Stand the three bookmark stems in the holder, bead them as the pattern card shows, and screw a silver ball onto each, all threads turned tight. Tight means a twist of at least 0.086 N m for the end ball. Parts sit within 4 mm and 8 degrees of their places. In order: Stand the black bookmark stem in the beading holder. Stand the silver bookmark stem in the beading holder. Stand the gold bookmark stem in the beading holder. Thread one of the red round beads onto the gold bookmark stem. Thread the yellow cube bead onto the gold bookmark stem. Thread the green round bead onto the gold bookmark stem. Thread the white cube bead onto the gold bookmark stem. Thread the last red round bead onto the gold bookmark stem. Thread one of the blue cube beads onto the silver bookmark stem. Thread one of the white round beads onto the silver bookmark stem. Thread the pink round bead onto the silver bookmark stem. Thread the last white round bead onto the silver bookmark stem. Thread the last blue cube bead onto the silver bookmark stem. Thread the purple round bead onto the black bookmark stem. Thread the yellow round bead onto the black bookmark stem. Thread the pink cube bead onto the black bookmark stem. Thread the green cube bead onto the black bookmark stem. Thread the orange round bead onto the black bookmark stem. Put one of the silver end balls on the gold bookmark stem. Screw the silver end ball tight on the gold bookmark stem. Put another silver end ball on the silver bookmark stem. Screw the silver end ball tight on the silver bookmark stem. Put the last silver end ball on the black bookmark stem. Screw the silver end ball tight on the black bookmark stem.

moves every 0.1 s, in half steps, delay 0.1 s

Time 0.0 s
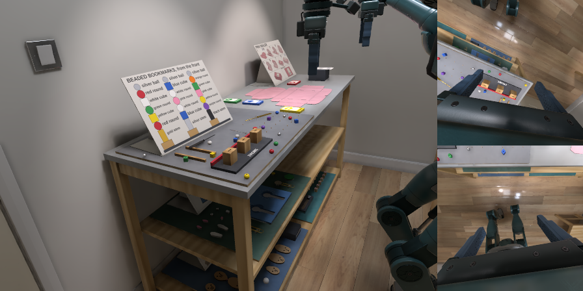C523 R625527508501600501534499594110e668485567 L563533443500600501467501406110e595490376

hold
L486500487
L467500468
L450500450
L439500442
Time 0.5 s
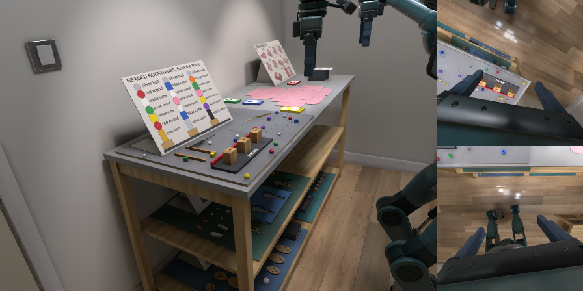C523 R625527508501600501534499594110e668485567 L557533437500600501467501406110e595492374

L439500442
L446502447
L457502460
L471500472
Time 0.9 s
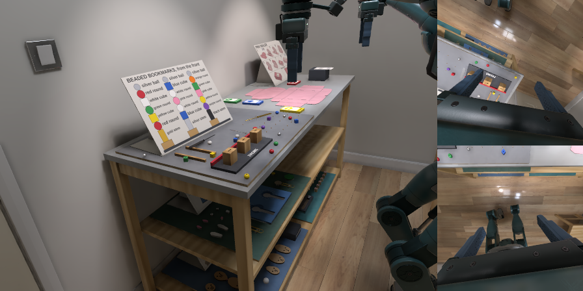C523 R625527508501600501534499594110e668485567 L545533426500600501467501406110e594494371

L483498486
L493500495
L499500498
L500500500
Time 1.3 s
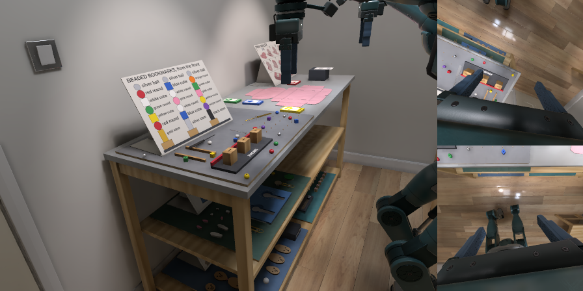C523 R625527508501600501534499594110e668485567 L543533424500600501467501406110e594495371

hold
R500494500 L500494500e503486501
R500480500e500480500 L500480500e503472501
R500464500e500464500 L501462502e501462502
R500454500e500458500 L501454502e500458500
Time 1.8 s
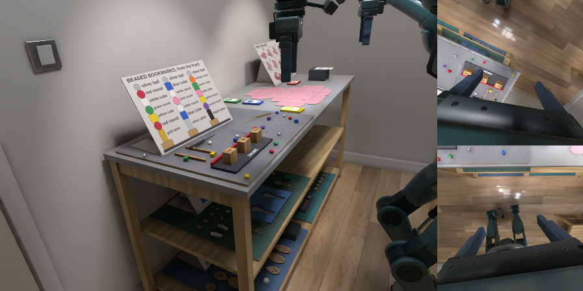C523 R625524508501600501534499594110e668480567 L543529424500600501467501406110e595490372

R500456500e500456500 L500456500e500456500
R500464500e500460500 L499464498e499460498
R500480500e500476500 L500480500e499476498
hold
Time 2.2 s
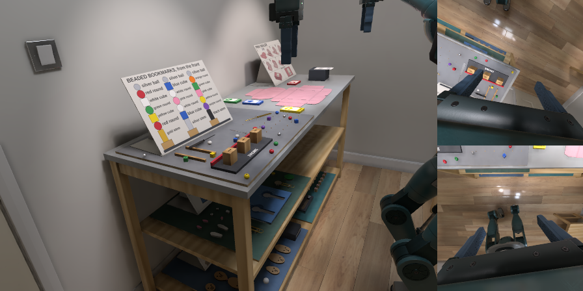C523 R625515508501600501534499594110e668472567 L543520424499600501467501406110e595482372

hold
hold
hold
hold
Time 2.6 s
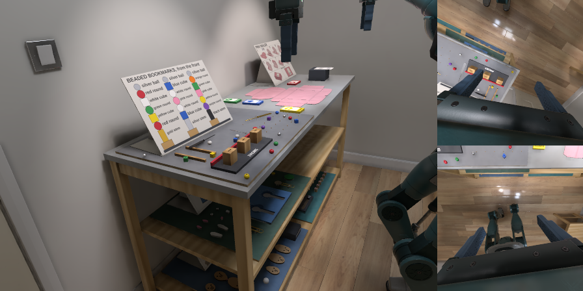C523 R625515508501600501534499594110e668473567 L543521424500600501467501406110e595482372

B502500503
B506499512
B512497524
B518496536
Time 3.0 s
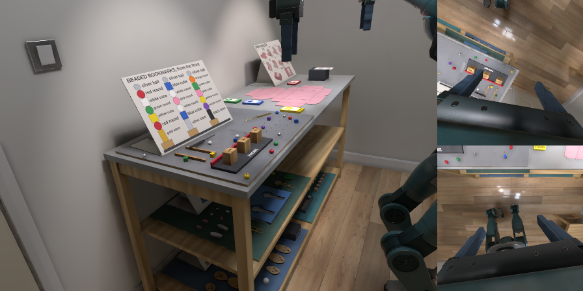C523 R623515507501600501532499595110e661473568 L543520421499600501469501405110e595482369

B524496546
B529496555
B533495563
B536495570
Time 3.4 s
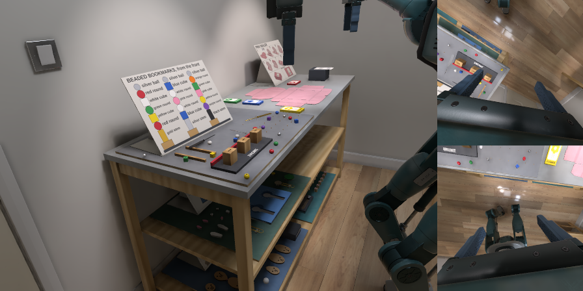C523 R605515501500600501517499599110e632473567 L538520405499600501483501401110e599482360

B538494574
B540494576
B540494577
B539495576
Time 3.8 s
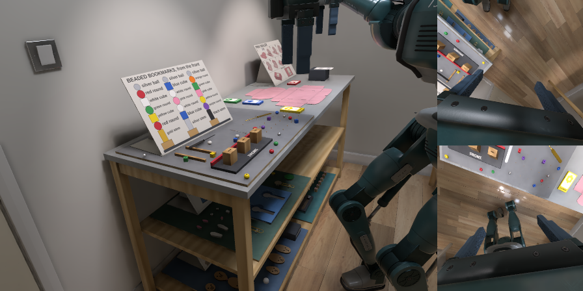C523 R580515488500600501495499600110e591473557 L537520379499600501506501400110e606482349

B538495573
B535495568
B532495562
B527496554
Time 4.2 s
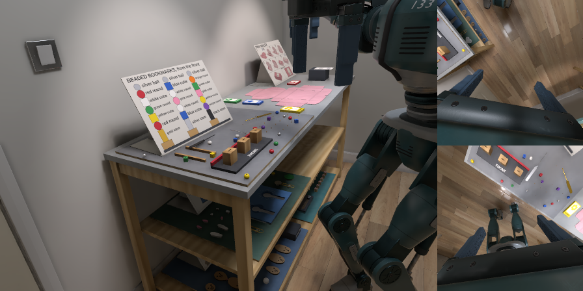C523 R560515470500600501473499596110e556473541 L541521354499600501528501404110e614482340

B523496544
B517497533
B511498521
B505499510
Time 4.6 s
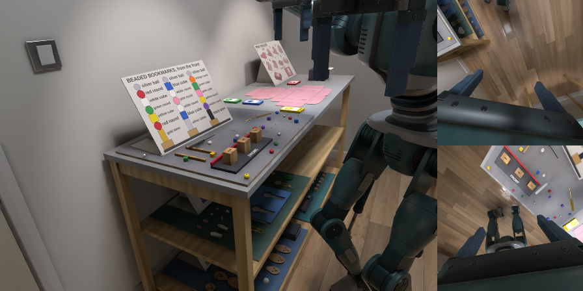C523 R550515457500600501461499592110e540473530 L546521340499600501539501408110e620482336

L503498501
hold
hold
hold
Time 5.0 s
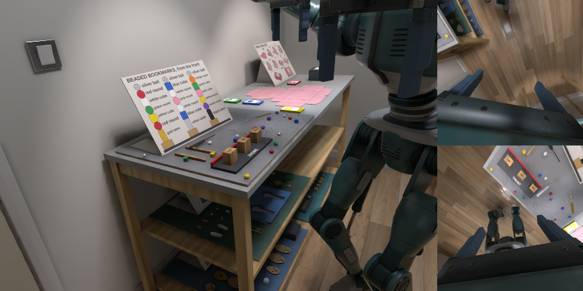C523 R550515457500600501461499592110e540473529 L547520339499600500540501408110e620482336

hold
R502500499499500498500
R507502496497502495500
R515504490493506488500
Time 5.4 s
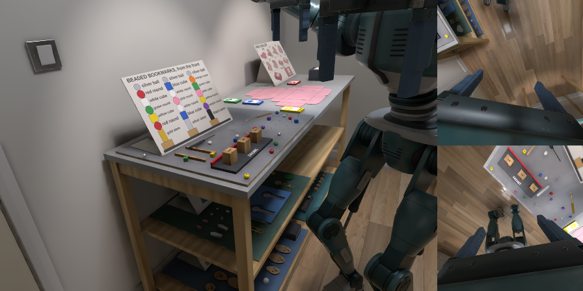C523 R550515456502600500461501592110e540473529 L547520339499600500540501408110e620482336

R523506483489508481500e497508504
R530506476487512475500e497508506
R538504470484516467500e495514507
R546500463481520458500e494518510
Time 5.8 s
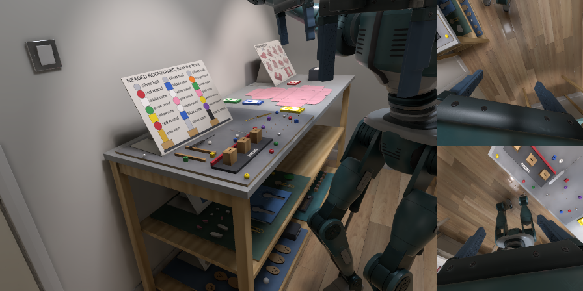C523 R557516451520597489471516594110e539475530 L547520339499600500540501408110e620482336

R548490458478526452500e493522513
R548478451477532446500e492524514
R545468445477536437500e493528516
R534454441478542430500e493530517
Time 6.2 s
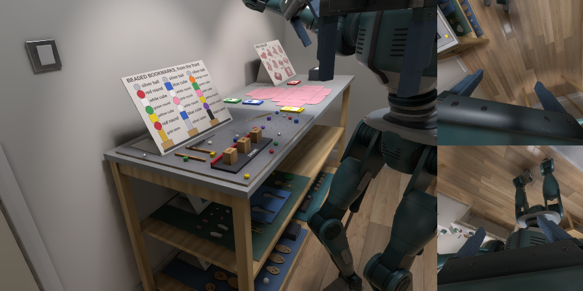C523 R567512441551579466504537593110e537480533 L547520339499600500540501408110e620482336

R517440436481550424500e494532519
R496430434485556419500e494532519
R469426435487560414500e495536521
R437426439490564407500e497538524
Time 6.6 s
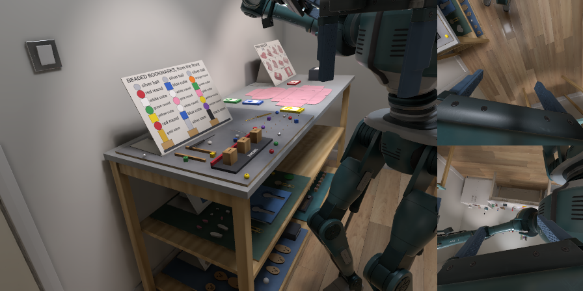C523 R567498426565537434561527575110e536487537 L547520339499600500540501408110e620482336

R404438445494568403500e498538522
R376456456500570400500e500538525
R349482471502572396500e503538526
R331514488508572393500e504538523
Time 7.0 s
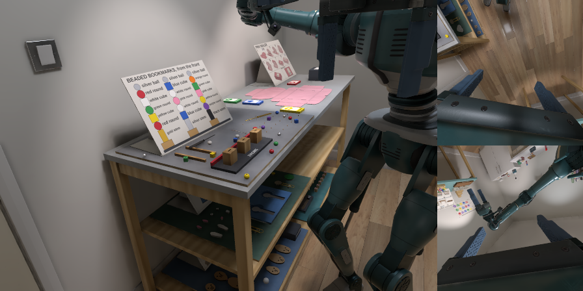C523 R541488417533497406589467532110e536494542 L547520339499600500540501408110e620482336

R323550506511572391500e505538527
R325584530514572392500
R334610555516572391500
R349624578513574390500e515530531
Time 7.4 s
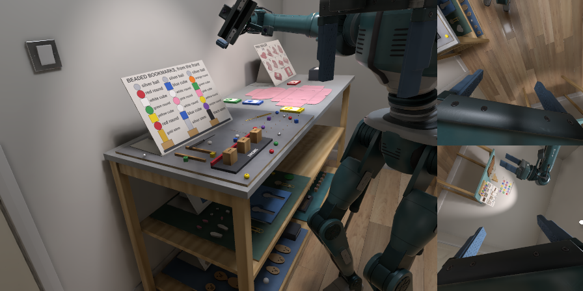C523 R504504422477503403540409488110e538501547 L547520339499600500540501408110e620482336

R370632599508574390500
R395638617505574392500
R425638625502574396500
R456634627503572402500
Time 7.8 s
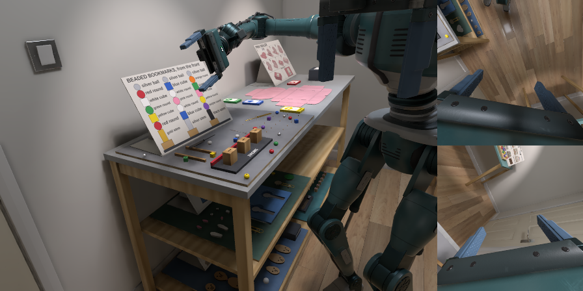C523 R481534446446541427453413486110e542507554 L547521339499600500540501408110e620482336

R483626623503568409500
R507614613503562418500
R525598603503558427500
R537582592505552434500
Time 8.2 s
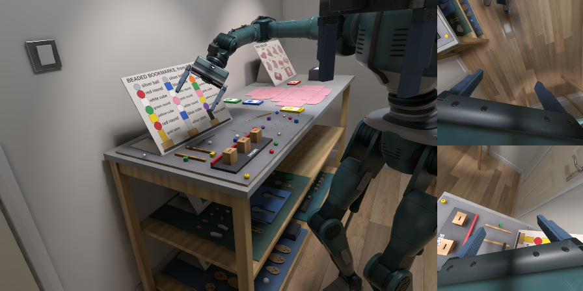C523 R482559471454575453411458520110e547509560 L547520339499600500540501408110e620482336

R541566578505546443500
R542552564505538451500
R540540551506530460500
R533530539506524469500
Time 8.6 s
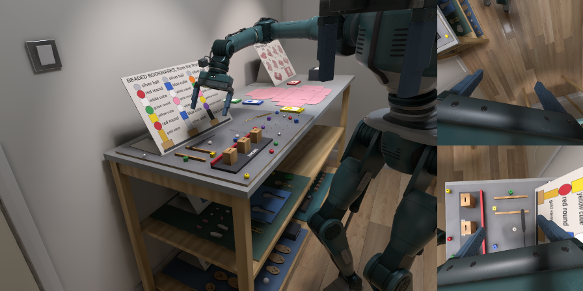C523 R491571486474591467412491546110e550511563 L547520339499600500540501408110e620482336

R524520528504518477500
R516512516502510487500
R507504508502504495500
hold
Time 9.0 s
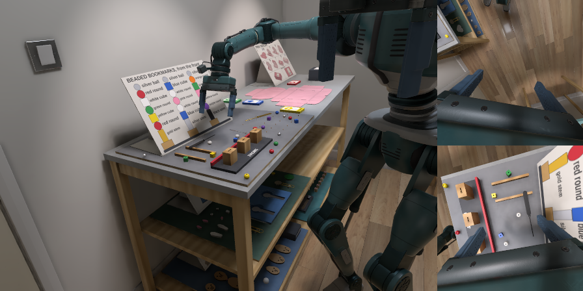C523 R495574490481594471416500554110e551511564 L547520339499600500540501408110e620482336

hold
hold
R484518513500500500460
R469536526500500500460
R458550532500498500460
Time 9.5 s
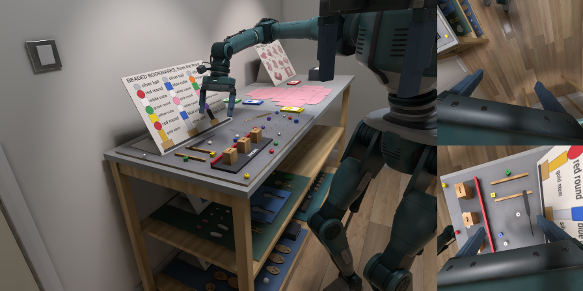C523 R492576492482594471416500554099e550512564 L547520339499600500540501408110e620482336

R457556533502498499460
R463556532502500499460
R472548524500500500460
R484538513500500500460
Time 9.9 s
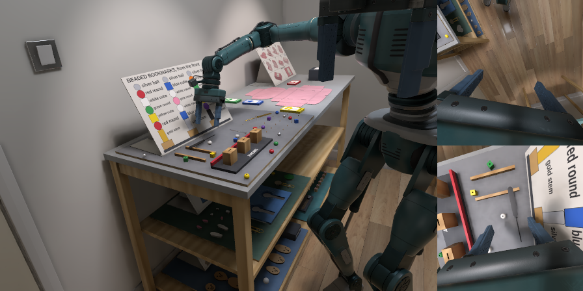C523 R484588499483594472415500553063e548515561 L546521339499600500540501408110e620482336

R494526506500500500460
R498514501501500502465
hold
R500500500
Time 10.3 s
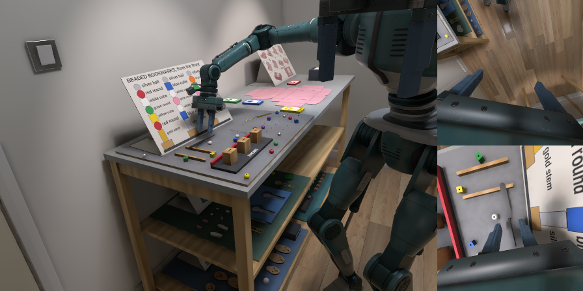C523 R482593500482594472415500553027e547516560 L547520339499600500540501408110e620482336

hold
R500502500
R500518500
R500534500
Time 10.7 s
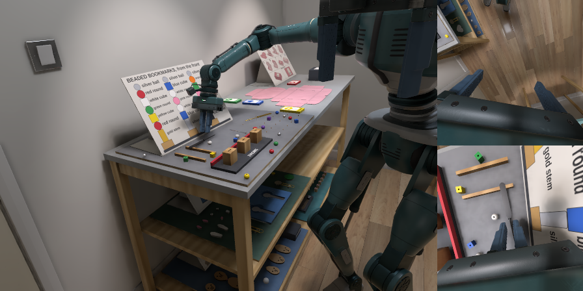C523 R482593500482594472415500553015e547517560 L547520339499600500540501408110e620482336

R501536502
R501528502
R502516499
R499508498
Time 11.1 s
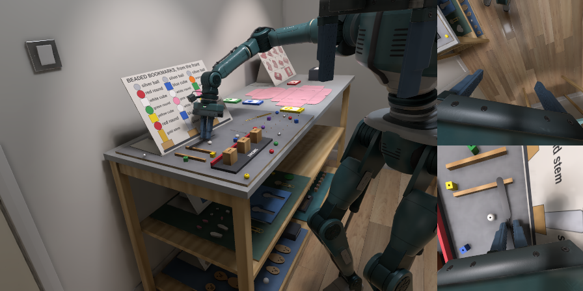C523 R483600500482594472415500553015e546519559 L547520339499600500540501408110e620482336

R500502500498502501500
R500500500
R500500500500500500500
R500500500500500500485
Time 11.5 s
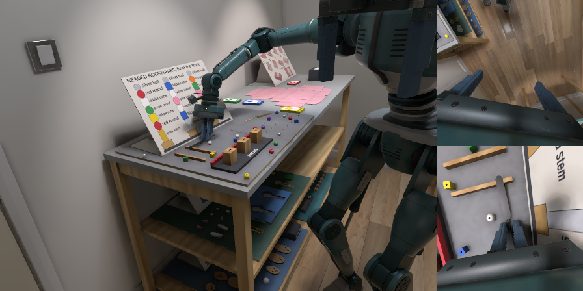C523 R483601500482594471416500554015e546519559 L547520339499600500540501408110e620482336

R500500500500500500500
hold
hold
hold
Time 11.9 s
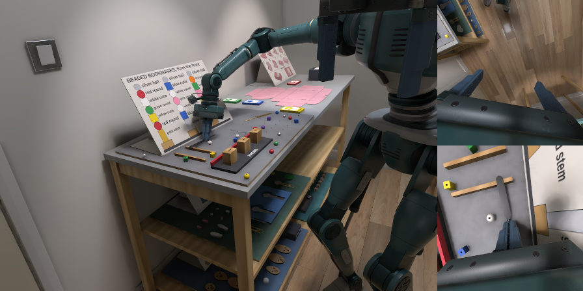C523 R483600500482594471416500554001e546519559 L547520339499600500540501408110e620482336

hold
hold
hold
R511476499504504498500
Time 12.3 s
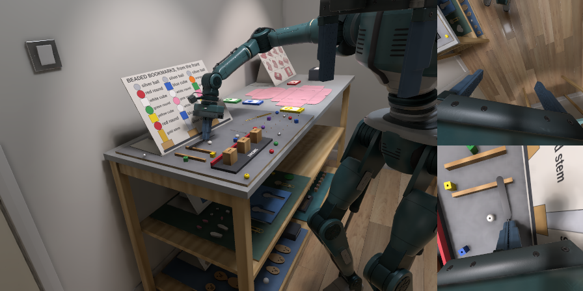C523 R482600500481594471416500554001e546519559 L547520339499600500540501408110e620482336

R520452496506508494500
R522450495511516492500
R525466495517522486500
R525476495519526485500
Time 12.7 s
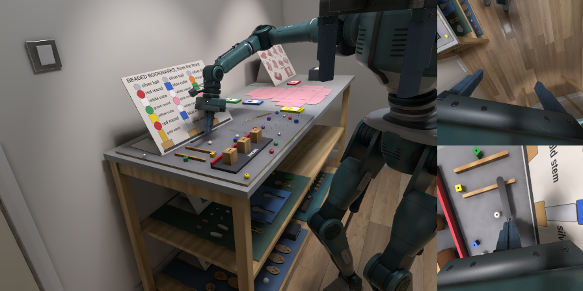C523 R487592500484597479421500561001e547516560 L547520339499600500540501408110e620482336

R526480497519528485500
R528480496516528484500
R527482495515526482500
R528482494514526481500
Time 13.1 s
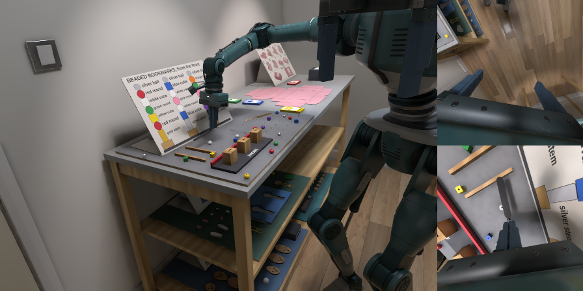C523 R492587499493600495435499576001e543514556 L547520339499600500540501408110e620482336

R528482494514526479500
R528482494514526479500
R530482493511528478500
R532482492511528478500
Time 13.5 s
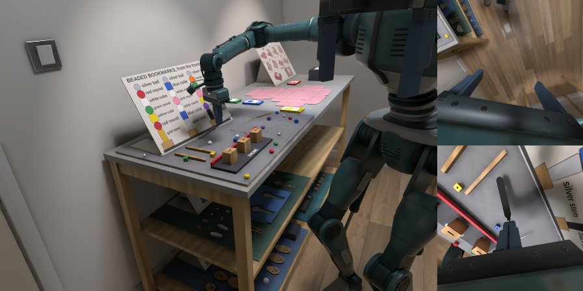C523 R499583497509599505452500588001e540513551 L547520339499600500540501408110e620482336

R532482492509526479500e487490480 Le500500500
R531482490508526477500
R529482491507526476500
R531482490505526477500
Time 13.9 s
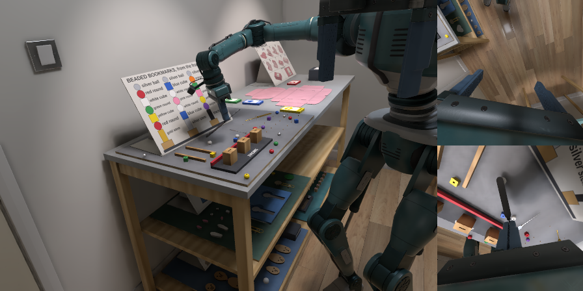C523 R505579495526596508471500596001e537512547 L547520339499600500540501408110e620482336

R531480490504526477500
R530480488503526476500
R530482488503528476500
R530482488503528476500
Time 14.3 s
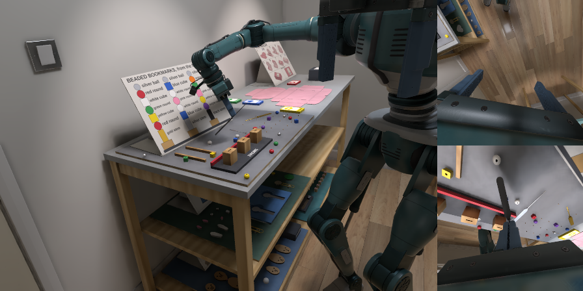C523 R512575493544590504491500600001e536512546 L547520339499600500540501408110e620482336

R530480488500526475500
R529478486498526476500
R529478486496526477500
R529480486496528477500
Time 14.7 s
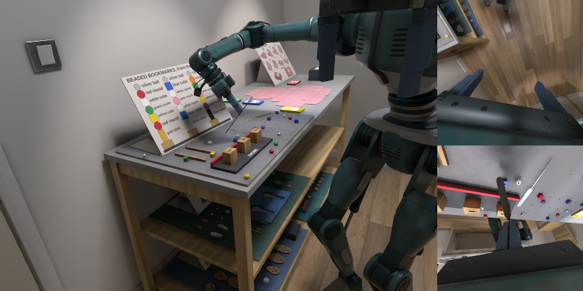C523 R519571490559580493511500599001e537513547 L547520339499600500540501408110e620482336

R528480485495528475500
R526480486494526476500
R526480486492526477500
R528480485490526478500e514502522
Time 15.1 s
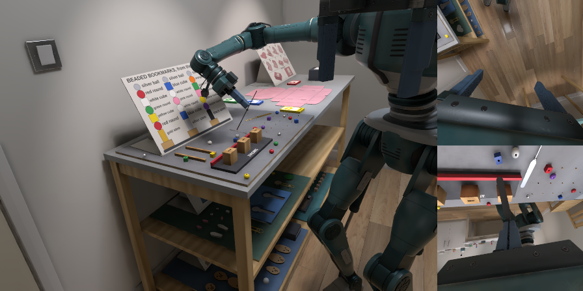C523 R525566487570568477531500595001e540515551 L547521339499600500540501408110e620482336

R527480483490526478500e519496526
R527480483491526480500e523504529
R527482483490524482500e523504529
R526494488493516488500
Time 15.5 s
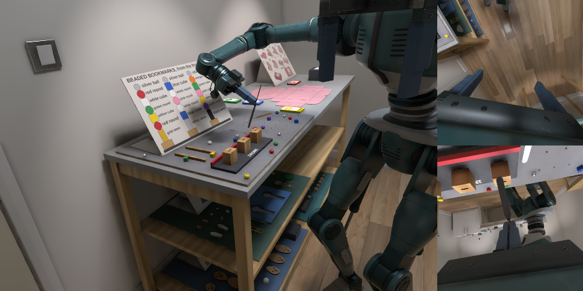C523 R531562483573554458550500587001e544515557 L547521339499600500540501408110e620482336

R520504491
R511504496499502498500
R504502498
hold
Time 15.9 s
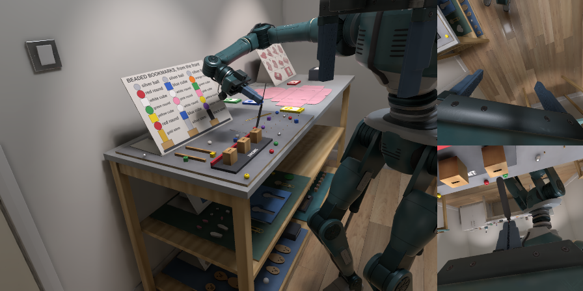C523 R534562481572551453554500584001e546515559 L547520339499600500540501408110e620482336

hold
R498506501
R496512500502500499500
R496514500
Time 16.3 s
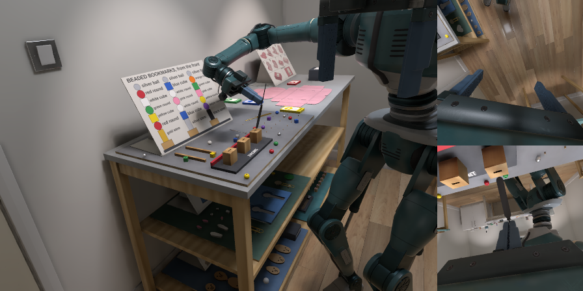C523 R534563481573550453554500584001e545516558 L547520339499600500540501408110e620482336

R498512501
R500508500
R502508499
R500510500
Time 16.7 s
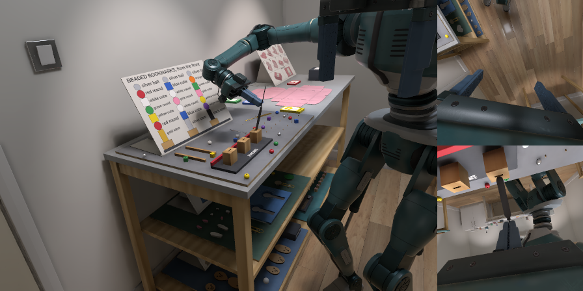C523 R534565481573550453554500584001e545516557 L547520339499600500540501408110e620482336

R497512504499500498500
R489512508494500489500
R478512514488500479500
R473512517485500476500
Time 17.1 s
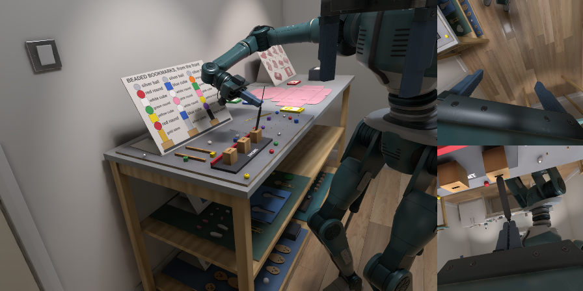C523 R532565482577540451554500584002e543518555 L547520339499600500540501408110e620482336

R476514518486500478500
R486514512492500486500
hold
hold
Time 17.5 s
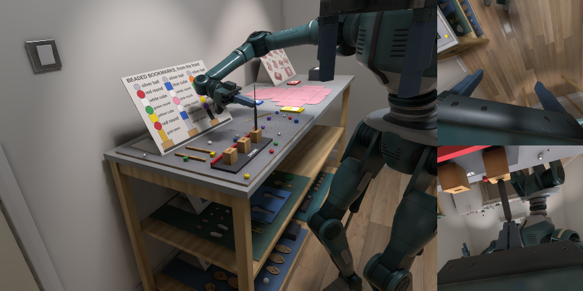C523 R529566485581527448554500584002e541522552 L547521339499600500540501408110e620482336

hold
R505494497507500508500
R512482493510500515500
R518478490514500522500
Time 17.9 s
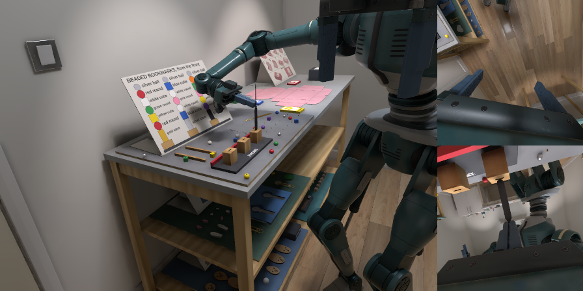C523 R530564484580533449554500584001e542520554 L546521339499600500540501408110e620482336

R520488487516500525500
R517496489513500520500
R511498492508500514500
R505498497505500509500
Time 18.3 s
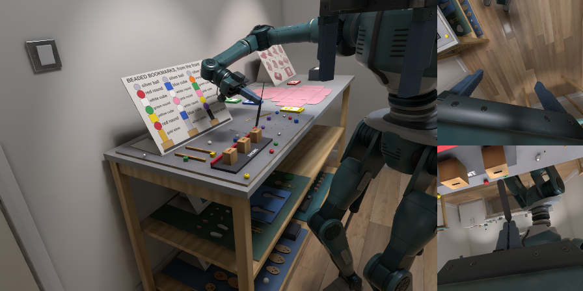C523 R533562481573549453554500584001e545516558 L547520339499600500540501408110e620482336

hold
R500500500
hold
R500502500499500498500
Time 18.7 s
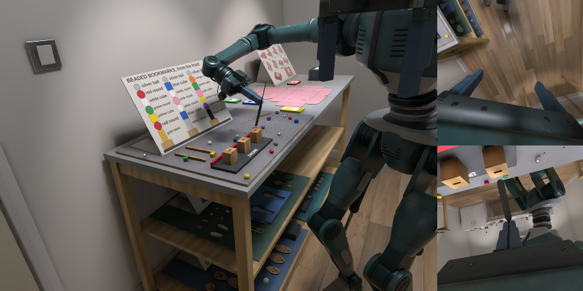C523 R534562481573551454554500584001e545516558 L547520339499600500540501408110e620482336

R498506501500498496500
R496510502501496493500
R496510502501494493500
R496510502500496496500
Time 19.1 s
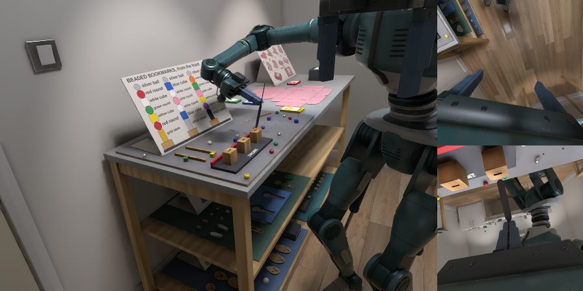C523 R533564482576548456552497586002e543517556 L547520339499600500540501408110e620482336

R498510501499498498500
R500510500
R500508500
R500506500
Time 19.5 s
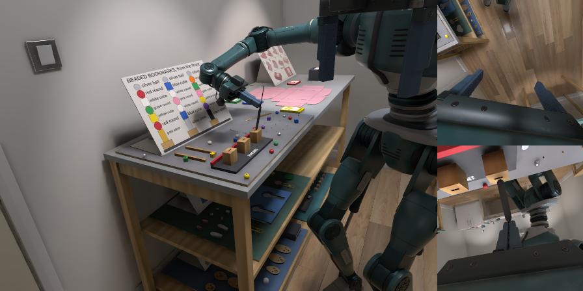C523 R533566482577547456551497586001e543518555 L547520339499600500540501408110e620482336

R500506500
R498508501499500498500
R490510508494500489500
R482510512488500479500
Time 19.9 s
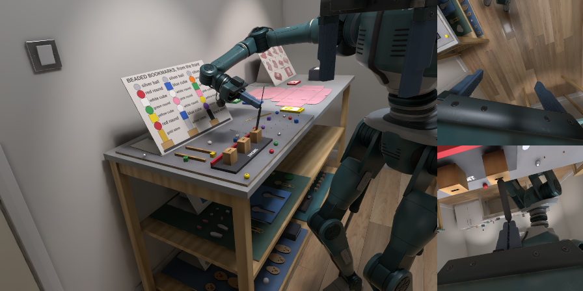C523 R532566482578543455551498586002e542519554 L547520339499600500540501408110e620482336

R476512515484500475500e482522471
R478516514485500476500
R487510509490500485500
R497502504497500495500
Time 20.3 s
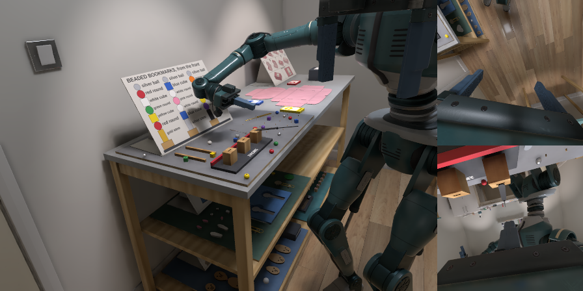C523 R528568485584524451551499586000e539524549 L546521339499600500540501408110e620482336

R500498500
hold
R500500500
hold
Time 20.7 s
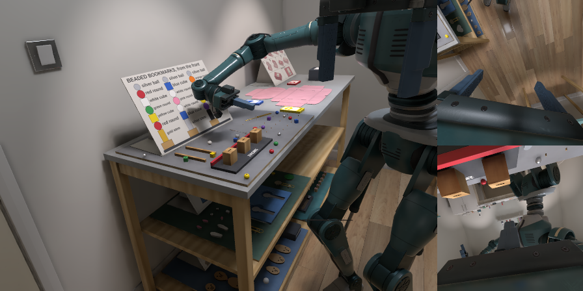C523 R528568485584524451550498586000e539524549 L546520339499600500540501408110e620482336

hold
hold
hold
hold
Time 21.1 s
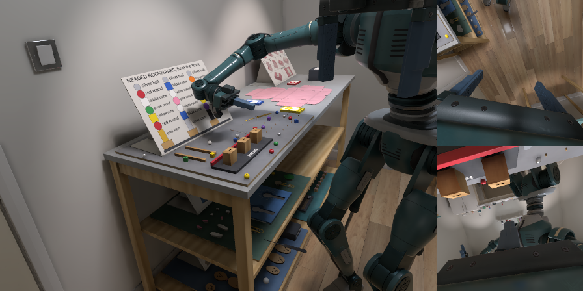C523 R528568485584524451551498586000e539524549 L547520339499600500540501408110e620482336

hold
hold
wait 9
R507472508501498502500
R515448515503496505515
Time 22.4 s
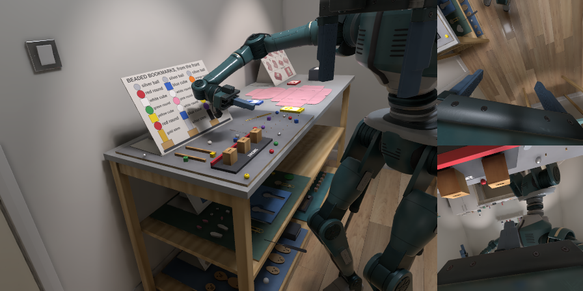C523 R529566486584524452550498587000e540523550 L546521339499600500540501408110e620482336

R521450522508490514500
R523466526512484521500
R523474529512482526500
R524478530510482526500
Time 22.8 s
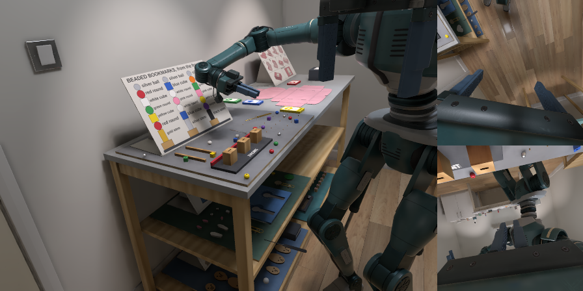C523 R534557491584540463541499591015e544516557 L547521339499600500540501408110e620482336

R524478530510482526500
R524480530510480526500
R524480530509480525500
R524482530507482526500
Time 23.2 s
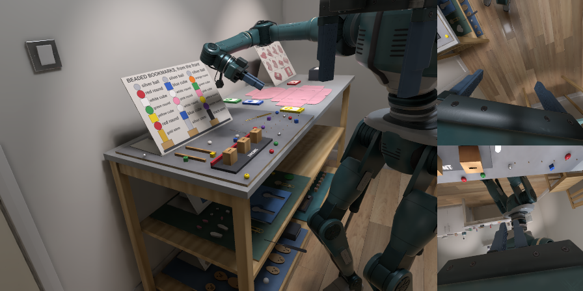C523 R539553498578558478528499596015e549512562 L547521339499600500540501408110e620482336

R523482529505482527500
R523480529505482527500
R523480529505482527500
R523480529505482527500
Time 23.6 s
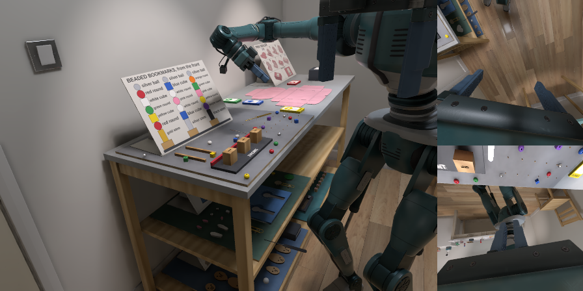C523 R544548504566574490515499599015e555510567 L547521339499600500540501408110e620482336

R520480528503482526500
R518482524502484524500
R513486520501486518500
R509490513500490512500
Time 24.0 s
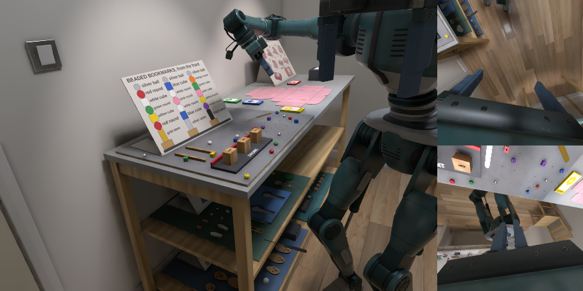C523 R548545509553585499503499600015e560509571 L547520339499600500540501408110e620482336

R503496505501496506500
hold
R500500500
hold
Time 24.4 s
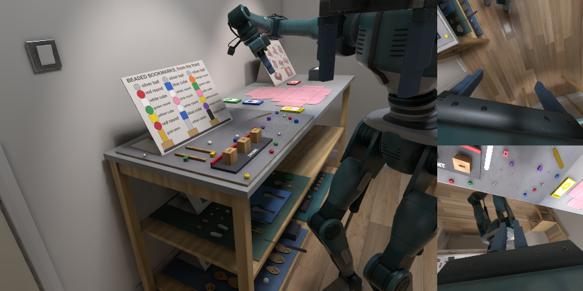C523 R548544510550587500501499600015e561509572 L547520339499600500540501408110e620482336

hold
L499502503
L493508508504500503500
L485516518507500505500
L479524528510500506500e494504501
L473532538516500507500e491508500
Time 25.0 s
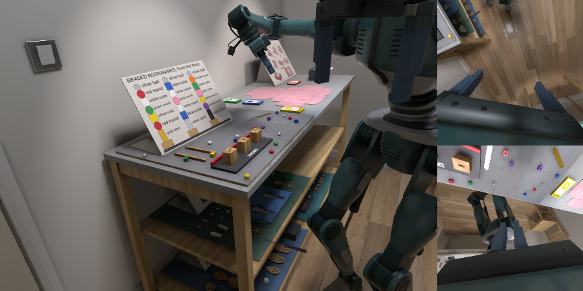C523 R548544510550586500501499600015e561509572 L544523342497600504540505409110e619483336

L469538547521498509500e490514499
L463544557525496512500e490516499
L459546566527494512500e486520499
L457548576532492512500e486524499
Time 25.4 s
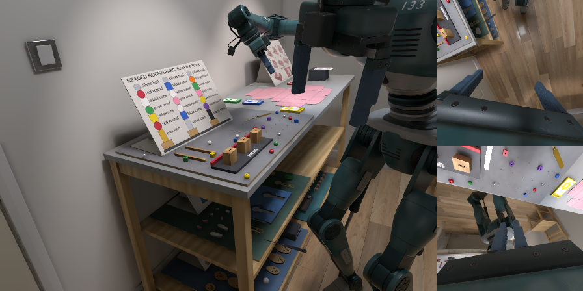C523 R548544510550586500501499600015e561509572 L537532353489597520541522411110e616486336

L457550583536488512500e486526499
L458550589541484512500e486526499
L457546592544480510500e486530499
L457544592548472508500e485538497
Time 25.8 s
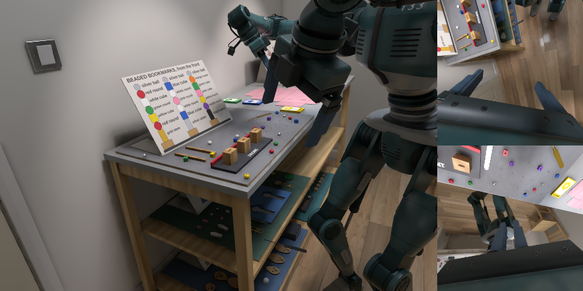C523 R548544510550586500501499600015e561509572 L527542372478587544546549426110e612492336

L456544590550466504500e486538499
L457544583551462502500e482540501
L457544571551456497500e487540501
L459548559551450493500e489540501
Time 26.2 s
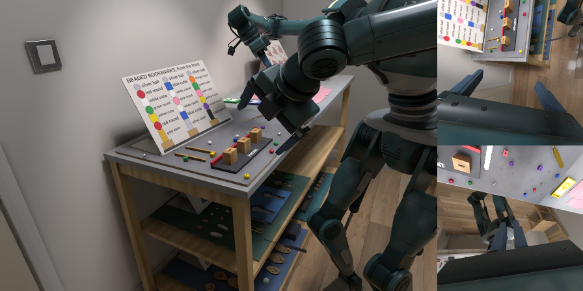C523 R548544510550586500501499600015e561509572 L518552390462566565560571462110e609501336

L463554545548444487500e489546501
L469560531546440484500e489550501
L471562514543438483500e494546501
L473556492536436483500e496542502
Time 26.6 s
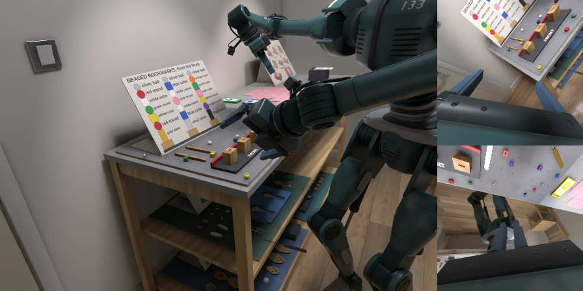C523 R548544510550586500501499600015e561508572 L510564399440547564571568517110e606510337

L476552472527436483500
L485552460519440480500e503530501
Re501498497 L502566453513444474500
L520586450509446466500e503530501
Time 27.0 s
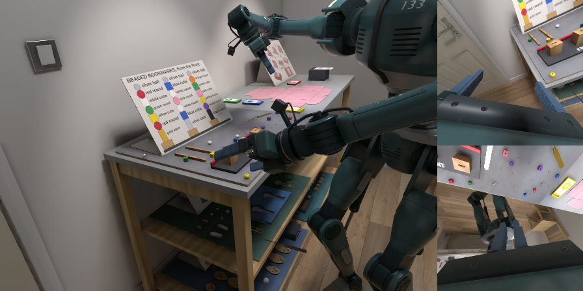C523 R548544510550586500501499600015e561508572 L506575393422546542562552559110e607517337

L539594456503452460500e503526501
L555588463499458457500e503520501
L573592471499464453500e503520501
L583588482498470451500e504518500
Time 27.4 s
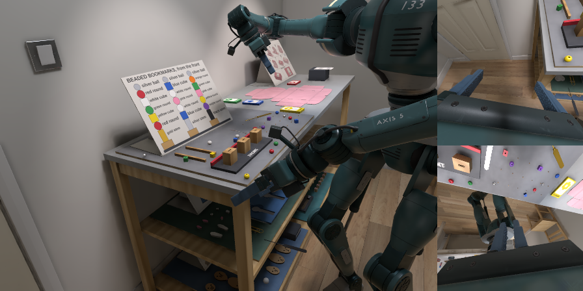C523 R548544510550586500501499600015e561509572 L516595384429569516550533580110e608522337

L590580489497476449500e500520504
L595570498498482451500e500520504
L593556504497486454500e503514501
L591546505498490458500e503512501
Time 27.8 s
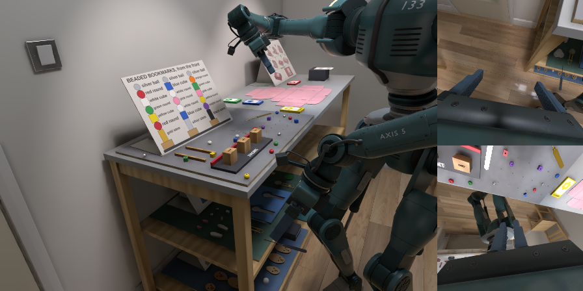C523 R548544510550586500501499600015e561509572 L536612382458590505545516588110e609526337

L582534508499494462500e503510501
L571526509501496468500e501510502
L558518509501498472500e501508502
L545512507500500479500
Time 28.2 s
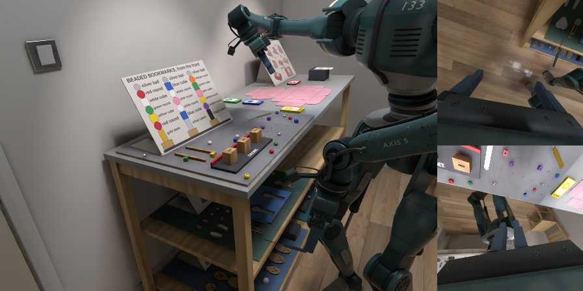C523 R548544510550586500501499600015e561509572 L553619383483598503543504590110e609529337

L531506506501500486500
L517504502
hold
L500500500
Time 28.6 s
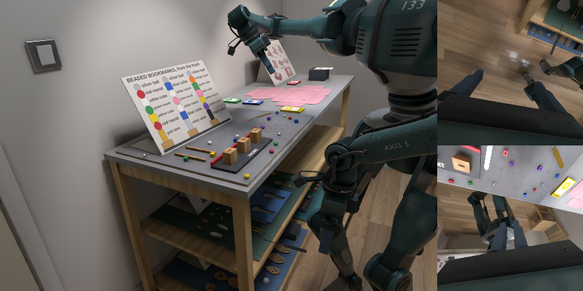C523 R548544510550586500501499600015e561508572 L558621384492600504544500590110e610529337

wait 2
R500502500 L500502500
R500508500e500510500 L500510500e498510501
R500518500e500518500 L500518500e498520501
R500516500e500518500 L499516498e500520500
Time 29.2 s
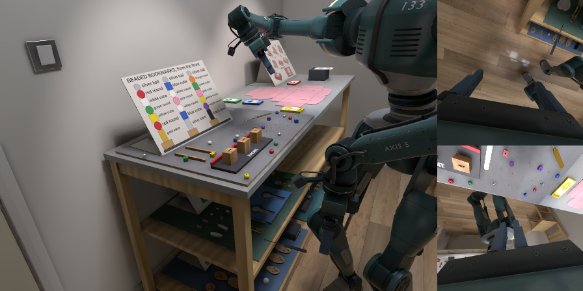C523 R548546510550586500501499600015e561510572 L558622384492600504544500590110e609531337

hold
L500500500
hold
R500502500
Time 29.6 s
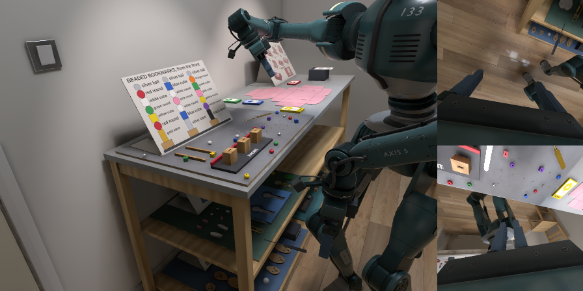C523 R548547510550586500502499600015e561511572 L558623384492600504544500590110e610532337

hold
R500502500 L500502500
R500508500e500510500 L500510500e498510501
R500522500e500522500 L500522500e498522501
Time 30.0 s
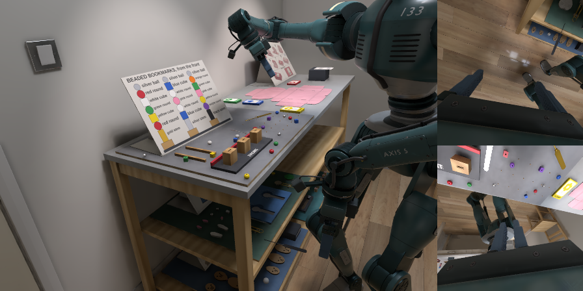C523 R548547510550586500501499600015e561512572 L558624384492600504544500590110e609533337

R500534500e500534500 L500532500e498534501
R500544500e500544500 L500542500e498544501
R500552500e500548500 L500552500e499552503
R500554500e501546502 L500554500e497552504
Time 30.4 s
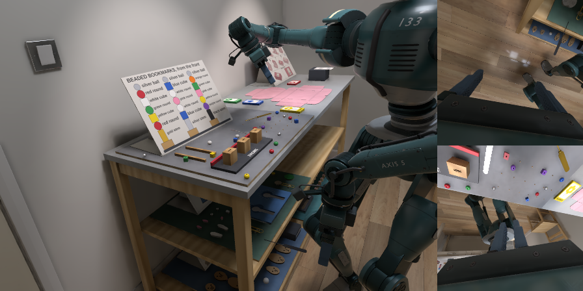C523 R548556510550586500501499600015e561521572 L558632384492600504544500590110e609542337

R500550500e501544502 L500550500e497548504
R500540500e500542500 L500542500e498542501
R500542500e500542500 L500542500e498542501
R500542500e500544500 L500542500e500544500
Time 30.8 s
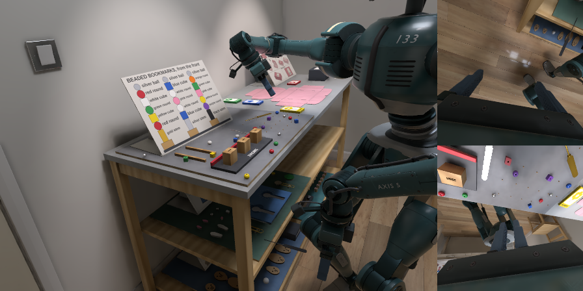C523 R548566510550586500501499600015e561530572 L558643384492600504544500590110e609552338

R500544500e500544500 L500544500e500546500
R500544500e500544500 L500542500e500544500
R500544500e500544500 L500544500e498544501
R500544500e500544500 L500544500e498544501
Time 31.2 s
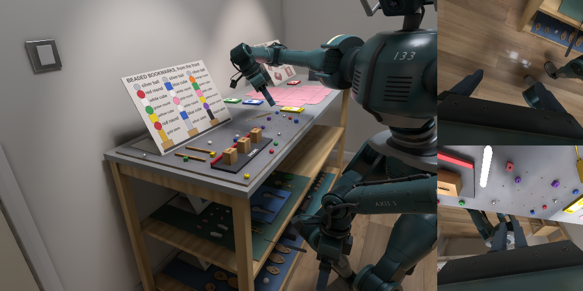C523 R548576510550586500501499600015e561540572 L558652384492600504544500590110e609561338

R500542500e500546500 L500544500e500544500
R500536500e499544498 L500534500e502540499
R500524500e499534498 L500522500e501530497
L500510500e498516501
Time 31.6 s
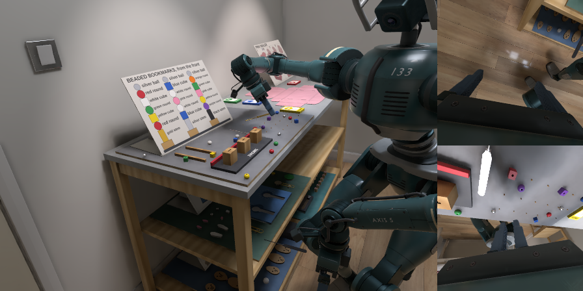C523 R548584510550586500501499600015e561549572 L558661384492600504544500590110e609570337

L500504500499500498500
hold
R500504500
hold
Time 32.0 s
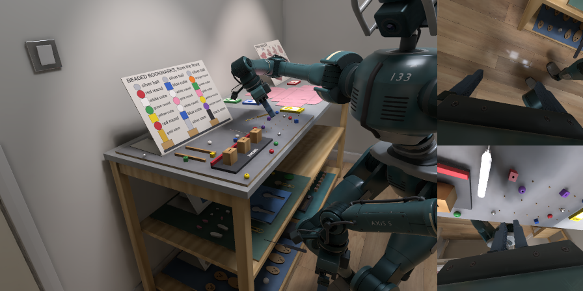C523 R548585510550586500501499600015e561549572 L558662385492600504544500590110e609570337

L501504502500500500460
L500522521500500500460
L498546542501498502460
L497562561503498501460
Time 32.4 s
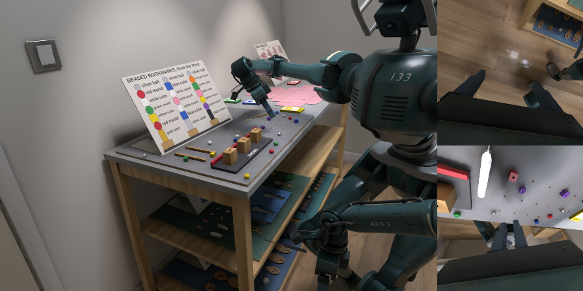C523 R548585510550586500501499600015e561549572 L558665388492600504544500590092e607574340

L497568573503500501460
L495564583500500500460
L495556587500498500464
L492546593
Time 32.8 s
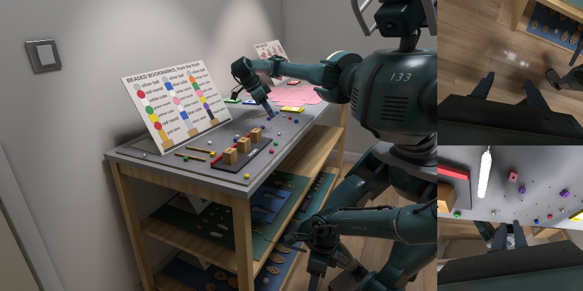C523 R548585510550586500501499600015e561549572 L557679404493600505543499590056e598586353

L490536599501500502500
L490524602
L488514603
L486508603
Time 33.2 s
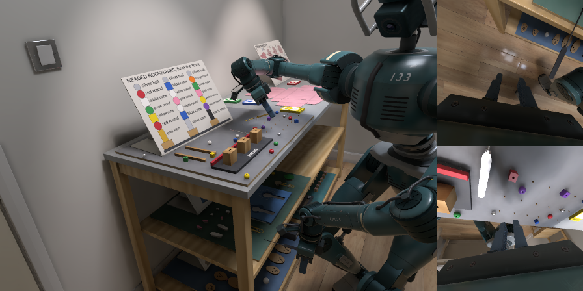C523 R548585510550586500501499600015e561549572 L555686425492600505543499590034e592594370

L486504603
L487502596
L489502584
L492502564
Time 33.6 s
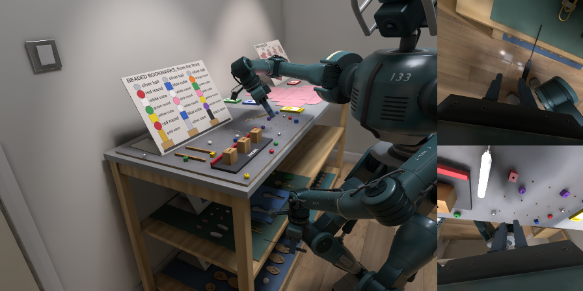C523 R548585510550586500501499600015e561549572 L552687447492600505543499590034e588598388

L495502544
L496502523
hold
hold
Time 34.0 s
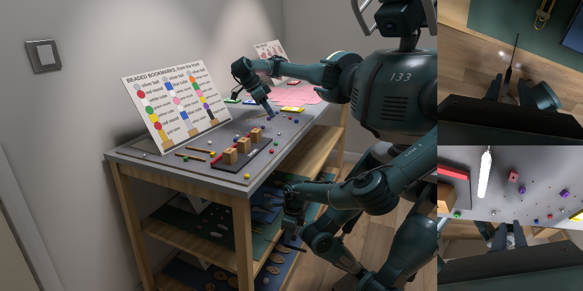C523 R548585510550586500501499600015e561549572 L551688455492600505543499590034e587599394

hold
L500526496
L501552493
L503554496
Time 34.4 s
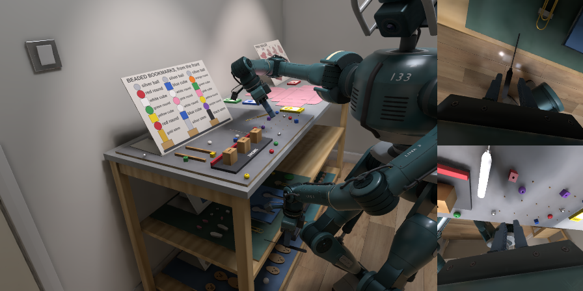C523 R548585510550586500501499600015e561549572 L551693454492600505543499590034e589601396

L500538500
L498520501
hold
L500500500
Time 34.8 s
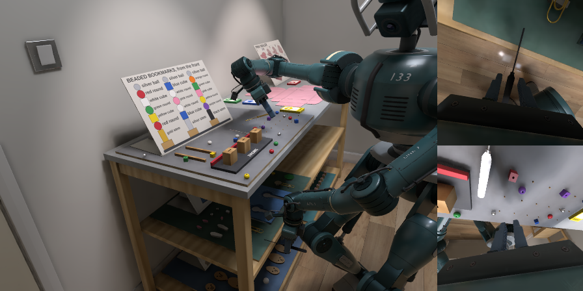C523 R548585510550586500501499600015e561549572 L551699454492600505543499590034e591604399

L500500500500500500466
hold
hold
hold
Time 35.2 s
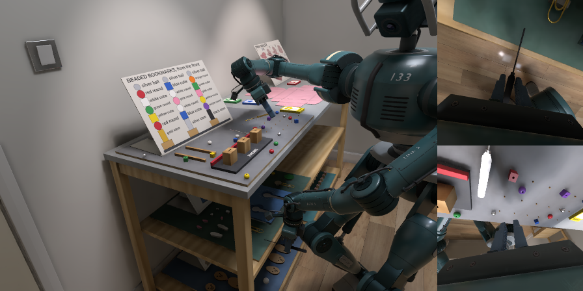C523 R548585510550586500501499600015e561549572 L551699454492600505543499590014e591604399

hold
hold
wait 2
L501474497e488484479
L502450487e479472457
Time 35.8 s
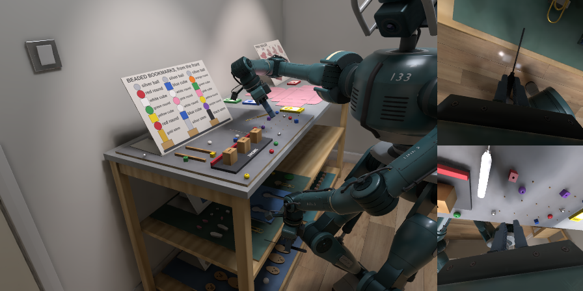C523 R548585510550586500501499600015e561549572 L551697454492600505543499590013e590603398

L505448456
L511458425
L513468404
L514474397
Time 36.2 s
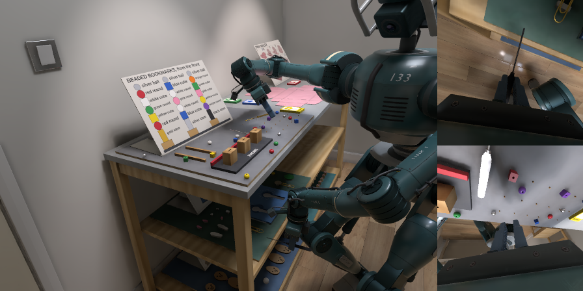C523 R548585510550586500501499600015e561549572 L553687440491600505543499590013e588596379

L515478394
L515478394
L512480402
L512482414
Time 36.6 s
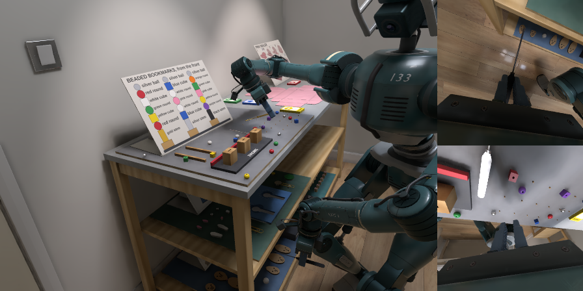C523 R548585510550586500501499600015e561549572 L556682417491600505543499590013e595589360

L509488433
L505492456
L504496477
hold
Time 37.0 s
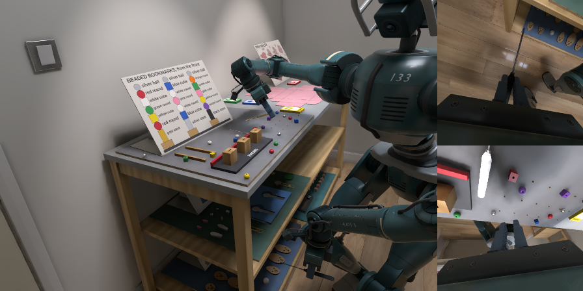C523 R548585510550586500501499600015e561549572 L558680407492600505543499590013e599586352

hold
hold
R500496500 L500498500e496492502
R500488500e500490500 L500488500e496484502
R500478500e500480500 L500476500e498474501
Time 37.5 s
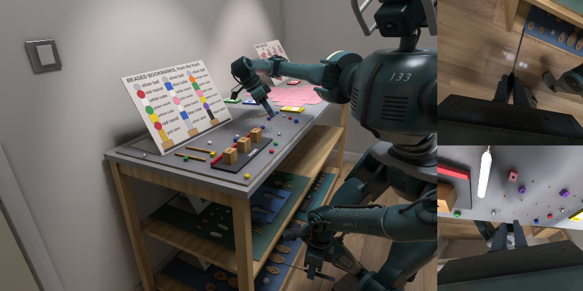C523 R548584510550586500501499600015e561548572 L558678407492600505543499590013e599584353

R500466500e500466500 L500464500e500464500
R500454500e500456500 L500454500e500456500
R500446500e500454500 L500446500e501452497
R500446500e499454498 L500446500e500452496
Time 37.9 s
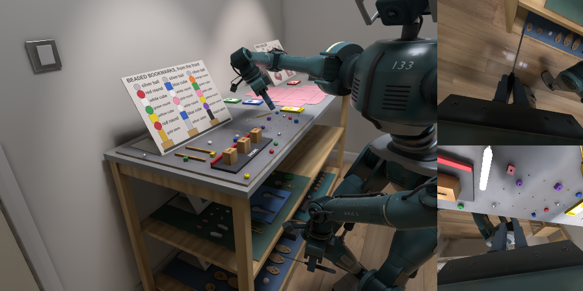C523 R548574510550586500502499600015e561540572 L558669407492600505543499590013e599575352

R500456500e500460500 L500456500e499458498
R500464500e500462500 L500464500e498462501
R500464500e500462500 L500464500e500462500
R500462500e500462500 L500462500e500462500
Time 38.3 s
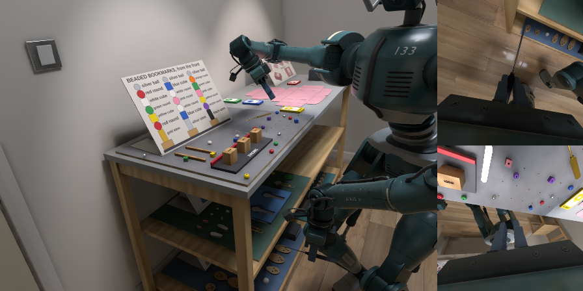C523 R548565510550586500502499600015e560531572 L558659407492600505543499590013e598566352

R500462500e500462500 L500462500e500462500
R500464500e500462500 L500464500e501464502
R500460500e500460500 L500460500e500460500
R500460500e500460500 L500460500e500460500
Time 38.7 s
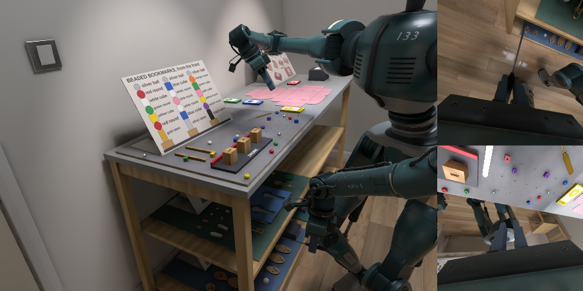C523 R548557510550586500501499600015e560522572 L558651407492600505543499590013e599557352

R500460500e500462500 L500460500e500460500
R500462500e500460500 L500462500e501462502
R500460500e500458500 L500460500e501458502
R500462500e501456502 L500464500e499460503
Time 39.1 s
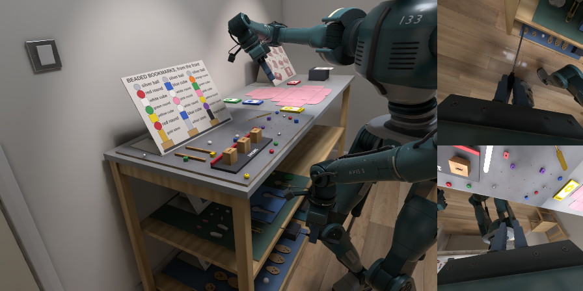C523 R548548510550586500501499600015e560514572 L558642407492600505543499590013e599549352

R500472500e503460501 L500472500e498466505
R500484500e501478502 L500484500e499480503
hold
hold
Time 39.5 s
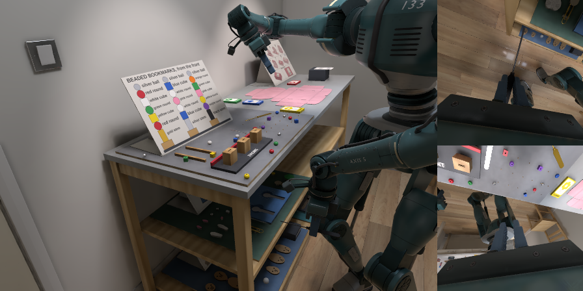C523 R548544510550586500501499600015e561508572 L558638407492600505543499590013e598544353

hold
hold
hold
L500466512507500512500
L499430523513502523500
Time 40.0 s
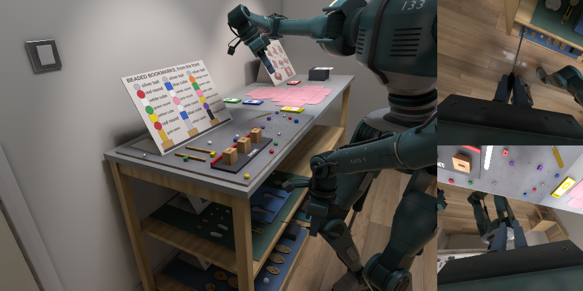C523 R548544510550586500501499600015e561508572 L557636408488599507543499590013e600543351

L498408529515502528500
L498402530519502531500
L498398533520504532500
L498396533518504533500
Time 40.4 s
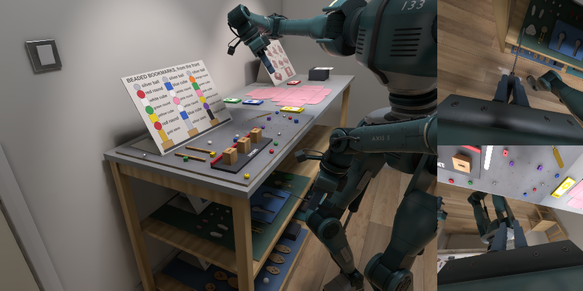C523 R548544510550586500501499600015e561508572 L557615414467592520545497589013e607537342

L496396534518504533500
L495398537520502532500
L490402544520502532500
L485408552518504533500
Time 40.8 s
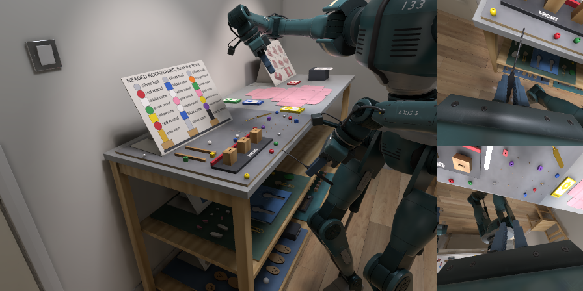C523 R548544510550586500501499600015e561508572 L556592423446578533548496588013e613535337

L477414563518504533500
L470420574520504532500
L461430583519502531500
L454442591516502530500
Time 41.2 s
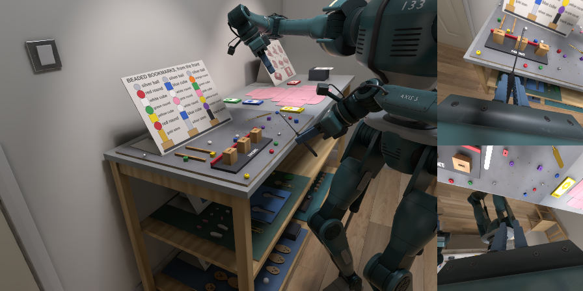C523 R548544510550586500501499600015e561508572 L550575438431557544551496586013e608540342

L450456596514502526500
L448468597513502525500
L445476596513502523500
L444480597512502521500
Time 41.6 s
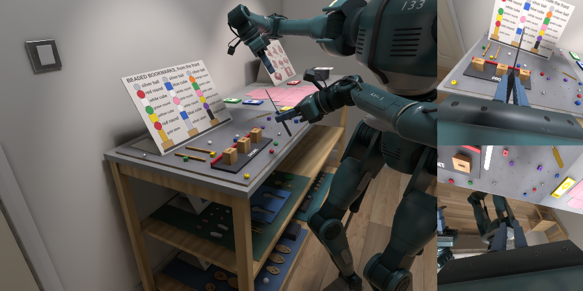C523 R548544510550586500501499600015e561508572 L538567459422539550553497585013e596549359

L445482599511502519500
L446484598511502519500e475536591
L449490590511502519500
L455500577510502518500
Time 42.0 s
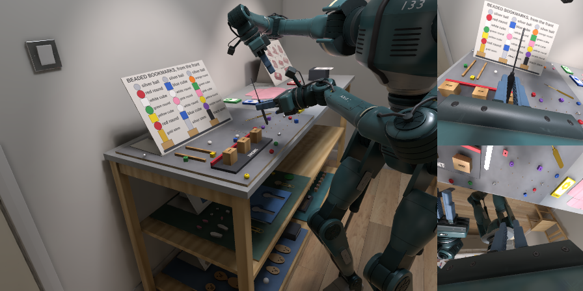C523 R548544510550586500501499600015e561508572 L526564480419523553555498584013e590556379

L472516552506502511500
L487526526503502505500
L497520506
L500508500500500500500
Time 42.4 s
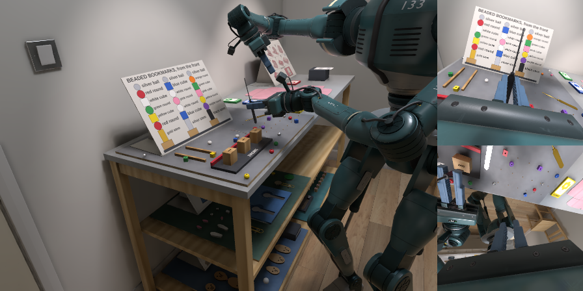C523 R548544510550586500501499600015e561508572 L522567488418517555556499583013e591561387

hold
hold
L496510497497498499500
L494518494
L495520496497500499500
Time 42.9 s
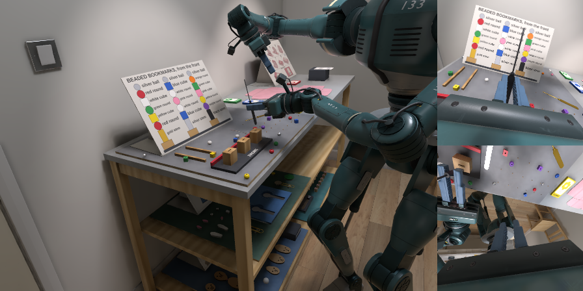C523 R548544510550586500501499600015e561508572 L522569487418518554555500584013e591561387

L499516498
L500512500
L500510500500498500500
L498508501
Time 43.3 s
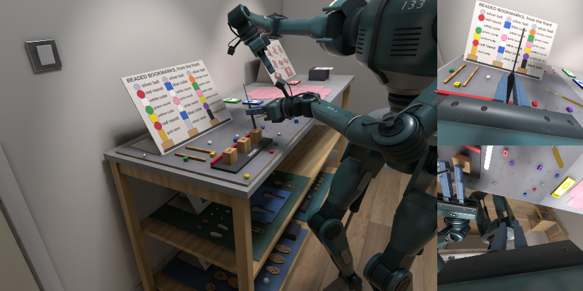C523 R548544510550586500501499600015e561508572 L522572487418518554555500584013e592562387

L498506501
L500506500
L500506500501500502500
L504502495508500511500
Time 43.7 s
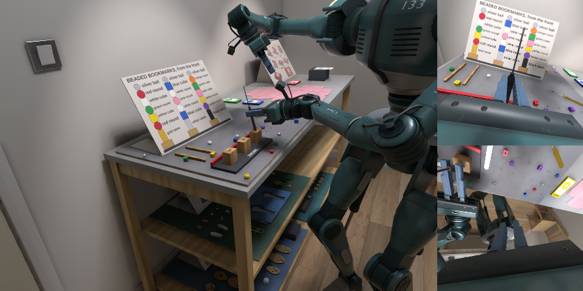C523 R548544510550586500501499600015e561508572 L522573487417518553554500584013e593563387

L509498491515500524500
L512500489518500529500
L513502491517500527500
L511502494511500517500
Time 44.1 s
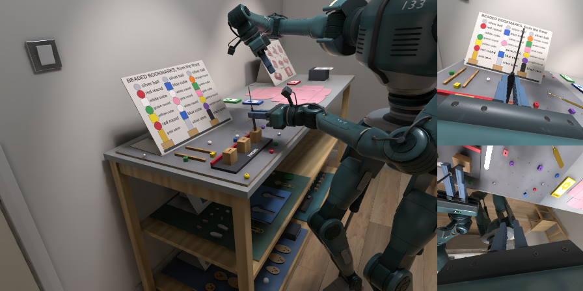C523 R548544510550586500501499600015e561508572 L524574485416500555555500584013e605574389

hold
L500500500
hold
L500502500
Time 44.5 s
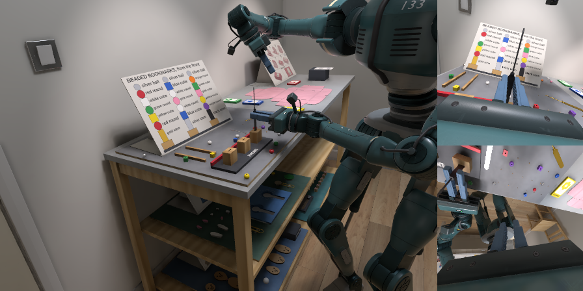C523 R548544510550586500501499600015e561508572 L525574484416494554555500584013e607575389

L501514502
L501530502
L500536500
L500532500
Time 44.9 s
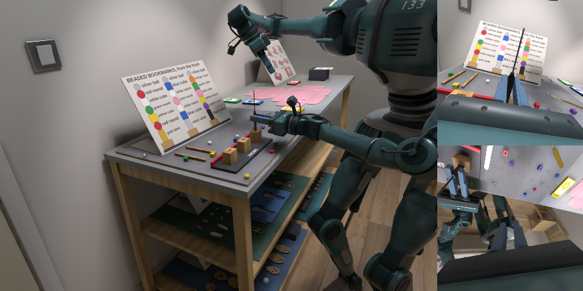C523 R548544510550586500501499600015e561508572 L525578485416494554555500584013e609577391

L500520500
L500510500500500500514
hold
hold
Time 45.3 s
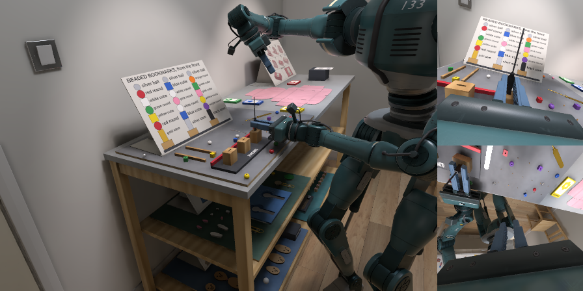C523 R548544510550586500501499600015e561508572 L525582485416494555555500584023e610577391

hold
hold
hold
L522484481
L541470459499498498500
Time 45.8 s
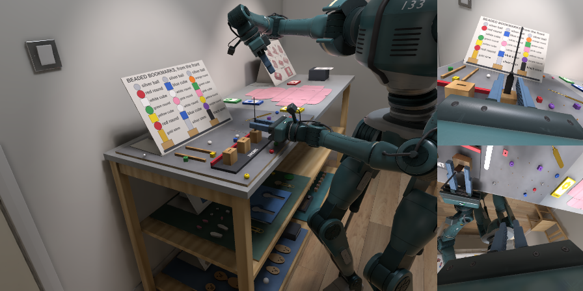C523 R548544510550586500501499600015e561508572 L527581483416494554555500584027e611578389

L539468430499494498500
L523470410499490498500
L512474397498486496500
L509478395500486496500
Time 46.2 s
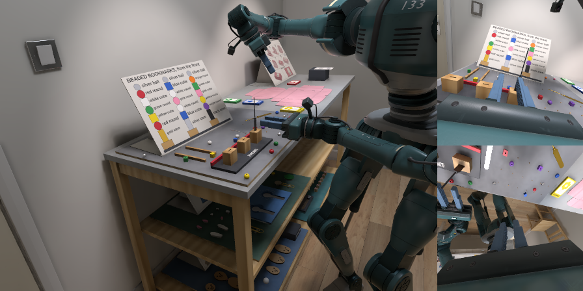C523 R548544510550586500501499600015e561508572 L533574465413497549549500587027e617576373

L508478393500486496500
L505478392498486496500
L506478394498486496500e531464428
L506478394500486496500
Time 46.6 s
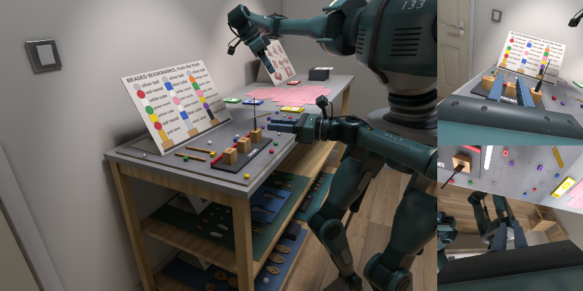C523 R548544510550586500502499600015e561508572 L535570442408500539539499592027e625569357

L506480394500486496500
L506480394500484496500
L507480396500484496500
L507478396497486495500
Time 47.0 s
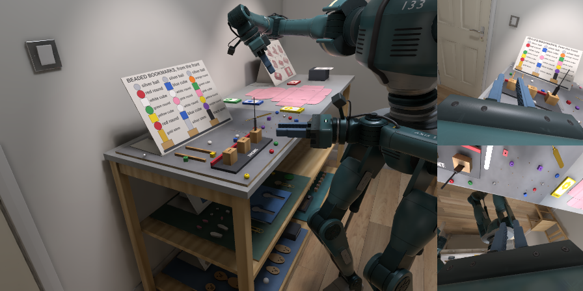C523 R548544510550586500502499600015e561508572 L536565419404504529529498596027e634560343

L508478393497486495500
L508480393500486496500
L507480396500486496500
L507480396498486496500
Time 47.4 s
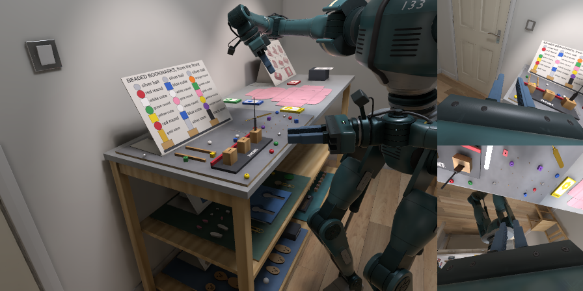C523 R548544510550586500501499600015e561508572 L538560396402508519519498598027e645548334

L508480393498486496500
L508480393500486496500
L508480393499486494500
L509480395497484495500
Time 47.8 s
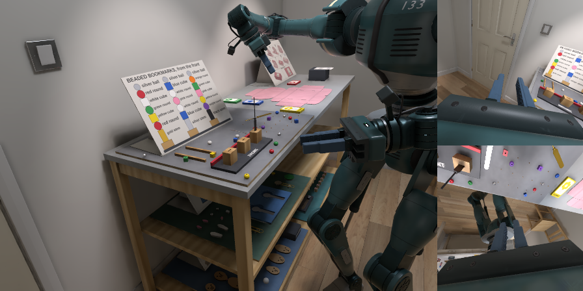C523 R548544510550586500501499600015e561508572 L540556372401511509509499600027e656535328

L509480395498484496500
L509480395500486496500
L508480393499486494500
L509480395499486494500
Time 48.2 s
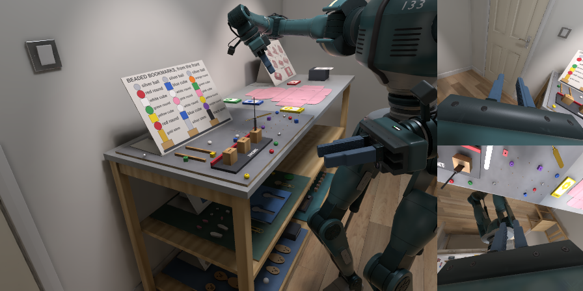C523 R548544510550586500501499600015e561508572 L542551349401515498498499600027e665525327

L509480404498488496500
L508484416498488496500
L506488435499490498500
L502492458499494498500
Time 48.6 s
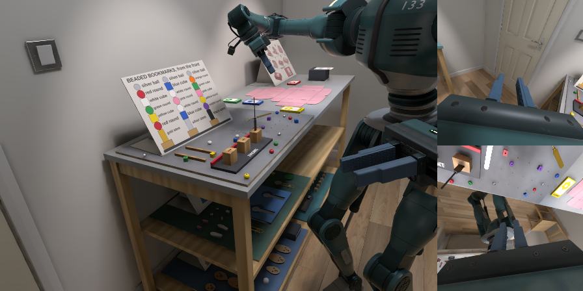C523 R548544510550586500501499600015e561508572 L544547331402517489489500599027e669519327

L502496478
hold
hold
hold
hold
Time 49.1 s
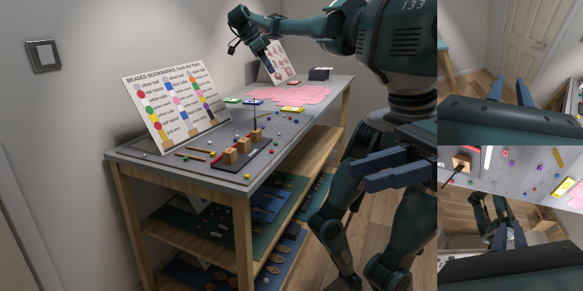C523 R548544510550586500501499600015e561508572 L544546328402518488488501599027e670518327

R480528504500512500500
R458558507499524498500
R445576507497532499500
R439582509498536501500
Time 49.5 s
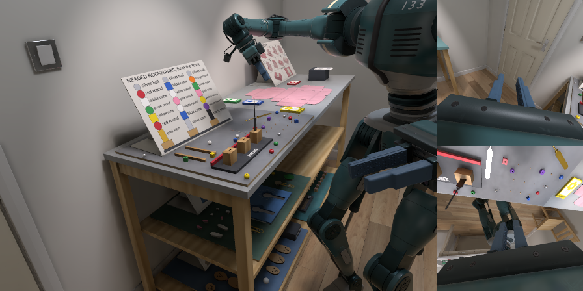C523 R541554511550586492517500599015e561510572 L544547328402518488488501599027e670518327

R437584510500538500500
R436586508500536500500
R436588508499536503500
R438586507499536503500
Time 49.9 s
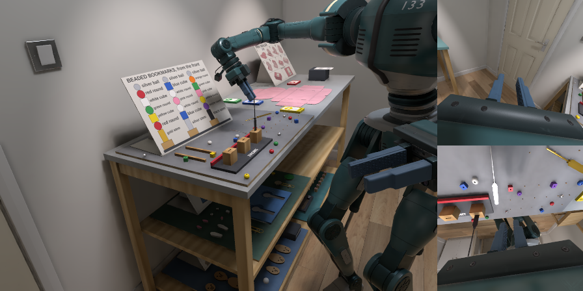C523 R527573513547586478543500590015e559512571 L544547328402518488488501599027e670518327

R445582507499534503500
R453576505499528503500
R471560505e481506486
R487542501500506500500
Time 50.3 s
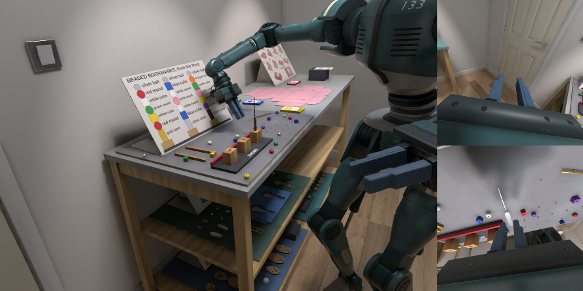C523 R518589515541586470559500581015e555515567 L544546328402518488488501599027e670518327

R495520498501502502500
hold
R500500500
hold
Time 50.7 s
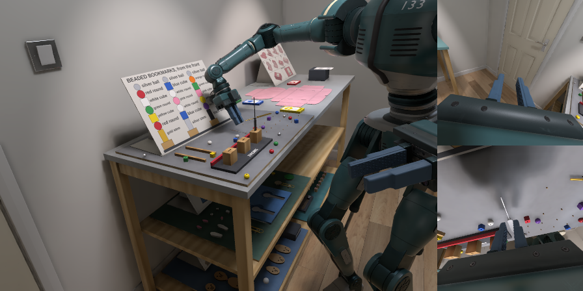C523 R517592515541586470560500580015e554515567 L544546328402518488488501599027e670518327

R500502500
R500518496
R501534493
R502538495502500499500
R501530497
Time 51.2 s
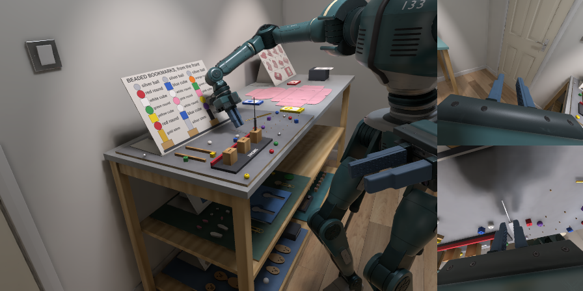C523 R517596514541586470560500580015e552517565 L544547328402518488488501599027e670518327

R500518500 L500500500
R500508500
hold
hold
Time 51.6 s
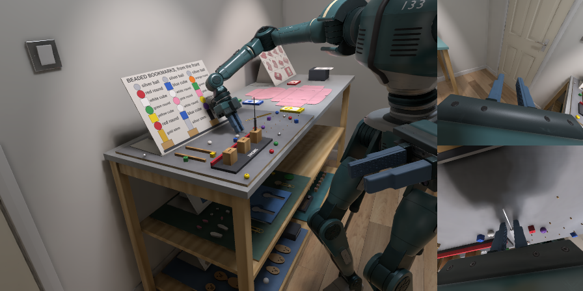C523 R517600514541586470560499580015e551518564 L544547328402518488488501599027e670518327

R499500498500500500485
hold
R500500500
hold
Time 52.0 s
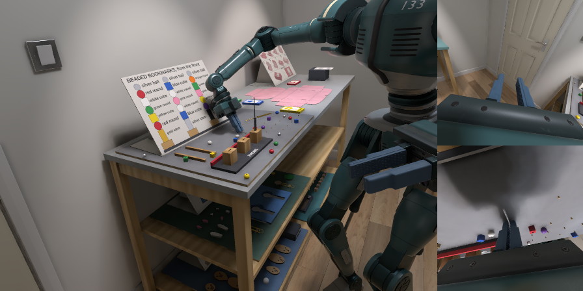C523 R517600513541586470560499580001e551518564 L544547328402518488488501599027e670518327

hold
hold
R501472497501494502500
R501446493503488505500
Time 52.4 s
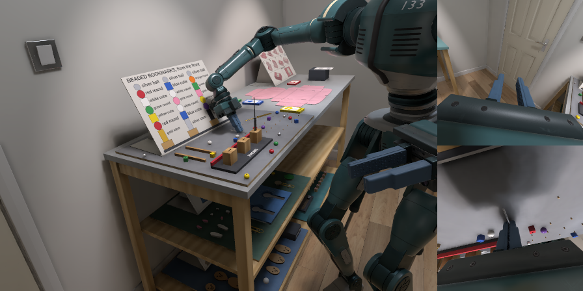C523 R517598513541587471558499581002e552517565 L544547328402518488488501599027e670518327

R500450491505480509500
R501466493506470511500
R499478494506466511500
R499482494506466511500
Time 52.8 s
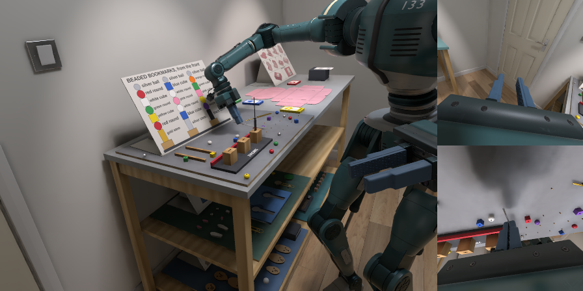C523 R517589512539591483541500591002e552515565 L544547328402518488488501599027e670518327

R498482492504466511500
R498482492505466513500
R498484492503466514500
R500484491502466512500
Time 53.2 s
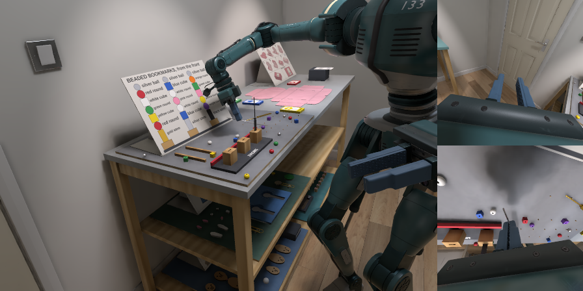C523 R517586510532594495516500599002e550514563 L544547328402518488488501599027e670518327

R499484489502466512500
R496484489501466513500e497490499
R496484489498466513500e497488499
R498484488498468513500
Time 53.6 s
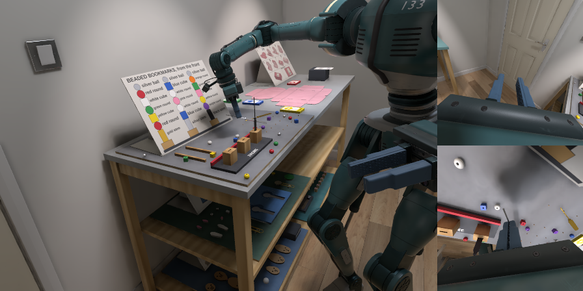C523 R516582507523597502490500600002e549512563 L544547328402518488488501599027e670518327

R499484485498468513500
R499486485498466513500
R498486483496466514500
R498486483495466512500
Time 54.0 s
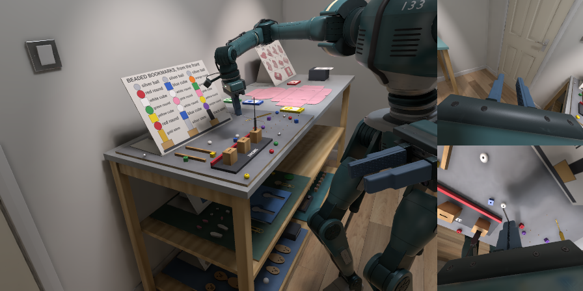C523 R516579504512599505465500594002e550512563 L544547328402518488488501599027e670518327

R498486483495466512500
R497488481493466513500
R497488481492466511500
R498488483491466509500
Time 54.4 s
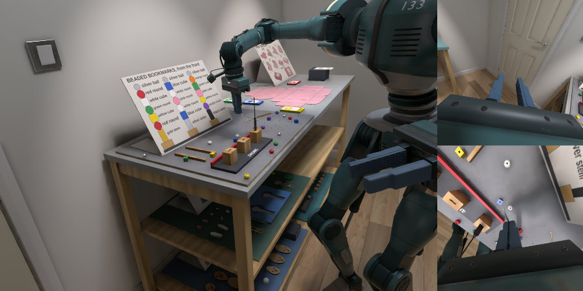C523 R515576500502600502442500582002e550511563 L544547328402518488488501599027e670518327

R498488480491466509500
R500488479490468510500
R499488478490468510500
R500488479489466508500
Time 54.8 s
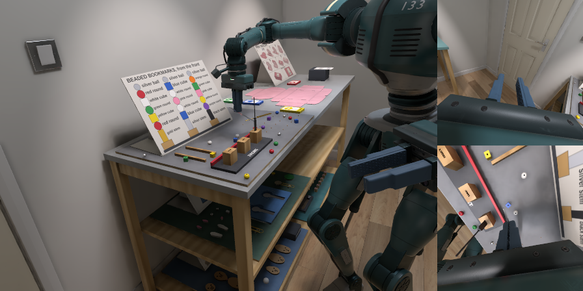C523 R515573496495600494424500565002e552511565 L544547328402518488488501599027e670518327

R501488477489466506500
R501488477489466506500
R501488477488466507500
R502490478487466505500e507494505
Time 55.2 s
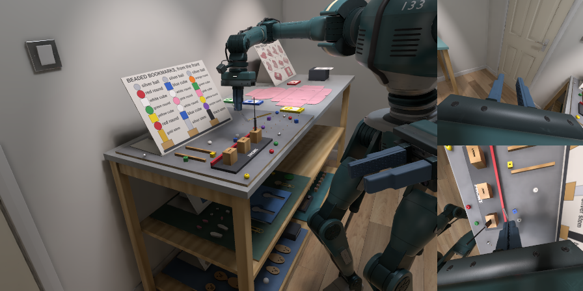C523 R515571491493599484410500543002e553511566 L544547328402518488488501599027e670518327

R502490478487466505500e505494502
R501488477487466505500e503498501
R503490476488466502500
R502488478487466501500 L500500500
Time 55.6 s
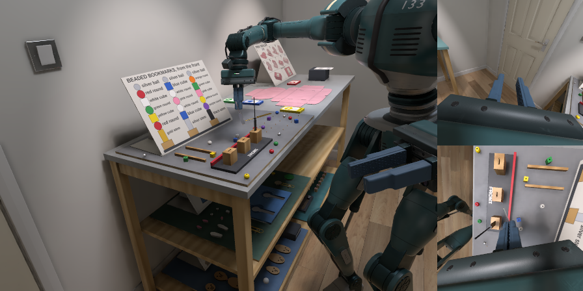C523 R515568486496596473402501518002e553510566 L544547328402518488488501599027e669518327

R504490477487466501500
R504490477487466501500
R505490477487466501500
R505488477486466499500
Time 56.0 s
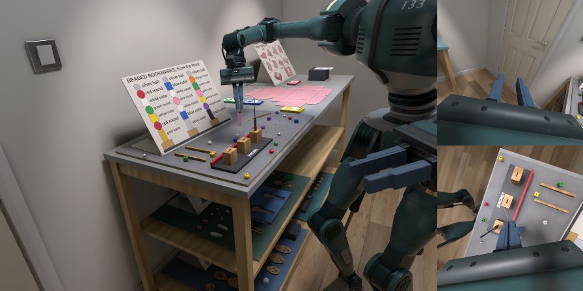C523 R516566481504593463400501492002e552511565 L544547328402518488488501599027e669518327

R505488477486466496500
R506490478486466496500
R506490478486466496500
R506490478488468495500e479498482
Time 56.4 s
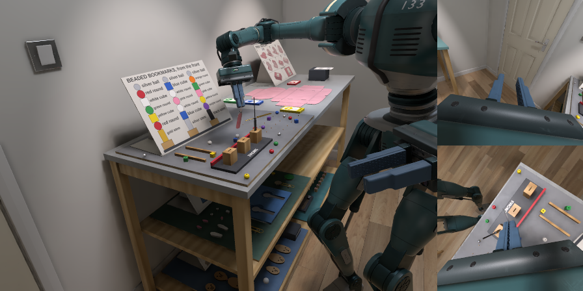C523 R517564476517588456406501466002e549512562 L544547328402518488488501599027e669518327

R506490478488466495500e479496478
R507488480488466495500
R507490480489466492500
R507490480489466492500
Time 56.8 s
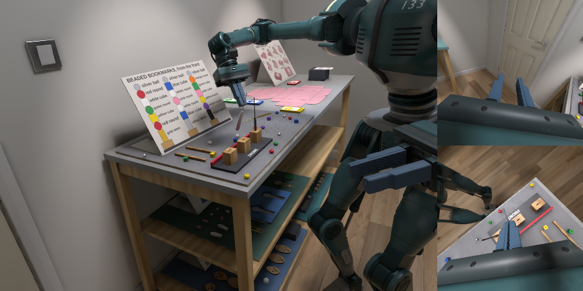C523 R519562471532583455418502443002e544512557 L544547328402518488488501599027e669518327

R507490480491466491500
R507490483491466491500
R507490483490466490500
R508490482492466489500
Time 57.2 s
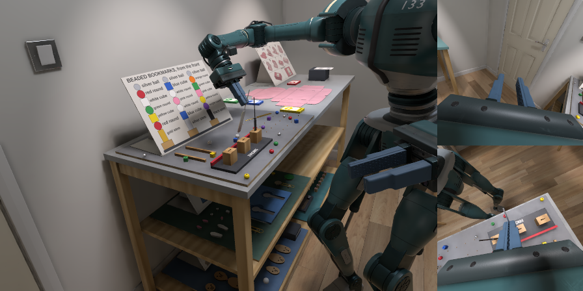C523 R520559467549577460435501424002e538514549 L544547328402518488488501599027e669518327

R507492480494468489500
R505494477495472491500e473498451
R505502477496480493500
R503508480498490496500
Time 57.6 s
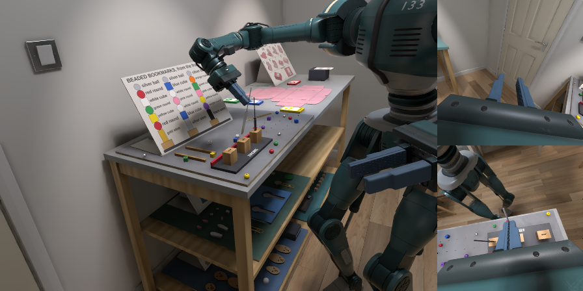C523 R521558462562572468452502412002e533514539 L544547328402518488488501599027e670519327

R501508490
hold
hold
hold
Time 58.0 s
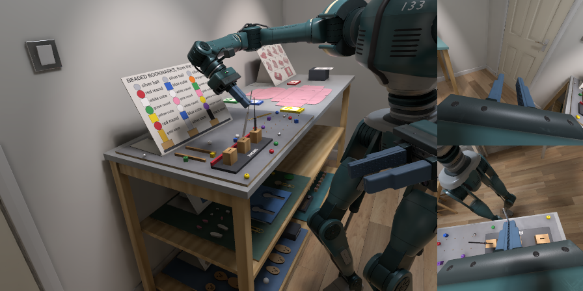C523 R522559461563571469454502411002e532515538 L544547328402518488488501599027e670518327

R500506504
R501512506502498499500
R501514506
R501512502
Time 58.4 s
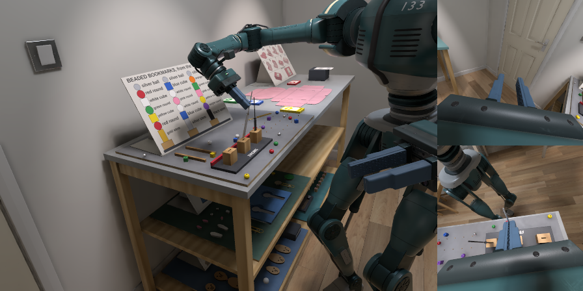C523 R522561462563571470454503411002e532516538 L544547328402518488488501599027e670519327

R500508500
R502506499
R500506500
R498506501499500498500
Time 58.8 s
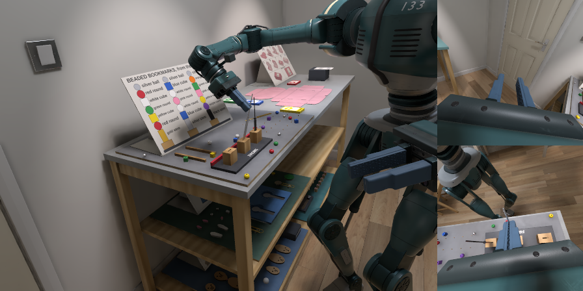C523 R522563462563571470454503411002e532516538 L544547328402518488488501599027e670519327

R488504507492500489500
R479500512486500478500
R475502516483500473500
R476504515484500475500
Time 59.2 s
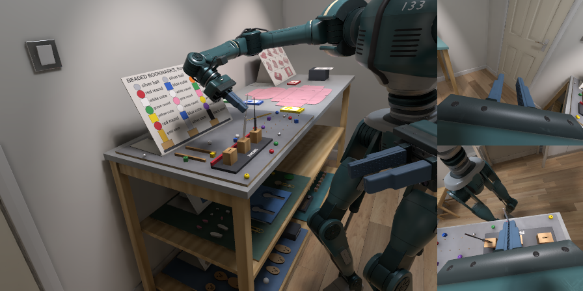C523 R518564465572559464455501411002e532520535 L544547328402518488488501599027e670519327

R485504510490500485500
hold
hold
hold
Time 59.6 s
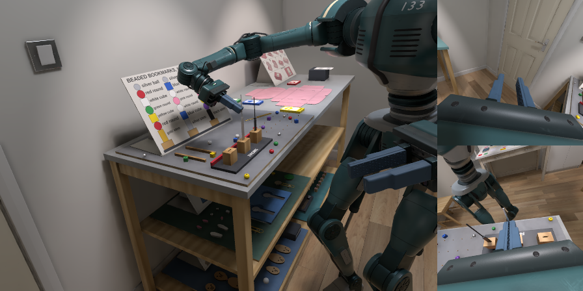C523 R516564466576553461455500411002e532522534 L544547328402518488488501599027e670519327

R500514500
R500530500
R499536498
R499534498e496506489
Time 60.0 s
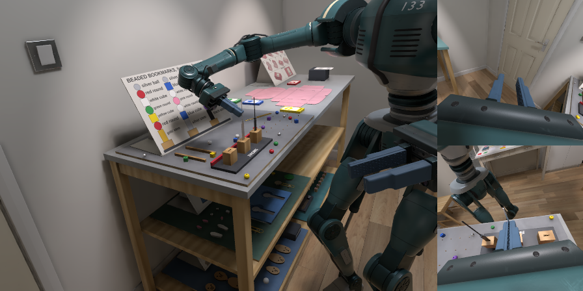C523 R516569466576552462455500411002e532525533 L544547328402518488488501599027e670519327

R500522500e500502496
R500508500500500500514
hold
R500502500
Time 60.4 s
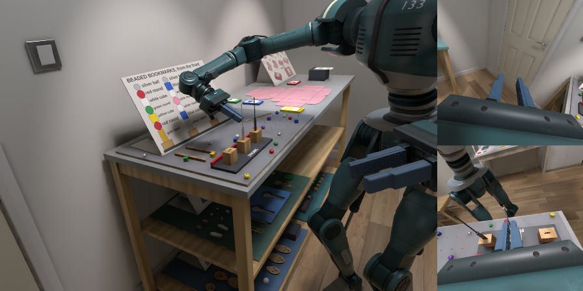C523 R516572466576552462455500411013e531525532 L544547328402518488488501599027e669518327

hold
hold
hold
R477484520
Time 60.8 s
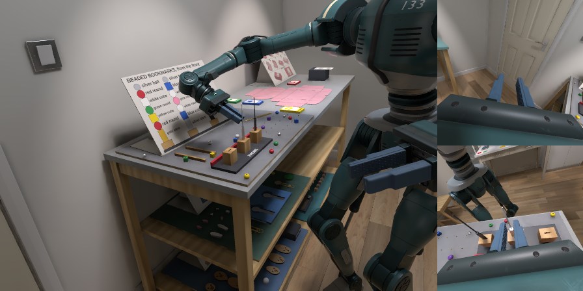C523 R516572466576552462455500411016e531525532 L544547328402518488488501599027e669518327

R458470539502504504500
R467478552506514511500
R489496559510522515500
R499508553512526518500
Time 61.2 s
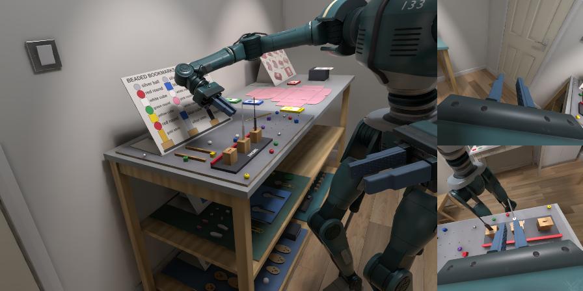C523 R510568476569559457447501415016e534522540 L544547328402518488488501599027e669518327

R502510540513528520500e536474574
R503510535515528519500
R506510536517528518500
R507512537516528516500
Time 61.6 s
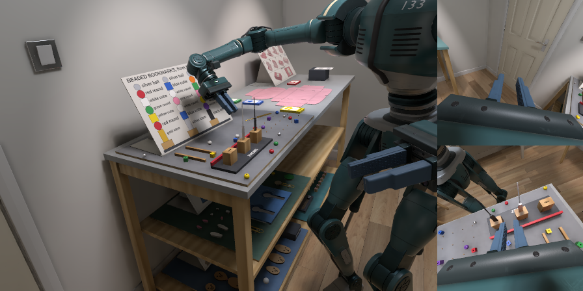C523 R511571485549573452430501429016e543517555 L544547328402518488488501599027e669518327

R507512537518528515500
R507512537519528514500
R507512537518528513500
R507512537518528513500
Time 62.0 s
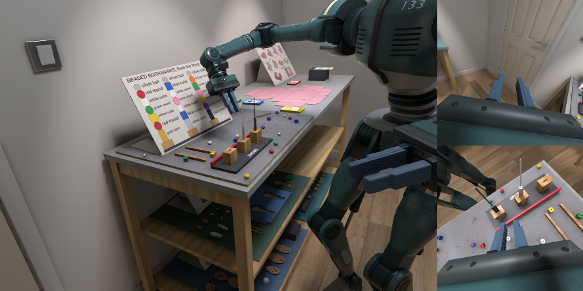C523 R513573493530584455416501445016e552514565 L544547328402518488488501599027e669518327

R508510539520528512500
R509510541522528511500
R509512541523528508500
R510512540523528508500
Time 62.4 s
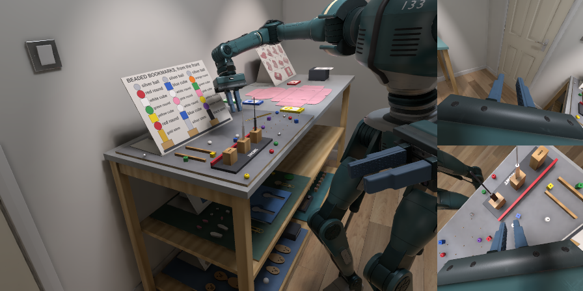C523 R515576501514592464406501465016e560513572 L544547328402518488488501599027e669518327

R510510540523528508500
R510510540523528505500
R511510542524528503500
R511510542524528503500
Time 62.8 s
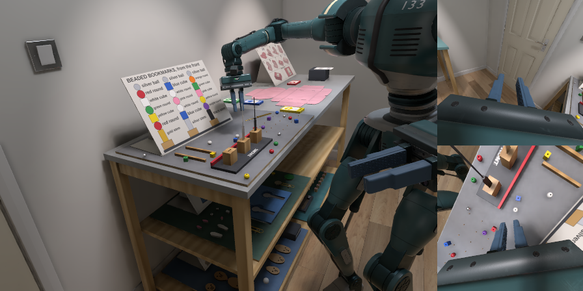C523 R517578510504598479401501486016e566512575 L544547328402518488488501599027e669518327

R512510543524528503500
R514510542523528501500
R514508542524528498500
R513508541523528496500
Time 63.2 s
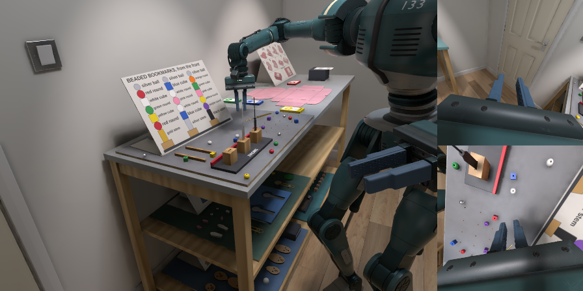C523 R520580519500600496400500507016e569512576 L544547328402518488488501599027e669518327

R513508541523528496500
R516508541525526495500
R518508541524526494500
R518508541523528492500
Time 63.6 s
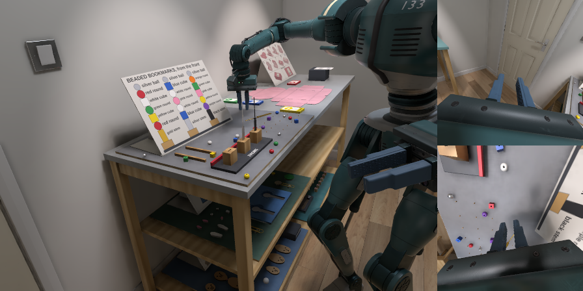C523 R523581528505599514404501528016e569512576 L544547328402518488488501599027e669518327

R516506541523528492500
R518506541522528490500
R519508540522528490500
R519508540521528488500
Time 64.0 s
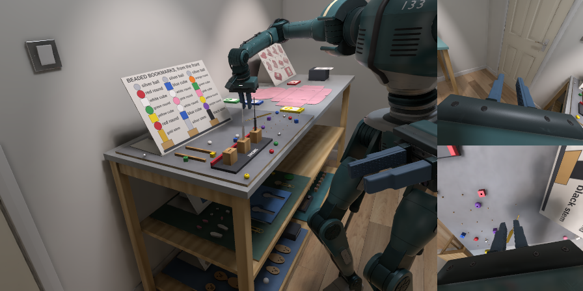C523 R527583537516595528412501548016e567513576 L544547328402518488488501599027e669518327

R519506540520528487500
R518506538520528487500
R520508537519528485500
R520508537518528483500
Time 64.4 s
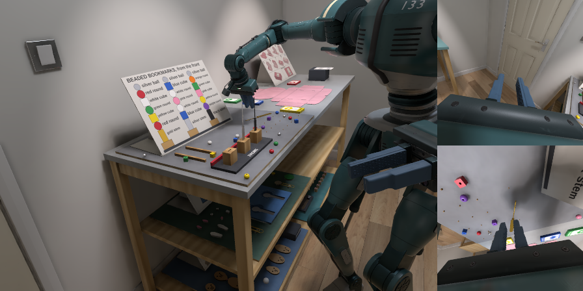C523 R531584546532587536424501565016e565513575 L544547328402518488488501599027e669518327

R519508535516526484500
R520514537515526485500
R520520537513524486500
R515524528508514489500
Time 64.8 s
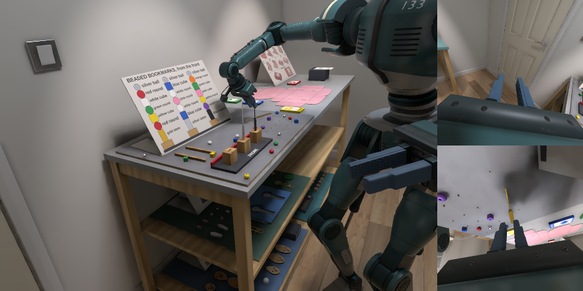C523 R536587554549578538439500579016e564515574 L544547328402518488488501599027e669518327

R507526517504506495500
R502518508
hold
R500500500
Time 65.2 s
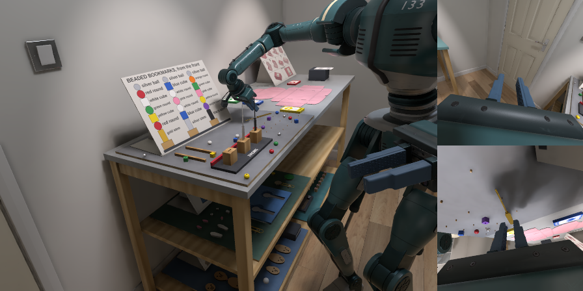C523 R537591556552577538441500581016e563515573 L544547328402518488488501599027e669518327

hold
R500502500
R501518497500498500500
R503536494
R502538495502498499500
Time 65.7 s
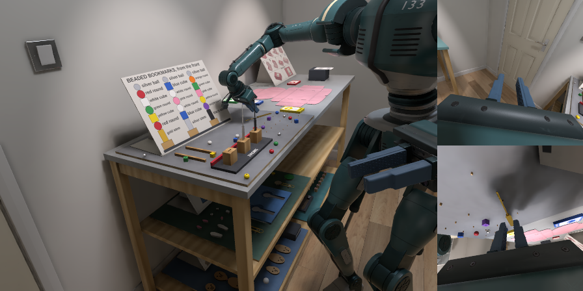C523 R537595555552576538440500580016e562516572 L544547328402518488488501599027e669518327

R499530498e483506489
R499518498e490498494
R500508500
R500502500
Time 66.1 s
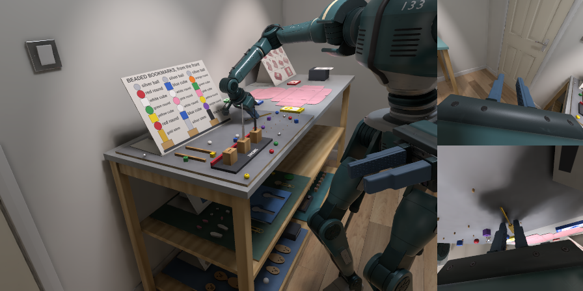C523 R537599555552576539440500580016e560517571 L544547328402518488488501599027e670518327

hold
R500500500500500500484
hold
hold
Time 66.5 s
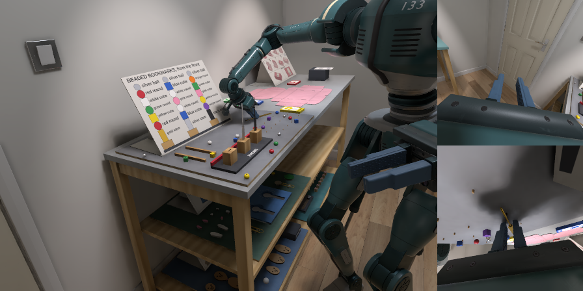C523 R537599555552576539440500580004e560517571 L544547328402518488488501599027e670518327

hold
hold
hold
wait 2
R496470493498502501500
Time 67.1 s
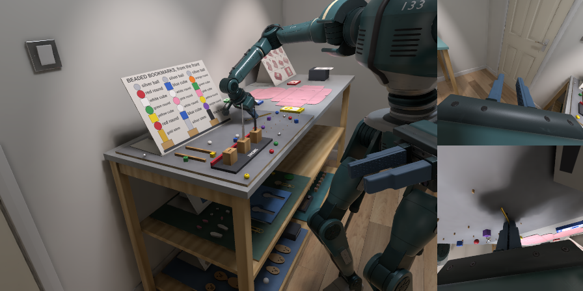C523 R537599555552576539440500580001e560517571 L544547328402518488488501599027e670518327

R492442482496504505500
R481444458492512511500
R472460436489520517500
R463470424486524521500
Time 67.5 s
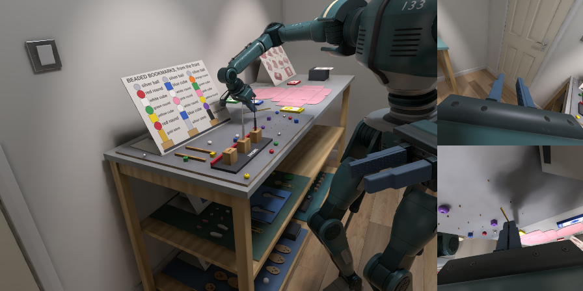C523 R533589547548582530447500585001e561515572 L544547328402518488488501599027e670518327

R463472424487526523500
R464472426487526523500
R464472426488524525500
R462472427490524524500
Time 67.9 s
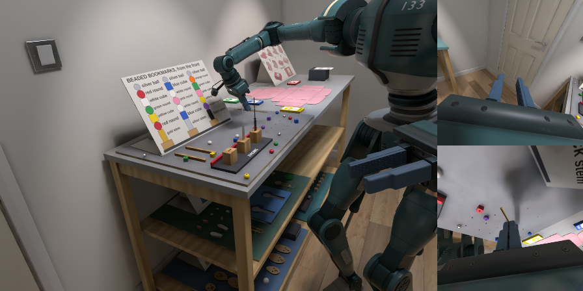C523 R525583530537592514464500593001e559514571 L544547328402518488488501599027e670518327

R462472427492524523500
R462470427493524524500
R463470429494524526500
R462472430494524526500
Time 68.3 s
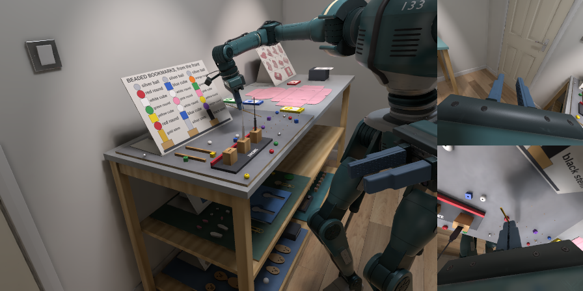C523 R517576514521598504482500598001e555514568 L544547328402518488488501599027e670518327

R462470430497524527500e472488479
R462470430498524526500
R460470431498526526500
R462470432498526526500
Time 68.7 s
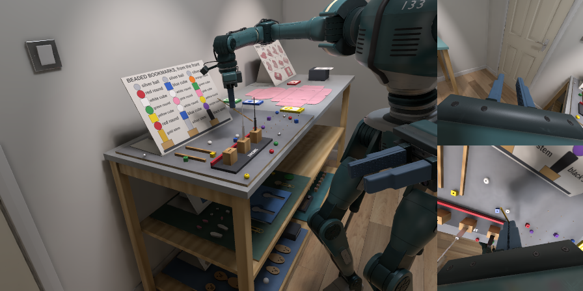C523 R508570499501600501501499600001e548512561 L544547328402518488488501599027e669518327

R462468432501524527500
R464470431503524526500
R468472429503524526500
R476474427505524525500
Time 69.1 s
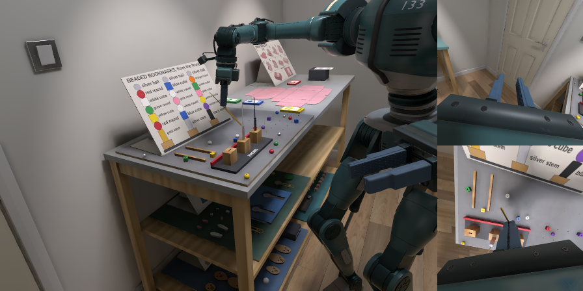C523 R500564484482598504519500598001e539510551 L544547328402518488488501599027e669518327

R482478426507524526500
R491484425507524526500
R499488423509526525500e464486413
R508492423509526525500
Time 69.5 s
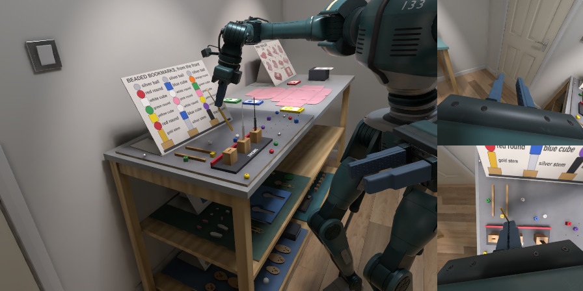C523 R498560468466593515537499593001e530508533 L544547328402518488488501599027e669518327

R513496424511524524500
R516502430512522521500
R515506437511518519500e490492403
R510516456507512512500e497480433
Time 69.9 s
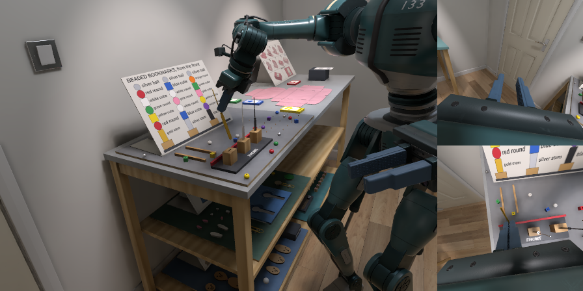C523 R501560452455584529552499585001e526507511 L544547328402518488488501599027e669518327

R505520477
R502514492
hold
R500502500
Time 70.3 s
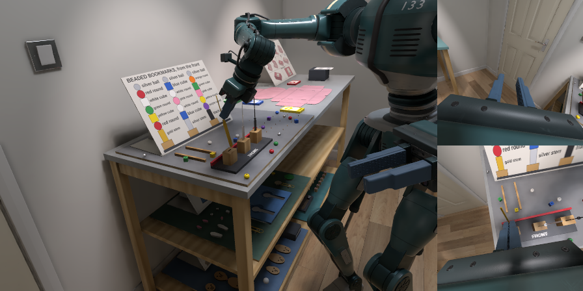C523 R501563449454583531554499584001e526506506 L544547328402518488488501599027e669518327

hold
hold
hold
R494504501498502501500
R489508504
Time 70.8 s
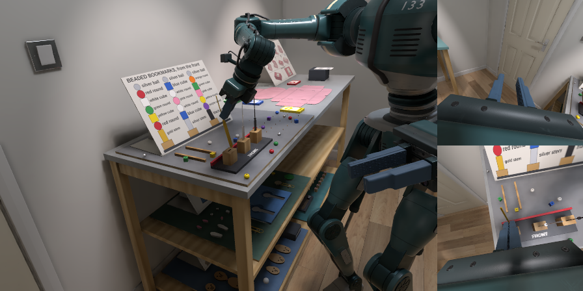C523 R501563449454583530554500584001e526507506 L544547328402518488488501599027e670518327

R491512505
R496512502
R500508500
R500506500
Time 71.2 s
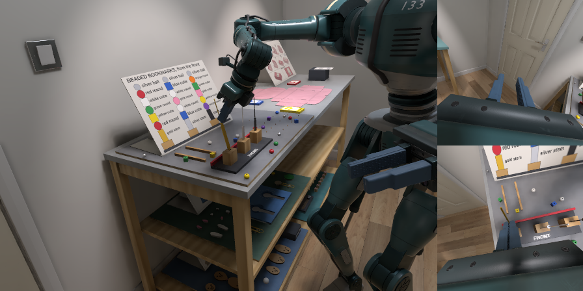C523 R500565450454583530555500584001e526508507 L544547328402518488488501599027e670518327

R500506500
R502506499502500504500
R510502492507500512500
R517502486514500522500e503486455
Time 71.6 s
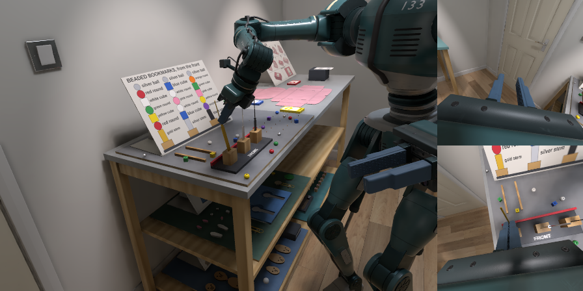C523 R501567449450581532555501584001e526508505 L544547328402518488488501599027e670518327

R524502485517500527500e507476437
R522502486516500525500e509476438
R514502492509500516500e507488462
R504502498503502505500e503496485
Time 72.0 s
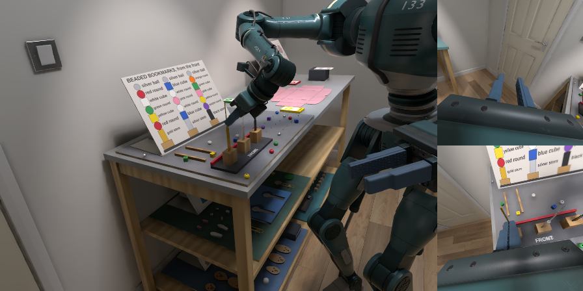C523 R505567446438567540554501584001e527504494 L544547328402518488488501599027e669518327

R500500500
hold
R500502500
R500516500
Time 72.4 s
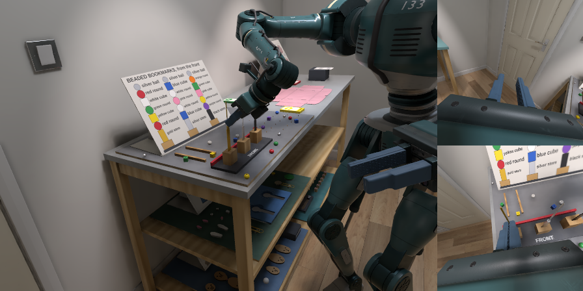C523 R505567446438567541555501583001e528504493 L544547328402518488488501599027e669518327

R500530500
R500536500
R500532500
R500520500
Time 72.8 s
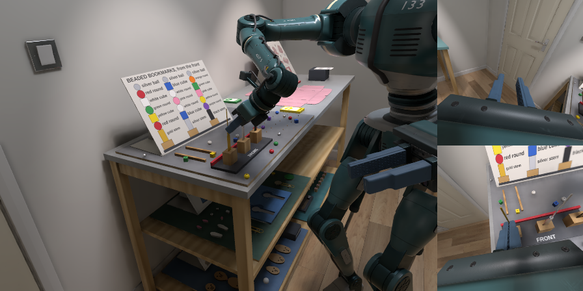C523 R505574446438567541555501583001e527508492 L544547328402518488488501599027e669518327

R500510500500500500514
hold
hold
hold
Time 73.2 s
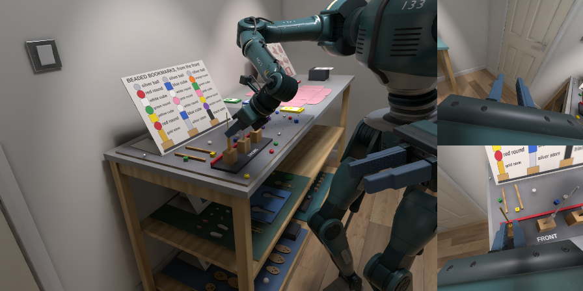C523 R505575446438567541555500583015e528509492 L544547328402518488488501599027e669518327

hold
hold
R522476486e504478486
R547458477498500496511e509454475
R560476492492498486500e502466504
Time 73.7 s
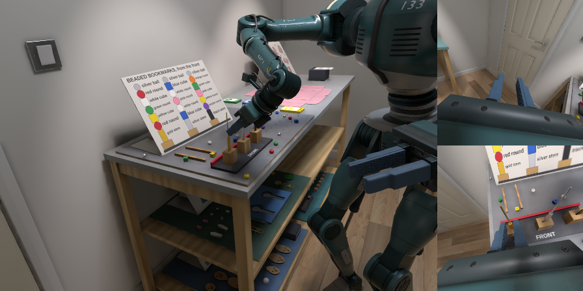C523 R509571444438568540555501583016e528504489 L544547328402518488488501599027e669518327

R560508517484498475500e492494543
R550526532481500469500e487512564
R541532532480500468500e489516572
R537532530480500468500
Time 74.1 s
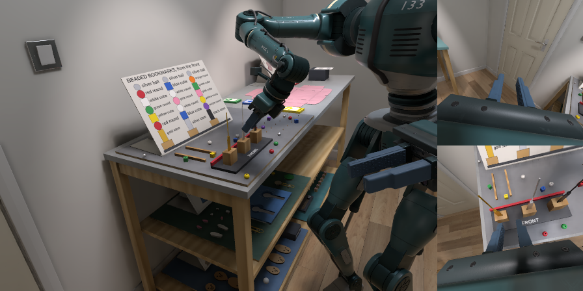C523 R521574449454584529554500584026e526505501 L544547328402518488488501599027e669518327

R537530530480500468500
R537530530480500468500
R537528530480498468500
R537528530480498468500
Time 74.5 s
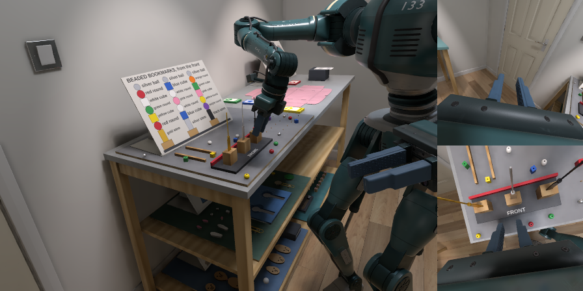C523 R529581455476596515554500584026e527510518 L544547328402518488488501599027e670518327

R537528530481500469500
R536534528482500471500
R534540525483498473500e518520558
R521540518490498482500
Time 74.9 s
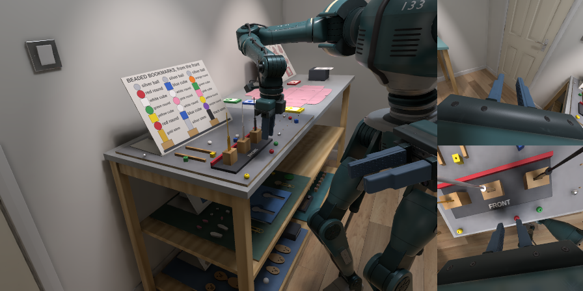C523 R537588461497600501553500585026e530515533 L544547328402518488488501599027e670518327

R510534510496500493500
R505520504
R501506502
hold
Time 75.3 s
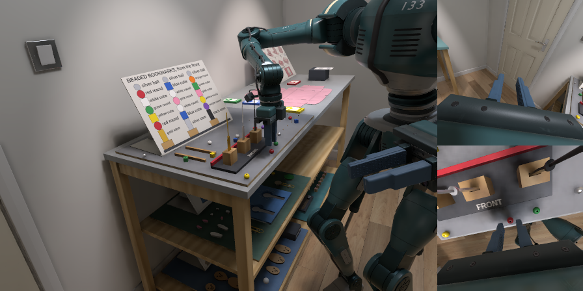C523 R539593463500600500553500585026e531517534 L544547328402518488488501599027e670518327

hold
R501518497
R503536496
R504538498502500499500
R500530500
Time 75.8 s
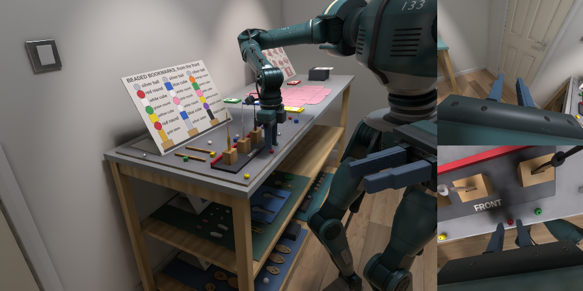C523 R539597462500600500553500585026e531520533 L544547328402518488488501599027e670518327

R500518500
R500508500
hold
hold
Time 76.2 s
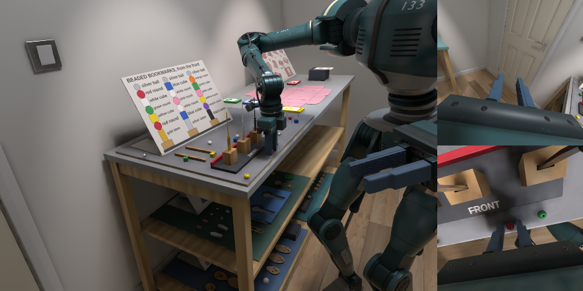C523 R539601462501600500553499585026e531521532 L544547328402518488488501599027e670518327

R500500500500500500486
hold
hold
hold
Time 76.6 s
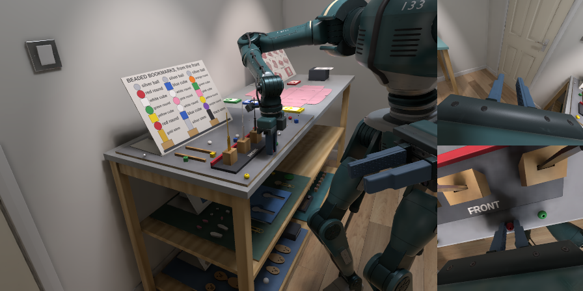C523 R539601462501600500553499585015e531521532 L544547328402518488488501599027e670518327

hold
R500500500500500500496
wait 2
R500464500
R500428500
R500404500499498498500e501454515
R495398498e501444513
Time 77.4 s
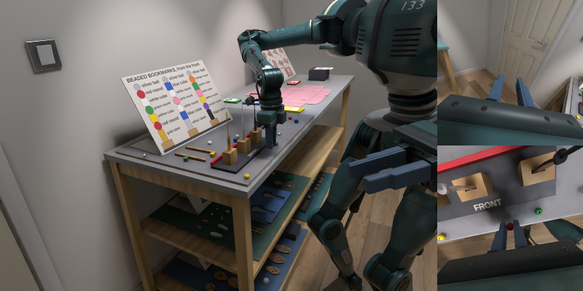C523 R539591462501600500553500585015e531515535 L544547328402518488488501599027e670518327

R475400488499498498500
R454408479499498498500
R436420471500498496500
R423432467
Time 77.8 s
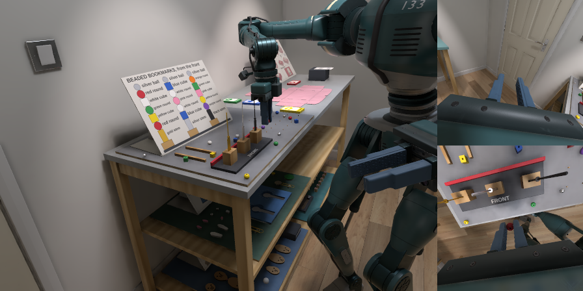C523 R532570459502600499552500585015e531506533 L544547328402518488488501599027e669518327

R416440464499498498500
R415446465497498499500
R417456466498498501500
R426468470500498500500e492482452
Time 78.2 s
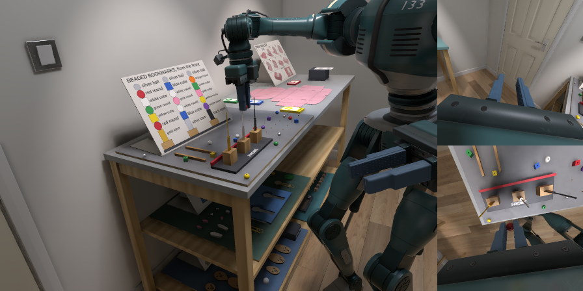C523 R513557452504600498551499586015e528503524 L544547328402518488488501599027e669518327

R446486477
R468502488
R486508496
hold
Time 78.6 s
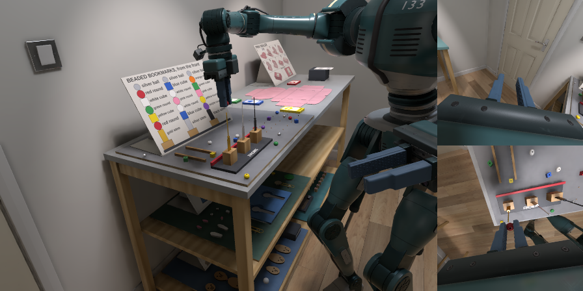C523 R503555447504600499550499587015e527502518 L544547328402518488488501599027e669518327

R500502500
hold
R500502500
R504508495
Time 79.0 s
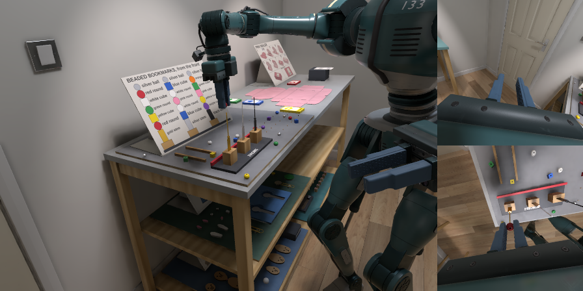C523 R503555447504600498550499587015e527502518 L544547328402518488488501599027e669518327

R507514492
R504514495
R502512499
R500510500
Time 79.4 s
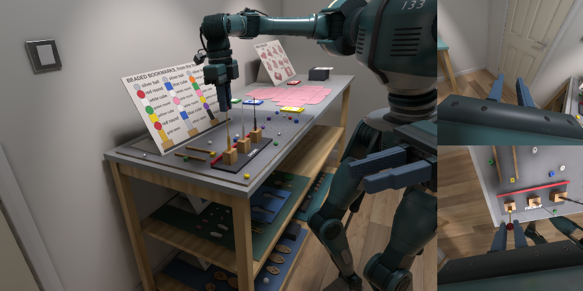C523 R504558446504600499550499587015e527503518 L544547328402518488488501599027e669518327

R500510500
R500508500
R500508500
hold
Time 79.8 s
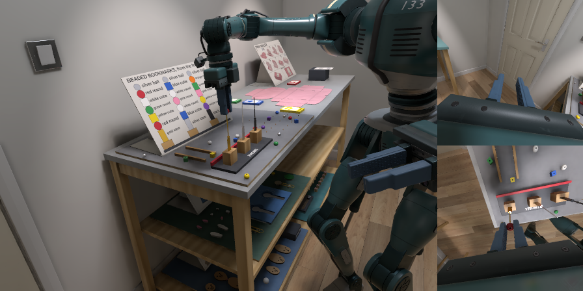C523 R504560446504600498550499587015e527504518 L544547328402518488488501599027e669518327

hold
hold
R500522500
R500546500
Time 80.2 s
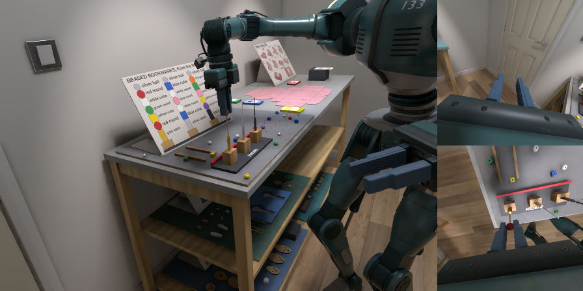C523 R504562446504600499550499587015e527505518 L544547328402518488488501599027e669518327

R500558500
R498556501
R500550500
R500538500e501510497
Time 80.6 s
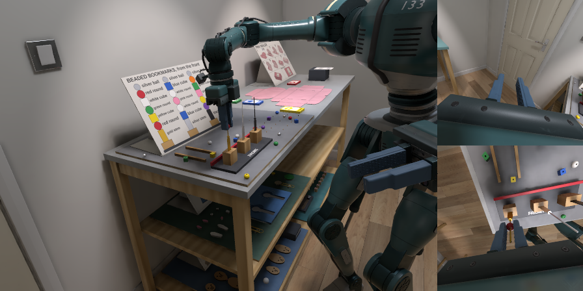C523 R504574446504600499550499587015e527511517 L544547328402518488488501599027e669518327

R500522500
R500508500500500500510
hold
hold
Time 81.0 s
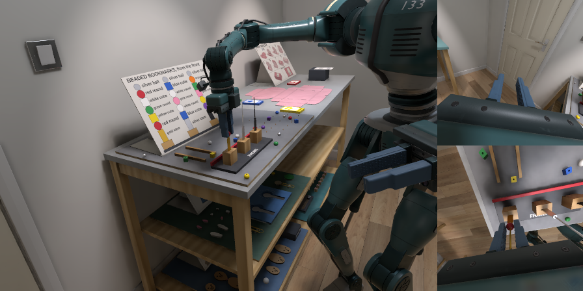C523 R504577447504600499550499587025e527511517 L544547328402518488488501599027e669518327

hold
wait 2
R500464500
R500428500
R500404500498492501500
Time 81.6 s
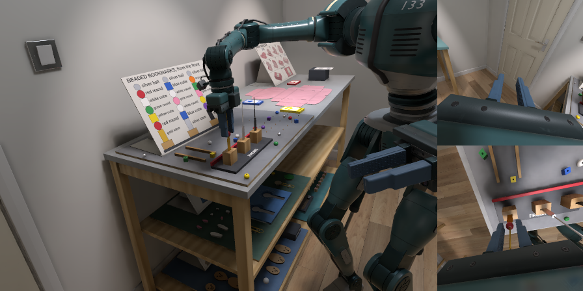C523 R504571446504600499550499587025e527508518 L544547328402518488488501599027e669518327

R499406503500484500500
R485444515500476500500
R474492528500468500500e502492512
R472518532501464502500
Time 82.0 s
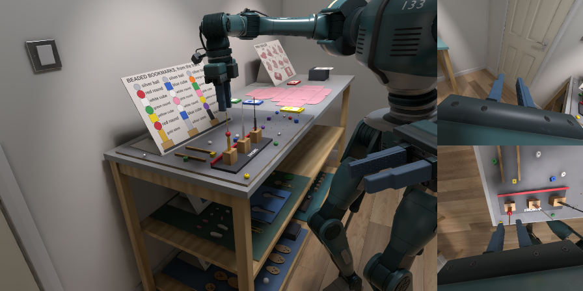C523 R502556449504600499537500593025e527503519 L544547328402518488488501599027e669518327

R473522526501462502500
R479524523501462502500
R479524523501464502500
R479526523500464500500
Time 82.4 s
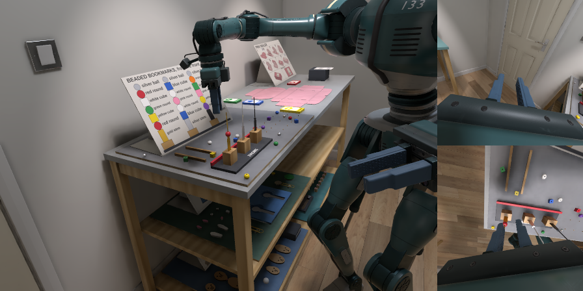C523 R497561454503600500510499600025e528505522 L544547328402518488488501599027e669518327

R479526520500462500500
R479526520499462503500
R481528520499464503500
R483530519501464502500
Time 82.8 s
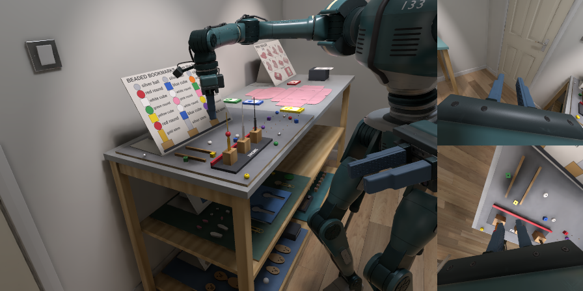C523 R492567459502600501482500598025e528509524 L544547328402518488488501599027e669518327

R484530516501464502500
R485532515500464500500e502508504
R488534511498462501500e500508504
R492536507499462503500
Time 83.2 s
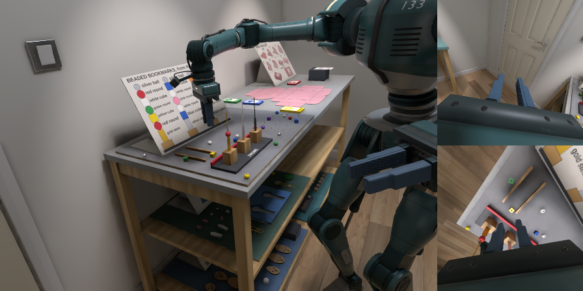C523 R489574463502600501455500589025e528511525 L544547328402518488488501599027e669518327

R496538505501464502500
R497538504500464500500
R498538501498464501500
R500542500498466501500
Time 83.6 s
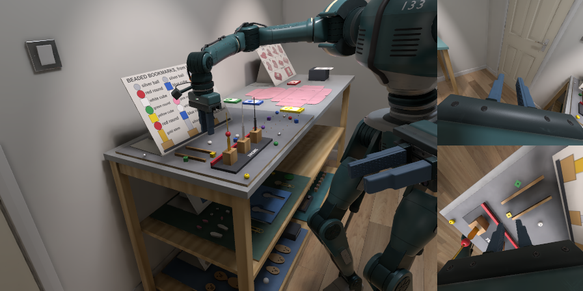C523 R488582464501600501432500573025e528515525 L544547328402518488488501599027e670518327

R499546498498468501500
R497544499500480500500
R498538501500492500500
R500522500
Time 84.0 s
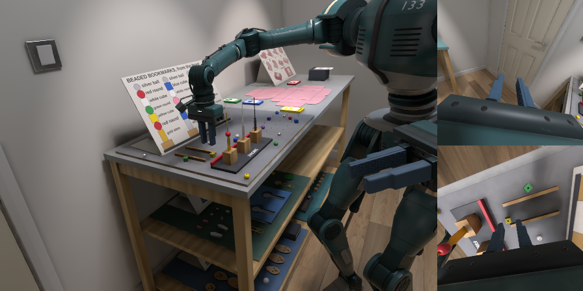C523 R488591463500600500419500559025e528520523 L544547328402518488488501599027e670518327

hold
hold
R504516500
R509534500e500508496
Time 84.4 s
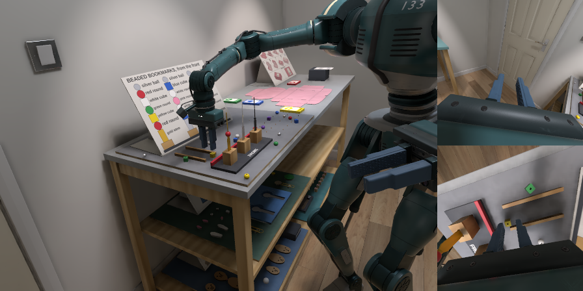C523 R488593463500600500419500559025e528521523 L544547328402518488488501599027e670518327

R507538501
R502528499
R500518500
hold
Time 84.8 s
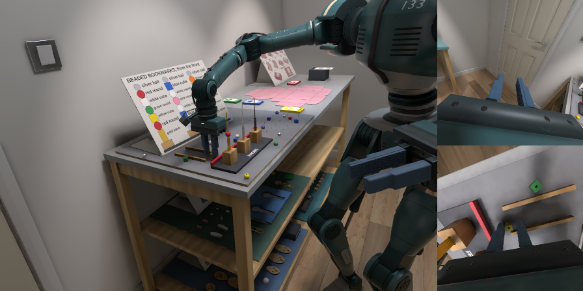C523 R489601463500600500419500559025e528523522 L544547328402518488488501599027e669518327

hold
R500500500502500499485
hold
R500500500500500500500
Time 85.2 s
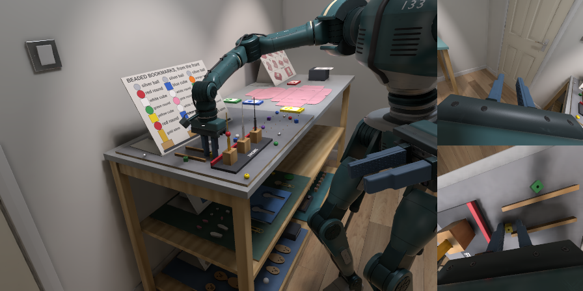C523 R489601463501600501419500559021e528523522 L544547328402518488488501599027e669518327

R500500500
hold
hold
R495470496500500500496
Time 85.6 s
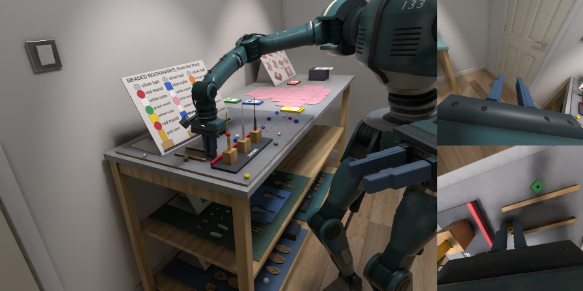C523 R489601463500600501419500559013e528523522 L544547328402518488488501599027e669518327

R489438492
R477418483500498500500
R467414473500494500500
R469412464499492498500
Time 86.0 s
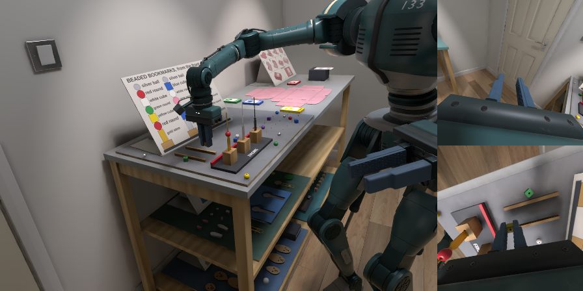C523 R484585460500600500418500557013e527517519 L544547328402518488488501599027e669518327

R482412462499494498500e492458461
R509414463500494500500e495456475
R537418464500492500500e499458489
R559428466500492500500
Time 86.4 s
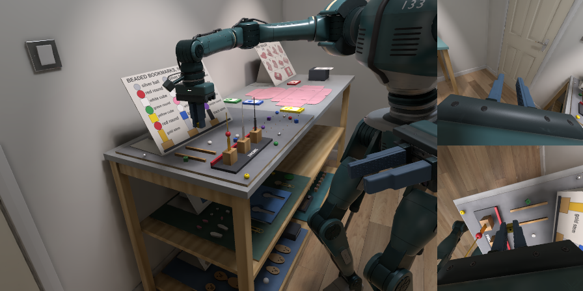C523 R485566452501600500415501553013e526508514 L544547328402518488488501599027e669518327

R567436468502494499500
R567446472501496497500
R562460475499496498500
R543482483
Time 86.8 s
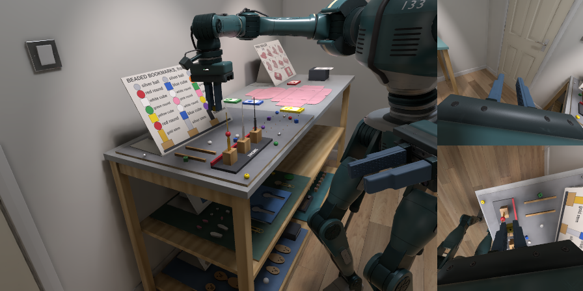C523 R499555445501600500413501550013e527502514 L544547328402518488488501599027e669518327

R524502489
R511508494
hold
hold
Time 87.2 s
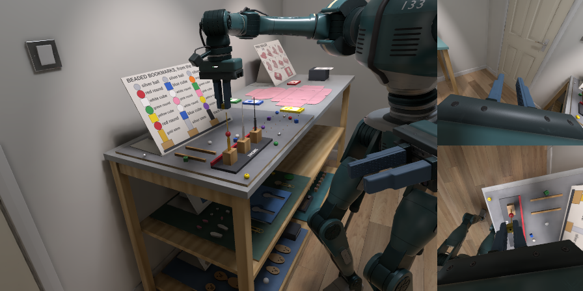C523 R503555444501600500413501549013e527502514 L544547328402518488488501599027e669518327

hold
R502508508
R505514513
R503516510
R501512502
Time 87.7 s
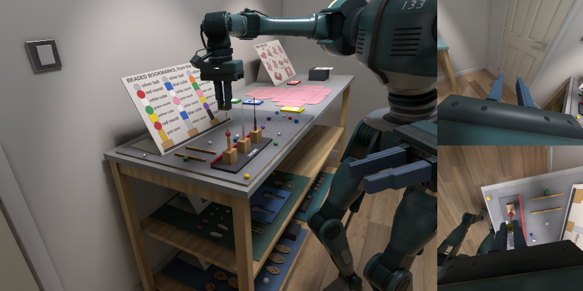C523 R503557445501600500413501549013e527504516 L544547328402518488488501599027e669518327

R500510500
R500508500
R500508500
R500508500
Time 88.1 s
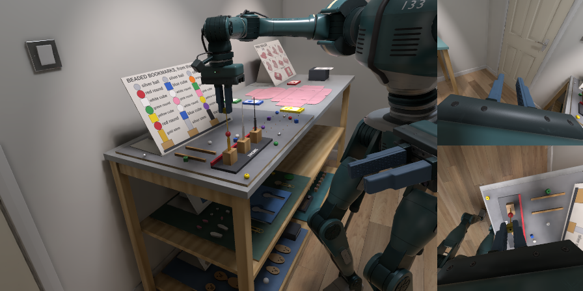C523 R503559445501600500413501549013e527505516 L544547328402518488488501599027e669518327

hold
R500502500
hold
hold
R500528500
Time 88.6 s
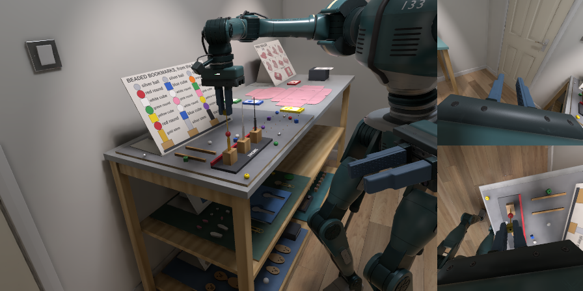C523 R503560445501600500413501549013e527505516 L544547328402518488488501599027e669518327

R500556500e499520503
R499562503e499518498
R500548500e499516498
R500528500e499514498
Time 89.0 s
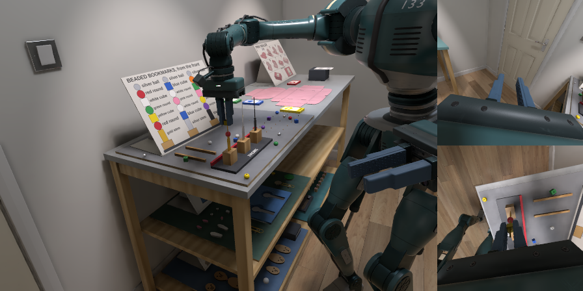C523 R504571446501600500413501549013e527509516 L544547328402518488488501599027e669518327

R500510500500500500512
hold
hold
hold
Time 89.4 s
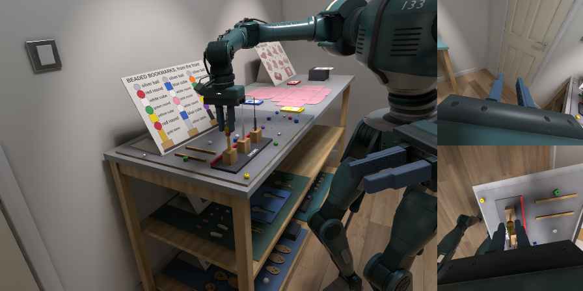C523 R504573446502600500413501549025e527510516 L544547328402518488488501599027e669518327

hold
hold
R500464500
R503428501500498500500
R510410506500494500500
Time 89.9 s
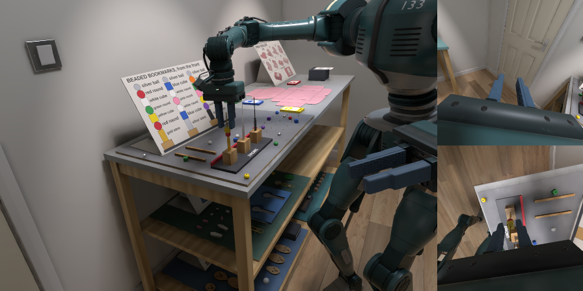C523 R504565446501600500413501549025e527507517 L544547328402518488488501599027e669518327

R522412515500488500500
R543440533500478500500
R564472549500470500500e514482559
R572496556500466500500
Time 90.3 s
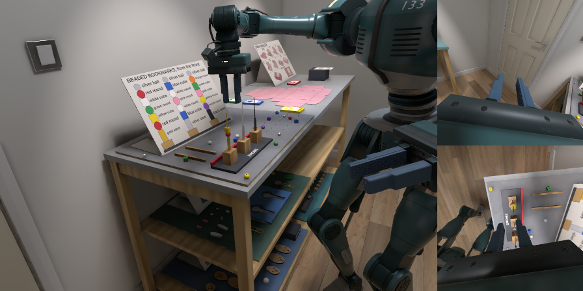C523 R513552452501600500406501535025e529501525 L544547328402518488488501599027e669518327

R568510554500464500500
R563530548502462499500
R558546543502462499500
R552558540502462499500
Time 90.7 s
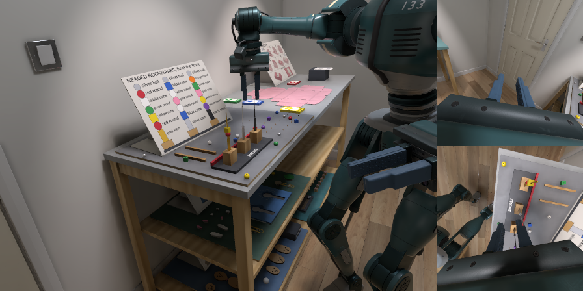C523 R527557463500600500400500508025e532504537 L544547328402518488488501599027e670518327

R544564535500462500500
R541570532500464500500
R540572531500464500500e513522525
R539572529502464499500
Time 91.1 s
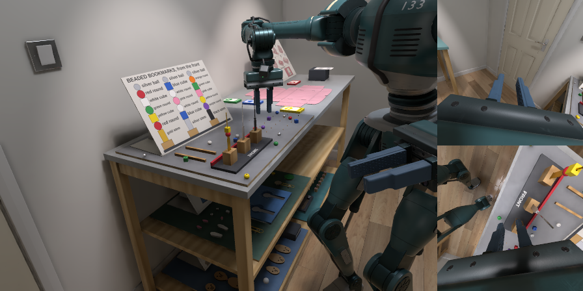C523 R536572470500600500402500480025e536510544 L544547328402518488488501599027e670518327

R539570529500464500500
R535570526500466500500
R529568523500472500500
R517556514500484500500
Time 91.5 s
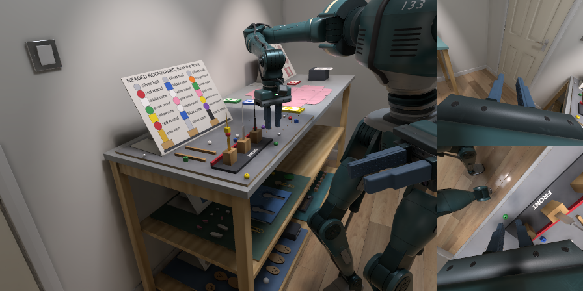C523 R544587476500600500410500456025e538516548 L544547328402518488488501599027e670518327

R507540505
R503522501
hold
hold
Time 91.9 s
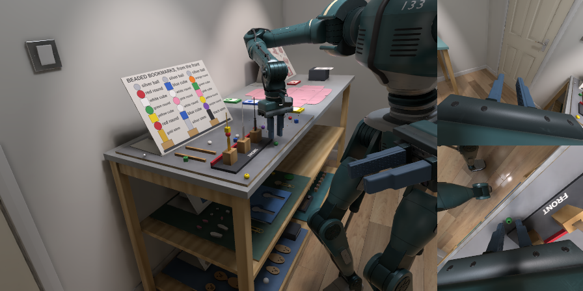C523 R545593476500600500411500454025e538519548 L544547328402518488488501599027e669518327

hold
R501516502
R502534504
R502536504
R501528502
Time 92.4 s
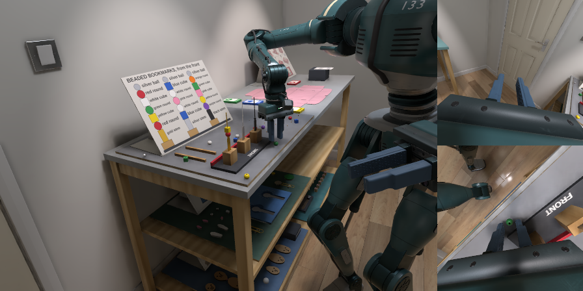C523 R545597477500600500411500454025e538521548 L544547328402518488488501599027e669518327

R503518501
R500508500
hold
hold
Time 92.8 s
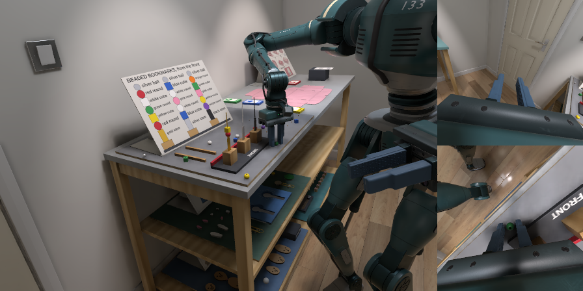C523 R545601477500600500411500454025e538522548 L544547328402518488488501599027e669518327

R500500500500498500487
hold
R500500500500500500500
hold
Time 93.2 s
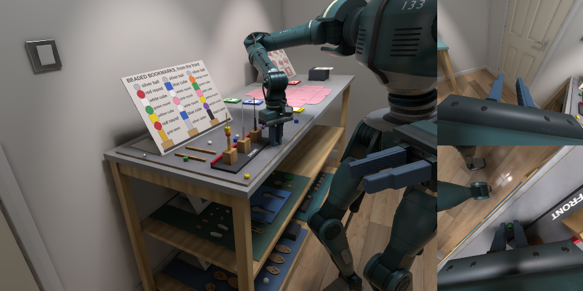C523 R545601477500600500411500454015e538522548 L544547328402518488488501599027e669518327

hold
R500500500500500500495
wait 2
R500464500
R500428500500502500500
R499406498500506500500e502456512
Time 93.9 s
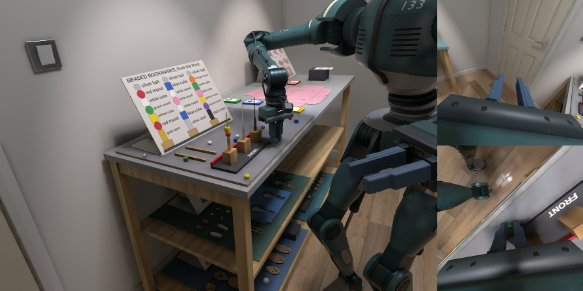C523 R545593477500600500411500454015e539519549 L544547328402518488488501599027e669518327

R495400496499508498500e501452506
R476402481499510498500
R456414465499510498500
R439428451499510498500
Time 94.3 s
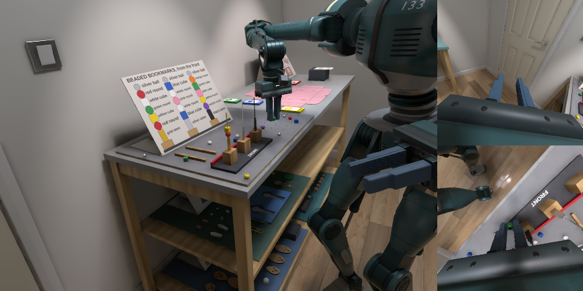C523 R540572473500600499408500460015e538510548 L544547328402518488488501599027e670518327

R430440443500510500500
R425448438498510501500
R422454438498508501500
R422458438498508501500e477476433
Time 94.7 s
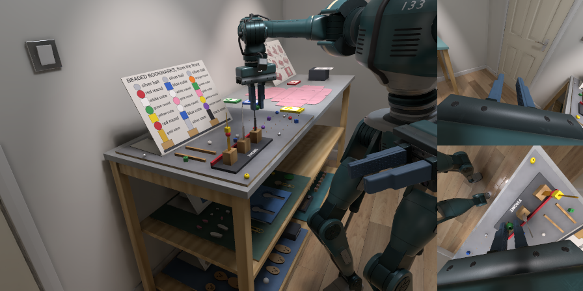C523 R524561460501600499406500467015e531506535 L544547328402518488488501599027e670518327

R422460438498510501500e480474431
R427466442498510501500
R435476449498508501500
R453494464
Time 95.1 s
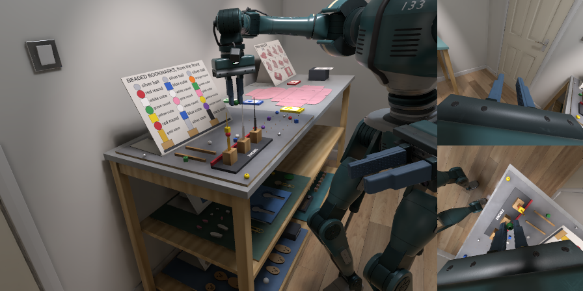C523 R508553448501600498404501474015e528502521 L544547328402518488488501599027e670518327

R472510479
R487510493
R496504500
R500502500
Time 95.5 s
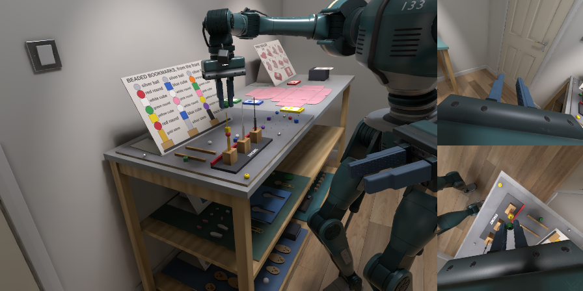C523 R504555445500600498403500474015e527503517 L544547328402518488488501599027e670518327

hold
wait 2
R498508505
R496516509
R497516506
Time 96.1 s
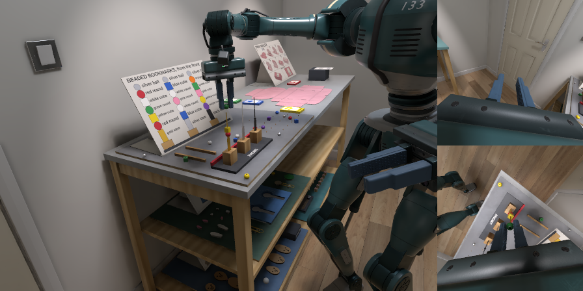C523 R504556446500600498403500474015e527504518 L544547328402518488488501599027e670518327

R498512501
R500510500
R500508500
R500508500
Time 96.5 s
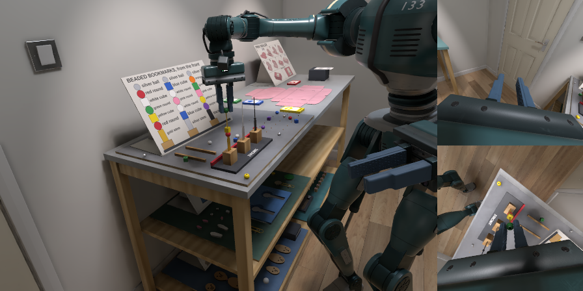C523 R504559446500600498403500474015e527505518 L544547328402518488488501599027e670518327

R500508500
R500506500
hold
hold
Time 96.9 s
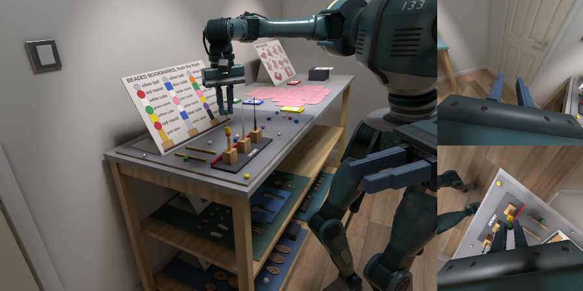C523 R504560446500600498403500474015e527505518 L544547328402518488488501599027e670518327

hold
R500520500
R500540500
R498544501
R500536500
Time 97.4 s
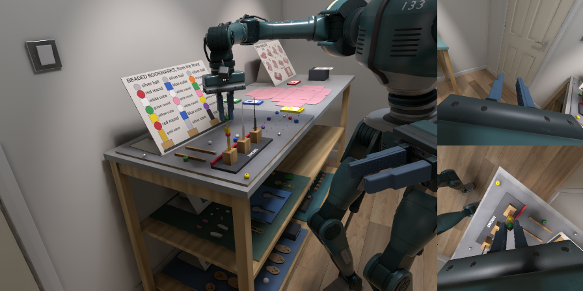C523 R504566446501600498403500474015e527509518 L544547328402518488488501599027e670518327

R500522500e500502500
R500510500500500500510
hold
hold
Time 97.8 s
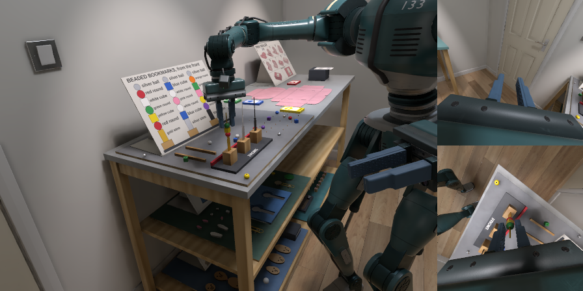C523 R504569446501600498403500474025e527509518 L544547328402518488488501599027e669518327

hold
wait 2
R501464502
R501432506
R503430535498506501500
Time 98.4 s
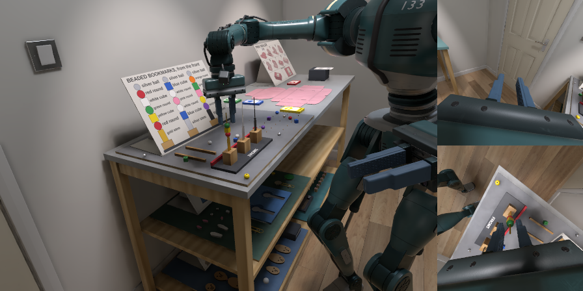C523 R504562447500600498403500474025e527506519 L544547328402518488488501599027e669518327

R505450568497514499500
R504474591495524498500
R506498602492530498500e535502602
R505512605490534499500
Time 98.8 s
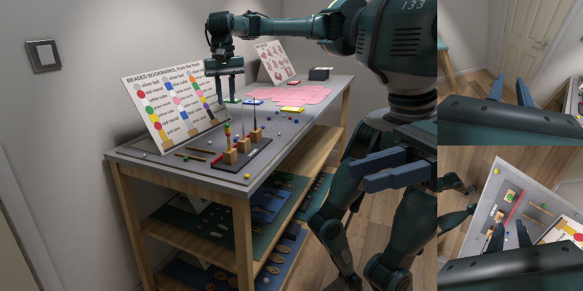C523 R505556465500600493401499490025e533504538 L544547328402518488488501599027e669518327

R505514605490534499500
R506516606493534499500
R506516606493536499500
R505514605491536500500
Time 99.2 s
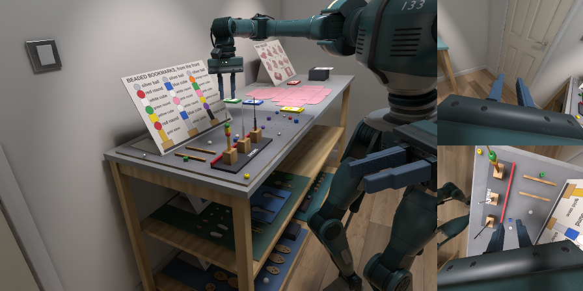C523 R506559488497599487401500517025e546508559 L544547328402518488488501599027e670518327

R503514605492534502500
R503514605492534502500
R503516605492536502500
R503514605491536505500
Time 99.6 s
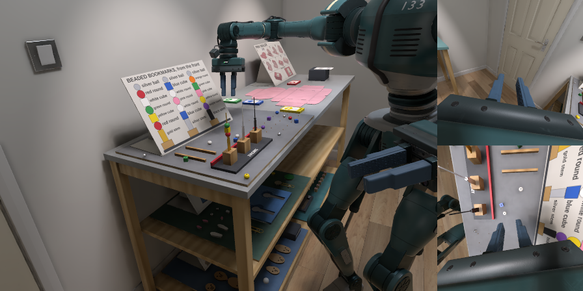C523 R507562511491598482409500542025e564511574 L544547328402518488488501599027e670518327

R502514608491534505500
R502514608493534504500
R501516606494536506500e578508526 Le498500501
R501516606494536506500e572512520
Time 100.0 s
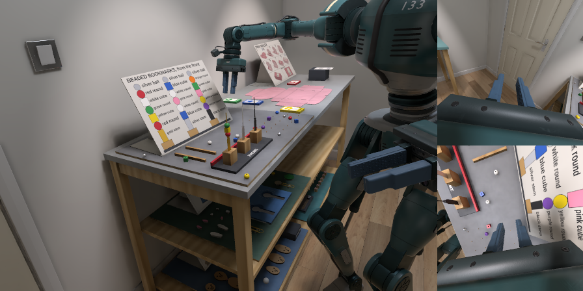C523 R508565534482596479424500565025e583512582 L544547328402518488488501599027e670518327

R500516607492534507500
R495518608494534506500
R492520607495536507500
R490522606496536509500
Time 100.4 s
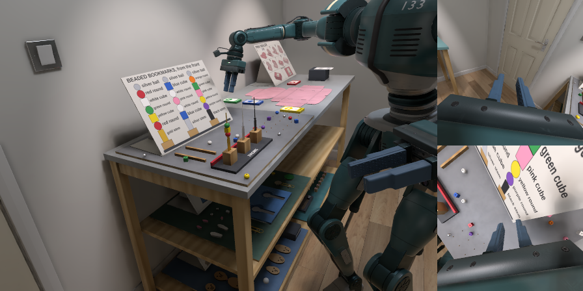C523 R507569557472594480444500583025e596513584 L544547328402518488488501599027e670518327

R488524607496536509500e523510501
R481524606498534508500e512512500
R475528605498534508500e502510499
R471530600498536508500
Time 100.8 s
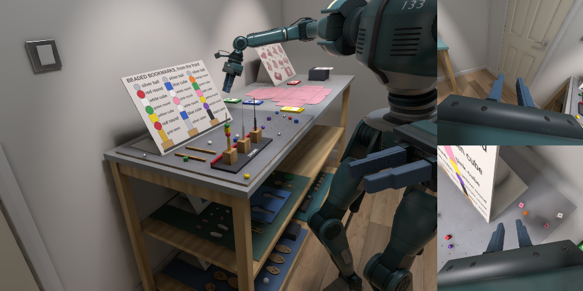C523 R504575581462591486467500594025e599515585 L544547328402518488488501599027e669518327

R465534599499536510500
R459536596499536510500
R457540592499534510500
R461542583500530509500
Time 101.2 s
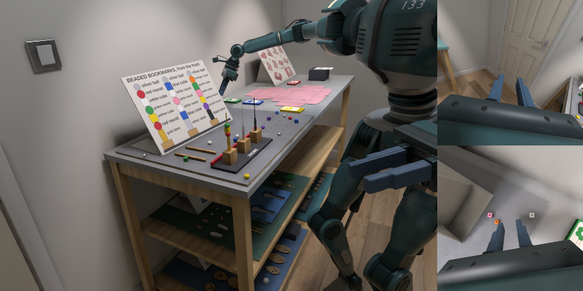C523 R496583602453588496493501600025e591515584 L544547328402518488488501599027e669518327

R468542570501524506500
R478538544502514504500
R488532520
R494518506
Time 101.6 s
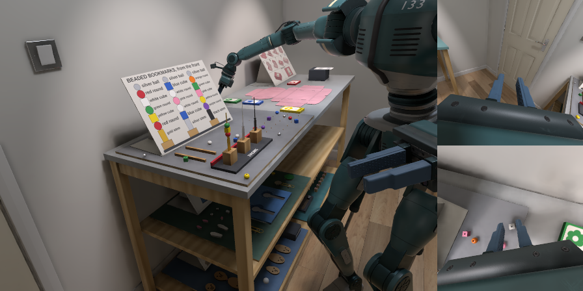C523 R491591613451587502505500600025e581515581 L544547328402518488488501599027e669518327

hold
hold
hold
hold
R495518496
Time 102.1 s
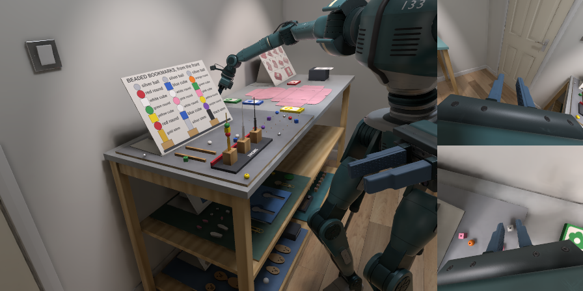C523 R491592613451587502505500600025e580515581 L544547328402518488488501599027e669518327

R492534493500502500500
R493534495
R497528499
R500516500
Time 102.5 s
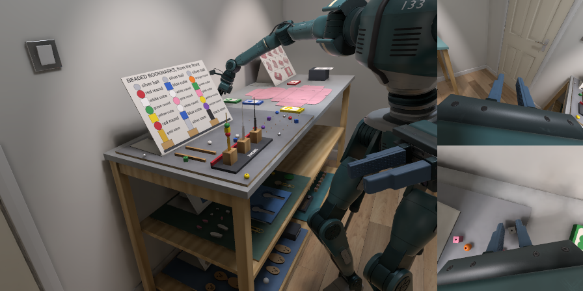C523 R490599612451587503506500600025e575515579 L544547328402518488488501599027e669518327

R500506500
R500502500
hold
hold
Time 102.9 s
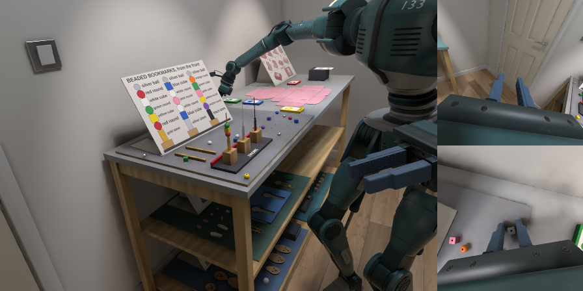C523 R490600612451587503506500600025e574515579 L544547328402518488488501599027e669518327

R500500500500500500485
hold
hold
hold
hold
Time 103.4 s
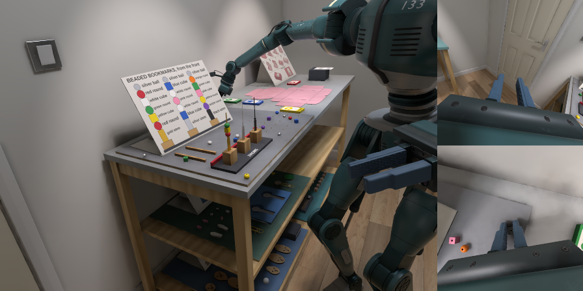C523 R490600612451587503506500600014e574515579 L544547328402518488488501599027e669518327

R500500500500500500496
R500500500500500500505
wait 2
R506476485e529494511 Le499500498
R514448472e557488521 Le499500498
R527436453499504498500
R533438432499508498500
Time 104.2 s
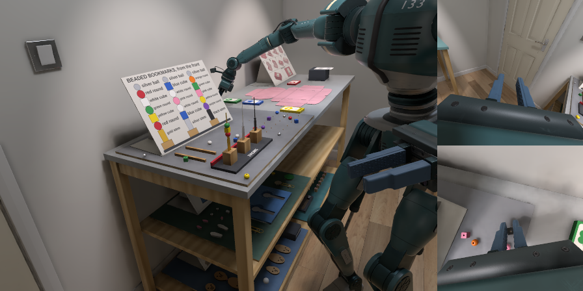C523 R493591606451587503507500600014e584512582 L544547328402518488488501599027e669518327

R536442416500508500500
R540448410501508502500
R537454405500508500500
R530458401499508498500e533490502
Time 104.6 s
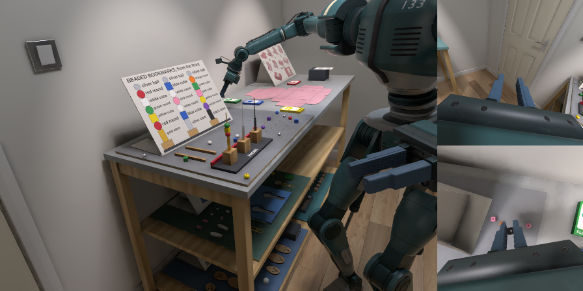C523 R501579587451587507513499599014e598507584 L544547328402518488488501599027e669518327

R524464398497510499500e516498500
R520468395497510499500e504500500
R517472393499508498500e486502499
R511472391499508498500e472508499
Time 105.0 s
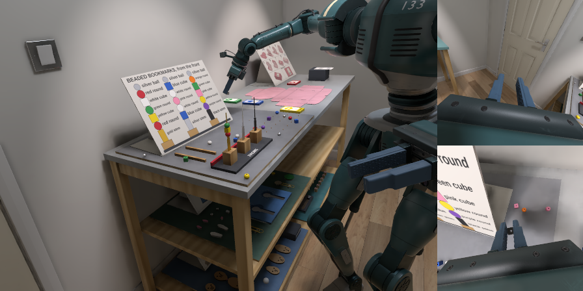C523 R505571564452587510520499598014e600506584 L544547328402518488488501599027e670519327

R506474390500508500500
R502476392500508500500
R501480390499508498500
R498480389497508499500
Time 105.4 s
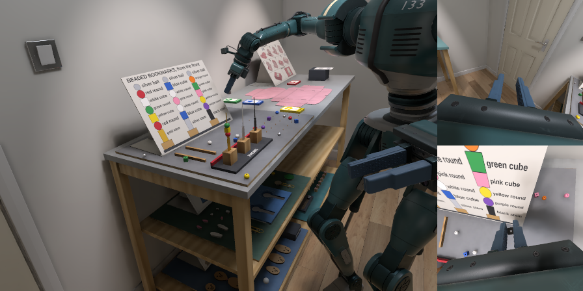C523 R506566541453587513526499597014e587508583 L544547328402518488488501599027e669518327

R497480390500510500500
R495482391500510500500
R494482389500508500500
R496482388500508500500
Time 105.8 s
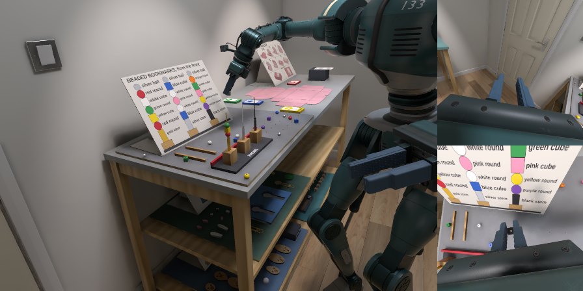C523 R505561517454587517533499595014e564512574 L544547328402518488488501599027e669518327

R497482390500508500500e394504423
R495482391500508500500e403496414
R495480391500508500500e411494405
R497482390500508500500
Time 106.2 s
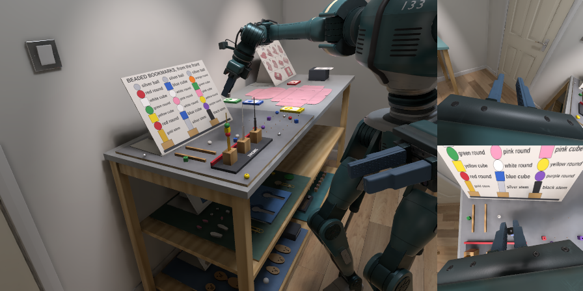C523 R504557493455587520539499592014e543512555 L544547328402518488488501599027e670518327

R497480390498508501500
R497480390498508501500e442488390
R497482390499508498500e455464385
R497484390500508500500e468440388
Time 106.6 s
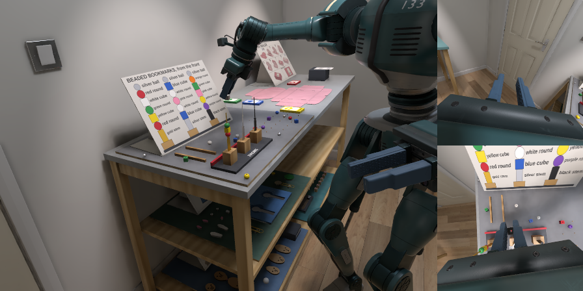C523 R503553469457587523545499589014e530508531 L544547328402518488488501599027e669518327

R496486397498508501500e482436392
R496490406498506501500e491456405
R497502433
R498514460500502500500
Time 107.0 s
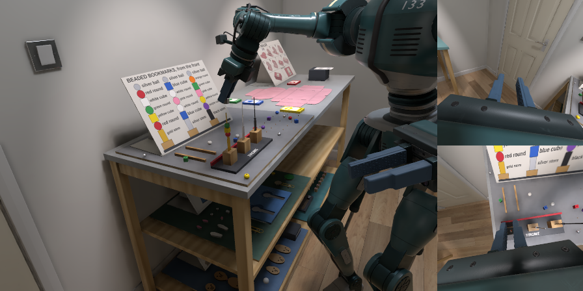C523 R502552449457587525549499587014e527499510 L544547328402518488488501599027e670518327

R498514483
hold
hold
hold
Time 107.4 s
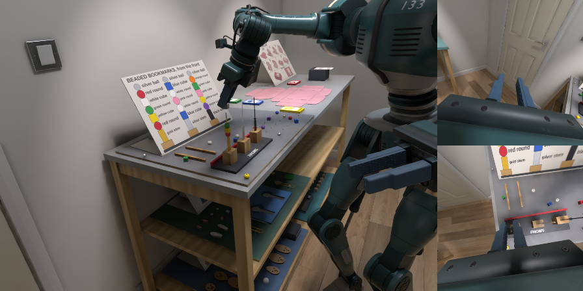C523 R502554447457587525550499587014e527500508 L544547328402518488488501599027e669518327

R498508501
R496514502
R496514502
R498512501
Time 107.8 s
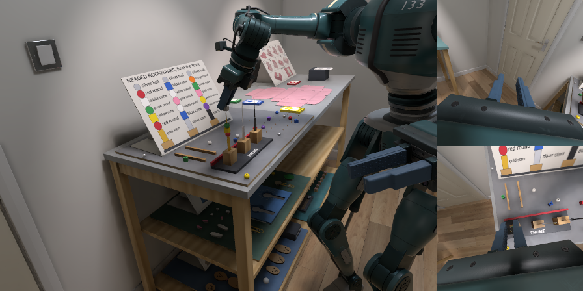C523 R501556447458587525550499587014e527502508 L544547328402518488488501599027e669518327

R498510501
R500508500
R500508500
R500508500
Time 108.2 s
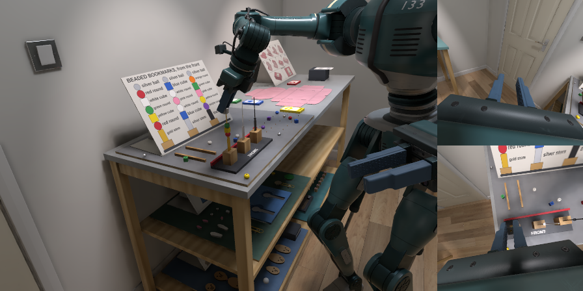C523 R501558447458587525550499587014e526503508 L544547328402518488488501599027e669518327

R500506500
hold
hold
hold
R500512500
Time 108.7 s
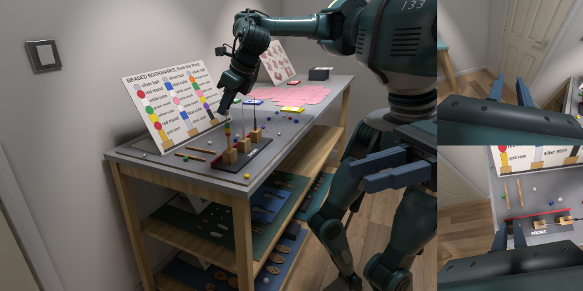C523 R501559447458587525550499587014e526503508 L544547328402518488488501599027e669518327

R500524500
R501528502
R500522500
R500514500
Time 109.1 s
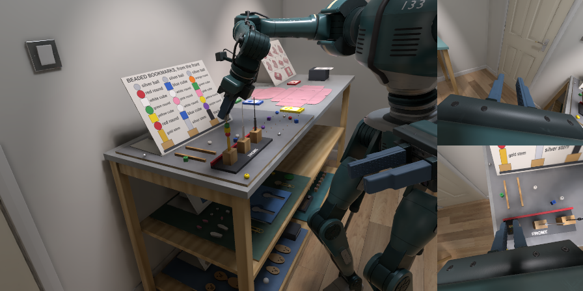C523 R501563448458587525550499587014e526506508 L544547328402518488488501599027e669518327

R500506500500500500511
hold
hold
hold
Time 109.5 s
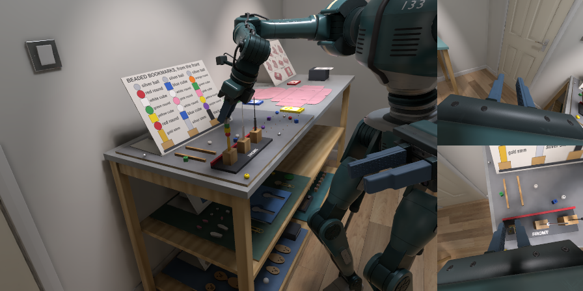C523 R501564448457587525550499587025e526506508 L544547328402518488488501599027e669518327

hold
hold
R500466500
R505434504499500498500e503466510
R524438530495496491500e505468543
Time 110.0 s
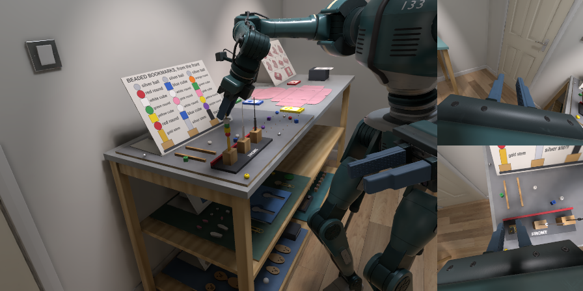C523 R501557448458587525550499587025e526503509 L544547328402518488488501599027e669518327

R543462558491492484500e509480584
R554484578487490477500
R562496584486490471500
R566502587485488469500
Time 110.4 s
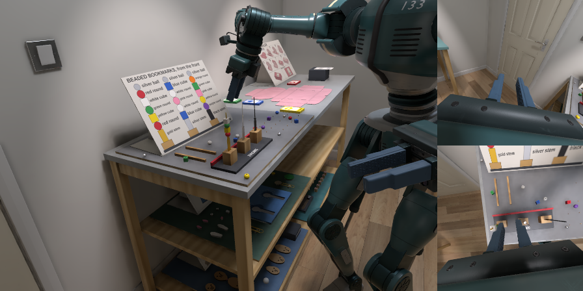C523 R513552463471595514543500590025e530501530 L544547328402518488488501599027e669518327

R566504587487488468500
R567504589489488467500
R569506588489488467500
R569510588489488467500
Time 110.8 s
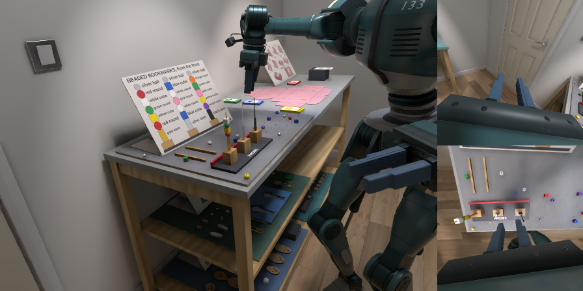C523 R527553482492600503535500594025e542506554 L544547328402518488488501599027e670518327

R566518587489488467500
R565526585491488466500
R564536583491488466500
R563544582492488465500
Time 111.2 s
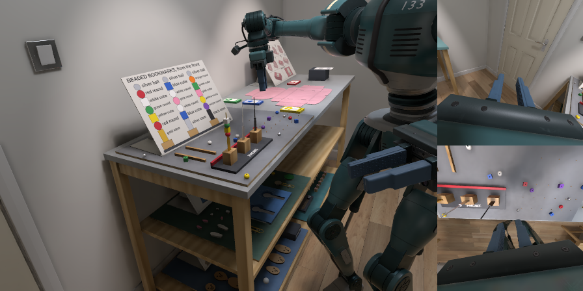C523 R542558500516599495526500597025e561510572 L544547328402518488488501599027e670518327

R560550581492488465500
R558552577493488467500
R558552577495488466500
R557552578495488466500e554502520
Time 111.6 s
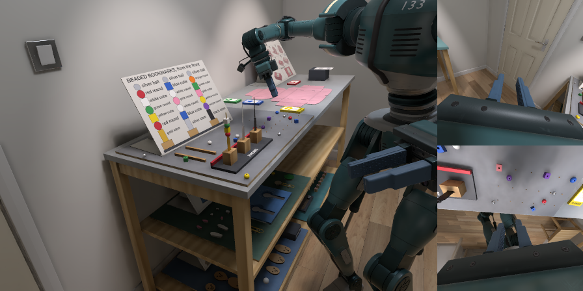C523 R555569517541591493517500598025e577511580 L544547328402518488488501599027e670518327

R557552578496488468500e546502513 Le497496499
R557552578496486468500e534498511
R556550577499486469500
R549552569500490470500
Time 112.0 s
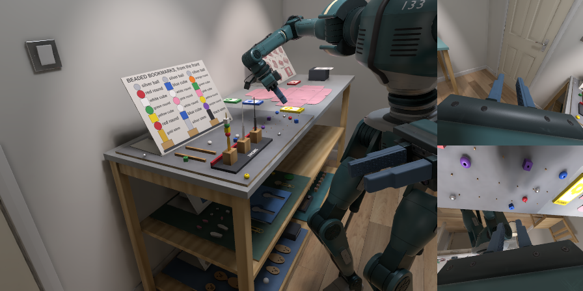C523 R568580534563578495508500600025e585510583 L544547328402518488488501599027e669518327

R537550555499492478500
R523544533500494488500
R509536513
R502520504
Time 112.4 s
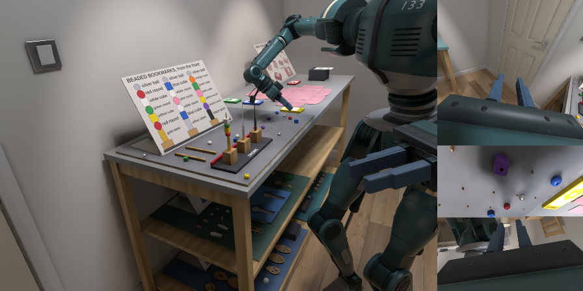C523 R573590542571570497504500600025e583510582 L544547328402518488488501599027e669518327

hold
hold
R504518498
R507534496
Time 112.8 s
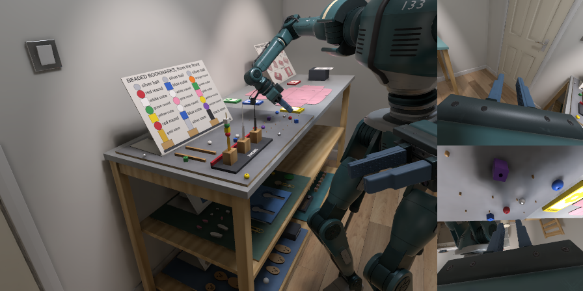C523 R574592542571571497504500600025e582510582 L544547328402518488488501599027e669518327

R505536497
R502530499
R500518500
hold
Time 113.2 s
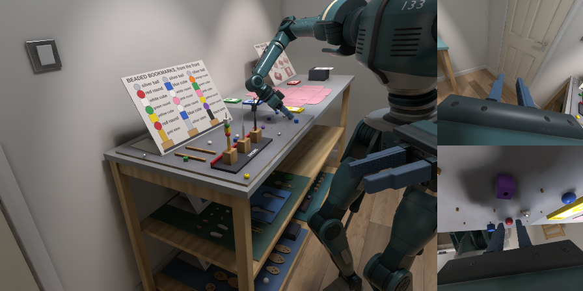C523 R574598542571570497504500600025e578511581 L544547328402518488488501599027e669518327

R500502500
R500500500500500500487
R500500500
hold
hold
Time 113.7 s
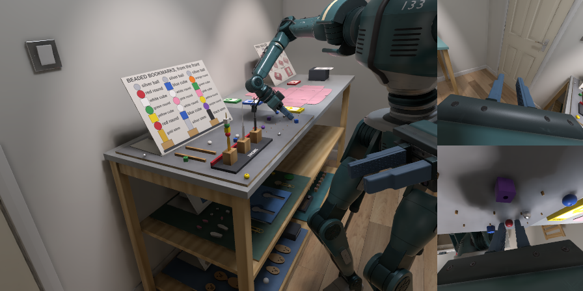C523 R574599542571570497504500600016e578511581 L544547328402518488488501599027e669518327

hold
R500500500500500500496
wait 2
R499470489500502500500
R497440474500506500500
R494430448500516500500
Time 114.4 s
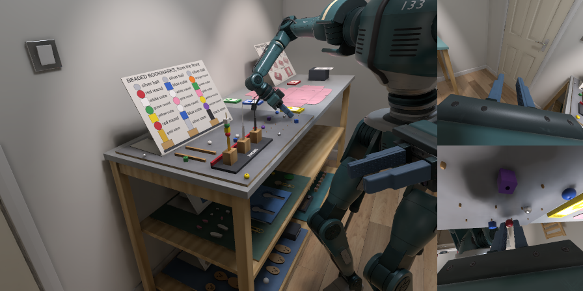C523 R574592539571571496506500600015e581510581 L544547328402518488488501599027e669518327

R491434425499524498500
R488438411497530499500e498506501
R483442407497532499500e490508499
R474448407497532499500e476508490
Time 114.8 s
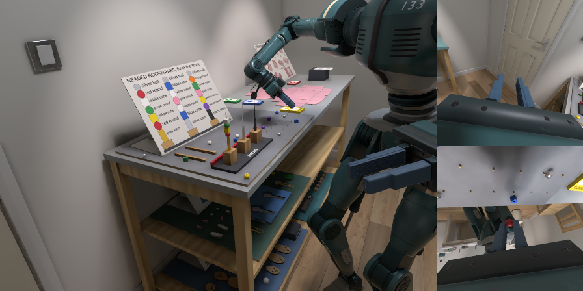C523 R571579521568571481526500597015e581511581 L544547328402518488488501599027e669518327

R465454407497532499500e464508488
R454458409498532501500
R446460411498532501500
R441464414498532501500
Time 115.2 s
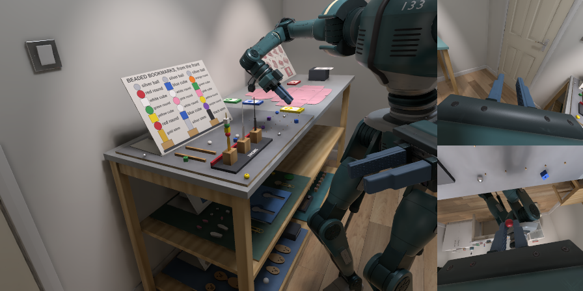C523 R562569502562571466548501588015e572512578 L544547328402518488488501599027e669518327

R436468417498530501500
R432470418498530501500
R430472418498532501500
R428474419498532501500e448494467
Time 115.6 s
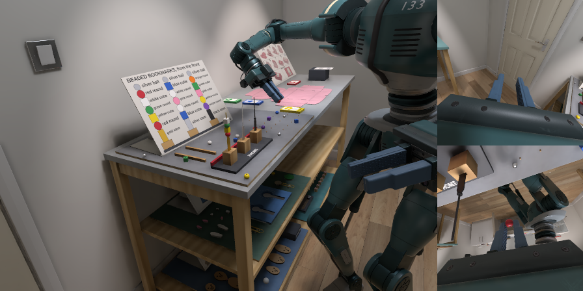C523 R547563484552571452567501575015e560513571 L544547328402518488488501599027e669518327

R427476421498532501500e449490464
R425476422499532503500
R424476423499532503500
R424476423496532502500
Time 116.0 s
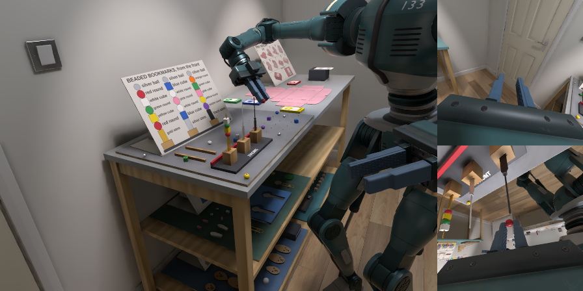C523 R531557467539571441582502557015e549511562 L544547328402518488488501599027e669518327

R424476423496532502500
R423478426499532503500e458488448
R423478426501532502500e462480448
R430484431499528503500
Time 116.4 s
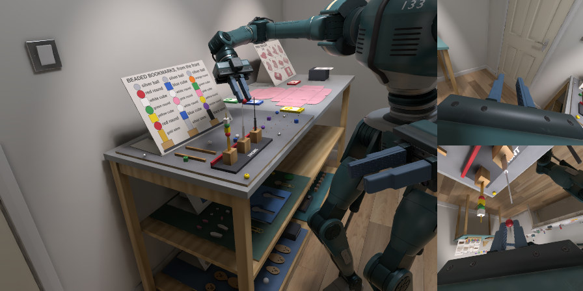C523 R515552450524570433593503536015e540508551 L544547328402518488488501599027e669518327

R439492442499522503500
R458504461501514502500
R477516479501506502500
R489514492
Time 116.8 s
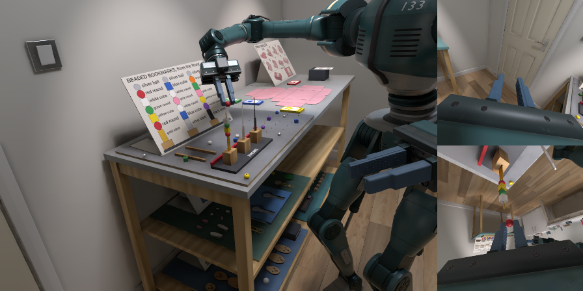C523 R505552441516571431596503526015e535508543 L544547328402518488488501599027e669518327

hold
R500502500
hold
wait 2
R499502514
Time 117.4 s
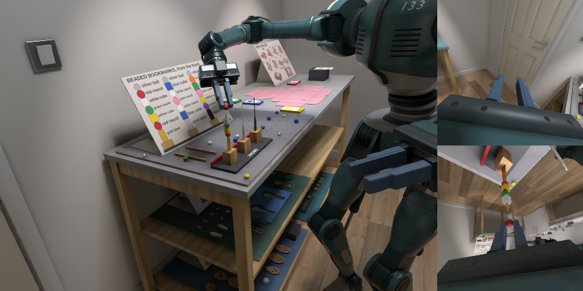C523 R505553441516571431596504526015e535508543 L544547328402518488488501599027e669518327

R496504525
R497508520
R498510505
R499512498
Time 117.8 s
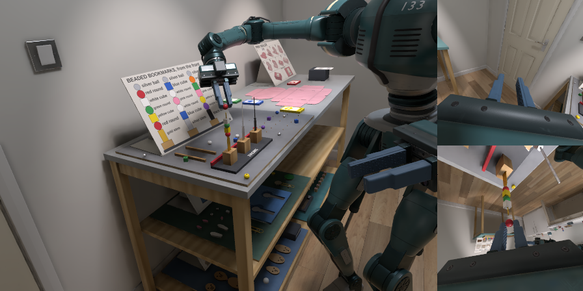C523 R504555444516571431596504526015e536509545 L544547328402518488488501599027e669518327

R500510500
R500508500
R500508500
R500510500
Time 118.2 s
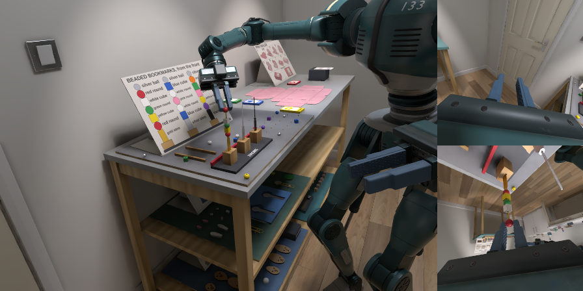C523 R504557444516571431596504526015e536510545 L544547328402518488488501599027e669518327

R500510500
hold
hold
hold
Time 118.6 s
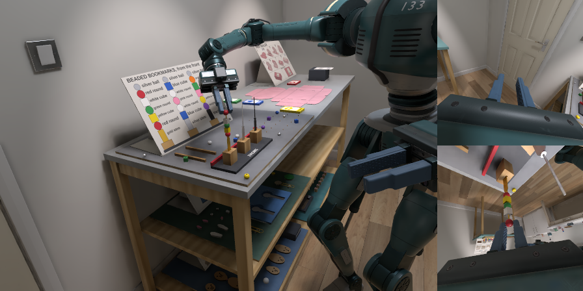C523 R504558444516571431596504526015e536511545 L544547328402518488488501599027e669518327

R500508500
R500516500
R500514500
R500506500500500500510
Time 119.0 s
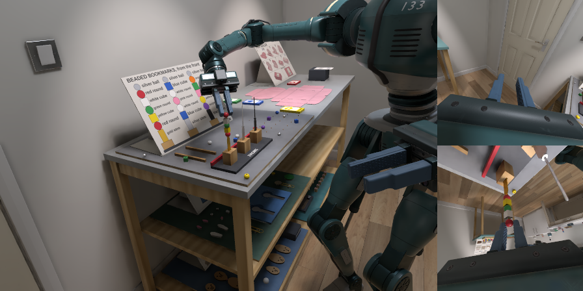C523 R504560444516571431596504526015e536512545 L544547328402518488488501599027e669518327

hold
hold
hold
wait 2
R502468504
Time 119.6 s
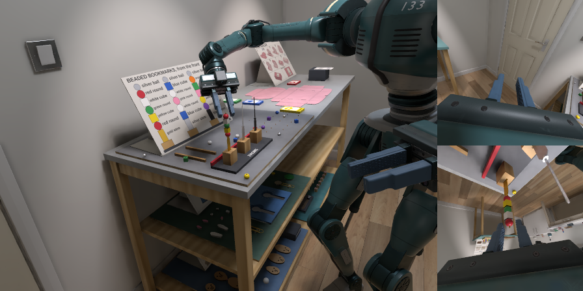C523 R504561444516571431596504526025e536512545 L544547328402518488488501599027e669518327

R511438512500496500500
R535448538500484500500e521478534
R558478564500472500500
R567494577499466498500
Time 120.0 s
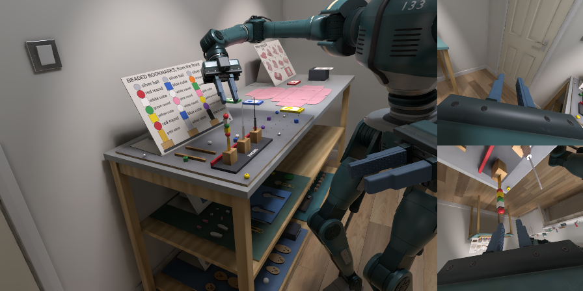C523 R511551452523571433593504536025e540508551 L544547328402518488488501599027e669518327

R570500578501462497500
R570502578502462499500
R570500578502462499500
R568502579501462497500
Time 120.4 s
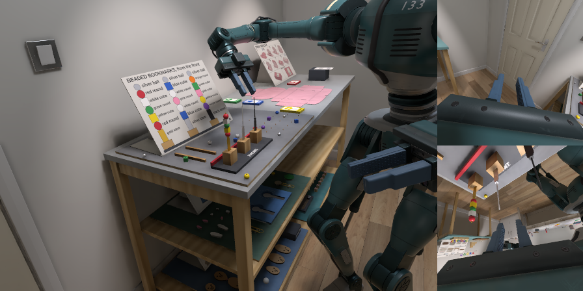C523 R527551469540571442580503560025e548510561 L544547328402518488488501599027e669518327

R568506579501462497500
R568512579502462499500
R566520578502462499500
R563530577502460499500
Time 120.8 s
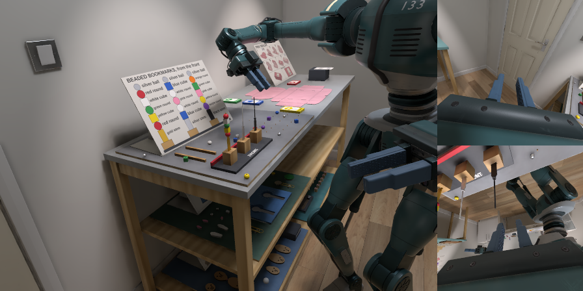C523 R541553486555571456560503580025e557511569 L544547328402518488488501599027e669518327

R562538576502460499500
R560544572502462499500
R557550571504462498500
R555552570504462498500
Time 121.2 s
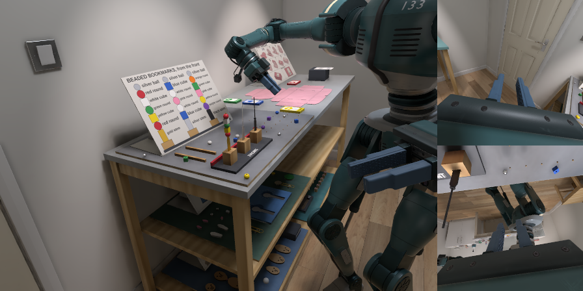C523 R554562501566571474535501594025e564512574 L544547328402518488488501599027e669518327

R554554569502464499500
R554554569502464499500
R552552570503462501500
R551552568503462501500
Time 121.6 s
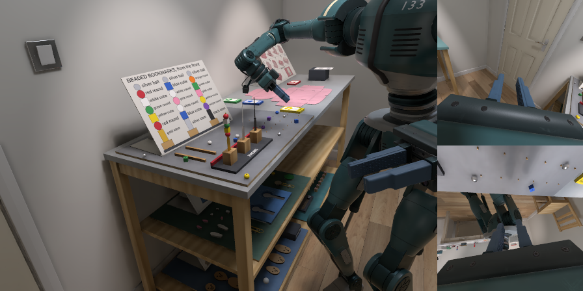C523 R566574516570571494508500600025e570512577 L544547328402518488488501599027e669518327

R550552566502464499500
R544554560502468499500
R538554552501474502500
R522548531501484502500
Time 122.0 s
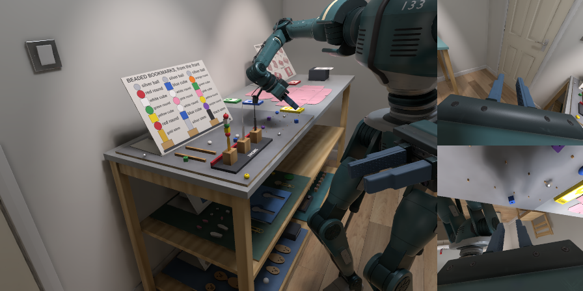C523 R576586529570571511484500599025e574512579 L544547328402518488488501599027e669518327

R509536513
R501520502
R500506500
hold
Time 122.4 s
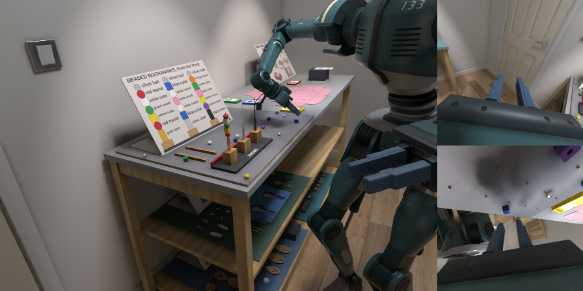C523 R577591531569571513482499598025e573513578 L544547328402518488488501599027e669518327

hold
R504518500
R508534498499500498500
R506536499
R502530499
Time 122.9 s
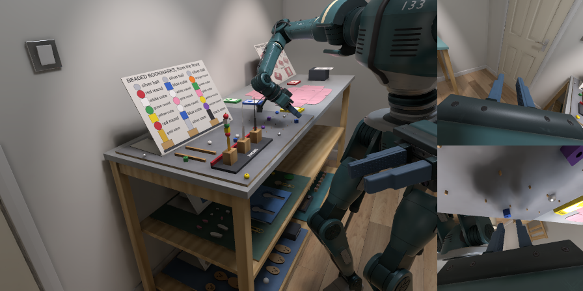C523 R579595531570570513482500598025e570514577 L544547328402518488488501599027e669518327

R500518500
R500506500
R500502500
R500500500500500500485
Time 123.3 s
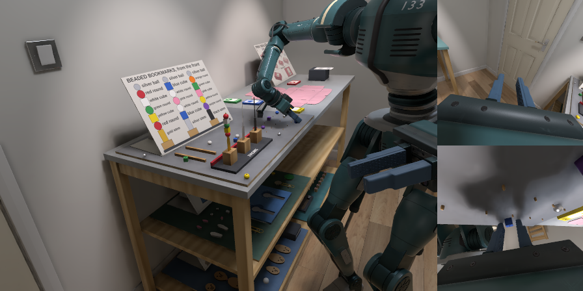C523 R579598531570570513482500598025e569515576 L544547328402518488488501599027e669518327

R500500500
hold
hold
hold
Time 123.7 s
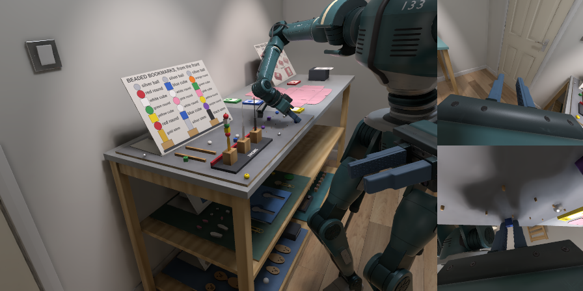C523 R579598531570570513482500598014e569515576 L544547328402518488488501599027e669518327

hold
R486470492500502500496
R469444481500504500505
R446442464500512500500
R425452450500520500500
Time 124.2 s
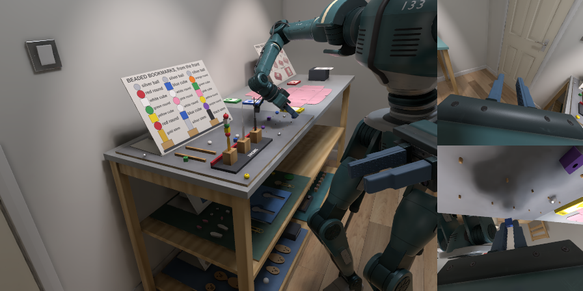C523 R572590527570571510486500599014e568514576 L544547328402518488488501599027e669518327

R411458442499522498500
R410464440499524498500
R410466440500524500500
R410466440500524500500
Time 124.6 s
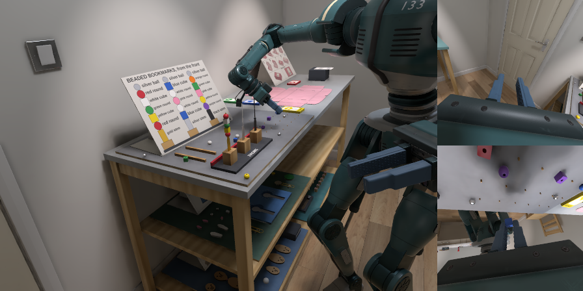C523 R552581514571570497504500600014e558517570 L544547328402518488488501599027e669518327

R412466439500524500500e450502459
R414464435500524500500e451494456
R418460433499522503500
R421458431499522503500
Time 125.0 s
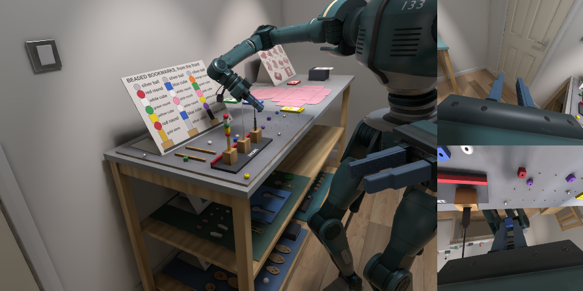C523 R533573500570570485521500598014e547517559 L544547328402518488488501599027e669518327

R428454428500524500500
R435450424500524500500
R449442419500524500500
R463438415498524501500
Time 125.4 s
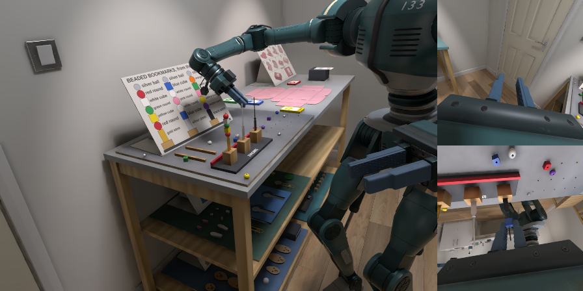C523 R519562484566570473538499592014e538516548 L544547328402518488488501599027e669518327

R475442418498520501500
R482452426500518500500e481480465
R489474447500512500500
R494496469
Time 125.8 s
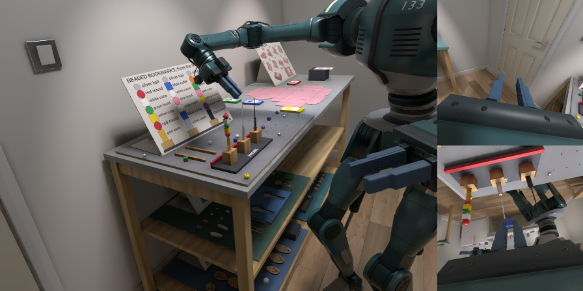C523 R514552468562570465550499587014e534512540 L544547328402518488488501599027e669518327

R499506485
hold
hold
hold
R519502497
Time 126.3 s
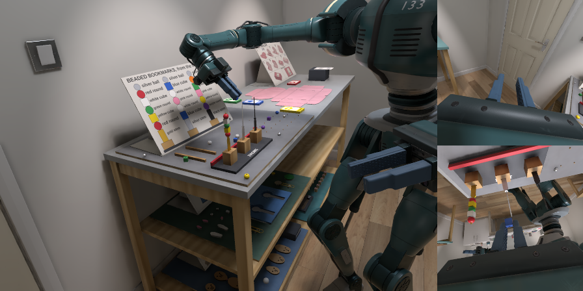C523 R514553466562570464550500587014e533513539 L544547328402518488488501599027e669518327

R535506492
R527510495500498500500
R508510498
R500510500
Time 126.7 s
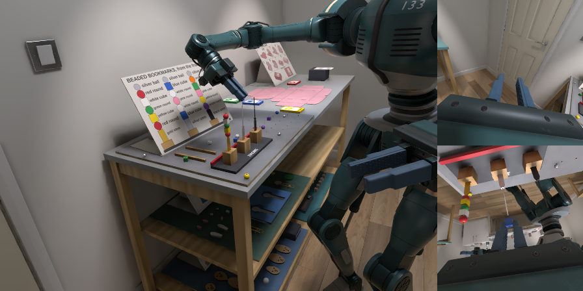C523 R519555465562570465549500587014e534514541 L544547328402518488488501599027e669518327

R500510500
R500510500
R500510500
R500510500
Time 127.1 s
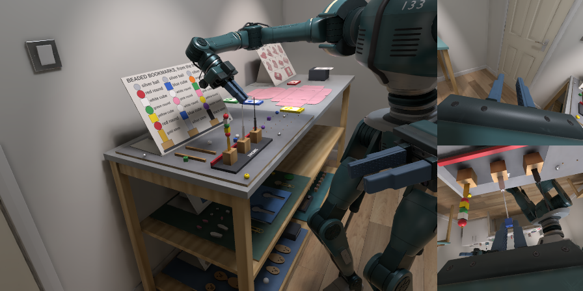C523 R519557465562570465549500587014e534514541 L544547328402518488488501599027e669518327

R500508500
hold
hold
hold
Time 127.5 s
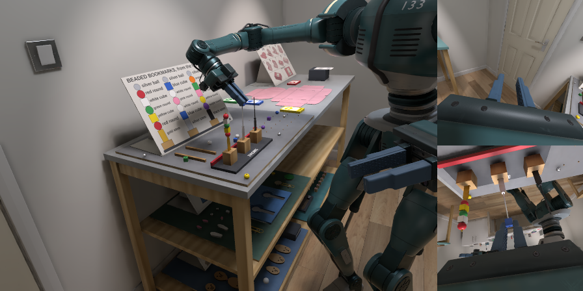C523 R519558465562570465549500587014e534515541 L544547328402518488488501599027e669518327

R500522500
R499546498
R499558498
R499558498
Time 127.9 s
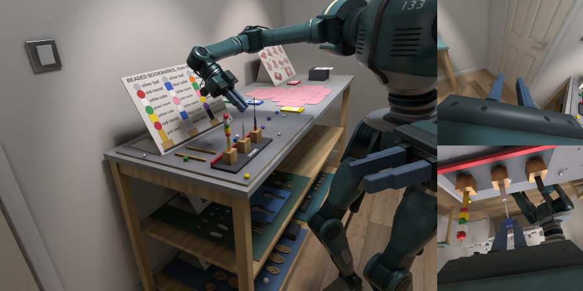C523 R519566465562570465549500587014e534518540 L544547328402518488488501599027e669518327

R500550500e500514496
R499538498e500508496
R497520499
R500508500500500500511
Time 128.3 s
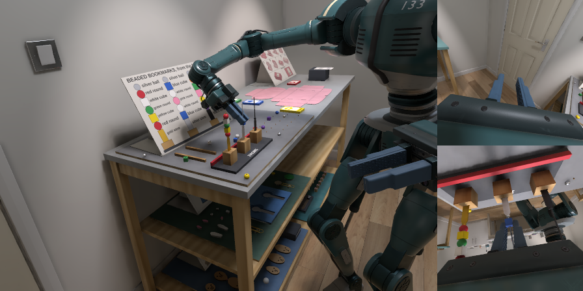C523 R519574465562570465549500587014e533521539 L544547328402518488488501599027e669518327

hold
R500500500
hold
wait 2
R502466499
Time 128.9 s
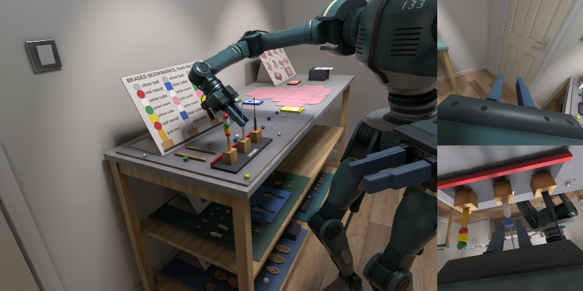C523 R519575465562570465549500587025e533521539 L544547328402518488488501599027e669518327

R500430500
R493410508502504504500
R484418516506510506500
R468462529509516513500
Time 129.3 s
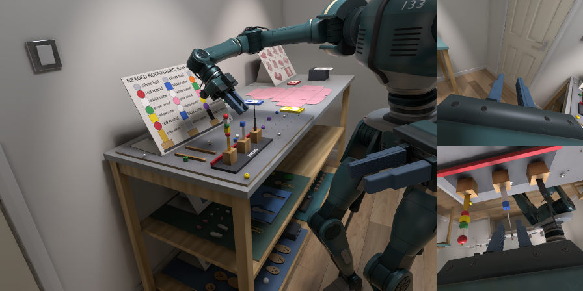C523 R518560466560572464551500586025e534515542 L544547328402518488488501599027e669518327

R453512539512522518500e513482527
R456536540515526519500
R463538536515528519500
R471538534517528518500
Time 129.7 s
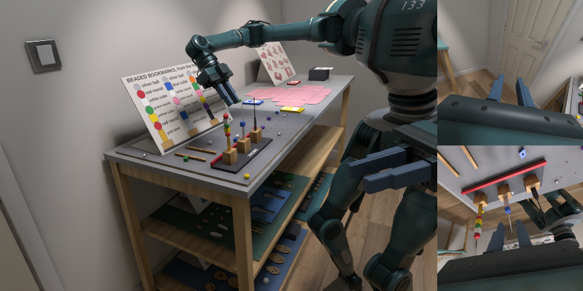C523 R509562474544582463565499576025e538512548 L544547328402518488488501599027e669518327

R476540536519526517500
R483540536519526517500
R491540537520526516500
R501540538522528515500
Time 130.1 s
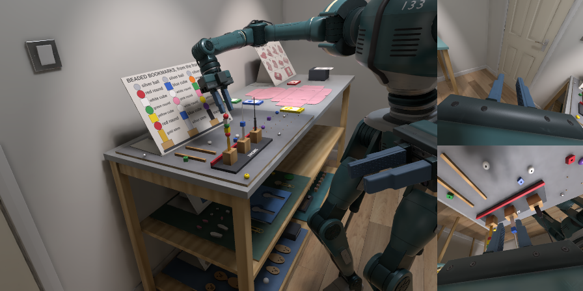C523 R505570482525591468579499561025e542512554 L544547328402518488488501599027e669518327

R508538539521528514500
R515536540521526514500
R518534538523526513500
R520534537524526510500
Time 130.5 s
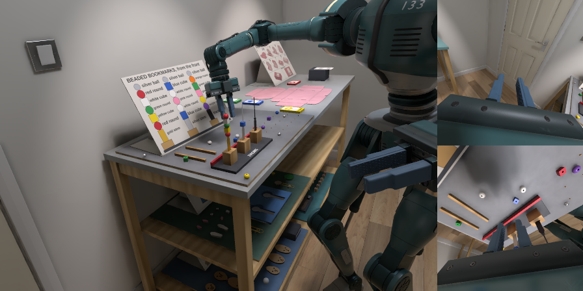C523 R507579490510597480590500543025e547512560 L544547328402518488488501599027e669518327

R523536538524526507500
R523540538524526507500
R521544534520522507500
R517542523511514503500
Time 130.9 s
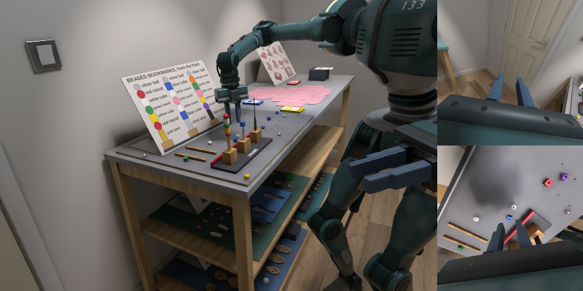C523 R512587498501600496597500525025e549514562 L544547328402518488488501599027e669518327

R510534510504506500500
R502520504
hold
R500500500
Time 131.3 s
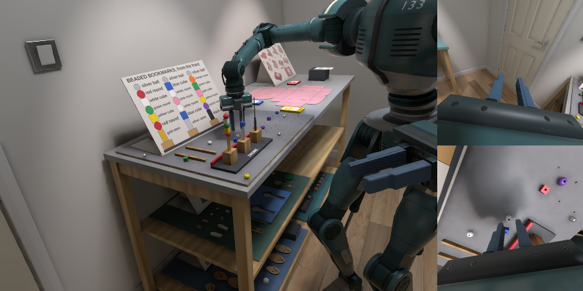C523 R514593500501600500598499521025e549515562 L544547328402518488488501599027e669518327

hold
R500502500
R497518504500498500500
R496534505e495504496
R497536504e494504494
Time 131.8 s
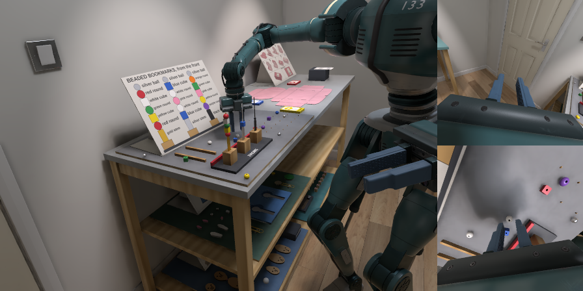C523 R513596501501600500598499522025e548516561 L544547328402518488488501599027e669518327

R498528501e494504494
R500518500
hold
hold
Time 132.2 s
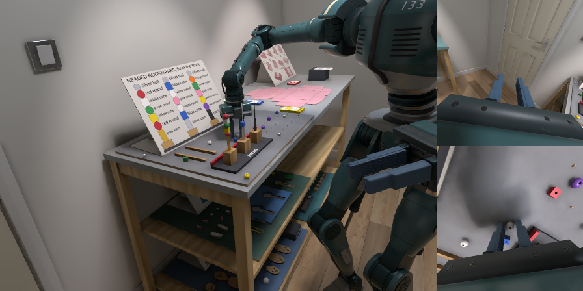C523 R513601501501600500598499522025e547516560 L544547328402518488488501599027e669518327

R500500500500500500487
hold
hold
hold
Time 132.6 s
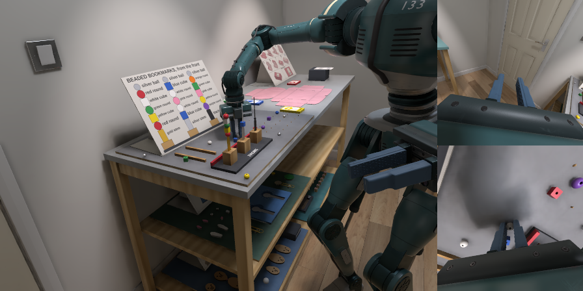C523 R513601501501600500598499522015e547516560 L544547328402518488488501599027e669518327

hold
R500500500500500500496
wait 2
R501470497
R501436493500498500500
R502416483500492500500
R503410473502486499500
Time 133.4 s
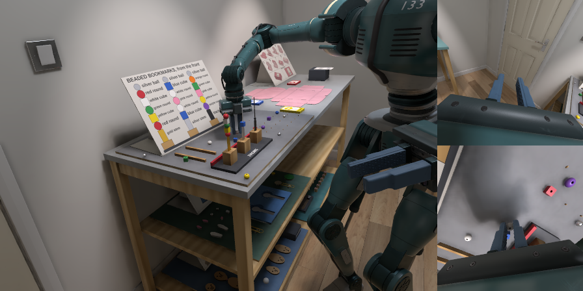C523 R513592500501600500597500523015e548514562 L544547328402518488488501599027e669518327

R504410461504484498500
R506414453504484498500e476474472
R506420444502482499500e471468464
R507426437502482499500
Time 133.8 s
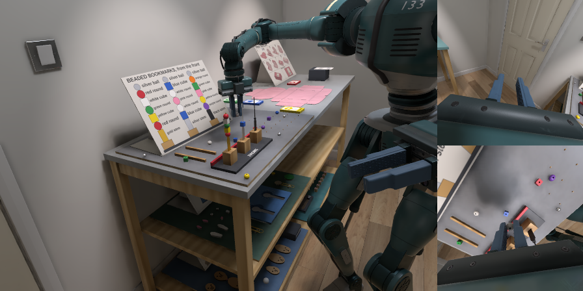C523 R514573491501600502594498534015e544508556 L544547328402518488488501599027e669518327

R508430432502484499500
R508434427502484499500
R508446432502486499500
R506458440500490500500
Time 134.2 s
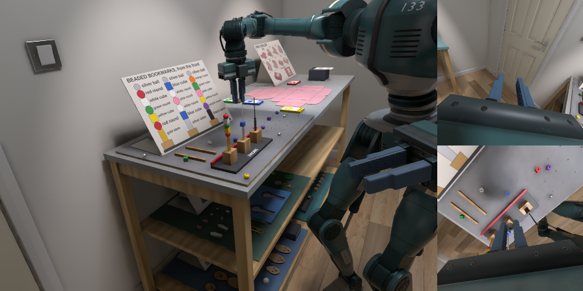C523 R515558476501600503589497546015e536502544 L544547328402518488488501599027e669518327

R504482457500494500500
R503500476
R501506490
hold
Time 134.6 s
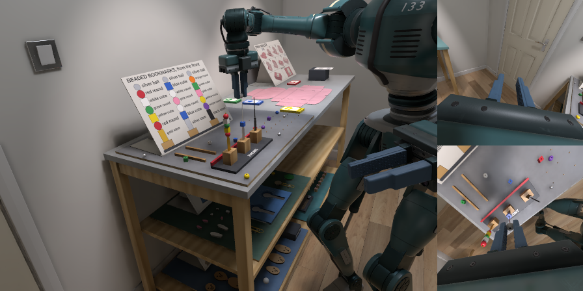C523 R516554468501600504587497549015e533501538 L544547328402518488488501599027e669518327

hold
R502510495
R502518492
R502516495
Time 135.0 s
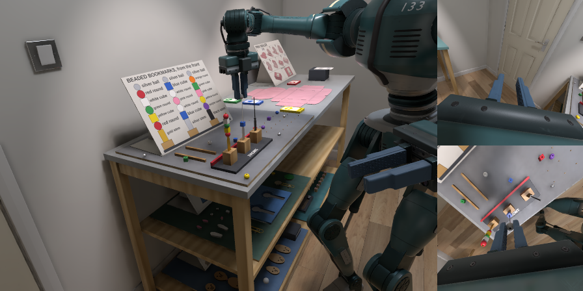C523 R516556467501600504587497549015e533502538 L544547328402518488488501599027e669518327

R502512499
R502510499
R500508500
R500508500
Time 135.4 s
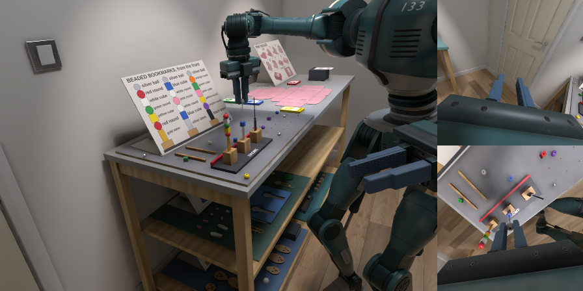C523 R517559467501600504587497549015e533503538 L544547328402518488488501599027e669518327

R500508500
R500506500
hold
hold
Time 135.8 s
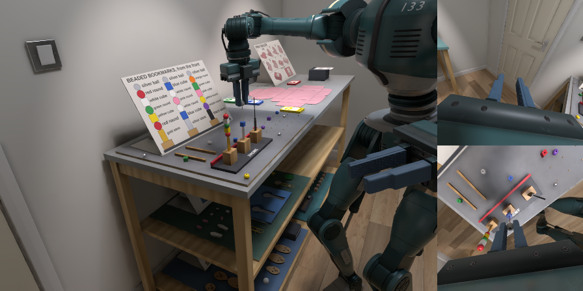C523 R517560467501600504587497549015e533503538 L544547328402518488488501599027e669518327

hold
R500528500
R497556499
R499560498
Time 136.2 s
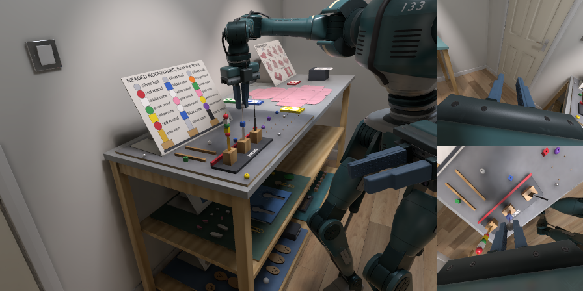C523 R517566467501600504587497549015e532506537 L544547328402518488488501599027e669518327

R499548498e497510495
R500530500e498506496
R500512500500500500510e499504498
hold
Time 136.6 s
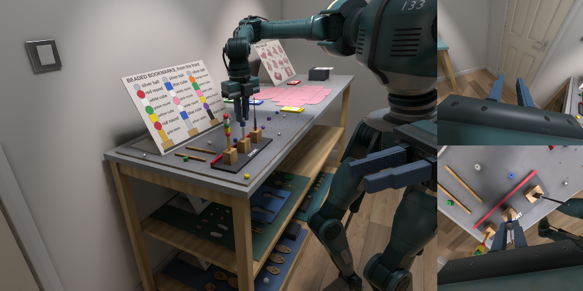C523 R517573466501600504587497549015e532508537 L544547328402518488488501599027e669518327

hold
hold
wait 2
R500466500
R501430502
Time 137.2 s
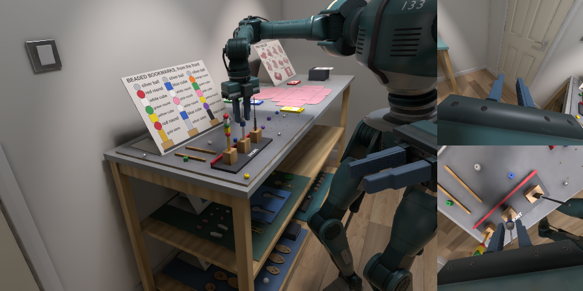C523 R517572466502600504587497549025e532507537 L544547328402518488488501599027e669518327

R500410509
R498410522
R495436553
R491466587500500500500e539492572
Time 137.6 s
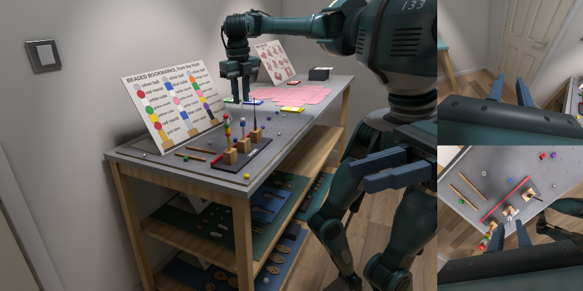C523 R516554470501600504587497549025e535502542 L544547328402518488488501599027e669518327

R489482604e550502582
R489486604e555506579
R489488604500502500500
R489486604
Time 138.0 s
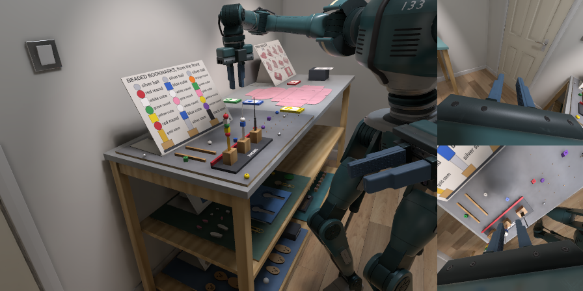C523 R514550492501600503587498549025e547503559 L544547328402518488488501599027e669518327

R490486606500500500500
R489486604500500500500
R489486604
R489486604500502500500
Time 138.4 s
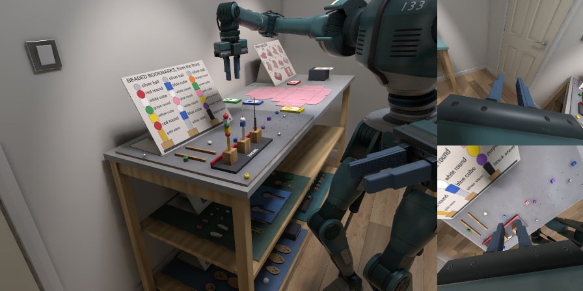C523 R512546515501600502587498549025e560507571 L544547328402518488488501599027e669518327

R489486604
R489488604
R489486604500500500500
R489486604
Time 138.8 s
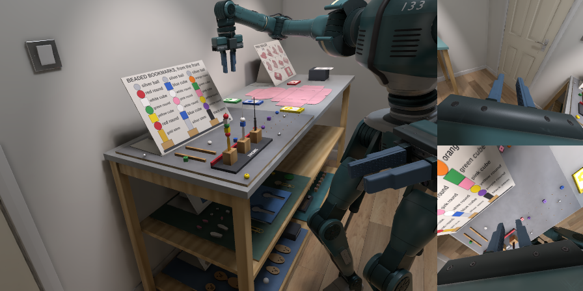C523 R509544538501600502588499548025e570510577 L544547328402518488488501599027e669518327

R489490604
R489496604500502500500
R490510602
R489528597
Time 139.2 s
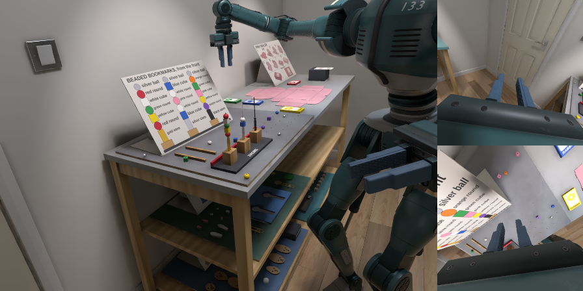C523 R507542561501600501588499547025e575512579 L544547328402518488488501599027e669518327

R489550588
R491568580
R491580571500502500500
R492584564
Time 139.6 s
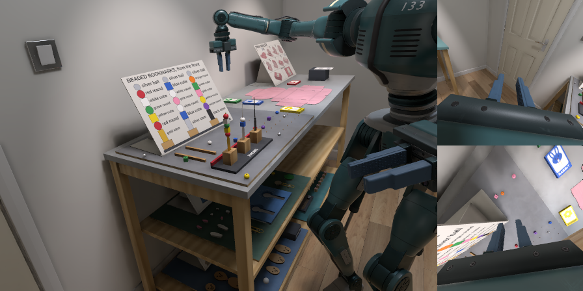C523 R505554579501600501588499547025e578513580 L544547328402518488488501599027e669518327

R492586559
R492586559501500502500
R492588559
R492586557499500503500
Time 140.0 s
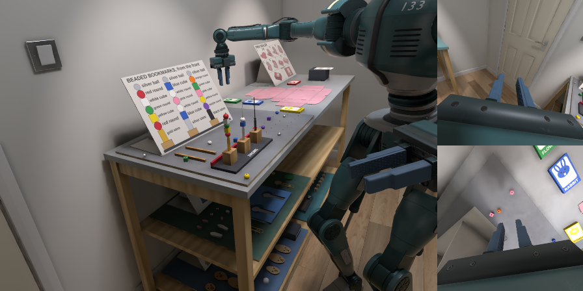C523 R504572593501600500588499547025e576512580 L544547328402518488488501599027e669518327

R492582548
R493574538
R495556523
R497538511
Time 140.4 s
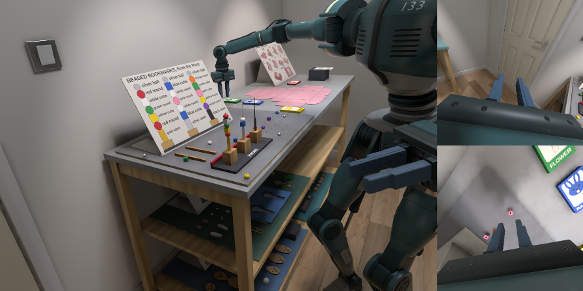C523 R503589603501600500588499547025e569513576 L544547328402518488488501599027e669518327

R499520503
hold
R499500498500502500500
hold
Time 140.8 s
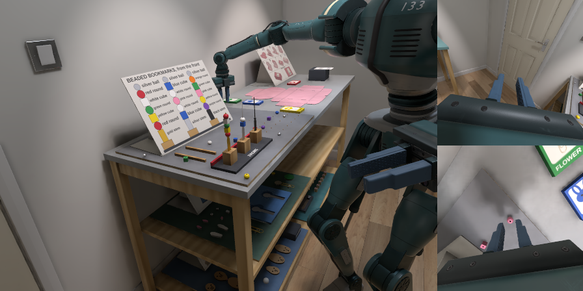C523 R503593604501600500588500547025e568514576 L544547328402518488488501599027e669518327

hold
R500500500
hold
R500510500
R500526500
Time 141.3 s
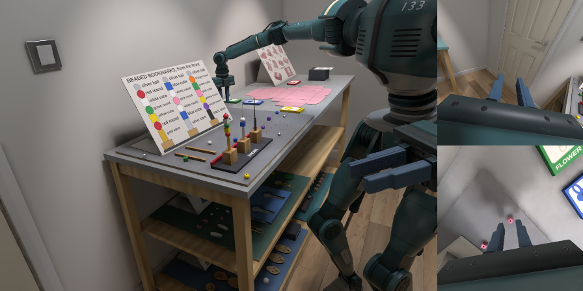C523 R503594604501600500589500546025e567514576 L544547328402518488488501599027e669518327

R500534500502498499500
R500532500
R501522502
R500512500
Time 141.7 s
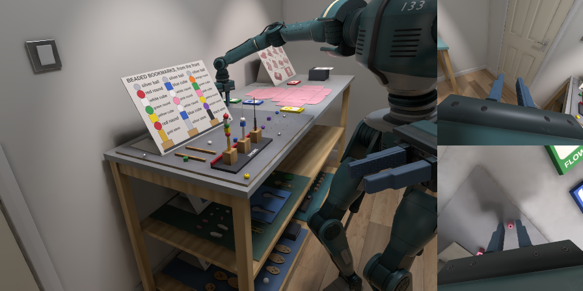C523 R503600604501600500588499547025e564515574 L544547328402518488488501599027e669518327

hold
hold
R500500500500502500487
hold
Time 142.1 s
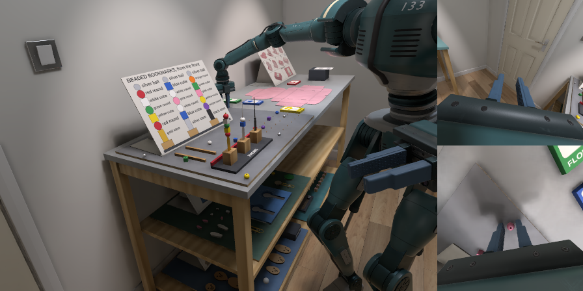C523 R503601604501600500589499546021e564516574 L544547328402518488488501599027e669518327

R500500500500500500500
hold
hold
R501500502500500500496
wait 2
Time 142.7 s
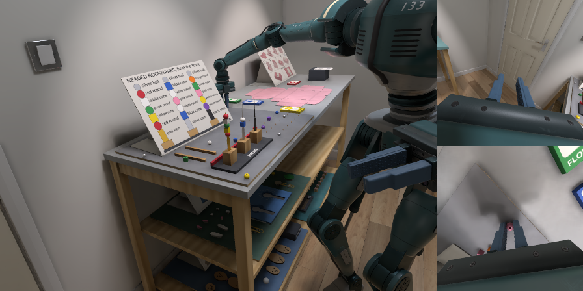C523 R503601604501600500589499546015e564516574 L544547328402518488488501599027e669518327

hold
R507470487
R517440473
R529430452
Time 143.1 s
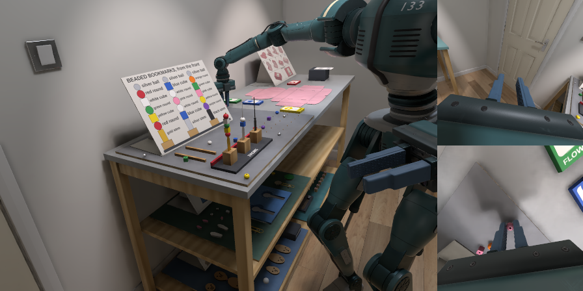C523 R504594601501600501589499546015e570513577 L544547328402518488488501599027e669518327

R539434433
R544440421
R543446417499498498500
R540452410e542500511
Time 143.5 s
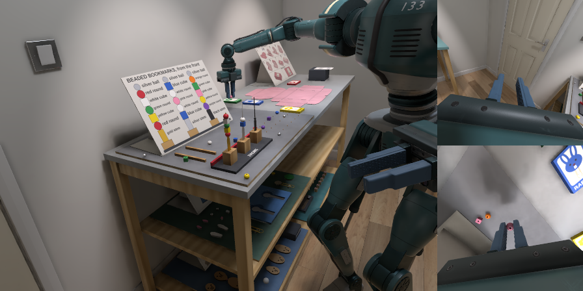C523 R513581585500600501588499547015e586511583 L544547328402518488488501599027e669518327

R531456403499498498500e529502507
R525460400e513502502
R518464396e496502500
R513468395499500498500
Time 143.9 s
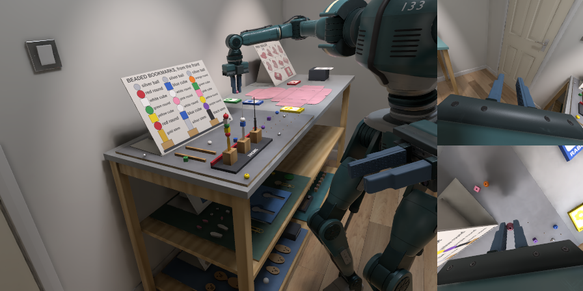C523 R518572564500600502588499547015e590512584 L544547328402518488488501599027e669518327

R507470391
R504474391499498498500
R502474392
R500476393500498500500
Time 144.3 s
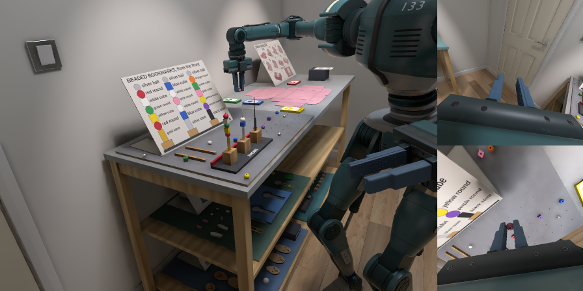C523 R519566540500600502588499548015e581511581 L544547328402518488488501599027e669518327

R499478394
R496478393
R496478393
R496478393500498500500
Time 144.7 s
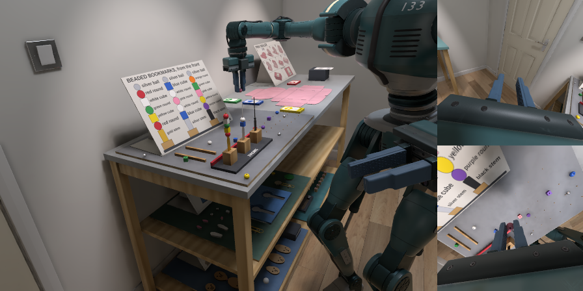C523 R519561517500600502588499548015e565511574 L544547328402518488488501599027e669518327

R496478393e418488442 Le500502500
R496478393
R496478393500500500500
R496480393
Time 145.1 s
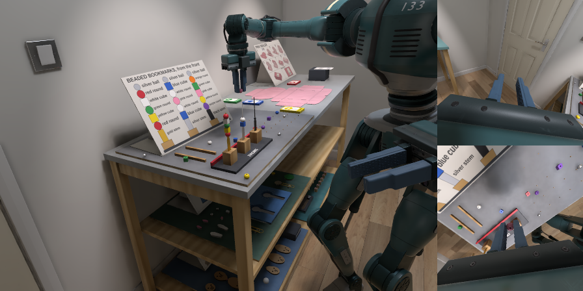C523 R518556494501600503587498549015e547509560 L544547328402518488488501599027e670518327

R494480394500498500500
R496484402
R498492412e458488427
R499504439e474492448
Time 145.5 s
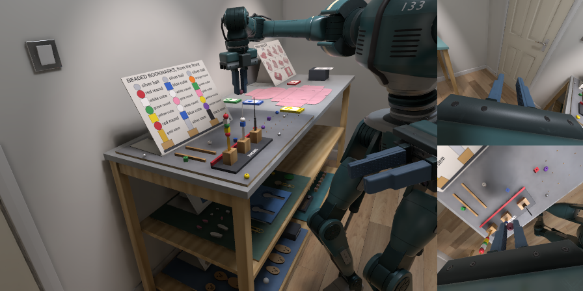C523 R517553472501600503587498550015e535507543 L544547328402518488488501599027e669518327

R498514467
R499512487
hold
hold
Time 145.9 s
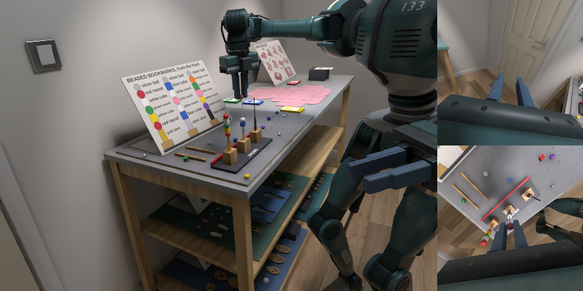C523 R516555468500600503587498550015e533507539 L544547328402518488488501599027e670518327

hold
R501508497
R502516495
R502516495
R501512497
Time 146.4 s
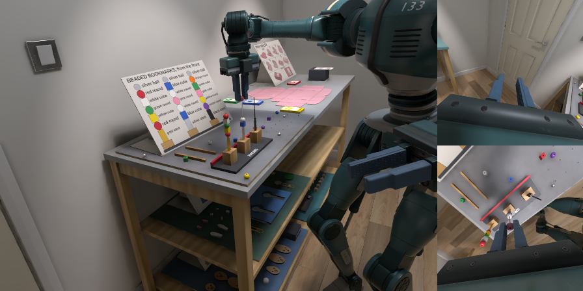C523 R517557467501600503587498550015e533508538 L544547328402518488488501599027e670518327

R500508500
R500508500
R500508500
R500508500
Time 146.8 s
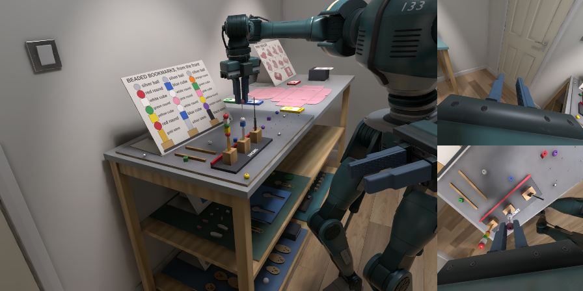C523 R517559467501600503587498550015e533508538 L544547328402518488488501599027e670518327

R500506500
hold
hold
hold
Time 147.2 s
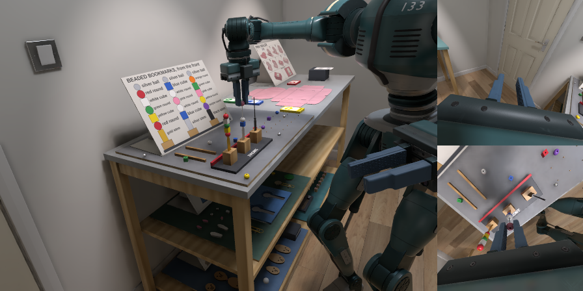C523 R517560467501600503587498550015e533509538 L544547328402518488488501599027e670518327

R500520500
R499540498
R497544499
R499536498
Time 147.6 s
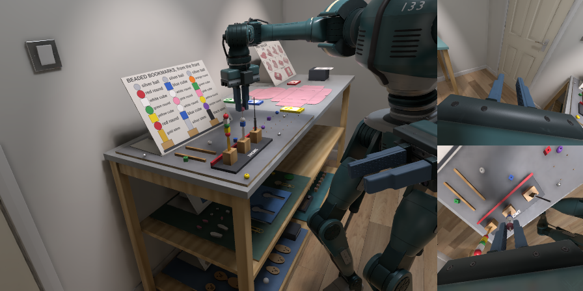C523 R516566467501600503587498550015e532512538 L544547328402518488488501599027e670518327

R500522500
R500508500500500500510
R500502500
hold
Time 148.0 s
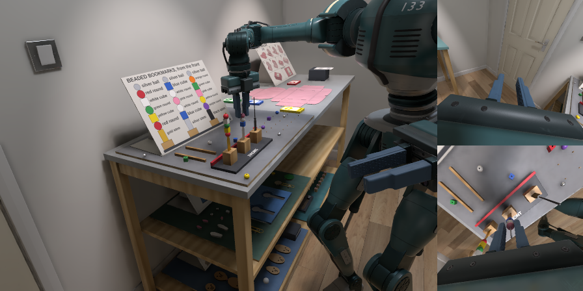C523 R517569467501600503587498550025e532513538 L544547328402518488488501599027e670518327

hold
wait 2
R500468500
R497440504
R478452519
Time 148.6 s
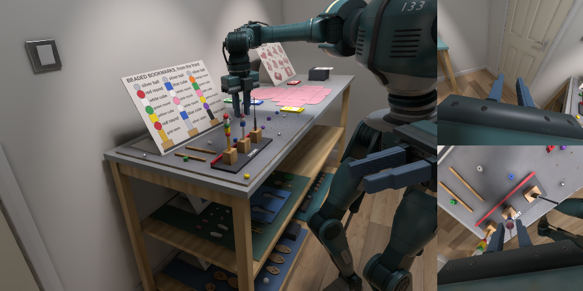C523 R516565467501600503587498550025e532511538 L544547328402518488488501599027e670518327

R456486536e511488524
R441524546498502501500
R437554548498502501500
R439568547500504500500
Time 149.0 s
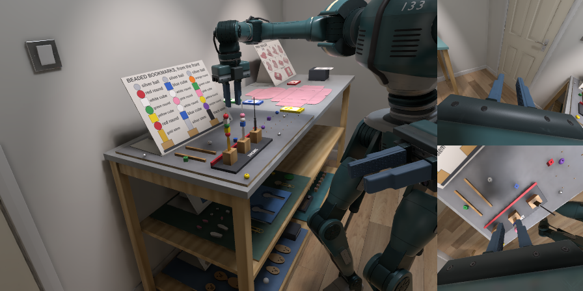C523 R507564475500600502587499549025e535511543 L544547328402518488488501599027e669518327

R439568547498504501500
R441570546
R444570544498502501500
R450566539498502501500
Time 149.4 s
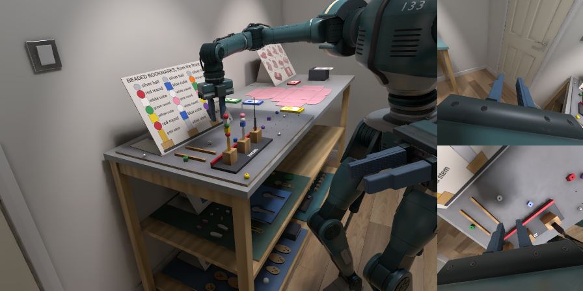C523 R494580485501600501588499547025e536517545 L544547328402518488488501599027e670518327

R460560531498502501500
R476548518
R490536508e496504493
R496518502e498500496
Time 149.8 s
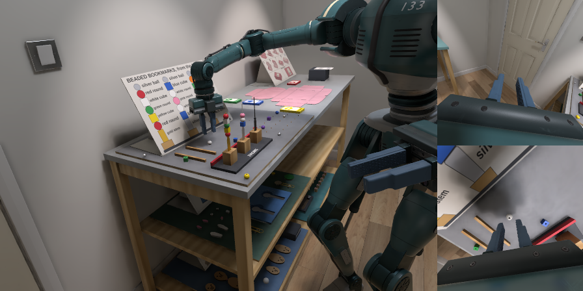C523 R487592490501600500589499546025e536520544 L544547328402518488488501599027e670518327

R498504501
hold
hold
R502516499
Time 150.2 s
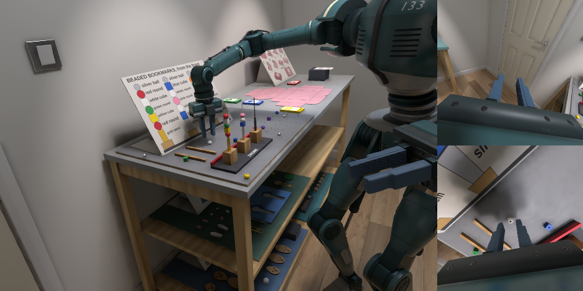C523 R486593491500600500589499546025e536521544 L544547328402518488488501599027e669518327

R502534499
R500538500
R500528500
R502516499
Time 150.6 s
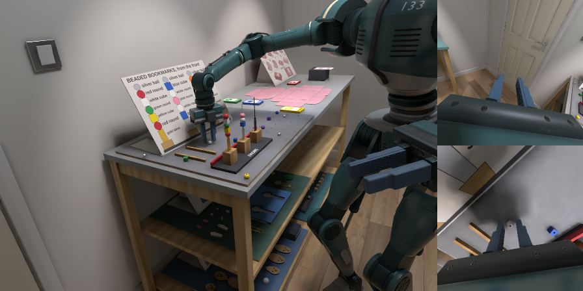C523 R487600491500600500589499546025e536524543 L544547328402518488488501599027e669518327

R500508500
hold
R500500500
R500500500500500500487
R500500500
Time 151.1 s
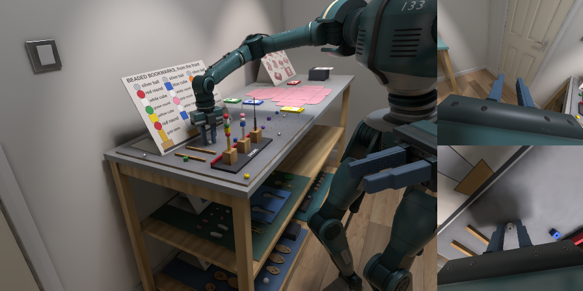C523 R487601491500600500589499546025e536524542 L544547328402518488488501599027e669518327

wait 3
R500500500500500500495
hold
hold
R507470496
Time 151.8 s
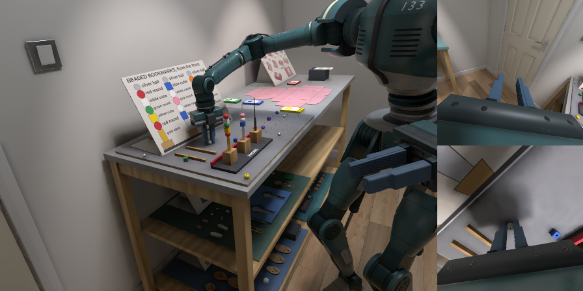C523 R487601491500600500589500546015e536524542 L544547328402518488488501599027e669518327

R515438490
R528422480
R539422472500498500500e500468509
R547422465e499464507
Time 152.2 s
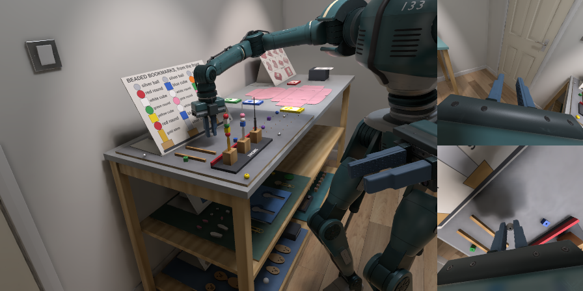C523 R491588487500600500588500547015e536518545 L544547328402518488488501599027e669518327

R552424462500498500500e498470501
R554424461500498500500
R554424461
R554426461499498498500
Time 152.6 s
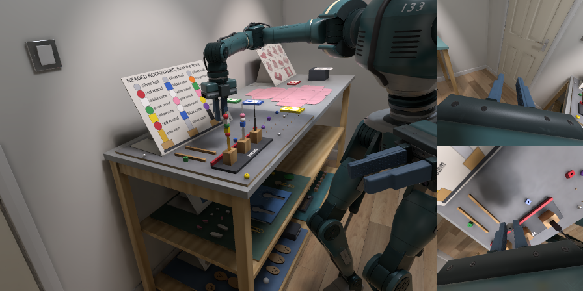C523 R502571479499600500588501548015e536512546 L544547328402518488488501599027e670519327

R551428460500496500500
R549438464
R543450467500498500500
R530472476
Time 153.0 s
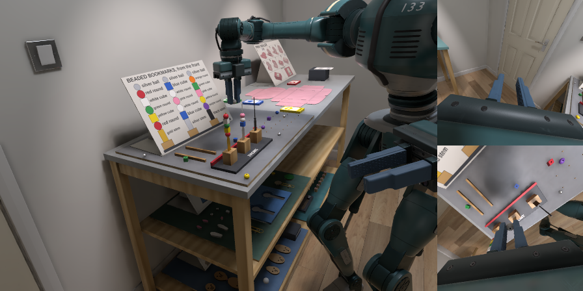C523 R513557471498600500587501550015e534508542 L544547328402518488488501599027e670519327

R519494485
R508502493
hold
hold
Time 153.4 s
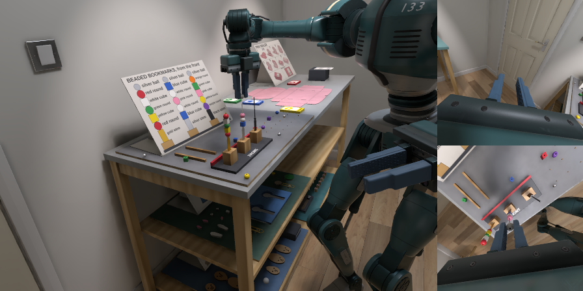C523 R517555468499600500587501550015e534507541 L544547328402518488488501599027e670519327

R500510496
R500516491
R500516491
R501512497
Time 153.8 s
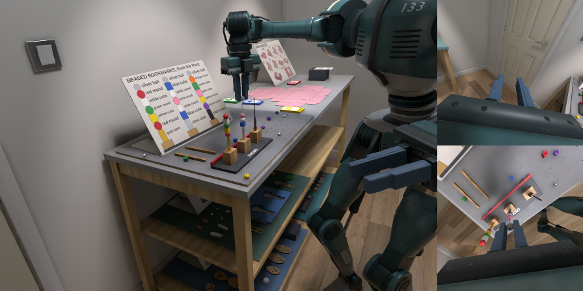C523 R517557467499600500587501550015e533508540 L544547328402518488488501599027e670519327

R500510500
R498508501
R498508501
R500508500
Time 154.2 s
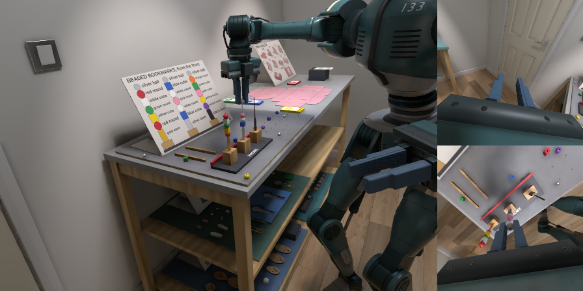C523 R517559467499600500587501550015e533509540 L544547328402518488488501599027e670519327

R500506500
hold
hold
hold
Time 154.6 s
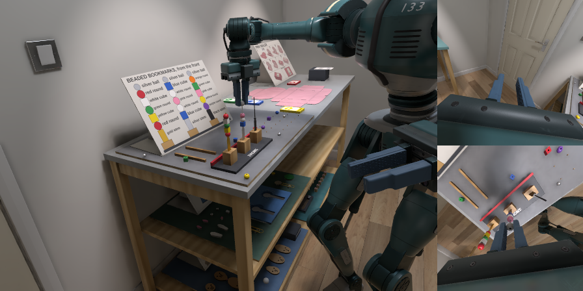C523 R517560467499600500587501550015e533510540 L544547328402518488488501599027e670519327

R500512500
R500524500
R500528500
R499522498
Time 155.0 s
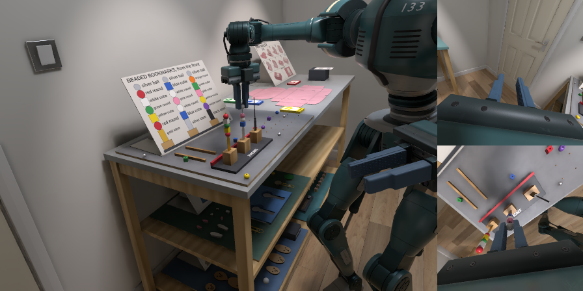C523 R517564467499600500587501550015e533511540 L544547328402518488488501599027e670519327

R499514498
R500508500500500500510
hold
hold
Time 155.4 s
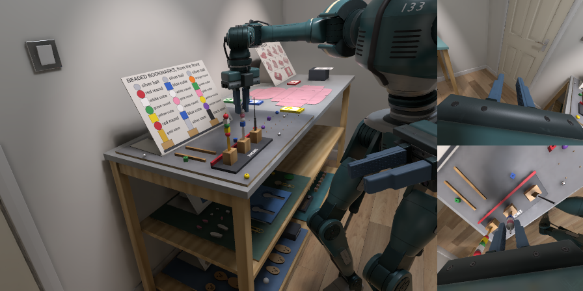C523 R516566467499600500587501550025e533512540 L544547328402518488488501599027e670519327

hold
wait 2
R498468505e502480504
R496444514499498498500
R494476531493486495500
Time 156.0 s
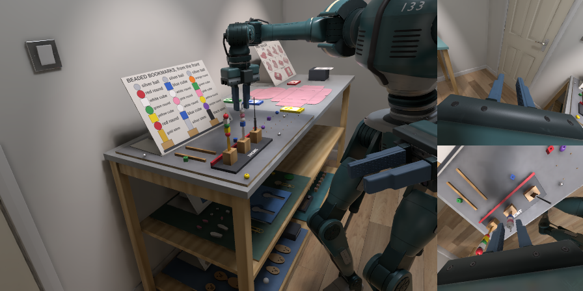C523 R516560468499600499586501550025e534509541 L544546328402518488488501599027e669518327

R488526545488476491500
R489544542484472488500
R492540532483470486500
R496536525486468487500
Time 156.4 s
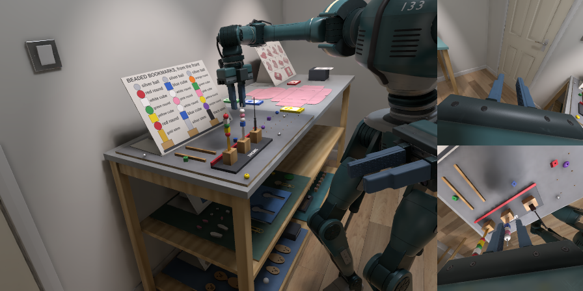C523 R514566476508599489575501567025e539513551 L544547328402518488488501599027e669518327

R496536525488468486500
R496536525487470484500
R497536527489470483500
R497534527490470482500
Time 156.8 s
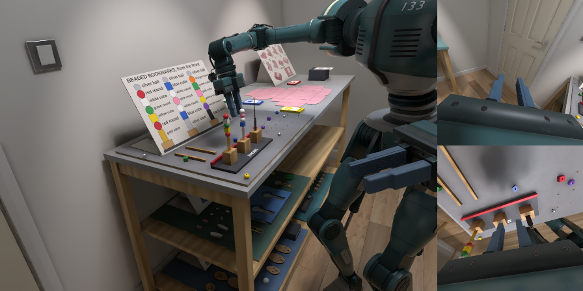C523 R513574482523596484557500582025e542517554 L544547328402518488488501599027e670518327

R497534527490468482500
R498536526490468482500
R498538526492470482500
R498540526495472482500
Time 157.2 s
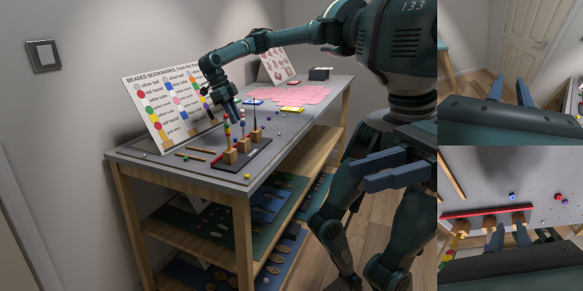C523 R513582488540590484537500593025e540521551 L544547328402518488488501599027e670518327

R498544526496474484500
R497542520497482490500e490512482
R497536511
R497520504
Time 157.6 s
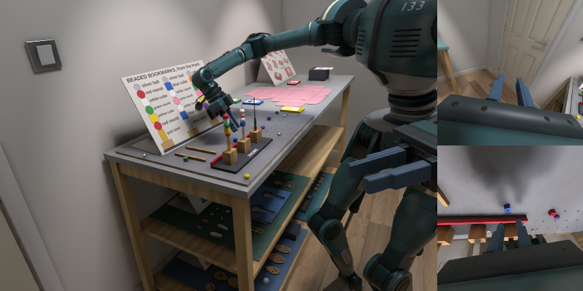C523 R512591492549586488524500597025e539524548 L544547328402518488488501599027e670519327

hold
hold
hold
R504516498
R505534497502502499500
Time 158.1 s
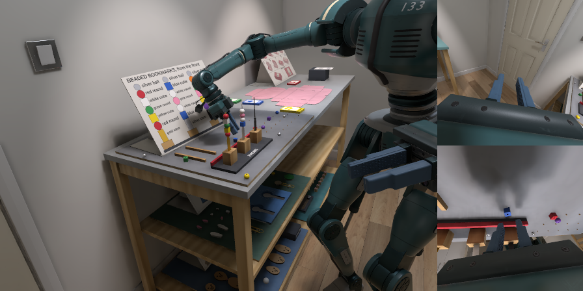C523 R513593492549587488524500597025e539525548 L544547328402518488488501599027e670518327

R503538496
R501530497
R500518500
hold
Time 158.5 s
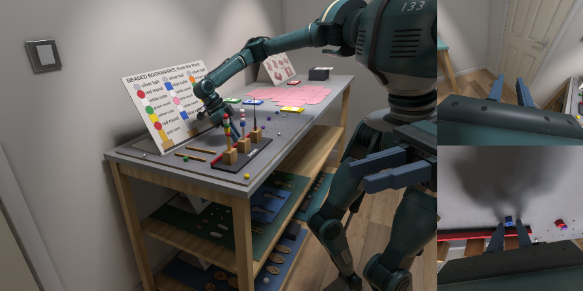C523 R513599492549586488525499597025e538527546 L544547328402518488488501599027e670518327

hold
R500500500500500500485
hold
hold
hold
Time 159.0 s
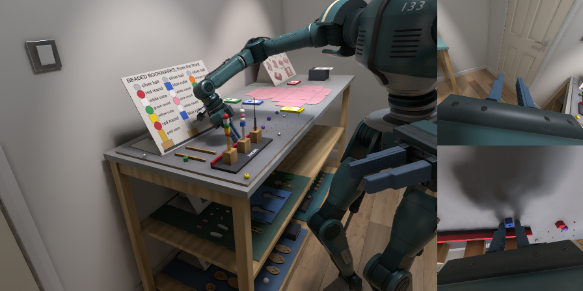C523 R513600492549586488525499597014e538527546 L544547328402518488488501599027e670518327

hold
hold
R501466497500500500496
R502430492500504500500
R502408483500510500500
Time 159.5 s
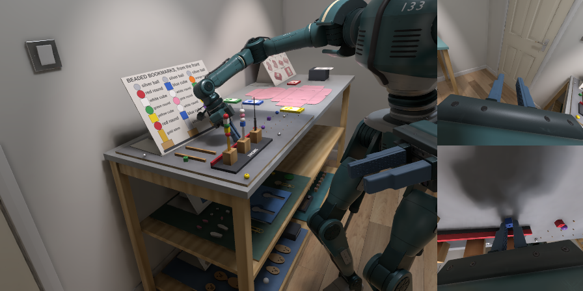C523 R513595491549587488525499597013e539525547 L544547328402518488488501599027e670518327

R503402476500514500500e502464512
R503400464500516500500e497464504
R505402456502518499500e492468493
R506408444502518499500e486470483
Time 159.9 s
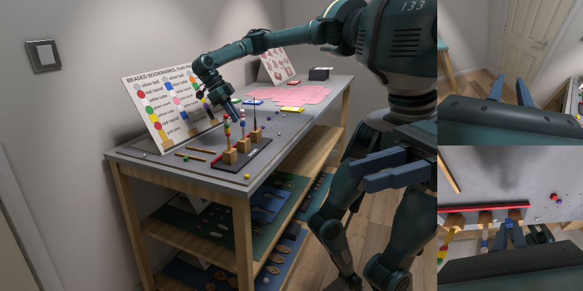C523 R514573485546587483536499593013e538518548 L544547328402518488488501599027e669518327

R507414437499516498500
R508424436499514498500
R508438441500514500500
R506468458
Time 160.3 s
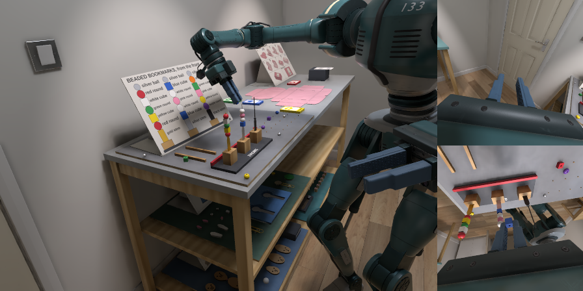C523 R515556472545587478547498588013e535512543 L544547328402518488488501599027e670519327

R503492473
R500502488
hold
R500502500
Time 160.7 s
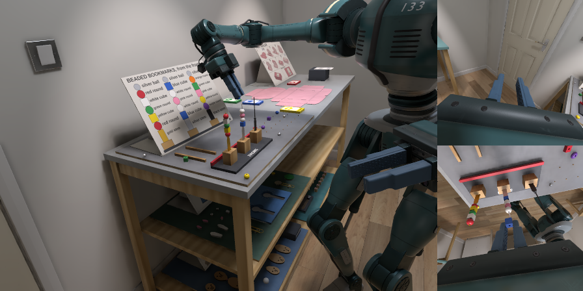C523 R516553467544587477549498587013e534512541 L544547328402518488488501599027e670519327

hold
R502502499
R511508496500502500500
R519516494
R516516496
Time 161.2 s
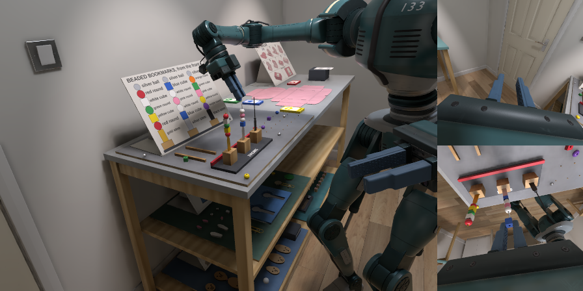C523 R518555466544587477550498587013e534513541 L544547328402518488488501599027e670519327

R506512499
R500508500
R500508500
R500508500
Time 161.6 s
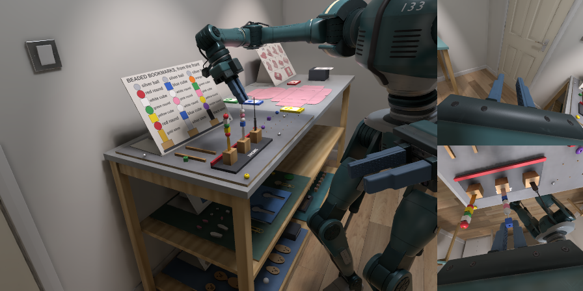C523 R519557466544587477550498587013e534514542 L544547328402518488488501599027e670519327

R500508500
R498506501
hold
R500500500
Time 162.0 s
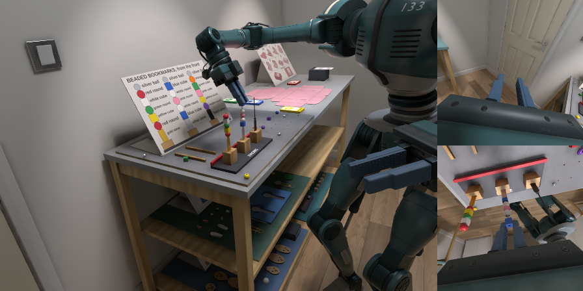C523 R519559466544587477550498587013e534514542 L544547328402518488488501599027e670519327

hold
R500502500
R500508500
R500514500
R500512500
R500508500500500500512
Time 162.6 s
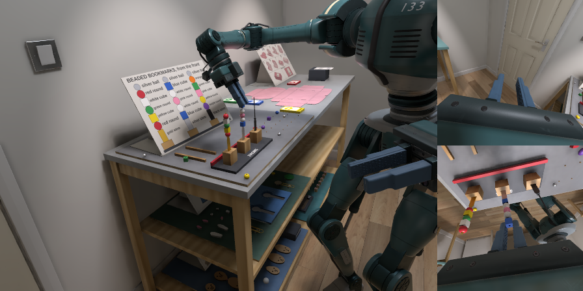C523 R519561466544587477550498587013e534515542 L544547328402518488488501599027e670519327

hold
hold
hold
hold
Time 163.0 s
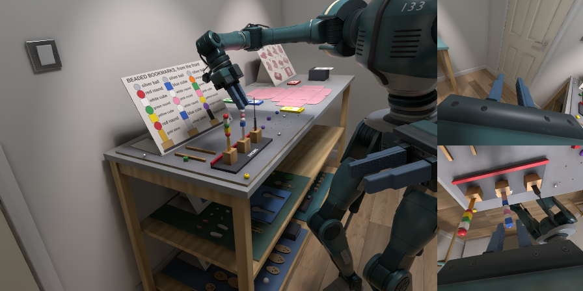C523 R519561466544587477550498587025e534515542 L544547328402518488488501599027e670519327

hold
R501468502
R505442509501500502500
R518452541504500507500
R531480574507502512500
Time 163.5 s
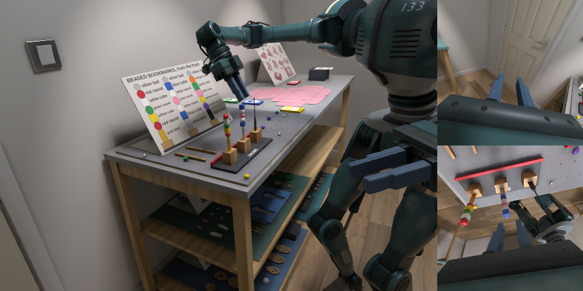C523 R520553469542588478550498587025e536512545 L544547328402518488488501599027e670519327

R537498592509502516500
R535508593510502518500
R535524588512502518500
R533540585512502518500
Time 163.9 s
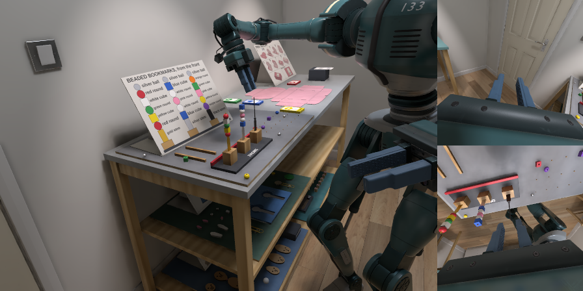C523 R528555489529594484552499586025e549512562 L544547328402518488488501599027e670519327

R530556579511502517500
R526566572511502517500
R525572566512500518500
R523574563512500518500
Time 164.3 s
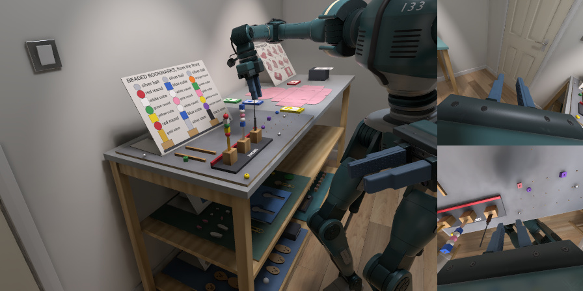C523 R535568505516598492553499585025e564513574 L544547328402518488488501599027e670519327

R520576562510502518500
R521576559510502518500
R518572549510502515500
R513564536508500511500
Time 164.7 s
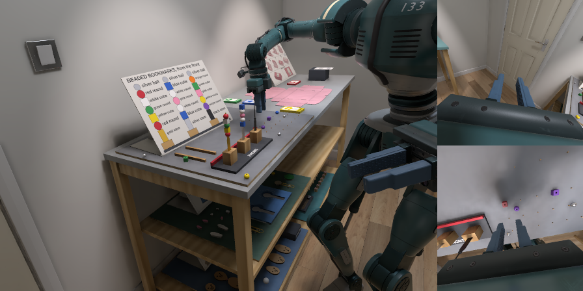C523 R539585517503600499554499584025e575511579 L544547328402518488488501599027e670519327

R507550521
R505534509
R501518502
hold
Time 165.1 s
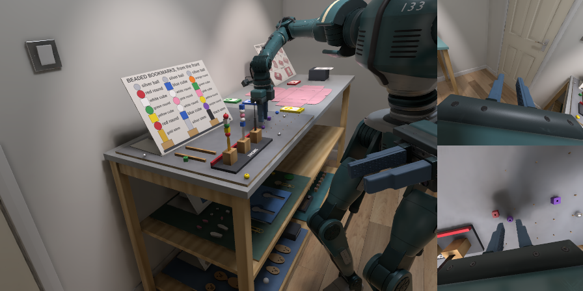C523 R540593520501600501553499584025e576511580 L544547328402518488488501599027e670519327

hold
R500498500
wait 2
R498518501
R498534501
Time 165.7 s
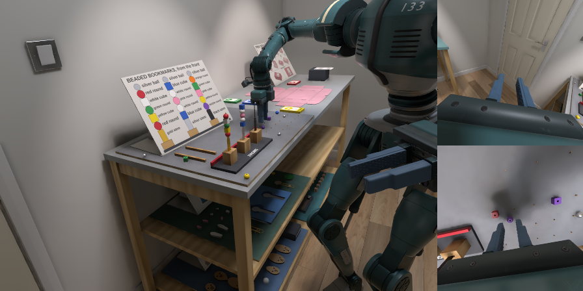C523 R540594520501600501554499584025e575511579 L544547328402518488488501599027e670519327

R500536500
R501530502
R500518500
hold
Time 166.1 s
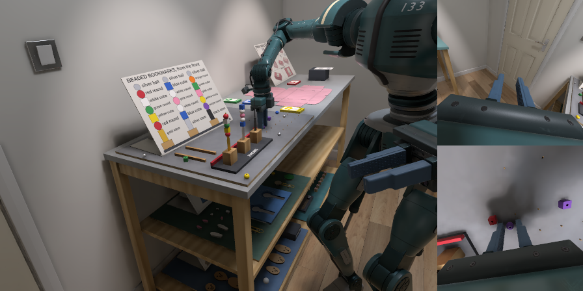C523 R540600520501600501554499584025e573513578 L544547328402518488488501599027e670519327

R500502500
R500500500500500500487
hold
hold
R500500500
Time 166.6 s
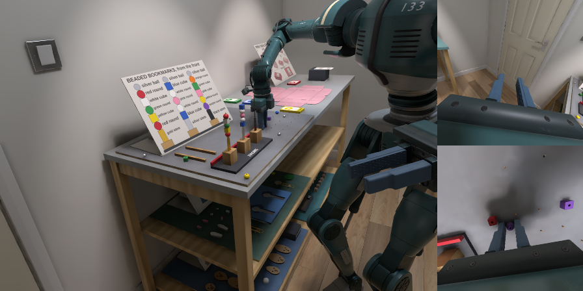C523 R540601520501600501554499584016e573513578 L544547328402518488488501599027e670519327

hold
R500500500500500500495
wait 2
R499468498
R499434494
R495414482
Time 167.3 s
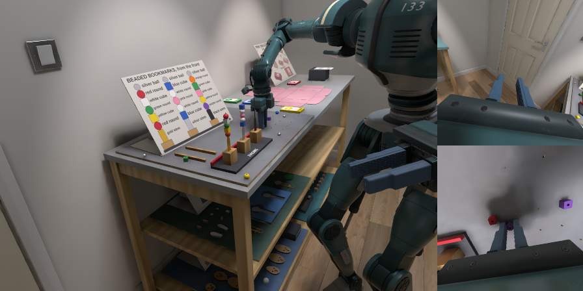C523 R540596520501600500554499584015e575511579 L544547328402518488488501599027e670519327

R489408467500498500500
R483410457
R481414449
R480418438502498499500
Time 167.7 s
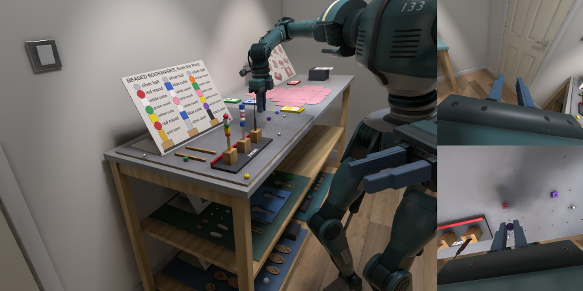C523 R537577513500600501553499585015e570512577 L544547328402518488488501599027e670519327

R476424431502496499500e423498455 Le499500498
R473430426e418488447
R474434423500498500500
R477446428
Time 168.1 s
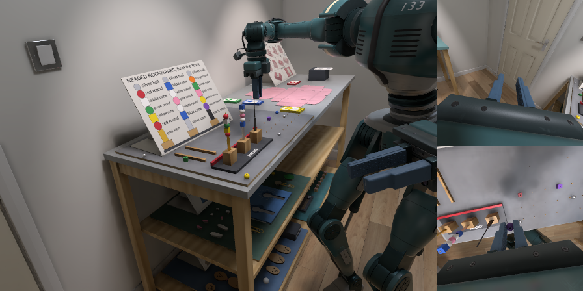C523 R532560498501600501551498586015e553511566 L544547328402518488488501599027e670518327

R480456438500498500500
R485482456
R491506475
R497512490
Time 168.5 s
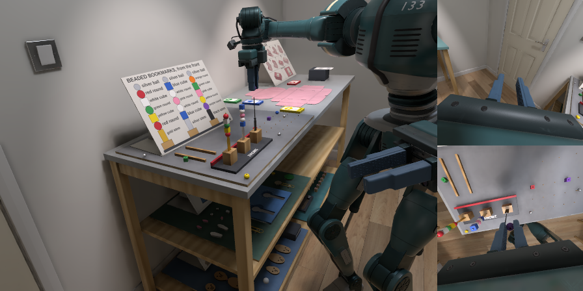C523 R528554486501600502550498586015e544510557 L544547328402518488488501599027e669518327

hold
hold
hold
R501508493
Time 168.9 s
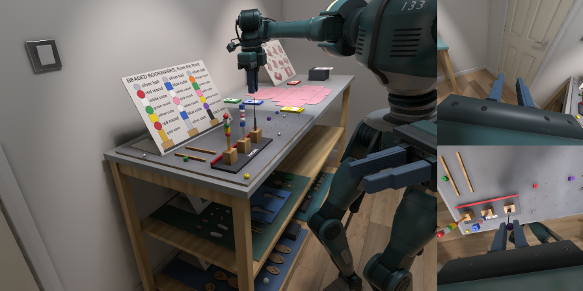C523 R528555485501600502550498586015e544510557 L544547328402518488488501599027e670518327

R502514487
R502514492
R501512497
R500510500
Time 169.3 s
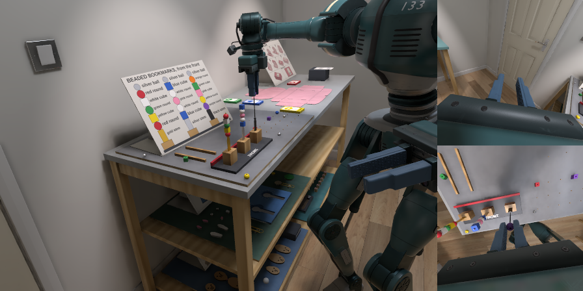C523 R528558484501600502550498586015e543511556 L544547328402518488488501599027e670518327

R498508501
R498508501
R500508500
hold
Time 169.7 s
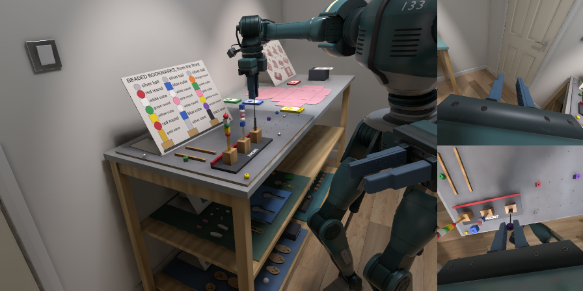C523 R528559484501600502550498586015e543511556 L544547328402518488488501599027e670518327

R500502500
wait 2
R500522500
R501546502
R501558502
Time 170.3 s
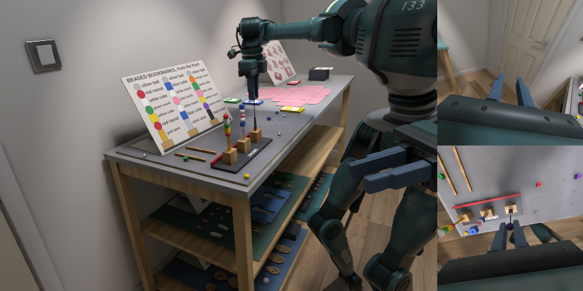C523 R528563484501600502550498586015e543513556 L544547328402518488488501599027e670518327

R500556500
R500548500
R500538500e501506502
R500522500e500500500
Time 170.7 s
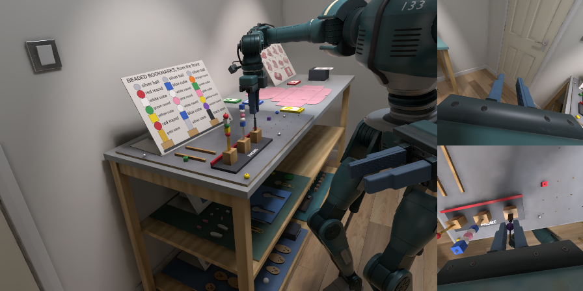C523 R528574484501600502550498586015e544516556 L544547328402518488488501599027e670518327

R498508501500500500510
hold
hold
hold
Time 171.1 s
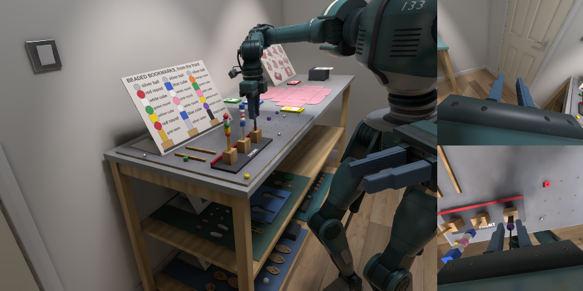C523 R528576484501600502550498586025e544516556 L544547328402518488488501599027e670518327

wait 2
R500464500
R500428500
R500406500
R506404494500496500500
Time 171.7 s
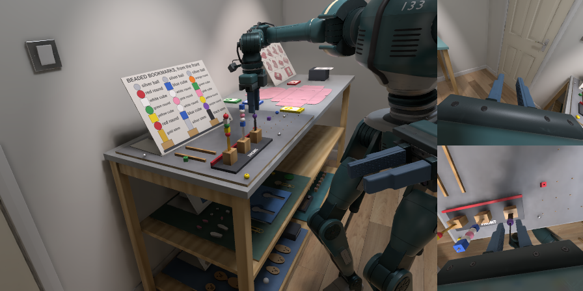C523 R528566484501600502550498586025e544512556 L544547328402518488488501599027e670518327

R526430468500486500500
R547462436500478500500e462480448
R546486413500472500500e451482420
R532496400500468500500
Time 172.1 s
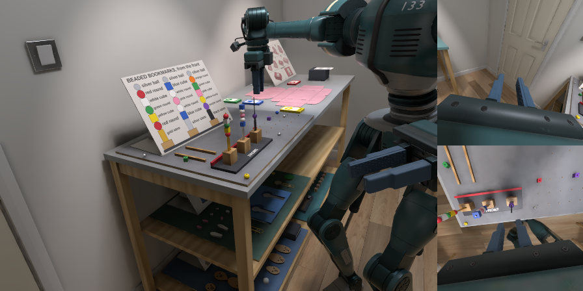C523 R534553475500600501540499592025e536508546 L544547328402518488488501599027e670519327

R513500395499464498500
R496502393499464498500
R482506396500464500500
R474514398498464501500
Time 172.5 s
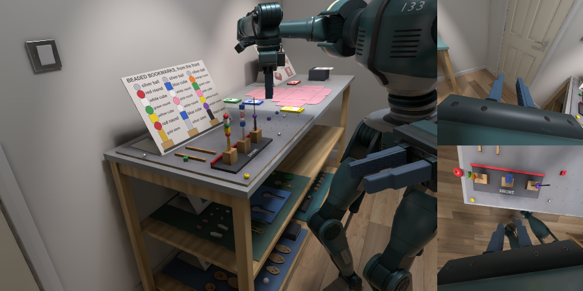C523 R536553452501600502514498599025e528508522 L544547328402518488488501599027e670519327

R465532407498464501500
R458550418497464499500
R453570439497464499500e500526445
R449586457498464501500
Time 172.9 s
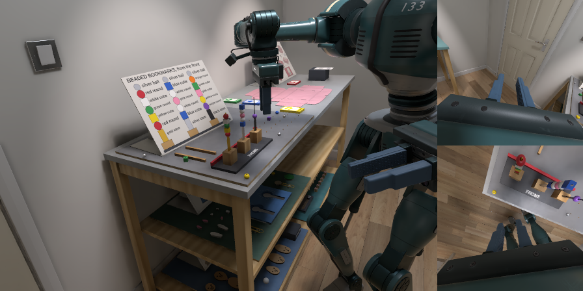C523 R528561433501600501487499599025e526512506 L544547328402518488488501599027e670519327

R450594471498466501500
R451596477498466501500
R455590481498470501500
R465582485498476501500
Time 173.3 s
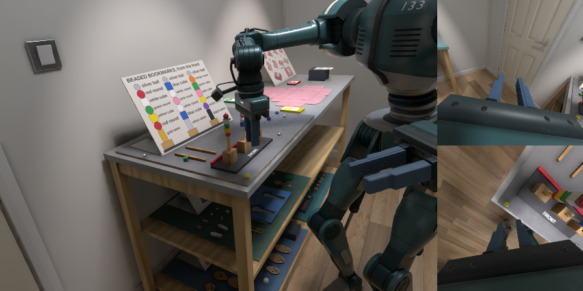C523 R518581426501600501462499593025e527521499 L544547328402518488488501599027e670518327

R478564494498486501500
R488544500
R495522503499498503500
hold
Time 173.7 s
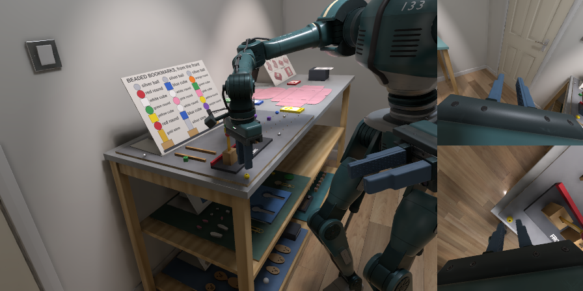C523 R514593425501600501454500589025e528526497 L544547328402518488488501599027e670518327

hold
R498500501
R500504500
R502518499
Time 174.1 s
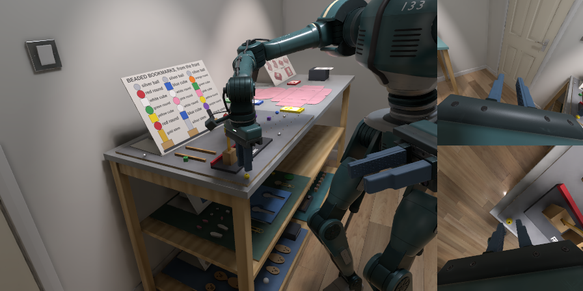C523 R514593425500600500454500589025e528527497 L544547328402518488488501599027e670518327

R506532499
R504534500499500498500e503510496
R503528501
R500516500
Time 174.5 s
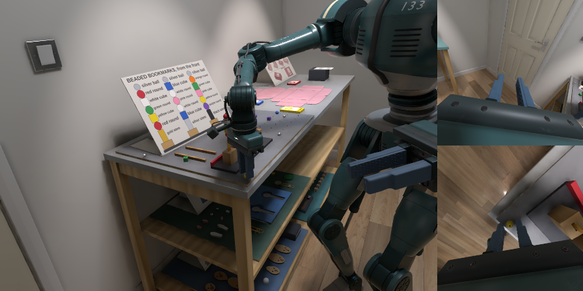C523 R515600425501600500454500589025e529529496 L544547328402518488488501599027e670518327

R500508500
hold
hold
R500500500500500500487
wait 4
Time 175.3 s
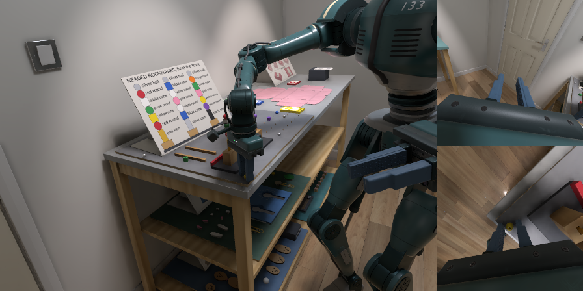C523 R515601425501600500454500589022e529529496 L544547328402518488488501599027e670518327

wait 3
R500500500500500500496
hold
hold
R506470503
R516440509500496500500
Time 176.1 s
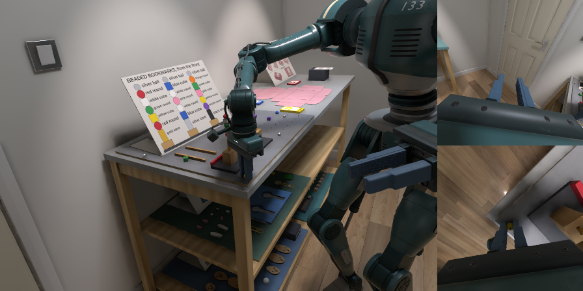C523 R515600425501600500454500589014e529528497 L544547328402518488488501599027e670518327

R531424519500484500500
R544424531502474499500
R549426539504470498500
R549428548503468496500e494458547
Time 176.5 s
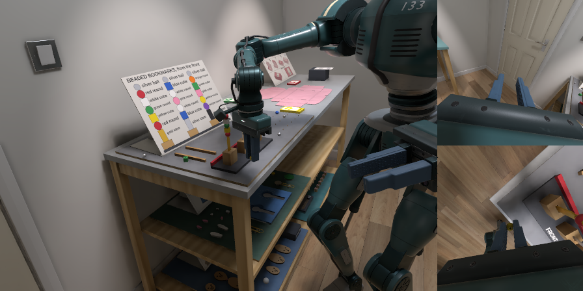C523 R522584430500600500442500582014e527521505 L544547328402518488488501599027e670518327

R540432560503468496500
R526438572504468498500
R515444581504468498500
R506448586503468496500
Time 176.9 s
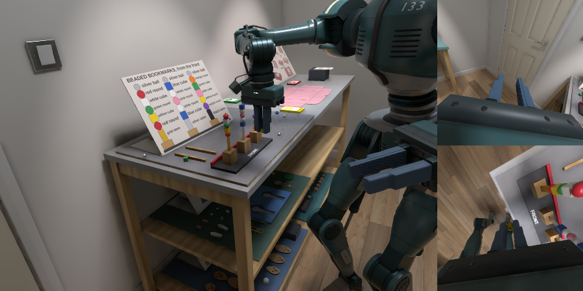C523 R530570443501600502424500565014e527513519 L544547328402518488488501599027e670519327

R496452589503466496500
R491456592502466499500
R489458593502468499500
R490460590504470498500
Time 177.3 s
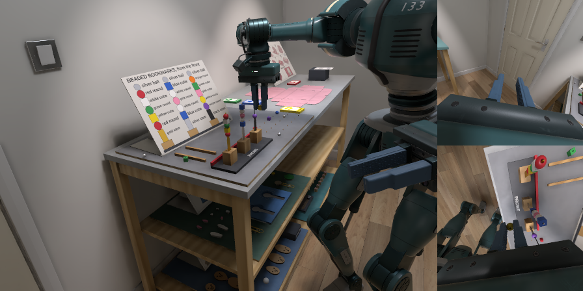C523 R529559463501600503411500545014e532510538 L544547328402518488488501599027e670519327

R489468584504472498500e536484569
R489478572502478499500
R493494549502486499500
R498508529
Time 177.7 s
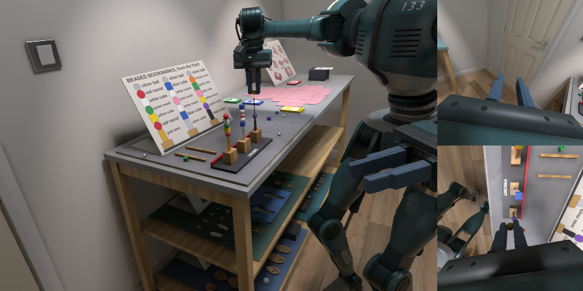C523 R527553479501600504404500528014e539508551 L544547328402518488488501599027e670519327

hold
R499502503
hold
hold
R501510506
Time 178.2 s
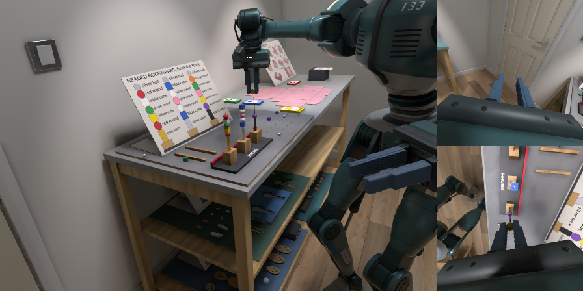C523 R527554482502600505404500526014e540508552 L544547328402518488488501599027e670519327

R505516513
R505516509
R501512502
R500510500
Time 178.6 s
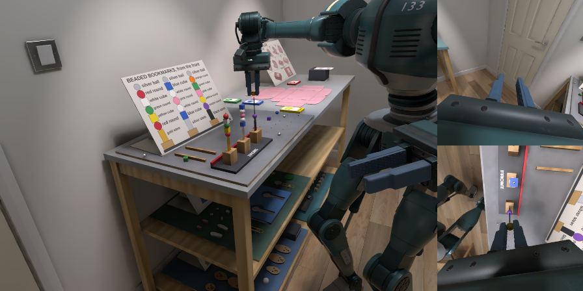C523 R528557483502600505404500526014e541510554 L544547328402518488488501599027e670519327

R500508500
R501508502
R500508500
R500506500
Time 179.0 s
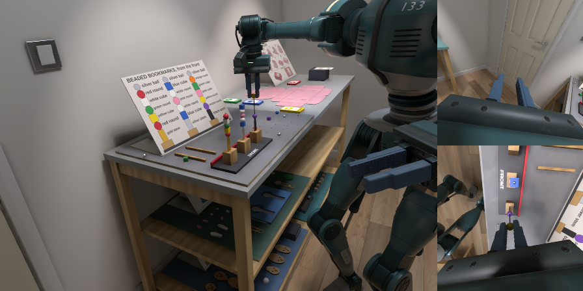C523 R528559484502600505404500526014e542510554 L544547328402518488488501599027e670519327

hold
hold
hold
R500528500
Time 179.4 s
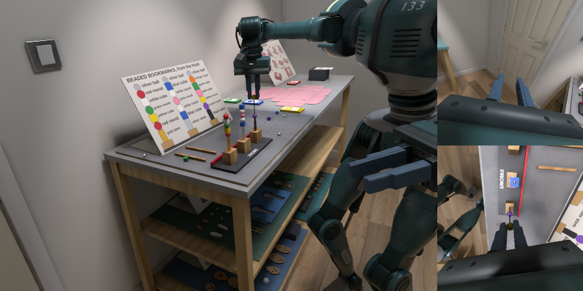C523 R528560484502600505404500526014e542510554 L544547328402518488488501599027e670519327

R500556500
R501562502
R501550502
R500528500
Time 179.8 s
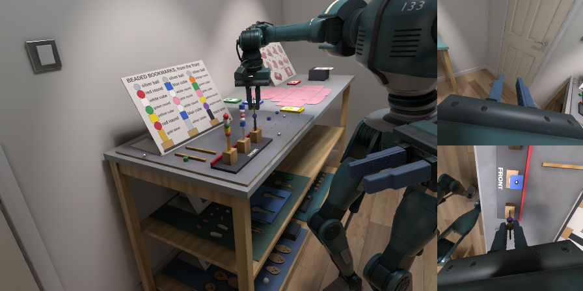C523 R528571484502600505404501526014e542515554 L544547328402518488488501599027e670519327

R500510500500500500511
hold
hold
R500500500
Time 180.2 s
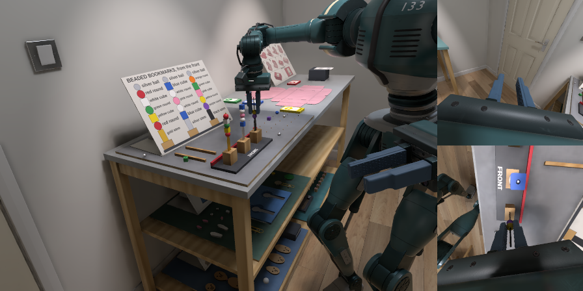C523 R528573484502600505404501526014e542515554 L544547328402518488488501599027e670519327

hold
hold
hold
hold
R500464500
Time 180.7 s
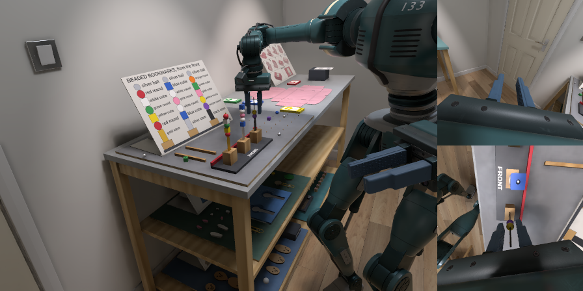C523 R528573484502600505404501526025e542515554 L544547328402518488488501599027e670519327

R500428504
R505418525e517468518
R511430549498500501500
R515462576496500502500
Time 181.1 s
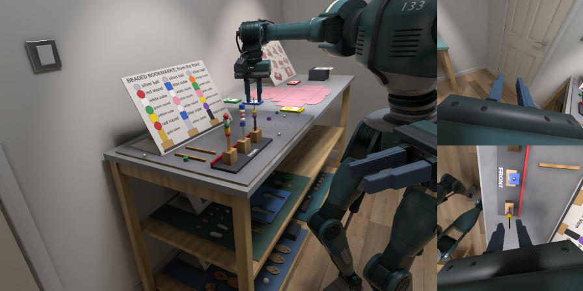C523 R529559487502600505404500526025e546510559 L544547328402518488488501599027e670519327

R518496600494500501500
R518514608494502501500
R520520608494502501500
R519520606494500501500
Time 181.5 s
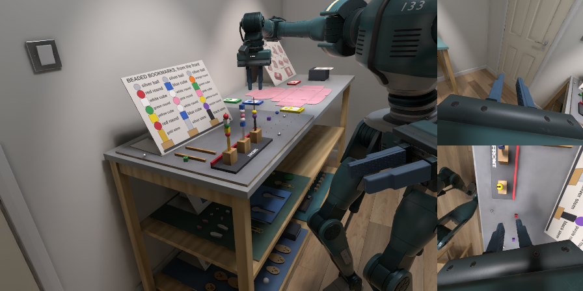C523 R533558508500600500404500527025e569511577 L544547329402518488488501599027e670519327

R519520606494500501500
R519520606494500501500e624504535
R517522607494500501500e617508522
R513522607495500503500e605506513
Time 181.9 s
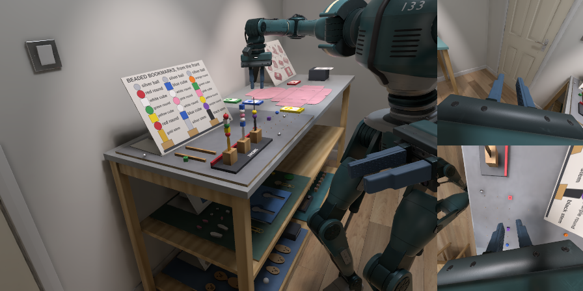C523 R537562531499600495404501527025e596512584 L544547328402518488488501599027e670519327

R509522607493502504500e586502503
R500526607492502502500e566504496
R489530604494500501500e538504495
R472532598495500503500e506504499
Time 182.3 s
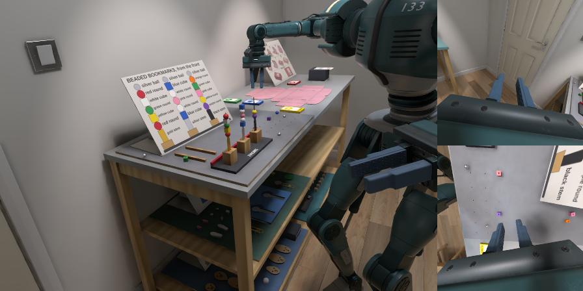C523 R538568555497599489404501528025e611512584 L544547328402518488488501599027e670519327

R452534588495500503500e478508501
R431536570495500503500
R412536553495500503500
R401534532495500503500
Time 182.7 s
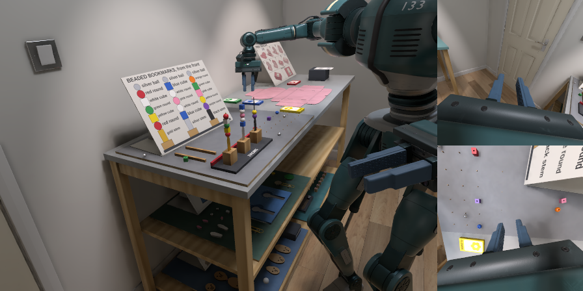C523 R527575573496599484404501528025e601514585 L544547328402518488488501599027e670518327

R391532514493500504500
R389532506493500504500
R390532503495502503500
R400536500495502503500
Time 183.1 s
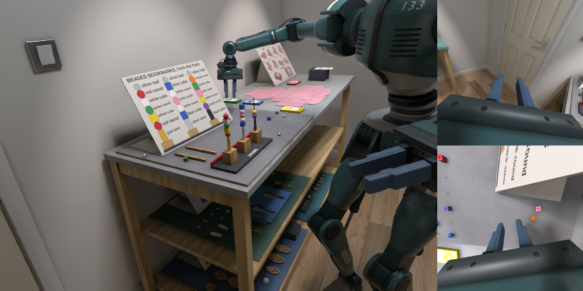C523 R504583577494597478404501528025e577513580 L544547328402518488488501599027e670518327

R415538499495500503500
R444538499
R470534498
R487520498
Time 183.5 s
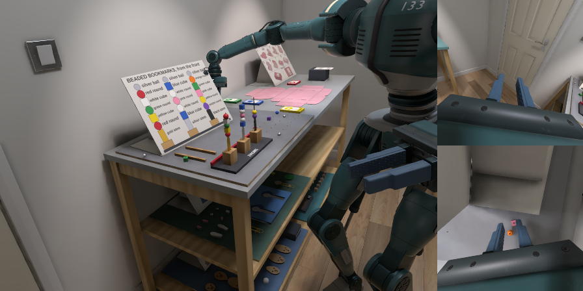C523 R490591578494597475404501529025e561514572 L544547328402518488488501599027e670518327

hold
hold
hold
hold
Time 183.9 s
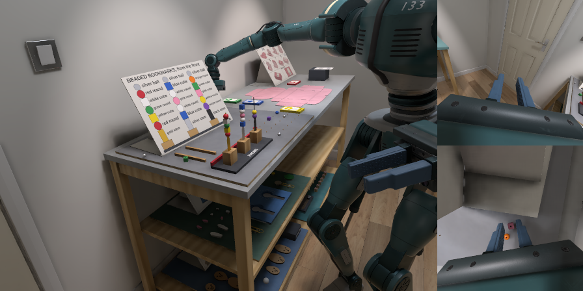C523 R489592578493597476404500529025e560514571 L544547328402518488488501599027e670518327

hold
R501518497
R501534497500502500500
R502536499
R502530499
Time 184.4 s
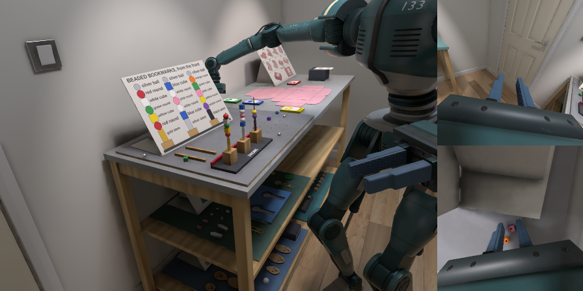C523 R489598577493597476404500529025e559516570 L544547328402518488488501599027e670518327

R500518500
hold
R500502500
hold
R500500500500500500485
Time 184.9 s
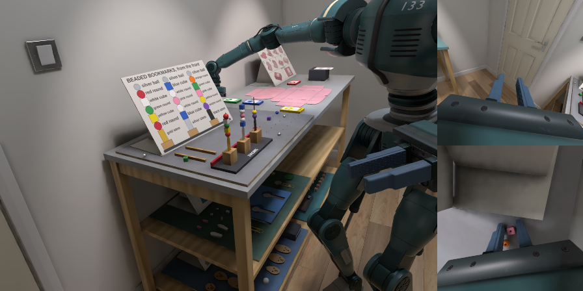C523 R489600577493597476404500529025e558517570 L544547328402518488488501599027e670518327

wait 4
R500500500500500500496
hold
hold
R511470496500502500500
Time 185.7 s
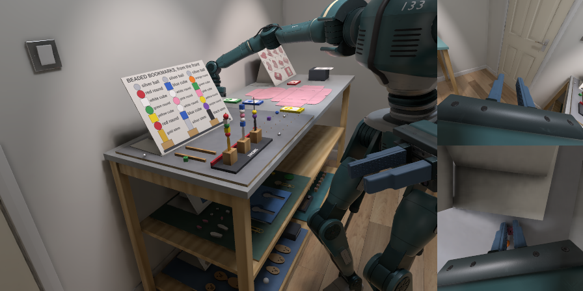C523 R489600577493597476404500529013e558517570 L544547328402518488488501599027e670518327

R527442492500508500500
R546436488500520500500
R558446482499530498500
R564454479499534498500e600504536
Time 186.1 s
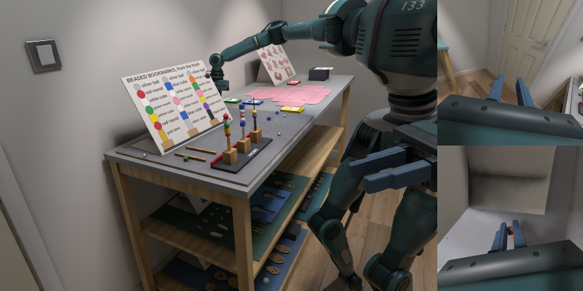C523 R496589575490597477408500539013e575513579 L544547328402518488488501599027e670518327

R567458477499536498500
R567460472499536498500
R564460467499536498500
R558464459497536499500
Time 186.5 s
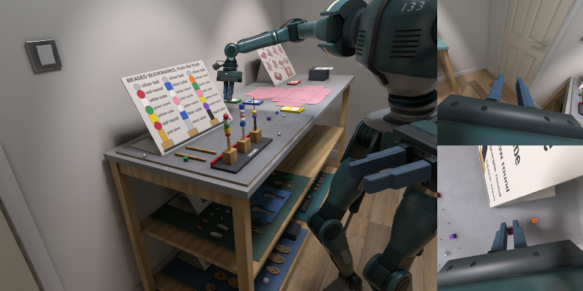C523 R510580569484597481422500563013e594514584 L544547328402518488488501599027e670519327

R550464450497536499500
R540466439499536498500
R532468434499536498500e525498500
R526470431499536498500e512502500
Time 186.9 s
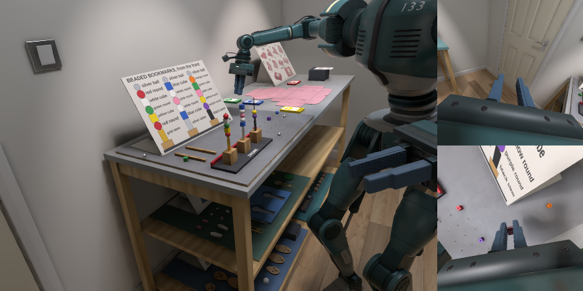C523 R520572558479597486442500581013e604512585 L544547328402518488488501599027e670519327

R520470428497536499500e497502499
R516474425497536499500e482498501
R512476423500536500500e467498498
R510478422500538500500
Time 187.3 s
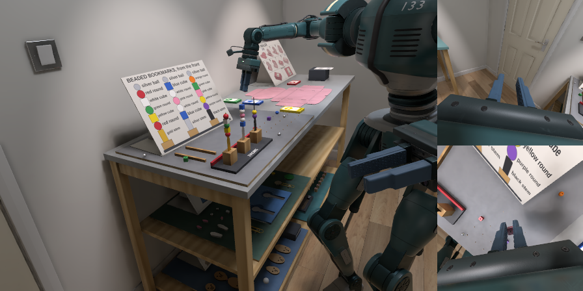C523 R524566542476597491466500594013e601512585 L544547328402518488488501599027e670519327

R505476422498538501500
R503478423499536498500
R501478422499536498500
R501480422499536498500
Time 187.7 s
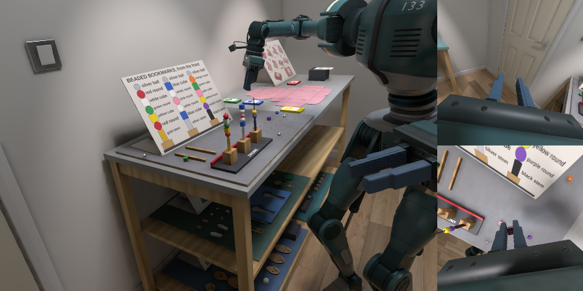C523 R526561525475597498493500600013e585511583 L544547328402518488488501599027e670519327

R502480421498538501500
R501478419498538501500
R501478419500536500500
R502480421499536498500
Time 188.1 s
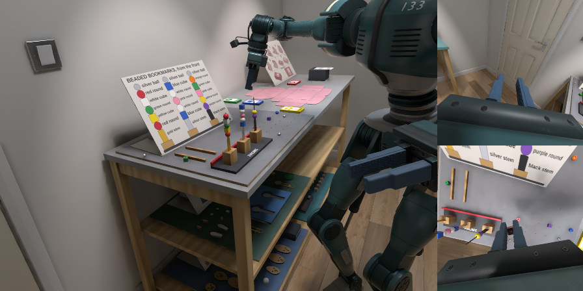C523 R526556508475597505521500598013e563511573 L544547328402518488488501599027e670518327

R501482422498536501500e410488431
R502486424498534501500e418484426
R503492430500530500500e430486427
R502504449499518498500
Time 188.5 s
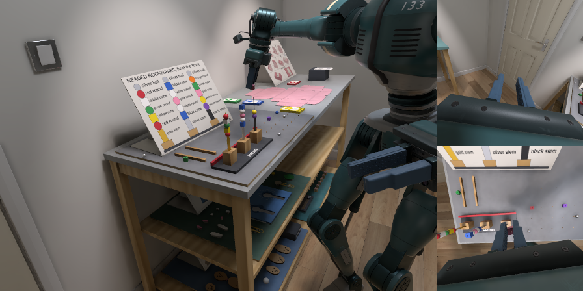C523 R526553491477597511545501589013e544508557 L544547328402518488488501599027e670518327

R502512470500508500500
R501510486498502501500
hold
hold
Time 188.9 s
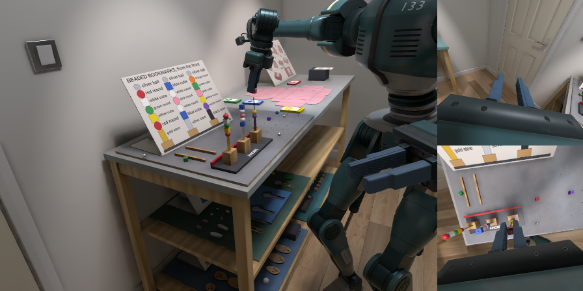C523 R526554485477597512550501586013e541508553 L544547328402518488488501599027e670519327

hold
R495500503
R489500504
hold
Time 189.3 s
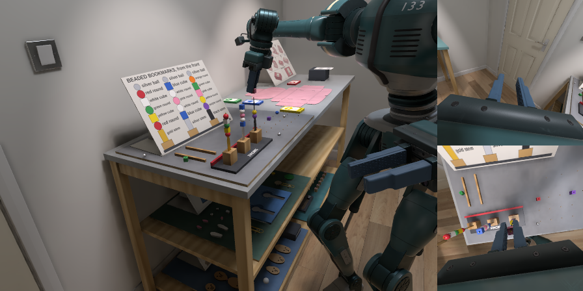C523 R525554486477597512550501587013e541508553 L544547328402518488488501599027e670519327

hold
R500500500
hold
R500502500
R504508498500502500500
R507514496
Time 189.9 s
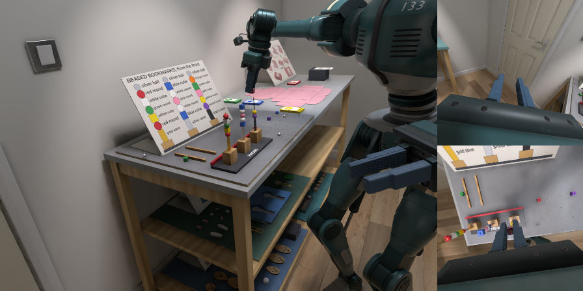C523 R525554486477597512550501586013e541508553 L544547328402518488488501599027e670519327

R505514497
R502512499
R499510498
R499508498
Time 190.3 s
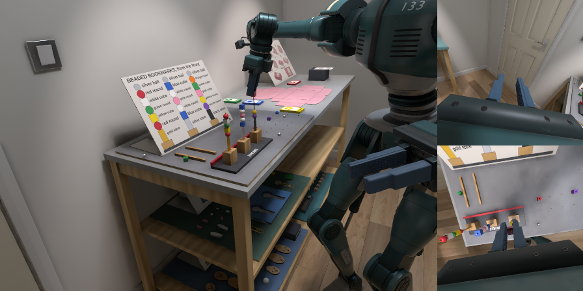C523 R526557485478597512551501586013e541509553 L544547328402518488488501599027e670519327

R500508500
R500508500
R500506500
hold
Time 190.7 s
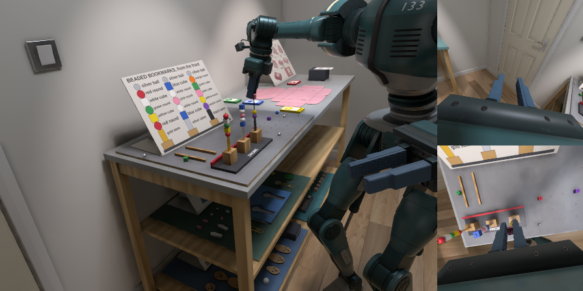C523 R525559485477597512551501586013e541510553 L544547328402518488488501599027e670519327

hold
hold
R501520502
R501540502
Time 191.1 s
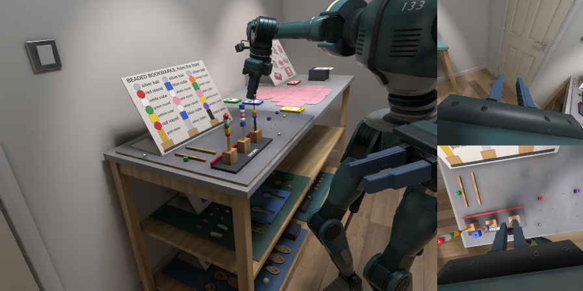C523 R526561485478597512551501586013e541511553 L544547328402518488488501599027e670519327

R500544500
R500536500
R500522500
R500508500500500500512
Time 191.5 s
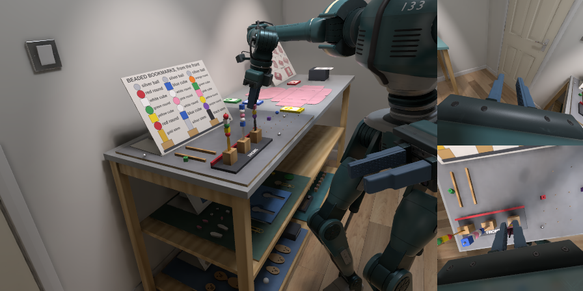C523 R526568485478597512551501586013e541514553 L544547328402518488488501599027e670519327

R500502500
hold
hold
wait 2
R500464500
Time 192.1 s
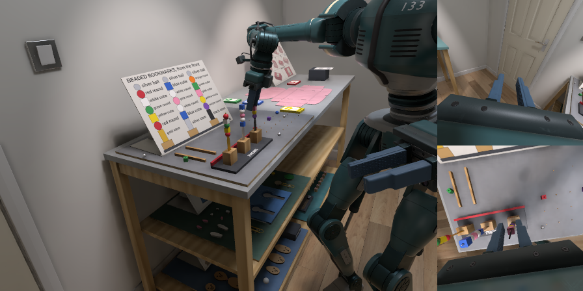C523 R526569485478597512551501586025e541514553 L544547328402518488488501599027e670519327

R496432500500502500500
R466442500498508496500e498474496
R432472501495518491500
R423502501492526489500
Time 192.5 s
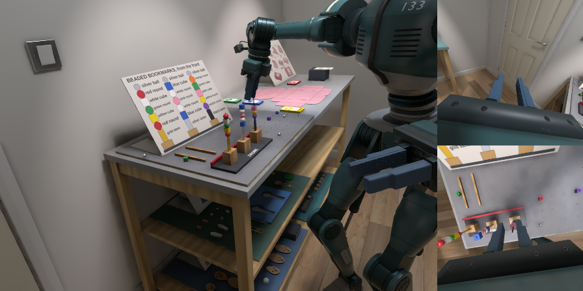C523 R521558485480597512555501584025e541510552 L544547328402518488488501599027e670518327

R429524500492532489500
R436532499490534490500
R435534494489534488500
R437536489487534489500
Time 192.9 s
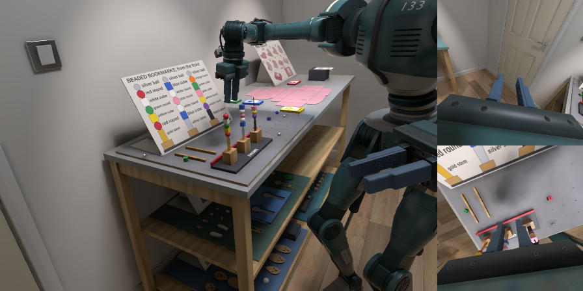C523 R505563485491599509573500568025e538512549 L544547328402518488488501599027e670518327

R438536482486534492500
R439536476487534493500
R442536468486534492500e481512460
R445536462484534493500
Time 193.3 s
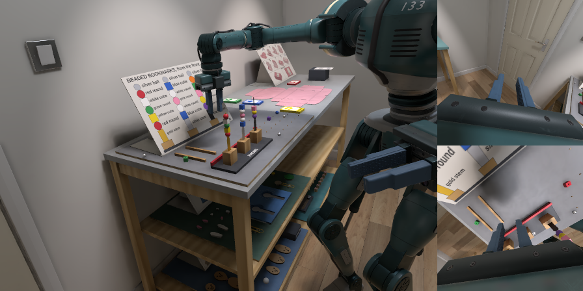C523 R492571481500600500588500547025e534516541 L544547328402518488488501599027e670518327

R446536456484534495500
R451536452485534497500
R452534446485534497500
R455534443483534498500
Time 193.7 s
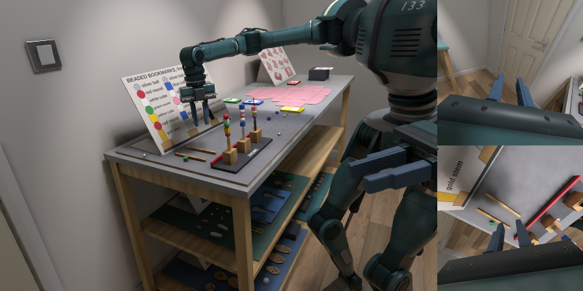C523 R480578472503599488597499523025e530520530 L544547328402518488488501599027e670518327

R456536444483534498500
R455540447486532499500
R460544451487526501500
R475542466492516502500
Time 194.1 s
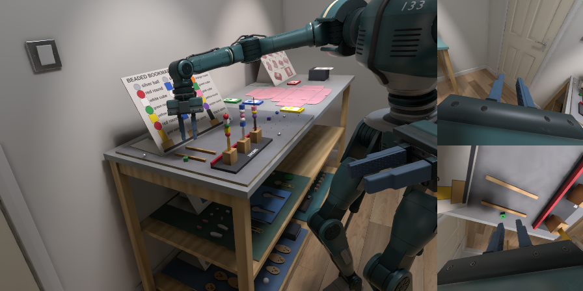C523 R470586460501597476600499499025e528526518 L544547328402518488488501599027e670518327

R486536483
R493520492
hold
R500500500
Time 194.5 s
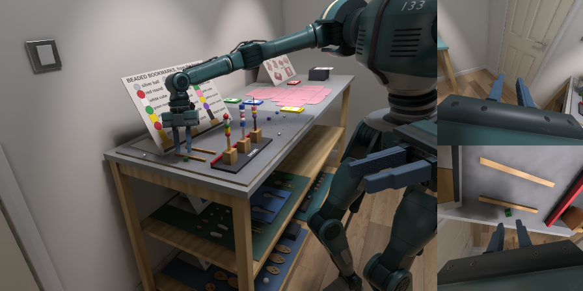C523 R467593457499597474600499495025e528528514 L544547328402518488488501599027e670518327

hold
R500504500
R501518502500502500500
R500532504
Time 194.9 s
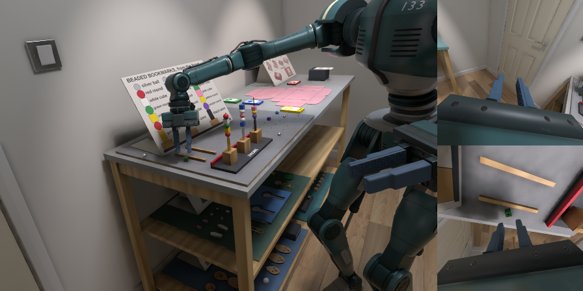C523 R467593457499597474600500494025e528529514 L544547328402518488488501599027e670518327

R500536504
R501530502501500502500e500506496
R500518500
hold
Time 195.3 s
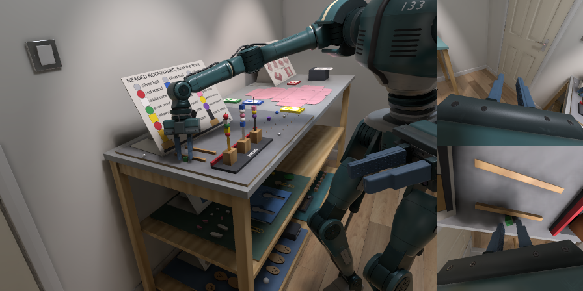C523 R468600457498597474600500494025e529531513 L544547328402518488488501599027e670518327

R500502500
R500500500500500500485
hold
hold
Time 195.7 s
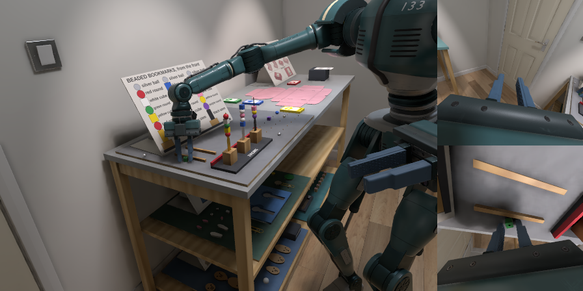C523 R468601457498597474600500494016e529531513 L544547328402518488488501599027e670518327

hold
hold
R500500500500500500496
R500500500500500500505
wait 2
R511470503500498500500
R524440510500492500500
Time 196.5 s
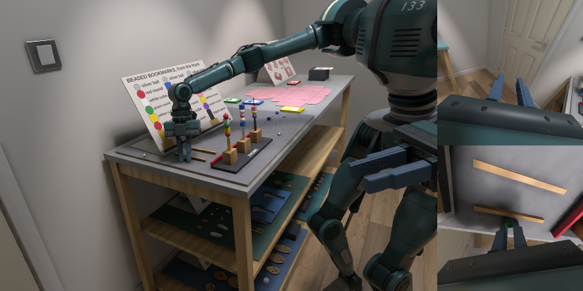C523 R468598457498597474600500494014e529530515 L544547328402518488488501599027e670518327

R538432520500480500500
R552442524499470498500
R560448526499464498500
R563454527502464499500
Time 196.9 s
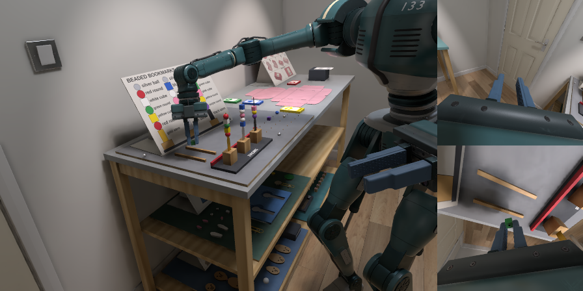C523 R479585462503597474599501514014e530525529 L544547328402518488488501599027e670518327

R564456529502464499500e512474551
R564454529499462498500
R564454529499462498500
R564454529500464500500
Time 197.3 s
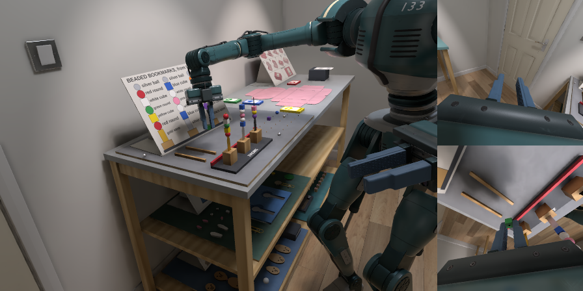C523 R493575468509597476592501540014e534520540 L544547328402518488488501599027e670519327

R564456529502464499500
R564456529501462497500
R562454530499462498500
R562456530500462500500
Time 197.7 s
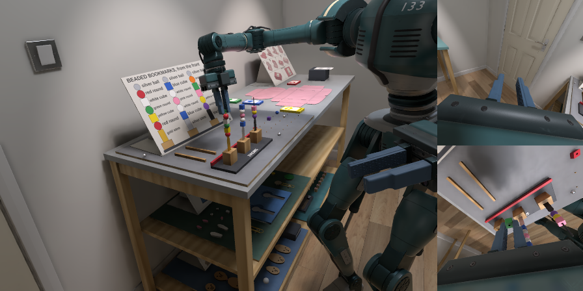C523 R506565475515597480577501563014e538517549 L544547328402518488488501599027e670519327

R564456529500464500500
R564456529501464497500
R562460530501466497500
R558466527499470498500
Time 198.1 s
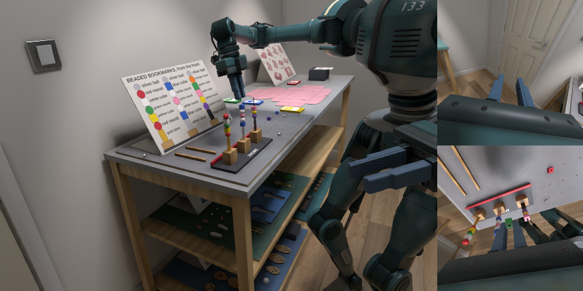C523 R520556481520597485558501581014e543514555 L544547328402518488488501599027e670519327

R543484520500480500500
R527500512
R512506505501498497500
hold
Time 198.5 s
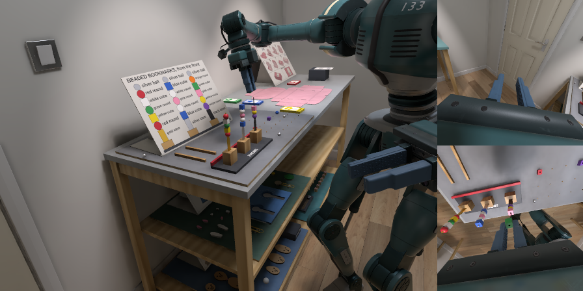C523 R527554484521597486551501586014e545514559 L544547328402518488488501599027e670519327

hold
hold
R511508496e501494502
R522514490500498500500
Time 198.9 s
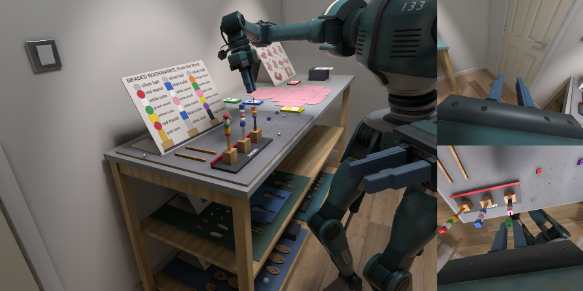C523 R528555484522597487550501586014e545513558 L544547328402518488488501599027e670519327

R516514491
R505512497
R500510500
R500508500
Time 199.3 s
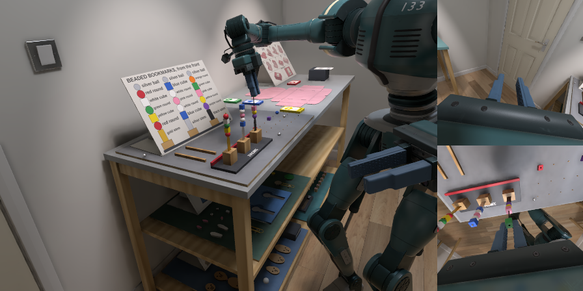C523 R530557483522597487550501587014e546514559 L544547328402518488488501599027e670519327

R500508500
R500508500
R500506500
hold
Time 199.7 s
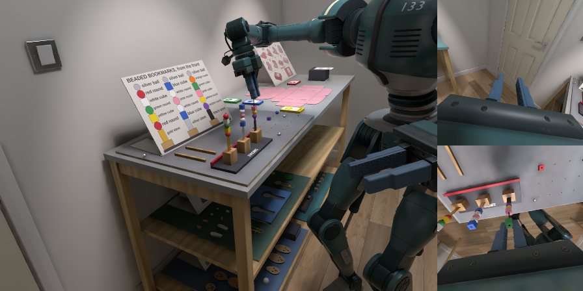C523 R530559482522597487550501587014e546514559 L544547328402518488488501599027e670519327

hold
hold
R500512500
R500524500
R501528502
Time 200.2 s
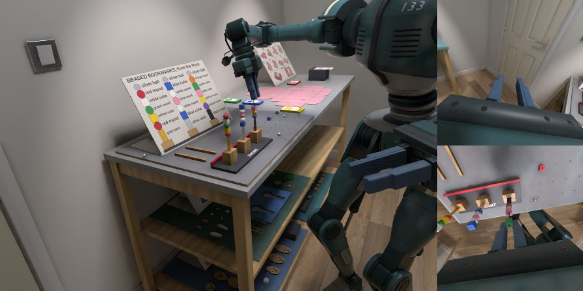C523 R530561483522597487550501587014e546515559 L544547328402518488488501599027e670519327

R500522500
R500514500
R500506500500500500511
R500502500
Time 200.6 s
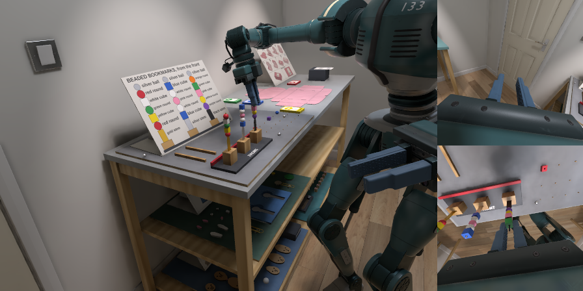C523 R530565483522597487550501587014e546516559 L544547328402518488488501599027e670519327

hold
hold
hold
hold
R498466505
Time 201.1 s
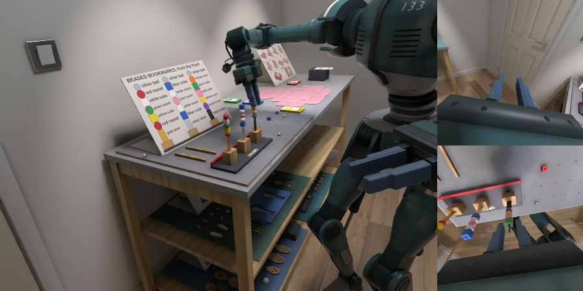C523 R530565483522597487550501587025e546516559 L544547328402518488488501599027e670519327

R496436518501498502500
R491448555503490505500
R488480591504478507500
R486504608505470509500
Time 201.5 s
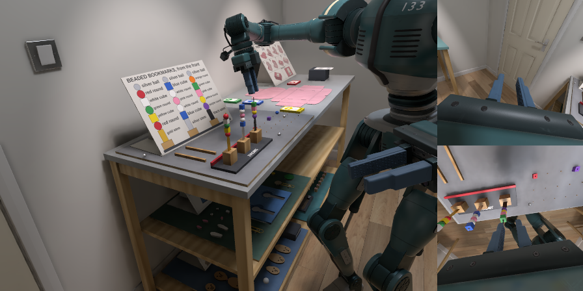C523 R528556494520597490542501591025e552513565 L544547328402518488488501599027e670519327

R483518607505468513500
R483522605505466513500
R483522605505464513500
R481524606504464516500
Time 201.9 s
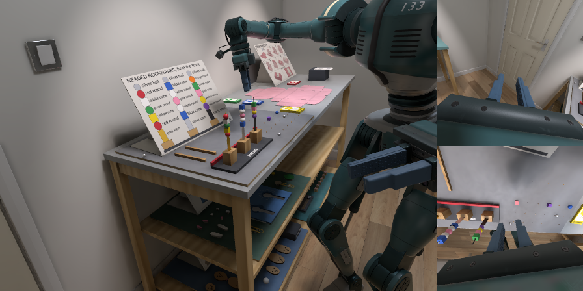C523 R525560517512599497518501598025e567512575 L544547328402518488488501599027e670519327

R482524604504466516500
R481524602503466514500
R478524601501464513500e564492524
R475526600499464514500
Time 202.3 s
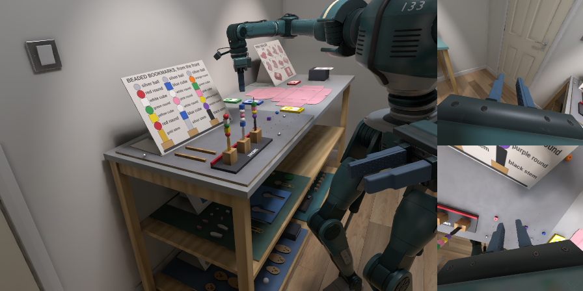C523 R520565540502600500492500600025e581509582 L544547328402518488488501599027e670519327

R472528600497464515500
R469530597499464514500
R464532593497466515500
R457536588497466515500
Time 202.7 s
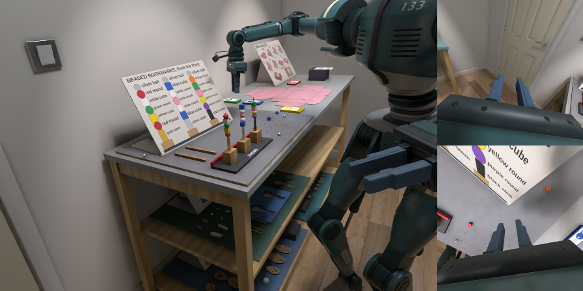C523 R514572561491600496466501594025e590507583 L544547328402518488488501599027e670518327

R449540582494464515500
R441546571494464515500
R435550561493466513500
R437554551495468512500
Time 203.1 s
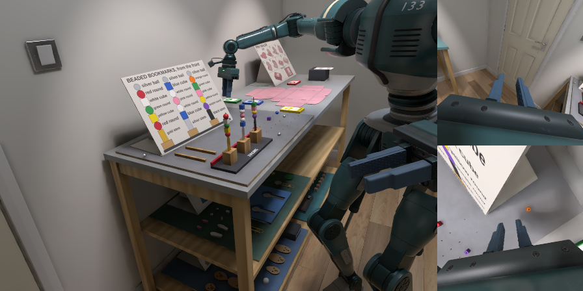C523 R502581577484598488443500582025e583509582 L544547328402518488488501599027e670518327

R444554540494474510500
R463548525497486506500
R481536511499494503500
R492520502
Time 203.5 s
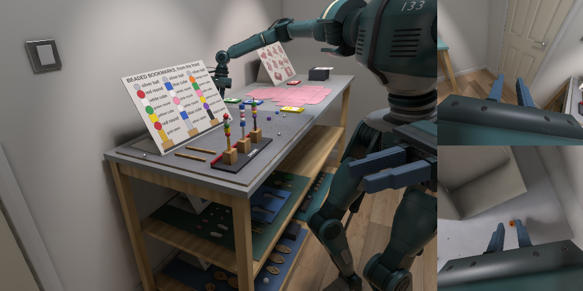C523 R494592584481597483433500574025e573512578 L544547328402518488488501599027e670518327

hold
hold
hold
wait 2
R504518498
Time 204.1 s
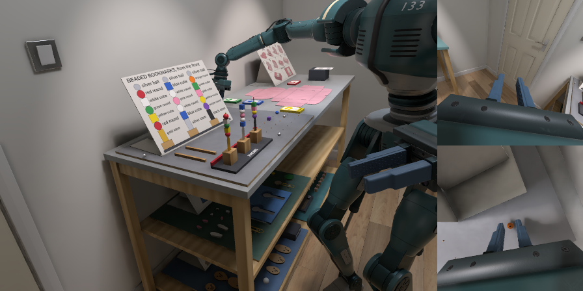C523 R493592584481597483433499574025e572513578 L544547328402518488488501599027e670518327

R506534499499500498500
R504536500
R502528499
R500516500
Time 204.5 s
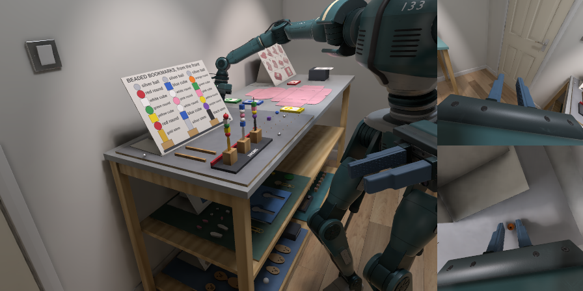C523 R494599584482597483433500574025e570514577 L544547328402518488488501599027e670518327

R501506502
R500502500
hold
R500500500500500500487
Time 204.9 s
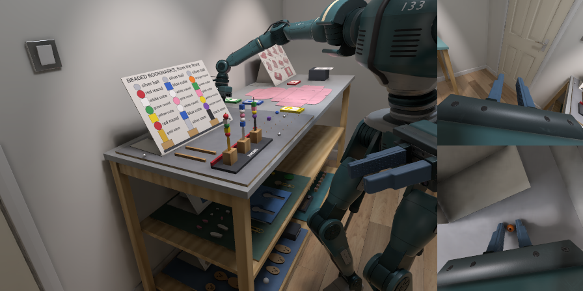C523 R494600584482597483433500574025e570514577 L544547328402518488488501599027e670518327

R500500500
hold
hold
hold
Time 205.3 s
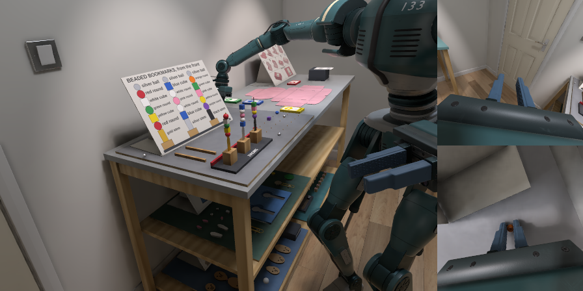C523 R494600584482597483433500574015e570514577 L544547328402518488488501599027e670518327

R500500500500500500496
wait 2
R508470486499502498500
R519444472495506496500
R530442459488512491500
R537458448480520484500
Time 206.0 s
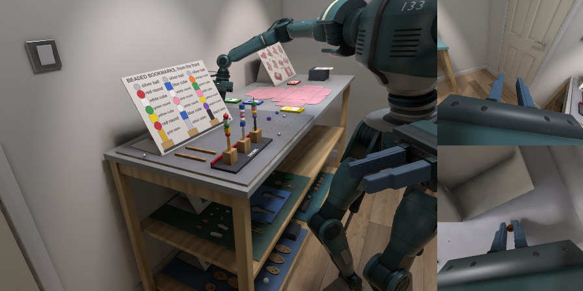C523 R498591578484597480437505577015e576511580 L544547328402518488488501599027e670518327

R542466440480524479500e529496511
R546468434481524478500e532498512
R549468432485524476500e528498510
R550470429488526474500
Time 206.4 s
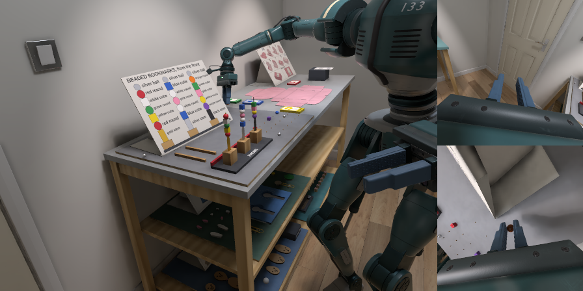C523 R508584564494595469454525585015e583510582 L544547328402518488488501599027e670518327

R549470427495526473500
R548466426498528476500
R546466422504528477500
R544466421506528478500
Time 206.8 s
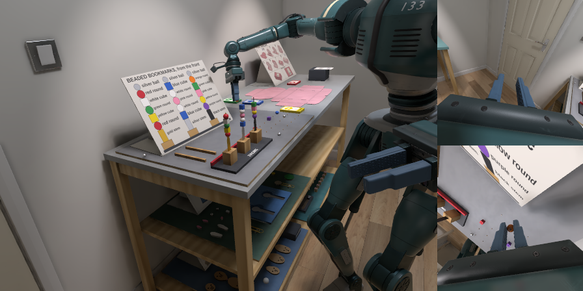C523 R518577548504595469478531592015e587509583 L544547328402518488488501599027e670518327

R536466421510530481500
R532466421515530485500
R527468424517530489500
R521470427518532492500
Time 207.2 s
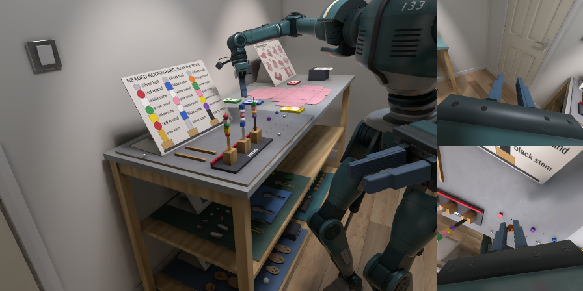C523 R525569531509597477502522597015e584508582 L544547328402518488488501599027e670518327

R515472428519532497500
R512472430518532499500
R509472433517532502500
R506474435519532506500
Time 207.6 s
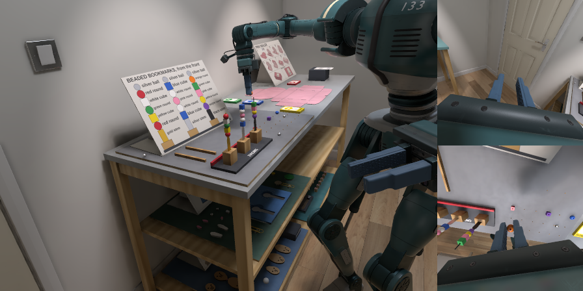C523 R528563516505599490526509596015e573510579 L544547328402518488488501599027e670518327

R502476437518532508500
R500476441517530511500
R499476444514530513500e429504454
R501478443513532516500e432500451
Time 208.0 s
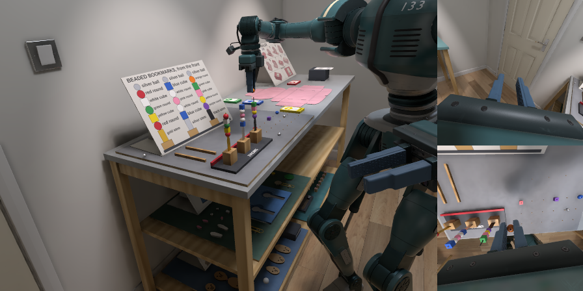C523 R528558503496600503547499588015e558512570 L544547328402518488488501599027e670518327

R500478445513532516500e431496444
R501480447511530517500
R499482448510528518500
R500488450508524518500e449488437
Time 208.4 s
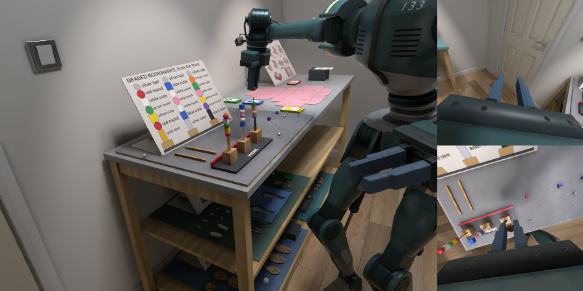C523 R528553491485598514566499575015e544512557 L544547328402518488488501599027e670518327

R500500459504516511500e465486453
R501510472502508504500e479492470
R499510487
hold
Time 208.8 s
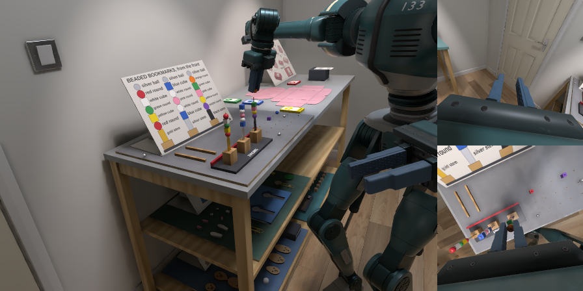C523 R528554485481597518571501570015e538510549 L544547328402518488488501599027e670518327

hold
hold
R495508503
R490516503
R492516502
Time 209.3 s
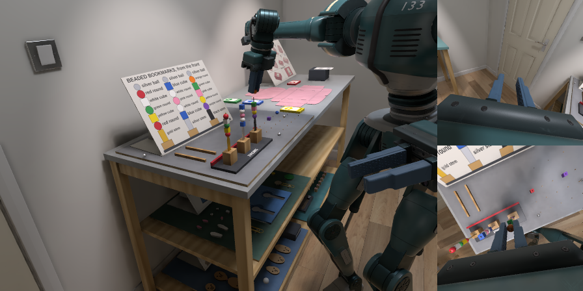C523 R527555485481597518571501570015e539510550 L544547328402518488488501599027e670518327

R497512499
R500510500
R500508500
R500508500
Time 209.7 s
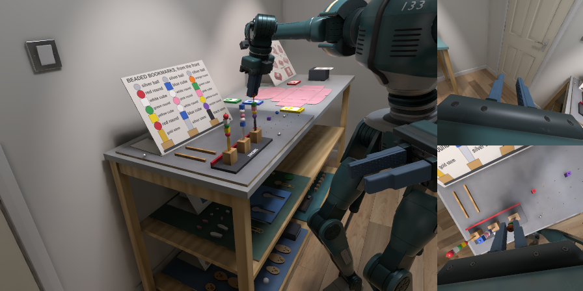C523 R527558485481597517571501570015e539511550 L544547328402518488488501599027e670518327

R500508500
hold
R500502500
hold
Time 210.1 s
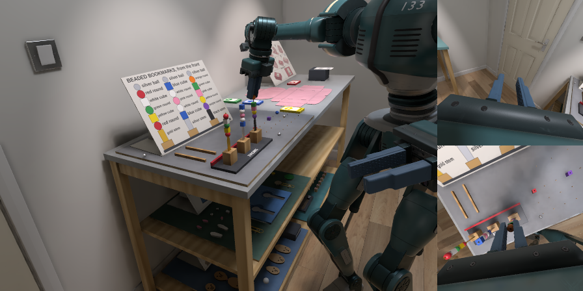C523 R526559485481597517571501570015e539512550 L544547328402518488488501599027e670518327

hold
R500508500
R500516500
R501514502
R500506500500500500510
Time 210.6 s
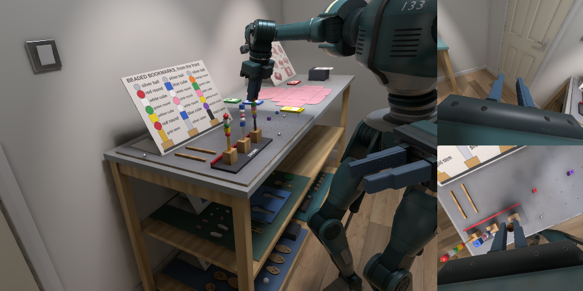C523 R527562485482597517571501570015e539513550 L544547328402518488488501599027e670518327

R500502500
hold
hold
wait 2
R500474500
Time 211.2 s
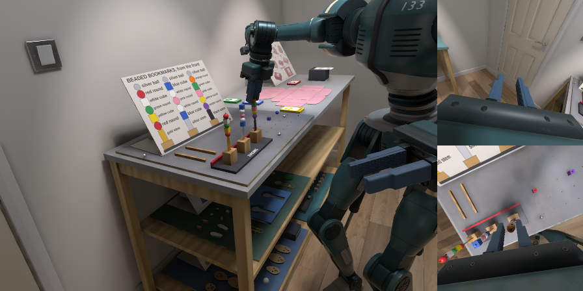C523 R527562485482597517571501570025e539513550 L544547328402518488488501599027e670518327

R500450500
R500442500e499470494
R500444500e501456497
R500456500e502464499
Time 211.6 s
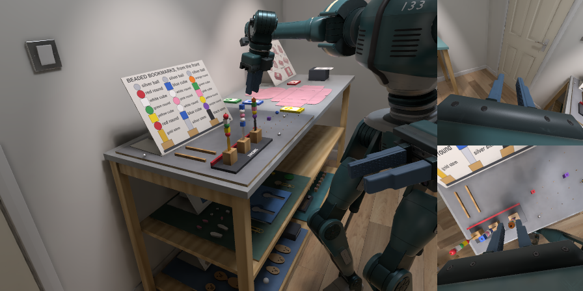C523 R526552485481597517571501570025e539507550 L544547328402518488488501599027e670519327

R500470500e501478497
R500486500e500488496
hold
hold
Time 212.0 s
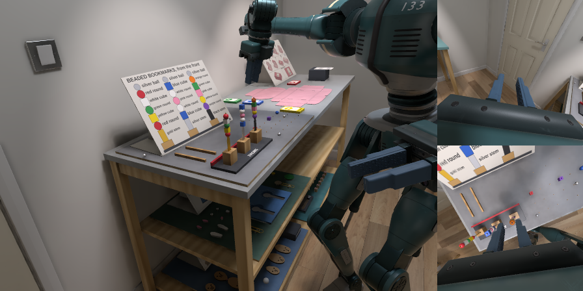C523 R526546485482597518571501570025e539503549 L544547328402518488488501599027e670518327

hold
B505503501
B514508502
B524514504
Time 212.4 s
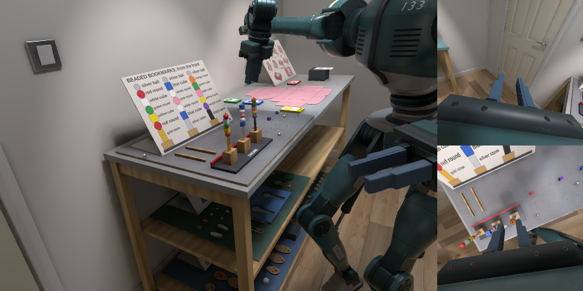C523 R525546483481597517571501570025e537503547 L543546326402518488488501599027e668518325

B533520506
R499500498 B540525507
B547528508
B552531509
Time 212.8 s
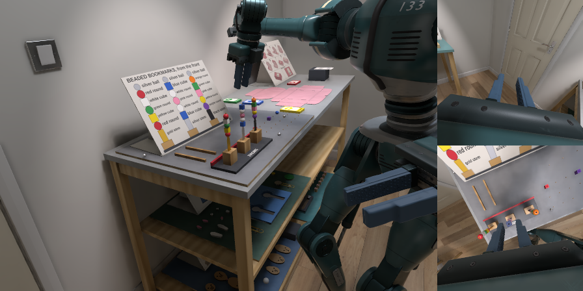C523 R513546464481597517570501572025e524503529 L534546308403518486486501599027e660518310

B555533510
B556534510
B556534510
B554533510
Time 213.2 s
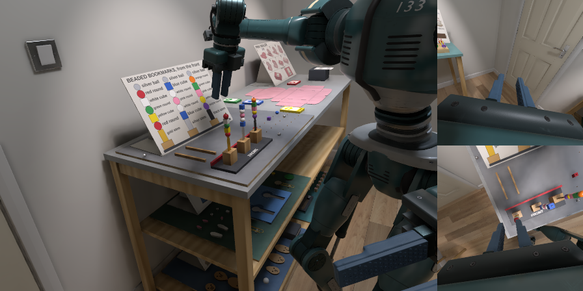C523 R496546437481597517567501574025e505503502 L522547281403518483483501599027e648518287

B550530509
B545527508
B538523507
B530518505
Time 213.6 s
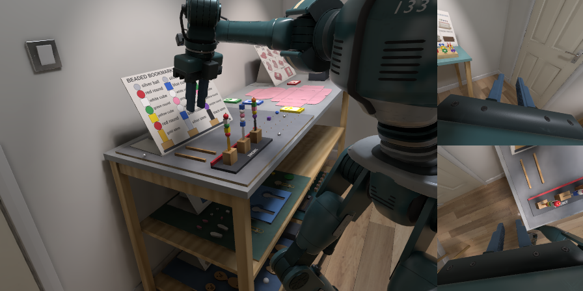C523 R483546414480597516566501575025e491503479 L513547259404518481480501598027e638518268

B521512503
B512507502
hold
hold
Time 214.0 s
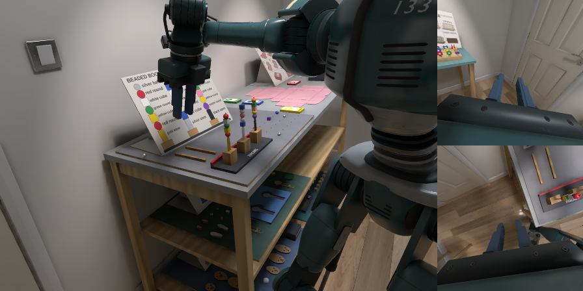C523 R479546407480597516565501576025e486503473 L510547253404518480480501598027e635518263

hold
hold
hold
hold
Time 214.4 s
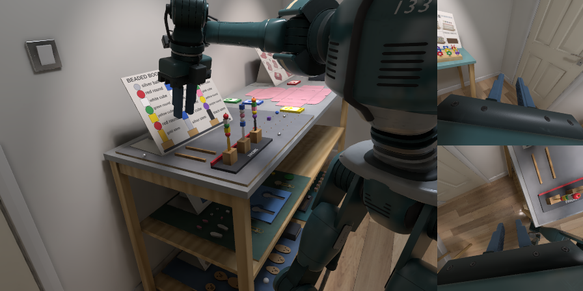C523 R479546408480597516565501576025e486503473 L510547253404518480480501598027e636518263

hold
R491508512498488496500
R479516525494476494500
R473522533492472490500
R473524533493468488500
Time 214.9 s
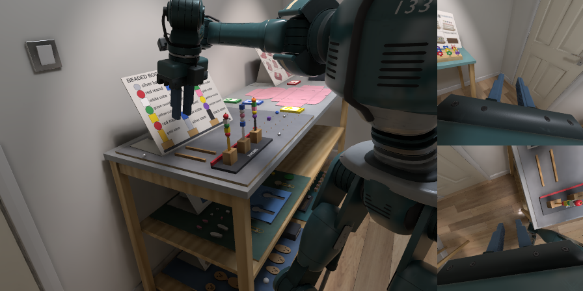C523 R477549411482598511556501583025e491506480 L510547253404518480480501598027e635518263

R471524534493466488500
R472524536494466489500
R472524536496468489500
R474524535498468488500
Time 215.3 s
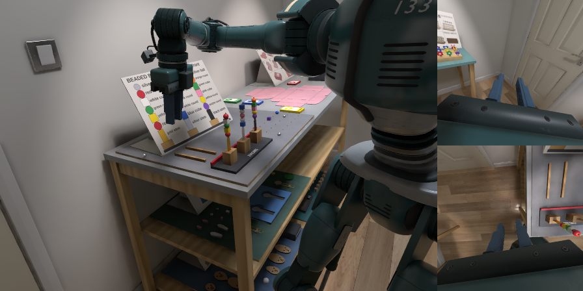C523 R470554419489599503534501594025e498509489 L510547253404518480480501598027e635518263

R474522535498466488500
R475522537498466488500
R473522538499466487500
R473524538499466487500
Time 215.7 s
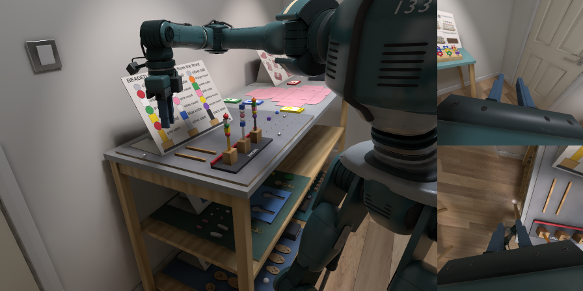C523 R465559427499600499510501600025e501511492 L510547253404518480480501598027e635518263

R473524538500466488500
R476524539502466487500
R473522538502466487500
R473522538502468487500
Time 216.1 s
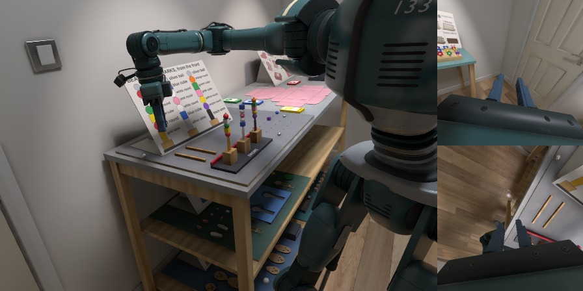C523 R459564435509600501484501599025e501512492 L510547253404518480480501598027e635518263

R474522539505468488500
R474522539505466488500
R471522539506466490500
R472522540508466489500e482498485
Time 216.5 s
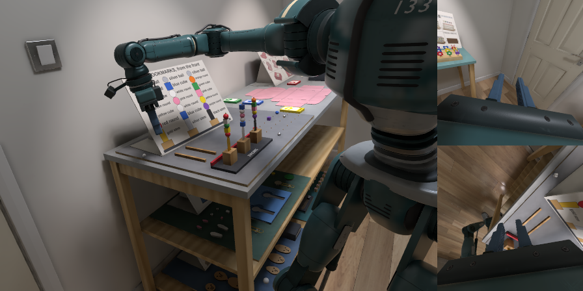C523 R453569444518598507460501592025e498513490 L510547253404518480480501598027e635518263

R472522540508466489500
R470522541509468491500
R472522540509468491500
R470522541509466491500
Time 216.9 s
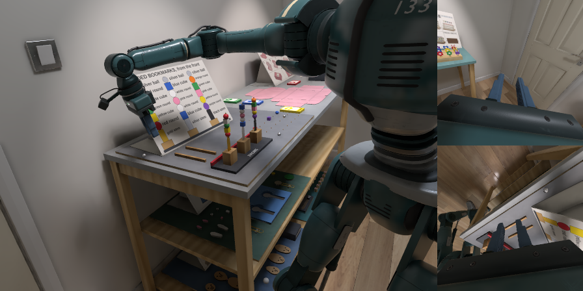C523 R447574453523596518439500579025e494514486 L510547253404518480480501598027e635519263

R470522541509466491500
R470522541510466492500
R470522541511466494500
R469522540512466493500
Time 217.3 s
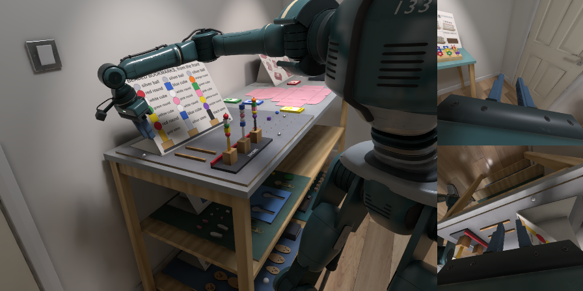C523 R440579462523593530421500561025e491515481 L510547253404518480480501598027e635519263

R468524541512468493500
R468526541511468496500
R469530540512470498500
R470534537510472497500
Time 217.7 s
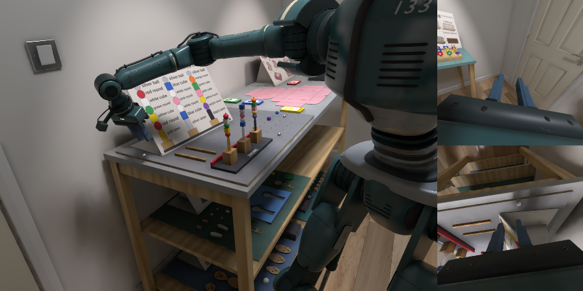C523 R433584471519588543408500540025e489518477 L510547253404518480480501598027e635519263

R478536526506484499500
R489532513503494501500
R496518505
hold
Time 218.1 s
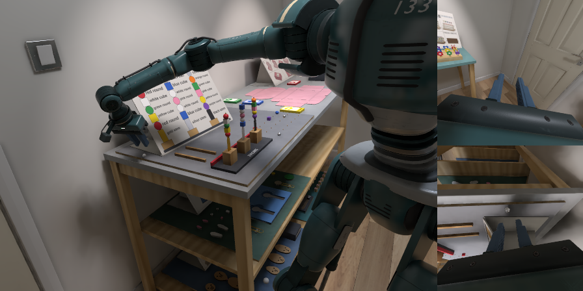C523 R430591476515586548405500530025e487520475 L510547253404518480480501598027e635519263

hold
R504518498e498500496
R505538497e494504489
R505542497e494516489
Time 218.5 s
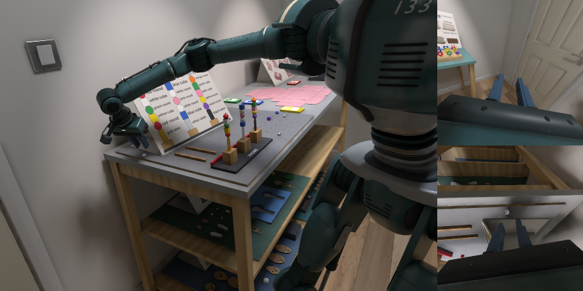C523 R430594475515586548405500530025e487521474 L510547253404518480480501598027e635518263

R502532499e499518494
R500518500e500506496
R500508500e498500496
Re500500500
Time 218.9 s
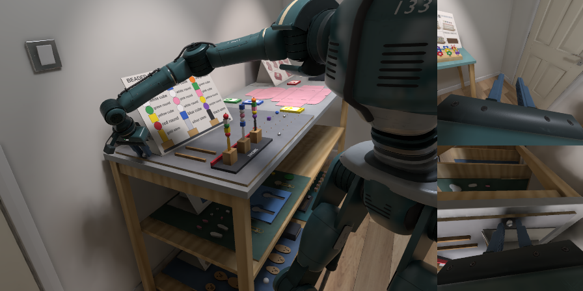C523 R430600475515586548405500530025e487523472 L510547253404518480480501598027e635518263

hold
R500500500500500500484
hold
hold
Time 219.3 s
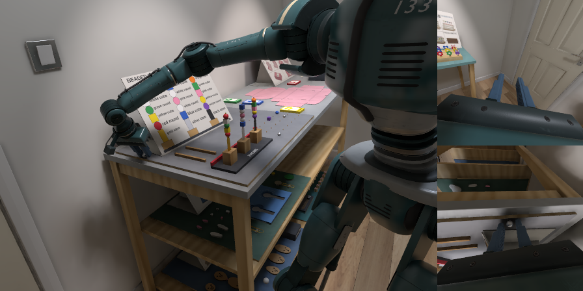C523 R430600475515586548405500530015e487523472 L510547253404518480480501598027e635519263

hold
hold
hold
R502468492500500500496
R506438478
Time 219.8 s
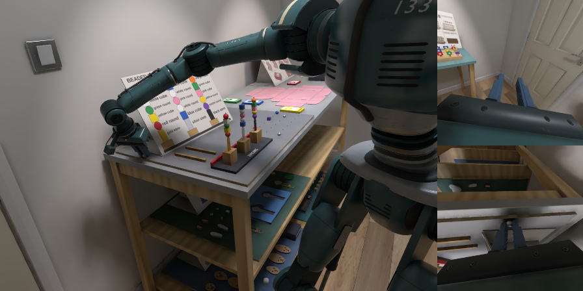C523 R431598475515586548405500530012e487522473 L510547253404518480480501598027e635518263

R513424457
R521426443501500497500
R536422457
R549420485
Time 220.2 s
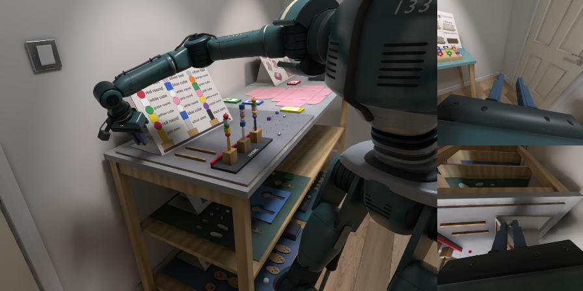C523 R435581465515586548404500529012e488516477 L510547253404518480480501598027e635518263

R555426513
R550440529
R538458532
R526472522
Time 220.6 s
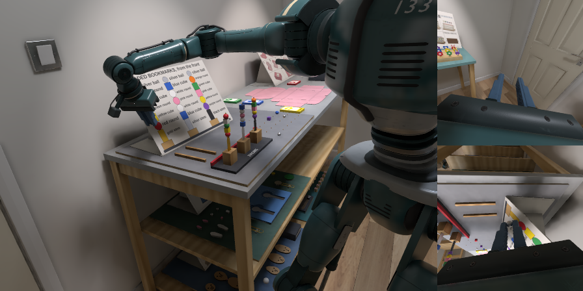C523 R445568469515586548404500529012e496512488 L510547253404518480480501598027e635519263

R513486511
hold
hold
B499500499
B497499493
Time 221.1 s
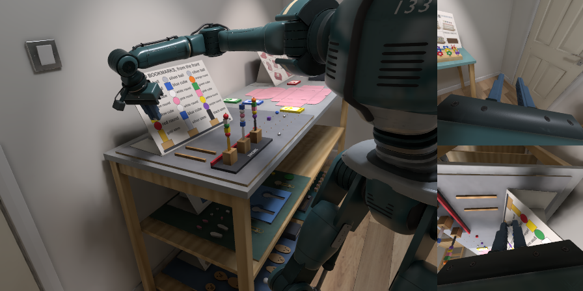C523 R447566470515586548405500530012e498512489 L510547253404518480480501598027e635518263

R501500502 B494497482
B489496469
B484495457
B480493446
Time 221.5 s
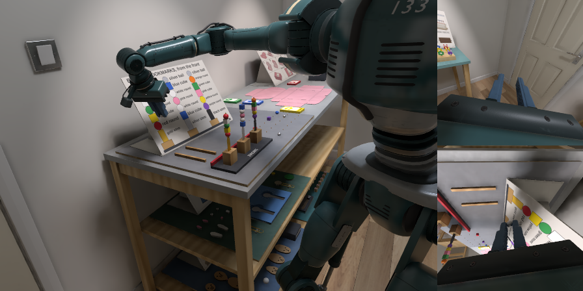C523 R455566483519586547407501536012e510512501 L503547262403518487487501599027e627518263

B478492437
B476492431
B474492427
B473492425
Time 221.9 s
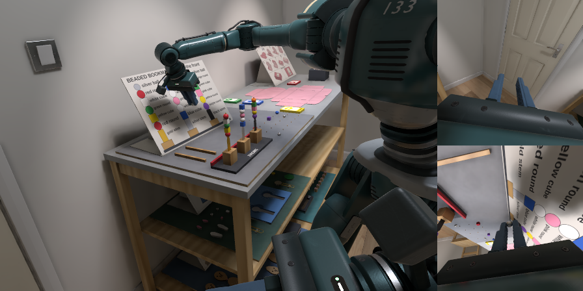C523 R483566515528586542416501554012e542512523 L487547289402518506506501600027e608519266

B473492426
B474492429
B476492434
B479493441
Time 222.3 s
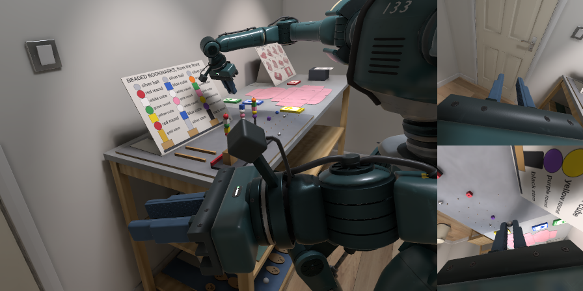C523 R522566545536586535429500571012e580512539 L476547323405518527528501596027e590519274

B483494450
R499500498 B487495461
B491497474
B495498487
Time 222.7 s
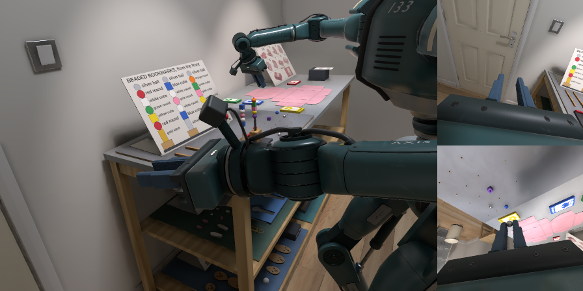C523 R549566558541586530440500580012e603512544 L473547345410518540541501591027e580519280

hold
hold
hold
hold
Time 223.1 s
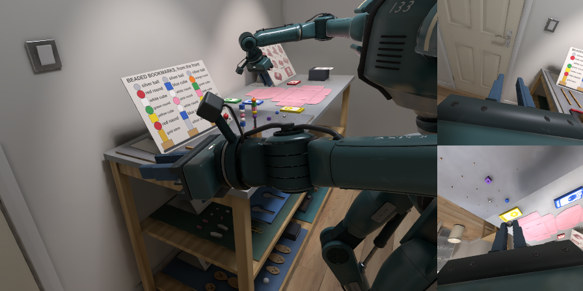C523 R552566559541586530441501581012e604512544 L473547347411518541542501591027e579518280

R497500495500502500500
R485496469499510507500
R471492438501520513500
R463488415497528515500
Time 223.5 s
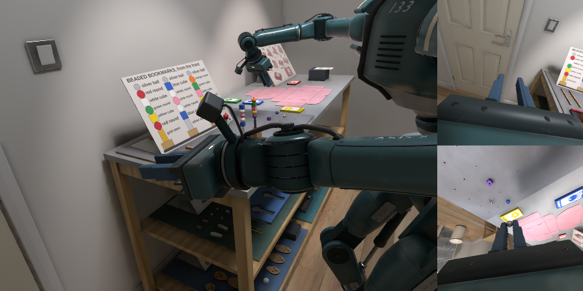C523 R550565555540588527446498584012e602512544 L473547347411518541542501591027e579518280

R458488407495532516500
R457488405497534515500
R457486405496534514500
R457486405494536510500e456494486
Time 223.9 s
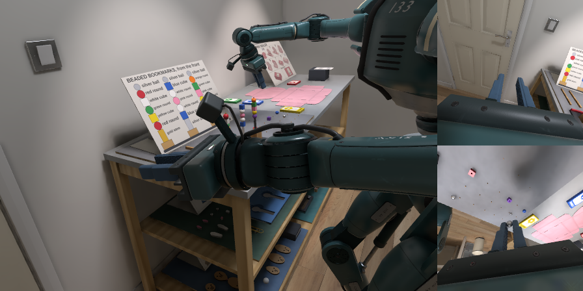C523 R541563535534592517467495594012e594512542 L473547347411518541542501591027e579518280

R457486405493536508500e452494483
R457486405493536508500e453494478
R459486404492536507500
R459486404493536504500
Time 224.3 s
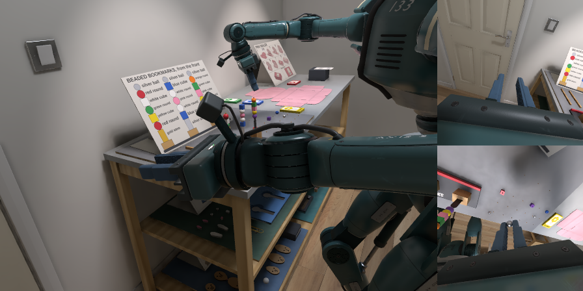C523 R531560514531595504494498600012e583511537 L473547347411518541542501591027e579518280

R459488404494538501500
R459486404493538499500
R460484406492536498500e449494462
R461484408493536495500
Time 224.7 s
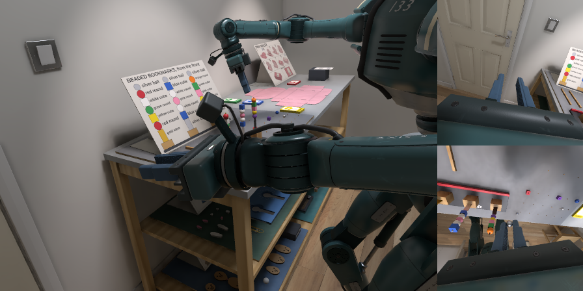C523 R522557493530595491522502598012e571511530 L473547347411518541542501591027e579518280

R461484408493536492500
R461486408492536490500
R461486408492534489500
R463486408493534488500
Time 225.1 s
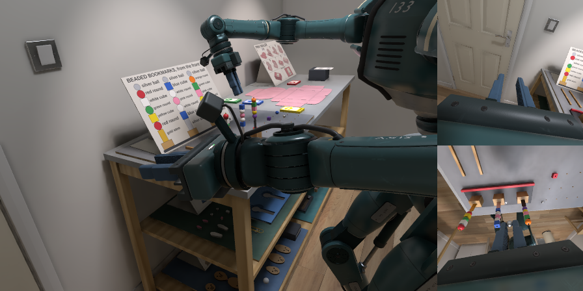C523 R513553473532592478548505588012e560511519 L473547347411518541542501591027e579519280

R464488410495534487500e455496443
R465492415497530486500e458494441
R467496423497526486500
R477508446497516490500
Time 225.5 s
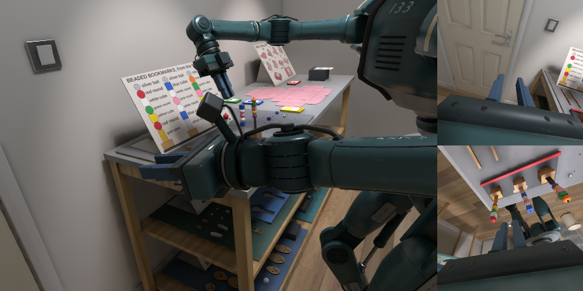C523 R505551454535588467567501574012e550510506 L473547347411518541542501591027e579518280

R488516470
R496512489500502500500
hold
R500500500
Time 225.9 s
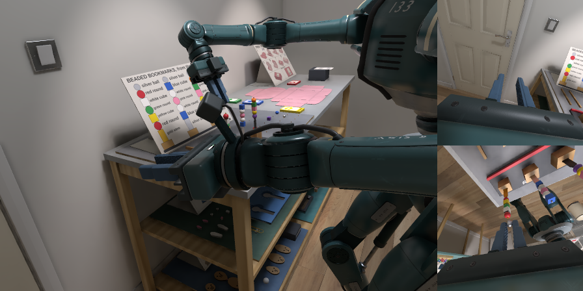C523 R503553448536586464571499570012e549512503 L473547347411518541542501591027e579518280

hold
R498500501
R494500501
R490500499
R492500498
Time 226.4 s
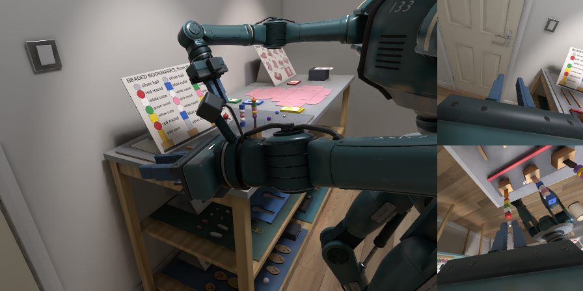C523 R502553448536586464571499570012e548512502 L473547347411518541542501591027e579518280

hold
hold
hold
R513506491
R523510480
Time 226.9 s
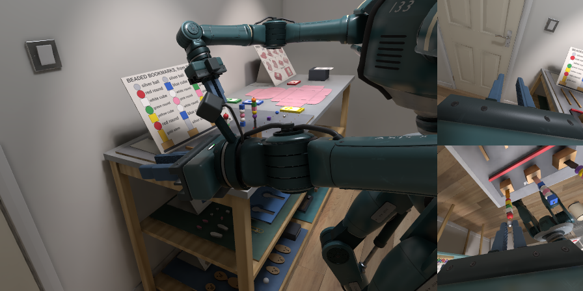C523 R502553447536586464571499570012e548512502 L473547347411518541542501591027e579518280

R519512485
R506510494
R500512500
R500510500
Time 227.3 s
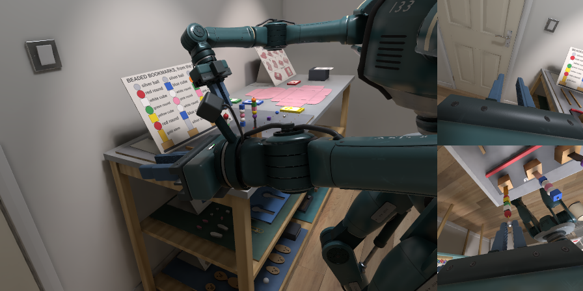C523 R505556445536586464571500570012e549514503 L473547347411518541542501591027e579518280

R500508500
R500506500
R500506500
R500504500
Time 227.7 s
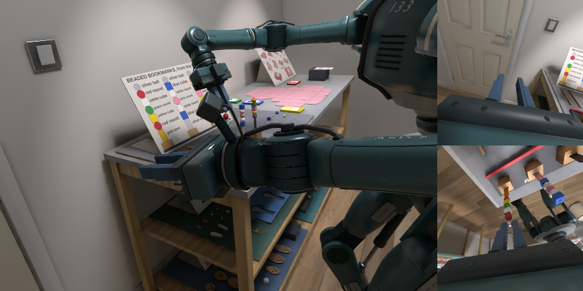C523 R505557445536586464571499570012e549514503 L473547347411518541542501591027e579518280

hold
hold
R499500498500516500500
R497500499500532500500
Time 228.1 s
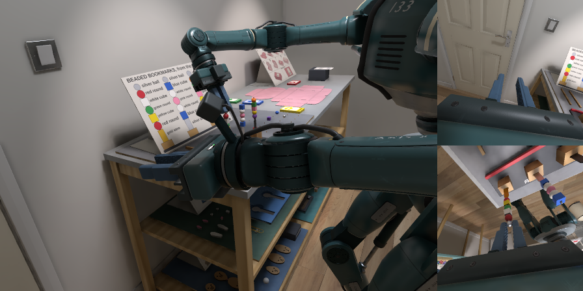C523 R505558445536586464572499569012e549515504 L473547347411518541542501591027e579518280

R497500499498536501500e518500533
R497500499498536501500
R497500499500538500500
R497500499500538500500
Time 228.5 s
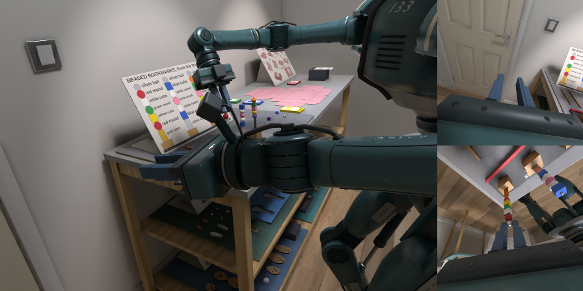C523 R504558444524586456588499547012e553515511 L473547347411518541542501591027e579518280

R497500499500536500500
R498500501498536501500
R498500501498536501500
R497500499500536500500e521490525
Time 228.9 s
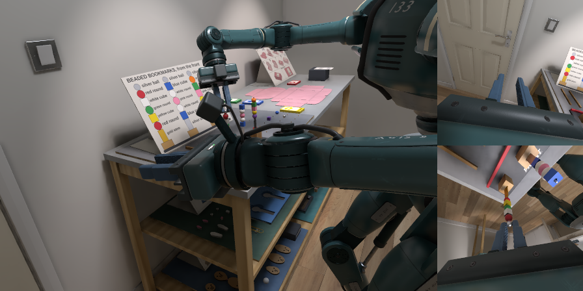C523 R504558444511586450598500521012e558515517 L473547347411518541542501591027e579518280

R497500499500536500500
R498500501500538500500
R498500501500538500500
R498500501499536498500
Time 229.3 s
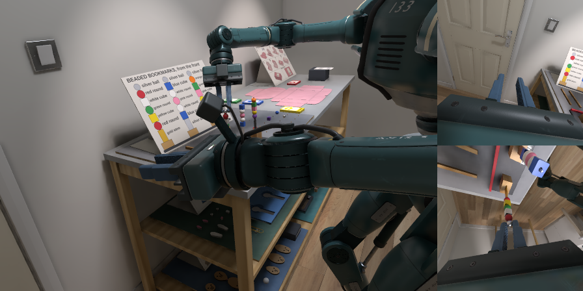C523 R503558444496586449600500493012e562513522 L473547347411518541542501591027e579518280

R496500502499536498500
R498500501500536500500
R498500501500536500500
R498500501500534500500
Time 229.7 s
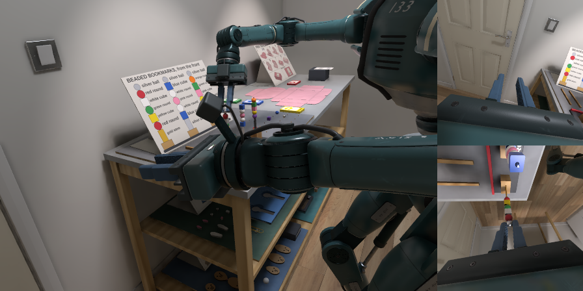C523 R503558444483586452594500466012e565512525 L473547347411518541542501591027e579518280

R498500501499522498500
hold
hold
R500500500500500500513
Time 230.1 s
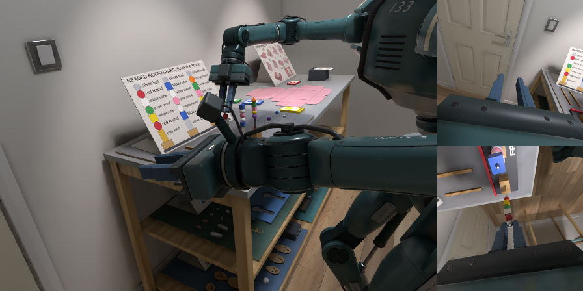C523 R503558445477586454589499454012e565511525 L473547347411518541542501591027e579518280

hold
hold
hold
R500500500502500499500
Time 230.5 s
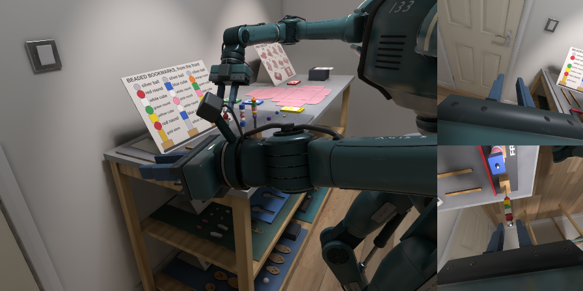C523 R503558445477586454589499454025e565511525 L473547347411518541542501591027e579518280

R500502500511500494500e484480484
R503502501522500490500
R503502501527500487500
R501504502530500484500
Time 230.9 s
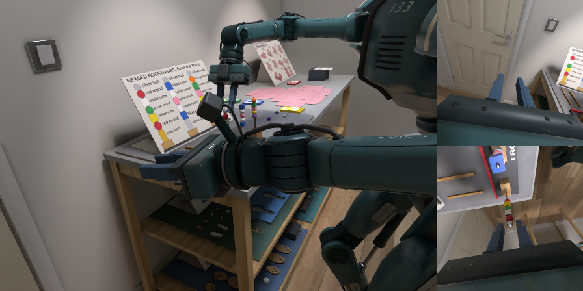C523 R503558445481591464589500454025e561506520 L473547347411518541542501591027e579519280

R502504504530500484500
R502504504531500485500
R502502504529500486500e471466452
R501500502526500486500
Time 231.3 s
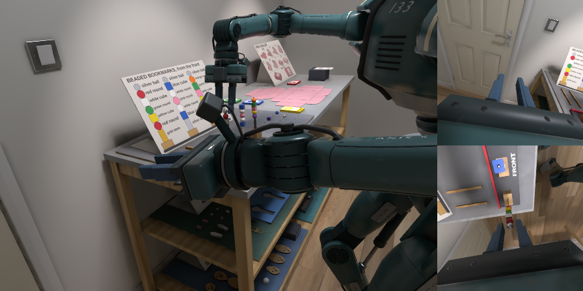C523 R503559445493599485589500454025e554500510 L473547347411518541542501591027e579518280

R501500502521500488500
R501500502515500494500
R501500502508500498500
hold
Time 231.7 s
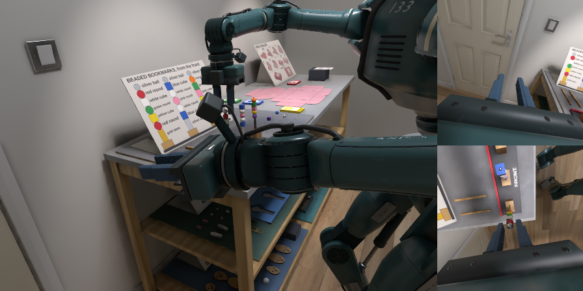C523 R503559446500600499589500454025e550498504 L473547347411518541542501591027e579518280

hold
hold
hold
R500500500500456500500e500500500
R500500500500410500500
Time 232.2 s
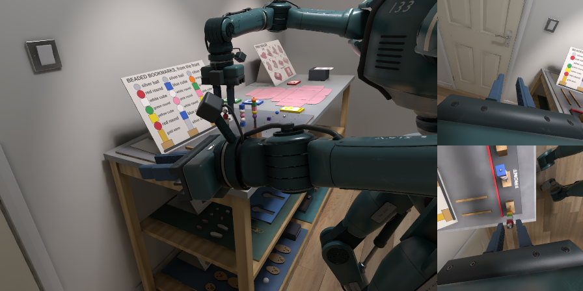C523 R503559446500600500594500466025e550498504 L473547347411518541542501591027e579518280

R500500500500394500500e501504502
R500502500500392500500
R500500500500392500500
R500500500500392500500
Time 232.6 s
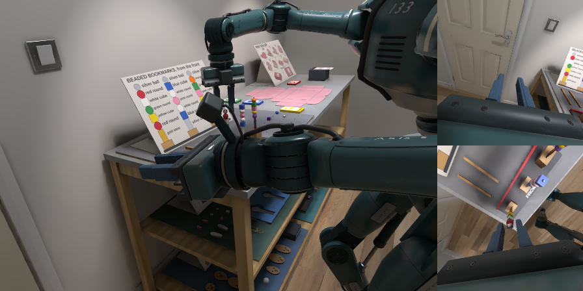C523 R504559446500600500590500544025e550500504 L473547347411518541542501591027e579519280

R500500500500392500500e501502502
R500500500500392500500
R500500500500392500500
R500500500500394500500
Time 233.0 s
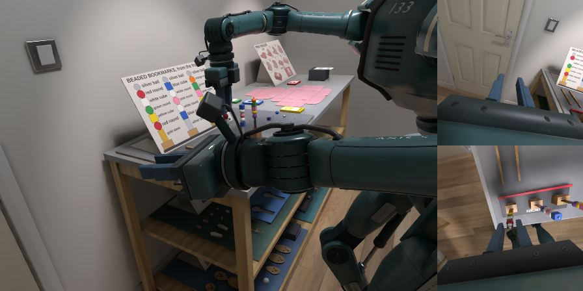C523 R504559446500600499530500595025e550501505 L473547347411518541542501591027e579519280

R500500500500394500500e501502502
R500500500500392500500
R500500500500392500500
R500500500500392500500
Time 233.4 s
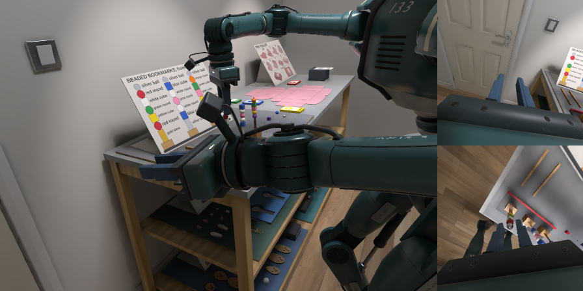C523 R504559446501600500452501588025e550503505 L473547347411518541542501591027e579519280

R500500500500392500500e500502500
R500500500499392503500
R500500500499392503500
R500500500500392500500e500500500
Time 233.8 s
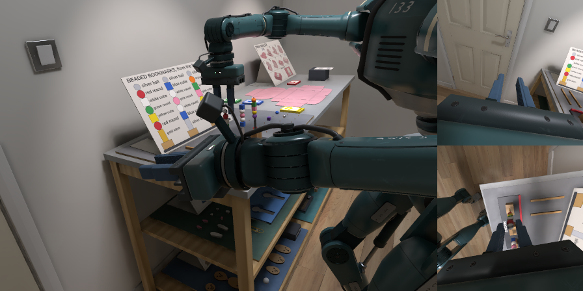C523 R504559446500600499403500525025e550504505 L473547347411518541542501591027e579519280

R500500500500392500500
R500500500500392500500
R500502500500394500500
R500500500500394500500e499502498
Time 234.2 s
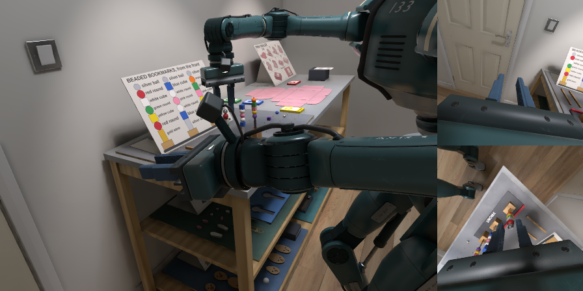C523 R504559446501600499415500447025e550505505 L473547347411518541542501591027e579518280

R500500500501392502500
R500500500501392502500
R500500500500392500500e500500500
R500500500500392500500
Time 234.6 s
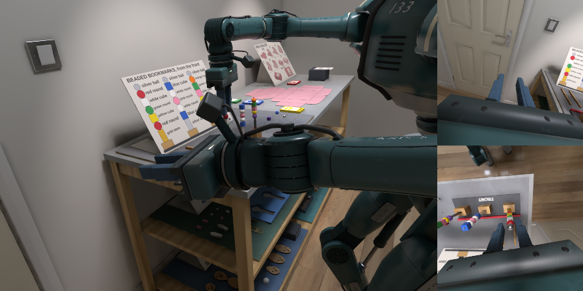C523 R504559446501600500480500402025e550506505 L473547347411518541542501591027e579519280

R500500500498392501500
R500500500498400501500
R500500500500438500500
R500500500500478500500
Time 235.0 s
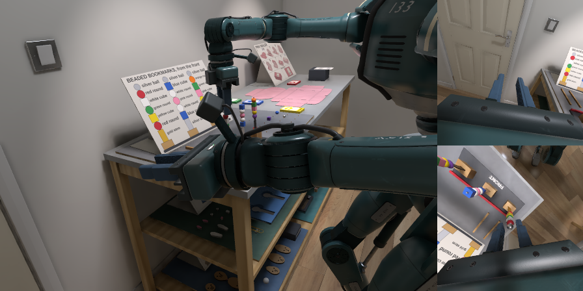C523 R504559446500600500545500411025e550507505 L473547347411518541542501591027e579519280

hold
R500500500500500500500
hold
R500500500500500500484
hold
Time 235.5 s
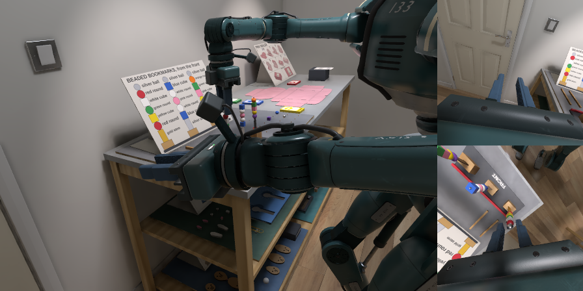C523 R504559446500600500547500412025e550507505 L473547347411518541542501591027e579519280

R500500500
hold
R500500500500508500496e499494498
R500500500500544500496e499492498
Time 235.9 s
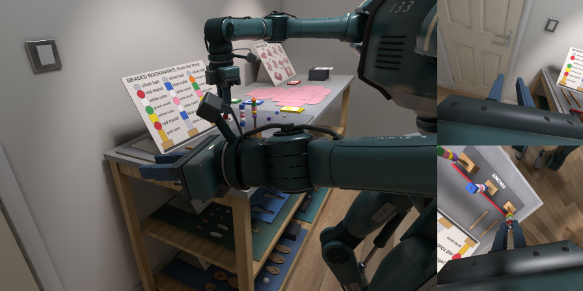C523 R504559446500600500546500411012e550507505 L473547347411518541542501591027e579518280

R500500500500584500500
R500500500500602500500
R500500500499604498500e499496498
R500500500499604498500
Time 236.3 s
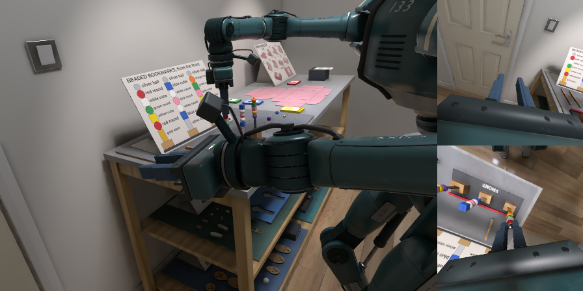C523 R504559446500600500486500401012e550506505 L473547347411518541542501591027e579518280

R500500500500606500500
R500500500500606500500e499494498
R500500500500606500500
R500500500500606500500
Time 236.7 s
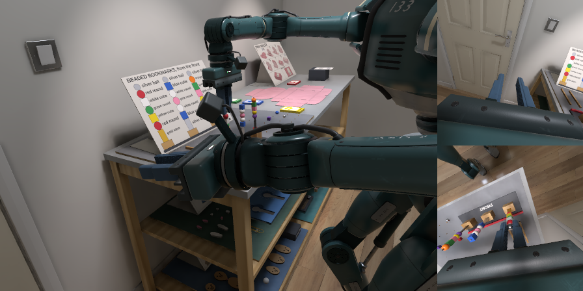C523 R504559446500600500420500440012e550505505 L473547347411518541542501591027e579518280

R500500500500604500500e499496498
R500500500500604500500
R499500498499606498500e502490499
R500500500499606498500
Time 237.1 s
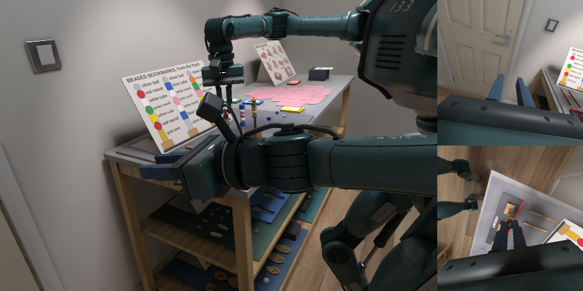C523 R504559446500600500401500515012e550504505 L473547347411518541542501591027e579519280

R500500500499606498500
R500500500500604500500
R500500500500604500500e500492500
R502500499499606498500
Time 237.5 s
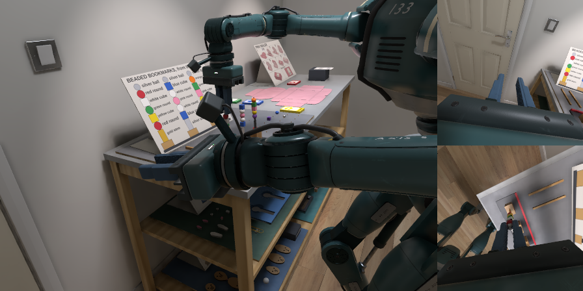C523 R503559446500600500441500581012e550503505 L473547347411518541542501591027e579519280

R502500499499606498500
R500500500500606500500e503490501
R499500498500606500500
R499500498500604500500
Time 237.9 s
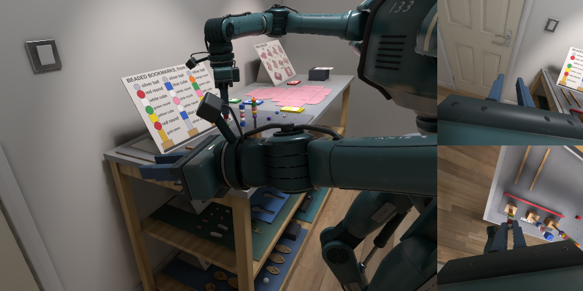C523 R504559446500600500517500599012e550501504 L473547347411518541542501591027e579519280

R500500500500604500500
R500500500498606501500e500494500
R500500500498606501500
R500500500500606500500e502488499
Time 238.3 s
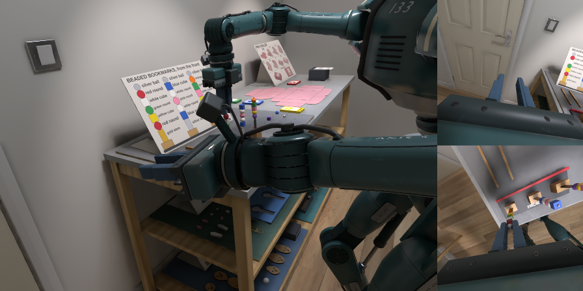C523 R504559446500600500582500557012e550500504 L473547347411518541542501591027e579518280

R500500500500606500500
R500498500500604500500
R500498500500598500500
R500500500500562500500
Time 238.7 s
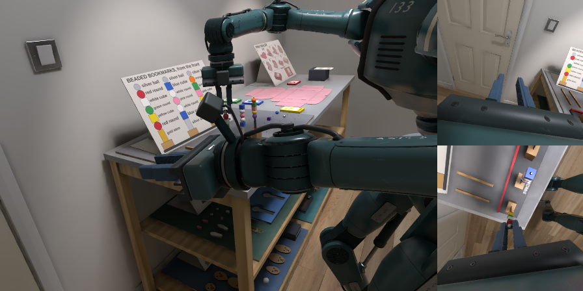C523 R504559446500600500599500483012e550499504 L473547347411518541542501591027e579519280

R500500500e503490501
Re503492501
R500500500499500498500
hold
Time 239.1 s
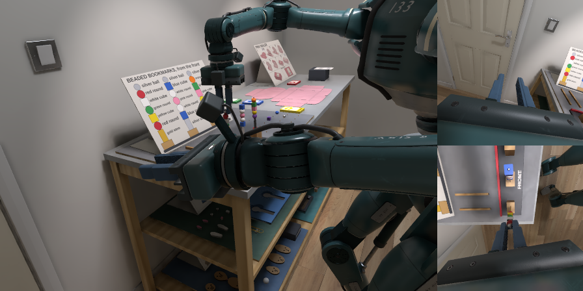C523 R504559446500600500594500465012e550498504 L473547347411518541542501591027e579519280

hold
R500500500500500500513
hold
hold
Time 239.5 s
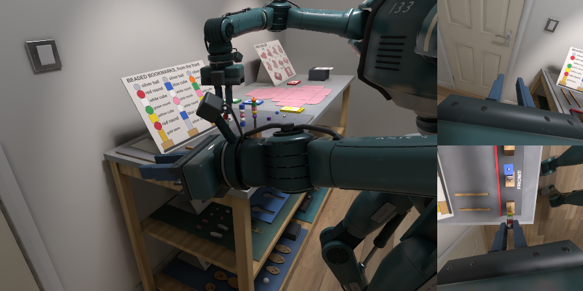C523 R503559446500600500594500465023e550498504 L473547347411518541542501591027e579519280

hold
R500500500500492500500
R500500500500454500500
R500500500500414500500
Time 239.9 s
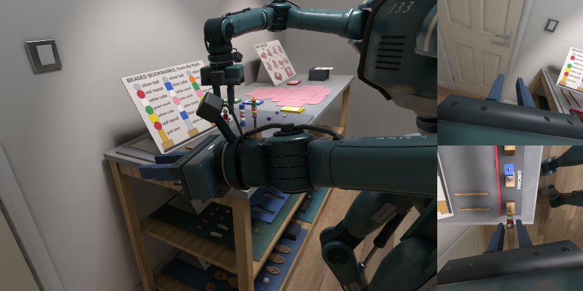C523 R503559446500600500596500472025e550498504 L473547347411518541542501591027e579519280

R500500500500396500500e498508501
R500500500500392500500
R500500500498392501500
R502500499500392500500e502504504
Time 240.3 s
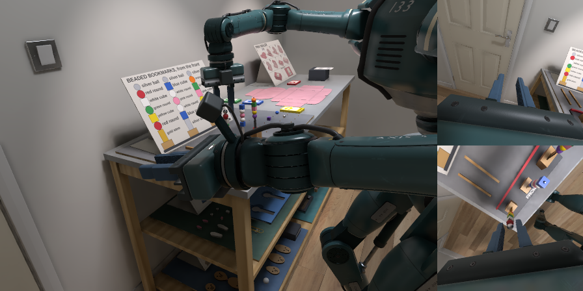C523 R503559446500600500588500547025e550501505 L473547347411518541542501591027e579518280

R500500500500392500500
R499500498500392500500
R500500500500392500500e501504502
R501500502500392500500
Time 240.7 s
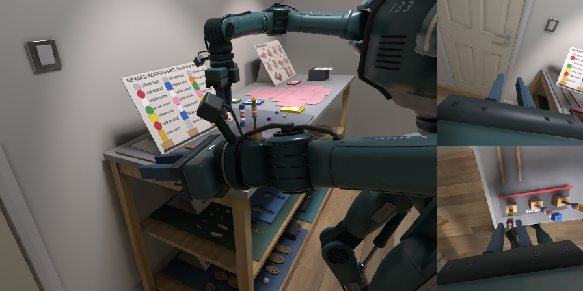C523 R503559446500600500527500596025e550502505 L473547347411518541542501591027e579519280

R500500500500392500500
R500500500500392500500
R500500500500392500500e501502502
R500500500500392500500
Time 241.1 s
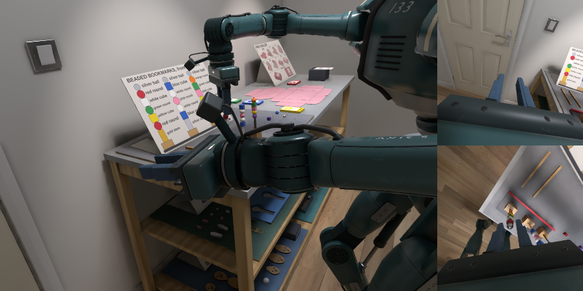C523 R504559446501600500449501586025e550503505 L473547347411518541542501591027e579519280

R500500500501392502500
R500502500500392500500e501504502
R500500500500392500500
R500500500498392501500
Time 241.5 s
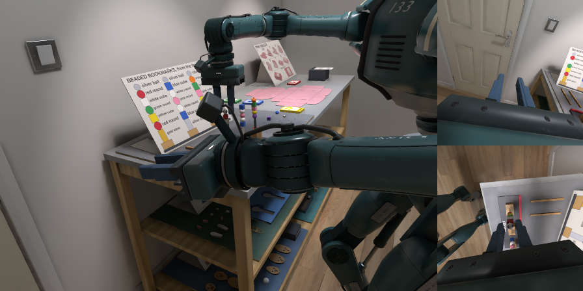C523 R504559446501600500402501522025e550504505 L473547347411518541542501591027e579518280

R500500500498392501500e501502502
R500500500500392500500
R499498498501392502500
R500500500500392500500
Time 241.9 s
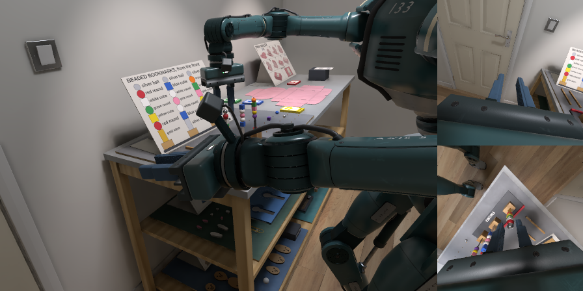C523 R503559446501600500417500444025e550505505 L473547347411518541542501591027e579519280

R501500502500392500500e501498502
R500500500500392500500
R500500500501392502500
R500502500498392501500
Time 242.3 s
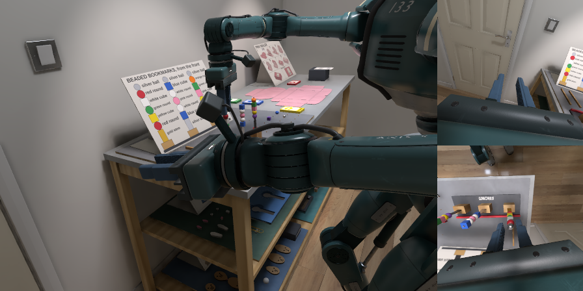C523 R504559446501600500484500401025e549506505 L473547347411518541542501591027e579518280

R500500500498392501500e502502504
R500500500500398500500
R500500500500436500500
R500500500500478500500
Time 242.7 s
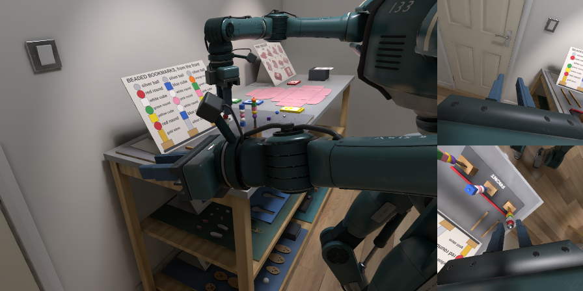C523 R504559446500600500556500417025e550507505 L473547347411518541542501591027e579518280

R500500500
hold
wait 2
R500500500500500500484
hold
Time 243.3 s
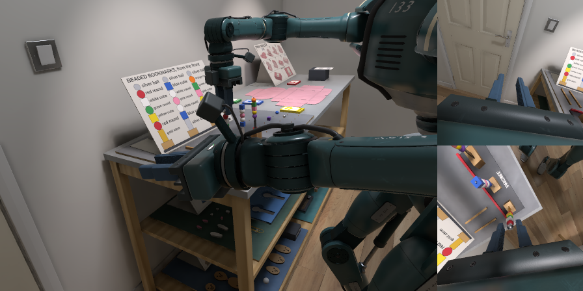C523 R504559446500600500559500419025e550507505 L473547347411518541542501591027e579518280

hold
hold
hold
R500500500500500500496
R500500500500524500500
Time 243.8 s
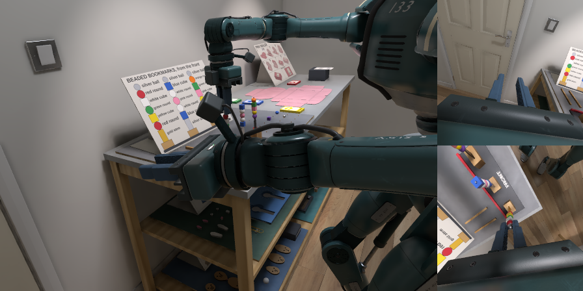C523 R504559446500600500559500419012e550507505 L473547347411518541542501591027e579518280

R500500500500568500500
R500500500500598500500e499494498
R500500500500606500500
R500500500500608500500
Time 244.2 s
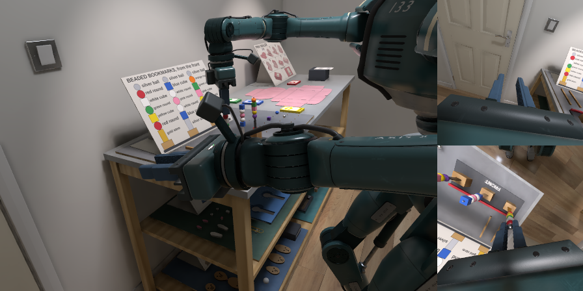C523 R503559446500600500500500400012e550506505 L473547347411518541542501591027e579518280

R500500500499608498500e499496498
R500500500499608498500
R500500500500608500500
R500500500500608500500e499494498
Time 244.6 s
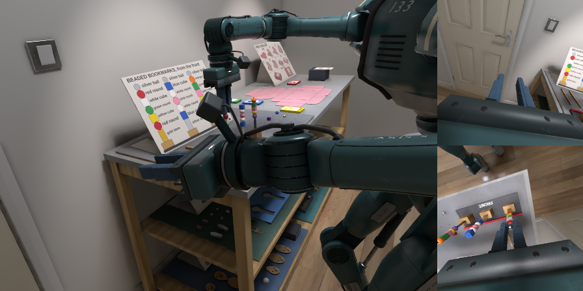C523 R504559446501600500427500431012e550506505 L473547347411518541542501591027e579518280

R500500500500608500500
R500500500500608500500
R500500500500608500500e499494498
R500500500500608500500
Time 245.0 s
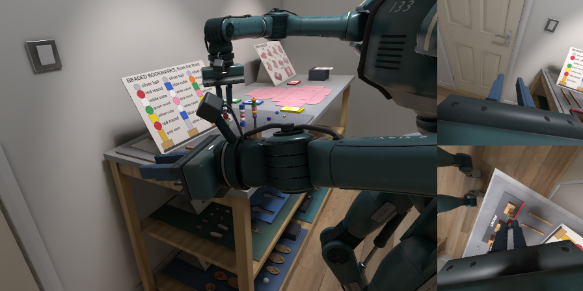C523 R504559446500600500400500506012e550504505 L473547347411518541542501591027e579518280

R499500498500608500500
R500500500499608498500e503490501
R500500500499608498500
R500500500500610500500
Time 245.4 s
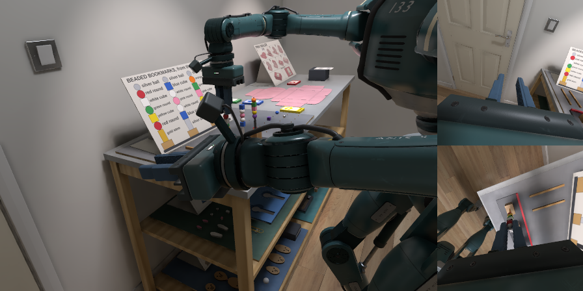C523 R503559446500600500435500576012e550503505 L473547347411518541542501591027e579519280

R500500500500610500500
R502500499499608498500e499494498
R500500500499608498500
R500500500500608500500
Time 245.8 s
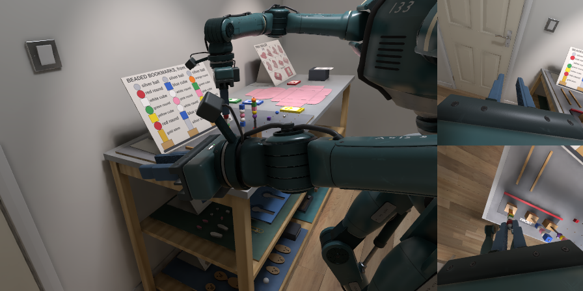C523 R504559446500600500512500599012e550502504 L473547347411518541542501591027e579518280

R500500500500608500500e503488501
R499498498500608500500
R499498498500608500500
R500500500498608501500
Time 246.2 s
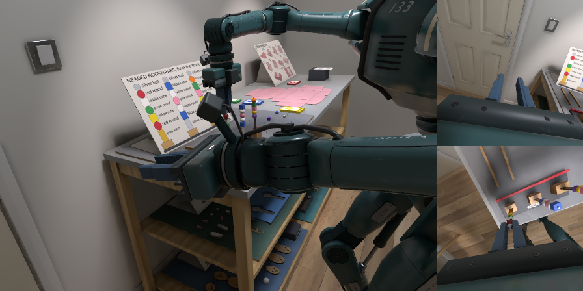C523 R503559446501600500580499560012e550500504 L473547347411518541542501591027e579519280

R500500500498608501500e504488503
R500500500500608500500
R500500500500608500500
R500500500500584500500
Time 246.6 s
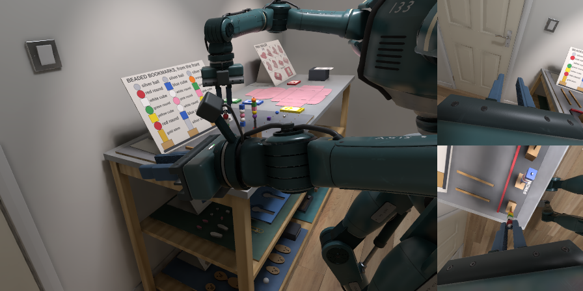C523 R504559446500600500598500483012e550498504 L473547347411518541542501591027e579519280

R500500500500540500500
hold
hold
R500500500500500500513
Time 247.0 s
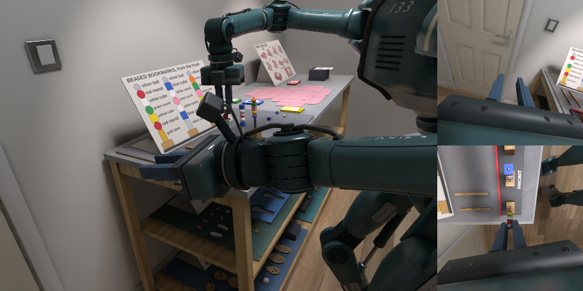C523 R503559446500600500594500466012e550498504 L473547347411518541542501591027e579519280

hold
hold
hold
R500500500500492500500
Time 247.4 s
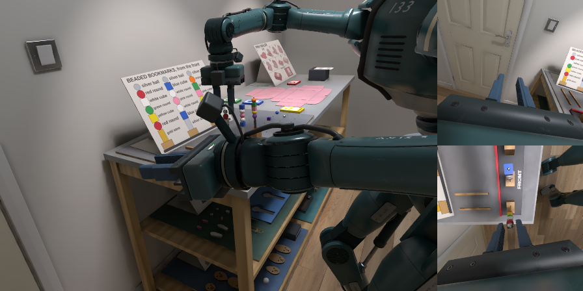C523 R503559446500600500594500465025e550498504 L473547347411518541542501591027e579519280

R500500500500456500500
R500500500500416500500e501502502
R501500502500396500500
R500498500500392500500
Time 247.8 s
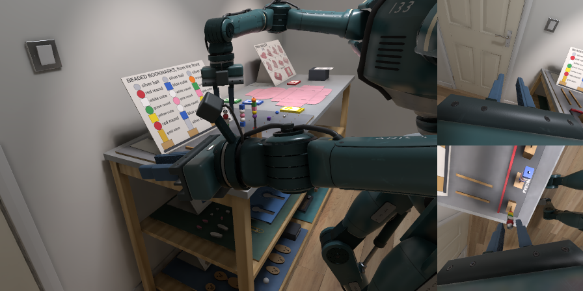C523 R504559446500600500598500517025e550499504 L473547347411518541542501591027e579519280

R500500500500392500500
R500500500500392500500e501502502
R500500500500392500500
R500500500500392500500
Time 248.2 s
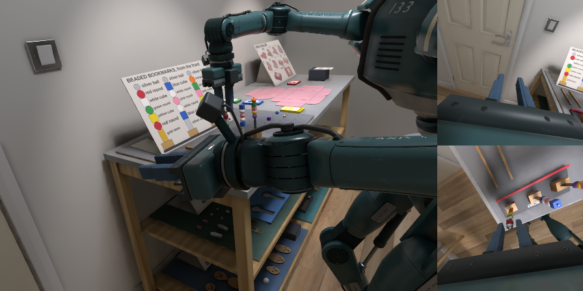C523 R503559446500600500555500584025e550501505 L473547347411518541542501591027e579519280

R500502500500392500500
R500500500500392500500e501502502
R500500500500392500500
R500500500501392502500
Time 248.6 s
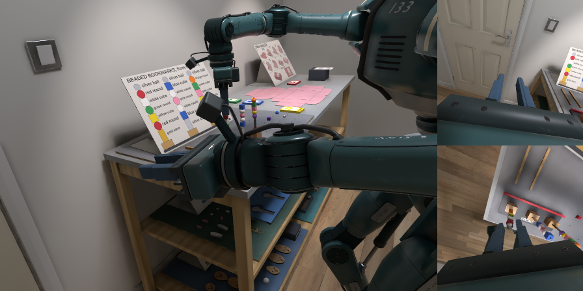C523 R504559446500600500477501597025e550502505 L473547347411518541542501591027e579518280

R500500500500392500500
R500500500500392500500e500502500
R500500500500392500500
R500500500501392502500
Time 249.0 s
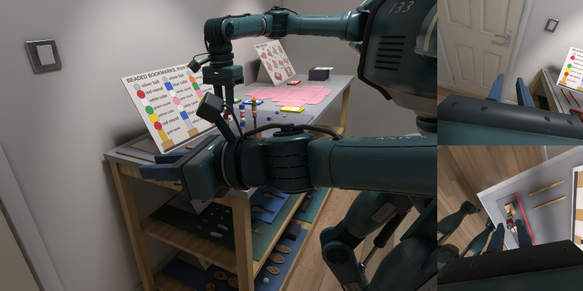C523 R504559446501600500413501550025e550504505 L473547347411518541542501591027e579519280

R500500500500392500500e501502502
R500500500500392500500
R500500500500392500500
R500502500500392500500
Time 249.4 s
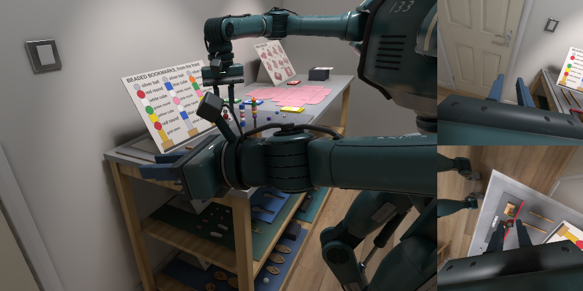C523 R504559446501600500404500472025e550505505 L473547347411518541542501591027e579518280

R500500500500392500500e500500500
R500500500498392501500
R500500500498392501500
R500500500500392500500e499502498
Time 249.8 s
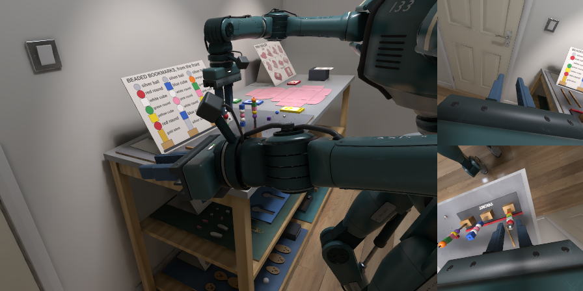C523 R504559446501600499455500411025e550506505 L473547347411518541542501591027e579518280

R500500500501392502500
R500500500501392502500
R500500500500392500500e500502500
R500500500500400500500
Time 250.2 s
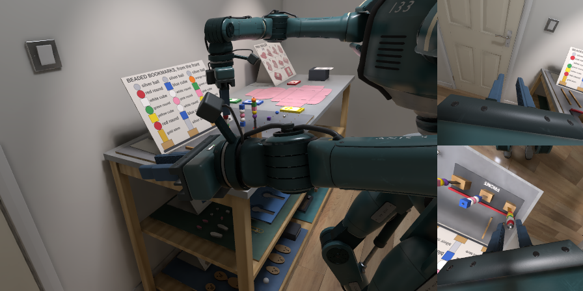C523 R504559446500600500534500406025e550506505 L473547347411518541542501591027e579518280

R500500500500438500500
R500500500500478500500
hold
hold
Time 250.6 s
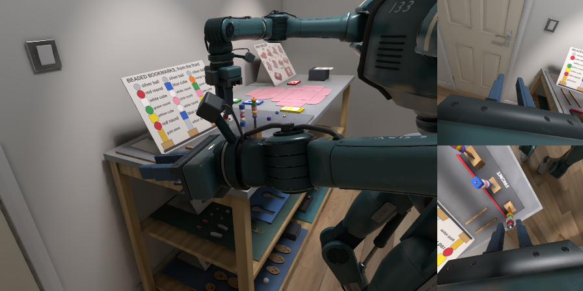C523 R503559446500600500559500419025e549507505 L473547347411518541542501591027e579518280

R500500500500500500484
hold
hold
hold
R500500500500508500500
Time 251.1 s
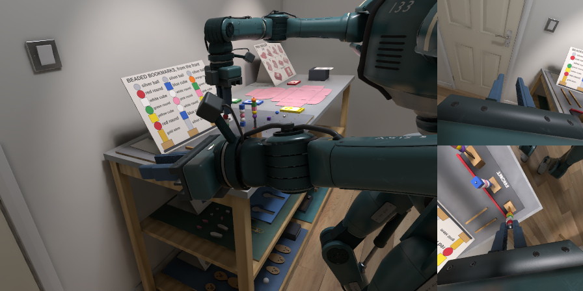C523 R504559446500600500559500419013e549507505 L473547347411518541542501591027e579518280

R500500500500546500496
R500500500500586500500e499496498
R500500500500604500500
R499500498498608501500e500496500
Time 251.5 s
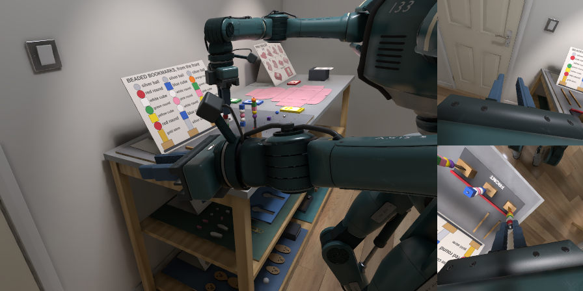C523 R503559446500600501519501402012e549506505 L473547347411518541542501591027e579518280

R501500497497608499500
R500500500499608498500e499496498
R500500500500608500500
R500500500500608500500e499494498
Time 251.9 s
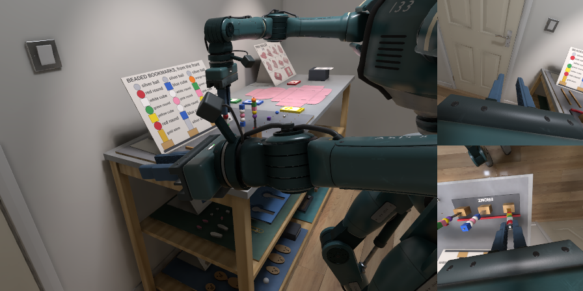C523 R503559446500600500442500419012e550506505 L473547347411518541542501591027e579518280

R500500500500608500500
R500500500500608500500
R500500500500608500500e499494498
R500500500500608500500
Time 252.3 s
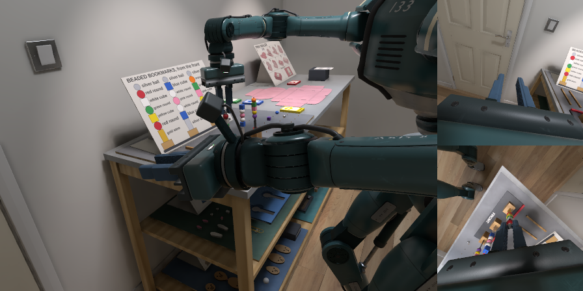C523 R504559446500600500401500486012e550505505 L473547347411518541542501591027e579518280

R500500500499608498500e503490501
R500500500499608498500
R500500500499608498500
R500500500500608500500
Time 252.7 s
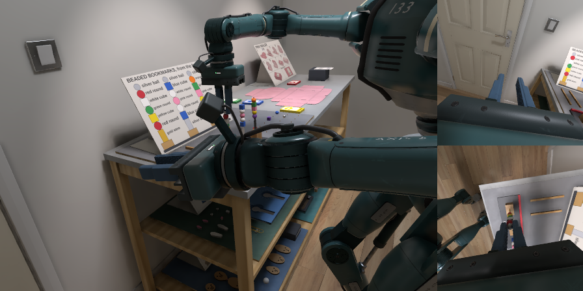C523 R503559446500600500422500563012e550503505 L473547347411518541542501591027e579519280

R501500502500608500500e500492500
R500500500500608500504
R500500500499608498500
R502500499499608498500e503492501
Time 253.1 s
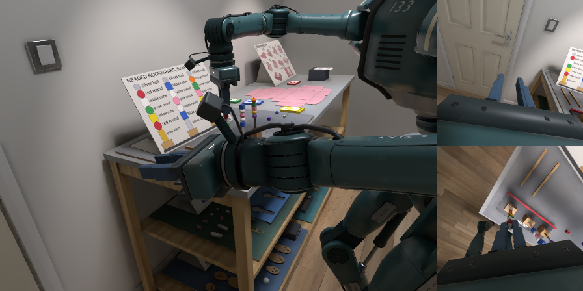C523 R503559446500600500492500600012e550502505 L473547347411518541542501591027e579518280

R500500500500608500500
R499500498500608500500
R500500500500608500500
R500500500498608501500e501492502
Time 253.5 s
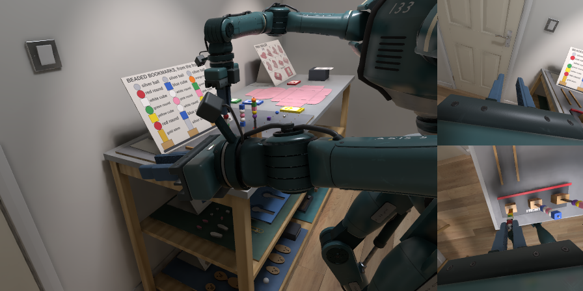C523 R503559446501600500567499574012e550501504 L473547347411518541542501591027e579519280

R500500500498610501500
R500500500500610500500
R500500500500608500500e501488497
R500500500500600500500
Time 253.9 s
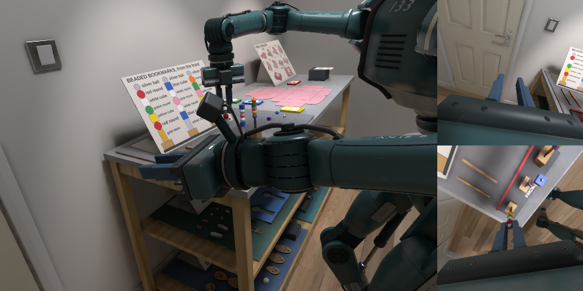C523 R504559446500600500600500502012e550499504 L473547347411518541542501591027e579518280

R500498500500562500500
R500498500500522500500
hold
hold
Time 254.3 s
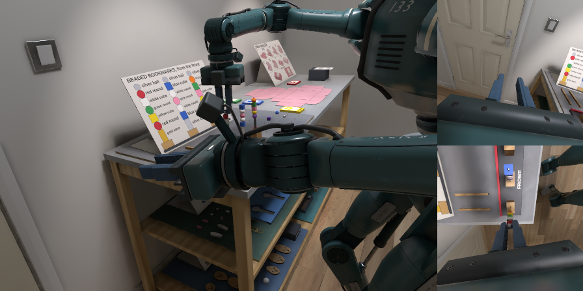C523 R504559446500600500593500465012e550498504 L473547347411518541542501591027e579518280

R500500500500500500513
hold
hold
hold
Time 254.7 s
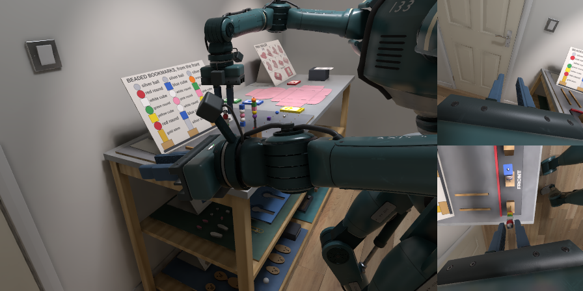C523 R504559446500600500593500464025e550498504 L473547347411518541542501591027e579518280

R500500500500492500500
R500500500500454500500
R500500500500416500500
R500500500500398500500e500502500
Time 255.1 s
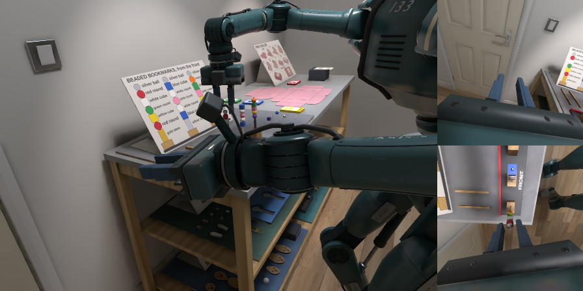C523 R504559446500600500599500487025e550500504 L473547347411518541542501591027e579518280

R500500500500392500500
R500500500500392500500
R500500500500392500500
R500500500500392500500e501502502
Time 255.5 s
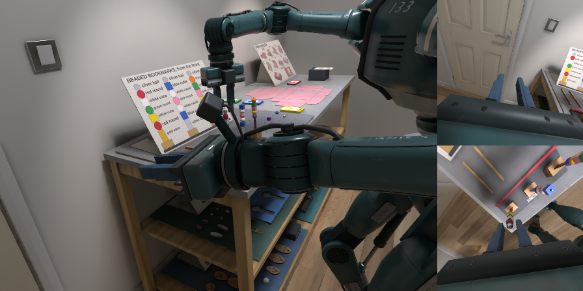C523 R503559446500600500578500562025e550501505 L473547347411518541542501591027e579518280

R500500500500392500500
R500500500500392500500
R500502500500392500500
R500500500500394500500e501502502
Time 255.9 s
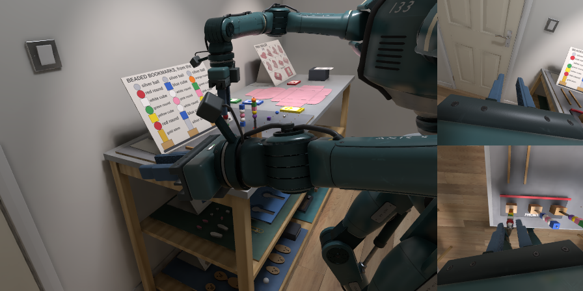C523 R504559446500600500508500600025e550503505 L473547347411518541542501591027e579519280

R500500500500394500500
R500500500500392500500
R500502500500392500500
R500500500501392502500e500500500
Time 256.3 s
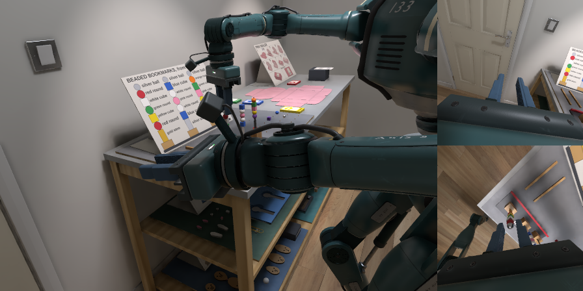C523 R504559446501600500434501575025e550504505 L473547347411518541542501591027e579518280

R500500500501392502500
R500500500500392500500
R500500500500392500500
R500500500500392500500e500500500
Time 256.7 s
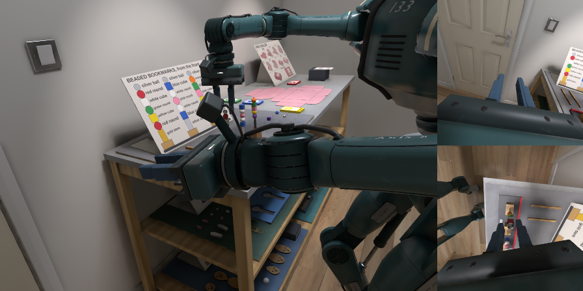C523 R503559446500600500400500503025e550505505 L473547347411518541542501591027e579518280

R500500500500394500500
R500498500500394500500
R500500500500392500500
R500500500500392500500e499502498
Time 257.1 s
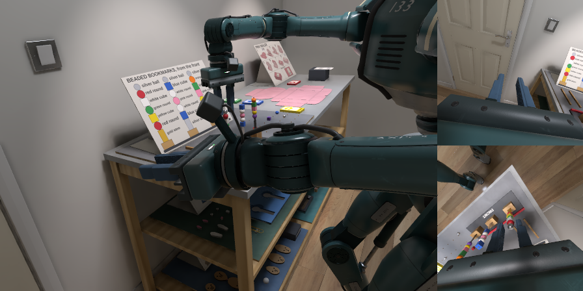C523 R504559446501600500428500430025e550506505 L473547347411518541542501591027e579518280

R500500500500392500500
R500500500498392501500e501498502
R500500500498392501500
R500500500500392500500
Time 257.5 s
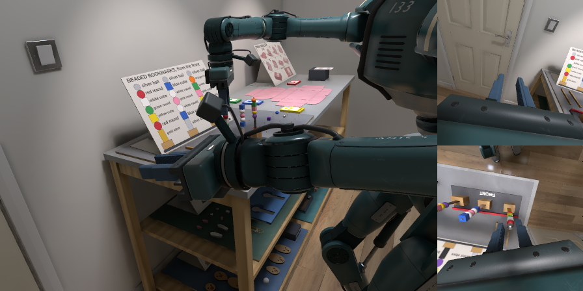C523 R504559446501600500502500400025e550506505 L473547347411518541542501591027e579518280

R500502500500400500500
R500500500500438500500
R500500500500478500500
hold
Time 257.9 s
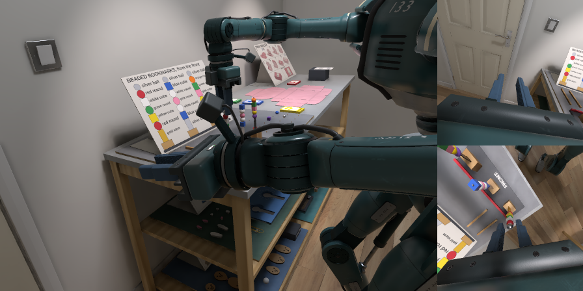C523 R504559446501600500556500417025e549507505 L473547347411518541542501591027e579518280

hold
R500500500500500500484
hold
hold
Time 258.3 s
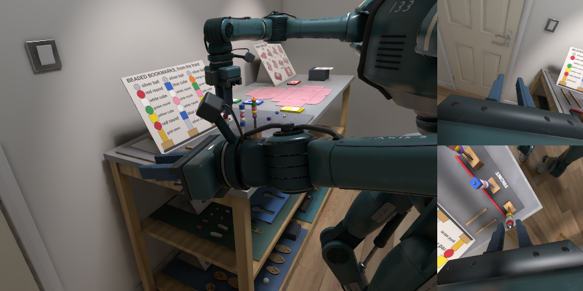C523 R503559446501600500557499418016e549507505 L473547347411518541542501591027e579518280

hold
hold
hold
R500500500500508500496
R500500500500546500500e500494500
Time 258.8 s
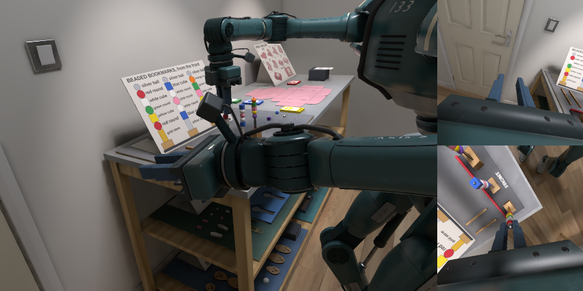C523 R503559446501600500555500416013e549507505 L473547347411518541542501591027e579518280

R500500500500586500500
R500500500500604500500e500494500
R500500500500608500500
R500500500500608500500
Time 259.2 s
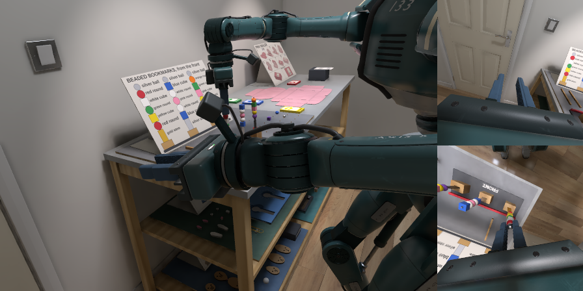C523 R503559446500600500486500401013e549506505 L473547347411518541542501591027e579518280

R502500499500608500500e499496498
R500500500500608500500
R500500500500608500500e499494498
R500500500500608500500
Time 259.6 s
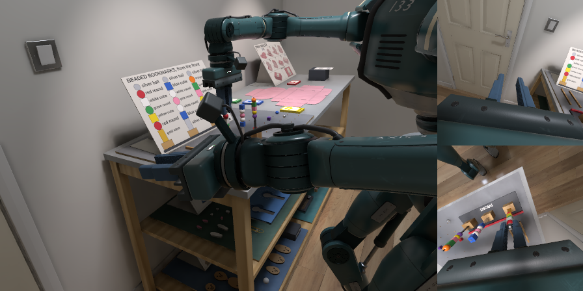C523 R504559446500600500419500442013e550505505 L473547347411518541542501591027e579518280

R500500500500608500500e503490501
R500500500500608500500
R500500500500608500500
R499500498500608500500
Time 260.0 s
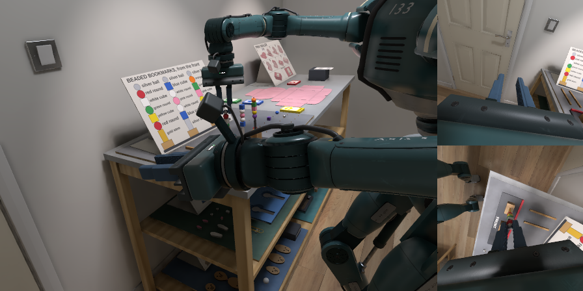C523 R504559446500600500402500519013e550504505 L473547347411518541542501591027e579519280

R500500500499608498500e500494500
R500500500499608498500
R500500500500610500500
R500500500500608500500e499496498
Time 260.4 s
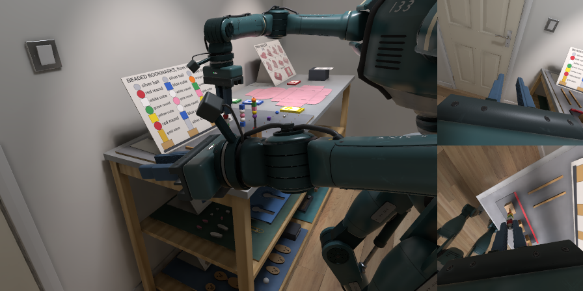C523 R503559446500600500447500585013e550503505 L473547347411518541542501591027e579518280

R500498500500608500500
R500500500500608500500e503488501
R500500500500608500500
R501500497498608501500
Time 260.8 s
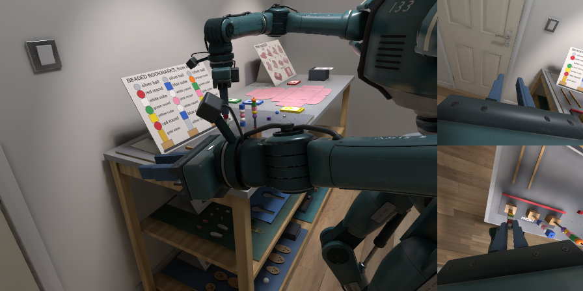C523 R504559446500600501525499597013e550501504 L473547347411518541542501591027e579519280

R499498498498608501500
R500498500500608500500e503490501
R500500500500608500500
R500500500500608500500
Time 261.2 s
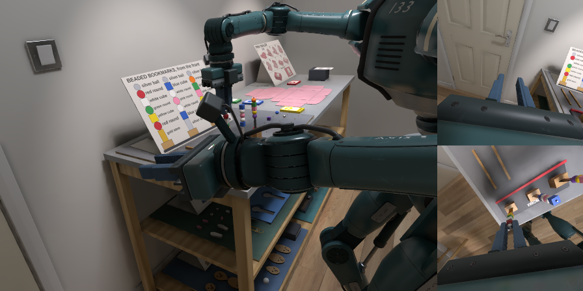C523 R504559446500600500587500548013e550500504 L473547347411518541542501591027e579519280

R500500500500608500500e499494498
R500500500500610500500
R500500500498602501500e502488499
R500500500498562501500
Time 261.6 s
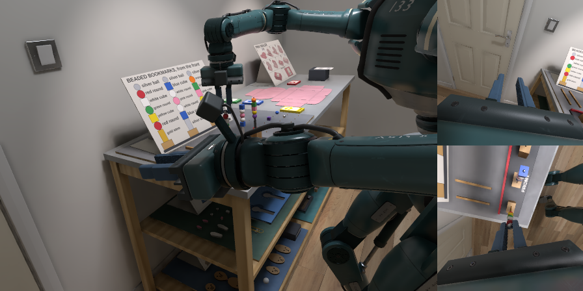C523 R503559446500600500596500471013e550498504 L473547347411518541542501591027e579518280

R500500500500522500500
hold
hold
R500500500499500498512
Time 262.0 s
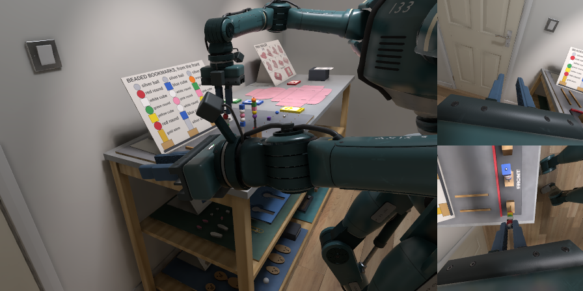C523 R503559446500600500593500462012e550498504 L473547347411518541542501591027e579519280

hold
R500500500500500500500
hold
R500500500500492500500
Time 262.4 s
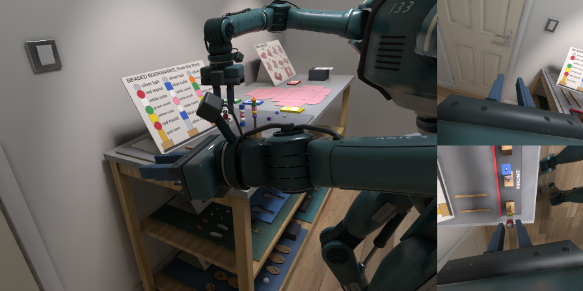C523 R503559446500600500592500462024e550498504 L473547347411518541542501591027e579519280

R500500500500456500500
R500500500500416500500
R501500502500396500500e498508501
R500500500500394500500
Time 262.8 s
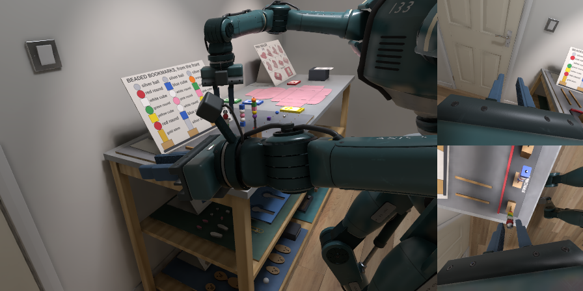C523 R504559446500600500599500514024e550500504 L473547347411518541542501591027e579519280

R500500500500394500500
R500500500500394500500e500504500
R500500500500394500500
R500500500500392500500
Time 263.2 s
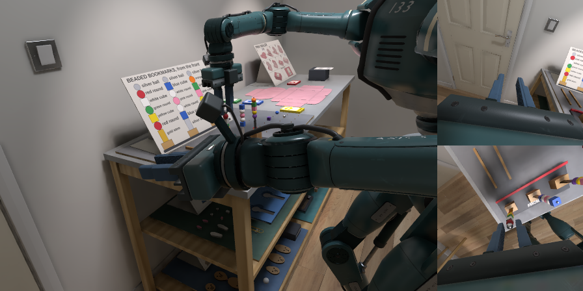C523 R504559446500600500559500580024e550501504 L473547347411518541542501591027e579519280

R500500500500392500500e501502502
R500500500500394500500
R500500500500394500500
R500500500500394500500
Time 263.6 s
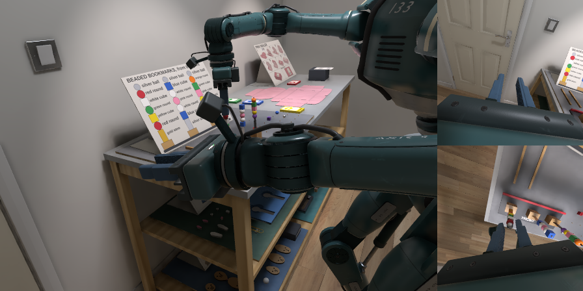C523 R504559446500600500483500599024e550503504 L473547347411518541542501591027e579519280

R500500500500394500500e502502504
R500500500500394500500
R500500500500394500500
R500500500500394500500
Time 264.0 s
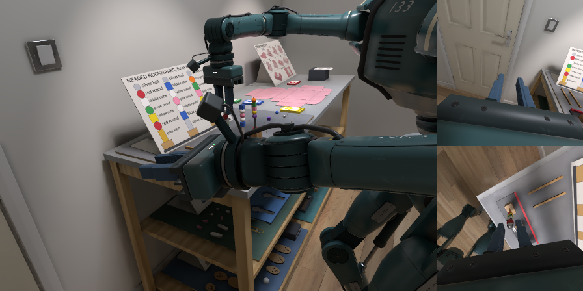C523 R504559446500600500418500557024e550504505 L473547347411518541542501591027e579518280

R500500500500394500500e500502500
R500500500500392500500
R500500500500392500500
R500502500500394500500e500502500
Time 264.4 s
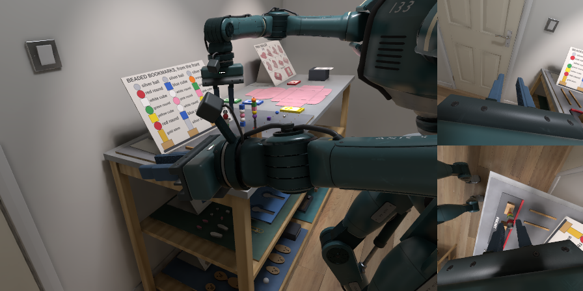C523 R504559446501600500402501480024e550505505 L473547347411518541542501591027e579519280

R500500500500394500500
R500498500498394501500
R500500500498394501500e502500504
R500500500500394500500
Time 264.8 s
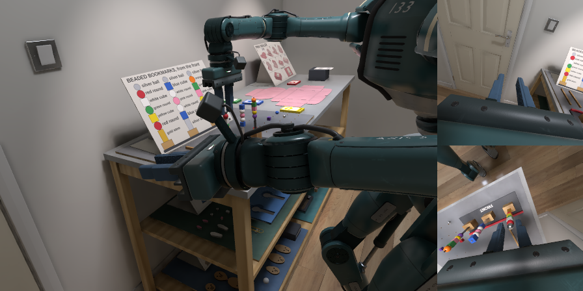C523 R504559446500600499446500416024e550506505 L473547347411518541542501591027e579519280

R500500500501392502500
R500500500500392500500
R500500500500394500500e500502500
R500500500500402500500
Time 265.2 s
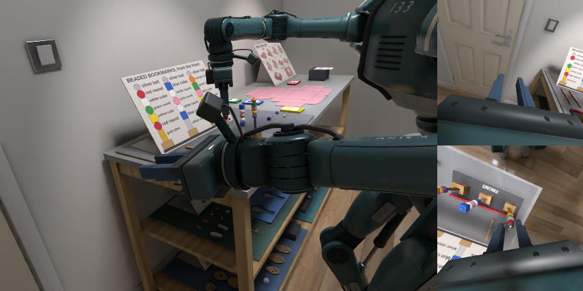C523 R504559446500600500524500403024e549507505 L473547347411518541542501591027e579519280

R500500500500438500500
hold
hold
R500500500500500500500
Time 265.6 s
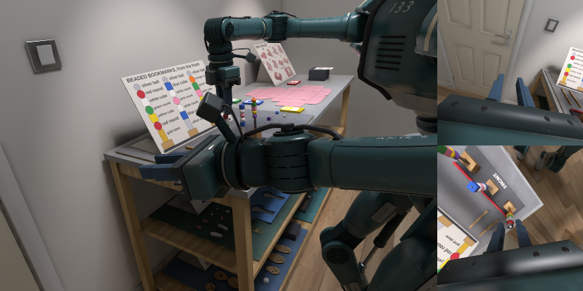C523 R503559446500600500549500413024e549507505 L473547347411518541542501591027e579519280

hold
hold
R500500500500500500476
hold
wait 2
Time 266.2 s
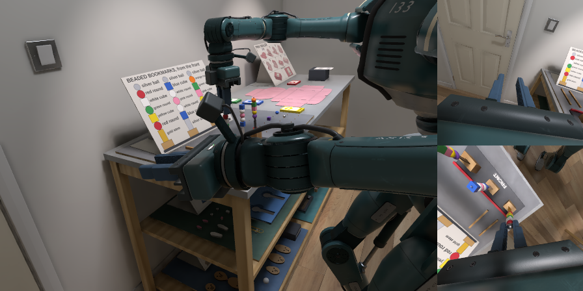C523 R503559446500600500549500413013e549507505 L473547347411518541542501591027e579519280

R500500500500508500500
R500500500500544500500
R500500500500584500500e500496500
R500500500500602500500
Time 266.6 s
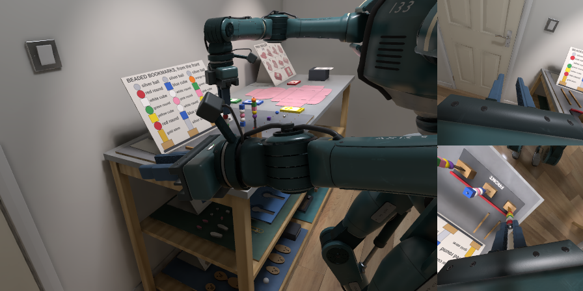C523 R503559446500600500519500402012e549507505 L473547347411518541542501591027e579518280

R502500499500606500500e500496500
R502500499500606500500
R499500498498606501500e500496500
R499500498498606501500
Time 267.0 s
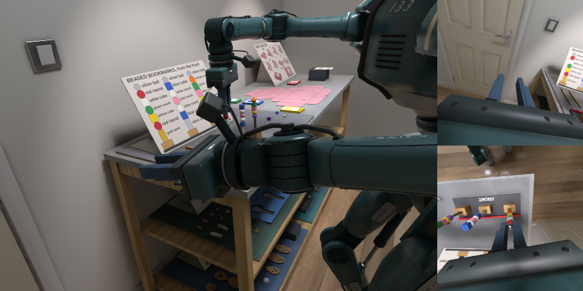C523 R504559446500600500443501418012e549506505 L473547347411518541542501591027e579518280

R498500501500606500500e500494500
R498500501500606500500
R498500501500606500500
R500500500500606500500e504490503
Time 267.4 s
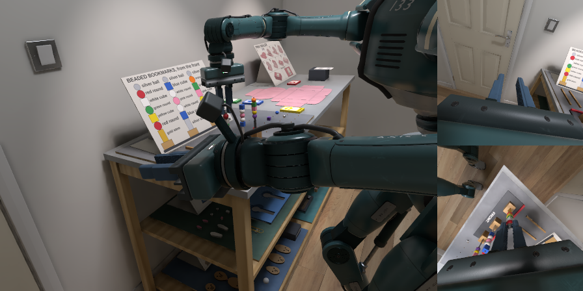C523 R504559446500600500401500483012e549505505 L473547347411518541542501591027e579518280

R500500500500608500500
R500500500500608500500
R500500500500606500500
R500500500500606500500e499496498
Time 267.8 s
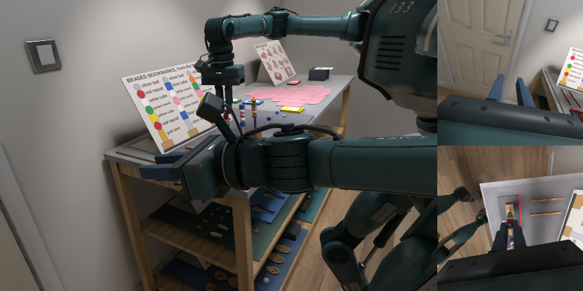C523 R504559446500600500419500559012e550504505 L473547347411518541542501591027e579519280

R500500500499608498500
R498500501500608500500e499494498
R498500501500606500500
R498500501500606500500e503488501
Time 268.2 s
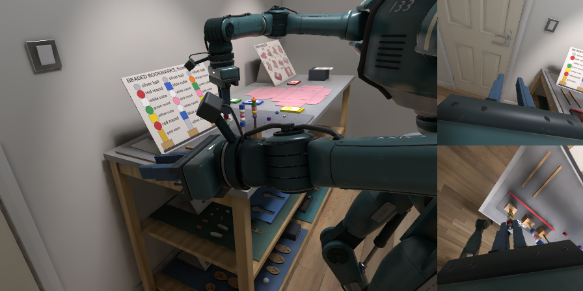C523 R504559446500600500485500599012e550503504 L473547347411518541542501591027e579518280

R498500501500608500500
R500500500500608500500
R500500500500608500500
R500500500500608500500e503488501
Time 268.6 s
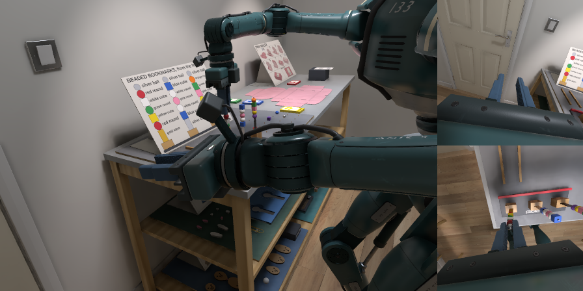C523 R504559446500600500561500580013e550502504 L473547347411518541542501591027e579518280

R500500500500608500500
R500500500500606500500
R500500500500606500500
R500500500500608500500
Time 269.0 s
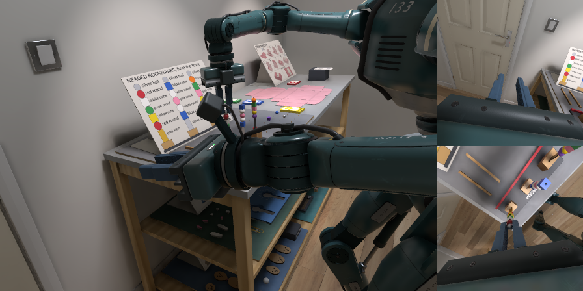C523 R504559446501600500599499513013e550500504 L473547347411518541542501591027e579519280

R499500498500600500500e501488497
R499500498500562500500
R500500500500524500500
R498500501
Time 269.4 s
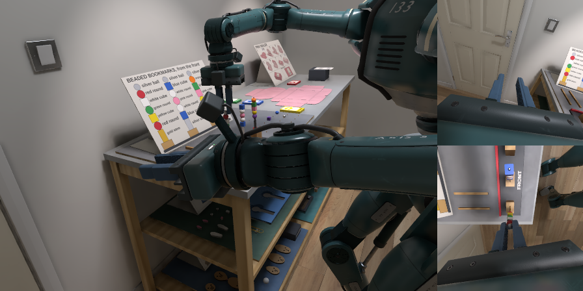C523 R504559446501600500594499465012e550498504 L473547347411518541542501591027e579519280

hold
hold
R501500506501498502500
R506500511501496502500
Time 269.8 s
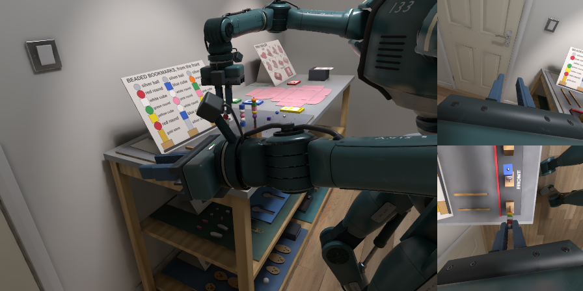C523 R504559446501600500594499466012e550498504 L473547347411518541542501591027e579519280

R504500511
hold
hold
R500500500
R500500500500500500514
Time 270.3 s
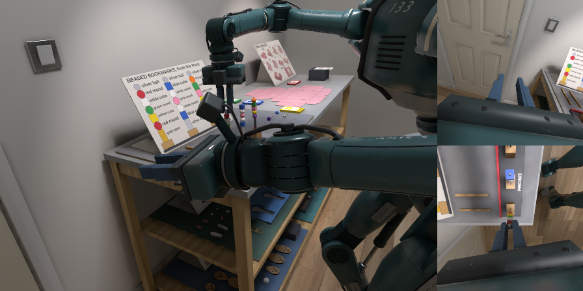C523 R504559447500600500594500467012e551498506 L473547347411518541542501591027e579519280

hold
hold
hold
hold
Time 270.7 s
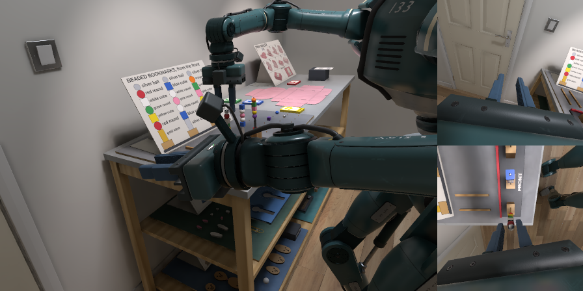C523 R504559447500600500594500467026e551498506 L473547347411518541542501591027e579519280

hold
R507470508
R518444520500498500497
R540454544500492500500
R562480567500486500500
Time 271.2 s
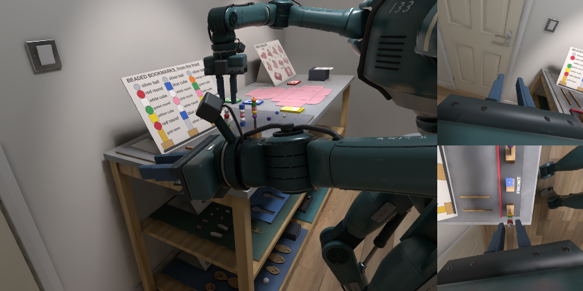C523 R509551452500600500595500470023e555495511 L473547347411518541542501591027e579519280

R570494578500482500500
R573498579501480497500e571500575
R573500579501480497500
R571502580500480500500
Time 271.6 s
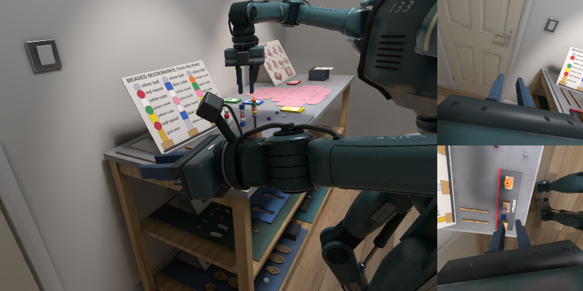C523 R524550469500600500599500483023e571496528 L473547347411518541542501591027e579518280

R571512580500482500500
R570522578501482497500
R566540571501480497500
R558558564502480499500
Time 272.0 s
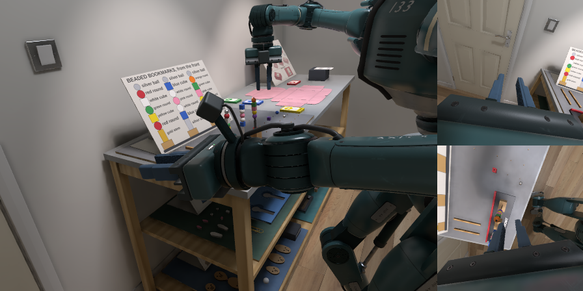C523 R540555485500600499600500498023e591502540 L473547347411518542542501591027e579518280

R548574554502482499500
R536586542501482497500
R530596534501480497500
R524598528500480500500
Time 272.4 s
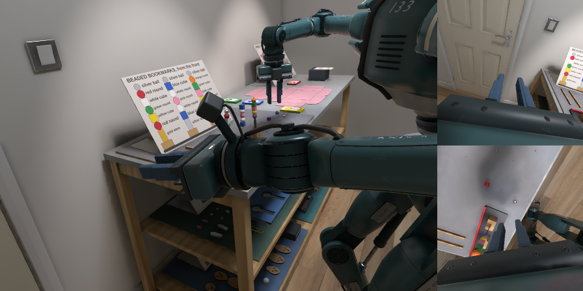C523 R548573495501600500599499512023e604510544 L473547347411518541542501591027e579518280

R521590522501484502500e521518505
R517578518500488500500e514510504
R508560511500494500500
R504540507
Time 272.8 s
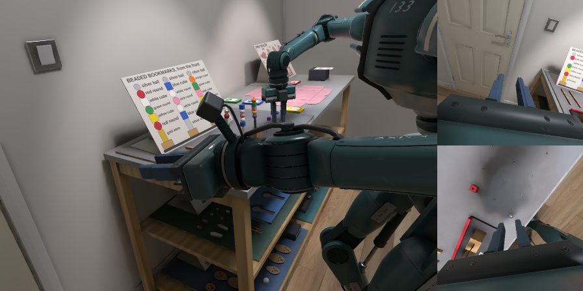C523 R552591499501600500598499522023e606513545 L473547347411518541542501591027e579518280

R501518502
R502506499
hold
hold
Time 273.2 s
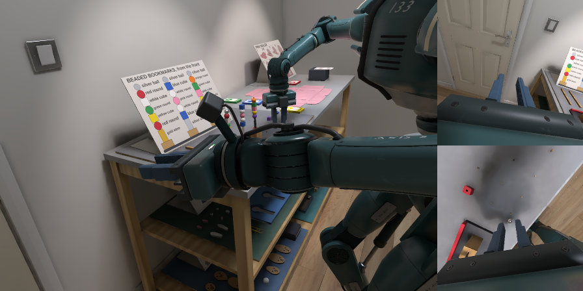C523 R553593499501600500598499521023e606514545 L473547347411518541542501591027e579518280

R499516498
R500532496
R501536497
R500528500498498501500
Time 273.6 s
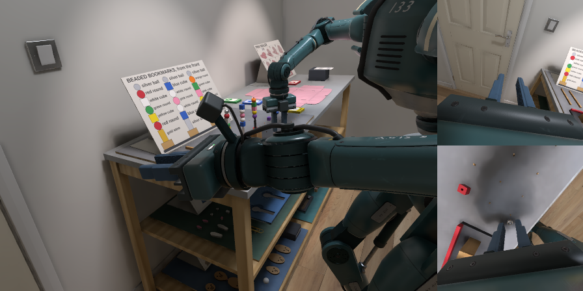C523 R552598498501600500598499521023e604515544 L473547347411518541542501591027e579518280

R500516500
R499506498
R500502500
hold
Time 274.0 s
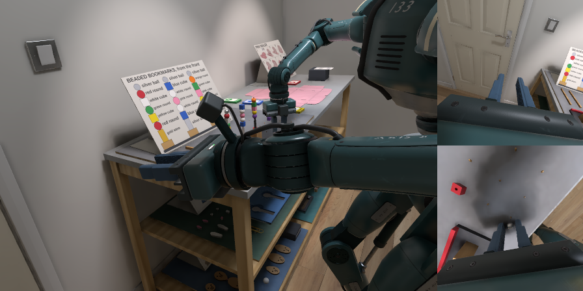C523 R552601498501600499597500522023e604516544 L473547347411518541542501591027e579518280

R500500500500500500486
hold
hold
hold
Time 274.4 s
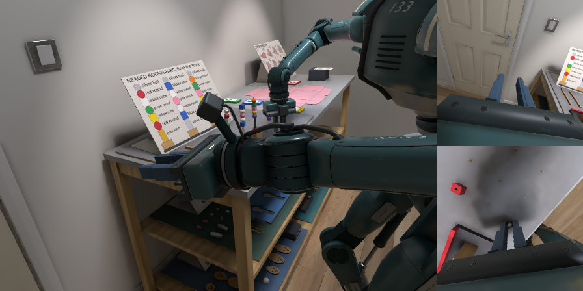C523 R552601498501600499597500522012e604516544 L473547347411518541542501591027e579518280

hold
R500500500500500500496
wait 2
R497464499
R493426495500496500500
R487404489500488500500
R482398485502480499500
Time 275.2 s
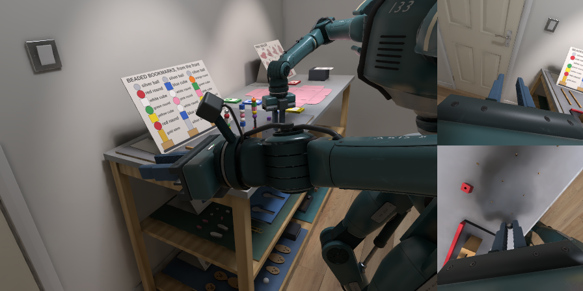C523 R551590498500600499597500525012e606513545 L473547347411518541542501591027e579518280

R479394482502476499500e485470497
R477394479499474498500e474466494
R470398471499474498500e460464490
R460404465500474500500e445462482
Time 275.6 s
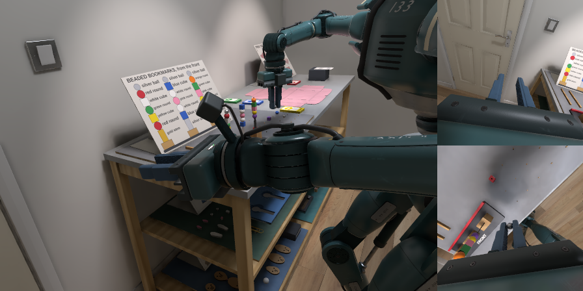C523 R546567494501600500591500541012e600506543 L473547347411518541542501591027e579518280

R444420453500474500500
R434440443499476498500
R424464432500476500500
R419486428500476500500
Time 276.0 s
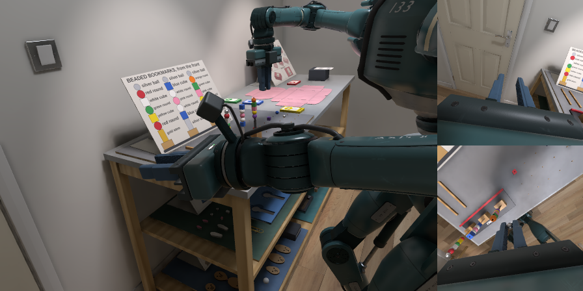C523 R534552483501600500582499558012e582499536 L473547347411518541542501591027e579518280

R424502432500478500500
R432510442499480503500
R453518460499488503500
R475524479e478502480
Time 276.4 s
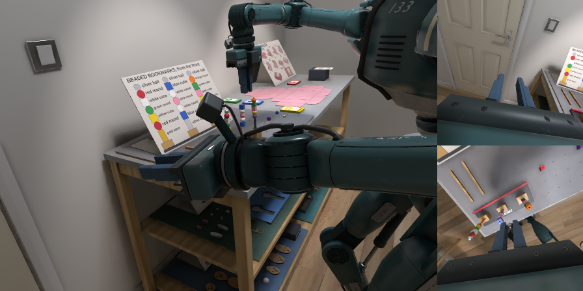C523 R518552469501600500571499570012e566498524 L473547347411518541542501591027e579518280

R490516494
hold
R500500500
hold
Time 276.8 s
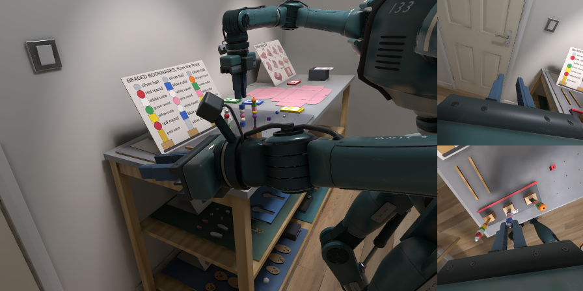C523 R516555468501600500571499570012e565498524 L473547347411518541542501591027e579519280

R500502500
R503510496
R505516493
R503516494
R502512499
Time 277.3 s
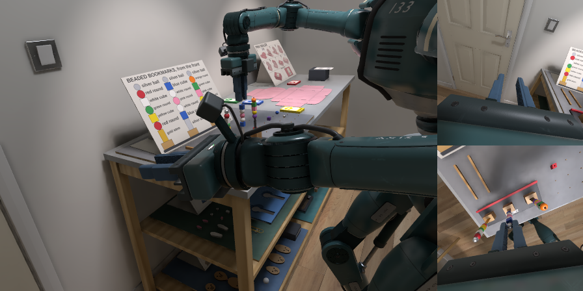C523 R517557467501600500571499570012e565499523 L473547347411518541542501591027e579519280

R500508500
R500506500
R500504500
R500504500
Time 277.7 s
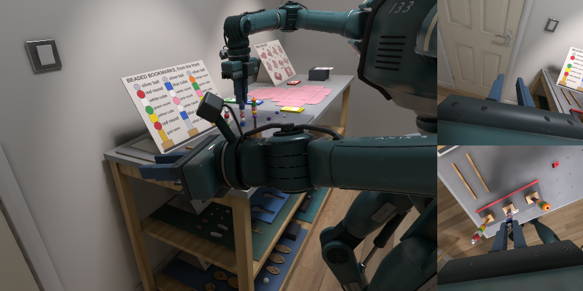C523 R517559466501600500571499570013e565500523 L473547347411518541542501591027e579519280

hold
hold
R501504502502544499500
R501504502502588499500
R500502500500606500500e499494498
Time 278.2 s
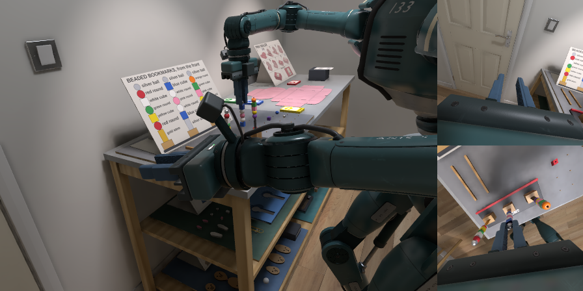C523 R517559466501600500585499553012e565500523 L473547347411518541542501591027e579519280

R500502500500608500500
R498504501500608500500e502490499
R498502501503598501500
R500502500503562501500
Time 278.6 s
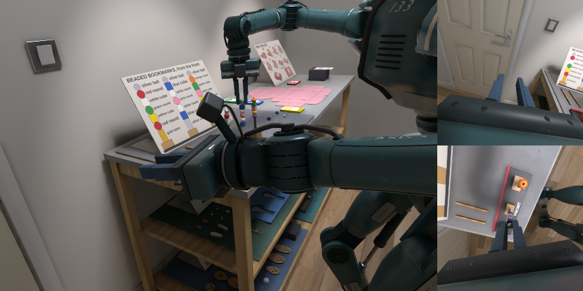C523 R517559466501600500597499477012e565498523 L473547347411518541542501591027e579519280

hold
R499502503500504500500
hold
hold
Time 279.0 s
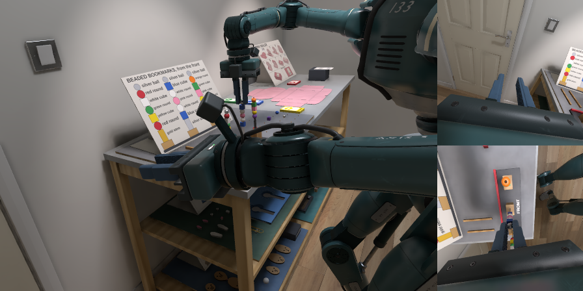C523 R517559466501600500591499459012e565498523 L473547347411518541542501591027e579519280

R500502500500498500513
hold
hold
hold
hold
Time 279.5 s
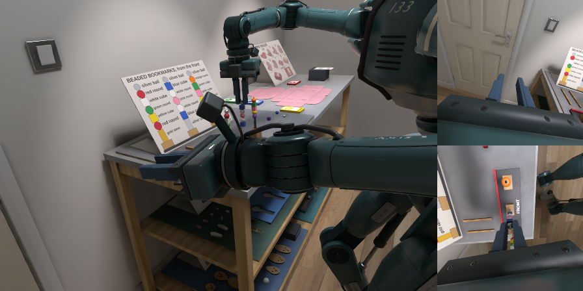C523 R517559466502600500591499459015e565498523 L473547347411518541542501591027e579519280

hold
hold
hold
R498500501500492500500
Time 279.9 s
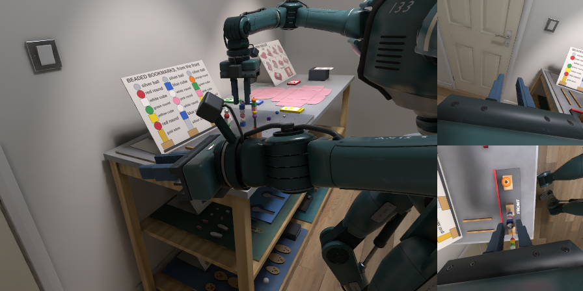C523 R517559466502600500591499459025e565498523 L473547347411518541542501591027e579519280

R498500501500456500500
R500500500498416501500
R502500499498396501500e501504502
R500500500500392500500
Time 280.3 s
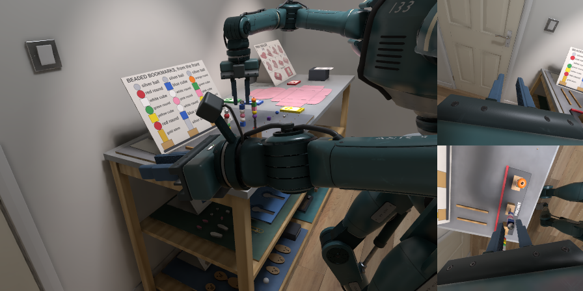C523 R517559467501600500599499511025e565499523 L473547347411518541542501591027e579519280

R500500500500392500500
R500502500499392498500e502504504
R500500500499392498500
R500500500498392501500
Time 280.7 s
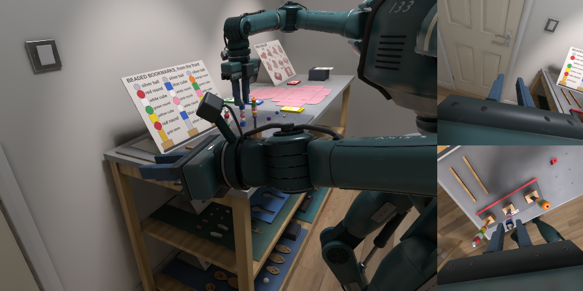C523 R517559467501600500560499580025e564500523 L473547347411518541542501591027e579518280

R500500500498392501500
R501500502500392500500e500502500
R500500500500392500500
R499500498500392500500
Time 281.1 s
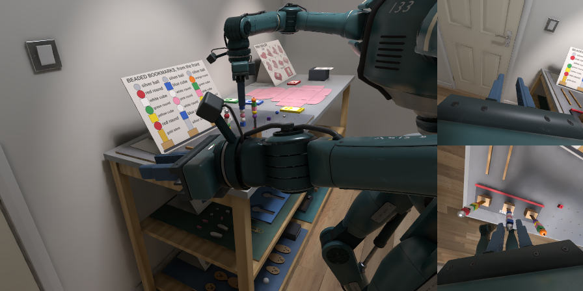C523 R517559467501600500483500599025e565502524 L473547347411518541542501591027e579519280

R500500500500392500500
R500500500499392498500e501502502
R500500500499392498500
R500500500500392500500
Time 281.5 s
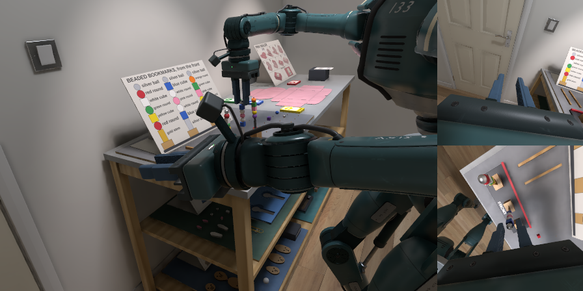C523 R517559467501600500417501556025e564503524 L473547347411518541542501591027e579519280

R500500500498392501500e500502500
R500500500498392501500
R500500500500392500500
R500500500500392500500
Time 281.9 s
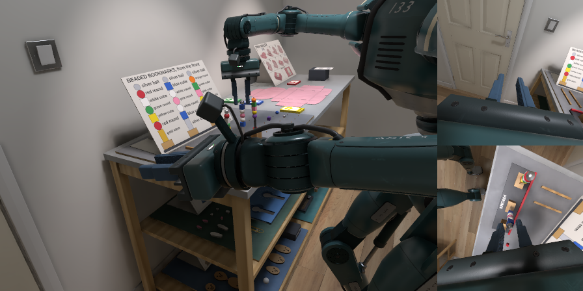C523 R517559467501600500403501478025e564504524 L473547347411518541542501591027e579519280

R500500500500392500500e500500500
R500500500500392500500
R500500500497392499500
R500502500497392499500e501504502
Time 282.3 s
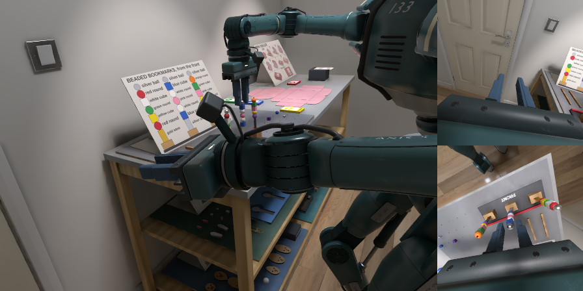C523 R517559466501600500449501414025e564505524 L473547347411518541542501591027e579519280

R500500500500394500500
R500500500500392500500
R500500500500392500500
R500500500498400501500e500502500
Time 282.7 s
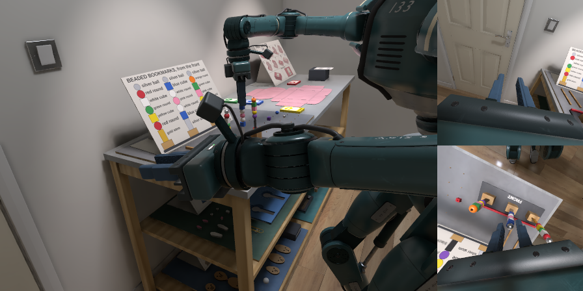C523 R517559467501600501527500404025e564506524 L473547347411518541542501591027e579518280

R500500500498438501500
R500500500500478500500
hold
R500500500500500500500
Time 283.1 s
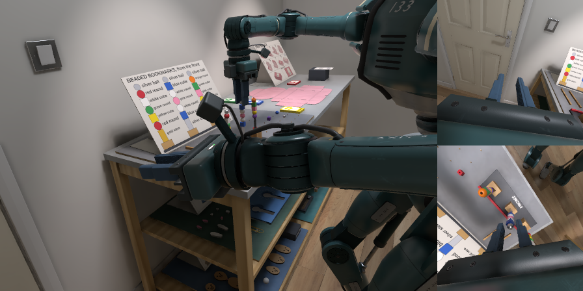C523 R517559466501600500553500415025e564506524 L473547347411518541542501591027e579518280

R500500500500500500484
hold
hold
hold
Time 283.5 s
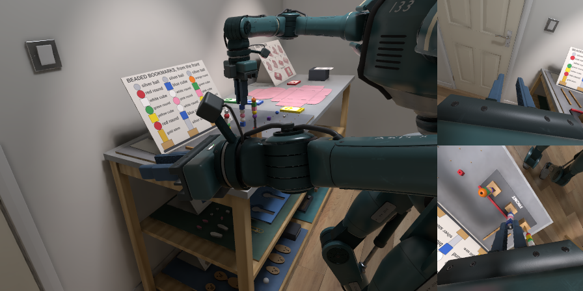C523 R517559466501600500553500415013e564506524 L473547347411518541542501591027e579518280

R500500500500508500496
R500500500500546500496
R500500500500584500500e499496498
R498500501500602500500
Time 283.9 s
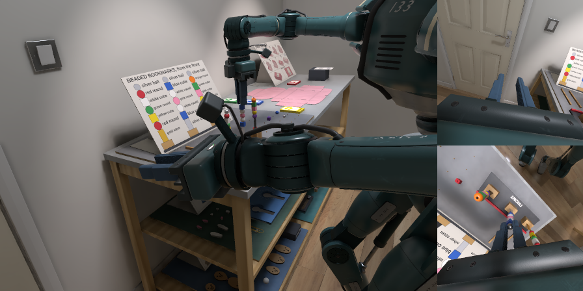C523 R517559466501600500523500403012e564506524 L473547347411518541542501591027e579518280

R498500501501608502500
R500500500503608501500e499494498
R500500500502606499500
R500500500500606500500e499494498
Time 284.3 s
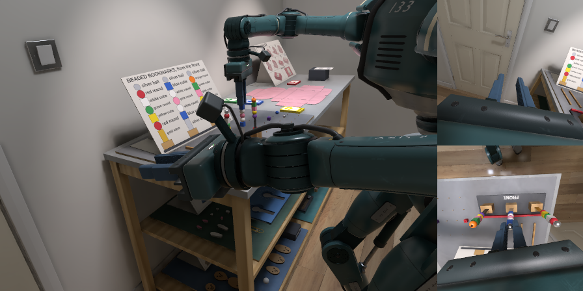C523 R517559466501600500446501416012e564505524 L473547347411518541542501591027e579519280

R501500502500608500500
R501500502502608499500
R500500500502608499500e498492496
R499500498503608501500
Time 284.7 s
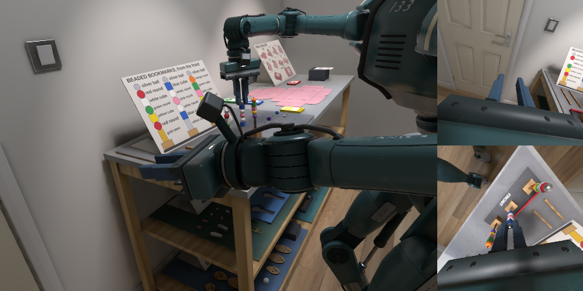C523 R517559467502600500402502481012e564504524 L473547347411518541542501591027e579518280

R500500500501606502500
R500500500501606502500e504490503
R498500501500608500500
R498500501502608499500
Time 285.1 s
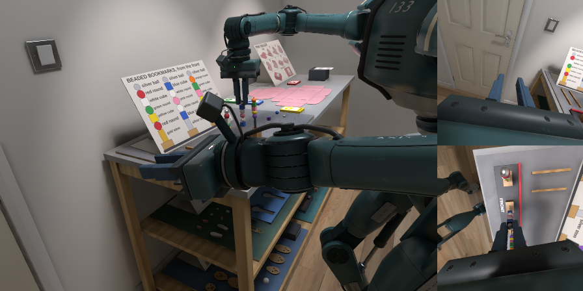C523 R517559466501600500419501558012e564503524 L473547347411518541542501591027e579518280

R500500500502608499500
R500500500501608502500e503490501
R500500500501606502500
R500500500502606499500
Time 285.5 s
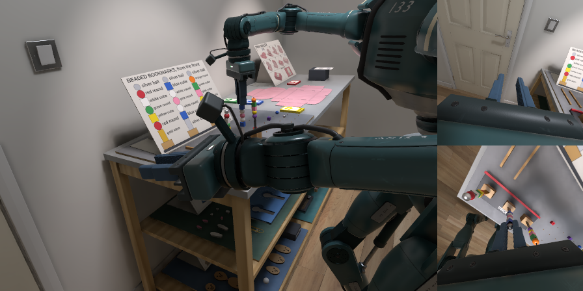C523 R517559466501600500485500599012e565501524 L473547347411518541542501591027e579519280

R500500500502608499500
R500500500501608502500
R501500502501606502500e503490501
R498500501500606500500
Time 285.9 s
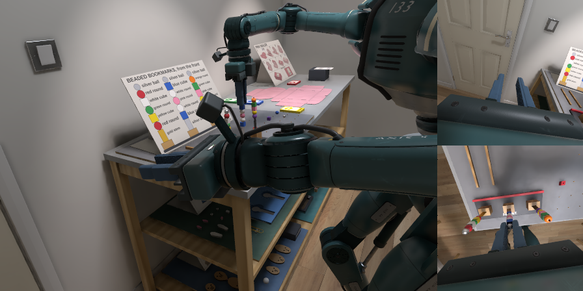C523 R517559467501600500561499579012e565501524 L473547347411518541542501591027e579518280

R498500501502608499500
R500500500502608499500e502488499
R500500500501608502500
R500500500501608502500
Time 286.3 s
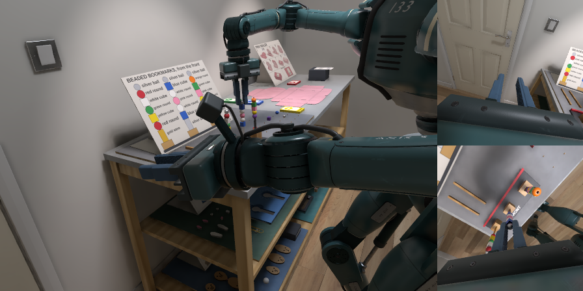C523 R517559466501600500599499510012e565499523 L473547347411518541542501591027e579519280

R500500500501600502500
R498500501500562500500
R498500501500522500500
hold
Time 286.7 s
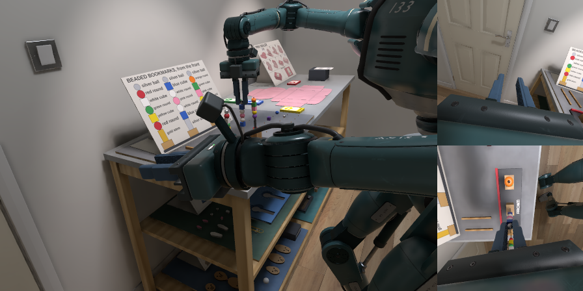C523 R517559467502600500593498463012e565498523 L473547347411518541542501591027e579519280

hold
R500500500501500502513
hold
hold
hold
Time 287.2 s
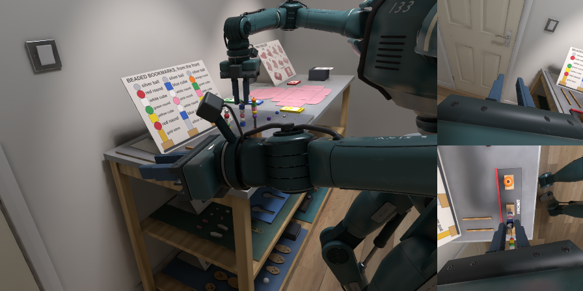C523 R517559467501600500593499463025e565498523 L473547347411518541542501591027e579519280

R500500500500492500500
R500500500500454500500
R500500500499416498500e500500500
R500500500499398498500
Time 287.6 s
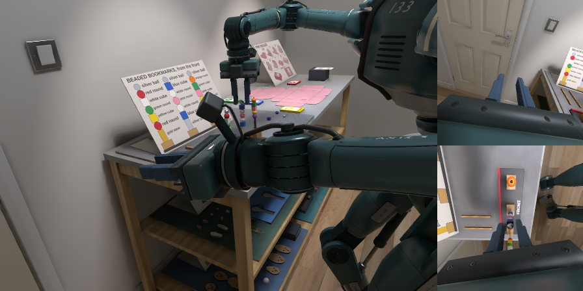C523 R517559467501600500599499485025e565499523 L473547347411518541542501591027e579519280

R500498500500394500500
R500500500500392500500
R500500500500392500500e501502502
R500500500499392498500
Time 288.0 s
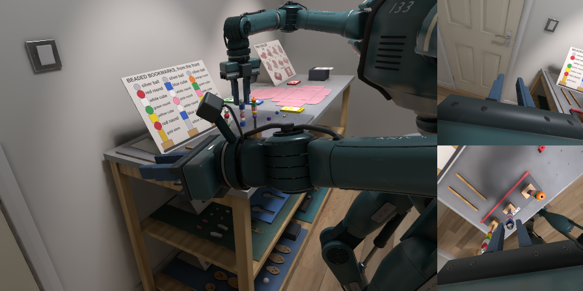C523 R517559467501600500580499561025e565500523 L473547347411518541542501591027e579519280

R500500500499392498500
R500502500498394501500
R500500500498394501500e501502502
R500498500500392500500
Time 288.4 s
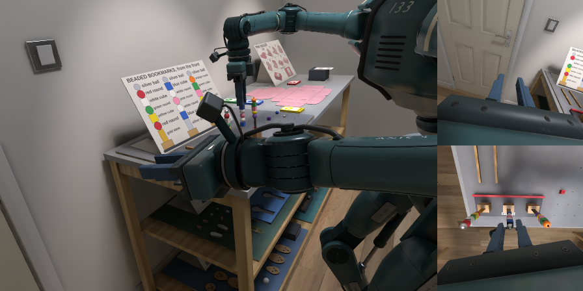C523 R517559467501600500512500599025e565502524 L473547347411518541542501591027e579518280

R500500500500392500500
R502502499499394498500
R500500500499394498500e500502500
R500500500500392500500
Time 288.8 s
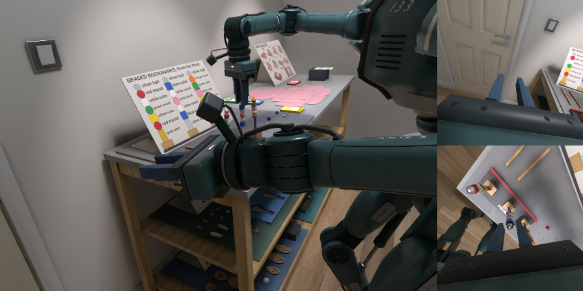C523 R517559467501600500436501577025e564503524 L473547347411518541542501591027e579519280

R500500500500392500500
R500500500498394501500e500502500
R500500500498394501500
R500500500500394500500
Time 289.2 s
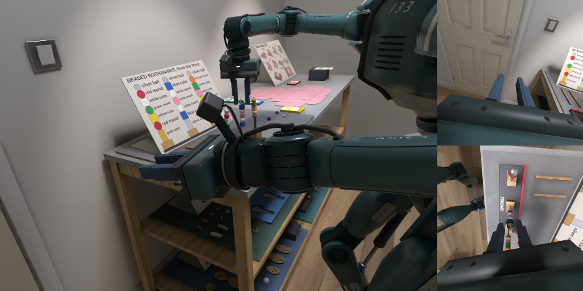C523 R517559467501600500400501507025e565504524 L473547347411518541542501591027e579519280

R500500500500392500500
R500500500499392498500e500498500
R500500500500394500500
R499500498498394501500
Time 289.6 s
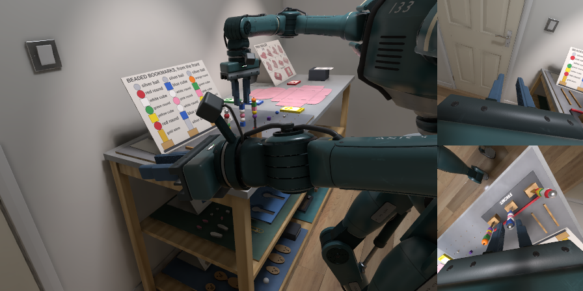C523 R517559467501600500426501433025e564504524 L473547347411518541542501591027e579518280

R500500500499392498500
R501500502500392500500e500502500
R500500500498394501500
R500500500498394501500
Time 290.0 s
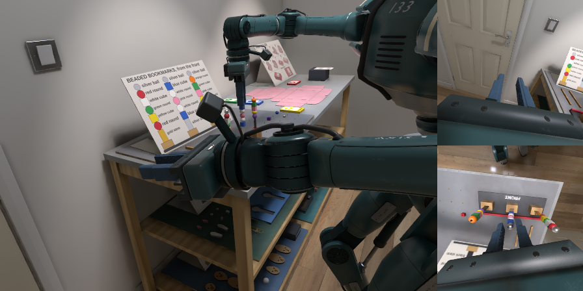C523 R517559467501600500497500400025e564506524 L473547347411518541542501591027e579519280

R500500500500400500500e501502502
R500500500500438500500
R500500500500478500500
hold
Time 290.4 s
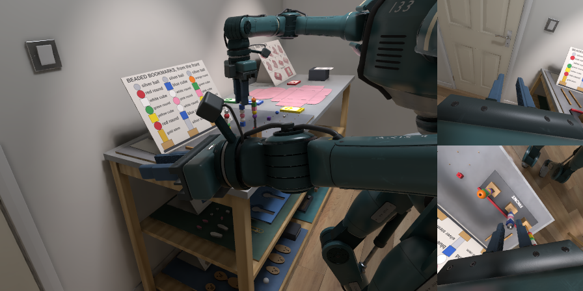C523 R517559467501600500552500415025e564506524 L473547347411518541542501591027e579518280

hold
R500500500500500500484
hold
hold
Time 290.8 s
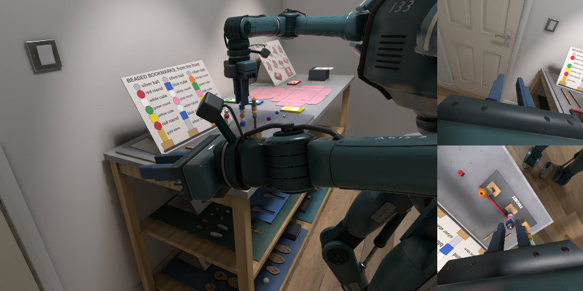C523 R517559467501600500552500415014e564506524 L473547347411518541542501591027e579518280

hold
R500500500500508500500
R499500498500546500500
R500500500500584500496
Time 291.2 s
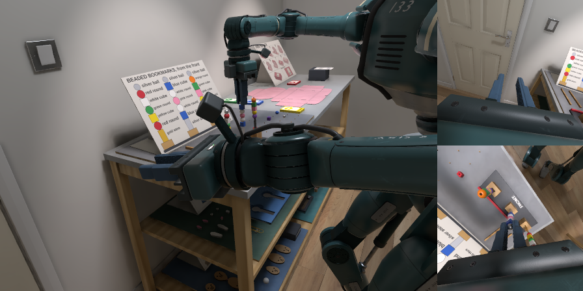C523 R517559467501600500540500408012e564506524 L473547347411518541542501591027e579518280

R500500500500602500500e499494498
R500500500502608499500
R498500501503608501500
R500500500503606501500e499494498
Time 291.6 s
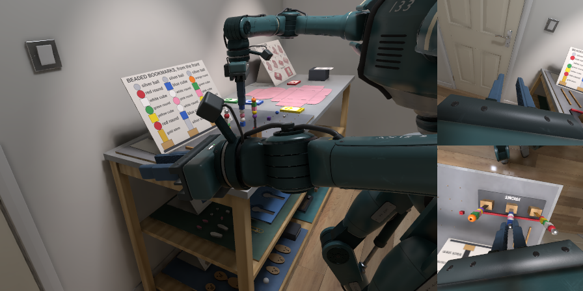C523 R517559466501600500463501407012e564506524 L473547347411518541542501591027e579518280

R500500500500608500500
R500500500500608500500
R500500500500608500500e503490501
R500500500503606501500
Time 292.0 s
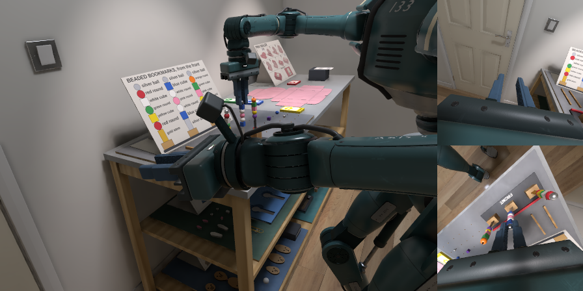C523 R517559466501600500407501463012e564504524 L473547347411518541542501591027e579519280

R500500500503606501500
R498500501500608500500
R498500501500608500500e500496500
R500500500501608502500
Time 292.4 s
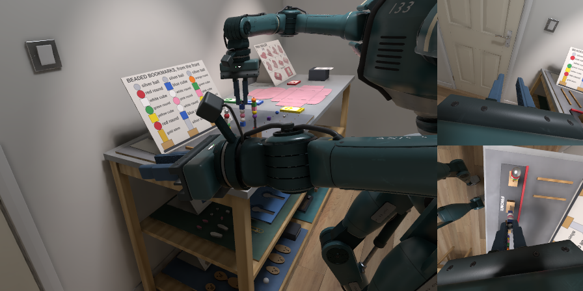C523 R517559467501600500409501541012e564503524 L473547347411518541542501591027e579518280

R500500500503606501500
R501500502502606499500e503490501
R498500501500608500500
R498500501501608502500
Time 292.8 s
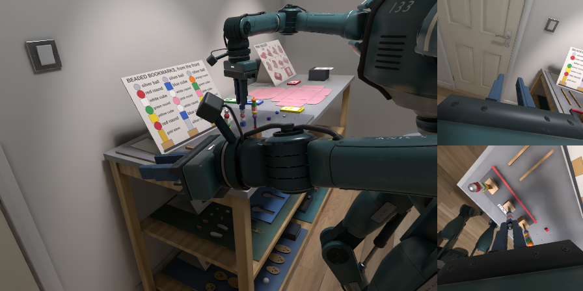C523 R517559466501600500467501594012e564502524 L473547347411518541542501591027e579519280

R500500500503608501500
R500500500502606499500e498490496
R500500500500606500500
R501500502501608502500
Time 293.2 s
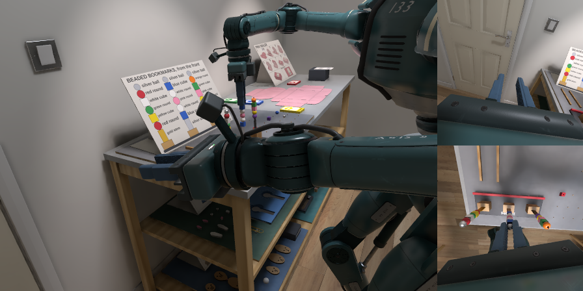C523 R517559466501600500545499589012e564501523 L473547347411518541542501591027e579518280

R501500502503608501500
R500500500502608499500e502488499
R500500500500608500500
R500500500501606502500
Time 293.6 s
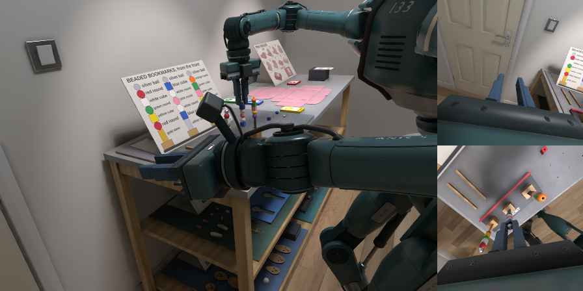C523 R517559467502600500596498529012e565499523 L473547347411518541542501591027e579519280

R498498501501606502500
R497498499501600502500e498492496
R499500498500564500500
R500500500
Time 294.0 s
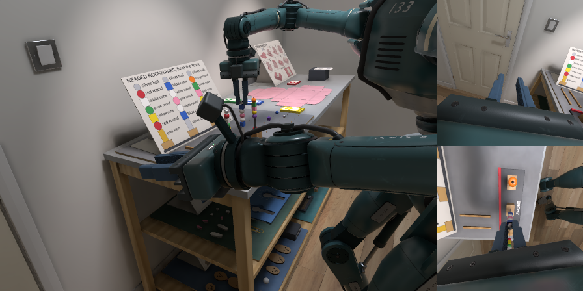C523 R517559466501600500593499463012e565498523 L473547347411518541542501591027e579518280

hold
hold
R500500500500500500513
hold
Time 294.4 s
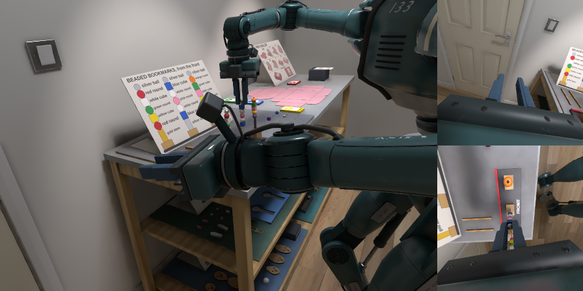C523 R517559467501600500593499462017e565498523 L473547347411518541542501591027e579518280

hold
hold
R500500500500492500500
R500500500500456500500
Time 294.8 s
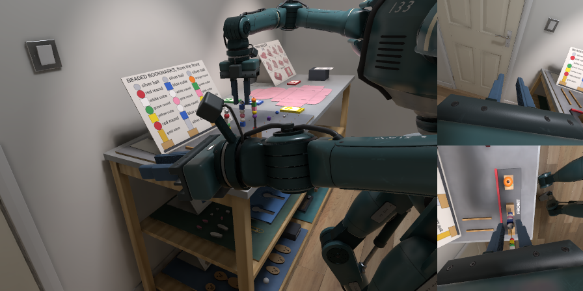C523 R517559467501600500593499464025e565498523 L473547347411518541542501591027e579518280

R500500500500414500500
R500500500500396500500e501502502
R500500500498392501500
R500500500498392501500
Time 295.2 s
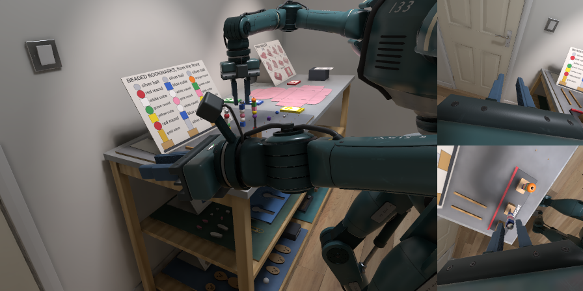C523 R517559467501600500594499534025e565500523 L473547347411518541542501591027e579518280

R500500500500392500500e501502502
R500500500500392500500
R500500500499392498500
R500500500499392498500
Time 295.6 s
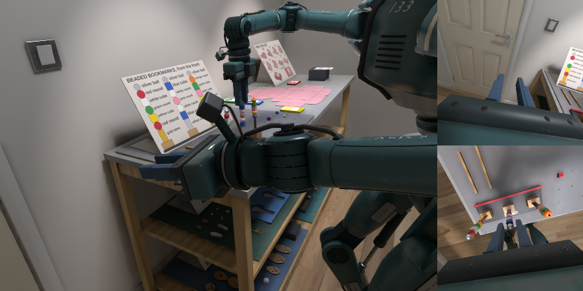C523 R517559467501600500540500592025e565501524 L473547347411518541542501591027e579518280

R500500500500392500500e500502500
R500500500500392500500
R500500500500392500500
R500500500500392500500
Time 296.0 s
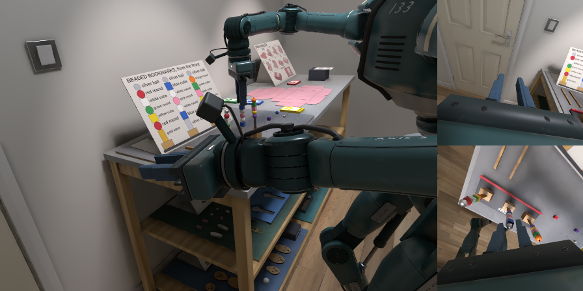C523 R517559467501600500461500592025e564502524 L473547347411518541542501591027e579519280

R502500499499392498500e501500502
R500500500499392498500
R500500500498392501500
R500502500498392501500
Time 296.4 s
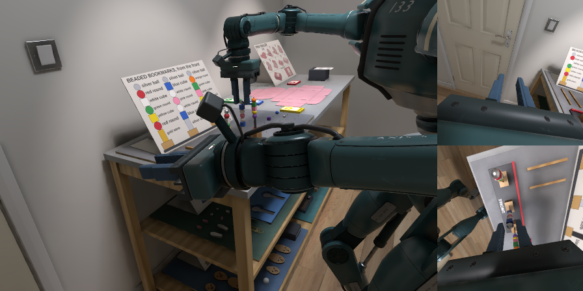C523 R517559467501600500406501535025e564504524 L473547347411518541542501591027e579518280

R500500500500392500500e500500500
R500500500500392500500
R499498498500392500500
R500500500500392500500
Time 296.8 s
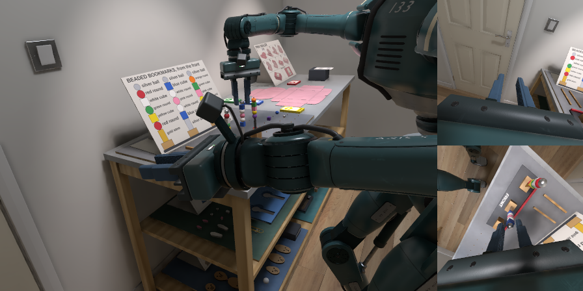C523 R517559467501600500410501456025e564505524 L473547347411518541542501591027e579519280

R500500500499392498500e500500500
R500502500499392498500
R500500500498392501500
R500500500498392501500e500500500
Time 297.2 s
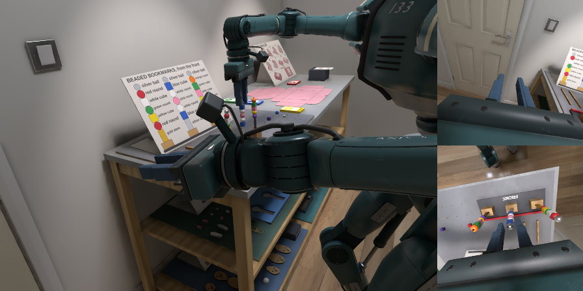C523 R517559466501600500471501404025e564506524 L473547347411518541542501591027e579519280

R500500500500392500500
R500500500500392500500
R500500500499400498500
R500500500497438499500
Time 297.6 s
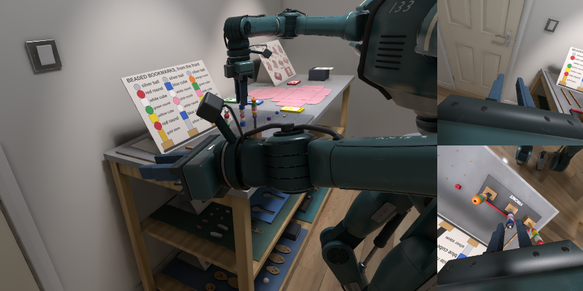C523 R517559467501600501548500412025e564506524 L473547347411518541542501591027e579518280

R500500500498478501500
hold
hold
R500500500500500500484
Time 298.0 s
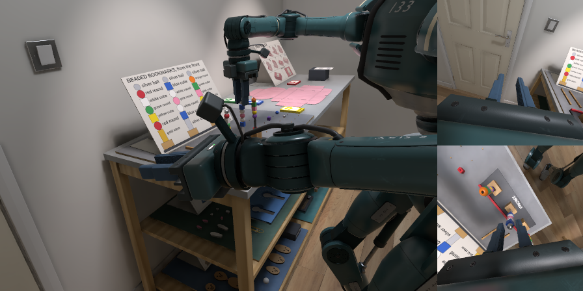C523 R517559467501600500556499417025e564507524 L473547347411518541542501591027e579518280

hold
hold
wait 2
R500500500500500500496
R500500500502524499500
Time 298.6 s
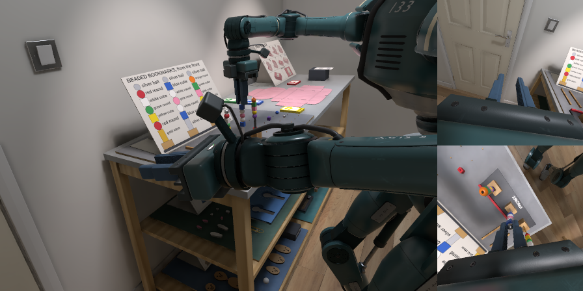C523 R517559467501600500556499417012e564507524 L473547347411518541542501591027e579518280

R500500500502568499500e499492498
R500500500500598500500
R498500501501606502500
R498500501503608501500e500496500
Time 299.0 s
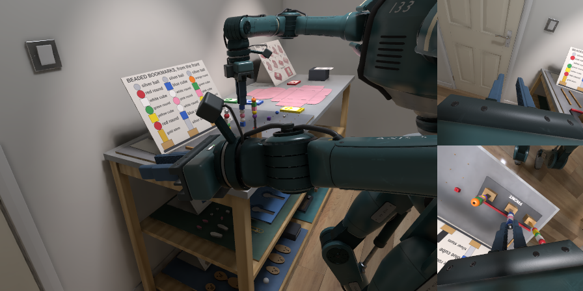C523 R517559466501600500506500400012e564506524 L473547347411518541542501591027e579519280

R500500500502608499500
R500500500502608499500e499494498
R500500500502608499500
R500500500500608500500e499494498
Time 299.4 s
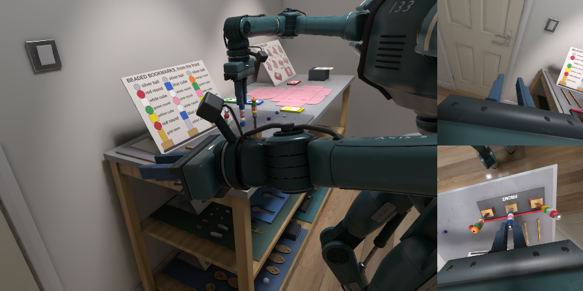C523 R517559467501600500432501427012e564505524 L473547347411518541542501591027e579518280

R500500500501608502500
R501500502503608501500
R500500500500608500500e503490501
R500500500500610500500
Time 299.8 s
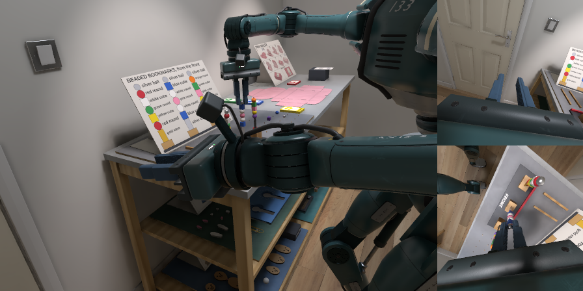C523 R517559467501600500400501499012e564504524 L473547347411518541542501591027e579518280

R500500500500610500500
R498500501502608499500
R498500501503608501500e499492498
R500500500503608501500
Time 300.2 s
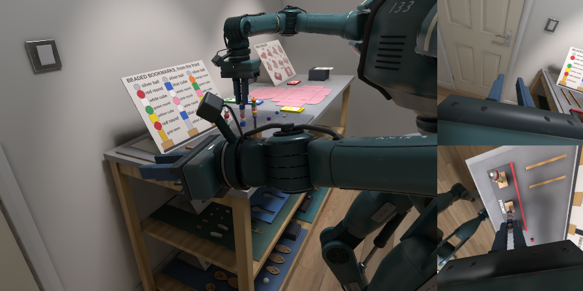C523 R517559467502600500431501572012e564503524 L473547347411518541542501591027e579518280

R500500500501608502500
R500500500500608500500e503490501
R500500500500608500500
R500500500503608501500
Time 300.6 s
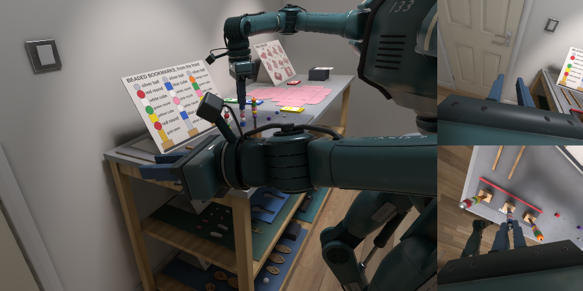C523 R517559466501600500505500600012e565501524 L473547347411518541542501591027e579518280

R500500500503608501500
R500500500500608500500
R501500502500608500500e502490499
R499500503500608500500
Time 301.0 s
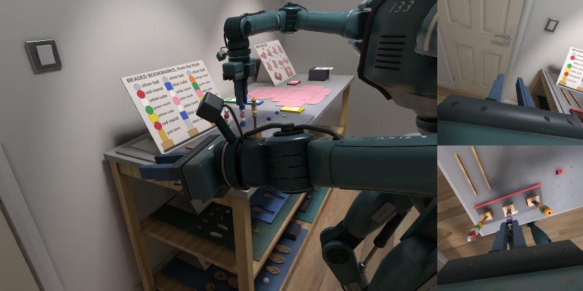C523 R517559466501600500576499565012e565500523 L473547347411518541542501591027e579519280

R500500500503608501500
R500500500503608501500
R500498500501608502500e502488499
R498498501500584500500
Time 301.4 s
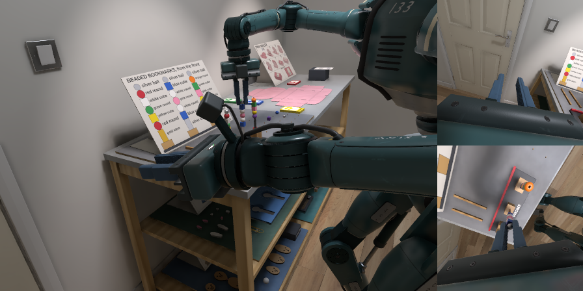C523 R517559467501600501599499489012e565499523 L473547347411518541542501591027e579519280

R497500499500542500500
R500500500
R500500500
hold
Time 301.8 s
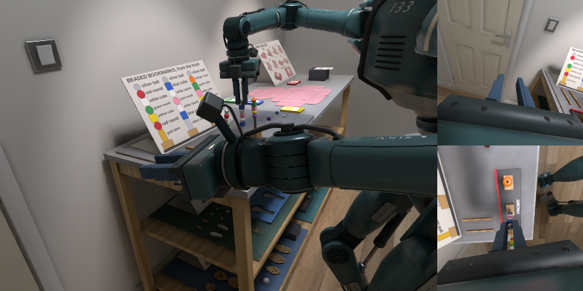C523 R517559467502600500592499461012e565498523 L473547347411518541542501591027e579519280

hold
R500500500500500500513
hold
hold
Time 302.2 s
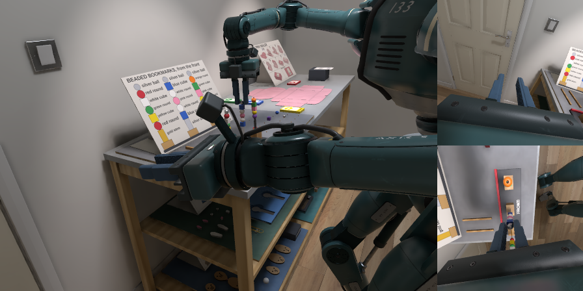C523 R517559467502600500592499462025e565498523 L473547347411518541542501591027e579519280

hold
R500500500500476500500
R500500500498432501500
R500500500498402501500e501504502
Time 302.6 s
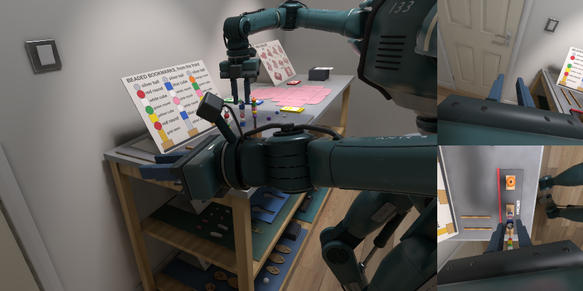C523 R517559467501600500599499484025e565499523 L473547347411518541542501591027e579519280

R500500500500394500500
R500500500500392500500
R500500500499392498500
R500500500499392498500e501502502
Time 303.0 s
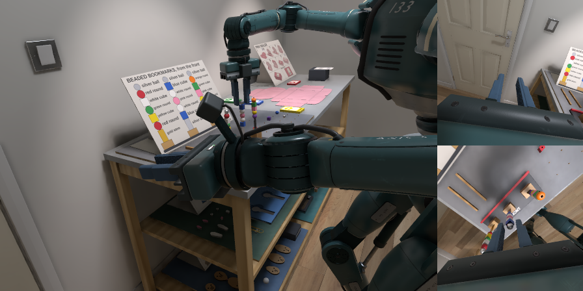C523 R517559467501600500580499560025e565501523 L473547347411518541542501591027e579519280

R500500500498392501500
R500500500498392501500
R500500500500392500500
R500500500500392500500e500500500
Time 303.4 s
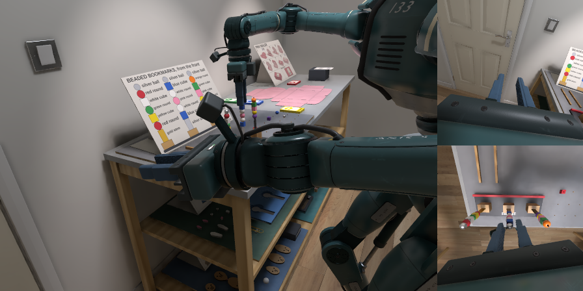C523 R517559467501600500511500599025e565502524 L473547347411518541542501591027e579519280

R500500500500392500500
R500500500499394498500
R500500500499394498500
R500502500500392500500e501502502
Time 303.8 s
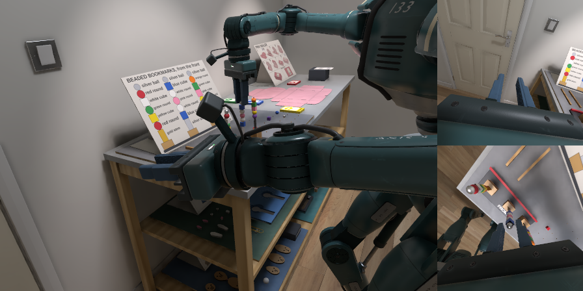C523 R517559467501600500436501577025e564503524 L473547347411518541542501591027e579519280

R500500500498392501500
R500500500498392501500
R500500500500392500500e500500500
R500500500500392500500
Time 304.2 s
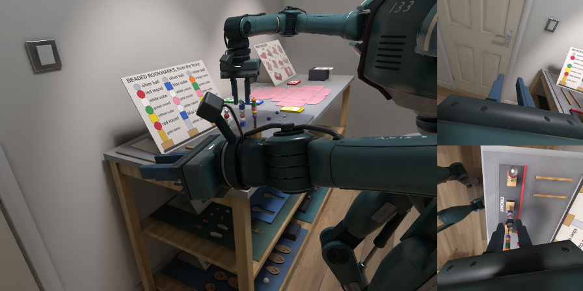C523 R517559467501600500400501506025e564504524 L473547347411518541542501591027e579519280

R499500498500392500500
R500500500500392500500
R500500500500392500500e501502502
R500500500499394498500
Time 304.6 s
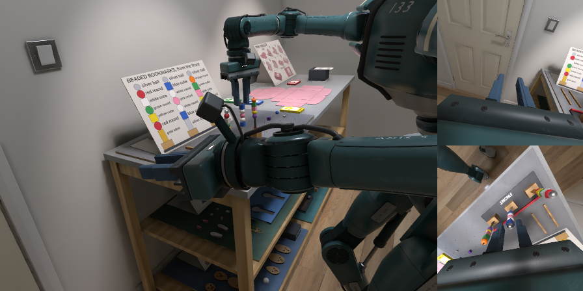C523 R517559467501600500427501432025e564505524 L473547347411518541542501591027e579518280

R500500500499394498500
R500500500498392501500e500504500
R500500500498392501500
R500500500498392501500
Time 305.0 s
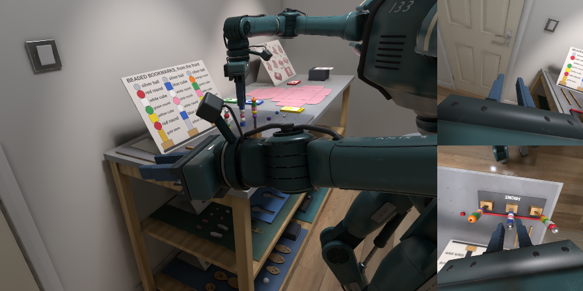C523 R517559467501600500499500400025e564506524 L473547347411518541542501591027e579518280

R500500500500392500500e500502500
R500500500500416500500
R500500500500460500500
hold
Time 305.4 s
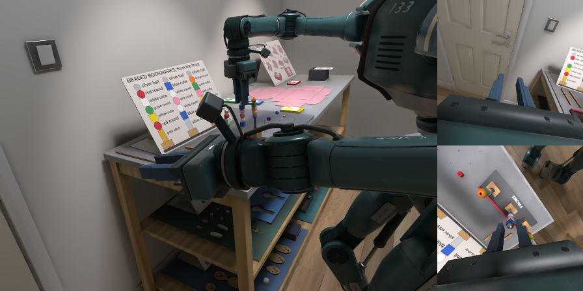C523 R517559467501600500554500416025e564506524 L473547347411518541542501591027e579519280

hold
R500500500500500500500
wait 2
R500500500500500500484
hold
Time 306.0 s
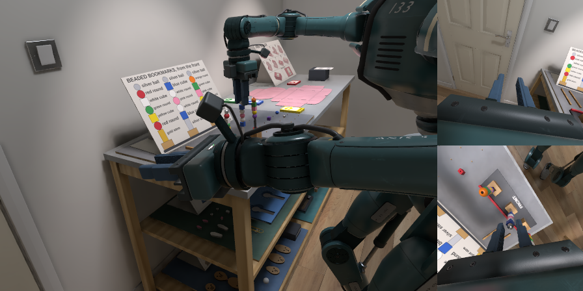C523 R517559467501600501554500416020e564506524 L473547347411518541542501591027e579519280

hold
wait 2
R500500500500500500496
R500500500500524500500
R500500500500568500504
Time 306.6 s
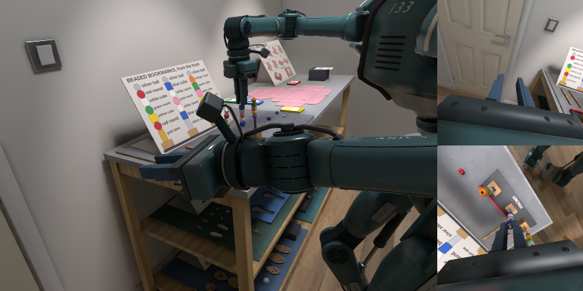C523 R517559467501600501553500415013e564506524 L473547347411518541542501591027e579519280

R500500500500598500500e499494498
R500500500500608500500
R500500500501608502500
R500500500503608501500e499494498
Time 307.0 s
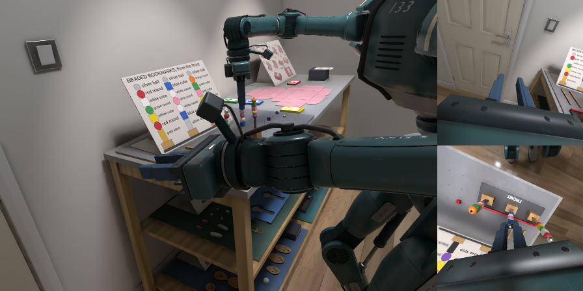C523 R517559467501600500484500401013e564506524 L473547347411518541542501591027e579519280

R500500500502608499500
R500500500500608500500
R500500500500608500500e499494498
R500500500502608499500
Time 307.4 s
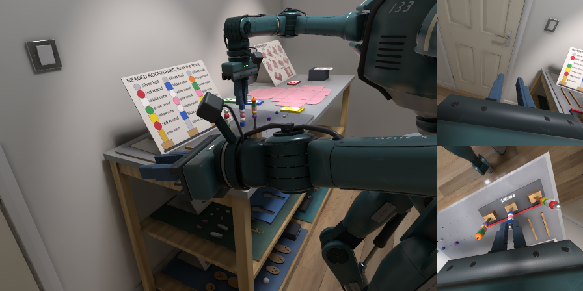C523 R517559466501600500417501444013e564505524 L473547347411518541542501591027e579518280

R498500501502608499500
R498500501501608502500e503490501
R500500500501608502500
R500500500501608502500
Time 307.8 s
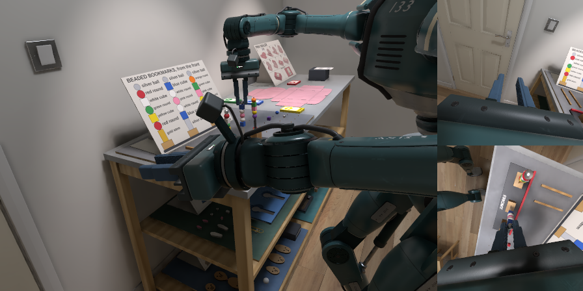C523 R517559467501600500402501522013e564503524 L473547347411518541542501591027e579519280

R500500500500608500500
R500500500500608500500e499494498
R498500501502610499500
R498500501503608501500
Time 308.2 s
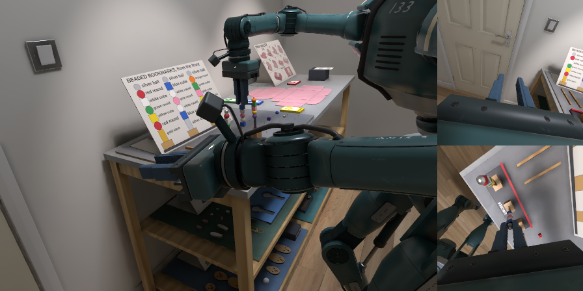C523 R517559466501600500449501586012e564503524 L473547347411518541542501591027e579518280

R501500502503608501500e503490501
R501500502501608502500
R500500500500608500500
R500500500500608500500
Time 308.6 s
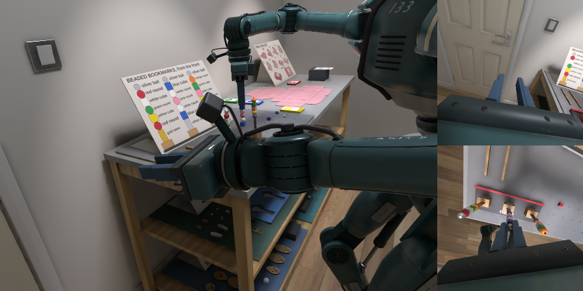C523 R517559467501600500527499596012e565501524 L473547347411518541542501591027e579519280

R500500500502608499500e498490496
R500498500503608501500
R500498500501608502500
R500500500501608502500e503492501
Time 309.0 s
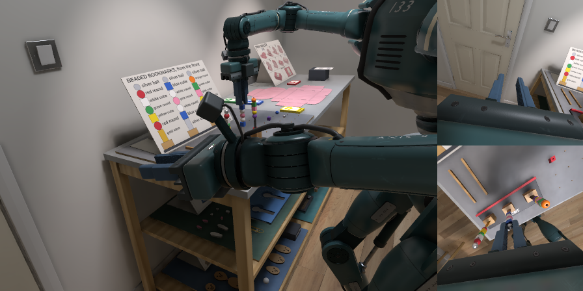C523 R517559467501600501589498546012e565500523 L473547347411518541542501591027e579518280

R498500501500608500500
R500500500500610500500
R500500500501586502500
R500500500501540502500
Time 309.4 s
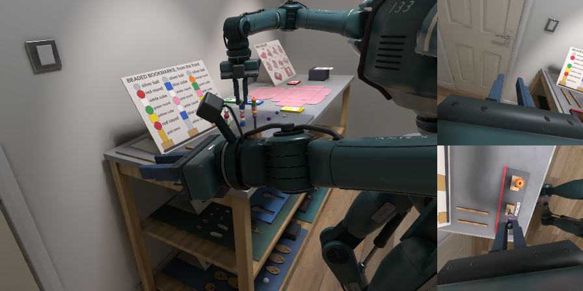C523 R517559467502600500595498469012e565499523 L473547347411518541542501591027e579518280

hold
hold
R498500501500500500513
hold
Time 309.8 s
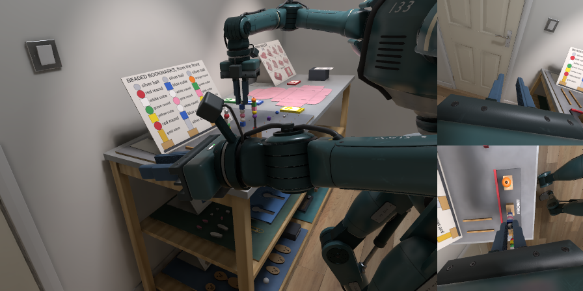C523 R517559467501600500592499460013e565499523 L473547347411518541542501591027e579518280

hold
hold
R502500499500492500500
R502500499500456500500e499496498
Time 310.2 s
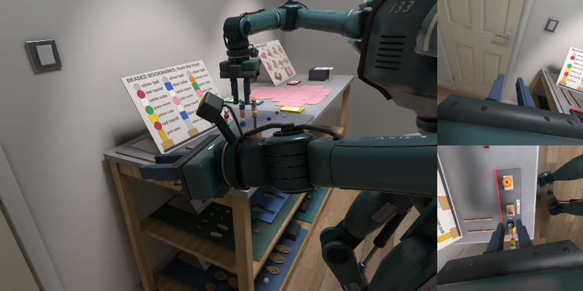C523 R517559467501600500592499460025e565499523 L473547347411518541542501591027e579518280

R500500500500416500500
R500500500500398500500
R500500500499394498500
R498500501497392499500e500502500
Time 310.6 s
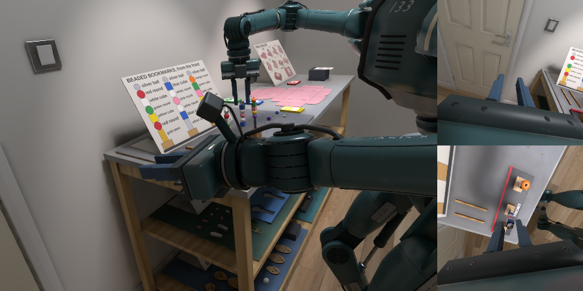C523 R517559467501600501598499521025e564500523 L473547347411518541542501591027e579518280

R498500501498392501500
R500500500500394500500
R502500499500394500500
R500500500500394500500e500502500
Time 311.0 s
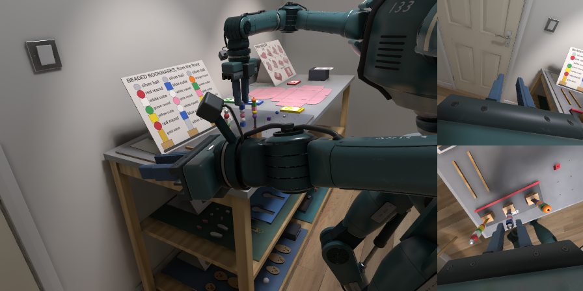C523 R517559467501600500553499585025e564501524 L473547347411518541542501591027e579518280

R500500500500394500500
R500500500499392498500
R500500500499392498500
R500500500500394500500e501502502
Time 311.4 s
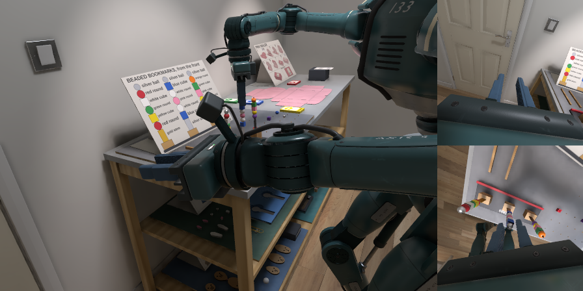C523 R517559467501600500475500597025e564503524 L473547347411518541542501591027e579519280

R500500500500394500500
R500500500500394500500
R500500500499394498500e500500500
R500500500499392498500
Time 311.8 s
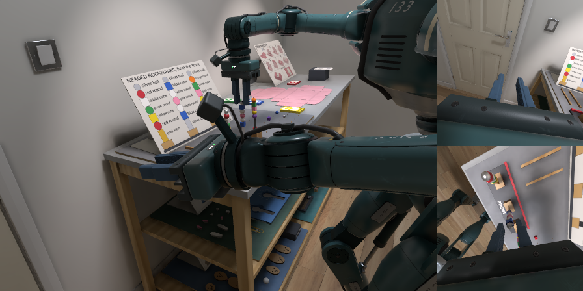C523 R517559467501600501413500550025e564503524 L473547347411518541542501591027e579518280

R500500500498392501500
R500500500498394501500
R500500500500394500500e501502502
R499500498500394500500
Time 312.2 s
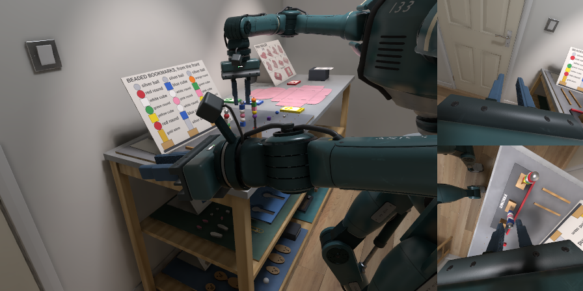C523 R517559467501600500404501472025e564505524 L473547347411518541542501591027e579518280

R500500500500394500500
R500500500499392498500e500502500
R500500500499392498500
R500500500498394501500
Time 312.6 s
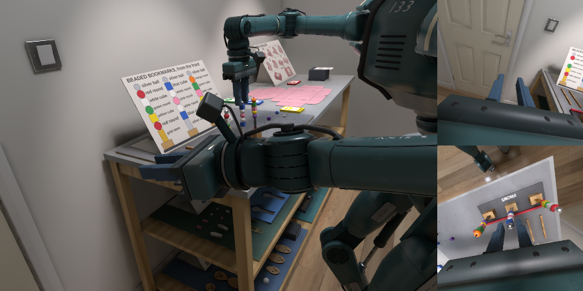C523 R517559467501600500454501411025e564505524 L473547347411518541542501591027e579519280

R500500500498394501500e500500500
R500500500500394500500
R500500500500400500500
R500502500500438500500
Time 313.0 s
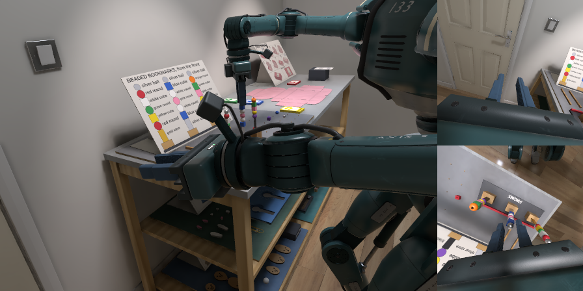C523 R517559467501600501531500405025e564506524 L473547347411518541542501591027e579518280

R500500500500478500500
hold
R500500500
R500500500500500500475
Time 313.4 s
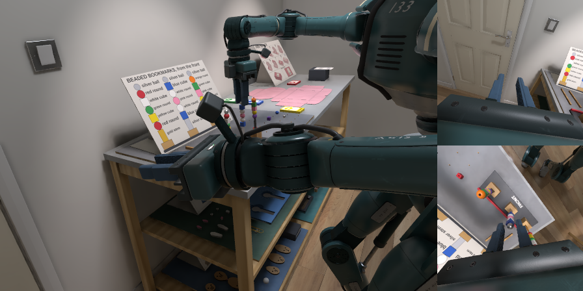C523 R517559466501600501548500412025e564506524 L473547347411518541542501591027e579518280

hold
hold
hold
hold
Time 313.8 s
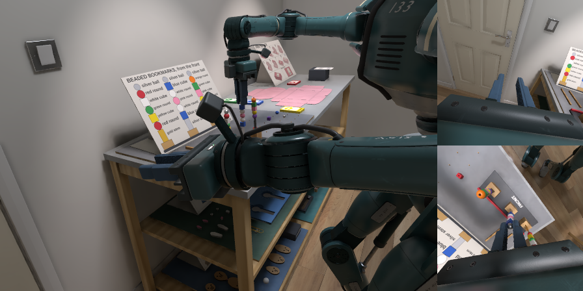C523 R517559466501600501548500412012e564506524 L473547347411518541542501591027e579518280

hold
R500500500500508500500
R500500500500546500500
R500500500500584500500e500496500
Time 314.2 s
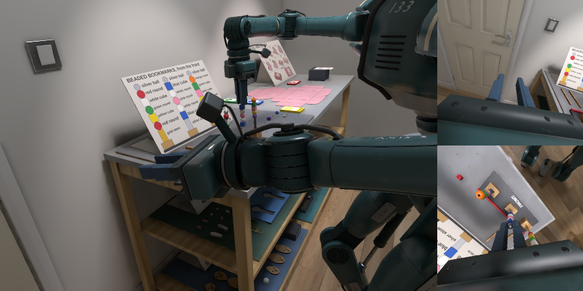C523 R517559466501600500535500406012e564506524 L473547347411518541542501591027e579518280

R498500501500602500500
R498500501501606502500e504492503
R498500501503606501500
R500500500502606499500
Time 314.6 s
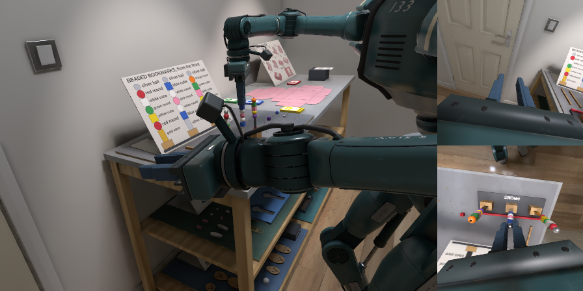C523 R517559466501600500459500409012e564505524 L473547347411518541542501591027e579519280

R500500500502606499500
R501500502503606501500e504490503
R501500502501606502500
R500500500501606502500
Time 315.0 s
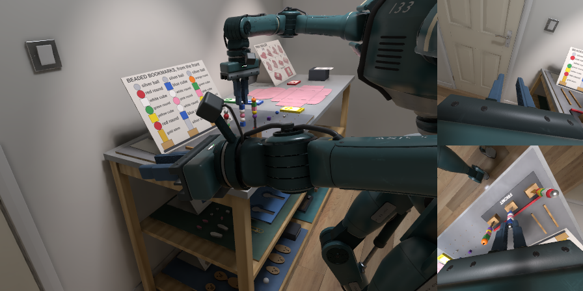C523 R517559467501600500406501465012e565504524 L473547347411518541542501591027e579519280

R498500501502608499500
R498500501502608499500e499490498
R498500501501606502500
R498500501501606502500
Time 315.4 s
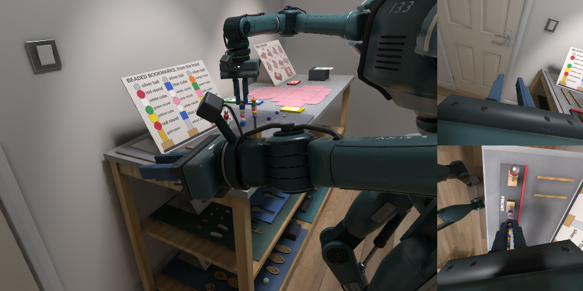C523 R517559466501600500410501543012e564503524 L473547347411518541542501591027e579518280

R498500501501608502500
R498500501503608501500e499494498
R500500500503606501500
R500500500501606502500e503488501
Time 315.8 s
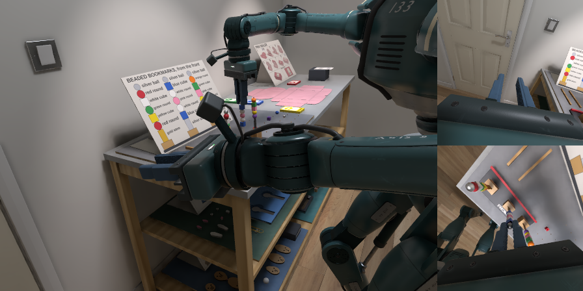C523 R517559466501600501468499595012e564502523 L473547347411518541542501591027e579518280

R500500500500608500500
R499500503500608500500
R498500501500608500500
R498500501501608502500e503490501
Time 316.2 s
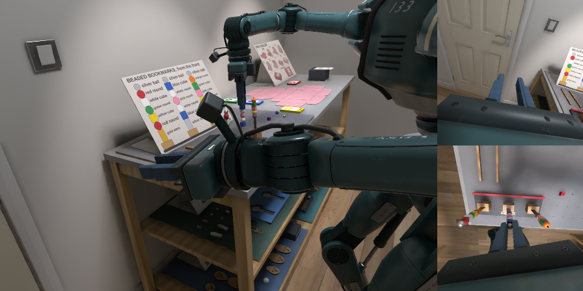C523 R517559467501600500546499589012e564501523 L473547347411518541542501591027e579518280

R500500500501608502500
R500500500500608500500
R500500500500608500500
R500500500502606499500e498492496
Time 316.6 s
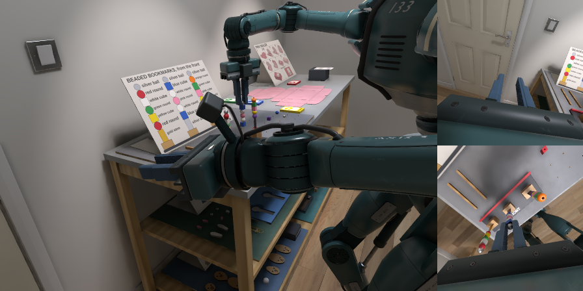C523 R517559467501600500596499529012e565500523 L473547347411518541542501591027e579519280

R500500500503606501500
R500500500501600502500
R498500501499564503500
R498500501500524500500
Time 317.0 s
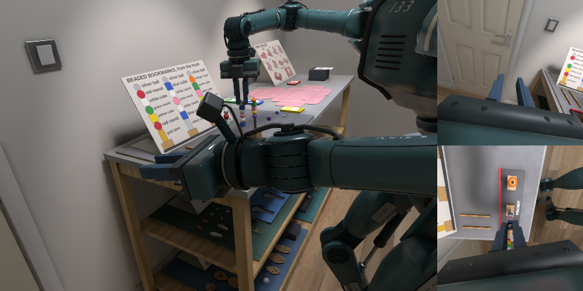C523 R517559467501600500593499464012e565499523 L473547347411518541542501591027e579518280

hold
hold
R503500501500498500500
R504500503500496500500
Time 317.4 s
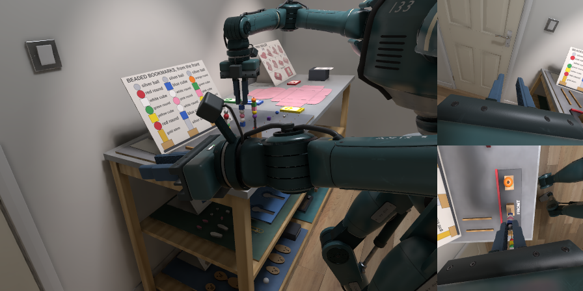C523 R517559467501600501593499463012e565499523 L473547347411518541542501591027e579518280

R501500497
R495500491
hold
hold
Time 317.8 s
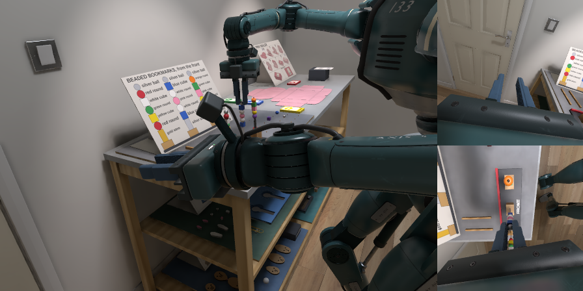C523 R517559466502600501593499464012e564499522 L473547347411518541542501591027e579518280

hold
R500500500498500501514
hold
hold
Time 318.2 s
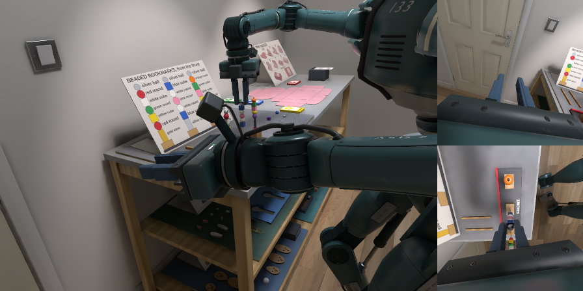C523 R517559466501600500593499464026e564499523 L473547347411518541542501591027e579518280

hold
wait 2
R504470507e509480504
R513448520500500500497
R531468549
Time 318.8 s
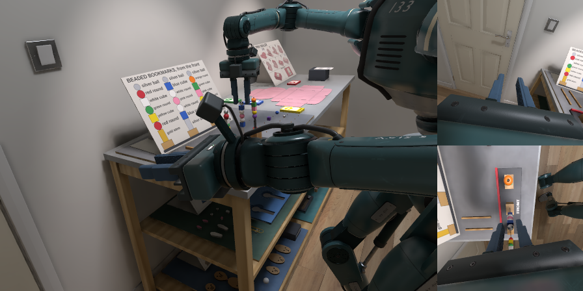C523 R517555467501600500593499464026e566496524 L473547347411518541542501591027e579518280

R547506577500498500500
R553524592
R554528594
R554526591502498499500
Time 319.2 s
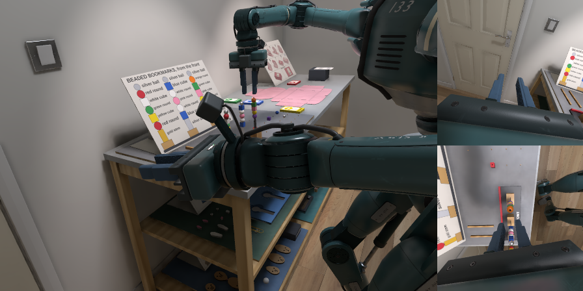C523 R527556483501600500594499465023e583501537 L473547348411518542542501591027e579518280

R554526591
R554528591500498500500
R555528593500498500500
R554526591
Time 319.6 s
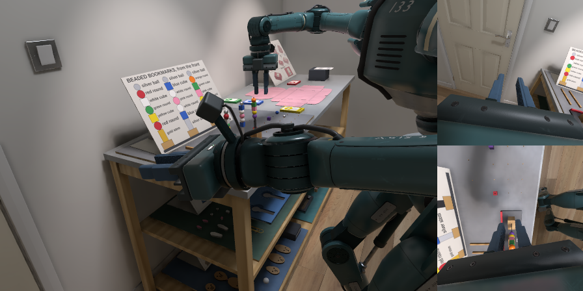C523 R539562503500600500594500467023e605507544 L473547347411518542542501591027e579518280

R554526591500498500500
R552530590
R554536589
R552544586502498499500
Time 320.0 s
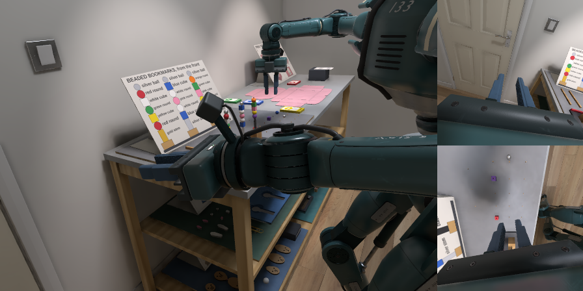C523 R551568523500600499595500468023e625512545 L473547347411518541542501591027e579518280

R548550583e562516489
R547556581500498500500e554518486
R544560576
R540562565
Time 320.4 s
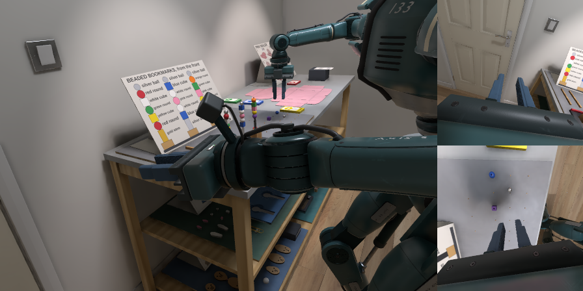C523 R562579541500600499595500469023e637515543 L473547347411518541542501591027e579518280

R533562552502498499500
R518552533
R508538514
R502520504
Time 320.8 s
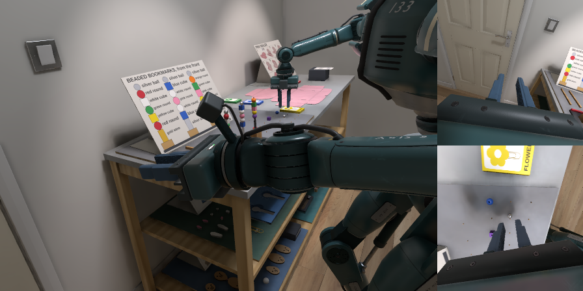C523 R568592550500600499595499470023e639515543 L473547347411518541542501591027e579518280

R500506500
hold
hold
hold
hold
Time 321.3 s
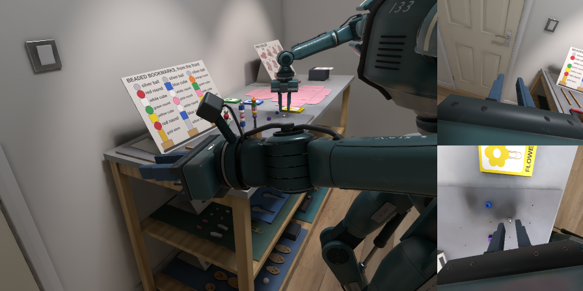C523 R568593550500600500595500470023e638515543 L473547347411518541542501591027e579518280

R497500499
hold
hold
hold
R500516500
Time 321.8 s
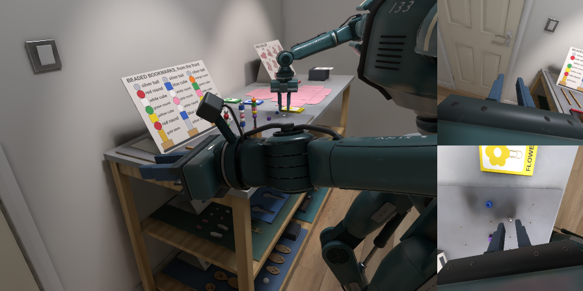C523 R568593550500600500595500470023e638514543 L473547347411518541542501591027e579518280

R500532500
R500536500
R500528500
R501516502
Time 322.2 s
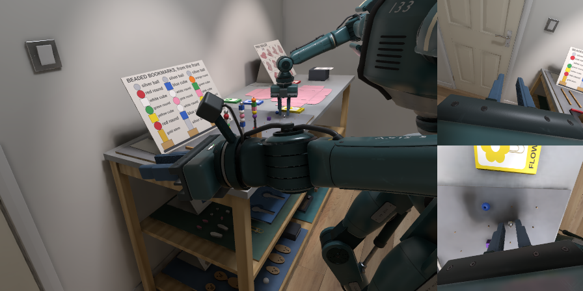C523 R568600550500600500595499470023e635514543 L473547347411518541542501591027e579518280

R500508500
hold
hold
R500500500500500500486
hold
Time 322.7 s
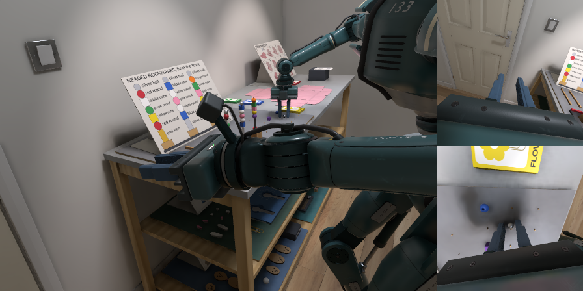C523 R568601550500600500595500470023e635514544 L473547347411518541542501591027e579518280

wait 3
R500500500500500500496
hold
hold
R497468495500498500500
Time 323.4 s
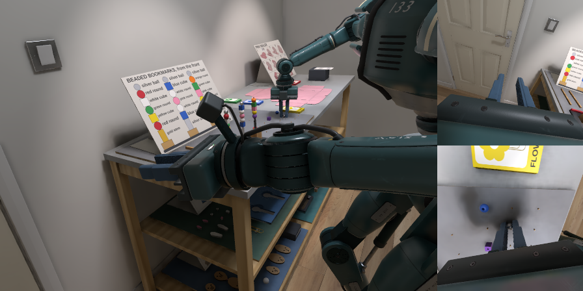C523 R568601550500600500595500470012e635514544 L473547347411518541542501591027e579518280

R491438484500494500500
R476434461500482500500
R462446439499470498500
R456452428499464498500
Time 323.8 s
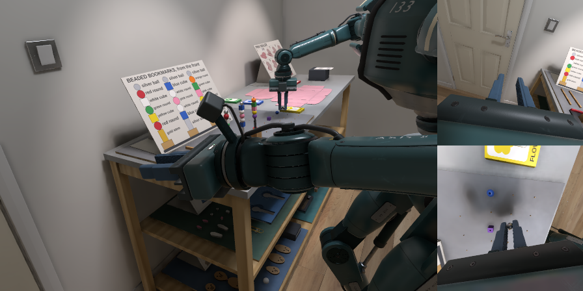C523 R563588542500600500598499483012e635514544 L473547347411518541542501591027e579518280

R455452427500464500500
R455452427500464500500
R455454427500464500500
R455454427500464500500
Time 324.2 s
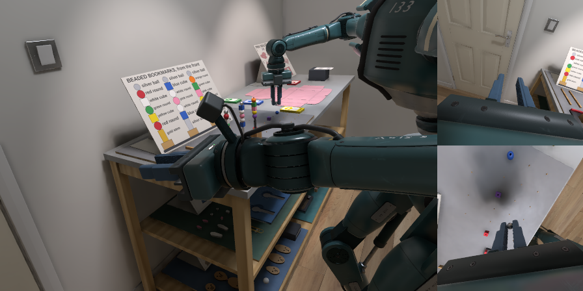C523 R553578526501600500599499510012e624512545 L473547347411518541542501591027e579518280

R456454428499464498500
R455452427497464499500e430476497 Le500502500
R455454427498466501500e428472494
R455452427500466500500e426472490
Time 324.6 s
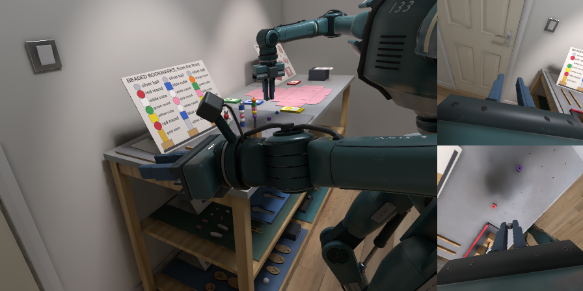C523 R543567511501600500593499536012e609508545 L473547347411518541542501591027e579519280

R457454426500464500500e422470483
R455454427500464500500
R456454428500464500500
R460458431498468501500
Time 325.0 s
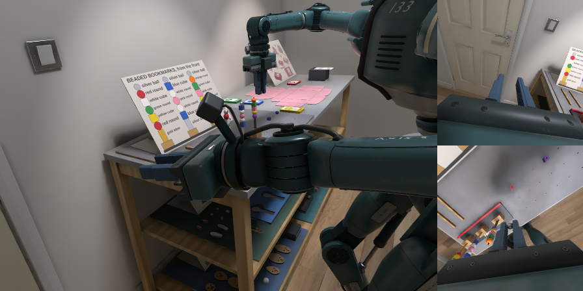C523 R533557495501600501580499560012e592501540 L473547347411518541542501591027e579519280

R464466438498474501500
R474490457500484500500
R485510476500492500500
R493512492
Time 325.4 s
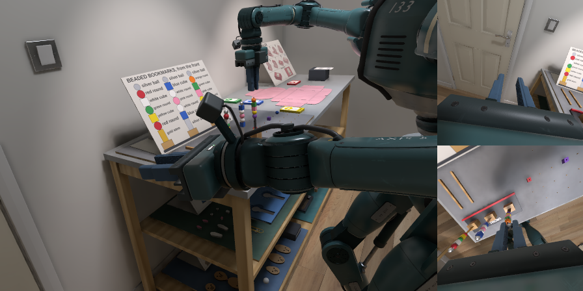C523 R527554485501600501571499571012e582499536 L473547347411518541542501591027e579519280

hold
hold
hold
hold
R503508494
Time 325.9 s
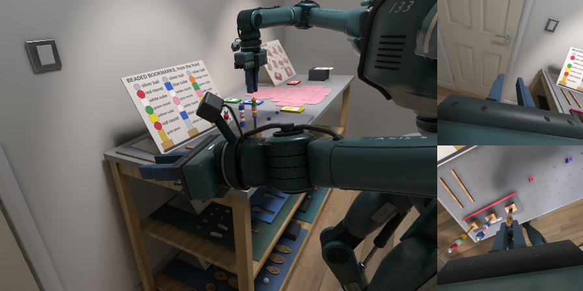C523 R527555485501600500571499571012e582499536 L473547347411518541542501591027e579519280

R505516488
R504516491
R501510497
R500508500
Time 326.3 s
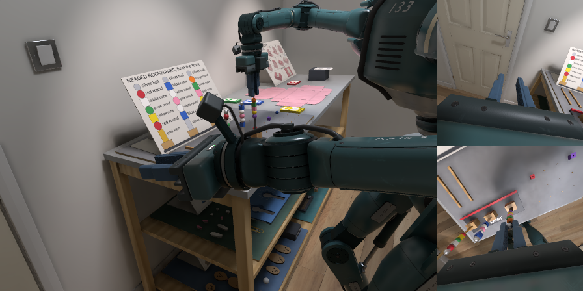C523 R528558483501600500571499571012e581500535 L473547347411518541542501591027e579519280

hold
R500504500
R500504500
hold
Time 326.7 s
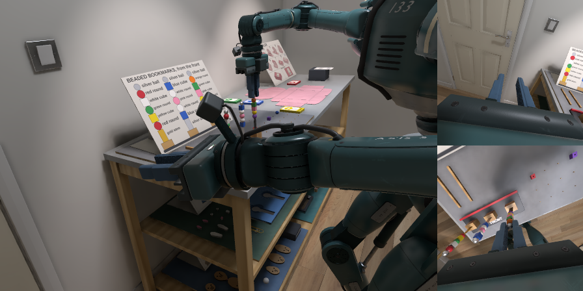C523 R528559483501600500571499571012e581500535 L473547347411518541542501591027e579519280

hold
R500502500500536500500e499496498
R500502500500572500500
R498502501500586500500
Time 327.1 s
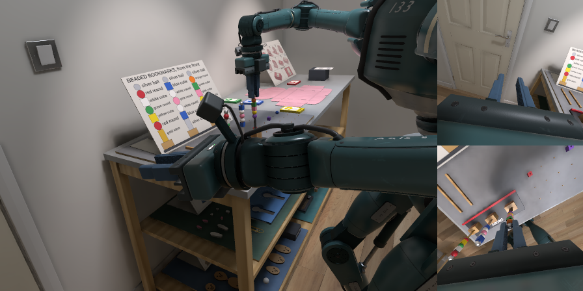C523 R528559483501600500587499550012e581500535 L473547347411518541542501591027e579519280

R498502501500588500500e503492501
R500502500500588500500
R500502500500586500500
R500502500500586500500
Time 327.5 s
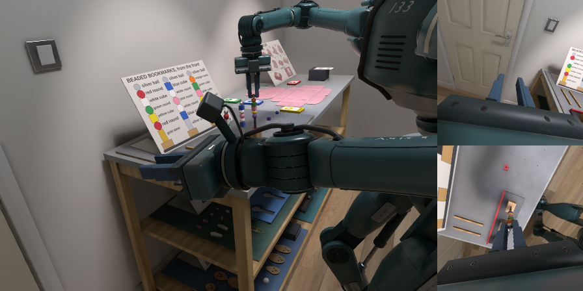C523 R528559483501600500599499487012e581499535 L473547347411518541542501591027e579519280

R500502500500580500500
R500502500500550500500
R500502500500518500500
hold
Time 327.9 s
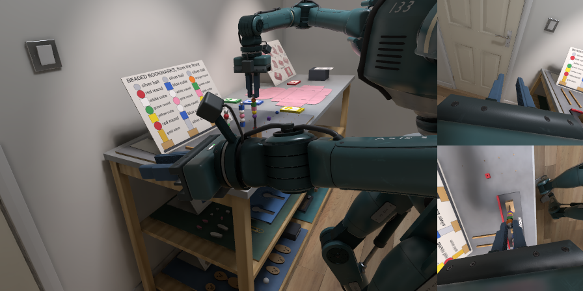C523 R528559483501600500587500451012e581499535 L473547347411518541542501591027e579519280

hold
R500502500500500500513
hold
hold
hold
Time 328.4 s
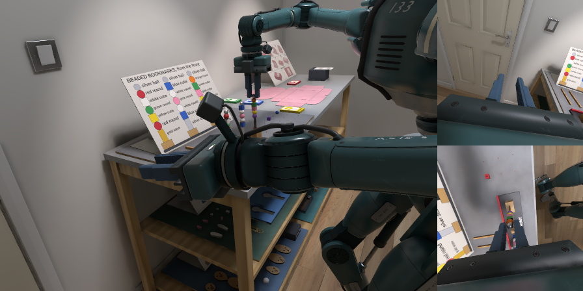C523 R528559483501600500587500450025e581499535 L473547347411518541542501591027e579519280

R500500500500474500500e499494498
R500500500500432500500
R500500500500404500500
R501500502499394498500
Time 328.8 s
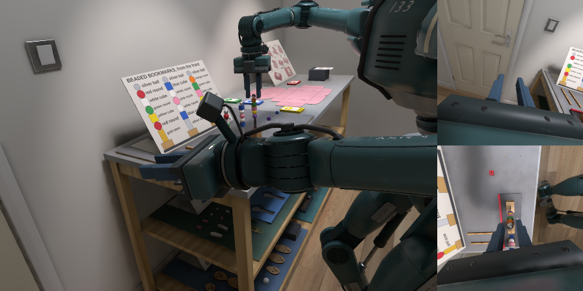C523 R528559483501600500598500481025e581499535 L473547347411518541542501591027e579519280

R500500500499392498500e500500500
R500500500500392500500
R500498500500392500500
R500500500500392500500
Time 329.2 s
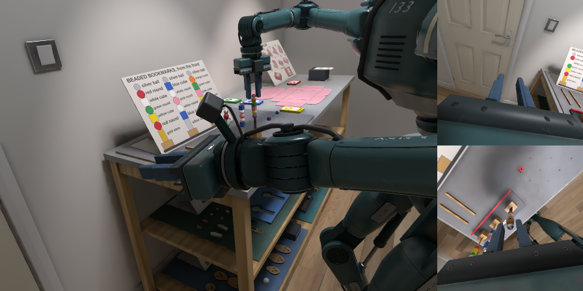C523 R528559483501600500581499558025e581500535 L473547347411518541542501591027e579519280

R500500500500392500500e500500500
R500500500499392498500
R500500500499394498500
R500502500500394500500
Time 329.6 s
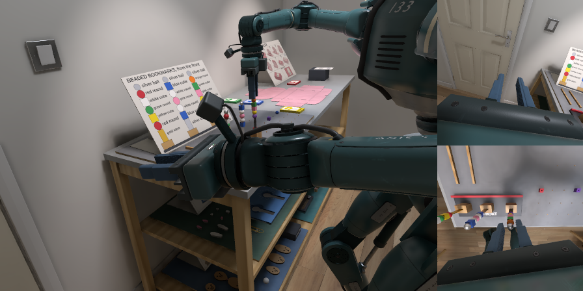C523 R528559483501600500514500599025e581501535 L473547347411518541542501591027e579519280

R500500500500392500500e500500500
R500500500500392500500
R500500500500392500500
R500500500499392498500e501502502
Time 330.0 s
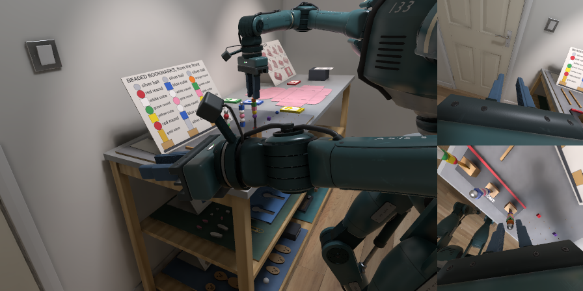C523 R528559483501600501438500578025e581502536 L473547347411518541542501591027e579519280

R500500500499392498500
R499500498500392500500
R500500500500394500500
R500500500500394500500e504496503
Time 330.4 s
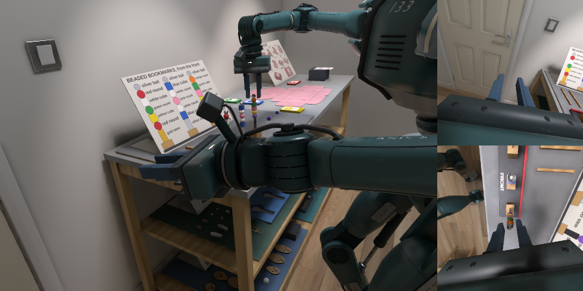C523 R528559483501600500400501509025e581503536 L473547347411518541542501591027e579519280

R500500500500392500500
R500500500500392500500
R500500500500392500500
R501500502499392498500
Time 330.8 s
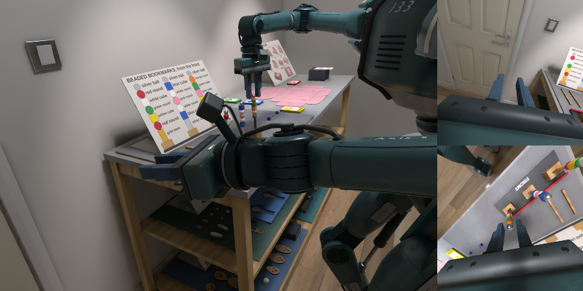C523 R528559483501600501425501434025e581503536 L473547347411518541542501591027e579519280

R500500500499392498500e500500500
R500500500498394501500
R500500500498394501500
R500500500500392500500e500498500
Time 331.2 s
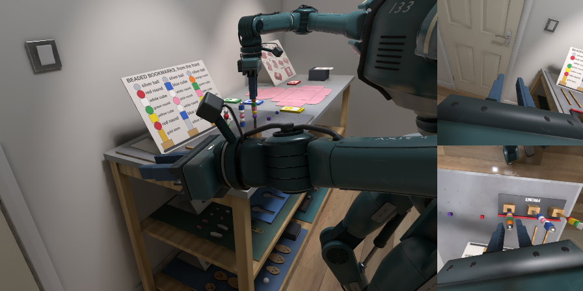C523 R528559483501600500496500400025e581504536 L473547347411518541542501591027e579519280

R500500500500416500500
R500500500500460500500
R500500500500490500500
hold
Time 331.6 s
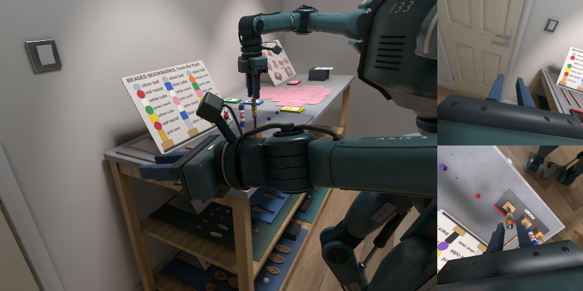C523 R528559483501600500543500410025e581504536 L473547347411518541542501591027e579519280

hold
R500500500500500500484
hold
hold
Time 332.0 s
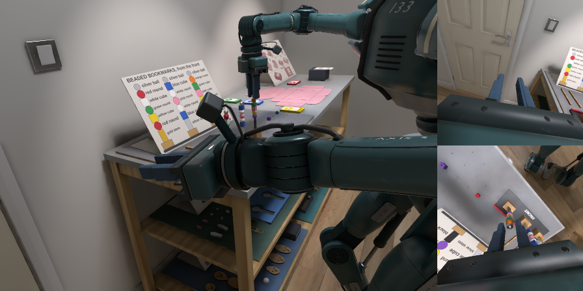C523 R528559483501600500543500410014e581504536 L473547347411518541542501591027e579519280

hold
hold
R500500500500500500496
R500500500500524500500
R500500500500568500500
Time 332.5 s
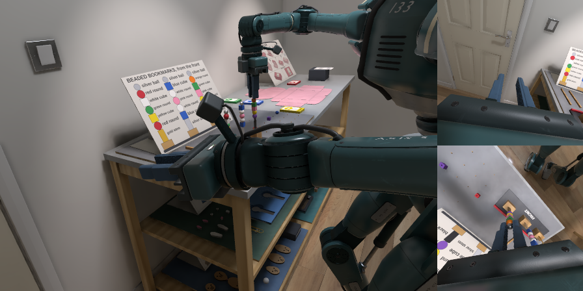C523 R528559483501600500541500409012e581504536 L473547347411518541542501591027e579519280

R500500500500598500500
R500500500500606500500e499494498
R500500500500606500500
R500500500500606500500
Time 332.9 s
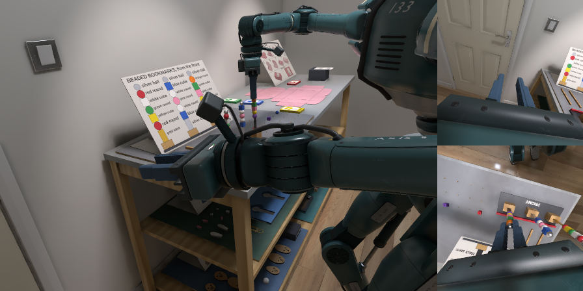C523 R528559483501600500471500404012e581503536 L473547347411518541542501591027e579519280

R500500500500608500500
R500500500500608500500e499494498
R500500500500608500500
R500500500500608500500
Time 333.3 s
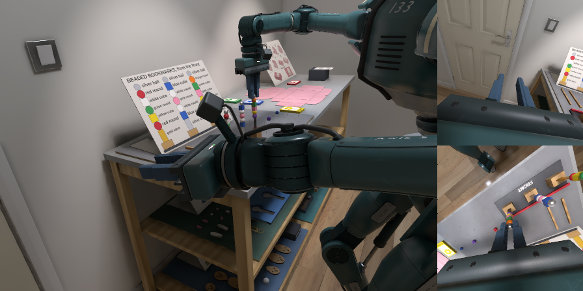C523 R528559483501600500411501454012e581503536 L473547347411518541542501591027e579519280

R500500500500606500500e499494498
R500500500502606499500
R500500500502608499500
R500500500500608500500
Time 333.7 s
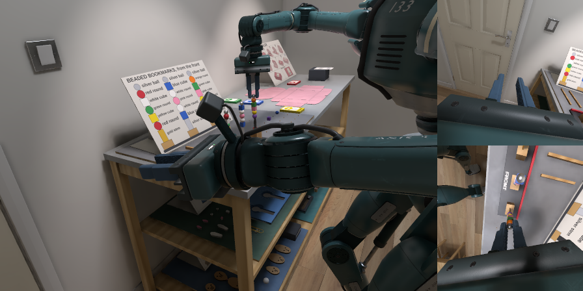C523 R528559483501600501405501533012e581502536 L473547347411518541542501591027e579519280

R500500500500606500500e499496498
R500500500500606500500
R499500498500608500500e499492498
R501500497500608500500
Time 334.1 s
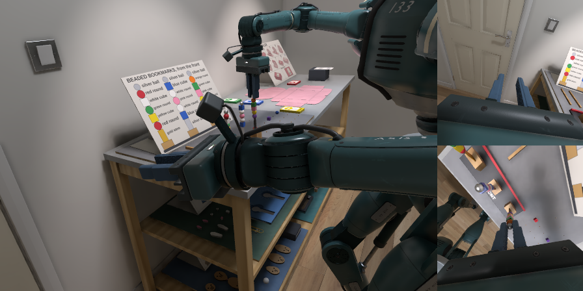C523 R528559483501600501458500591012e581501535 L473547347411518541542501591027e579519280

R502500499500608500500
R500500500500608500500
R500500500500606500504e503492501
R500500500500606500500
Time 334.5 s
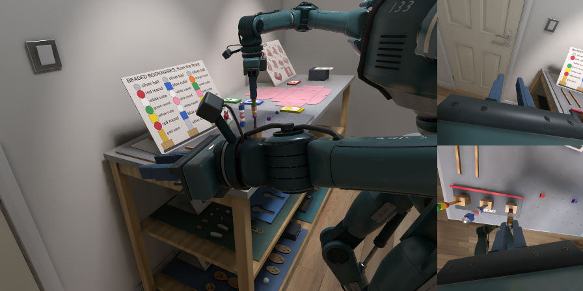C523 R528559483501600501537499593012e581500535 L473547347411518541542501591027e579519280

R500500500501608502500
R500500500501608502500
R500500500500608500500e502490499
R500500500500608500500
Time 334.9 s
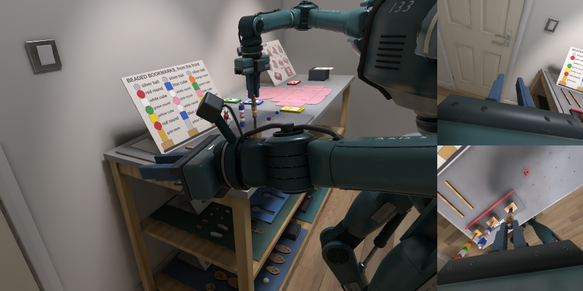C523 R528559483501600501593499538012e581499535 L473547347411518541542501591027e579519280

R500500500500606500500
R500500500500606500500
R500500500500584500500
R500500500500540500500
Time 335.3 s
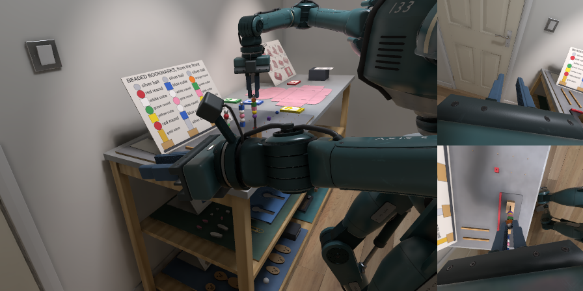C523 R528559483501600500592499461012e581499535 L473547347411518541542501591027e579519280

R500500500500510500500
hold
hold
R500500500500500500513
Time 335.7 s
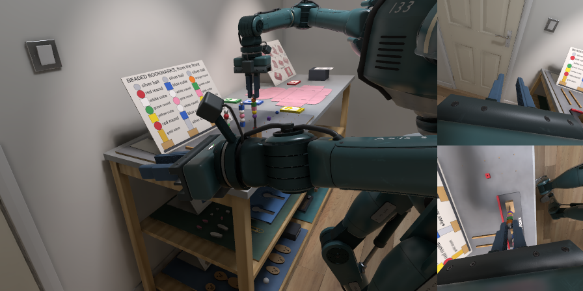C523 R528559483501600500588499452012e581499535 L473547347411518541542501591027e579519280

hold
hold
hold
R500500500500476500500e499494498
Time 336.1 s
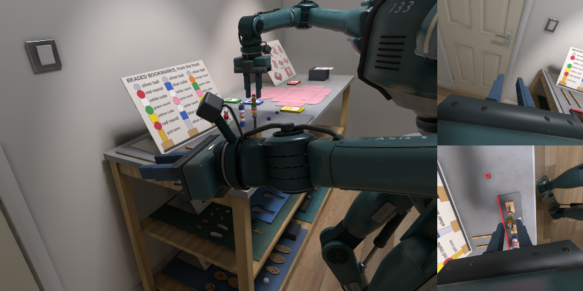C523 R528559483501600500588499452025e581499535 L473547347411518541542501591027e579519280

R500500500500432500500
R500500500500402500500
R500500500500394500500
R500500500500394500500e500500500
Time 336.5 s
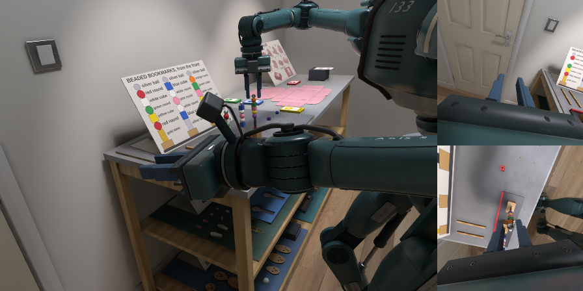C523 R528559483501600500599499513025e581500535 L473547347411518541542501591027e579519280

R500500500500392500500
R500500500499392498500
R500500500499392498500
R500500500500392500500e499498498
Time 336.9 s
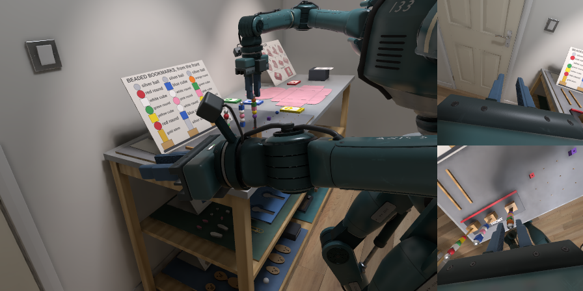C523 R528559483501600500559499581025e581501535 L473547347411518541542501591027e579519280

R500500500500394500500
R500498500500394500500
R500500500500392500500
R500502500500392500500
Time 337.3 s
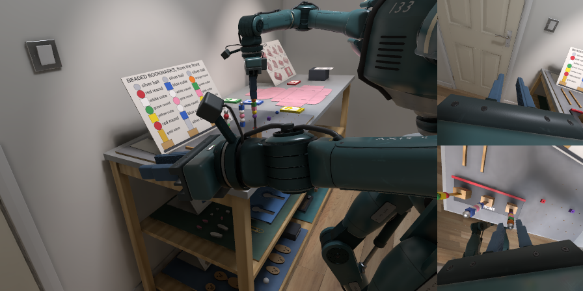C523 R528559483501600500482500598025e581501536 L473547347411518541542501591027e579519280

R500500500499392498500e501502502
R500500500499392498500
R500500500500392500500
R500500500500394500500e500500500
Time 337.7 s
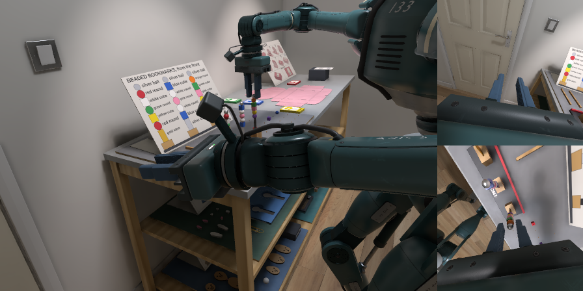C523 R528559483501600500416501554025e581503536 L473547347411518541542501591027e579519280

R500500500500394500500
R500500500500392500500
R500500500500392500500e500502500
R500500500500392500500
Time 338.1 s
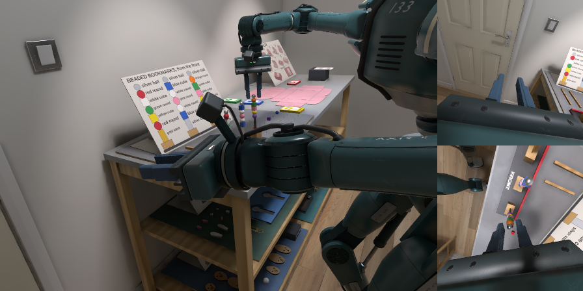C523 R528559483501600500403501477025e581503536 L473547347411518541542501591027e579519280

R500500500500392500500
R500500500500392500500e500500500
R500500500499394498500
R500500500499394498500
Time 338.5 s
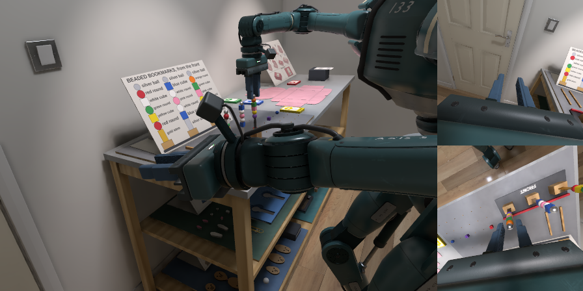C523 R528559483501600500449501414025e581503536 L473547347411518541542501591027e579519280

R500500500498392501500
R500500500498392501500e504500503
R500500500500392500500
R500500500500416500500
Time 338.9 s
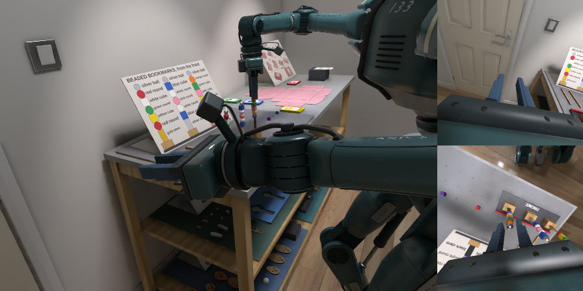C523 R528559483501600500528500404025e581504536 L473547347411518541542501591027e579519280

R500500500500460500500
R500500500
hold
hold
R500500500500500500484
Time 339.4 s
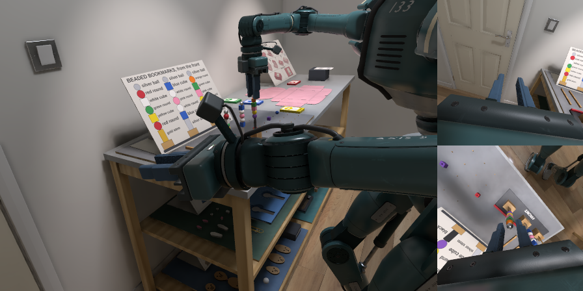C523 R528559483501600500544500410025e581505536 L473547347411518541542501591027e579519280

hold
hold
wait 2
R500500500500500500496
R500500500500524500500
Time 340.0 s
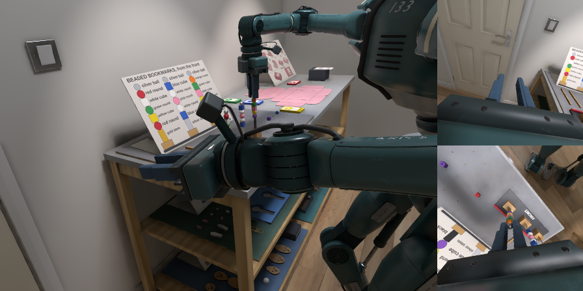C523 R528559483501600500544500410013e581505536 L473547347411518541542501591027e579519280

R500500500500568500500e499494498
R500500500500596500500
R500500500500606500500
R500500500500608500500e499494498
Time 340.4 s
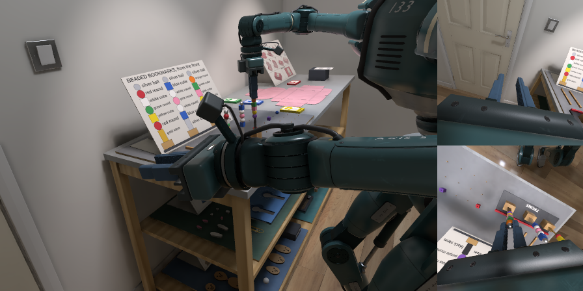C523 R528559483501600500493500400013e581504536 L473547347411518541542501591027e579519280

R500500500500606500500
R500500500500606500500
R500500500500608500500
R500500500501608502500e499496498
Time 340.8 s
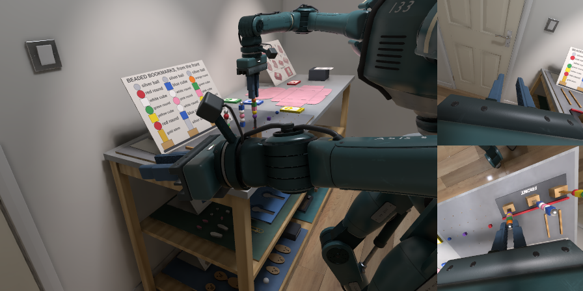C523 R528559483501600500423501436013e581503536 L473547347411518541542501591027e579519280

R500500500501608502500
R500500500500606500504
R500500500500606500500e499492498
R500500500500608500500
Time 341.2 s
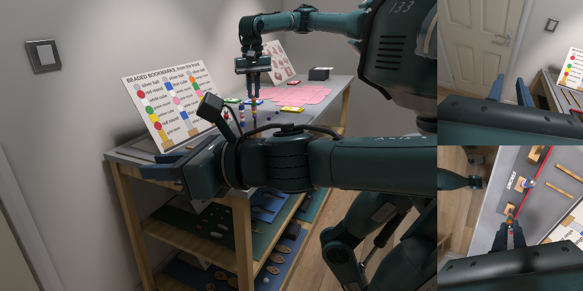C523 R528559483500600500401500511012e581502536 L473547347411518541542501591027e579519280

R501500497500608500500
R502500499500608500500
R500500500500606500500e499492498
R500500500500606500500
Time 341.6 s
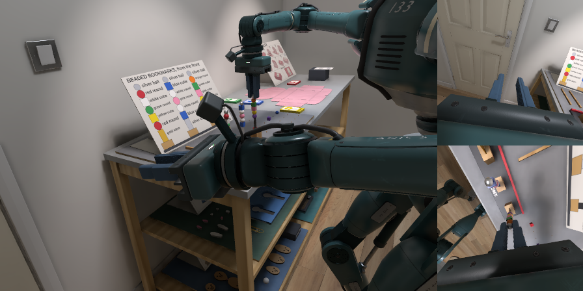C523 R528559483500600501440499580012e581501536 L473547347411518541542501591027e579519280

R499500498498608501500
R499500498498608501500
R500500500498606501500e502492499
R500500500500606500500
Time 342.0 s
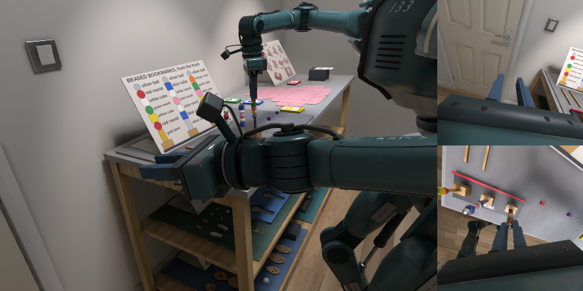C523 R528559483500600501516499599012e581501535 L473547347411518541542501591027e579519280

R500500500500608500500
R500500500500608500500
R500500500498608501500e502492499
R500500500498608501500
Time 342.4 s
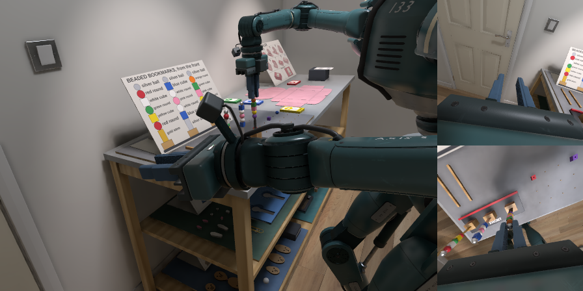C523 R528559483501600501582499557012e581500535 L473547347411518541542501591027e579519280

R500500500500608500500
R500500500500606500500
R500500500500606500500e498492496
R500500500500584500500
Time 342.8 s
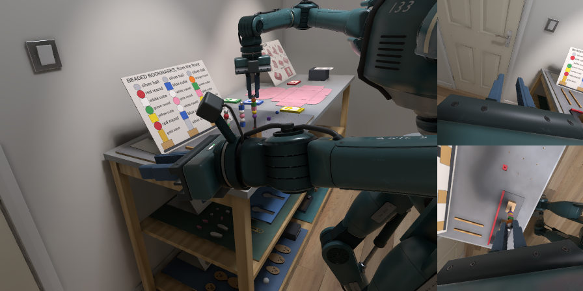C523 R528559483501600500598499480012e581499535 L473547347411518541542501591027e579519280

R500500500500540500500
R502500499500510500500
hold
hold
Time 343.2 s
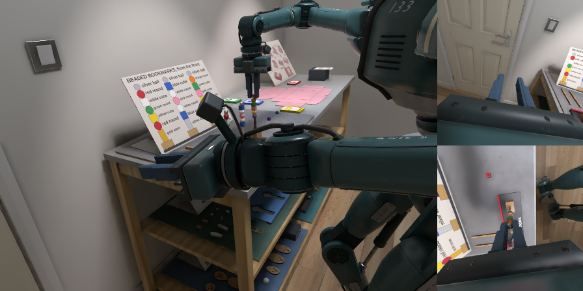C523 R528559483500600500589500454012e581498535 L473547347411518541542501591027e579519280

hold
R500500500500500500513
hold
hold
hold
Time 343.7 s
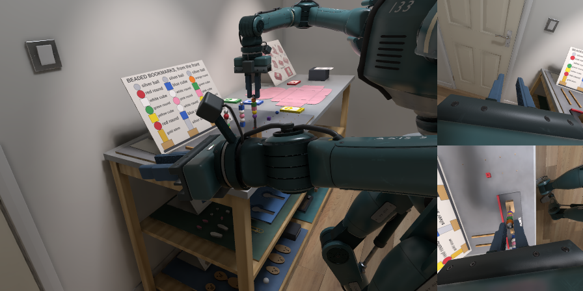C523 R528559483500600500589500454025e581498535 L473547347411518541542501591027e579519280

R500500500499476498500
R500500500499432498500
R500500500500402500500
R500500500500394500500e500500500
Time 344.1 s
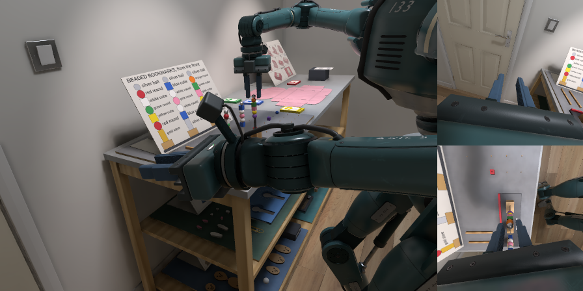C523 R528559483501600500599499485025e581500535 L473547347411518541542501591027e579519280

R500500500500394500500
R500498500500392500500
R500500500500392500500
R500500500500392500500e501504502
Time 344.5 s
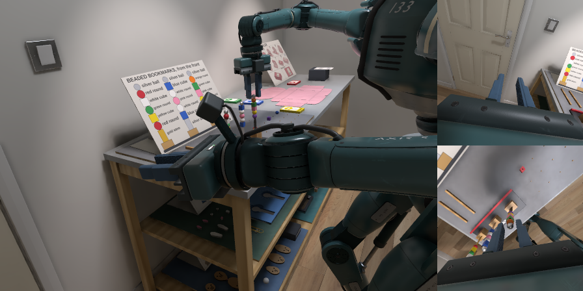C523 R528559483501600500579499561025e581500535 L473547347411518541542501591027e579519280

R500500500500394500500
R500500500500394500500e500500500
R500502500500392500500
R500500500500392500500
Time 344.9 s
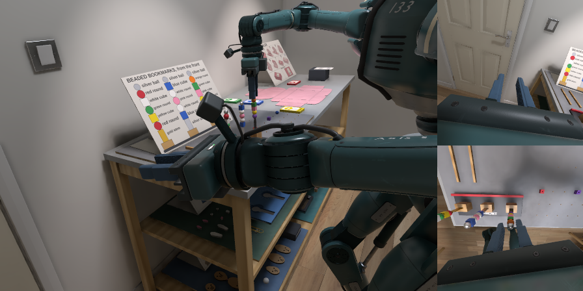C523 R528559483500600500511500599025e581501536 L473547347411518541542501591027e579519280

R500500500501392497500e497502499
R500500500500392500500
R500500500500394500500
R500500500500394500500e500500500
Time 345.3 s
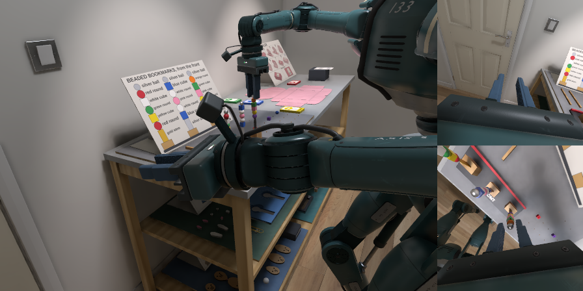C523 R528559483500600500435500576025e581502536 L473547347411518541542501591027e579519280

R500500500500392500500
R500500500500392500500
R500502500499392498500
R500500500500392500500e500500500
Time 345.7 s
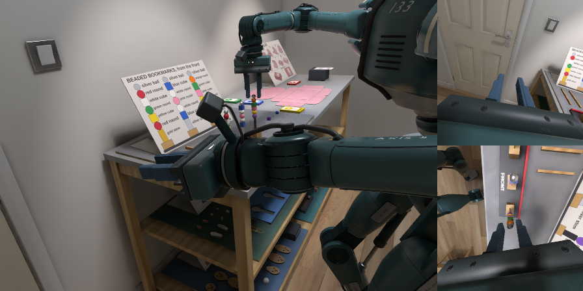C523 R528559483501600500400501506025e581503536 L473547347411518541542501591027e579519280

R500500500500394500500
R500498500500394500500
R500500500500392500500
R500500500500392500500e500502500
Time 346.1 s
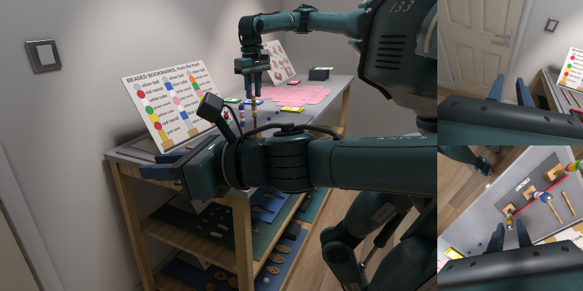C523 R528559483501600500427501432025e581504536 L473547347411518541542501591027e579519280

R500500500500392500500
R500500500500392500500e499496498
R500500500499394498500
R500500500499394498500
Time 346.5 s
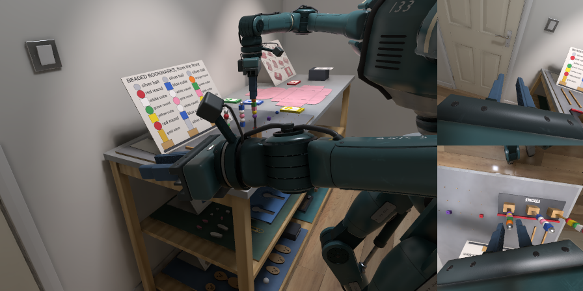C523 R528559483501600501499501400025e581504536 L473547347411518541542501591027e579519280

R500500500498416501500
R500500500498458501500
R500500500500490500500
hold
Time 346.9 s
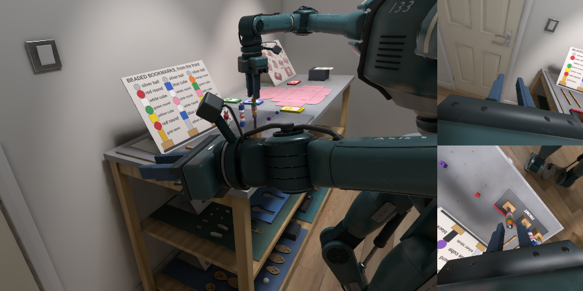C523 R528559483501600500546500411025e581505536 L473547347411518541542501591027e579519280

hold
R500500500500500500484
hold
hold
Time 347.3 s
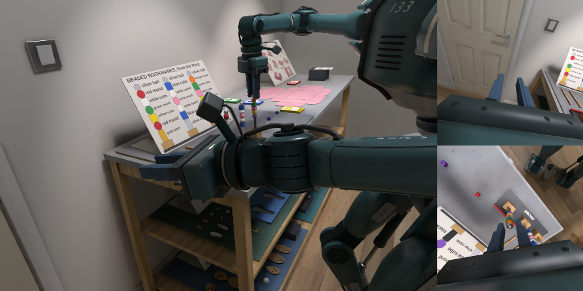C523 R528559483501600500545500411015e581505536 L473547347411518541542501591027e579519280

hold
R500500500500500500495
hold
R500500500500524500500
R500500500500568500500e499494498
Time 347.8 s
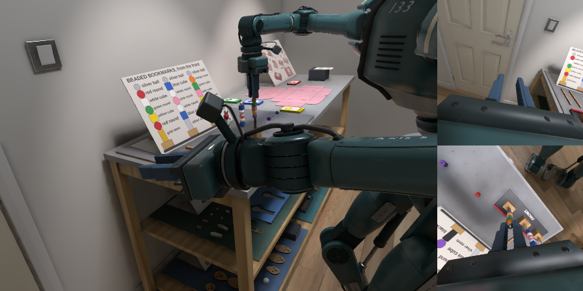C523 R528559483501600500544500410012e581505536 L473547347411518541542501591027e579519280

R500500500500598500500
R500500500500608500500
R500500500500608500500e499494498
R500500500500608500500
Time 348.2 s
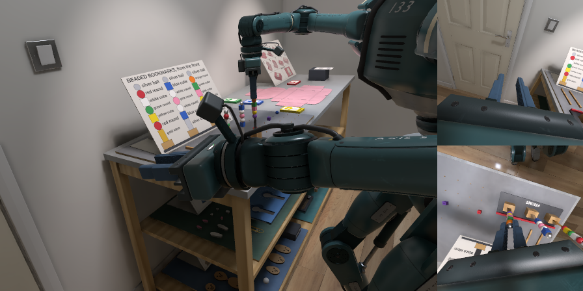C523 R528559483501600500473500404012e581504536 L473547347411518541542501591027e579519280

R500500500500608500500
R500500500500608500500
R500500500500608500500e503492501
R500500500500608500500
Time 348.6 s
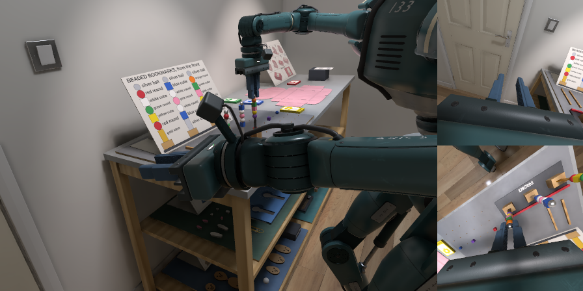C523 R528559483501600500412501453012e581503536 L473547347411518541542501591027e579519280

R500500500500608500500
R500500500500608500500
R500500500502608499500e500492500
R502500499502608499500
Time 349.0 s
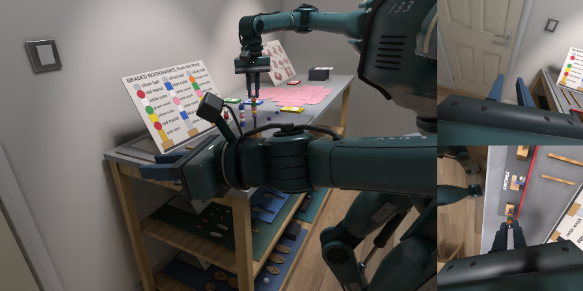C523 R528559483500600500405500532012e581502536 L473547347411518541542501591027e579519280

R499500498500608500500
R499500498498608501500
R500500500498610501500e502492499
R502500499499608498500
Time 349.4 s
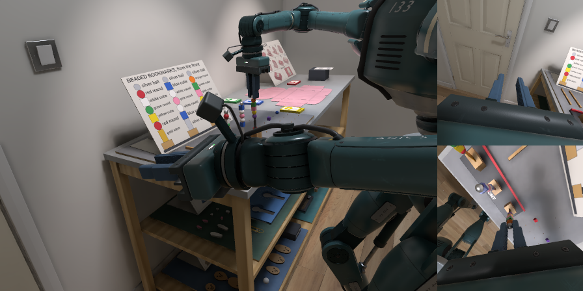C523 R528559483500600501458499591012e581501536 L473547347411518541542501591027e579519280

R501500497499608498500
R500500500500608500500
R500500500500608500500e504496503
R500500500498608501500
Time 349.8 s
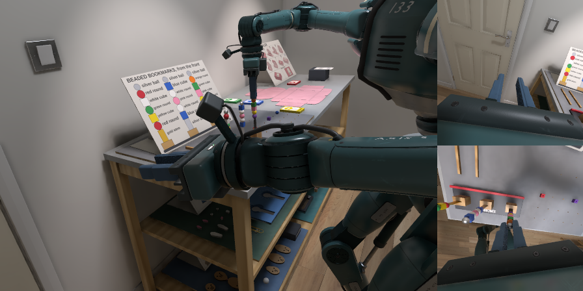C523 R528559483501600501537499593012e581501535 L473547347411518541542501591027e579519280

R500500500501608502500
R500500500501608502500e502490499
R500500500500608500500
R500500500500608500500
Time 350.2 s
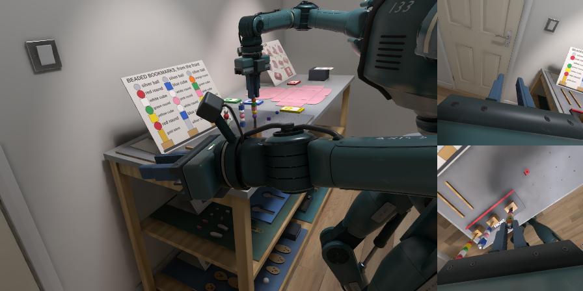C523 R528559483501600500593499537012e581499535 L473547347411518541542501591027e579519280

R500500500500608500500
R500500500500608500500e499496498
R500500500500584500500
R500500500500542500500
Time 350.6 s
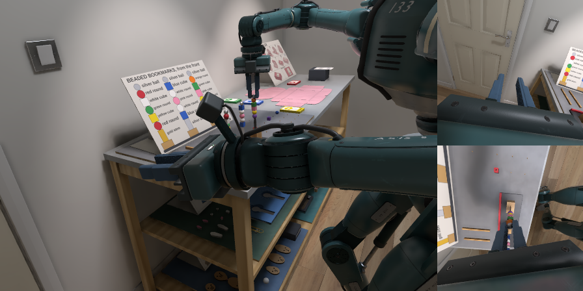C523 R528559483501600500592500460012e581499535 L473547347411518541542501591027e579519280

hold
hold
R500500500500500500513
hold
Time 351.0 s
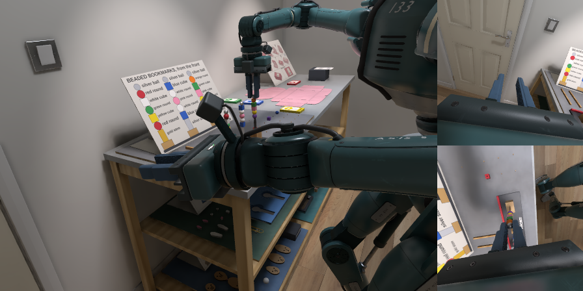C523 R528559483500600500587500450014e581499535 L473547347411518541542501591027e579519280

hold
hold
R500498500499492498500
R500500500499454498500
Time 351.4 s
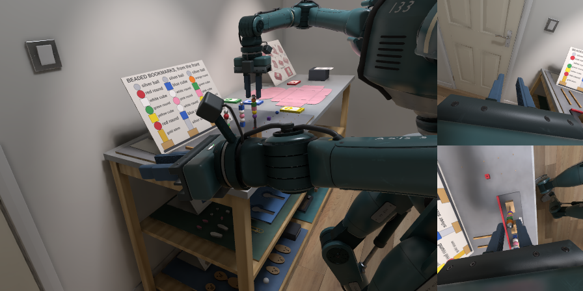C523 R528559483501600500587500451025e581499535 L473547347411518541542501591027e579519280

R500500500500416500500e500500500
R500500500500398500500
R500500500500394500500
R500500500500392500500e500502500
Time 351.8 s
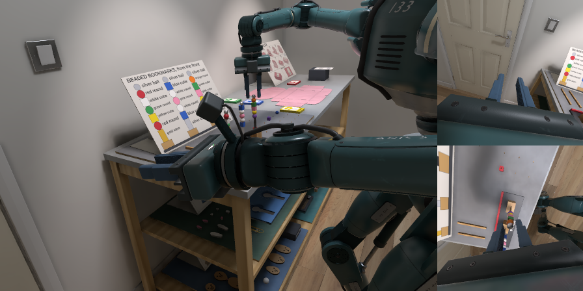C523 R528559483501600500599499511025e581500535 L473547347411518541542501591027e579519280

R500500500500392500500
R499500498499394498500
R500500500499394498500
R500500500500392500500e500500500
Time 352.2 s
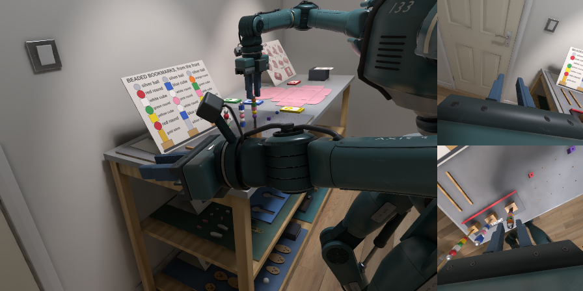C523 R528559483501600500561499579025e581501535 L473547347411518541542501591027e579519280

R500500500500392500500
R500500500500394500500
R500500500499394498500
R500500500499394498500e500498500
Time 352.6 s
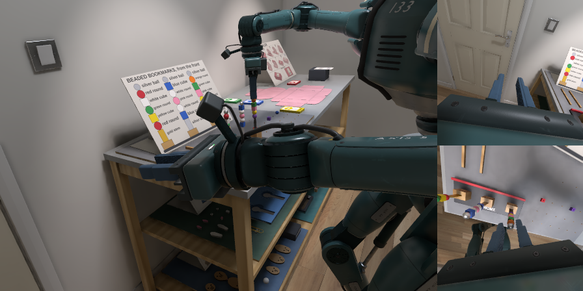C523 R528559483501600500486500599025e581502535 L473547347411518541542501591027e579519280

R500500500500394500500
R500500500500392500500
R500500500500392500500
R500500500500394500500e500500500
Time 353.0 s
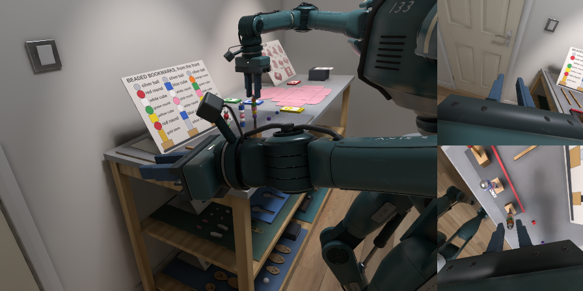C523 R528559483501600500418500558025e581502536 L473547347411518541542501591027e579519280

R500500500500394500500
R500500500500394500500
R500502500499394498500
R500500500499392498500e500498500
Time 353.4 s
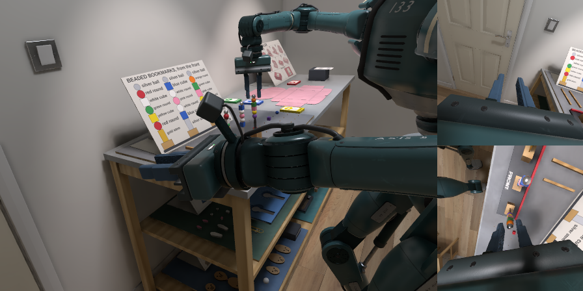C523 R528559483501600500402501482025e581503536 L473547347411518541542501591027e579519280

R500500500500392500500
R500498500498394501500
R500500500500394500500
R500500500500394500500e500500500
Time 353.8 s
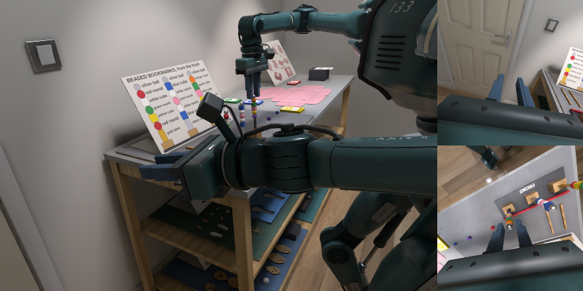C523 R528559483501600500445500417025e581504536 L473547347411518541542501591027e579519280

R500500500500394500500
R500500500500394500500
R500500500500400500500
R500500500499438498500
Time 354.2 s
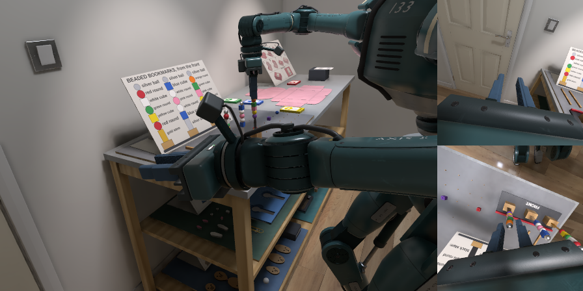C523 R528559483501600501521500402025e581505536 L473547347411518541542501591027e579519280

R500500500499478498500
hold
hold
R501502502
R501502502500500500484
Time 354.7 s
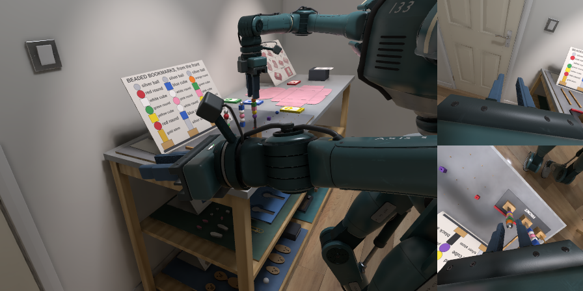C523 R528559483501600500539500408025e580505536 L473547347411518541542501591027e579519280

hold
hold
hold
R500500500500500500495
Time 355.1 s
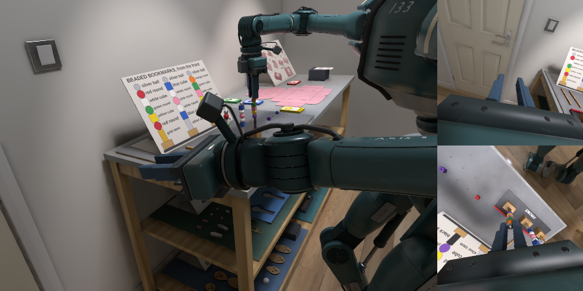C523 R528559483501600500539500408012e581505536 L473547347411518541542501591027e579519280

hold
R500500500500508500500e504494503
R500500500501544502500e503490501
R500500500501584502500
R500500500500602500500
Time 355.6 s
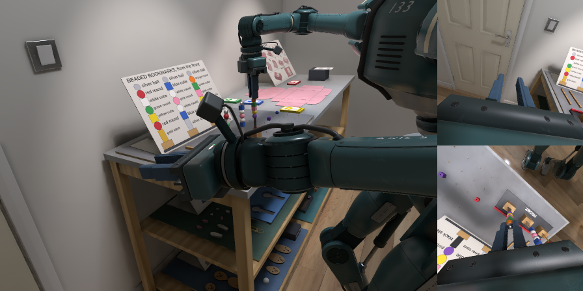C523 R528559483501600500517500401012e581504536 L473547347411518541542501591027e579519280

R500500500500606500500
R500500500500606500500e499494498
R500500500500606500500
R500500500500606500500
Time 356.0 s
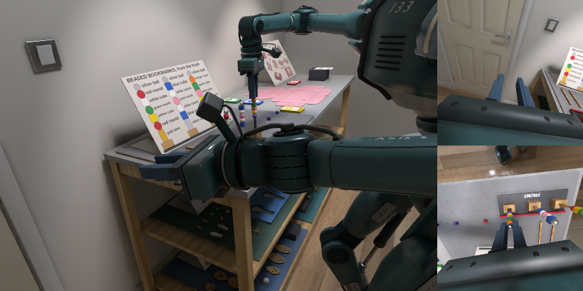C523 R528559484501600500442501419012e581503536 L473547347411518541542501591027e579519280

R500500500500606500500
R500500500500606500500e499494498
R500500500500606500500
R500500500500606500500
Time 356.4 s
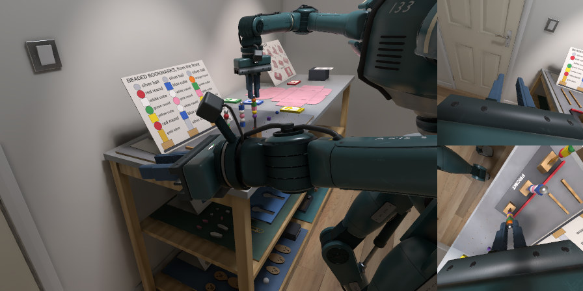C523 R528559484501600500401501485012e581503536 L473547347411518541542501591027e579519280

R502500499500608500500e499496498
R502498499502608499500
R500498500500606500500
R500500500500606500500e503492501
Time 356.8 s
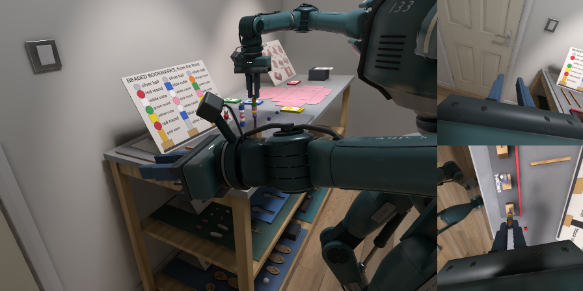C523 R528559483501600501421500561012e581502536 L473547347411518541542501591027e579519280

R500500500500606500500
R499500498500606500500
R499500498500606500500
R500500500500606500500e499494498
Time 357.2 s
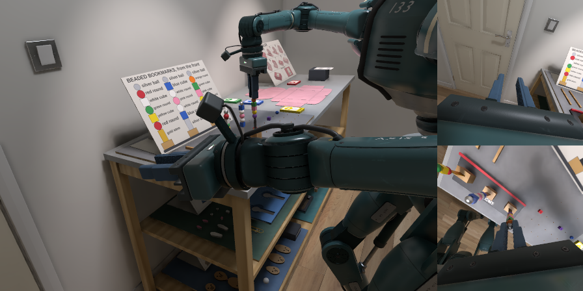C523 R528559484501600501489499599012e581501535 L473547347411518541542501591027e579519280

R500500500498606501500
R499500498498606501500
R502500499500606500500e503492501
R500500500500606500500
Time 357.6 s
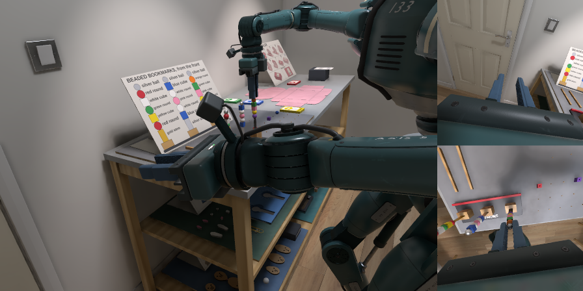C523 R528559483501600500563499578012e581500535 L473547347411518541542501591027e579519280

R500498500501606502500
R500498500500608500500
R500500500500608500500e503494501
R500500500500606500500
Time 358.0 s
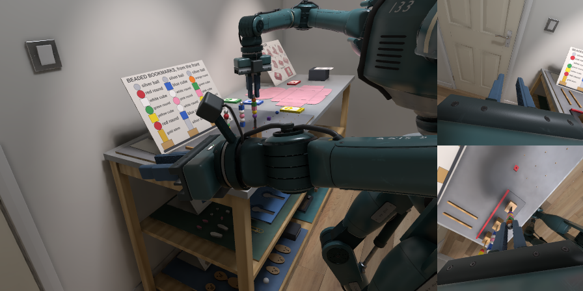C523 R528559483501600500600499508012e581499535 L473547347411518541542501591027e579519280

R500500500500598500500
R500500500500562500500
hold
hold
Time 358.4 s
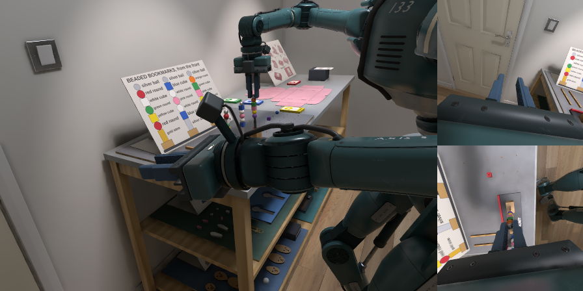C523 R528559484500600500588500453012e581499535 L473547347411518541542501591027e579519280

R502500499500500500500
hold
hold
R500500500499500498513
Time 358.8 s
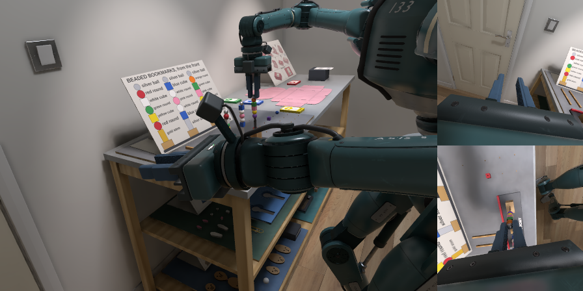C523 R528559483500600500588500453012e581499535 L473547347411518541542501591027e579519280

hold
hold
hold
R500500500500492500500
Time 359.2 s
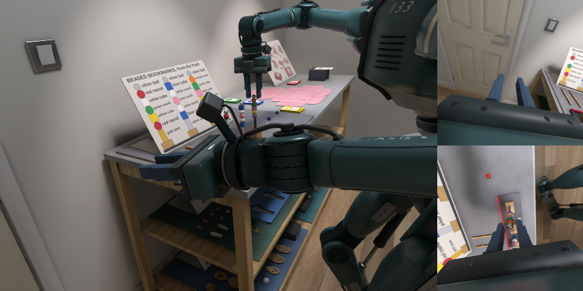C523 R528559483501600500588499453025e581499535 L473547347411518541542501591027e579519280

R500500500500456500500
R500500500500416500500e500498500
R500500500500398500500
R500500500500394500500
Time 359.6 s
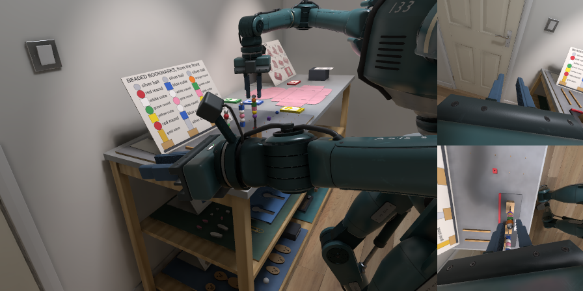C523 R528559484501600500600499493025e581499535 L473547347411518541542501591027e579519280

R500500500500392500500
R500500500500392500500e500500500
R500500500499394498500
R500500500499394498500
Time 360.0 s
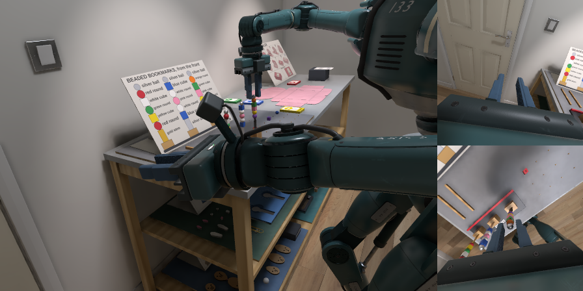C523 R528559483501600500574499567025e581500535 L473547347411518541542501591027e579519280

R500500500500394500500
R500500500500392500500e500500500
R500500500500392500500
R500500500500394500500
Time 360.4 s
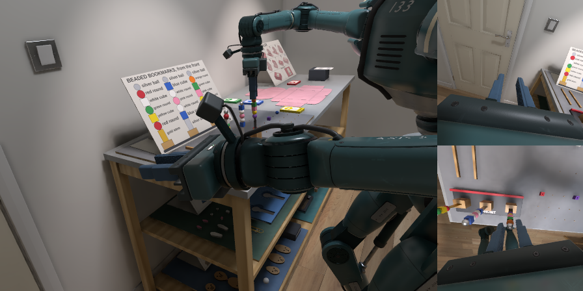C523 R528559483501600500503500600025e581501536 L473547347411518541542501591027e579519280

R500500500499394498500e501504502
R500500500499394498500
R500500500500394500500
R500500500500392500500e500500500
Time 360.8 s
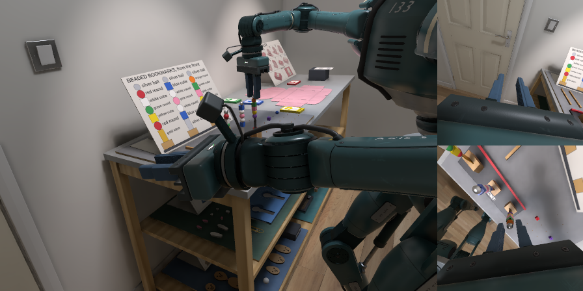C523 R528559483501600500430501572025e581503536 L473547347411518541542501591027e579519280

R500500500500392500500
R500500500500394500500
R500500500500394500500e500502500
R500500500500394500500
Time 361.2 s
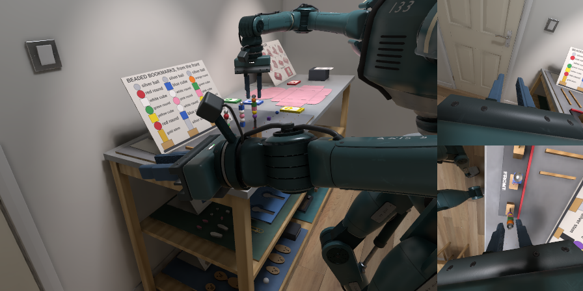C523 R528559483501600501400501499025e581503536 L473547347411518541542501591027e579519280

R500500500499394498500
R500500500499392498500e501504502
R500500500498392501500
R500500500498394501500e503496501
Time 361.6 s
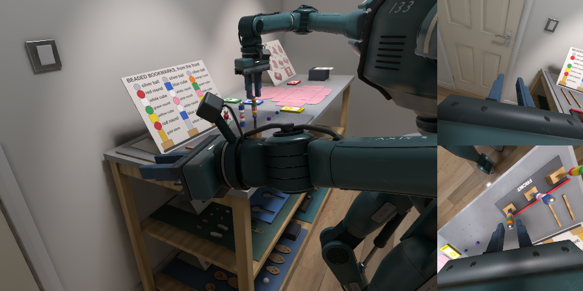C523 R528559483501600500431501427025e581504536 L473547347411518541542501591027e579519280

R500500500500394500500
R498498501500394500500
R500500500500394500500
R500500500500400500500
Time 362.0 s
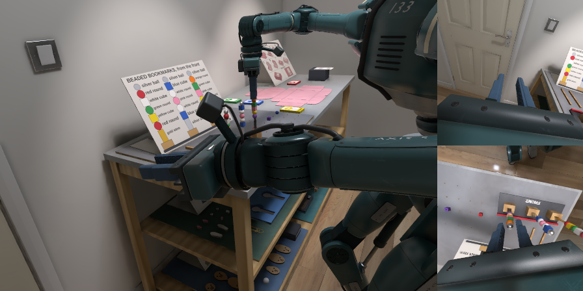C523 R528559483501600500504500400025e581504536 L473547347411518541542501591027e579519280

R500502500500438500500
R500500500500478500500
R500500500
hold
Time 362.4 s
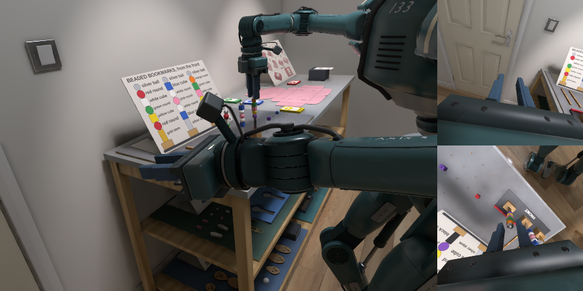C523 R528559483501600500541500409025e581505536 L473547347411518541542501591027e579519280

hold
hold
R500500500500500500475
hold
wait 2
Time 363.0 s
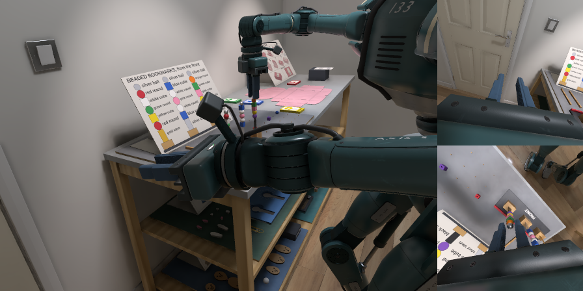C523 R528559483501600500541500409013e581505536 L473547347411518541542501591027e579519280

hold
hold
R500500500500524500500e499492498
R500500500500566500500
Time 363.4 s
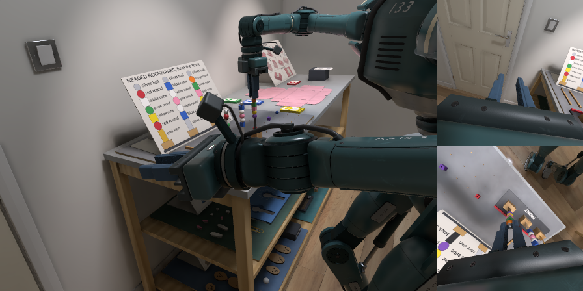C523 R528559483501600501535500406012e581504536 L473547347411518541542501591027e579519280

R500500500500596500500
R500500500500606500500
R500500500500606500500e499494498
R500500500500606500500
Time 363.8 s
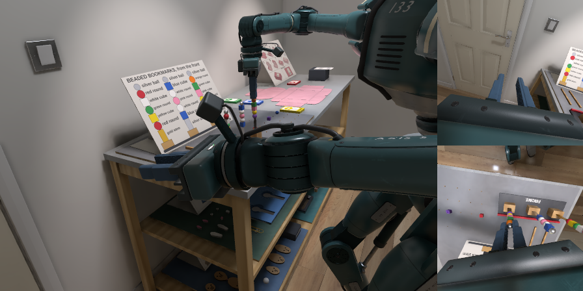C523 R528559484501600501461501408012e581504536 L473547347411518541542501591027e579519280

R500500500500606500500
R500500500498606501500e503494501
R500500500500606500500
R500500500500606500500
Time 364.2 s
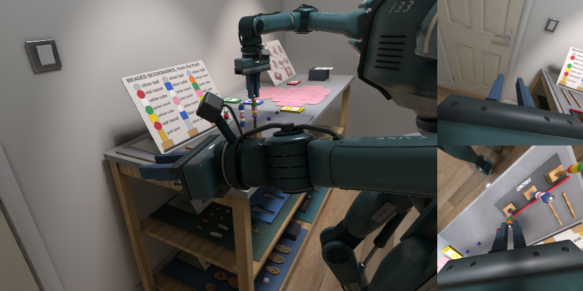C523 R528559484501600500407501463012e581503536 L473547347411518541542501591027e579519280

R500500500501608502500
R500500500500608500500e499496498
R500500500500606500500
R500500500500606500500
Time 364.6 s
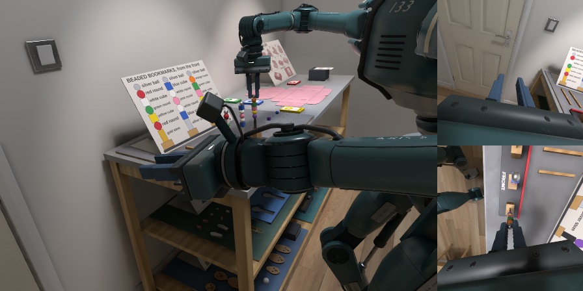C523 R528559484501600500409500541012e581502536 L473547347411518541542501591027e579519280

R500500500500608500500e498490496
R500500500500608500500
R498500501500608500500
R498500501500608500500
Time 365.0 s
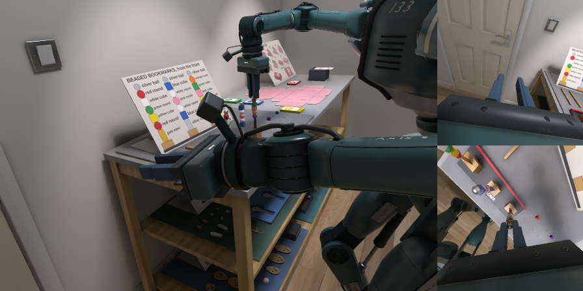C523 R528559483501600500466500594012e581501536 L473547347411518541542501591027e579519280

R498500501500608500500
R500500500501608502500e498492496
R500500500500608500500
R500500500500606500500
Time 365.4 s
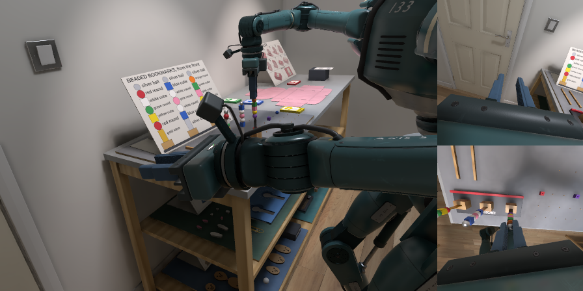C523 R528559484501600500544499590012e581501536 L473547347411518541542501591027e579519280

R500500500500606500500
R500500500500608500500e498492496
R500500500500608500500
R500498500500608500500
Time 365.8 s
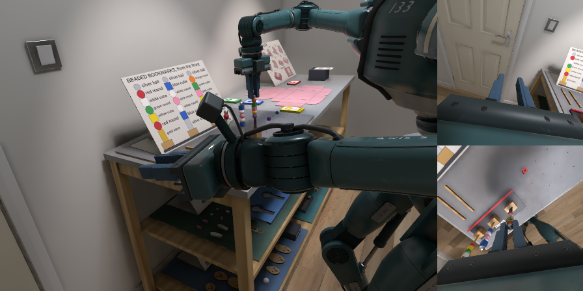C523 R528559484501600500595499532012e581500535 L473547347411518541542501591027e579519280

R500498500501608502500
R500498500501608502500e498492496
R499498498500584500500
R499500498500540500500
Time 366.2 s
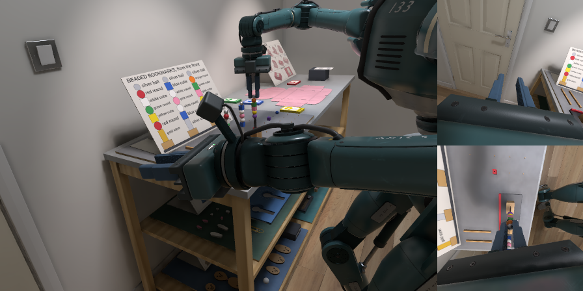C523 R528559483501600500592499460012e581499535 L473547347411518541542501591027e579519280

R500500500500510500500
hold
hold
R503500505500498500500
R508500510
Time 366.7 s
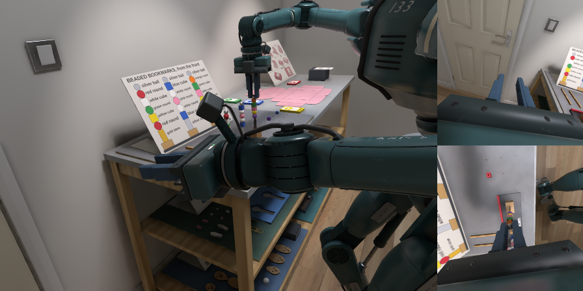C523 R528559484501600500590499456012e582499536 L473547347411518541542501591027e579519280

R508500510500498500500
hold
hold
hold
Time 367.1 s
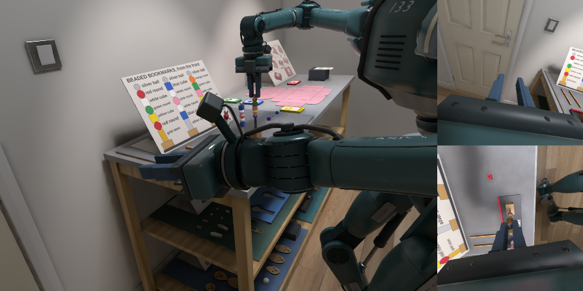C523 R529559485500600500590499457012e583499536 L473547347411518541542501591027e579519280

R500500500502500499514
hold
hold
hold
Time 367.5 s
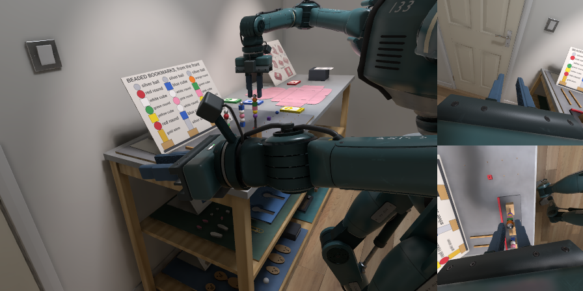C523 R529559485501600500590499457026e583499536 L473547347411518541542501591027e579519280

hold
hold
R494468501
R484440504
R458434514
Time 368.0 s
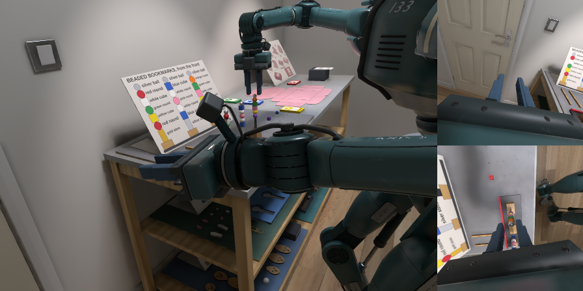C523 R527553485501600500590500457026e582497536 L473547347411518541542501591027e579519280

R434446525e471474477
R426456527
R431464524
R448474517
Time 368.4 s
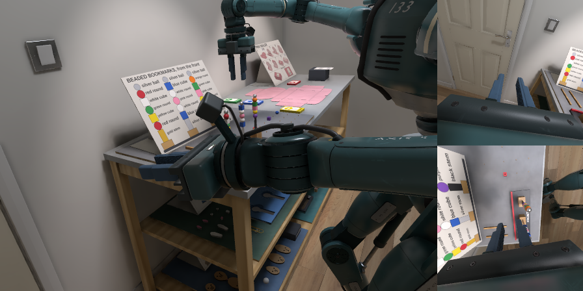C523 R513543491501600500590499457026e575493530 L473547347411518541542501591027e579519280

R466484512
R483492507
hold
hold
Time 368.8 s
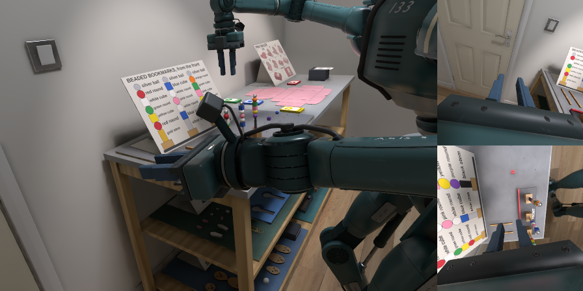C523 R508540493501600501590499457026e573492528 L473547347411518541542501591027e579519280

R500500500498500501500
hold
hold
hold
hold
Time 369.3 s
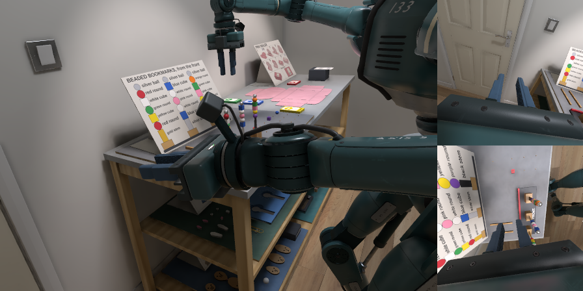C523 R508540493501600500590499457026e573492528 L473547347411518541542501591027e579519280

hold
hold
hold
hold
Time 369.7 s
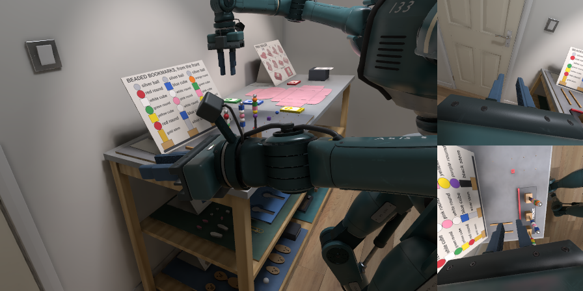C523 R508540493501600500590499457026e573492528 L473547347411518541542501591027e579519280

hold
hold
hold
hold
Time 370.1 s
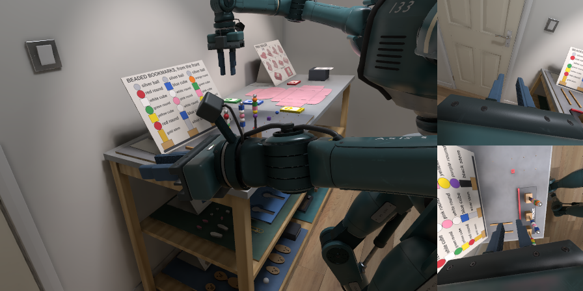C523 R508540493501600500590499457026e573492528 L473547347411518541542501591027e579519280

done
